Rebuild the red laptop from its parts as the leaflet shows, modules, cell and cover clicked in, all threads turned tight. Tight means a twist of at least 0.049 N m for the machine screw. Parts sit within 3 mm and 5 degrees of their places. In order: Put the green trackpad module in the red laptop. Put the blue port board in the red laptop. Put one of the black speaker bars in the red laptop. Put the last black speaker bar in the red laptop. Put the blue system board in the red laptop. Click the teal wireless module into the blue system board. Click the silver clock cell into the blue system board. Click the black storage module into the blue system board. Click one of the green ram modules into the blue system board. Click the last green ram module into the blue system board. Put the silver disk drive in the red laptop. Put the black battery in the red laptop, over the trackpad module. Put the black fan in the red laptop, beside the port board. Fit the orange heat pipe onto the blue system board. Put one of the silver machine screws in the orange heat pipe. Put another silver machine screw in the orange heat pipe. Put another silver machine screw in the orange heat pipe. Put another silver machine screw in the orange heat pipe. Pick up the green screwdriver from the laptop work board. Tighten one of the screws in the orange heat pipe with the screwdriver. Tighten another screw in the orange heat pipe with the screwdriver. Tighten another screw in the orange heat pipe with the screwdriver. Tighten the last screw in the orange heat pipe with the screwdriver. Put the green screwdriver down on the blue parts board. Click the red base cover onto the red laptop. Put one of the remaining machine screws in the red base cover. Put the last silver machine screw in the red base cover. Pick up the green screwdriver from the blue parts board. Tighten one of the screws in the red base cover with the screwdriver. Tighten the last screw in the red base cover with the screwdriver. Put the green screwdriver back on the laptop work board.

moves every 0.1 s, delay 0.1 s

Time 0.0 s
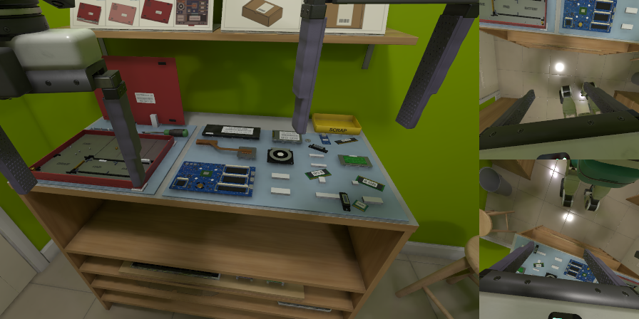C535 R535534317500600500400500490128e591480268 L449551309500600500600500510128e392497261

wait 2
R500501500e501498500 L500501500e499498500
Re502495501 Le498496501
Re503492501 Le498494501
Re504490502 Le497492501
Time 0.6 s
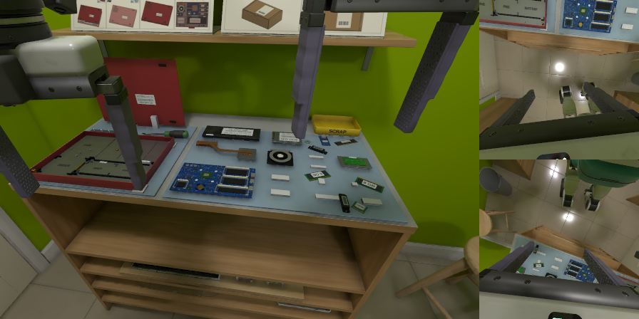C535 R535536317500600500400500490128e591481268 L449553309500600500599500510128e392498262

Re504489502 Le497491502
Re504487502 Le497489502
Re504486503 Le497488502
Re504485503 Le496487502
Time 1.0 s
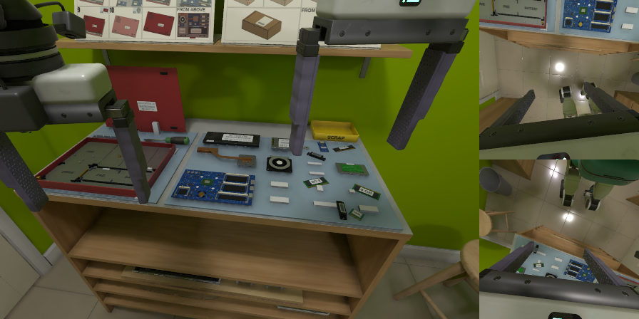C535 R535543317500600500400500490128e593483269 L449560309500600500600500510128e391501262

Re504485503 Le497487503
Re504485504 Le497487503
Re503484504 Le497487503
Re503484504 Le497487503
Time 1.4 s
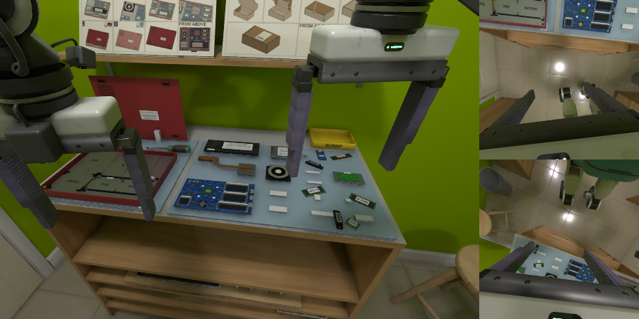C535 R535552317500600500400500490128e595485271 L449569309500600500599500510128e389504263

Re502485504 Le498487503
Re502486503 Le498488503
Re502488503 L500500500e498490502
R500499500e501490503 Le499491502
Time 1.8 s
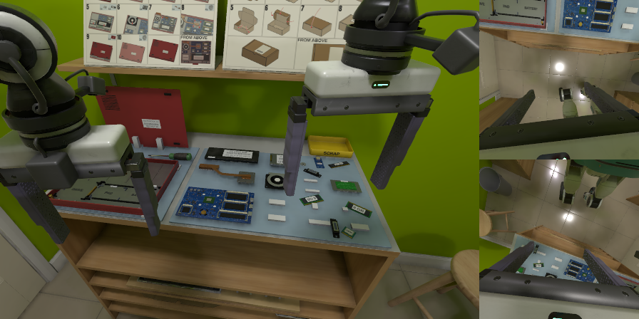C535 R535561317500600500400500490128e596486273 L449578309500600500599500510128e388506265

Re501492502 L500499500e499493502
Le499496501
hold
hold
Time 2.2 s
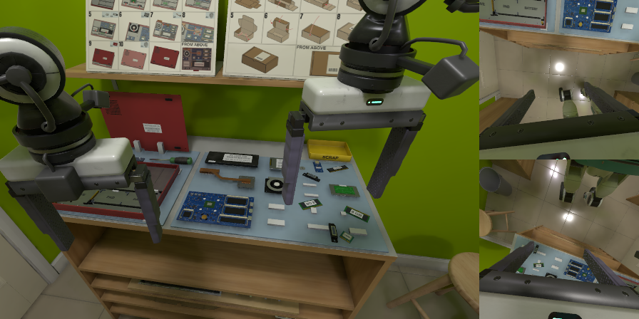C535 R535564317500600500400500490128e596487273 L449582309500600500600500510128e388508266

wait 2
B500500502
B501500509
B502500520
B503500532
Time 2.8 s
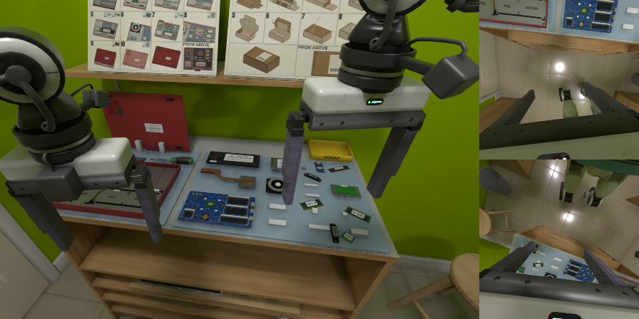C535 R535564317500600500400500490128e596487274 L449581309500600500600500510128e388508266

L499500500 B504500543
R499500500 B504500553
L499500500 B505500561
B506501567
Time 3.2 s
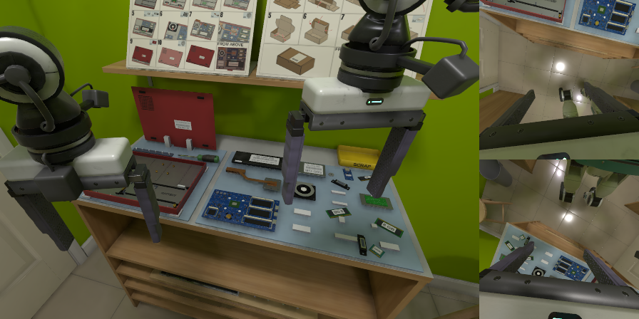C535 R535564317500600500400500490128e594487276 L449581309500600500599500510128e386508263

B507501572
R499500500 B507500575
L500500499 B506500576
B506501575
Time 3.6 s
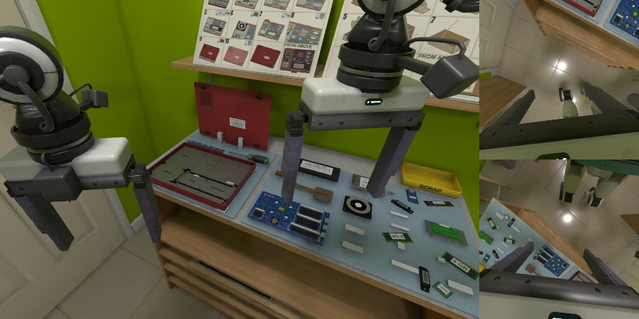C535 R535564317500600500400500490128e594487277 L449581309500600500600500510128e386508262

B506501571
B506500566
B505500560
B505500552
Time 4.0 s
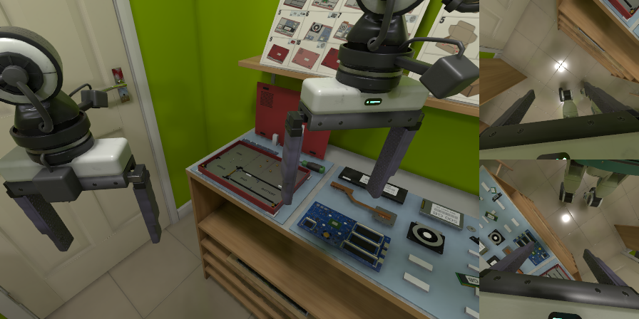C535 R535564317500600500400500490128e594487276 L449581308500600500600500510128e386508263

B504500542
B503500532
R501500500 B501500520
L501499500 B501500509
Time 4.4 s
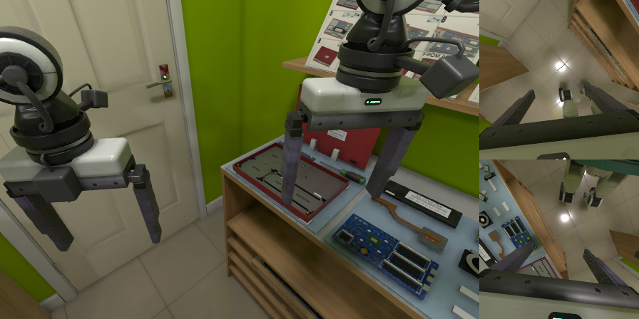C535 R535564317500600500400500490128e595487274 L449581308500600500600500510128e387508265

R502499500 L501499501 B505500501
L501500501 B514500499
R500501501 B524500500
B534500500
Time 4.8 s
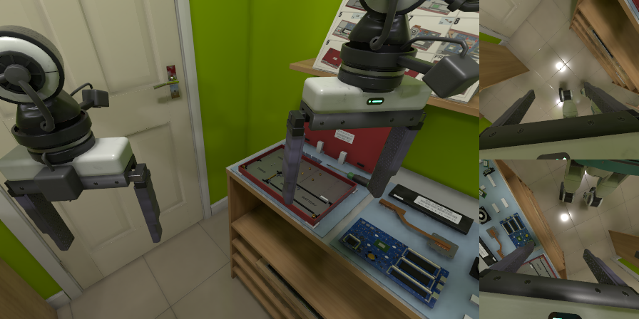C535 R535564317500600500400500490128e596487276 L449581309500600500600500510128e387508268

B544500500
B551500500
B557500501
B562500501
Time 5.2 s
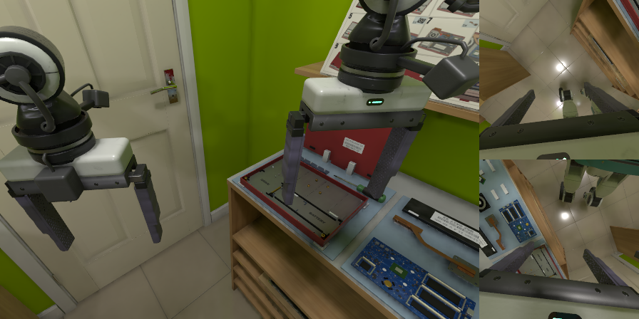C535 R535564317500600500400500490128e596487277 L449581309500600500600500510128e387508269

B565500500
B566500500
B565500500
B563500500
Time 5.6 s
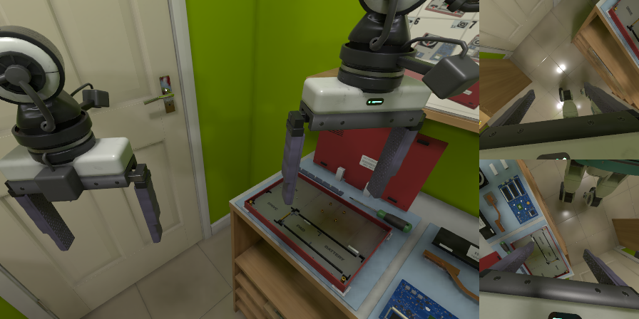C535 R535564316500600500400500490128e596487273 L449581309500600500600500510128e388508265

B559500500
B553500500
B546500500
B539500500
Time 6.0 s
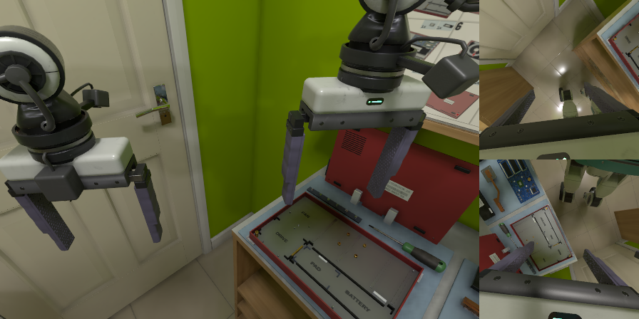C535 R535564316500600500400500490128e596487275 L449581309500600500600500510128e388507267

B530500500
B520500500
B509500500
B502500495
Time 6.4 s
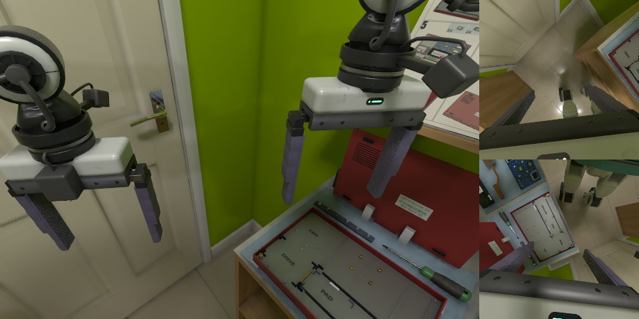C535 R535564316500600500400500490128e596487273 L449581309500600500600500510128e388507265

B500500483
B502500467
R502501501 L501500502 B504500453
B505500442
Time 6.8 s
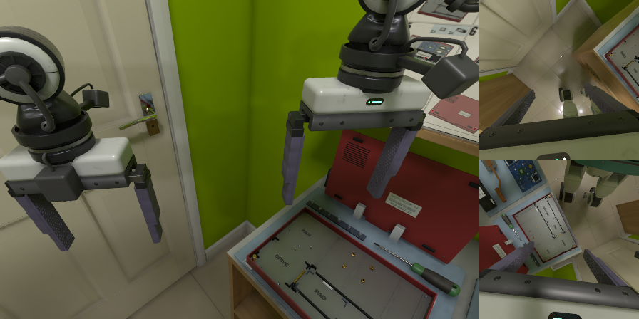C535 R535564317500600500400500490128e598487272 L449581309500600500600500510128e389508268

L501500500 B505500435
B505500432
L501500500 B505500432
B505500436
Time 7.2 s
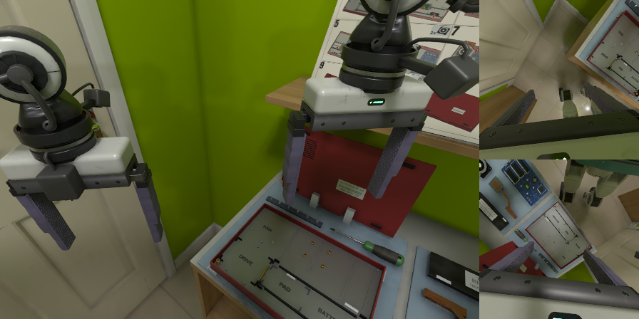C535 R536564317500600500400500490128e598487271 L449581309500600500600500510128e390507269

L500500500 B504500444
B503500456
L499500499 B502500469
B501500484
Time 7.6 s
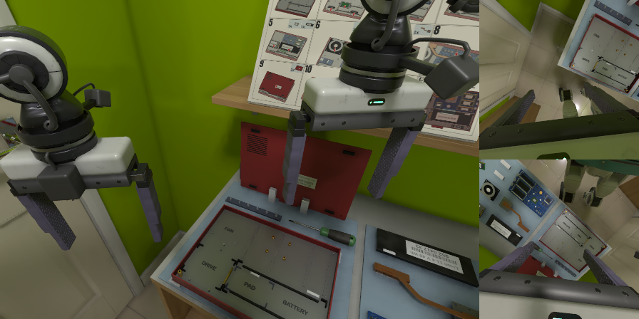C535 R536564316500600500400500490128e596487273 L449581309500600500600500510128e388507266

R499499500 L498500500
hold
R499500500
hold
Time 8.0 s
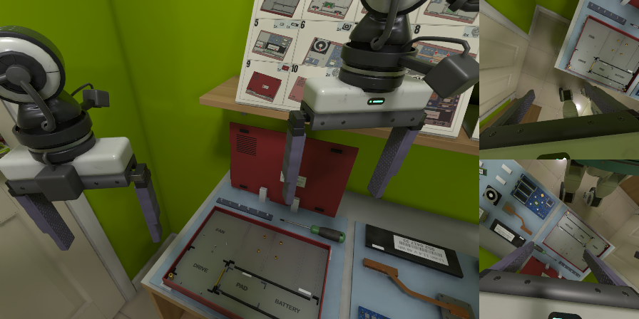C535 R535564316500600500400500490128e596487273 L449581309500600500599500510128e388508266

L501500500
hold
hold
R501501500 L499500500
R507503499e509507501 L494501503
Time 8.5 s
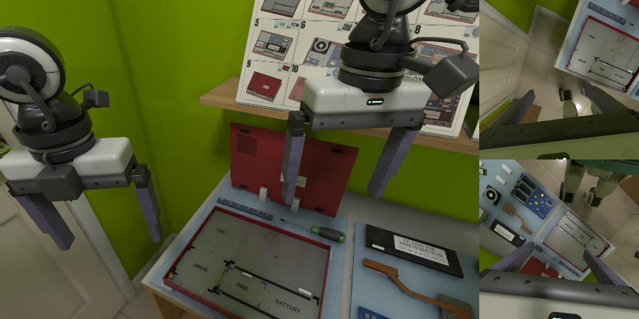C535 R535564317500600500400500490128e596487273 L449581309500600500600500510128e388508266

R515507499500501500500e518515502 L486503506
R527512498500503500500e529525500 L476505509
R537516496500504500500e538532495 L467507513
R547518492500504500500e543536486 L459508516
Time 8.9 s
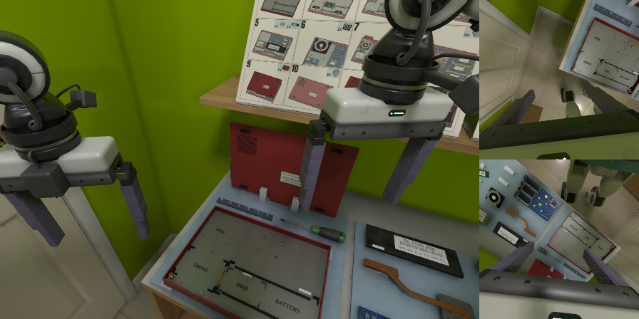C535 R544568316500600500400500493128e604493274 L441583312500600500600500510128e385510264

R553517489500505499500e545541479 L454509518
R555514486501507499500 L451510520
R555511482501507499500 L452509520
R555506478500507499500 L457508517
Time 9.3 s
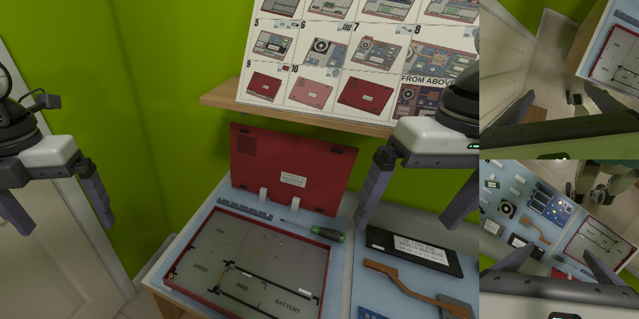C535 R570576309500600502400500503128e628516260 L418587322501600500600499510128e378517258

R554503476500508499500 L464507514
R554501475500508499500 L474505510
R551500475500508499500 L484503506
R536500481499506499500 L493501503
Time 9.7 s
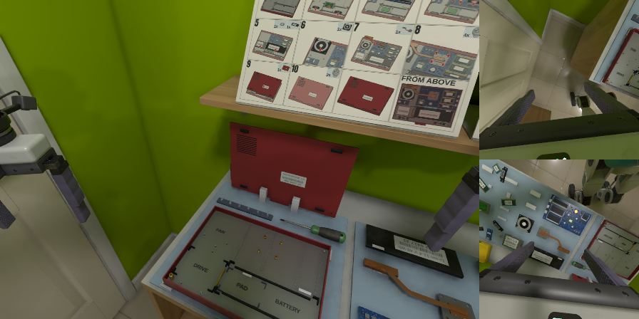C535 R594577298500600503401499516128e637538242 L406590326501600500600499510128e376520257

R521500489499503499500
R514499494500502498500e501504490 Le500499499
R513499494500502499500e502499488 L500500501
R514500492499502499500e502499487
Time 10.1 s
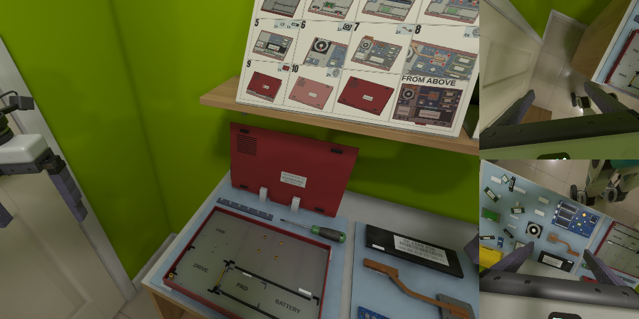C535 R601577294500600503402500520128e638543236 L405590326500600500600500510128e376520257

R514500493500502499500e501499487 Le501499500
R513500494500502500500e501500487
R516499492500503500500e501501484
R530499484501505500500e500501468
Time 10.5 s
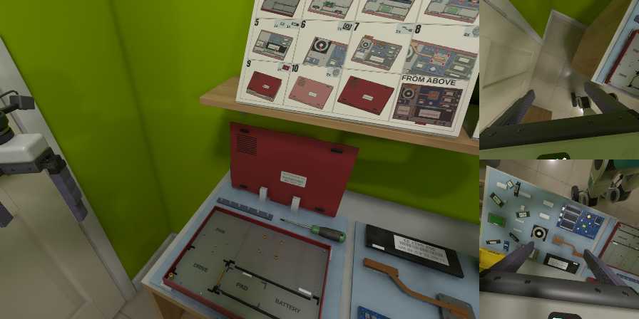C535 R608576291501600503403500523128e638543230 L405590327500600500600500510128e376519257

R544501474501507499500e497501453
R548501467502507499500e492498445
R546500464502507499500e486489442 Le500498500
R543500460503506498500e479480439 Le500499500
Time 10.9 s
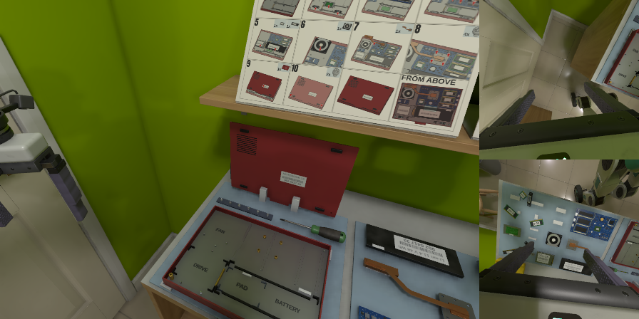C535 R628577278502600505406500533128e634541207 L405590327500600500600500510128e376519257

R539499458504506498500e473478440
R532499461504505498500e473487451
R525499466504504498500
R517500475
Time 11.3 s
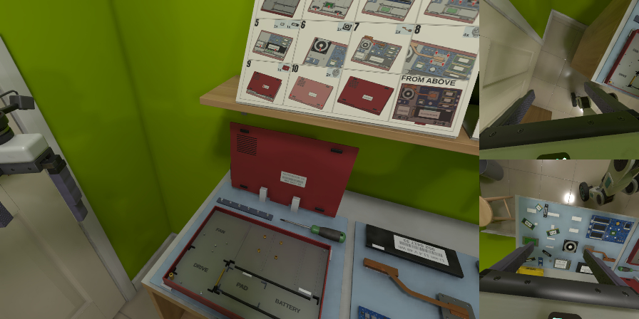C535 R642576260505599511408500540128e623536185 L405590326500600500600500510128e376519257

R511500484501501499500
R505501493501501499500
hold
R500500500
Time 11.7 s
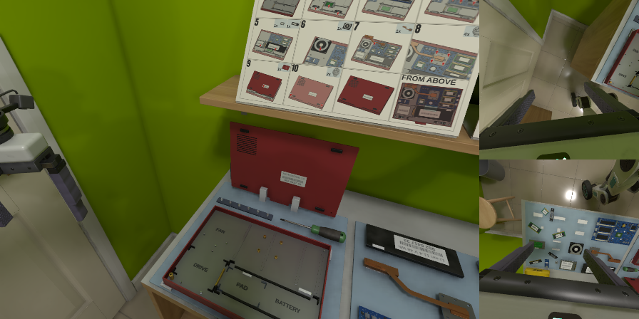C535 R645576256506599513409500541128e620537181 L405589327500600500600500510128e376519257

hold
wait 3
R503505502500504501460
R508510503499510502460
R514517505499517503460
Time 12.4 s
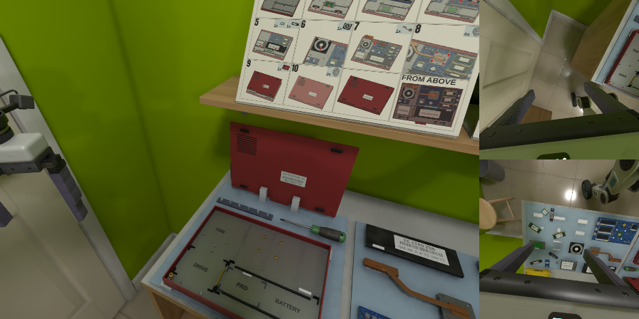C535 R646578257505599512411499546128e621537182 L405590327500600500600500510128e376519257

R520523507499523503460
R524528508499529503462e509501512
R526531509499532504500e511504515
R527532510499533504500e512503518
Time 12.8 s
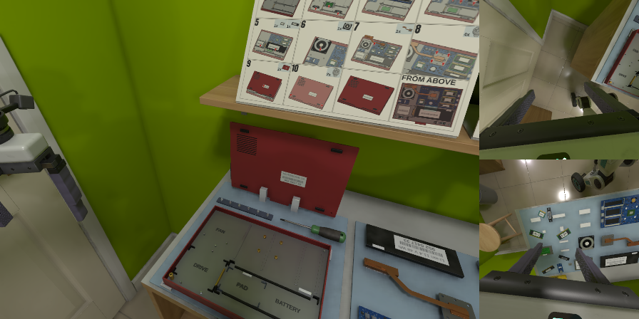C535 R655589260504600509435496576065e625537187 L405590327500600500600500510128e376519257

R528532510499533503500e511501518
R528531510498533502500e512503521
R527531510498533502500
R527532511498534502500
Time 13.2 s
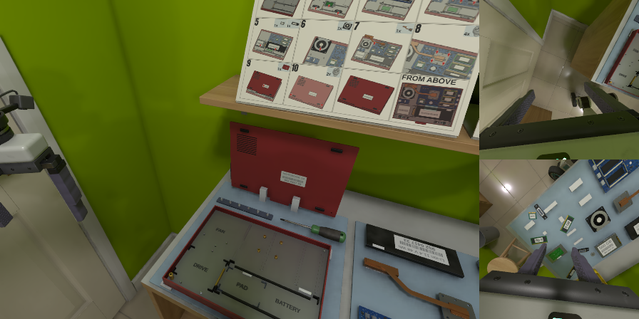C535 R668603264502600504481496598064e630538197 L405590327500600500600500510128e376519257

R527532510498533501500
R525528509498530500500
R521524507499525500500
R515517506499518500500e505506516
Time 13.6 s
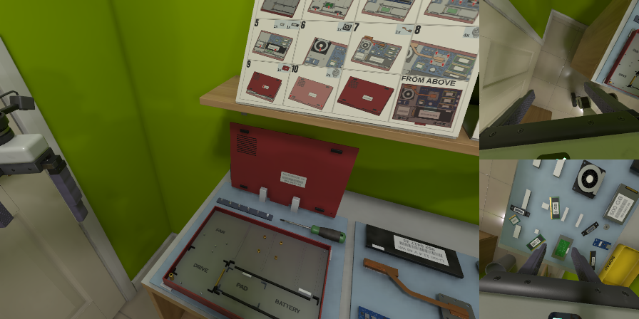C535 R679616268500600500528500596064e635539209 L405590326500600500600500510128e376519257

R509511504500512500500
R504505502500506500500
hold
hold
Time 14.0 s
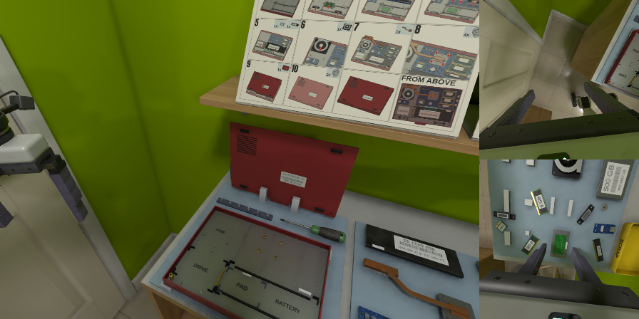C535 R682621270500600500543500590064e636540213 L405590326500600500600500510128e376519257

hold
hold
R500508500500499500497
R500516501500498499500
R500519501
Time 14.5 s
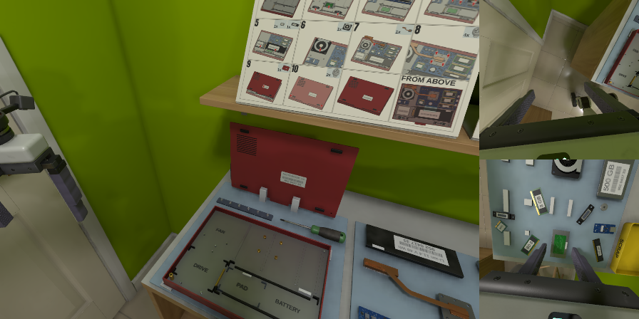C535 R682622270500600500542500591064e636540213 L405590327500600500600500510128e376519257

R500518500
R500514500
R500510501
R500505500
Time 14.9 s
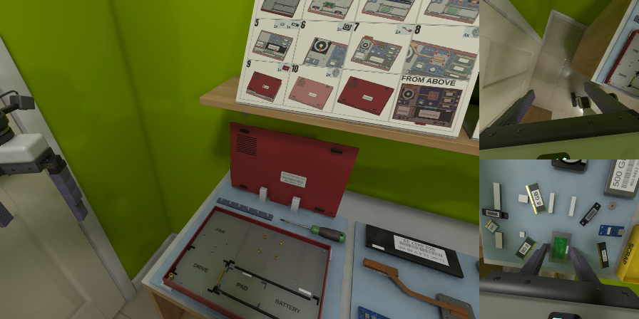C535 R682630270501600500541500591061e636541214 L405590327500600500600500510128e376519257

hold
R500500500
R500500500500500500483
hold
hold
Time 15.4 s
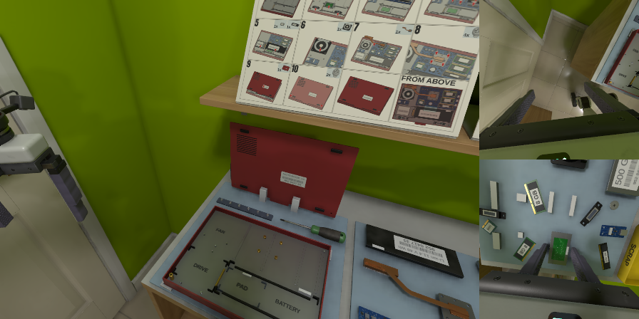C535 R683631270501600500541500591061e636541215 L405590327500600500600500510128e376519257

hold
hold
hold
R500499500500500500494
R500495500
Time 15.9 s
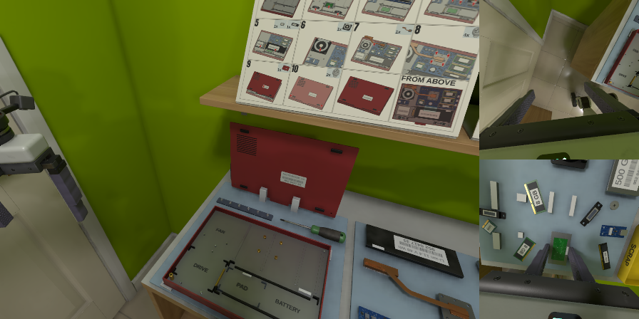C535 R682631270501600500541500591049e636541215 L405590327500600500600500510128e376519257

R500490500
R500486500
R500484500
R500490500
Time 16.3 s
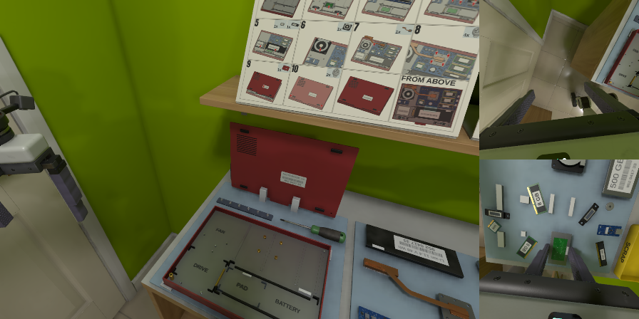C535 R683625270501600500541500591049e636540213 L405590327500600500600500510128e376519257

hold
hold
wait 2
R492497502e500502496
R482494505e498502491
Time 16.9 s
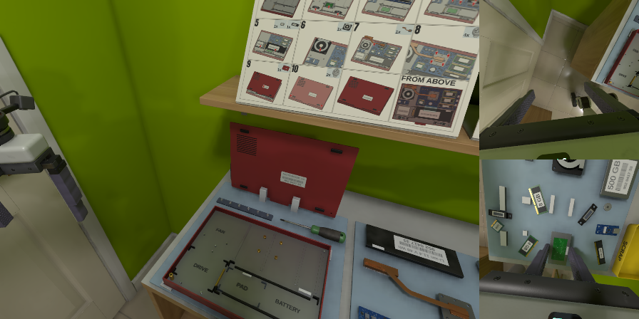C535 R682624270501600500541500591049e636540213 L405590327500600500600500510128e376519257

R469493507
R457494510
R448497512
R442499514e498500493
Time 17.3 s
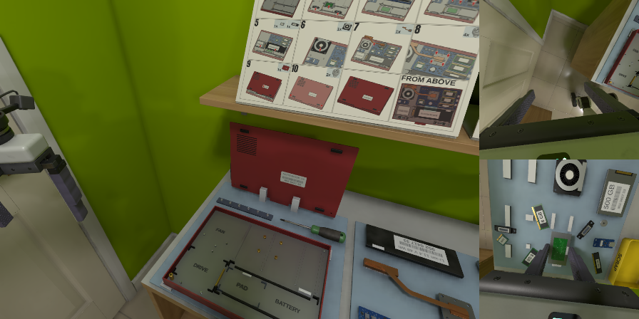C535 R666622274502600500541500591049e634538207 L405590327500600500600500510128e376519257

R440500514e499502497
R439500514e501501503
R439500514e503501509
R440501515e504501514
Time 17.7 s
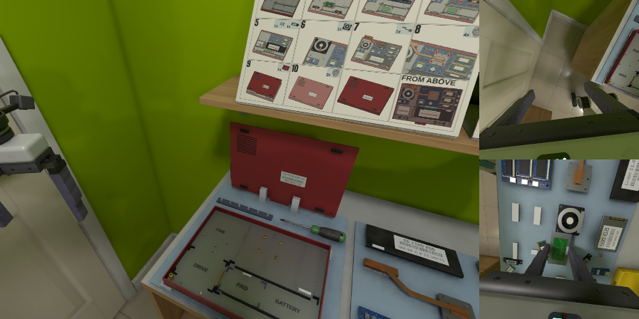C535 R640622280502600500541500591049e634539207 L405590327500600500600500510128e376519257

R440501514e505501520
R439500514e506501527
R440500514e506502534
R441500514e505503540
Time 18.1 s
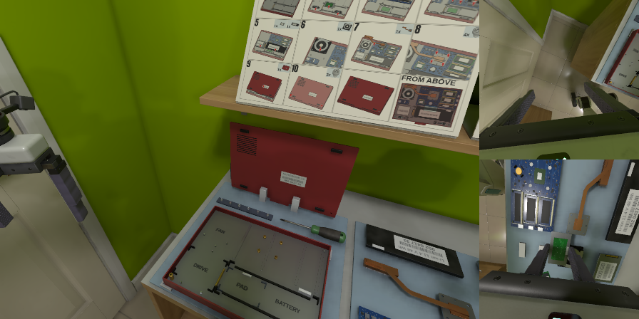C535 R613622286502600500541500591049e637539219 L405590326500600500600500510128e376519257

R440501514e503504547
R440500515
R440500514
R440500514500500501500
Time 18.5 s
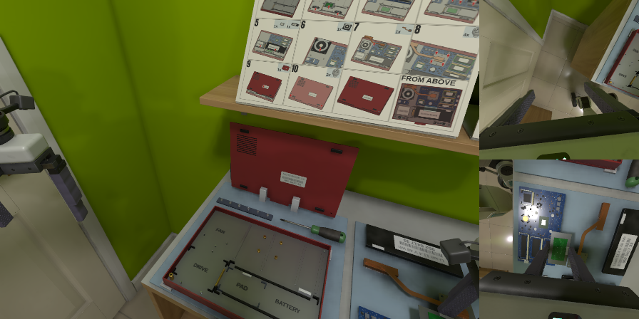C535 R587622293502600500541500591049e637542244 L405590327500600500600500510128e376519257

R440500515
R440500515e474503565
R440500514e466503563
R440500514e459504559
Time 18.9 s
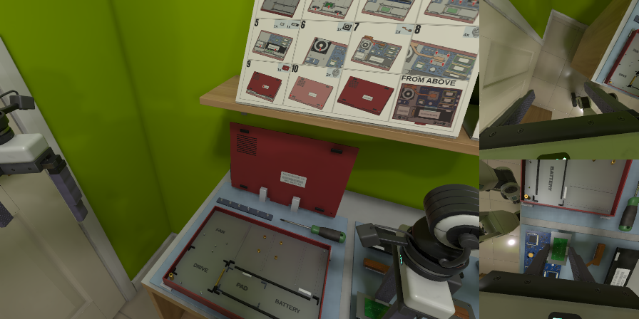C535 R563622298501600499541500591049e629544266 L405590327500600500600500510128e376519257

R440500514e455504553
R440500514e451503547
R439500514
R440500515
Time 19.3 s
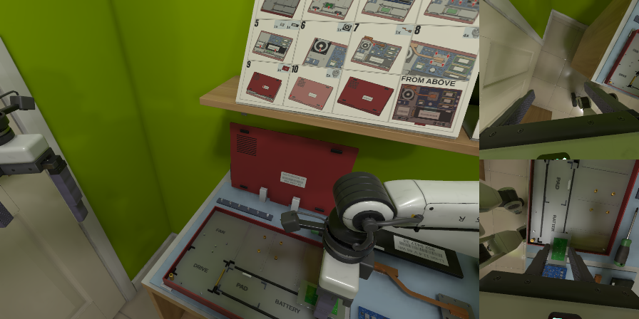C535 R537622305501600499541500591049e609545290 L405590327500600500600500510128e376519257

R442500514
R446502512
R457505510
R469507508
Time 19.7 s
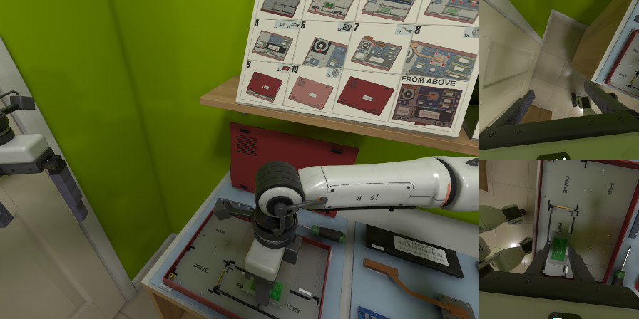C535 R509623311501600499541500591049e580548305 L405590326500600500600500510128e376519257

R481510505
R491511502
R497507501
hold
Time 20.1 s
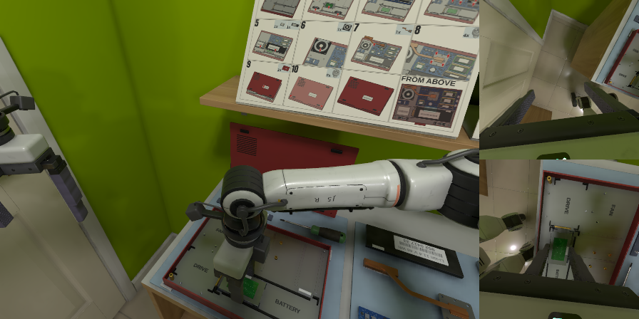C535 R501627313501600499541500591049e575551306 L405590327500600500600500510128e376519257

hold
hold
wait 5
R500502502
R500504504
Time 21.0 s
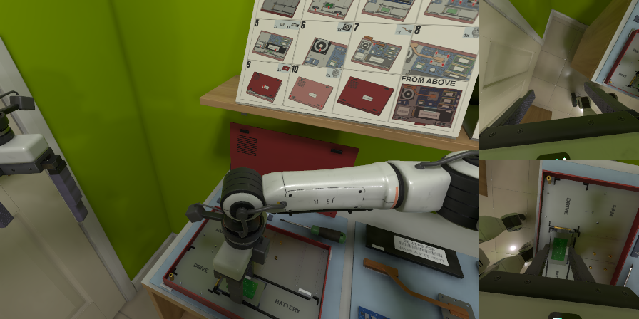C535 R501627313501600500541500591049e575551306 L405590327500600500600500510128e376519257

R500505503
R500505500
hold
hold
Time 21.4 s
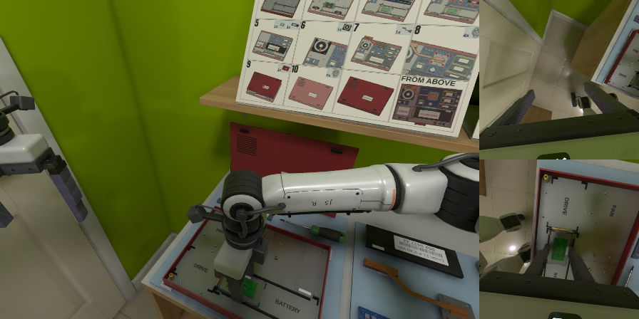C535 R501629314500600500541500591049e575552306 L405590327500600500600500510128e376519257

R500501500
hold
hold
R500501500500500500510
R500501500500500500506
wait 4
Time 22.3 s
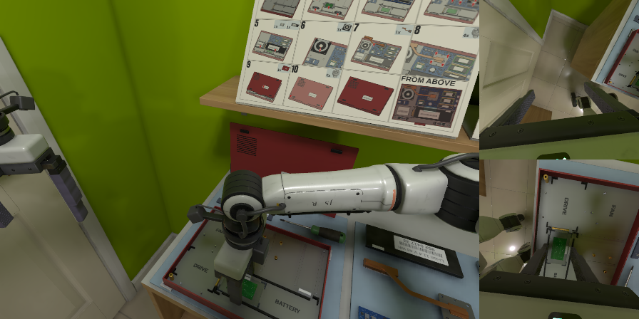C535 R501629314500600500541500591055e575552306 L405590327500600500600500510128e376519257

R500499499
R500494499
R500488500
R500484501
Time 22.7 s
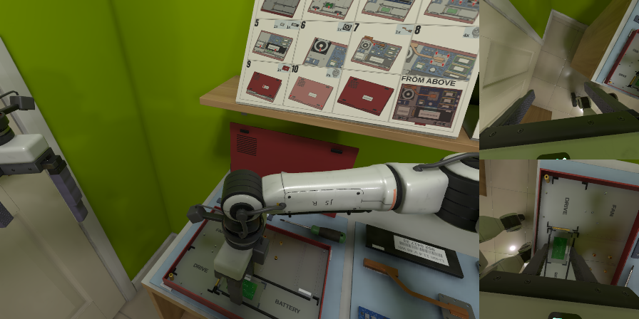C535 R501627314500600500541500591055e575550306 L405590326500600500600500510128e376519257

R500485501
R500487500
R500491500
hold
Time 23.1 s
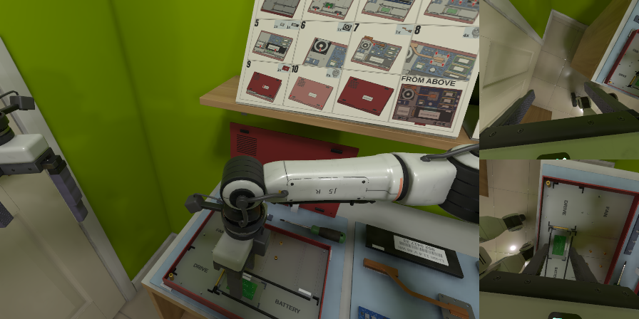C535 R501621314500600500541500591055e576547306 L405590327500600500600500510128e376519257

hold
hold
R508500501500502500497
R518500504501503499500
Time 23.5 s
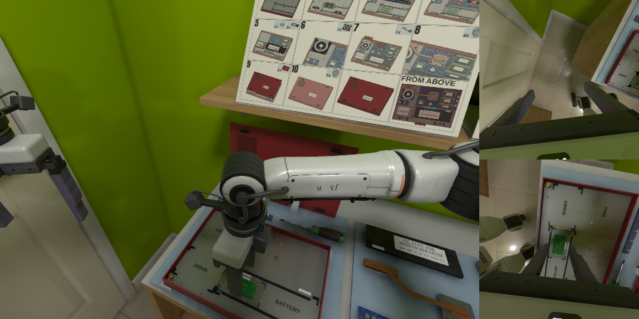C535 R502621314501600500541500591055e576547306 L405590327500600500600500510128e376519257

R531499507501505499500
R543499509502507499500
R553499510502509500500e548492482
R559499510502510500500e551494476
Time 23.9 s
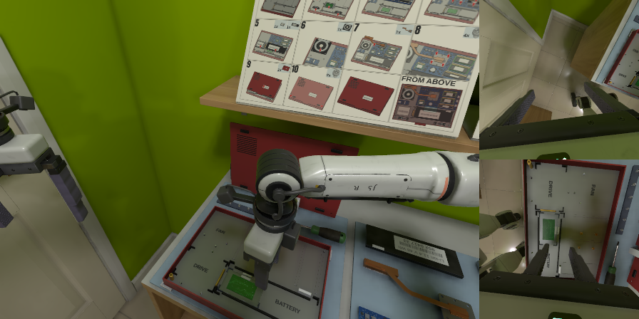C535 R517620317501600502549497587052e587547303 L405590327500600500600500510128e376519257

R561498507503511499500e550497471
R562499502503513499500e548497466
R562499497503515499500e546496461
R562499493504516499500e543496456
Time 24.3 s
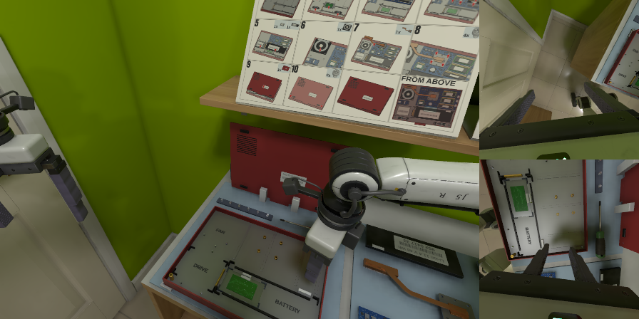C535 R545620319502600507565494576052e610544289 L405590327500600500600500510128e376519257

R561500489505517499500e541496450
R560500485505518500500
R560500483504518500500
R559500483504518501500
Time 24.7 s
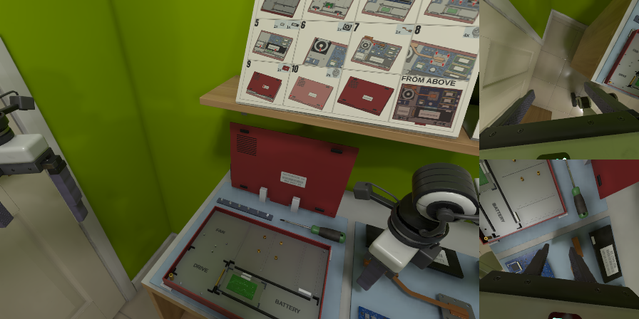C535 R575620313505599514584489553052e632543260 L405590327500600500600500510128e376519257

R559500483505518501500
R560500482505518501500
R560500482505518501500
R560499483506518501500e501497439
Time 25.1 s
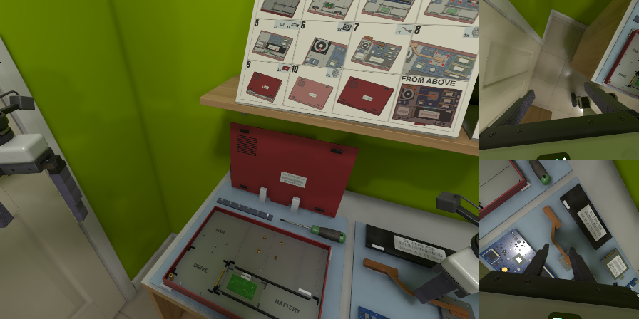C535 R598620306507598519595488530052e637541237 L405590327500600500600500510128e376519257

R560499484506518502500e495499443
R560500484506518503500e491498451
R561501486505517503500e491499460
R561502490505516502500
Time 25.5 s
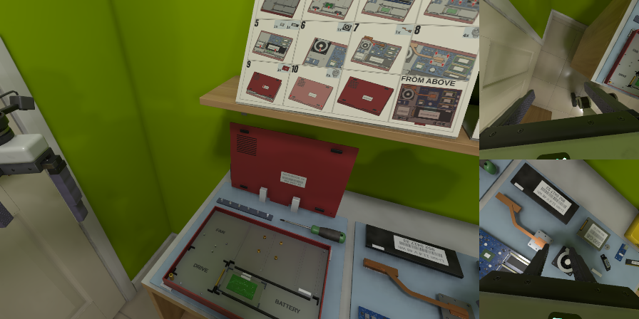C535 R628620298509596526600491499052e634539208 L405590327500600500600500510128e376519257

R561503495505515502500
R562504498504513502500e498502493
R562505503504512502500e502505504
R560506507504511502500e503507511
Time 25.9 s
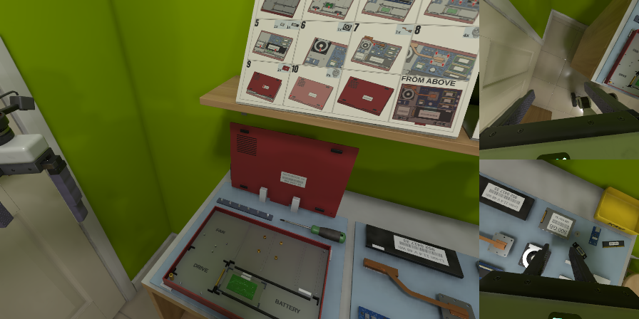C535 R656621297511595531597496478052e633540205 L405590326500600500600500510128e376519257

R554506509503509501500e505506517
R546506508503507501500e505504518
R533504506502505501500e504504516
R521502504501503500500
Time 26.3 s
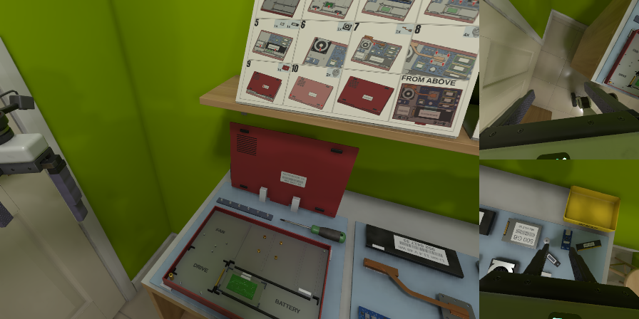C535 R675624300511594533594500467052e635542211 L405590326500600500600500510128e376519257

R509501503
R502500501
hold
hold
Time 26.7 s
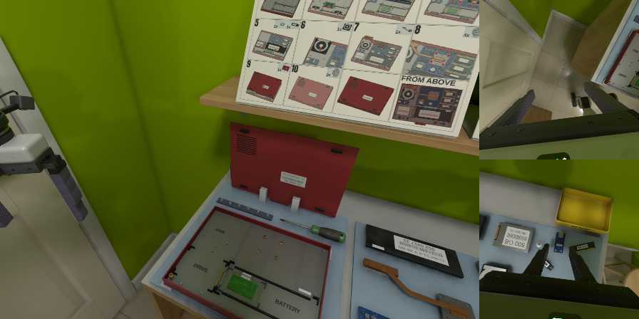C535 R679624301512593534594500466052e636543214 L405590327500600500600500510128e376519257

hold
R502504506499500500487
R504508511497501501500
R505511515496501501500
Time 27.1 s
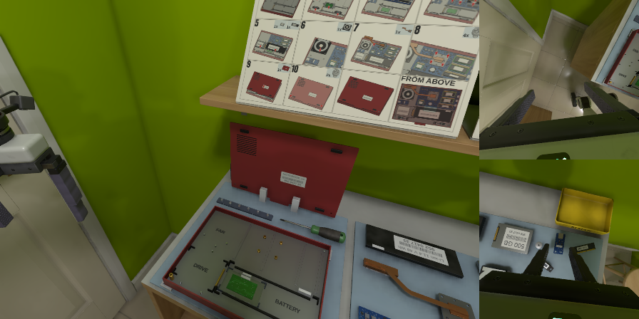C535 R679626303512594532594500465052e637543218 L405590327500600500600500510128e376519257

R506511516495501501500
R504511511
R502511504499500500500
R501509500
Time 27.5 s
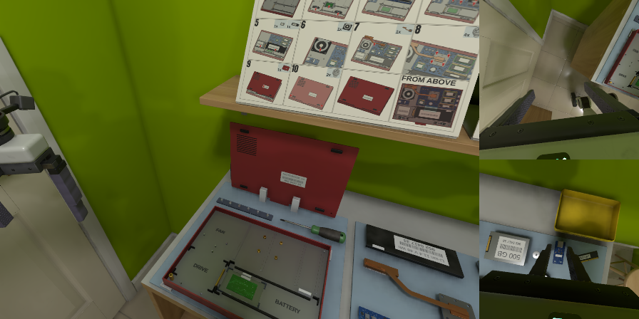C535 R681631307511596527593500464039e638542228 L405590326500600500600500510128e376519257

R500506501500500500500
R500504500
hold
hold
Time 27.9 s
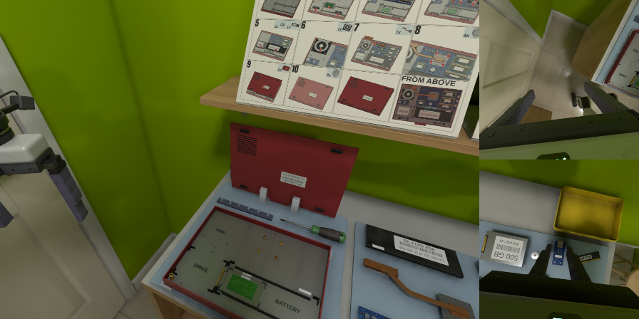C535 R681632308510596527593500464039e638542229 L405590327500600500600500510128e376519257

hold
R500501500500500500496
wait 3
R500501500500500500496
hold
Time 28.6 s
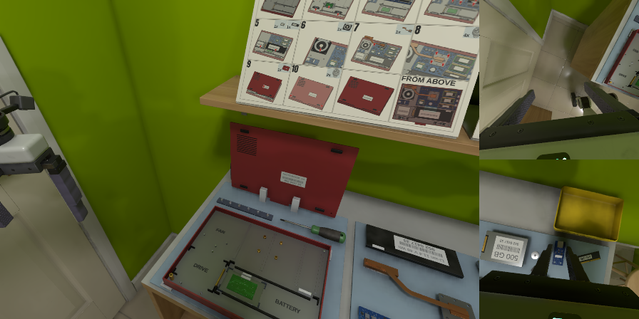C535 R681632308510596527593500464031e638542229 L405590327500600500600500510128e376519257

R501501500500500500496
hold
R500501500500500500496
hold
R500500500
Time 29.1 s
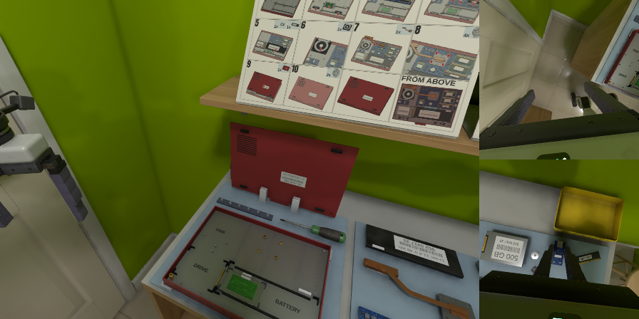C535 R681632308510596527593500464027e638542229 L405590327500600500600500510128e376519257

R500495499
R499489497
R497486493
R495487490
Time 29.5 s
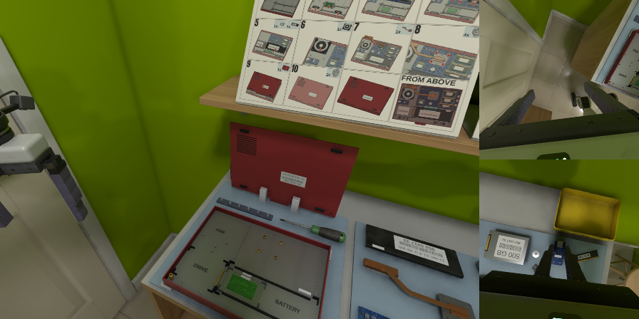C535 R681628306510596527594500465027e638542225 L405590326500600500600500510128e376519257

R497493492
R499498497
hold
hold
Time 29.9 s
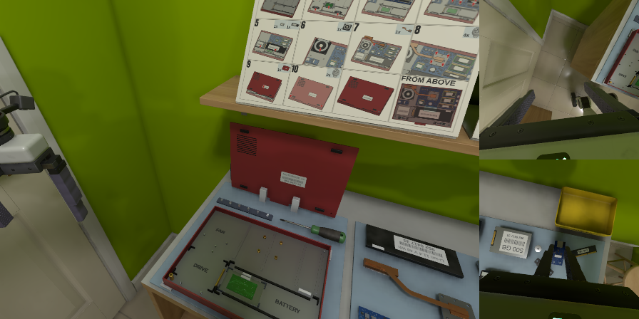C535 R680626304510596527593500464027e637542222 L405590326500600500600500510128e376519257

R493499499500499500500
R483498497499498500500
R470497495499496500500e497501482
R458496494499494500500e496502477
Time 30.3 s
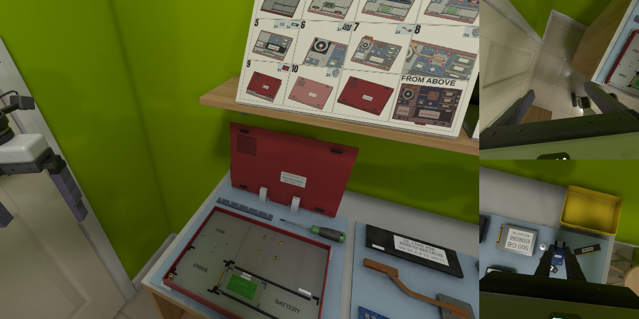C535 R674626303510596527594499467027e637542220 L405590327500600500600500510128e376519257

R449495491499493500500
R443494491498492500500
R439495493498491501500e497496487
R439495496498490501500e498500493
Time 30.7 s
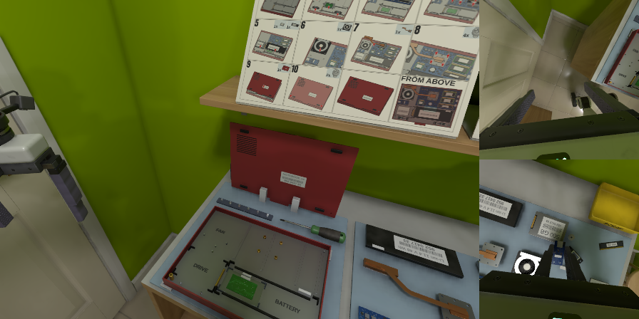C535 R651623300508596526597498477027e635541211 L405590327500600500600500510128e376519257

R439496500498489501500e500500501
R439497505498488501506e503499512
R439498511498487501500e506500523
R441499515498486501500e506501533
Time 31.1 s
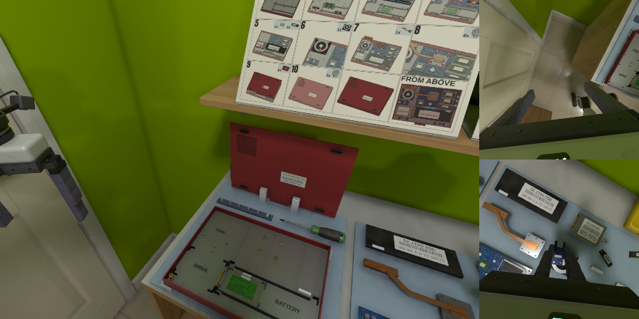C535 R621621302503597524600498497027e636540214 L405590327500600500600500510128e376519257

R442500519498485501500e506502541
R443500521498484501500
R443500522499484501500
R442500521499484501500
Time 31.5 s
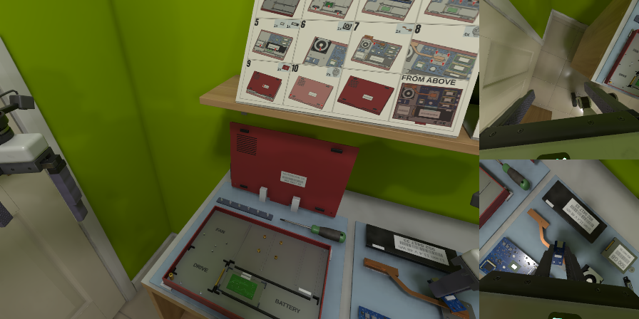C535 R595621311497598521598498521027e638541234 L405590326500600500600500510128e376519257

R443500521499485501500
R443500522500485502500
R443500522500484502500e483499555
R443500521500484501500
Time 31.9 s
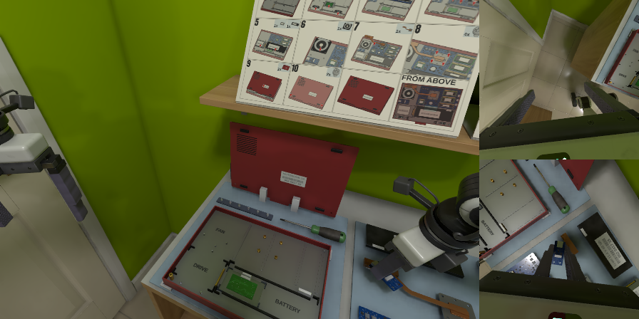C535 R573621319491598519591500541027e634542253 L405590327500600500600500510128e376519257

R443499522501485501500
R443500521501485502500
R443500521501484502500
R443500521501484502500
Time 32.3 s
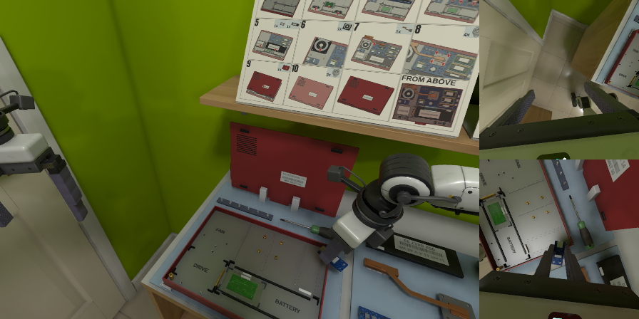C535 R548621329486598516579501561027e622542277 L405590327500600500600500510128e376519257

R442500520502485502500e461501537
R441500518502486502500e458499534
R441500514502487502500e456501530
R441500511502488502500e456504525
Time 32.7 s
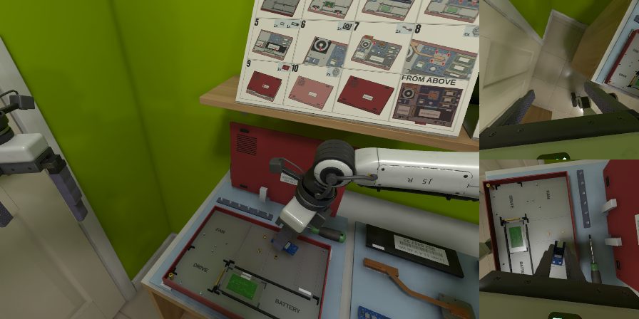C535 R522621337480597514563502578027e604543294 L405589326500600500600500510128e376519257

R440500508502489502500
R440501506502490502500
R442501504502491501500
R447501502502492501500
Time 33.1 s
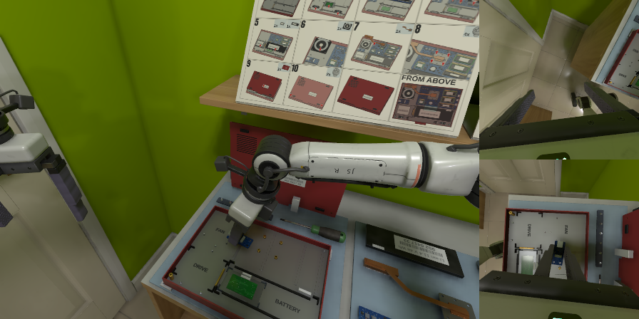C535 R492622340476596512547501588027e577546306 L405590327500600500600500510128e376519257

R458501501502494502500
R469501502502496502500
R481505502501498501500
R490508501500499500500
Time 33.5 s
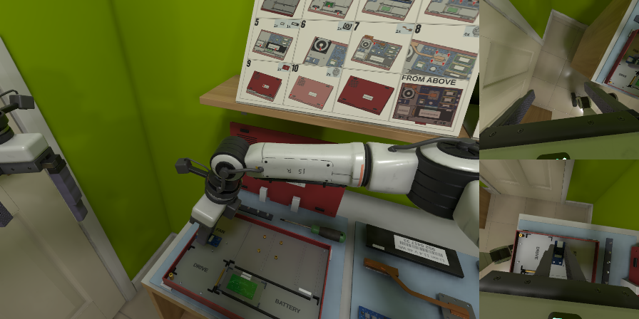C535 R477622341474596512541500591027e566547307 L405590327500600500600500510128e376519257

R497506500500499500500
hold
hold
hold
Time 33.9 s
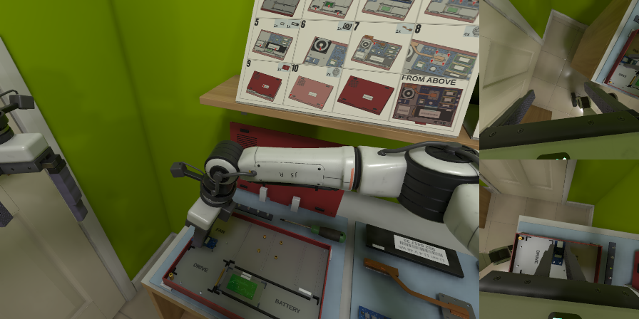C535 R476624341473596512540500591027e564549307 L405590327500600500600500510128e376519257

R500500500
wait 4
R500504499
R500507498
R500508499
R500507500
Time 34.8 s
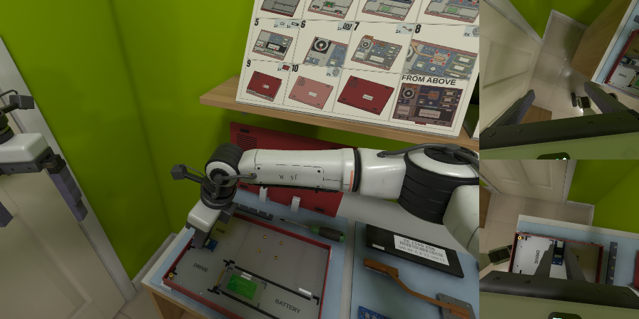C535 R476626341474596512540500591027e564549307 L405590327500600500600500510128e376519257

R500506500
R500505500
R500503500
hold
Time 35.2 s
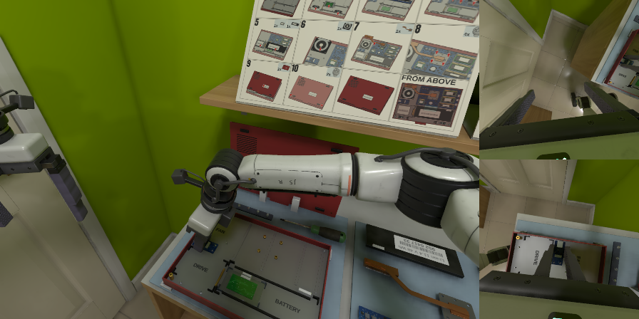C535 R476629340473596512540500591027e563551307 L405590327500600500600500510128e376519257

hold
R500500500500500500510
R500500500500500500506
hold
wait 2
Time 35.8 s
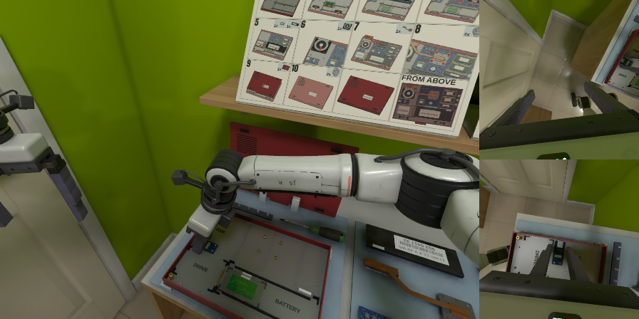C535 R476629340474596512540500591035e563551307 L405590327500600500600500510128e376519257

hold
R500498500
R500494500
R500489500
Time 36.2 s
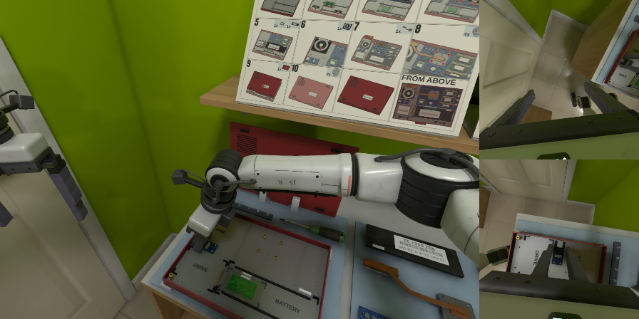C535 R476628340474596512540500591033e563551307 L405590327500600500600500510128e376519257

R500485500
R500484500
R500486500
R500492500
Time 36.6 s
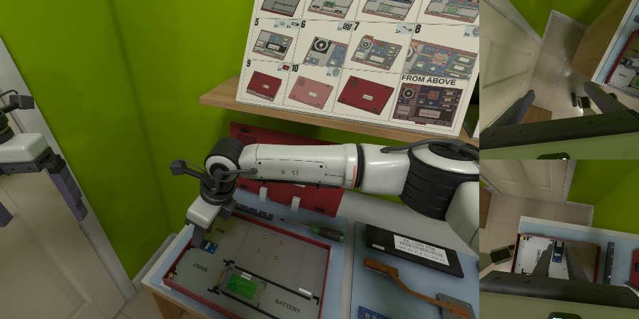C535 R476621341473596512540500591033e564547307 L405590327500600500600500510128e376519257

R500497500
hold
hold
R508500496500500500523
R517500491
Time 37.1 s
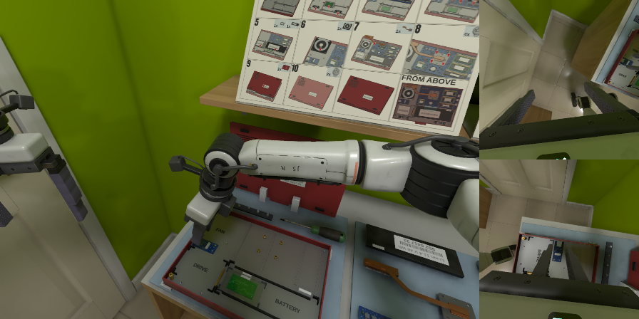C535 R476620340473596512540500591033e566547307 L405590327500600500600500510128e376519257

R531499484499500499500
R542499479499500498500
R550499474499500498500
R555499471499500498500e551491484
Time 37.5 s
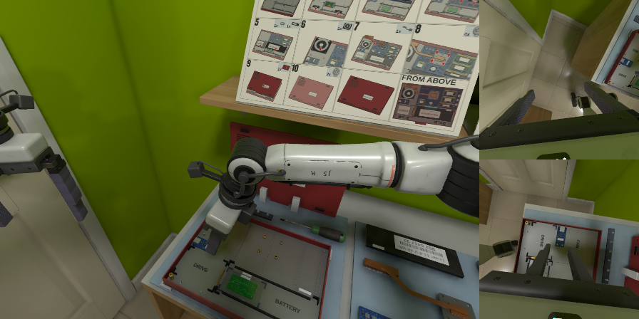C535 R491620333475596511541500591056e583545304 L405590327500600500600500510128e376519257

R558499470498500498500
R558500470498500497500
R557501470498501497500
R557500470498501497500
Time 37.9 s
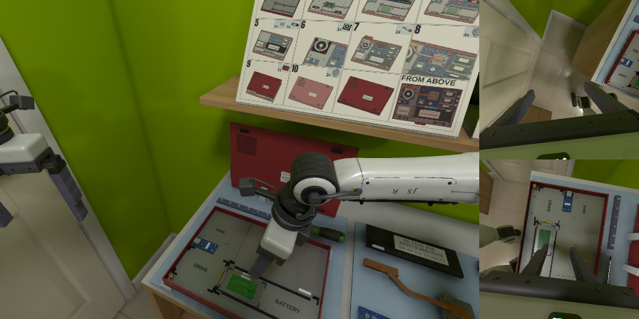C535 R517620320478597511541499591056e606543292 L405590327500600500600500510128e376519257

R558500469498500496500
R558501469497500496500
R558501470497500497500
R558501470498500496500
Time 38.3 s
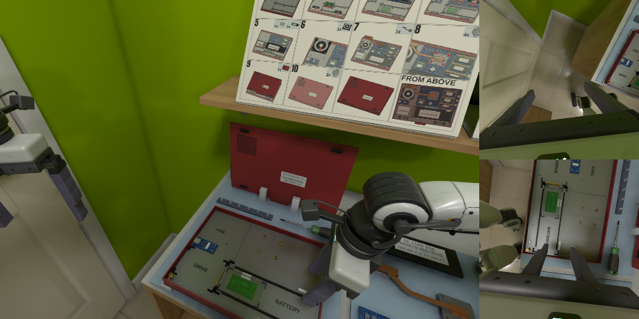C535 R542620306482598508542500591056e626542271 L405590326500600500600500510128e376519257

R558501470498500496500
R558501470498500496500
R558501469498501497500
R558501469498501497500
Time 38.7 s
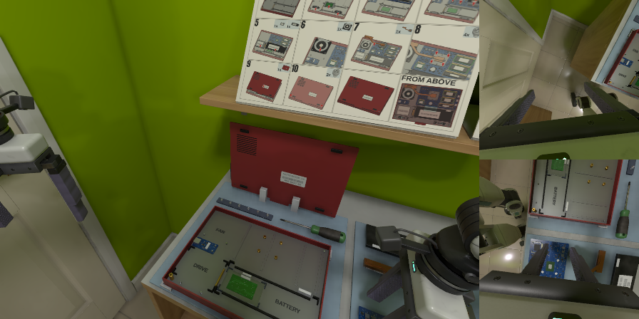C535 R567620293486599507542500591056e637541240 L405590326500600500600500510128e376519257

R558500470498500496500e501501427 Le500499500
R558500470498500496500
R557501470498500496500
R557501469498500496500e484496444
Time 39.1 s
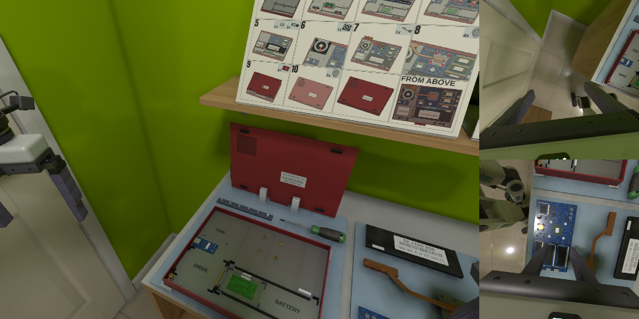C535 R593620279491599505543500590056e635541208 L405590327500600500600500510128e376519257

R557501469498501497500e480497449
R555501467498501497500e479497455
R553501464498500497500e478493462
R552502462499500497500e477494466
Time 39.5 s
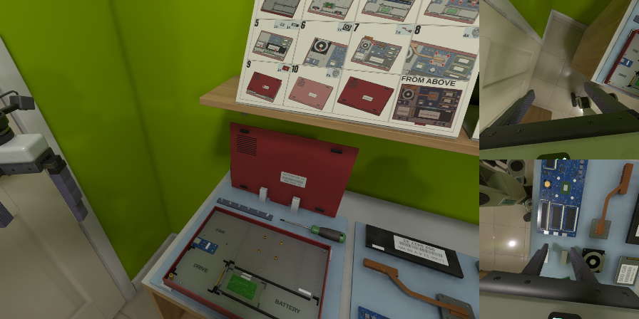C535 R617621265495600502544500590056e625539188 L405590327500600500600500510128e376519257

R550502461499500497500e478496471
R548501460499500497500e480497477
R544501462499500497500e483496481
R538502466e488497488
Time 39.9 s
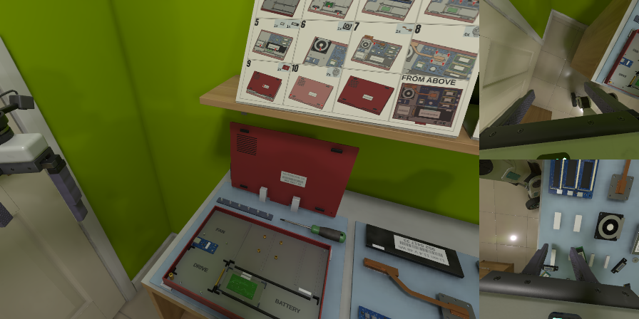C535 R639621247498600501544500590056e616537176 L405589326500600500600500510128e376518257

R527502475499500498500e492498492
R516501485
R508500493
hold
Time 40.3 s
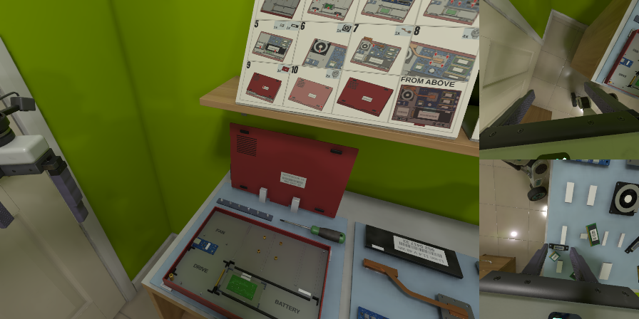C535 R649622238500600501544500590056e613538174 L405590327500600500600500510128e376519257

hold
hold
hold
hold
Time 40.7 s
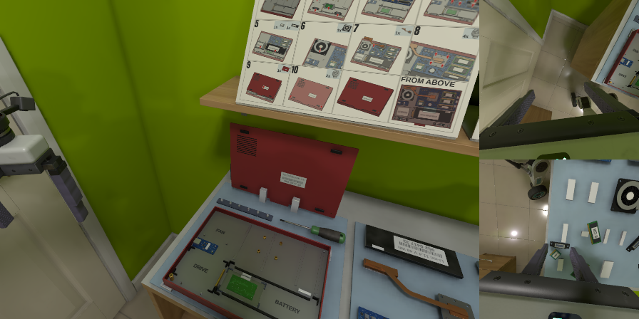C535 R650622237500600500544500590056e613538174 L405590327500600500600500510128e376519257

R500508501499500500497
R500515502e506497506
R500518503e508491509
R499518501e506489507
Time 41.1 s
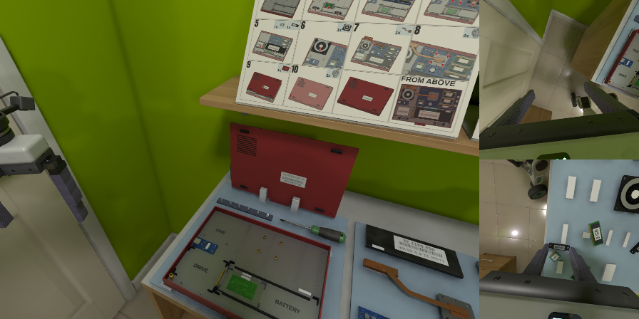C535 R650627238500600499544501590053e616535176 L405590326500600500600500510128e376519257

R500515500e505491506
R500510500e504493505
R500505500
hold
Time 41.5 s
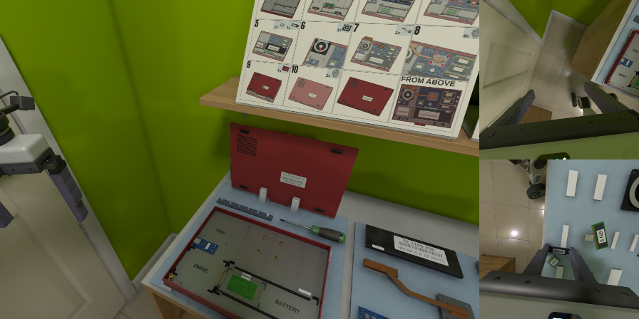C535 R649632238500600499544501590053e617533178 L405590327500600500600500510128e376519257

hold
R500499500500500500484
hold
R500500500
hold
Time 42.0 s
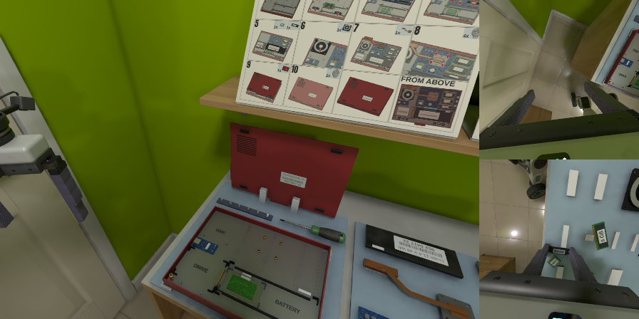C535 R650632238500600499544501590041e617533178 L405590327500600500600500510128e376519257

R500499500
R500495500
R500490500500500500494
R500486500
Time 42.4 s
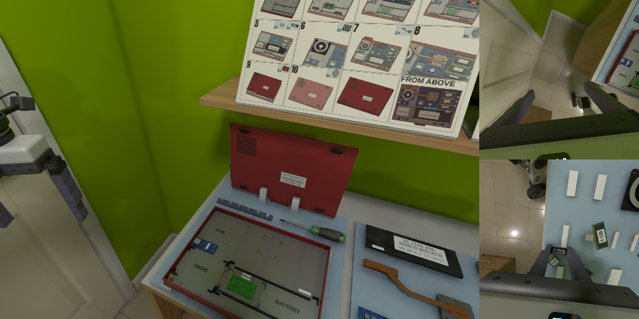C535 R649631238500600499544501590041e617532178 L405590327500600500600500510128e376519257

R500485500
R500490500
hold
hold
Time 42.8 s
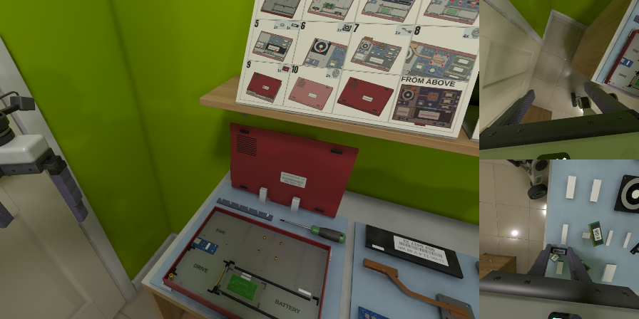C535 R650626238500600499544501590041e616530177 L405590327500600500600500510128e376519257

hold
R495499507500501500500
R490498515500503500500
R482497526500505500500e510502511
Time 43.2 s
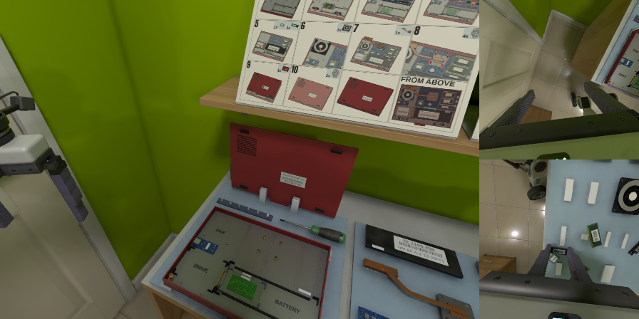C535 R648625240500600500545500589041e616530178 L405590327500600500600500510128e376519257

R474496536500506500500e515504518
R468495544500508500500e519504523
R463495547500509500500e522506530 L500500500
R460495547501511500500e522507535
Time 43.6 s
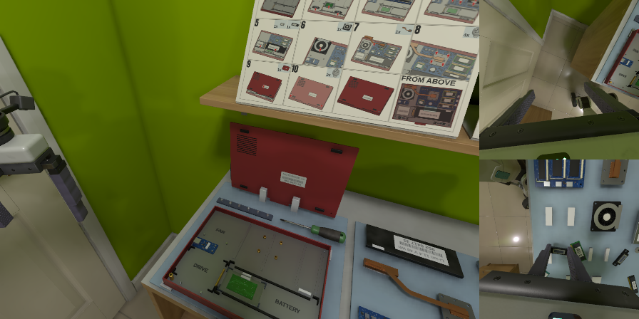C535 R636623257500600499555501584041e623530186 L405590326500600500600500510128e376519257

R457495544501512500500e521508539
R453496540500513501500e520509543
R450497536500515501500e517510548
R447499532501516500500e514510550
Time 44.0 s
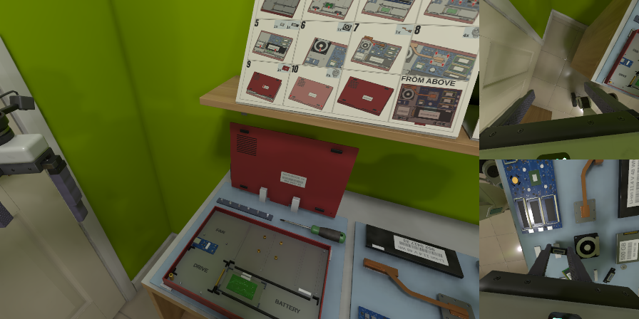C535 R616621276500600499569501572041e633534203 L405590326500600500600500510128e376519257

R444500528501517500500e511511553
R443499526501517501500e506511559
R443500525500517501500
R444500525500517500500
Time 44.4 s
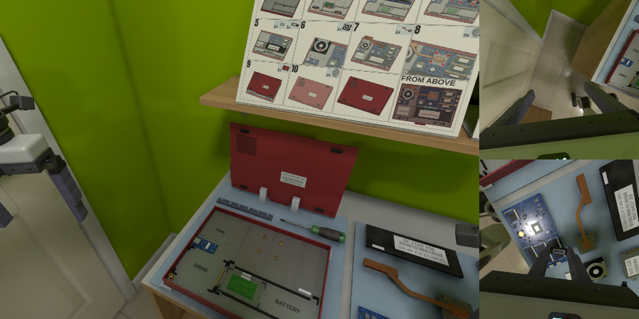C535 R588621290500600499586500550041e638540235 L405590326500600500600500510128e376519257

R443501525500517500500
R443500525500518501500
R443500525501518501500e471509566
R443500525501517501500e465507562
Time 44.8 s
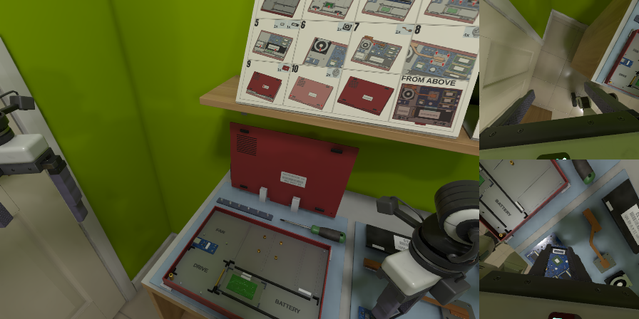C535 R563621301501600499597500526041e629545266 L405590326500600500600500510128e376519257

R443500526501517501500e460506557
R442500525500517501500
R442500524500517500500
R442500522501516500500
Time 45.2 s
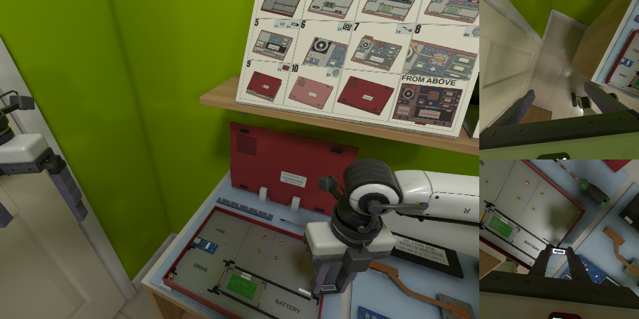C535 R538621312501600498600499500041e609548290 L405590326500600500600500510128e376519257

R440500518501515501500
R439500513501514501500
R439501508501513501500
R438501502501512501500
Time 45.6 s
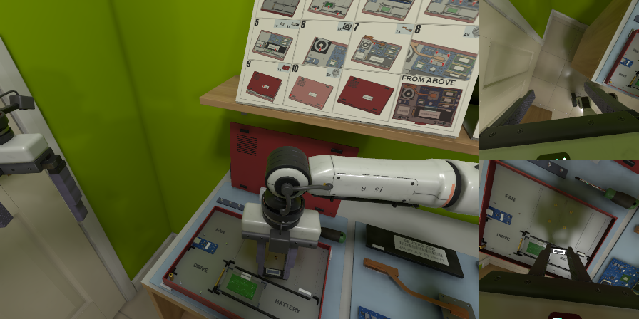C535 R514621318501600499598499480041e590550301 L405590326500600500600500510128e376519257

R438501497501511501500
R440501494501509501500
R444501493501508501500
R455501494500507501500
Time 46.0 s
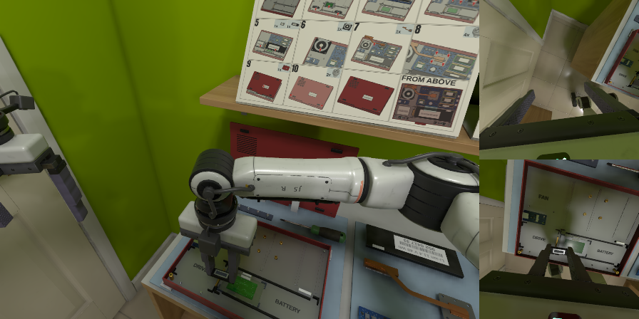C535 R484622316500600499593500464041e559553307 L405590326500600500600500510128e376519257

R467502495500505500500
R480506497
R490509499501501501500
R496506500
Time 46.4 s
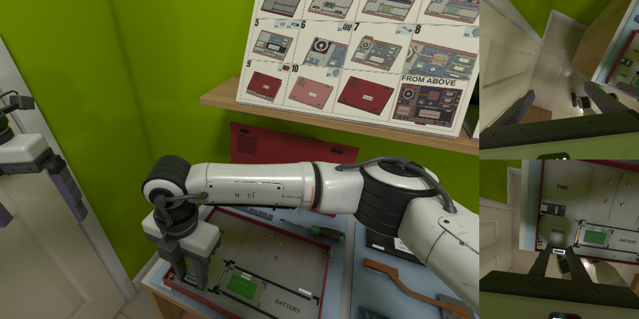C535 R474624314500600500591500459041e549554306 L405590326500600500600500510128e376519257

hold
hold
hold
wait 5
R500503500
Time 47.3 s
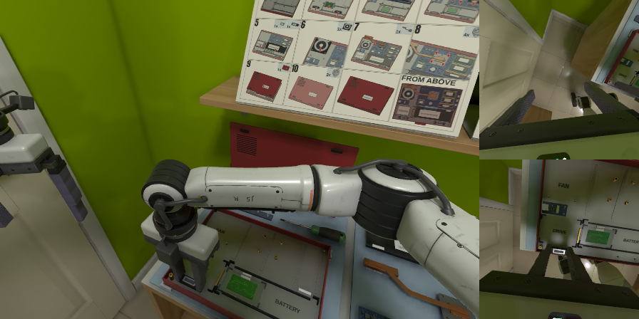C535 R474624314500600500591500459041e549554306 L405590326500600500600500510128e376519257

R500506499499500500500
R500507499
R500506500
R500505500
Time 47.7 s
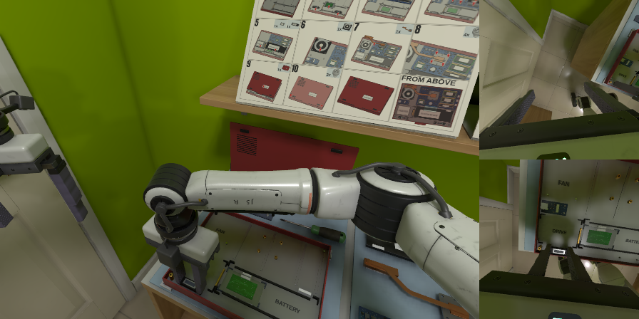C535 R474627314500600499591500459041e549555305 L405590326500600500600500510128e376519257

R500504500
R500503500
hold
R500500500
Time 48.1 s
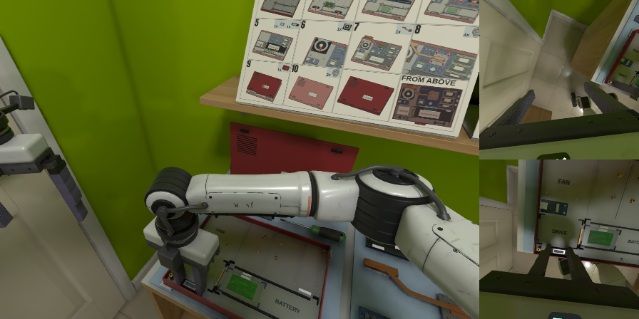C535 R474628314500600499591500459041e549556305 L405590326500600500600500510128e376519257

hold
hold
R500500500500500500510
R500500500500500500506
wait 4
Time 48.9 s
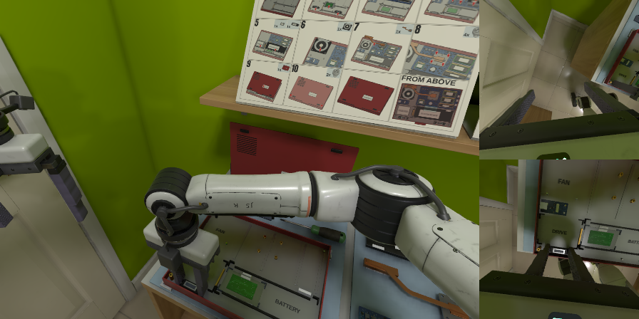C535 R474628314500600499591500459047e549556305 L405590326500600500600500510128e376519257

R500498500
R500493500
R500488500
R500485500
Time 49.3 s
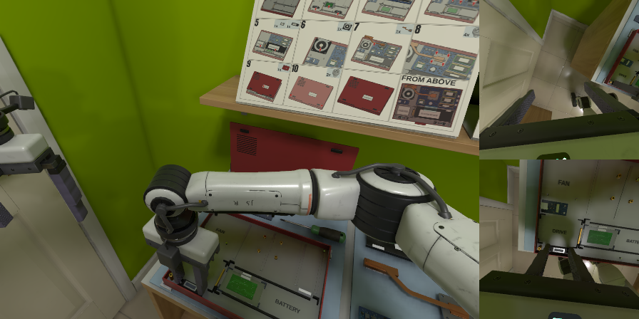C535 R474625314500600499591500459047e549555306 L405590326500600500600500510128e376519257

R500485500
R500487500
R500491500
hold
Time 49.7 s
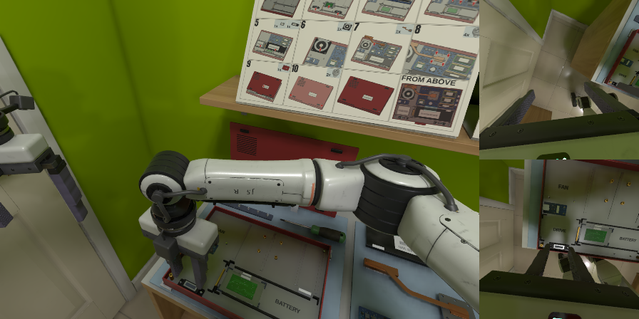C535 R474620314500600499591500459047e549552306 L405590326500600500600500510128e376519257

hold
hold
R508500502500501499509
R518500505
R532500509500501500500
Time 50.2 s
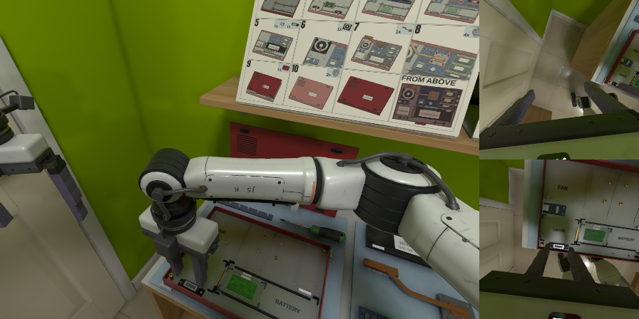C535 R476620315501600499591499458047e552552307 L405590326500600500600500510128e376519257

R545501511500502500500
R554501513500503499500
R559500514501503499500e554495495
R561499512501503499500e554493491
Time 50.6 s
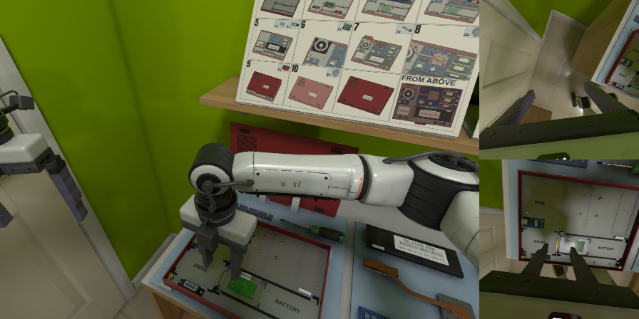C535 R497620320501600500589499455056e574551306 L405590326500600500600500510128e376519257

R562500508500503499500
R562500503500504498500
R562500498500505498500
R562500492501505498500
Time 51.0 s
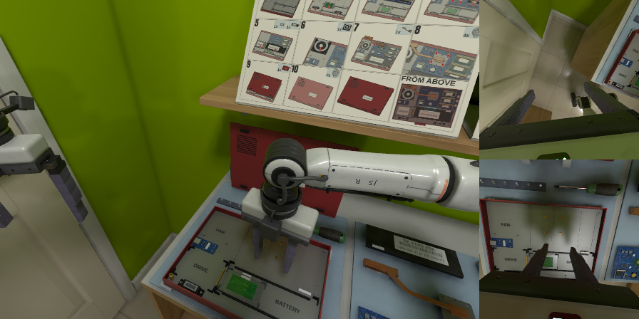C535 R524620322502600501587499450056e598550297 L405590326500600500600500510128e376519257

R562500488501505498500
R561500485500506498500
R561500484500506498500
R561500484501506498500
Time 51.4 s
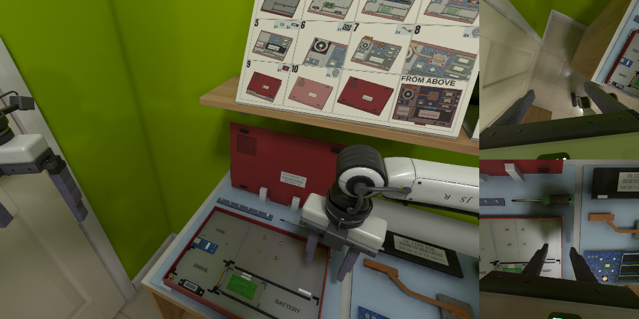C535 R549620318503600502583498444056e614548285 L405590326500600500600500510128e376519257

R560500484501506498500
R560500484501506498500
R561500484501506499500
R561499483501506499500
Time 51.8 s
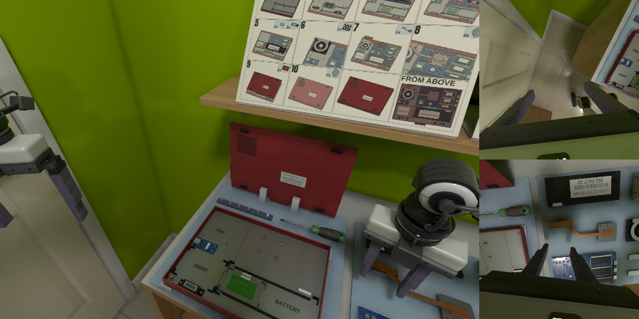C535 R579620310506600504576498436056e633544255 L405590326500600500600500510128e376519257

R561499483501506498500
R560500484501506498500
R560500484501506499500e505491451
R561500484501505499500e501493456
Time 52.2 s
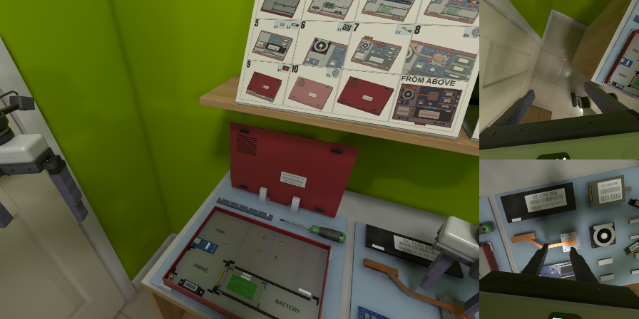C535 R606620302508600505570498429056e638539232 L405590326500600500600500510128e376519257

R562501486501505498500e499495462
R561502487501505498500e497494471
R561502488501505499500e497496476
R562502490501504499500e498500483
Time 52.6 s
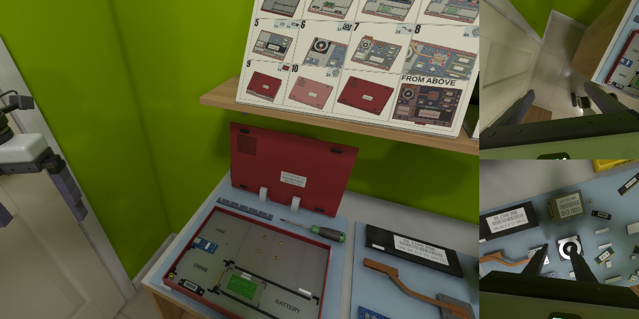C535 R630620297509599506565499424056e637537220 L405590326500600500600500510128e376519257

R561503491501504499500
R556504492501503498500
R548503494501503498500
R535501496
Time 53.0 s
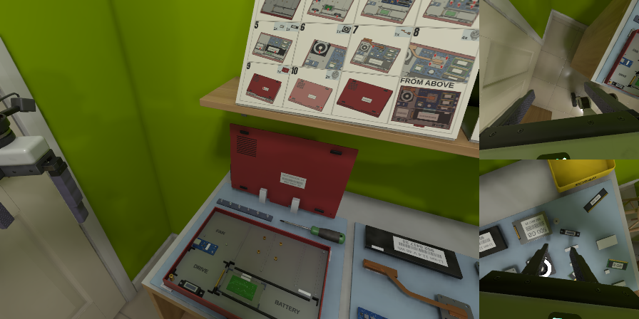C535 R659622292511599507560500420056e636537216 L405591326500600500600500510128e376519257

R521501498501501499500
R510501499
hold
hold
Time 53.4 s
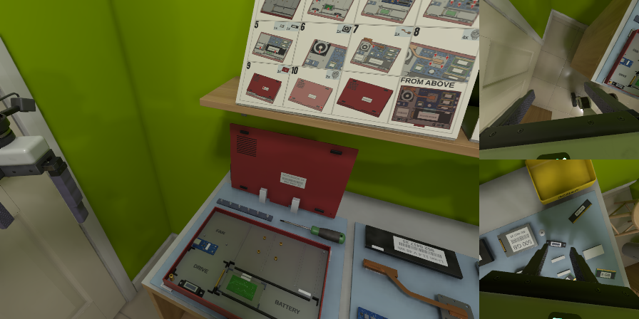C535 R667623291511599508559500419056e636537216 L405591326500600500600500510128e376519257

hold
hold
R502506505500500500497
R503513510
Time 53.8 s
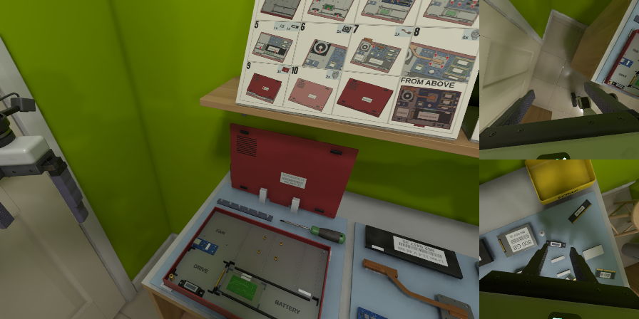C535 R667623291512599508559500419056e637538217 L405591326500600500600500510128e376519257

R503517511499500500500
R503518508
R502515504
R501510501e500504502
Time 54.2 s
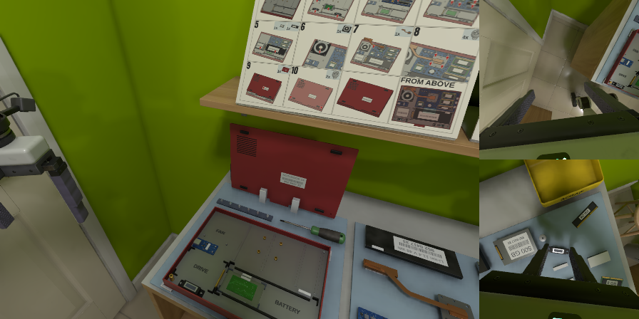C535 R668630295511599507559499419053e637538223 L405591326500600500600500510128e376519257

R500505500
hold
hold
R500500500500500500484
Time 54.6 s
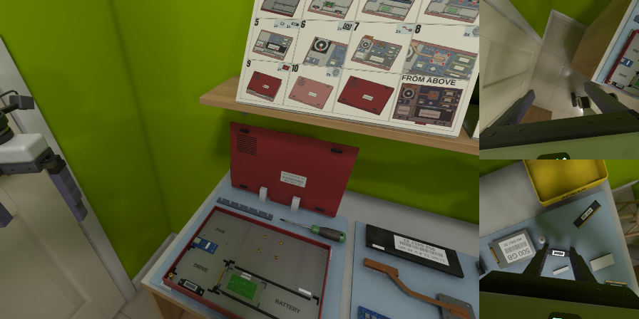C535 R669631295512599507559499419053e637538224 L405590326500600500600500510128e376519257

hold
hold
hold
hold
hold
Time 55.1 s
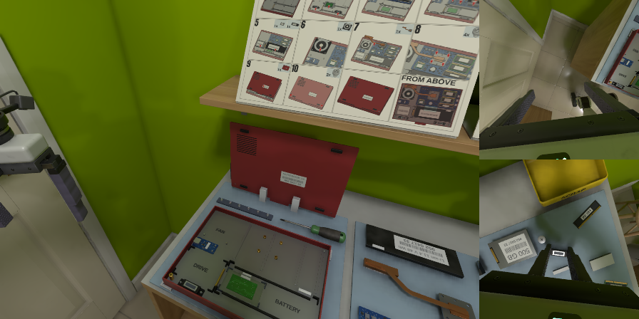C535 R669631295512599507559499419041e637538224 L405590326500600500600500510128e376519257

R500497500
R500492500500500500494
R500487500
R499485500
R499487500
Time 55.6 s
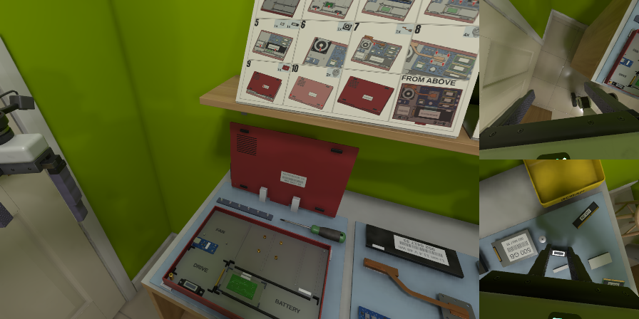C535 R669627295512599507559499419041e637538222 L405590326500600500600500510128e376519257

hold
hold
hold
hold
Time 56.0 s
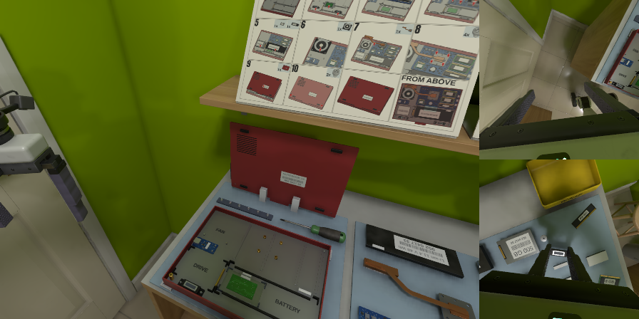C535 R668625295512599507559499419041e637538222 L405590326500600500600500510128e376519257

R493499500500499500500
R484497499
R471495498500498500500
R459494497500497501500
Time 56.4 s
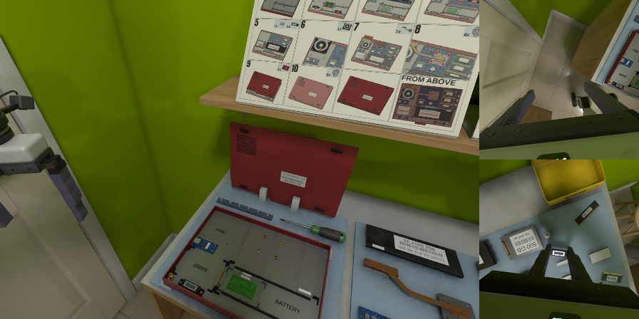C535 R663624295512599507560499420041e637537220 L405590326500600500600500510128e376519257

R449494498500496501500e498499488
R443494500500495501500e499502493
R441495503500494501500e500500502
R441497505499494501500e502501511
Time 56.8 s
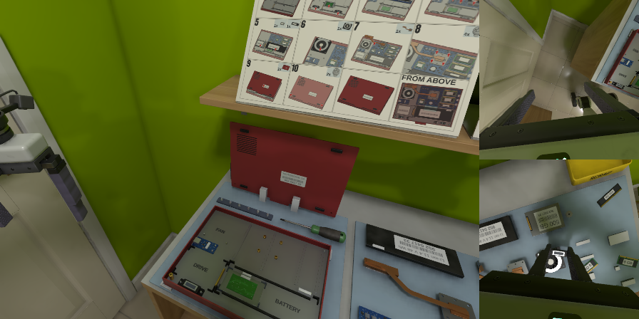C535 R637621295511599509566500425041e636536216 L405590327500600500600500510128e376519257

R440498507499494501500e503504517
R441498510500493501500e503505524
R442500511500493501500
R442501512500493501500
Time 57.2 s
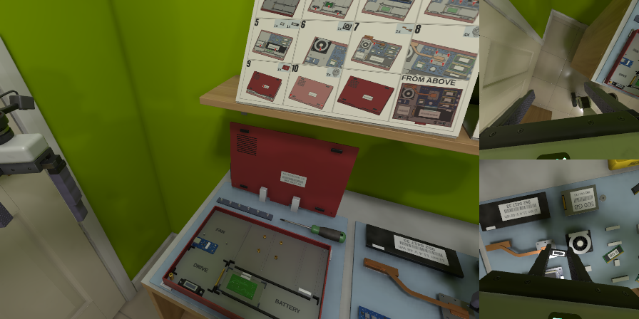C535 R614620298510599509573499431041e637538223 L405590326500600500600500510128e376519257

R442500513500492501500
R442500513500492500500
R442500513500493500500
R442500513500493501500e485509556
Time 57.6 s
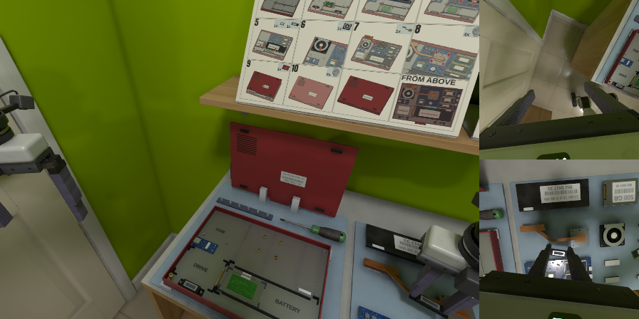C535 R585620305509599511581499441041e635543249 L405590326500600500600500510128e376519257

R441501510500493501500e480507556
R441500507500493500500
R441500501500493500500
R441501495500494501500
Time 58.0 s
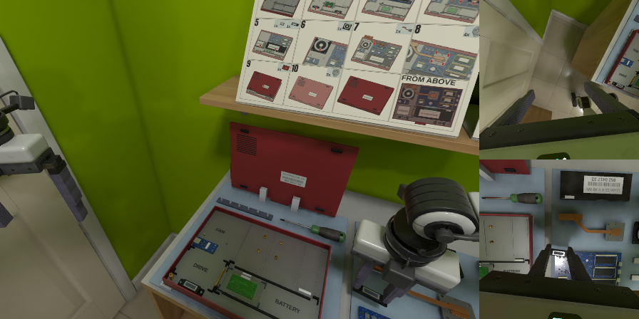C535 R559620307508599511586499450041e624547274 L405590326500600500600500510128e376519257

R442501488501495501500
R444501483501496501500
R447502480500497501500e453507537
R452502480499497500500
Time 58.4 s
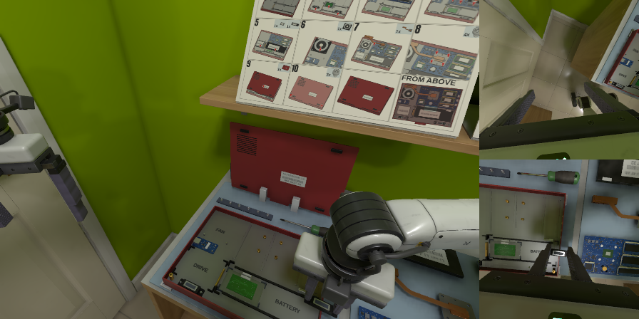C535 R534621301507599513589500455041e605551293 L405590326500600500600500510128e376519257

R461501484500497500500
R472502487
R483505492
R492508497
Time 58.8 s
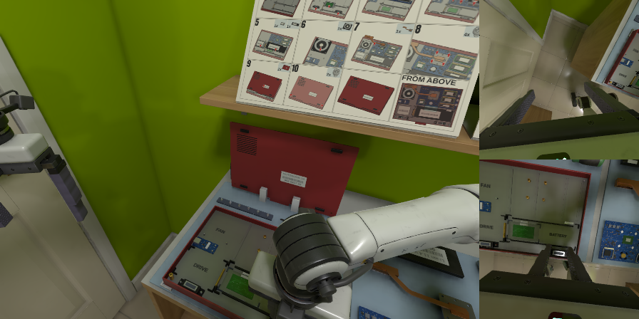C535 R521622295506599513591500458041e592553300 L405590326500600500600500510128e376519257

R497506499
R499502499500499501500
hold
R500500500500500500500
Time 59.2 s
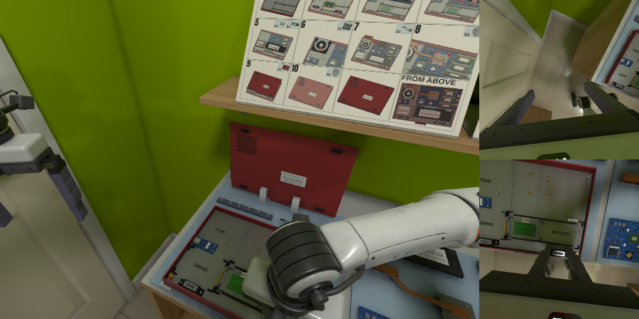C535 R520624295506599513591500458041e590555300 L405590326500600500600500510128e376519257

hold
hold
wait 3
R501505501
R501509501499500500500
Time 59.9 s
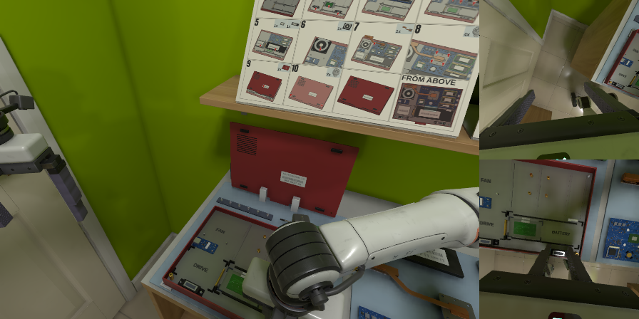C535 R520624295506599513591500458041e590556300 L405590326500600500600500510128e376519257

R500509500
R500507500
hold
hold
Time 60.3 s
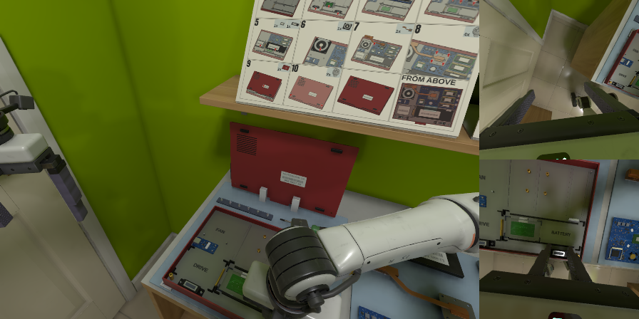C535 R520628295506599512591500458041e590557300 L405590326500600500600500510128e376519257

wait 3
R500500501500500500510
R500500501500500500506
hold
hold
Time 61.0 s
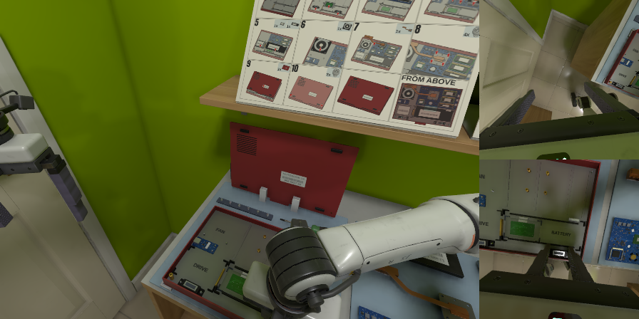C535 R520628295506599512591500458051e590557300 L405590326500600500600500510128e376519257

R500498499
R500493499
R500488500
R500485500
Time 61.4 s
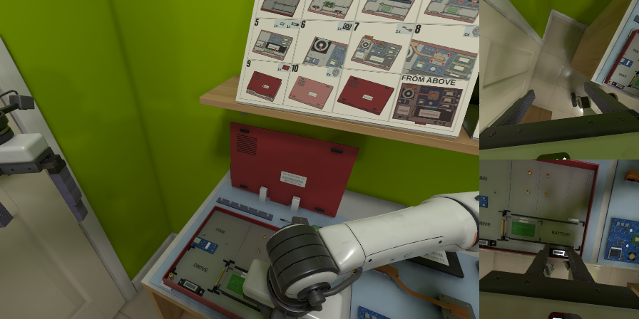C535 R520625295506599512591500458047e590556300 L405590326500600500600500510128e376519257

R500485500
R500488500
R500492500
R500496500
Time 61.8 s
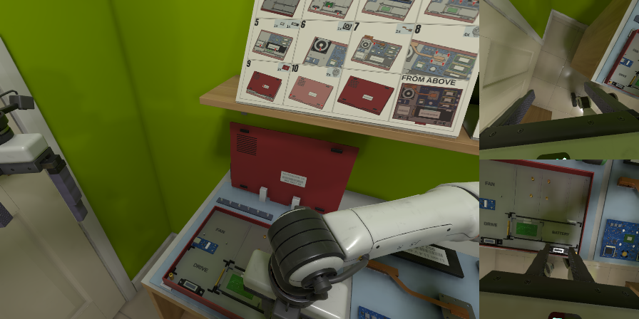C535 R520619295506599512591500458047e590553301 L405590326500600500600500510128e376519257

hold
hold
R506501504500498500511
R515501508500495501500
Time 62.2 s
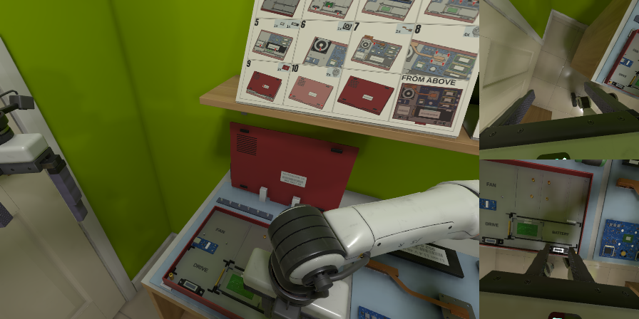C535 R521619296506599512591500459047e592553300 L405590326500600500600500510128e376519257

R526500513500490502500
R536500516500485502500
R546500514501478503500e560487457
R552500510502472504500e564486442
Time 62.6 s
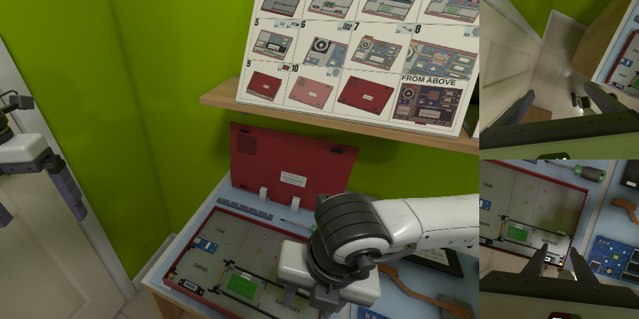C535 R536619302499599513598503481058e612549287 L405590326500600500600500510128e376519257

R550499502503469505500e558487432
R545499494504468505500
R541499489505467504500
R539500486506467504500
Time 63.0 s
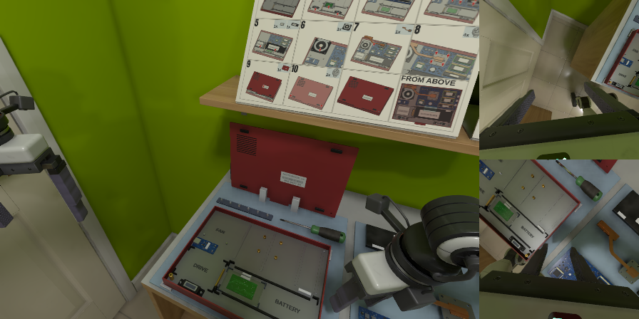C535 R557619300484598515595511530058e633544256 L405590326500600500600500510128e376519257

R538500484508469504500
R537499483509470503500
R535499477509470503500
R533499472509471503500e493487431
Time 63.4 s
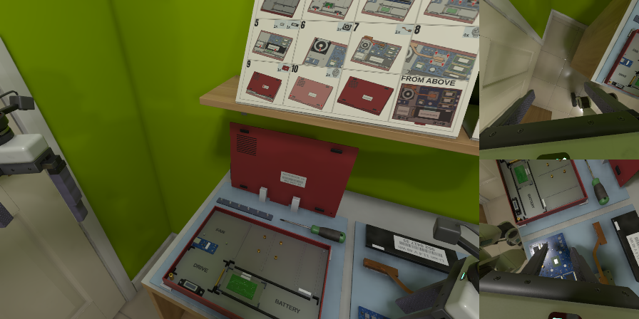C535 R573619292471594517571509570058e637537223 L405590326500600500600500510128e376519257

R530499468509475502500
R525499467508479502500
R517500472505485501500
R510500480503491501500
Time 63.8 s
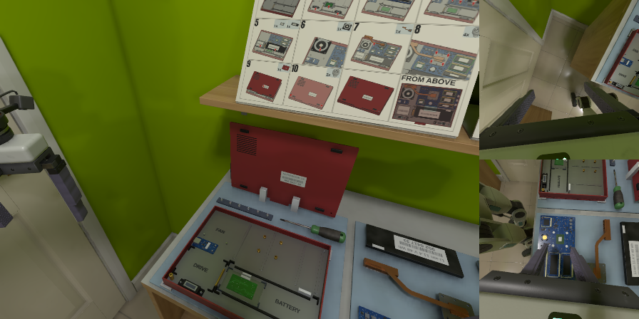C535 R583618279463591518547502588058e632533203 L405590326500600500600500510128e376519257

R505500489502495500500
hold
hold
R500500500
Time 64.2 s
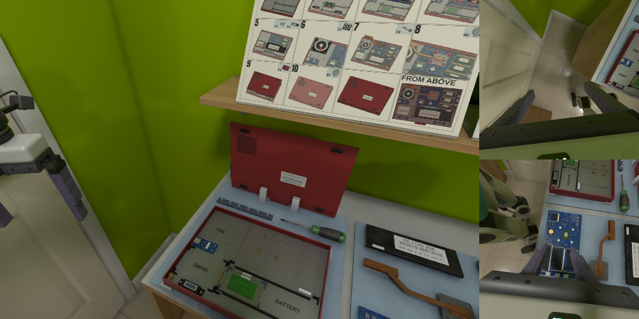C535 R585618275462591518542500591058e629531195 L405590326500600500600500510128e376519257

hold
hold
R500508500499500500493
R500516500e504505508
R501519500
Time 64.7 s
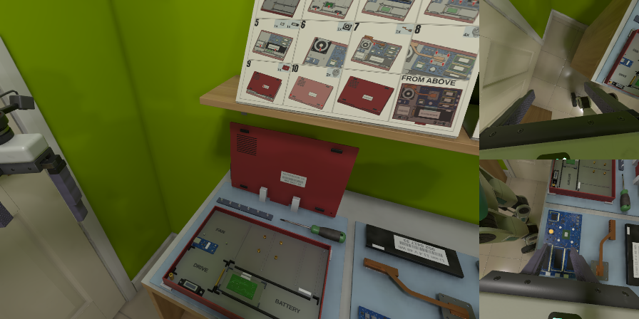C535 R585620275462591517542500591058e629531196 L405590326500600500600500510128e376519257

R501519500
R500515499
R500511499
hold
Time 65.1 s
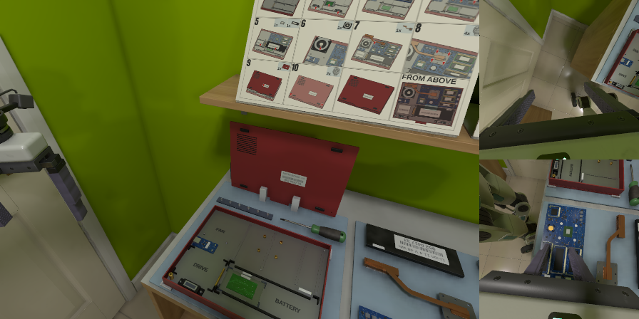C535 R585628275462591517542501591051e631532200 L405589326500600500600500510128e376519257

hold
hold
R500500500500499500488
hold
R500500501500500500500
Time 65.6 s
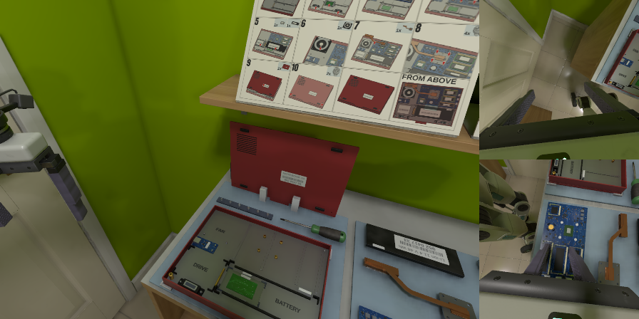C535 R585628275462591517541501591051e631532200 L405589326500600500600500510128e376519257

hold
hold
hold
R500498500500500500494
R500493500
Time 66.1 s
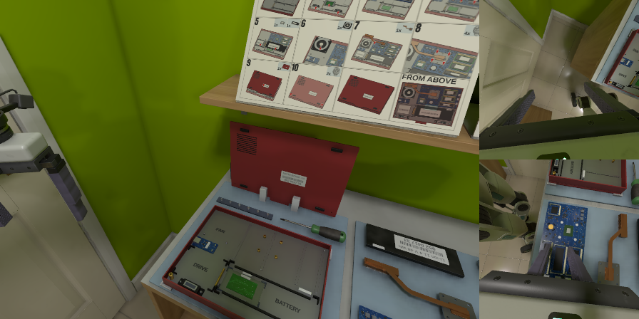C535 R585628275462591517541501591043e631532201 L405589326500600500600500510128e376519257

R500487500
R500484500
R499486500
R499493500
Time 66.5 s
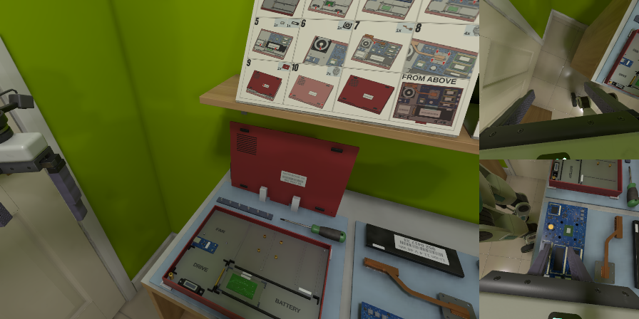C535 R585623275462591517541500591043e630531198 L405589326500600500600500510128e376519257

hold
hold
R495497506
R487495513
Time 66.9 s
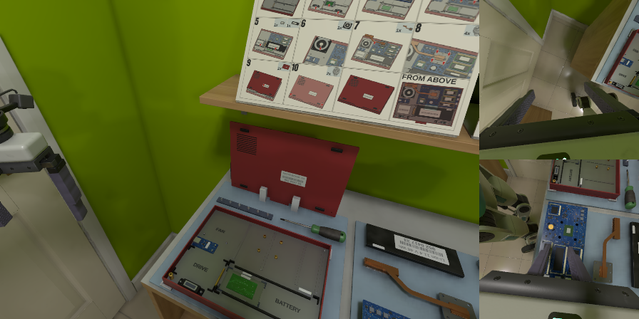C535 R585622275462591517541501591043e630531197 L405589326500600500600500510128e376519257

R477494522e512511530
R468494530
R461496537
R457499540
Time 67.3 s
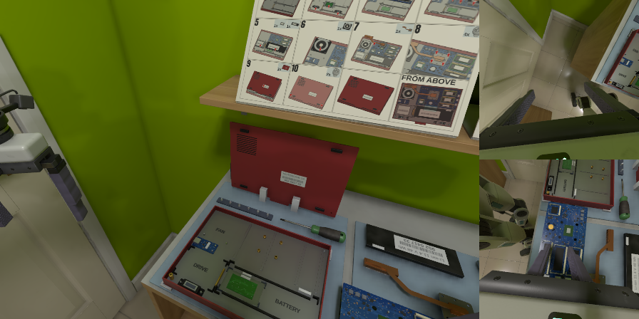C535 R573620287462591516541501591043e637537218 L405590326500600500600500510128e376519257

R456499542501500501500
R455499542
R455499542
R456499543e480508568
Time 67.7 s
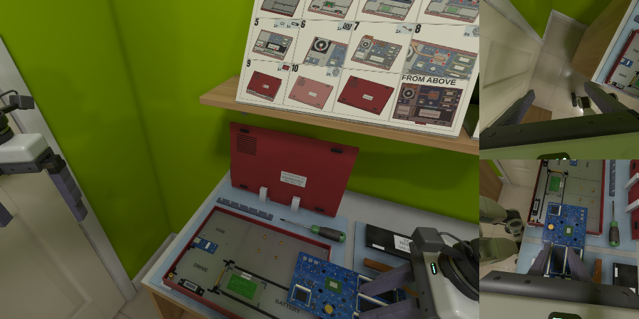C535 R553620305462591516541501591043e635544251 L405590326500600500600500510128e376519257

R458500541e475506561
R461500538501499500500
R468501530
R477502523
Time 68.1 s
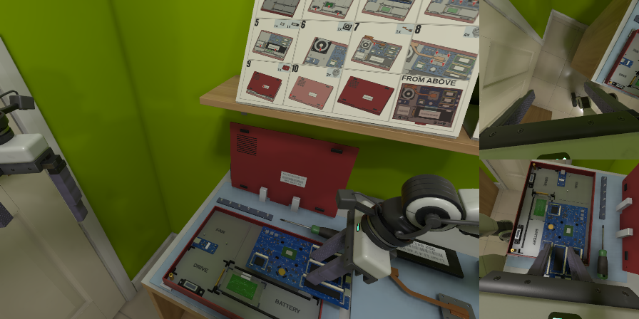C535 R535620322462591516540501592043e623546275 L405590326500600500600500510128e376519257

R486506514
R493509507
R498506502
hold
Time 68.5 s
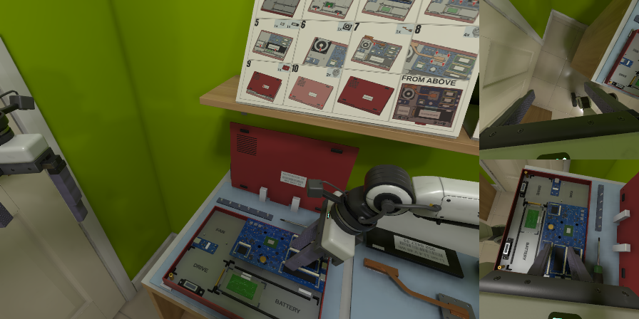C535 R530623328461591516540501592043e620548279 L405590326500600500600500510128e376519257

R501500500
hold
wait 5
R500503500
R500506501
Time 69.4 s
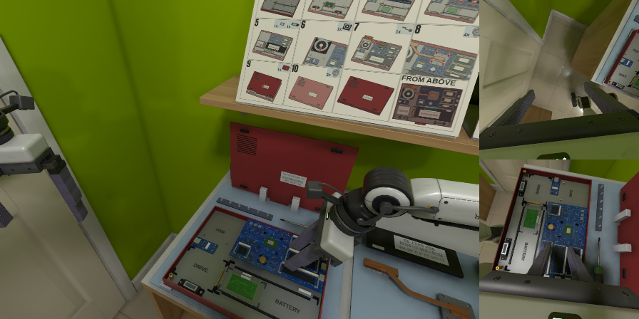C535 R530623328461591516540500592043e620548279 L405590326500600500600500510128e376519257

R500507501
R500507500
R500506499
R500504500
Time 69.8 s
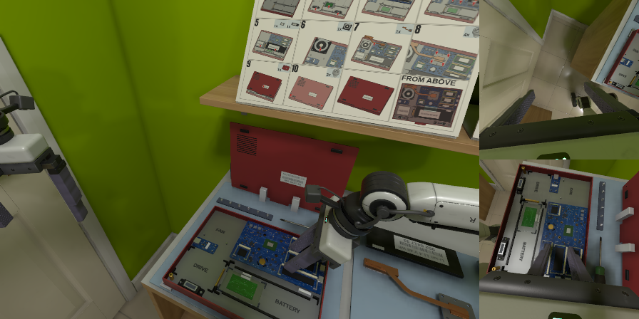C535 R530626328461591516540500592043e619550280 L405590326500600500600500510128e376519257

R500502500
hold
R500500500499500500500
hold
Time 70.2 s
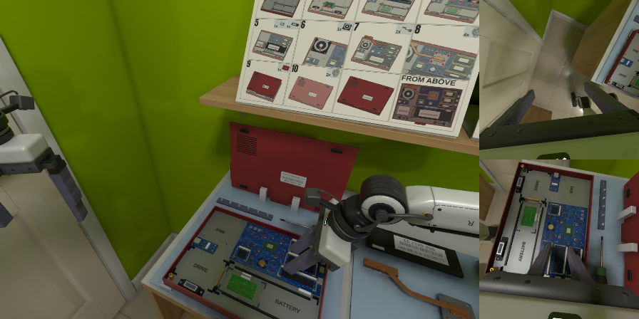C535 R530627328461591517540500592043e619550280 L405590326500600500600500510128e376519257

hold
R500500500500500500510
R500500500500500500506
hold
hold
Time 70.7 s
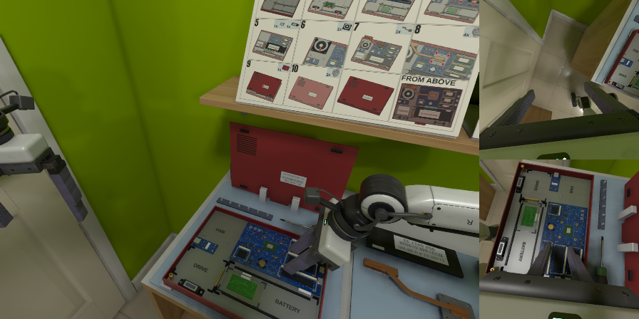C535 R530627328461591516540501592049e619550280 L405590326500600500600500510128e376519257

hold
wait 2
R500496500
R500491500
R500486500
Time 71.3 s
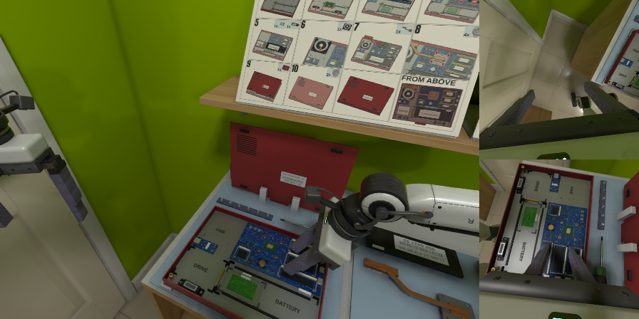C535 R530625328461591516540501592049e619549280 L405590326500600500600500510128e376519257

R500484500
R500486500
R500489500
R500494500
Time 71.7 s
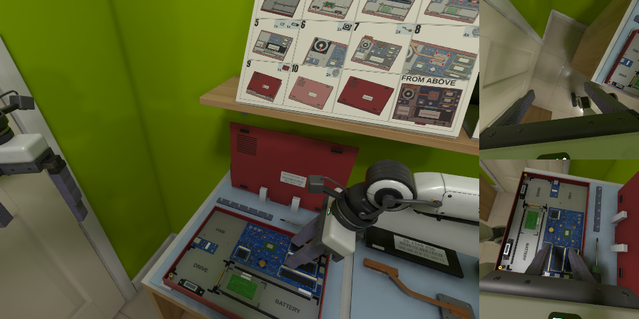C535 R530619328461591516540501592049e620547279 L405590326500600500600500510128e376519257

hold
hold
R507500495500499499491
R515500488501497498500
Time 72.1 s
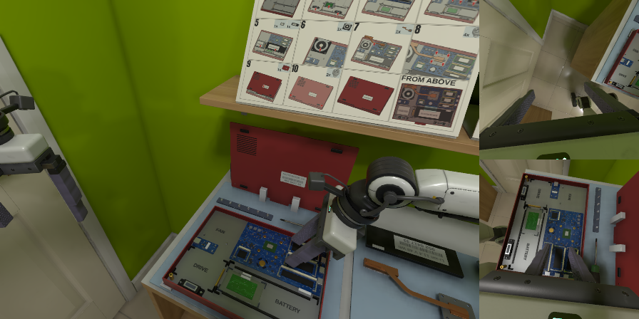C535 R530619328461591516540501592049e620547279 L405590326500600500600500510128e376519257

R527501479501495497500
R537501472501493496500
R545501466501492495500
R550501462501490494500
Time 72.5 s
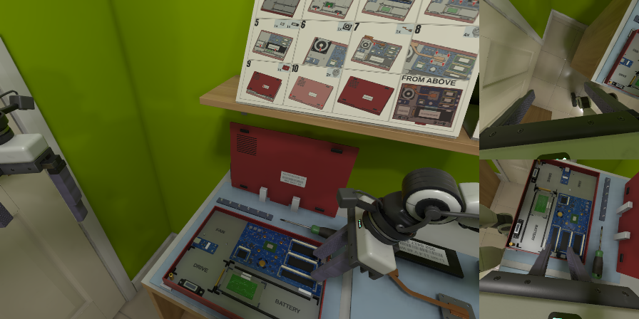C535 R544619318465592515532497595040e627546268 L405590326500600500600500510128e376519257

R551501461501490493500
R551501461501490493500
R551501462500490494500
R552501462500489494500e505491437
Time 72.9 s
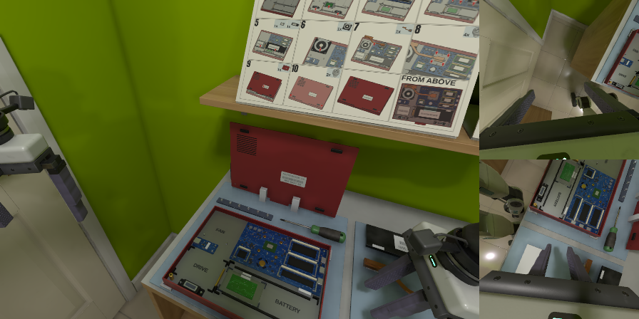C535 R569619298472595512515492599040e638540236 L405590326500600500600500510128e376519257

R552500461500489494500e498494437
R551500461500490494500
R551501462500490494500
R552501461499489494500
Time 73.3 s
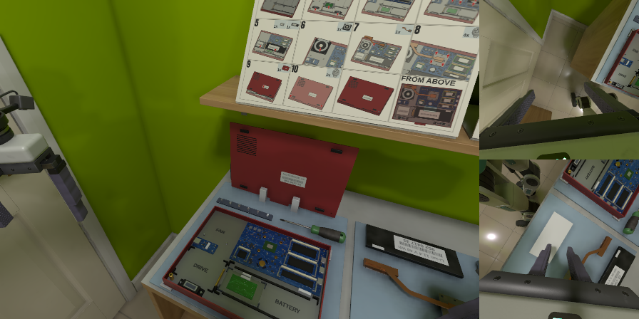C535 R589620283478597510500490600040e636538214 L405590326500600500600500510128e376519257

R552501462499489494500e481491453
R552501462499490494500e479492458
R552501461499489494500e478491463
R552500461499489494500e478492468
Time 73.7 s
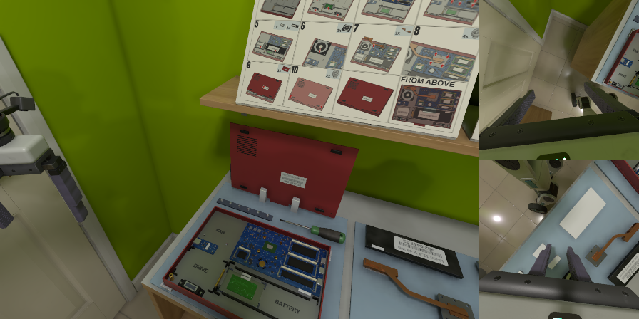C535 R615620264486599506482492598040e625532188 L405590326500600500600500510128e376519257

R551500462499489494500e480493474
R551500462499489494500e483494481
R552500461498489494500e485497483
R551501462498489494500
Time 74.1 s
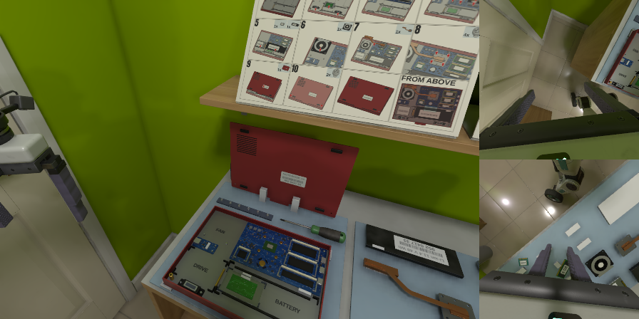C535 R638620246493600503465495594040e616530178 L405590326500600500600500510128e376519257

R546503466498490495500
R540504470498492496500
R529504479499494497500
R518504487499496497500
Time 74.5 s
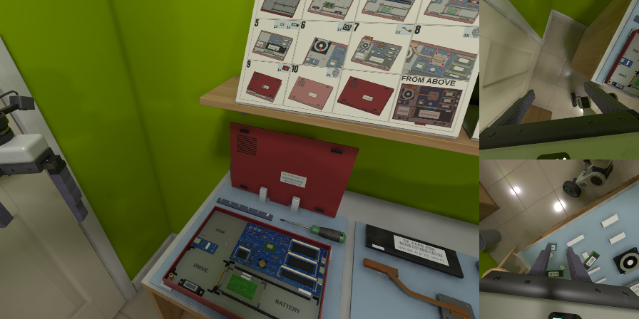C535 R655621233498600501454499589040e614530175 L405590326500600500600500510128e376519257

R508502494
hold
R500500500
R500500500500500500500
hold
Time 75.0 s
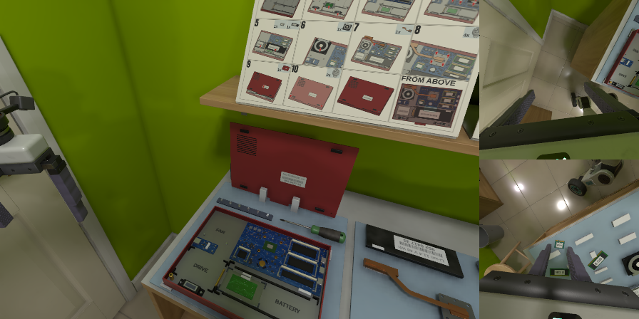C535 R657622232500600500452500588040e614530175 L405590326500600500600500510128e376519257

hold
R501507501500500500487e502507501
R501514502500499500500
R501516502
R500514501e504499504
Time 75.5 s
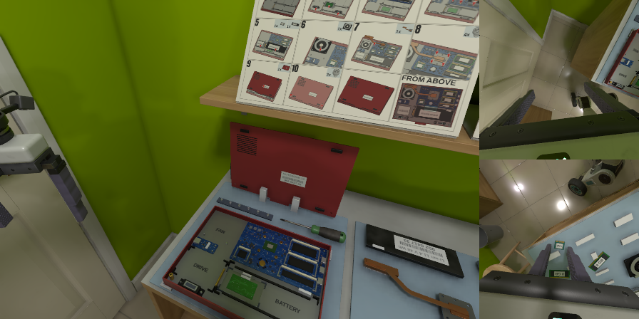C535 R657625232500600500452500588040e615532176 L405590326500600500600500510128e376519257

R500513501e505494506
R500512500e504494505
R500510500e503495504
R500507500e503496504
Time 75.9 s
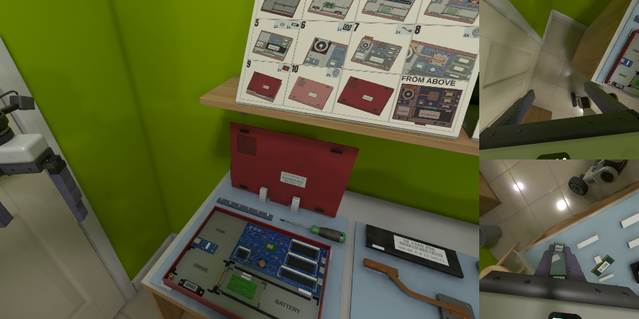C535 R657631232500600500452500587027e617531178 L405590326500600500600500510128e376519257

Re502496503
hold
hold
hold
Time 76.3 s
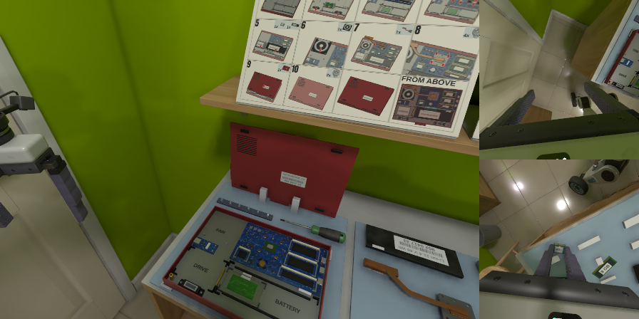C535 R657633232500600500452500588027e618529180 L405590326500600500600500510128e376519257

R500501500500500500496
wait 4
R500501500500500500496
hold
R500501500500500500496
hold
R500501500500500500496
R500498500
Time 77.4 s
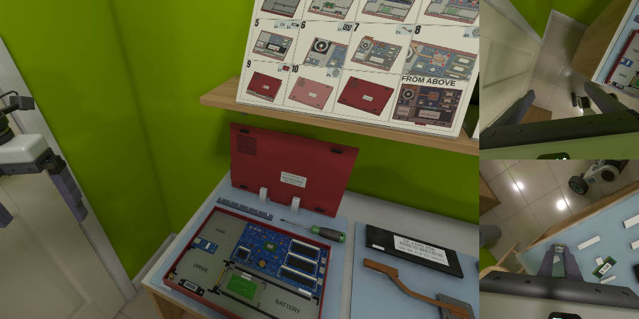C535 R657632232500600500452500588021e618529179 L405590326500600500600500510128e376519257

R500493500
R500488500
R500485500
R500487500
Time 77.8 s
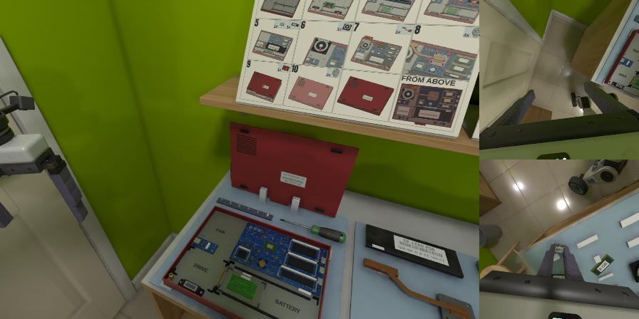C535 R657628232500600500452500588021e617527179 L405590326500600500600500510128e376519257

R500494500
hold
hold
R495496503500502500500
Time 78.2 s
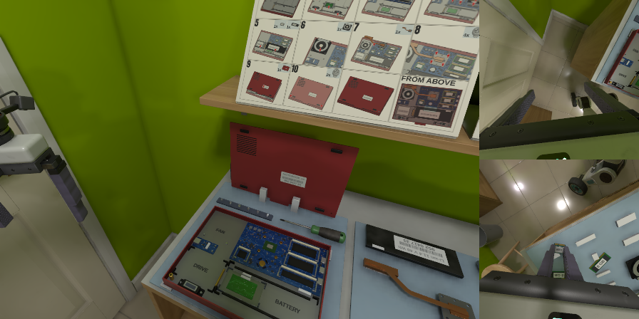C535 R657626232500600500452500588021e616526178 L405590326500600500600500510128e376519257

R488492508500505500500
R477490514500510500500e497493499
R467489520500515500500e498493500
R458493527500520500500e502494504
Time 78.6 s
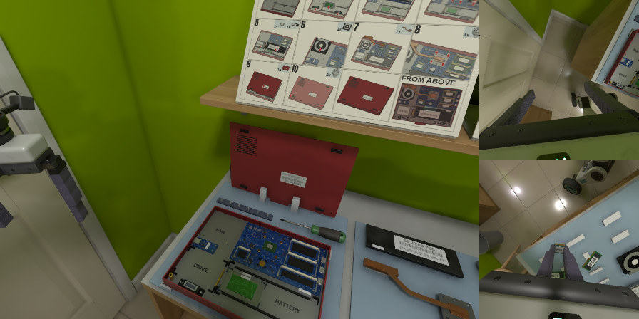C535 R648622238501600500465500594021e615523178 L405590326500600500600500510128e376519257

R451498532500523501500e508496510
R448500534501524501500e512499515
R448500534501524501500e516502519
R447500533500525501500e521507525
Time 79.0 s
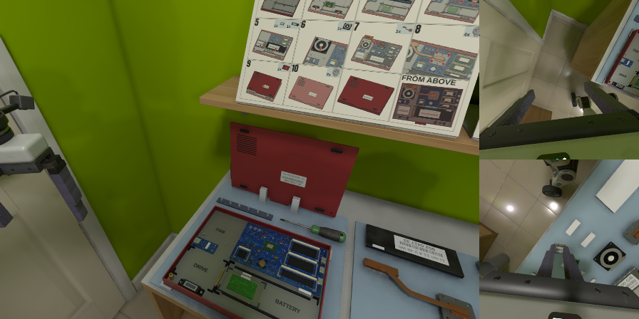C535 R625621253501600500500500600021e621522185 L405590326500600500600500510128e376519257

R447500534500525501500e525512533
R448500534501525500500e526516543
R448500533501525500500e526520552
R448500535500525501500e525523563
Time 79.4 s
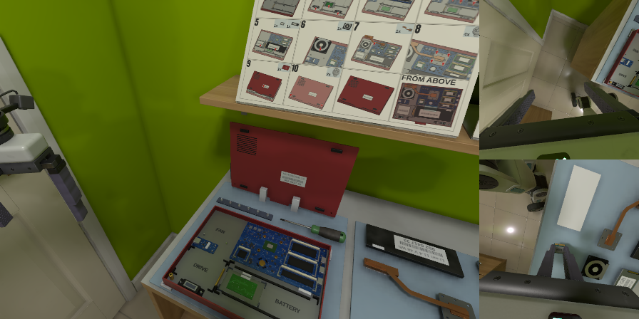C535 R602621268501600500536500593021e632529204 L405590326500600500600500510128e376519257

R449501536500525501500e519526573
R447501534500525501500
R446499532501525501500
R446499532501525500500
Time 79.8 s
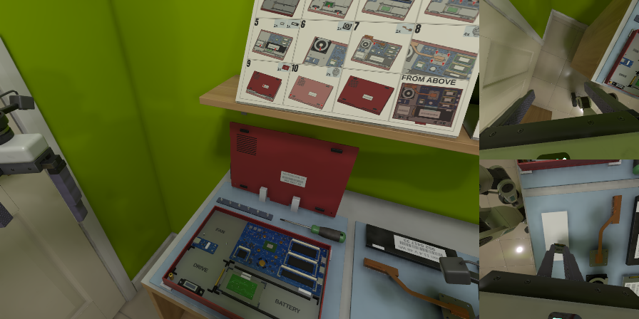C535 R582621281500600499564500576021e638538229 L405590326500600500600500510128e376519257

R447500533501525500500
R447500534501525501500
R447500533500525501500e464514567
R447500533500524501500e458510561
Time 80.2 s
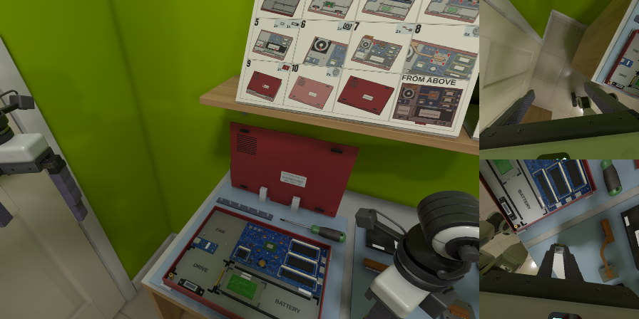C535 R556621298501600500590500543021e625549271 L405590326500600500600500510128e376519257

R446500534501524501500
R447501533501524500500
R447500533501524500500
R447499534501525501500
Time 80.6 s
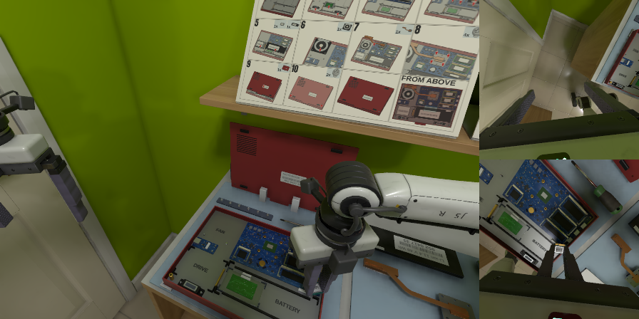C535 R532621313501600499600499507021e604553293 L405590326500600500600500510128e376519257

R447500534501525501500
R450501533501523501500
R454501530502521501500
R463503524502517500500
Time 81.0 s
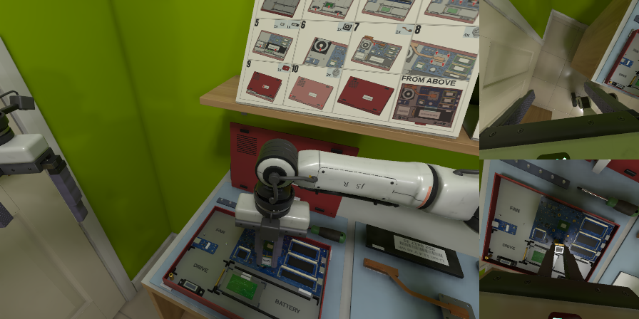C535 R510621327500600499596499472021e581555303 L405590326500600500600500510128e376519257

R472506518501513500500
R484509512501508501500
R493511506501504501500
R498508502
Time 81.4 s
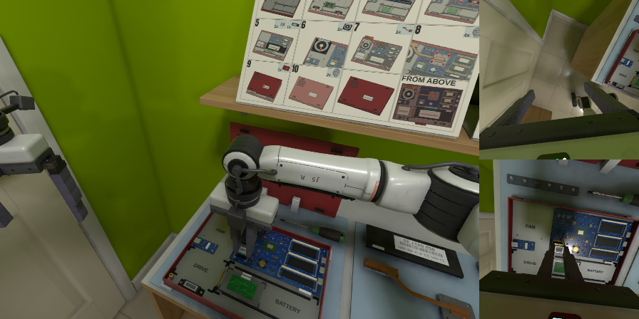C535 R502624332501600500591500459021e572556305 L405590326500600500600500510128e376519257

hold
hold
hold
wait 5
R499502500
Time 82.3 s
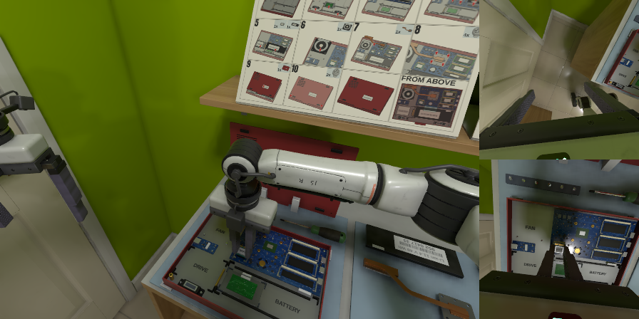C535 R502626332500600501591500459021e572557305 L405590326500600500600500510128e376519257

R498505500
R499506500
R500504500
R500502500
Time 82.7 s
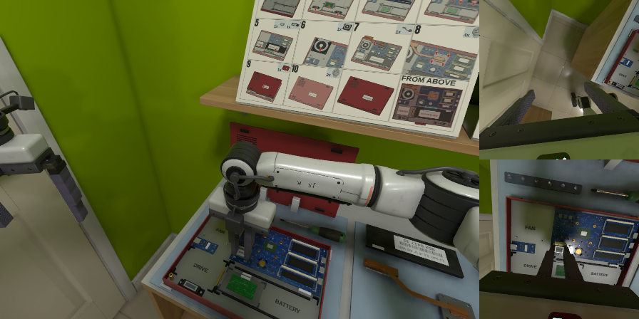C535 R501628332500600500591500459021e571558305 L405590326500600500600500510128e376519257

R500501500
hold
R500501500499500500500
hold
hold
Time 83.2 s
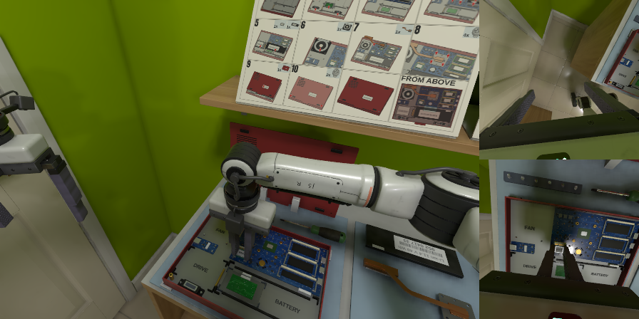C535 R501628332500600500591500459021e571558305 L405590326500600500600500510128e376519257

R500501500500500500510
R500501500500500500504
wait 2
R500500500
R500497500
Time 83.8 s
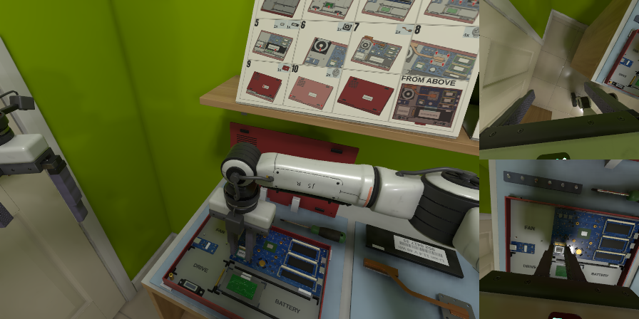C535 R501628332500600500591500459025e571558305 L405590326500600500600500510128e376519257

R500495500500500500481
R500496500
R500498500
hold
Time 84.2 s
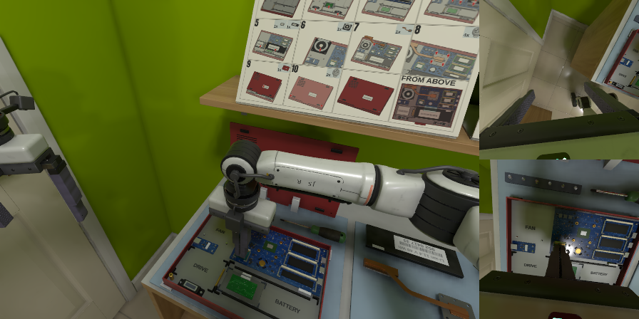C535 R501627332500600500591500459002e571558305 L405590326500600500600500510128e376519257

R500499500
hold
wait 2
R500503500
R500506500
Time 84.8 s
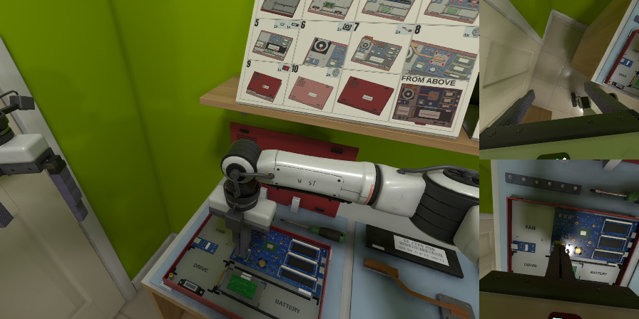C535 R501626332500600500591500459002e571558305 L405590326500600500600500510128e376519257

R500507500
R500507500
R500509500
R500512500
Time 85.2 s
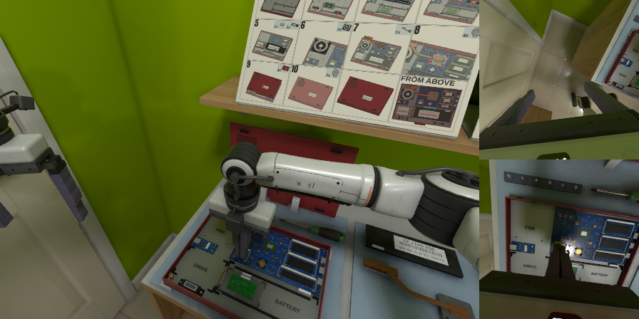C535 R501628333500600500591500459002e571558305 L405590327500600500600500510128e376519258

R500515500
R500517500
R500519500
R500521500
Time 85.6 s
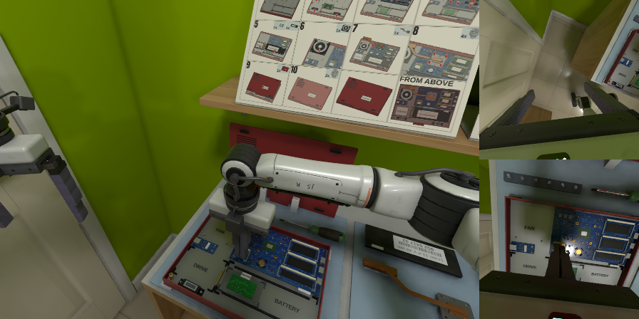C535 R501628333500600501591500459002e570559306 L405590327500600500600500510128e376519258

hold
R500522500
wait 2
R500503501
R500503500
R500494500
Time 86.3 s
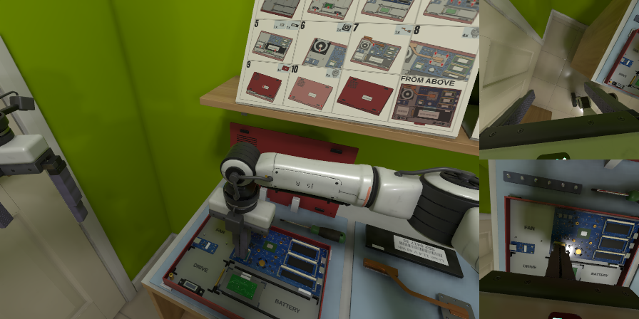C535 R501628332501600500591499459002e570558305 L405590326500600500600500510128e376519257

R503483499500500501540
R510482500500501500540
R519489500500502499540
R532494500500504499540
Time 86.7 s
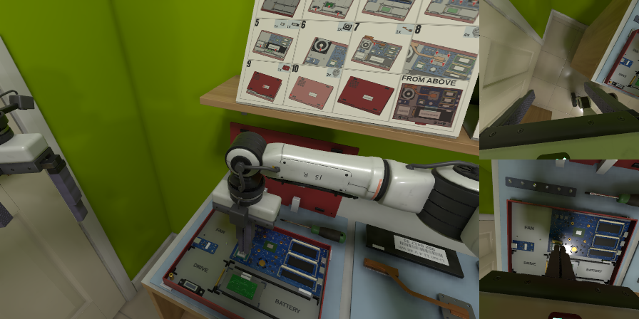C535 R504622332501600500591499458002e573556305 L405590326500600500600500510128e376519257

R544496499500506498540
R554497498500507497527
R560497496500508496500
R562497492500510496500
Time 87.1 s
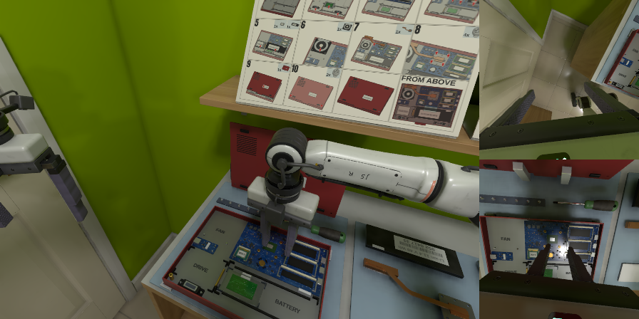C535 R525620332504600500586497449044e588555301 L405590326500600500600500510128e376519257

R561498489501511495500
R560499485501512494500
R559500481501513494500
R559500480502513494500
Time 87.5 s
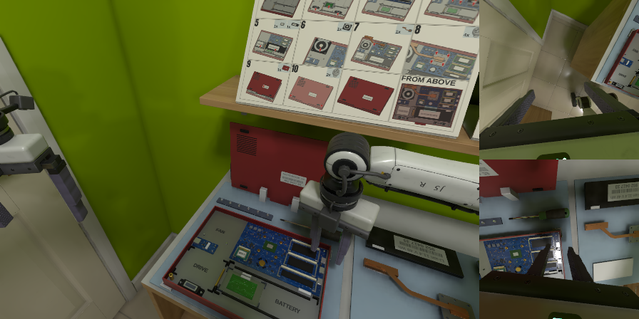C535 R555619325512599501574492433044e612552286 L405590326500600500600500510128e376519257

R559500479502513494500
R559500479502513494500
R558500479503513494500
R558500479503513494500
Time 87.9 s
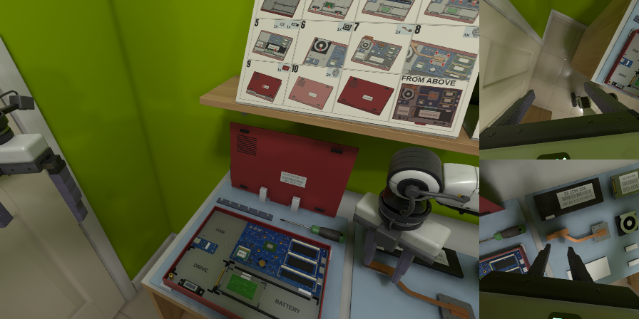C535 R582619315521598502558490419044e627549268 L405590326500600500600500510128e376519257

R559500479503513494500
R559500479504513494500
R558500479504513495500
R559500481504512495500
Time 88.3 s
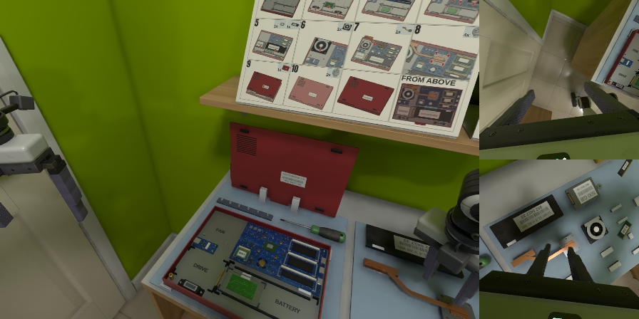C535 R605619307528596503542490410044e634545252 L405590326500600500600500510128e376519257

R560501484504512495500
R561503488504511495500
R562504492504510495500e502492472
R561505497504509496500e500496480
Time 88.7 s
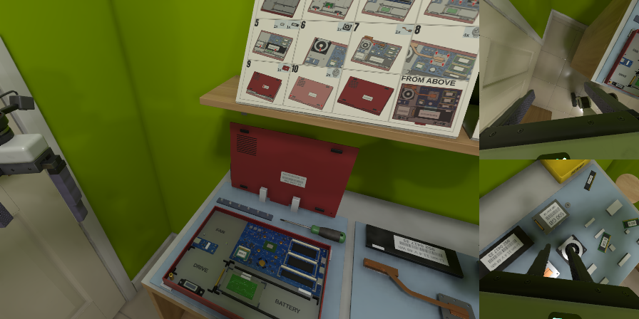C535 R632620300535594503525494403044e638538234 L405590326500600500600500510128e376519257

R560506501504508496500e500498488
R555507502503507497500
R546506503503505497500
R533504503502503498500
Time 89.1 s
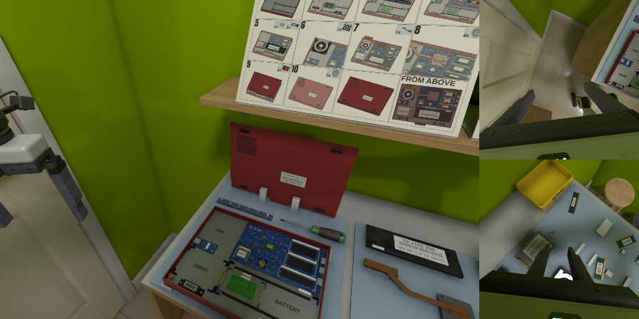C535 R659623301540591504512498401044e638537227 L405590326500600500600500510128e376519257

R520502502501502498500
R509501502
hold
hold
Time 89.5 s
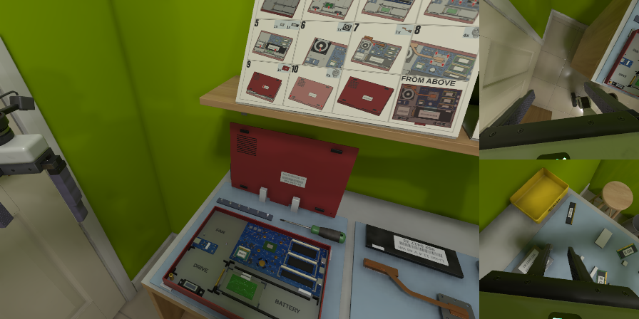C535 R665624301542591503510499401044e638537228 L405590326500600500600500510128e376519257

hold
hold
R502503504500500500487
R504507509
R505510514501501500500
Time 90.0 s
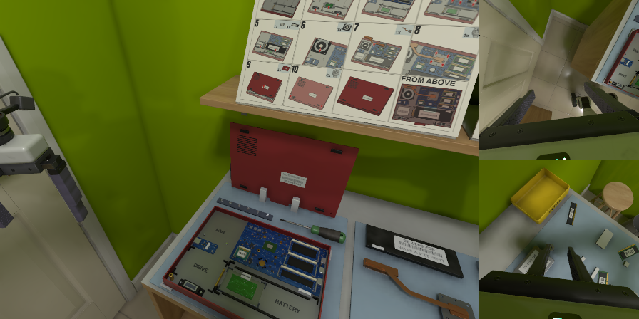C535 R666625303542591504510499401042e638538230 L405590326500600500600500510128e376519257

R506511515
R504511511
R502510506
R501508502
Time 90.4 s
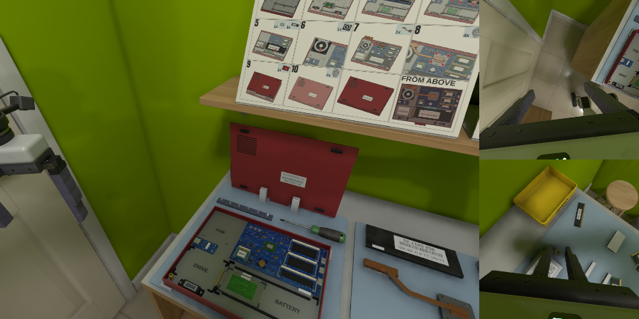C535 R667630308542591504509500400031e637540236 L405590326500600500600500510128e376519257

R500506500
R500503500
hold
hold
R500501500500500501484
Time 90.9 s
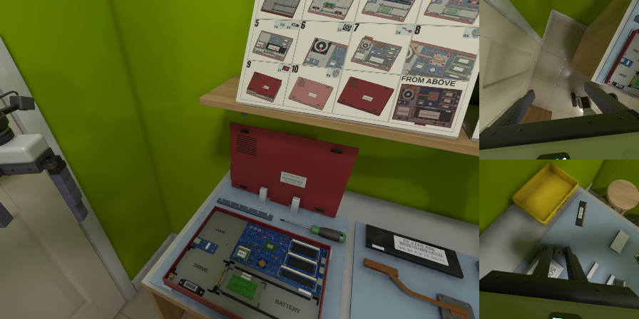C535 R667632308542591504509500400031e638540237 L405590326500600500600500510128e376519257

hold
R500501500500500500500
hold
hold
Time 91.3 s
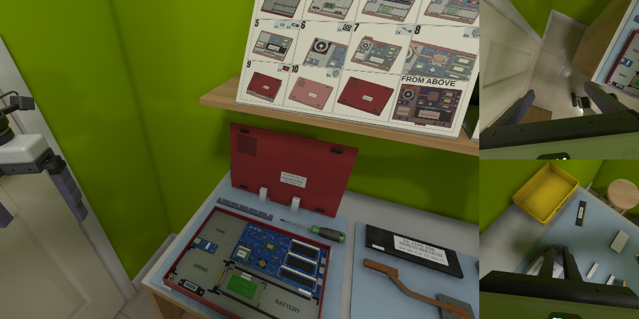C535 R667632308542591504509500400018e638540237 L405590326500600500600500510128e376519257

R500501501500500500495
R500498500
R500492499
R498487496
R496486491
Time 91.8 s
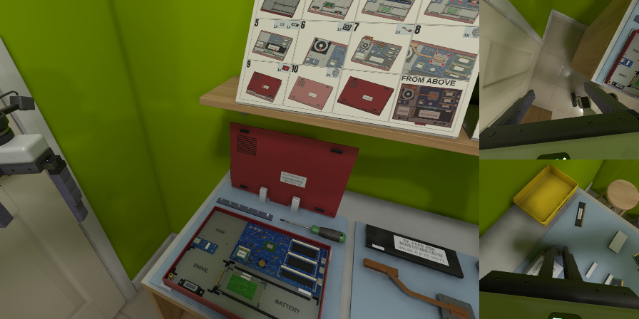C535 R667629307542591504509500400018e638539235 L405590326500600500600500510128e376519257

R496490490
R498495495
R500499499
hold
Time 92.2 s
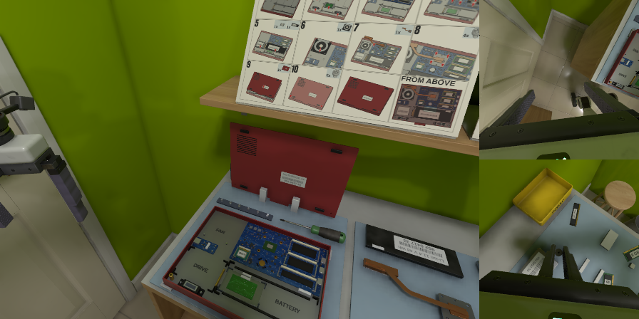C535 R666626305542591504509500400018e638538232 L405590326500600500600500510128e376519257

hold
R492499500500499500500
R482497501500497500500
R469495502499496501500
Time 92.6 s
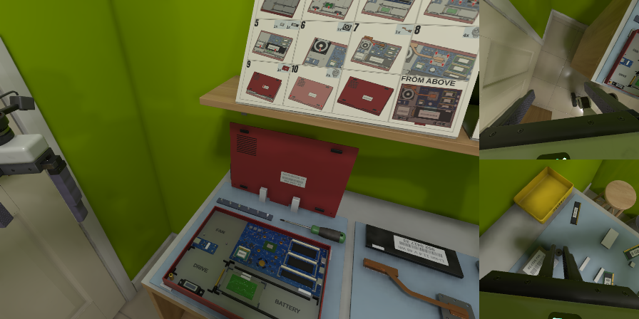C535 R662625305542591505511500401018e638538231 L405590326500600500600500510128e376519257

R457494503499494502500
R447493507499492502500
R441493510499490502500
R440494513499489502500
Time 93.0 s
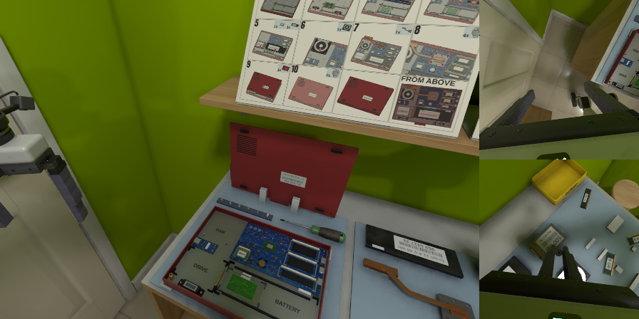C535 R643622307539592508521499402018e638538232 L405590326500600500600500510128e376519257

R441495517499488502500
R441497521500487502500
R442499524500486502500
R443500526500485502500e490511541
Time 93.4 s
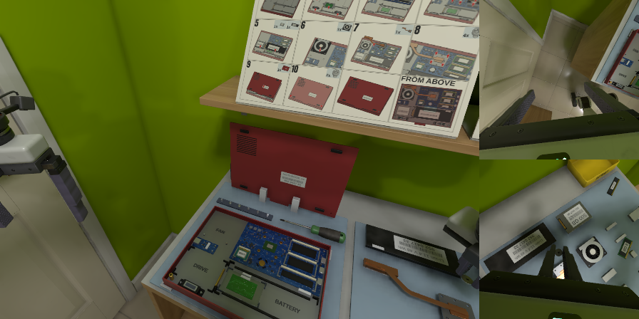C535 R617621315535593515540500408018e637542244 L405590326500600500600500510128e376519257

R443500527500485501500
R443499527500485501500
R443501527500485501500
R444501527501485500500
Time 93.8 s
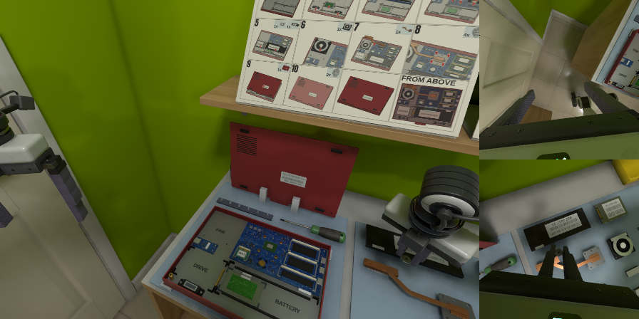C535 R588620329529593522562500422018e628548268 L405590326500600500600500510128e376519257

R443500527502485500500
R442499524502485500500
R441499520502486500500e466505536
R440500512502487500500e464504533
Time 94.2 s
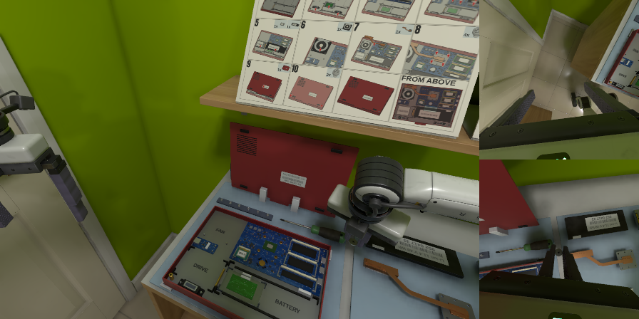C535 R566620338524592529576500435018e617552281 L405590326500600500600500510128e376519257

R439501504502488499500e462506530
R439502494502490499500e459508527
R441502486501491500500e458508523
R444502481501492500500e459508519
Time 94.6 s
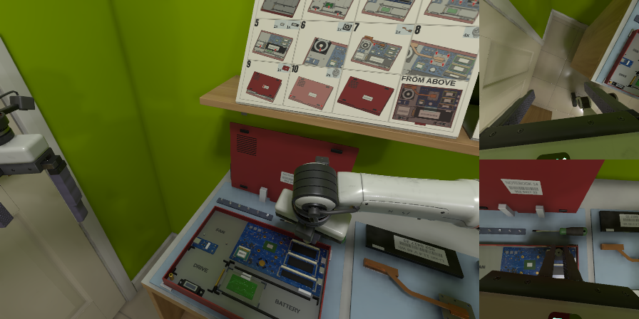C535 R538621338520591535586501449018e600555295 L405590326500600500600500510128e376519257

R449502480501494500500e459507516
R459502483500496500500
R470503488500497500500
R481507492500497500500
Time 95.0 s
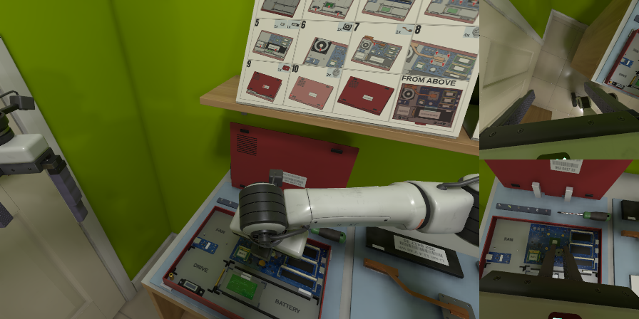C535 R517622330518591538590500457018e580558303 L405590326500600500600500510128e376519257

R490509496
R496506499
hold
hold
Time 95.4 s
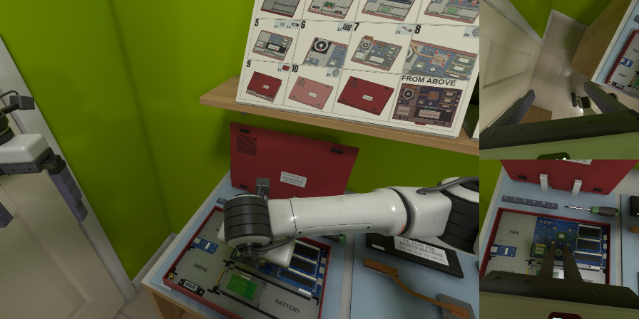C535 R514624329517591538591500458018e577560303 L405590326500600500600500510128e376519257

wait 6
R500503499
R500505498
R500505499500500499500
R499504499
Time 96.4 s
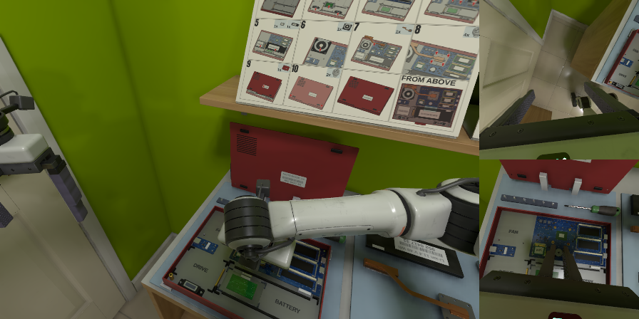C535 R514626329517591538591500458018e577560303 L405590326500600500600500510128e376519257

R500503500
hold
hold
hold
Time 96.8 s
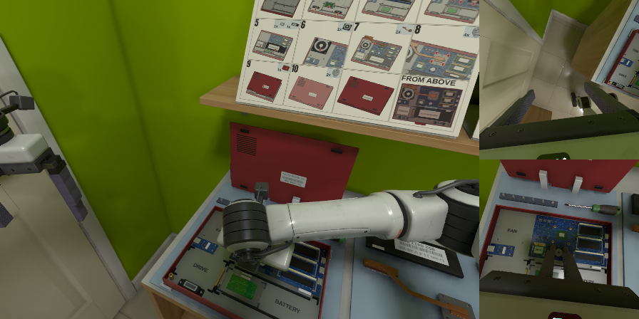C535 R514627329518591538591500458018e577561303 L405590326500600500600500510128e376519257

hold
R500500500500500500510
R500500500500500500507
hold
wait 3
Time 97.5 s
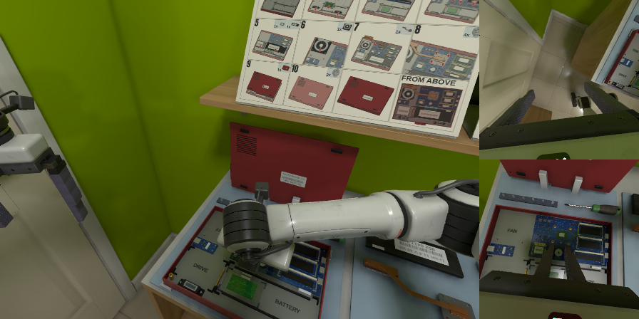C535 R514627329518591538591500458025e577561303 L405590326500600500600500510128e376519257

R500499500
R500496500
R499495499497500502481
R499498499492500504500
R499501498485500507500
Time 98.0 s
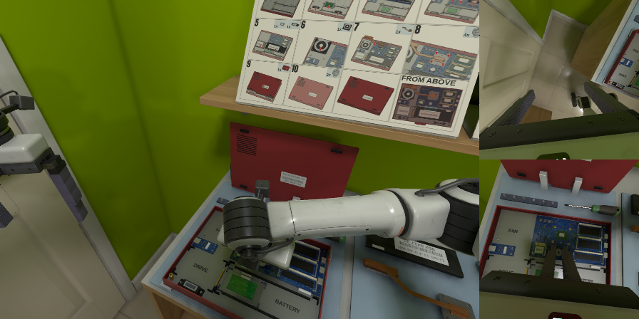C535 R514625329516592535591500458003e578560303 L405590326500600500600500510128e376519257

R499503496478500510500
R498502496478500510500
R498500498483500508500
R499500499490500505500
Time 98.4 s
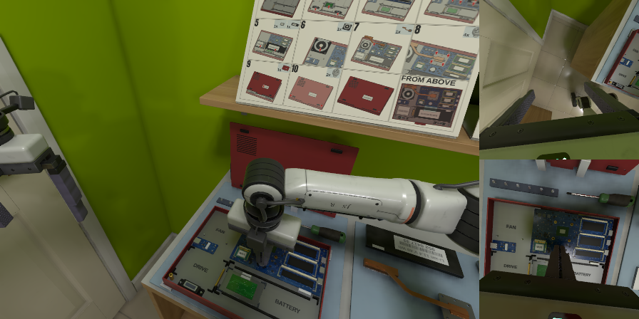C535 R513626327505599509591500458003e583561302 L405590326500600500600500510128e376519257

hold
hold
hold
R500501500
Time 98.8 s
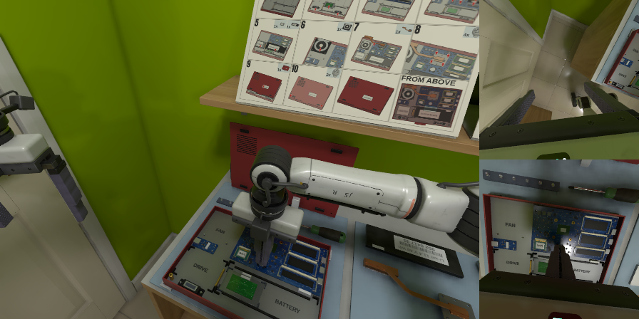C535 R513626327500600500591500458003e583561301 L405590326500600500600500510128e376519257

R500504500
R500507500
R500507500
R500507500
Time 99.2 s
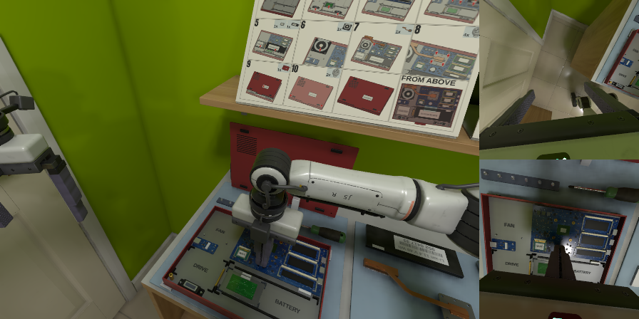C535 R513628327500600501591500458003e583562301 L405590326500600500600500510128e376519257

R500510500
R500513500499500500500
R500515499
R500517500
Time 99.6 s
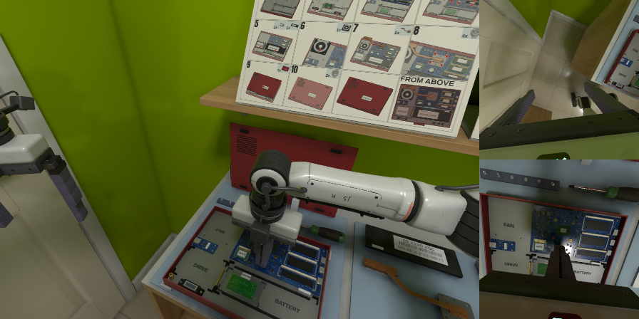C535 R513628328500600501591500458003e583562302 L405590327500600500600500510128e376519258

R500519500
R500521500
hold
hold
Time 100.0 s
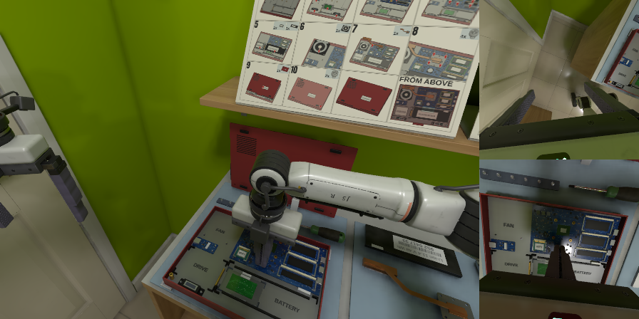C535 R513628328500600501591500458003e583563302 L405590327500600500600500510128e376519258

hold
R500503501
R500501500
R501492499
R504482499500501500529
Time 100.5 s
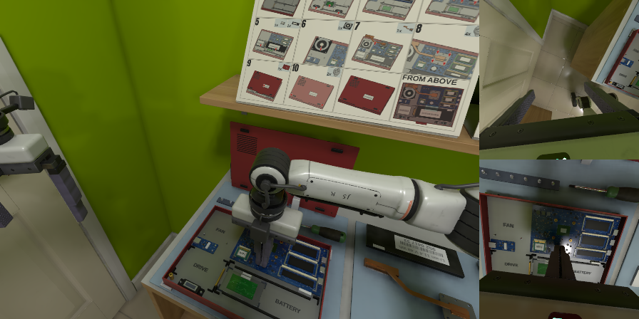C535 R513626327500600500591499458003e583562301 L405590326500600500600500510128e376519257

R512482500500502500500
R522490499500503499500
R537495498500504498500
R549496498500506497500
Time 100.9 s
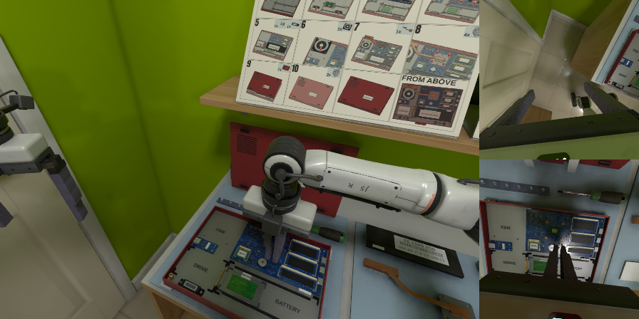C535 R523621326502600500589498454028e592559299 L405590326500600500600500510128e376519257

R558497496500508496500
R562497494500509496500
R563497490500509495500
R563498487500510494500
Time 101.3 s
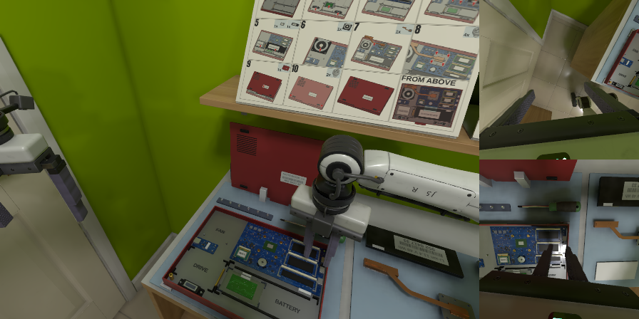C535 R546620324507600500583494444031e606557291 L405590326500600500600500510128e376519257

R562499484501512494500
R562500480501513494500
R561500478502513494500
R560500477502513493500
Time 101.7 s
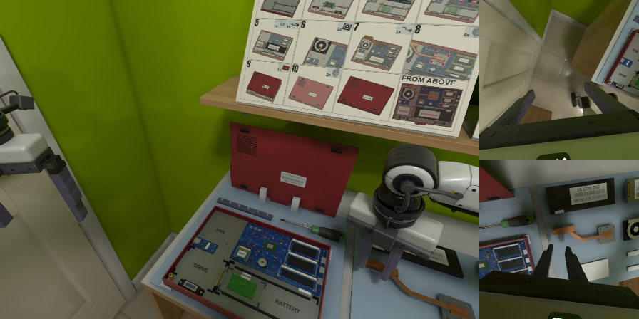C535 R574619316515599500571489430031e623553274 L405590326500600500600500510128e376519257

R560499477502513493500
R561499477502513493500
R561499477503513493500
R560500477503513493500
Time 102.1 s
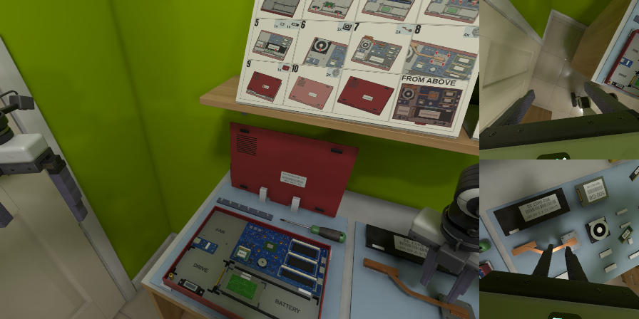C535 R605619305526597500551486415031e636544248 L405590326500600500600500510128e376519257

R560500477503513494500
R560499477504512494500
R561499477504512493500e501483460
R561500478505512493500e498487464
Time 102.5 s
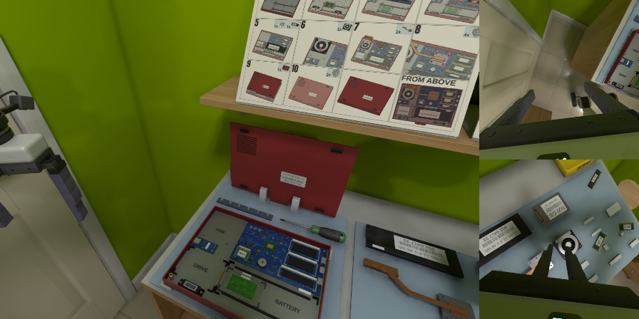C535 R628619295534594500535487407031e638537233 L405590326500600500600500510128e376519257

R561501482505512494500
R562501486505511494500
R563502492504510494500
R564503496504509495500
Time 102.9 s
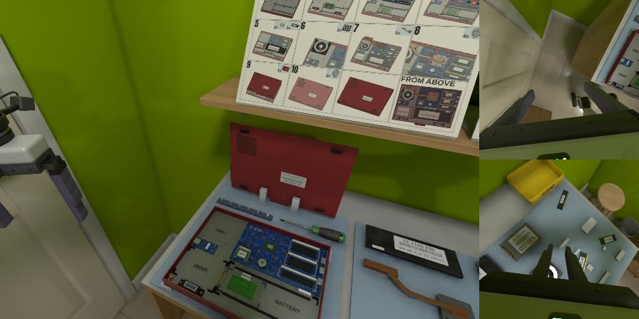C535 R659620288543590499515492401031e636531219 L405590326500600500600500510128e376519257

R564505502504508496500
R562506506504507496500e502508509
R556506507504505496500
R548504508503504496500
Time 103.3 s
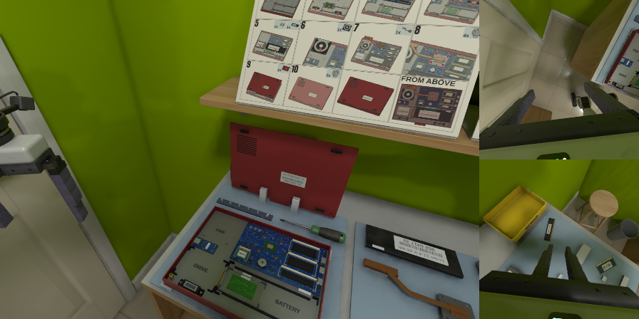C535 R684621289547588499505497400031e637532221 L405590326500600500600500510128e376519257

R535503506502503497500
R521503505502502498500
R509502503501501499500
R502500502
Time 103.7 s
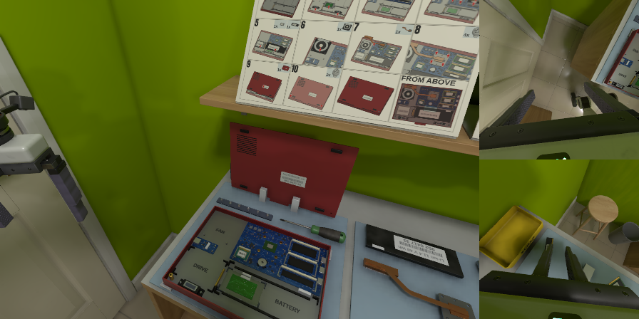C535 R698623290550587499500499400031e637535227 L405590326500600500600500510128e376519257

hold
hold
hold
R501503504500500500486
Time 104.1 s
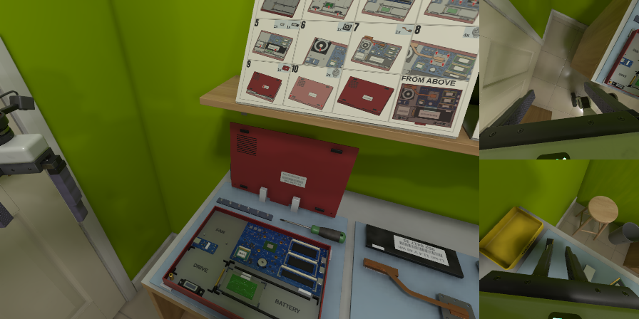C535 R698623291550587500500499400031e637535227 L405590326500600500600500510128e376519257

R503507509
R504509512
R504509513
R504508512
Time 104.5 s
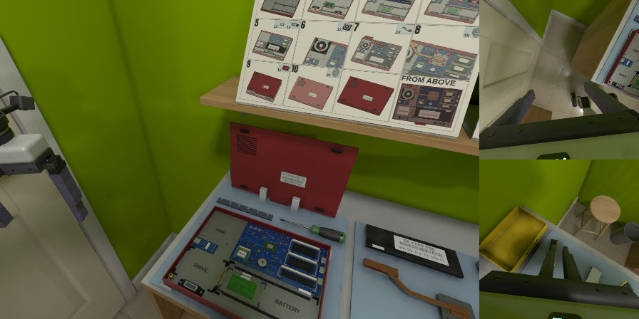C535 R699626295550587499500499400017e638537231 L405590326500600500600500510128e376519257

R504508511
R502509508
R501509503
R501507501
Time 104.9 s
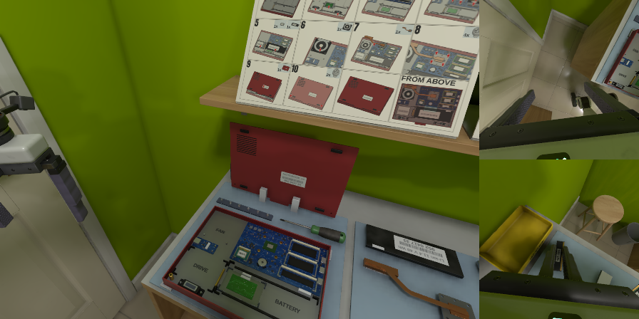C535 R700630299550587499500499400017e637540237 L405590326500600500600500510128e376519257

R500505500
hold
R500501500
hold
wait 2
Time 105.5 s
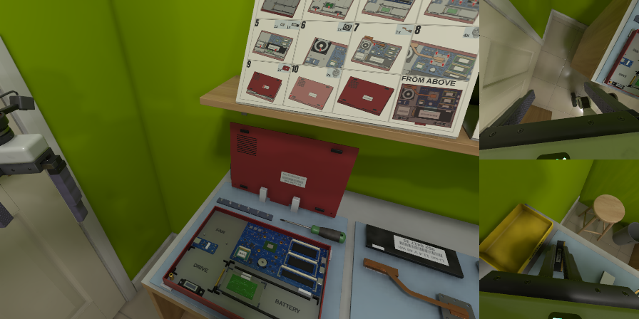C535 R700631299550587500500499400017e637540238 L405590326500600500600500510128e376519257

R500501500500499501496
hold
R500501500500500500496
hold
R500501500500500500496
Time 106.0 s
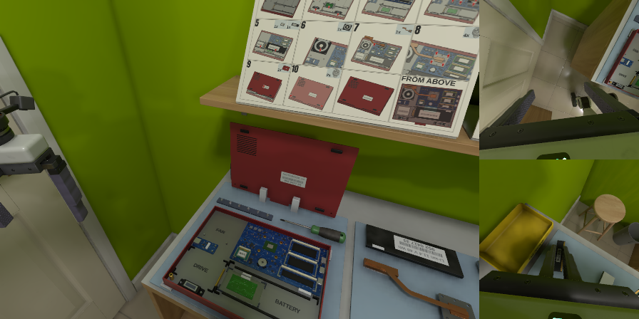C535 R700631299550587500501499400013e637540238 L405590326500600500600500510128e376519257

hold
hold
R500497500
R499492498500500500497
R498490494500500500497
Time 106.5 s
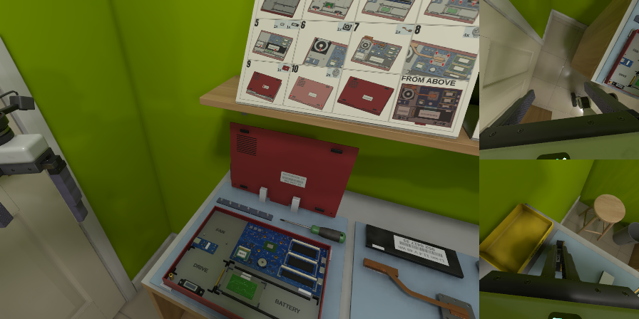C535 R700630298550587500501499400012e637540237 L405590326500600500600500510128e376519257

R496492489500500500497
R494494486
R493495485
R495497490
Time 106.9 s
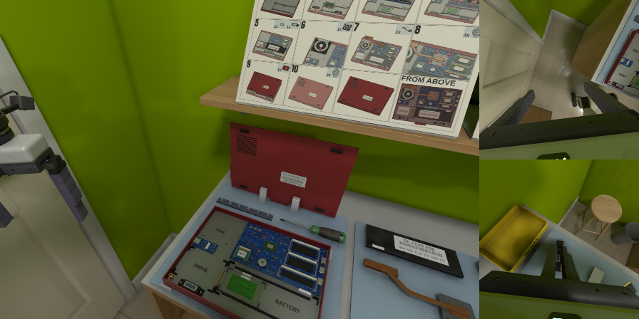C535 R698626293550587500501500400012e638536230 L405590326500600500600500510128e376519257

hold
hold
hold
R493499499499498501500
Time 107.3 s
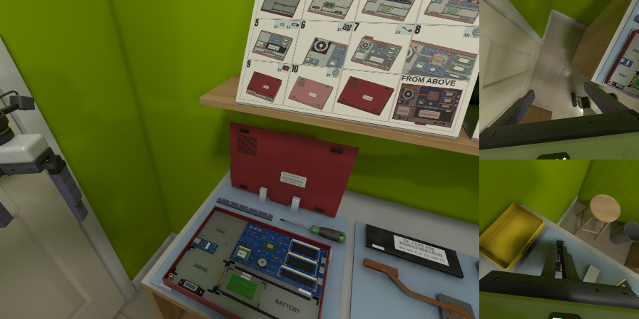C535 R697626292550587500501499400012e638536229 L405590326500600500600500510128e376519257

R484498497498496502500
R473496494497493503500e499495484
R463494492496490504500
R452493490495487505500
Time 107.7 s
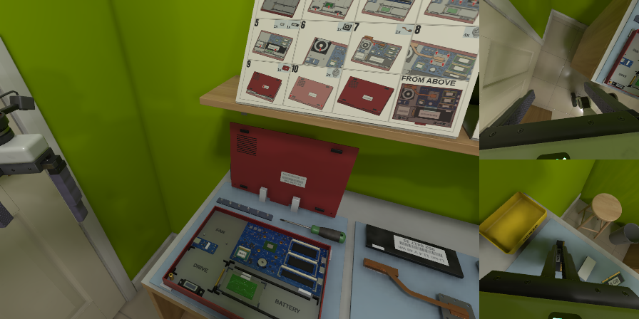C535 R686625290546589501511495401012e637533223 L405590326500600500600500510128e376519257

R443493490493484507500
R439493493493481508500
R438494497493478508500e497495487
R439496503492475509500e499500494
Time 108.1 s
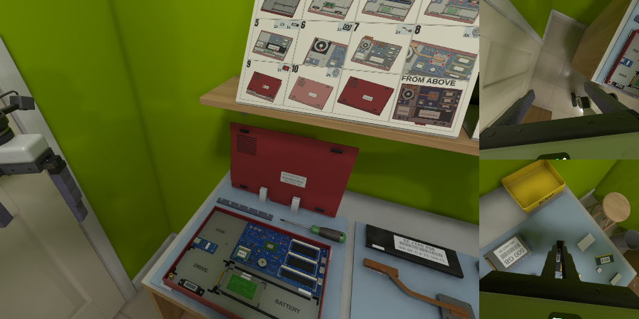C535 R663622287538593504536489407012e636529217 L405590326500600500600500510128e376519257

R440498510492472510500
R443500515494471511500
R446501517495470510500
R447501519496470509500
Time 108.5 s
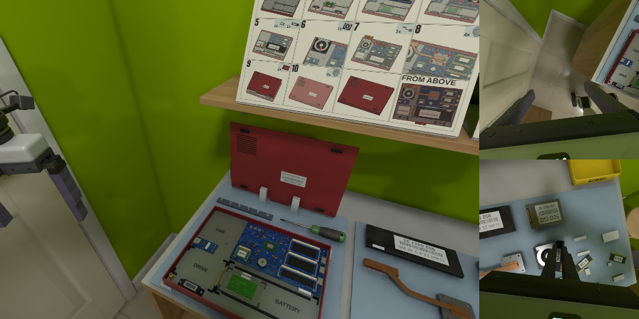C535 R635621293520598507576489436012e636530219 L405590326500600500600500510128e376519257

R447501519498470509500
R448501519499470509500
R449500519500470509500
R448500519502470509500
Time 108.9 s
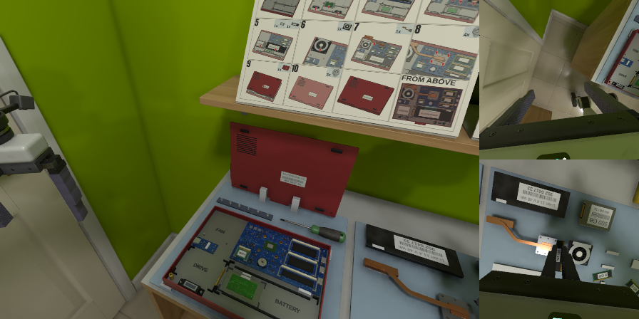C535 R614621300505599510596498472012e637533225 L405590326500600500600500510128e376519257

R448500519503470508500
R449499519505470507500
R449499519506470507500
R448499519507470507500
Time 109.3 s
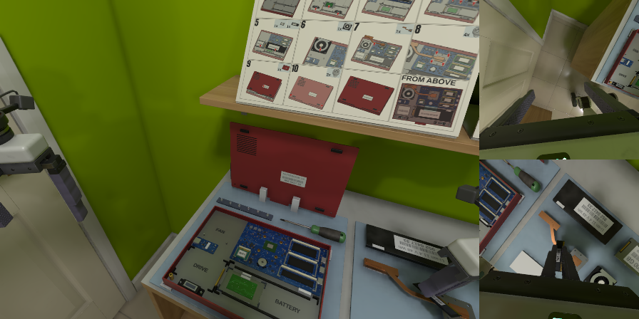C535 R588621310486598514596510525012e637539238 L405590326500600500600500510128e376519257

R447499519508471507500
R445500517509472507500
R442500514510472506500e493512530
R440501509511474505500
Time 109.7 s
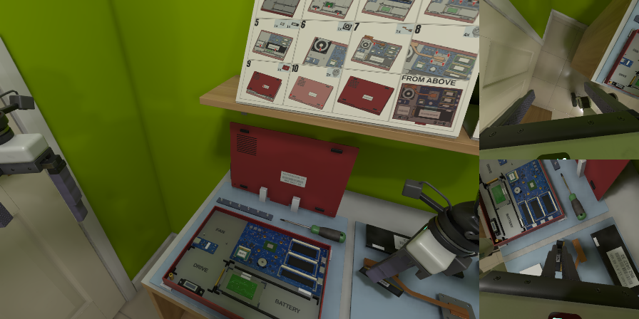C535 R564621317470594517575512565012e635546251 L405590326500600500600500510128e376519257

R439501506511478505500
R442502502509481505500
R447501500509484504500
R457501499507488503500
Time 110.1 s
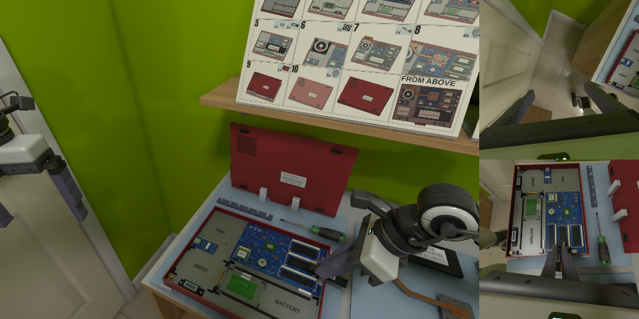C535 R538622319458589520551504586012e629553264 L405590326500600500600500510128e376519257

R468502499505491502500
R481505500504494501500e493504511
R491508500502497501500
R497506500
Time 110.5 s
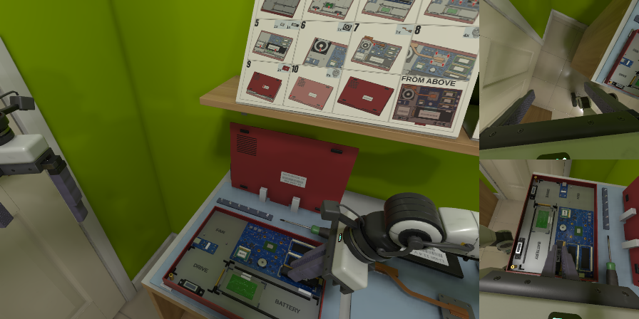C535 R528624319455587521542500591012e625556270 L405590326500600500600500510128e376519257

hold
hold
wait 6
R501502501
R501505503
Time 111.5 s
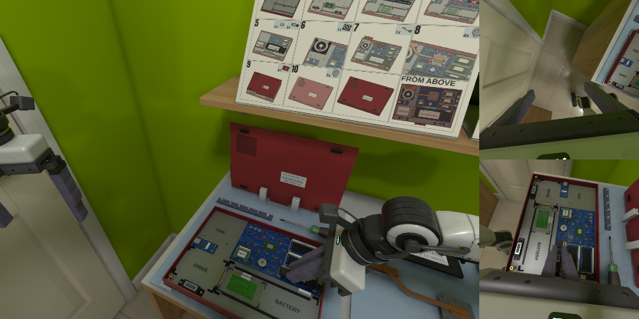C535 R528624318454587521542500591012e625556270 L405590326500600500600500510128e376519257

R501506502
R500504500
R500502500
hold
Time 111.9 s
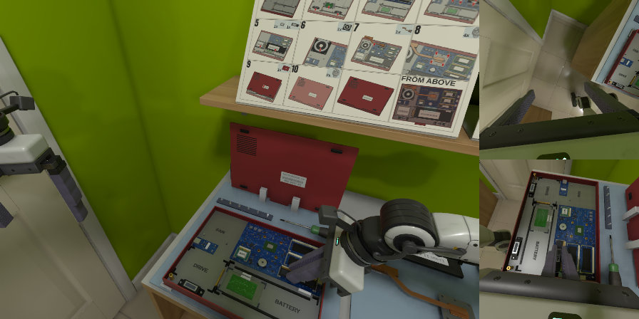C535 R529626319454587521542500591012e625557270 L405590326500600500600500510128e376519257

hold
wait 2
R500500500500500499504
hold
hold
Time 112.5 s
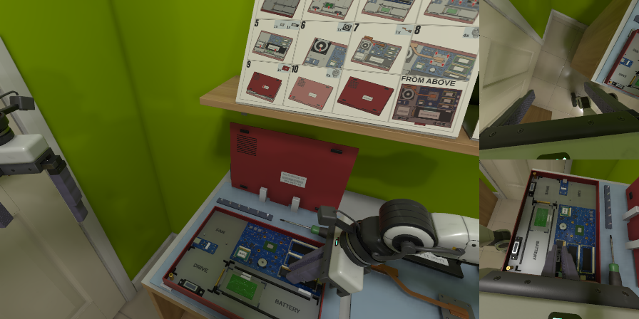C535 R529627319455587521542500591016e625557270 L405590326500600500600500510128e376519257

hold
R500499500
R500496500
R500496500499500498491
R501498499498500495500
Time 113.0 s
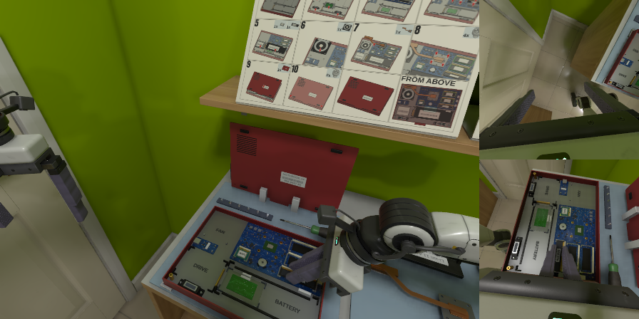C535 R529626319456587520542500591016e624556271 L405590326500600500600500510128e376519257

R502501499495500489500
R504503498492500482500
R505502498490500478500
R505501498490500478500
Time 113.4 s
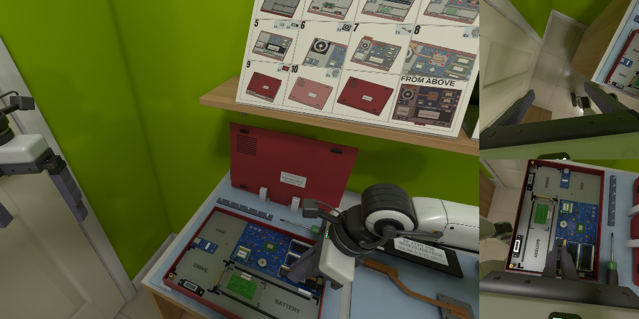C535 R529626318470594514542500591004e618557279 L405590326500600500600500510128e376519257

R505500498491500481500
R504500498494500486500
R502500499497500492500
hold
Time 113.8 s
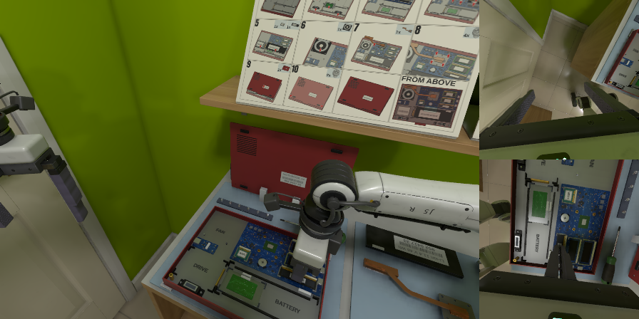C535 R532626317499600500542500591004e603556293 L405590326500600500600500510128e376519257

hold
hold
R500501500
R500504500
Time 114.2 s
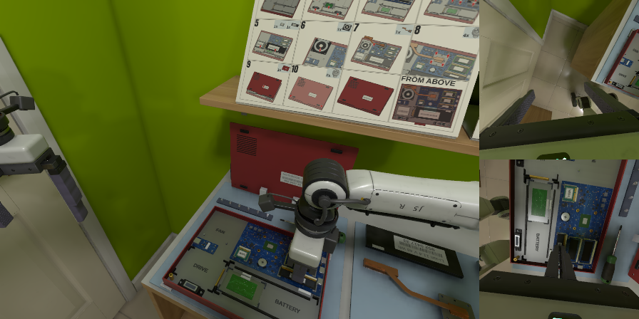C535 R532626318500600500542500591004e603556293 L405590326500600500600500510128e376519257

R500507500
R500507500
R500507500
R500510500
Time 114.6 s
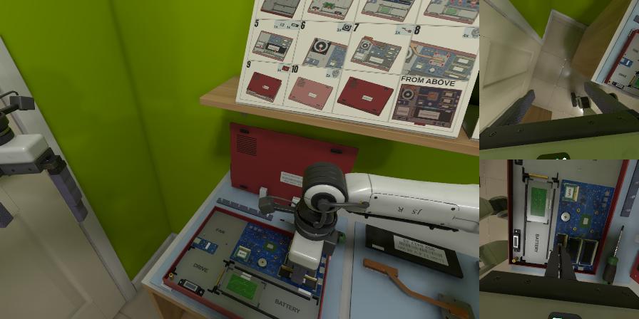C535 R532628318500600500542500591004e603557293 L405590327500600500600500510128e376519258

R500512500
R501514500
R501517500
R501518500
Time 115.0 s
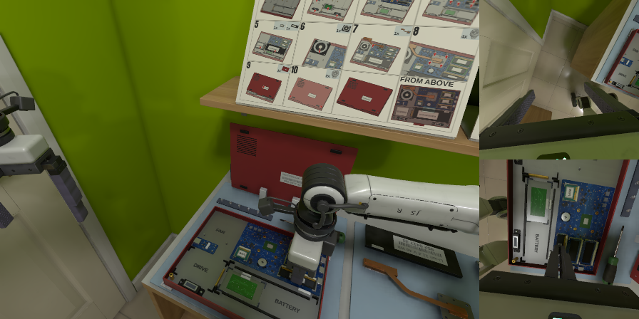C535 R532628318500600501542499591004e603557294 L405590327500600500600500510128e376519258

R501519500
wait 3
R501503501
R501501500
R501492500500501500500
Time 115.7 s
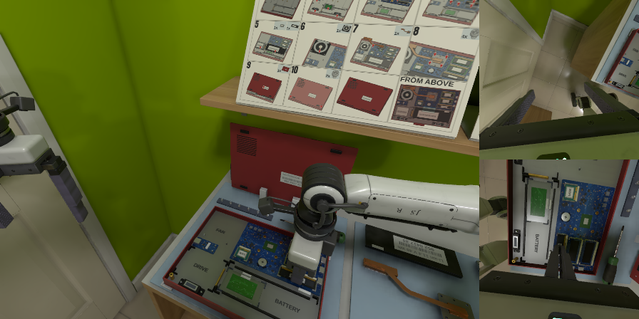C535 R532628318500600500542500591004e603557293 L405590326500600500600500510128e376519257

R503481498500501500535
R508479496500501500500
R517485492499502500500
R528491486499503500500
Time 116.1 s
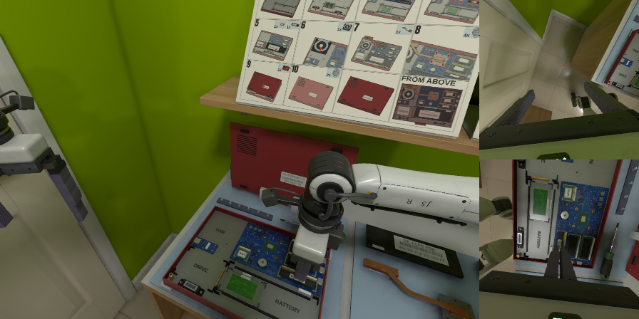C535 R534622317500600500543500590014e605554292 L405590326500600500600500510128e376519257

R538494482500504500500
R546498477500505500500
R551500474500505500500
R553500474499505499500
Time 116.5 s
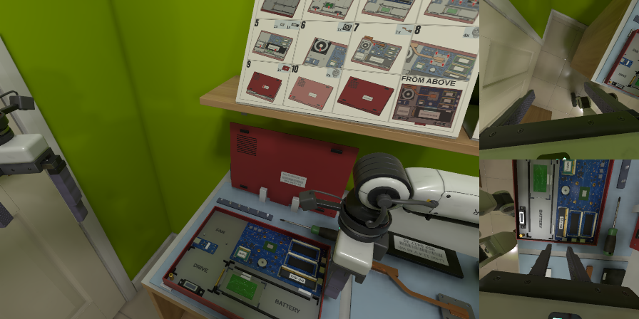C535 R552619307500600500549500587039e624550274 L405590326500600500600500510128e376519257

R554500474499505499500
R554500474499505500500
R554500474500506500500
R554500474500506499500
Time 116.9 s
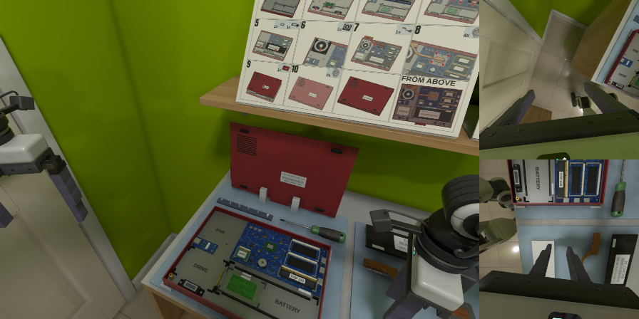C535 R576619296500600500556501583039e636542246 L405590326500600500600500510128e376519257

R554500474499505499500
R553500473499505500500e500481438
R554500474500506500500e494483441
R554500474500506499500e490485448
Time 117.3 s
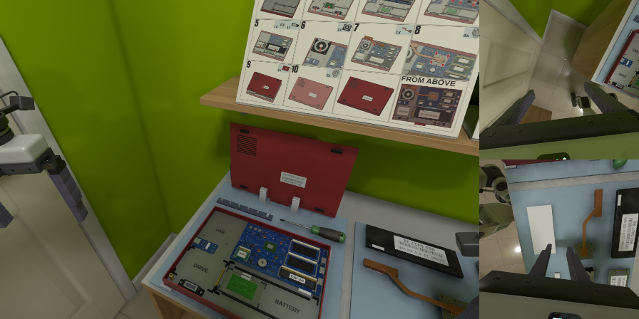C535 R600619284499600500563501578039e636534218 L405590326500600500600500510128e376519257

R554500473499506499500e488487455
R554499474500506499500e486488461
R554500475500505499500e487490468
R553500473499505500500e488494474
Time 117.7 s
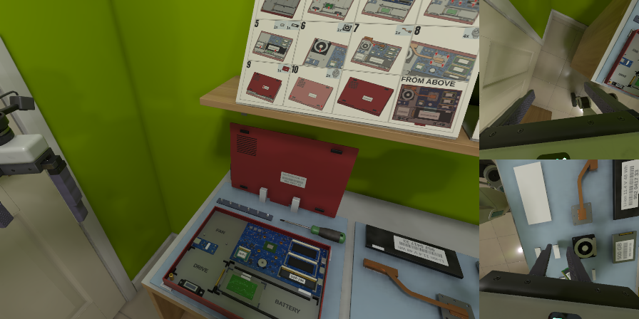C535 R621619274500600500569500573039e632529203 L405590326500600500600500510128e376519257

R554500474500505500500e489496479
R554500474500505499500e491498483
R553499474500506499500e494500489
R553500474499506499500e497502494
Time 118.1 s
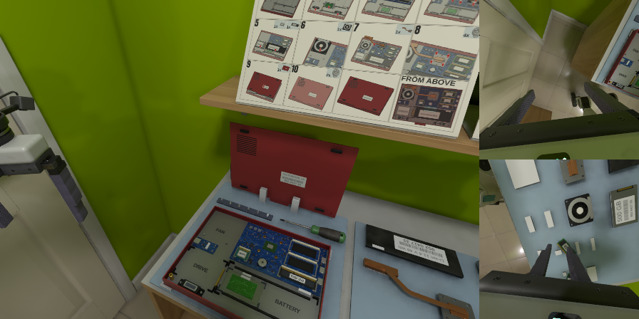C535 R648619261499600500575501566039e627527192 L405590326500600500600500510128e376519257

R553500475499505499500
R548502477500504499500
R541504480500504499500
R529504486500503499500
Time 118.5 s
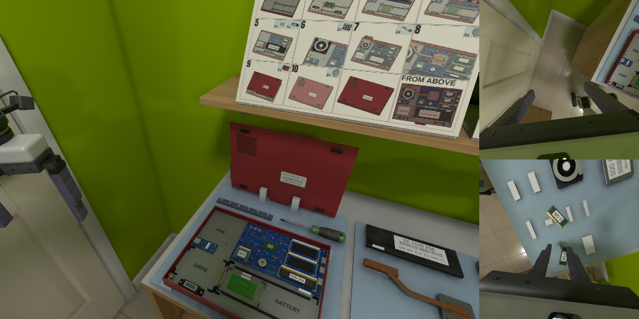C535 R667619251499600500579501561039e627528192 L405590326500600500600500510128e376519257

R518504491
R509502496
hold
hold
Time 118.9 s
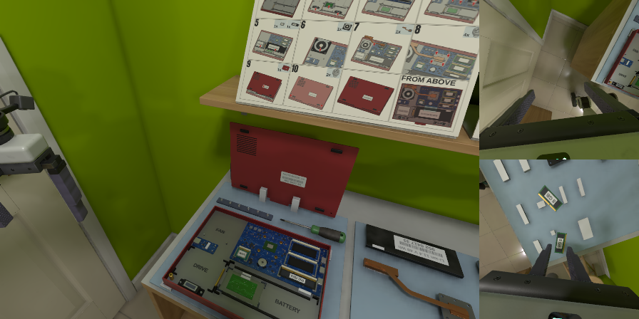C535 R677620246500600500581500559039e628530194 L405590326500600500600500510128e376519257

hold
hold
R500506501500501500487
R500512501e503507503
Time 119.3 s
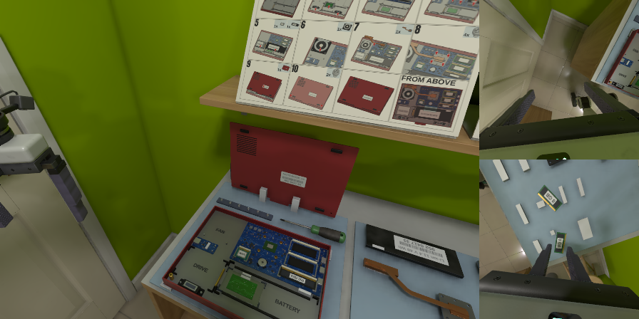C535 R677620246500600500581500558039e628530194 L405590326500600500600500510128e376519257

R500515502e503508503
R501515502e503507504
R501514501
R500512500
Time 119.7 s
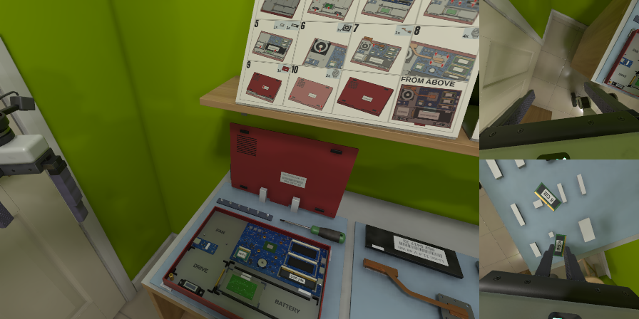C535 R677626247500600500582500558026e629533195 L405590326500600500600500510128e376519257

R499510500
R500509500
R500508500
R500506500
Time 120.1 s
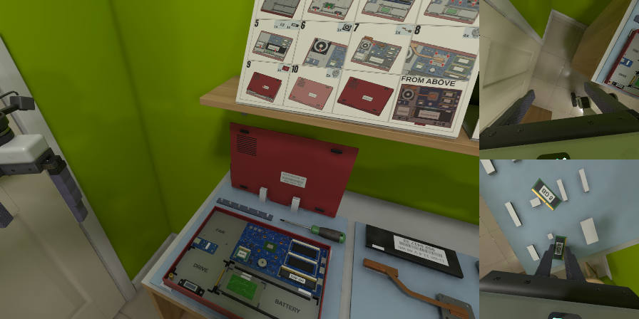C535 R677632247500600500581500558026e630534197 L405590326500600500600500510128e376519257

R500503500
hold
hold
R500501500500500500496
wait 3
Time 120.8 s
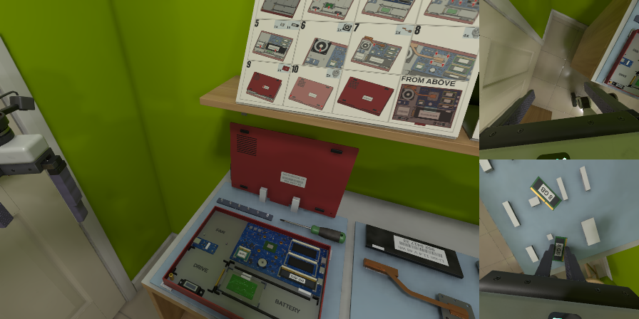C535 R677633247500600500581500558026e630534197 L405590326500600500600500510128e376519257

R500501500499500500496
hold
R500501500500500500496
hold
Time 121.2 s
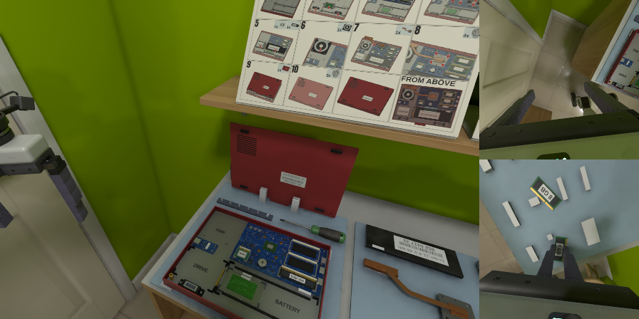C535 R677633247500600499582500558020e630534197 L405590326500600500600500510128e376519257

R500498500500500500496
R500493500
R500488500500500500505
R500485500
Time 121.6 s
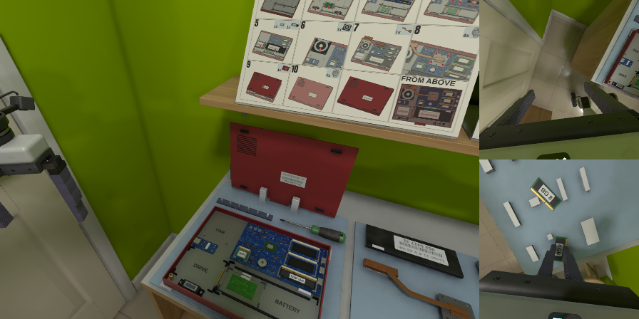C535 R677631247500600499582500558020e630534197 L405590326500600500600500510128e376519257

R500487500
hold
R500499500
hold
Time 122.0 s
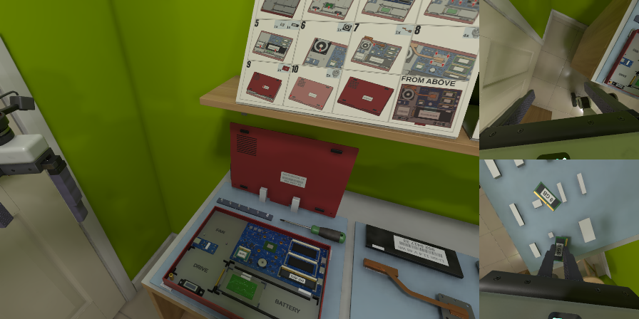C535 R677626247500600499582500558020e629532196 L405590326500600500600500510128e376519257

hold
R494496504500499500500
R485492509500498500500
R473489515500497500500e496494494
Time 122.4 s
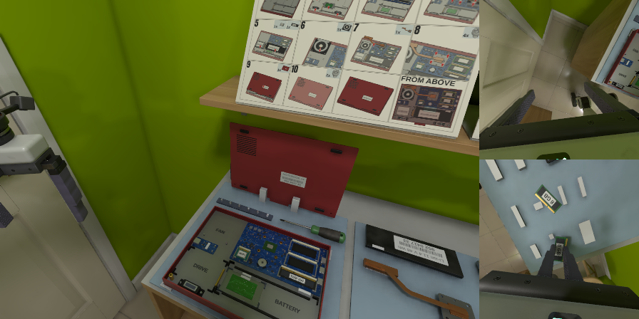C535 R675625248500600499581500559020e629531196 L405590326500600500600500510128e376519257

R462489521500496500500e496495494
R453493526500495500500e499494500
R447498529500495501500e502496505
R445501530500495501500e505500510
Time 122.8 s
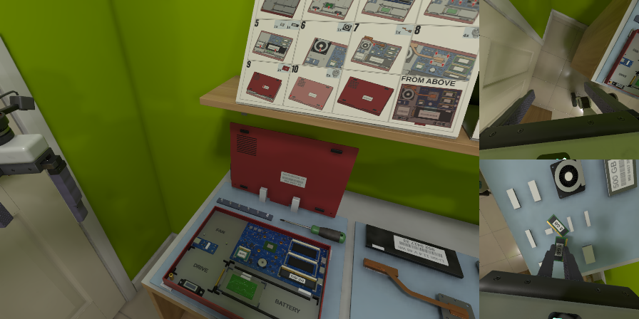C535 R657621258501600499577499564020e628529194 L405590326500600500600500510128e376519257

R445501530500494501500e507502514
R445500531500494501500e510503521
R445500531500494501500e512506526
R445500531501494501500e512508530
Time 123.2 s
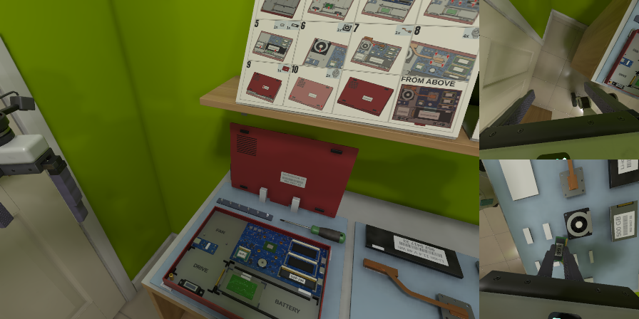C535 R629622274501600499570500571020e632530204 L405590326500600500600500510128e376519257

R445501530500494501500e512511538
R446501531500495500500e512514543
R445500530500495500500
R445499531500494501500
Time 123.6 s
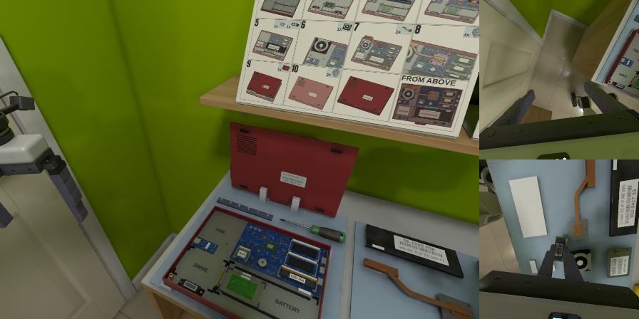C535 R605622287501600499564500577020e637535223 L405590326500600500600500510128e376519257

R445500531500494501500
R445501531501494501500
R445501530501494501500
R445500531500494500500
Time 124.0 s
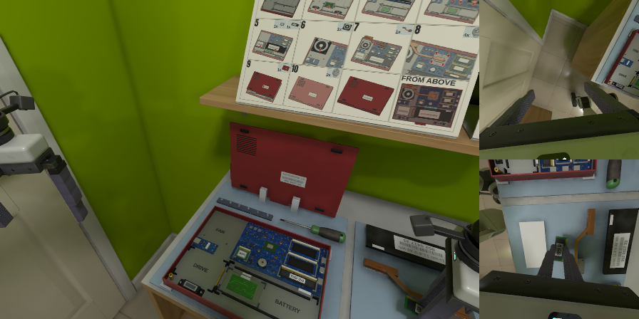C535 R584622299501600499557500582020e636542244 L405590326500600500600500510128e376519257

R445500531500494500500e473514564
R445500531501494500500
R446500530501494500500
R446501529500495501500
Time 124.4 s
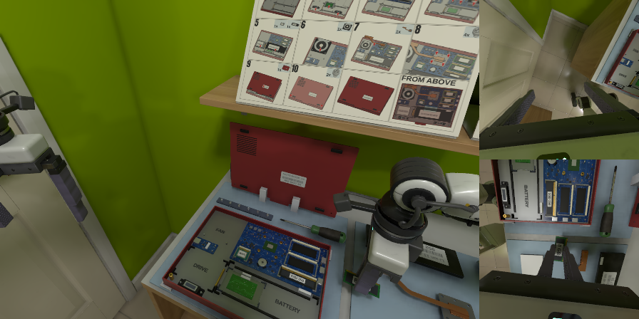C535 R556622315502600499549500587020e620550278 L405590326500600500600500510128e376519257

R449501528500495501500
R459503523501495501500
R470506517501496501500
R482509510
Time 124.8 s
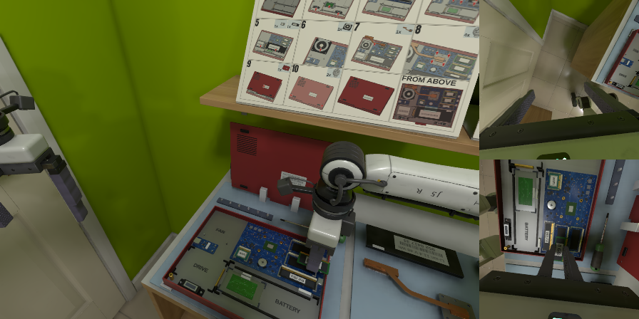C535 R538623325501600499543501590020e605553292 L405590326500600500600500510128e376519257

R491510505501499500500
R497507502
hold
hold
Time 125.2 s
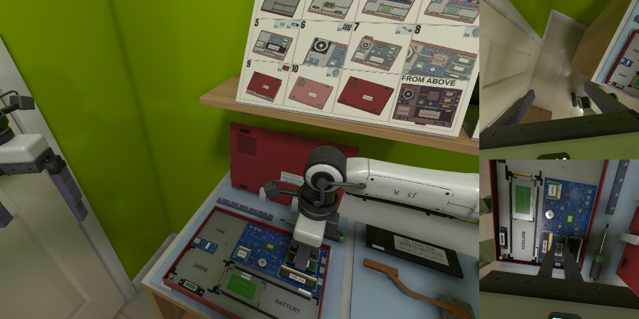C535 R536626326501600500542500591020e602555294 L405590326500600500600500510128e376519257

hold
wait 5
R499502499
R499504498
R499505498
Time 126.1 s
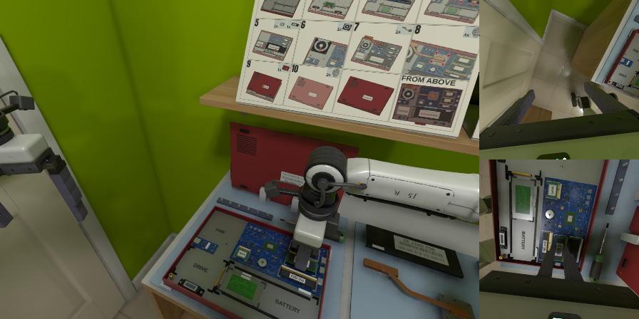C535 R535627326501600500542500591020e602555294 L405590326500600500600500510128e376519257

R499504500
hold
R500501500
hold
hold
hold
R500501500500500500510
R500501500500500500504
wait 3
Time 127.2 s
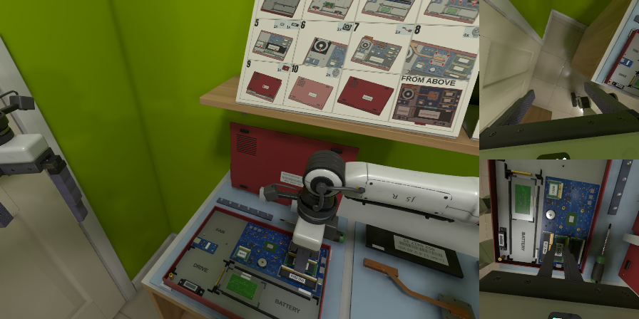C535 R535628326501600500542500591020e602556294 L405590326500600500600500510128e376519257

hold
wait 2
R500500500
R500497500
R500495500500500500483
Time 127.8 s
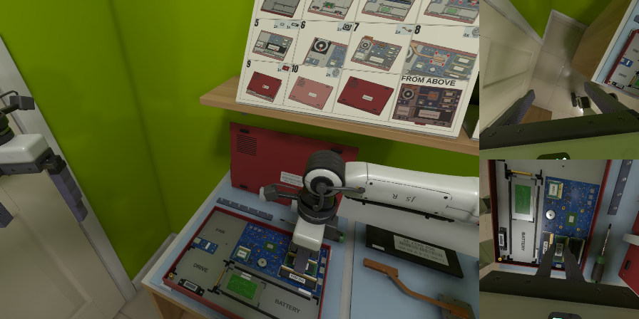C535 R535628326501600500542500591024e602556294 L405590326500600500600500510128e376519257

R501496500500500501500
hold
hold
hold
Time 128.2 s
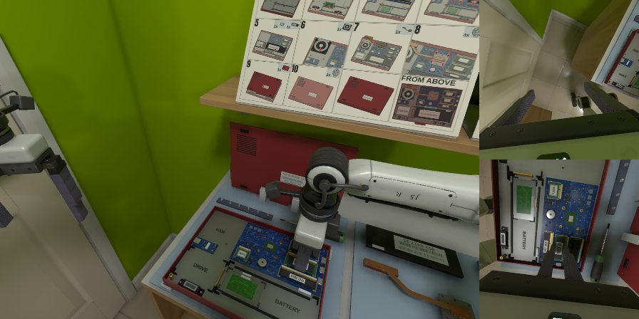C535 R535626326500600500542500591009e603555293 L405590326500600500600500510128e376519257

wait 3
R500501500
R500504500
R500507500
R500507500
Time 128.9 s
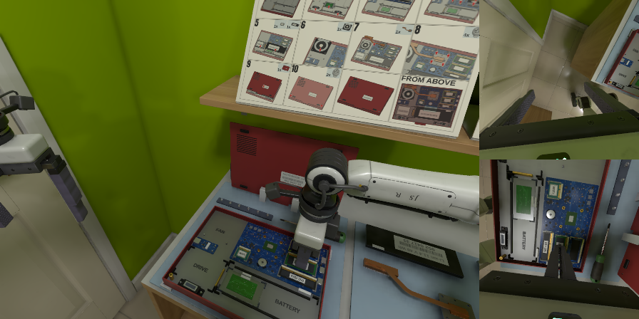C535 R535627326500600499542500591004e603555293 L405590326500600500600500510128e376519257

R500508500
R500511500
R500514500
R500517500
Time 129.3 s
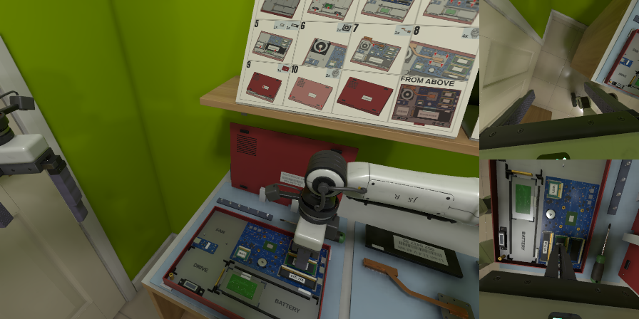C535 R535628326500600500542500591004e603556294 L405590327500600500600500510128e376519258

R500519500
R500521500
hold
hold
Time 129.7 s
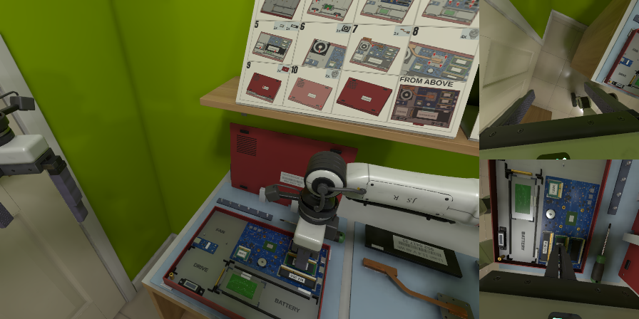C535 R536628327500600500542500591004e603556294 L405590327500600500600500510128e376519258

R500521500
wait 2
R500503501
R500501500
R500492500
R503481498501501501540
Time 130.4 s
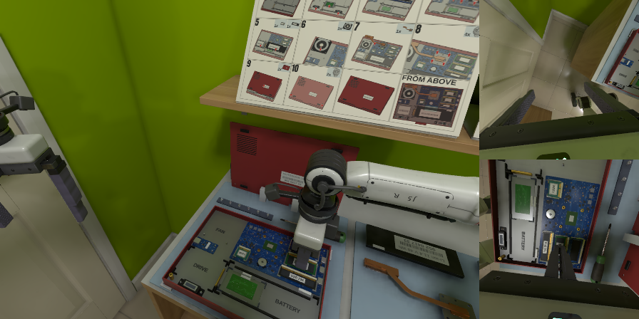C535 R536627325500600499542501591004e603555293 L405590326500600500600500510128e376519257

R510479494500503501540
R519486489499506500540
R532492484499509500540
R542495478498512500540
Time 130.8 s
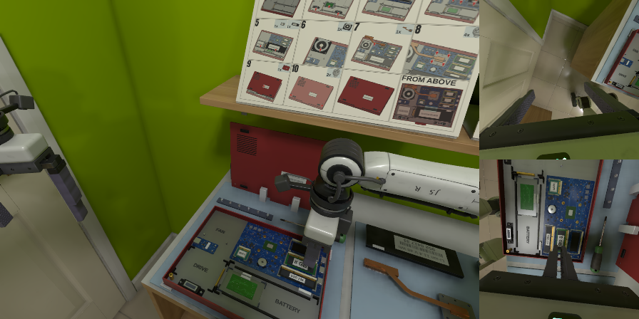C535 R540620323500600499546501589019e608553290 L405590326500600500600500510128e376519257

R550498473498514499534
R554500471497515499500
R555501470497516499500
R555501470498516499500
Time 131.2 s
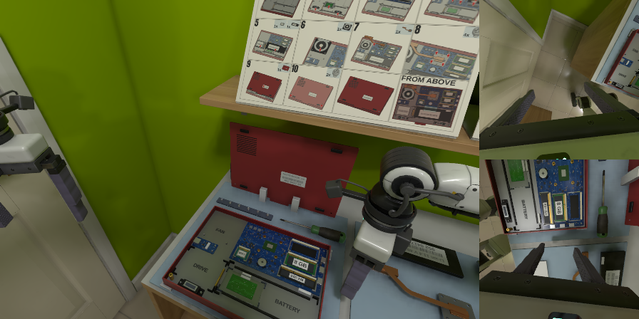C535 R564619310499600496566503575074e628548267 L405590326500600500600500510128e376519257

R555501470498516499500
R555500470497515499500
R556500471497515499500
R556500470497516498500
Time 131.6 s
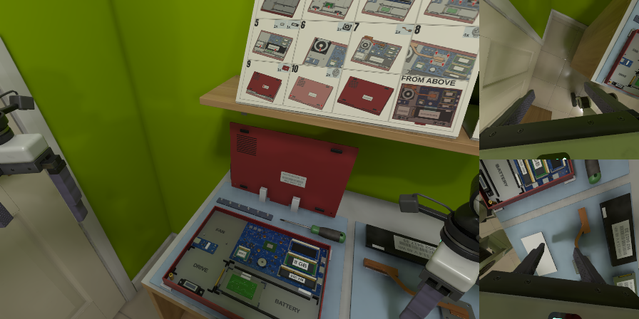C535 R586619298499600494580504560074e636543247 L405590326500600500600500510128e376519257

R556500470497516498500
R555500470498515498500e498486452
R555501471498515498500e495488457
R555501471498516498500e493488464
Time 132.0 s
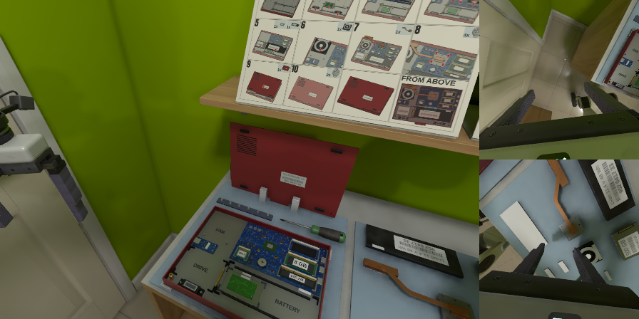C535 R613619283499600491593504536074e636533218 L405590326500600500600500510128e376519257

R556500470497516497500e493491469
R554500471498515497500
R549502474498514498500
R541503477498512498500
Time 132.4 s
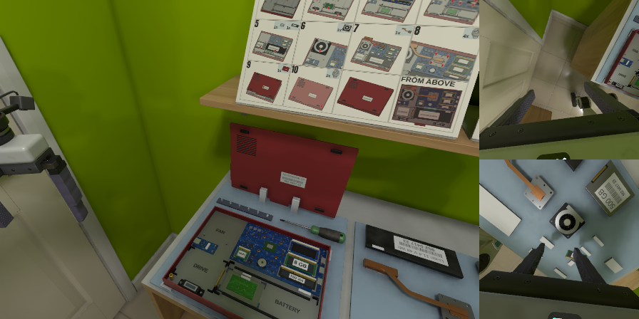C535 R638620270499599488599502512074e633530207 L405590327500600500600500510128e376519257

R530504484498508498500
R519503490499505498500
R509502496
hold
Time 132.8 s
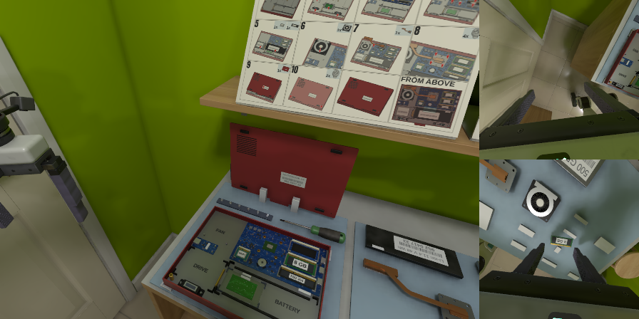C535 R649621264499599486600501501074e633528205 L405590326500600500600500510128e376519257

R500500500
hold
hold
R500507501499500499490
R500514502498500499500
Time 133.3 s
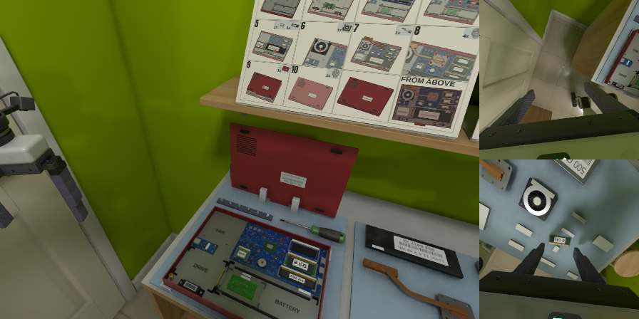C535 R649621264500599486600500501074e633528205 L405590326500600500600500510128e376519257

R500515502498499499500e503505507
R500514501499499499500e502505505
R499513500e502504506
R499512499
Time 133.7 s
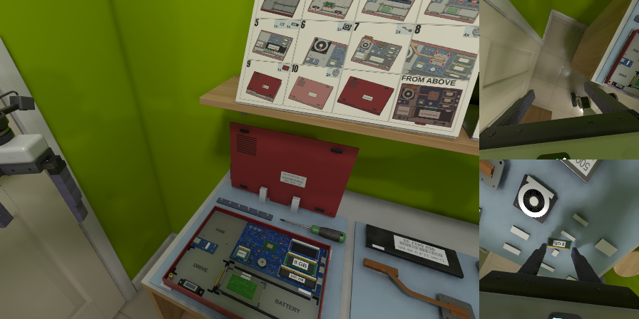C535 R649628265502599483600499502064e634530209 L405590326500600500600500510128e376519257

R500510500
R501507500
R501504501
R500501500
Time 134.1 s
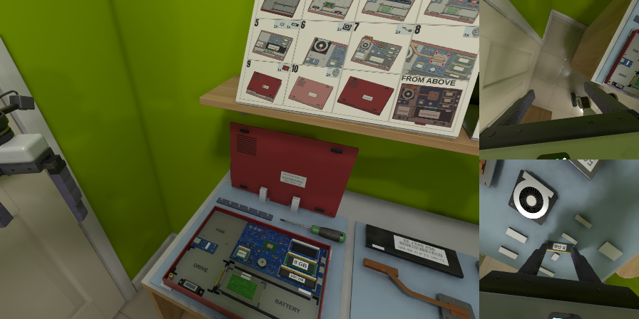C535 R649631265502599483600499502064e635530210 L405590326500600500600500510128e376519257

hold
hold
R500500500500500500496
hold
hold
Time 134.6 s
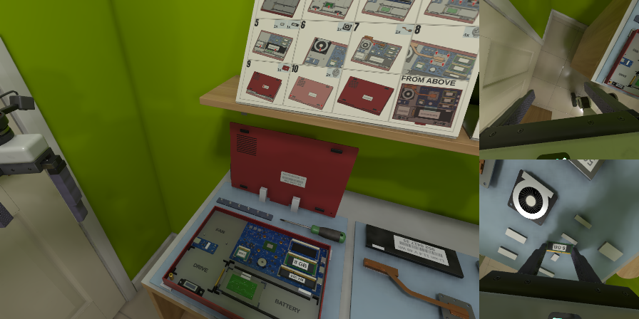C535 R649632265502599483600499502060e635530210 L405590326500600500600500510128e376519257

R500500500500500500496
hold
R500501500500500500496
R500500500
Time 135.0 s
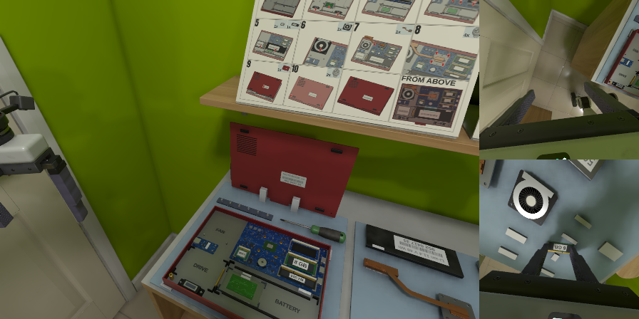C535 R649632265502599483600498502052e635530210 L405590326500600500600500510128e376519257

R500495500
R500490500
R500486500
R500485500
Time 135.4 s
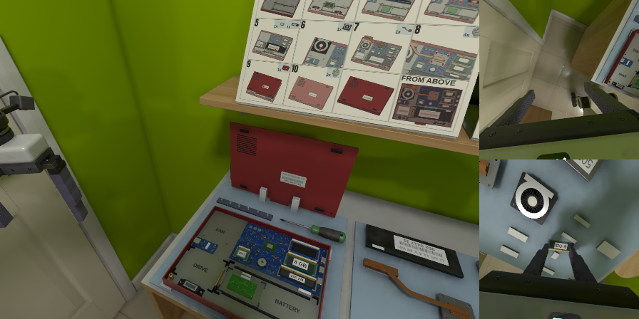C535 R649629265502599483600498502052e634530210 L405590326500600500600500510128e376519257

R500490500
hold
hold
hold
R500496500500500500522
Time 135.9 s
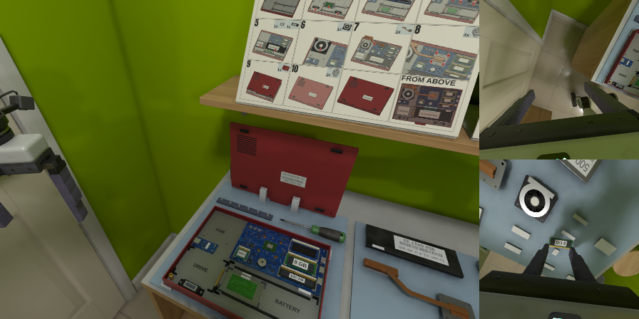C535 R649625265502599483600498502052e634529208 L405590326500600500600500510128e376519257

R500492500
R500490500
R500491500
R500495500
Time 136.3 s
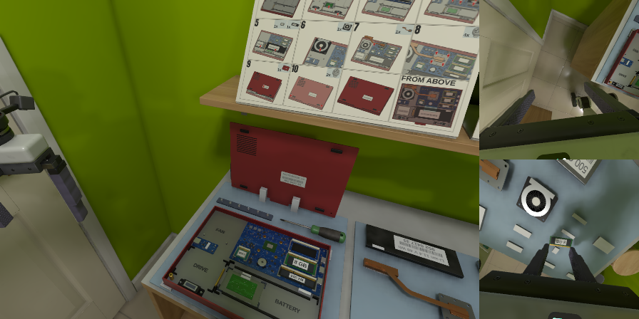C535 R649622265502599483600498502058e633528207 L405590326500600500600500510128e376519257

hold
hold
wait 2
R501505500500500500490
R502510500499501501500
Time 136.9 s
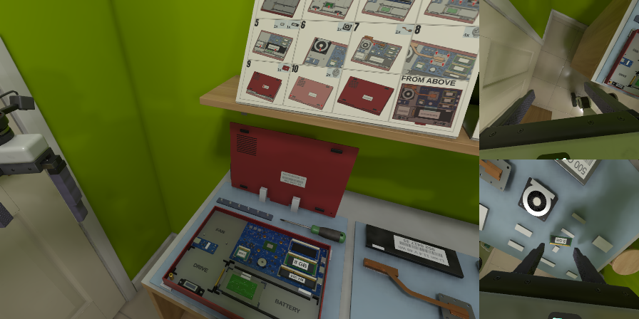C535 R649621265502599483600498502074e633528207 L405590326500600500600500510128e376519257

R502513500e503506507
R502513500499500501500e502505504
R501512500e502504505
R500511500
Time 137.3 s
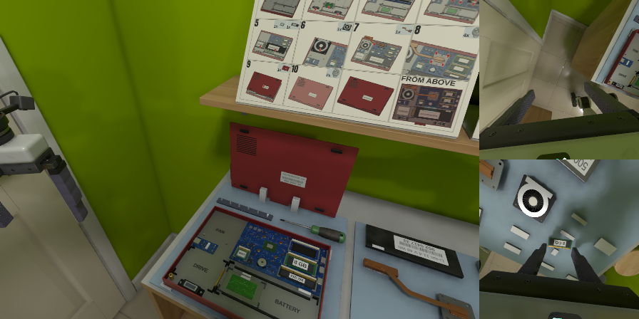C535 R650627264500598482600500501064e634530210 L405590326500600500600500510128e376519257

R500509500
R500508500
R500507500
R500506500
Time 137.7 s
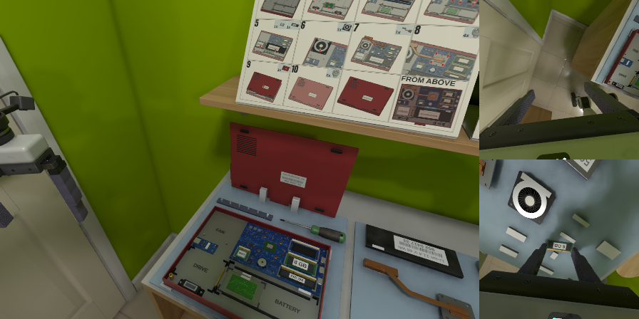C535 R650631265500598482600500501064e635531211 L405590326500600500600500510128e376519257

hold
hold
R500500500500500500496
hold
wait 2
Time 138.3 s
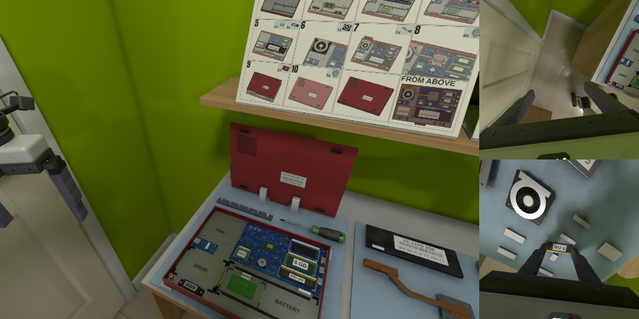C535 R650632265500598482600500501064e635531212 L405590326500600500600500510128e376519257

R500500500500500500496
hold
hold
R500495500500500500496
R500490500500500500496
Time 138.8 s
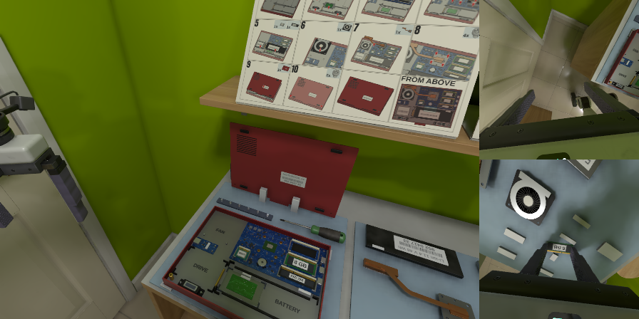C535 R650632265500598482600500501059e635531212 L405590326500600500600500510128e376519257

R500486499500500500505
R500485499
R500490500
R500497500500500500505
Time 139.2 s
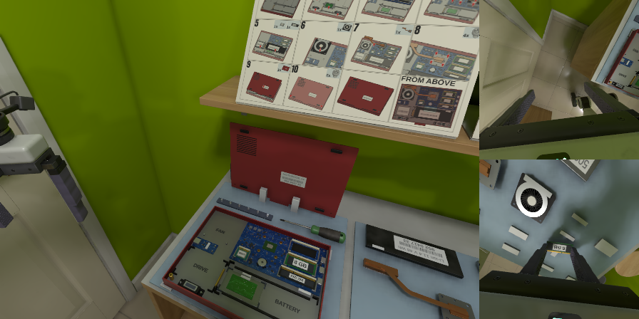C535 R650626264500598482600500501060e634530209 L405590326500600500600500510128e376519257

hold
hold
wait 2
R495496504500497501500
R489493508501492502500
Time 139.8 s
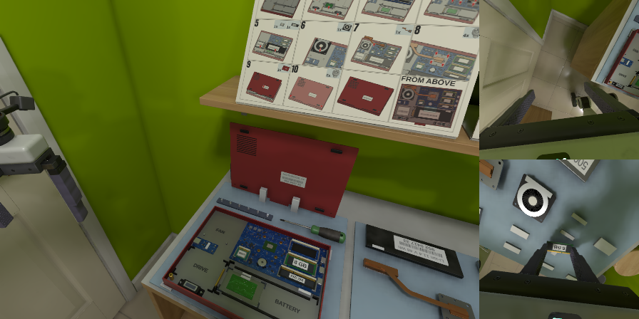C535 R650626264500598482600500502059e634530209 L405590326500600500600500510128e376519257

R479491513501485502500
R471490519502480503500e501503502
R462493525503474504500e503506508
R456497529503469504500e505507516
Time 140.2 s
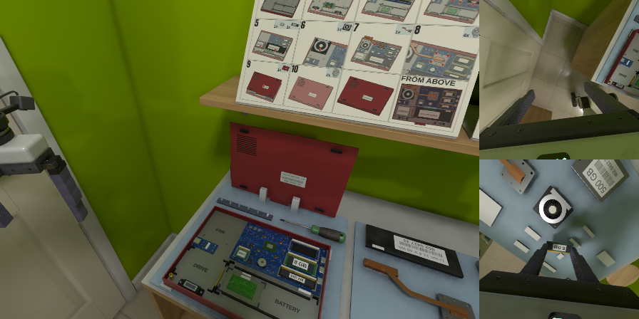C535 R639621272501599485596503527059e635530211 L405590326500600500600500510128e376519257

R453499531503467504500e506507524
R453500531503467504500e506510526
R453500530504468503500e505513528
R453501530504468502500
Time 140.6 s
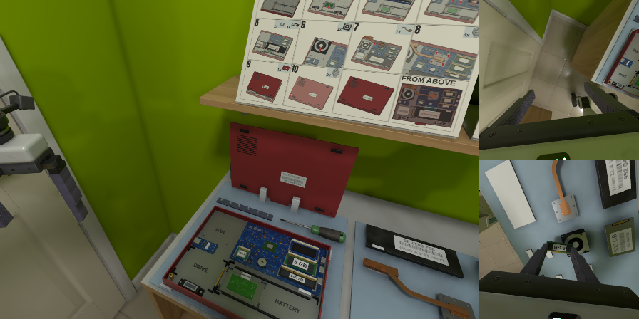C535 R619621285502600490570505571059e637536223 L405590326500600500600500510128e376519257

R453501531503467502500
R453500531503467502500
R453500530503467501500
R453500530503467500500
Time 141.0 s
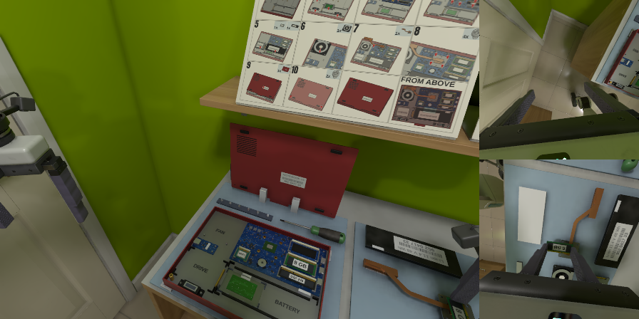C535 R598622299503600497527502596059e637541243 L405590326500600500600500510128e376519257

R453500531503467500500
R453500531503467500500
R453500531503467499500
R453500531503467498500
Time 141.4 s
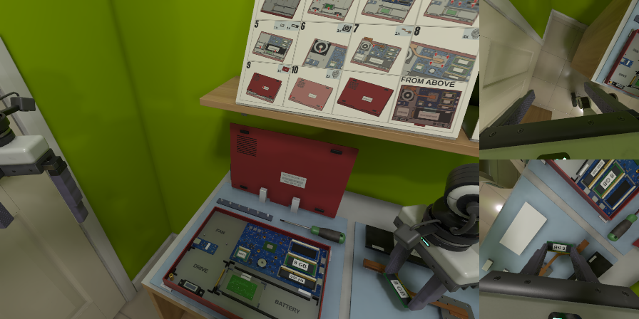C535 R577622312504600503475499597059e629548265 L405590326500600500600500510128e376519257

R453500530503467498500
R453500530503468498500
R455499530503469497500
R457500528502470497500
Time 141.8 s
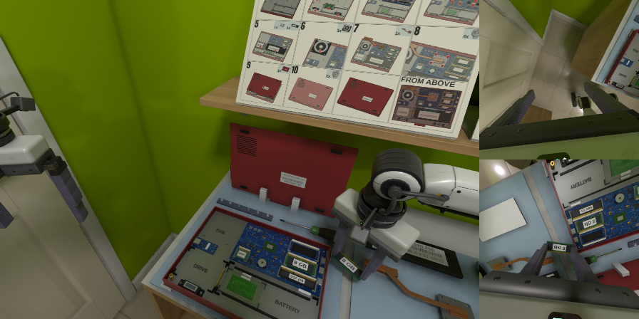C535 R556622326505599509432497573059e615552284 L405590326500600500600500510128e376519257

R464501523502475497500
R473502518502481498500
R484506511502488499500
R492509505501494499500
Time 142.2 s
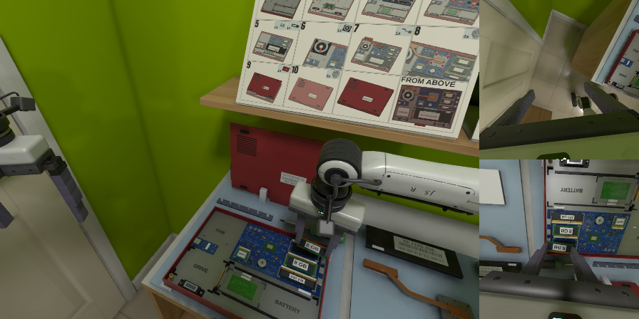C535 R541622336506599513411500545059e604553293 L405590326500600500600500510128e376519257

R497506501
R499502500500499500500
hold
R501500500
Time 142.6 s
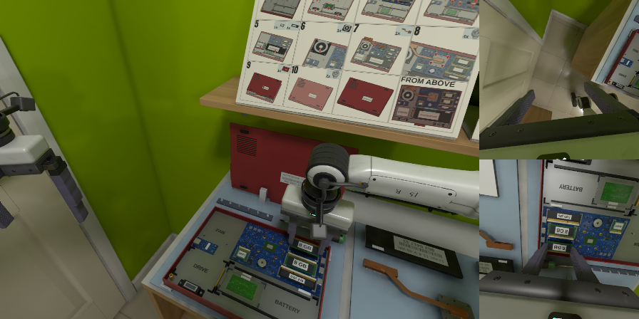C535 R540625336506599514409500541059e603554294 L405590326500600500600500510128e376519257

hold
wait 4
R499503500
R498506500
R499507500
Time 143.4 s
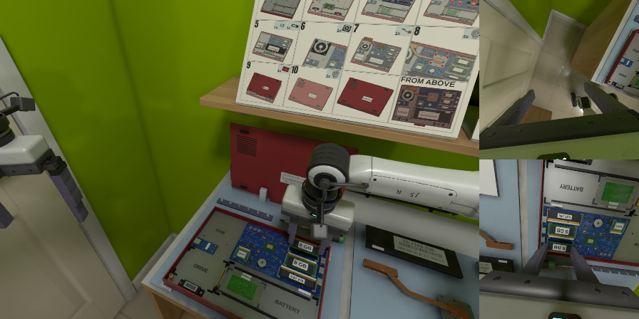C535 R540625336506599514409500542059e603554293 L405590326500600500600500510128e376519257

R500506500
hold
hold
hold
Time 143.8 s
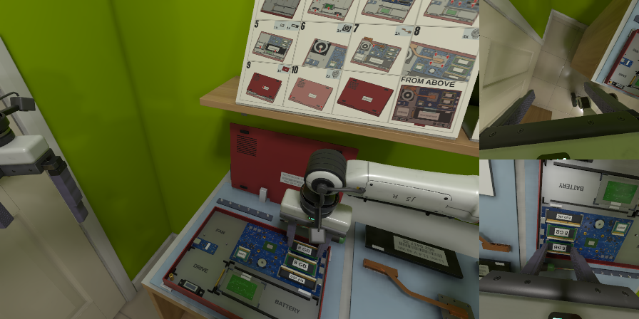C535 R540627336506599514409500542059e603555293 L405590326500600500600500510128e376519257

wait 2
R500500500501500500510
R500500500501500500504
R500500500500500500500
hold
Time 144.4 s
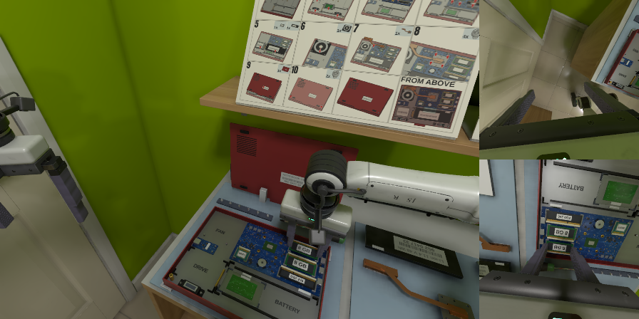C535 R540627336506599514409500542059e603555293 L405590326500600500600500510128e376519257

hold
hold
R500499500
R500496500
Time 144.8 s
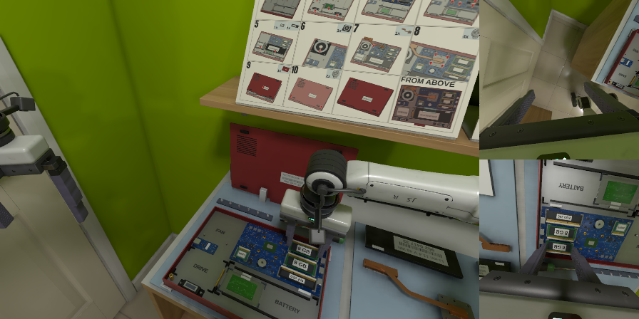C535 R540627336506599514409500542063e603555293 L405590326500600500600500510128e376519257

R500496500498500501460
R499498498494500503460
R499500498491500504465
R499501497491500504500
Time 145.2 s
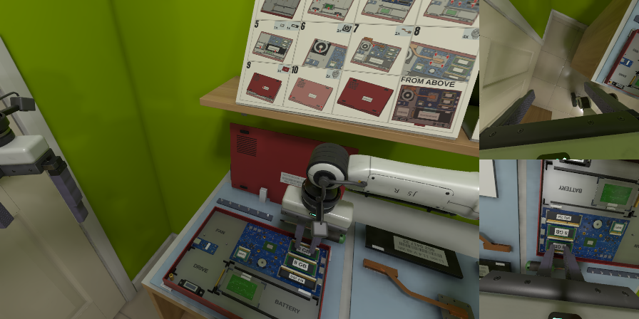C535 R540626336503600506409500542023e603555294 L405590326500600500600500510128e376519257

R499501498493500503500
R499501499
hold
hold
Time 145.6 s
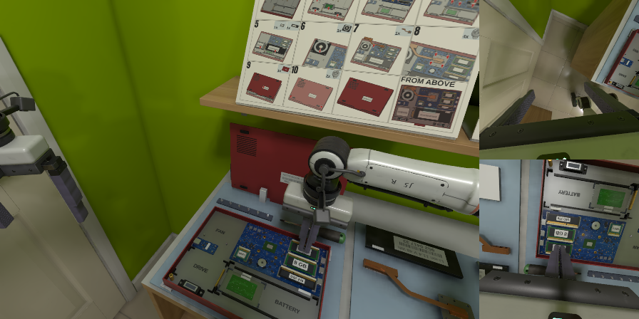C535 R539626335500600500409500542003e602555294 L405590326500600500600500510128e376519257

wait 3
R500501500
R500504500
R500507500
R500507500
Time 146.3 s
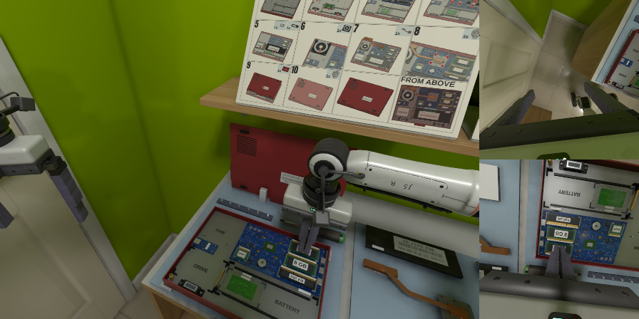C535 R539628335500600500409500542003e602555294 L405590326500600500600500510128e376519257

R500506500
R500509500
R500512500
R500515500
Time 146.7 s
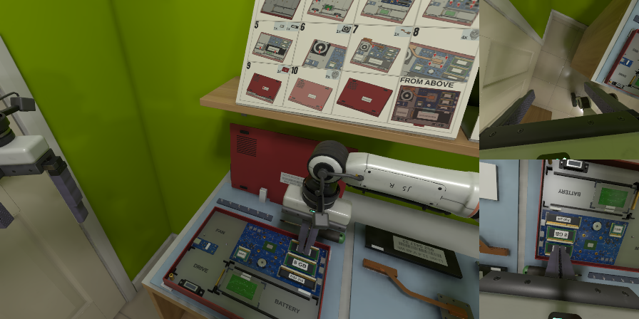C535 R539628336500600501409500542003e602556294 L405590327500600500600500510128e376519258

R500518500
R500520500
hold
R500520500
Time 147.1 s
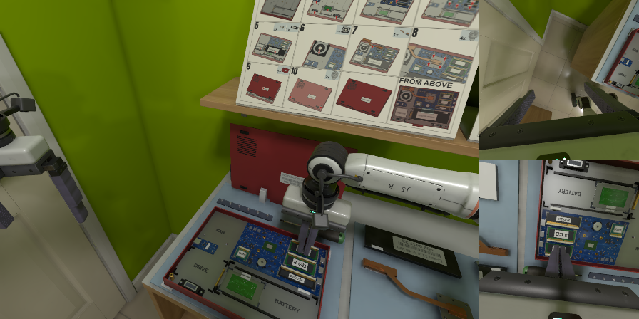C535 R539629336500600501409500542003e602556295 L405590327500600500600500510128e376519258

hold
R500521500
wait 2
R500503501
R500502500
R500492500
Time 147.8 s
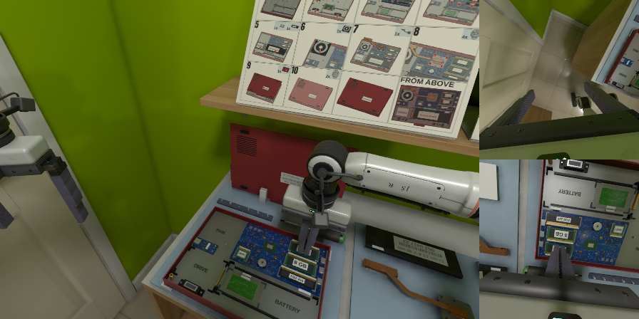C535 R539628335500600499409501541003e602556294 L405590326500600500600500510128e376519257

R502482499500502500540
R510482497500510499540
R518489494499518498540
R526494491499525497540
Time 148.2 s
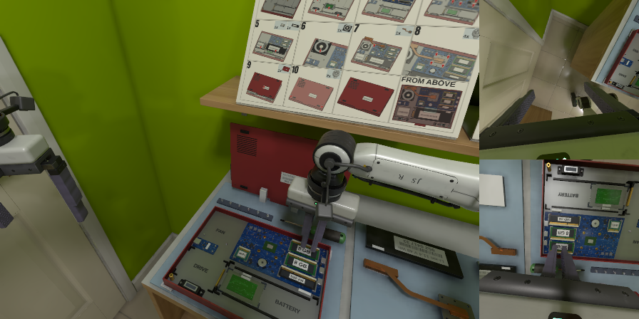C535 R542622334501600499414501551022e604554293 L405590326500600500600500510128e376519257

R530496489499530496540
R531497488500532495536
R530497488500532495500
R528498489500533495500
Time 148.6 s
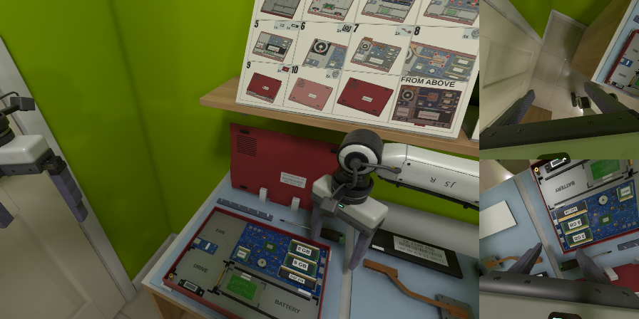C535 R557620328507600497451506587088e613552286 L405590326500600500600500510128e376519257

R526499489501533494500
R524499489501532494500
R522500490502532494500
R521500491503532494500
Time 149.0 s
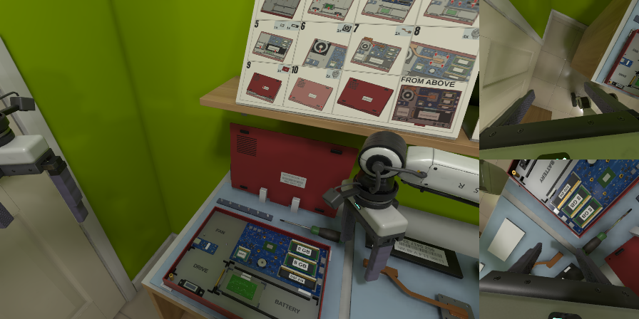C535 R567620324513599494493507600088e617551282 L405590326500600500600500510128e376519257

R521500491503532494500
R521500491503532493500
R521500490504532493500
R520500490505532493500
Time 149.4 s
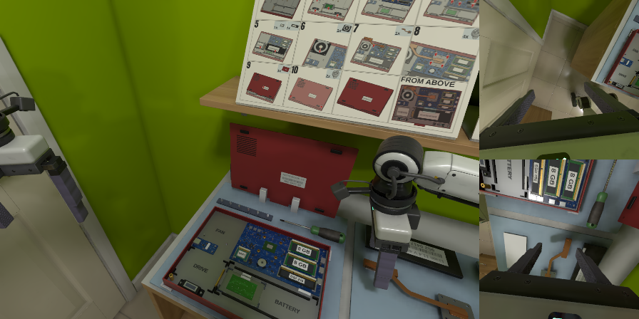C535 R576620320519598491542500591088e620551278 L405590326500600500600500510128e376519257

R521500491505532493500
R521500491505531492500e507494492
R521500491506531492500e507495491
R521499491507532492500
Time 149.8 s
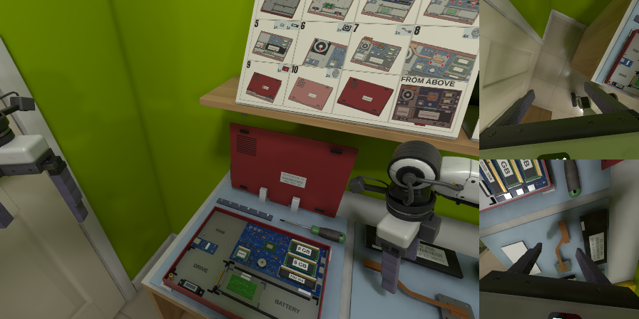C535 R585619316525596489579487560088e624550274 L405590326500600500600500510128e376519257

R521500490507531492500
R521500490507531492500
R520500491508531491500
R521500491508530491500
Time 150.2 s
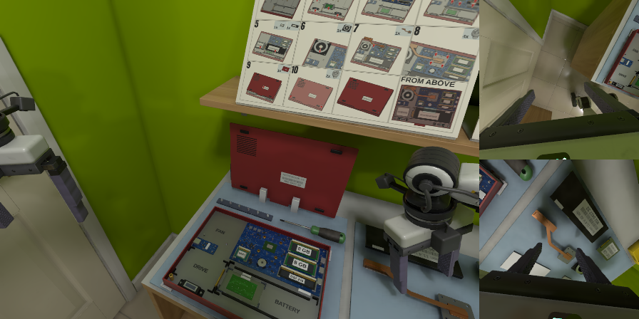C535 R596619311531594486595470509088e627549268 L405590326500600500600500510128e376519257

R521500490509530491500
R521499490510530491500
R521499491510530491500
R520499491510530490500
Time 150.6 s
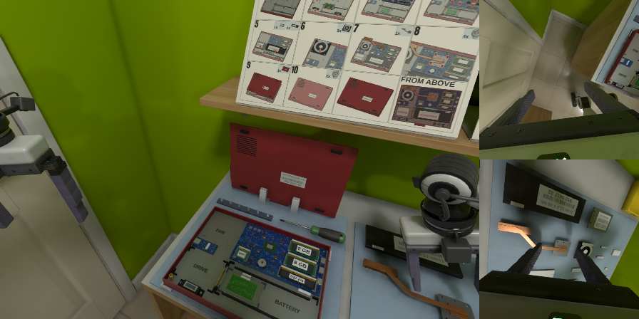C535 R605619307537592483583460461088e630549263 L405590326500600500600500510128e376519257

R521500491510530490500
R521500491511529490500
R522500491512529490500
R524500493512528490500
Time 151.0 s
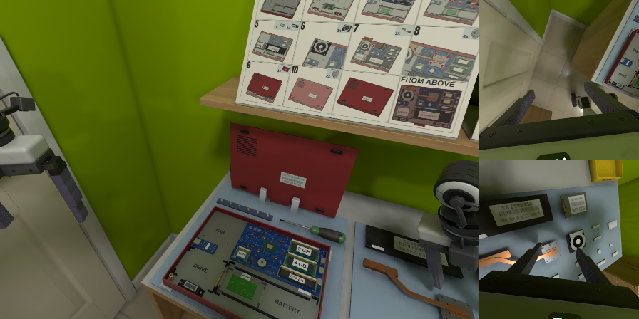C535 R614619303542588481549459423088e632548258 L405590326500600500600500510128e376519257

R526501495512528489500
R529502497513528489500
R531502498513528489500
R534502501514528489500
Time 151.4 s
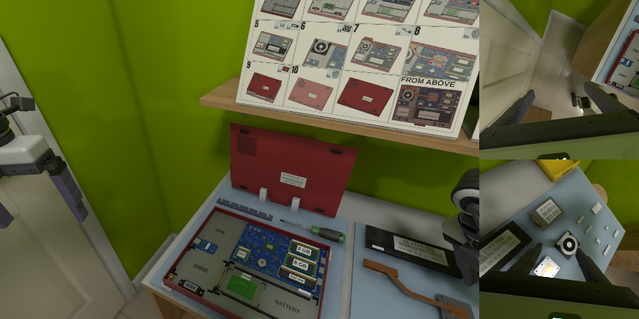C535 R625620301547586478511470405088e634547254 L405590326500600500600500510128e376519257

R537504504514527489500
R535504504513524489500
R530503504512520491500
R522502503509514493500
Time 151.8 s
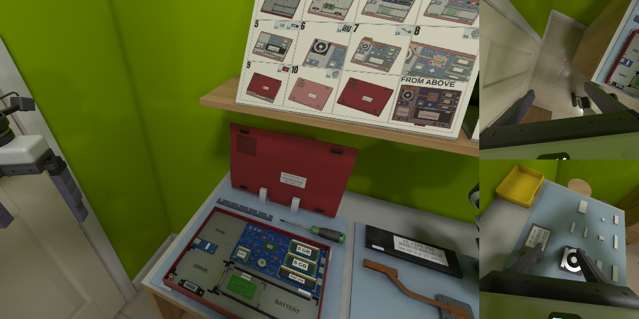C535 R642621303552582476466494406088e634547252 L405590326500600500600500510128e376519257

R514501502505508496500
R506501501502504498500
R502500501501501499500
hold
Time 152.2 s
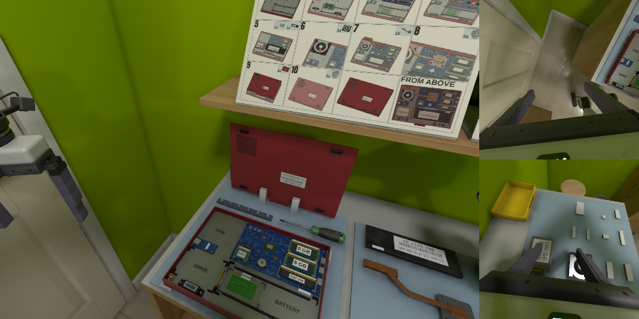C535 R646622303553581475458500409088e634547252 L405590326500600500600500510128e376519257

hold
hold
R502503507500500500497
R506505514
R509508522e494504517
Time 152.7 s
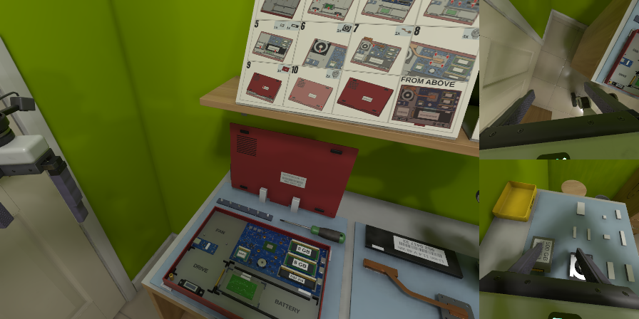C535 R647622305553581476459500409088e634548254 L405590326500600500600500510128e376519257

R510509526
R507508521
R504509512
R502508505500499500500
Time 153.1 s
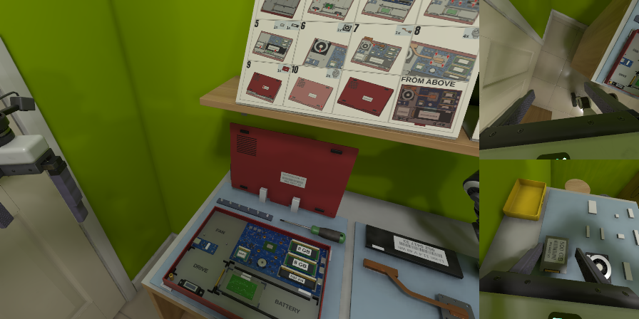C535 R650626314553581475458499409085e631550260 L405590326500600500600500510128e376519257

R501508501
hold
hold
R500500500
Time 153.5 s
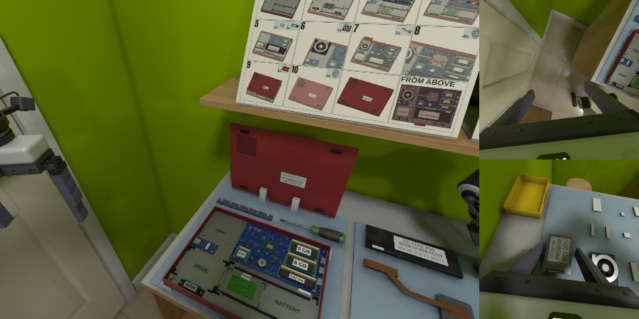C535 R651629315553581475459499409085e630551262 L405590326500600500600500510128e376519257

hold
R500500500500500500480
hold
hold
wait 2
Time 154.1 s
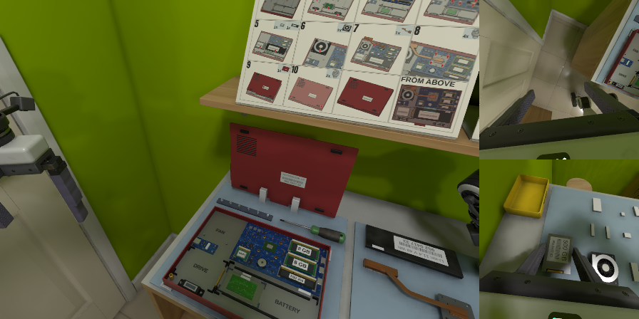C535 R651629315553581476459499409069e630551262 L405590326500600500600500510128e376519257

hold
R500497499500500500494
R499492498
R497490494
R493493486
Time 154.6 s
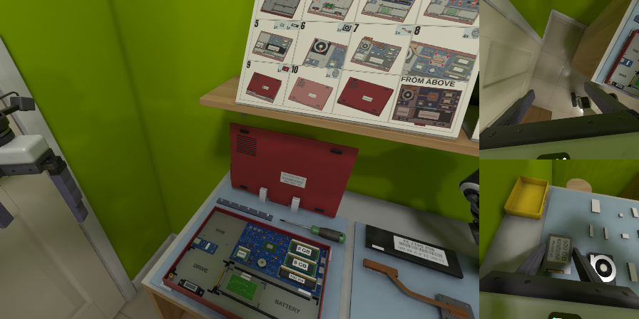C535 R650626314553581476459500409069e631550260 L405590326500600500600500510128e376519257

R491495480
R490497477
R492498482
hold
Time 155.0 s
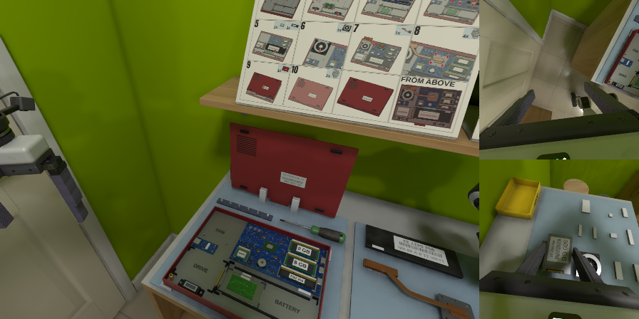C535 R646625305554581476459500409069e634547254 L405590326500600500600500510128e376519257

hold
R500500500
hold
R496499499500499501500
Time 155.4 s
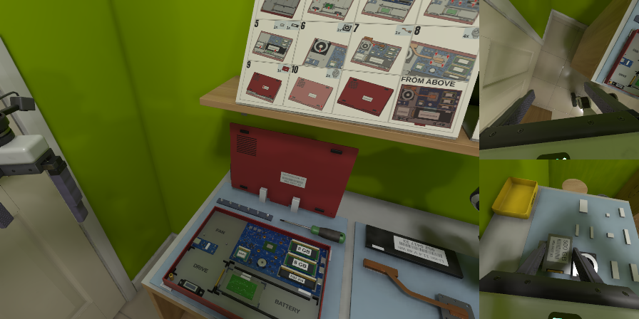C535 R646625305553581476459499409069e634547254 L405590326500600500600500510128e376519257

R490498498500498504500
R481494495499495508500
R469491493499492512500
R458488490500489515500
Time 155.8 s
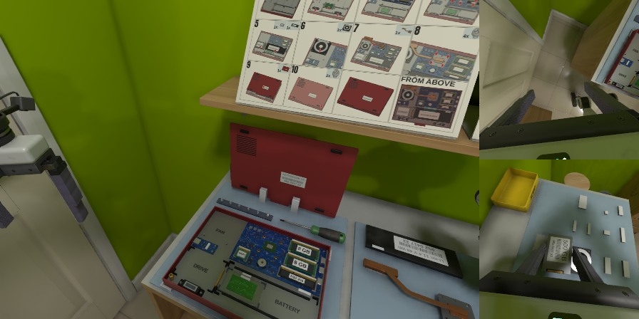C535 R638622303546587479467495406069e635545250 L405590326500600500600500510128e376519257

R448485487501485519500
R442483487501482521500
R438483490501479520500
R438486495500475518500
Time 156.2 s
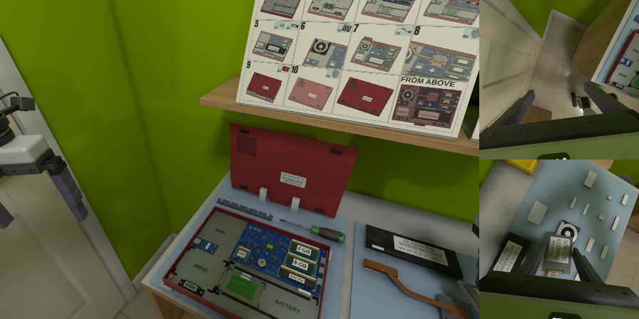C535 R616616298526596489491491401069e637541243 L405590326500600500600500510128e376519257

R440490501500472515500
R444494508499470512500
R448497513499468509500
R452499515499468507500e491508535
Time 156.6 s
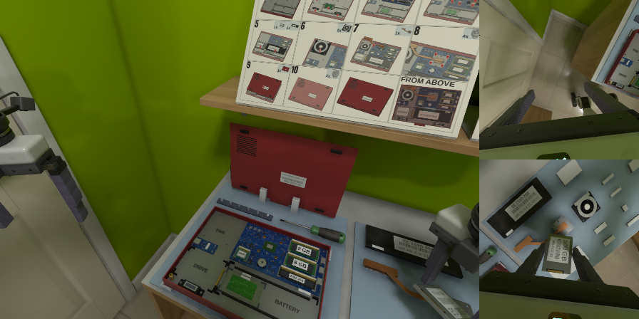C535 R588612301508600496542493409069e635543250 L405590326500600500600500510128e376519257

R453499516500468505500e487507538
R454499517501468505500e483511538
R455500517501468505500e482511536
R455501517501468505500
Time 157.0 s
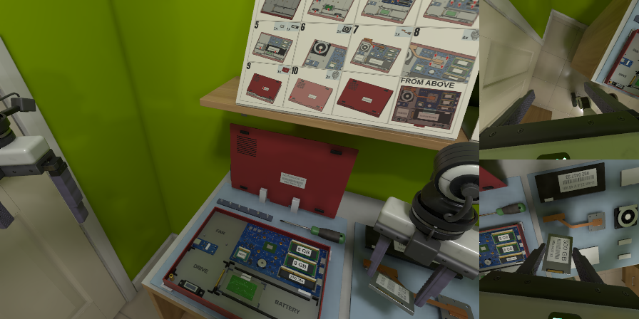C535 R568612308502600499581497441069e628548267 L405591326500600500600500510128e376519257

R454500517502468504500
R454499516502468504500
R454499516503468504500
R454500516503468504500
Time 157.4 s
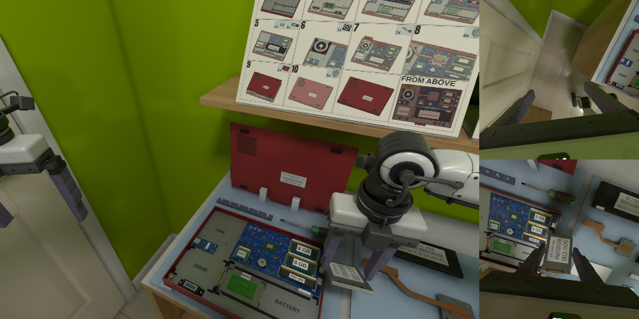C535 R550612314498600500598503480069e620550279 L405590326500600500600500510128e376519257

R455500517503468503500
R455500517504468503500
R453500515505468504500
R450501513507468506500
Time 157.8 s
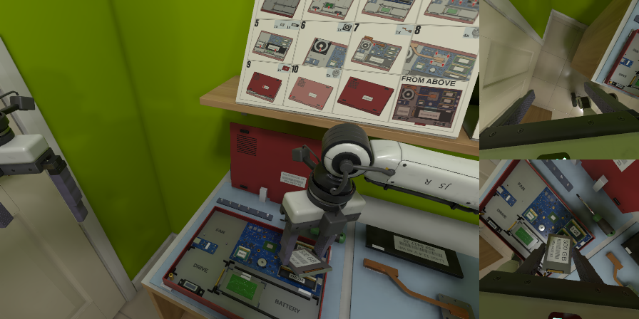C535 R529612322492600503595507530069e606553291 L405590326500600500600500510128e376519257

R447503512509469508500
R443507508512472510500e478508510
R440510504514474514500e483512505
R440511500515477516500
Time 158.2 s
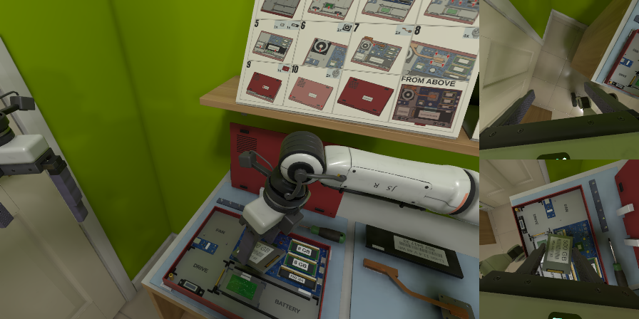C535 R505615326477597511571509570069e594556298 L405590326500600500600500510128e376519257

R443511498516480516500
R450509497515484514500
R461507497512488512500
R474507498509492508500
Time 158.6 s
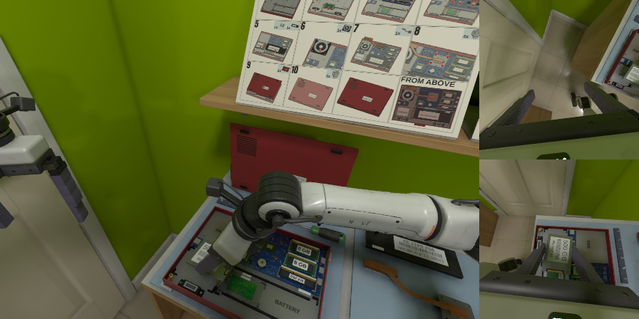C535 R480620326451584522544503590069e587566298 L405590326500600500600500510128e376519257

R486510499505496505500
R494509499
hold
hold
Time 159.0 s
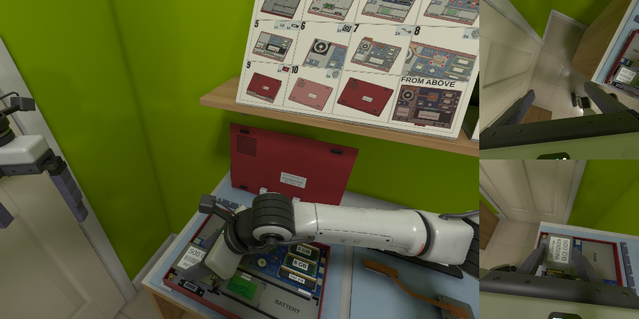C535 R475623325446581524541500591069e586570297 L405590326500600500600500510128e376519257

hold
hold
R500500500501500500500
hold
hold
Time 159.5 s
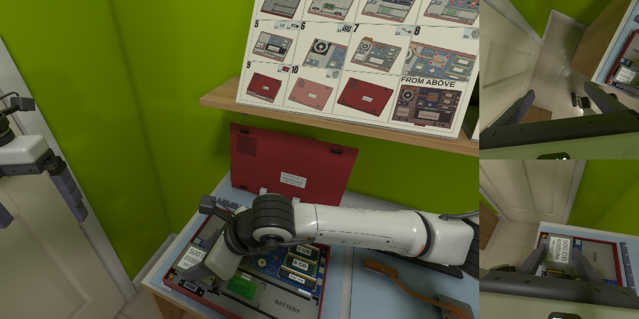C535 R476623325446581525541500591069e586570297 L405590326500600500600500510128e376519257

hold
hold
R501504500
R501508501499500500500
R501508501
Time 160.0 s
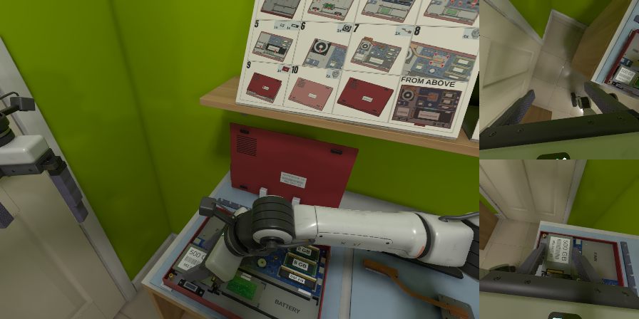C535 R476624325446581524541500591069e586570297 L405590326500600500600500510128e376519257

R500505500
R500503500
hold
hold
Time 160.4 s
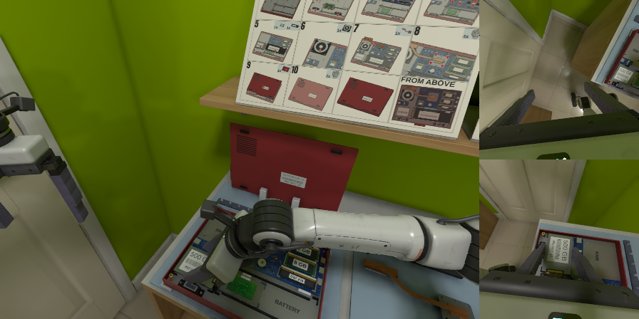C535 R476626326446581524541500591069e586571296 L405590326500600500600500510128e376519257

hold
hold
R500500500500500500510
R500500500500500500506
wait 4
R500497500
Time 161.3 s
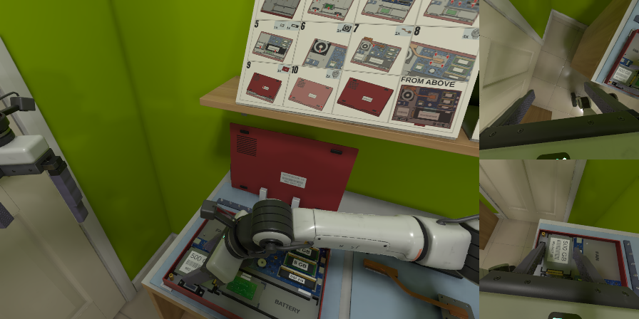C535 R476626326446581524541500591075e586571296 L405590326500600500600500510128e376519257

R500493500
R500489500
R500485500
R500484500
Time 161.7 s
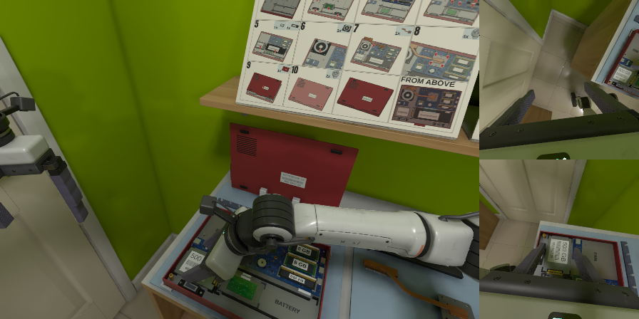C535 R476623325446581524541500591075e586570297 L405590326500600500600500510128e376519257

R500487500
R500492500
hold
hold
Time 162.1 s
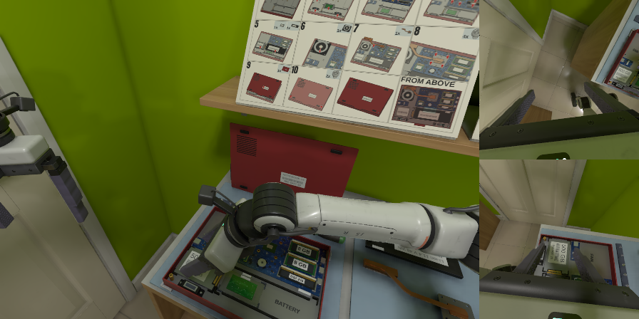C535 R476618325446581524541500591075e586568298 L405590326500600500600500510128e376519257

R500500500
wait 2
R506501501498502498515
R514501503495505496500
R524502505491509494500e505488502
R534503506487513491500
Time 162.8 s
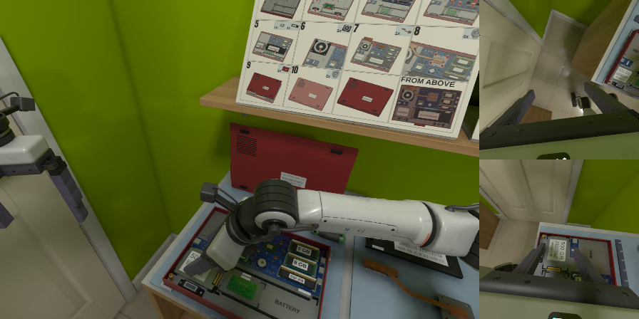C535 R480618326451584522546504589079e588565298 L405590326500600500600500510128e376519257

R544504507485518488500
R549504506484522487500
R550503504485525489500
R548502500487528491500
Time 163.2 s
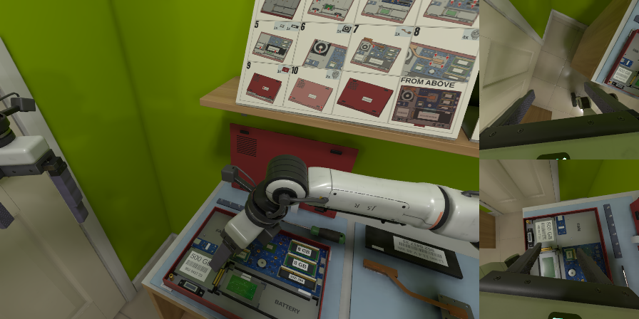C535 R497620329469594514567512573090e590561299 L405591326500600500600500510128e376519257

R544501497489530494500
R539501494491530497500
R536501491493531500500
R534501489494532501500
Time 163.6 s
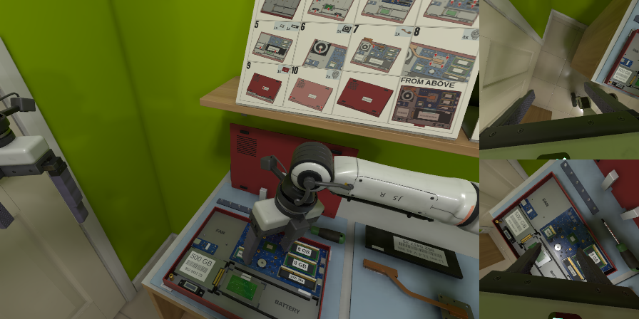C535 R519621327482598508595515528090e602560293 L405591326500600500600500510128e376519257

R533500489494532502500
R533500489494531502500
R533500489494531502500
R533501490494532502500
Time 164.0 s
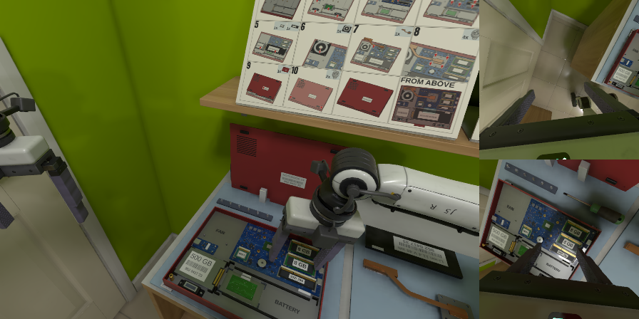C535 R534621322483598508596519479090e614559283 L405591326500600500600500510128e376519257

R533501490494532502500e525491475
R533500489494531502500
R533500489494531502500
R532500489494532502500
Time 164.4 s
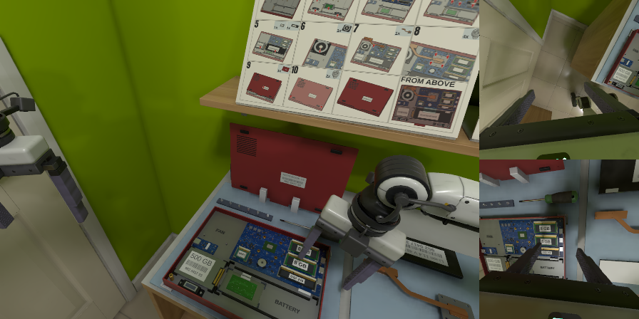C535 R548620317483598508573518435090e625555270 L405590326500600500600500510128e376519257

R533500490494532503500
R534500490494531503500
R536501493495531504500
R538502498496531507500
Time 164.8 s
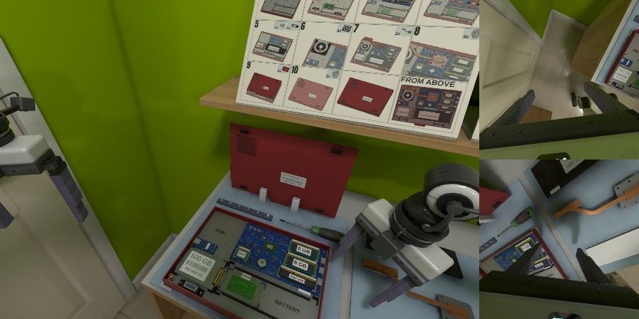C535 R561620313482598508538514409090e631551260 L405590326500600500600500510128e376519257

R541502504496530511500
R544503511497528515500
R545504518498524518500
R545504522499521520500
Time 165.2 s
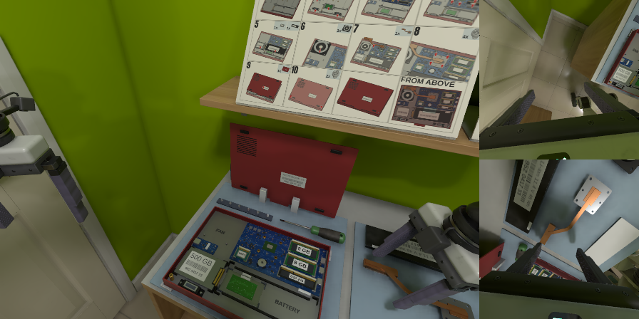C535 R582622316467594513486509401090e637540241 L405590326500600500600500510128e376519257

R540503522500517518500
R532502518500513515500
R520501513499509510500
R512501508499506506500
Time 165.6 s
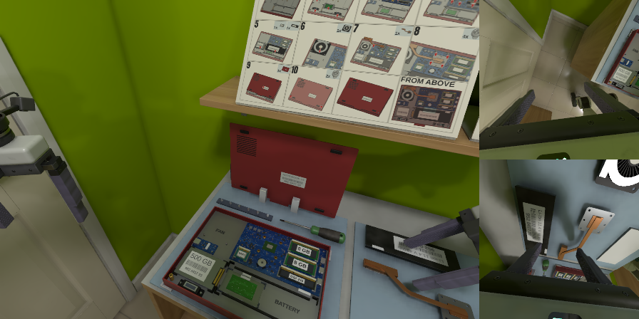C535 R598623324449583523462502408090e637540240 L405590326500600500600500510128e376519257

R505500503
R501500500500500501500
hold
R500500500
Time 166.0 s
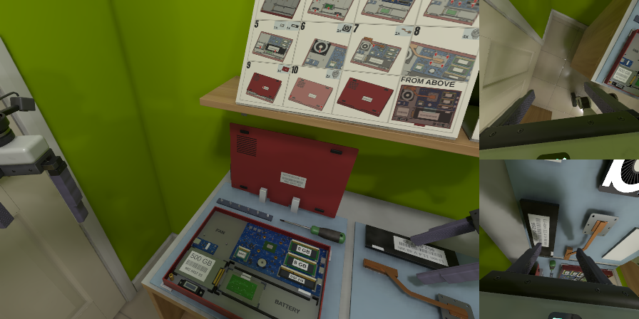C535 R600623326446581524459499409090e637540240 L405590326500600500600500510128e376519257

hold
hold
R503502507500500500497
R506504514
R509507521
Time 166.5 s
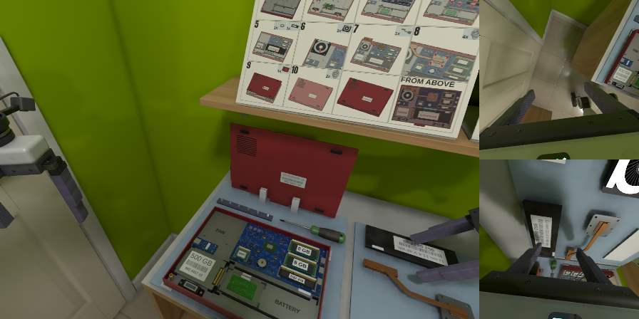C535 R602624329446581524459499409087e637542243 L405590326500600500600500510128e376519257

R511508524
R508508519501501499500
R505507511
R503508505
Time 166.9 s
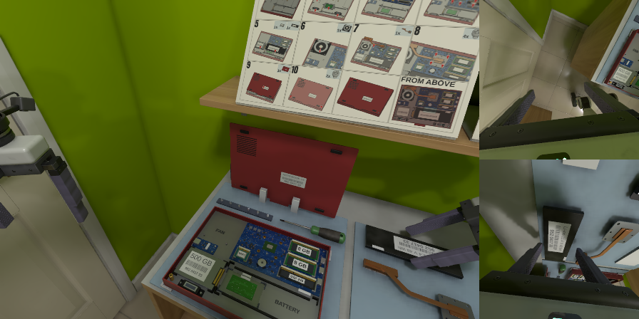C535 R605627336446581524458500409087e635547249 L405590326500600500600500510128e376519257

R501508502
R500505500
hold
hold
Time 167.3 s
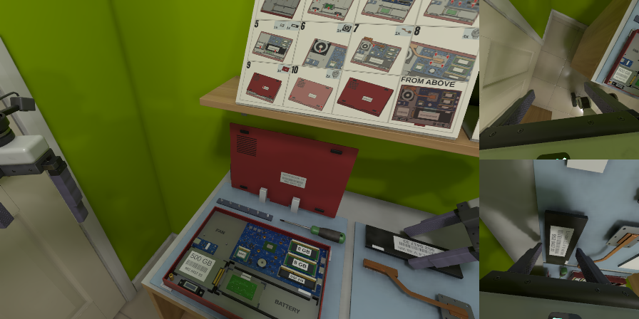C535 R606629337447581525458500409087e635549250 L405590326500600500600500510128e376519257

hold
R500500500500500500479
hold
hold
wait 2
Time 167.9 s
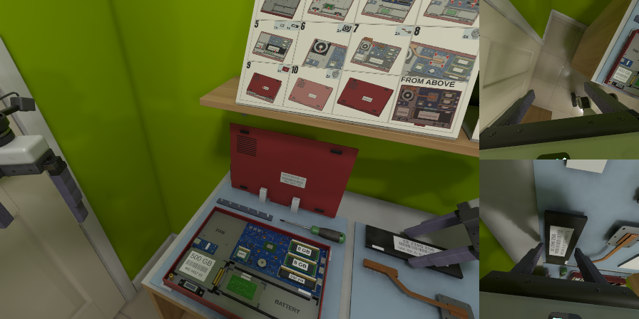C535 R606629337447581525458500409071e635549250 L405590326500600500600500510128e376519257

hold
R499497500500500500493
R499492499500500500504
R497489494
R494492486
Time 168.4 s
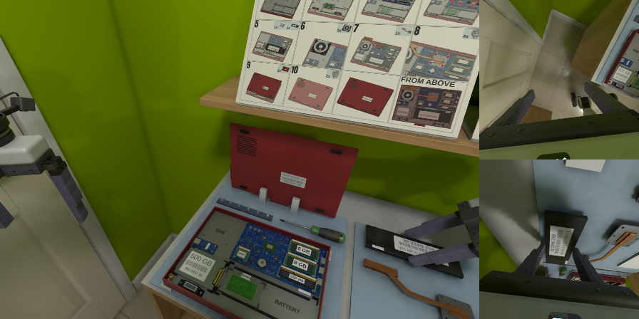C535 R605627336447581525458500409071e635547248 L405590326500600500600500510128e376519257

R491495480
R490496477
R492497482
R496498491
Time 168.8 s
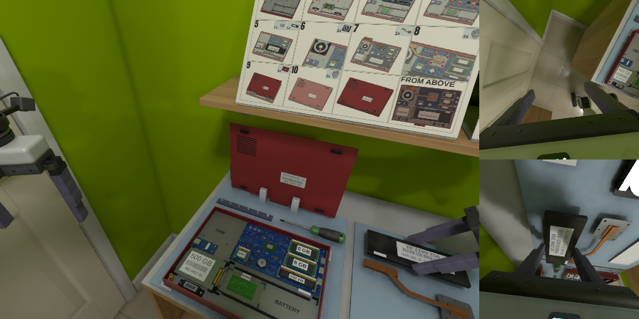C535 R602626329447581525458501409071e637542243 L405590326500600500600500510128e376519257

hold
hold
hold
R496496497500498497500
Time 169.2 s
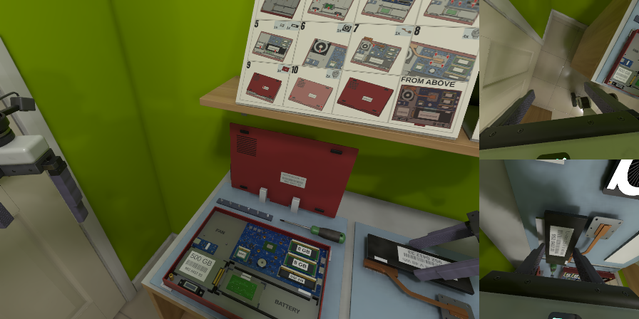C535 R601625327447581525458500409071e637541241 L405590326500600500600500510128e376519257

R491492493500495494500
R483486488501491489500
R476481483501487485500
R470476477499483481500
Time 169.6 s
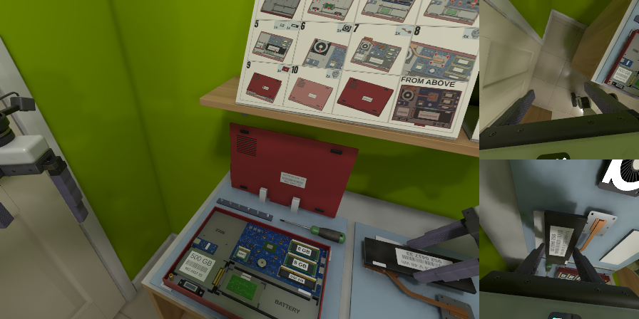C535 R596622324453586521466504406071e637539239 L405590326500600500600500510128e376519257

R467474475499479479500
R468476480500475480500
R470480486500472483500
R473485493501469488500e492516534
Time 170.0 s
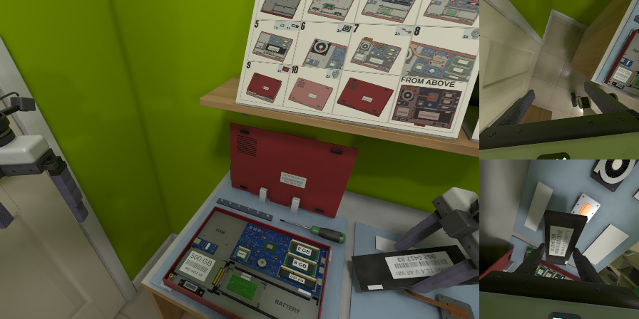C535 R581611313481598509504510401071e636543247 L405590326500600500600500510128e376519257

R476490498501467491500e491511532
R479494502501467494500
R481496505502467496500
R482497507502467497500
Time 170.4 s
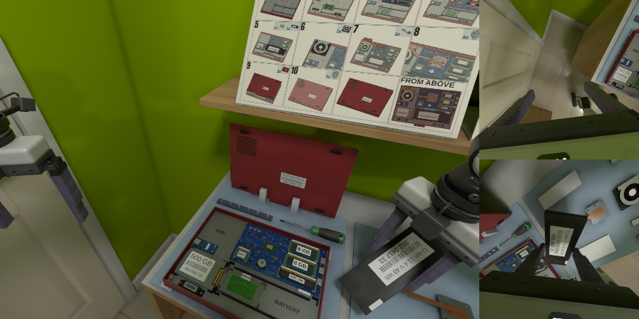C535 R571607313491599504553508416071e631548260 L405591326500600500600500510128e376519257

R482498507502467497500
R482498507502467497500
R482498507502467497500
R482498507501467497500
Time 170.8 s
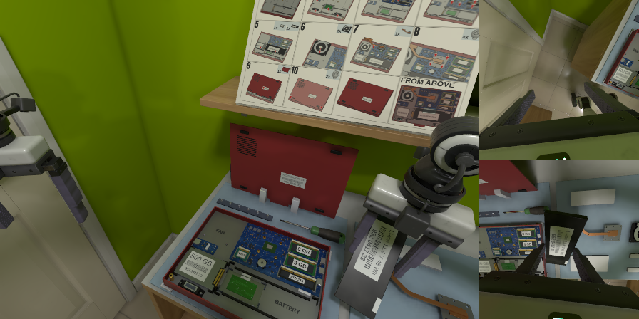C535 R564606316494600503585507447071e627551268 L405591326500600500600500510128e376519257

R482498508501467498500e484502522
R481499507500467497500e484500522
R479500505499467496500
R476502502498467494500
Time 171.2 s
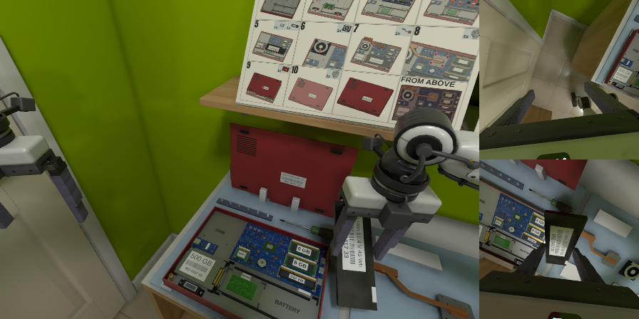C535 R555606319498600501600502503071e617553281 L405590326500600500600500510128e376519257

R473506499496468493500e467500531
R468509496493470490500e459489536
R464512492490471488500e448481539
R460515489488473486500e436479538
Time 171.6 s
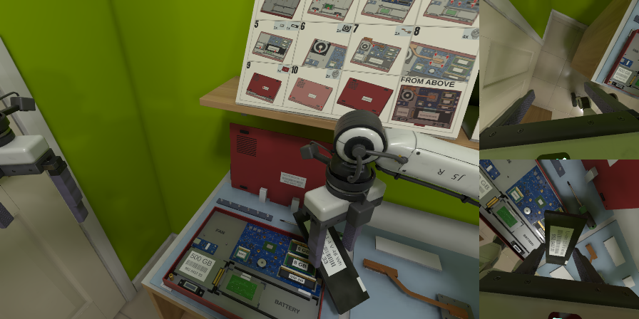C535 R544609319510599495589493544071e605551292 L405590326500600500600500510128e376519257

R459517487486475485500e425480533
R459517486484476486500e420483524
R460516486483478488500e417487514
R465513488485482490500e427491504
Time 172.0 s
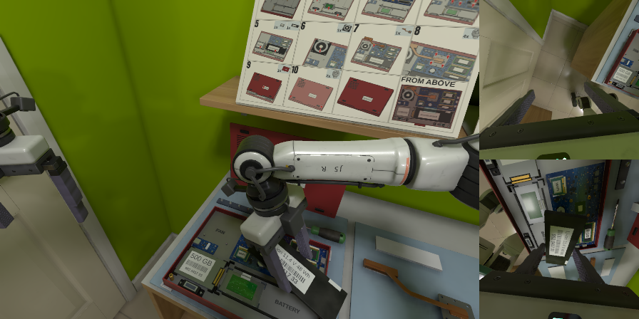C535 R527616313537591482562490578071e573543307 L405590326500600500600500510128e376519257

R473510492489486493500e442496498
R483511495493492496500e462501496
R492511497497496498500e480503497
R497506499e492503499
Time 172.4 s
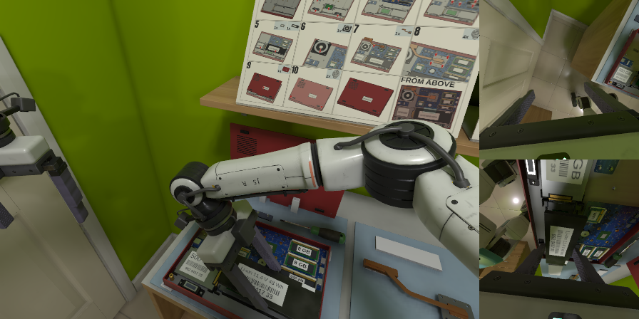C535 R514622309553581476543499590071e546542306 L405591326500600500600500510128e376519257

Re498500500
hold
R500499500499500500500
hold
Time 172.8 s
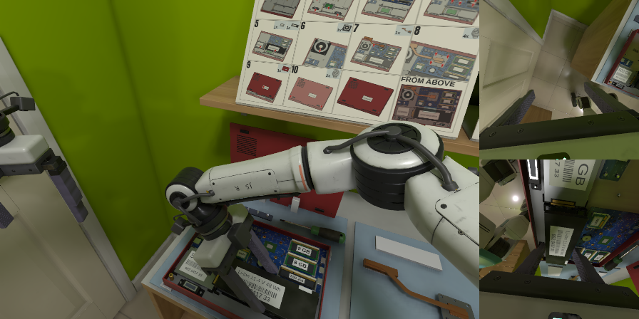C535 R514623309554581476542499591071e545541306 L405590326500600500600500510128e376519257

hold
hold
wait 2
R500503499
R500506499
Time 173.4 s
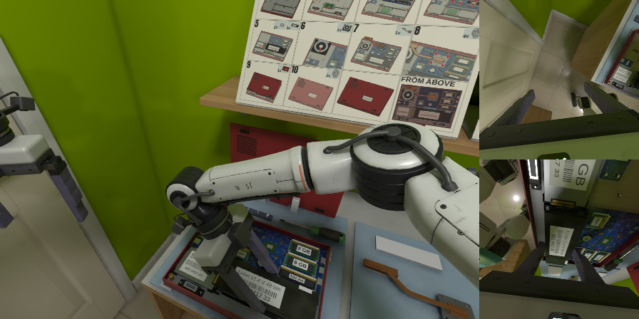C535 R514624309553581475542500591071e545542306 L405590326500600500600500510128e376519257

R500506499
R500505500
R500504500
R500503500
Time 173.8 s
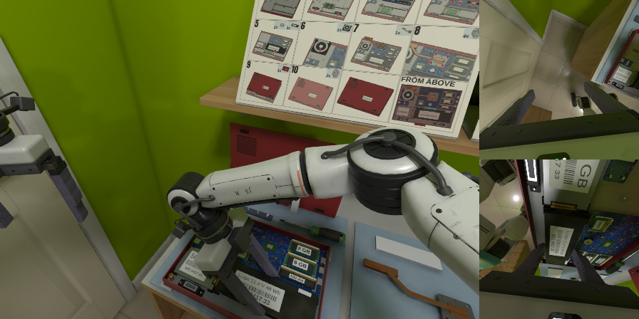C535 R514626309553581476542500591071e545544306 L405590326500600500600500510128e376519257

R500502500
hold
hold
R501500500500499500510
R500500500500499500506
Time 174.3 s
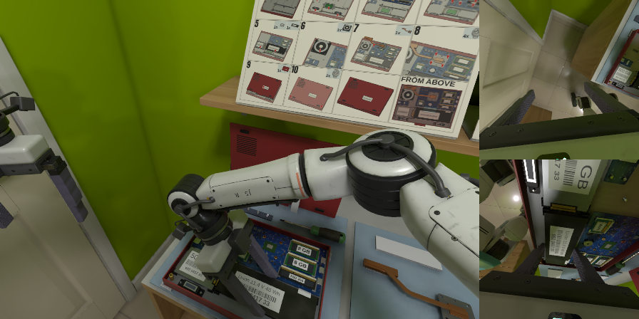C535 R514627309554581476542500591071e545544306 L405590326500600500600500510128e376519257

hold
hold
hold
hold
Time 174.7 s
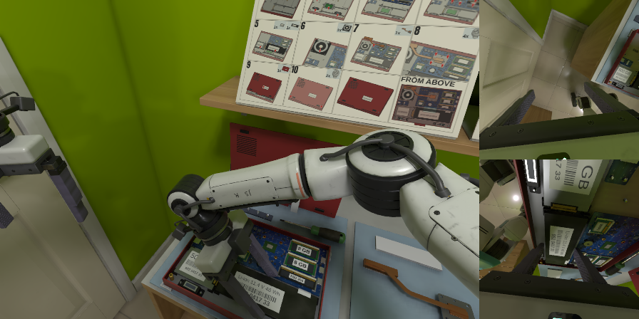C535 R514627309554581476541500591077e545544306 L405590326500600500600500510128e376519257

R500499500
R501495500
R500491500
R500487500
R500484500e500486500 Le500499500
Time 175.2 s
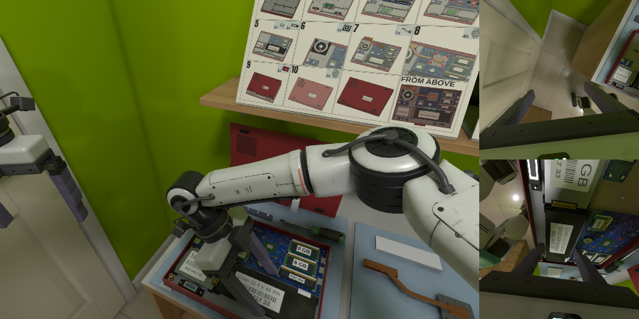C535 R514623309554581476541500591077e545542306 L405590326500600500600500510128e376519257

R500486500e498485500
R499489500e498486499
R500494500
R500498500
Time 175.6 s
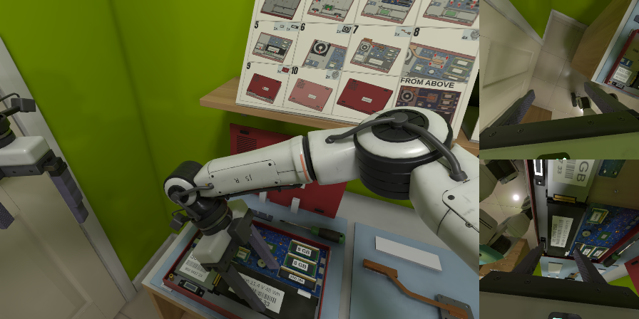C535 R514619309554581476541499591077e545537306 L405591326500600500600500510128e376519257

hold
hold
hold
R508500499500500501509
R518500497501500502500
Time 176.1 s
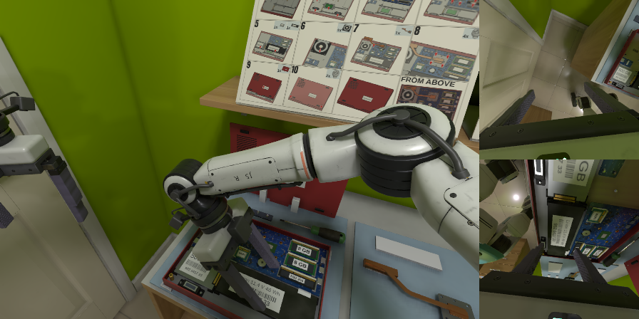C535 R514619309554581476541500591077e547536307 L405590326500600500600500510128e376519257

R531500495502501504500
R541501494502500506500
R551501493503500507500
R556501491503500507500
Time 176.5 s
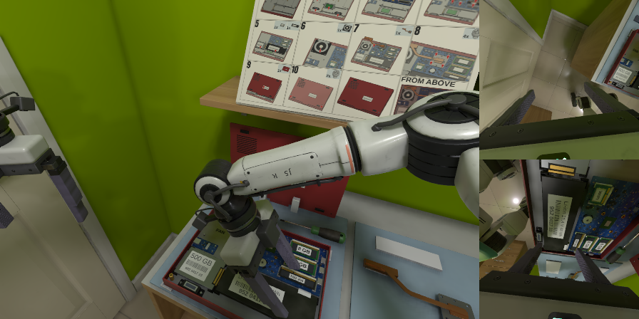C535 R527619307549585478541500591086e562532307 L405590326500600500600500510128e376519257

R558500490503500508500
R558500491503500508500e573490472
R558501491503500508500e571493463
R558500490503500507500
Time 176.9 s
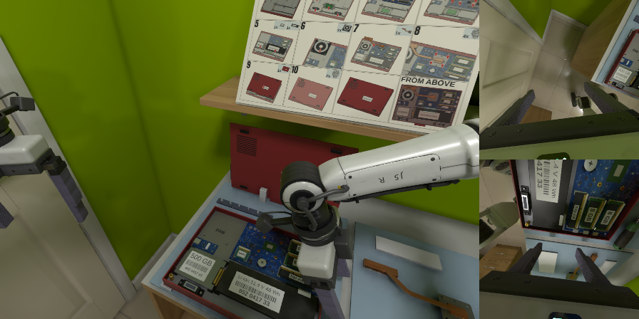C535 R555619303536592484541500591086e602527294 L405590326500600500600500510128e376519257

R558500490503500507500
R558500491503500507500
R558500491503501507500
R558500491503501507500
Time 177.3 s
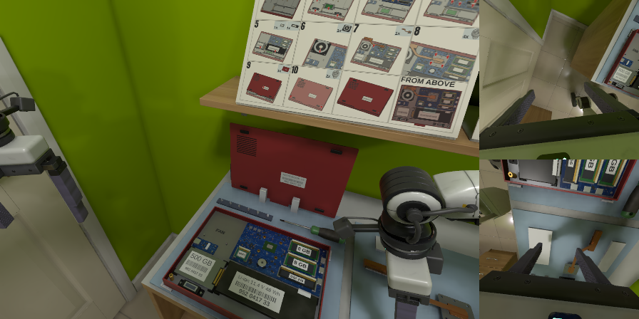C535 R581619298524596489541500591086e629532265 L405590326500600500600500510128e376519257

R559500491504500507500
R560500491504500507500
R560500491503500507500
R559500491503500507500
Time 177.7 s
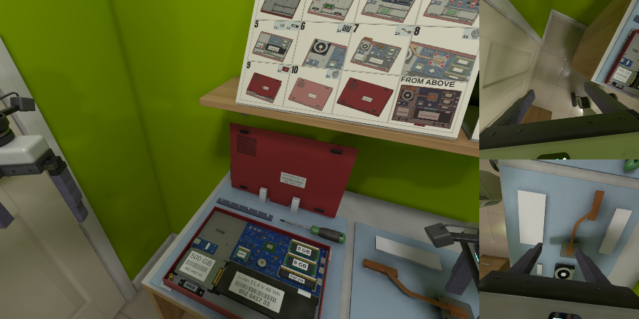C535 R606619295511599495541500591086e637547230 L405590326500600500600500510128e376519257

R554500491503500506500
R547499492502500505500
R534499495501501503500
R522500497501501501500e498504492
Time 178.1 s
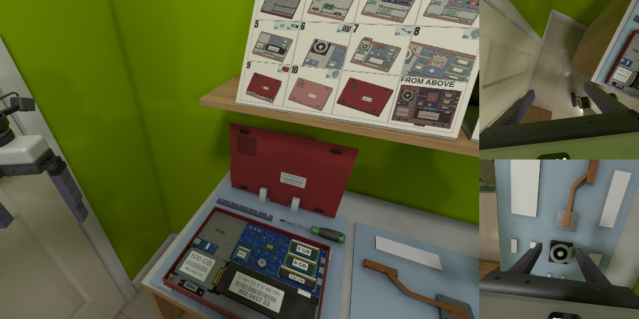C535 R628619291501600500541500591086e635552216 L405590326500600500600500510128e376519257

R511500499e499503497
R504499500500500500500e499503500
Re500500501
hold
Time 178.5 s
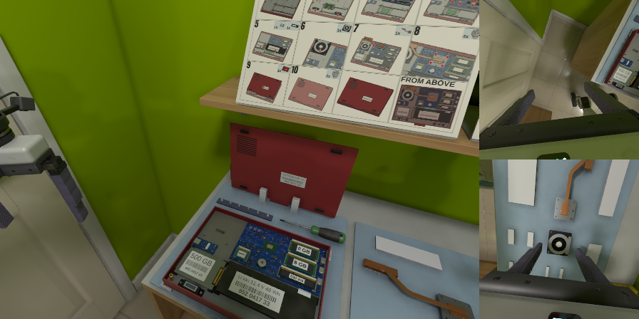C535 R632619290500600500541500591086e635554215 L405591326500600500600500510128e376519257

hold
hold
hold
R499508500500500500497
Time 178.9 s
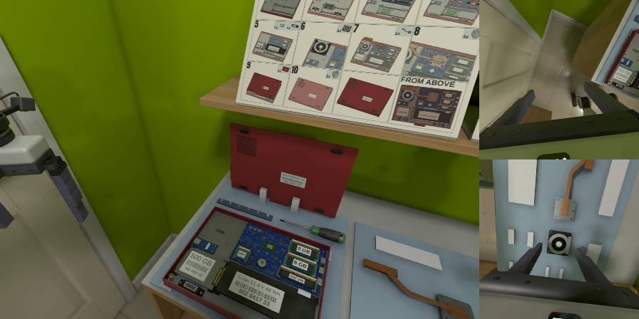C535 R632619290500600500541500591086e635553215 L405590326500600500600500510128e376519257

R499517500
R500520500
R500519500
R500516500500501500500e500502502
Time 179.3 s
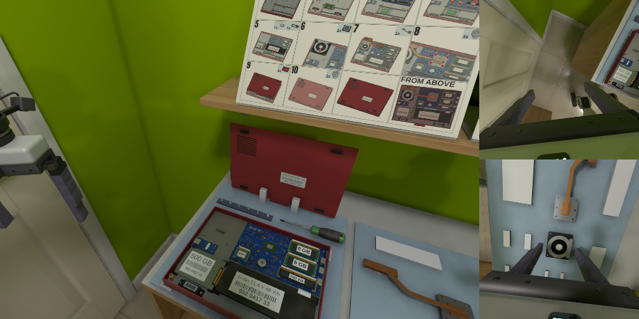C535 R632627290500600500541500591083e635552216 L405590326500600500600500510128e376519257

R500511500
R500505501500500500500
hold
hold
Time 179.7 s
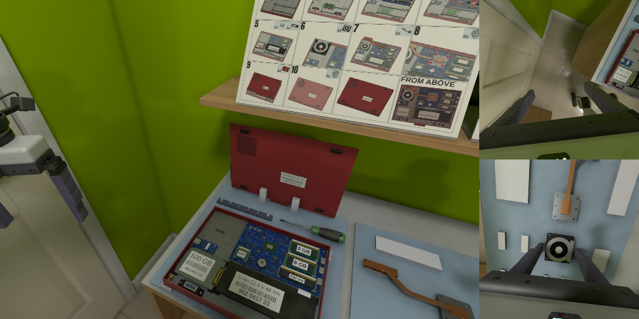C535 R632630290500600500542500591083e635553216 L405590326500600500600500510128e376519257

R500500500500500500479
hold
hold
hold
hold
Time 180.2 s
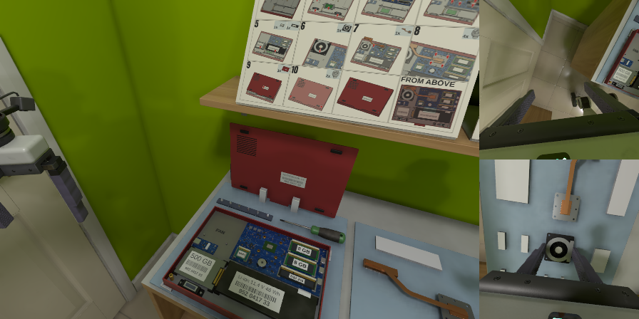C535 R632630290500600500542500591067e636553216 L405590326500600500600500510128e376519257

hold
R500499500500500500495
R500495500
R500490500
R500486500
R499485499
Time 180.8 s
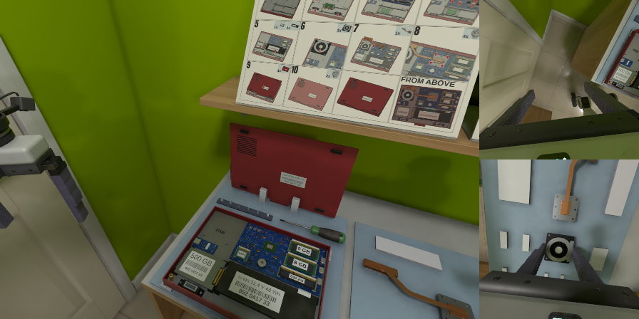C535 R632626290500600500542500591067e635552216 L405590326500600500600500510128e376519257

R499490500
R500496500
hold
hold
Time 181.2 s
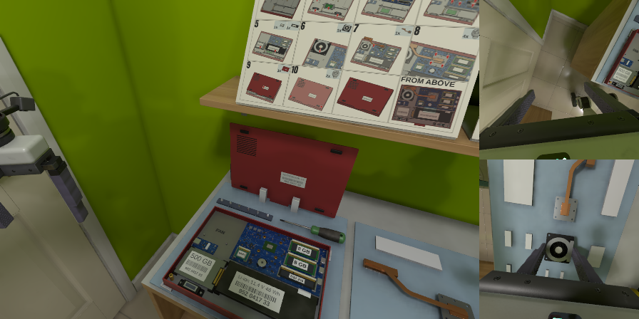C535 R632623290500600500542500591067e635552216 L405590326500600500600500510128e376519257

R493498503
R484495507
R471494513e503497516
R459494517e504494525
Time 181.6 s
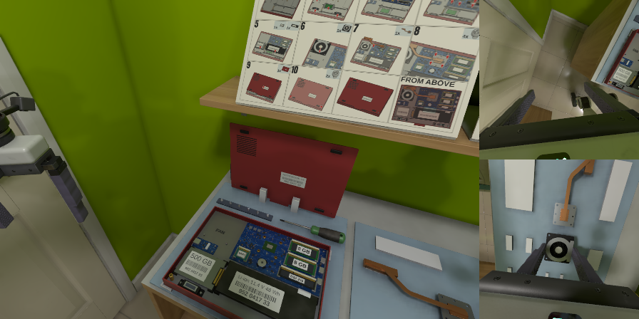C535 R624622293501600499542500591067e636551220 L405590326500600500600500510128e376519257

R451496521
R446499522
R444500523
R443500524
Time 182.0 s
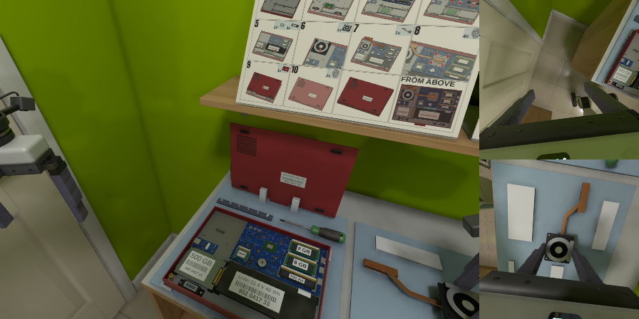C535 R605621302501600499542500591067e637545233 L405590326500600500600500510128e376519257

R443500524
R443500524
R443500524
R443499525
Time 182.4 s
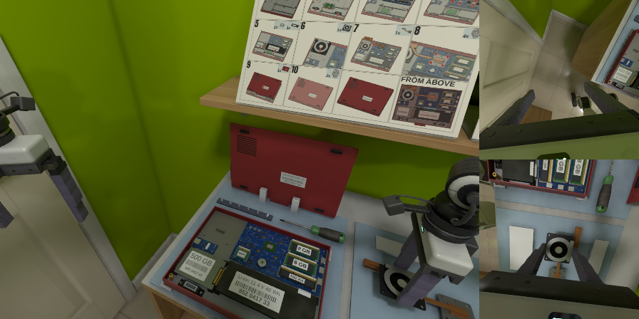C535 R576621313501600499542500591067e629534265 L405590326500600500600500510128e376519257

R443499525
R443500524e461490548
R443500524e457491544
R444499524
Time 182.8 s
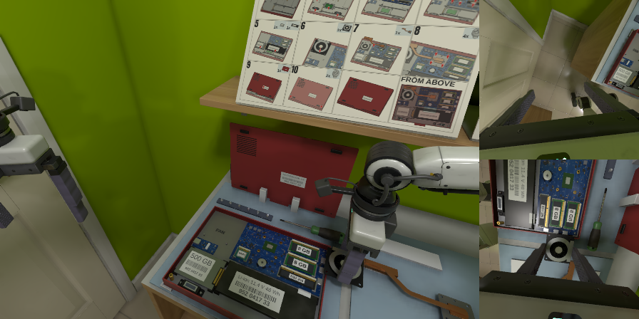C535 R554621323501600499542501591067e616531283 L405590326500600500600500510128e376519257

R444499524
R444500524
R444500524
R444500524
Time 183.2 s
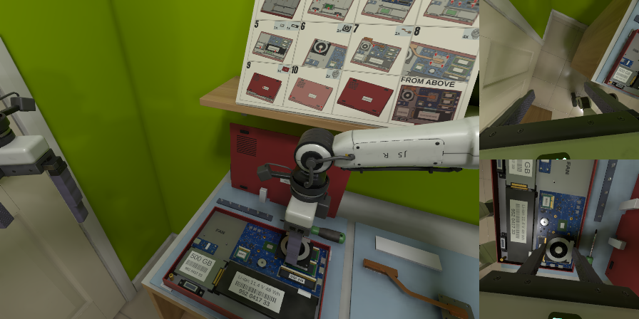C535 R529621333501600499542501591067e595531299 L405590326500600500600500510128e376519257

R444499524
R445500525e443506512
R447500524
R451501522
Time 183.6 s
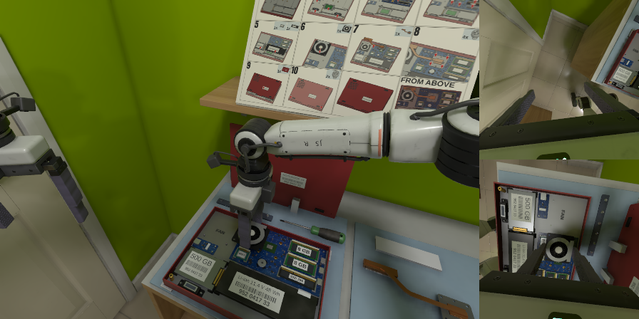C535 R501622345501600498542501591067e563535308 L405591326500600500600500510128e376519257

R461505518
R472507514
R484509509
R493511505
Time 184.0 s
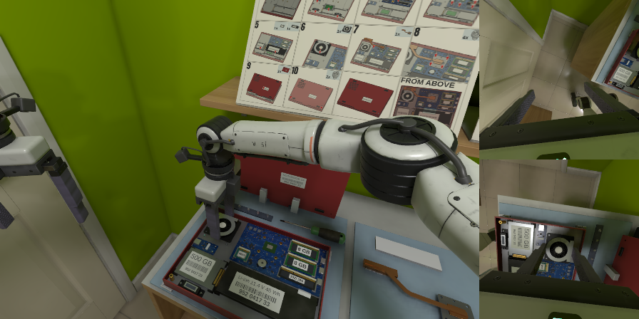C535 R488625350500600499542501591067e546541306 L405591326500600500600500510128e376519257

R498507503
hold
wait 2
R501500500
hold
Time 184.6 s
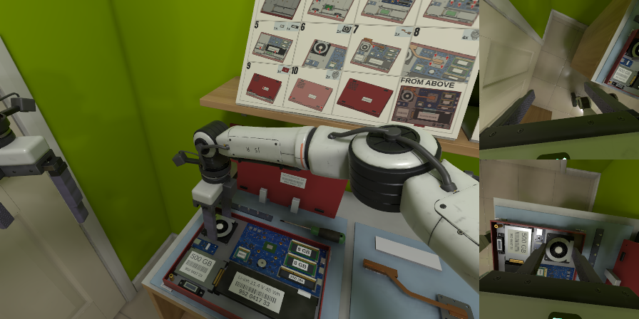C535 R487626351500600500542500591067e544542306 L405591326500600500600500510128e376519257

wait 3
R500503500
R500506500501499500500
R500507500
R501505500500500500500
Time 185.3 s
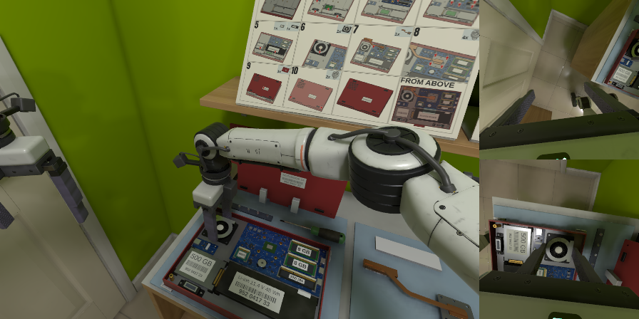C535 R487628351500600500541500591067e545543306 L405591326500600500600500510128e376519257

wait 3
R500500500500500500510
R500500500500500500506
hold
hold
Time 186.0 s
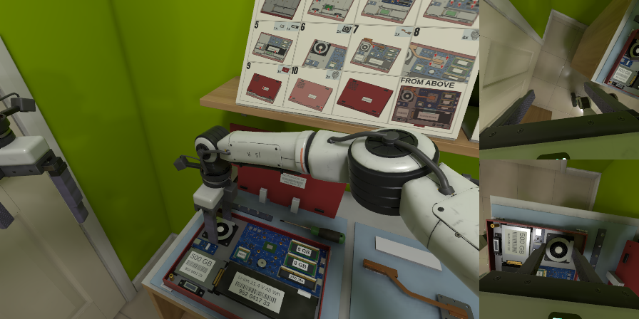C535 R487629351500600500541500591067e545543306 L405591326500600500600500510128e376519257

hold
hold
R500497500
R500493500
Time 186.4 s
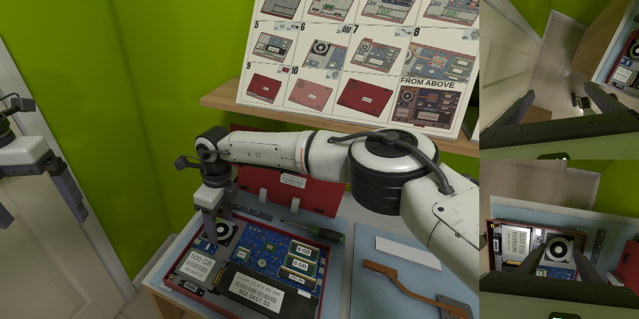C535 R487629351500600500541500591073e545543306 L405591326500600500600500510128e376519257

R500489500
R500485500
R500484500
R500487500
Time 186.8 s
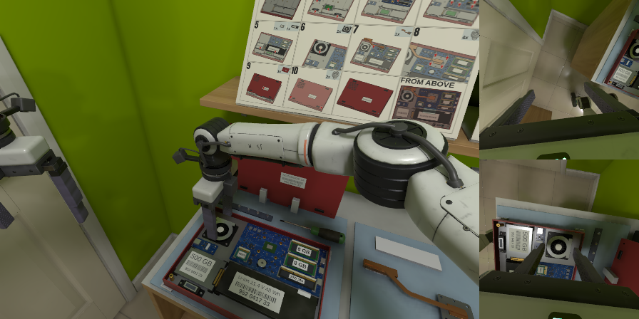C535 R487623351500600500541500591073e546540307 L405591326500600500600500510128e376519257

R500492500
R499497500
hold
hold
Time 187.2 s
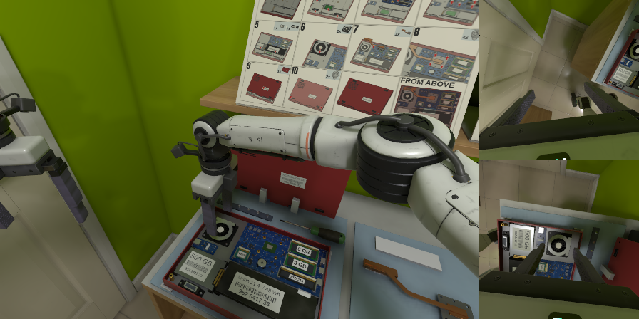C535 R487620351500600500541500591073e546539306 L405591326500600500600500510128e376519257

hold
R508500496500500500464
R519500492
R533499488
R544499483
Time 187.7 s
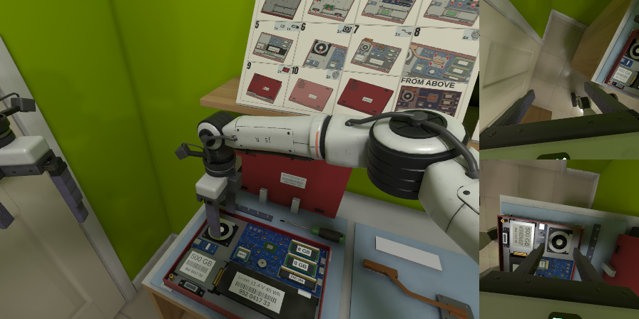C535 R491621349500600500541500591064e551537307 L405591326500600500600500510128e376519257

R552500480
R557500477e559487491
R558500476
R559499476
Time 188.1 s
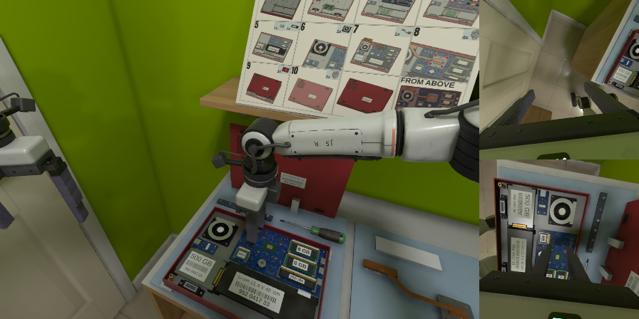C535 R513620341500600501541499591037e576532306 L405591326500600500600500510128e376519257

R559499477
R559500477
R559500476
R559500476e548499462
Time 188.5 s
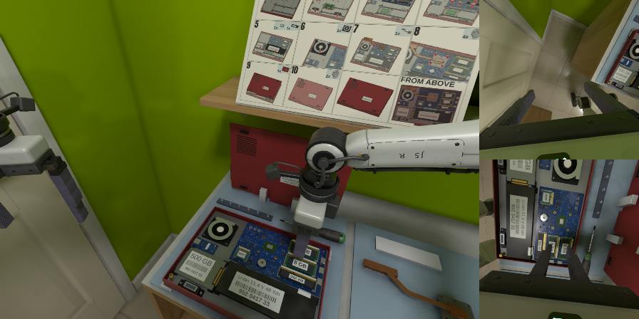C535 R542620329499600501541500591037e607530291 L405590326500600500600500510128e376519257

R559500477
R559499477
R559499477
R559500477
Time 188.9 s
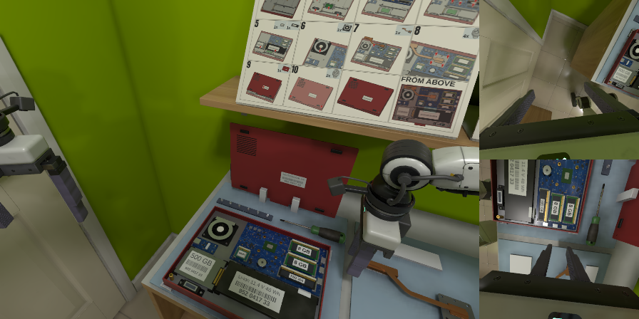C535 R564619320499600501541500591037e622531275 L405590326500600500600500510128e376519257

R554500479
R547500482
R534500486
R522500491500500499500
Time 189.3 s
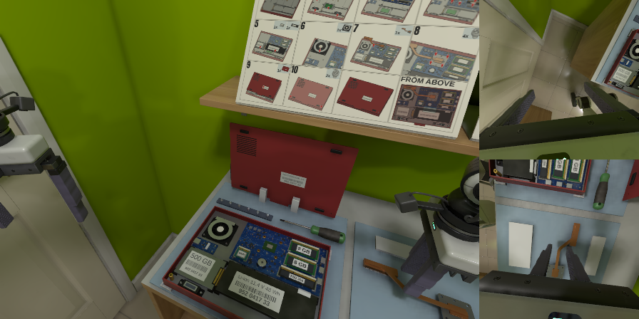C535 R590619309499600500541500591037e635539249 L405590326500600500600500510128e376519257

R511500497
hold
hold
R500500500
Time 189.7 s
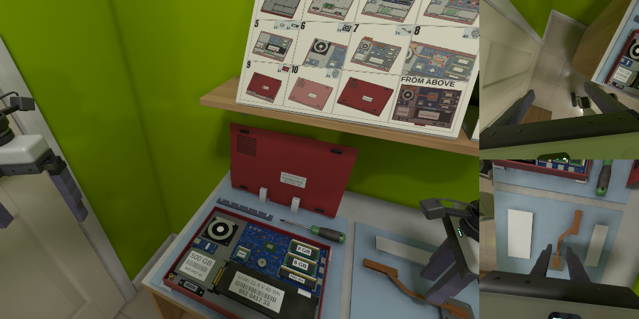C535 R594619308500600501541499591037e636540246 L405590326500600500600500510128e376519257

hold
hold
R499508500500500500487
R499515500499500500500
R500519500
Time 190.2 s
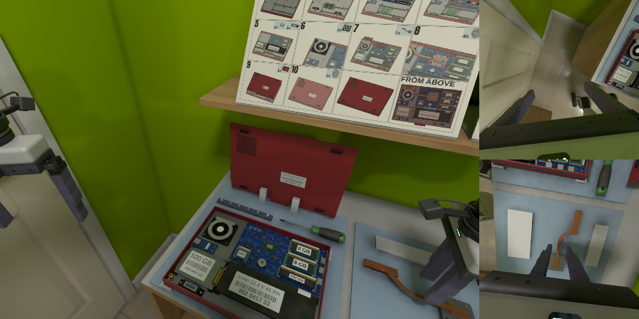C535 R594620308500600500541500591037e636540247 L405590326500600500600500510128e376519257

R500519500
R500515500
R500510500
hold
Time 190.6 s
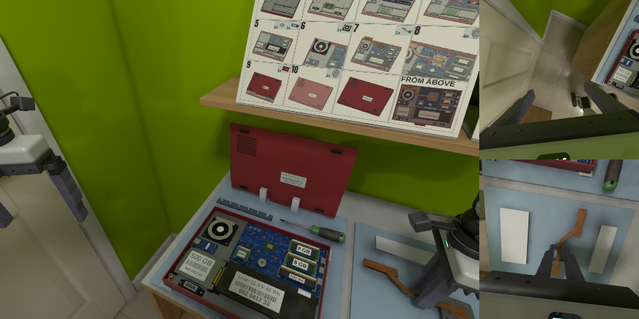C535 R594629308500600499541500591024e635540249 L405590326500600500600500510128e376519257

hold
hold
R500500500500500500483
hold
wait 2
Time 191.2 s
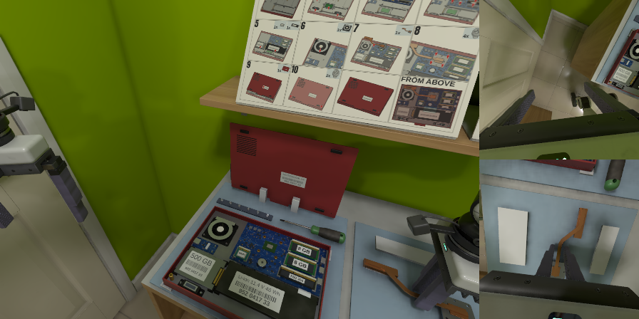C535 R594629308500600500541500591024e635540249 L405590326500600500600500510128e376519257

hold
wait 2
R500500500500500500497
R500497500
R500492500
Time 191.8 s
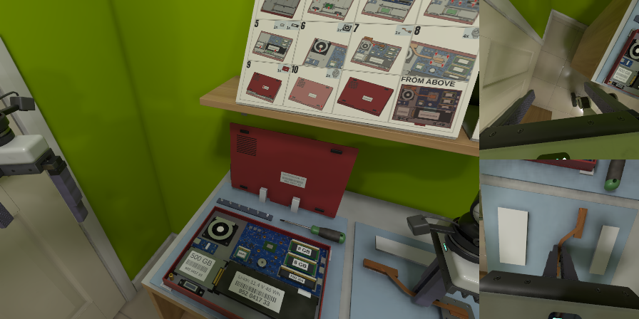C535 R594629308500600499541500591008e635540249 L405590326500600500600500510128e376519257

R499487500
R500484500
R500487501
R500494500
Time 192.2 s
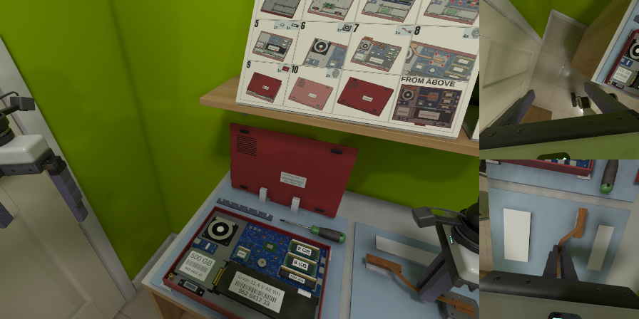C535 R594624308500600500541500591008e636540248 L405590326500600500600500510128e376519257

hold
hold
R493498503
R485495506
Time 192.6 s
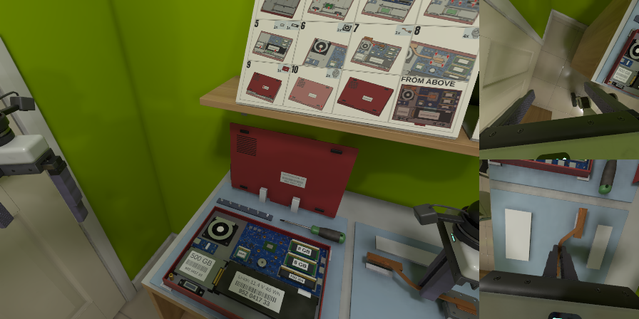C535 R592623308500600499541500591008e635540249 L405590326500600500600500510128e376519257

R473493511
R463493516
R454496519
R448499521e473485550
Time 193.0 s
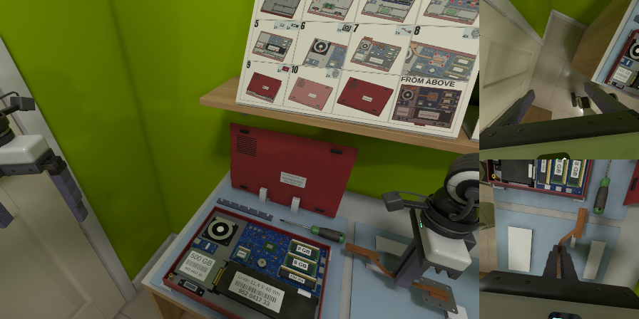C535 R577620315501600499541500591008e629536265 L405590326500600500600500510128e376519257

R446500522e469487549
R446499523e465493546
R446500521e462495542
R446500522e459497538
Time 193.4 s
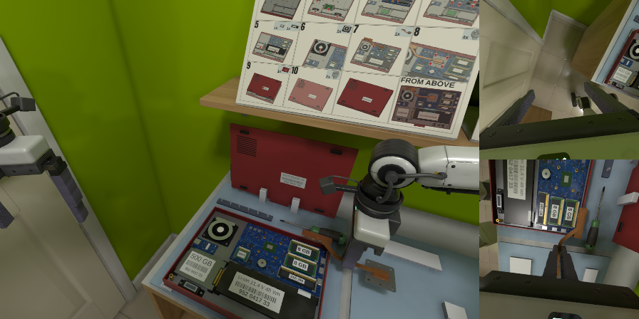C535 R553621324501600499541501591008e613532286 L405591326500600500600500510128e376519257

R446499522e456497534
R446500522
R446499522
R447499522
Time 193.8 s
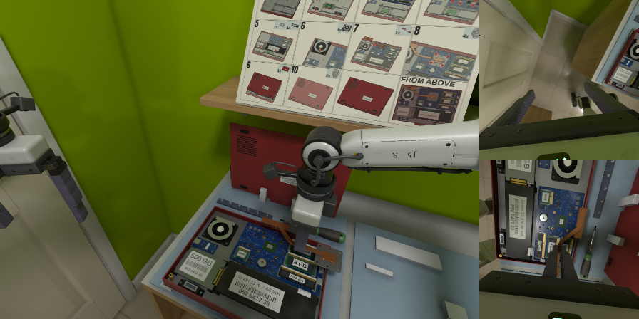C535 R529620334501600499541501591008e592532300 L405590326500600500600500510128e376519257

R450500521
R453500519
R463501516
R474503512
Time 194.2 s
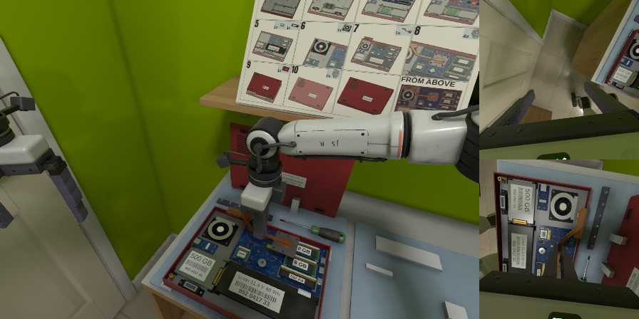C535 R510620342501600499541501591008e575534306 L405590326500600500600500510128e376519257

R485507507
R492509504
R497506502
hold
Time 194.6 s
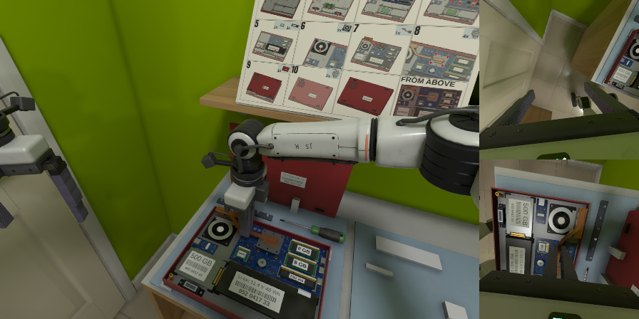C535 R504623344500600499541501591008e566537307 L405590326500600500600500510128e376519257

R501500500501500500500
hold
hold
hold
hold
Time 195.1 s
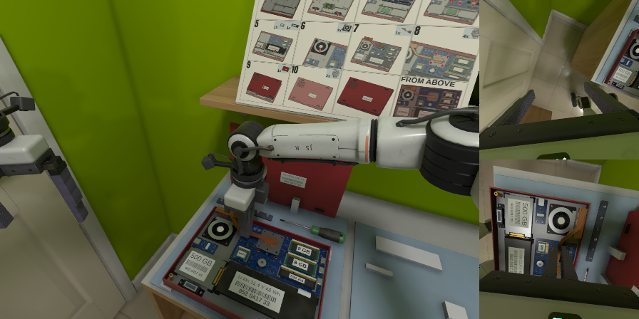C535 R504623345500600500541500591008e566537307 L405590326500600500600500510128e376519257

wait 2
R500503501
R500507501
R500509501
R500508501
R500507500
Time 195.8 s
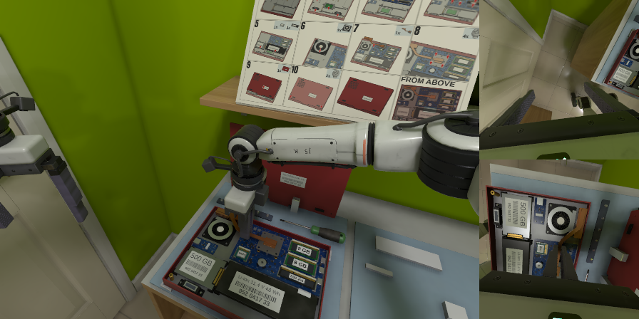C535 R504626345500600500541500591008e566539308 L405590326500600500600500510128e376519257

R500505500
R500503500
hold
hold
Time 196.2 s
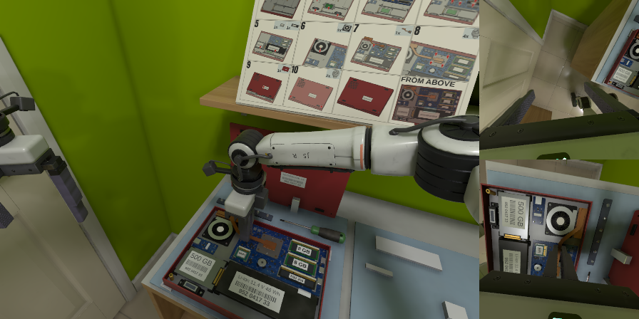C535 R504628345500600500541500591008e565540308 L405590326500600500600500510128e376519257

hold
hold
R500500500499500500508
hold
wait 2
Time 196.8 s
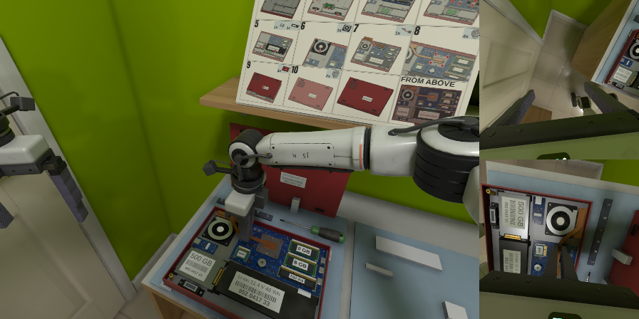C535 R504628345500600499541501591016e565540308 L405590326500600500600500510128e376519257

hold
hold
R500497500
R500493500
R500489500
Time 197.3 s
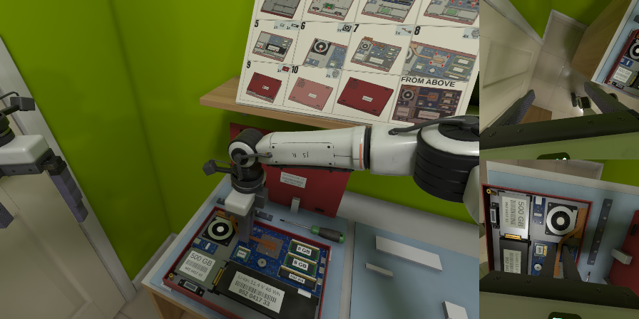C535 R504627345500600499541501591016e565539308 L405590326500600500600500510128e376519257

R500485500
R500484500
R500487500
R500492500
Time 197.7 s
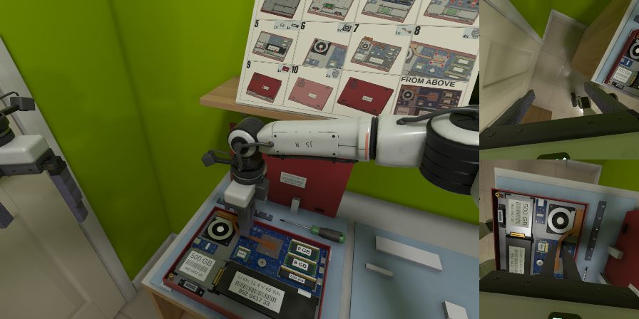C535 R504621345500600499541501591016e566536308 L405590326500600500600500510128e376519257

hold
R500499500
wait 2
B500500496
B500500484
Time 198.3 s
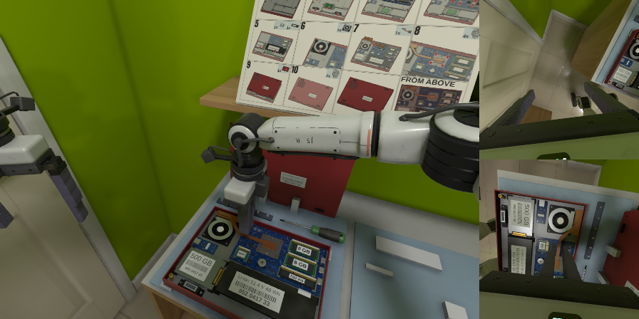C535 R504620345500600499541501591016e566536307 L405590326500600500600500510128e376519257

B500500468
R502500500 L502500501 B500500453
B500500442
R501500500 B500500436
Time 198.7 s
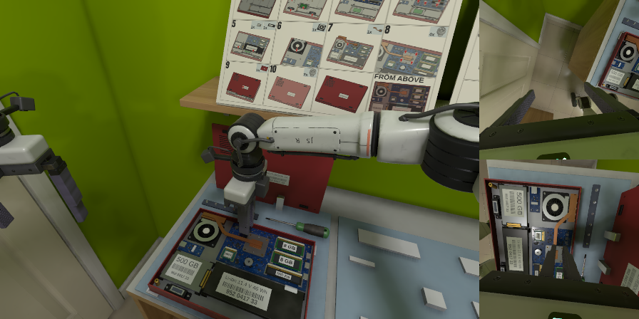C535 R504620345501600499541501591016e567536307 L406590327500600500600500510128e376519257

L500500500500501500500 B500500433
B500500435
B500500442
B500500453
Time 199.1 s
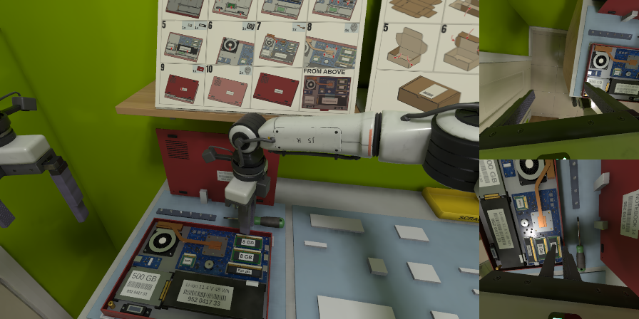C535 R504620345500600499541501591016e569536306 L406590327500600500600500509128e377519260

B500500467
R499500500 B500500483
R498500500 L498500499500499500500
hold
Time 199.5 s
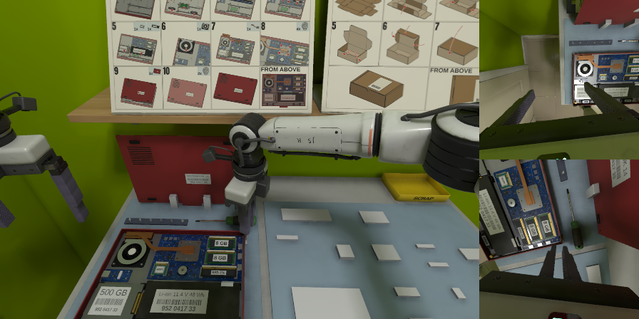C535 R504620345500600499541501591016e566536307 L405590327500600500600500509128e376519257

hold
hold
R501500500500501500522 L501501501500500500460
R503498498500505500500 L506504504500500500460
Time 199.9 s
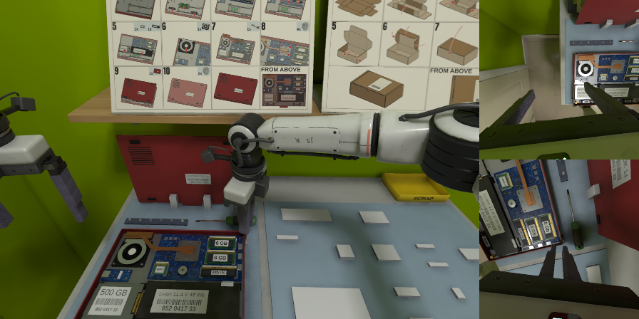C535 R504620345500600499541501591016e566536307 L405590326500600500600500510128e376519258

R506496497500511500500 L513509509501501500460
R512494495500520500500 L525516516502502500500
R516492492500527500500 L534523522503502500460
R518493490500531500500 L541528527504502500460
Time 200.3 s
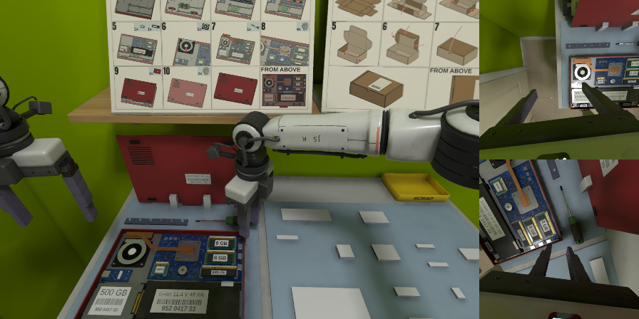C535 R508618343500600499561500579038e572533307 L413596332500600501600500508094e382521266

R519494490500533500500 L544530529505503500460
R519497490500534499500 L546530530505503500460e530508531
R519498490500534499500 L546530531505503500460e534510531
R520499489500534500500 L546531530505503500467e536516530
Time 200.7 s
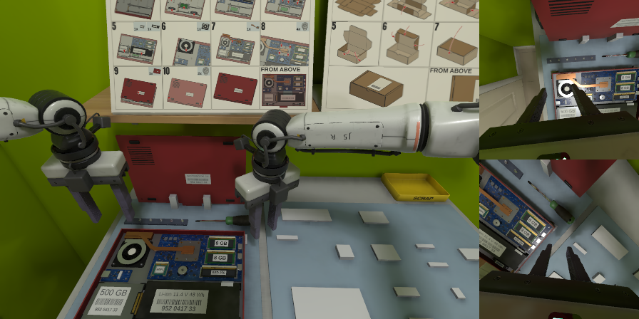C535 R515616339500600500589500545038e579531305 L430608343500600506600500505054e391524276

R520500489499534500500 L545531530505503500500e538518527
R520500490499534500500 L541528528505503500500
R519500490500534500500 L536524524504502500500
R519500490500534500500 L526517517503502500500
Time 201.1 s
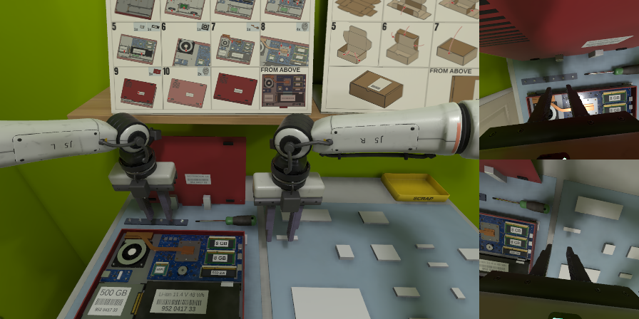C535 R525616334500600500599500488038e591528300 L452622357500599513600500500021e412534291

R519500490500534499500e516493491 L516511511
R520500489499534499500e515494491 L506505506
R519500489499534500500e517496490
R519500490500534500500
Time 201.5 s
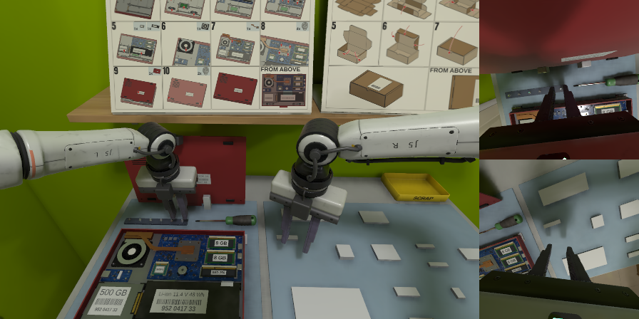C535 R533615330500600500584500446038e597526297 L458626361500599515600500498021e417536292

R519500490500533500500 L500500500501500500500
R519500490500532500500
R517500491500529499500
R513500493499522499500
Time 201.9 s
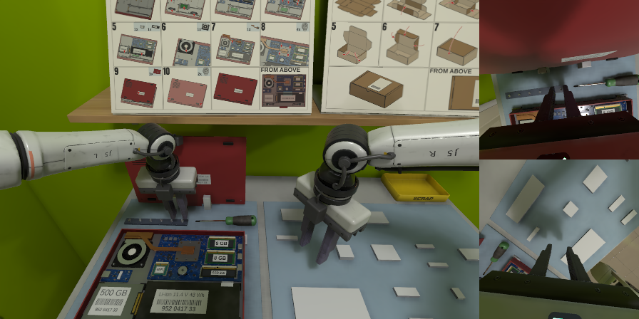C535 R541616325499600500547501412038e605526292 L458627361500599516600500498021e417536292

R508500496499514500500
R504500498500507500500
hold
hold
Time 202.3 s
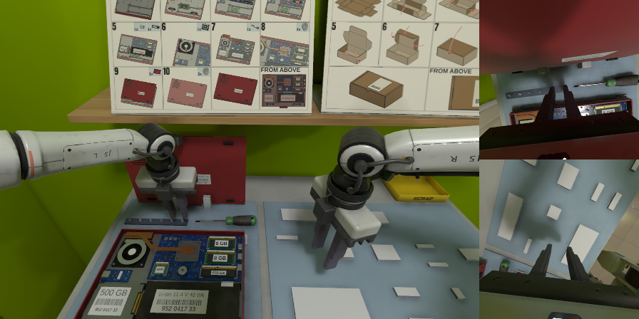C535 R545616323500600500524500403038e608526289 L458627361500599516600500498021e417536292

L502504500500500500495
L504508500500500499500
L503509500
L501508500
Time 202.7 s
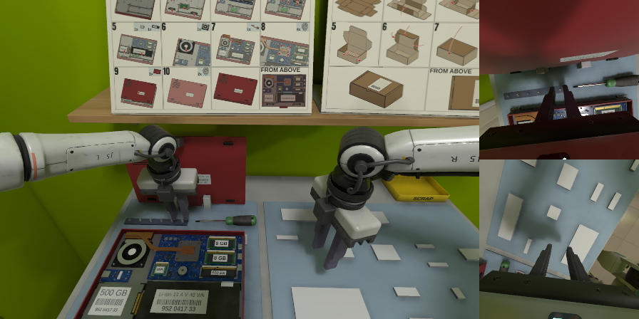C535 R545616323500600500524500403038e608526289 L459629361501599516600499498016e417538293

L500507499
L500505500
L500503500
hold
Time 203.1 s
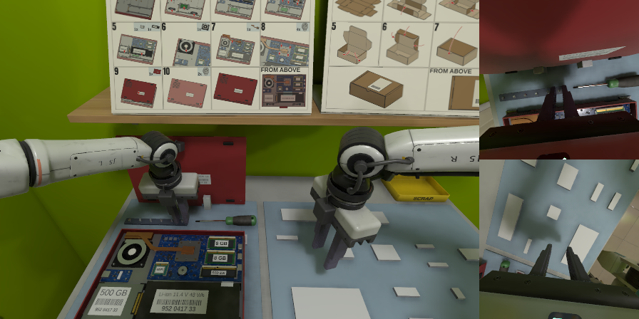C535 R545616323500600500524500403038e608526289 L459631361501599516600499498016e418539293

hold
L500500500500500500491
hold
hold
hold
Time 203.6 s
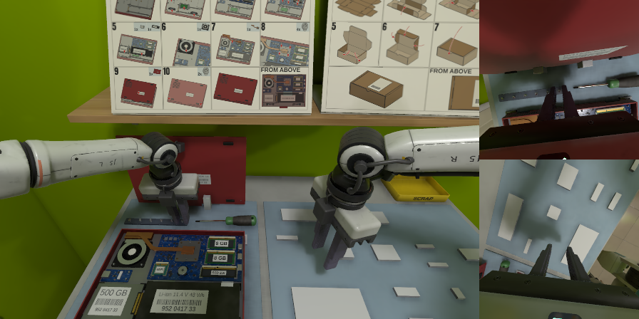C535 R545616323500600500524500403038e608526289 L459632361501599516600499498009e418539293

L500500500500500500497
hold
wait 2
L500493500
L500486500
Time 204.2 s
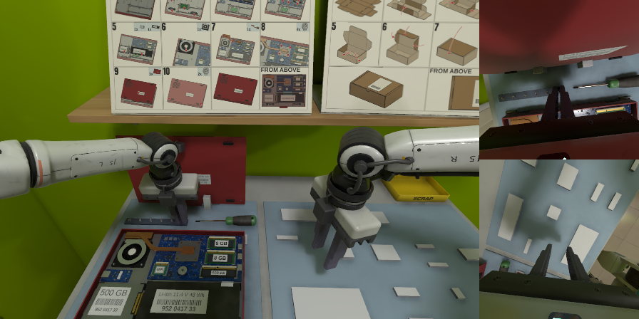C535 R545616323500600500524500403038e608526289 L459632361501599516600499498006e418539293

L500482498500500500505
L501482494
L502488486
L504495477
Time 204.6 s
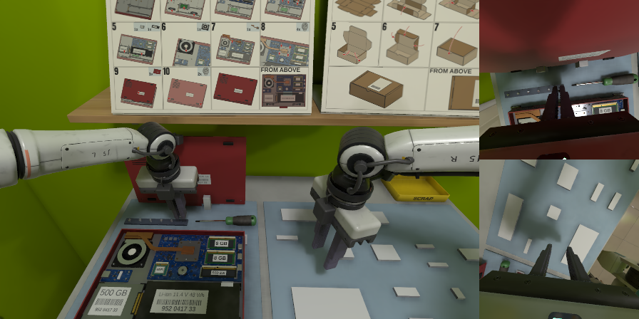C535 R545616323500600500524500403038e608526289 L459624359501599516600499498006e414534291

L505501468
L505503463e486489493
L504505469e490490494
L503505480
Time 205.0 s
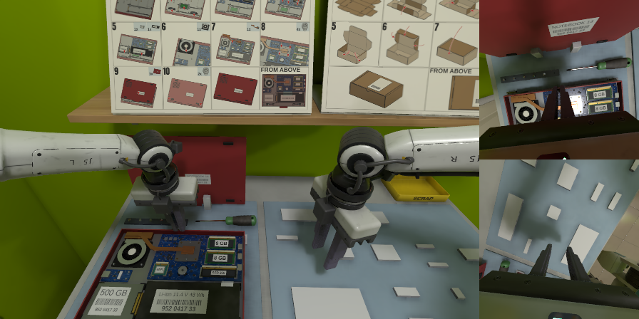C535 R545615323500600500524500403038e608526289 L462624345501599516600500498006e408529288

L502503491
L500501497
hold
hold
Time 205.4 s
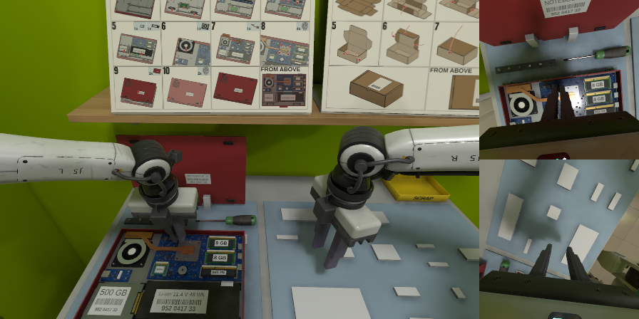C535 R545615323500600500524500403038e608525289 L462625341501599516600499498006e407528288

hold
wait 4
L502502501
L503504501500500501500
L502505500
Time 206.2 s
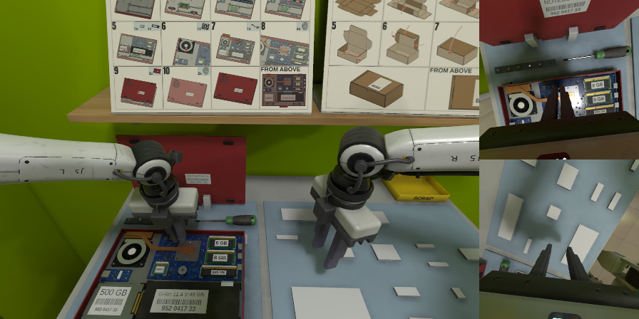C535 R545615323500600500524500403038e608525289 L463626341500599516600500498006e408529288

L501505500
L500504500
L500503500
hold
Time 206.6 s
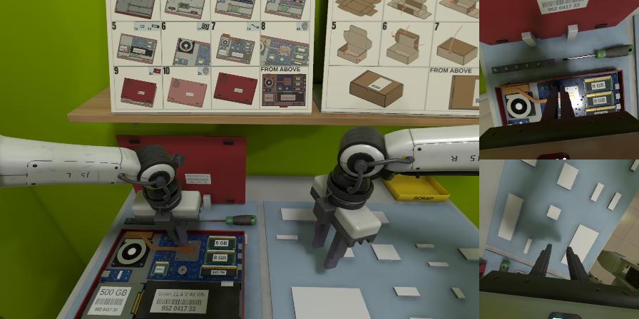C535 R545615323500600500524500403038e608525289 L463628341500599516600500498006e409530289

hold
hold
L500501501500500500510
L500501501500500500507
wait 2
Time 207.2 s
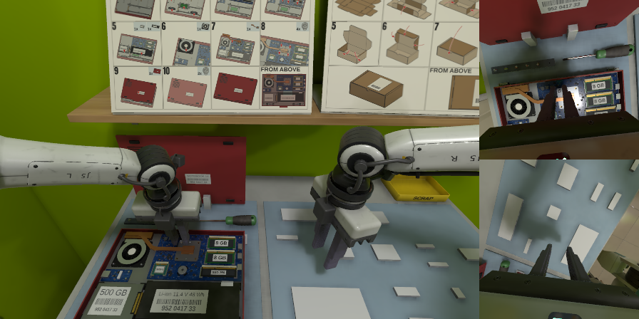C535 R545615323500600500524500403038e608525289 L463628341500599515600500498016e409530289

L500496500
R501500499 L500491500
R502500499500501500500 L500487500
R501500499 L500487500
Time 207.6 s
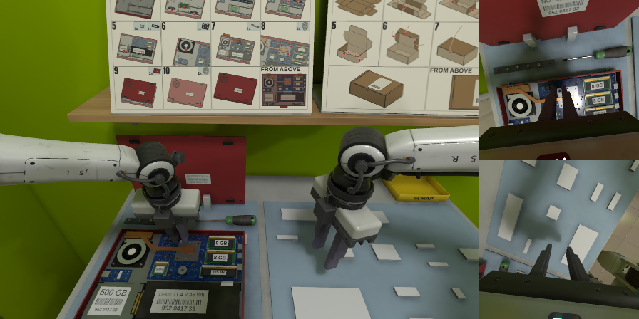C535 R545615323500600500524500403038e608525289 L463625342500599516600500498013e409529289

L497491504500500500508
L494496510
L489499518
L484500527
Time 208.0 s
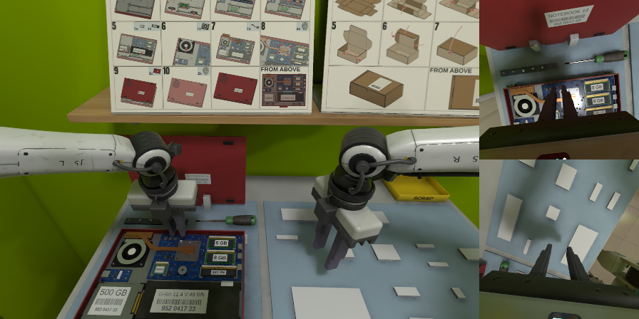C535 R545615323500600500523500403038e609525289 L460622346500599516600500498017e408528288

L482503531
L482508530500501500500
L485510525
L489509518
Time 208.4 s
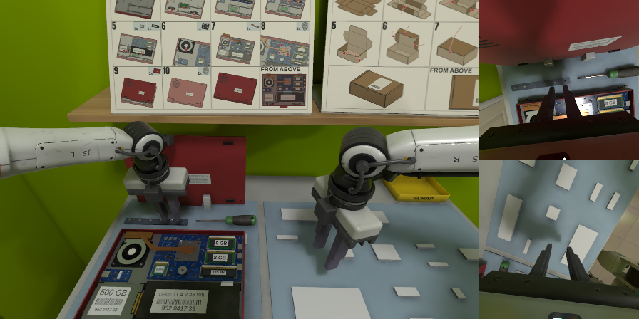C535 R545615323500600500523500403038e609525289 L453625359501599515600500497021e411534290

L494507510
hold
hold
hold
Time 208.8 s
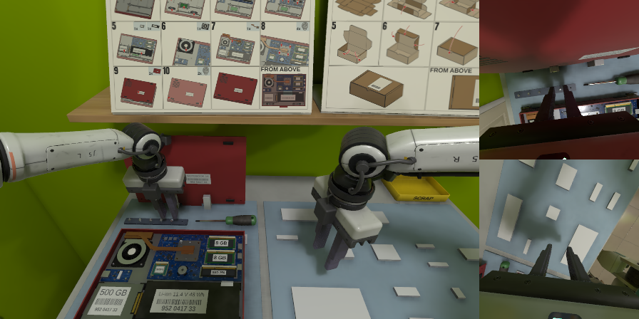C535 R545615323500600500523500403038e609525289 L451626361500599515600500497021e412536291

hold
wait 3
L501505500500500500495
L502510500
L502512500
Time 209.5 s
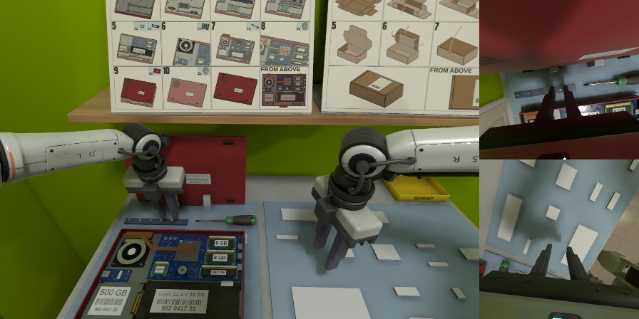C535 R545615323500600500523500403038e609526289 L451628361500599516600500497021e413537291

L501510500
hold
L500501500
L500500500500500500490
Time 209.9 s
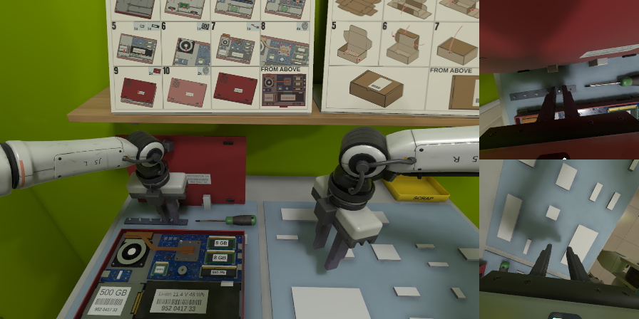C535 R545615323500600500523500403038e609525289 L452631361500599515600500497016e413539291

hold
hold
hold
L500500500500500500497
hold
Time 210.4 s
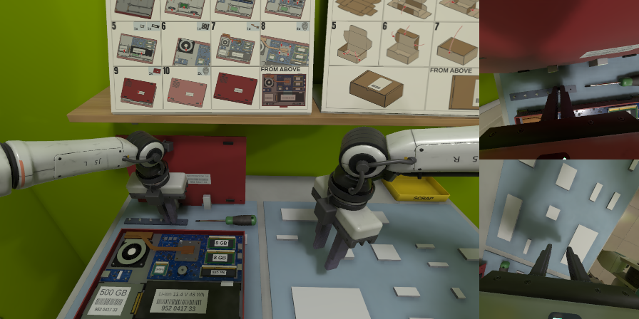C535 R545615323500600500523500403038e609525289 L452631361500599515600500498006e413539291

hold
L500492500
L500485499500500500505
L502481497
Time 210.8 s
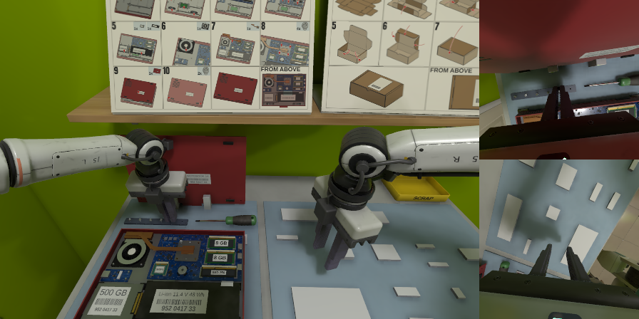C535 R545615323500600500523500403038e609526289 L452629361500599516600500498006e413538291

L504483494
L510489486
L517496476e496486497
L525499464
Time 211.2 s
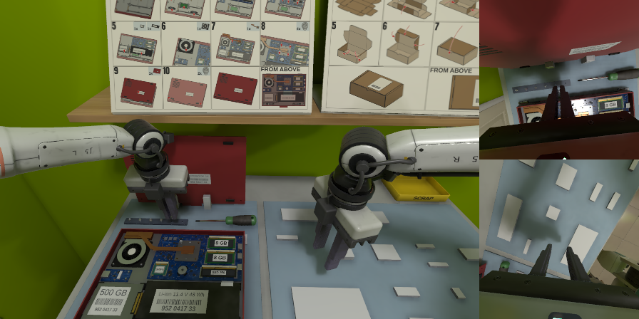C535 R545615323500600500523500403038e609526289 L456623355500599516600500498006e411532290

L532500455
L532503454
L530504459
L522505469
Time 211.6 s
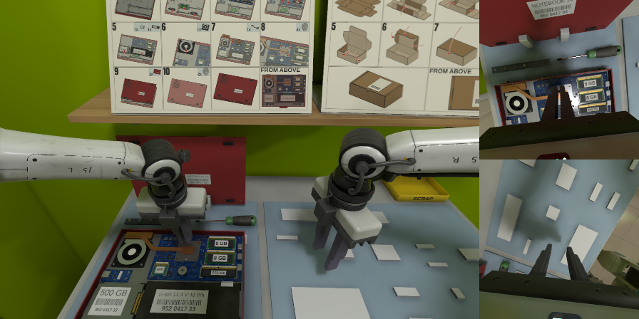C535 R545616323500600500523500403038e609526289 L468624338500599516600500498006e410528289

L514504480
L506502491
L502501497
hold
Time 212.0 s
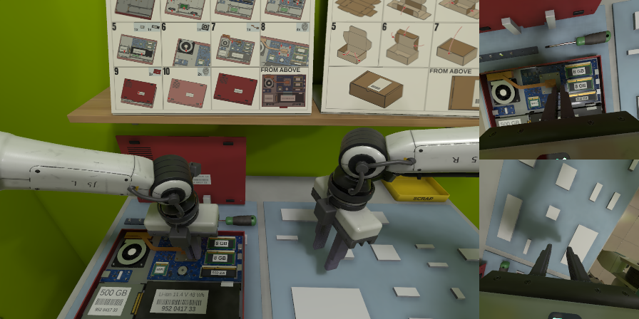C535 R545616323500600500523500403038e609526289 L474625330500599516600500498006e412527290

hold
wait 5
L500503501
L500506501
L500507500
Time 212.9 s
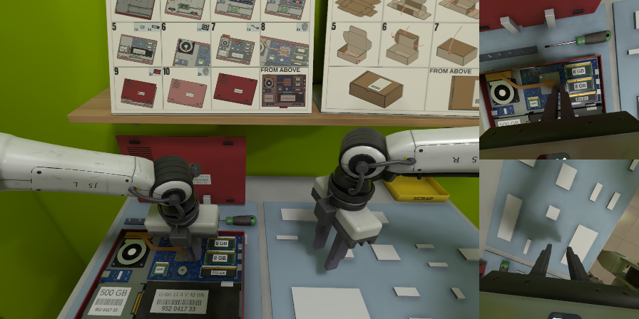C535 R545616323500600500523500403038e609526289 L474626330500599515600500498006e412528290

L500505500
hold
L500501500
hold
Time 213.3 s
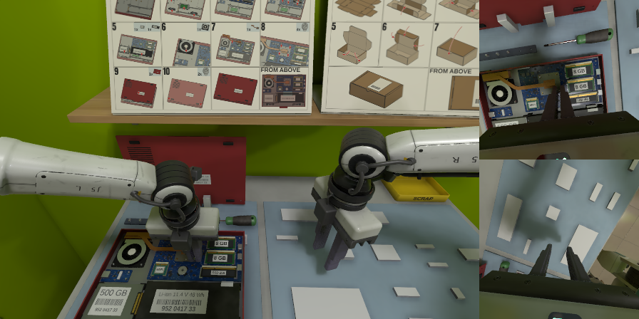C535 R545616323500600500523500403038e609526289 L474628330500599515600500498006e413528290

hold
L499500500500499500510
L499500500500499500507
hold
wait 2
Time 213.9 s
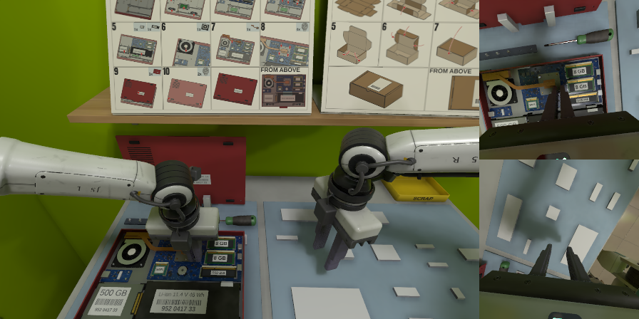C535 R545616323500600500523500403038e609526289 L474628330500599515600500498008e412528290

hold
L501497500
L501490500
L500487501
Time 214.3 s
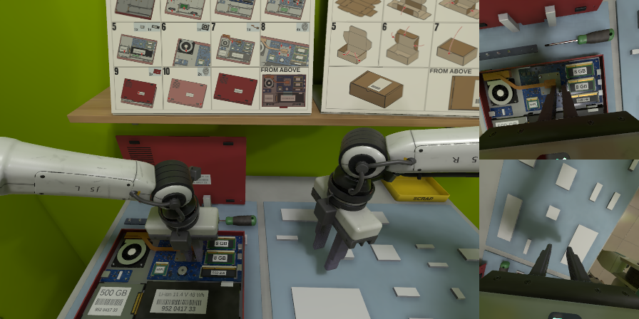C535 R545616323500600500523500403038e609526289 L474627330500599515600500498013e412527290

L498488501e498490497
L495491505500500500508
L489496511
L481499520
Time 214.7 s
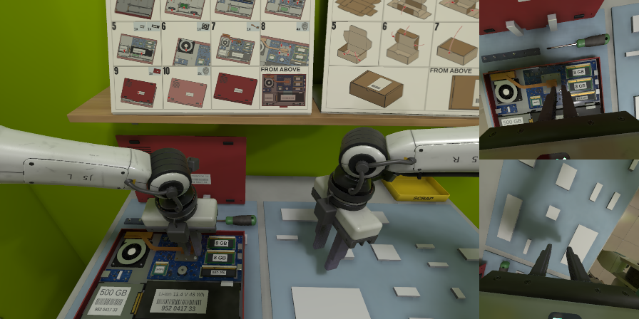C535 R545615323500600500523500403038e609526289 L472622331500599516600500498013e412525289

L472500529
L465500537
L461501541
L461503540
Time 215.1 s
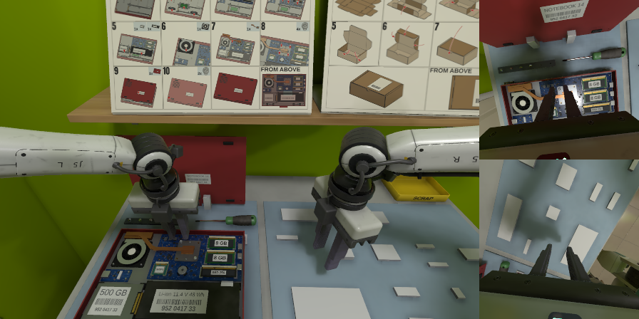C535 R545615323500600500523500403038e609526289 L459622346500599515600500498021e407529288

L465508535
L474510527
L484509518
L491506510
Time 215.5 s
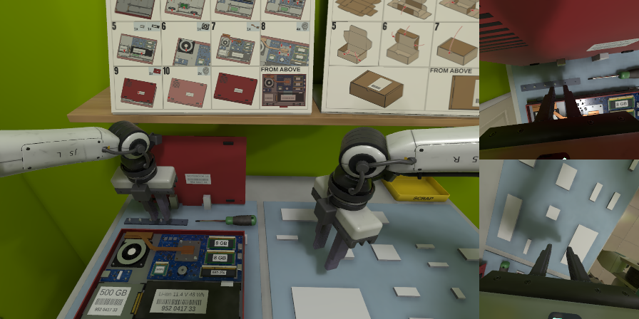C535 R545615323500600500523500403038e609526289 L445625360500599515600500498021e408535289

hold
hold
hold
hold
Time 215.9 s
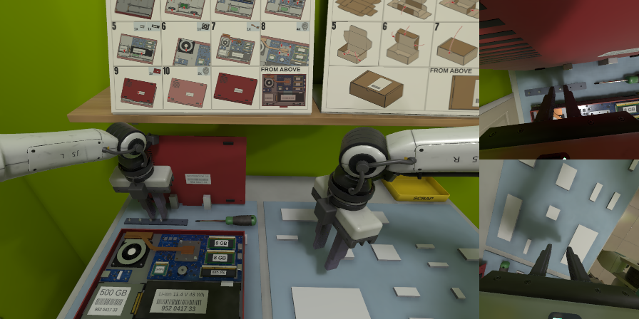C535 R545615323500600500523500403038e609526289 L444626361500599515600500498021e408536289

hold
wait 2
L501504500500501500495
L502508501
L502510501
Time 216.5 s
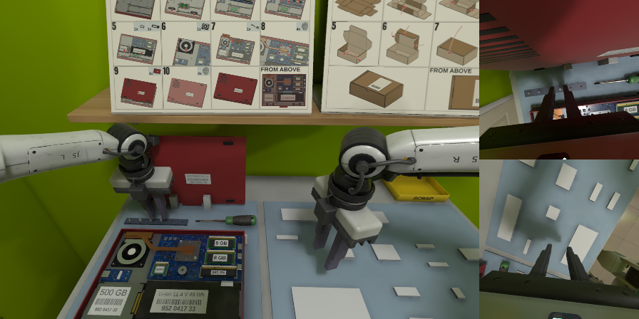C535 R545615323500600500523500403038e609526289 L444628361500599516600500498021e408537289

L501509500
L500507499
L500505500
hold
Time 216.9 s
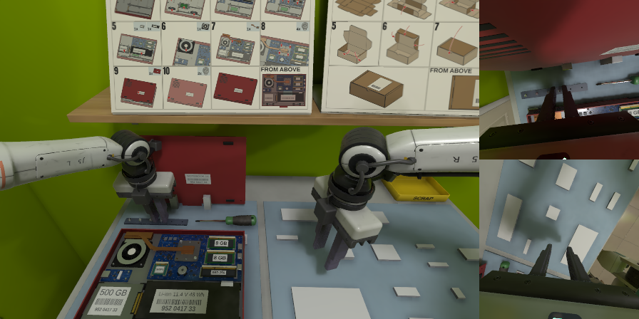C535 R545615323500600500523500403038e609526289 L444631361500599515600500498016e409539290

hold
L500500500500501500490
hold
hold
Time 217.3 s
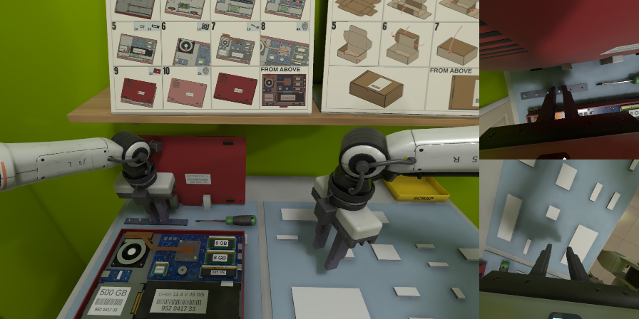C535 R545615323500600500523500403038e609526289 L444631361500599515600500497016e409539290

hold
hold
hold
L500500500500500500497
hold
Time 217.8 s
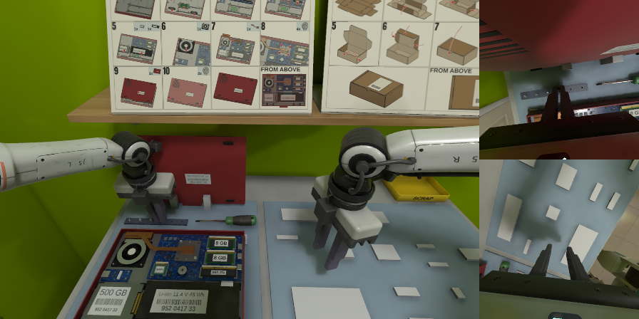C535 R545615323500600500523500403038e609526289 L444631361500599515600500497006e409539290

hold
L500493500500500500505
L500485500
L502481499
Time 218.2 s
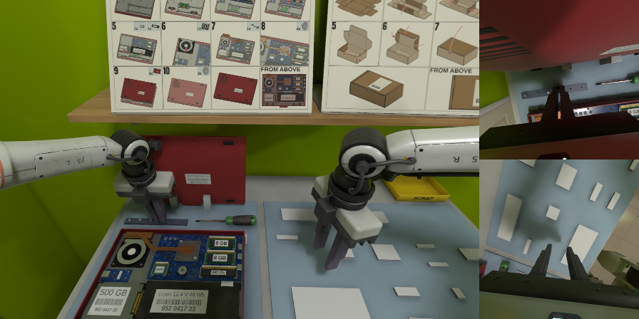C535 R545615323500600500523500403038e609526289 L444628361500599516600500497006e408537289

L506482496e499485498
L514489490
L523496484
L534500477
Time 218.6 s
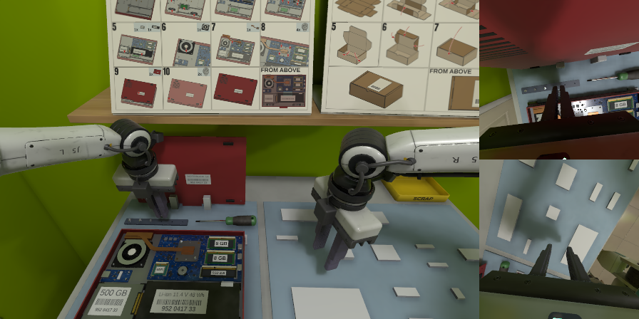C535 R545616323500600500523500403038e609526289 L450623357500599516600500497006e408532289

L542501471
L544502470
L540504472
L530505479
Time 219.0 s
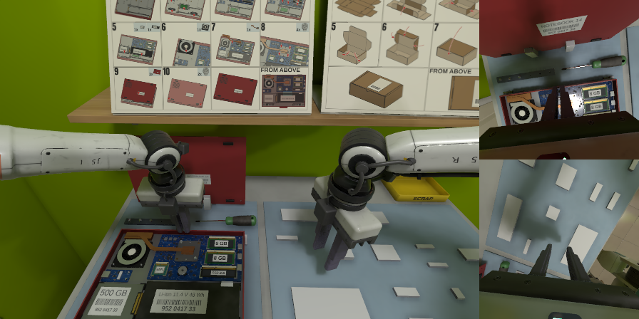C535 R545616323500600500523500403038e609526289 L468624345500599516600501497006e414530291

L519504487500500499500
L509502494
hold
hold
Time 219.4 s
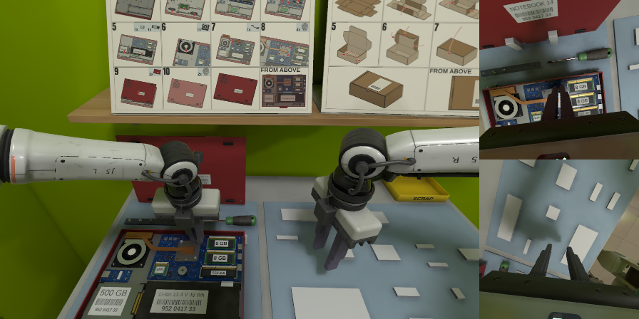C535 R545616323500600500523500403038e609526289 L474625341501599516600500497006e416530291

hold
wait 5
L501504500
L501506500500499500500
L500506500
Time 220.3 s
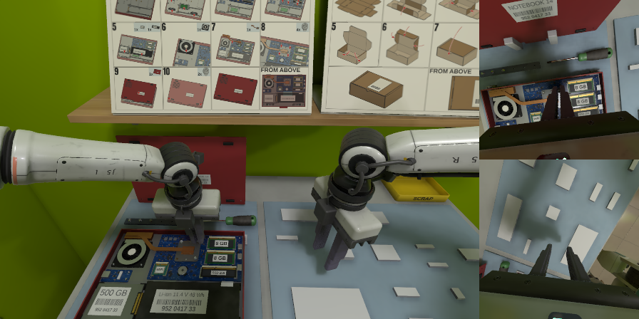C535 R545616323500600500523500403038e609526289 L474627341501599516600500497006e416530292

L500505500
L500503500
hold
hold
L500501500500500501510
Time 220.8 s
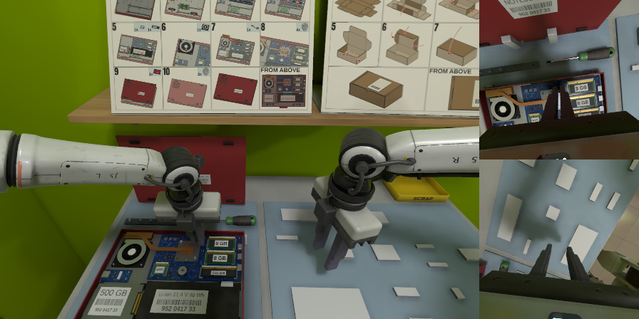C535 R545616323500600500523500403038e609526289 L474628341501599516600500498006e416531292

L500501500500500501507
L500501500500500500500
hold
hold
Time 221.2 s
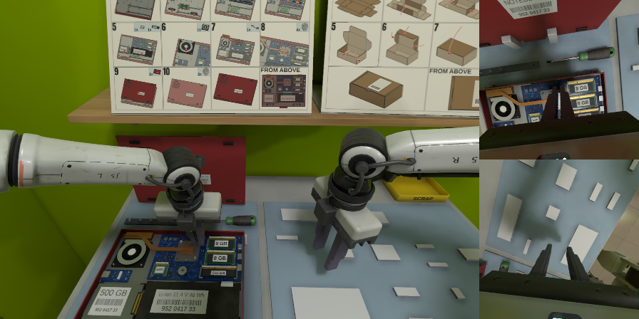C535 R545616323500600500523500403038e609526289 L474628341500599516600500498010e417531292

L500500501
L500496501
L500490500
L499486500
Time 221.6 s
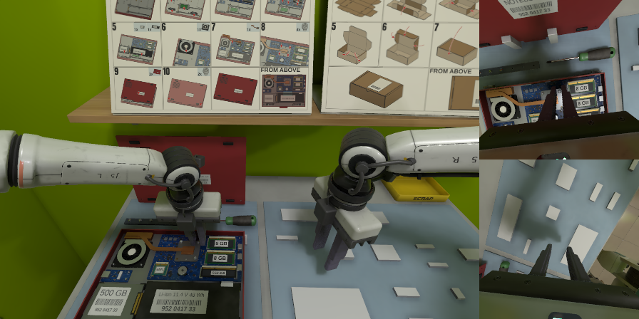C535 R545616323500600500523500403038e609526289 L474627341500599516600500498013e416530292

L499487500
L494491503500500500508e497494498
L487496507e494496497
L476499513e489500496
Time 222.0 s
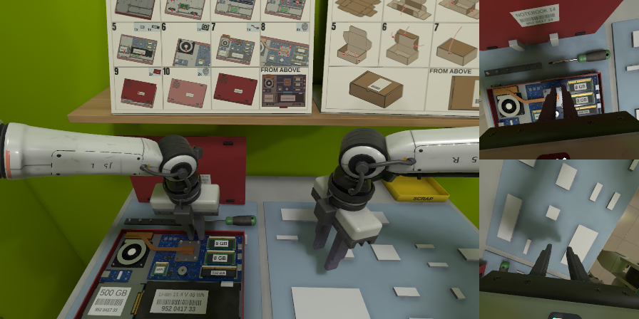C535 R545616323500600500523500403038e609526289 L472622342500599516600500498013e414527291

L464500519
L456501524
L451501527
L452503526
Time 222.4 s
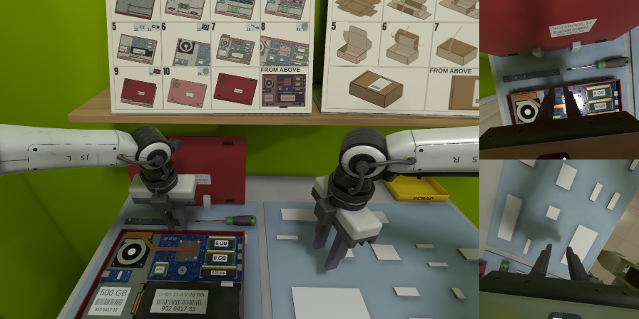C535 R545615323500600500523500403038e609526289 L458622350500599516600500498021e409529289

L456507522
L466510518
L478509512
L489506507
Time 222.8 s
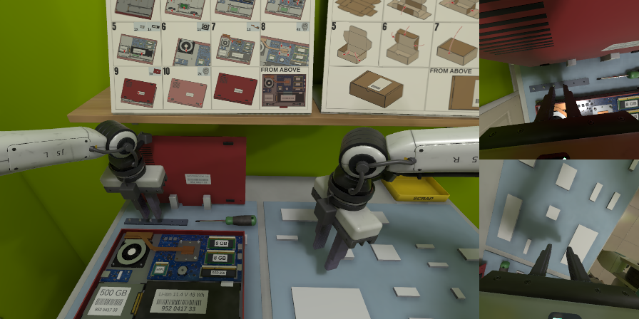C535 R545616323500600500523500403038e609526289 L438625360501599515600500498021e404536287

hold
hold
hold
hold
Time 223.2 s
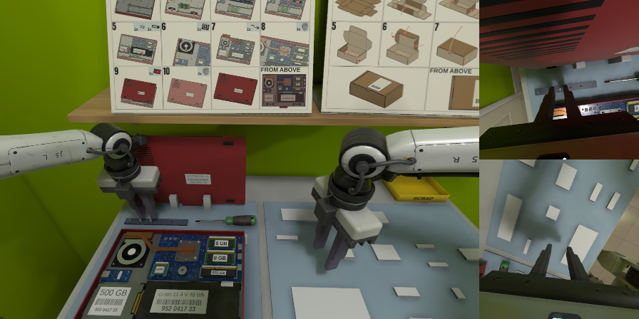C535 R545616323500600500523500403038e609526289 L436626361500599516600500498021e404536287

hold
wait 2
L501504500500500500495
L502509500
L501510500
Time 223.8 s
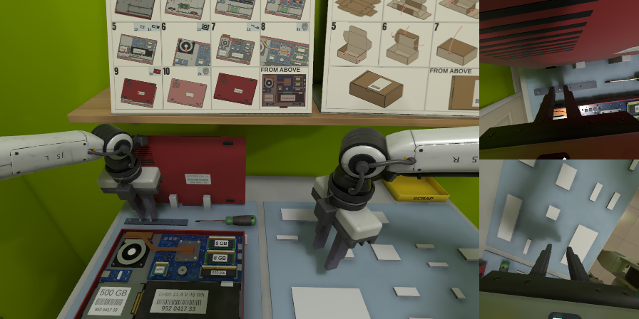C535 R545616323500600500523500403038e609526289 L437628361500599516600500498021e404536287

L500508500
L500507500
L500506500
hold
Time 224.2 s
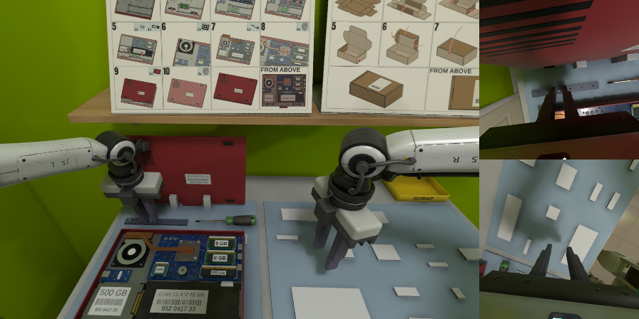C535 R545616323500600500523500403038e609526289 L437631361500599516600500498016e405539288

hold
L500500500500500500490
hold
hold
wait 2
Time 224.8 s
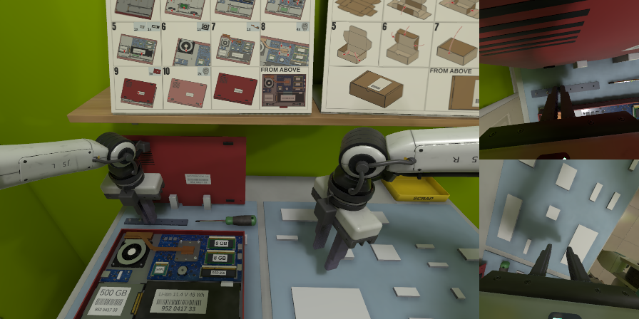C535 R545616323500600500523500403038e609526289 L437632361500599516600500498006e405539288

hold
L500494500500500500497
L500487500
L501482499
L503482497
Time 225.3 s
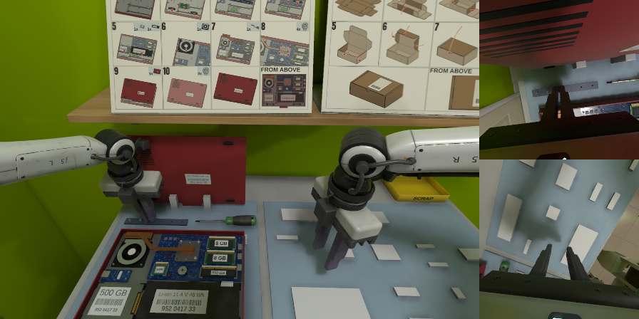C535 R545616323500600500523500403038e609526289 L437629361500599516600500498006e404538287

L507488492
L512494485499500500500e497489497
Re499497500 L519498476e496487496
L527499468
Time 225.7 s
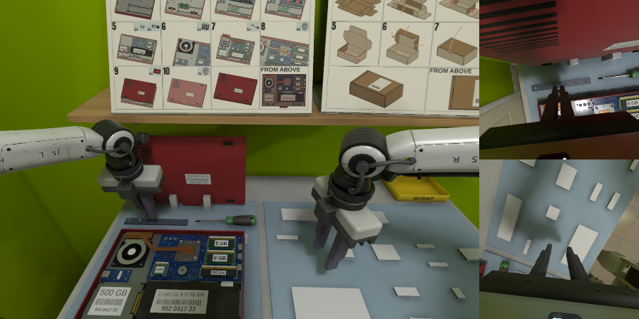C535 R545615323500600500523500403038e609526289 L440623358500599516600500497006e403533286

L532501462
L535501459
L532503462
L527505467
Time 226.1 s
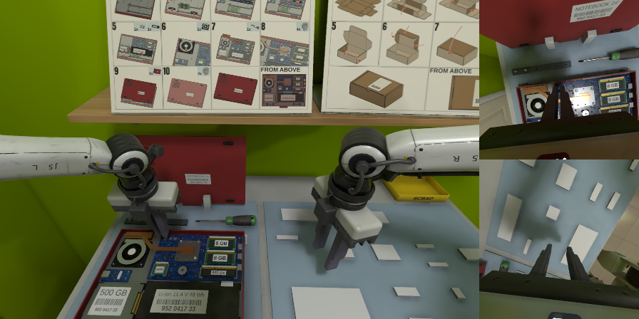C535 R545615323500600500523500403038e608525289 L455623339500599516600500498006e402527285

L519505477
L512504486
L506503493
hold
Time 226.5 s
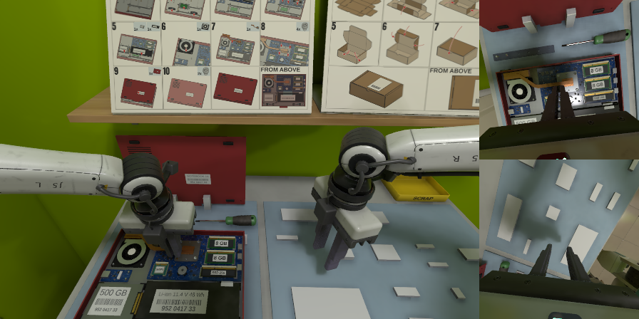C535 R545615323500600500523500403038e608525289 L463625330500599516600500498006e404527286

L500500500
hold
hold
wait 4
L500503500
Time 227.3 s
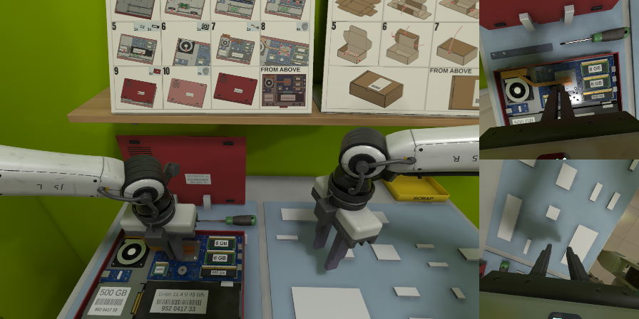C535 R545615323500600500523500403038e608525289 L463625330500599515600500498006e404527286

L500506500501500500500e502500501
L500506500e502499501
L500504500
hold
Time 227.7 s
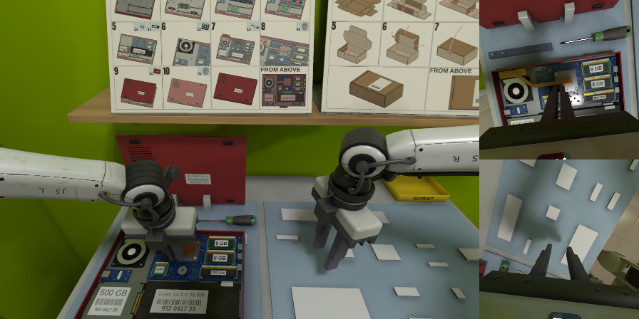C535 R545615323500600500523500403038e608525289 L463628330500599516600500498006e404527286

L500501500
hold
hold
L500500500500500500507
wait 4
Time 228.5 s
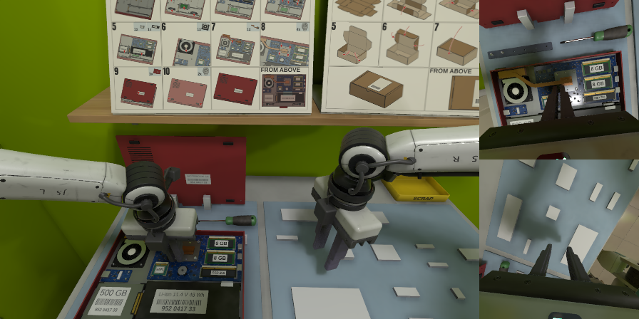C535 R545616323500600500523500403038e608525289 L463628330500599516600500498013e404527286

hold
L500497500
L500490500
L500486500500499500500
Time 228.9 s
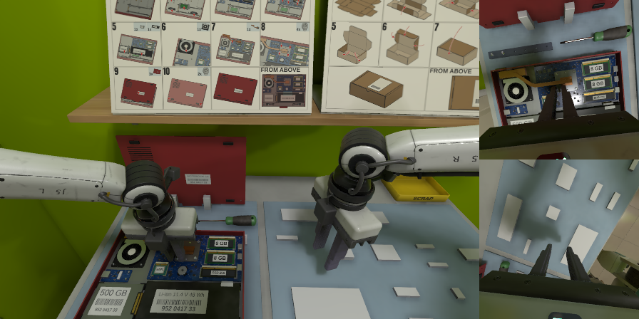C535 R545616323500600500523500403038e608525289 L463626330500599516600500498013e404526286

L500487500500498499500
L500489500499493497531
L501491499499485495500
L501492498498475492500
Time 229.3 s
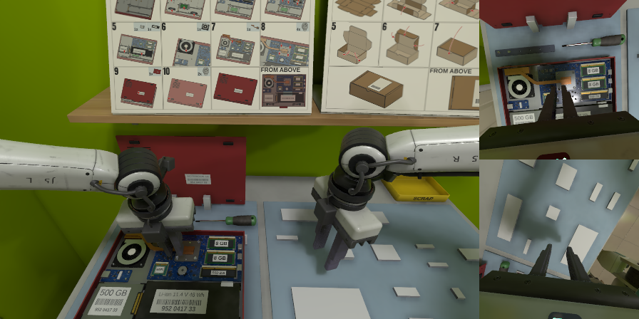C535 R545616323500600500523500403038e608525289 L463621330502599515600497506013e403525285

L502490496497467489500
R497500502 L502489496495462487500e487498491
R491501506501501500500 L503488497494460486500e488497491
R481502512502503499500 L503488497493460487500e488498491
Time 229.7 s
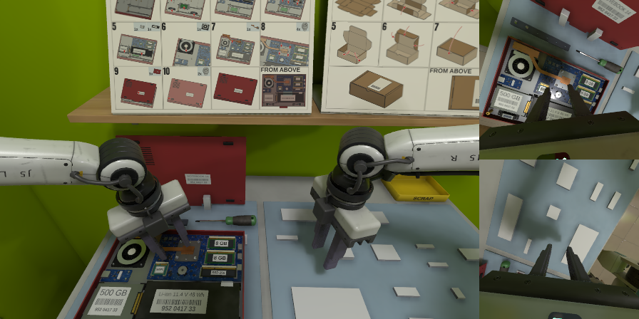C535 R544616323500600500523500403038e608525289 L464617329512598513582483555044e398524282

R472503518503504499500 L502487497492460487500e489498491
R463503524503505499500 L502488497490460487500
R456503529504506499500 L502488496489460487500
R452504530505507499500 L502487497488460488500
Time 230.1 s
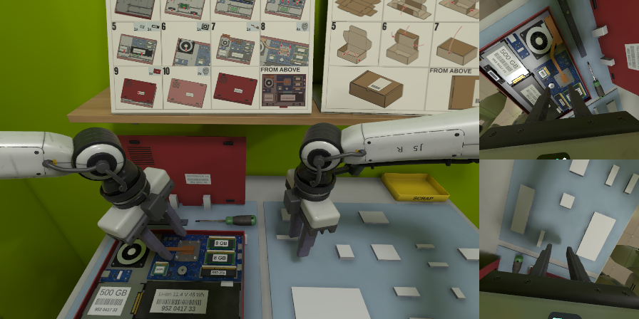C535 R531617332502600504517504401038e596525297 L465611327523597511530482594044e392523277

R451504531506507500500 L503487497486461488500
R452504531506507500500 L503487497485461488500e492495491
R453504531505507500500 L502487497484461489500
R455504529505506500500 L502487496483462489500
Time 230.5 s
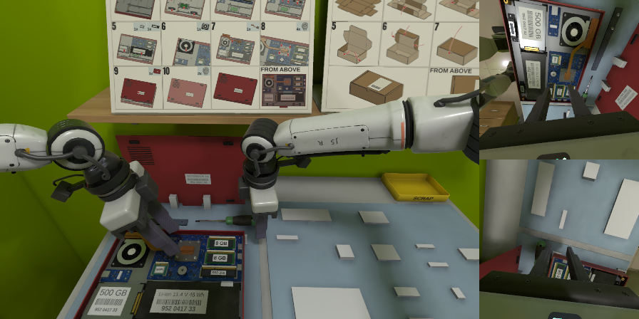C535 R507619348504599511505511401038e567529307 L466604326536593508462507592044e387521272

R461505526505505500500 L502487497482462489500
R470505520504504500500 L503487496481463490500
R480505514503503500500 L503487496480463490500
R490503508 L503487496479464490500
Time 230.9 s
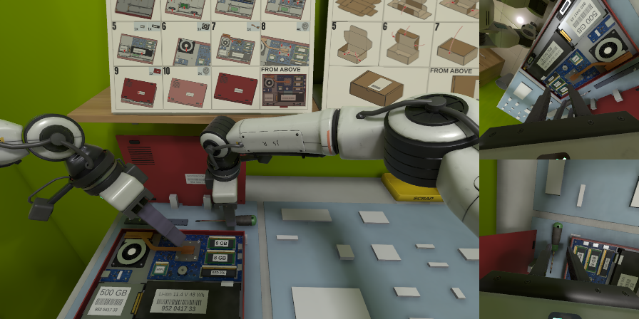C535 R493621356506599516498516401038e550534307 L467599324547588506423538551044e384521268

R497501504 L502487497478465490500e496494493
L502487497476465491500
R500500500501500500500 L502486497475466491500
R500500500 L502487497475467491500
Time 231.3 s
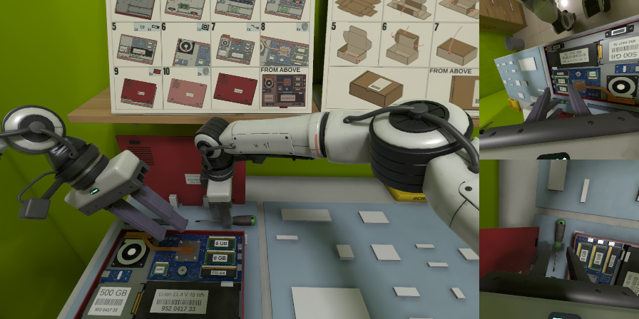C535 R492622357506598517498517401038e549535307 L468593323557582503419557488044e382519265

L502487497474467491500
L502486496472468492500
L502486496471469492500
L502486497471469492500
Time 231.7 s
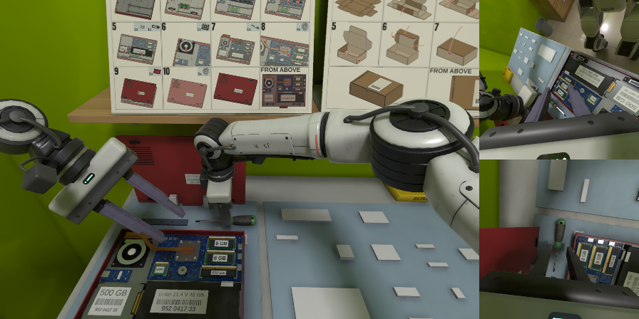C535 R492622357506598517498517402038e549535307 L469587321566575501447548430044e380517262

L502486497470470492500
L502487497471473493500e497501496
L502489497474477494500
L501492498479483495500
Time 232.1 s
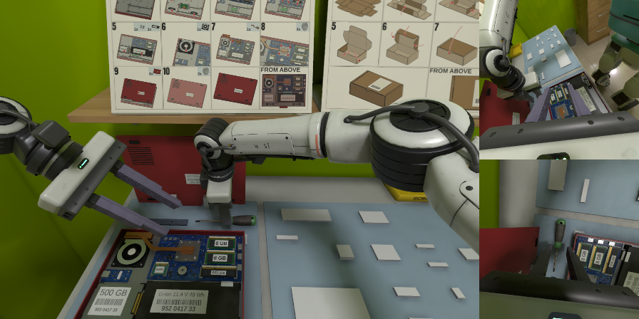C535 R492621357506598517498517402038e549535307 L470581320574567500487514402044e379517260

L501495498486489497500
L500497499492494498500
hold
L500500500
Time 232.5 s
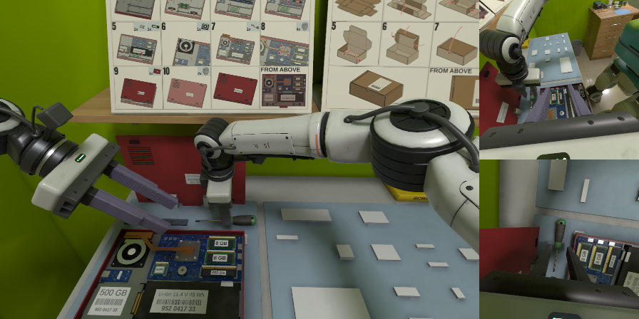C535 R492621357506598517498517402038e549535307 L470579319577564499498500400044e379517259

hold
hold
R501507502
R502513505
R502515505500501500500
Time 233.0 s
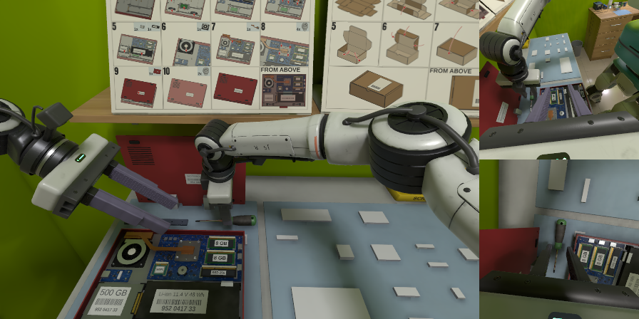C535 R492624358506598517498517402038e548537307 L470579319577564498498500400044e379517259

R501513504
R501511502
R501510502
R500510502
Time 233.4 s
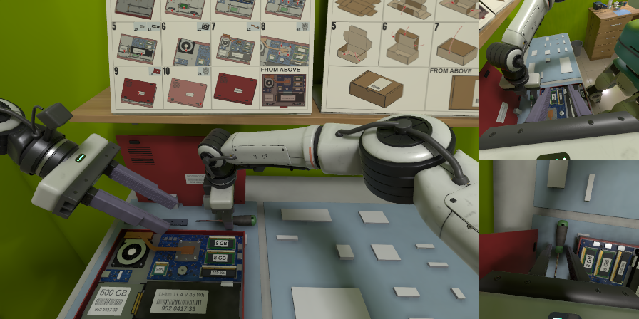C535 R493630360506598517497517402038e547540307 L470579319577564498498500400044e379517259

R500509502
hold
R500501500
R500501500500500500462
hold
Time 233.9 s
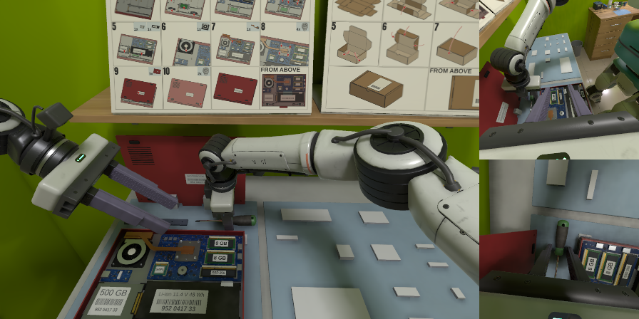C535 R493632360506598517497517402038e547542307 L470579319577564498498500400044e379517260

hold
hold
R500500500
hold
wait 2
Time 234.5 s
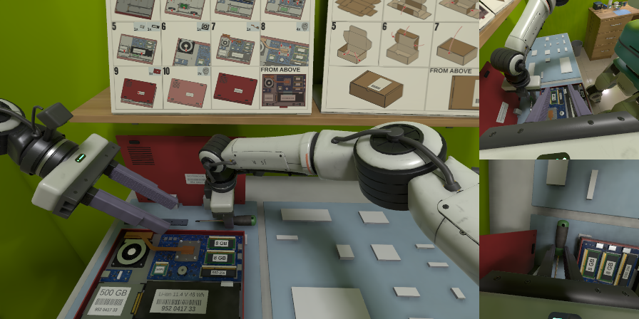C535 R493632360506598517497517402021e547542307 L470579319577564498498500400044e379517259

R500492499
R500484497
R501476494499498500500
R502472489498494500500
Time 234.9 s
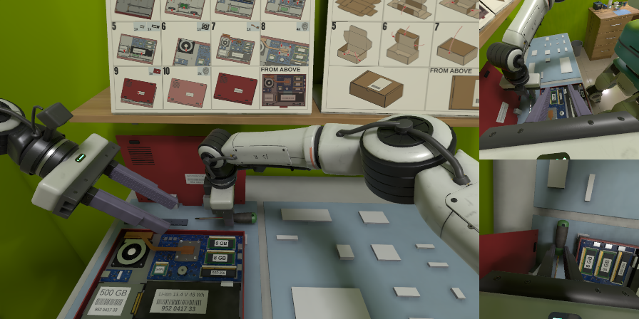C535 R493627359506598517497517402021e548539307 L470579319577564498498500400044e379517259

R505475481495485499500
R508481472492476499500
R511483465491468500500e528485500
R512483461491462501500
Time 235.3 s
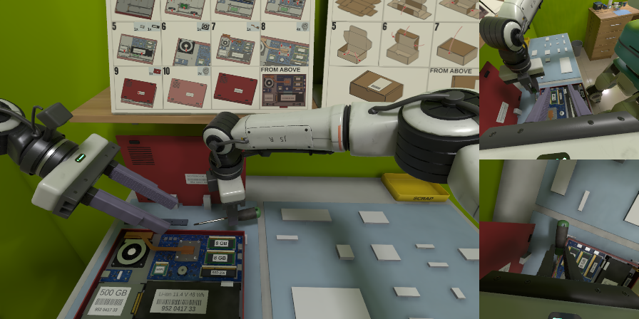C535 R496616347502600509532508406021e560530307 L470579319577564498498500400044e379517259

R509485464493459503500
R505487471495457506500
R500490480499457508500
R496492486503458510500
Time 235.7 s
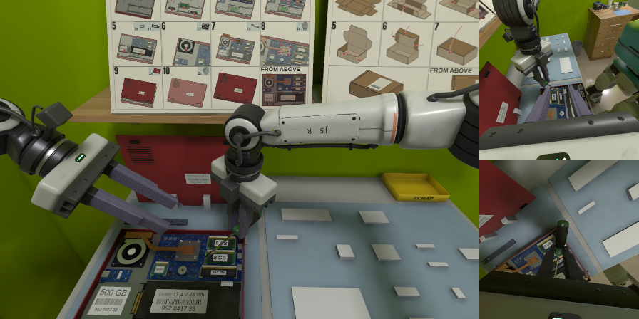C535 R499610334491600501582508444021e573528306 L470579319577564498498500400044e379517259

R495493489506458511500
R495493490508458512500
R494493490510459512500
R494492490512459512500
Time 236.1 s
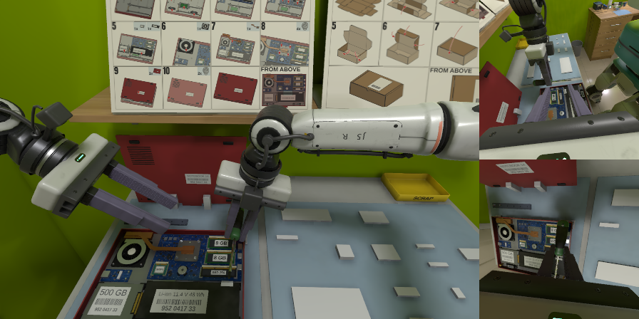C535 R497607330475597501597525497021e582531304 L470579319577564498498500400044e379517259

R494492489513459511500e523507492
R494492490515460511500
R494492490517461512500
R495492489519462512500
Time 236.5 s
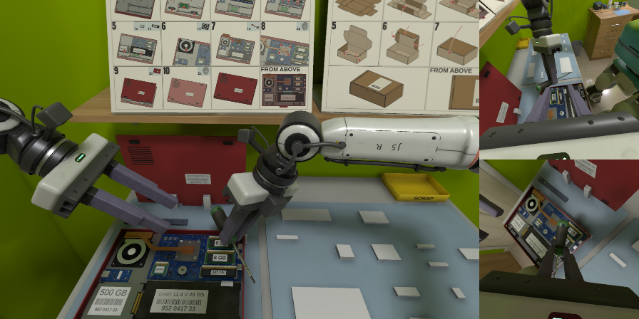C535 R494603325455590501568533565021e595537300 L470579319577564498498500400044e379517259

R495491490521464512500
R495491490522465511500
R496493491521470509500
R496494493518476508500
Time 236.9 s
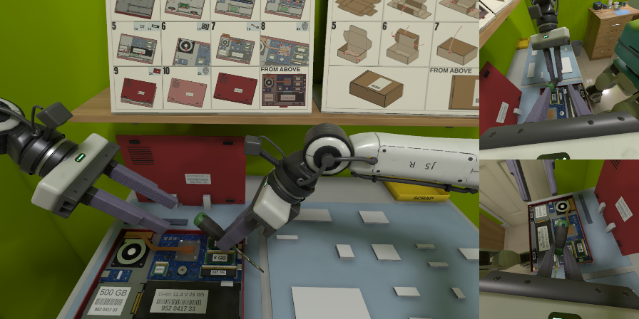C535 R492600321442581502526516595021e601541296 L470579319577564498498500400044e379517259

R497496495512483506500
R499497497507490503500
R499499499504495502500
hold
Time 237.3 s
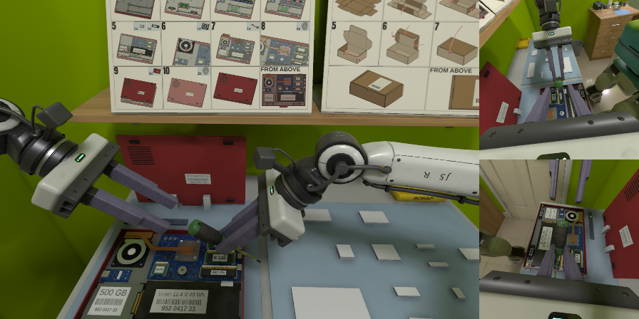C535 R491598319435576502502500600021e605545293 L470579319577564498498500400044e379517259

R500500500
hold
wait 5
L505504500
L511509500500500501500
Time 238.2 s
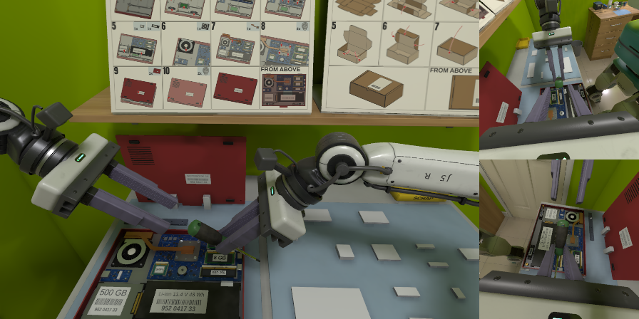C535 R491598319435576502502500600021e606545293 L471580319577564499498500400044e379517260

L516513500
L519516501
L520517500
L519517500
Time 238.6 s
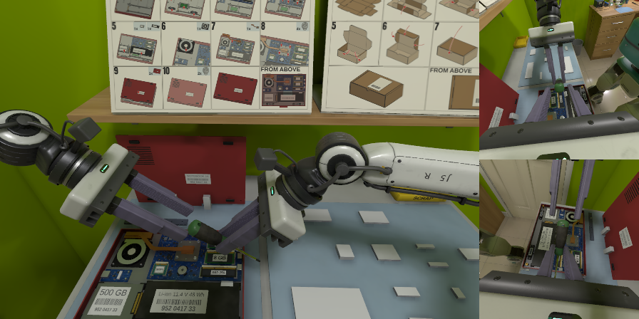C535 R491598319435576502502500600021e605545293 L479586319576565498497500400044e383518266

L519516500500500500500
L519516499
L516513499
L511510500
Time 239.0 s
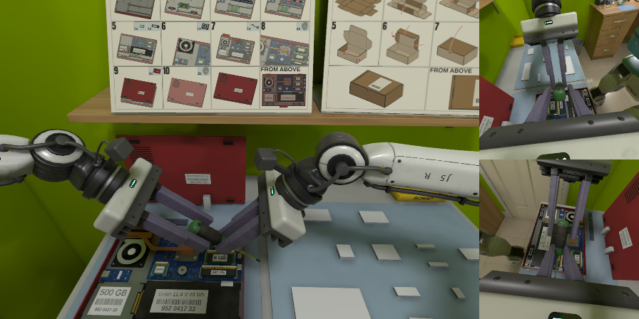C535 R491598319435576502502500600021e605545293 L487593319576565498497500400044e387520271

L506505500
hold
hold
L500500500500500500460
L500500500500500500460
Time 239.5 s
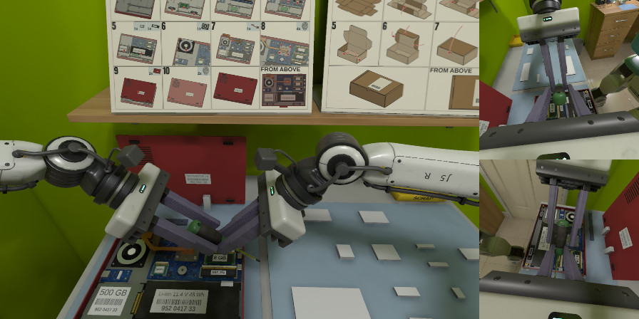C535 R491598319435576501502500600021e605545293 L488594319576565498497500400044e388520272

L500500500500500500460
hold
hold
L500500500500500500473
hold
hold
R500500499500500500519
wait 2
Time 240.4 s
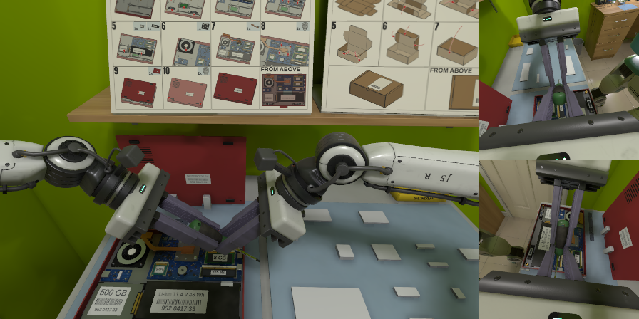C535 R491598319435576502503500600021e606545293 L488594319576565498497500400026e388521272

hold
hold
hold
R503497500
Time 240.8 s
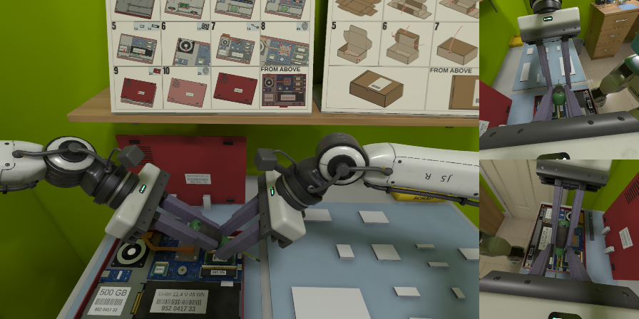C535 R491598319435576502502500600040e606545293 L488594319576565498497500400026e388521272

R507491500
R514484500 L500500500
R521477500e516487488
R528476500 L498500501499499504500
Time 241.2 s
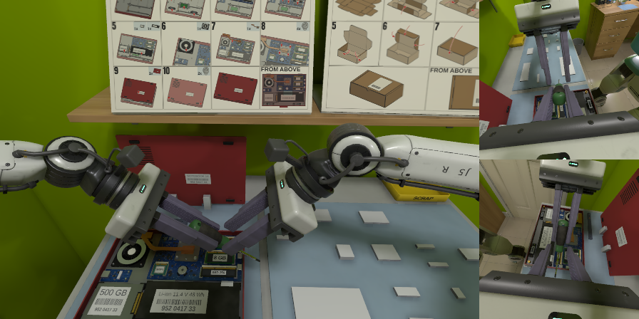C535 R497592319435576502503500600040e610542289 L488595319576565498497500400026e388521272

R534480499 L495499504498498510500
R538486499 L491498507497497518500e523468506
R540492499 L485498510496495527500e533462508
R534495499 L481497513496493533500e543462510
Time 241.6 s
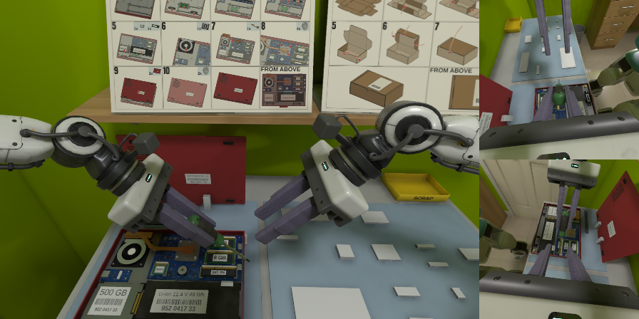C535 R511585319435576502503500600040e618540282 L485594321561579498501496400026e393512274

R524497499 L478495515497491537500e556462510
R513498500 L479494515499491535500
L482493512500492529500
L488498508500494520500
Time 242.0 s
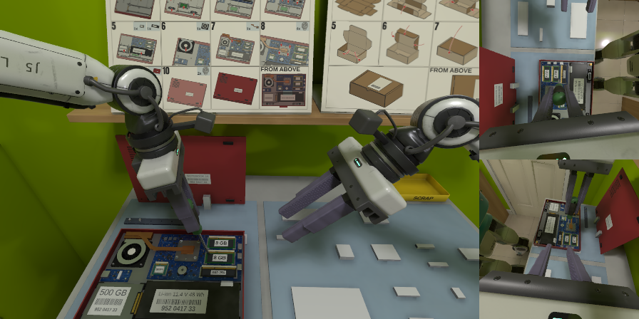C535 R520584318435576502502500600040e624540274 L476592328514599500516497401026e416496278

L493505504500497510500
L497510501500500504500
R500500500 L499511500
L501509500
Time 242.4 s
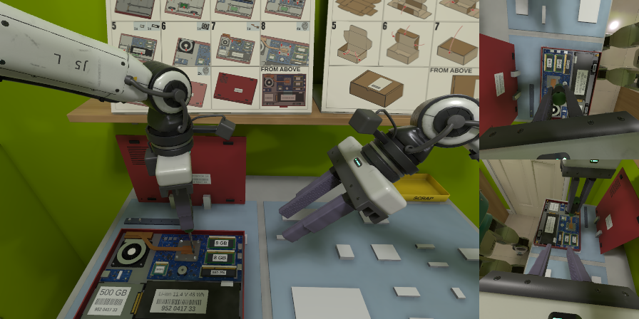C535 R520584318435576502502500600040e624540274 L473594329499600500520500402026e428494279

hold
hold
hold
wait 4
L499502500500499499500
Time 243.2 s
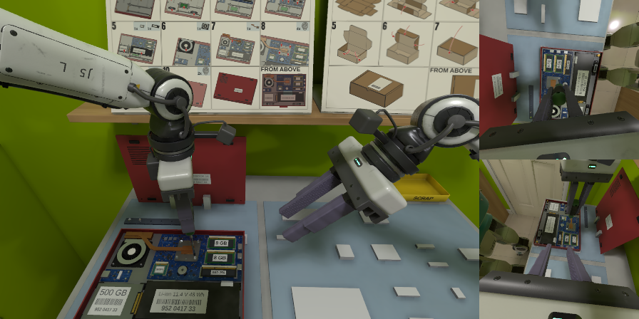C535 R520584318435576502502500600040e624540274 L474596329500600500520500402026e428495280

L499505501
L500506501
L500505500
L500504500
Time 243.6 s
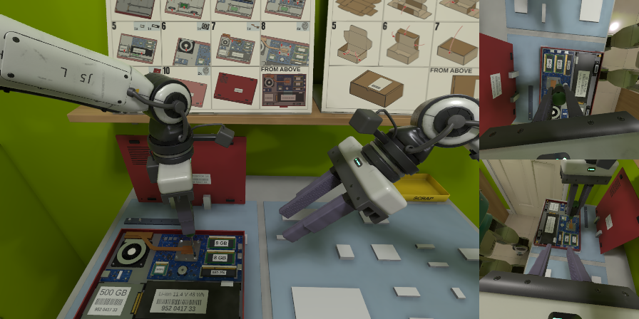C535 R520584318435576502503500600040e624540274 L474598329501600500521500402026e428496281

L499504500
hold
hold
L500504499501524500500e484516507
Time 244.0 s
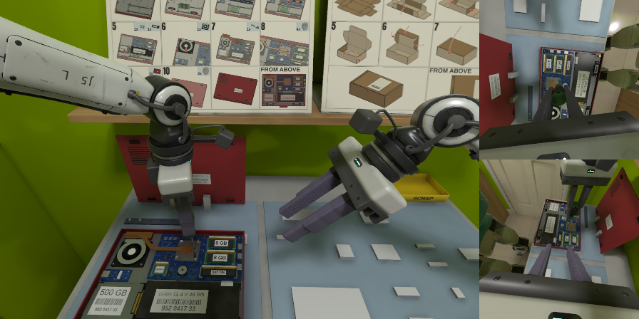C535 R520584318435576502502500600040e624540274 L473598329501600499521499402026e428496281

L500504499501549500500e474527511
L500503500500557500500e479524509
L499503501500557500500
L500503500500557500500
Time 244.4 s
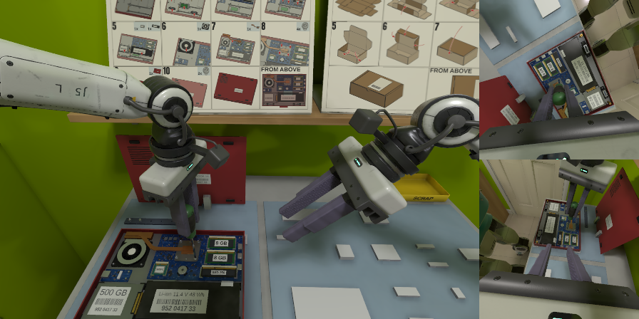C535 R520584318435576502503500600040e624540274 L474598329500600500445500417026e419505284

L500503500500557500500
L500503500500558499500
L500503500500558499500
L500503500500558499500e494511503
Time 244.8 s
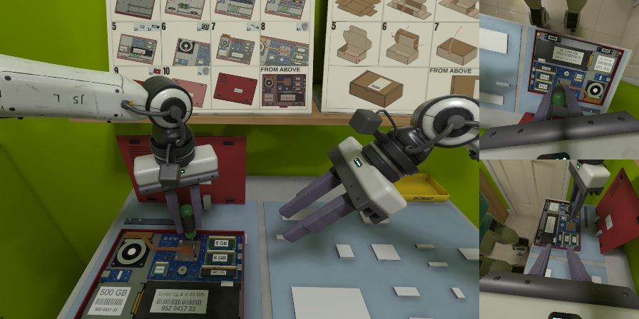C535 R520584318435576502502500600040e624540274 L474598329500600500401500488026e416511286

L500503500500558500500
L500503500500557500500
L500503500499557499500
L500503500499558499500
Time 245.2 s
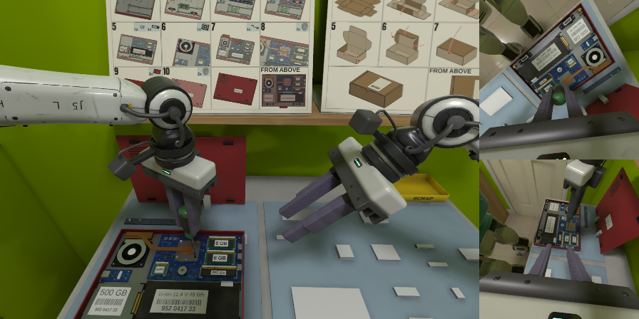C535 R520584318435576502502500600040e624540274 L473599329500600500427500568026e413515287

L500503500500558500500e496508501
L500503499500558500500
L500503500500558500500
L500503500499557500500
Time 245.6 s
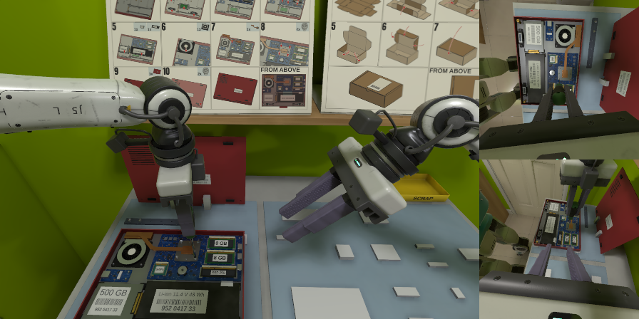C535 R520584318435576502502500600040e624540274 L474599329500600501506499600026e412519288

L500503500499557500500
L500503499500558500500e497505500
L500503499500558500500
L500503500499558500500
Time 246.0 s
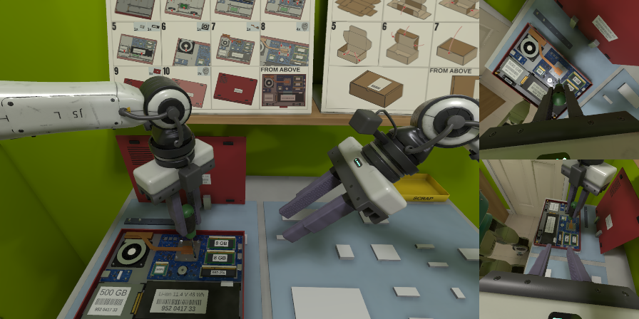C535 R520584318435576502502500600040e624540274 L474599329500600501580500560026e411522288

L500503500499554500500
L499503499500533500500
L499503499500512500500
hold
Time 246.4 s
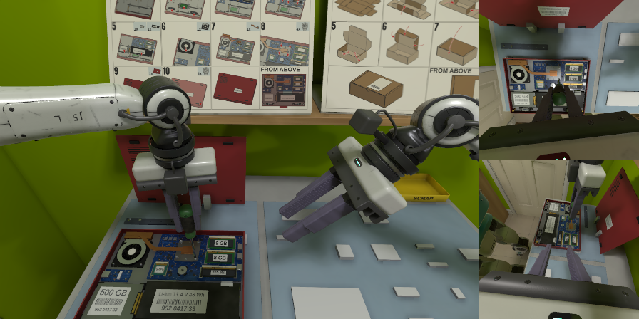C535 R520584318435576502502500600040e624540274 L474599329500600501599499512026e410524288

hold
L500498500500495500500
L500494500500487500500
L500494501499470500500
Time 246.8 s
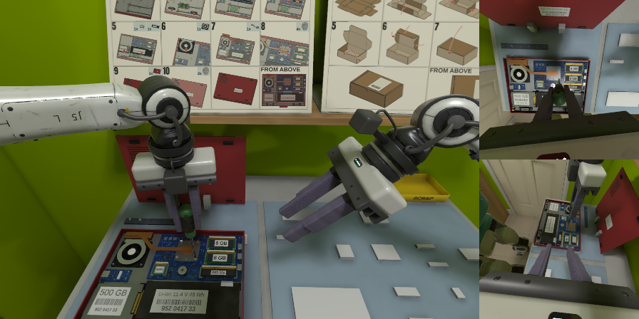C535 R520584318435576502502500600040e624540274 L474598329500600500598499518026e410524288

L500497501499453500500e503491499
L500500500500446500500
L500500500500444500500
L500500500500444500500
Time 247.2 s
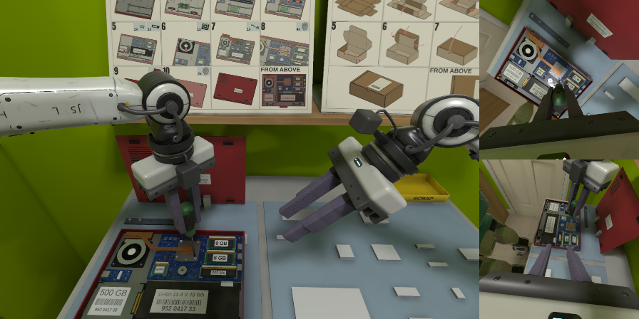C535 R520584318435576502502500600040e624540274 L473597329500600500564500577026e411521288

L500500500500444500500e502491498
L500500500500444500500
L499499500500444500500
L499500500500444500500
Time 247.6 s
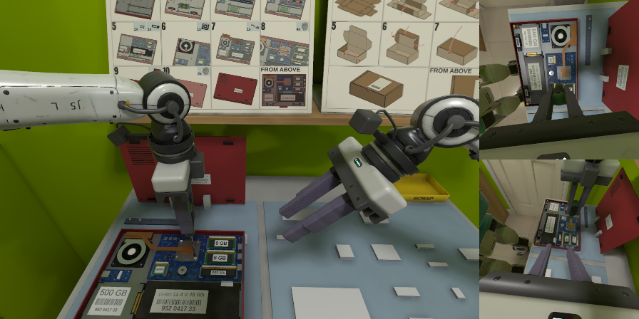C535 R520584318435576502502500600040e624540274 L473597329500600500472500596026e412517287

L499500500500444500500e503489497
L500500499500444500500
L500499499500445500500
L501500500500445500500
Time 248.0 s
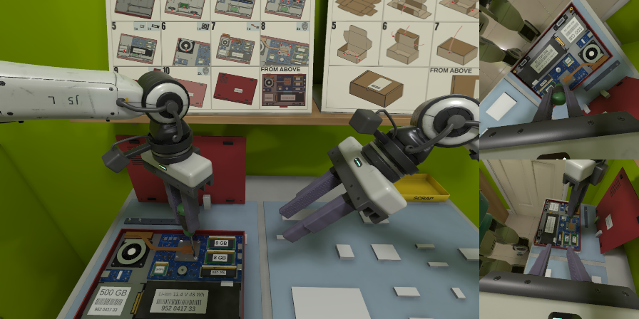C535 R520584318435576502502500600040e624540274 L473597329500600500409500542026e414513286

L500500500500444500500e506488497
L500500500500444500500
L500499499500444500500
L501500499500444500500
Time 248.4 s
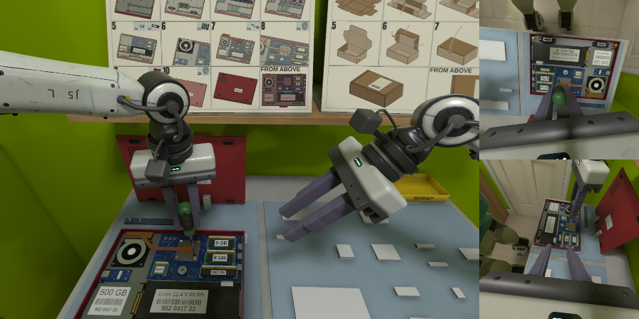C535 R520584318435576502502500600040e624540274 L473597329500600500409500459026e416508285

L501500500500444500500
L500500500499444500500e510486496
L500499500499444500500
L500499500500444500500
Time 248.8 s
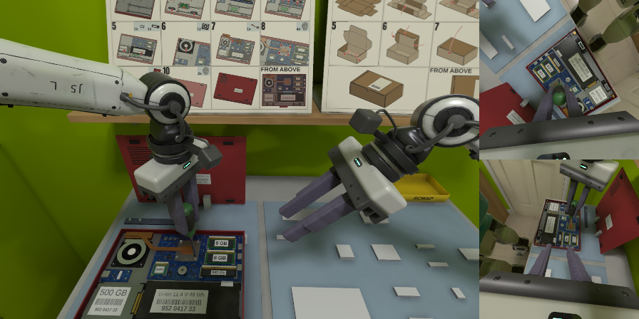C535 R520584318435576502502500600040e624540274 L473597329500600500471500404026e421502283

L500501500500448500500
L500504500500468500500
L500507500500493500500
L500506499500523500500
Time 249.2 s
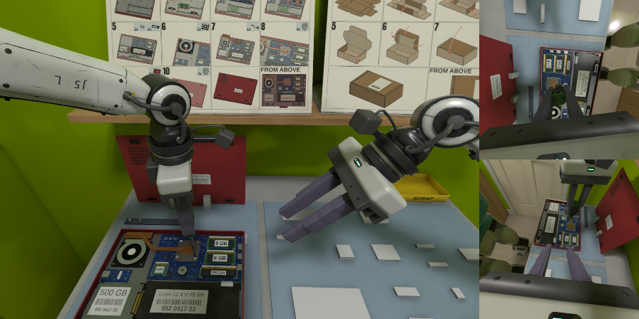C535 R520584318435576502502500600040e624540274 L474599329501600500519500402026e423500282

L500503500500546500500
L500503500500556500500
L499503500500558500500
L499503500500558500500
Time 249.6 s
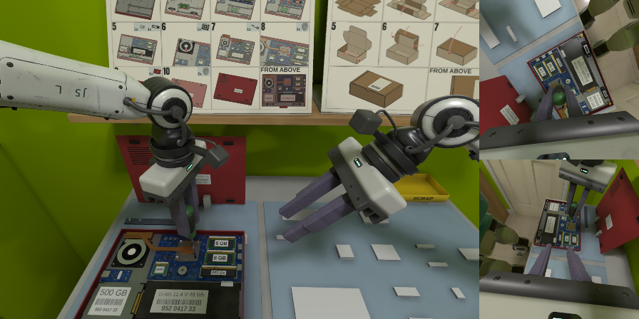C535 R520584318435576502502500600040e624540274 L474599329500600500454500411026e420504284

L499503500500558500500
L499503500500558500500e493512503
L499503501500558500500
L499503501500558500500
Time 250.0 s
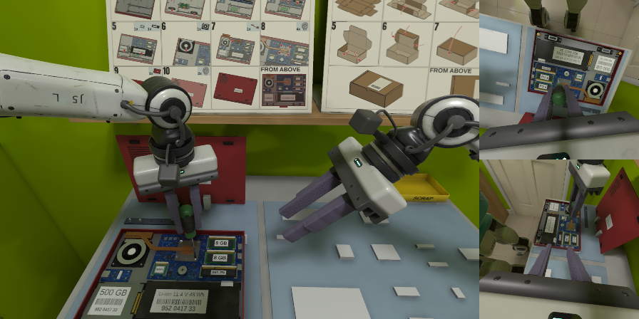C535 R520584318435576502502500600040e624540274 L473598329500600500403500478026e417509286

L499503501500558500500
L499503501500558500500e495509502
L500503501500558500500
R500501500 L500503500500558500500
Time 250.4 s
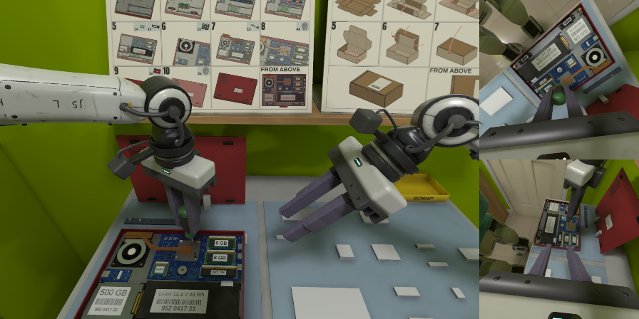C535 R520584318435576502503500600040e624540274 L474599329500600500427500569026e414515287

L500503500500558500500
L499503501500558499500
L500503501499558499500
L500503500500558500500e498506501
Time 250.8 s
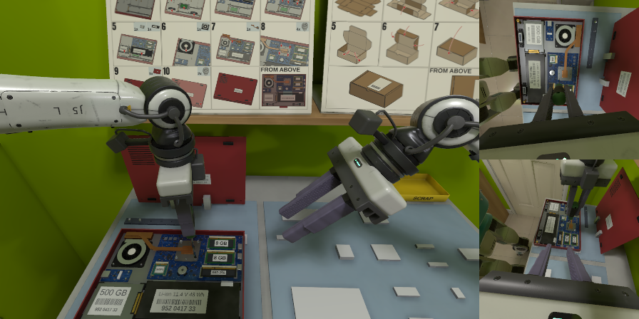C535 R520584318435576502502500600040e624540274 L473599330500600500495500600026e412518288

L500503500500558500500
L500503500500558500500
L500503500500558500500
L500503500500558500500
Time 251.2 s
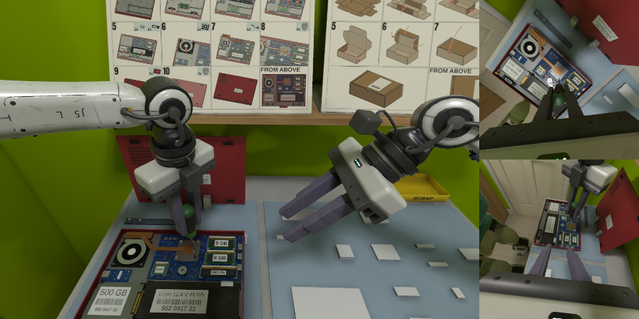C535 R520584318435576502502500600040e624540274 L474599329500600500580500560026e412522288

L500503500499554500500
L500503500499534500500
hold
L499503500500502499500
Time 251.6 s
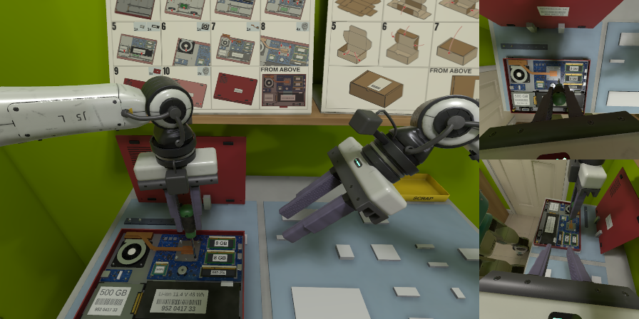C535 R520584318435576502503500600040e624540274 L474599329500600500599500513026e411524289

hold
hold
L500498500500496500500
L500494500500488500500e502492499
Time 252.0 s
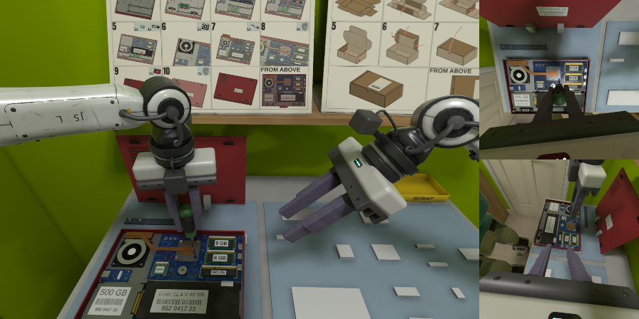C535 R520584318435576502502500600040e624540274 L474599329500600500599500514026e411524289

L500494500500470500500
L500497500500453500500
L500500500500446500500
L499500501500444500500
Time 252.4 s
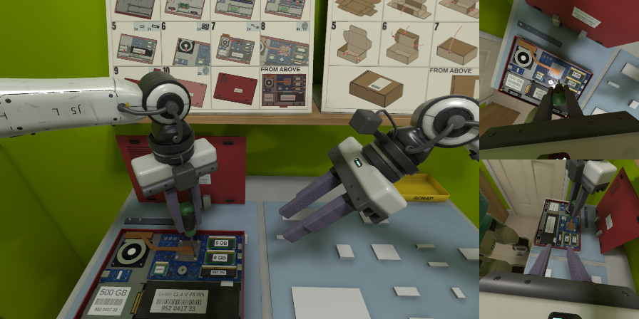C535 R520584318435576502502500600040e624540274 L474597329500600500578500562026e411521288

L499499500500444500500e502490498
L500499500500444500500
L500500500500444500500
L500500500500444499500
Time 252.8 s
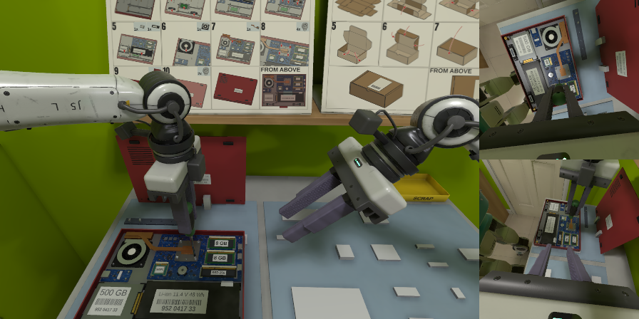C535 R520584318435576502502500600040e624540274 L473597329500600500494500600026e413517287

L499500500500444499500e502490497
L499500500500444500500
L500500499500445500500
L500500499500445500500
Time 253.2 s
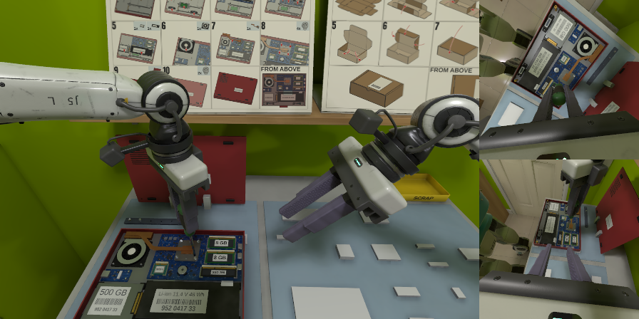C535 R520584318435576502502500600040e624540274 L473597329500600500427500569026e413514286

L500499500500444500500
L500499500500444500500e507488498
L501500500500444500500
L501500499499444500500
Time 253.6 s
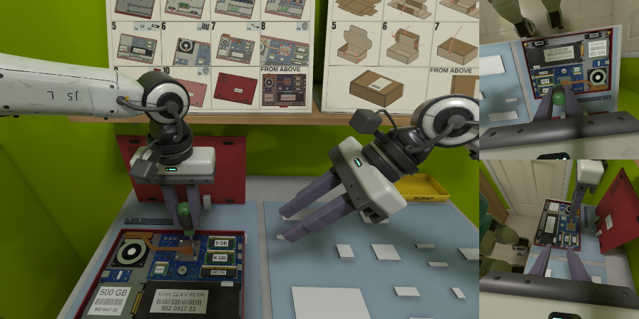C535 R520584318435576502502500600040e624540274 L473597329500600500402500480026e416509285

L500500499499444500500e509487496
L500500500500444500500
L500499500500444500500
L500499500500444500500
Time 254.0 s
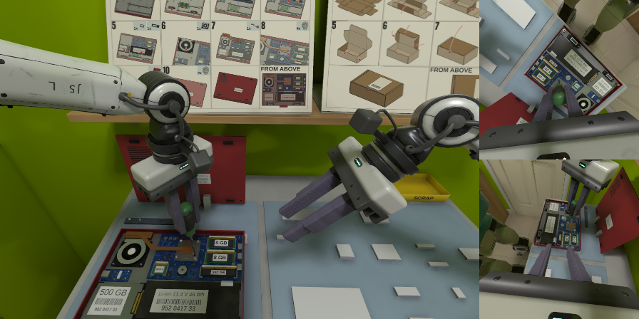C535 R520584318435576502502500600040e624540274 L473597329501600500442500418026e419504284

L500500500500444500500
L501501500499448500500
L500504500499468500500
L500507500500493500500
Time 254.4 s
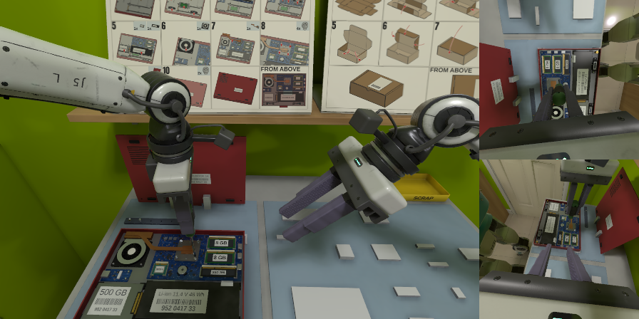C535 R520584318435576502502500600040e624540274 L474597329501600500520500402026e423499282

L500506499500523500500
L500503499500546500500
L499503500500556500500
L499503500500558500500e490512504
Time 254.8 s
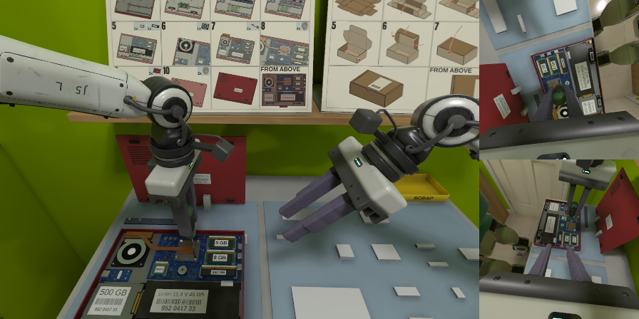C535 R520584318435576502502500600040e624540274 L474599329500600500464500407026e420503284

L499503500500558500500
L499503500500558500500
L499503500500558500500
L499503500500558500500
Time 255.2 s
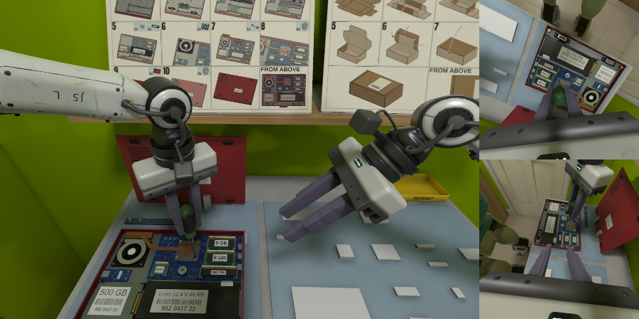C535 R520584318435576502502500600040e624540274 L473599329500600500406500467026e417509285

L499503500500558500500
L499503500499558500500e495511503
L499503500499558500500
L500503500500558500500
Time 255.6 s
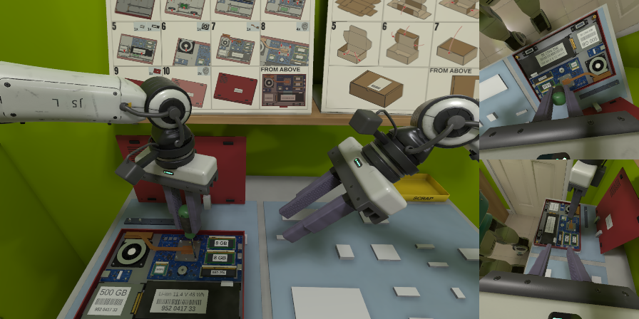C535 R520584318435576502503500600040e624540274 L473599329500600500409500541026e415512286

L500502500500558500500
L499502500499558500500
L499502500499558500500e496508501
L500502500500558500500
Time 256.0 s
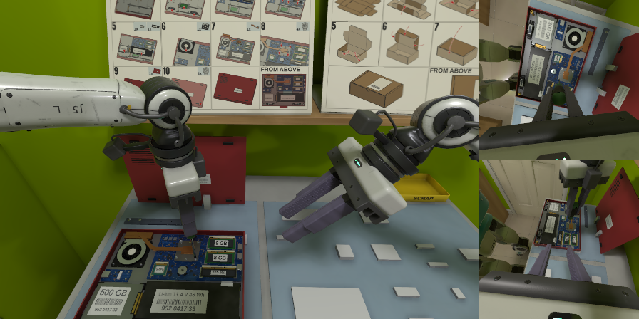C535 R520584318435576502503500600040e624540274 L473599329500600500484500599026e413517287

L500502500500558500500
L500502500499558500500
L500502500499558500500
L500502500500558500500e498506501
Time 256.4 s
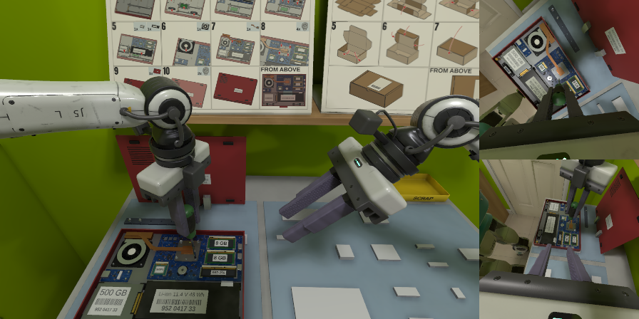C535 R520584318435576502503500600040e624540274 L474599329500600500557500582026e412521288

L500502500500558499500
L500502500499554500500
L500502500500534500500
L500502499500512500500
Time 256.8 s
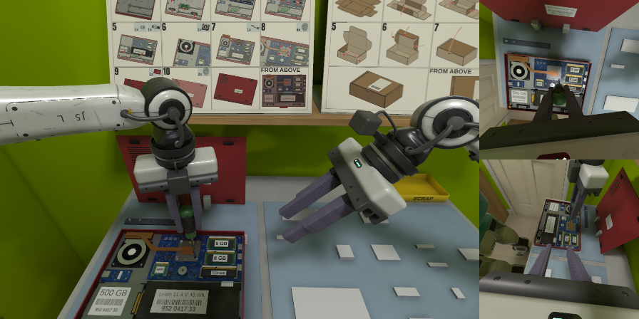C535 R520584318435576502502500600040e624540274 L474599329500600500599500514026e411524289

hold
L500502500
hold
L500498500500496500500
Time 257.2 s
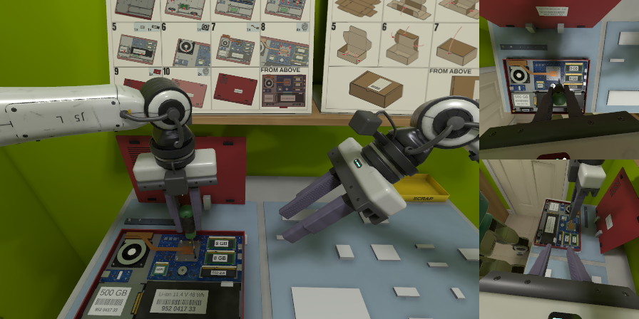C535 R520584318435576502502500600040e624540274 L474599329500600500599500513026e411524289

L500494500500488500500
L499493500500470500500
L500496500500453500500e501491498
L500500500500446500500e502490498
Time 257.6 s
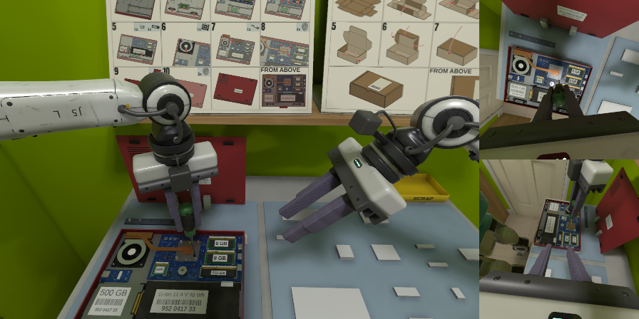C535 R520584318435576502502500600040e624540274 L473597329500600500589500545026e411523288

L500500500500444500500
L499500501500444499500
L499500500500444499500
L499500500500444500500e503490498
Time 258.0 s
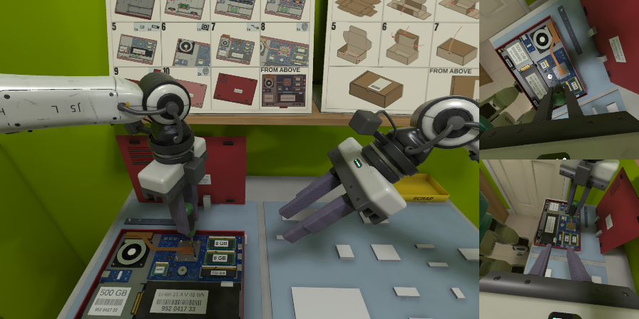C535 R520584318435576502502500600040e625540274 L473597329500600500515500599026e412519287

L500500500500445500500
L500499500500444500500
L500499500500444500500
L500500499500444500500e504489497
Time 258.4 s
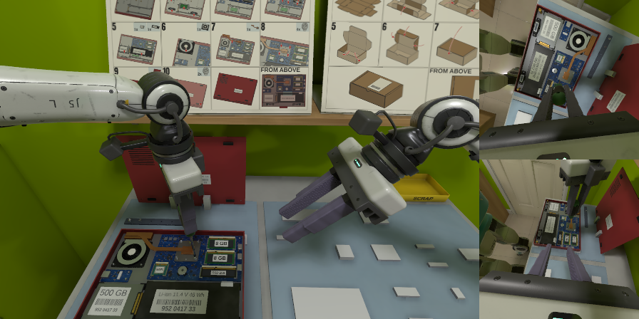C535 R520584318435576502502500600040e624540274 L473597329500600500443500582026e413515287

L500500499500444500500
L500500500500444500500
L500500500500444500500e506488497
L500500500500444500500
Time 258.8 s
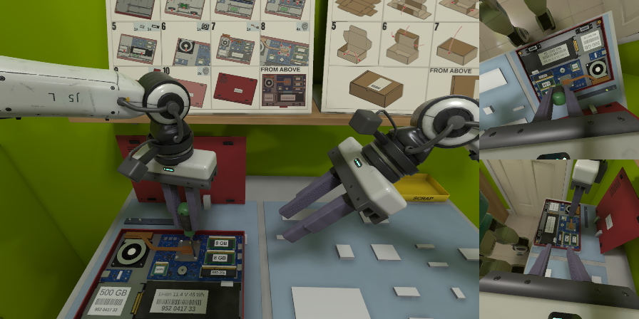C535 R520584318435576502502500600040e625540274 L473597329500600500400500501026e416509285

L500499499500444500500
L500500499500444500500
L501500500500445500500e510487496
L501500500500445500500
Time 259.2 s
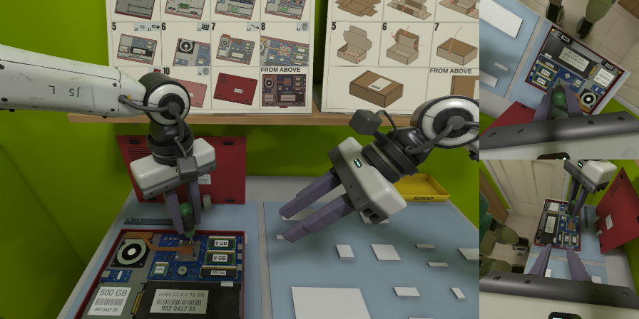C535 R520584318435576502502500600040e625540274 L473597329500600500434500425026e419504284

L500499500500444500500
L500500500499444500500
L501500500499448500500
L500503500500468500500
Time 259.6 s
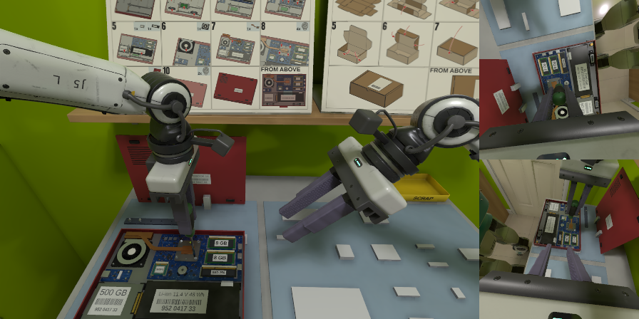C535 R520584318435576502502500600040e624540274 L474597329500600499511499401026e424499282

L500507500501493500500
L499507500500522500500
L500503500500546500500
L499502500500556500500
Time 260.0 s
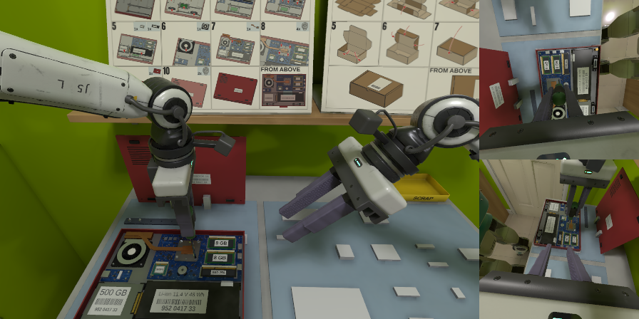C535 R520584318435576502502500600040e624540274 L474599329500600500485500401026e422502283

L499502500500558500500e490512504
L499502500500558500500
L499502500500558500500
L499502500500558500500
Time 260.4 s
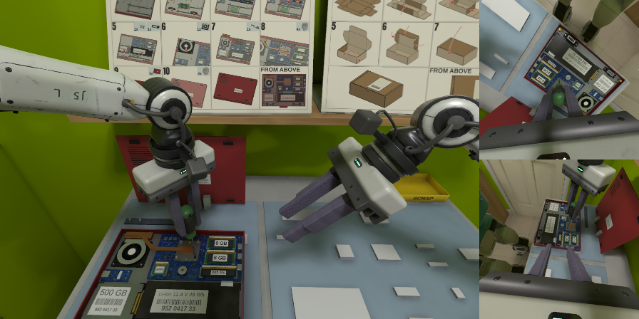C535 R520584318435576502502500600040e624540274 L473599329500600500415500448026e418507285

L499502500500557500500
L499502500500557500500
L499502500500558500500e495510503
L500502500500558500500
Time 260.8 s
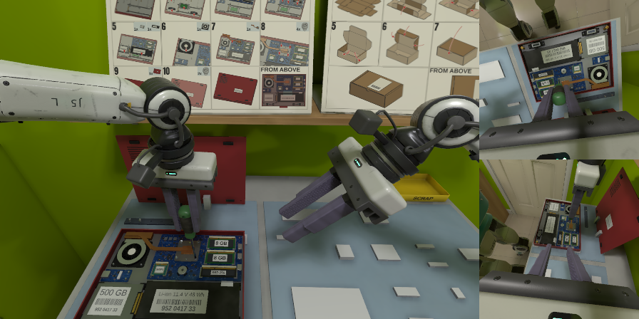C535 R520584318435576502502500600040e624540274 L473599329500600500402500520026e415511286

L500502500500558500500
L500502500500558500500
L499502500499558500500
L500502500499558500500e498509502
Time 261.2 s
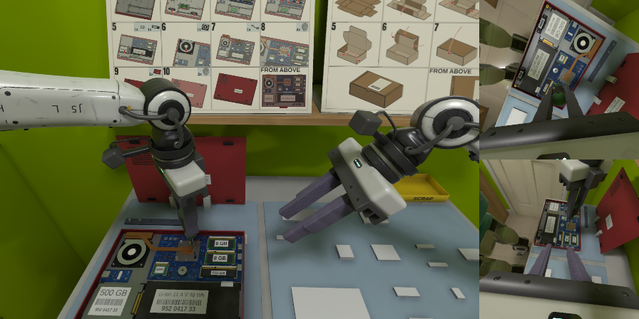C535 R520584318435576502502500600040e624540274 L473599329500600500453500588026e413516287

L500502500500558500500
L500502500500558500500
L500502500500558500500
L500502500500558500500e498507501
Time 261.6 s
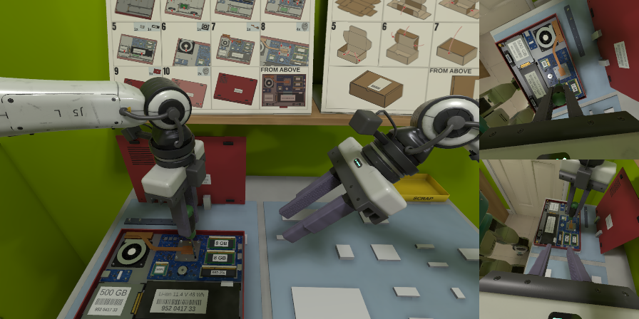C535 R520584318435576502503500600040e624540274 L474599329500600500547500588026e412521288

L500502500500558500500
L500502500500558500500
L500502500500554500500
L500502500500533500500
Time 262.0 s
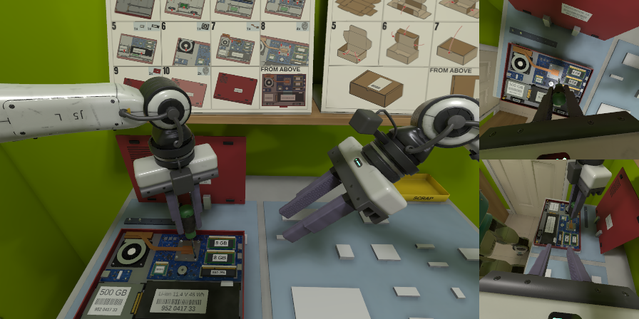C535 R520584318435576502503500600040e624540274 L474599329500600500597500522026e411523288

L500502500500512500500
hold
hold
L500497500500495500500
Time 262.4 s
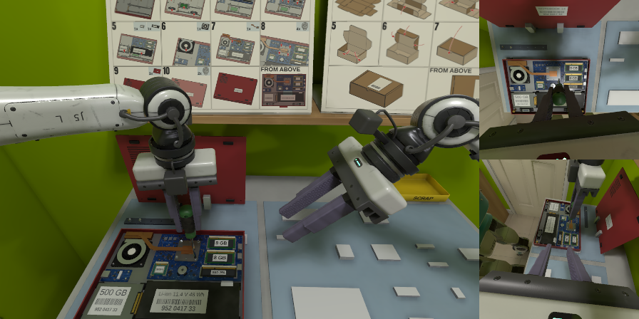C535 R520584318435576502502500600040e624540274 L474599329500600500599500512026e411524289

L499493500500487500500
L499493500500470500500e501490498
L500497500500453500500e502490498
L500500500500446500500
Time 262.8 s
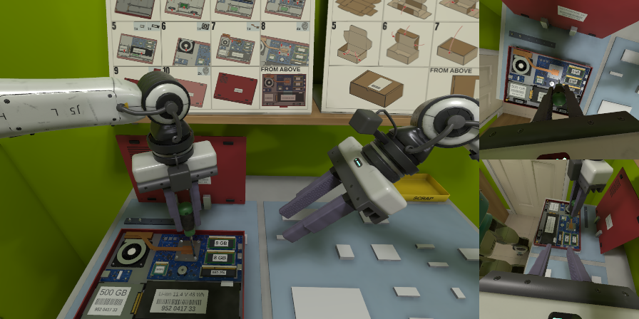C535 R520584318435576502502500600040e624540274 L473597329500600500584500554026e411521288

L500500501500445500500
L500500500500444499500
L500500500500444499500e502490498
L499500500500444500500
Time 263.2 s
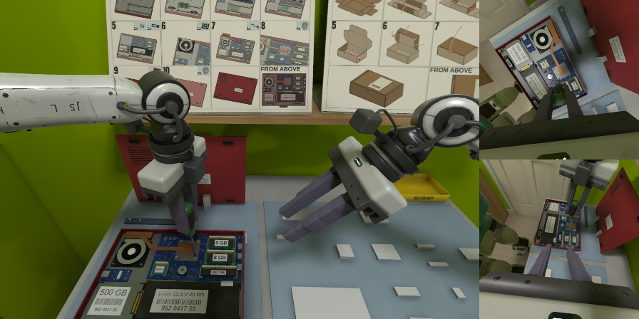C535 R520584318435576502502500600040e624540274 L473597329500600500515500599026e412518287

L500499499500444500500
L500499499500444500500
L500500500500444500500e504490498
L500500500500444500500
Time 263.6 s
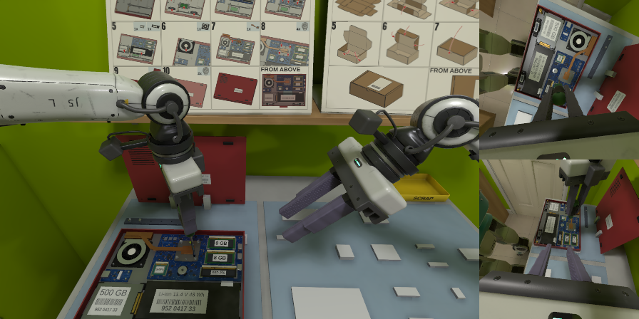C535 R520584318435576502502500600040e624540274 L473597329500600500443500582026e413515287

L500500500500444500500
L500500500500444500500e505489497
L500500500500444500500
L500500499500445500500
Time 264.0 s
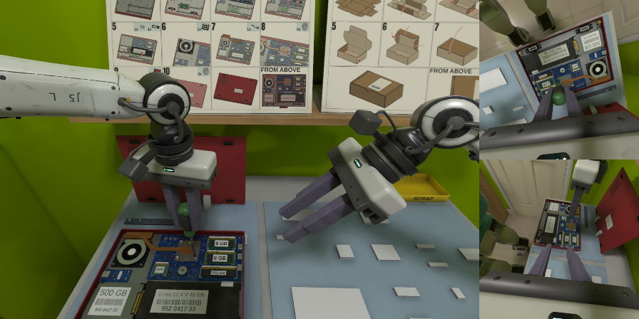C535 R520584318435576502502500600040e624540274 L473597329500600500400500500026e416509285

L500500499500445500500e507487496
L500499500500444500500
L501499500500444500500
L501500500500444500500
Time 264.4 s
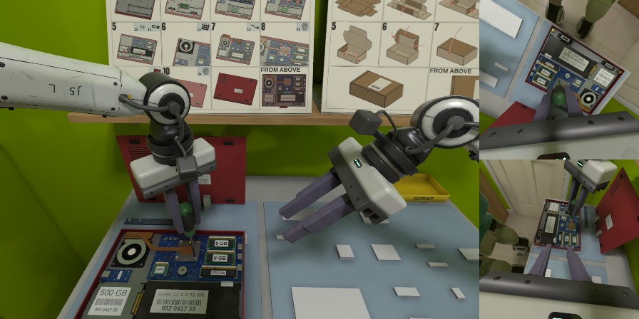C535 R520584318435576502502500600040e624540274 L473597329500600500426500432026e418505284

L500500500500444500500
L500500500499444500500e513486495
L500500500499448500500
L500499500500468500500
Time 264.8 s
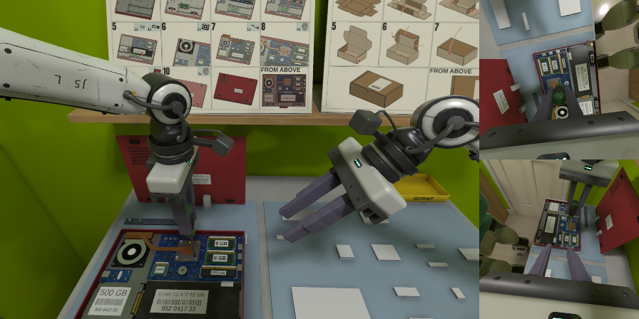C535 R520584318435576502502500600040e624540274 L474597329500600500511500401026e424498282

L500499500500489500500
L500500500
hold
hold
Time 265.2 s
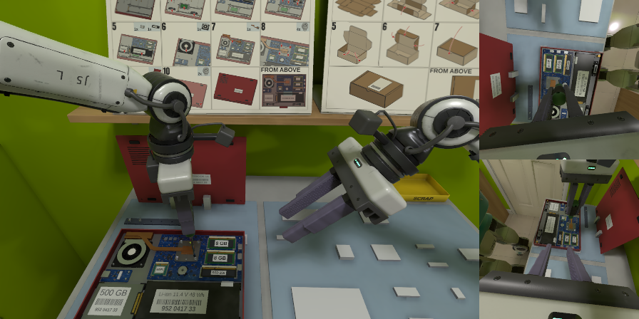C535 R520584318435576502502500600040e624540274 L474597329500600500521499402026e425498281

hold
L500505500501500500500
L501509500501505500500
L500508500500525500500
L500504500500546500500
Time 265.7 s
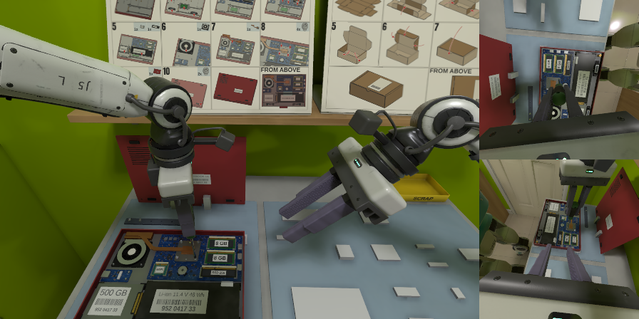C535 R520584318435576502502500600040e624540274 L474599329500600500513500401026e424499283

L499504500500555500500
L499504500500557500500
L499504500500558500500
L499504500500558500500
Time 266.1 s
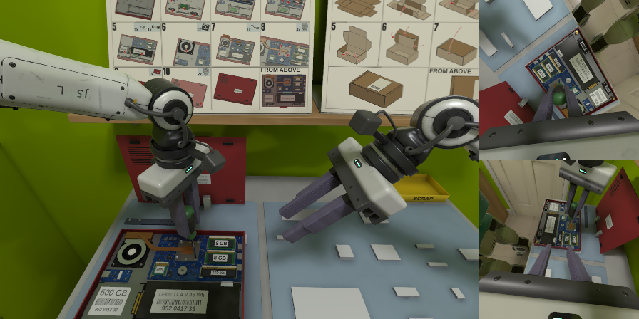C535 R520584318435576502502500600040e624540274 L474599329500600500436500423026e419505285

L499504500500557500500
L499504500500557500500e493512503
L499504501500558500500e494511503
L499504501500558500500e494512503
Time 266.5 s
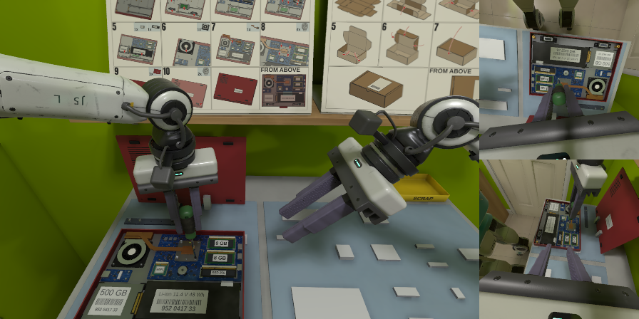C535 R520584318435576502503500600040e624540274 L474599329500600501400500500026e416510286

L499504501500558500500e494512503
L499504501500558500500
L500504501500557500500
L500504501500557500500
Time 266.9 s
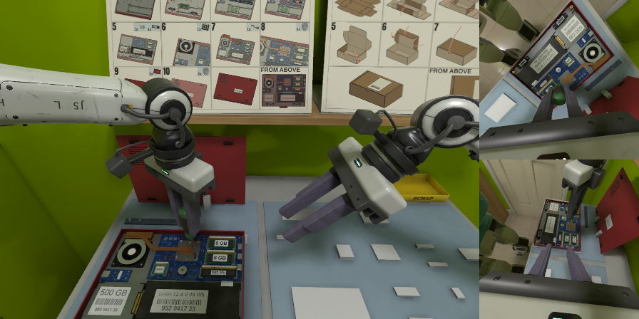C535 R520584318435576502503500600040e624540274 L474599329500600500436500577026e414515287

L500503500500558500500
L499503501500558500500e496508501
L500503501500558500500
L500503501500557500500
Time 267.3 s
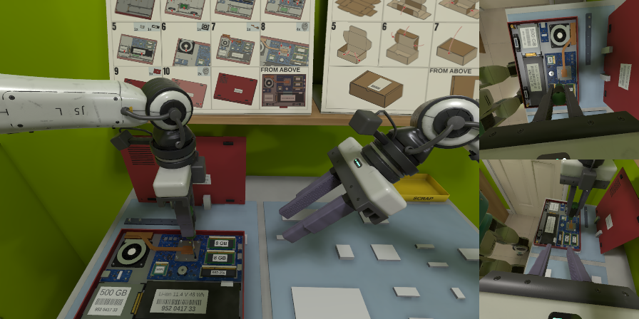C535 R520584318435576502502500600040e624540274 L474599329500600500507500600026e413518288

L500503500500557500500
L500503500500558500500e497508501
L500503500500558500500
L500503500500553500500
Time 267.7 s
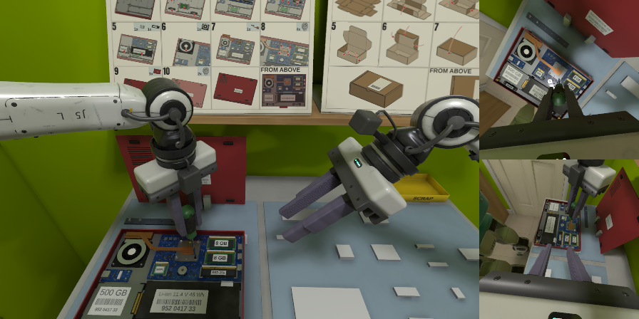C535 R520584318435576502502500600040e624540274 L474599329499600500587500550026e412522289

L499503500500533500500
L500503500500512500500
hold
hold
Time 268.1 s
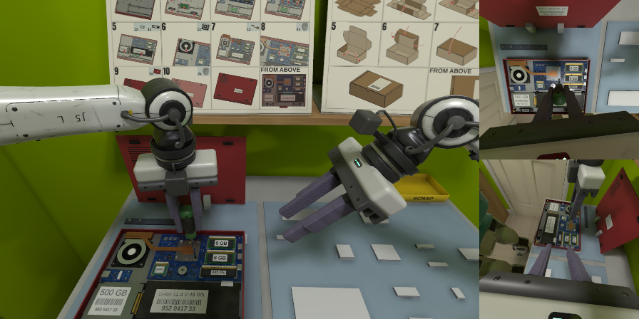C535 R520584318435576502502500600040e624540274 L474599329500600501599500512026e411523289

L499499500500496499500
L499495500500488499500
L500494501500470500500e501491498
L500497501500453500500e503489498
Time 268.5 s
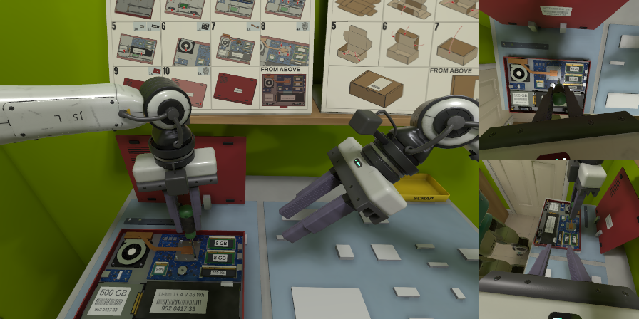C535 R520584318435576502502500600040e625540273 L474598329500600500596500527026e411522288

L500499500500445500500
L499499500500444500500
L500500500500444499500
L500500500500444499500e502491498
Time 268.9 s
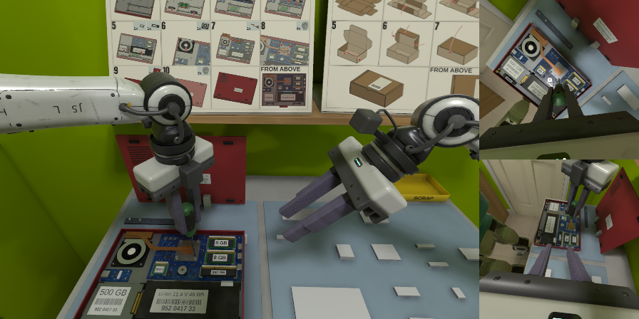C535 R520584318435576502502500600040e624540274 L474597329500600500555500584026e412519288

L499500500500444500500
L499500500500444500500
L500500500500445500500
L500500499500445500500
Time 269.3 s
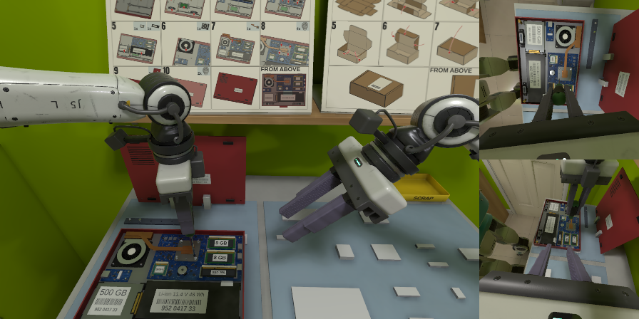C535 R520584318435576502502500600040e624540274 L473597330500600500473500596026e413515287

L500499499501444500500e504487497
L501500499501444499500
L500500500500444500500
L499500500499444500500
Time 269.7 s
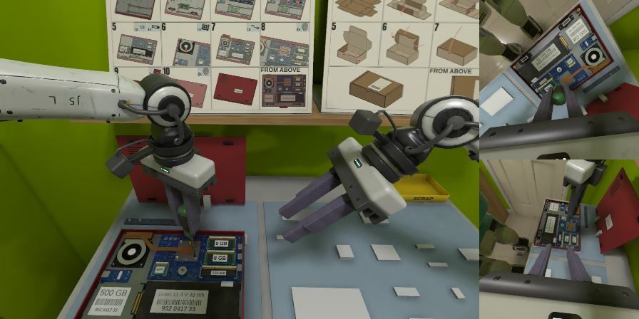C535 R520584318435576502502500600040e624540274 L473598329500600501406500533026e415511286

L500499501500444500500e508487496
L501500499501444500500
L501499500501444500500
L500500500500444500500
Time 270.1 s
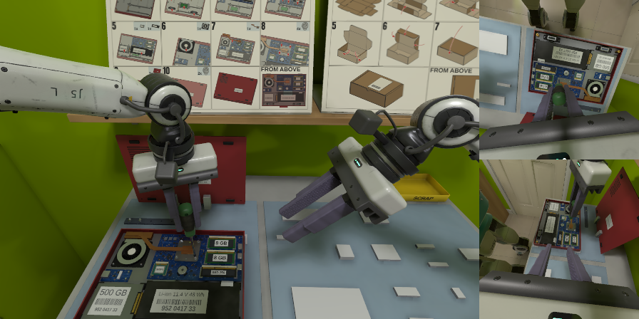C535 R520584318435576502502500600040e624540274 L474597329500600501413500450026e419505284

L500500500499444499500
L500500500500444499500
L500500500500444500500e506493498
L501500500500448500500
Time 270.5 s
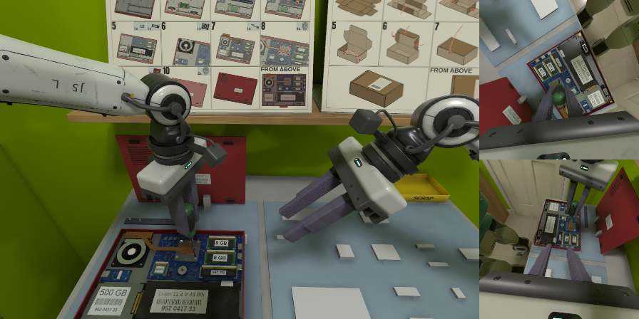C535 R520584318435576502502500600040e624540274 L474598329500600501481501402026e422501283

L500504500500468500500
L500507500500493500500
L500506499500521500500
L500503500500543500500
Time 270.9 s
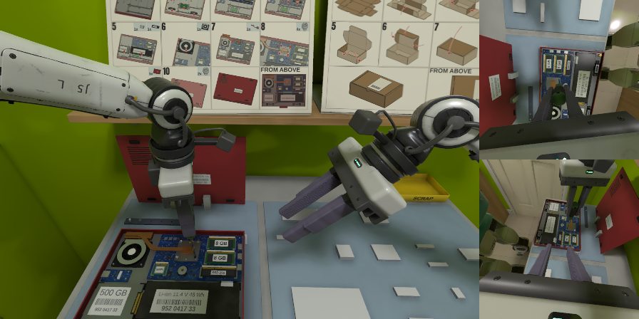C535 R520584318435576502502500600040e624540274 L474599329500600501514501401026e423501283

L499503500500553500500
L499503500500555500500
L499503500500554500500
L499503500500554500500
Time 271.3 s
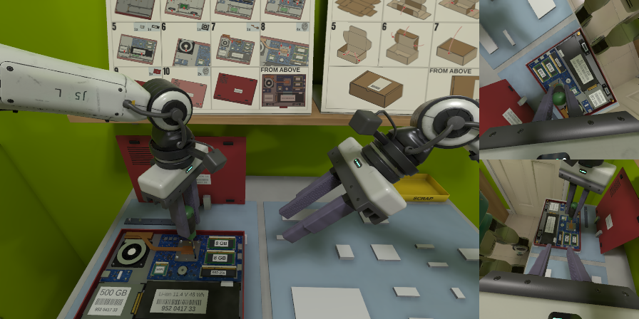C535 R520584318435576502502500600040e624540274 L474599329500600501440501420026e418507285

L499503500500555500500
L499503501500555500500
L499503501500554500500e496510503
L499503501500554501500
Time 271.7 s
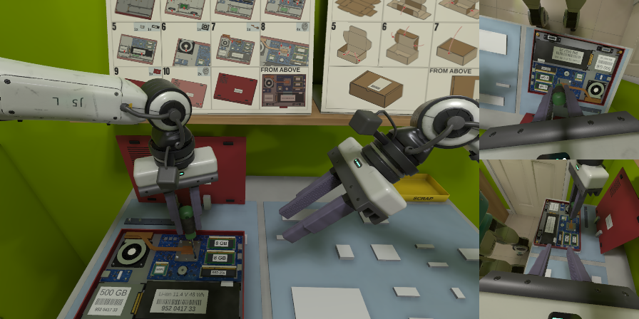C535 R520584318435576502502500600040e624540274 L474599329500600501402500479026e415511286

L500503500500555501500
L499503501500554500500
L499503501500546500500
L499503501500535500500
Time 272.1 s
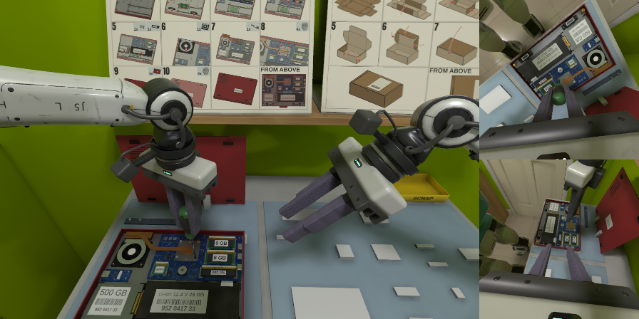C535 R520584318435576502503500600040e624540274 L474599329500600500422500562026e414516287

L499503500500521500500
hold
hold
L500503500500505500500
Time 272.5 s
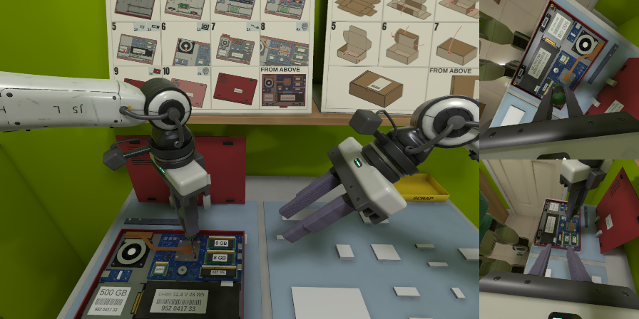C535 R520584318435576502502500600040e624540274 L473599329500600500439500579026e413517287

L500503500500507500500
L500503500500506500500
hold
hold
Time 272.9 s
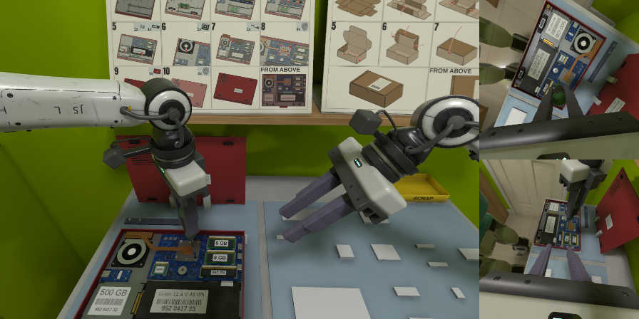C535 R520584318435576502502500600040e624540274 L473599329500600500443500582026e413517287

L499502500500497500500
L499501500500494500500
L500498500500495500500
L500494500
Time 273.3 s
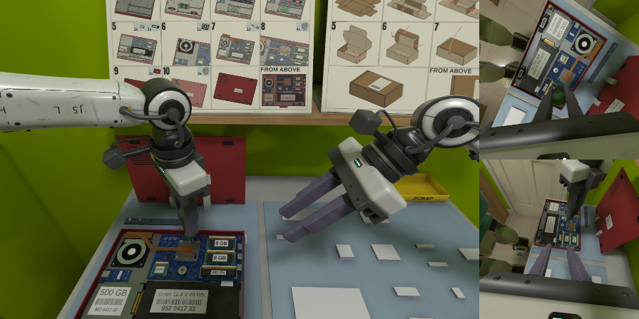C535 R520584318435576502502500600040e624540274 L473599329500600500440500580026e413517287

L500488500500498500500
L499486501500495500500e500490496
L498491502501486500500
L497497503501476500500
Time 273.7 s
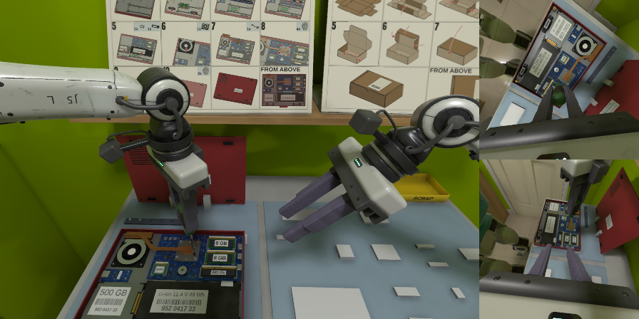C535 R520584318435576502502500600040e624540274 L473594330500600501433500574026e413513286

L495500504501465500500
L493500506501456499500
L493500506502451499500
L492500506502448499500e501489496
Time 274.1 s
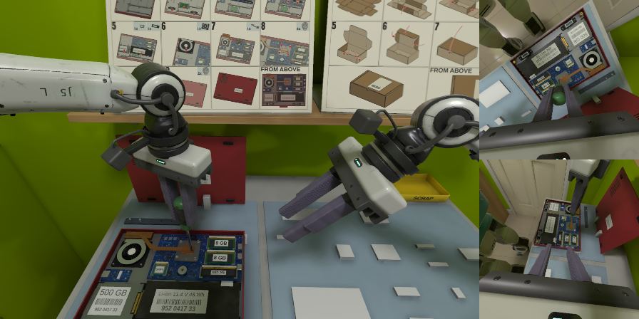C535 R520584318435576502502500600040e624540274 L471594332500600502403500526026e413511285

L492499506501447498500e502488495
L493500507501447498500
L493500507502447498500
L493500506502448498500
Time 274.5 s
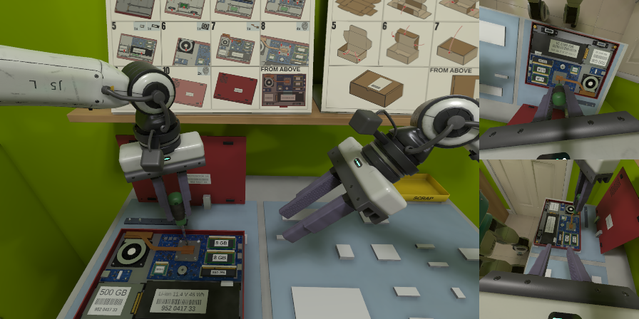C535 R520584318435576502502500600040e624540274 L468594334500600504410502457026e413507283

L492500506501448497500
L492500506501450497500
L494499505501456497500
L496500504501465498500e505491497
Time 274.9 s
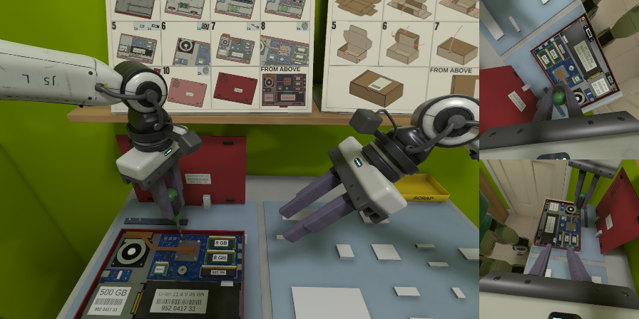C535 R520584318435576502502500600040e624540274 L464594337500600507475506403026e414503281

L497503503501476499500e505494499
L498505502500486499500
L499504500500493499500
hold
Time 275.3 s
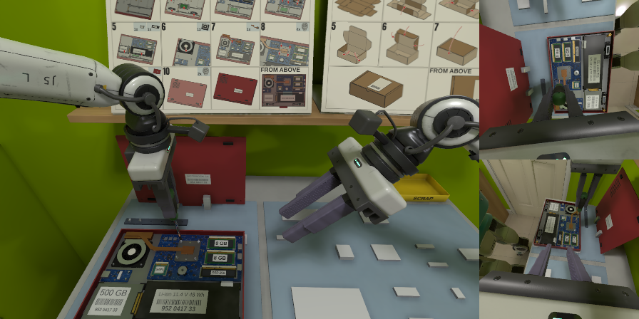C535 R520584318435576502502500600040e624540274 L463596338500600507507507400026e416502281

hold
hold
hold
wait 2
L500503501
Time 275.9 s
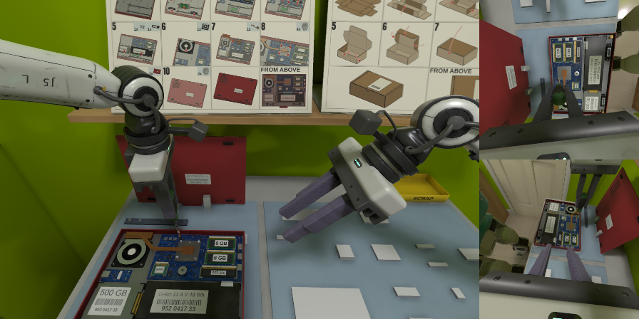C535 R520584318435576502502500600040e624540274 L463596338500600508509508401026e415502281

L499506501499500500500
L500507501
L500505500
L500504500
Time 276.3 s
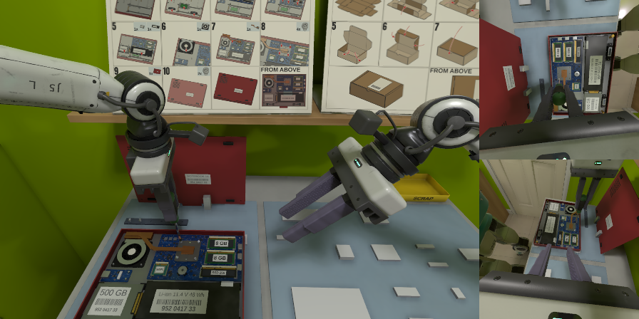C535 R520584318435576502503500600040e624540273 L463598339500600507509507401026e416503282

L500503500
L500503500
hold
hold
L500503500500525502500e491512503
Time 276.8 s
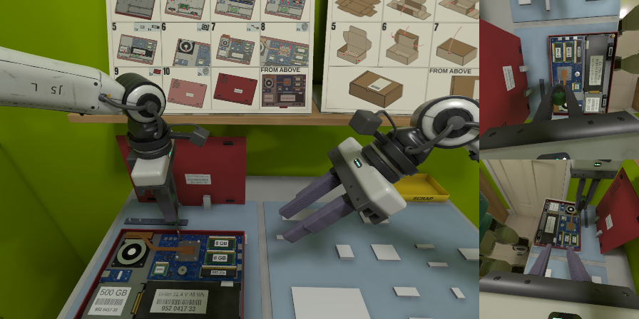C535 R520584318435576502502500600040e624540274 L463599339500600507509507401026e416504282

L499503500500549504500
L499503500500556504500
L499503500500557504500
L499503500500558504500
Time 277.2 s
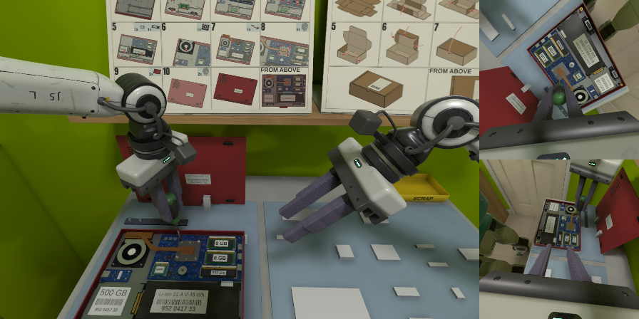C535 R520584318435576502502500600040e624540274 L463599339500600507435505424026e412510284

L499503500500558504500
L499503501500557504500
L499503501500557504500
L499503501500558504500e496508501
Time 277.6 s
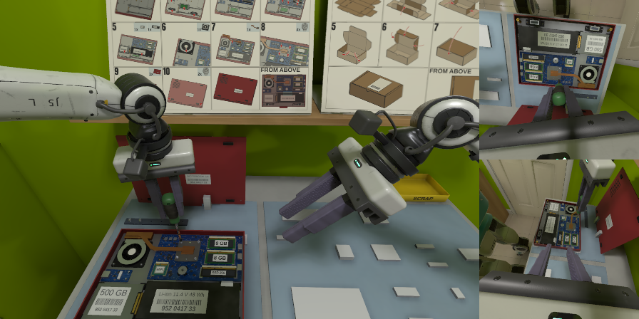C535 R520584318435576502502500600040e624540274 L463599339500600507400500501026e409514285

L499503501500558504500
L499503501500557504500
L499503501500557504500
L499503501500558504500
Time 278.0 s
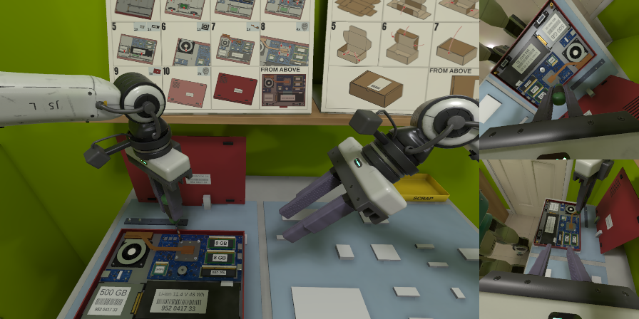C535 R520584318435576502503500600040e624540274 L463599339500600507436495577026e408517285

L499503501500558504500e498506501
L499503501500557504500
L499503501500557504500
L499503501500558504500
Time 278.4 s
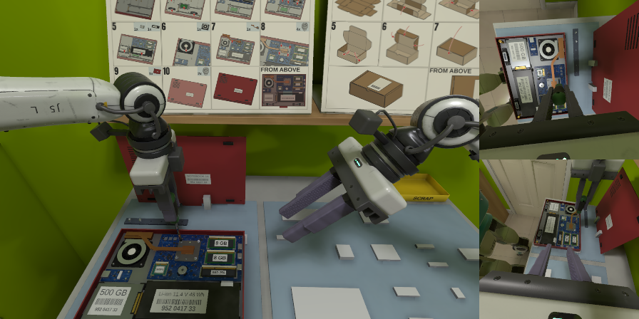C535 R520584318435576502502500600040e624540274 L463599339500600507518494598026e407520286

L500503500501558504500e498506501
L500503500501557504500
L500503500500557504500
L500503501500558504500e500504501
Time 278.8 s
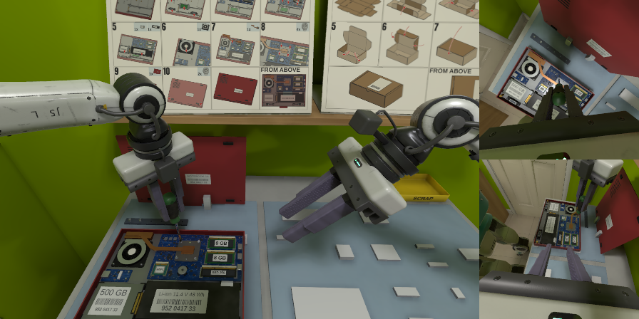C535 R520584318435576502502500600040e624540274 L463599339500600507581496558026e406522286

L500503501500554504500
L500503500500533502500
L499503500500512501500
hold
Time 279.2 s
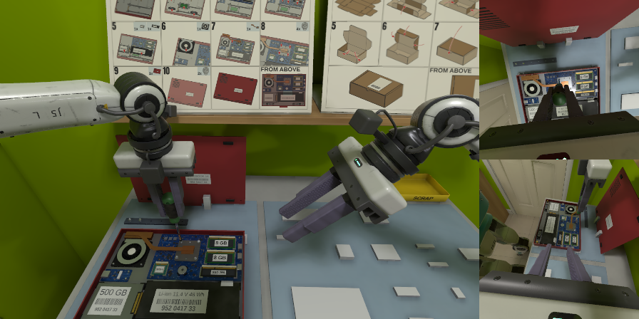C535 R520584318435576502502500600040e624540274 L463599339500600507600500501026e406523286

hold
L500498500500495500500
L499494500500487499500
L500494500500470498500
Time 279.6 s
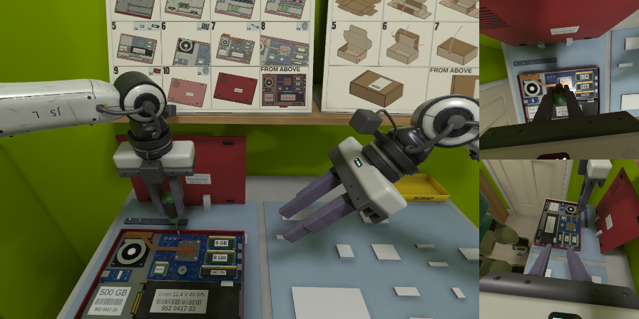C535 R520584318435576502502500600040e625540273 L463598339500600507600500505026e406523286

L500498500500453497500
L500500501500446496500
L499500501500445496500e501492498
L499499500500444496500
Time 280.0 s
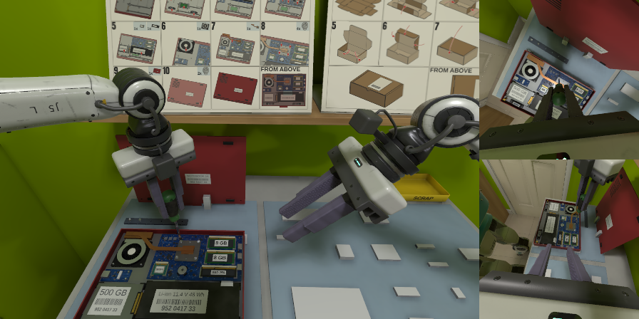C535 R520584318435576502502500600040e625540274 L463597339500600507565495576026e407520285

L500499500500444496500
L500500500500445496500
L500500500500445496500
L500500499501444496500e502491498
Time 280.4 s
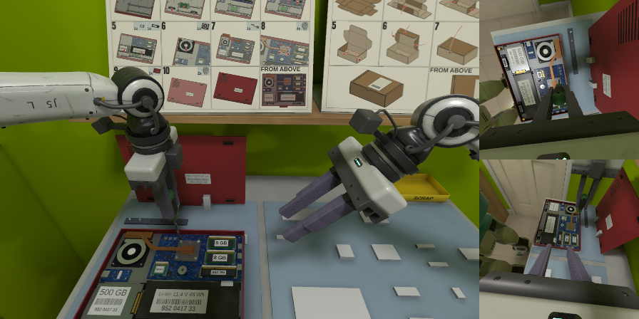C535 R520584318435576502502500600040e624540274 L463597339500600506485494599026e407518285

L500500499501444496500
L500500500500444496500
L500500500499444496500
L500499500500444496500
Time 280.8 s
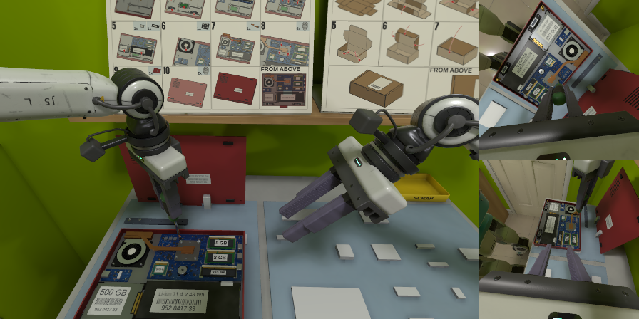C535 R520584318435576502502500600040e624540274 L463597339500600507415497553026e408515284

L500500499500444496500e504489498
L500500499500445496500
L500500500500445497500
L500500500500444497500
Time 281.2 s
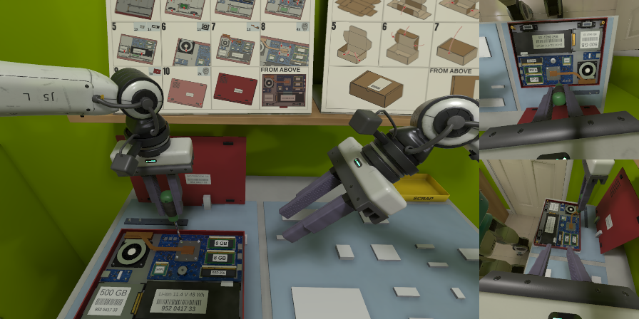C535 R520584318435576502502500600040e624540274 L463597339500600507402502482026e409512284

L501499500500444496500
L501500500500444496500
L500500500500444496500e508488498
L500500500500444496500
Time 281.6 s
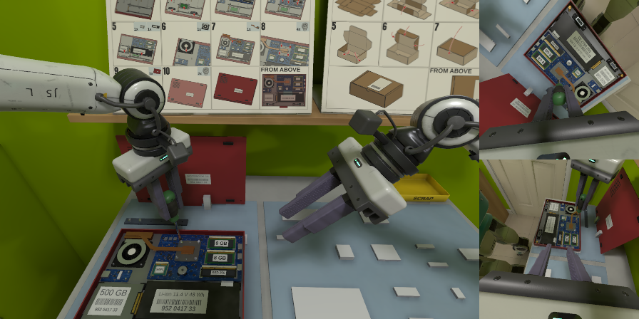C535 R520584318435576502502500600040e625540274 L463597339500600507459506409026e413507283

L500500500500448497500
L500504500500468498500
L500507500500493499500
L500506500500523501500
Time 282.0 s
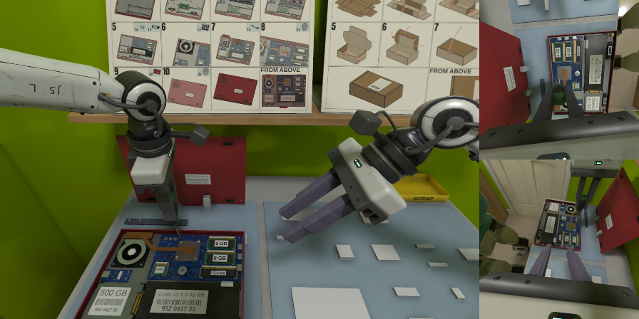C535 R520584318435576502502500600040e624540274 L463598339500600507507507401026e415505283

L499503500500546503500
L499503500500555504500
L499503500500557504500
L499503500500558504500e495509502
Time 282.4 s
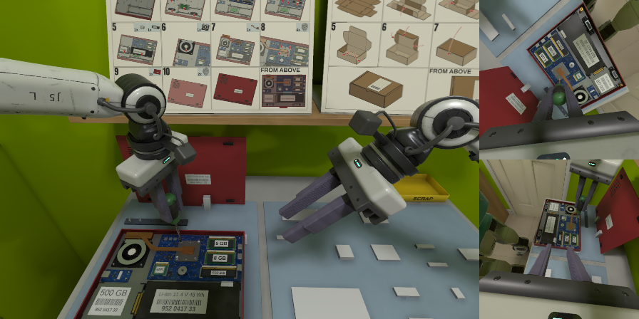C535 R520584318435576502502500600040e624540274 L463599339500600507435505424026e411510284

L499503500500558504500
L499503500500558504500
L499503500500558504500
L499503500500558504500
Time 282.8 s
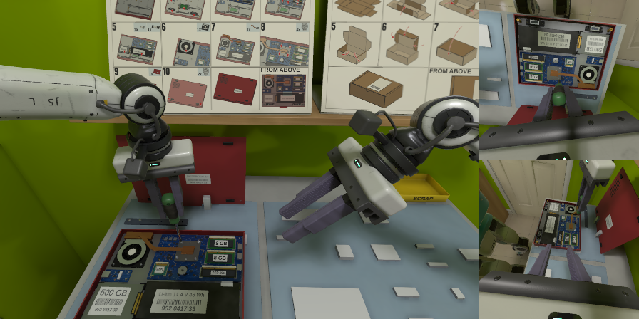C535 R520584318435576502503500600040e624540274 L463599339500600507400500500026e409514284

L499503500500558504500
L499503501500558504500e498508502
L499503501500558504500
L500503500500558505500
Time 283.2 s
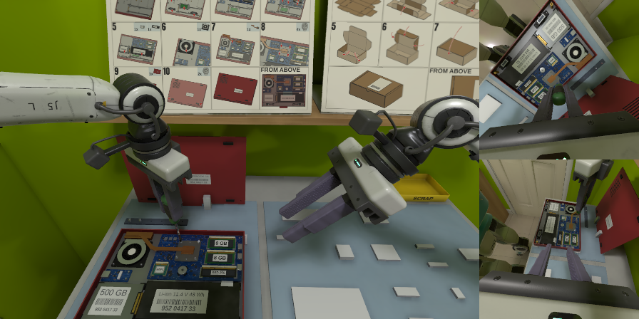C535 R520584318435576502503500600040e624540274 L463599339500600507436495577026e408517285

L500503500500558504500
L499503501500558504500e498506501
L499503501500558504500
L500503500500558504500
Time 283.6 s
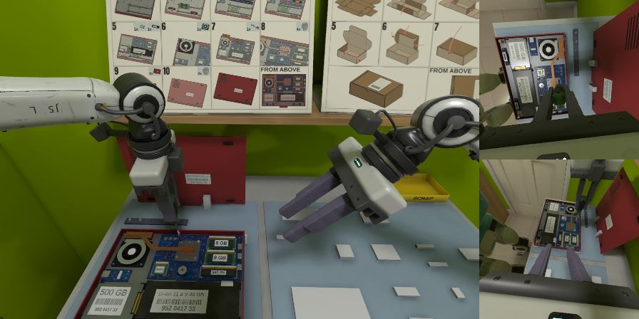C535 R520584318435576502502500600040e624540274 L463599339500600507518493598026e407519286

L500503500500558504500
L500503500500558504500
L500503500500558504500e499505501
L500503500500558504500
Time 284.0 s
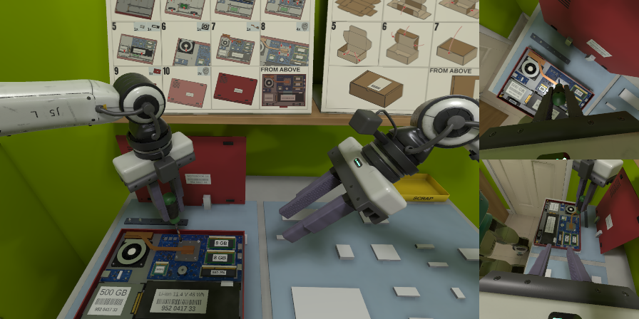C535 R520584318435576502502500600040e624540274 L463599339500600507581496558026e406522286

L500503500500554504500
L500503500500534503500
L499503500500512501500
hold
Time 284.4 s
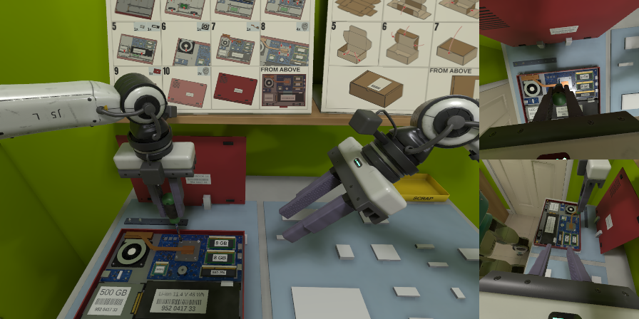C535 R520584318435576502502500600040e624540274 L463599339500600507600500500026e406524286

hold
L499498501500496500500
L500494501500488499500
L500494500500470498500
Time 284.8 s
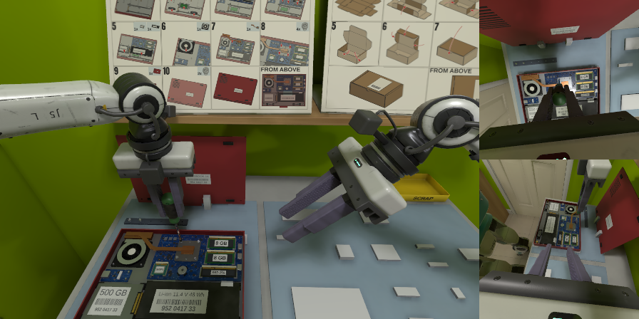C535 R520584318435576502502500600040e624540273 L463598339500600507600499509026e406523286

L500497500500453497500e502492499
L499499500500446496500
L499499500500445496500
L500500500500445496500
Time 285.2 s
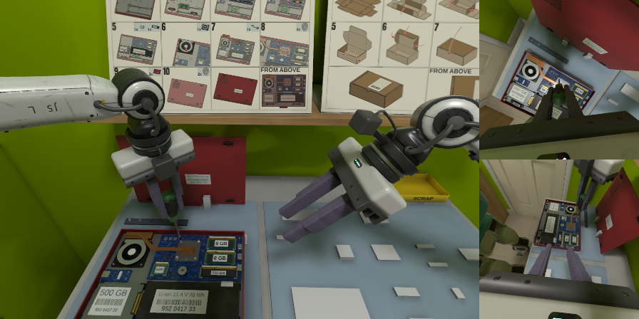C535 R520584318435576502502500600040e624540274 L463597339500600507565495576026e406521285

L500500500500444496500e503493499
L500500500500444496500
L500500500500444496500
L500500500500444496500
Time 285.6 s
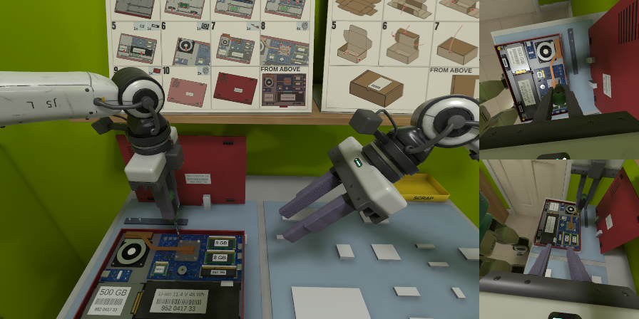C535 R520584318435576502502500600040e624540274 L463597339500600507485493599026e407518285

L499500500500444496500e502491498
L500500500501444496500
L500500499501445496500
L500500499500445496500
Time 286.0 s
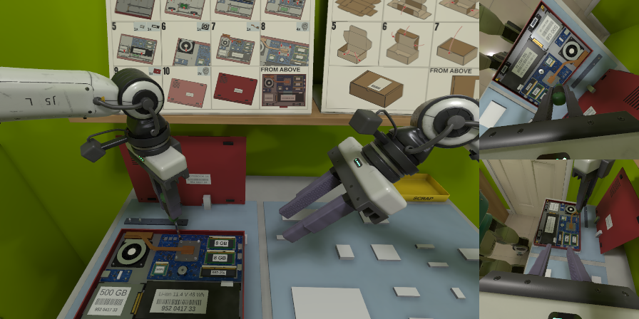C535 R520584318435576502502500600040e624540274 L463597339500600507416496553026e408515284

L500500500500444496500e505491499
L500499500500444496500
L501499500500444496500
L500500499500444496500
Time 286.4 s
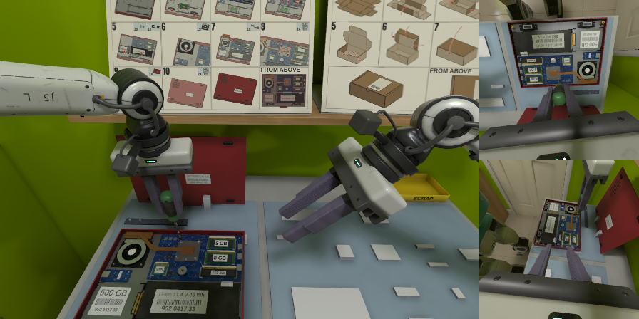C535 R520584318435576502502500600040e624540274 L463597339500600507404502471026e410511284

L500500500500444496500e507489498
L500500500500444496500
L501499500500445496500
L501500500500445496500
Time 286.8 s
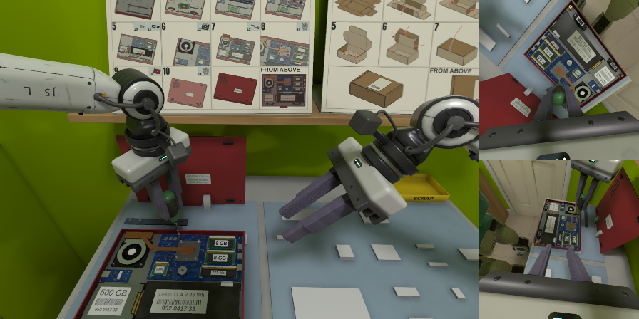C535 R520584318435576502502500600040e624540274 L463597339500600507450506414026e412508283

L500501500500448497500
L500504500499468498500
L500506500500493499500
L499506500500522501500
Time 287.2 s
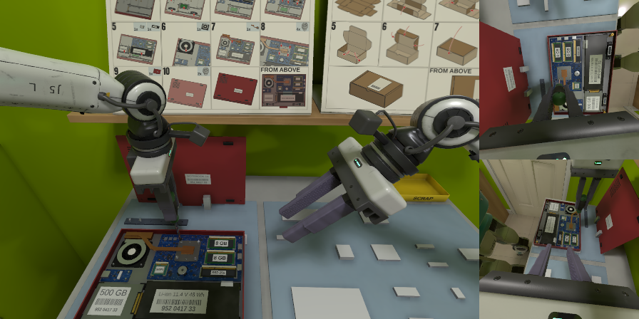C535 R520584318435576502502500600040e624540274 L463599338500600507506507400026e414505283

L499503500500545503500e495507502
L499503500500555504500
L499503500500558505500
L499503500500558504500
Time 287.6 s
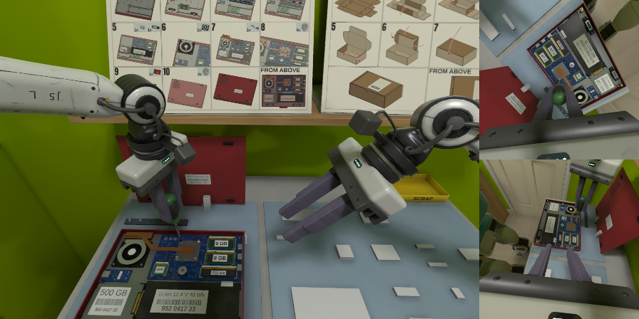C535 R520584318435576502502500600040e624540274 L463599339500600507435505424026e412509284

L499503500500558504500
L499503500500558504500
L499503500500558504500
L499503501500558504500e496508501
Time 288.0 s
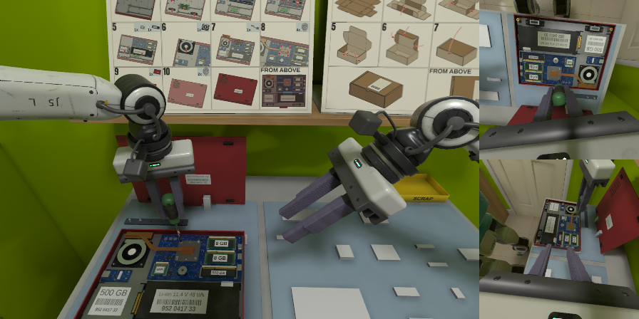C535 R520584318435576502502500600040e624540274 L463599339500600507401501490026e410512284

L499503501500558504500
L499503501500558504500
L499503501500558504500
L499503500500557504500
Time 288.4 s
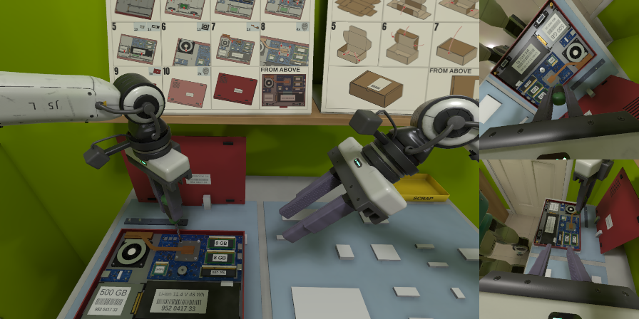C535 R520584318435576502503500600040e624540274 L463599339500600507436495577026e408517285

L499502500500557504500e498505501
L500502501500558504500
L500502501500558505500
L500502500500558504500
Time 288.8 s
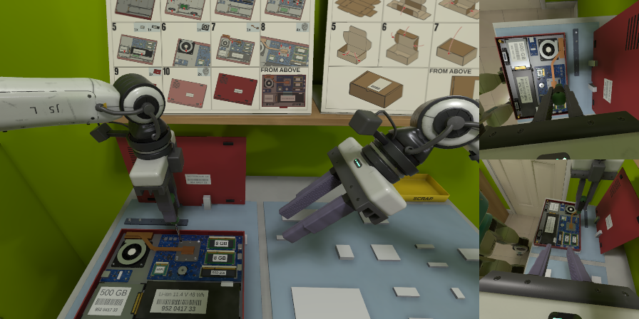C535 R520584318435576502502500600040e624540274 L463599339500600507507493600026e407519285

L499502500500558504500
L500502500500558504500e499503500
L500502500500558504500
L500502500500558504500
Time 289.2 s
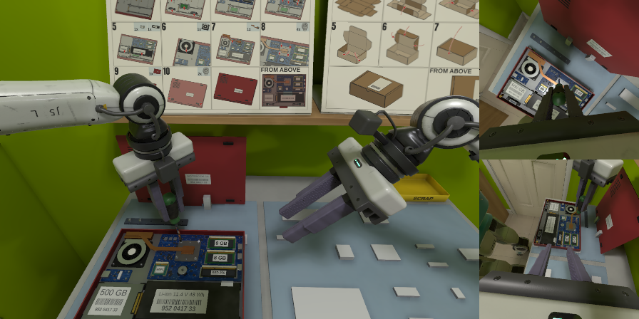C535 R520584318435576502502500600040e624540274 L463599339500600507581496558026e406521286

L500502500500554504500
L500502500500533503500
L500502500500512501500
hold
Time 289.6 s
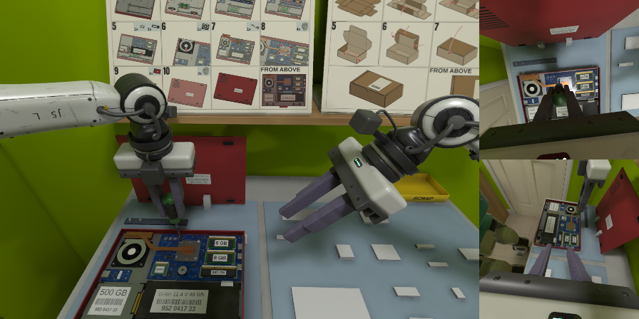C535 R520584318435576502502500600040e624540274 L463599339500600507600500501026e406523286

hold
L499498500500495500500
L499494500500487499500
L499493501500470498500
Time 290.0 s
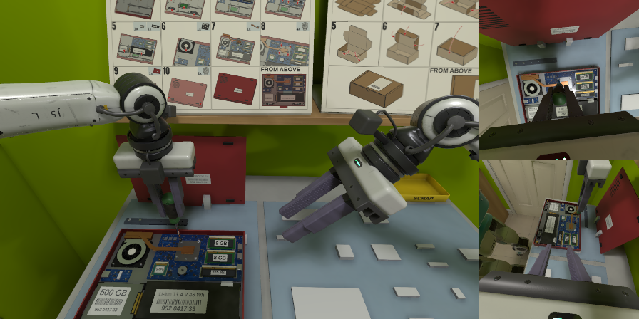C535 R520584318435576502502500600040e624540273 L463598339500600507600500506026e406523286

L500497500500453497500e502492499
L500500500500446496500
L500499501500445496500
L500500500500444496500
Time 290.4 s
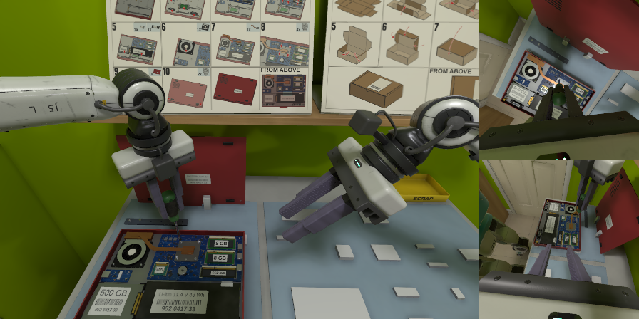C535 R520584318435576502502500600040e624540274 L463597339500600507565495576026e407520286

L500500500500444496500e502492498
L500500500501445496500
L500499500501445496500
L500500499500444496500
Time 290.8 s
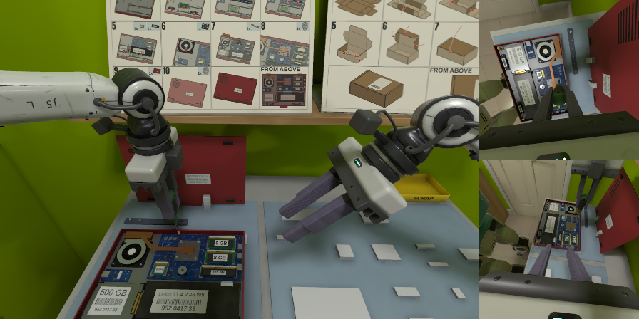C535 R520584318435576502502500600040e624540274 L463597339500600507485493599026e407517285

L500500500500444496500
L500500500500444496500e503491498
L500500500500444496500
L500499499500444496500
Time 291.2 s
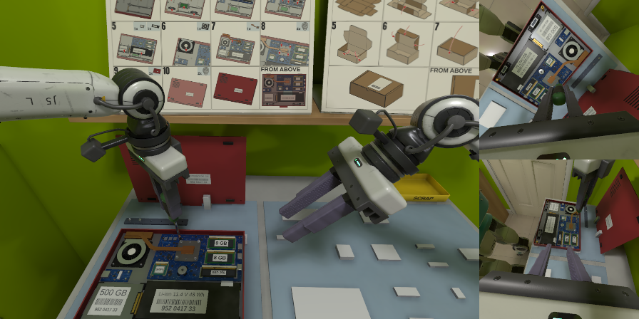C535 R520584318435576502503500600040e624540274 L463597339500600507421496562026e408515284

L500500500500444496500
L500500500500445496500e505490498
L500500500500445496500
L500499499500444497500
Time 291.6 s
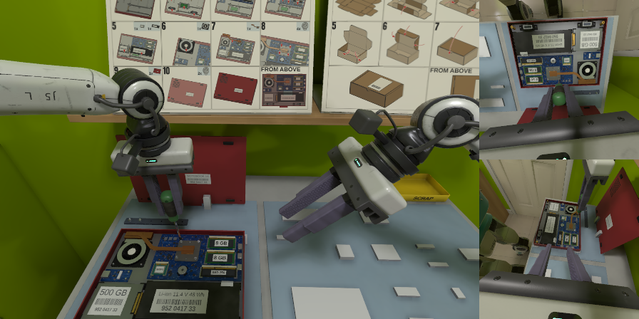C535 R520584318435576502502500600040e624540274 L463597339500600507404502471026e410510283

L500500499500444497500
L500500500500444496500
L501500500500444496500e508488497
L500499500500444496500
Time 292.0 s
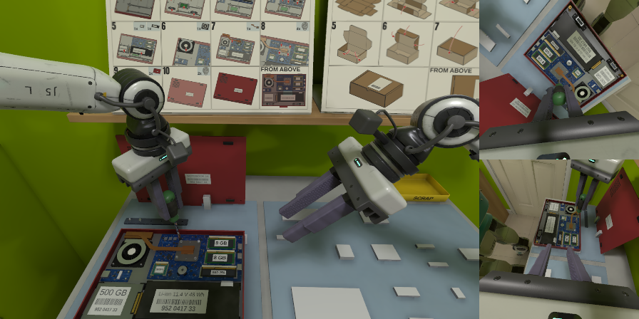C535 R520584318435576502502500600040e625540274 L463597338500600507459506409026e413506283

L500500500500448497500
L500504500500468498500
L500507500500493499500
L500506500500523501500
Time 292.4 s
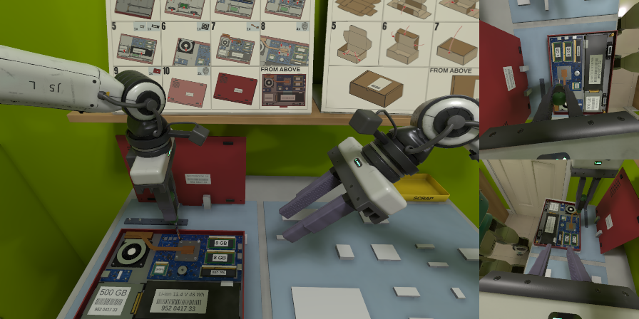C535 R520584318435576502502500600040e624540274 L463599339500600507506507400026e415504282

L500503500500546503500
L499502500500555504500
L499502500500557504500
L499502500500558504500e494509502
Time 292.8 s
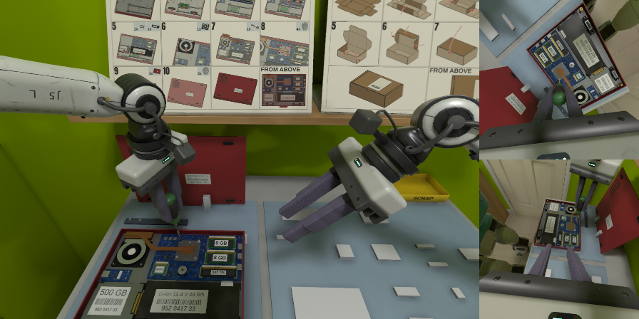C535 R520584318435576502502500600040e624540274 L463599339500600507435505424026e412509284

L499502500500558504500
L499502500500557504500
L499502500500557504500
L499502500500558504500
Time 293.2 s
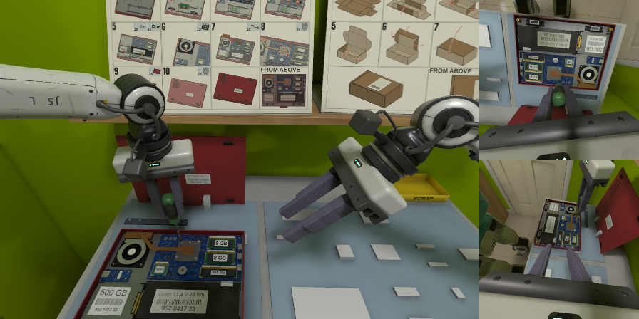C535 R520584318435576502502500600040e624540274 L463599339500600507401501490026e410512284

L499502501500558504500e497508502
L499502501500557504500
L499502501500557504500
L499502500500558504500
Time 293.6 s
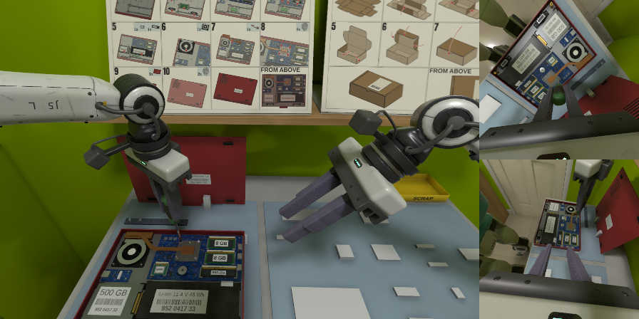C535 R520584318435576502502500600040e624540274 L463599339500600507428496569026e408515285

L499502500500558504500
L500502500500557504500e499505501
L500502501500557505500
L500502501500558505500
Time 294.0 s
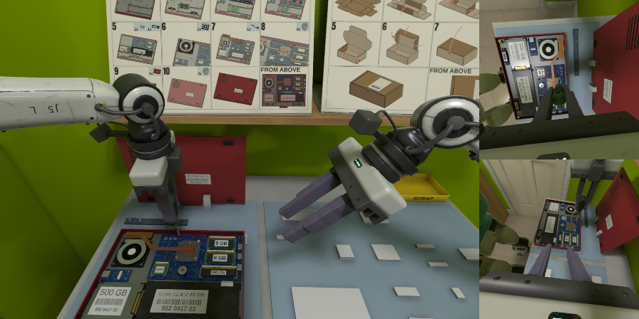C535 R520584318435576502503500600040e624540274 L463599339500600507518493598026e407519286

L499502500500558504500
L499502500500557504500
L500502500500557504500e500503501
L500502500500558504500
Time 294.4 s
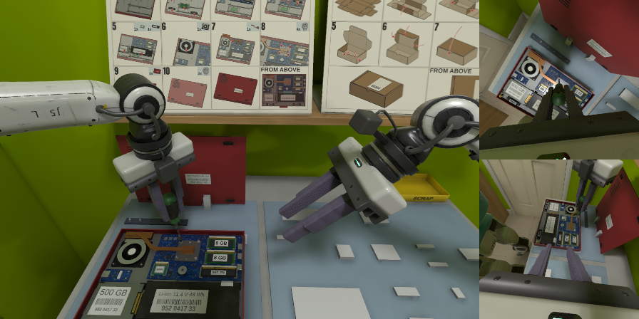C535 R520584318435576502502500600040e625540274 L463599339500600507581496559026e406522286

L500502500500554504500
L500502500500533503500
L499502500500512501500
hold
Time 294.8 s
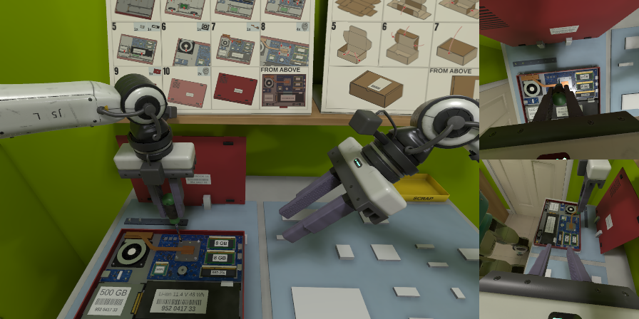C535 R520584318435576502502500600040e624540274 L463599339500600507600500501026e406523286

hold
L500497500500495500500
L500493500500487499500
L500493500500470498500
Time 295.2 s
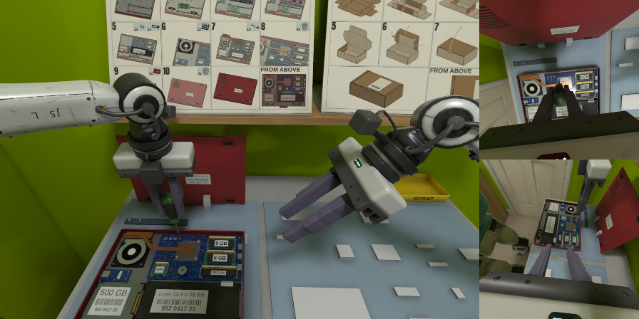C535 R520584318435576502502500600040e624540273 L463598339500600507600500505026e406523286

L499497501500453497500
L499500501500446496500e502492499
L500500500500444496500
L500500499500444496500
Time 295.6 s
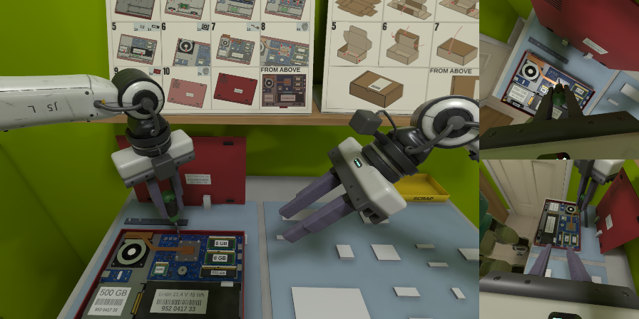C535 R520584318435576502502500600040e624540274 L463597339500600507565495576026e407520285

L500500500500445496500
L500500500500445496500
L500499500500444496500e503491498
L500500500500444496500
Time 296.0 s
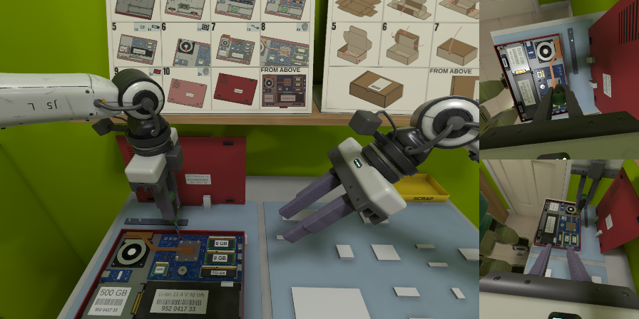C535 R520584318435576502502500600040e625540274 L463597339500600507485493599026e407517285

L500500500500444496500
L499500500500444496500
L500499500500444496500e504490498
L500500499500444497500
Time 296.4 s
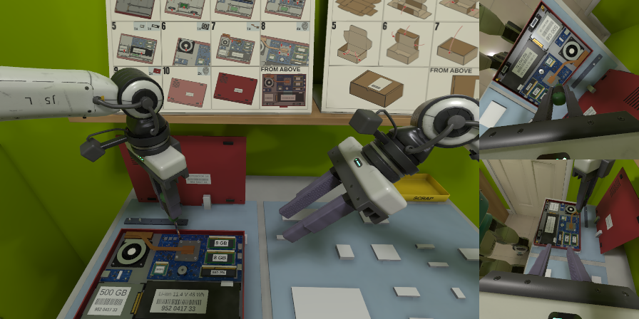C535 R520584318435576502502500600040e625540274 L463597339500600507415497553026e409514284

L500500499500444497500
L500500500500445496500
L500499500500445496500
L500499500500444496500
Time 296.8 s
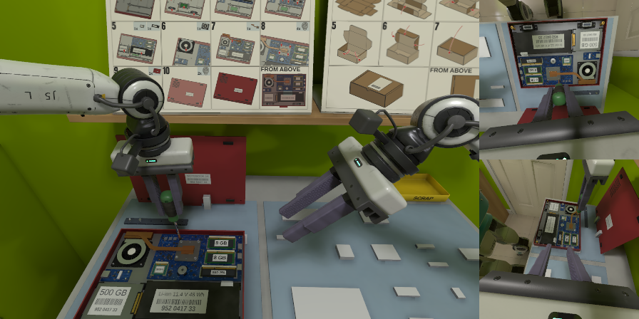C535 R520584318435576502502500600040e625540274 L462597339500600507404502471026e410510283

L501500500500444496500e508488498
L500500500500444497500
L500500500500444497500
L500500500500444496500e503496499
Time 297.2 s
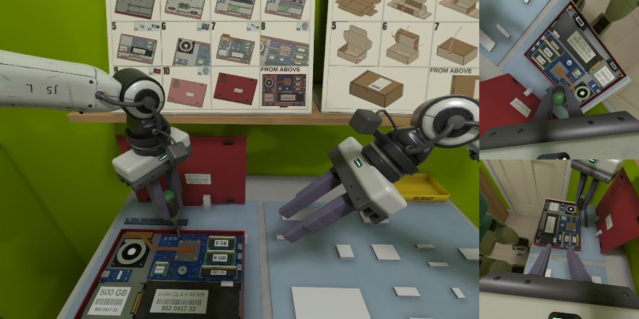C535 R520584318435576502502500600040e624540274 L463597339500600507450506414026e413506283

L500500500500448496500
L500500500500468498500e501499500
hold
L500500500500498500500
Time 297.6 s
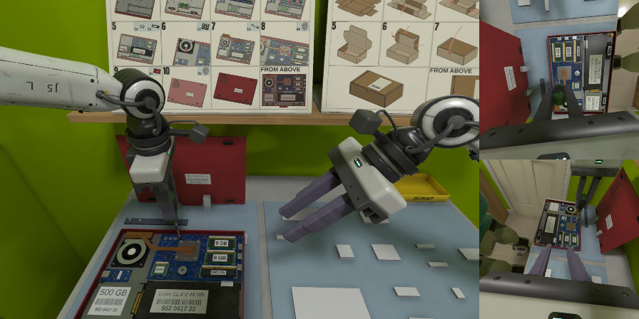C535 R520584318435576502502500600040e624540274 L463597339500600507508507401026e414505283

hold
hold
hold
L500504500
L501509499500505500500
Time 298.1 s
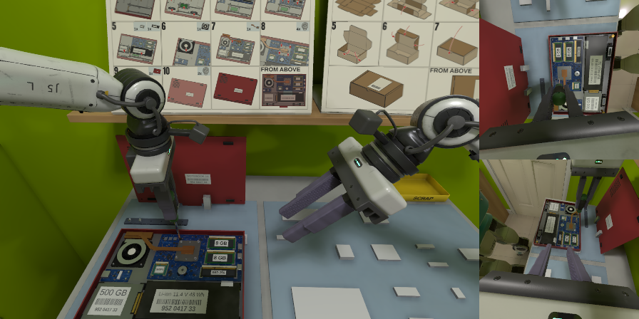C535 R520584318435576502502500600040e624540274 L463598339500600507509507401026e414505283

L501508499500525501500
L500504500500546503500
L499503500500555504500
L499503500500557504500
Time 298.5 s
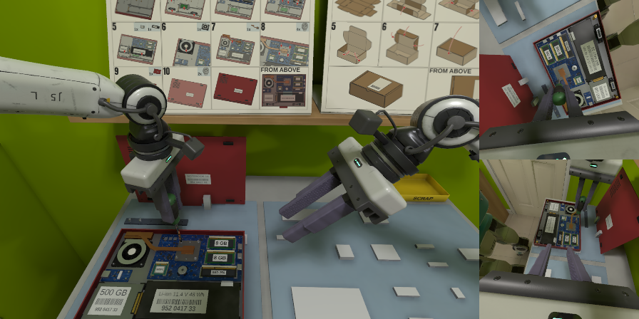C535 R520584318435576502502500600040e624540274 L463599339500600507453506412026e412509284

L499503500500557504500
L499503500500557504500
L499503500500558504500e495508501
L499503500500558504500
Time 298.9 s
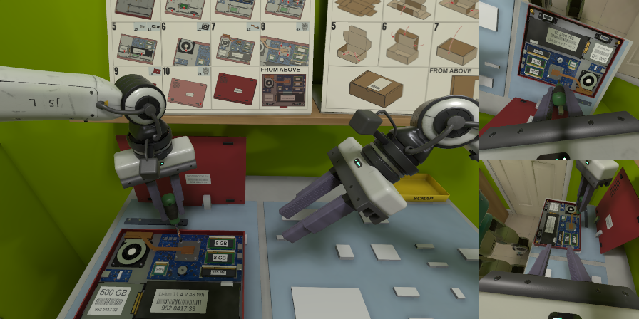C535 R520584318435576502502500600040e624540274 L463599339500600507402502480026e409513284

L500503500500557504500
L500503500500557504500
L500503500500558504500
L500503500500558504500e497507501
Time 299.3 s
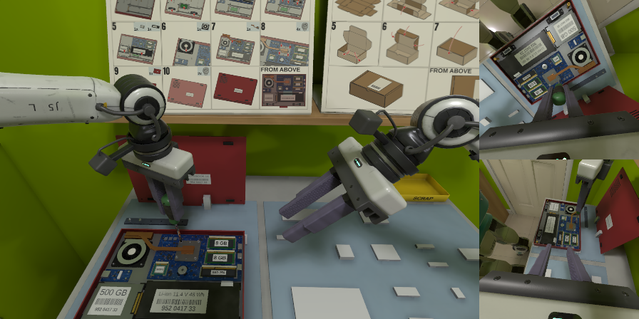C535 R520584318435576502503500600040e624540274 L463599339500600507421495562026e408517285

L500503500500557504500
L500503500500557504500
L500503501500558504500
L500503501500558504500e499505501
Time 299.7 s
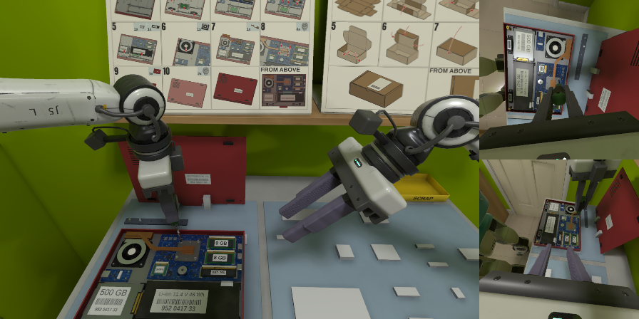C535 R520584318435576502502500600040e624540274 L463599339500600507497493600026e407520286

L500503500500558504500
L500503500500558504500
L500503500500557504500
L500503500500557504500
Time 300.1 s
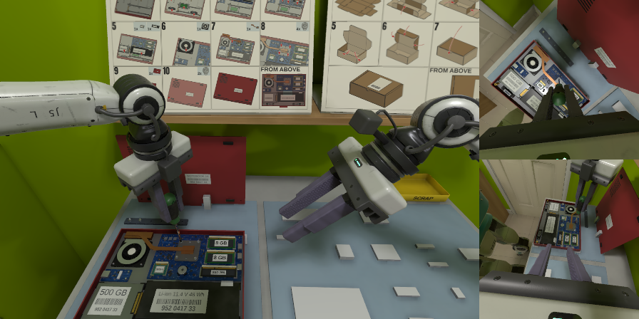C535 R520584318435576502502500600040e624540274 L463599339500600507567494574026e406521286

L500503500500558504500e499505501
L500503500500554504500
L500503500500533502500
L500503500500512501500
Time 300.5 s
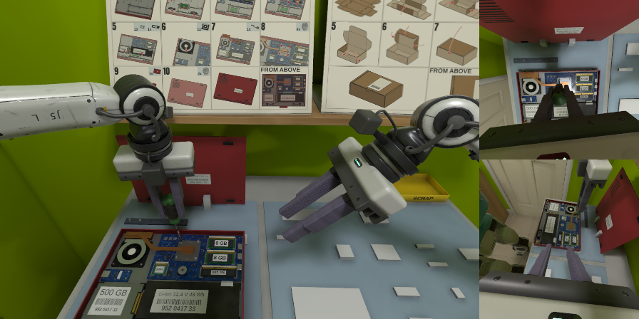C535 R520584318435576502502500600040e624540274 L463599339500600507600500501026e405524286

hold
L500503500500500500500
L500502500500499500500
L500498500500495499500
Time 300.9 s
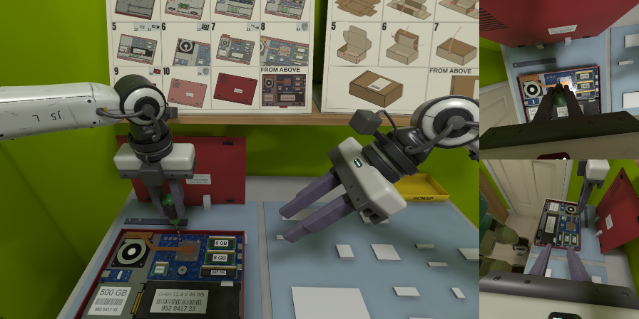C535 R520584318435576502502500600040e624540274 L463599339500600507600500500026e406524286

L500494500500488499500
L500494500500470498500
L500497500500453497500e502493499
L499500500500446496500
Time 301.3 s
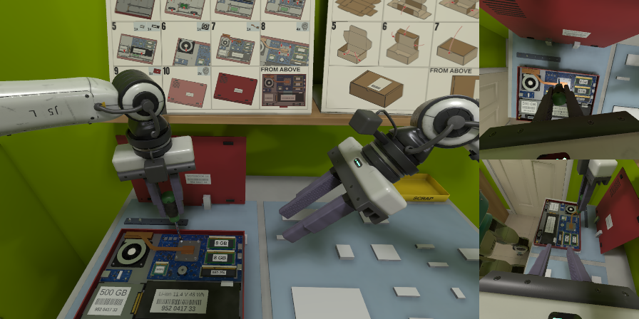C535 R520584318435576502502500600040e624540274 L463597339500600507591497542026e406522286

L499500501500445495500
L500500500500444495500e501494499
L500500500500444496500
L500500500500445496500
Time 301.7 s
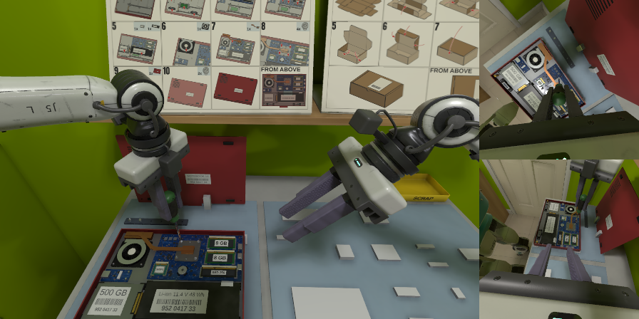C535 R520584318435576502502500600040e624540274 L463598339500600507528493596026e406519285

L500500500500444496500
L500500499500444496500e503492499
L500500499500444496500
L500499500500444496500
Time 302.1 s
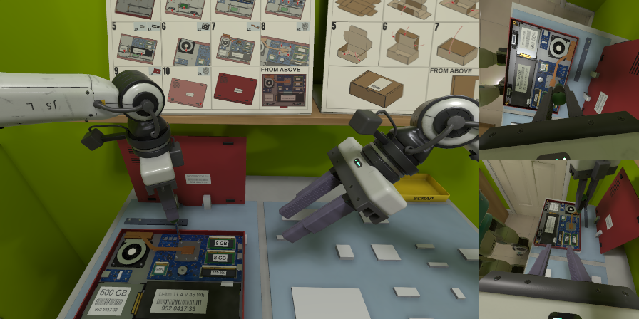C535 R520584318435576502502500600040e624540274 L463598339500600507445494584026e407517285

L500500500500445496500
L500500500500445496500e503491498
L500500500500444496500
L500499499500444496500
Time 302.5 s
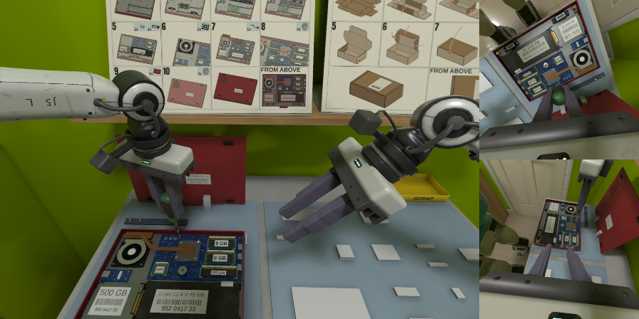C535 R520584318435576502502500600040e624540274 L463598339500600507401499514026e409514284

L500500500500444496500
L500500500500444496500e506489498
L500500500500444496500
L501499500500444496500
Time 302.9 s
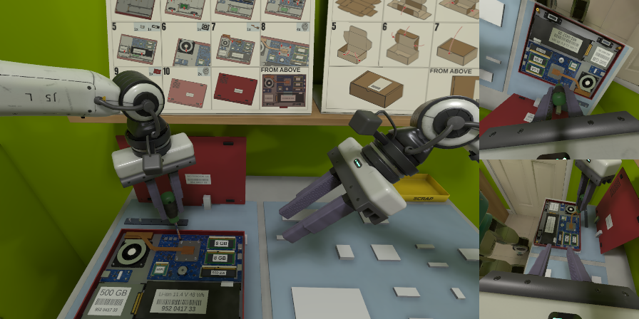C535 R520584318435576502502500600040e625540274 L463598339500600507418504443026e410511284

L501500499500445496500
L500500500500445496500
L500500500500448496500
L500503500499467498500
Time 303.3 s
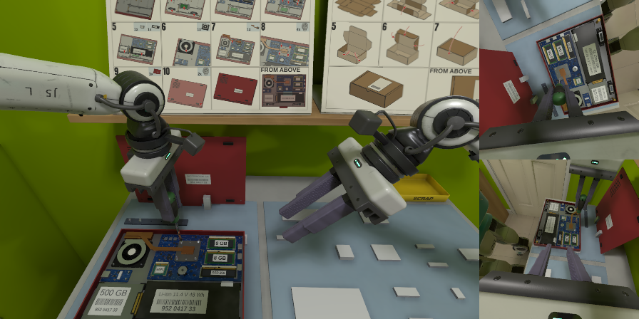C535 R520584318435576502502500600040e624540274 L463598338500600507489507401026e413507283

L500507500499493500500e504500501
L500507500500521501500e499504501
L500503499500543503500
L500503500500552503500
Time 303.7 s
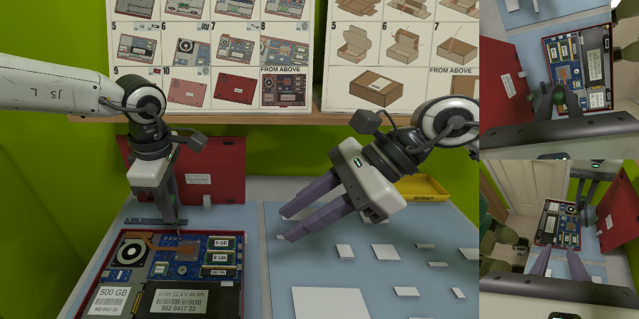C535 R520584318435576502502500600040e624540274 L463599339500600507475507403026e413507283

L499503500500554503500
L499503500500554503500
L500503500500554504500
L500503500500555504500
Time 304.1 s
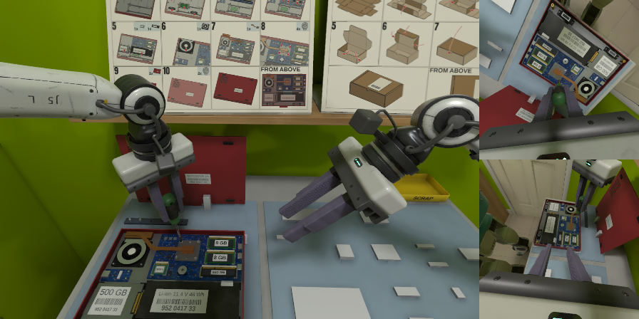C535 R520584318435576502502500600040e624540274 L463599339500600507418504443026e411510284

L499503500500555503500e495507501
L499503500500554503500
L500503500500554504500
L500503500500555504500
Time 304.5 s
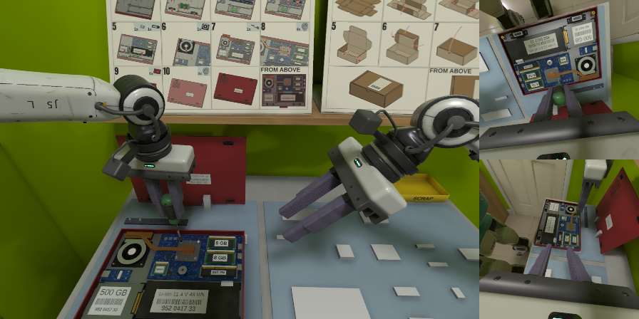C535 R520584318435576502502500600040e625540274 L463599339500600507405498531026e409514285

L500503500500554504500
L499503500500546503500
L499503500500536502500
L499503500499521501500
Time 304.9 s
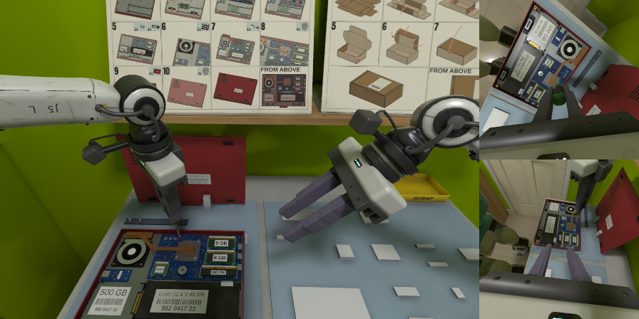C535 R520584318435576502502500600040e624540274 L463599339500600508440494580026e407517285

L500503500
hold
hold
L500502500500498500500
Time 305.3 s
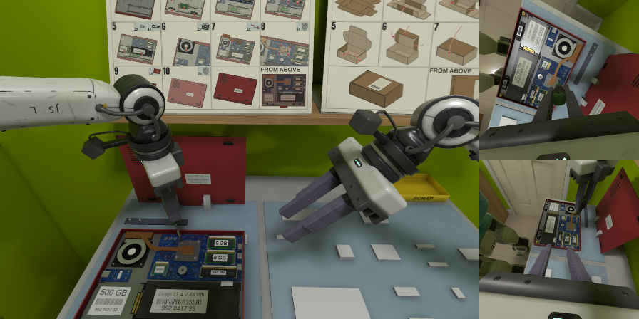C535 R520584318435576502502500600040e624540274 L463599339500600507449494586026e407518285

L500500500500495500500
L499497500500495499500
L499494500500497499500
L500488500500498500500
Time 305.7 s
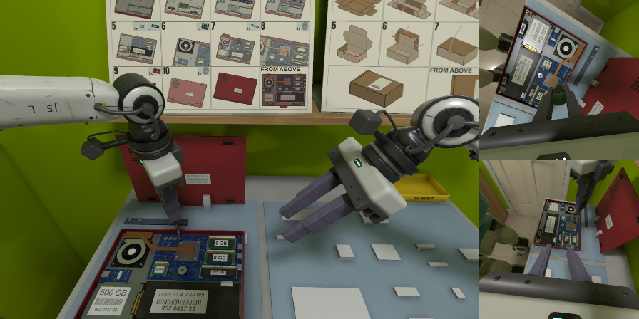C535 R520584318435576502502500600040e625540274 L463598339501600507444494583026e407517285

L501486500500495500500
L503491500500486499500e503491498
L504497500500476498500e505492499
L505500500500465498500
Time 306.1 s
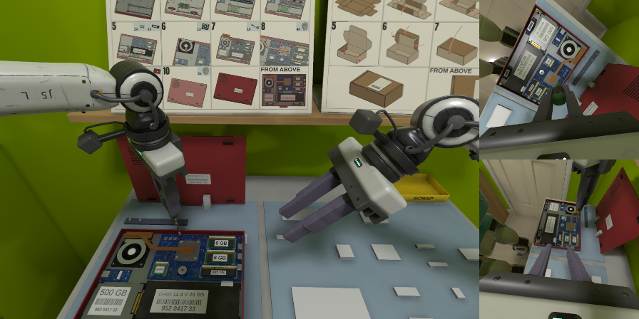C535 R520584318435576502502500600040e624540274 L463594339500600507432495573026e408515284

L506500499500456497500
L508499499500451496500
L508500499500448496500
L508500500500447496500e511490501
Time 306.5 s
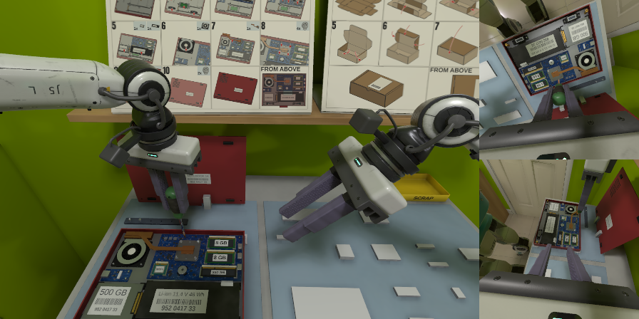C535 R520584318435576502502500600040e624540274 L467594338500600507400500503026e412511285

L508500500500447496500e512488500
L508500500500447496500
L508500499500448496500
L508500499500448496500
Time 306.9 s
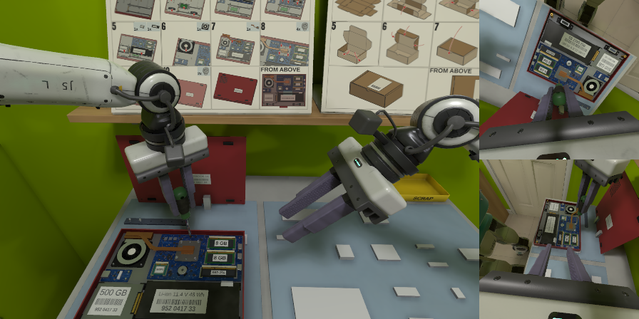C535 R520584318435576502502500600040e624540274 L470594338501600507422505437026e415508284

L507500499499449497500
L507499500499456497500
L506500500500464497500
L503503500500475498500
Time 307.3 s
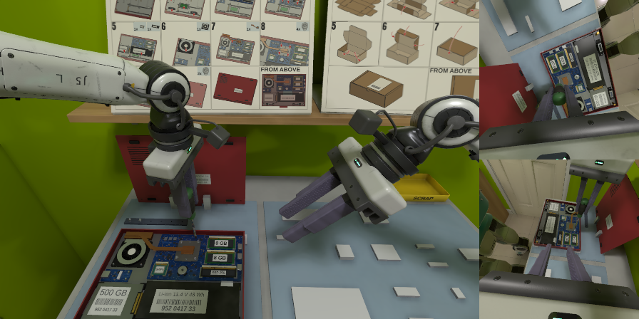C535 R520584318435576502502500600040e624540274 L473594338500600507489507401026e421504284

L501505500500486499500
L501504500500494500500
hold
L500500500500500500500
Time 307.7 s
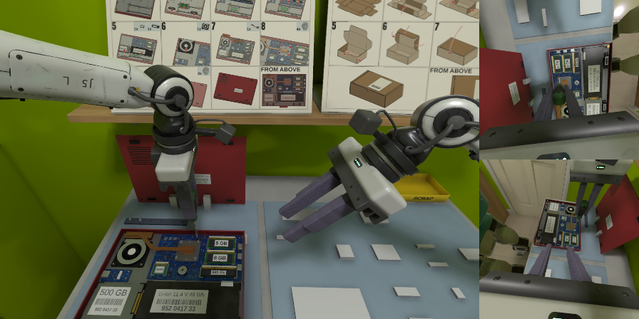C535 R520584318435576502502500600040e624540274 L474596338500600507502507400026e422504284

hold
hold
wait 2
L500503500
L500506501500499500500
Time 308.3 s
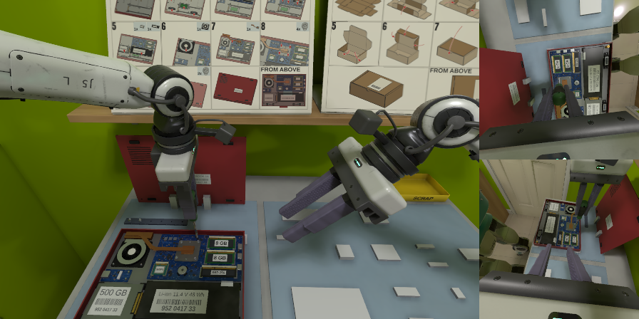C535 R520584318435576502502500600040e624540274 L474596338500600507502507400026e422504284

L500506501
L500505500
L500504500
L500504500
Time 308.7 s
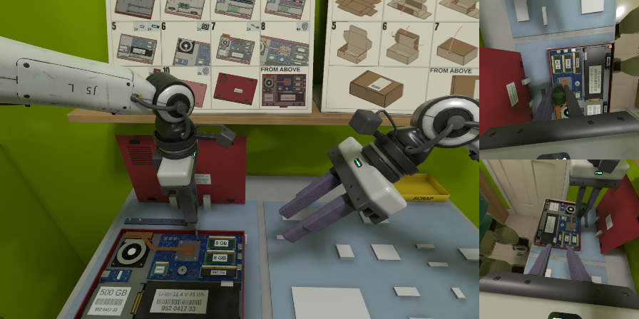C535 R520584318435576502502500600040e624540274 L474599338500600507503507400026e422505285

hold
hold
L500503500500524502500
L500503500500549503500e494508502
L499503500500557503500
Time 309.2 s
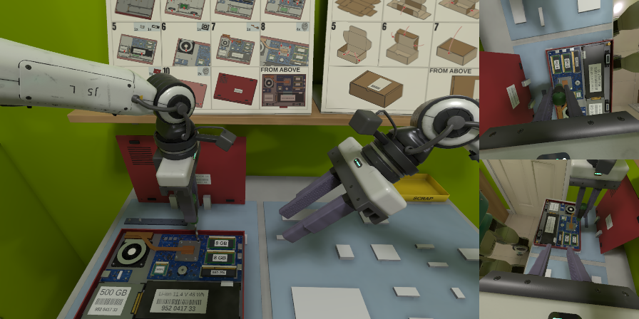C535 R520584318435576502502500600040e624540274 L474599338500600507478507403026e421507286

L499503500500557504500
L500503500500557504500
L500503500500558504500
L499503500500558504500
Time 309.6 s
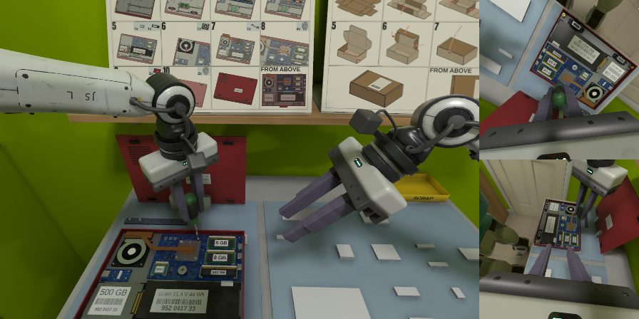C535 R520584318435576502503500600040e624540274 L474598338500600507411503454026e418511287

L499503500500557504500
L499503500500557504500e496508502
L499503500499558504500
L500503500499558504500
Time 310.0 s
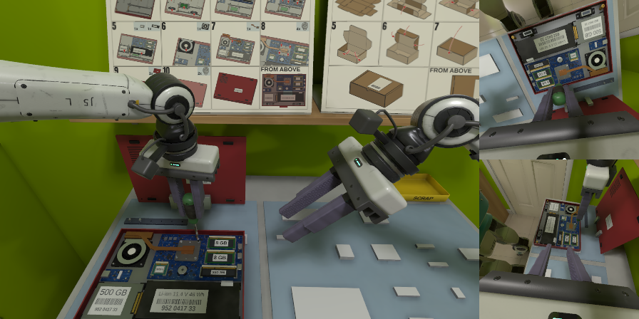C535 R520584318435576502502500600040e624540274 L474599338500600508408497538026e416515288

L500503500500557504500
L499503500500557504500
L500503500500558504500e498507502
L500503500499558504500
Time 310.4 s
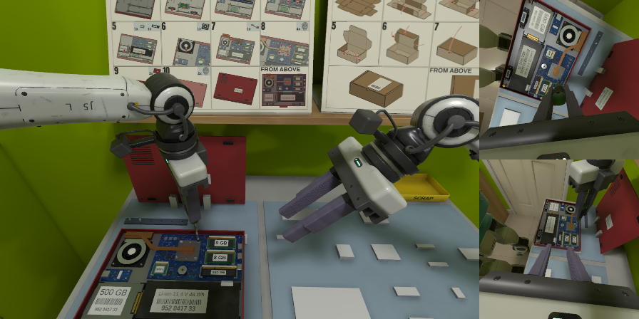C535 R520584318435576502502500600040e624540274 L474599338500600508470493595026e415518289

L500503500499558504500
L500503500500557504500
L500503500500557504500
L500503500500558504500e499505501
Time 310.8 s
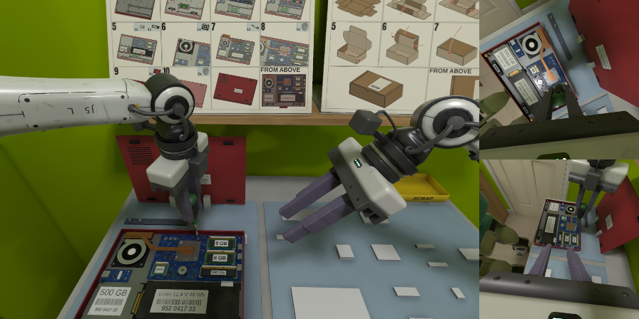C535 R520584318435576502502500600040e624540274 L474599338500600507554494584026e414522289

L500503500500558504500
L500503500500557504500
L500503500500553504500
L500503500500534502500
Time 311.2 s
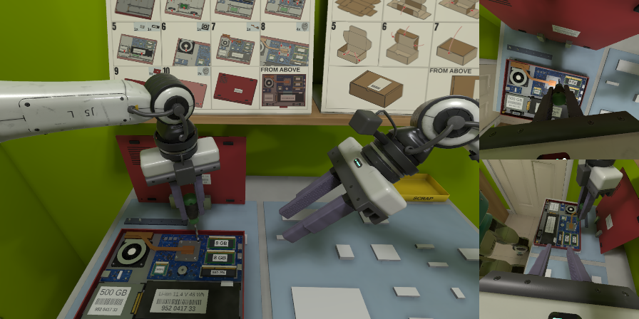C535 R520584318435576502502500600040e624540274 L474599338500600507599499514026e413524290

hold
hold
hold
L500498500499496500500
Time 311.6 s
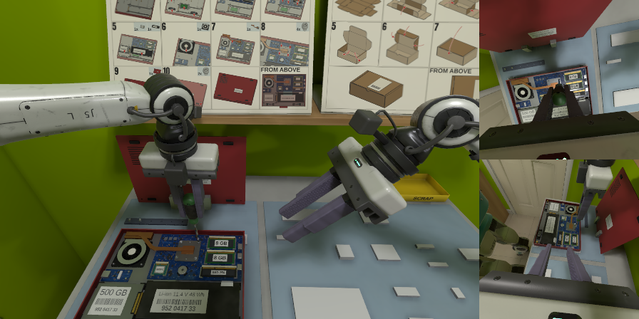C535 R520584318435576502502500600040e624540274 L474599338500600507600500494026e413524290

L500494500499488499500
L500494500500470498500e501491498
L500497500500453497500
L501499500500446496500
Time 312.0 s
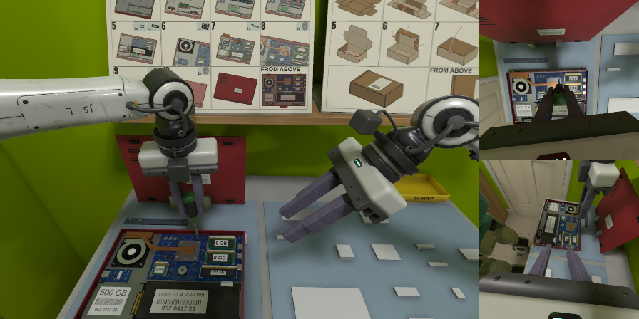C535 R520584318435576502502500600040e625540274 L474597338500600507596498527026e414521289

L500500500500444496500
L499500500500444496500
L500500500500445496500e502491498
L500500500500445496500
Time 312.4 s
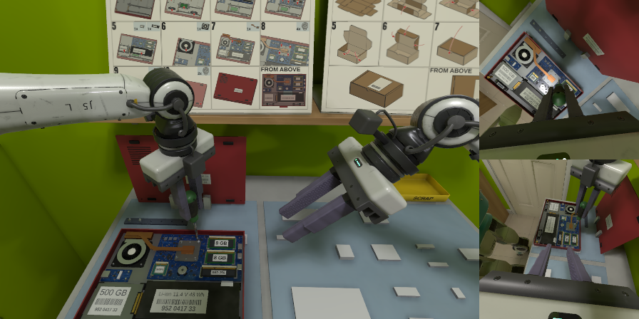C535 R520584318435576502502500600040e625540274 L474597338500600507543494590026e415519289

L500500500500444496500
L499500500500444496500
L500500500500444496500
L500500500500444496500
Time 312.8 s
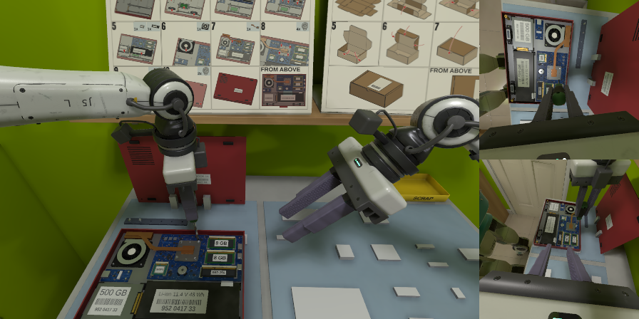C535 R520584318435576502502500600040e624540274 L474597338500600507460494591026e415516288

L500499500500444496500e504490498
L500499499500445496500
L500500500500445496500
L500501500500444496500
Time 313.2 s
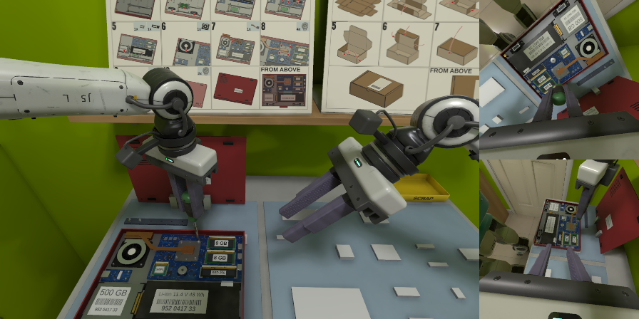C535 R520584318435576502502500600040e624540274 L474597338500600507405498530026e417513287

L500500500500444496500
L500499499500444496500e507488497
L500499499499444496500
L500499500499444496500
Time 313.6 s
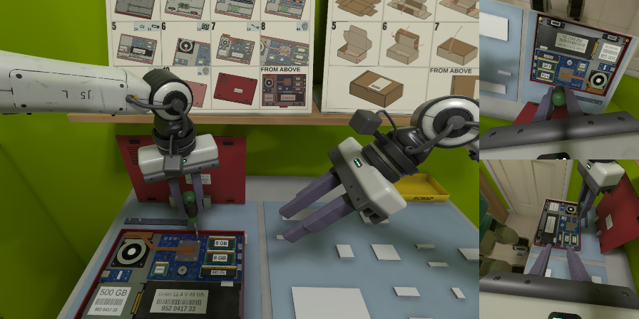C535 R520584318435576502502500600040e624540274 L474597338500600507415504447026e419508286

L500500501500444497500
L500500500500444497500
L501501499500448496500
L500504499500468498500
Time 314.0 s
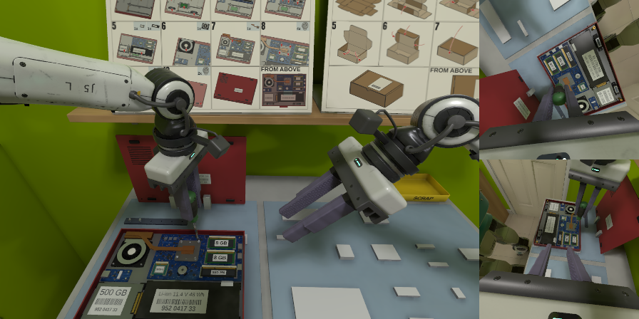C535 R520584318435576502502500600040e624540274 L474597338500600507484507402026e422504285

L500507500500493500500
L500506500500523501500
L500503500500546503500e494508503
L500503500499556504500
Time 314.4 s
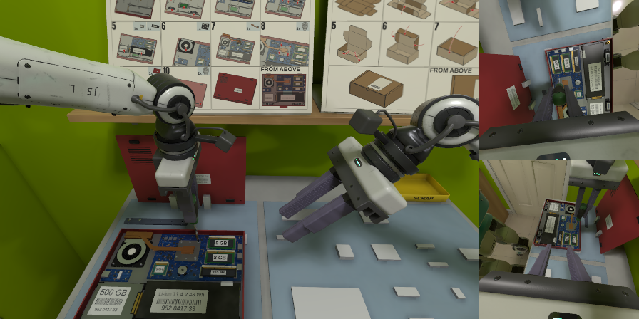C535 R520584318435576502502500600040e624540274 L474599338500600507487507401026e422505285

L499503500499558504500
L499503500500558503500
L499503500500557503500
L500503500500557504500
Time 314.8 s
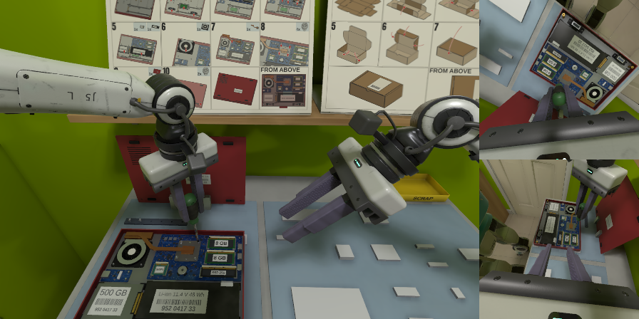C535 R520584318435576502502500600040e624540274 L474599338500600507417504445026e419510287

L500503500500558504500
L500503500499558504500e496509502
L499503500499558504500
L500503500500558504500
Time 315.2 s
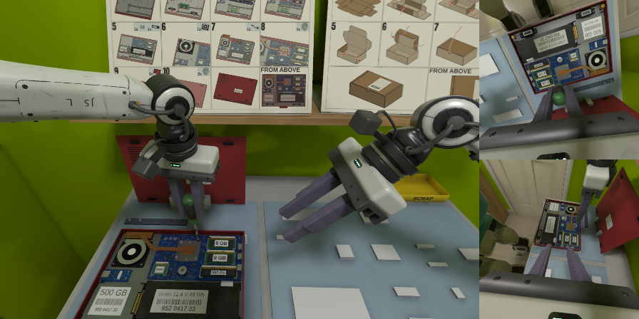C535 R520584318435576502502500600040e625540274 L474599338500600507404498528026e417514288

L500503500500558504500
L500503500499558504500
L500503500499558504500e497507501
L500503500499558503500
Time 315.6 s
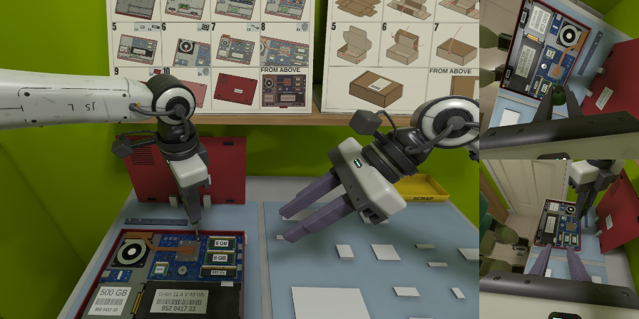C535 R520584318435576502503500600040e624540274 L474599338500600507470493595026e415518289

L500503500500558504500
L500503500500558504500
L500503500499558504500
L500503500499558504500e498505500
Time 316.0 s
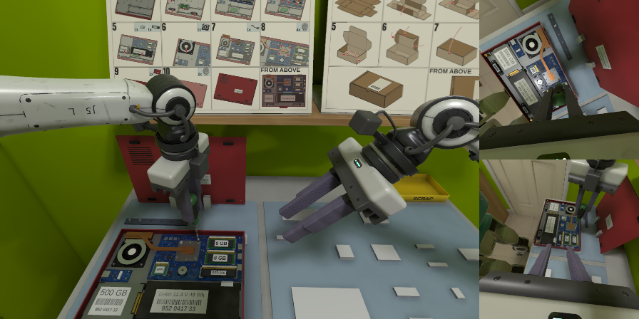C535 R520584318435576502502500600040e624540274 L474599338500600507544493589026e415521289

L500503499500558503500
L500503499500558503500
L500503500500554504500
L500503500499534502500
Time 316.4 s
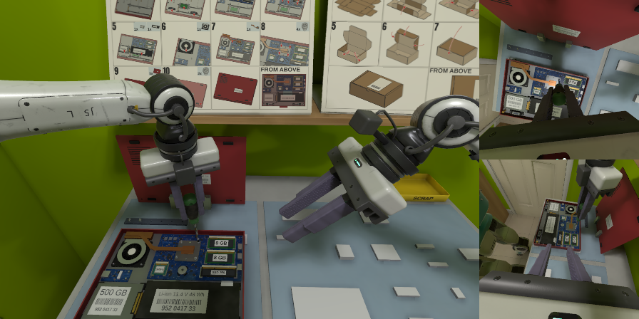C535 R520584318435576502502500600040e625540274 L474599338500600507599499514026e414523289

L500503500499512501500
hold
L500503499500501500500
hold
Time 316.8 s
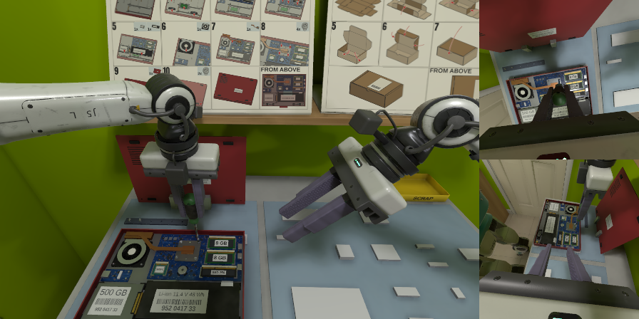C535 R520584318435576502503500600040e624540274 L474599338500600507600501495026e414524290

hold
L500498500499496499500
L500494500499488499500
L500494500500470498500
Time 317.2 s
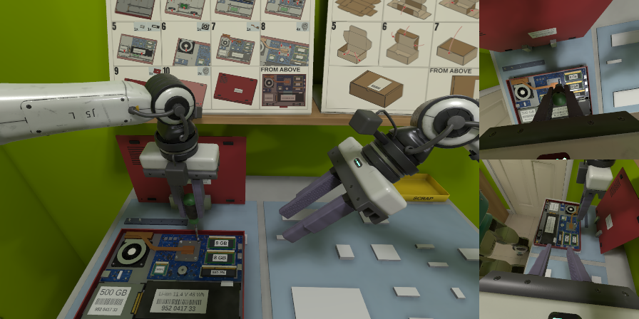C535 R520584318435576502502500600040e624540273 L474598338500600507600500499026e414523289

L500497500500453497500e501491498
L500499500500446496500
L500499501500444496500
L500500500500444496500
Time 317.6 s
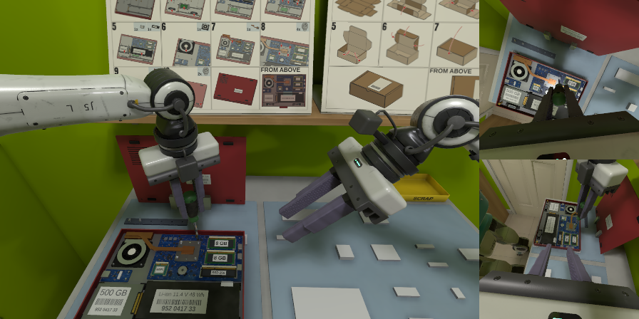C535 R520584318435576502502500600040e624540274 L474597338500600507576496564026e415520289

L499500500500444496500
L499500500500445496500e501492498
L499500500500445496500
L500500500500444496500
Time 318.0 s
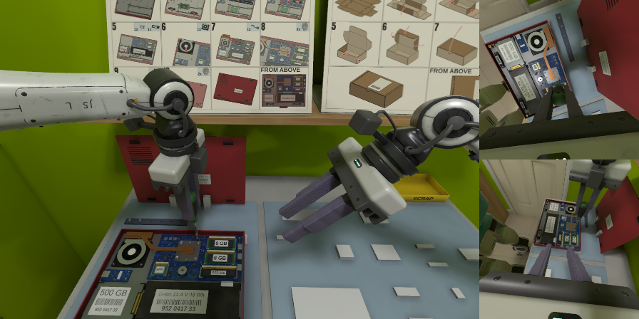C535 R520584318435576502502500600040e625540274 L474597338500600507512494599026e415519288

L500500499500444496500
L500500500500444496500e504490498
L500500500500444496500
L500499500500444496500
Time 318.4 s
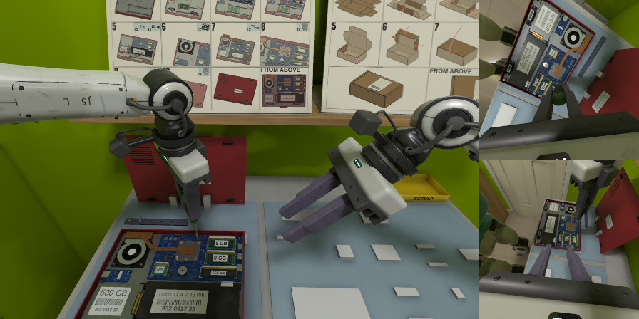C535 R520584318435576502502500600040e625540274 L474597338500600507425496566026e416514287

L500499499500444496500
L500500500500445497500
L500500500500445497500
L500500500500444496500e507489497
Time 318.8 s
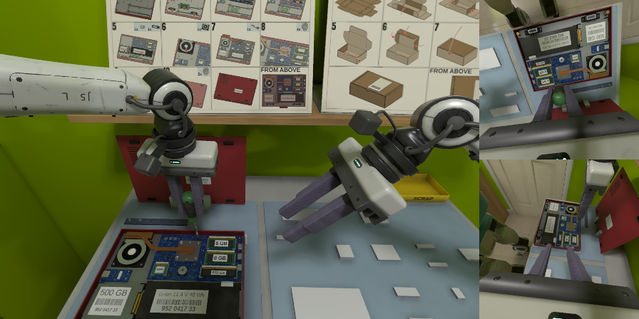C535 R520584318435576502502500600040e625540274 L474597338500600507401501488026e418511287

L500500499500444496500
L500499499500444496500
L500500500500444496500
L500500500499444496500
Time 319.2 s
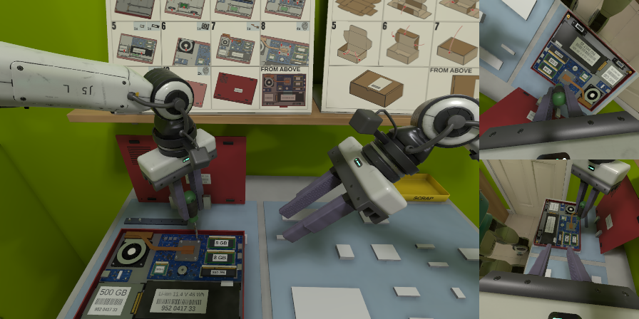C535 R520584318435576502502500600040e624540274 L474597338500600507436506423026e420507285

L501500500500448496500
L501504500500468498500
L500507500500493500500
L499506500500523502500e498505502
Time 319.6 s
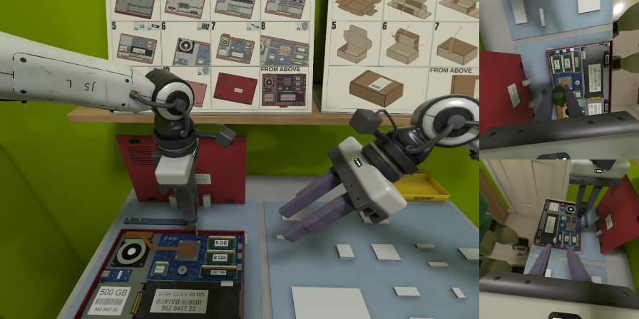C535 R520584318435576502502500600040e624540274 L474598338500600507502507400026e423504285

L499503500500546503500e494508503
L499503500500555504500
L500503500499557504500
L499503500499558504500
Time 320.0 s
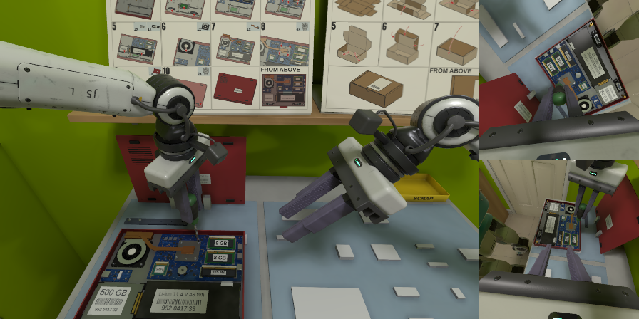C535 R520584318435576502502500600040e624540274 L474599338500600507439506421026e420508286

L499503500500558504500
L499503499500558503500
L499502500500558504500e495509502
L500502500499558504500
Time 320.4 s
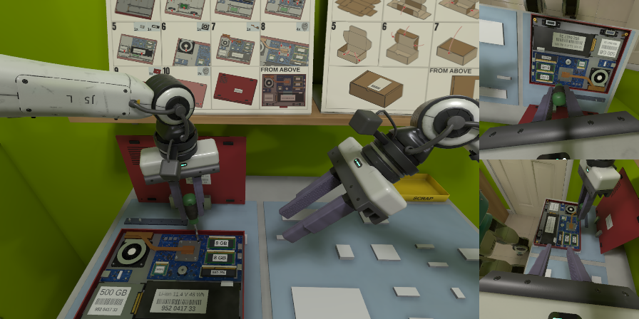C535 R520584318435576502502500600040e624540274 L474599338500600507400501496026e417512287

L500502500499558504500
L500502500500558504500
L500502500500557504500
L500502500500557504500e496507501
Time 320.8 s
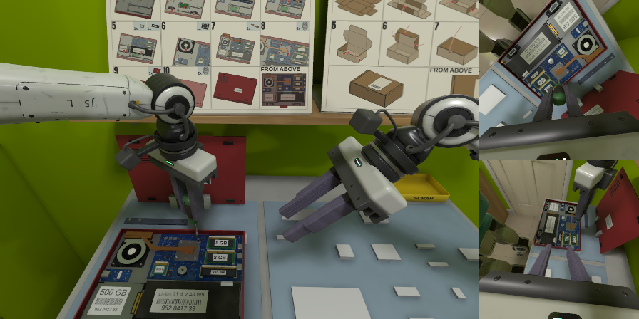C535 R520584318435576502503500600040e625540274 L474599338500600507433494574026e416516288

L500502500499558504500
L500502500499558504500
L500502500500558504500
L500502500500558503500e497506501
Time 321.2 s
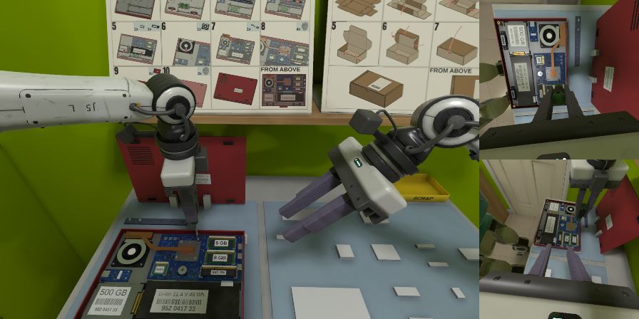C535 R520584318435576502503500600040e624540274 L474599338500600507513493599026e415520289

L500502500500558503500
L500502500500558504500
L500502500500558504500
L500502500500558504500
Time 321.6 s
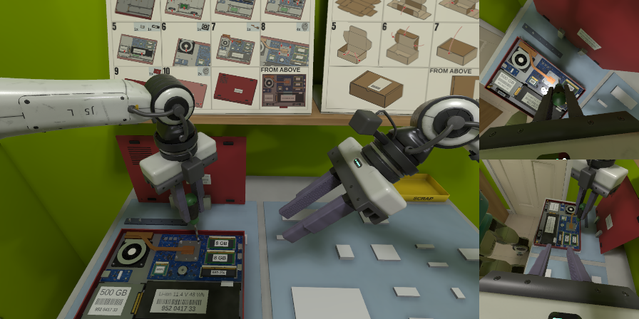C535 R520584318435576502502500600040e624540274 L474599338500600507584496553026e414522289

L500502499500554504500e498504500
L500502500500533502500
L500502500499512501500
hold
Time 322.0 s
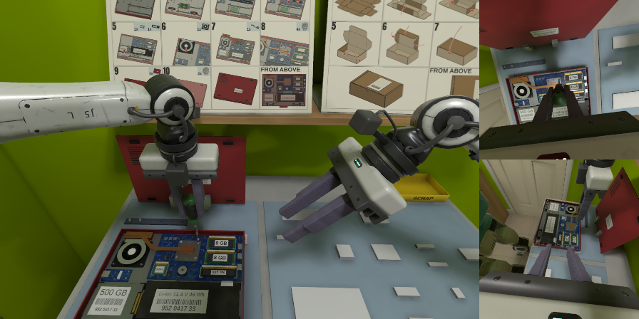C535 R520584318435576502502500600040e624540274 L474599338500600507600500495026e414523290

hold
L500497499500496499500
L500493500500488499500
L500493500499470498500
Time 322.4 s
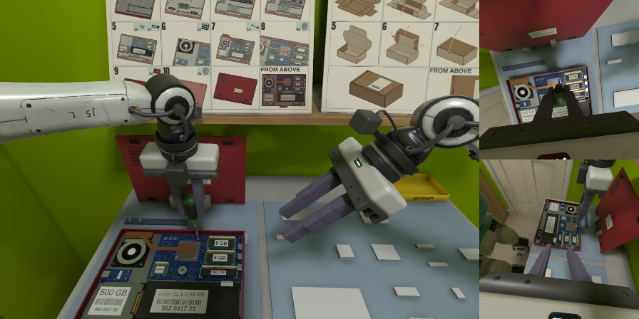C535 R520584318435576502502500600040e624540274 L474599338500600507600500497026e414523289

L500497500500453497500
L500500501500446496500e501492498
L500500500500444496500
L499500500500444496500
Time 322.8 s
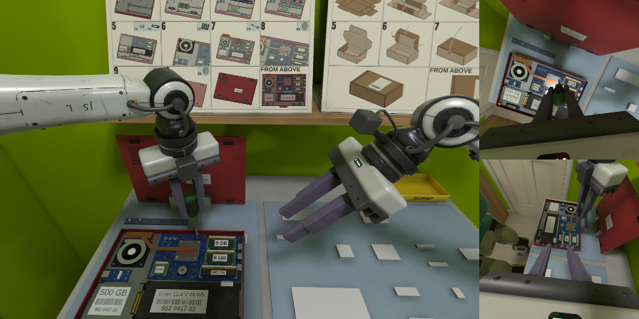C535 R520584318435576502502500600040e625540274 L474597338500600507576495564026e415520289

L499500500500444496500
L500500500500444496500
L500500500500445496500
L499500500500445496500e502491498
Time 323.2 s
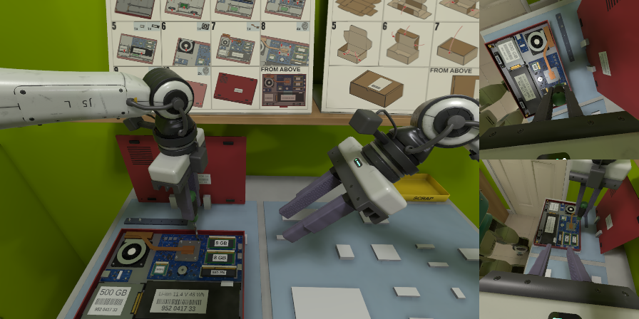C535 R520584318435576502502500600040e624540274 L474597338500600507501493600026e415518288

L499500500500444496500
L500499500500444496500
L500500499500444496500
L500500500500444496500e505490498
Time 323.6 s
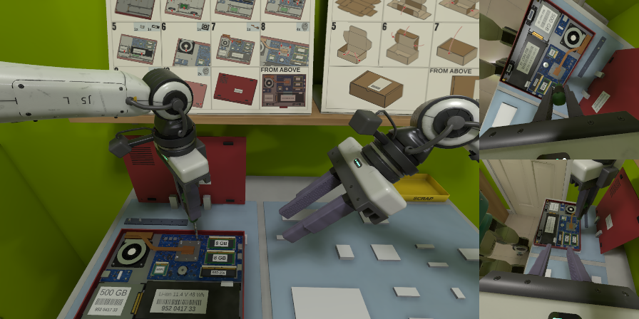C535 R520584318435576502502500600040e624540274 L474597338500600507433495574026e416515288

L500500500500444496500
L500499500500444496500
L500500499500445496500
L500500500500445496500
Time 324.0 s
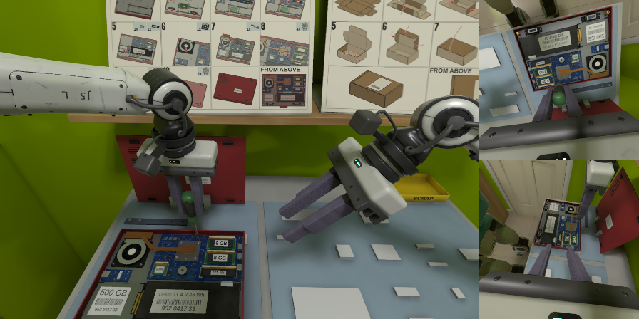C535 R520584318435576502502500600040e624540274 L473597338501600507401502487026e418510286

L500499500499444497500e509488497
L501500500499444496500
L501500500500444496500
L500500499500444496500
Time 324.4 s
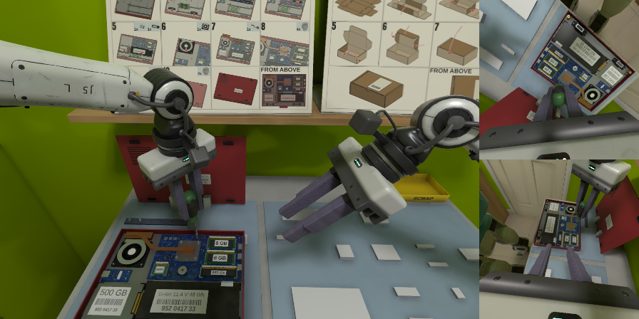C535 R520584318435576502502500600040e624540274 L474597338500600507436506423026e421506285

L500500500500448497500
L500503500500468498500
L500507500500493500500
L500506500500523501500
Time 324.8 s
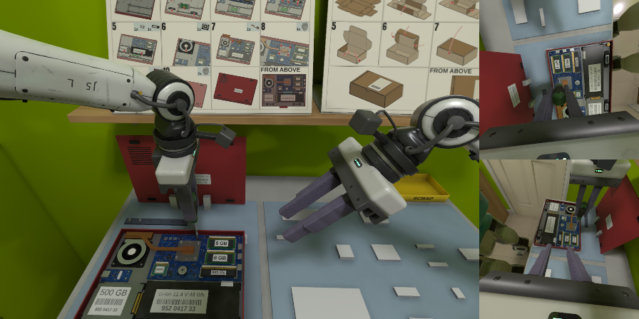C535 R520584318435576502502500600040e624540274 L474598338500600507502507400026e424503285

L500503500500546503500
L500502500500555504500
L500502500500557504500
L499502500499558504500e493511503
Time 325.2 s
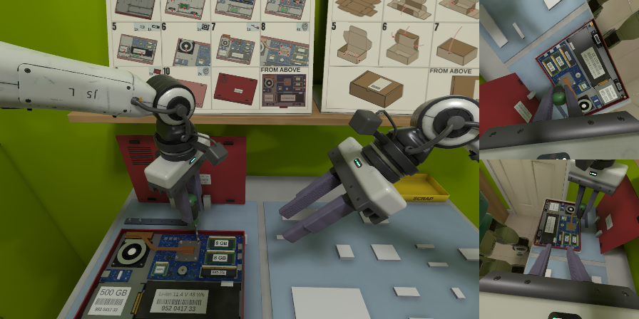C535 R520584318435576502502500600040e624540274 L474599338500600507439506421026e420508286

L499502500499558504500
L499502500500557504500
L499502500500557504500
L499502500500558504500
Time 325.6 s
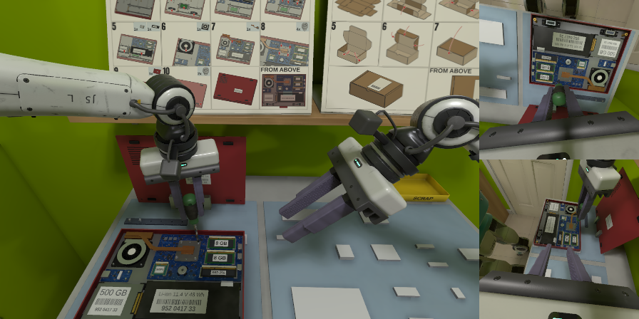C535 R520584318435576502502500600040e624540274 L474599338500600507400500495026e418513287

L500502500499558504500e497508502
L500502500499558504500
L500502500500558504500
L500502500500558504500
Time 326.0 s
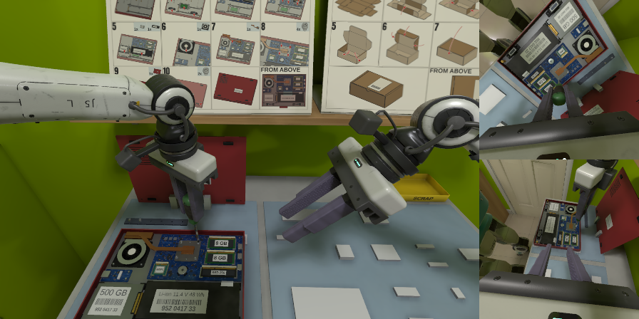C535 R520584318435576502503500600040e624540274 L474599338500600507432495574026e416516288

L500502500500557504500
L500502500500557504500e498506501
L500502500500558504500
L500502500499558504500
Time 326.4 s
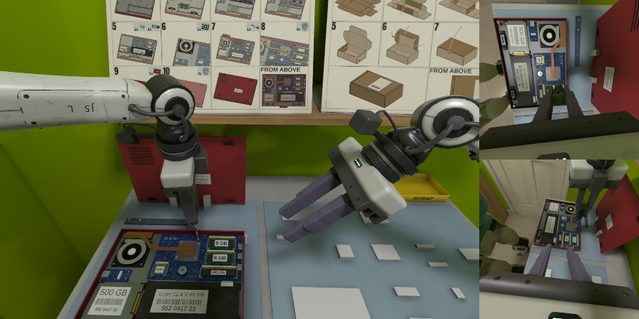C535 R520584318435576502502500600040e624540274 L474599338500600507513493599026e415519289

L500502500499558504500
L500502500500558504500
L500502499500558504500e499504501
L500502500500557504500
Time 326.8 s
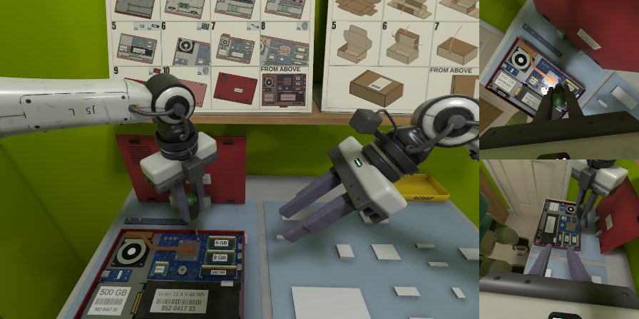C535 R520584318435576502502500600040e624540274 L474599338500600507584496553026e414522289

L500502500500553504500
L500502500500534502500
hold
hold
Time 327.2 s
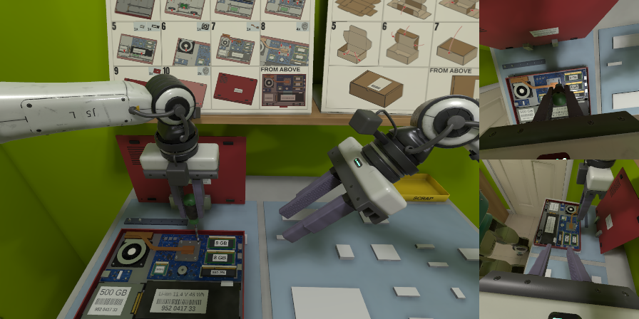C535 R520584318435576502502500600040e624540274 L474599338500600507600500496026e414523289

hold
L500497500500496500500
L500493500500488499500
L500493500500470498500
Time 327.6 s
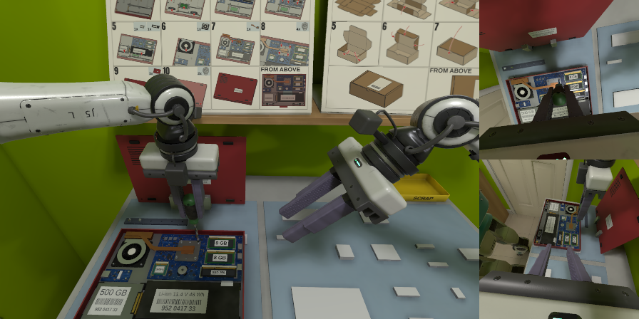C535 R520584318435576502502500600040e624540274 L474599338500600507600500497026e414523289

L500497500500453497500
L500500500500446496500e502493499
L499500501500444495500
L500499500500444495500
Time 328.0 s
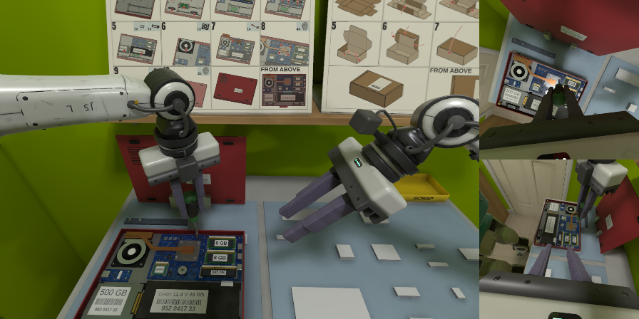C535 R520584318435576502502500600040e624540274 L474597338500600507576495565026e414520289

L499500500499445496500e503493499
L500500500499445496500
L500499501500444496500
L500500500500444496500
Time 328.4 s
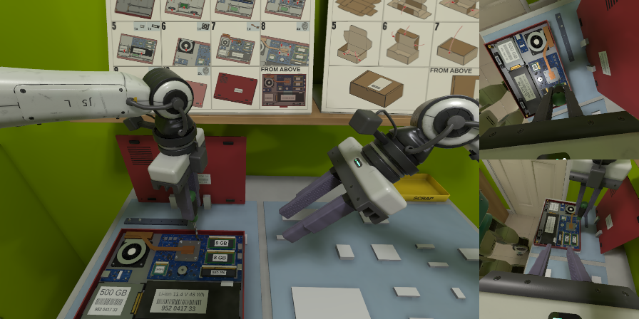C535 R520584318435576502502500600040e624540274 L474597338501600506501494600026e415517288

L499500500500444496500
L500500499500444497500e505489498
L500500499500444497500
L500500500500445496500
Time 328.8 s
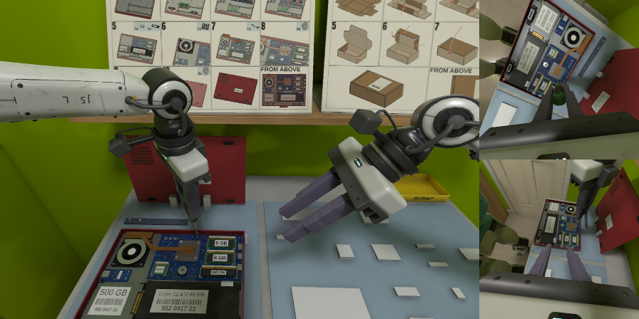C535 R520584318435576502502500600040e625540274 L474597338500600507425495566026e417513287

L500500500500445496500
L500499500500444496500
L500499499500444496500e506488497
L500500499500444496500
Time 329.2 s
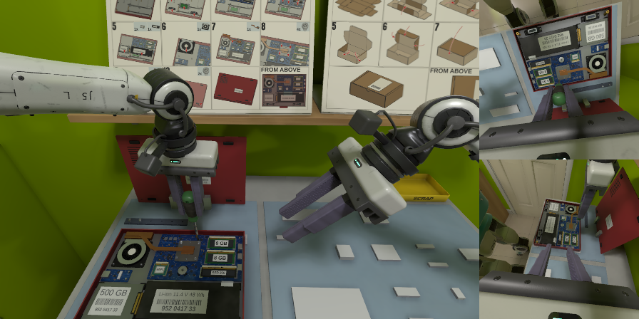C535 R520584318435576502502500600040e624540274 L474597338500600507401501487026e418510286

L500500500500444496500
L500500500500444496500
L500500500499444496500
L501500500499444496500e511488496
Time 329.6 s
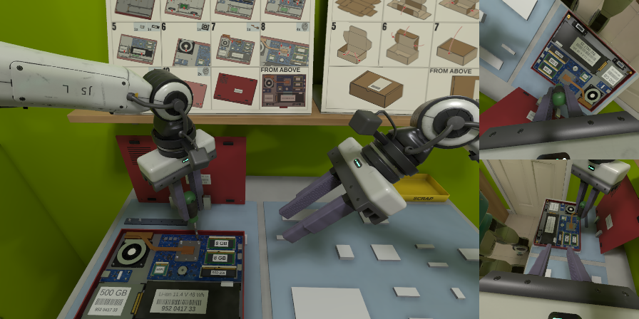C535 R520584318435576502502500600040e625540274 L474597338501600507445506417026e421505285

L500500500500448497500
L500499500500468499500
hold
hold
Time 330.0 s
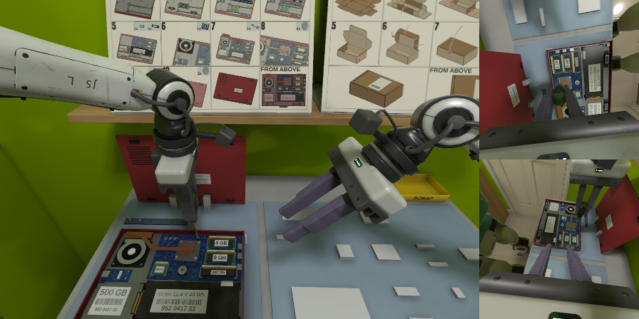C535 R520584318435576502502500600040e624540274 L474597338500600507503507400026e425502284

L500500499500500499500
hold
L500500500500500500500
hold
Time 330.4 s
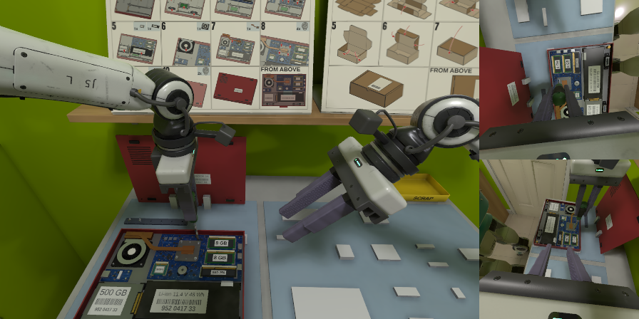C535 R520584318435576502502500600040e625540274 L474597338501600507503507400026e424502284

L500505501
L500509501500504501500
L500508500500525502500
L500504500501546503500
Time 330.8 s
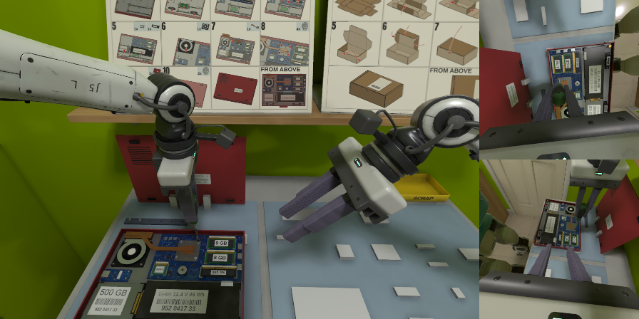C535 R520584318435576502502500600040e624540274 L474599338500600507495507400026e424504285

L499504500500555504500
L499504501500557504500
L499504501500558504500
L499504501500558504500
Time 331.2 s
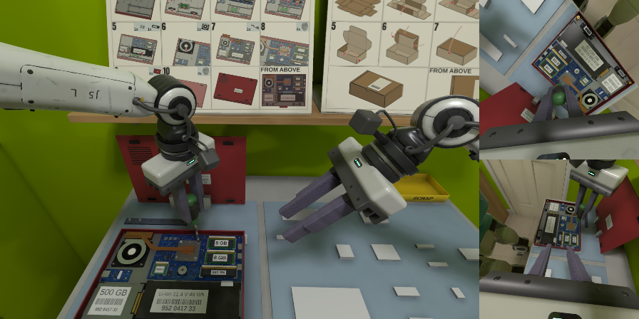C535 R520584318435576502502500600040e624540274 L474599338500600507431505428026e421508286

L499504501500557504500
L499504501500557504500e495509502
L499504501500557504500e496508502
L499504501500558504500e495509502
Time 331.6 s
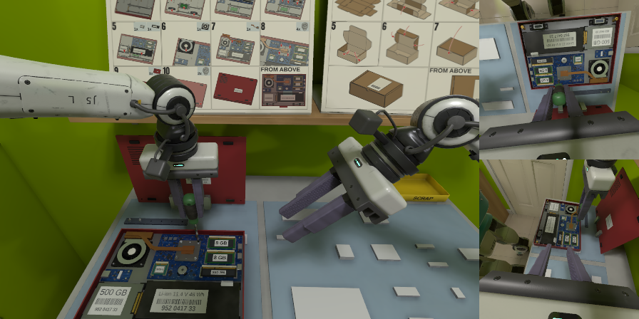C535 R520584318435576502502500600040e624540274 L474599339500600507402499517026e418513288

L499504501500558504500
L499504501500557504500
L500504500500557504500
L500504500500558504500
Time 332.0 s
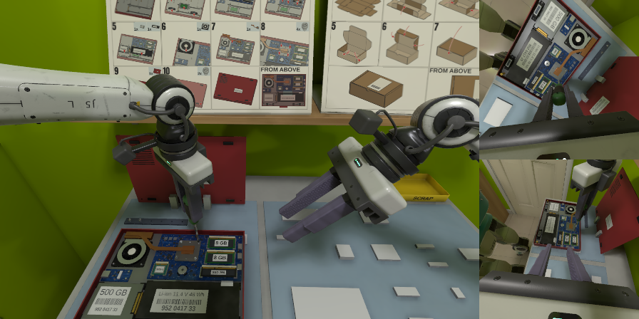C535 R520584318435576502503500600040e624540274 L474599339500600507450494586026e416517289

L500504500500558504500
L499504501500557504500e498506501
L500503501500557504500e499505501
L500503501500558504500
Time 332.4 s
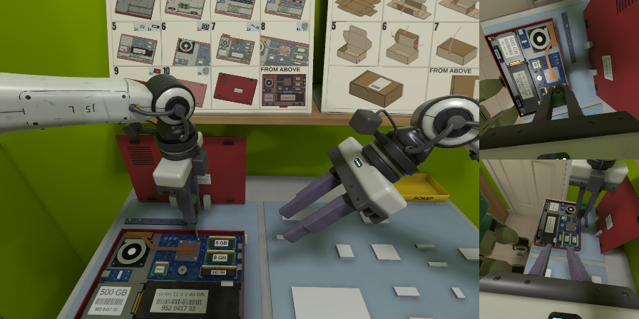C535 R520584318435576502502500600040e624540274 L474599339500600507534493594026e415519289

L500503500500558504500
L500503500500557504500
L500503500501557504500e498505501
L499503500500554504500
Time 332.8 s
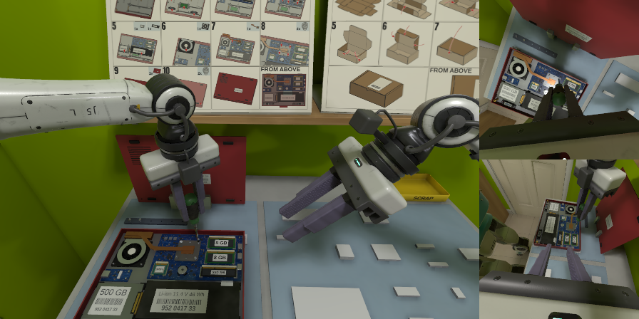C535 R520584318435576502502500600040e624540274 L474599339500600507594498534026e414522289

L499503501500534502500
L499503501500512501500
hold
hold
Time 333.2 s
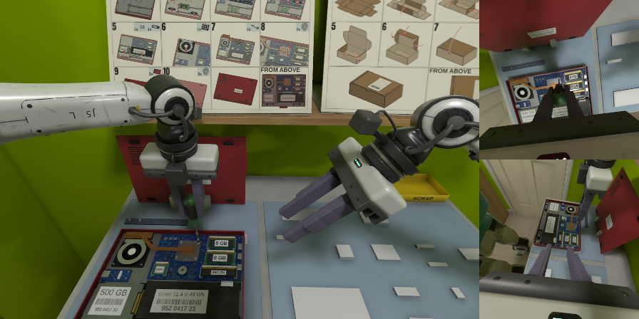C535 R520584318435576502502500600040e624540274 L474599339500600507600500494026e414523290

L500499500500495500500
L500495500500487499500
L500494500501470498500
L500496500501453497500e502493499
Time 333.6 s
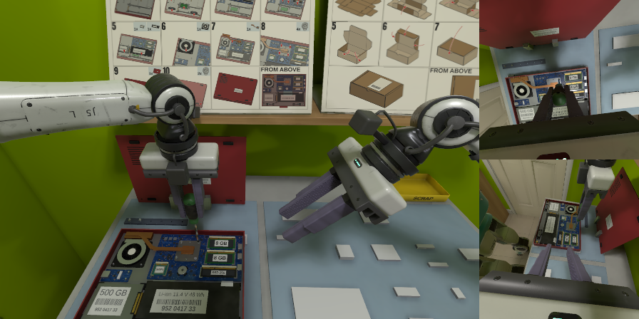C535 R520584318435576502502500600040e625540273 L474598338500600507600499509026e414522289

L500499501500446496500e503492499
L500500501500445496500
L499500500500444496500
L499500500500444495500
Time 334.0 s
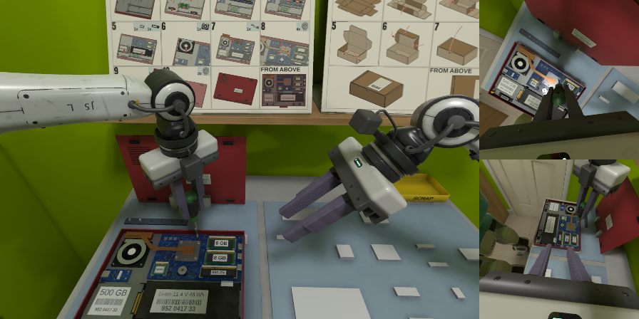C535 R520584318435576502503500600040e624540274 L474598339500600507569495572026e415520289

L500500500500444495500e502492498
L500500500500444496500
L500499500500445496500
L500499500500445496500
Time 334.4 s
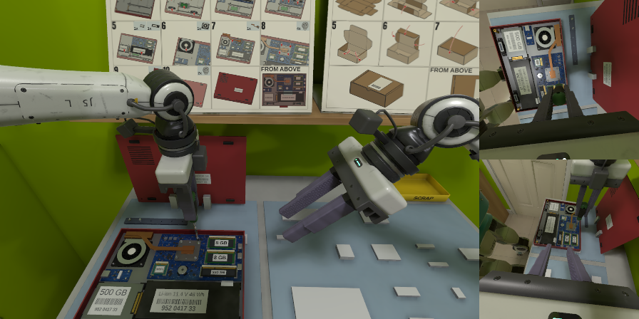C535 R520584318435576502502500600040e624540274 L474597339500600507480493598026e416516288

L500500499500444496500
L500500500500444496500e505489498
L500500500500444496500
L500500500500444496500
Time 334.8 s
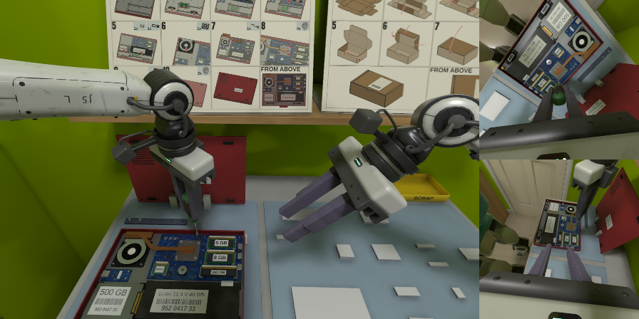C535 R520584318435576502503500600040e624540274 L474598339500600507413497549026e417512287

L500500499500444496500
L500500499500445497500
L500500500500445497500
L500500500500444496500e508488497
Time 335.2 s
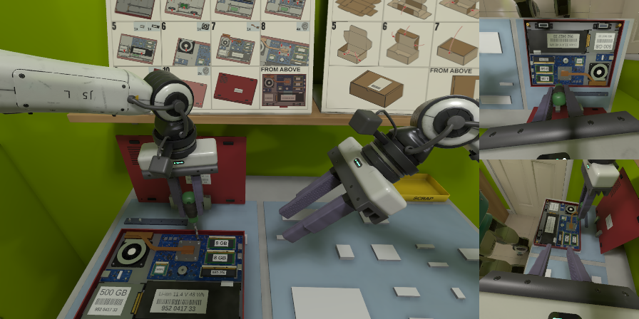C535 R520584318435576502502500600040e625540274 L474598338500600507403502477026e419510286

L500499500500444496500
L500499499500444496500
L500500500500444496500
L501501500500448496500
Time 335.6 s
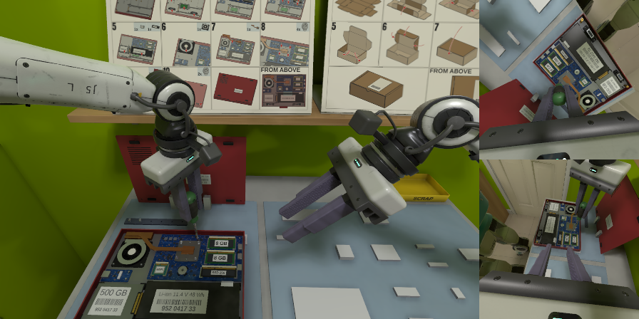C535 R520584318435576502502500600040e624540274 L474598338500600507464507407026e423504285

L500504500500468498500
L500507500500493500500
L500506500500521502500
L500503500500543503500
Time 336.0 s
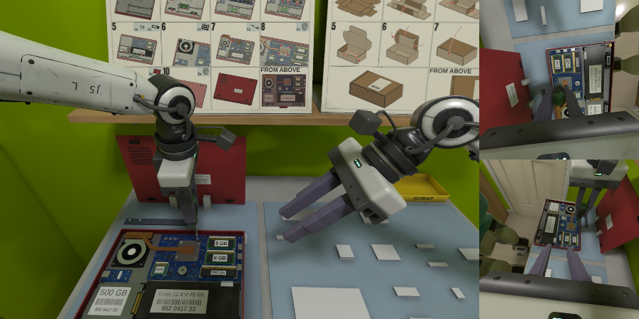C535 R520584318435576502502500600040e624540274 L474599338500600507495507400026e424504285

L499503500500552503500
L499503500499554503500
L499503500499554504500e494510503
L499503500500554504500
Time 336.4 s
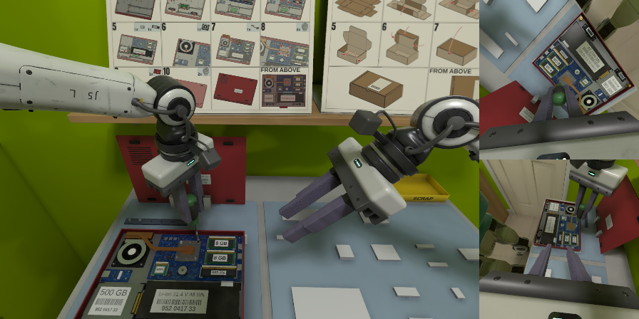C535 R520584318435576502502500600040e625540274 L474599338500600507427505432026e421508286

L499503500500555504500
L499503500500555504500
L499503501499554504500
L499503501499554504500
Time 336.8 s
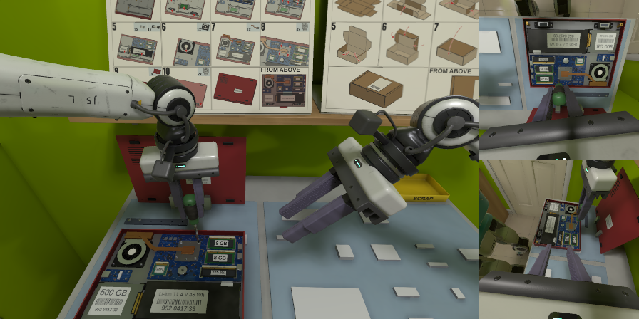C535 R520584318435576502503500600040e624540274 L474599338500600507400499507026e418513288

L499503500500554504500e495508501
L499503500500553504500
L499503500500546503500
L499503500500536503500
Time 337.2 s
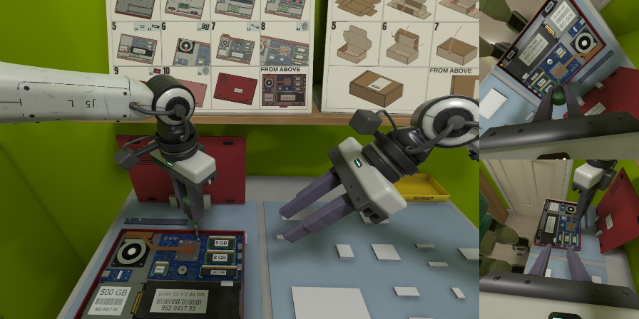C535 R520584318435576502503500600040e624540274 L474599339500600507434495575026e416516288

L499503500500521502500
hold
hold
L499502500500498500500
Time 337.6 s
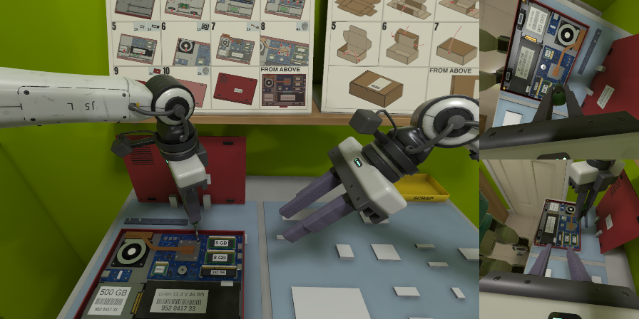C535 R520584318435576502502500600040e624540274 L474599339500600507454494588026e416516288

L499501500500495500500
L499498500500495500500
L500494500
L500488500500498500500
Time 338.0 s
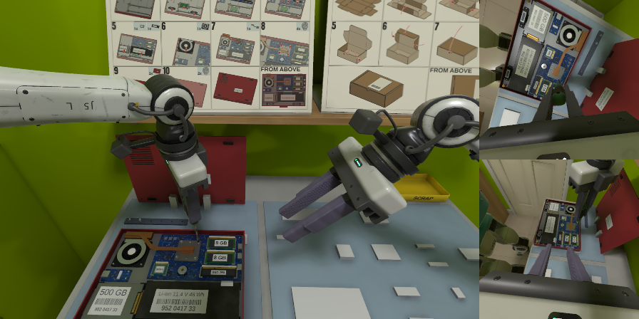C535 R520584318435576502502500600040e624540274 L474599338500600507449494586026e416516288

L500486500500495500500
L498491499499486499500e501491497
L496497497499476499500
L494499495499465498500
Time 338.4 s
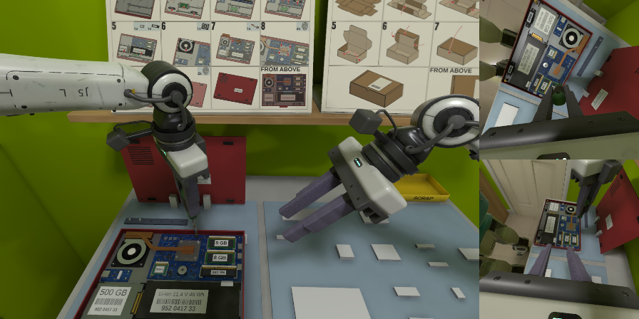C535 R520584318435576502502500600040e624540274 L473594338500600506436495576026e416512287

L493499494499456497500
L493500494499451497500
L492500494499448498500
L492500493498447498500e499487493
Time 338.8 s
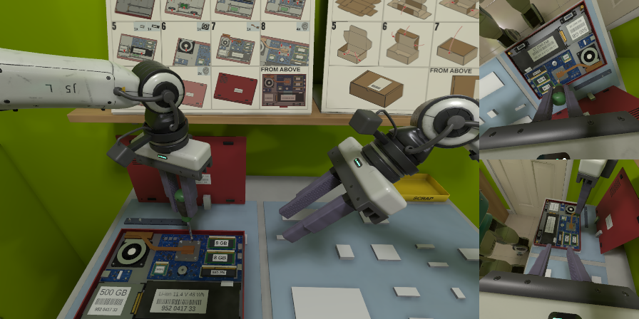C535 R520584318435576502502500600040e624540274 L470594336500600505402499519026e414509285

L492500494498447498500
L492500494499447499500
L492500493499447499500
L492499493499448499500
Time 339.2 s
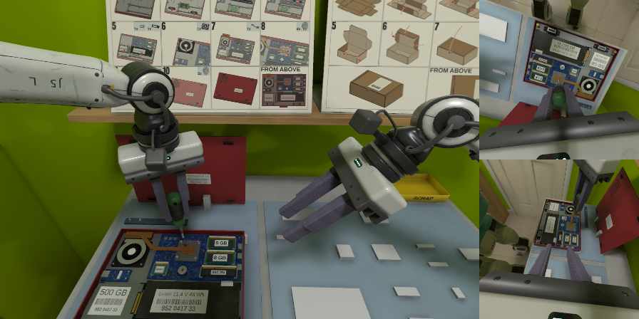C535 R520584318435576502502500600040e624540274 L466594333500600503419501441026e414504282

L492499494498450499500
L493500495498456500500e496497497
L495501496499464500500e496499498
L497503497500475500500
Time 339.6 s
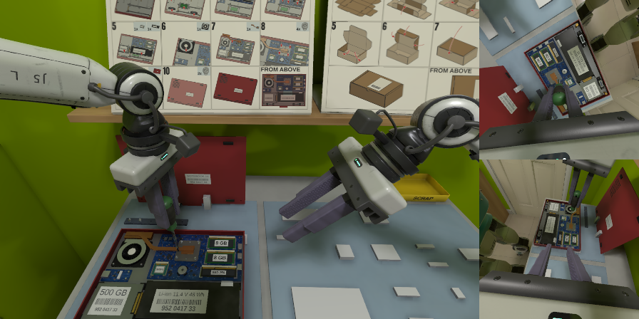C535 R520584318435576502502500600040e624540274 L463595330500600500477500403026e413502280

L498504498500486500500
L499503499500494500500
L500501500500498500500
L500500500
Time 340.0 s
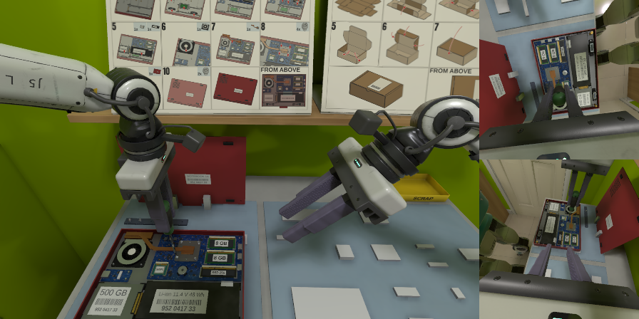C535 R520584318435576502502500600040e624540274 L462596329500600500496500400026e413501280

hold
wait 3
L500503500
L500507501499500500500
L500507501
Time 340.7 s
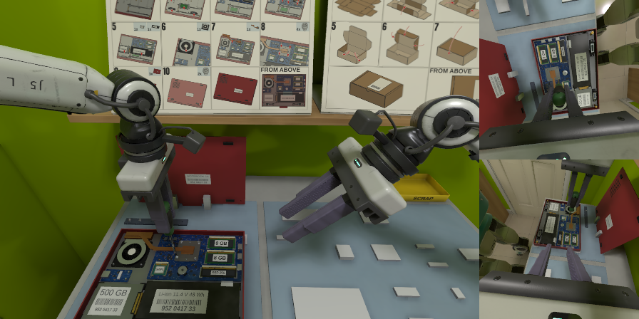C535 R520584318435576502502500600040e624540274 L462597330500600500497500400026e413502280

L501505500
L501504499
L500504499
hold
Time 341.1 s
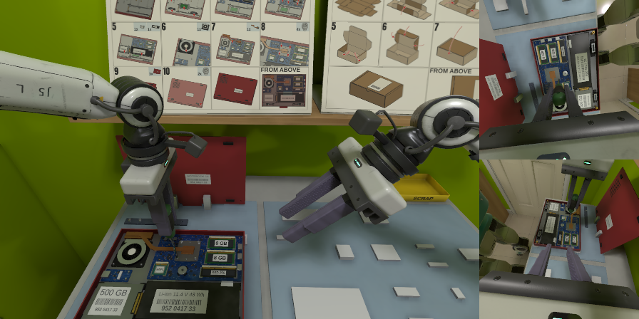C535 R520584318435576502502500600040e624540274 L463599330500600500497500400026e414503281

L499503500500500499500
hold
L500503500
L500503500500504500500
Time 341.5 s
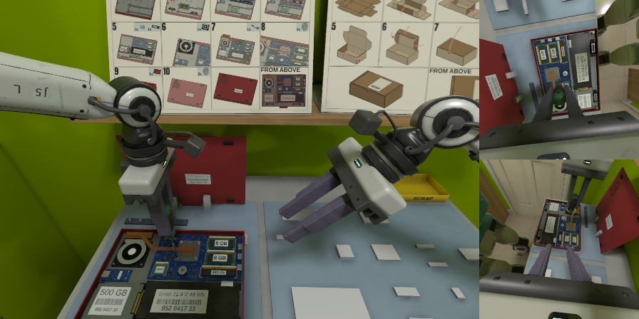C535 R520584318435576502502500600040e625540274 L463599330500600500497500400026e413503281

L500503500500524500500
L500504500500546500500
L500504500500555500500
L499504500500557499500
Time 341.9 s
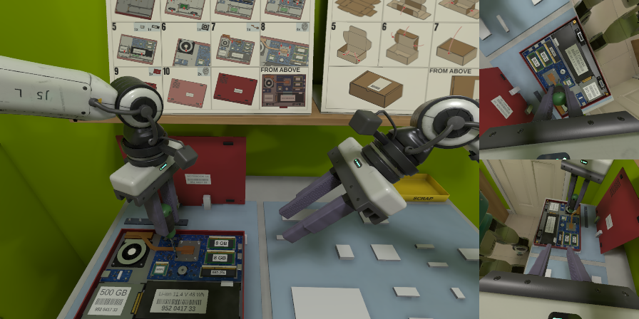C535 R520584318435576502502500600040e624540274 L463599330499600500443500418026e411507282

L499504500500558499500
L500504501500558499500e494511502
L500504501500558500500
L500504500500558500500
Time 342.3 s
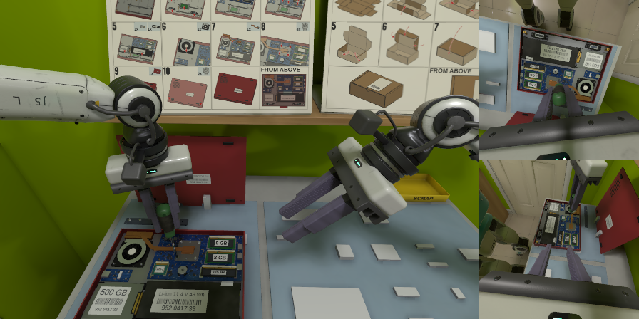C535 R520584318435576502503500600040e624540274 L463598330499600500400499491026e408511283

L500504500500558499500
L500503501500557499500
L500503501499557499500
L500503501500558499500e496510502
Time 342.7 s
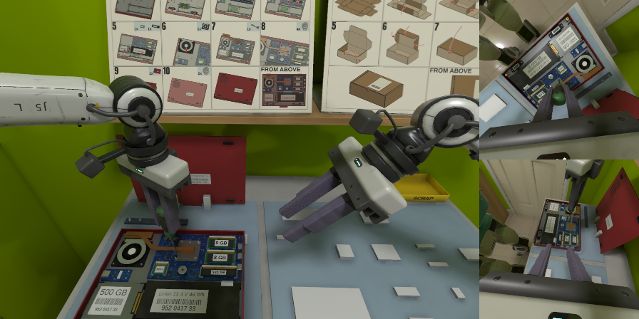C535 R520584318435576502503500600040e624540274 L463599330500600500429500570026e406516284

L500503500500558499500
L500503500500558499500
L500503500500558499500e497508501
L501503500500558500500
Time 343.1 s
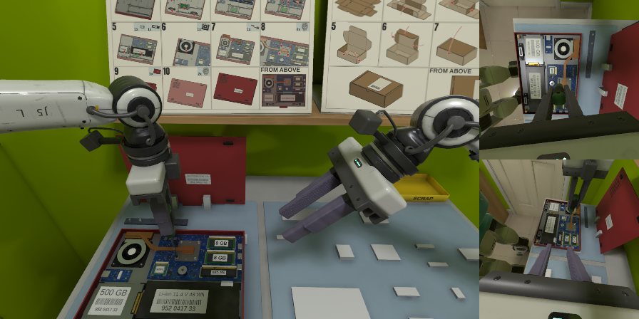C535 R520584318435576502502500600040e624540274 L463599330500600500508500600026e404519284

L501503500500557500500
L500503500500557499500
L500503500500558499500e496508500
L500503499500558499500
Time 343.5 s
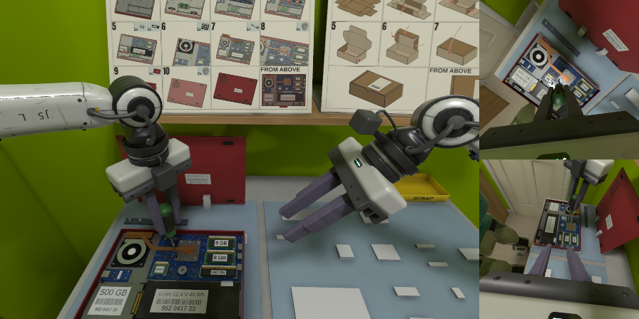C535 R520584318435576502502500600040e625540274 L463599330500600500582500558026e404523285

L500503500500558500500
L500503500500554500500e499506501
L500503500500534500500
hold
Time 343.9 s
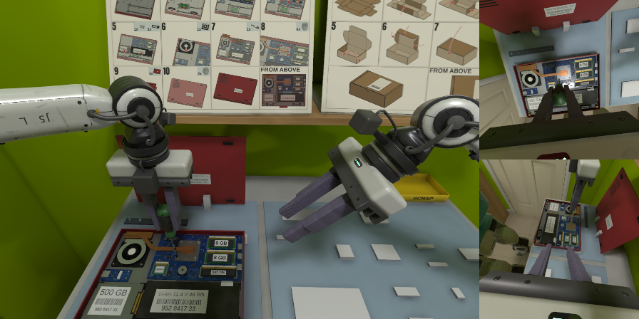C535 R520584318435576502502500600040e624540274 L463599330500600500599500490026e403525285

hold
hold
L500498500500496499500
L500495500500488499500
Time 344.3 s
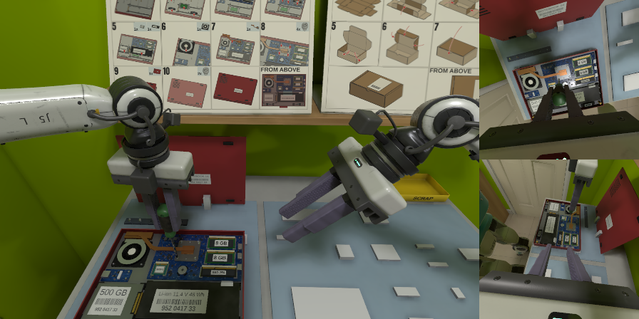C535 R520584318435576502502500600040e624540274 L463599330500600500600500491026e403524285

L500494500500470500500
L500497500500453500500e502492499
L500499501500446500500
L500500501500444500500
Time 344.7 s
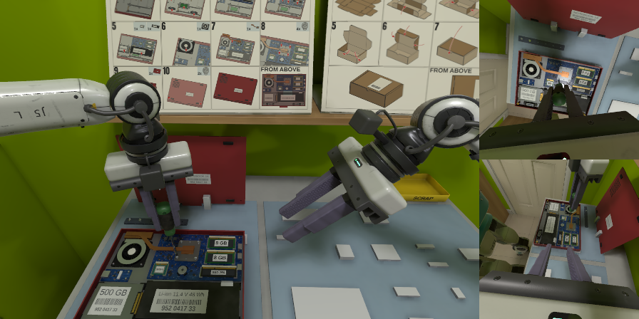C535 R520584318435576502502500600040e624540274 L463597330500600500591500541026e403522284

L500500500500444500500e502492499
L499500500500444500500
L499500500500444500500
L500500500500444500500
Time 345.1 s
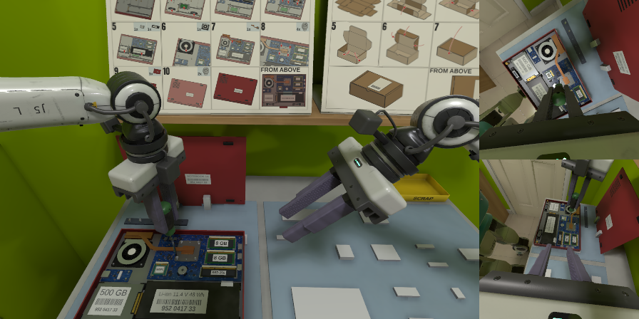C535 R520584318435576502502500600040e624540274 L463597330500600500518500598026e404519284

L500500500500444500500e503491498
L500500500500444500500
L500499499500444500500
L500499500500444500500e503490498
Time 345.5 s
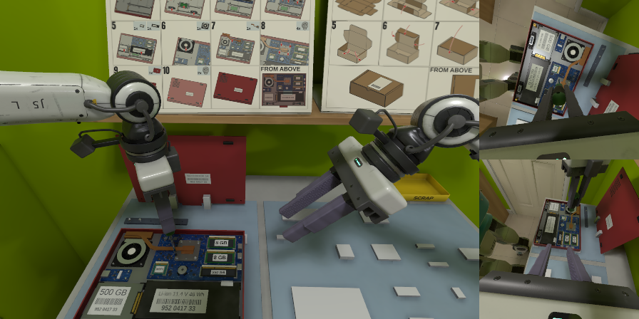C535 R520584318435576502502500600040e624540274 L463597330500600500437500578026e405515283

L500500500500444500500
L499500500500444500500
L500500499500445500500
L500500499500445500500e506488498
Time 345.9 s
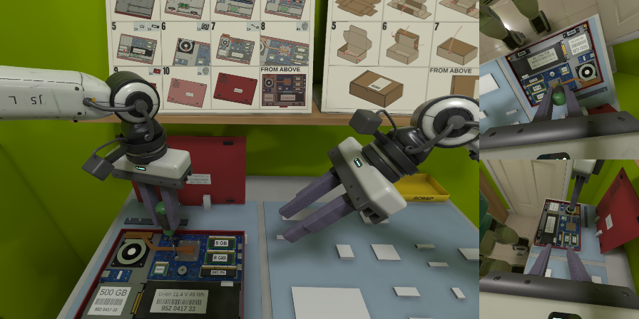C535 R520584318435576502502500600040e625540274 L462597330500600500400500504026e407511282

L500500500500444500500
L500500500500444501500
L500500500500444501500
L501499500500444500500e509487497
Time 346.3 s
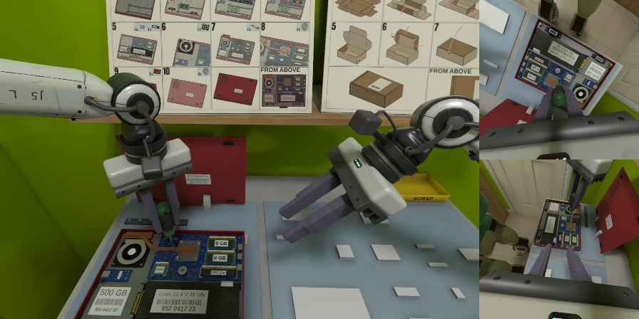C535 R520584318435576502502500600040e625540274 L463597330500600500432500427026e410506281

L500500499500444500500
L500500500500448500500e503497499
L501504500500468500500
L500507500500493500500
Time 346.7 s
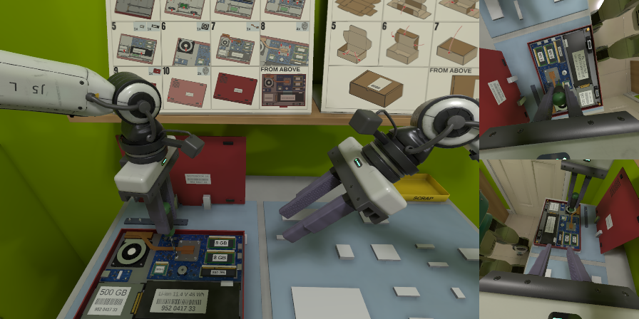C535 R520584318435576502502500600040e624540274 L463598329500600500495500400026e412504281

L500505500500522500500
L500503500499546500500
L499503500499556499500
L499503500500558499500
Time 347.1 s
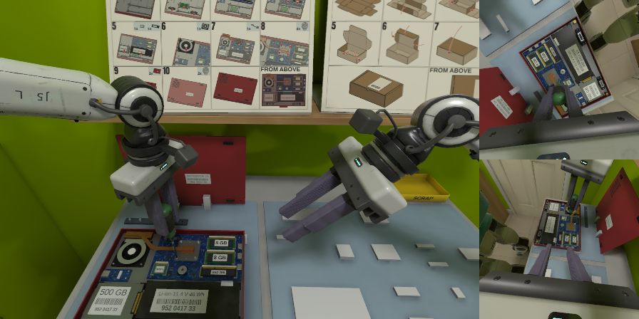C535 R520584318435576502503500600040e624540274 L463599330499600500452499412026e411506282

L500503500500558499500
L500503500500558500500
L500503500500558499500
L500503500500558499500e495509502
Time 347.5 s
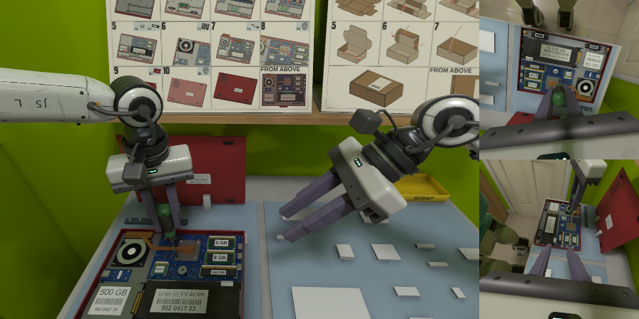C535 R520584318435576502502500600040e624540274 L463599330499600500402499480026e407512283

L500503500500558499500
L500503500500558500500
L500503500499558500500
L500503500499558499500
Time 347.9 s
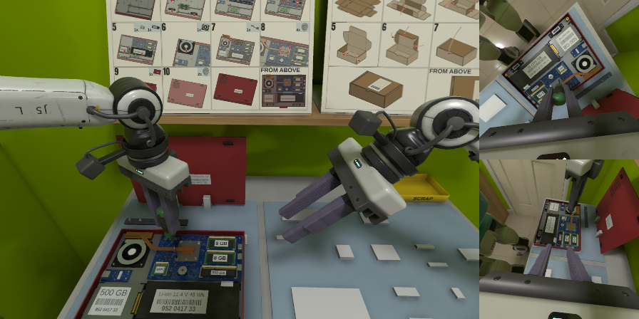C535 R520584318435576502502500600040e624540274 L463599330499600500429500570026e405517284

L500503500499558499500e496508500
L500503500500558499500
L501503500500558499500
L501503500500558500500
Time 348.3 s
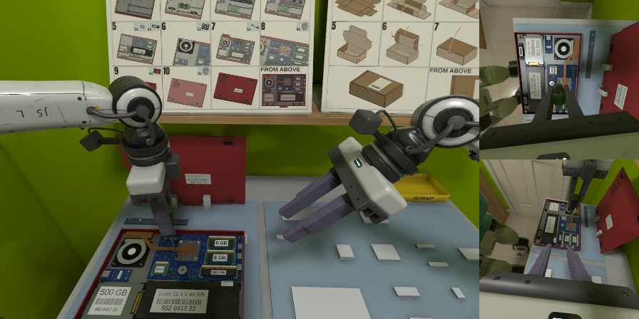C535 R520584318435576502503500600040e624540274 L463599330500600500508500600026e404520284

L501503500500558500500
L500503500500558499500e497506500
L500503500500558499500
L500503499500558499500
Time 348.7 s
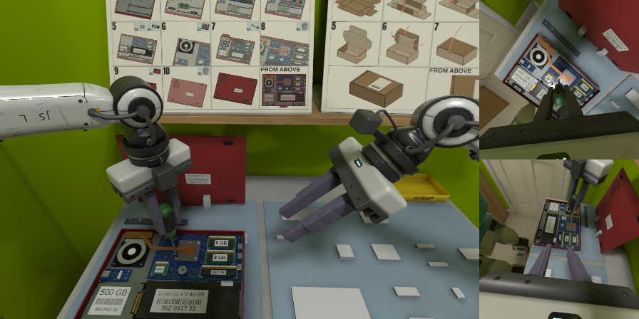C535 R520584318435576502503500600040e625540274 L463599330500600500581500558026e404523285

L500503499500559499500
L500503500500555500500
L500503500499534500500e501502501
L500503500
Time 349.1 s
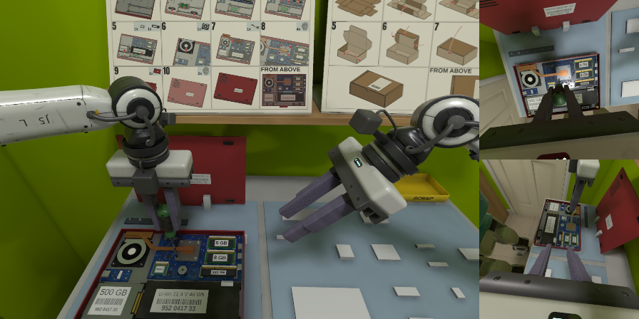C535 R520584318435576502502500600040e625540274 L463599330500600500600500492026e403526285

hold
L500503499500501500500
L500502499500500499500
L500498500500496499500
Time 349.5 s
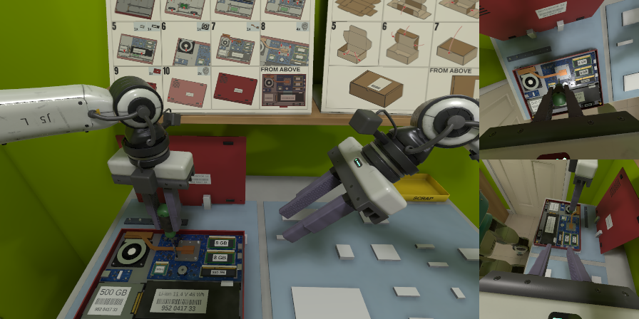C535 R520584318435576502502500600040e624540274 L463599330500600500599500488026e403525285

L500494500500488500500
L501494500500470500500
L500497500500453500500
L500499500500446500500
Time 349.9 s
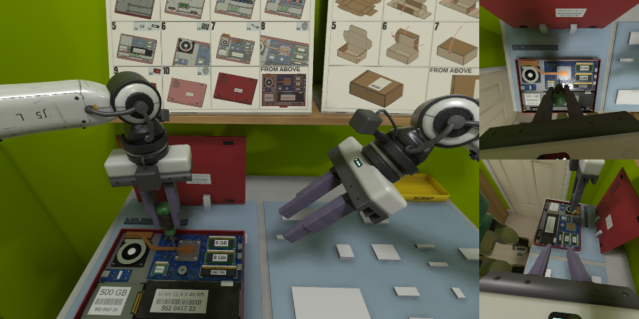C535 R520584318435576502502500600040e624540274 L463597330500600500595500532026e403523285

L500500500500445500500e502492499
L500500500500444500500
L500500501500444500500
L499500500500444500500
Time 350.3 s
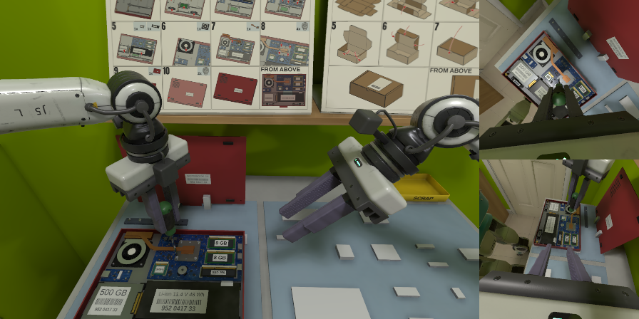C535 R520584318435576502502500600040e624540274 L463597330500600500548500588026e404521284

L499500500500444500500e501491498
L500500500500444500500
L500500500500444500500
L500500500500444500500
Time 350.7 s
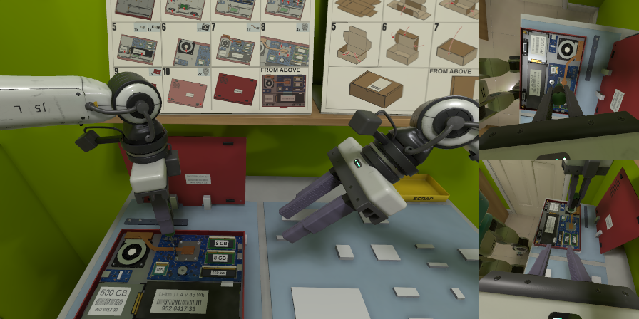C535 R520584318435576502502500600040e624540274 L463597330500600499465500594026e405518284

L500499500500444500500e503491498
L500500500500445500500
L500500500500445500500
L499500499500444500500e505488498
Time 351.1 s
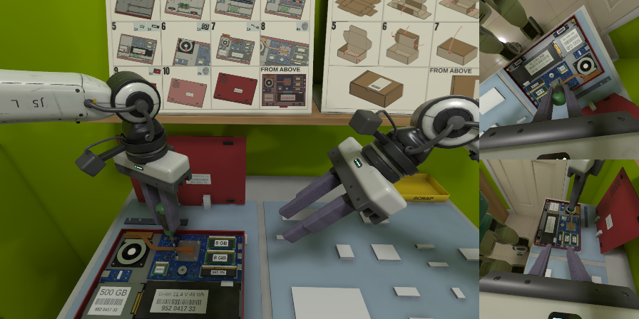C535 R520584318435576502502500600040e624540274 L463597330500600500407501536026e406515283

L500500499500444501500
L500499500500444501500
L500500500500444500500
L500500500500444500500
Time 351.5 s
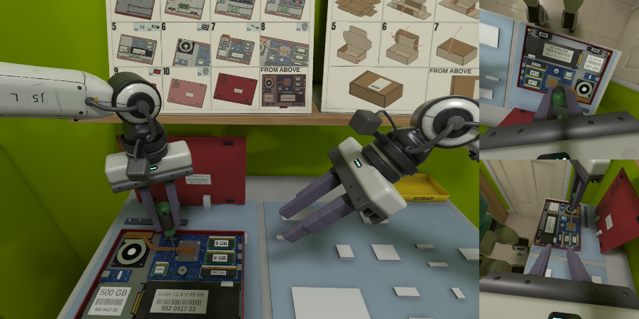C535 R520584318435576502502500600040e624540274 L463597330500600500418500443026e408509282

L500499500500444500500
L500500500500444500500e509486497
L501501500500448500500
L500503500500468500500
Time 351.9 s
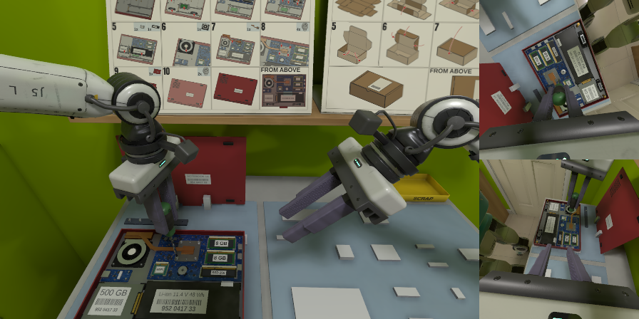C535 R520584318435576502502500600040e624540274 L463598330500600500487500401026e412504281

L500507500500493500500
L500506500500522500500
L500503500500546500500
L500503500499556500500
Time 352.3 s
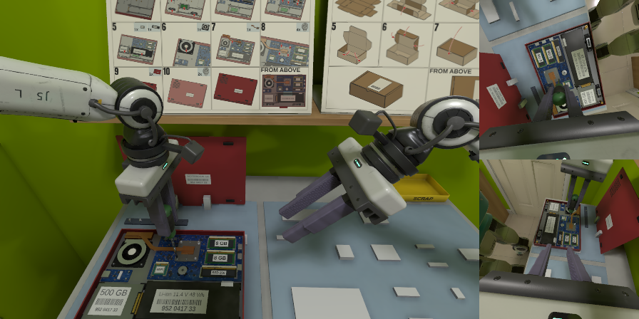C535 R520584318435576502502500600040e624540274 L463599330500600500462500407026e411506282

L499503500499558500500
L499503500500558499500
L499503500500558499500
L500503500500558499500e494510501
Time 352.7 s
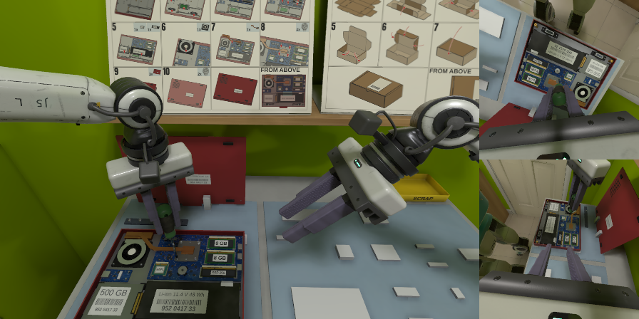C535 R520584318435576502502500600040e625540274 L463599330500600500405500470026e408512283

L500503500500558499500
L500503500500558500500
L500503500500558500500
L500503501500558499500
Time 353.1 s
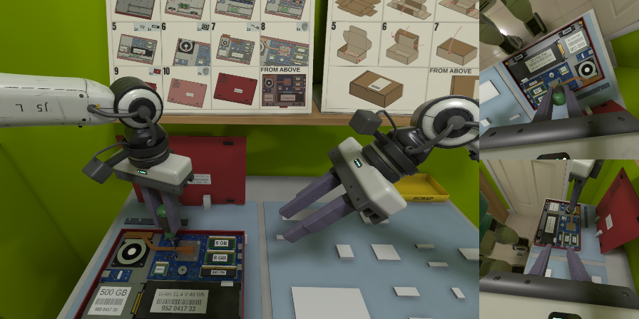C535 R520584318435576502503500600040e624540274 L463599330499600500410499544026e406515284

L500503501499558499500e496509501
L500503500500558499500
L500503500500558499500
L500502500500558499500
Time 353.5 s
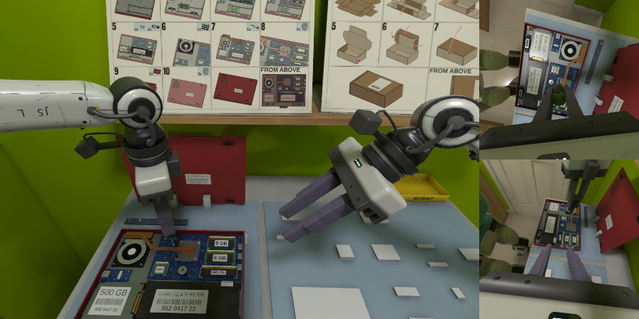C535 R520584318435576502503500600040e624540274 L463599330500600500476500597026e405518284

L501502500500558499500e498507501
L501502500500558500500
L501502500500558500500
L500502500500558499500
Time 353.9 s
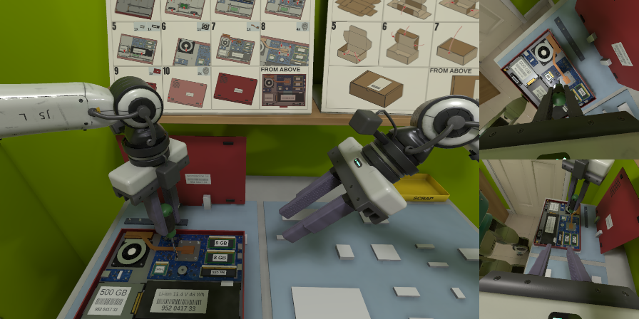C535 R520584318435576502502500600040e624540274 L463599330499600500567501574026e404522285

L500502500500558499500e497506500
L500502499500558499500
L500502499500554500500
L500502500500534500500
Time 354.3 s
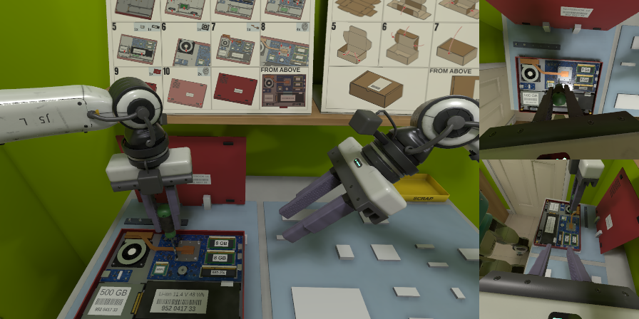C535 R520584318435576502502500600040e624540274 L463599330500600500600500499026e403525285

L500502500499513499500
hold
hold
L501498500500495500500
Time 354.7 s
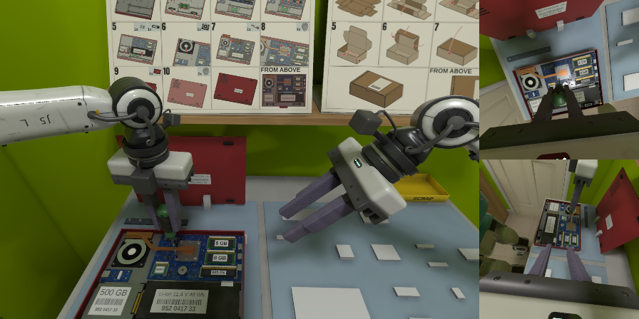C535 R520584318435576502502500600040e624540274 L463599330500600500599500488026e403526285

L501494500500487500500
L500493500500470500500e500492498
L499497500500453500500e501490498
L500499500500446500500
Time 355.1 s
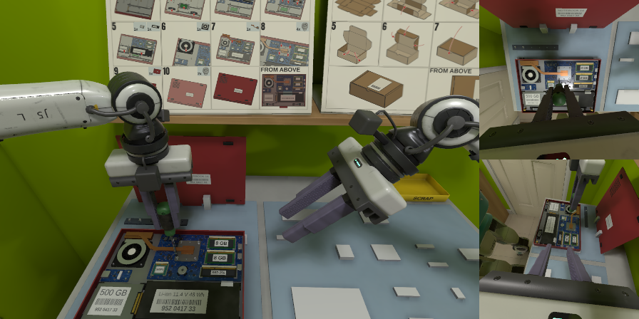C535 R520584318435576502502500600040e624540274 L463597330500600500598500522026e403524285

L500500500500445500500
L500500501500444500500
L499500500500444500500
L499500500500444500500e501492498
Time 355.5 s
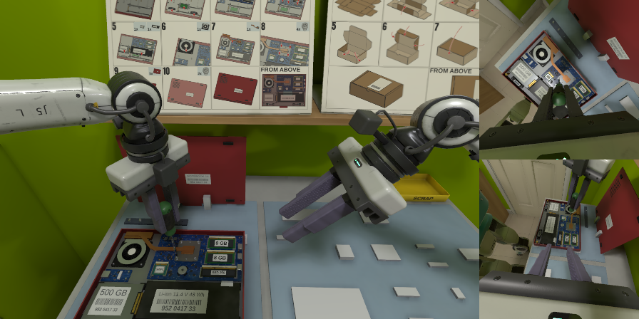C535 R520584318435576502502500600040e624540274 L463597330500600499538501592026e404521284

L500500500500444500500
L500499500500444500500
L500500500500444500500
L500500500500444500500e503490498
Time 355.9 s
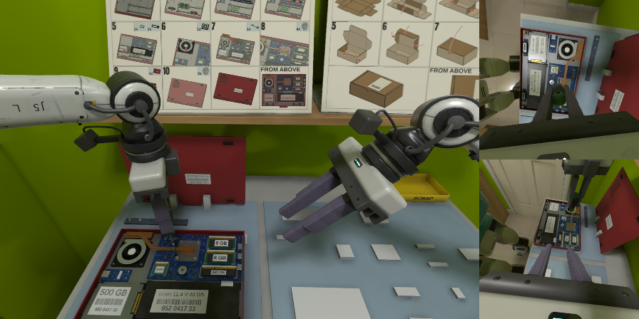C535 R520584318435576502502500600040e624540274 L463597330500600500455501589026e405517284

L500500499500445500500
L500499500500445501500
L500500500500444501500
L500500500500444500500e505489498
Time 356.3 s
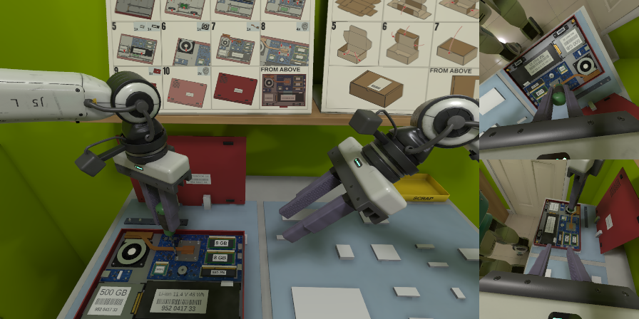C535 R520584318435576502502500600040e624540274 L463597330500600500403500525026e406513283

L500500499500444500500
L500499499500444500500
L500500500500444500500
L500500500500444500500
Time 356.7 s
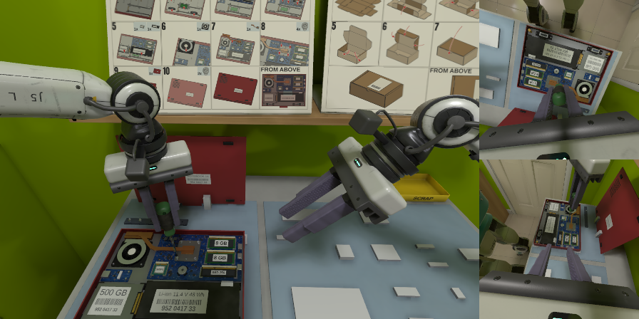C535 R520584318435576502502500600040e624540274 L463597329500600500412500452026e408510282

L500500500500444501500e509486497
L501499500500444500500
L501500500500448500500
L500504499499468500500
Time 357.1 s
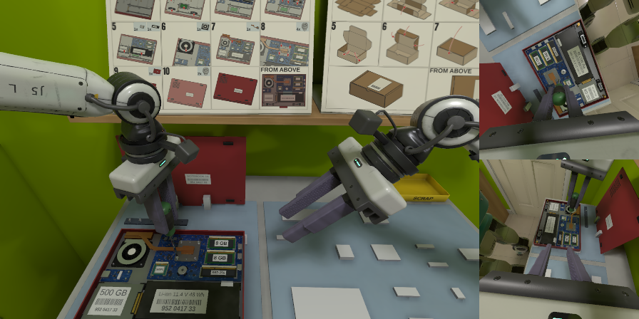C535 R520584318435576502502500600040e624540274 L463597329500600500487500401026e412503281

L500507500500493500500
L499506500500522500500
L500503500500546500500
L500502500499556500500
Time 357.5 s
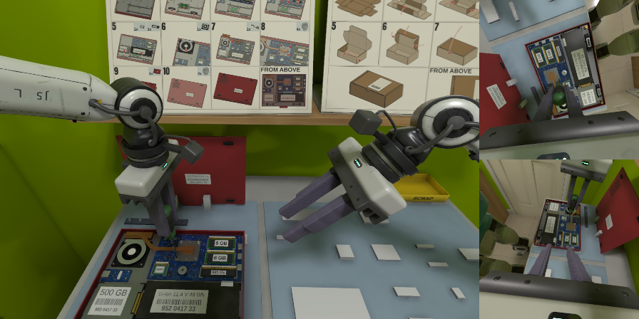C535 R520584318435576502502500600040e624540274 L463599330500600500472500404026e412505281

L500502500499557499500e493511502
L499502500500557499500
L500502500500558499500
L500502500500558500500
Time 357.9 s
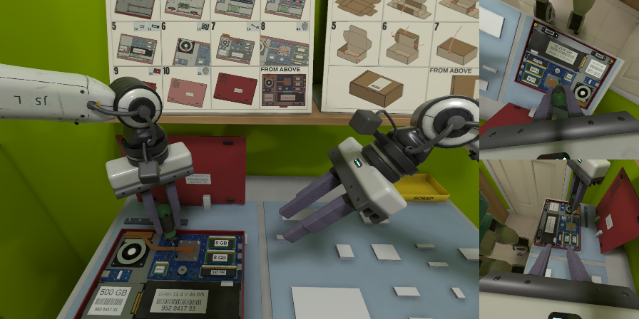C535 R520584318435576502502500600040e624540274 L463599330500600500405500470026e408511283

L500502500500557499500
L500502500500557499500
L500502500500558499500e496509502
L500502500500558500500
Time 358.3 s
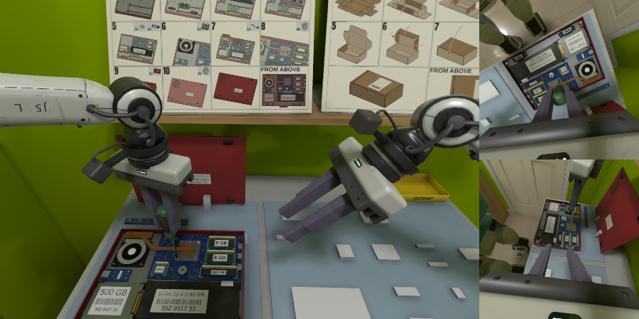C535 R520584318435576502503500600040e625540274 L463599330500600500415500553026e406515283

L501502500500558500500
L500502500500558499500
L500502501499557499500
L501502500499557499500e499506501
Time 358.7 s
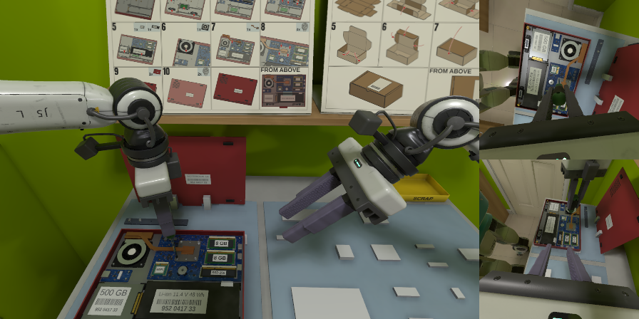C535 R520584318435576502502500600040e625540274 L463599330500600500487500599026e405520284

L501502500500558500500
L501502499500558499500
L501502500500558499500
L501502500500558499500
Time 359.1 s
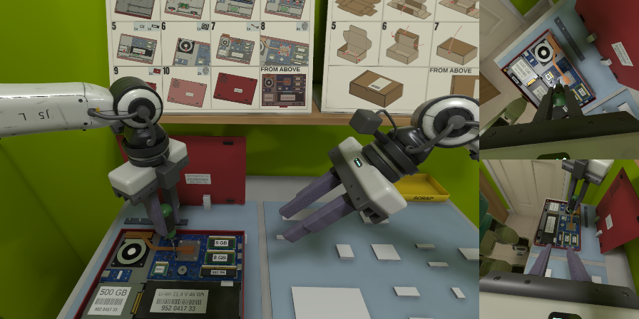C535 R520584318435576502503500600040e624540274 L463599330500600500559500581026e404521285

L501502499500557499500e497506500
L501502499500557499500
L501502499500554499500
L501502500499534499500
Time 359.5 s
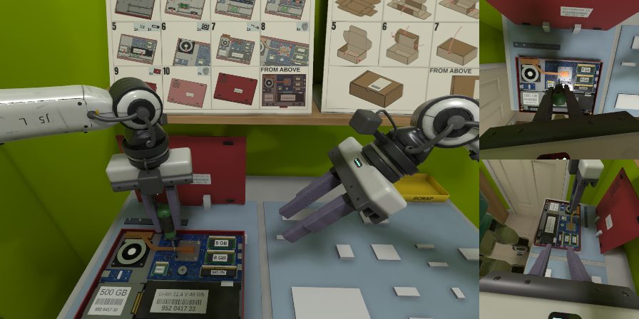C535 R520584318435576502502500600040e625540274 L463599330500600500600500498026e403525285

hold
hold
hold
L500497499500496499500
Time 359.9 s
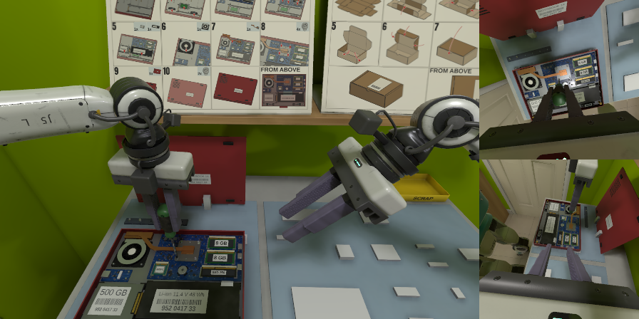C535 R520584318435576502502500600040e624540274 L463599330500600500599500488026e403525285

L500493499500488499500
L500493500500470500500e502491499
L500497501500453501500
L501499501500445500500
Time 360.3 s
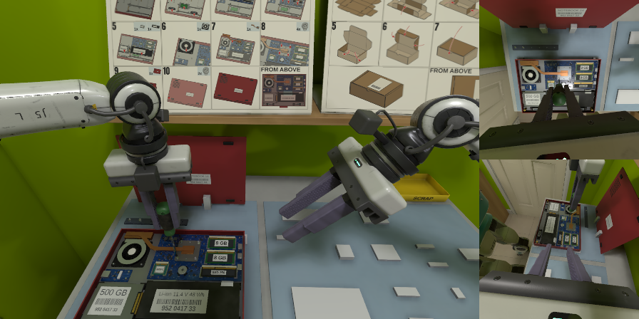C535 R520584318435576502502500600040e625540274 L463597330500600500598500522026e403523285

L500500500500444500500
L499500500500444500500e501492498
L500500500500444500500
L500500500500444500500
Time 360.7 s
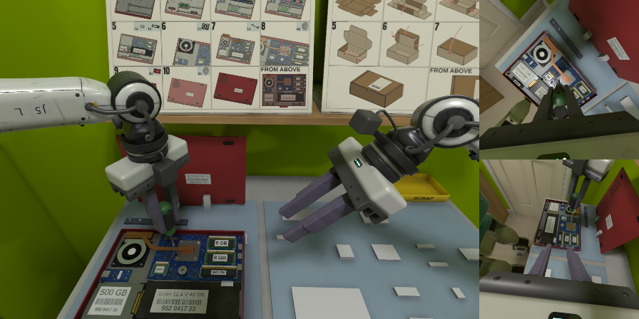C535 R520584318435576502502500600040e624540274 L463597330500600500548500588026e404520284

L500500500500444500500
L500500500500445500500e502491498
L499500500500445500500
L500499500500444500500
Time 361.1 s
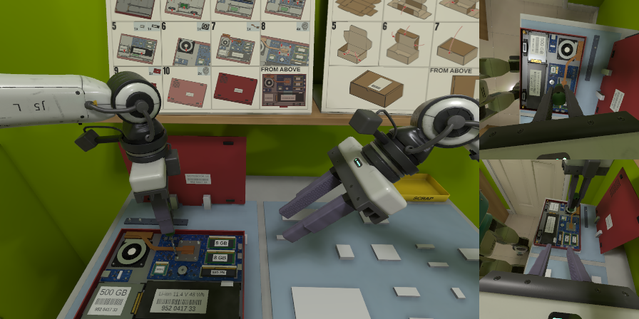C535 R520584318435576502502500600040e624540274 L463597330500600499465501594026e405517284

L500500499500444500500
L500500500500444500500e504489498
L500500500500444501500
L500499500500444501500
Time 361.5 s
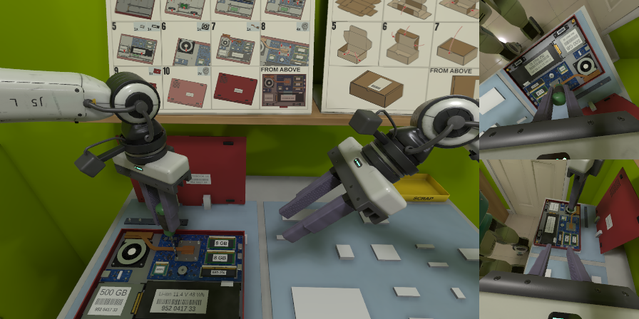C535 R520584318435576502502500600040e624540274 L463597330500600500403500525026e407512283

L500500499500444500500
L500500499500444500500
L500500500500444500500e507487497
L500499500500444500500
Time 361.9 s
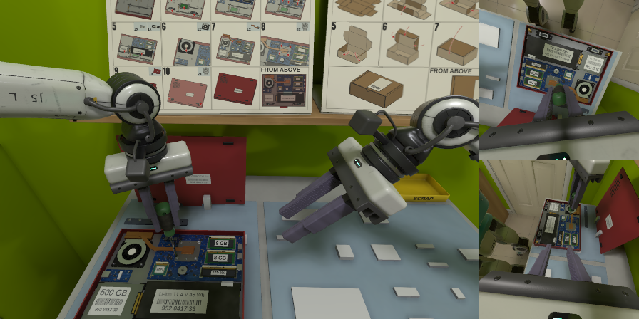C535 R520584318435576502502500600040e625540274 L463597330500600500418500443026e409508282

L500499499500444500500
L500500500500444501500
L500500501499448501500
L501500500499468500500
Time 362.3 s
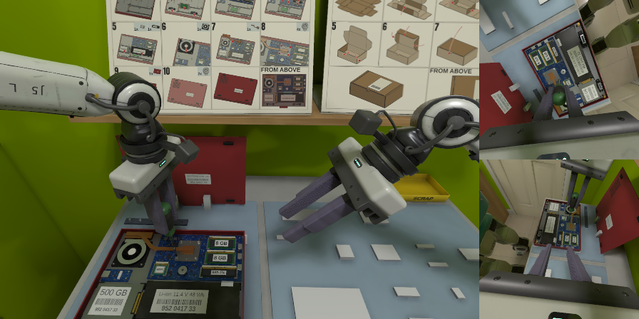C535 R520584318435576502502500600040e624540274 L463597329500600499487499401026e413503281

L500500500500489500500
hold
hold
hold
L500504499501500499500
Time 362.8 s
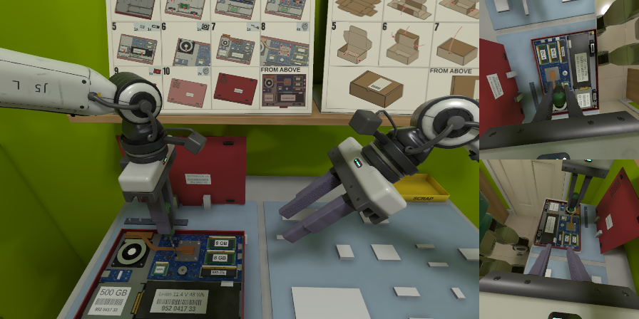C535 R520584318435576502502500600040e624540274 L463597329500600499497499400026e413503281

L500509499501504499500
L500508500500525500500
L500504500500546500500
L500504500500555500500e492511502
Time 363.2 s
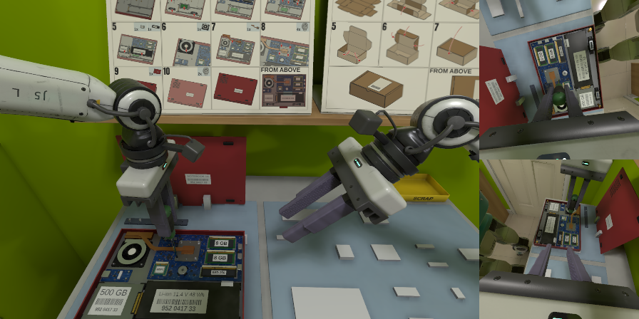C535 R520584318435576502502500600040e625540274 L463599330500600500481500402026e412504281

L500504500500557500500e493511502
L500503500500558500500e492512502
L499503501500558499500
L499503501500558499500
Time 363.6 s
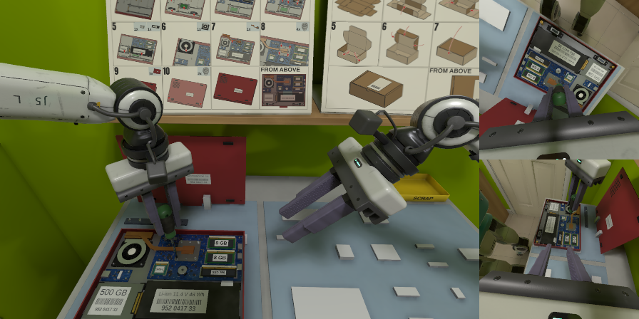C535 R520584318435576502502500600040e624540274 L463599329500600500408500460026e408510282

L500503501500557500500
L500503500500557500500
L500503500500558500500e495509501
L500503500500558499500
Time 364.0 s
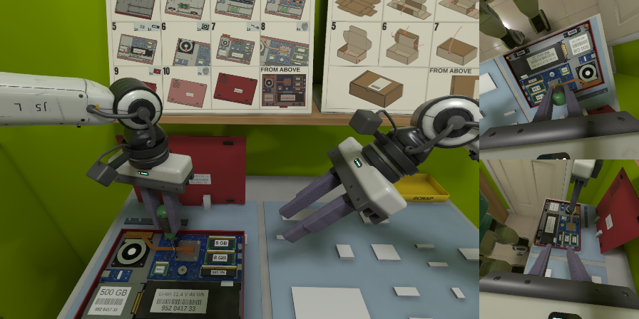C535 R520584318435576502503500600040e624540274 L462599330500600500410500544026e406515283

L500503501500558499500
L500503501500557500500e496509501
L501503501500557500500
L501503500500558500500
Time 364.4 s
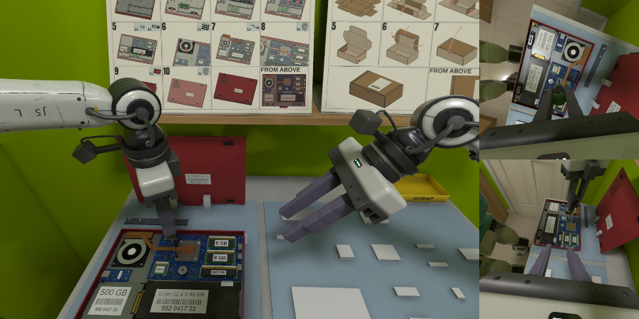C535 R520584318435576502503500600040e624540274 L463599330500600500476500597026e405518284

L500503500500558499500e497508501
L500503500500558499500
L501503500500558500500
L501503500500557500500
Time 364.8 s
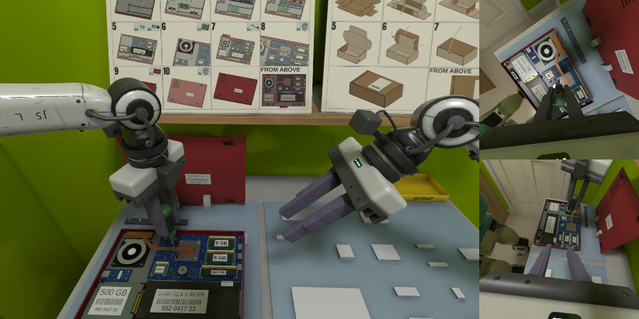C535 R520584318435576502502500600040e625540274 L463599330500600501559500581026e404522285

L500503500500557499500e497506500
L500503500500558499500
L501503500500554500500
L501503500500533500500
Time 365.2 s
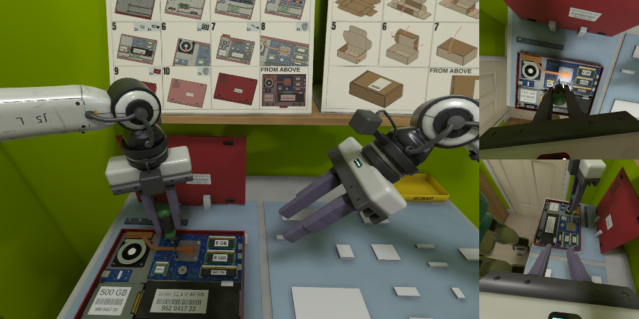C535 R520584318435576502502500600040e625540274 L463599330500600500600500508026e403524285

L500503500500512500500
L500503500
hold
L500502500500499499500
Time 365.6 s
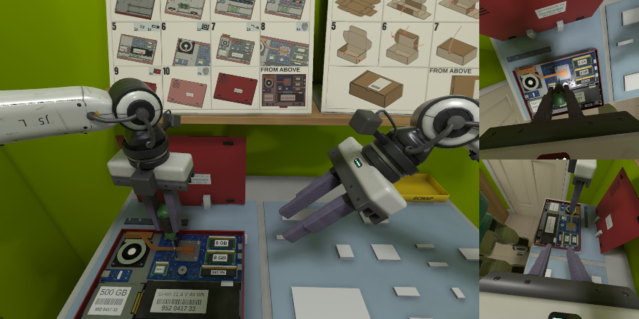C535 R520584318435576502502500600040e624540274 L463599330500600501599500488026e403524285

L500498500500495499500
L500494500500488499500
L501494501500470500500
L500497501499453500500e504491500
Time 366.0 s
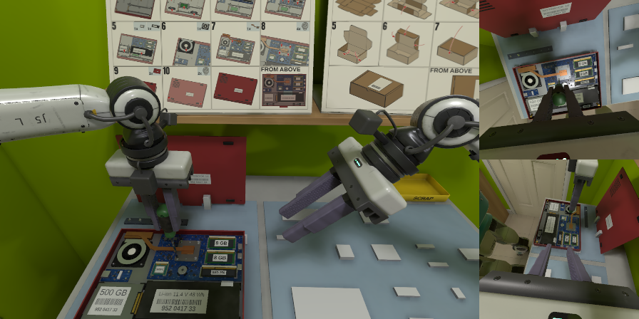C535 R520584318435576502502500600040e624540274 L463598330501600501600499503026e403523284

L500500500499446500500
L500500500500444500500
L500500500500444499500
L500500500500444499500
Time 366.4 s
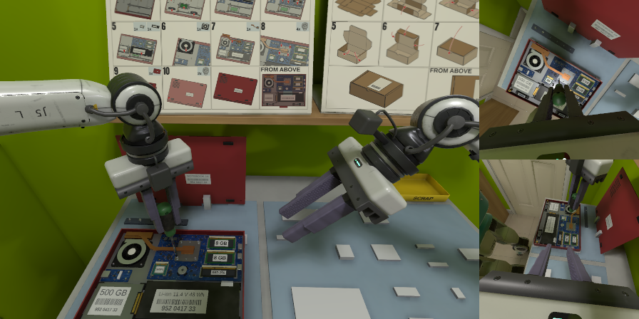C535 R520584318435576502502500600040e624540274 L463598330500600500566500576026e404521284

L499500500500444500500e502491498
L499499500500445500500
L500499500500445500500
L500500500500444500500
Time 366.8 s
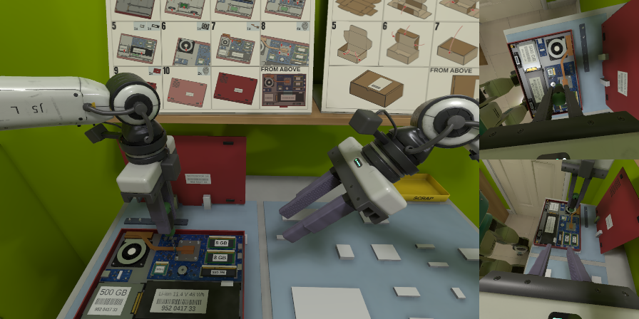C535 R520584318435576502502500600040e624540274 L463597330501600500486500599026e404517283

L500500500500444500500e503490498
L500500500500444499500
L500500500500444500500
L499500500500444500500e505489498
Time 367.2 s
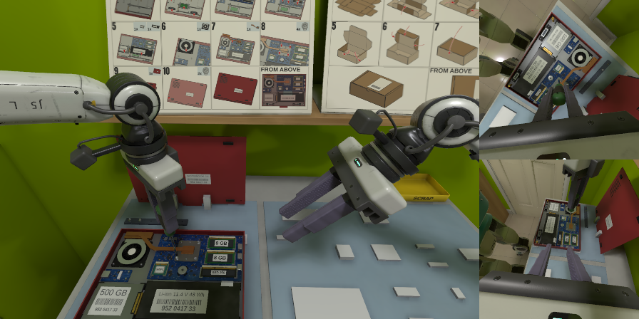C535 R520584318435576502502500600040e624540274 L463598330501600500423500563026e405514283

L500499500500444500500
L500500499500444500500
L500500499500444500500
L500500500500444499500e507487497
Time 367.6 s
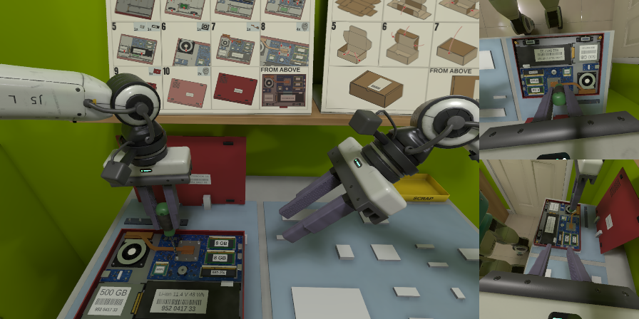C535 R520584318435576502502500600040e624540274 L462598330500600501404500472026e408509282

L501500500500444499500
L501499499499444500500
L500500499499444500500
L500500500500448500500e502497499
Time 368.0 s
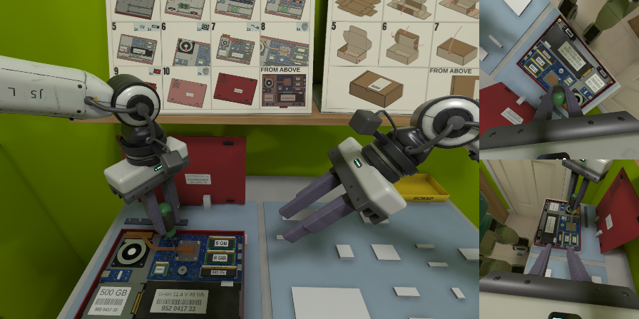C535 R520584318435576502502500600040e624540274 L463598329500600500458500409026e412504281

L500504500500468500500
L500507500500492500500
L500506500500515500500
L500503500500531500500
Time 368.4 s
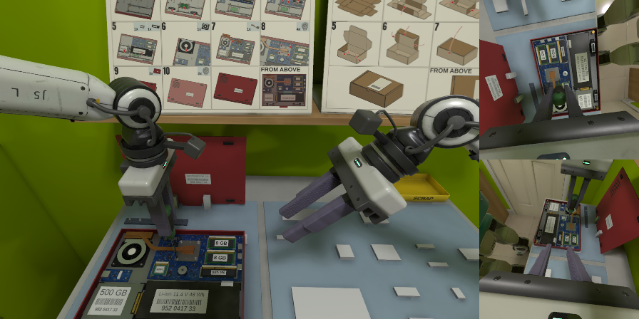C535 R520584318435576502502500600040e624540274 L463599329500600501491501400026e411505281

L499503500500538500500
L499503500500539500500
L499503500500539500500
L500503500500539500500
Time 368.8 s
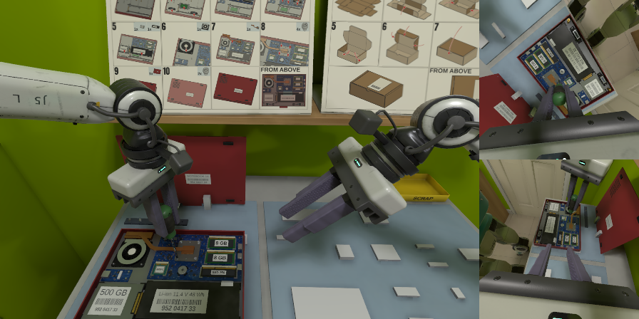C535 R520584318435576502502500600040e624540274 L463599330500600500440500420026e409509282

L500503500500537500500
L499503501500532500500
L499503501500520499500
hold
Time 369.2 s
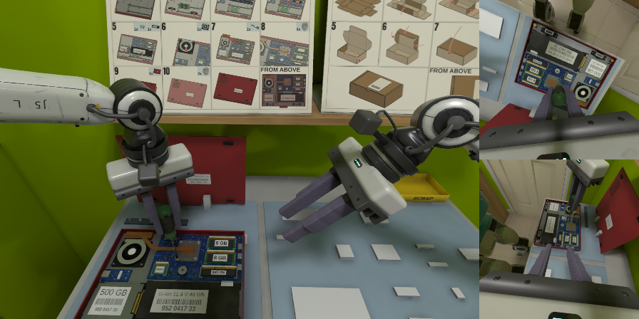C535 R520584318435576502502500600040e624540274 L463599330500600500409500458026e407512283

L500503500
hold
L500503500500504500500
L500503501500525500500
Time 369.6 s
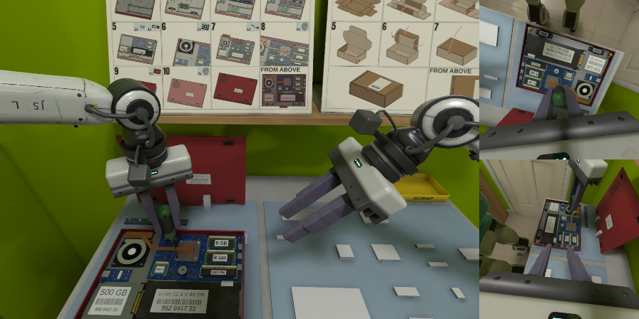C535 R520584318435576502503500600040e624540274 L462599330500600500408501461026e407512283

L500503501500547500500e498507502
L500503501500557500500
L500503500501559500500
L500503500501559499500
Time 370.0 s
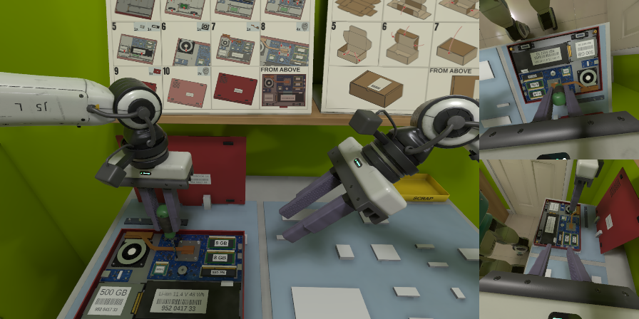C535 R520584318435576502502500600040e624540274 L463599330500600500404500528026e406515284

L500503501500557499500
L500503501500548500500
L500503501500537500500e498504500
L500503501500521499500
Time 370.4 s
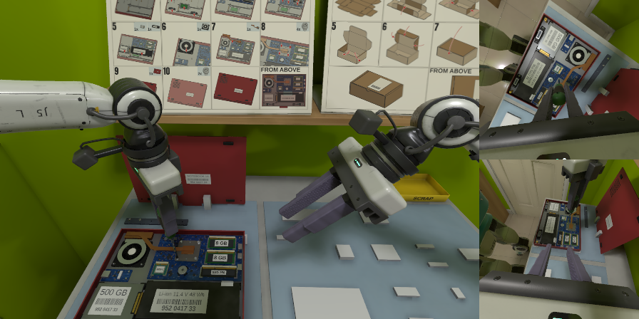C535 R520584318435576502502500600040e624540274 L463599330500600500449500586026e405518284

L500503500500508499500
hold
hold
L501502500501498500500
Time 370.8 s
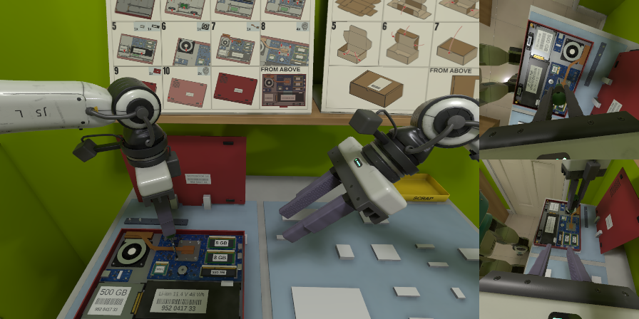C535 R520584318435576502502500600040e624540274 L462599330500600500459500591026e405518284

L501500500500495500500
L500497501500496499500
L500493501500497499500
L501485500501496499500
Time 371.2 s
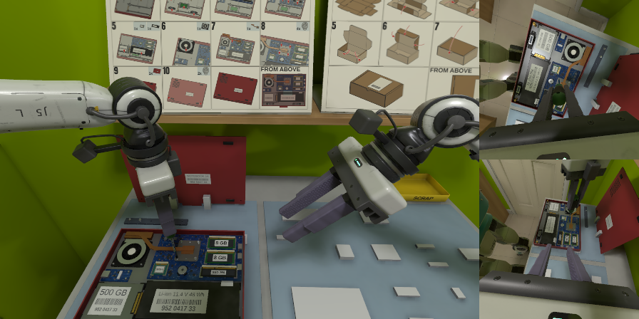C535 R520584318435576502502500600040e624540273 L463598330501600500454500589026e404518283

L502482498500493498500
L506488497499483494500
L510496496498472491500
L513500495495464488500
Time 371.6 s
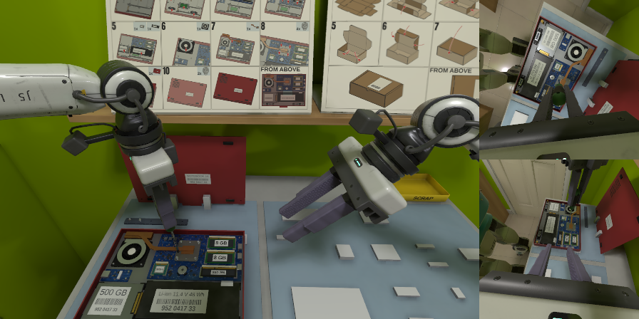C535 R520584318435576502502500600040e624540274 L464593329507600500437504578026e402516281

L515502494493459486500e486502492
L515502494491457486500
L515501494489458486500
L515502494486459486500
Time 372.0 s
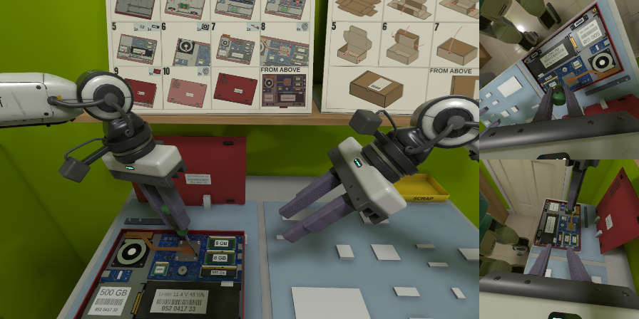C535 R520584318435576502502500600040e624540274 L471594326527596499407527525026e395518278

R499500500 L515502494484459486500
R493502500 L515501493481460486500
R485504500 L515500493479462486500e489505492
R477506501 L514501494477463486500
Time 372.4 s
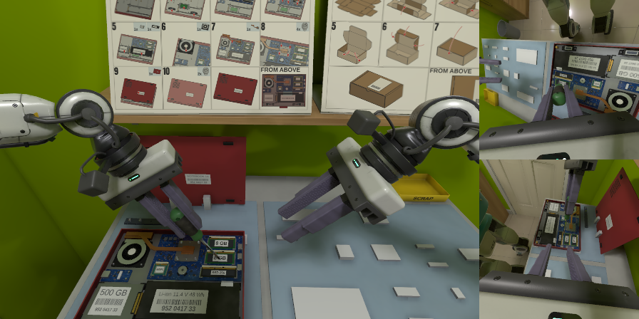C535 R519584318435576502503500600040e624540274 L477594324546589499416543467026e391521275

R470507501 L514501494475464487500
R467508500500500499500 L514500494473465487500
R468508500 L514500494473468487500
R476506501 L512500495475473488500
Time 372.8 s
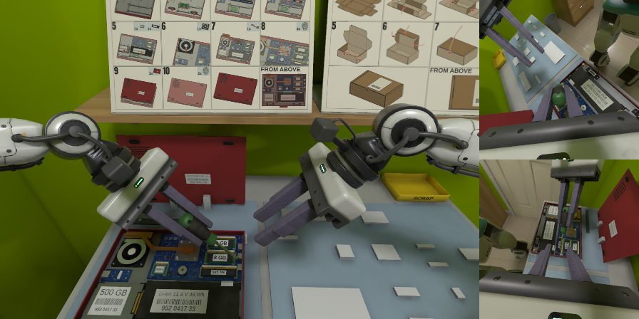C535 R506587318436577501502500600040e617541283 L483594321564577498458532415026e387524273

R484504501 L510500496478478490500
R492502500 L507499497484485493500
L504500497489491496500
L502500498495496498500
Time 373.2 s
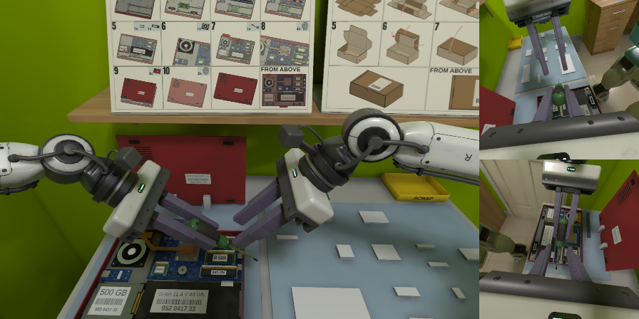C535 R499589319436577501502500600040e611541289 L488594319575566499494505400026e385528271

hold
hold
L500500501500500500500
hold
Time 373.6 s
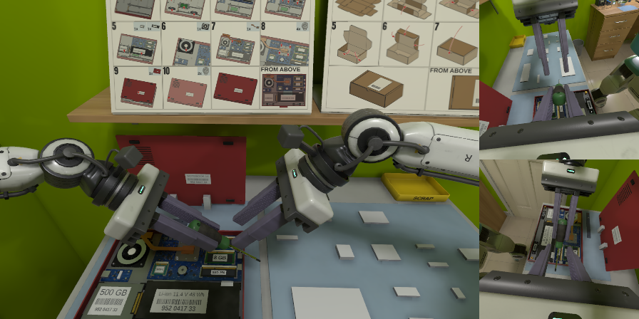C535 R499589319436577501502500600040e611541289 L488594319577564498498500400026e384528271

hold
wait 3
R495505501
R491510501
R487514501
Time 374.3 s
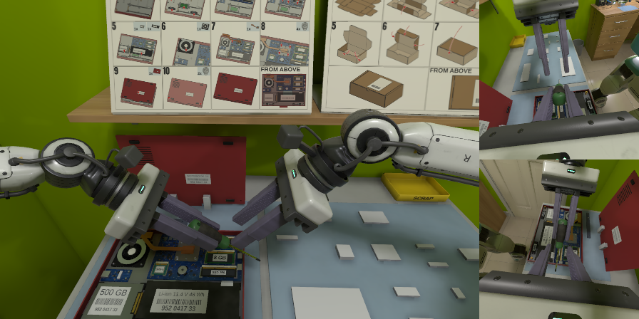C535 R498590319436577501502500600040e610542289 L488594319577564498498500400026e384528271

R486515501e490503508
R488514501e491500507
R491511501e493503505
R495506501
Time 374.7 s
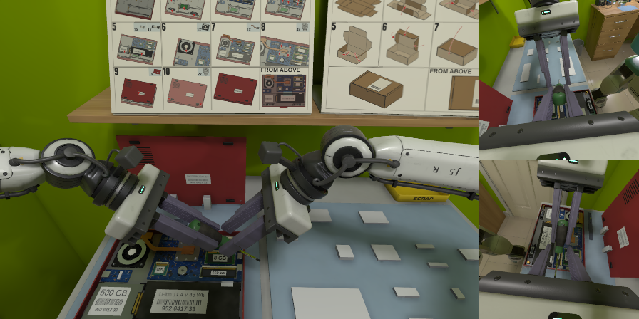C535 R492597319436577501502500600040e605544293 L488594319577564498498500400026e384528271

R498502500
hold
hold
R500499500501500500460
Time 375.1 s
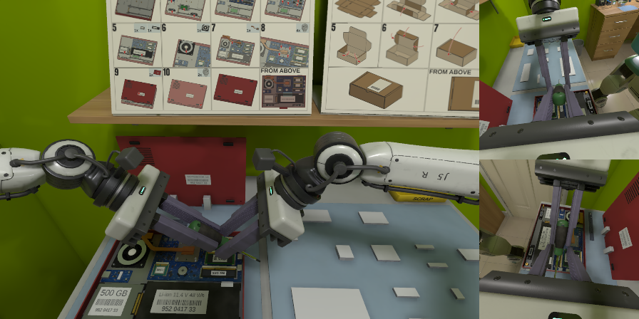C535 R491599319436577501502500600040e605545293 L488595319577564498498500400026e384529271

hold
R500500500500500500500
hold
hold
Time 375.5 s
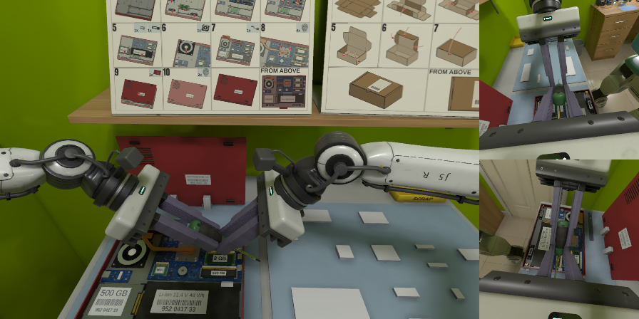C535 R491598319436577502502500600021e605544293 L488595319577564499498500400026e384529271

hold
L500499499
hold
hold
L500500499500500500518
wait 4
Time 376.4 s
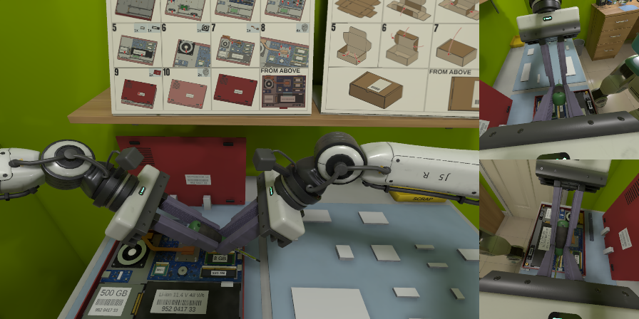C535 R491598319436577502502500600021e605545293 L488595319577564499498500400027e384528271

hold
L499499501
L495496501
L489491501
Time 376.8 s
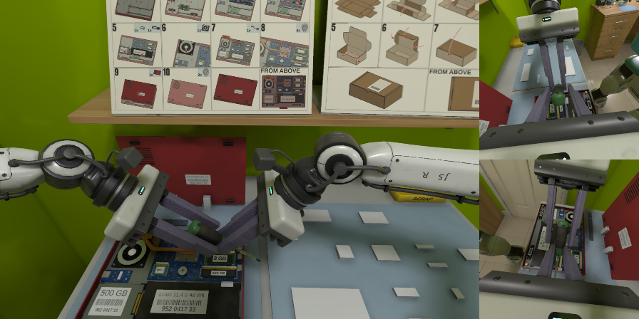C535 R491599319436577502502500600021e605544293 L487594319577564499498500400044e384528270

L482485500
R501500499 L476480500
R507503500499500498500 L473478500
R514507500498500495500 L476480503501500500500
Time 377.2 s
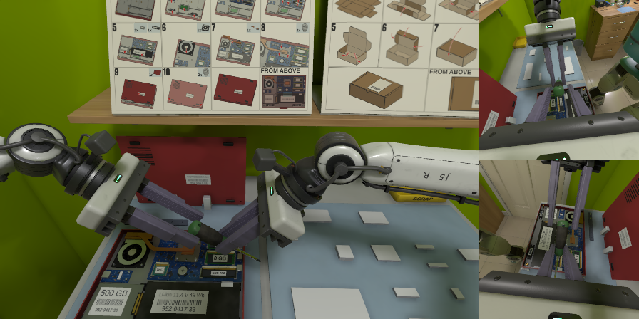C535 R491599319436577502502500600021e605545293 L479587319577564499498501400044e380527266

R523511501498499491500 L487494512505498499500
R534516501497498487500 L497508522509495498500
R545521502495498483500 L500517532514492498500
R552524502494498481500 L498520538518490498500
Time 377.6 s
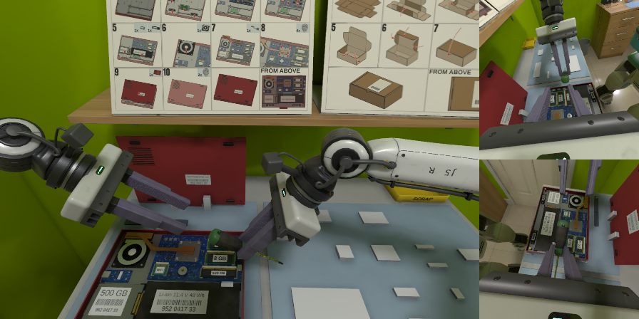C535 R506606320452588496501505600021e607543292 L474587328578562513505514401044e377529262

R556524501494498479500e501493500 L493521539519489499500
R556524501494498479500e499492501 L489520538520489501500
R550521502495498481500 L486518536520488502500
R542518501496499484500 L483516533519488503500
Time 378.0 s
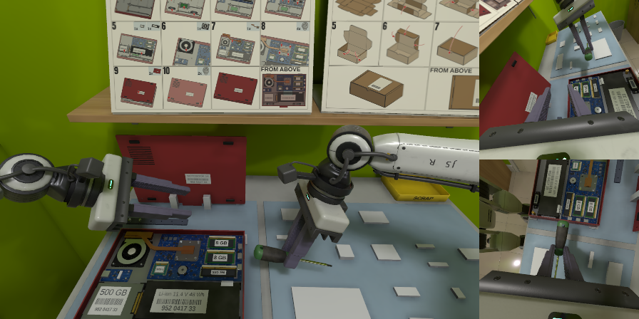C535 R528615320477596487500513599021e608540291 L471595343574555539519539410044e376533262

R531517502497499488500 L479515529519488505500
R521518503498499491500 L476513526519488506500
R512520504 L473510523519489507500e507487508
R504522505 L470508521519488508500e506493507
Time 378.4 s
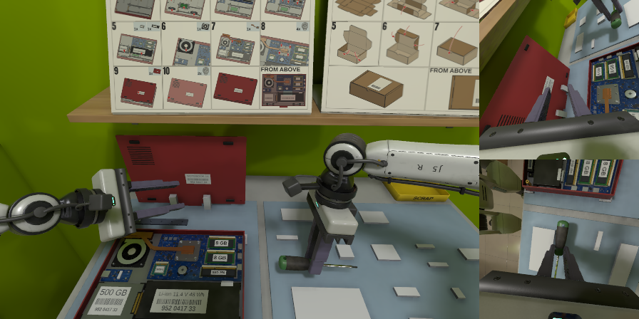C535 R540623321493598483502517598021e606541292 L462601356561544566529564429044e377533263

R500519504500500500500 L467507517518487509500e502503503
R500515502 L466506513517487511540e497512498
R499510500 L464504510517487512540e496519497
R499507500 L464502509517487512540e494522495
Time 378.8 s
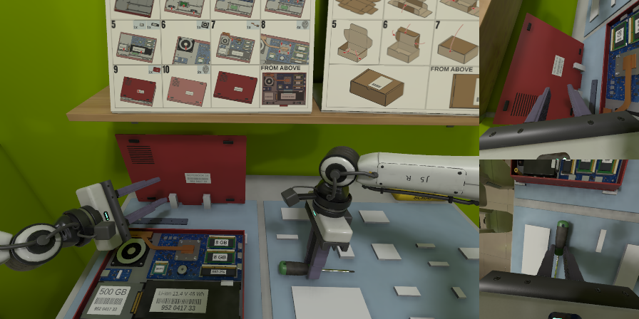C535 R541630322494598482502518598021e605544293 L447603362541531586529585455046e377534264

Re500501500 L463500509516487513540e495525493
L462498510515487513522e497526494
L462495509515487513500e498524494
L464495506513487513500e500521496
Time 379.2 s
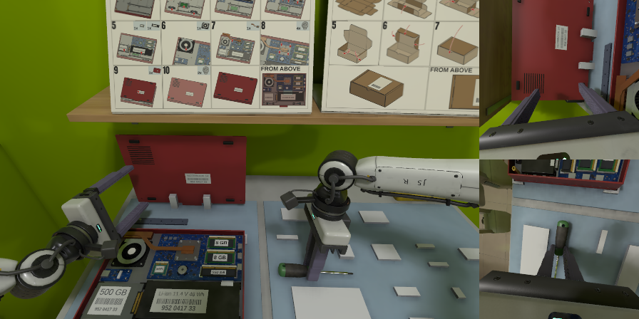C535 R540632322494598483502517598021e605545294 L428603367516513598514598485100e375547260

L470495506511488512500e503513502
L478495508508491509500
L486497510505494506500
L492498510503497503500
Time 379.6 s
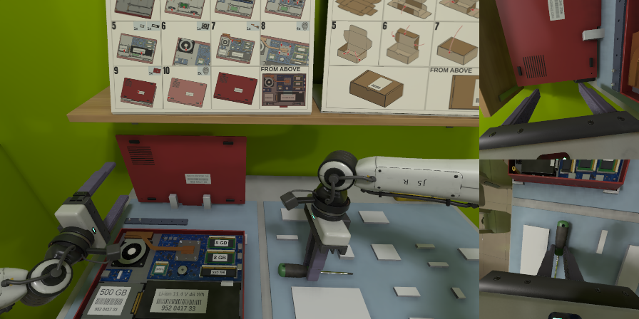C535 R540632322494598483502517598021e605545294 L418601370501501600501600499100e377552262

L497499508
L499500506500499500500
hold
hold
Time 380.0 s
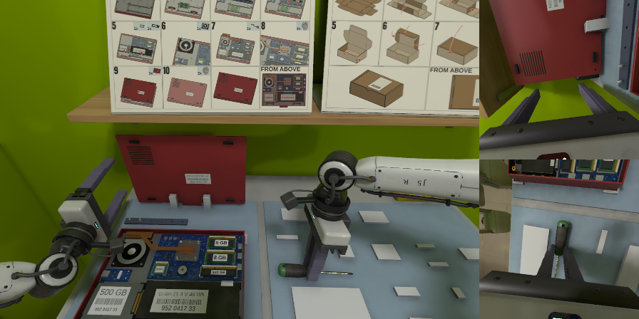C535 R540632322494598483502517598021e605545294 L417601373499500600500600500100e378553264

L500500500
hold
R500500500500500500515 L500500501
hold
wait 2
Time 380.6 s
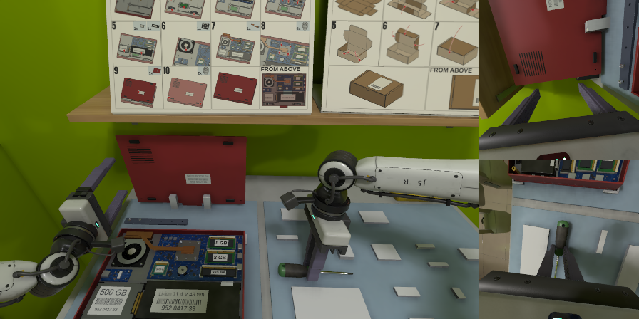C535 R540632322494598483502517598021e605545294 L417601373499500600500600500100e378553264

hold
hold
R500499500
R500493500
R500486499
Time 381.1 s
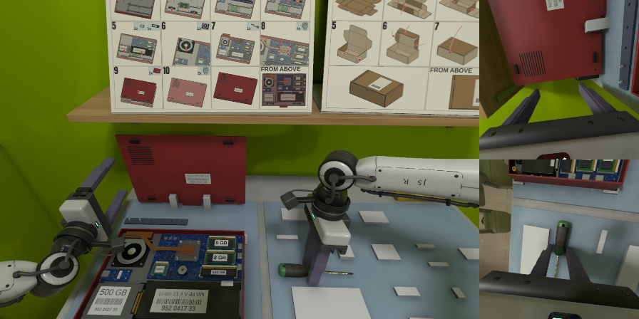C535 R540631322494598483502517598036e605545294 L417601373499500600500600500100e378552264

R500481496
R499479494501500500514
R495481499506500499500
R490485508511501498500
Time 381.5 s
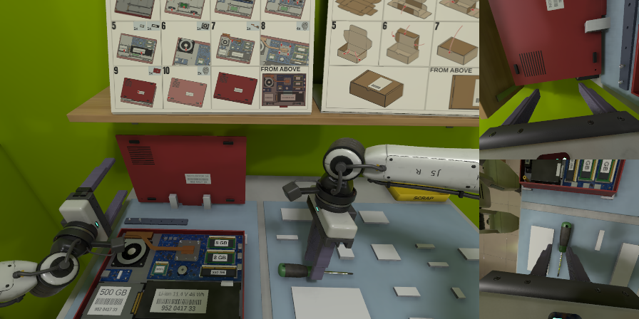C535 R540623321494599485502515599036e606541292 L417601373499500600500600500100e378553264

R483487519518501498500
R478487528525501497500
R475486533529501497500
R474484534530501497500
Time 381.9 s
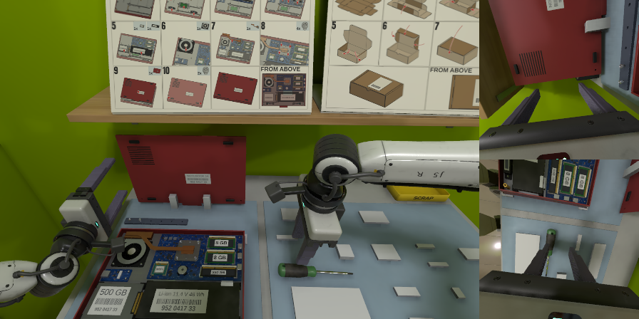C535 R531616332499598522503478597050e602536295 L417601373499500600500600500100e378553264

R473482535531501497500e473492515
R473481535531502497500e469495516
R473481535531502498500e464501516
R474482536531501498500
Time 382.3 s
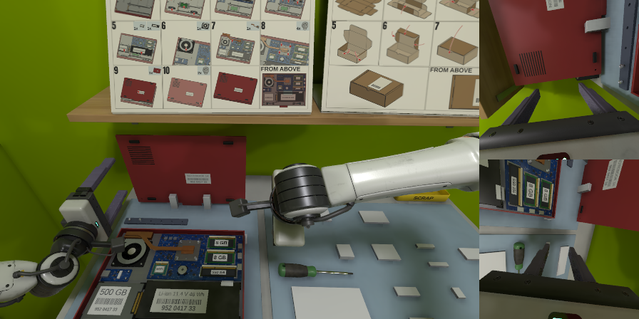C535 R519608348504577564503436577050e588535302 L417601373499500600500600500100e378553264

R478485539532501498500
R482489540531501499500
R486493537527500499500e469511507
R491497531522500499500e462492506
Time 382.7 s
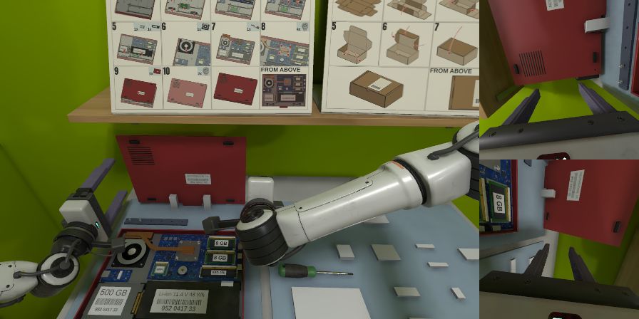C535 R511603363506546589503411545050e576539306 L417601373499500600500600500100e378553264

R495498523515500499500e464483503 Le500499500
R498498515509500500500e474486501
R501501508504500500500e488494500
Re497497500
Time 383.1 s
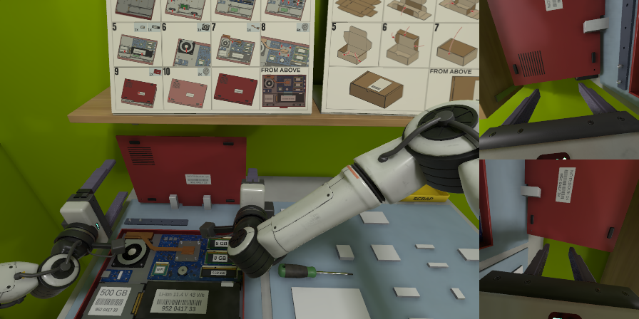C535 R509603371506526596502403526050e562536308 L417602373499500600500600500100e379553264

hold
hold
hold
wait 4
R501499503 L501500503
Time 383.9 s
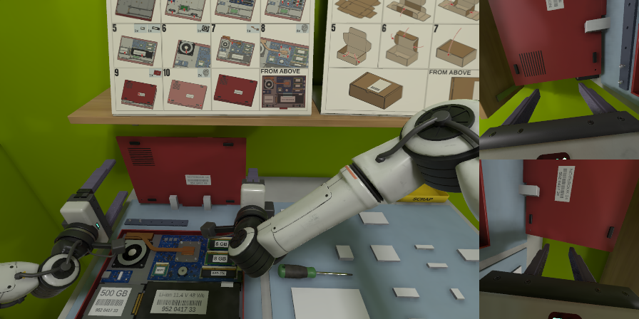C535 R509603372506526596502403526050e561536308 L417602373499500600500600500100e379553264

R502499507 L502500507
R501500511 L502501510
R501500512 L501501512
R499500511 L501500511
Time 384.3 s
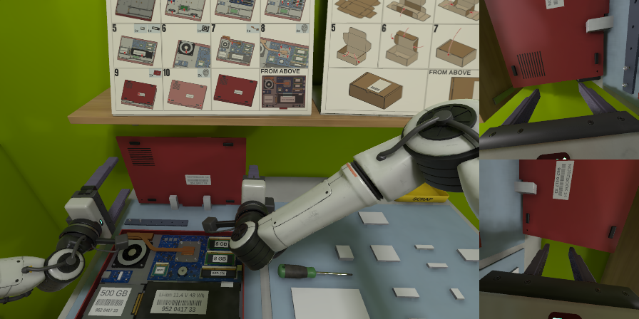C535 R509603375506526596502403526050e561536308 L418602377499500600500600500100e380554266

R499500509 L501500509
R496500505 L503500506
R494500502 L505500502
R494500501 L506500500
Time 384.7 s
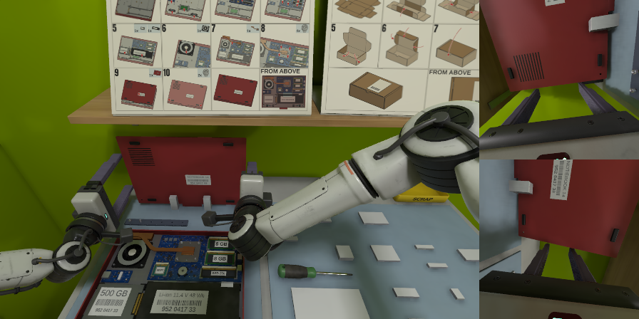C535 R508603379506526596502403526050e561536308 L419602380499500600500600500100e382554268

R495500500 L506500500
R494500500 L507500500
R493500500 L509500500
R491500500 L510500500
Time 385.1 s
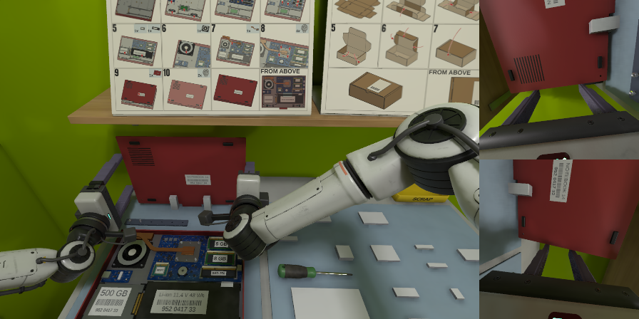C535 R507603379507526596502403526050e559537308 L419602380497500600500600500100e383555269

L511500500
R490500500
hold
hold
R490492500 L511492500
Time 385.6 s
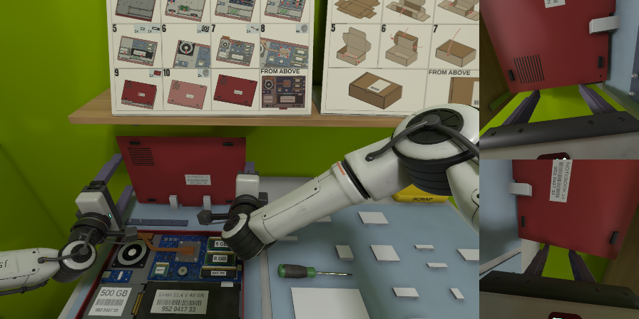C535 R507603379508526596502403526050e558537308 L419602380496500600500600500100e383555269

R490484500 L511484500
R491476499e501482498 L512476499e496487499
R491476498 L512476498500504500500e495485498
R491481492496497500500 L512481493496504500500
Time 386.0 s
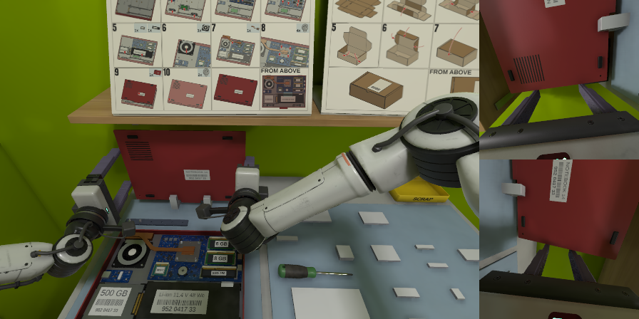C535 R507597379508526596502404526050e560532307 L419596380496501600500600499100e381551268

R491487484491497500500 L511487486491503500500
R491494476486497501500 L511494478487503500500
R491501472483497501500 L511501473483504500500
R490504471482497501500e505491497 L510505472482504500500e488481481
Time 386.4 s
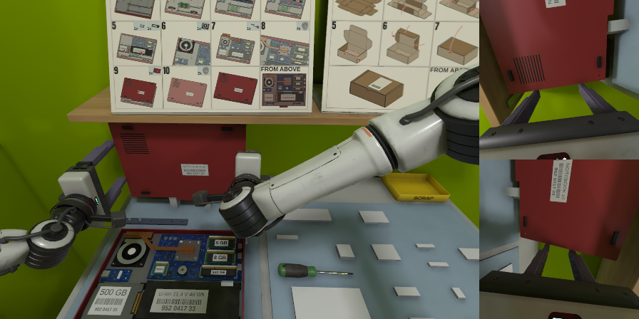C535 R507592372508542591503409541050e565522306 L419591373496517598500599483100e375540260

R491505471481498501500e507486496 L511505472482504500500e490485482
R491506471481497501500 L511507473482504500500e492488484
R491508472481497502500 L511509474482504500500e495487488
R491511474481497502500 L511511475482504499500e497487491
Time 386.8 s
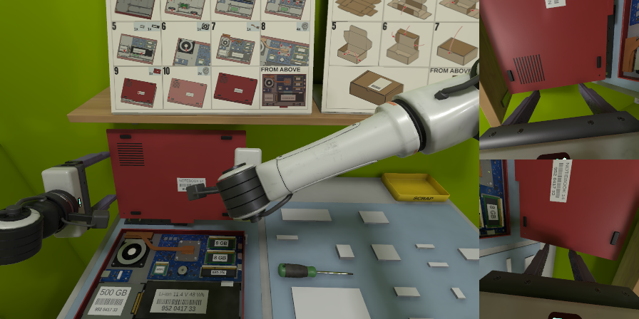C535 R507595361508562578503422562050e568519304 L419593363496540591499592460100e372535255

R491511475481498502500 L511512476482503499500e499491496
R490512475481498502500 L511513477482503499500e500490498
R490514475481498503500 L511514477482504499500e503489502
R490514476481498503500 L511514478482503499500e503490503
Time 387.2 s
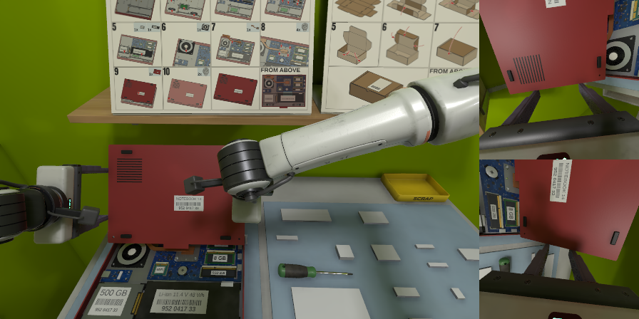C535 R506601350508583555504445584050e571519304 L419600351495567574499574433100e371529252

R490512477481498503500 L511513478482503498500e503497505
R490513477481498503500 L511515478482503498500
R490514478481498504500 L510515479482503498500
R490515479481498504500 L510516481482503498500
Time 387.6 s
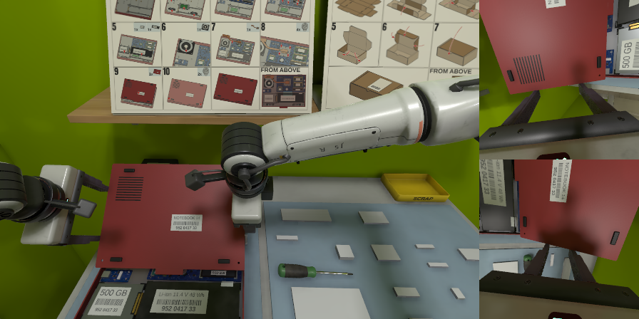C535 R506609340507595529504471596050e572524305 L418607342495585552499552415100e373527255

R490515480481499504500 L510516482482502498500
R489515481481499503500 L510517483482502498500
R489516482481499503500 L510518484482502498500
R489516482482499504500 L510517484482502498500
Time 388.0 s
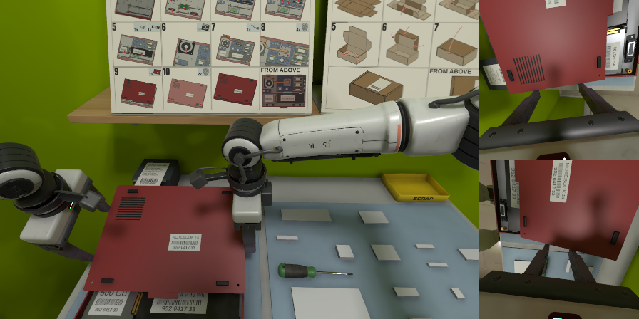C535 R506615333506600504504495600050e571530306 L418614335494595530498530405100e376526260

R489515483482500504500 L510516485483502497500
R489511486486500504500 L510513487486501497500
R489507490490500504500 L510509491490501497500
R489503494495500504500 L510504495495501497500
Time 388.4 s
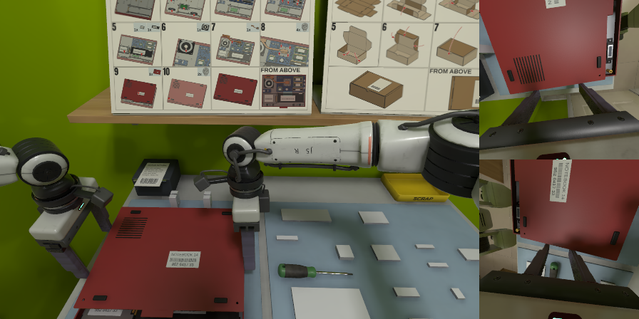C535 R506623326505597477504523597050e566540307 L418622328494600503498503400100e382529269

hold
R490497499500500503500
R490497499
hold
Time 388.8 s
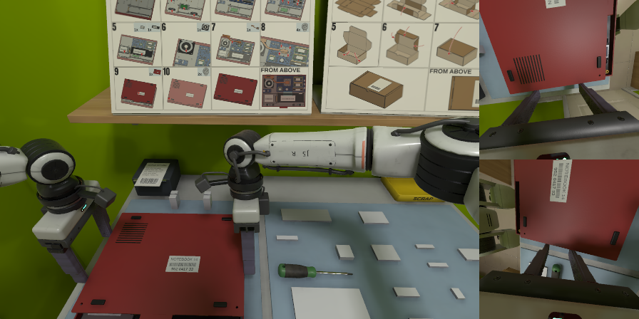C535 R505624325505596474504526597050e566540308 L418623328494600500498500400100e383529269

hold
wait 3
R491497493498500504500 L511499494498501497500
R491498486496501504500 L512499488497501497500e501497500
R491499484497501503500 L512500486497501497500
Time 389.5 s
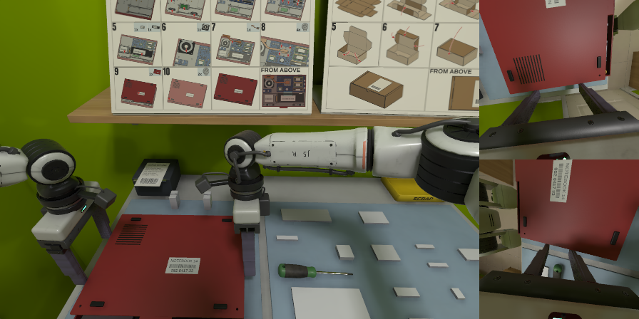C535 R506624323505596472504528596050e566541308 L418623326494600498498498400100e383529269

R491500485498501503500 L511501487498501497500
R489502488 L509504489
R488504492 L509505492
R489505496 L509505496500501496500
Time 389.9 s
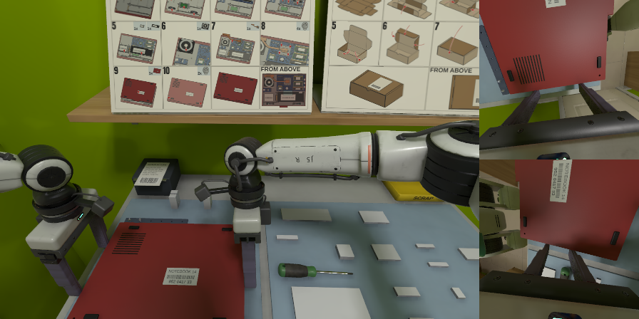C535 R505625317505595470504530595050e568542307 L418624321493600496498495400100e381528268

R490504498 L510506499
R490504499 L511506499
R490503500500500503500 L511504499
hold
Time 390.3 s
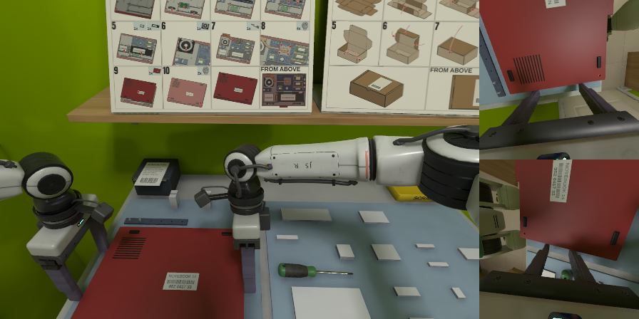C535 R505628317505595469504530595050e568543307 L418627320494600495498495400100e381530268

R490499499 L510500500
R490498499
L510499500500501497500
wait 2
R493498500 L507499500
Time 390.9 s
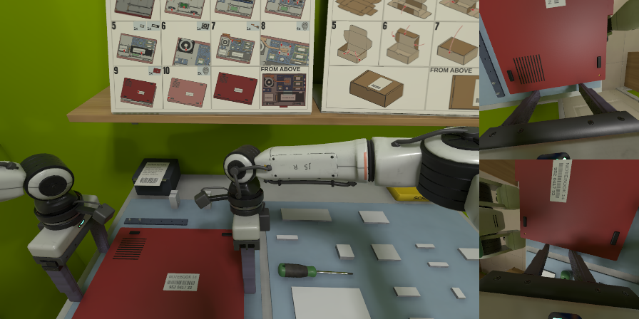C535 R505628317505595469504531595050e568543307 L418627320493600495498495400100e381530268

R497498500 L504499500
R500498499 L500499500
R503496499 L497498501
R504490500 L496491501
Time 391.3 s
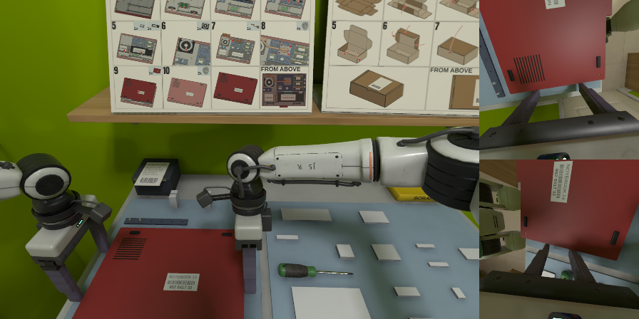C535 R506627316503595470504530595050e570543307 L417627320496600495497495400100e380530267

R502484502501500501500 L498485501
R496486502506500501500 L503487500501500499500
R490493502512500501500 L509493499502500498500e500495499
R485498502517500501500 L515499499503500498500e501495500
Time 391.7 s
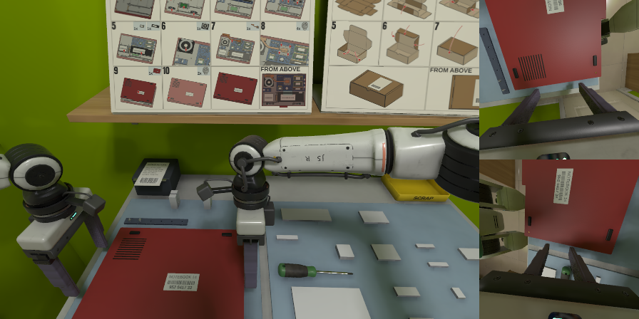C535 R504622317501598479503521598050e572538307 L419622320498600497497497400100e379528265

R482501503519499501500e493483500 L518503498503500498500
R486505502514499501500 L513507498
R493507501507500501500 L506508500501500499500
R498506500 L502506501
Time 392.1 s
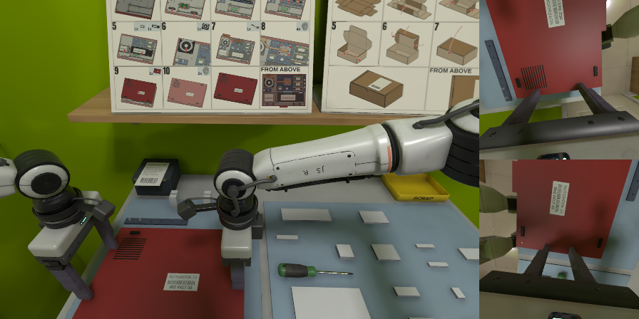C535 R499624318500600500503500600050e569534307 L424624320500600500497500400100e380528266

hold
hold
hold
R500501500 L500501500
R500504500 L500504500
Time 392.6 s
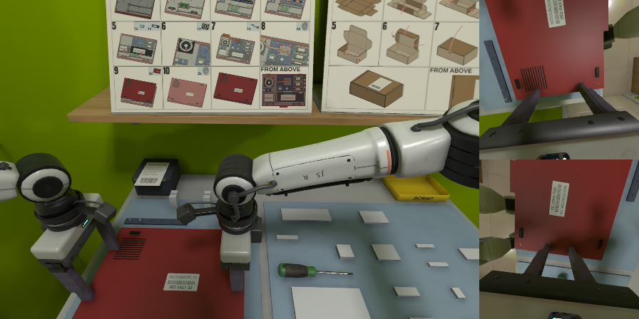C535 R499625318500600500503500600050e569534307 L424625320500600500497500400100e380529266

R500507500 L500506500
R500507500 L500508499
R500509500500500500500 L500509499
R500511500 L500510499
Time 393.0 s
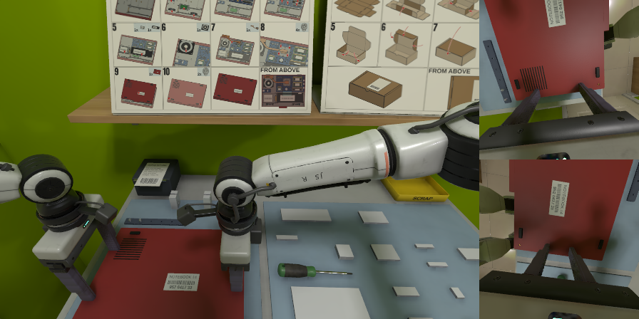C535 R498626319500600500503500600050e569535308 L424626321500600500497500400100e380529267

L500511499
L500511499
R501511500
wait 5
R501504500 L500502499
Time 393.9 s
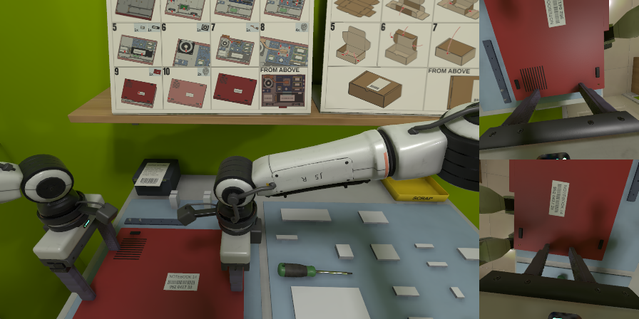C535 R498626319500600500503500600050e569535308 L424626321500600500497500400100e380530268

R501497500 L500494500500499500500
R502487500 L500484502500498500500
R505479499500500501488 L501476506501497500460
R513484500499500501500 L501479517501493500460
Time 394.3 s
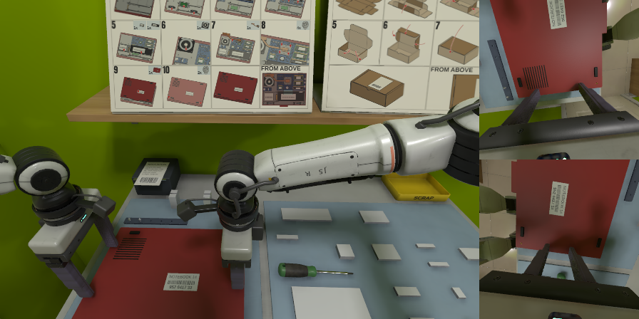C535 R499621318500600500503500600050e570534307 L424621321500600500499500400100e380528266

R522492501497500501500 L502485527500488500460
R534497502495500501500 L503488533500480500500e518492518
R544499502494500501500 L504488533501472500460
R552500501494499502500 L503492524502468500460
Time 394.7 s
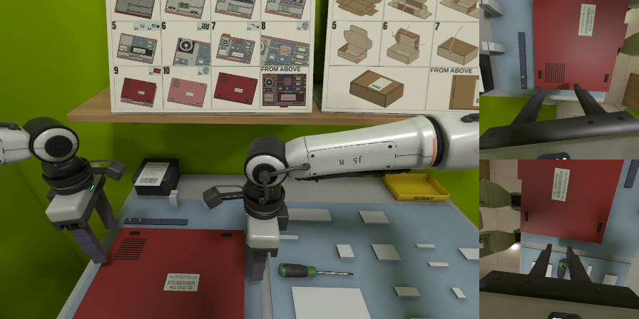C535 R514618319498600494503506600038e586532303 L425613334500600500529500404060e387525273

R554501501494499502500 L502497514502467499461
R550504501494500502500 L502500510502467499500
R542506501494500501500e529504483 L503501509501467499500e507496505
R530507501496500500500e517502489 L503504512502466499500
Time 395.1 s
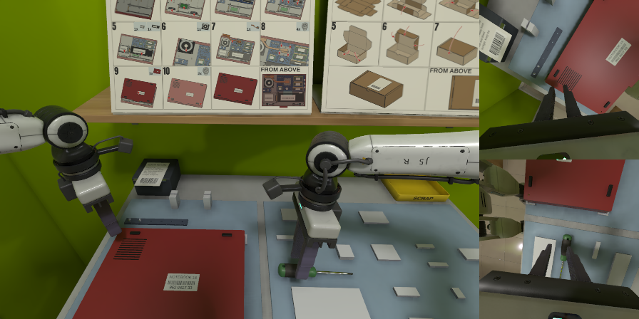C535 R534619319494599486502514599038e601534296 L426613339500600502568501426021e389525275

R518506501498500500500e510501493 L502506516503466499500
R509504500 L502512523504467498500
L503518530505468498500
L503522533506473497500
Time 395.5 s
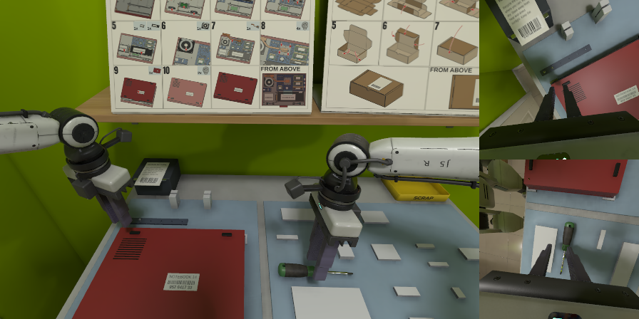C535 R541621319494598483501517599038e606535292 L428616348500600507595502470021e394525279

L503522533506480497500
L501517526505487499500e515511511
L501511517504493500500
R500500500 L500505508
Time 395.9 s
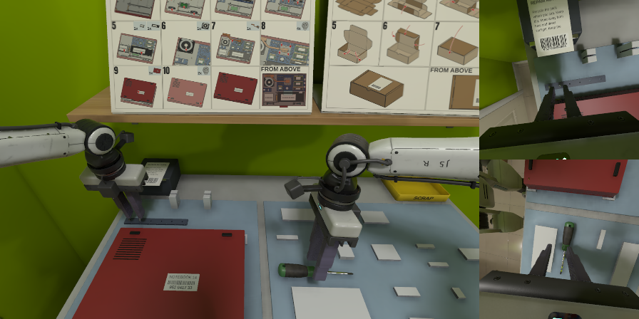C535 R541621319494598483501517599038e606535292 L429625360500599514600500497021e401532285

L500502502
hold
hold
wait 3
L500505500500500499495
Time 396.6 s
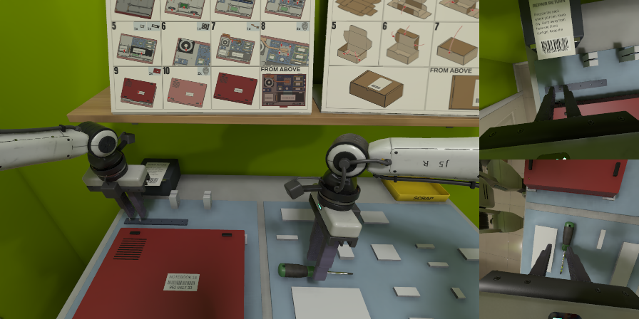C535 R541621319494598483501517599038e606535292 L429626362500599516600500498021e402533286

L501509500
L501511501
L501509501
L501507500
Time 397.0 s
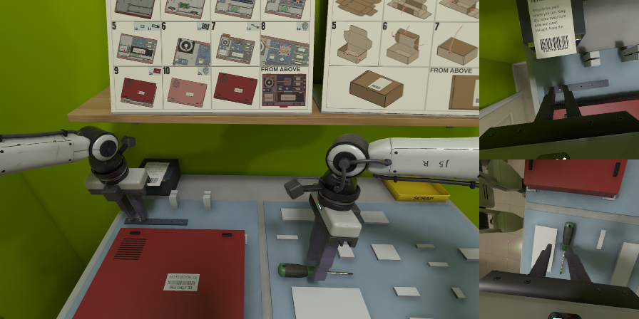C535 R541621319494598483501517599038e606535292 L429629362501599516600499498021e402535286

L500506500
L500504500
hold
hold
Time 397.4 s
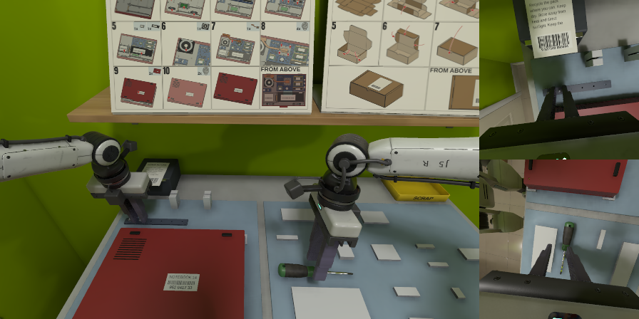C535 R541621319494598483501517599038e606535292 L429631362501599516600499498016e403536286

L500500500500500500490
hold
hold
hold
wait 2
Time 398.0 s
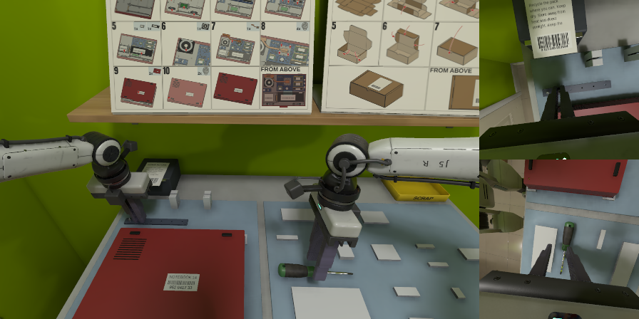C535 R541621319494598483501517599038e606535292 L429631362501599516600499498006e403536286

hold
L500500500500500500497
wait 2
L500493500
L500485500
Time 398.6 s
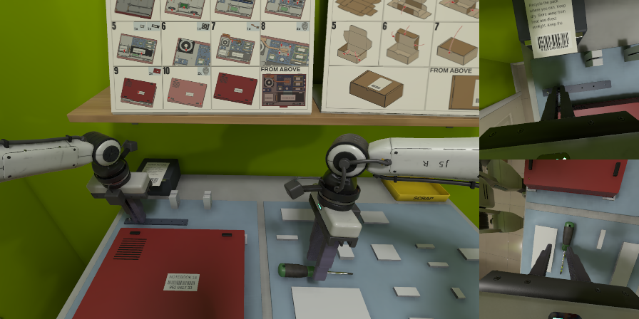C535 R541621319494598483501517599038e606535292 L429631362501599516600499498006e403536286

L500479499
L502478497e498485498
L507483493
L514490486
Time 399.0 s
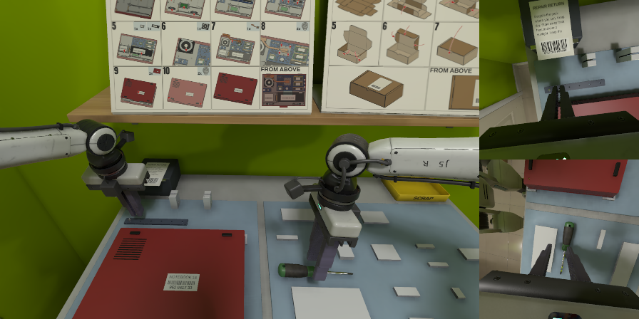C535 R541621319494598483501517599038e606535292 L430622361501599516600499498006e401530285

L523496478
L530499471
L537500464e501484497
L542500459e505483499
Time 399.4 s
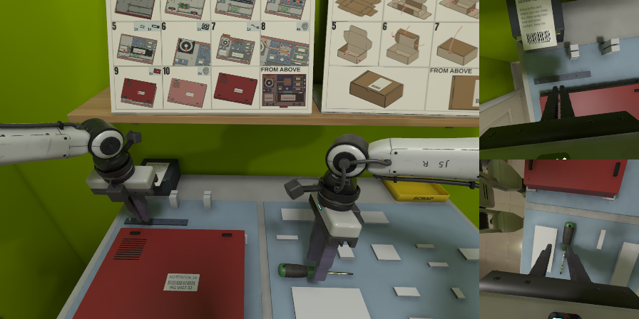C535 R541621319494598483501517599038e606535292 L441621350501599516600500498006e400524283

L544500457e509485501
L544500458e514487504
L543500458
L543500458
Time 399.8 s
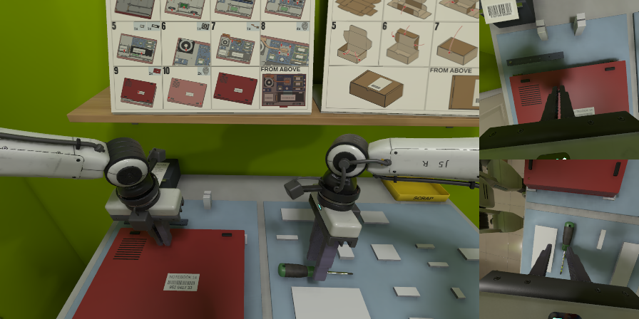C535 R541621319494598483501517599038e606535292 L460620331501599516600500498006e406518284

L543500457
L543500458e530491509
L543500458
L543500459
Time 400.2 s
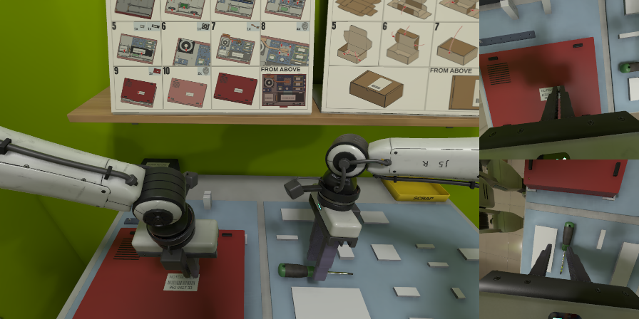C535 R541621319494598483501517599038e606535292 L479620312500599516600500498006e419514288

L539502462
L534504467
L525504476e528500504
L515503485
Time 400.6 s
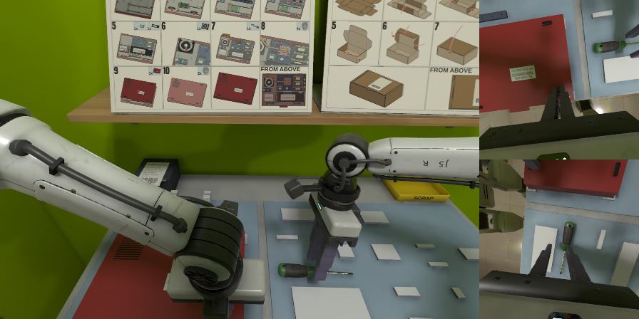C535 R541621319494598483501517599038e606535292 L494621298500599516600500498006e431514291

L507502493
hold
hold
hold
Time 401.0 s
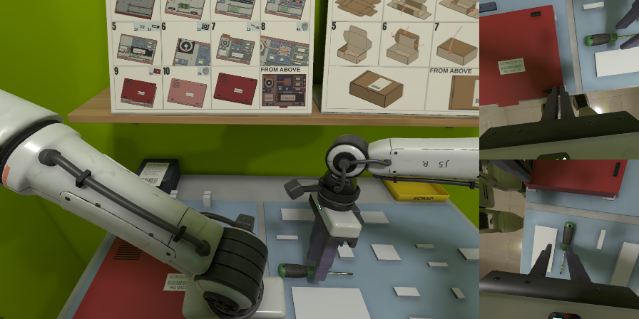C535 R541621319494598483501517599038e606535292 L498622294501599516600500498006e436514291

hold
hold
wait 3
L500503499
L500506499500501501500
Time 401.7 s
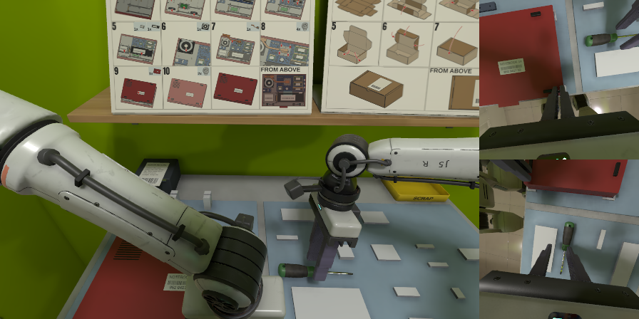C535 R541621319494598483501517599038e606535292 L498623294501599516600499498006e436514291

L500507500
L500506500
hold
hold
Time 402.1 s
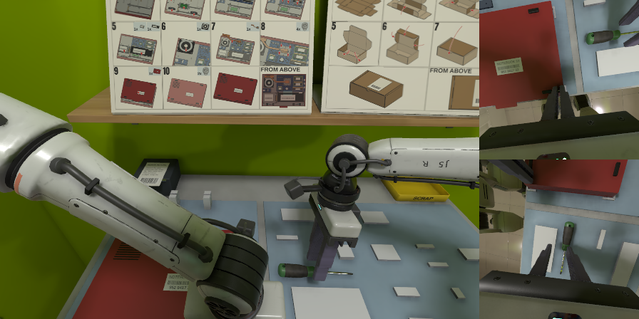C535 R541621319494598483501517599038e606535292 L498625294500599516600500497006e437516292

hold
L500501500500500500507
hold
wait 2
L500496500
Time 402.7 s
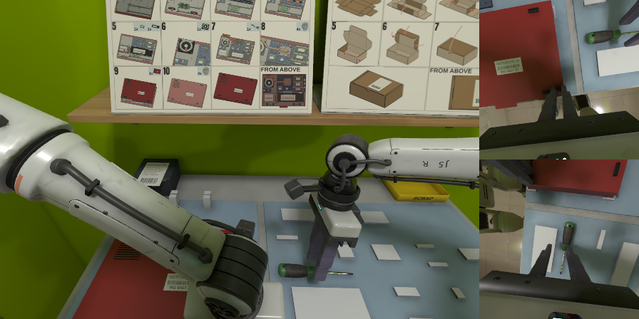C535 R541621319494598483501517599038e606535292 L498625294500599516600500497013e437516292

L500489500
L499486501
L498487502
L494492506500500500508
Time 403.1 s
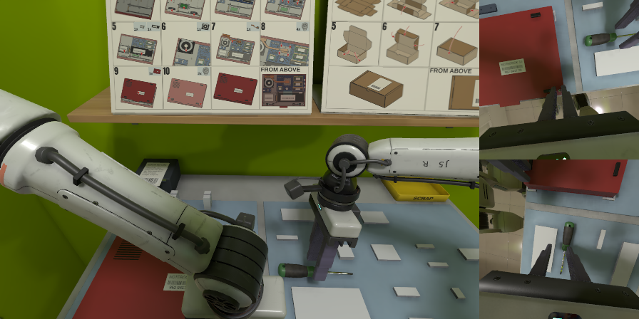C535 R541621319494598483501517599038e606535292 L498621294500599516600500497013e435514291

L487498512
L476501521
L466502530e467500494
L458502537
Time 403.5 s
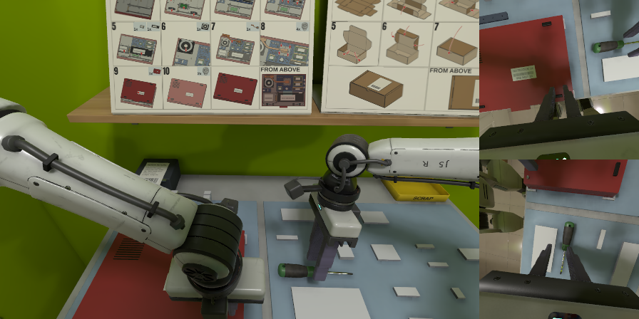C535 R541621319494598483501517599038e606535292 L490620301501599516600500497021e428513290

L455501540
L453501541
L453502542
L453502542e475507490
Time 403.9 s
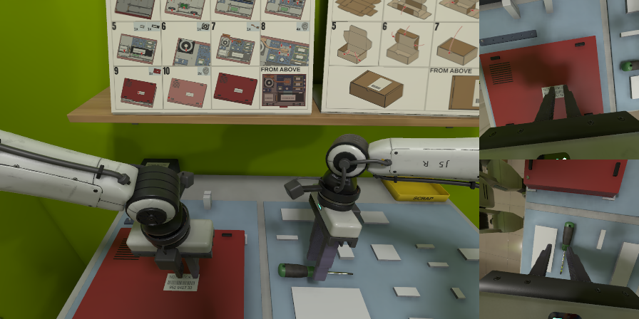C535 R541621319494598483501517599038e606535292 L468620321501599515600500497021e407517285

L453501541
L454500542e478517492
L453502542e482521495
L453502542e488518497
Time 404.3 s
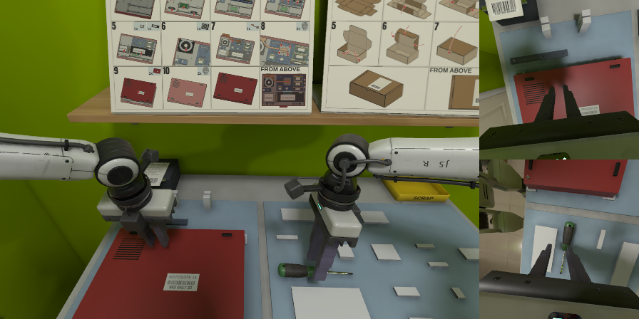C535 R541621319494598483501517599038e606535292 L447621340501599515600500497021e398523281

L453501541
L456504539
L461508535
L470510528
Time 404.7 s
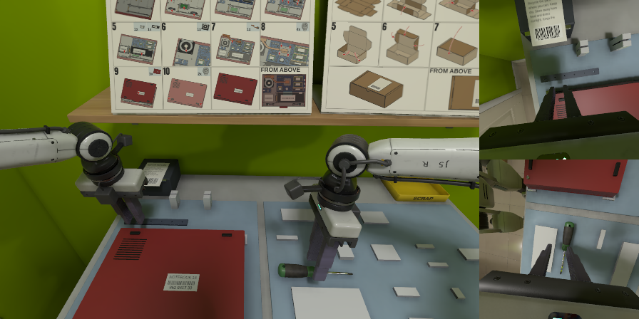C535 R541621319494598483501517599038e606535292 L427623357501599515600499497021e397532282

L480509519
L490507510
L497503504
hold
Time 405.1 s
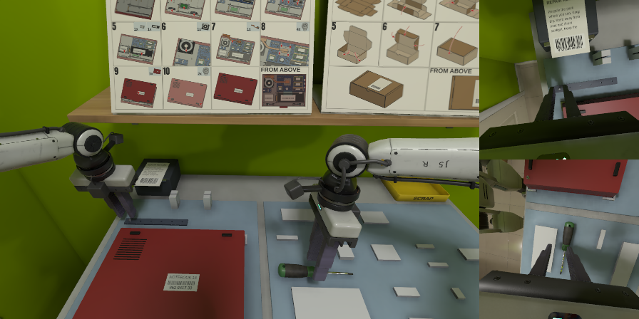C535 R541621319494598483501517599038e606535292 L421626362501599515600500497021e398536284

hold
hold
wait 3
L500504500500499500495
L501508500
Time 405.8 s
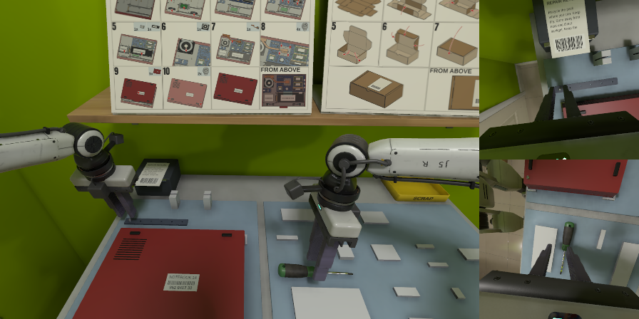C535 R541621319494598483501517599038e606535292 L421626362500599516600500497021e398536284

L501510500
L501509500
L500507500
L500505500
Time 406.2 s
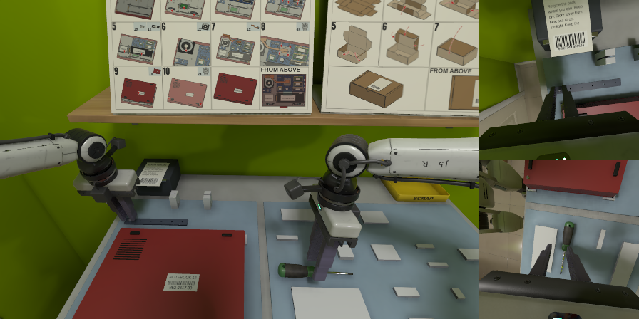C535 R541621319494598483501517599038e606535292 L422630362500599516600500498016e399538284

L500503500
hold
hold
L500500500500500500490
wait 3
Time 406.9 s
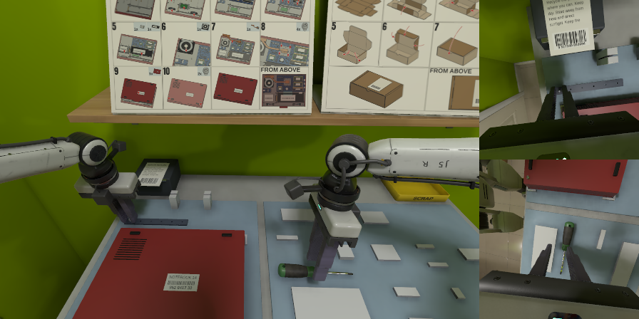C535 R541621319494598483501517599038e606535292 L422631362500599516600500498016e399539284

hold
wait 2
L500499500500500500497
hold
hold
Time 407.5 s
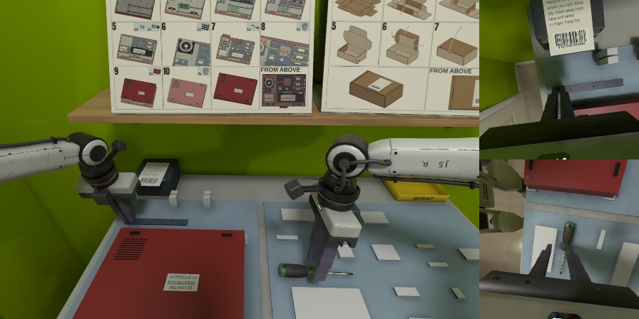C535 R541621319494598483501517599038e606535292 L422631362500599516600500498006e399539284

L500500500500500500505
L500497500e502496502
L500491500e501492501
L500483500
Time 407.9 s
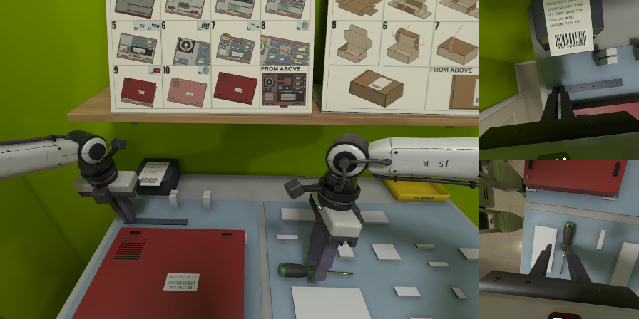C535 R541621319494598483501517599038e606534292 L422630362500599516600500498006e399537284

L500477499
L500480494
L501485488
L501492478
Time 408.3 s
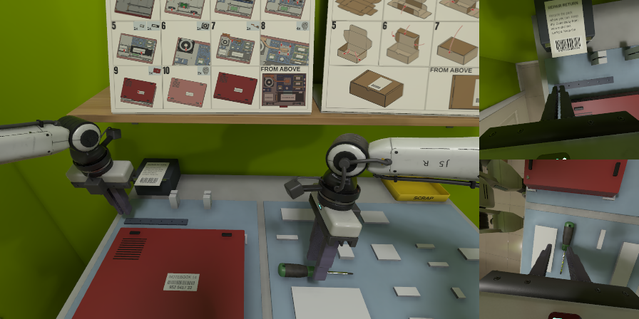C535 R541621319494598483501517599038e606535292 L422621359500599516600500498006e396531282

L500497467e478487481
L501500456e475485476
L502501447e472489471
L502501442e469500466
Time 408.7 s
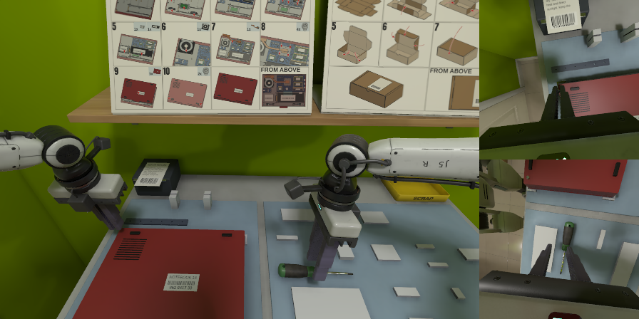C535 R541621319494598483501517599038e606535292 L422620344500599517600500498006e388527274

L502500441e470505464
L502500440e474504464
L502500440e476510463
L502502444e479513464
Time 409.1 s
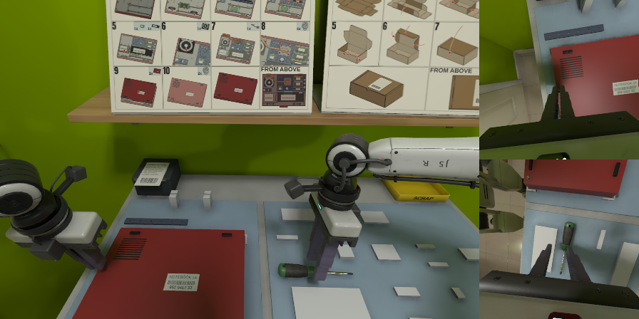C535 R541621319494598483501517599038e606535292 L423620318500599517600500498006e375527258

L501504450
L501504461
L501504474
L500503485
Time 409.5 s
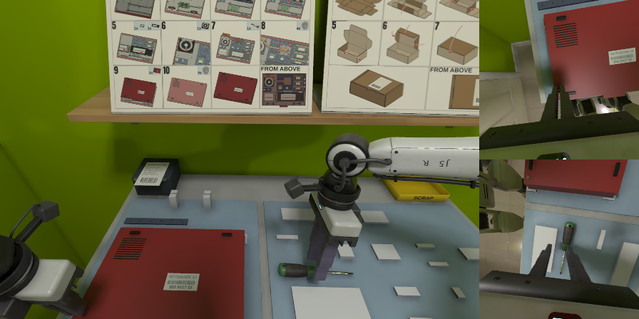C535 R541621319494598483501517599038e606535292 L424621298500599517600500498006e367532244

L500502494
hold
hold
hold
hold
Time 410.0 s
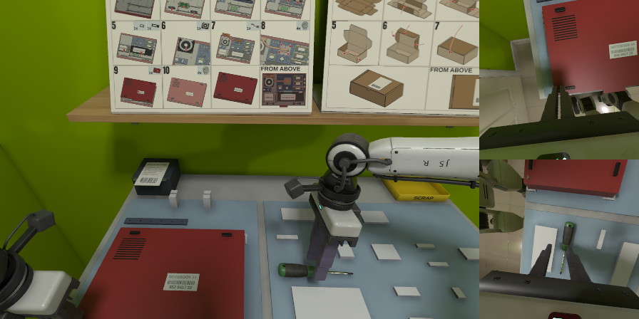C535 R541621319494598483501517599038e606535292 L424622296500599516600500498006e366533242

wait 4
L499503500
L499506500
L499506500e499507499
L499505500
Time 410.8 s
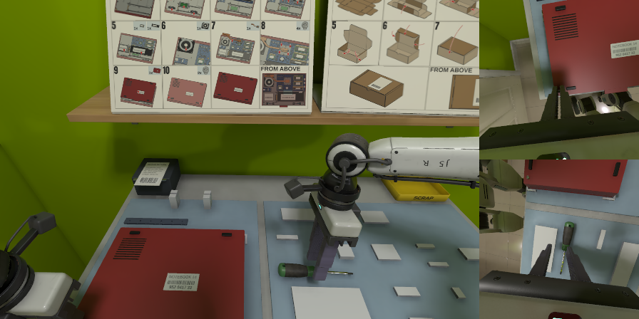C535 R541621319494598483501517599038e606535292 L423623296500599516600500498006e366534242

hold
hold
L500499500
hold
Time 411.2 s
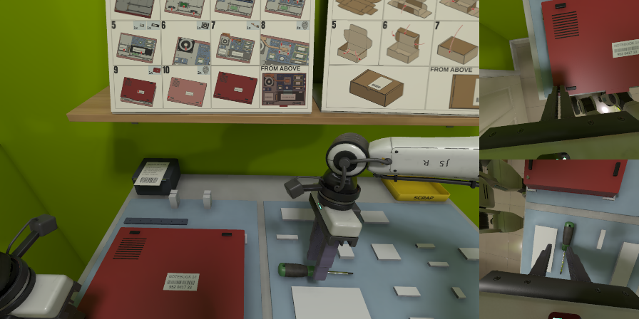C535 R541621319494598483501517599038e606535292 L423624296501599516600500498006e366535241

hold
L500499500500500500510
L500499500500500500507
hold
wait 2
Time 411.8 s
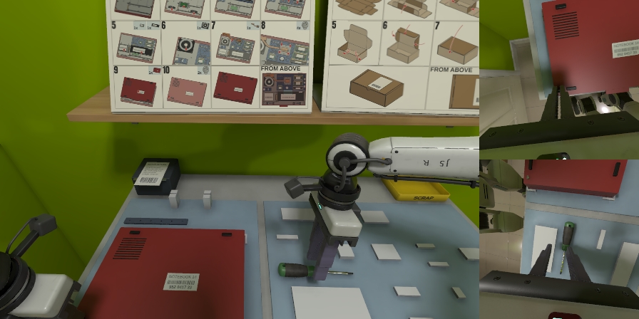C535 R541621319494598483501517599038e606535292 L423624296500599516600500498008e366535241

hold
L500497500
L500491500
L500487500
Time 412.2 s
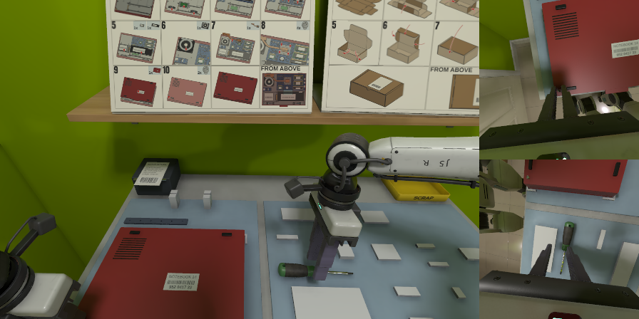C535 R541621319494598483501517599038e606535292 L423622296500599516600500498013e366535241

L500487500
L504489502499496498531
L510489505498491494500
L516486509497486489500
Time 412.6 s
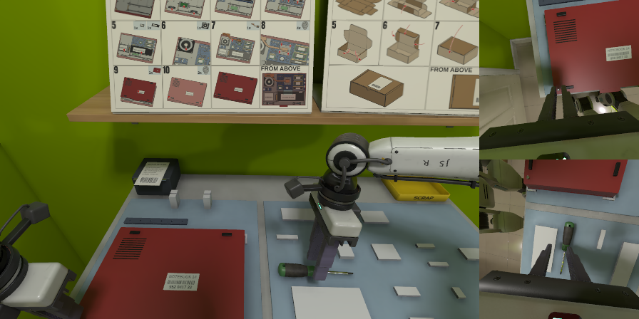C535 R541621319494598483501517599038e606535292 L425617296502599515600497502013e366534240

L522482512496480485500
L529477514493474482500
L533474516490470479500
R500503503 L536471519487469478500
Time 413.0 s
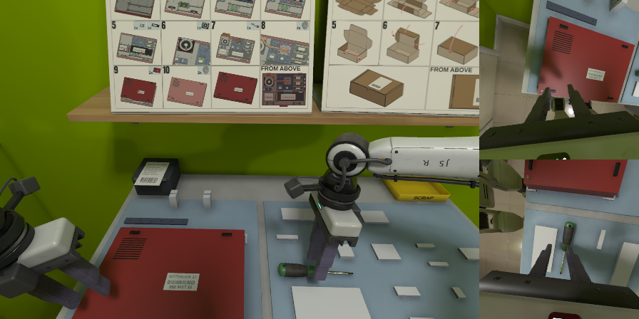C535 R541621319494598483501517599038e606535292 L437607303525596510586473542044e367532244

R501509507 L536470519485469478500e506493514
R501513509 L537470519483470478500
R501514508 L537469519480471478500
R501513505 L535470518478472479500
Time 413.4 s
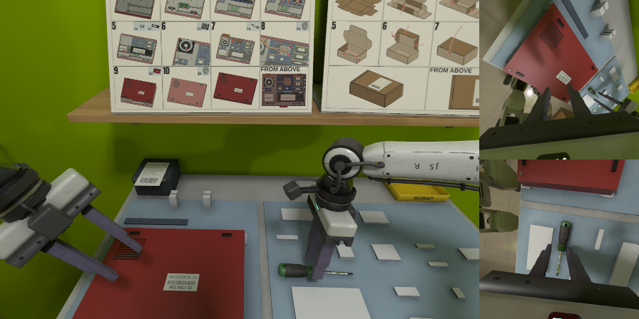C535 R541626323494598483501517598038e604537294 L454594311553585503546468583044e371530251

R500511501500499500500 L533471517478475481500
R499510499 L529474515479479484500
R499510498500500500500 L523478513482484487500
R500507499 L517484509486488490500e505498508
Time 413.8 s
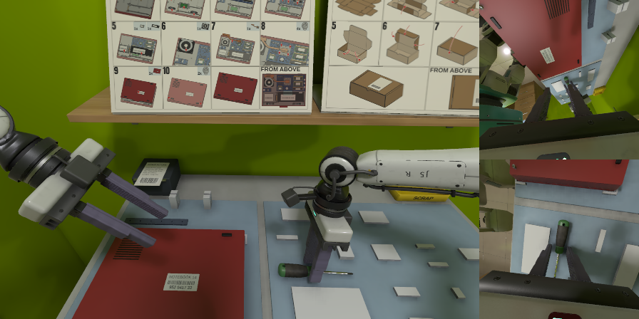C535 R541630323494598483501518598038e604539294 L465583317570571499513489599044e373530257

R500503500 L511489506491492493500
R500501500500500500462 L506494503496496496500
hold
L501500500
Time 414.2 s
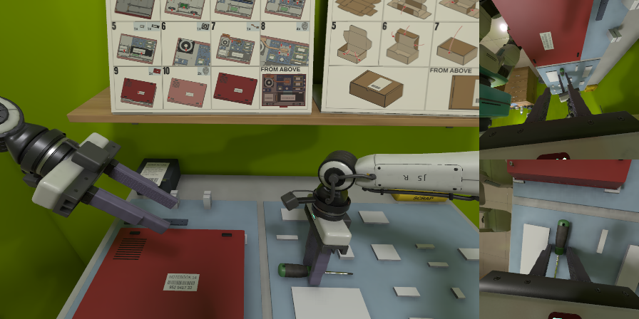C535 R541632322494598482501518598038e603540295 L470579320576565498502500600044e375530260

L500500500500500500500
hold
hold
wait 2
R499491498
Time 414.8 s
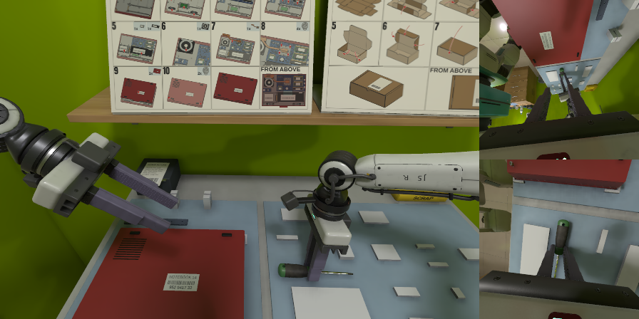C535 R541632322494598482501518598021e603540295 L470579320576565498502500600044e375530260

R499482497
R496475496500500501500
R490471495501501504500
R478473496502501508500
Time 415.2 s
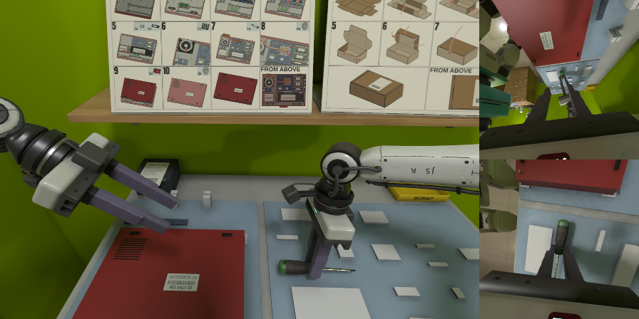C535 R539623321493598483501517599021e606536293 L470579320576565498502500600044e375530260

R466478497503501512500
R453478498505502517500
R445476499506502521500e503500498
R441473498506503523500
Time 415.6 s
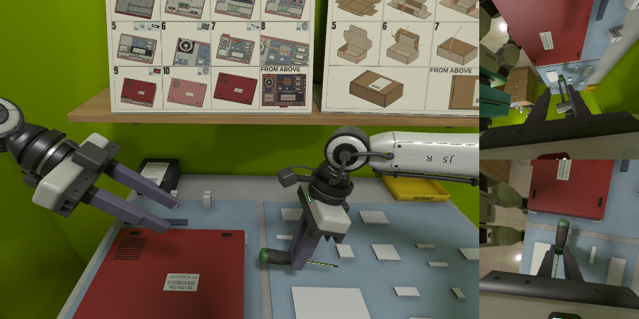C535 R522613320472595490500511599021e607535292 L470579320576565498502500600044e375530260

R440473498506503523500
R447476498505502520500
R456479499504501517500
R469485499503501513500
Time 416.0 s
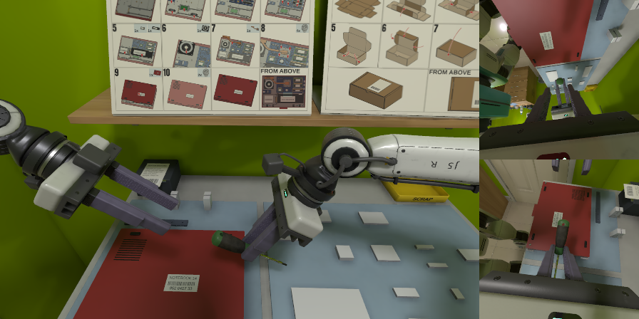C535 R501603319447584498501503600021e606538293 L470580320576565498502500600044e375530260

R481491499502501508500
R491496500
R497499500
hold
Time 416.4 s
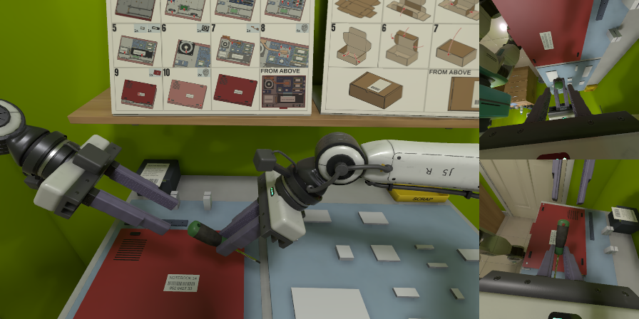C535 R491599319436577501502500600021e605540294 L470580320576565498502500600044e375530260

hold
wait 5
L505504499
L511509499
L516513499500500499500
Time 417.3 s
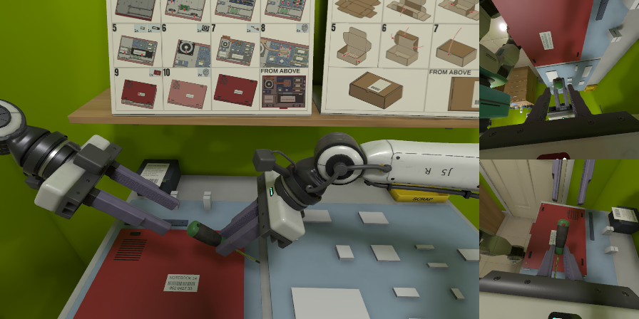C535 R491599319436577501502500600021e605540294 L471581320576565498502500600044e375530260

L519515499
L520515499
R500500500500500501500 L520516499
L519516500500500500500
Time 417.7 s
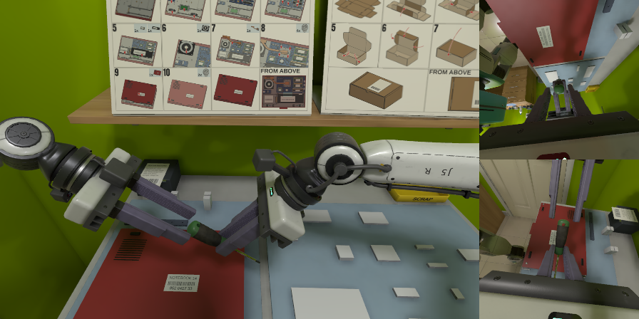C535 R491599319436577501502500600021e605540293 L480588319577564498502500600044e379533266

L519516499
L515513500
L511510499
L506505500
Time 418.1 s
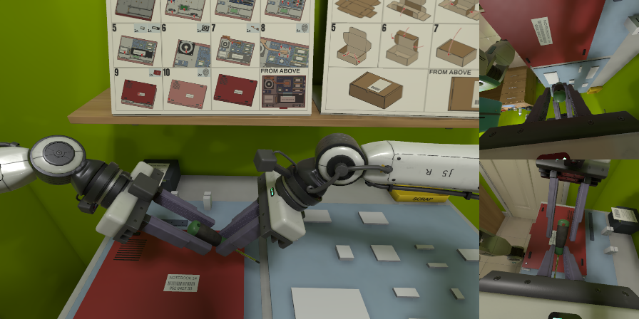C535 R491599319435576501502500600021e605540293 L487594319577564498502500600044e382535270

hold
hold
L500499500500500500460
L500500500500500500460
L500500500500500500460
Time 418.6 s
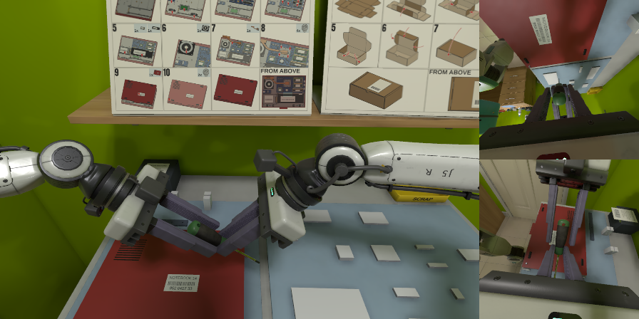C535 R491599319435576501502500600021e605540293 L488595319577564498502500600044e383535270

hold
L500500500500500500460
L500500499500500500473
hold
hold
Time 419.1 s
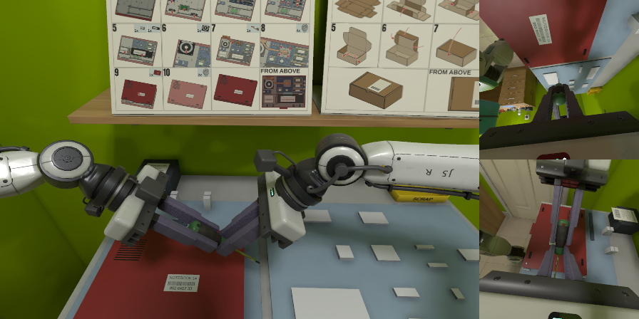C535 R491599319435576501502500600021e605540293 L488595319577564498502500600026e382535270

hold
hold
hold
R500500501500500500519
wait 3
R500500500
hold
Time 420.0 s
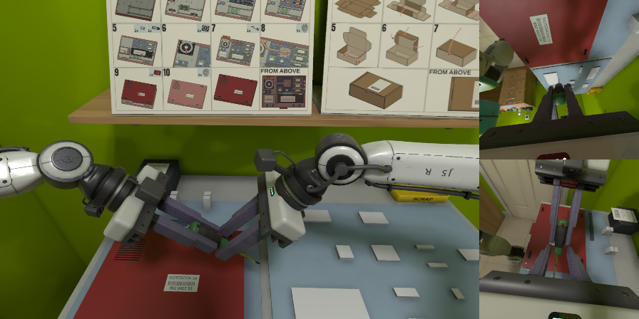C535 R491599319435576501502500600040e605540293 L488595319577564498502500600026e382535270

R503497499
R507492499
R514484500e511489491
R521476500e516488487 Le501498500
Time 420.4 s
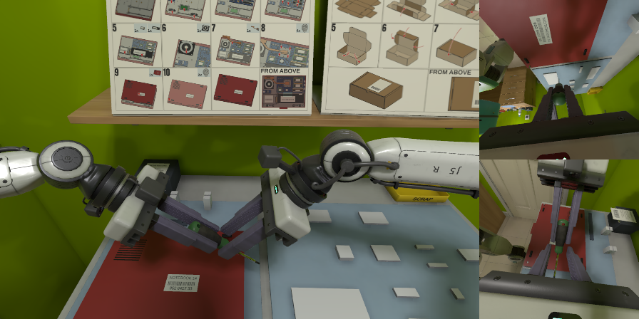C535 R493596319435576501502500600040e606540292 L488595319577564498502500600026e382535270

R527475499 L495499499500500502500
R534480499 L487498495500500505500
R538487499 L475499490499499510500
R539491499 L463499486499499515500
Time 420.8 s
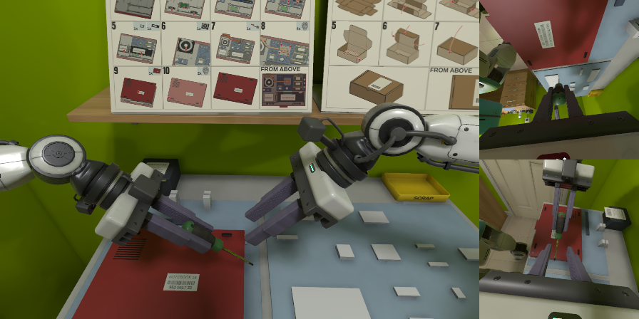C535 R509585318435576502502500600040e618536281 L482594316571570498501501600026e381530267

R533495499 L454498482499499518500
R523497499 L447497480499499521500e489474475
R513499499500500499500 L441497478499499523500e491474474
R505500500 L440497478499499524500
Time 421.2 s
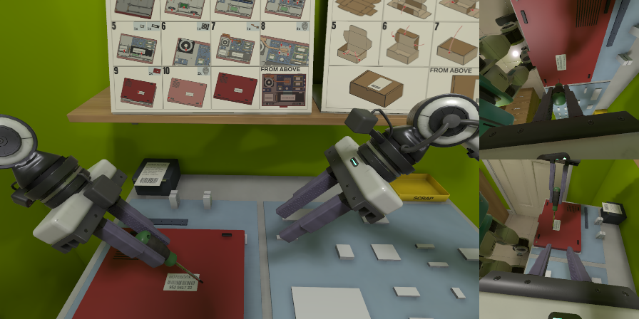C535 R520584318435576502502500600040e624537274 L459592308547588499499501600026e375520256

L440496478499498524500
R500500501 L441495478499498524500
L447495480499498522500e494492481
L456496483499499518500e496495486
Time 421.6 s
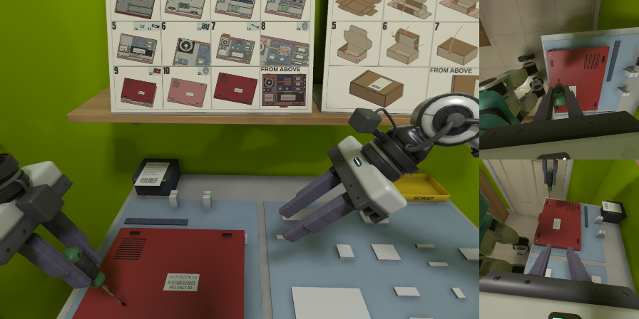C535 R520584318436577502502500600040e624537274 L437591300519598500496501600026e372516248

L467498488499499513500e496501490
L478501492500499509500e497505495
L488505495500500505500e497506498
L495508498
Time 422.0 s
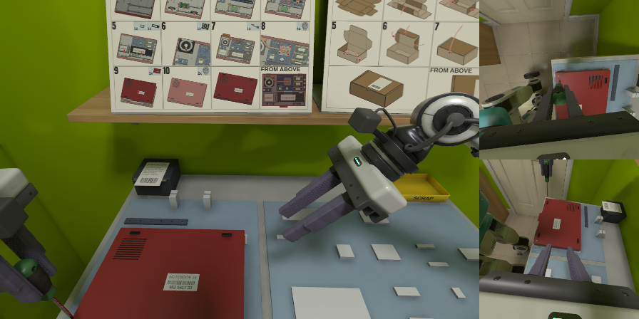C535 R520584318436577502502500600040e624537274 L424591295501600500494500600026e370517242

L499508500500500501500
hold
hold
hold
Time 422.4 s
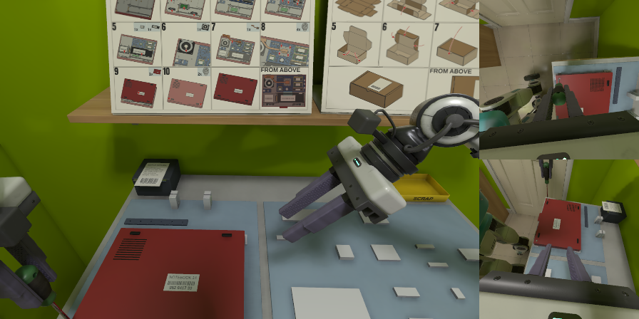C535 R520584318436577502502500600040e624537274 L423593295500600500494500600026e370518243

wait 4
L500502500
L500505501
L500505500
L500504500
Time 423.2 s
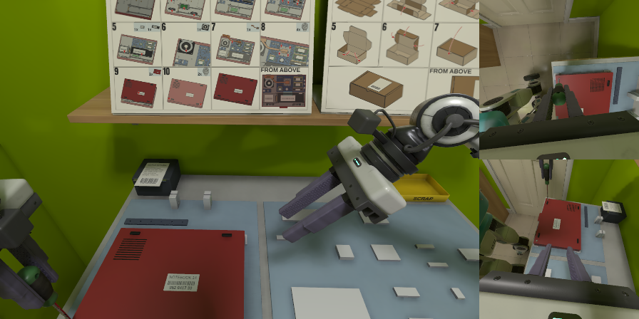C535 R520584318436577502502500600040e624537274 L424595295500600500494500600026e370519243

L500504500
L500504500
hold
hold
L500503500500525500500
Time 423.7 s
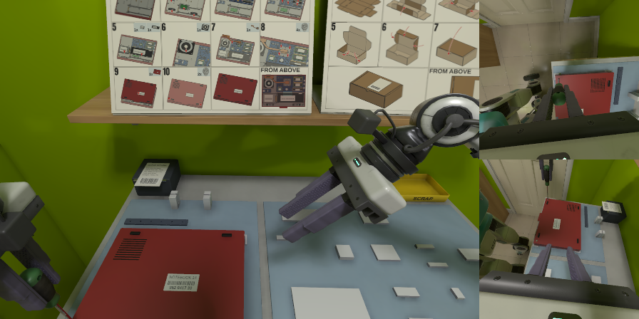C535 R520584318436577502502500600040e624537274 L424596295500600500494500600026e370519243

L500503500500549500500
L500503500500557500500e500503501
L499503501500557500500
L499503501500557500500
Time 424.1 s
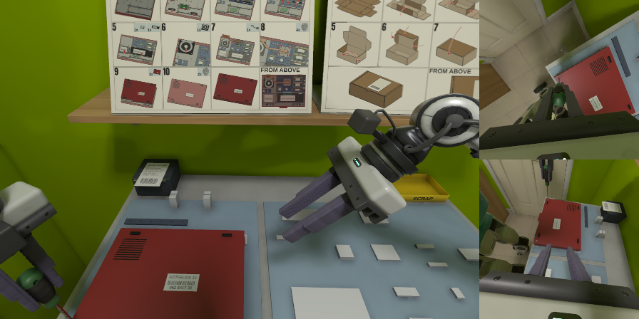C535 R520584318436577502502500600040e624537274 L424596295500600500550500587026e369520244

L499503501500558500500e499503500
L500503501501558500500
L500503501501558500500
L500503501501558500500e498504499
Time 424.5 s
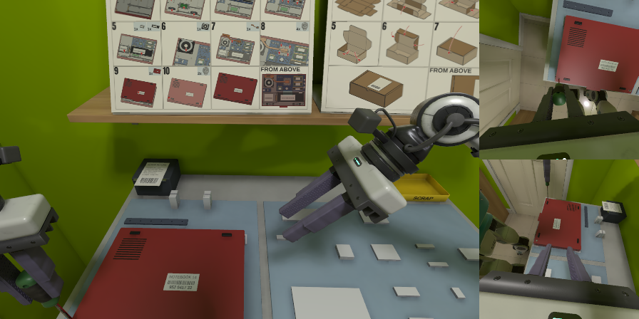C535 R520584318436577502502500600040e624537274 L424595295500600499600500507026e369522245

L500503501501557499500
L500503501501557499500e499502498
L500503501501558499500
L501503501501558499500
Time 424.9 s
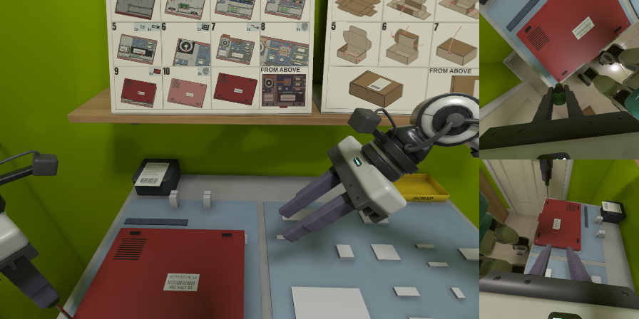C535 R520584318436577502502500600040e624537274 L423595295499600499570500428026e369522244

L501503501501558499500e498504498
L501503501501558499500
L501503501500558498500
L501503501500558498500e499502498
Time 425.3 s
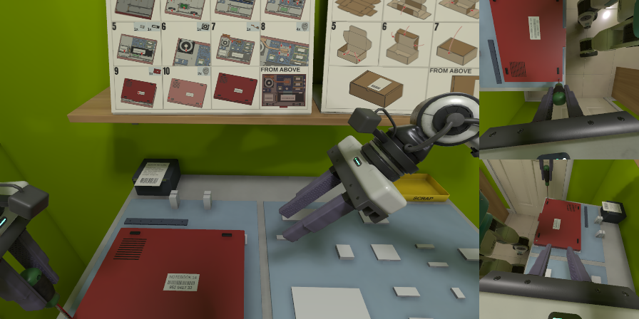C535 R520584318436577502502500600040e624537274 L423596295499600500490499401026e369524245

L501503500500558498500
L502503500500558499500
L501503500500557499500
L501503500500557498500e499503498
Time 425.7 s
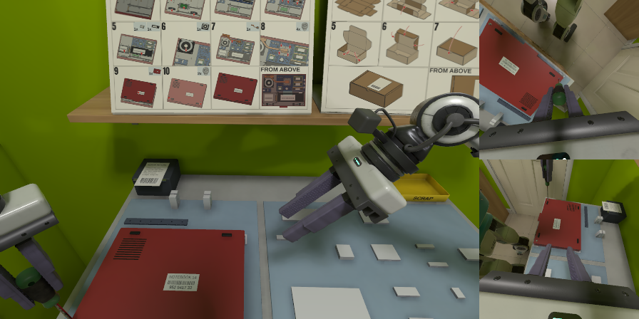C535 R520584318436577502502500600040e624537274 L423596295499600500417499444026e369525245

L501503499500554498500
L501503499500534499500
hold
L501503500499502499500
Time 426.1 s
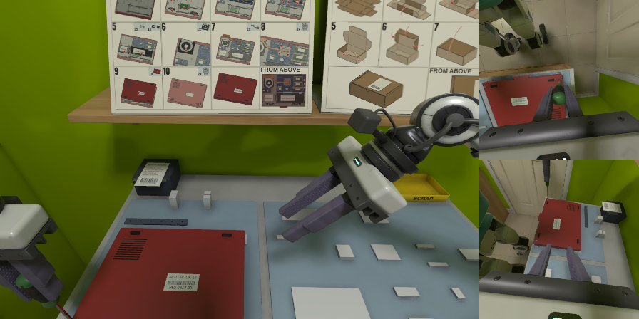C535 R520584318436577502502500600040e624537274 L423596295499600500400499501026e368525244

hold
hold
L500498499500496499500
L499494499500488499500
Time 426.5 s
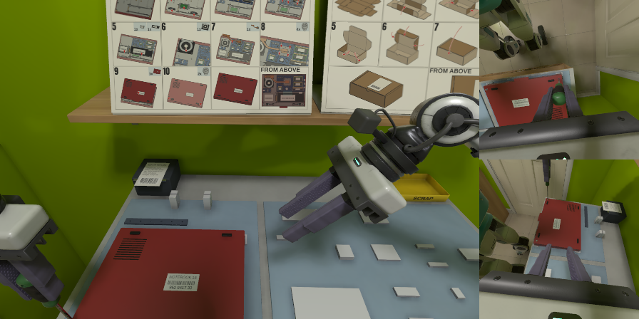C535 R520584318436577502502500600040e624537274 L423596295499600500400499503026e369525245

L499494500500470499500
L499498500500453500500e501496499
L500500500500446500500
L500499500500444500500
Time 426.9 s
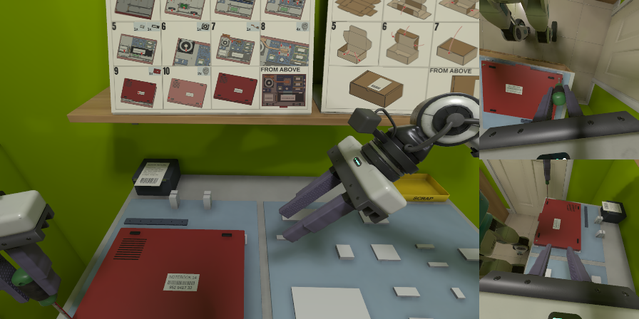C535 R520583318436577502502500600040e624537274 L423594295500600500413500451026e368524243

L500500499500444500500e501496500
L500500499500444500500
L500500499500444500500
L500500499499444500500e501497500
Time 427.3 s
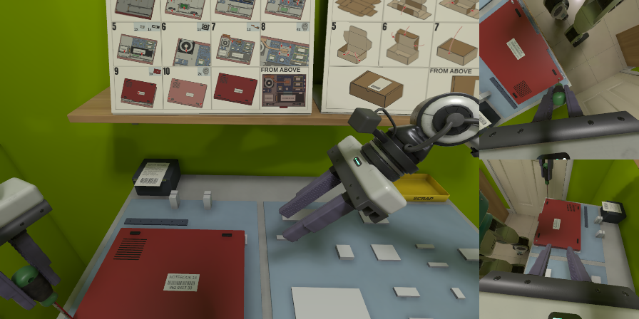C535 R520584318436577502502500600040e624537274 L423594295500600500480501402026e368524243

L500500500499444500500
L501499500500444500500
L501500500500444500500e501496500
L500500500500444500500
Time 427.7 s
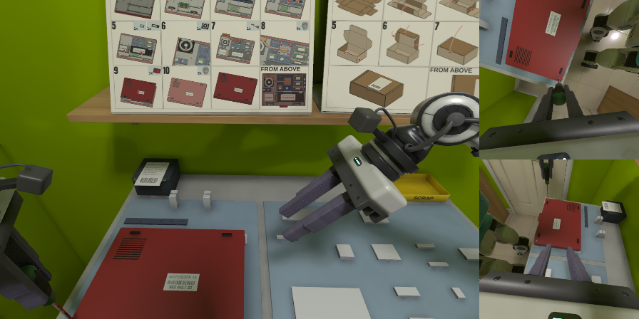C535 R520583318436577502502500600040e624537274 L423594295500600500561500421026e369522243

L500500500500444500500
L501500500500445500500e501496500
L501500500500445500500
L501500500500444500500
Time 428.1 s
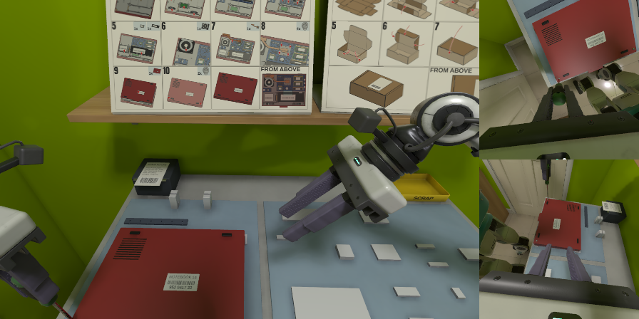C535 R520583318436577502502500600040e624537274 L424594295500600500600500494026e369521243

L500500500500444500500e501496500
L500500501500444500500
L500500501500444499500
L500500500500444499500e501495498
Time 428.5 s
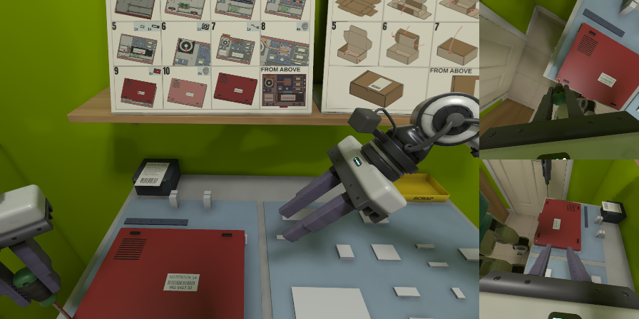C535 R520584318436577502502500600040e624537274 L424594295500600500570500571026e369520243

L500499500500444500500
L500500501500448500500
L500504501500468500500
L500507500500493500500
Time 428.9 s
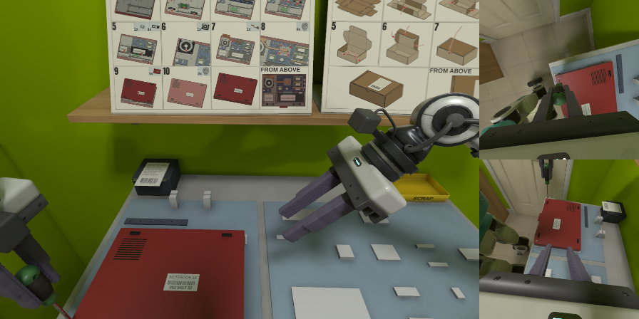C535 R520584318436577502502500600040e624537274 L424594295500600500499500600026e370518243

L500506499500522500500
L500503499500545500500e499503500
L500503499500556500500
L500503500500558500500e500502501
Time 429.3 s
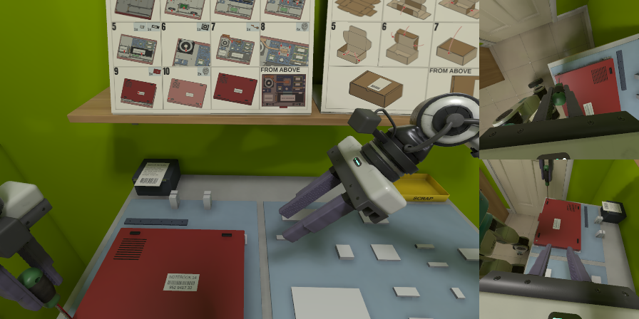C535 R520584318436577502502500600040e624537274 L424596295500600500540500592026e369520244

L499503500500558500500
L499503500500558500500
L499503500500558500500e498504499
L499503500501558500500
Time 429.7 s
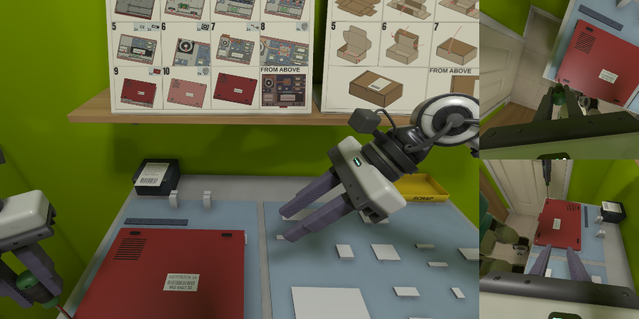C535 R520584318436577502502500600040e624537274 L424596295500600500592500539026e369521244

L499503500501558500500
L499503500500558500500e499503500
L499503501500557500500
L499503501501558500500
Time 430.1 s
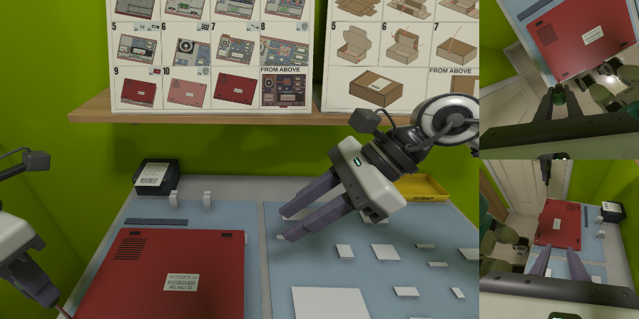C535 R520584318436577502502500600040e624537274 L423596295500600499583500445026e369522244

L499503501501558500500e499501498
L500503501501558500500
L500503501500558500500
L500503501500558500500
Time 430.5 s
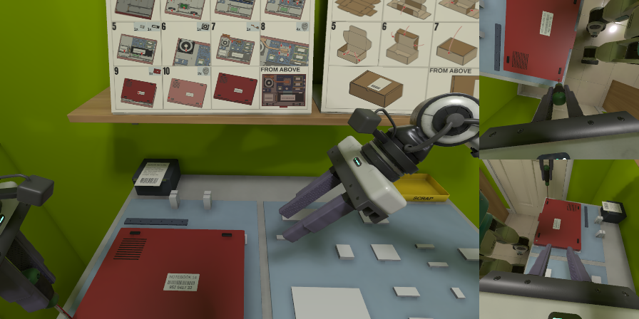C535 R520584318436577502502500600040e624537274 L423596295499600500512500401026e369523244

L500503501500558499500e499502499
L500503500500558499500
L500503500500558499500
L500503500500558499500
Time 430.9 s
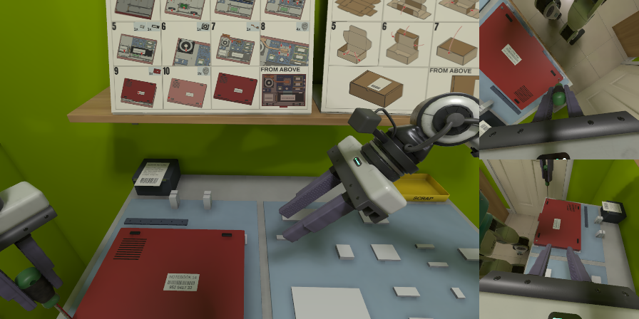C535 R520584318436577502502500600040e624537274 L423596295499600500440499420026e369524244

L500503500500558499500e500502500
L501503500500554500500
L501503500500534500500
hold
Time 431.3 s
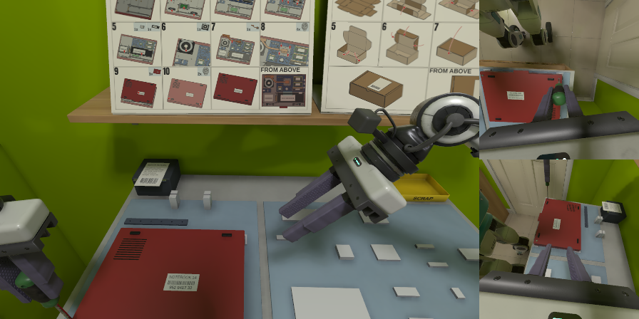C535 R520584318436577502502500600040e624537274 L423596295499600500400499498026e368525244

hold
L500503500500501499500
hold
hold
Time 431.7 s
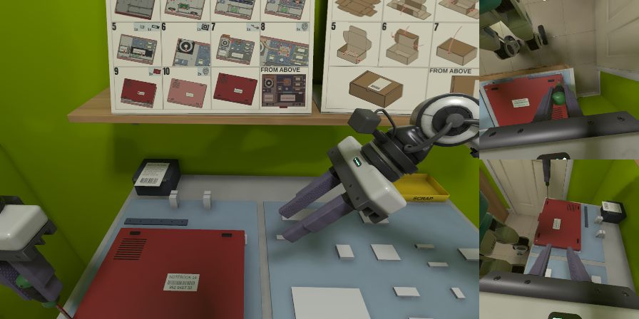C535 R520584318436577502502500600040e624537274 L423596295500600500400500503026e368525244

L500498500500495500500
L500494500500487500500
L500494499500470500500
L499497499500453500500e500494497
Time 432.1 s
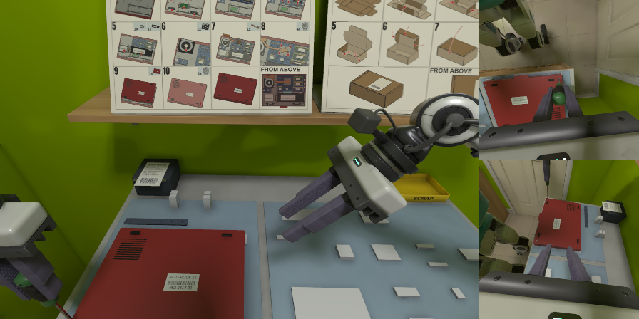C535 R520584318436577501502500600040e624537274 L423594295500600500401500488026e368525244

L499499500500446500500
L500500500500445500500
L500500499500444500500
L500500499500444500500e501498500
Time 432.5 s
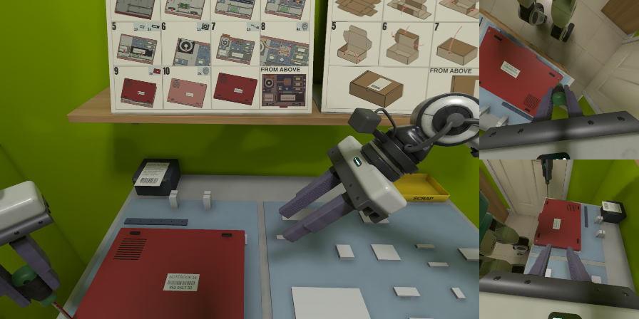C535 R520584318436577502502500600040e624537274 L423594295500600500433500426026e368524243

L500500499500444500500
L501500500500444500500e501495500
L500500500500444500500
L500500500500444500500
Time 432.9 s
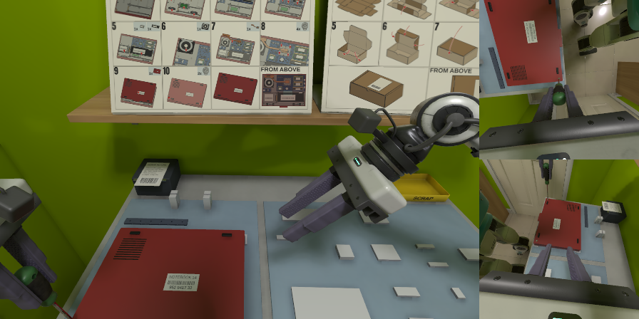C535 R520584318436577502502500600040e624537274 L423594295500600500523500403026e369522243

L500500499499444500500e501496500
L501500500499444500500
L501500500500444500500
L501500500500445500500e501496499
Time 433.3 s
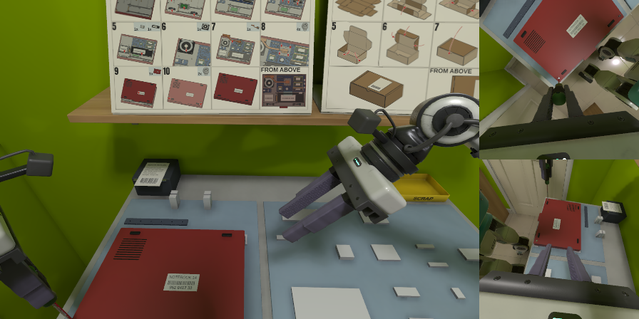C535 R520584318436577502502500600040e624537274 L423594295500600499589500454026e369521243

L500500500500445500500
L500499501500444500500
L501500500500443500500e501495500
L501500500500444500500
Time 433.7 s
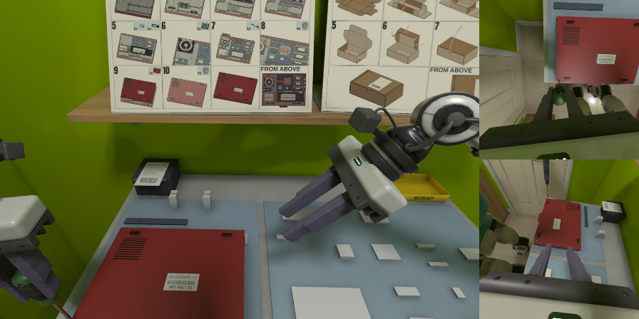C535 R520583318436577502502500600040e624536274 L423594295500600500593500536026e370519243

L500500500500444500500
L500500501500444500500e501496499
L500500501500444500500e500500500
L500500501500448500500
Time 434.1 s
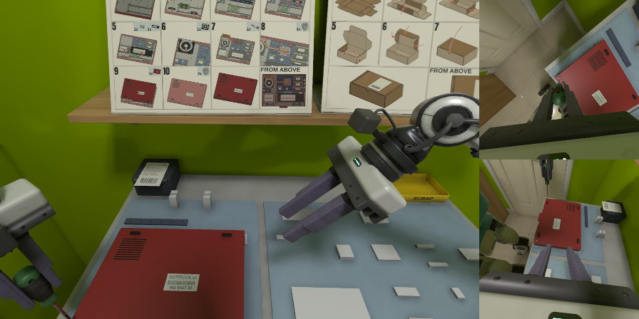C535 R520584318436577501502500600040e624537274 L424594295500600500534500594026e370518243

L500504500500468500500
L500507500500493500500
L500506500500522500500
L500503499500546500500
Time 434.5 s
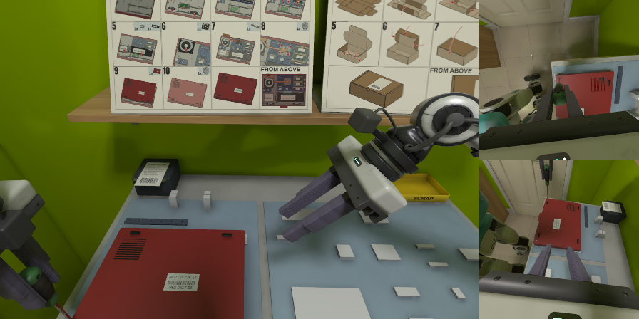C535 R520584318436577502502500600040e624537274 L424596295500600500502500600026e370520244

L500503499500556500500
L499503499500557500500e499502499
L499503500500557500500
L499502500500558500500
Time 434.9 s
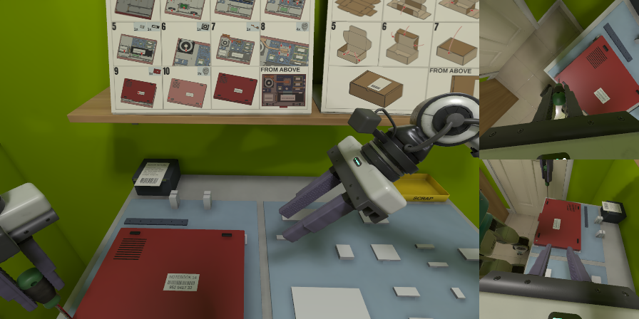C535 R520584318436577502502500600040e624537274 L424596295500600500567500574026e369521244

L499502500500558500500
L499502500501558500500e499503499
L499502500501558500500
L499502500500558500500
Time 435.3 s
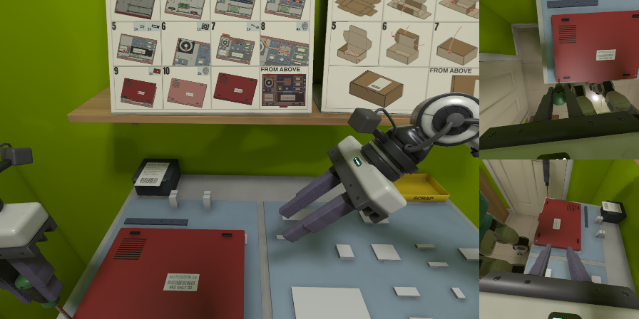C535 R520584318436577502502500600040e624537274 L423596295500600500599500485026e369523244

L499502501500557500500e500502500
L499502501500557500500
L499502500501558500500
L499502500501558500500e499501498
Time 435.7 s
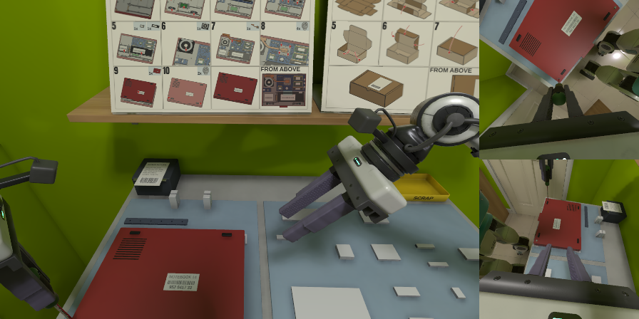C535 R520583318436577502502500600040e624537274 L423596295500600499552500415026e368524244

L500502501500558500500
L500502501500558500500
L500502501500557499500
L500502501500557499500e499502499
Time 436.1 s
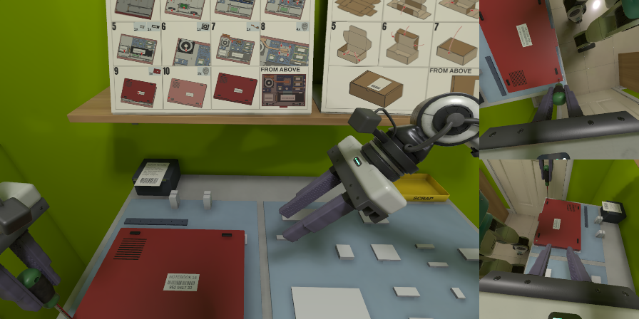C535 R520584318436577502502500600040e624537274 L423596295500600500468500405026e368525244

L500502501500558500500
L500502500500558500500
L500502500500557499500e499503499
L500502500500553499500
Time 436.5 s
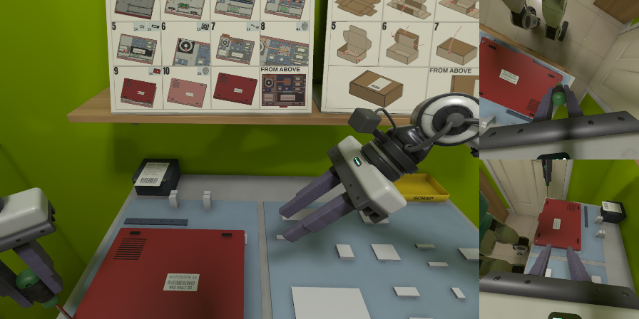C535 R520584318436577502502500600040e624537274 L423596295500600500407500463026e368526244

L500502500500534500500
hold
L500502500500502500500
hold
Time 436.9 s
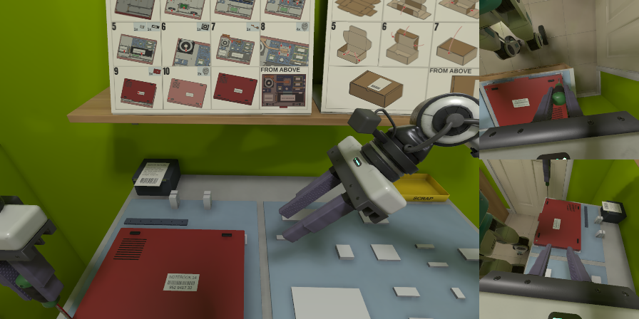C535 R520584318436577502502500600040e624537274 L423596295500600500400500503026e368526244

L500501500500499500500
L500497500500495500500
L500493500500488500500
L500494499500470500500e501495499
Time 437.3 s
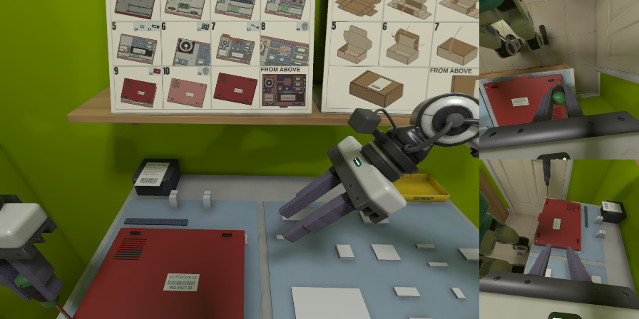C535 R520584318436577501502500600040e624537274 L423595295500600500400500494026e368526244

L500498500500453500500e501494499
L500500500500446500500
L499500500500447500500
L499500499500460500500
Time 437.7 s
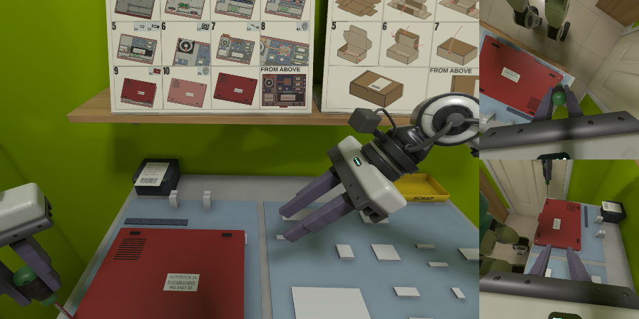C535 R520584318436577502502500600040e624537274 L423594295500600500432500427026e368525244

L500500499500474500500
L500500500500480500500e501496500
L500500500500481500500
L500499500500482500500
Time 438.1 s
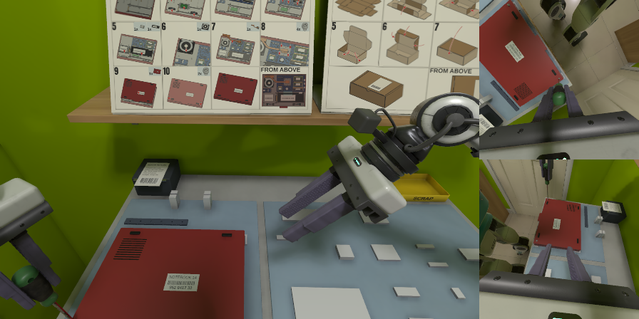C535 R520584318436577502502500600040e624537274 L423594295500600500462500408026e368524243

L500500500500479500500
L500500499500466500500
L500500499500452500500e501496499
L500500500499446500500
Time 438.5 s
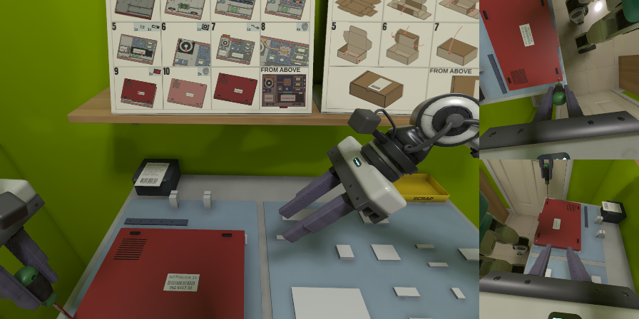C535 R520584318436577502502500600040e624537274 L423594295500600500502500400026e368524243

L501499500499444500500
R500500500 L501500499500444500500
L501500499500444500500e501496500
L501500500500444500500
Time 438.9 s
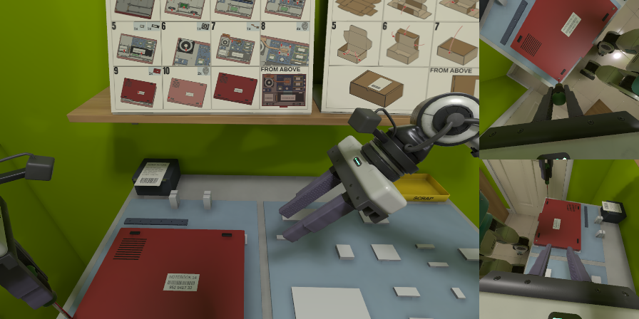C535 R520584318436577502502500600040e624537274 L423594294500600500583500444026e369523243

L500500501500444500500
L500500500500444500500e501496499
L500500500500447500500
L501499500500460500500
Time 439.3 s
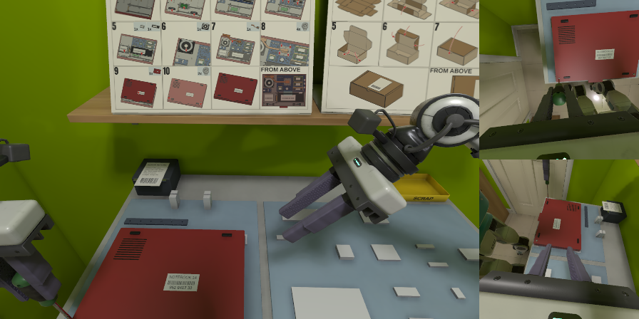C535 R520584318436577502502500600040e624537274 L423594295500600500597500525026e369521243

L501500500500474500500
L500500501500480500500
L500500501500482500500
L500500500500482500500e501497500
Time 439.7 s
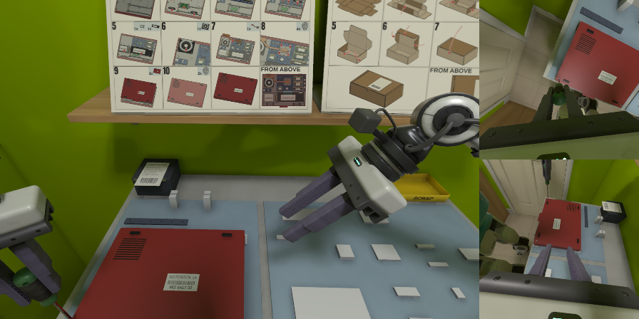C535 R520584318436577502502500600040e624537274 L424594295500600500582500557026e369521244

L500500500500479500500
L500499500500466500500
L500500500500452500500e501497500
L500500500500445500500
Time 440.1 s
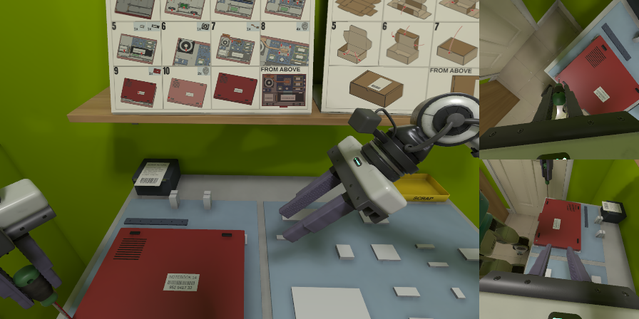C535 R520584318436577502502500600040e624537274 L424594295500600500543500590026e370519243

L500500500500448500500e501496499
L500504501500468500500
L500507500500493500500
L500506500501522500500
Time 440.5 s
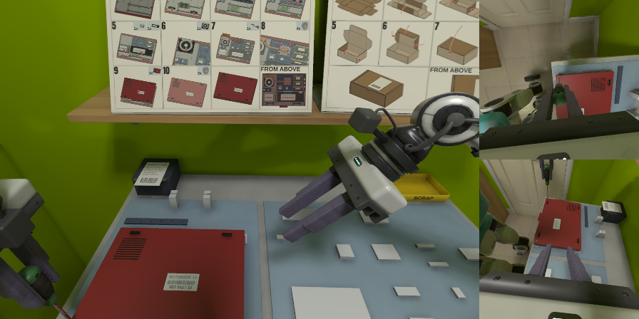C535 R520583318436577502502500600040e624537274 L424595295500600500497500600026e370519244

L500503499500546500500e499502500
L500502500500556500500
L499502500500557500500
L499502500500557500500e499504500
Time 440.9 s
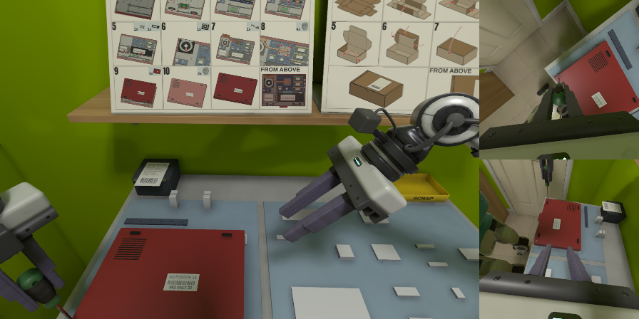C535 R520584318436577502502500600040e624537274 L424596295500600500567500574026e369521244

L499502500500558500500
L499502500500558500500
L499502500500557500500e498504499
L499502500501557500500
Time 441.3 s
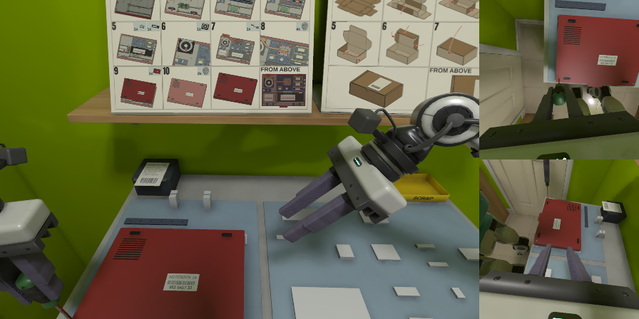C535 R520584318436577502502500600040e624537274 L423596295500600499600500507026e369522244

L499502500501558500500e499501498
L499502501500558500500
L500502501500558500500
L500502501501558500500
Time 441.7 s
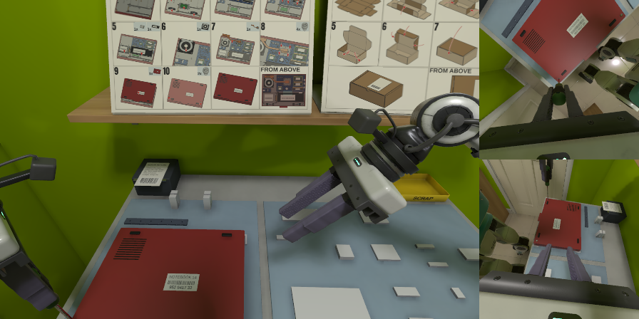C535 R520584318436577502502500600040e624537274 L423596295500600499570499428026e369523244

L500502500501558500500e499502499
L499502501500557499500
L500502501500557499500
L500502501500558500500e499501499
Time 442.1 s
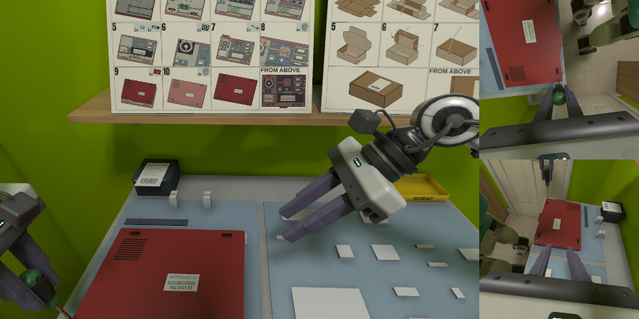C535 R520584318436577502502500600040e624537274 L423596295500600499479499402026e368525244

L500502500501558500500
L500502500500557499500
L500502501500557499500e500501500
L500502501500558500500
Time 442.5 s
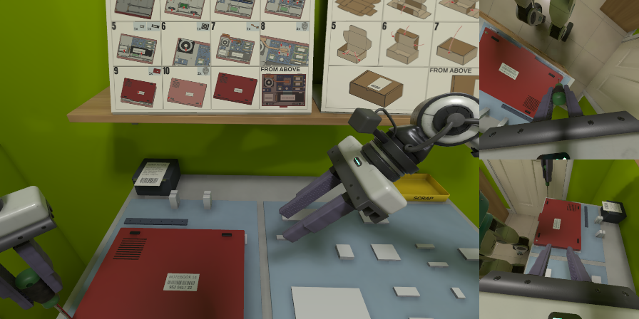C535 R520584318436577502502500600040e624537274 L423596295500600500412500453026e368525244

L501502500500554500500
L500502500500533500500
L500502500500512500500
hold
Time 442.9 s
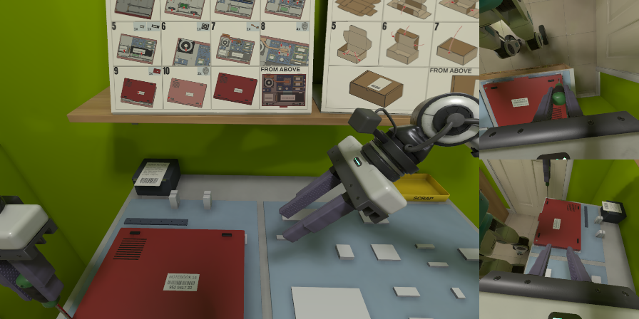C535 R520584318436577502502500600040e624537274 L423596295500600500400500502026e368525244

hold
L500497500500495500500
L499493500500487500500
L499494499500470500500
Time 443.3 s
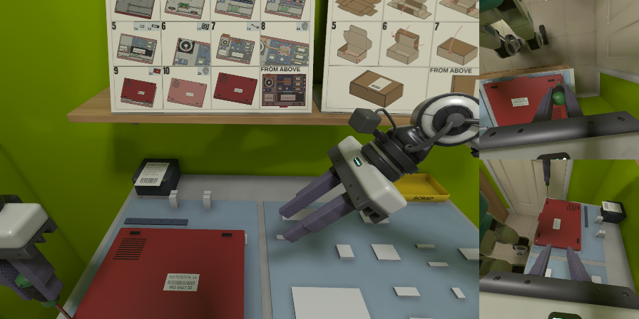C535 R520584318436577502502500600040e624537274 L423595295500600500400500497026e369525244

L500497499500453500500e500496498
L500499500500446500500
L500500500500444500500
L500500499500444500500e500495498
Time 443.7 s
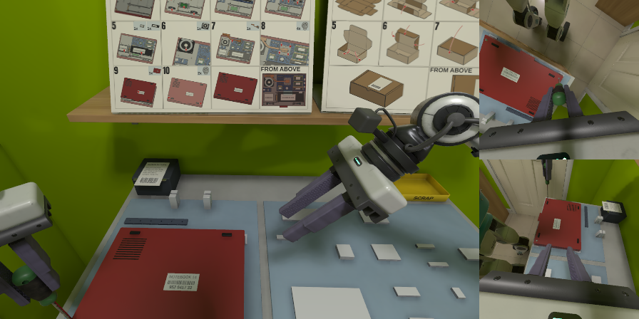C535 R520583318436577502502500600040e624537274 L423594295500600500433500426026e368524244

L500500499500444500500
L500500500500444500500
L500500500500444500500
L500500500500444500500e501496500
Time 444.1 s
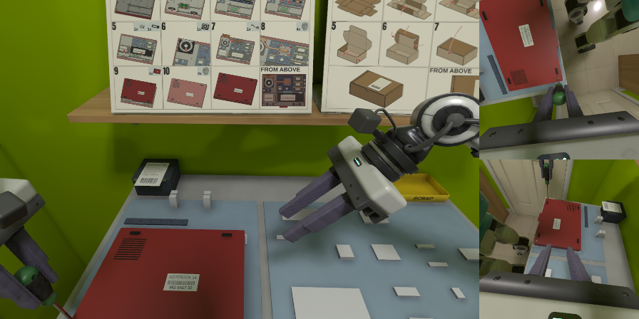C535 R520584318436577502502500600040e624537274 L423594295500600500502500400026e368523243

L501500499500444500500
L501499499500444500500
L500500500499444500500e501496500
L500500500499444500500
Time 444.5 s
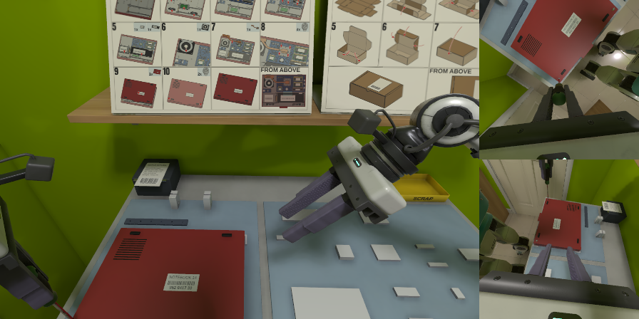C535 R520584318436577501502500600040e624537274 L423594295500600500583500445026e369522243

L501500500500444500500
L501500500500445500500e501496500
L500500500500445500500
L500499501500444500500
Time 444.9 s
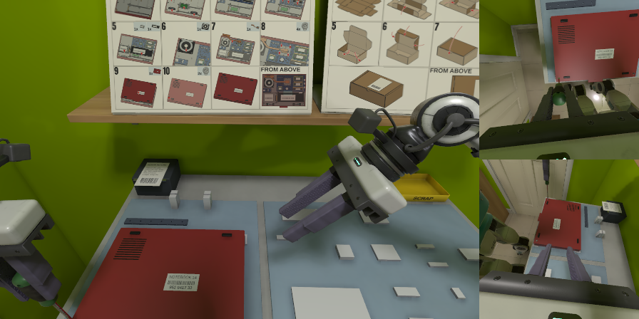C535 R520584318436577502502500600040e624537274 L423594295500600500597500526026e369520243

L501500501500444500500e501495500
L501500500500444500500
L500500500500444500500
L500500501500444500500e501496499
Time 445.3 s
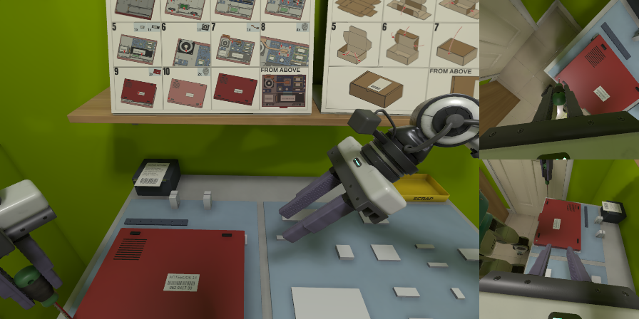C535 R520584318436577502502500600040e624537274 L424594295500600500553500585026e370519243

L500500501500448500500
L500499500500468500500
L500500500500489500500
L500500500500498500500
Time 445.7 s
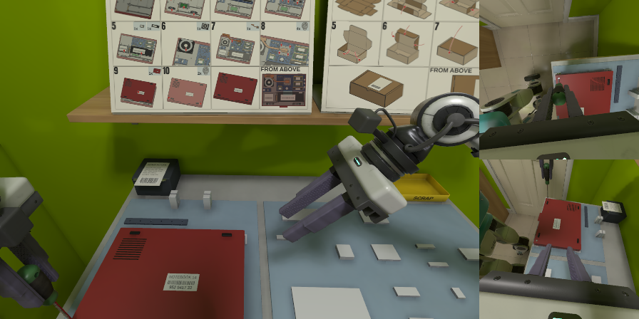C535 R520584318436577502502500600040e624537274 L424594295500600500495500600026e370518243

hold
hold
L500505500
L500510500501504500500
L500508499501524500500
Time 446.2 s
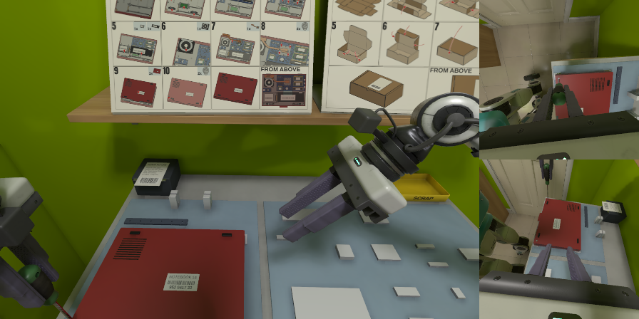C535 R520584318436577502502500600040e624537274 L424595295500600500494500600026e370518243

L499504499500545500500e500501500
L499504500500555500500e500501500
L499504500500557501500e499504501
L499504500500558501500e499506502
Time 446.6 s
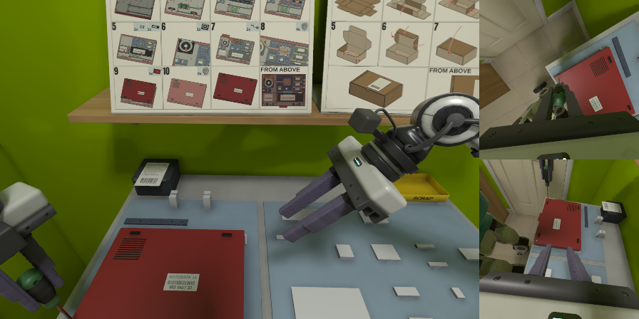C535 R520584318436577502502500600040e624537274 L424596295500600500549500587026e369519243

L499504500500558500500e499505500
L498504500500557500500e499503499
L499504500501557500500e498504498
L499504500501558500500e499506500
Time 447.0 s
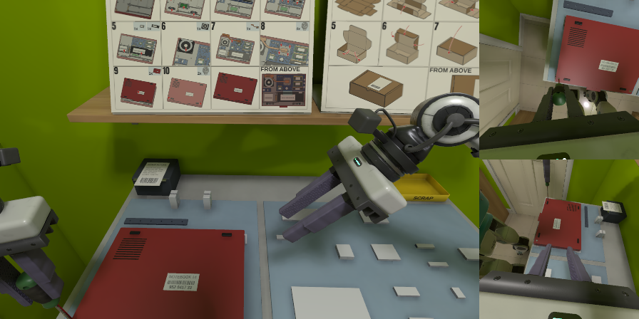C535 R520584318436577502502500600040e624537274 L424596295500600500598500518026e369520244

L499504501500558500500e499505501
L499504501500558500500e499504500
L499504501501558500500e499503499
L499504500501557500500e499504499
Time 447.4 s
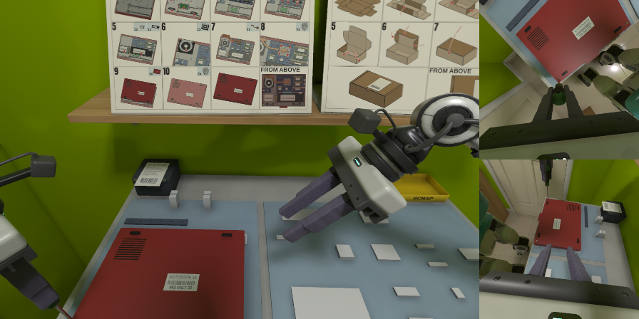C535 R520584318436577502502500600040e624537274 L423596295500600499577500436026e369522244

L499504501501557500500e499504499
L499504501500558500500e499504500
L499504501500558500500e499504500
L500503501500558500500e499503500
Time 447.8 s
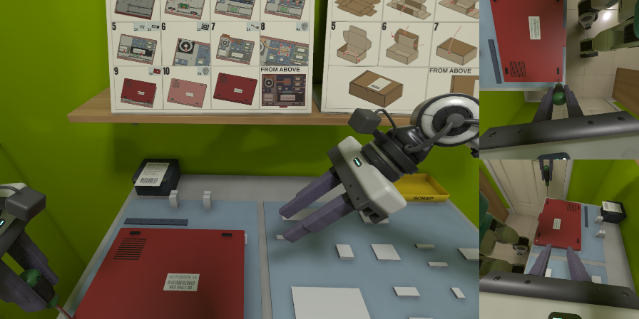C535 R520584318436577502502500600040e624537274 L423596295500600500490500401026e369523244

L500503501500557500500
L500503501500557500500
L500503501500558499500e499503499
L500503500500558499500
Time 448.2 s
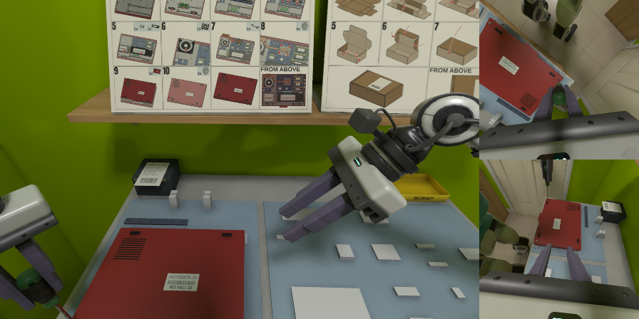C535 R520584318436577502502500600040e624537274 L423596295499600500417499444026e369524244

L500503500500554500500
L500503500500533500500
L500503500500512500500
hold
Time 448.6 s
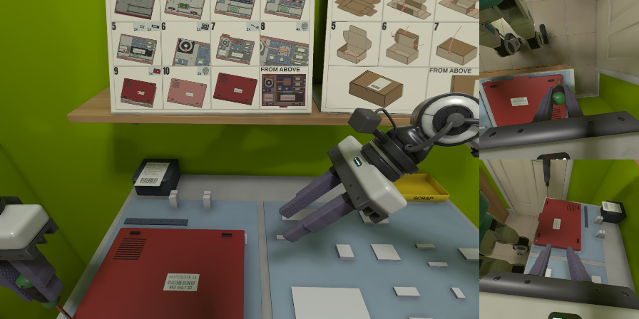C535 R520584318436577502502500600040e624537274 L423596295500600500400500502026e368525244

hold
L499499500500495500500
L499495500500487499500
L499494500500470500500e500495498
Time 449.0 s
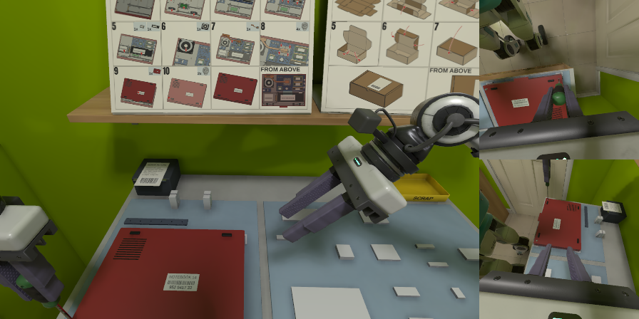C535 R520584318436577502502500600040e624537274 L423596295500600500400500500026e368525244

L500497499500453500500e501494499
L500499500500446500500
L500500500500444500500
L500500499500444500500e501496499
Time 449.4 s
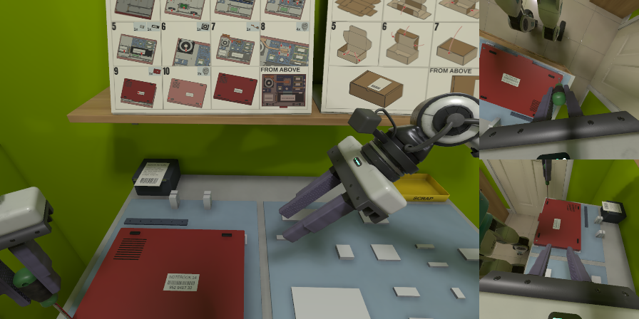C535 R520584318436577502502500600040e624537274 L423595295500600500419500442026e368524243

L500500499500444500500
L500499500500444500500
L500500499500444500500e501496500
L500500499500444500500
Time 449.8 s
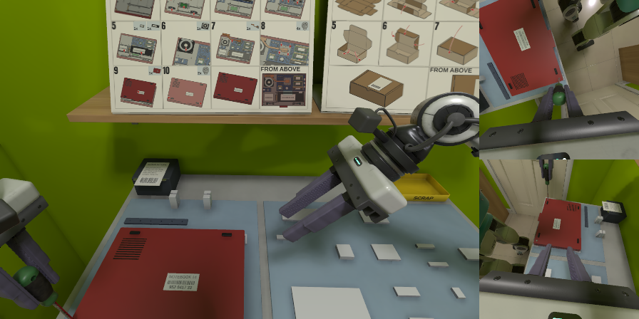C535 R520583318436577502502500600040e624537274 L423594295500600500491500400026e369523243

L501500499500444500500
L501500500500444500500e500498500
L500500500500444500500
L500500500500444500500e501495500
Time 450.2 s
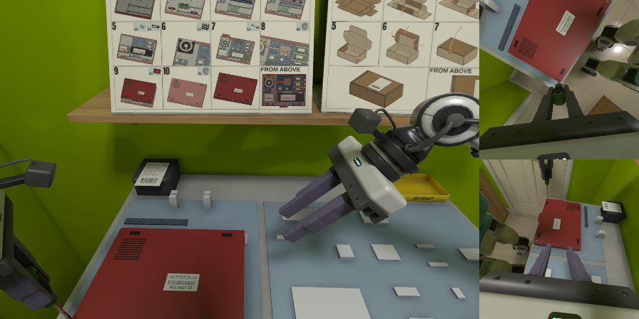C535 R520584318436577502502500600040e624537274 L423595295500600500577501436026e369522243

L501500500500444499500
L501500501500444499500
L500500501500444500500e501496500
L500500500500444500500
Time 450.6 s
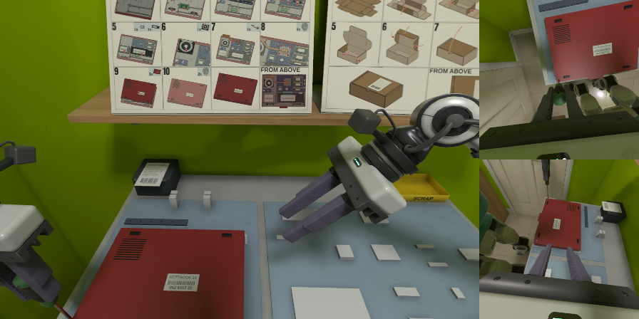C535 R520584318436577502502500600040e624537274 L423595295500600500599500516026e369520243

L501500500500444500500e501494499
L500500500500444500500
L500499501500444500500
L500500501500444499500e499504500
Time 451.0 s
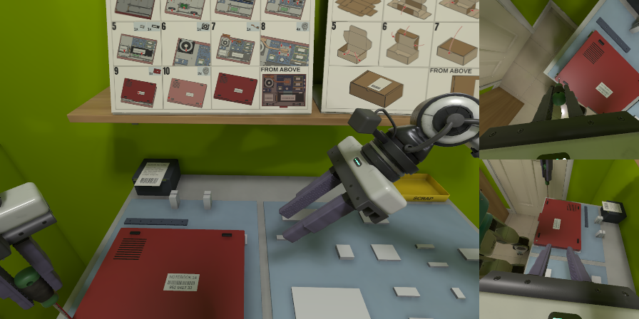C535 R520584318436577502502500600040e624537274 L423595295500600500552500585026e370518243

L500501500500448500500
L500504500500468500500
L500507500501493500500
L500506500501517500500
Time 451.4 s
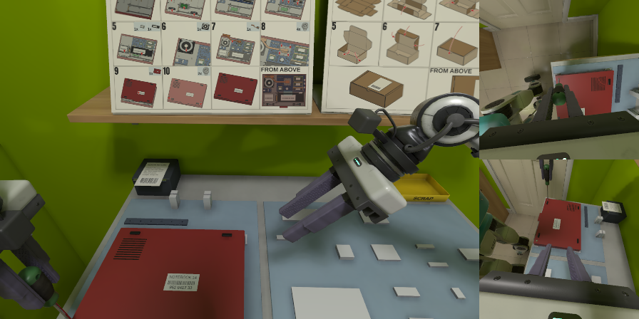C535 R520584318436577502502500600040e624537274 L424596295500600500495500600026e369520243

L500503500500535500500
L499503500500543500500
L499503500500544500500e500502500
L499503500500545501500
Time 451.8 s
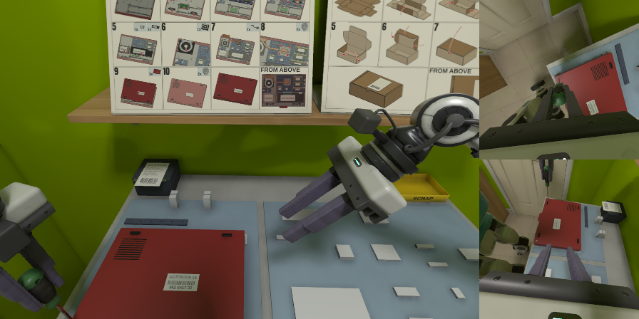C535 R520584318436577502502500600040e624537274 L424596295500600500545500589026e369521243

L500503500500545501500
L499503500500545500500
L499503500501544500500e499502498
L499503500501539500500
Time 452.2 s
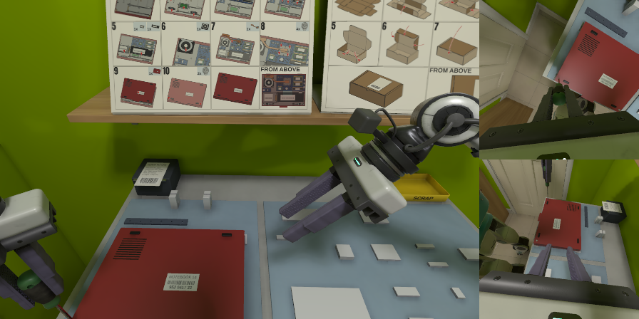C535 R520584318436577502502500600040e624537274 L424596295500600500587500549026e369522244

L499503500501533500500
L499503500500520500500
hold
hold
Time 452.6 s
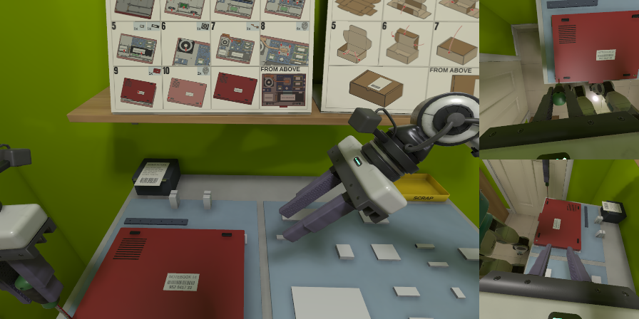C535 R520583318436577502502500600040e624537274 L423596295500600500600500505026e369522243

L500503500500504501500
L499503500500507500500
L499503500500507500500
L499503501500507500500
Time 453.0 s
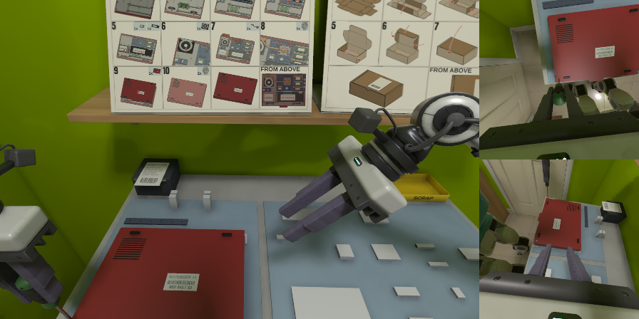C535 R520583318436577502502500600040e624537274 L423596295500600500600500500026e369523243

L500503501500508501500
L500503500501507501500
L499503500501505500500
L499503501500504500500
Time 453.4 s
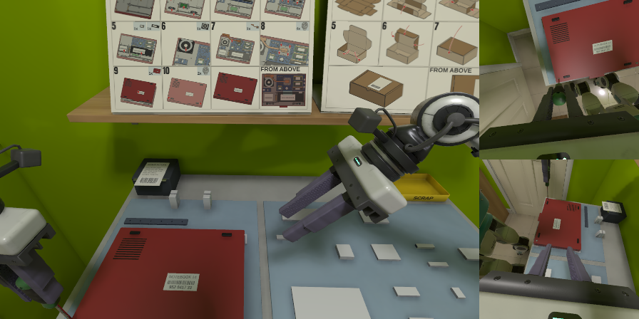C535 R520583318436577502502500600040e624537274 L424596295500600500600500490026e369523244

L499503501500503500500
L499503500501503500500
L499503500501503500500
L499503501500503500500
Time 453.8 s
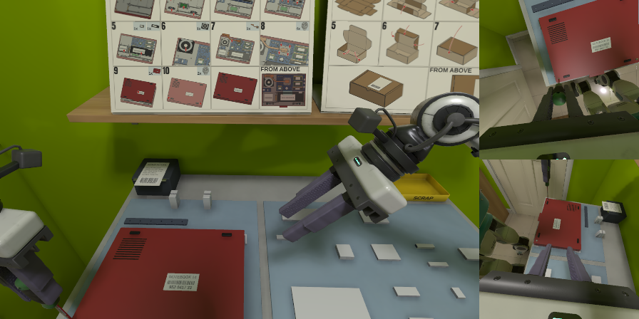C535 R520583318436577502502500600040e624537274 L423596294500600500599500485026e368523243

L499503501500505500500
L500503501500506501500
L500503500501505501500
L499503500501504500500
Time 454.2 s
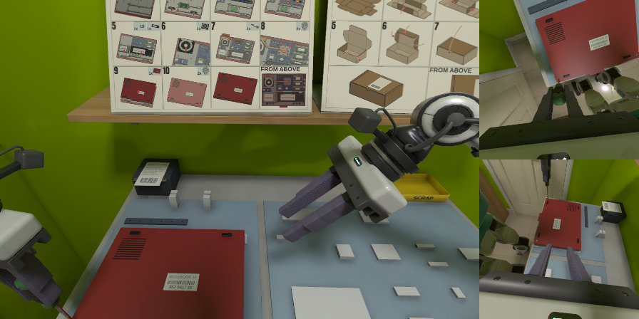C535 R520583318436577502502500600040e624537274 L423596295500600500598500479026e369523244

L499503501500504500500
L499503501500503500500
L499503501500503500500
L499503501501503500500e501498500
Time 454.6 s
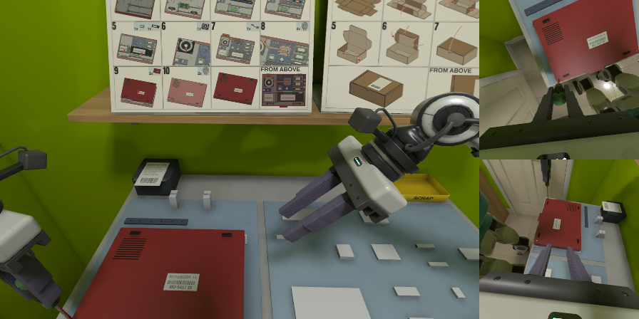C535 R520583318436577502502500600040e624537274 L423596295500600500597500475026e368523244

L499503500501505500500
L499503501501507500500
L499503501500507500500
L500503501500507501500
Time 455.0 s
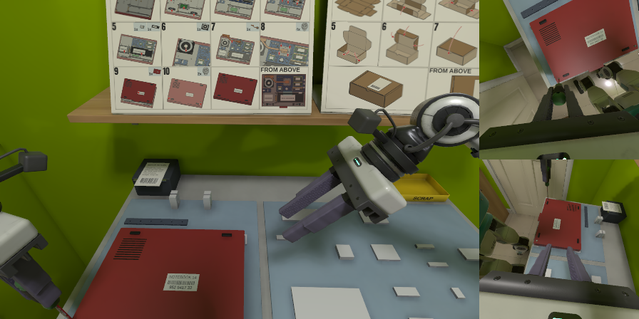C535 R520584318436577502502500600040e624537274 L423596295501600500595499468026e368523243

L500503501501508501500
L499503500501509500500
L500500500500499500500
hold
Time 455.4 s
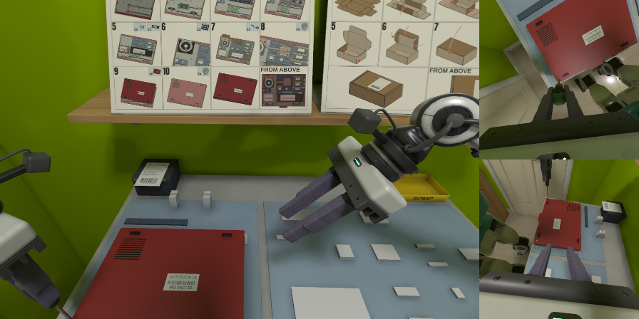C535 R520584318436577502502500600040e624537274 L423596295500600500593500464026e369523243

hold
hold
hold
L500502500500501499500
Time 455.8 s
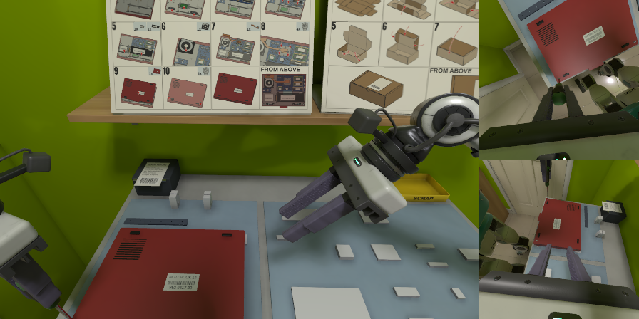C535 R520584318436577502502500600040e624537274 L423596295500600500594500465026e369523244

L500504500500502499500
L500504500500502499500
hold
hold
L501504500500503499500
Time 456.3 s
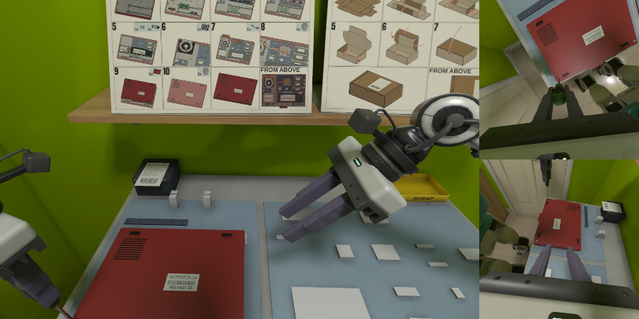C535 R520584318436577502502500600040e624537274 L423596295500600500593500464026e368523244

L501504500500504499500
hold
hold
L501503500500500499500
L501502500500496499500
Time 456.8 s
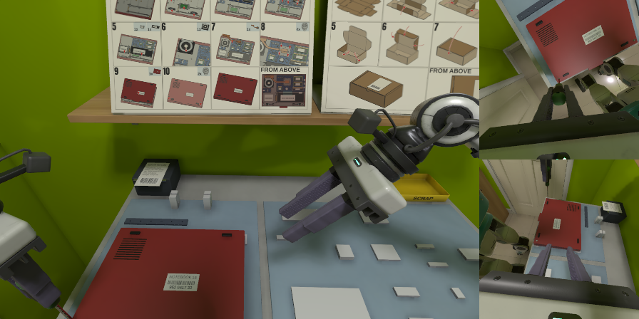C535 R520584318436577502502500600040e624537274 L423596295500600500593500464026e369523244

L501499500500496499500
L501495500
L502489500500499499500
L503486500500498500500
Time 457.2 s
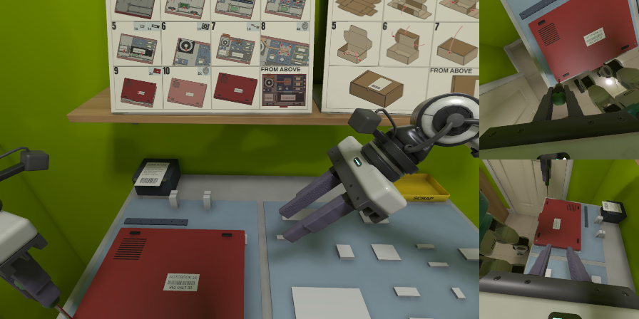C535 R520584318436577502502500600040e624537274 L424595295501600500595499468026e369523243

L510491500500495500500
L519497500500491500500
L530499499500486500500e514484521
L540498499500481500500e520479528
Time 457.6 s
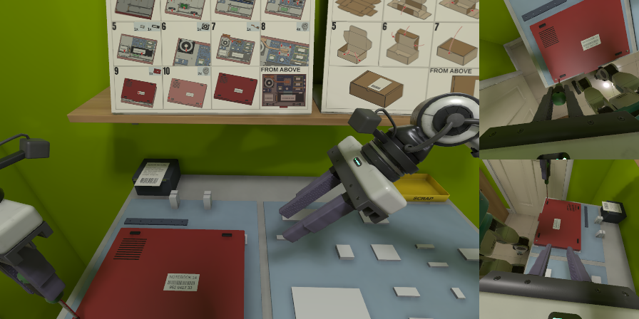C535 R520584318436577502502500600040e624537274 L428592295501600500597499476026e370521246

L549498499500477500500e527478535
L555498499500474499500e534478538
L558498499500472499500e539478537
L558498499500472499500e545479535
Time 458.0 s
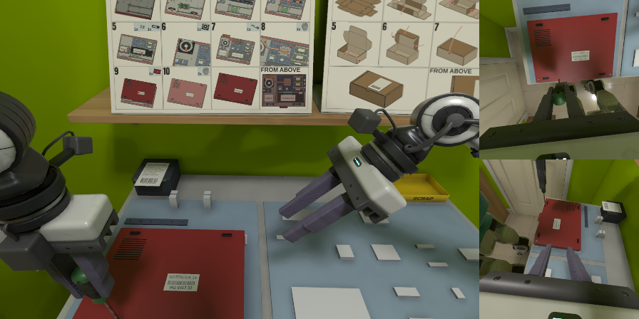C535 R520584318436577502502500600040e624537274 L452591294500600500599500515026e388508265

L558498499500472499500e548480531
L558497499500472498500e551482526
L557497499500473498500e551485521
L554498499500475499500e551488516
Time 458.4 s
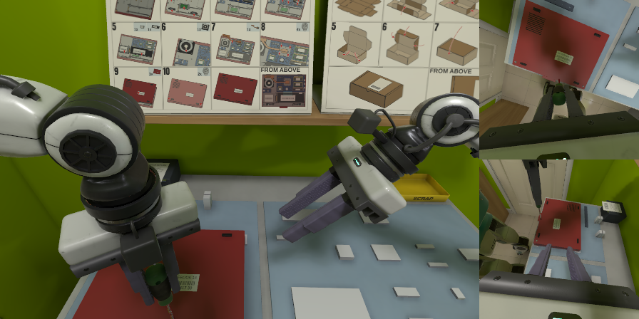C535 R520584318436577502502500600040e624537274 L477590293500600500584500554026e411500278

L546498499500478499500
L536499500500482499500
L524501501500488499500
L515503500501493499500
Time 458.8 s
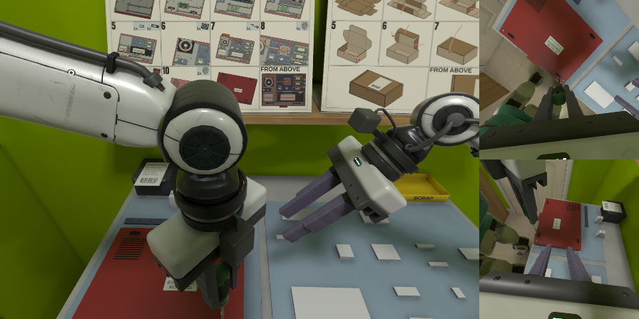C535 R520584318436577502502500600040e624537274 L496589293500600499564501577026e427497281

L508507500
L502508500500499500500
L500506500
hold
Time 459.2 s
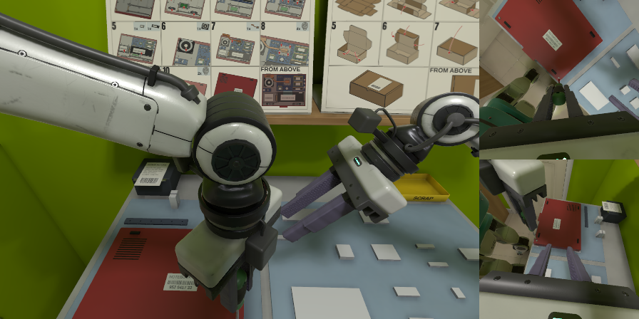C535 R520584318436577502502500600040e624537274 L499592293500600500560500580026e429498282

hold
hold
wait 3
L500503500
L499506501
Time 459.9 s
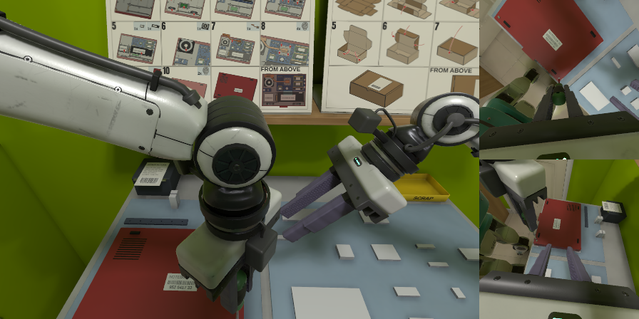C535 R520584318436577502502500600040e624537274 L499593293501600500560500580026e429498282

L499507500
L500505500
L500504500
L500504500
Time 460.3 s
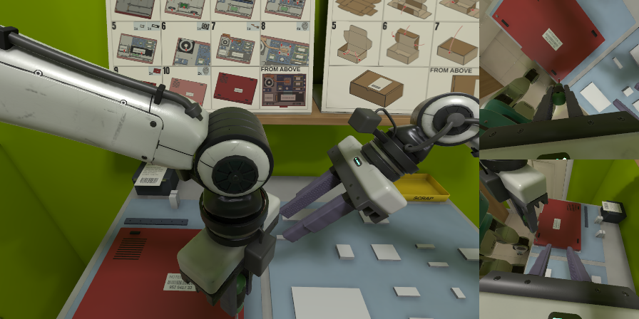C535 R520584318436577502502500600040e624537274 L499595293500600500560500580026e430499283

hold
hold
L500504500501524500500e499505503
L500504500501548500500e495513507
L499504500500557500500e493517509
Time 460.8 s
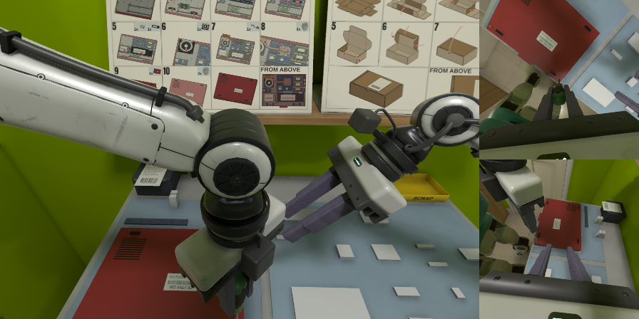C535 R520584318436577502502500600040e624537274 L499595293500600500584500554026e429502285

L499504500500558500500e493517508
L499504500500557500500e493517507
L499504500500557500500e494517507
L499504500500558500500e494517507
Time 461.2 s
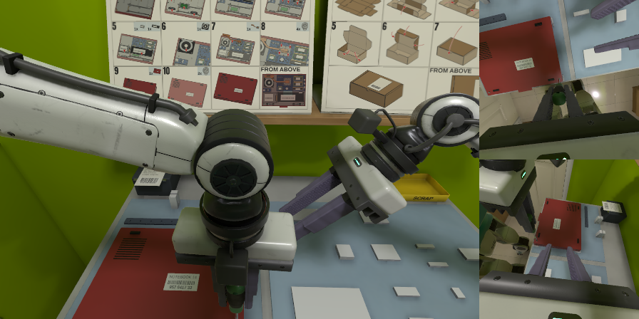C535 R520584318436577502502500600040e624537274 L498595293500600500596500471026e426508288

L499504500500558500500e495516506
L499504501500558500500e496515505
L500503501500558500500e497515505
L500503501500557500500
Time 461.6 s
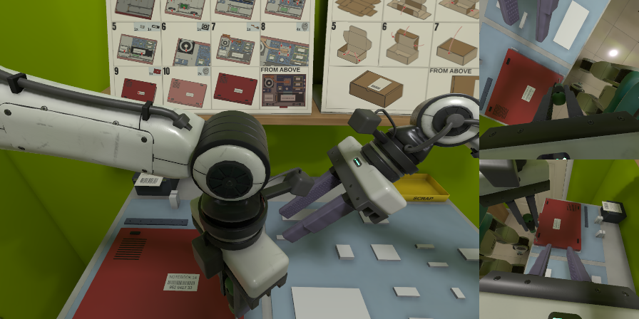C535 R520584318436577502502500600040e624537274 L498596293500600501539500408026e424514290

L500503501500557500500e497511503
L500503501500558500500
L500503500500558500500
L499503500500557500500e497512503
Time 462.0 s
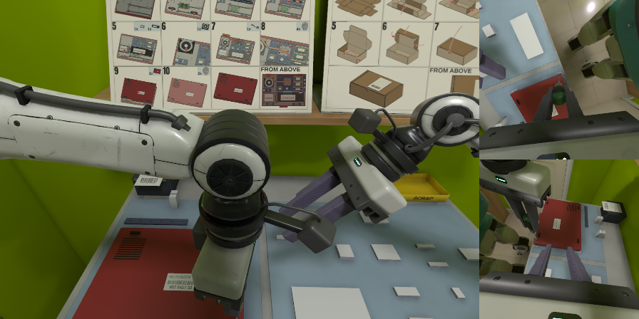C535 R520584318436577502502500600040e624537274 L498596293500600501454500411026e424519291

L499503500500557500500
L500503501500558500500e499509502
L500503501500558500500
L500503501500558500500
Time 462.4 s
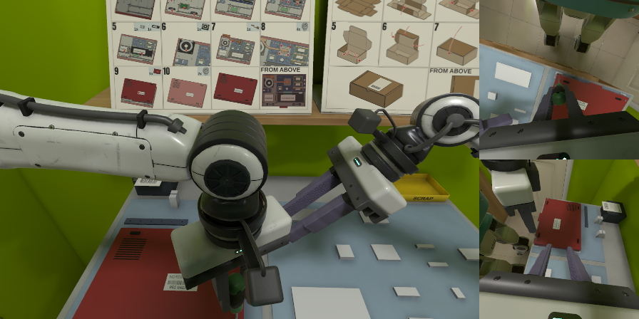C535 R520584318436577502502500600040e624537274 L498596293501600500403501478026e423523292

L500503500500558500500
L500503500500557501500e501507502
L500503500500553501500
L500503500500534500500
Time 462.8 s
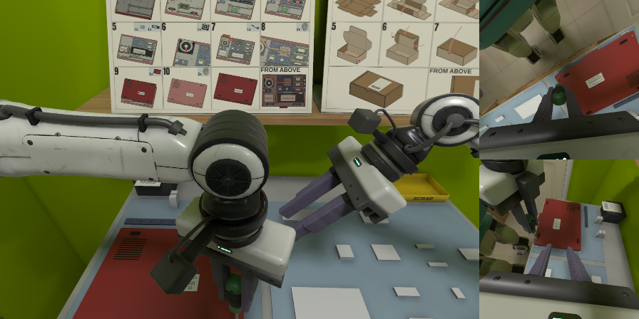C535 R520584318436577502502500600040e624537274 L498596293500600500419500558026e423527293

hold
L499503500500502500500
hold
L500502500
L500498500500495501500
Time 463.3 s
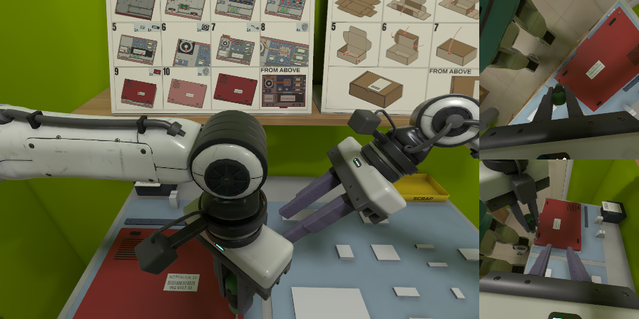C535 R520584318436577502502500600040e624537274 L498596293501600500425500567026e423528293

L500494500500487500500
L500494500500470500500e500491498
L500497500500453500500e501489498
L500499500500446500500
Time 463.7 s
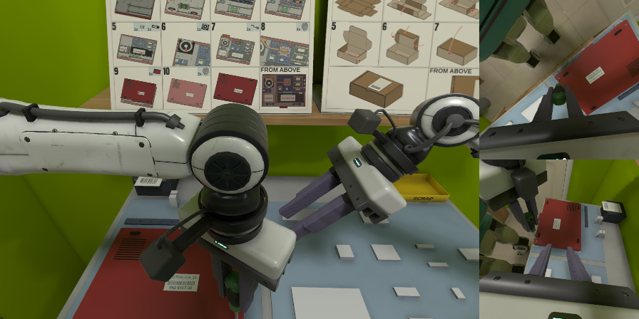C535 R520584318436577502502500600040e624537274 L498594293500600500407500538026e423524292

L499500500500445500500
L499500500500444500500e499489497
L500500500500444500500
L500500500499444500500
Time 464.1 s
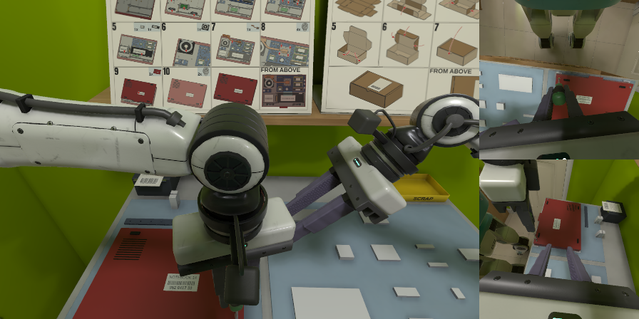C535 R520584318436577501502500600040e624537274 L498594293500600500411500455026e423520291

L500500500499444500500e501489497
L499500500500444500500
L500500499500444500500
L500500499500444500500e502487496
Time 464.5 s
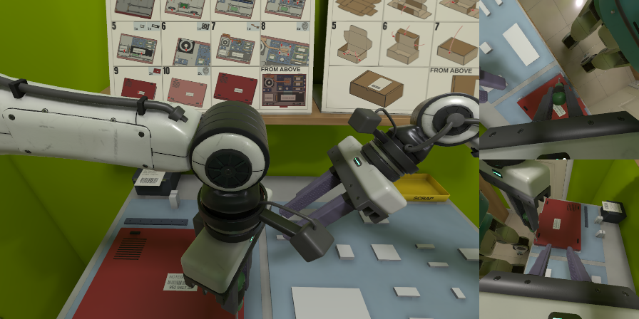C535 R520584318436577502502500600040e624537274 L498594293500600500475500403026e423516290

L500500499500445500500
L500500499500445500500
L500500500499444500500e503486495
L501500500499444500500
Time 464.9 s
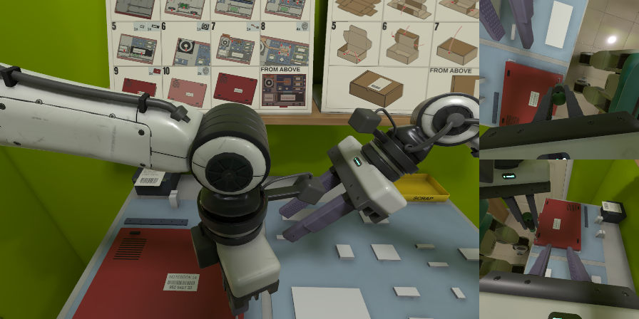C535 R520584318436577502502500600040e624537274 L498594293500600500556500417026e425510288

L501499500500444500500
L500499500500444500500
L500500499500444500500e505484493
L501500500500444500500
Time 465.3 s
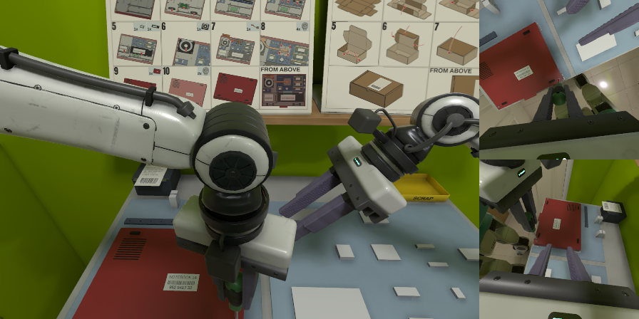C535 R520584318436577502502500600040e624537274 L498594293500600500598500478026e426506287

L501500500500444500500e507483491
L500500500500444499500
L500500500500448499500
L500503500500468500500
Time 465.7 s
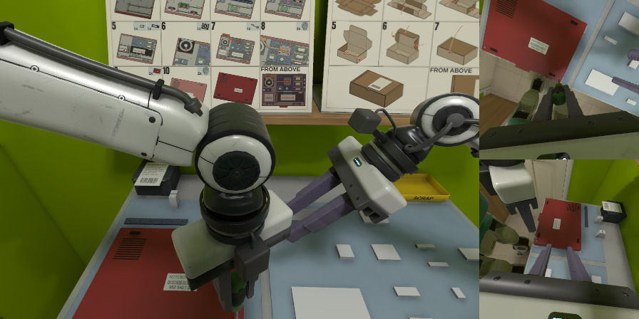C535 R520584318436577501502500600040e624537274 L498594293500600500574500567026e430497282

L500507501500493500500
L500506500500523500500e500507505
L500503500501546500500e496512507
L499503500501555500500
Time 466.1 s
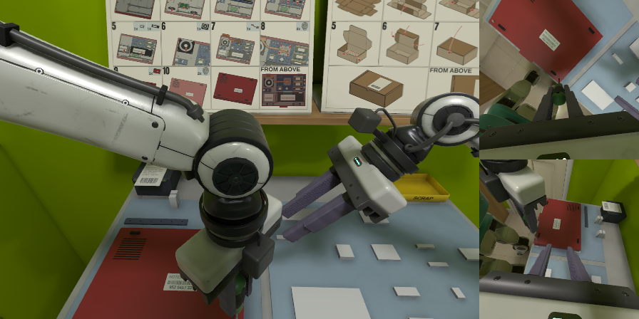C535 R520584318436577502502500600040e624537274 L498596293500600500572500570026e430498283

L499503500500558500500e492518509
L499503501500558500500
L499503501500558500500
L499503501500558500500e495516507
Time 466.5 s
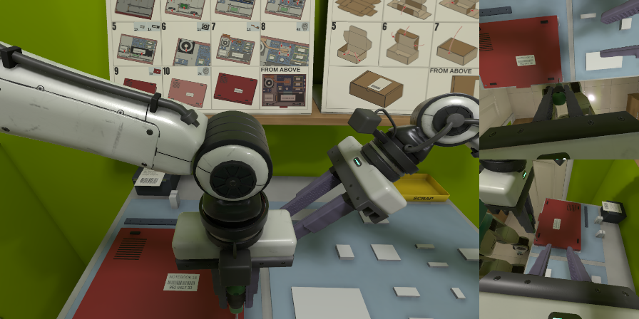C535 R520584318436577502502500600040e624537274 L498596293500600500598500481026e426507287

L499503501500558500500
L500503501500558500500
L500503501500558500500e497515505
L500503501500558500500
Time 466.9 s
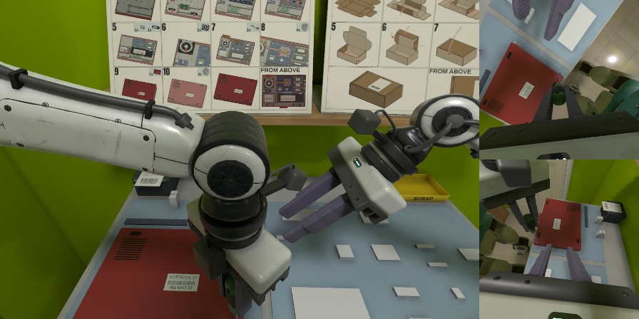C535 R520584318436577502502500600040e624537274 L498596293500600500549500413026e425513290

L500503501501558499500e496512503
L500503501500558499500
L500503501500558500500
L500503501501558500500e498511503
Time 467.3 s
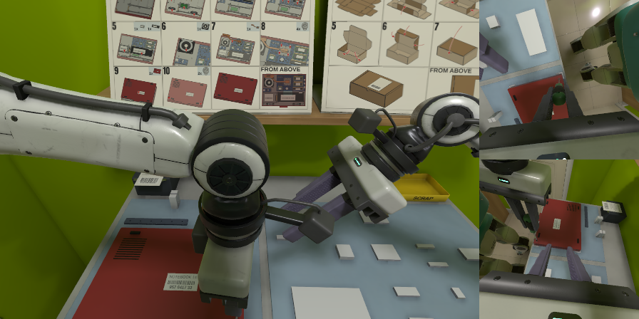C535 R520584318436577502502500600040e624537274 L498596293500600500475500403026e424517291

L500503501500558499500
L500503501500558499500
L500503500500558500500e498508502
L501503500501558500500
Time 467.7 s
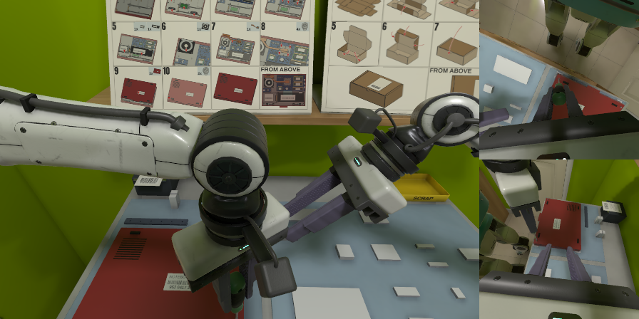C535 R520584318436577502502500600040e624537274 L498596293500600500410500457026e423522292

L501503500501559500500
L500503500500559500500
L500502501500554500500e499507501
L500502500500533500500
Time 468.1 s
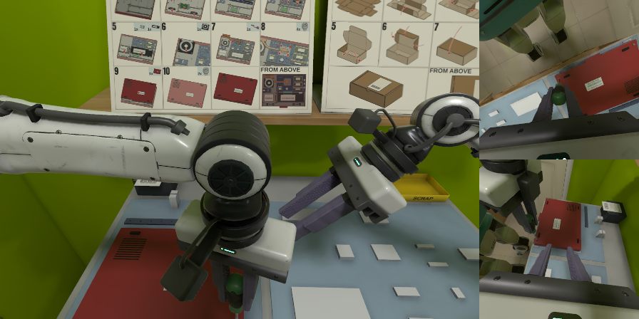C535 R520584318436577502502500600040e624537274 L498596293500600500414500551026e423526293

L500502500500512500500
hold
hold
L500498501500496500500
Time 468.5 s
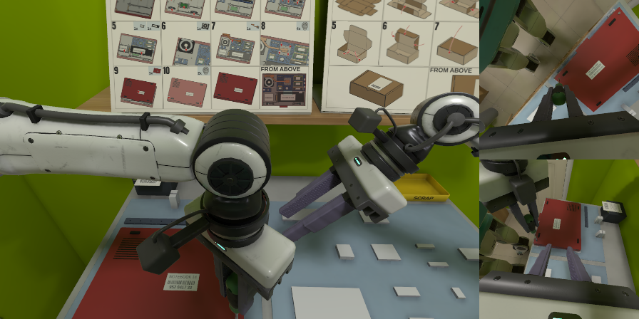C535 R520583318436577502502500600040e624537274 L499596293500600500425500566026e423526293

L500494501500488500500
L499494500500470500500
L499497500500453500500e499491498
L499499500500446500500
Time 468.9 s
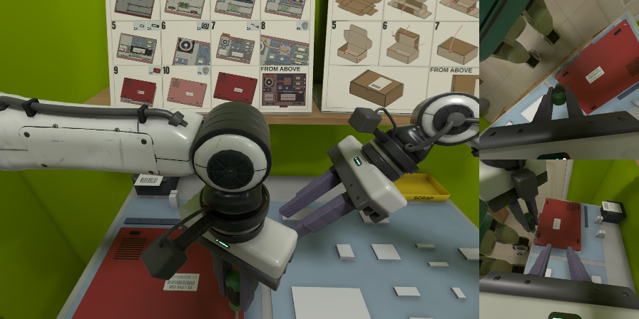C535 R520583318436577502502500600040e624537274 L498594293500600500408500538026e423523292

L500500500500444500500e500490498
L500500500500444500500
L500500500500444500500e500489497
L500500500500444500500
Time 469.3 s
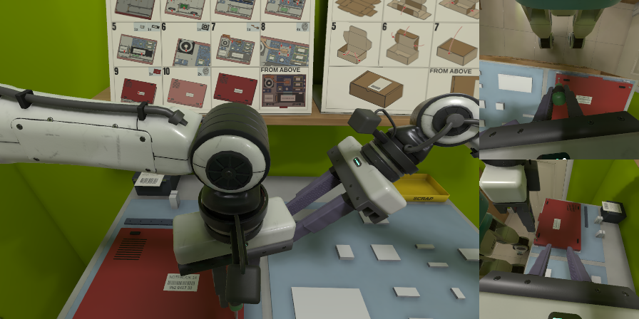C535 R520584318436577502502500600040e624537274 L498594293500600500406500465026e423521292

L499500499500444500500
L499500499500444500500e501487496
L499500500500444500500
L501499500499445500500
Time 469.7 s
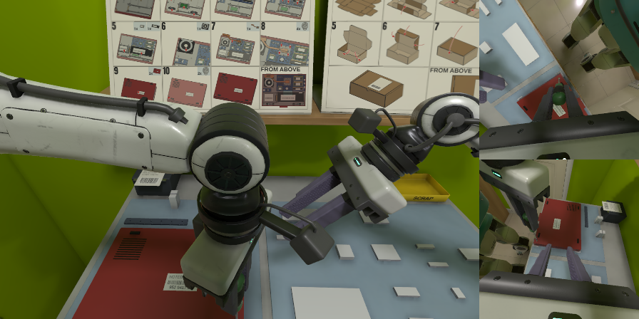C535 R520584318436577502502500600040e624537274 L498594293500600500475500403026e424514290

L501500500499445500500e503487496
L500500499500444500500
L500500499501444500500
L500500499500444500500e504486494
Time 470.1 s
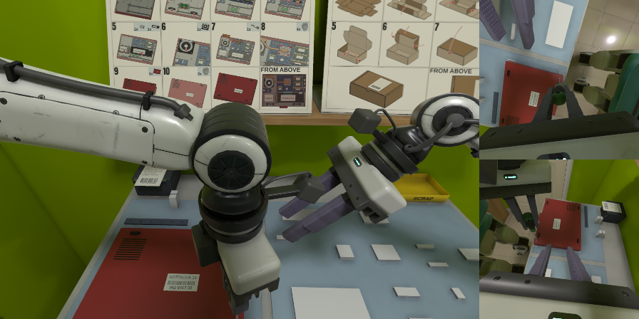C535 R520584318436577502502500600040e624537274 L498594293500600500557500418026e425509288

L500499500500444500500
L501499500500444499500e505485493
L501500500500444499500
L500500500500444500500e507484492
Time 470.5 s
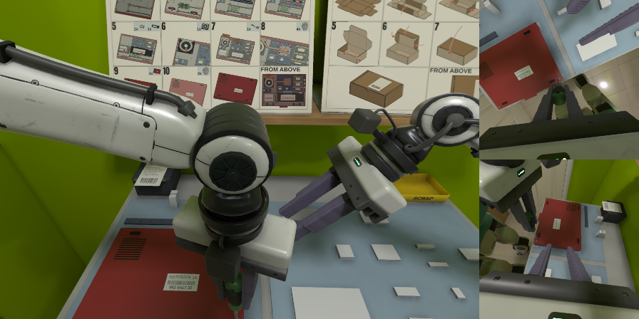C535 R520584318436577502502500600040e624537274 L498594293500600500599500489026e428502285

L500500500499444500500
L501500500500444500500e509482490
L501500500500448500500
L500503500500468500500
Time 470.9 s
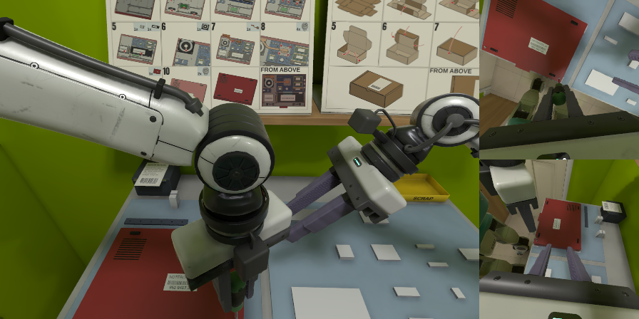C535 R520584318436577502502500600040e624537274 L498594293500600500574500567026e432495281

L500507500500493499500
L500506500500523499500e497507504
L500503500500546500500
L500502500501556500500
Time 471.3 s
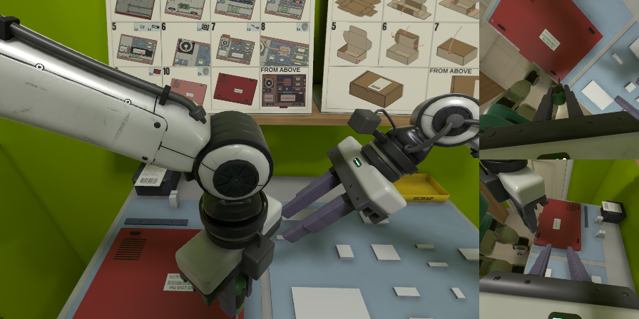C535 R520584318436577502502500600040e624537274 L499596293500600500578500563026e431497282

L499502500500558500500e491518510
L499502501500558500500
L499502501500558500500
L499502501500558500500e494516507
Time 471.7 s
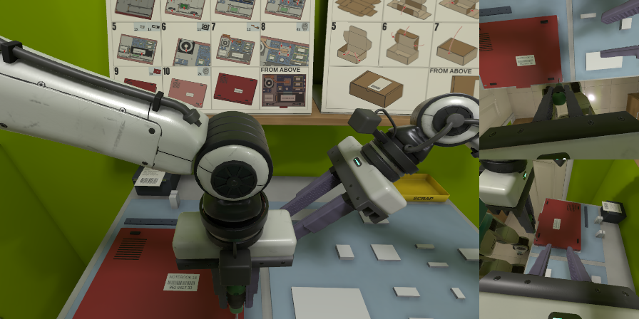C535 R520584318436577502502500600040e624537274 L498596293500600500598500481026e427505287

L499502501500558500500
L499502501501558500500
L500502500501558500500e496514505
L500502501500558500500
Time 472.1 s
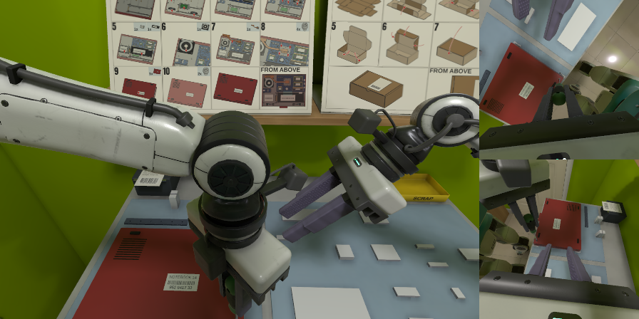C535 R520584318436577502502500600040e624537274 L498596293500600500549500413026e425511289

L500502501500558500500e497512504
L500502501500558500500
L500502501500558500500
L500502501500558500500e498513504
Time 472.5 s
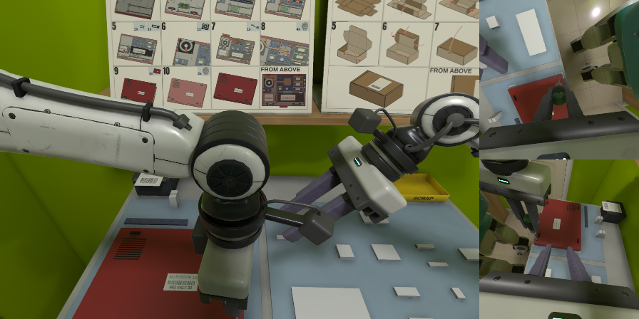C535 R520584318436577502502500600040e624537274 L498596293500600500475500403026e424515290

L500502501500558500500
L500502501500558500500e497509502
L500502501500558500500
L500502500500557500500
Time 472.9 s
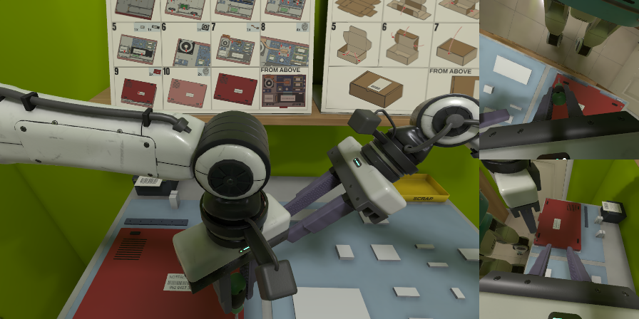C535 R520584318436577502502500600040e624537274 L498596293500600500410500457026e424520292

L500502500500558500500e498509502
L500502500500558500500
L500502500500554500500
L500502500500534500500
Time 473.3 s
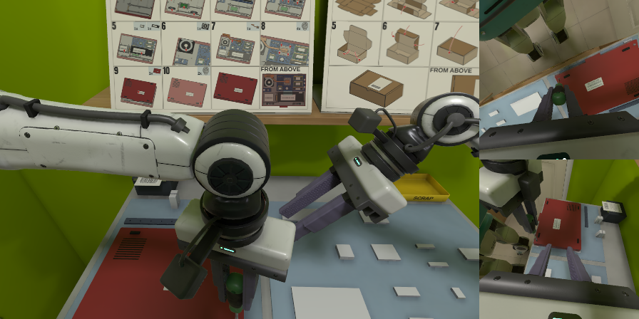C535 R520584318436577502502500600040e624537274 L498596293500600500409500541026e423524292

L500502500500512500500
hold
hold
L500497501500496500500
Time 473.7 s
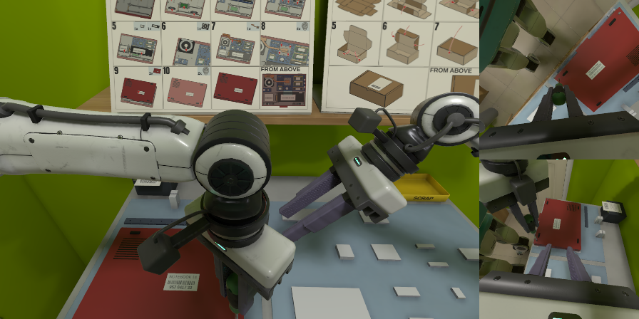C535 R520583318436577502502500600040e624537274 L499596293500600500425500566026e423526293

L499493501500488500500
L499494500500470500500e499490498
L500498500500453500500e500489498
L500499500500446500500
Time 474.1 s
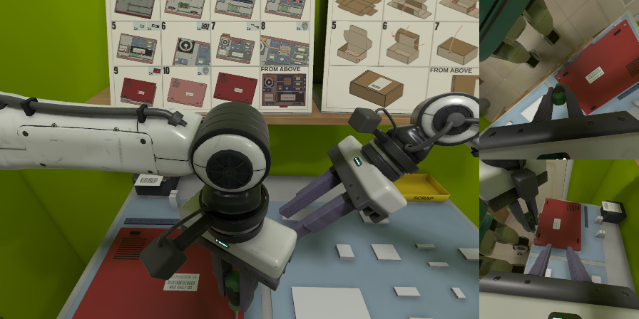C535 R520584318436577502502500600040e624537274 L498594293500600500412500547026e423524292

L499500500500444500500e500490497
L499500500500444500500
L500500500500444500500e501489497
L500500500500444500500
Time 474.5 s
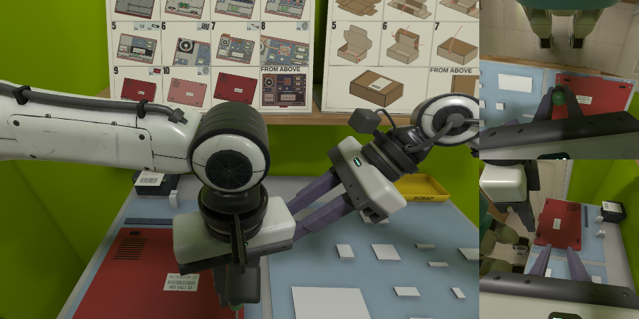C535 R520584318436577501502500600040e624537274 L498594293500600500411500455026e423518291

L500500500500444500500e501489497
L499500499500444500500
L500499499500445500500e502488496
L500499499500445500500e502485495
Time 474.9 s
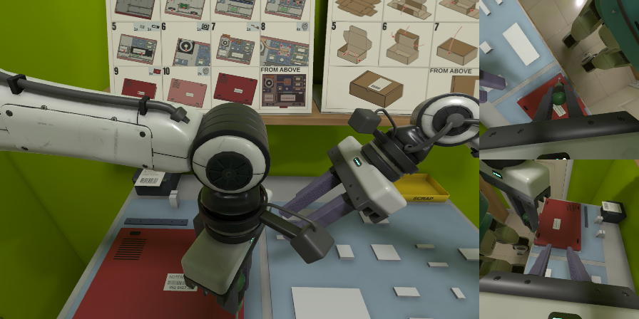C535 R520584318436577502502500600040e624537274 L498594293500600500475500403026e424513289

L500500500499444500500
L500500500499444499500e503486494
L500500500500444500500
L500499499500444500500
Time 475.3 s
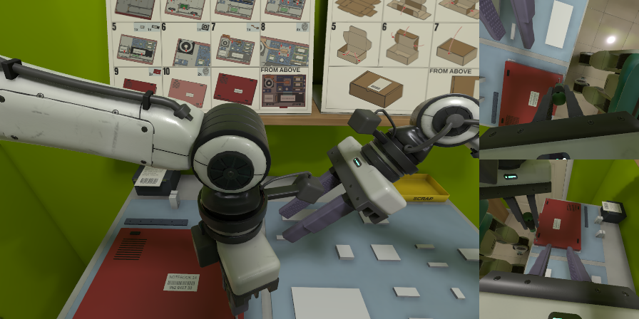C535 R520584318436577501502500600040e624537274 L498594293500600500557500418026e426507287

L501500499500444500500e506485493
L501500499500444500500
L501499500500444500500
L500500500500444500500e508483491
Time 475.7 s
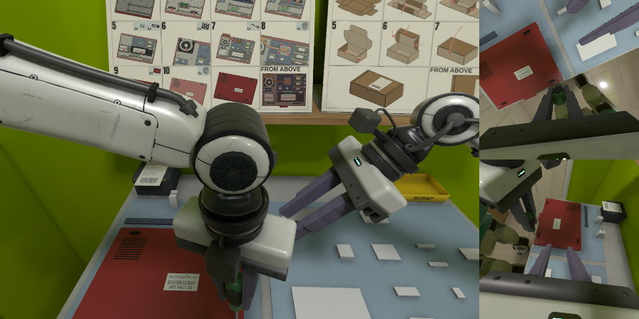C535 R520583318436577502502500600040e624537274 L498594293500600500599500489026e428500284

L500500500500444500500
L501500500500444499500e510482489
L501500501500448499500
L500504500500468500500
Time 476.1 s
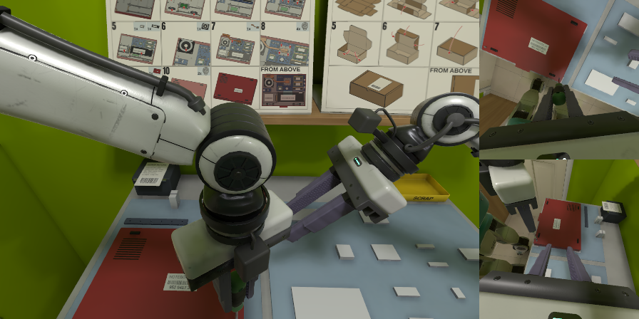C535 R520584318436577502502500600040e624537274 L498594293500600500580500560026e432494280

L500507500500493500500
L500506500500523500500
L499503500500546500500e492515510
L499502500500556500500
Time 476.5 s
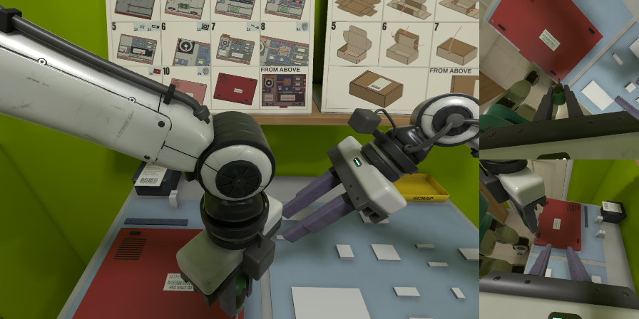C535 R520584318436577502502500600040e624537274 L499596293500600500578500563026e432496281

L499502500500558500500e490518510
L499502500500558500500
L499502500500558500500e492517509
L499502501500558500500
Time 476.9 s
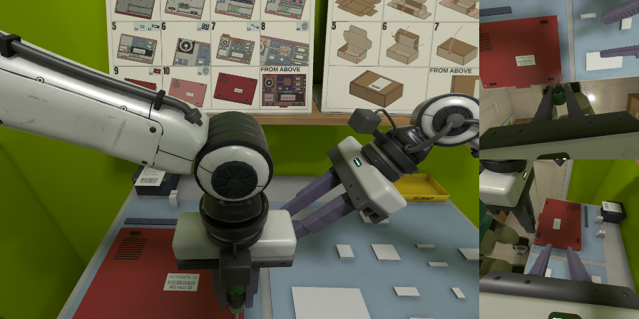C535 R520584318436577502502500600040e624537274 L498596293500600500598500481026e428503285

L499502501500558500500
L499502501500558500500e494516506
L499502501500558500500
L499502501500558500500e496514505
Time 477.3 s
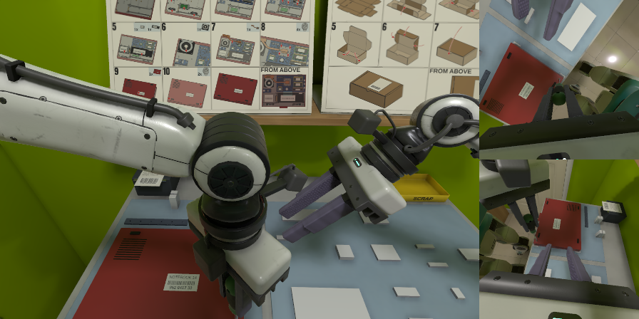C535 R520584318436577502502500600040e624537274 L498596293500600500549500413026e425510288

L499502501500558500500
L499502501501557500500
L500502501501557500500e498512504
L500502501500558500500
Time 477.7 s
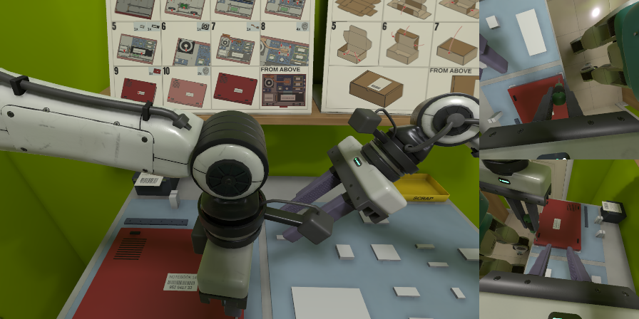C535 R520584318436577502502500600040e624537274 L498596293500600500465500406026e424515290

L500502501500558500500e498511503
L500502501500558500500
L500502501500558500500
L500502501500558500500e500511503
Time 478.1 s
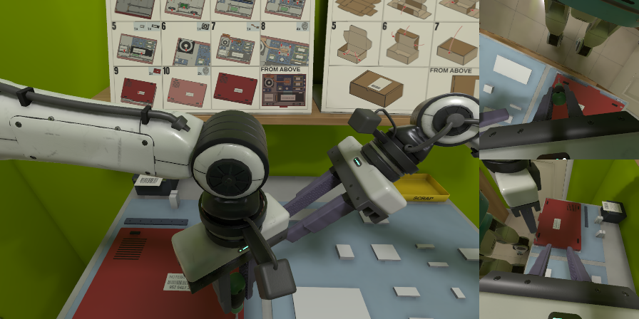C535 R520584318436577502502500600040e624537274 L498596293500600500410500457026e424519291

L500502501500558500500
L500502500501558500500e499509502
L500502500501554500500
L500501501500534500500
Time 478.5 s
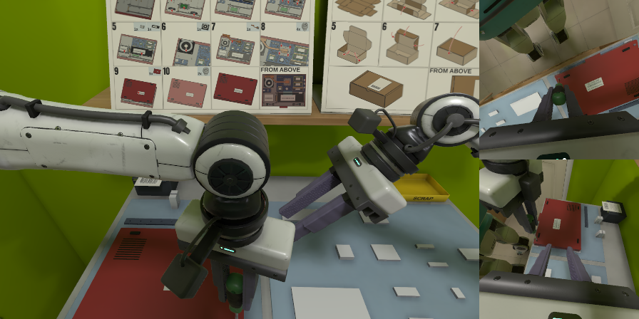C535 R520584318436577502502500600040e624537274 L498596293500600500409500541026e423523292

L500501501500512500500
hold
hold
L500497501500496500500
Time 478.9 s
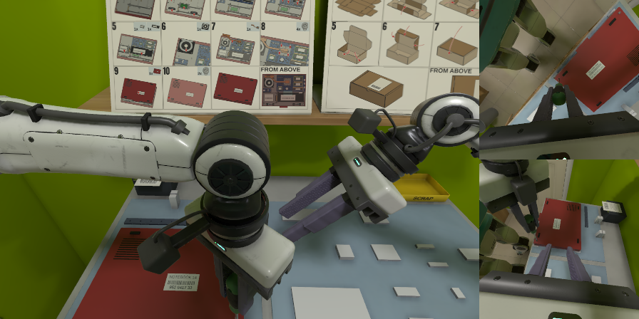C535 R520584318436577502502500600040e624537274 L499596293500600500425500566026e423525293

L500493501500488500500
L499493500500470500500e499488497
L499497500500453500500
L499500500500445500500
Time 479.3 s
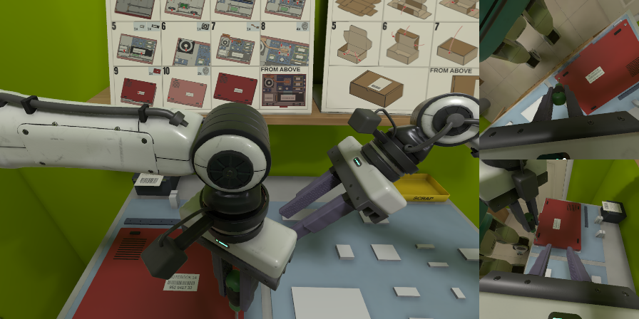C535 R520584318436577501502500600040e624537274 L498594293500600500412500547026e423522292

L500500500500444500500e500489497
L500500500500444500500
L500499500500444500500
L499500500500444500500e502489497
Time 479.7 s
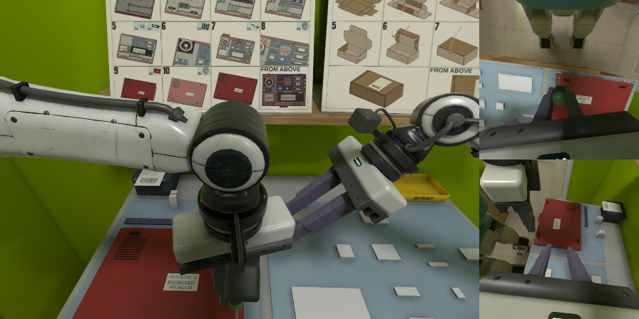C535 R520584318436577502502500600040e624537274 L498594293500600500411500455026e423517291

L499500499500445500500
L500500499500445500500e502487496
L500500499499444500500
L500500500499444500500e503486495
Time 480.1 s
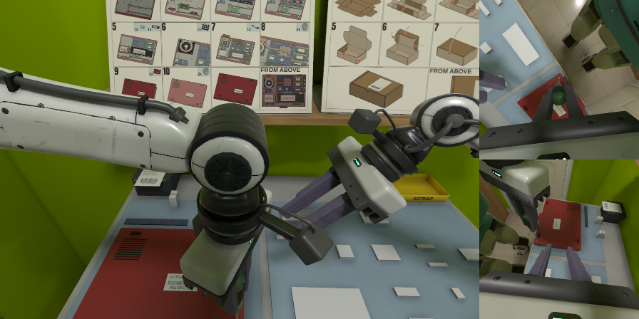C535 R520584318436577502502500600040e624537274 L498594293500600501464501407026e424513289

L500500500500444500500
L500499499500444500500
L500499499500444500500e504485493
L500500499500444500500
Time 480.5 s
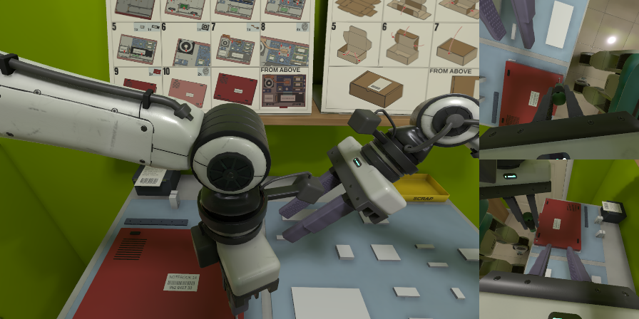C535 R520584318436577501502500600040e624537274 L498594293500600500557500418026e426505286

L501500500500444500500e507484492
L501500500500444500500
L500499500500444499500e507483491
L500500500500444499500
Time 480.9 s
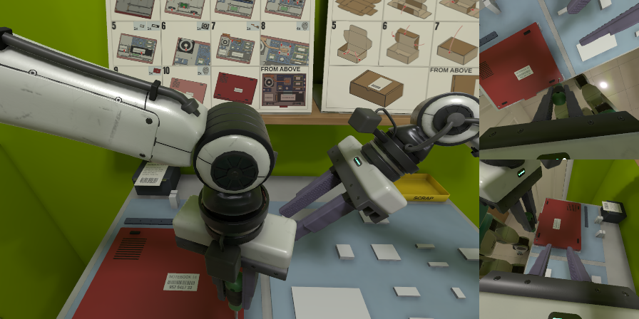C535 R520583318436577502502500600040e624536274 L498594293500600500599500489026e429498283

L501500500499444500500e510482489
L501500500499444500500
L501499500500448500500
L500499501501468500500
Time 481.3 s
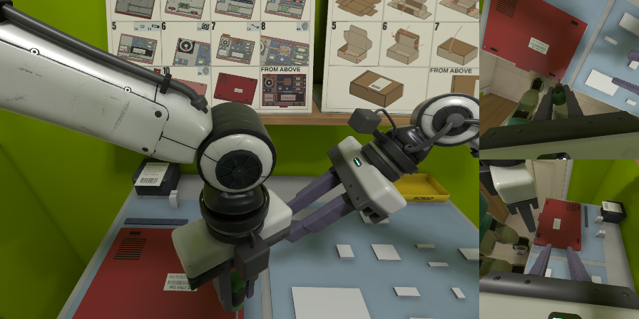C535 R520584318436577501502500600040e624537274 L498594293500600500574500568026e434491278

hold
L499501500500499500500
hold
L500500500
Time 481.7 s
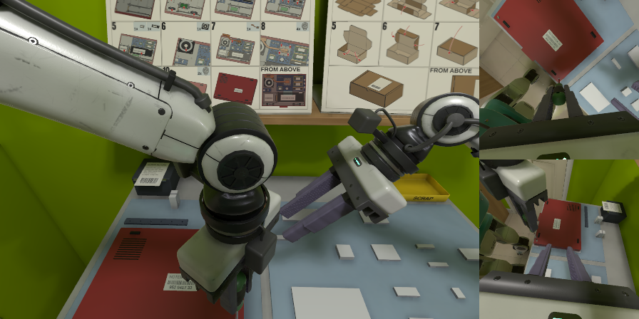C535 R520584318436577502502500600040e624537274 L498594293500600500560500580026e435490277

hold
hold
L500505499
L501509498500504500500
L501507499500524500500e499509507
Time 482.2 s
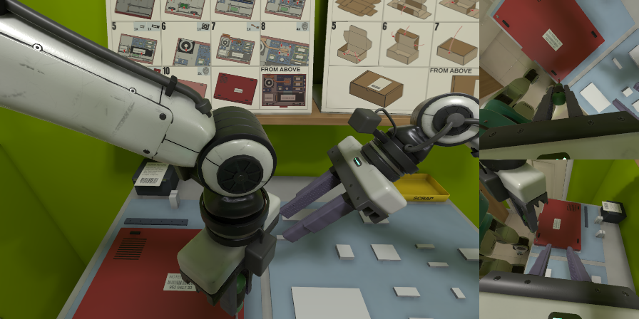C535 R520584318436577502502500600040e624537274 L499596293500600500562500579026e435491278

L500503500499546500500e493514511
L499503500499555500500
L499503499500557500500
L499503499500558500500e489520511
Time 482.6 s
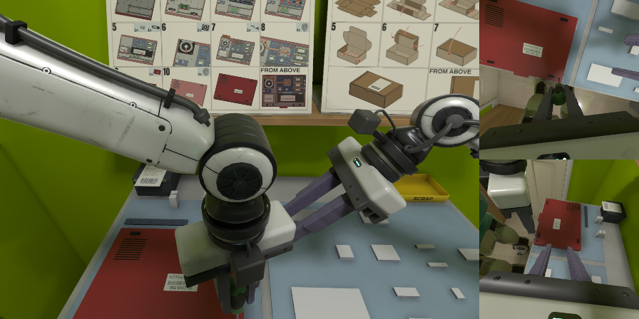C535 R520584318436577502502500600040e624537274 L499596292500600501599500514026e431498283

L499503500499558500500
L499503501499558500500e492518509
L499503501499557500500
L500503500500557500500e494517507
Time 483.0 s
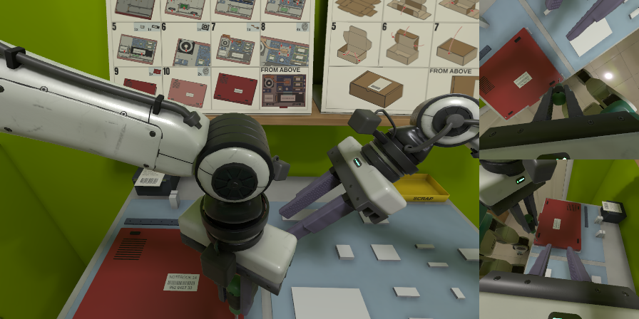C535 R520584318436577502502500600040e624537274 L498596293500600500574500433026e427505287

L500503500500558500500
L500503501499558500500e495515506
L500503501499558499500
L500503500500558499500e495514505
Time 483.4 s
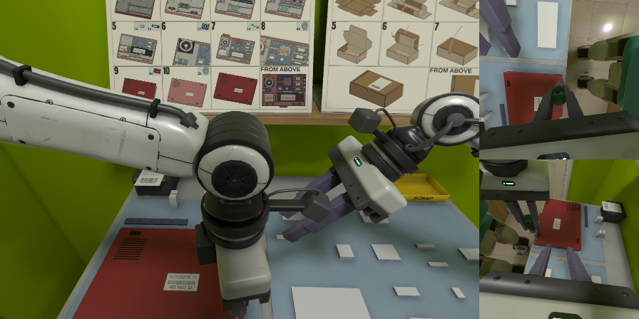C535 R520584318436577502502500600040e624537274 L498596293499600500496500400026e425512289

L500503500500558499500
L500503500499557500500
L501503500499557500500e498513504
L500503500500558499500
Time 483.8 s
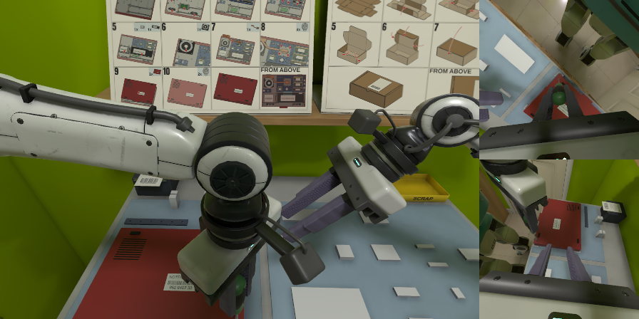C535 R520584318436577502502500600040e624537274 L498596293499600500421499438026e425517291

L500503500500558499500e497513503
L501503500499558500500
L501503500499558500500e501511503
L501503500499557499500
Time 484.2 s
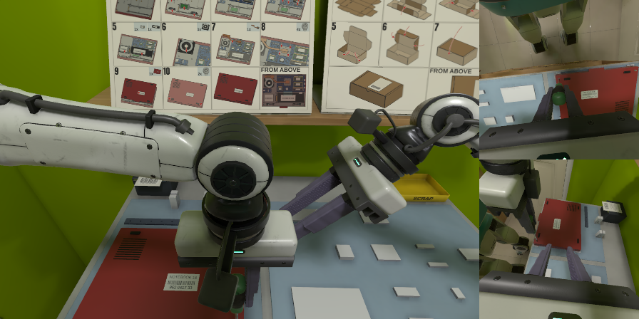C535 R520584318436577502502500600040e624537274 L499596293499600500402499521026e424522292

L500503499499553499500e499510502
L500503499500534499500
hold
L500503500499502500500
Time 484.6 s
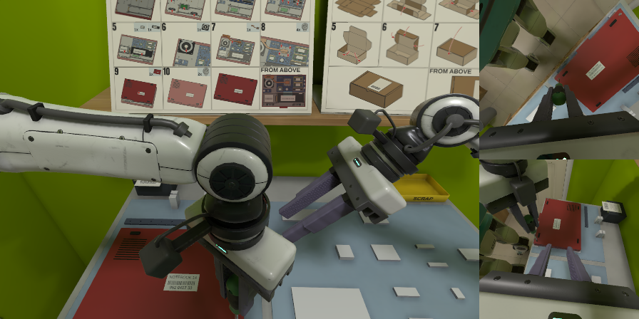C535 R520584318436577502502500600040e624537274 L499596293500600501425499566026e424524293

hold
hold
L500498499500495500500
L500494500500487500500
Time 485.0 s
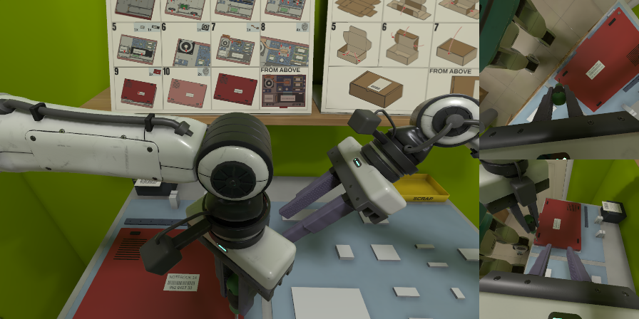C535 R520584318436577502502500600040e624537274 L499596293500600500423500564026e424524292

L500494500500470500500
L499497500500453500500e499490497
L499500500500446500500
L500500500500445500500e500488497
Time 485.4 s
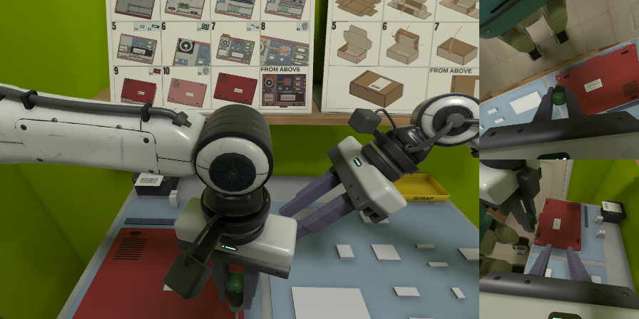C535 R520584318436577502502500600040e624537274 L498594293500600500400500507026e424520292

L499500500500444500500
L499499500500444500500e500488496
L499500500500444500500
L500500499500444500500e502487496
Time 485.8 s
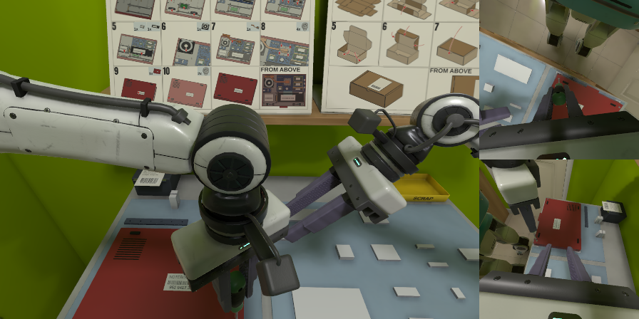C535 R520584318436577501502500600040e624537274 L498594293500600500429500429026e424515290

L500500499500444500500
L500500499500444500500e504486495
L500500499500445500500
L500499500500445500500
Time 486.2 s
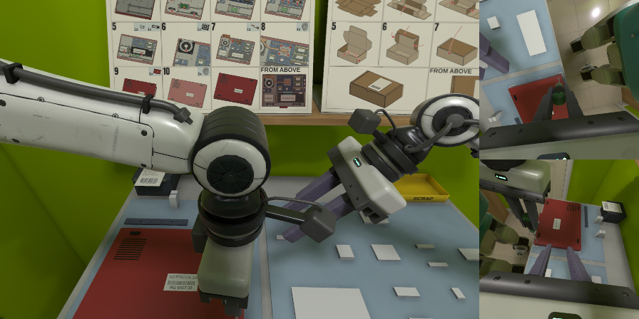C535 R520584318436577501502500600040e624537274 L498595293500600500507500400026e425509288

L501500500500444500500e506485494
L501500499499444500500
L501499499500444500500e507483492
L500500500500444500500
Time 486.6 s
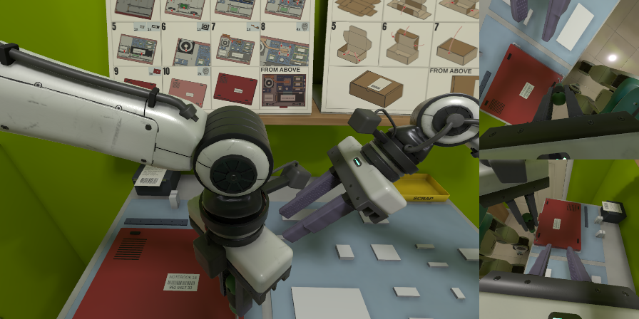C535 R520584318436577501502500600040e624537274 L498595292500600500580500440026e428502285

L500500500500444500500e508483491
L500500500500444500500
L501500500500444500500e510482489
L501500500500444500500
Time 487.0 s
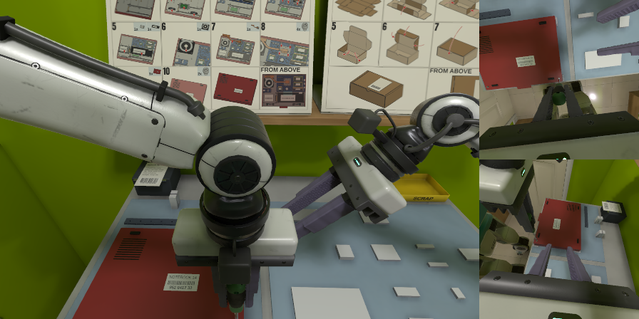C535 R520584318436577502502500600040e624537274 L499595292500600500598500521026e432495281

L501499501500444500500e512482487
L500500501500448500500
L500504500500468500500
L500507500500493500500
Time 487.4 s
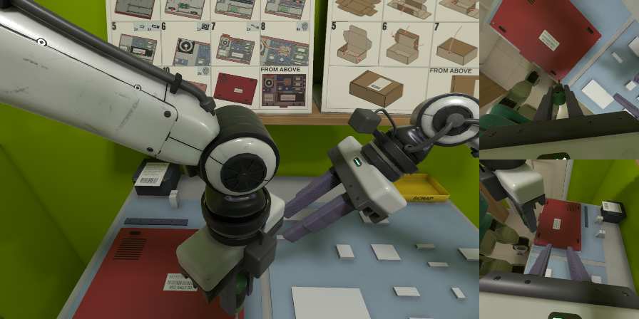C535 R520584318436577502502500600040e624537274 L499595293500600500561500579026e437489276

L500506500500517500500
L500503499500535499500e492511509
L500503499500543499500
L500503500500545499500
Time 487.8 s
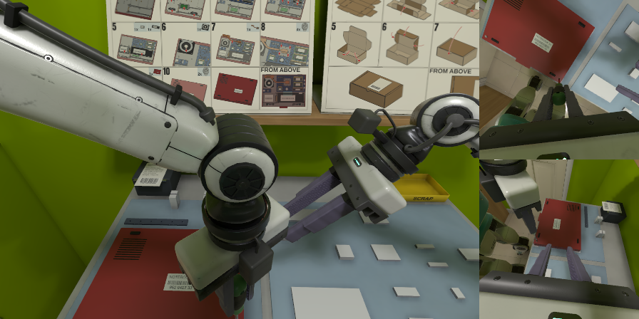C535 R520584318436577502502500600040e624537274 L499596292500600500588500547026e434493280

L500503500499545500500e490516510
L500503500499545500500
L500503500500545499500
L499503500499544499500e491514508
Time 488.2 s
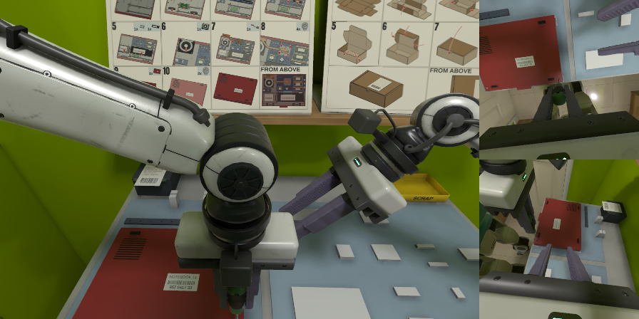C535 R520584318436577502502500600040e624537274 L498596293499600500600501490026e432497283

L500503500499540499500
L500503500500533499500
L500503499500520499500
hold
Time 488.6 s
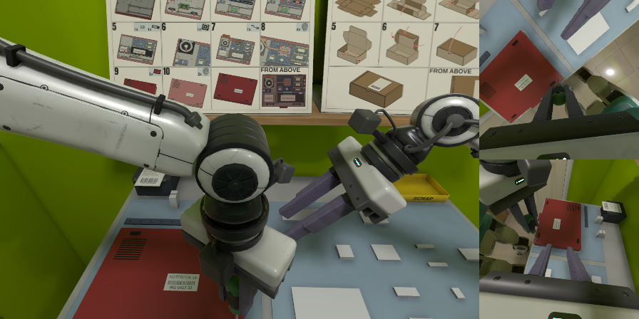C535 R520584318436577502502500600040e624537274 L498596293500600500581500441026e429502285

hold
L501503500499504500500
L501503500499507500500
L500503500500507499500
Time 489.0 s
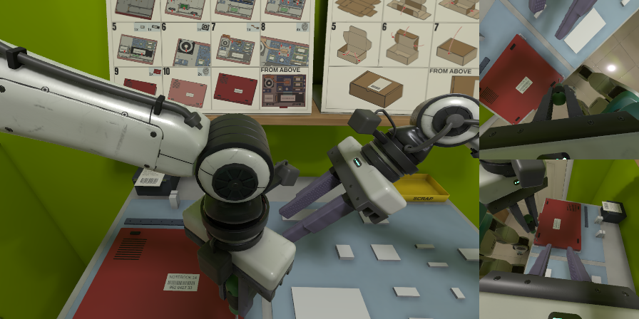C535 R520584318436577502502500600040e624537274 L498596293499600500577501437026e428503286

L500503499500507499500
L500503500499508499500
L500503500499508500500
L500503500500507500500
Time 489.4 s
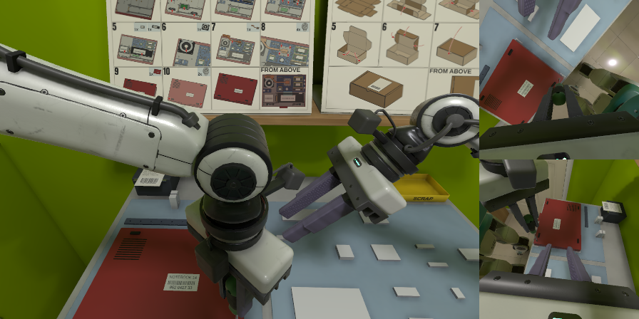C535 R520584318436577502502500600040e624537274 L498596293500600500570500429026e428504286

L500503499500507500500
L500503500500507499500
L500503500499508499500
L500503500499508500500e500501500
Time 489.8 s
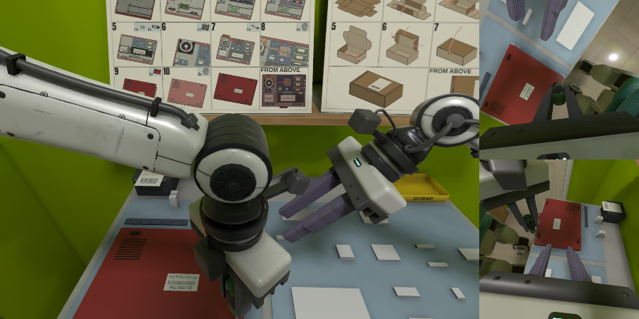C535 R520584318436577502502500600040e624537274 L498596293500600500561500421026e427506287

L500503500500507500500
L500503499500507500500
L500503500500507499500
L500503500499508499500
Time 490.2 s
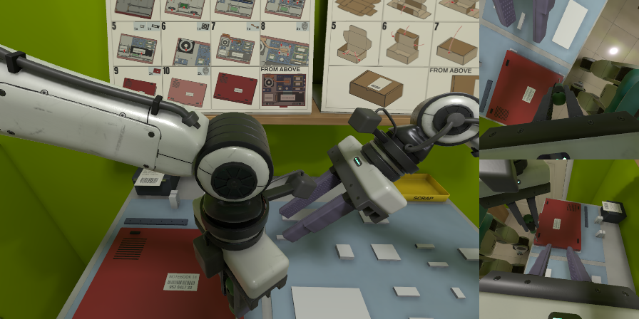C535 R520583318436577502502500600040e624537274 L498596293500600500553500415026e427505287

L500503500499508500500
L500503500500507500500
L500503499500507500500
L500503500500508499500
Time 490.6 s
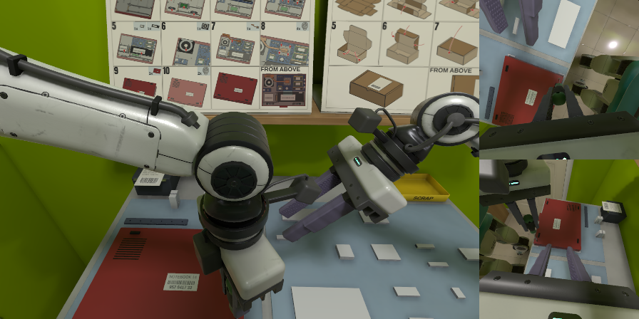C535 R520583318436577502502500600040e624537274 L498596293499600500544501410026e427506287

L500503500499508499500
L500503500499507500500
L500503500500507500500
L500503499500508500500
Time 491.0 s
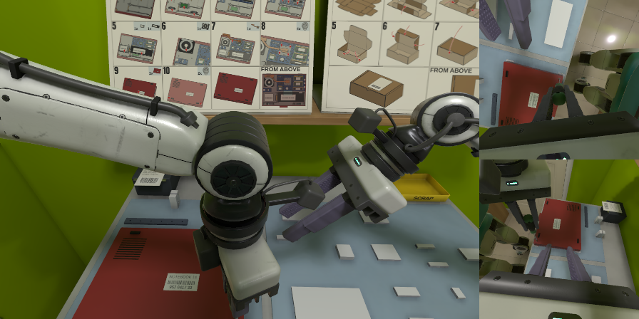C535 R520584318436577502502500600040e624537274 L498596293500600500536500407026e427507287

L500503500500508499500
L500503500500507499500
L500503500499507500500
L500503500499508500500
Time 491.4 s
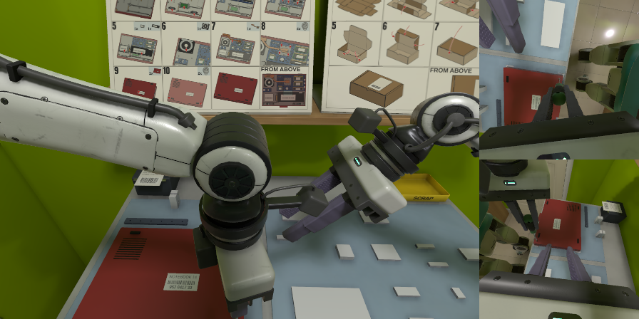C535 R520583318436577502502500600040e624537274 L498596293500600500524500403026e426508288

L500503500500508500500
L500503500500507499500
L500503500500507499500
L500503500500508500500e500499500
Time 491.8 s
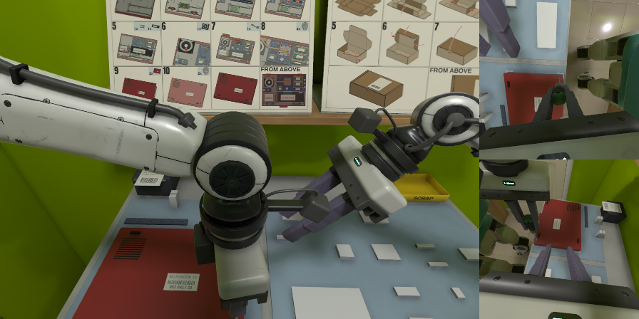C535 R520583318436577502502500600040e624537274 L498596293500600500516500401026e426509288

L500503500500508500500
L500503500500507500500
L500503500500507500500
L500503500500508500500
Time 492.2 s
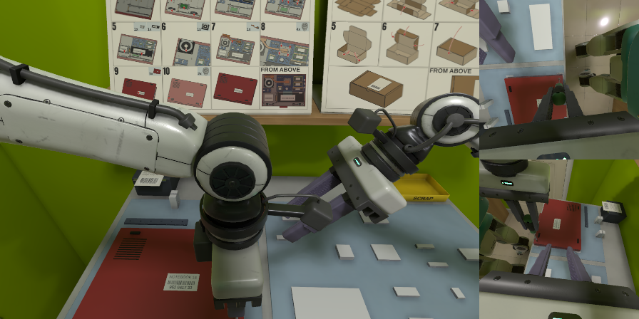C535 R520584318436577502502500600040e624537274 L498596293500600500505500400026e426509288

L500503500500508500500
L500503500500508499500
L500503500499508499500
L500503500499508500500
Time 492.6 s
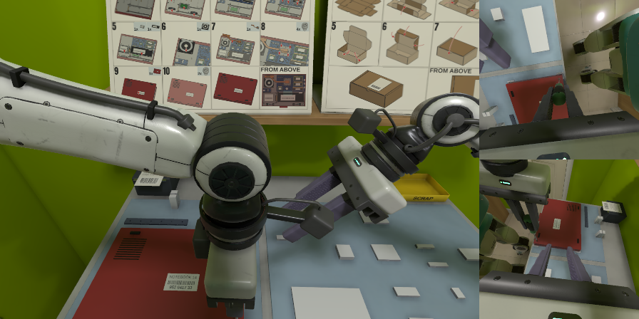C535 R520584318436577502502500600040e624537274 L498596293500600500494500400026e426510289

L500503500500507500500
L500503500500507500500
L500503500500508499500
L500503500500506499500
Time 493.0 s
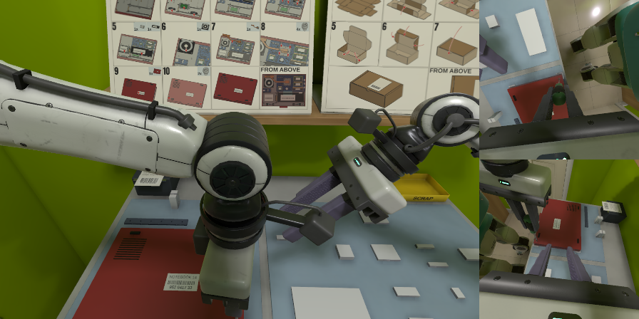C535 R520584318436577502502500600040e624537274 L498596293500600500483500401026e425511289

L500503500500504500500
L500503500500504500500
L500500500500500500500
hold
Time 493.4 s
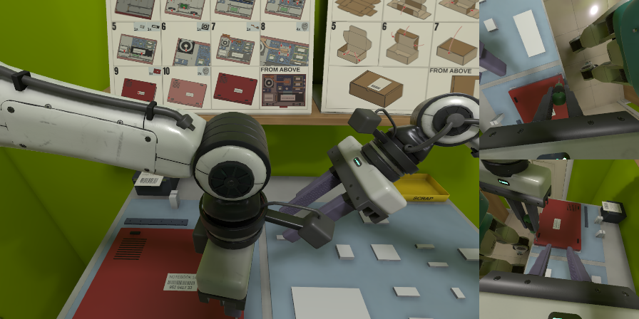C535 R520584318436577502502500600040e624537274 L498596293500600500482500402026e425511289

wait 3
L500502500500502500500
L500504500500503500500
L500504500500503500500
hold
hold
L500503500500499500500
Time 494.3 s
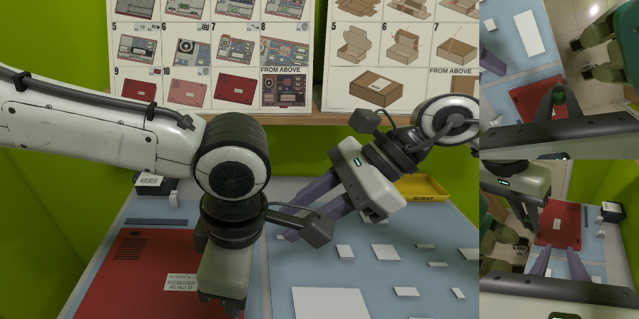C535 R520584318436577502502500600040e624537274 L498596293500600500482500402026e425512289

L500502500500496500500
L500499500500496500500
L499494500500497499500
L499486501500496499500
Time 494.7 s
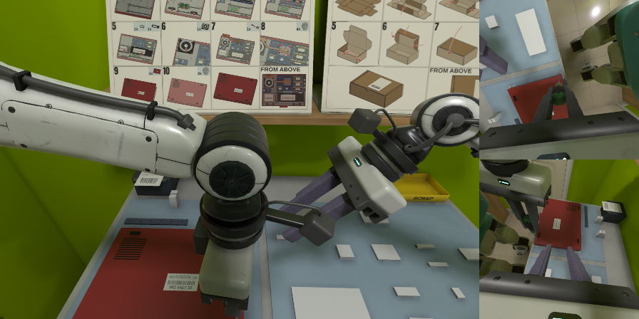C535 R520584318436577501502500600040e624537274 L498596293500600500486500401026e425511289

L499482502500493498500
L499488505499484496500e489493494
L498496508498473493500e483497494
L496501510496464491500e477501493
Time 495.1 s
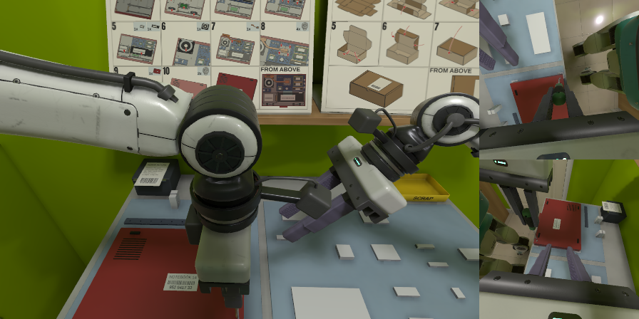C535 R520584318436577502502500600040e624537274 L498590294504600500500500400026e422509287

L495503511495459489500e474504492
L496503512493458489500e473505492
L496503512491458489500e475506492
L496503512489458489500e476507491
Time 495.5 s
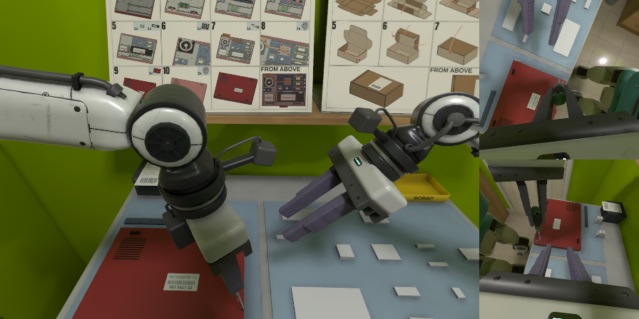C535 R520584318436577502502500600040e624537274 L496591299520598499555488418026e411510284

L496503512488459489500e477509491
L496502512486460489500e479509491
L495502512484460489500e479509490
L495502512482461490500e481510491
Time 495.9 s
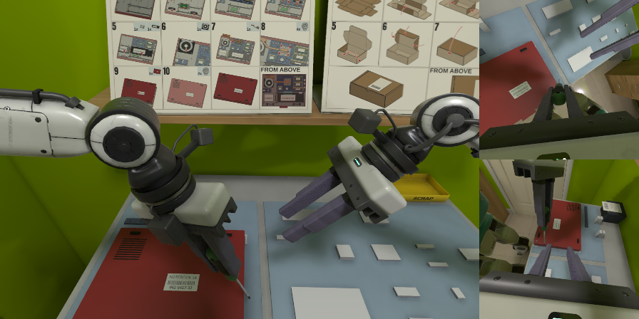C535 R520584318436577502502500600040e624537274 L494592304537593499588464470026e401514280

R499500500 L496502512480462489500e483509491
R493502500 L496502513478463489500
R486504500 L495502512477464489500
R477506501 L495502512476465490500
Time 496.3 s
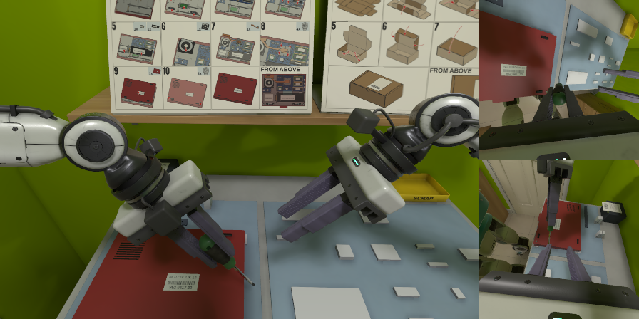C535 R518584318436577502502500600040e623537276 L492593310555584498576452543026e391520275

R470508501 L495501512474466490500
R467509501 L495502512472467490500e489513494
R468508501 L495502512472469490500e492510495
R475506501 L496501511475474491500e493511496
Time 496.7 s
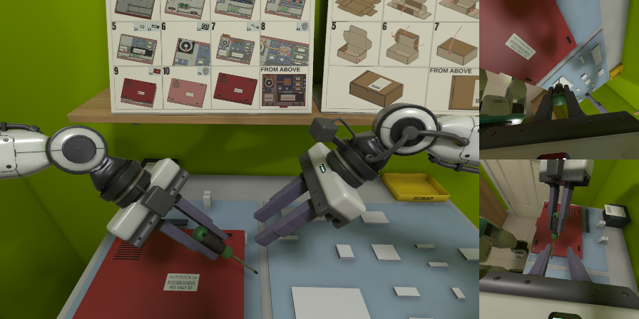C535 R505588319436577501502500600040e614537286 L490594316568573497534472590026e386525272

R484504500 L497501508479479492500e492517496
R492501500 L498500505485486495500e494515497
L498500503491492497500e497507498
L500500502496496498500
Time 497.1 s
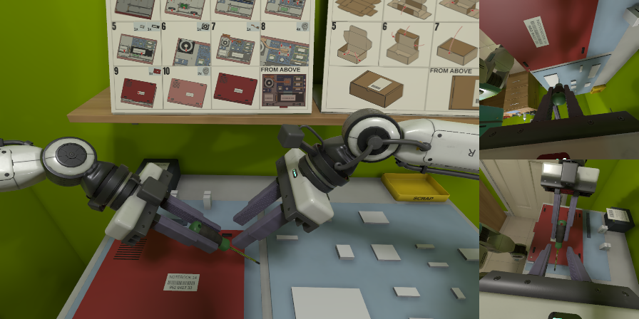C535 R499589319436577501502500600040e611537289 L489595319576565498507496600026e384530271

hold
L500500500500500500500
hold
hold
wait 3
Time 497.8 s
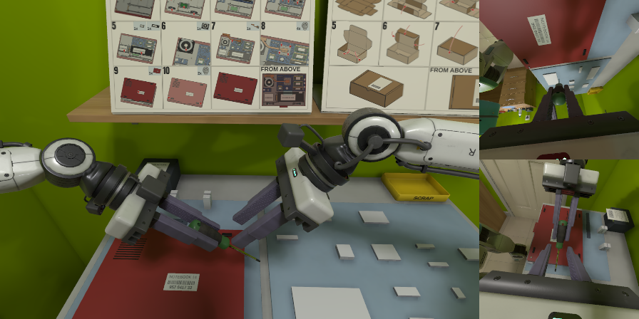C535 R499589319436577502502500600040e611537289 L488595319577564498503500600026e384531271

hold
R496506500
R491512501
R487515501
R486516501500501500500
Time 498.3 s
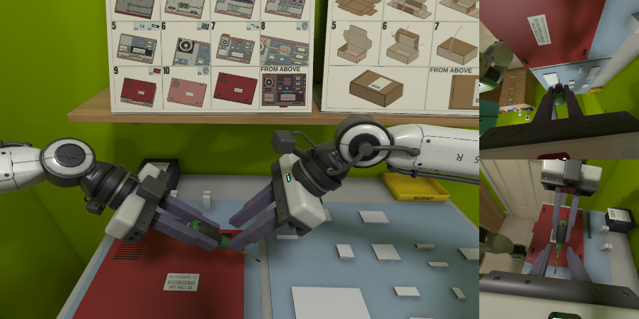C535 R495593319436577501502500600040e608538291 L488595319577564498503500600026e384531271

R488515501
R491512501
R495507501
hold
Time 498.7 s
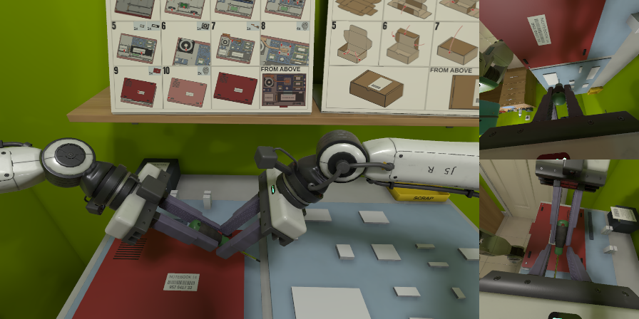C535 R491598319436577502503500600040e605540293 L488595319577564498503500600026e384531271

R500500499
R500500499500500500460e502496499
hold
hold
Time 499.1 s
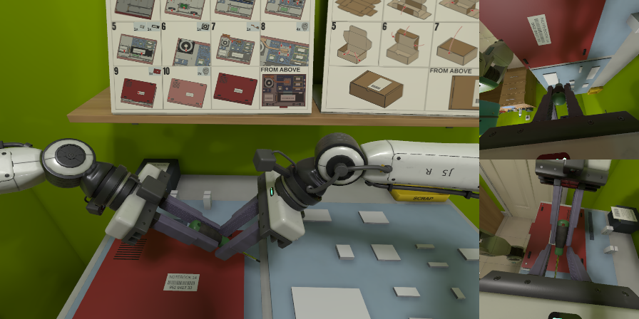C535 R491599319436577502503500600040e605540293 L488595319577564498503500600026e384531271

hold
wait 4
L500500500500500500518
hold
hold
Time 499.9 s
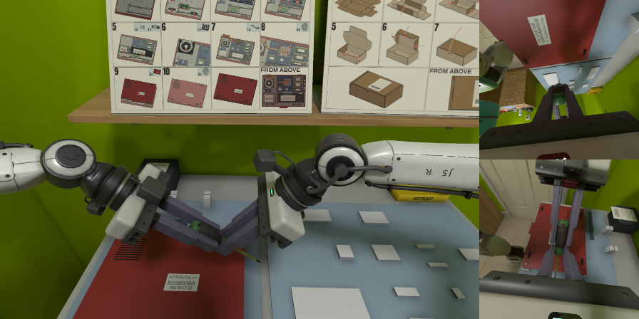C535 R491599319436577502503500600021e605540293 L488595319577564498503500600026e384531271

hold
hold
hold
L497497500
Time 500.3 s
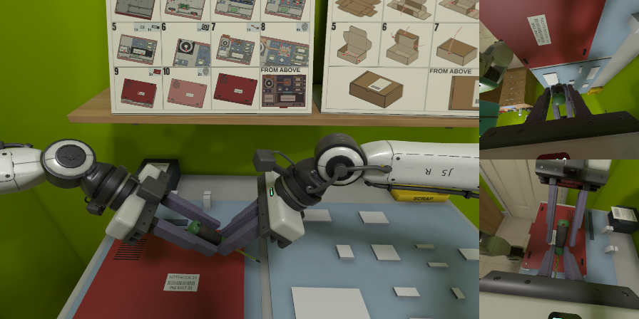C535 R491599319436577502503500600021e605540294 L488595319577564498503500600044e384531271

L492493500
L484487500
L476480500
R500500501499502500500 L471476501
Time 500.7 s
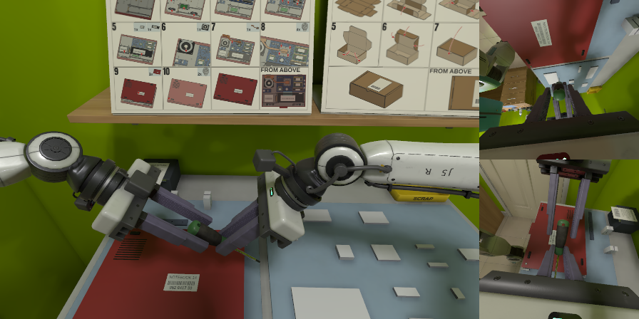C535 R491599319436577502503500600021e605540294 L483591319577564498503500600044e382530269

R501501502496506498500 L469477501
R502503504490512496500 L466480501
R503505506485519494500 L460484501
R504507508481526491500 L458486501
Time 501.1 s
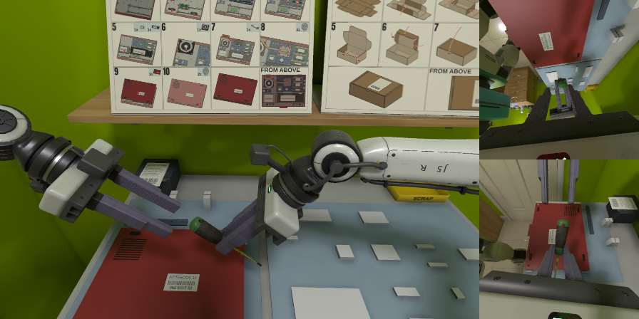C535 R491600321439579502517511598021e604539294 L468581320577564498503499600044e376529260

R505508509479532489500 L460488502e492499485
R505509510478537489500 L467491501e495497489
R506509511479539489500e479483509 L478493501
R506508511481539488500 L489497500
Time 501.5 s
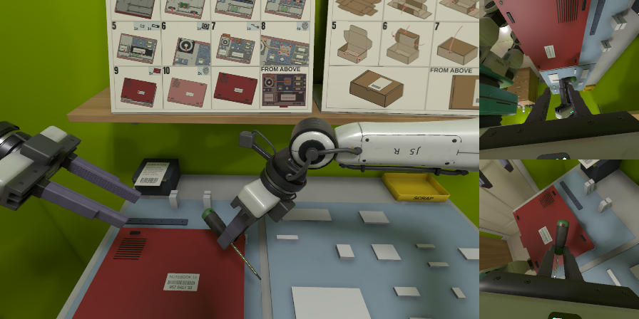C535 R494603325454589502564532569021e596533298 L452576320577564498503499600044e372528253

R505507511483540488500 L496499500
R505508510485541488500
R506508510487542488500
R506507510489543489500
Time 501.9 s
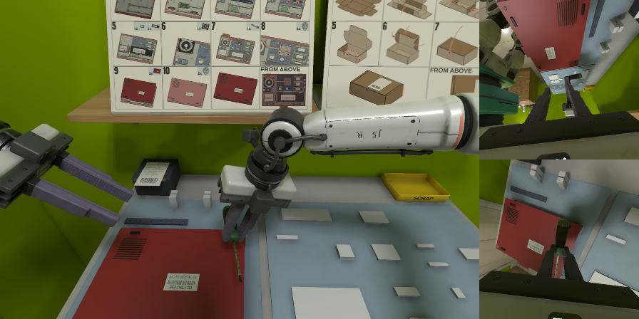C535 R496607330474597501597526501021e582526303 L450575320577564498503500600044e371528252

R506507510491543489500
R506508512493543488500e470489504 L500500500
R504508513495544488500
R501509518499544490500
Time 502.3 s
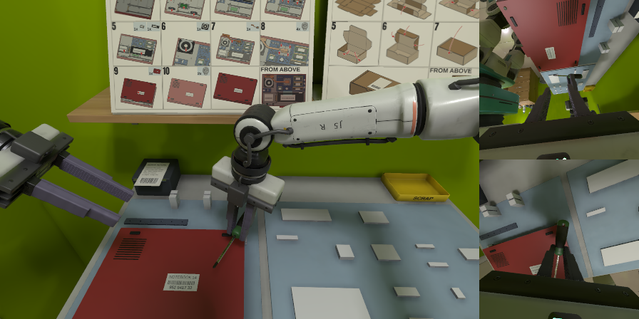C535 R499611335493600501578506438021e570522305 L450575320577564498503500600044e371528252

R497511526503544493500
R493513534506543496500
R489515538509540498500
R488515536510534500500
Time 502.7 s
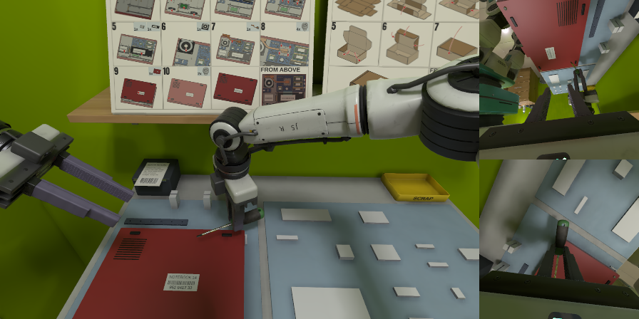C535 R496617349504600509525508404021e554525306 L450575320577564498503500600044e371528252

R490514530509526501500
R494517522506517502500
R497521514503508501500
R499522508
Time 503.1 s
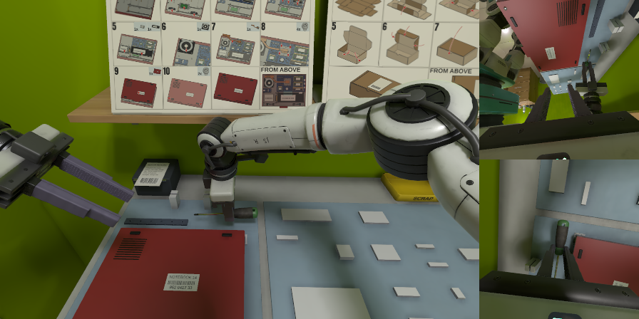C535 R493623359506598516498516401021e547530306 L450575320577564498503500600044e371528252

R500519504501500500500
R500514501
R500510500
R500506500
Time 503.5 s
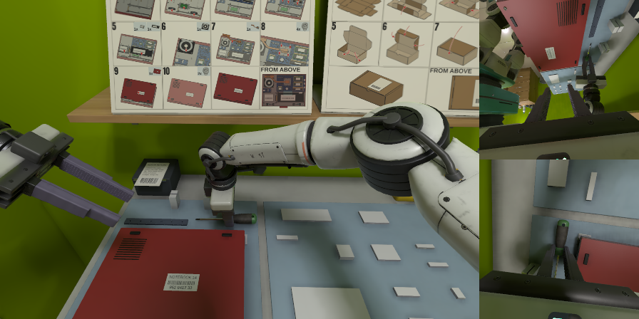C535 R493631360506598517497517402021e544536306 L450575320577564498503500600044e371528252

R500502500
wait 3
R500500500500500500515
hold
hold
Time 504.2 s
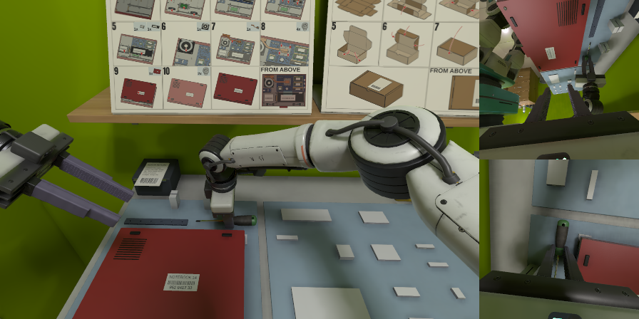C535 R493632360506598517497517402025e544537306 L450575320577564498503500600044e371528252

hold
R500499499
R500493499
R500485499
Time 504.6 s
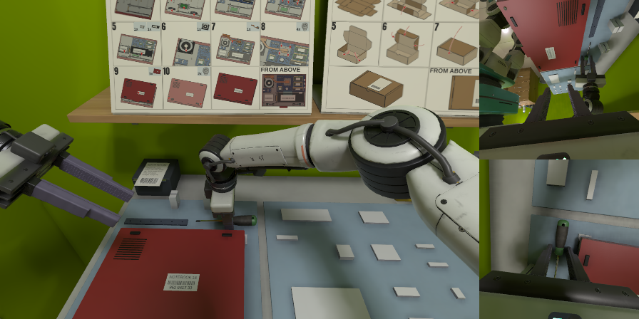C535 R493631360506598517497517402036e545536306 L450575320577564498503500600044e371528252

R500479495
R502476489
R506478483
R510481477
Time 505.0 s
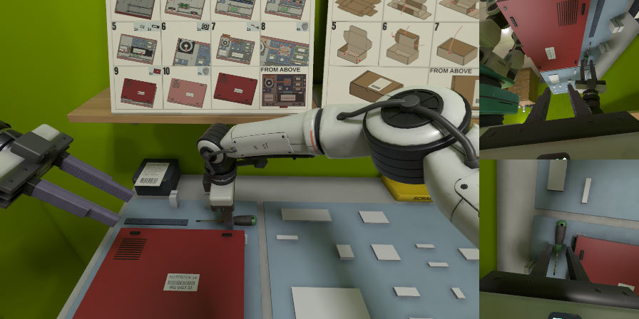C535 R494622357506598518497518402036e549527306 L450575320577564498503500600044e371528252

R514482472e523472496
R517483470e523471494
R514487476
R508491485
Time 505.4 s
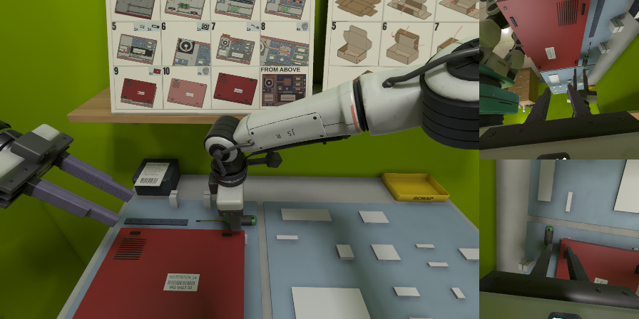C535 R499615346506598518497518402036e557518304 L450575320577564498503500600044e371528252

R504496493
hold
hold
hold
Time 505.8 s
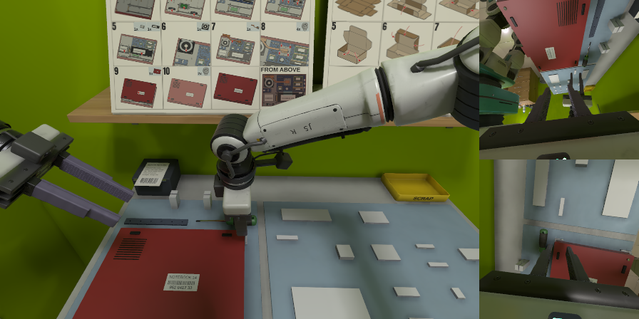C535 R502612342506598518497518402036e560514303 L450575320577564498503500600044e371528252

hold
hold
hold
hold
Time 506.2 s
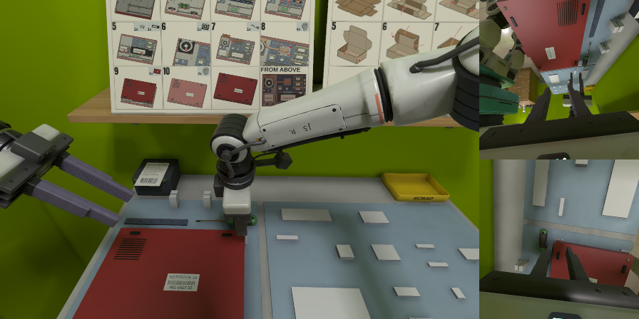C535 R501613342506598517497518402036e560514303 L450575320577564498503500600044e371528252

hold
hold
hold
hold
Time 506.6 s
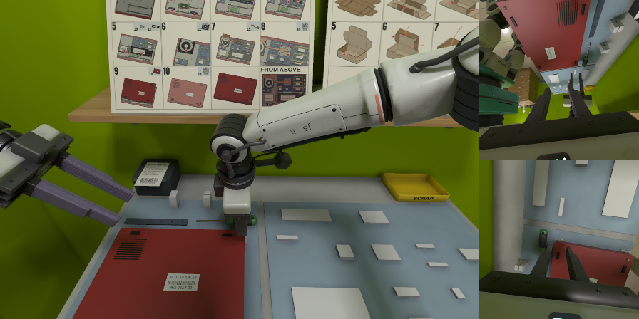C535 R501613342506598517497517402036e560514303 L450575320577564498503500600044e371528252

done
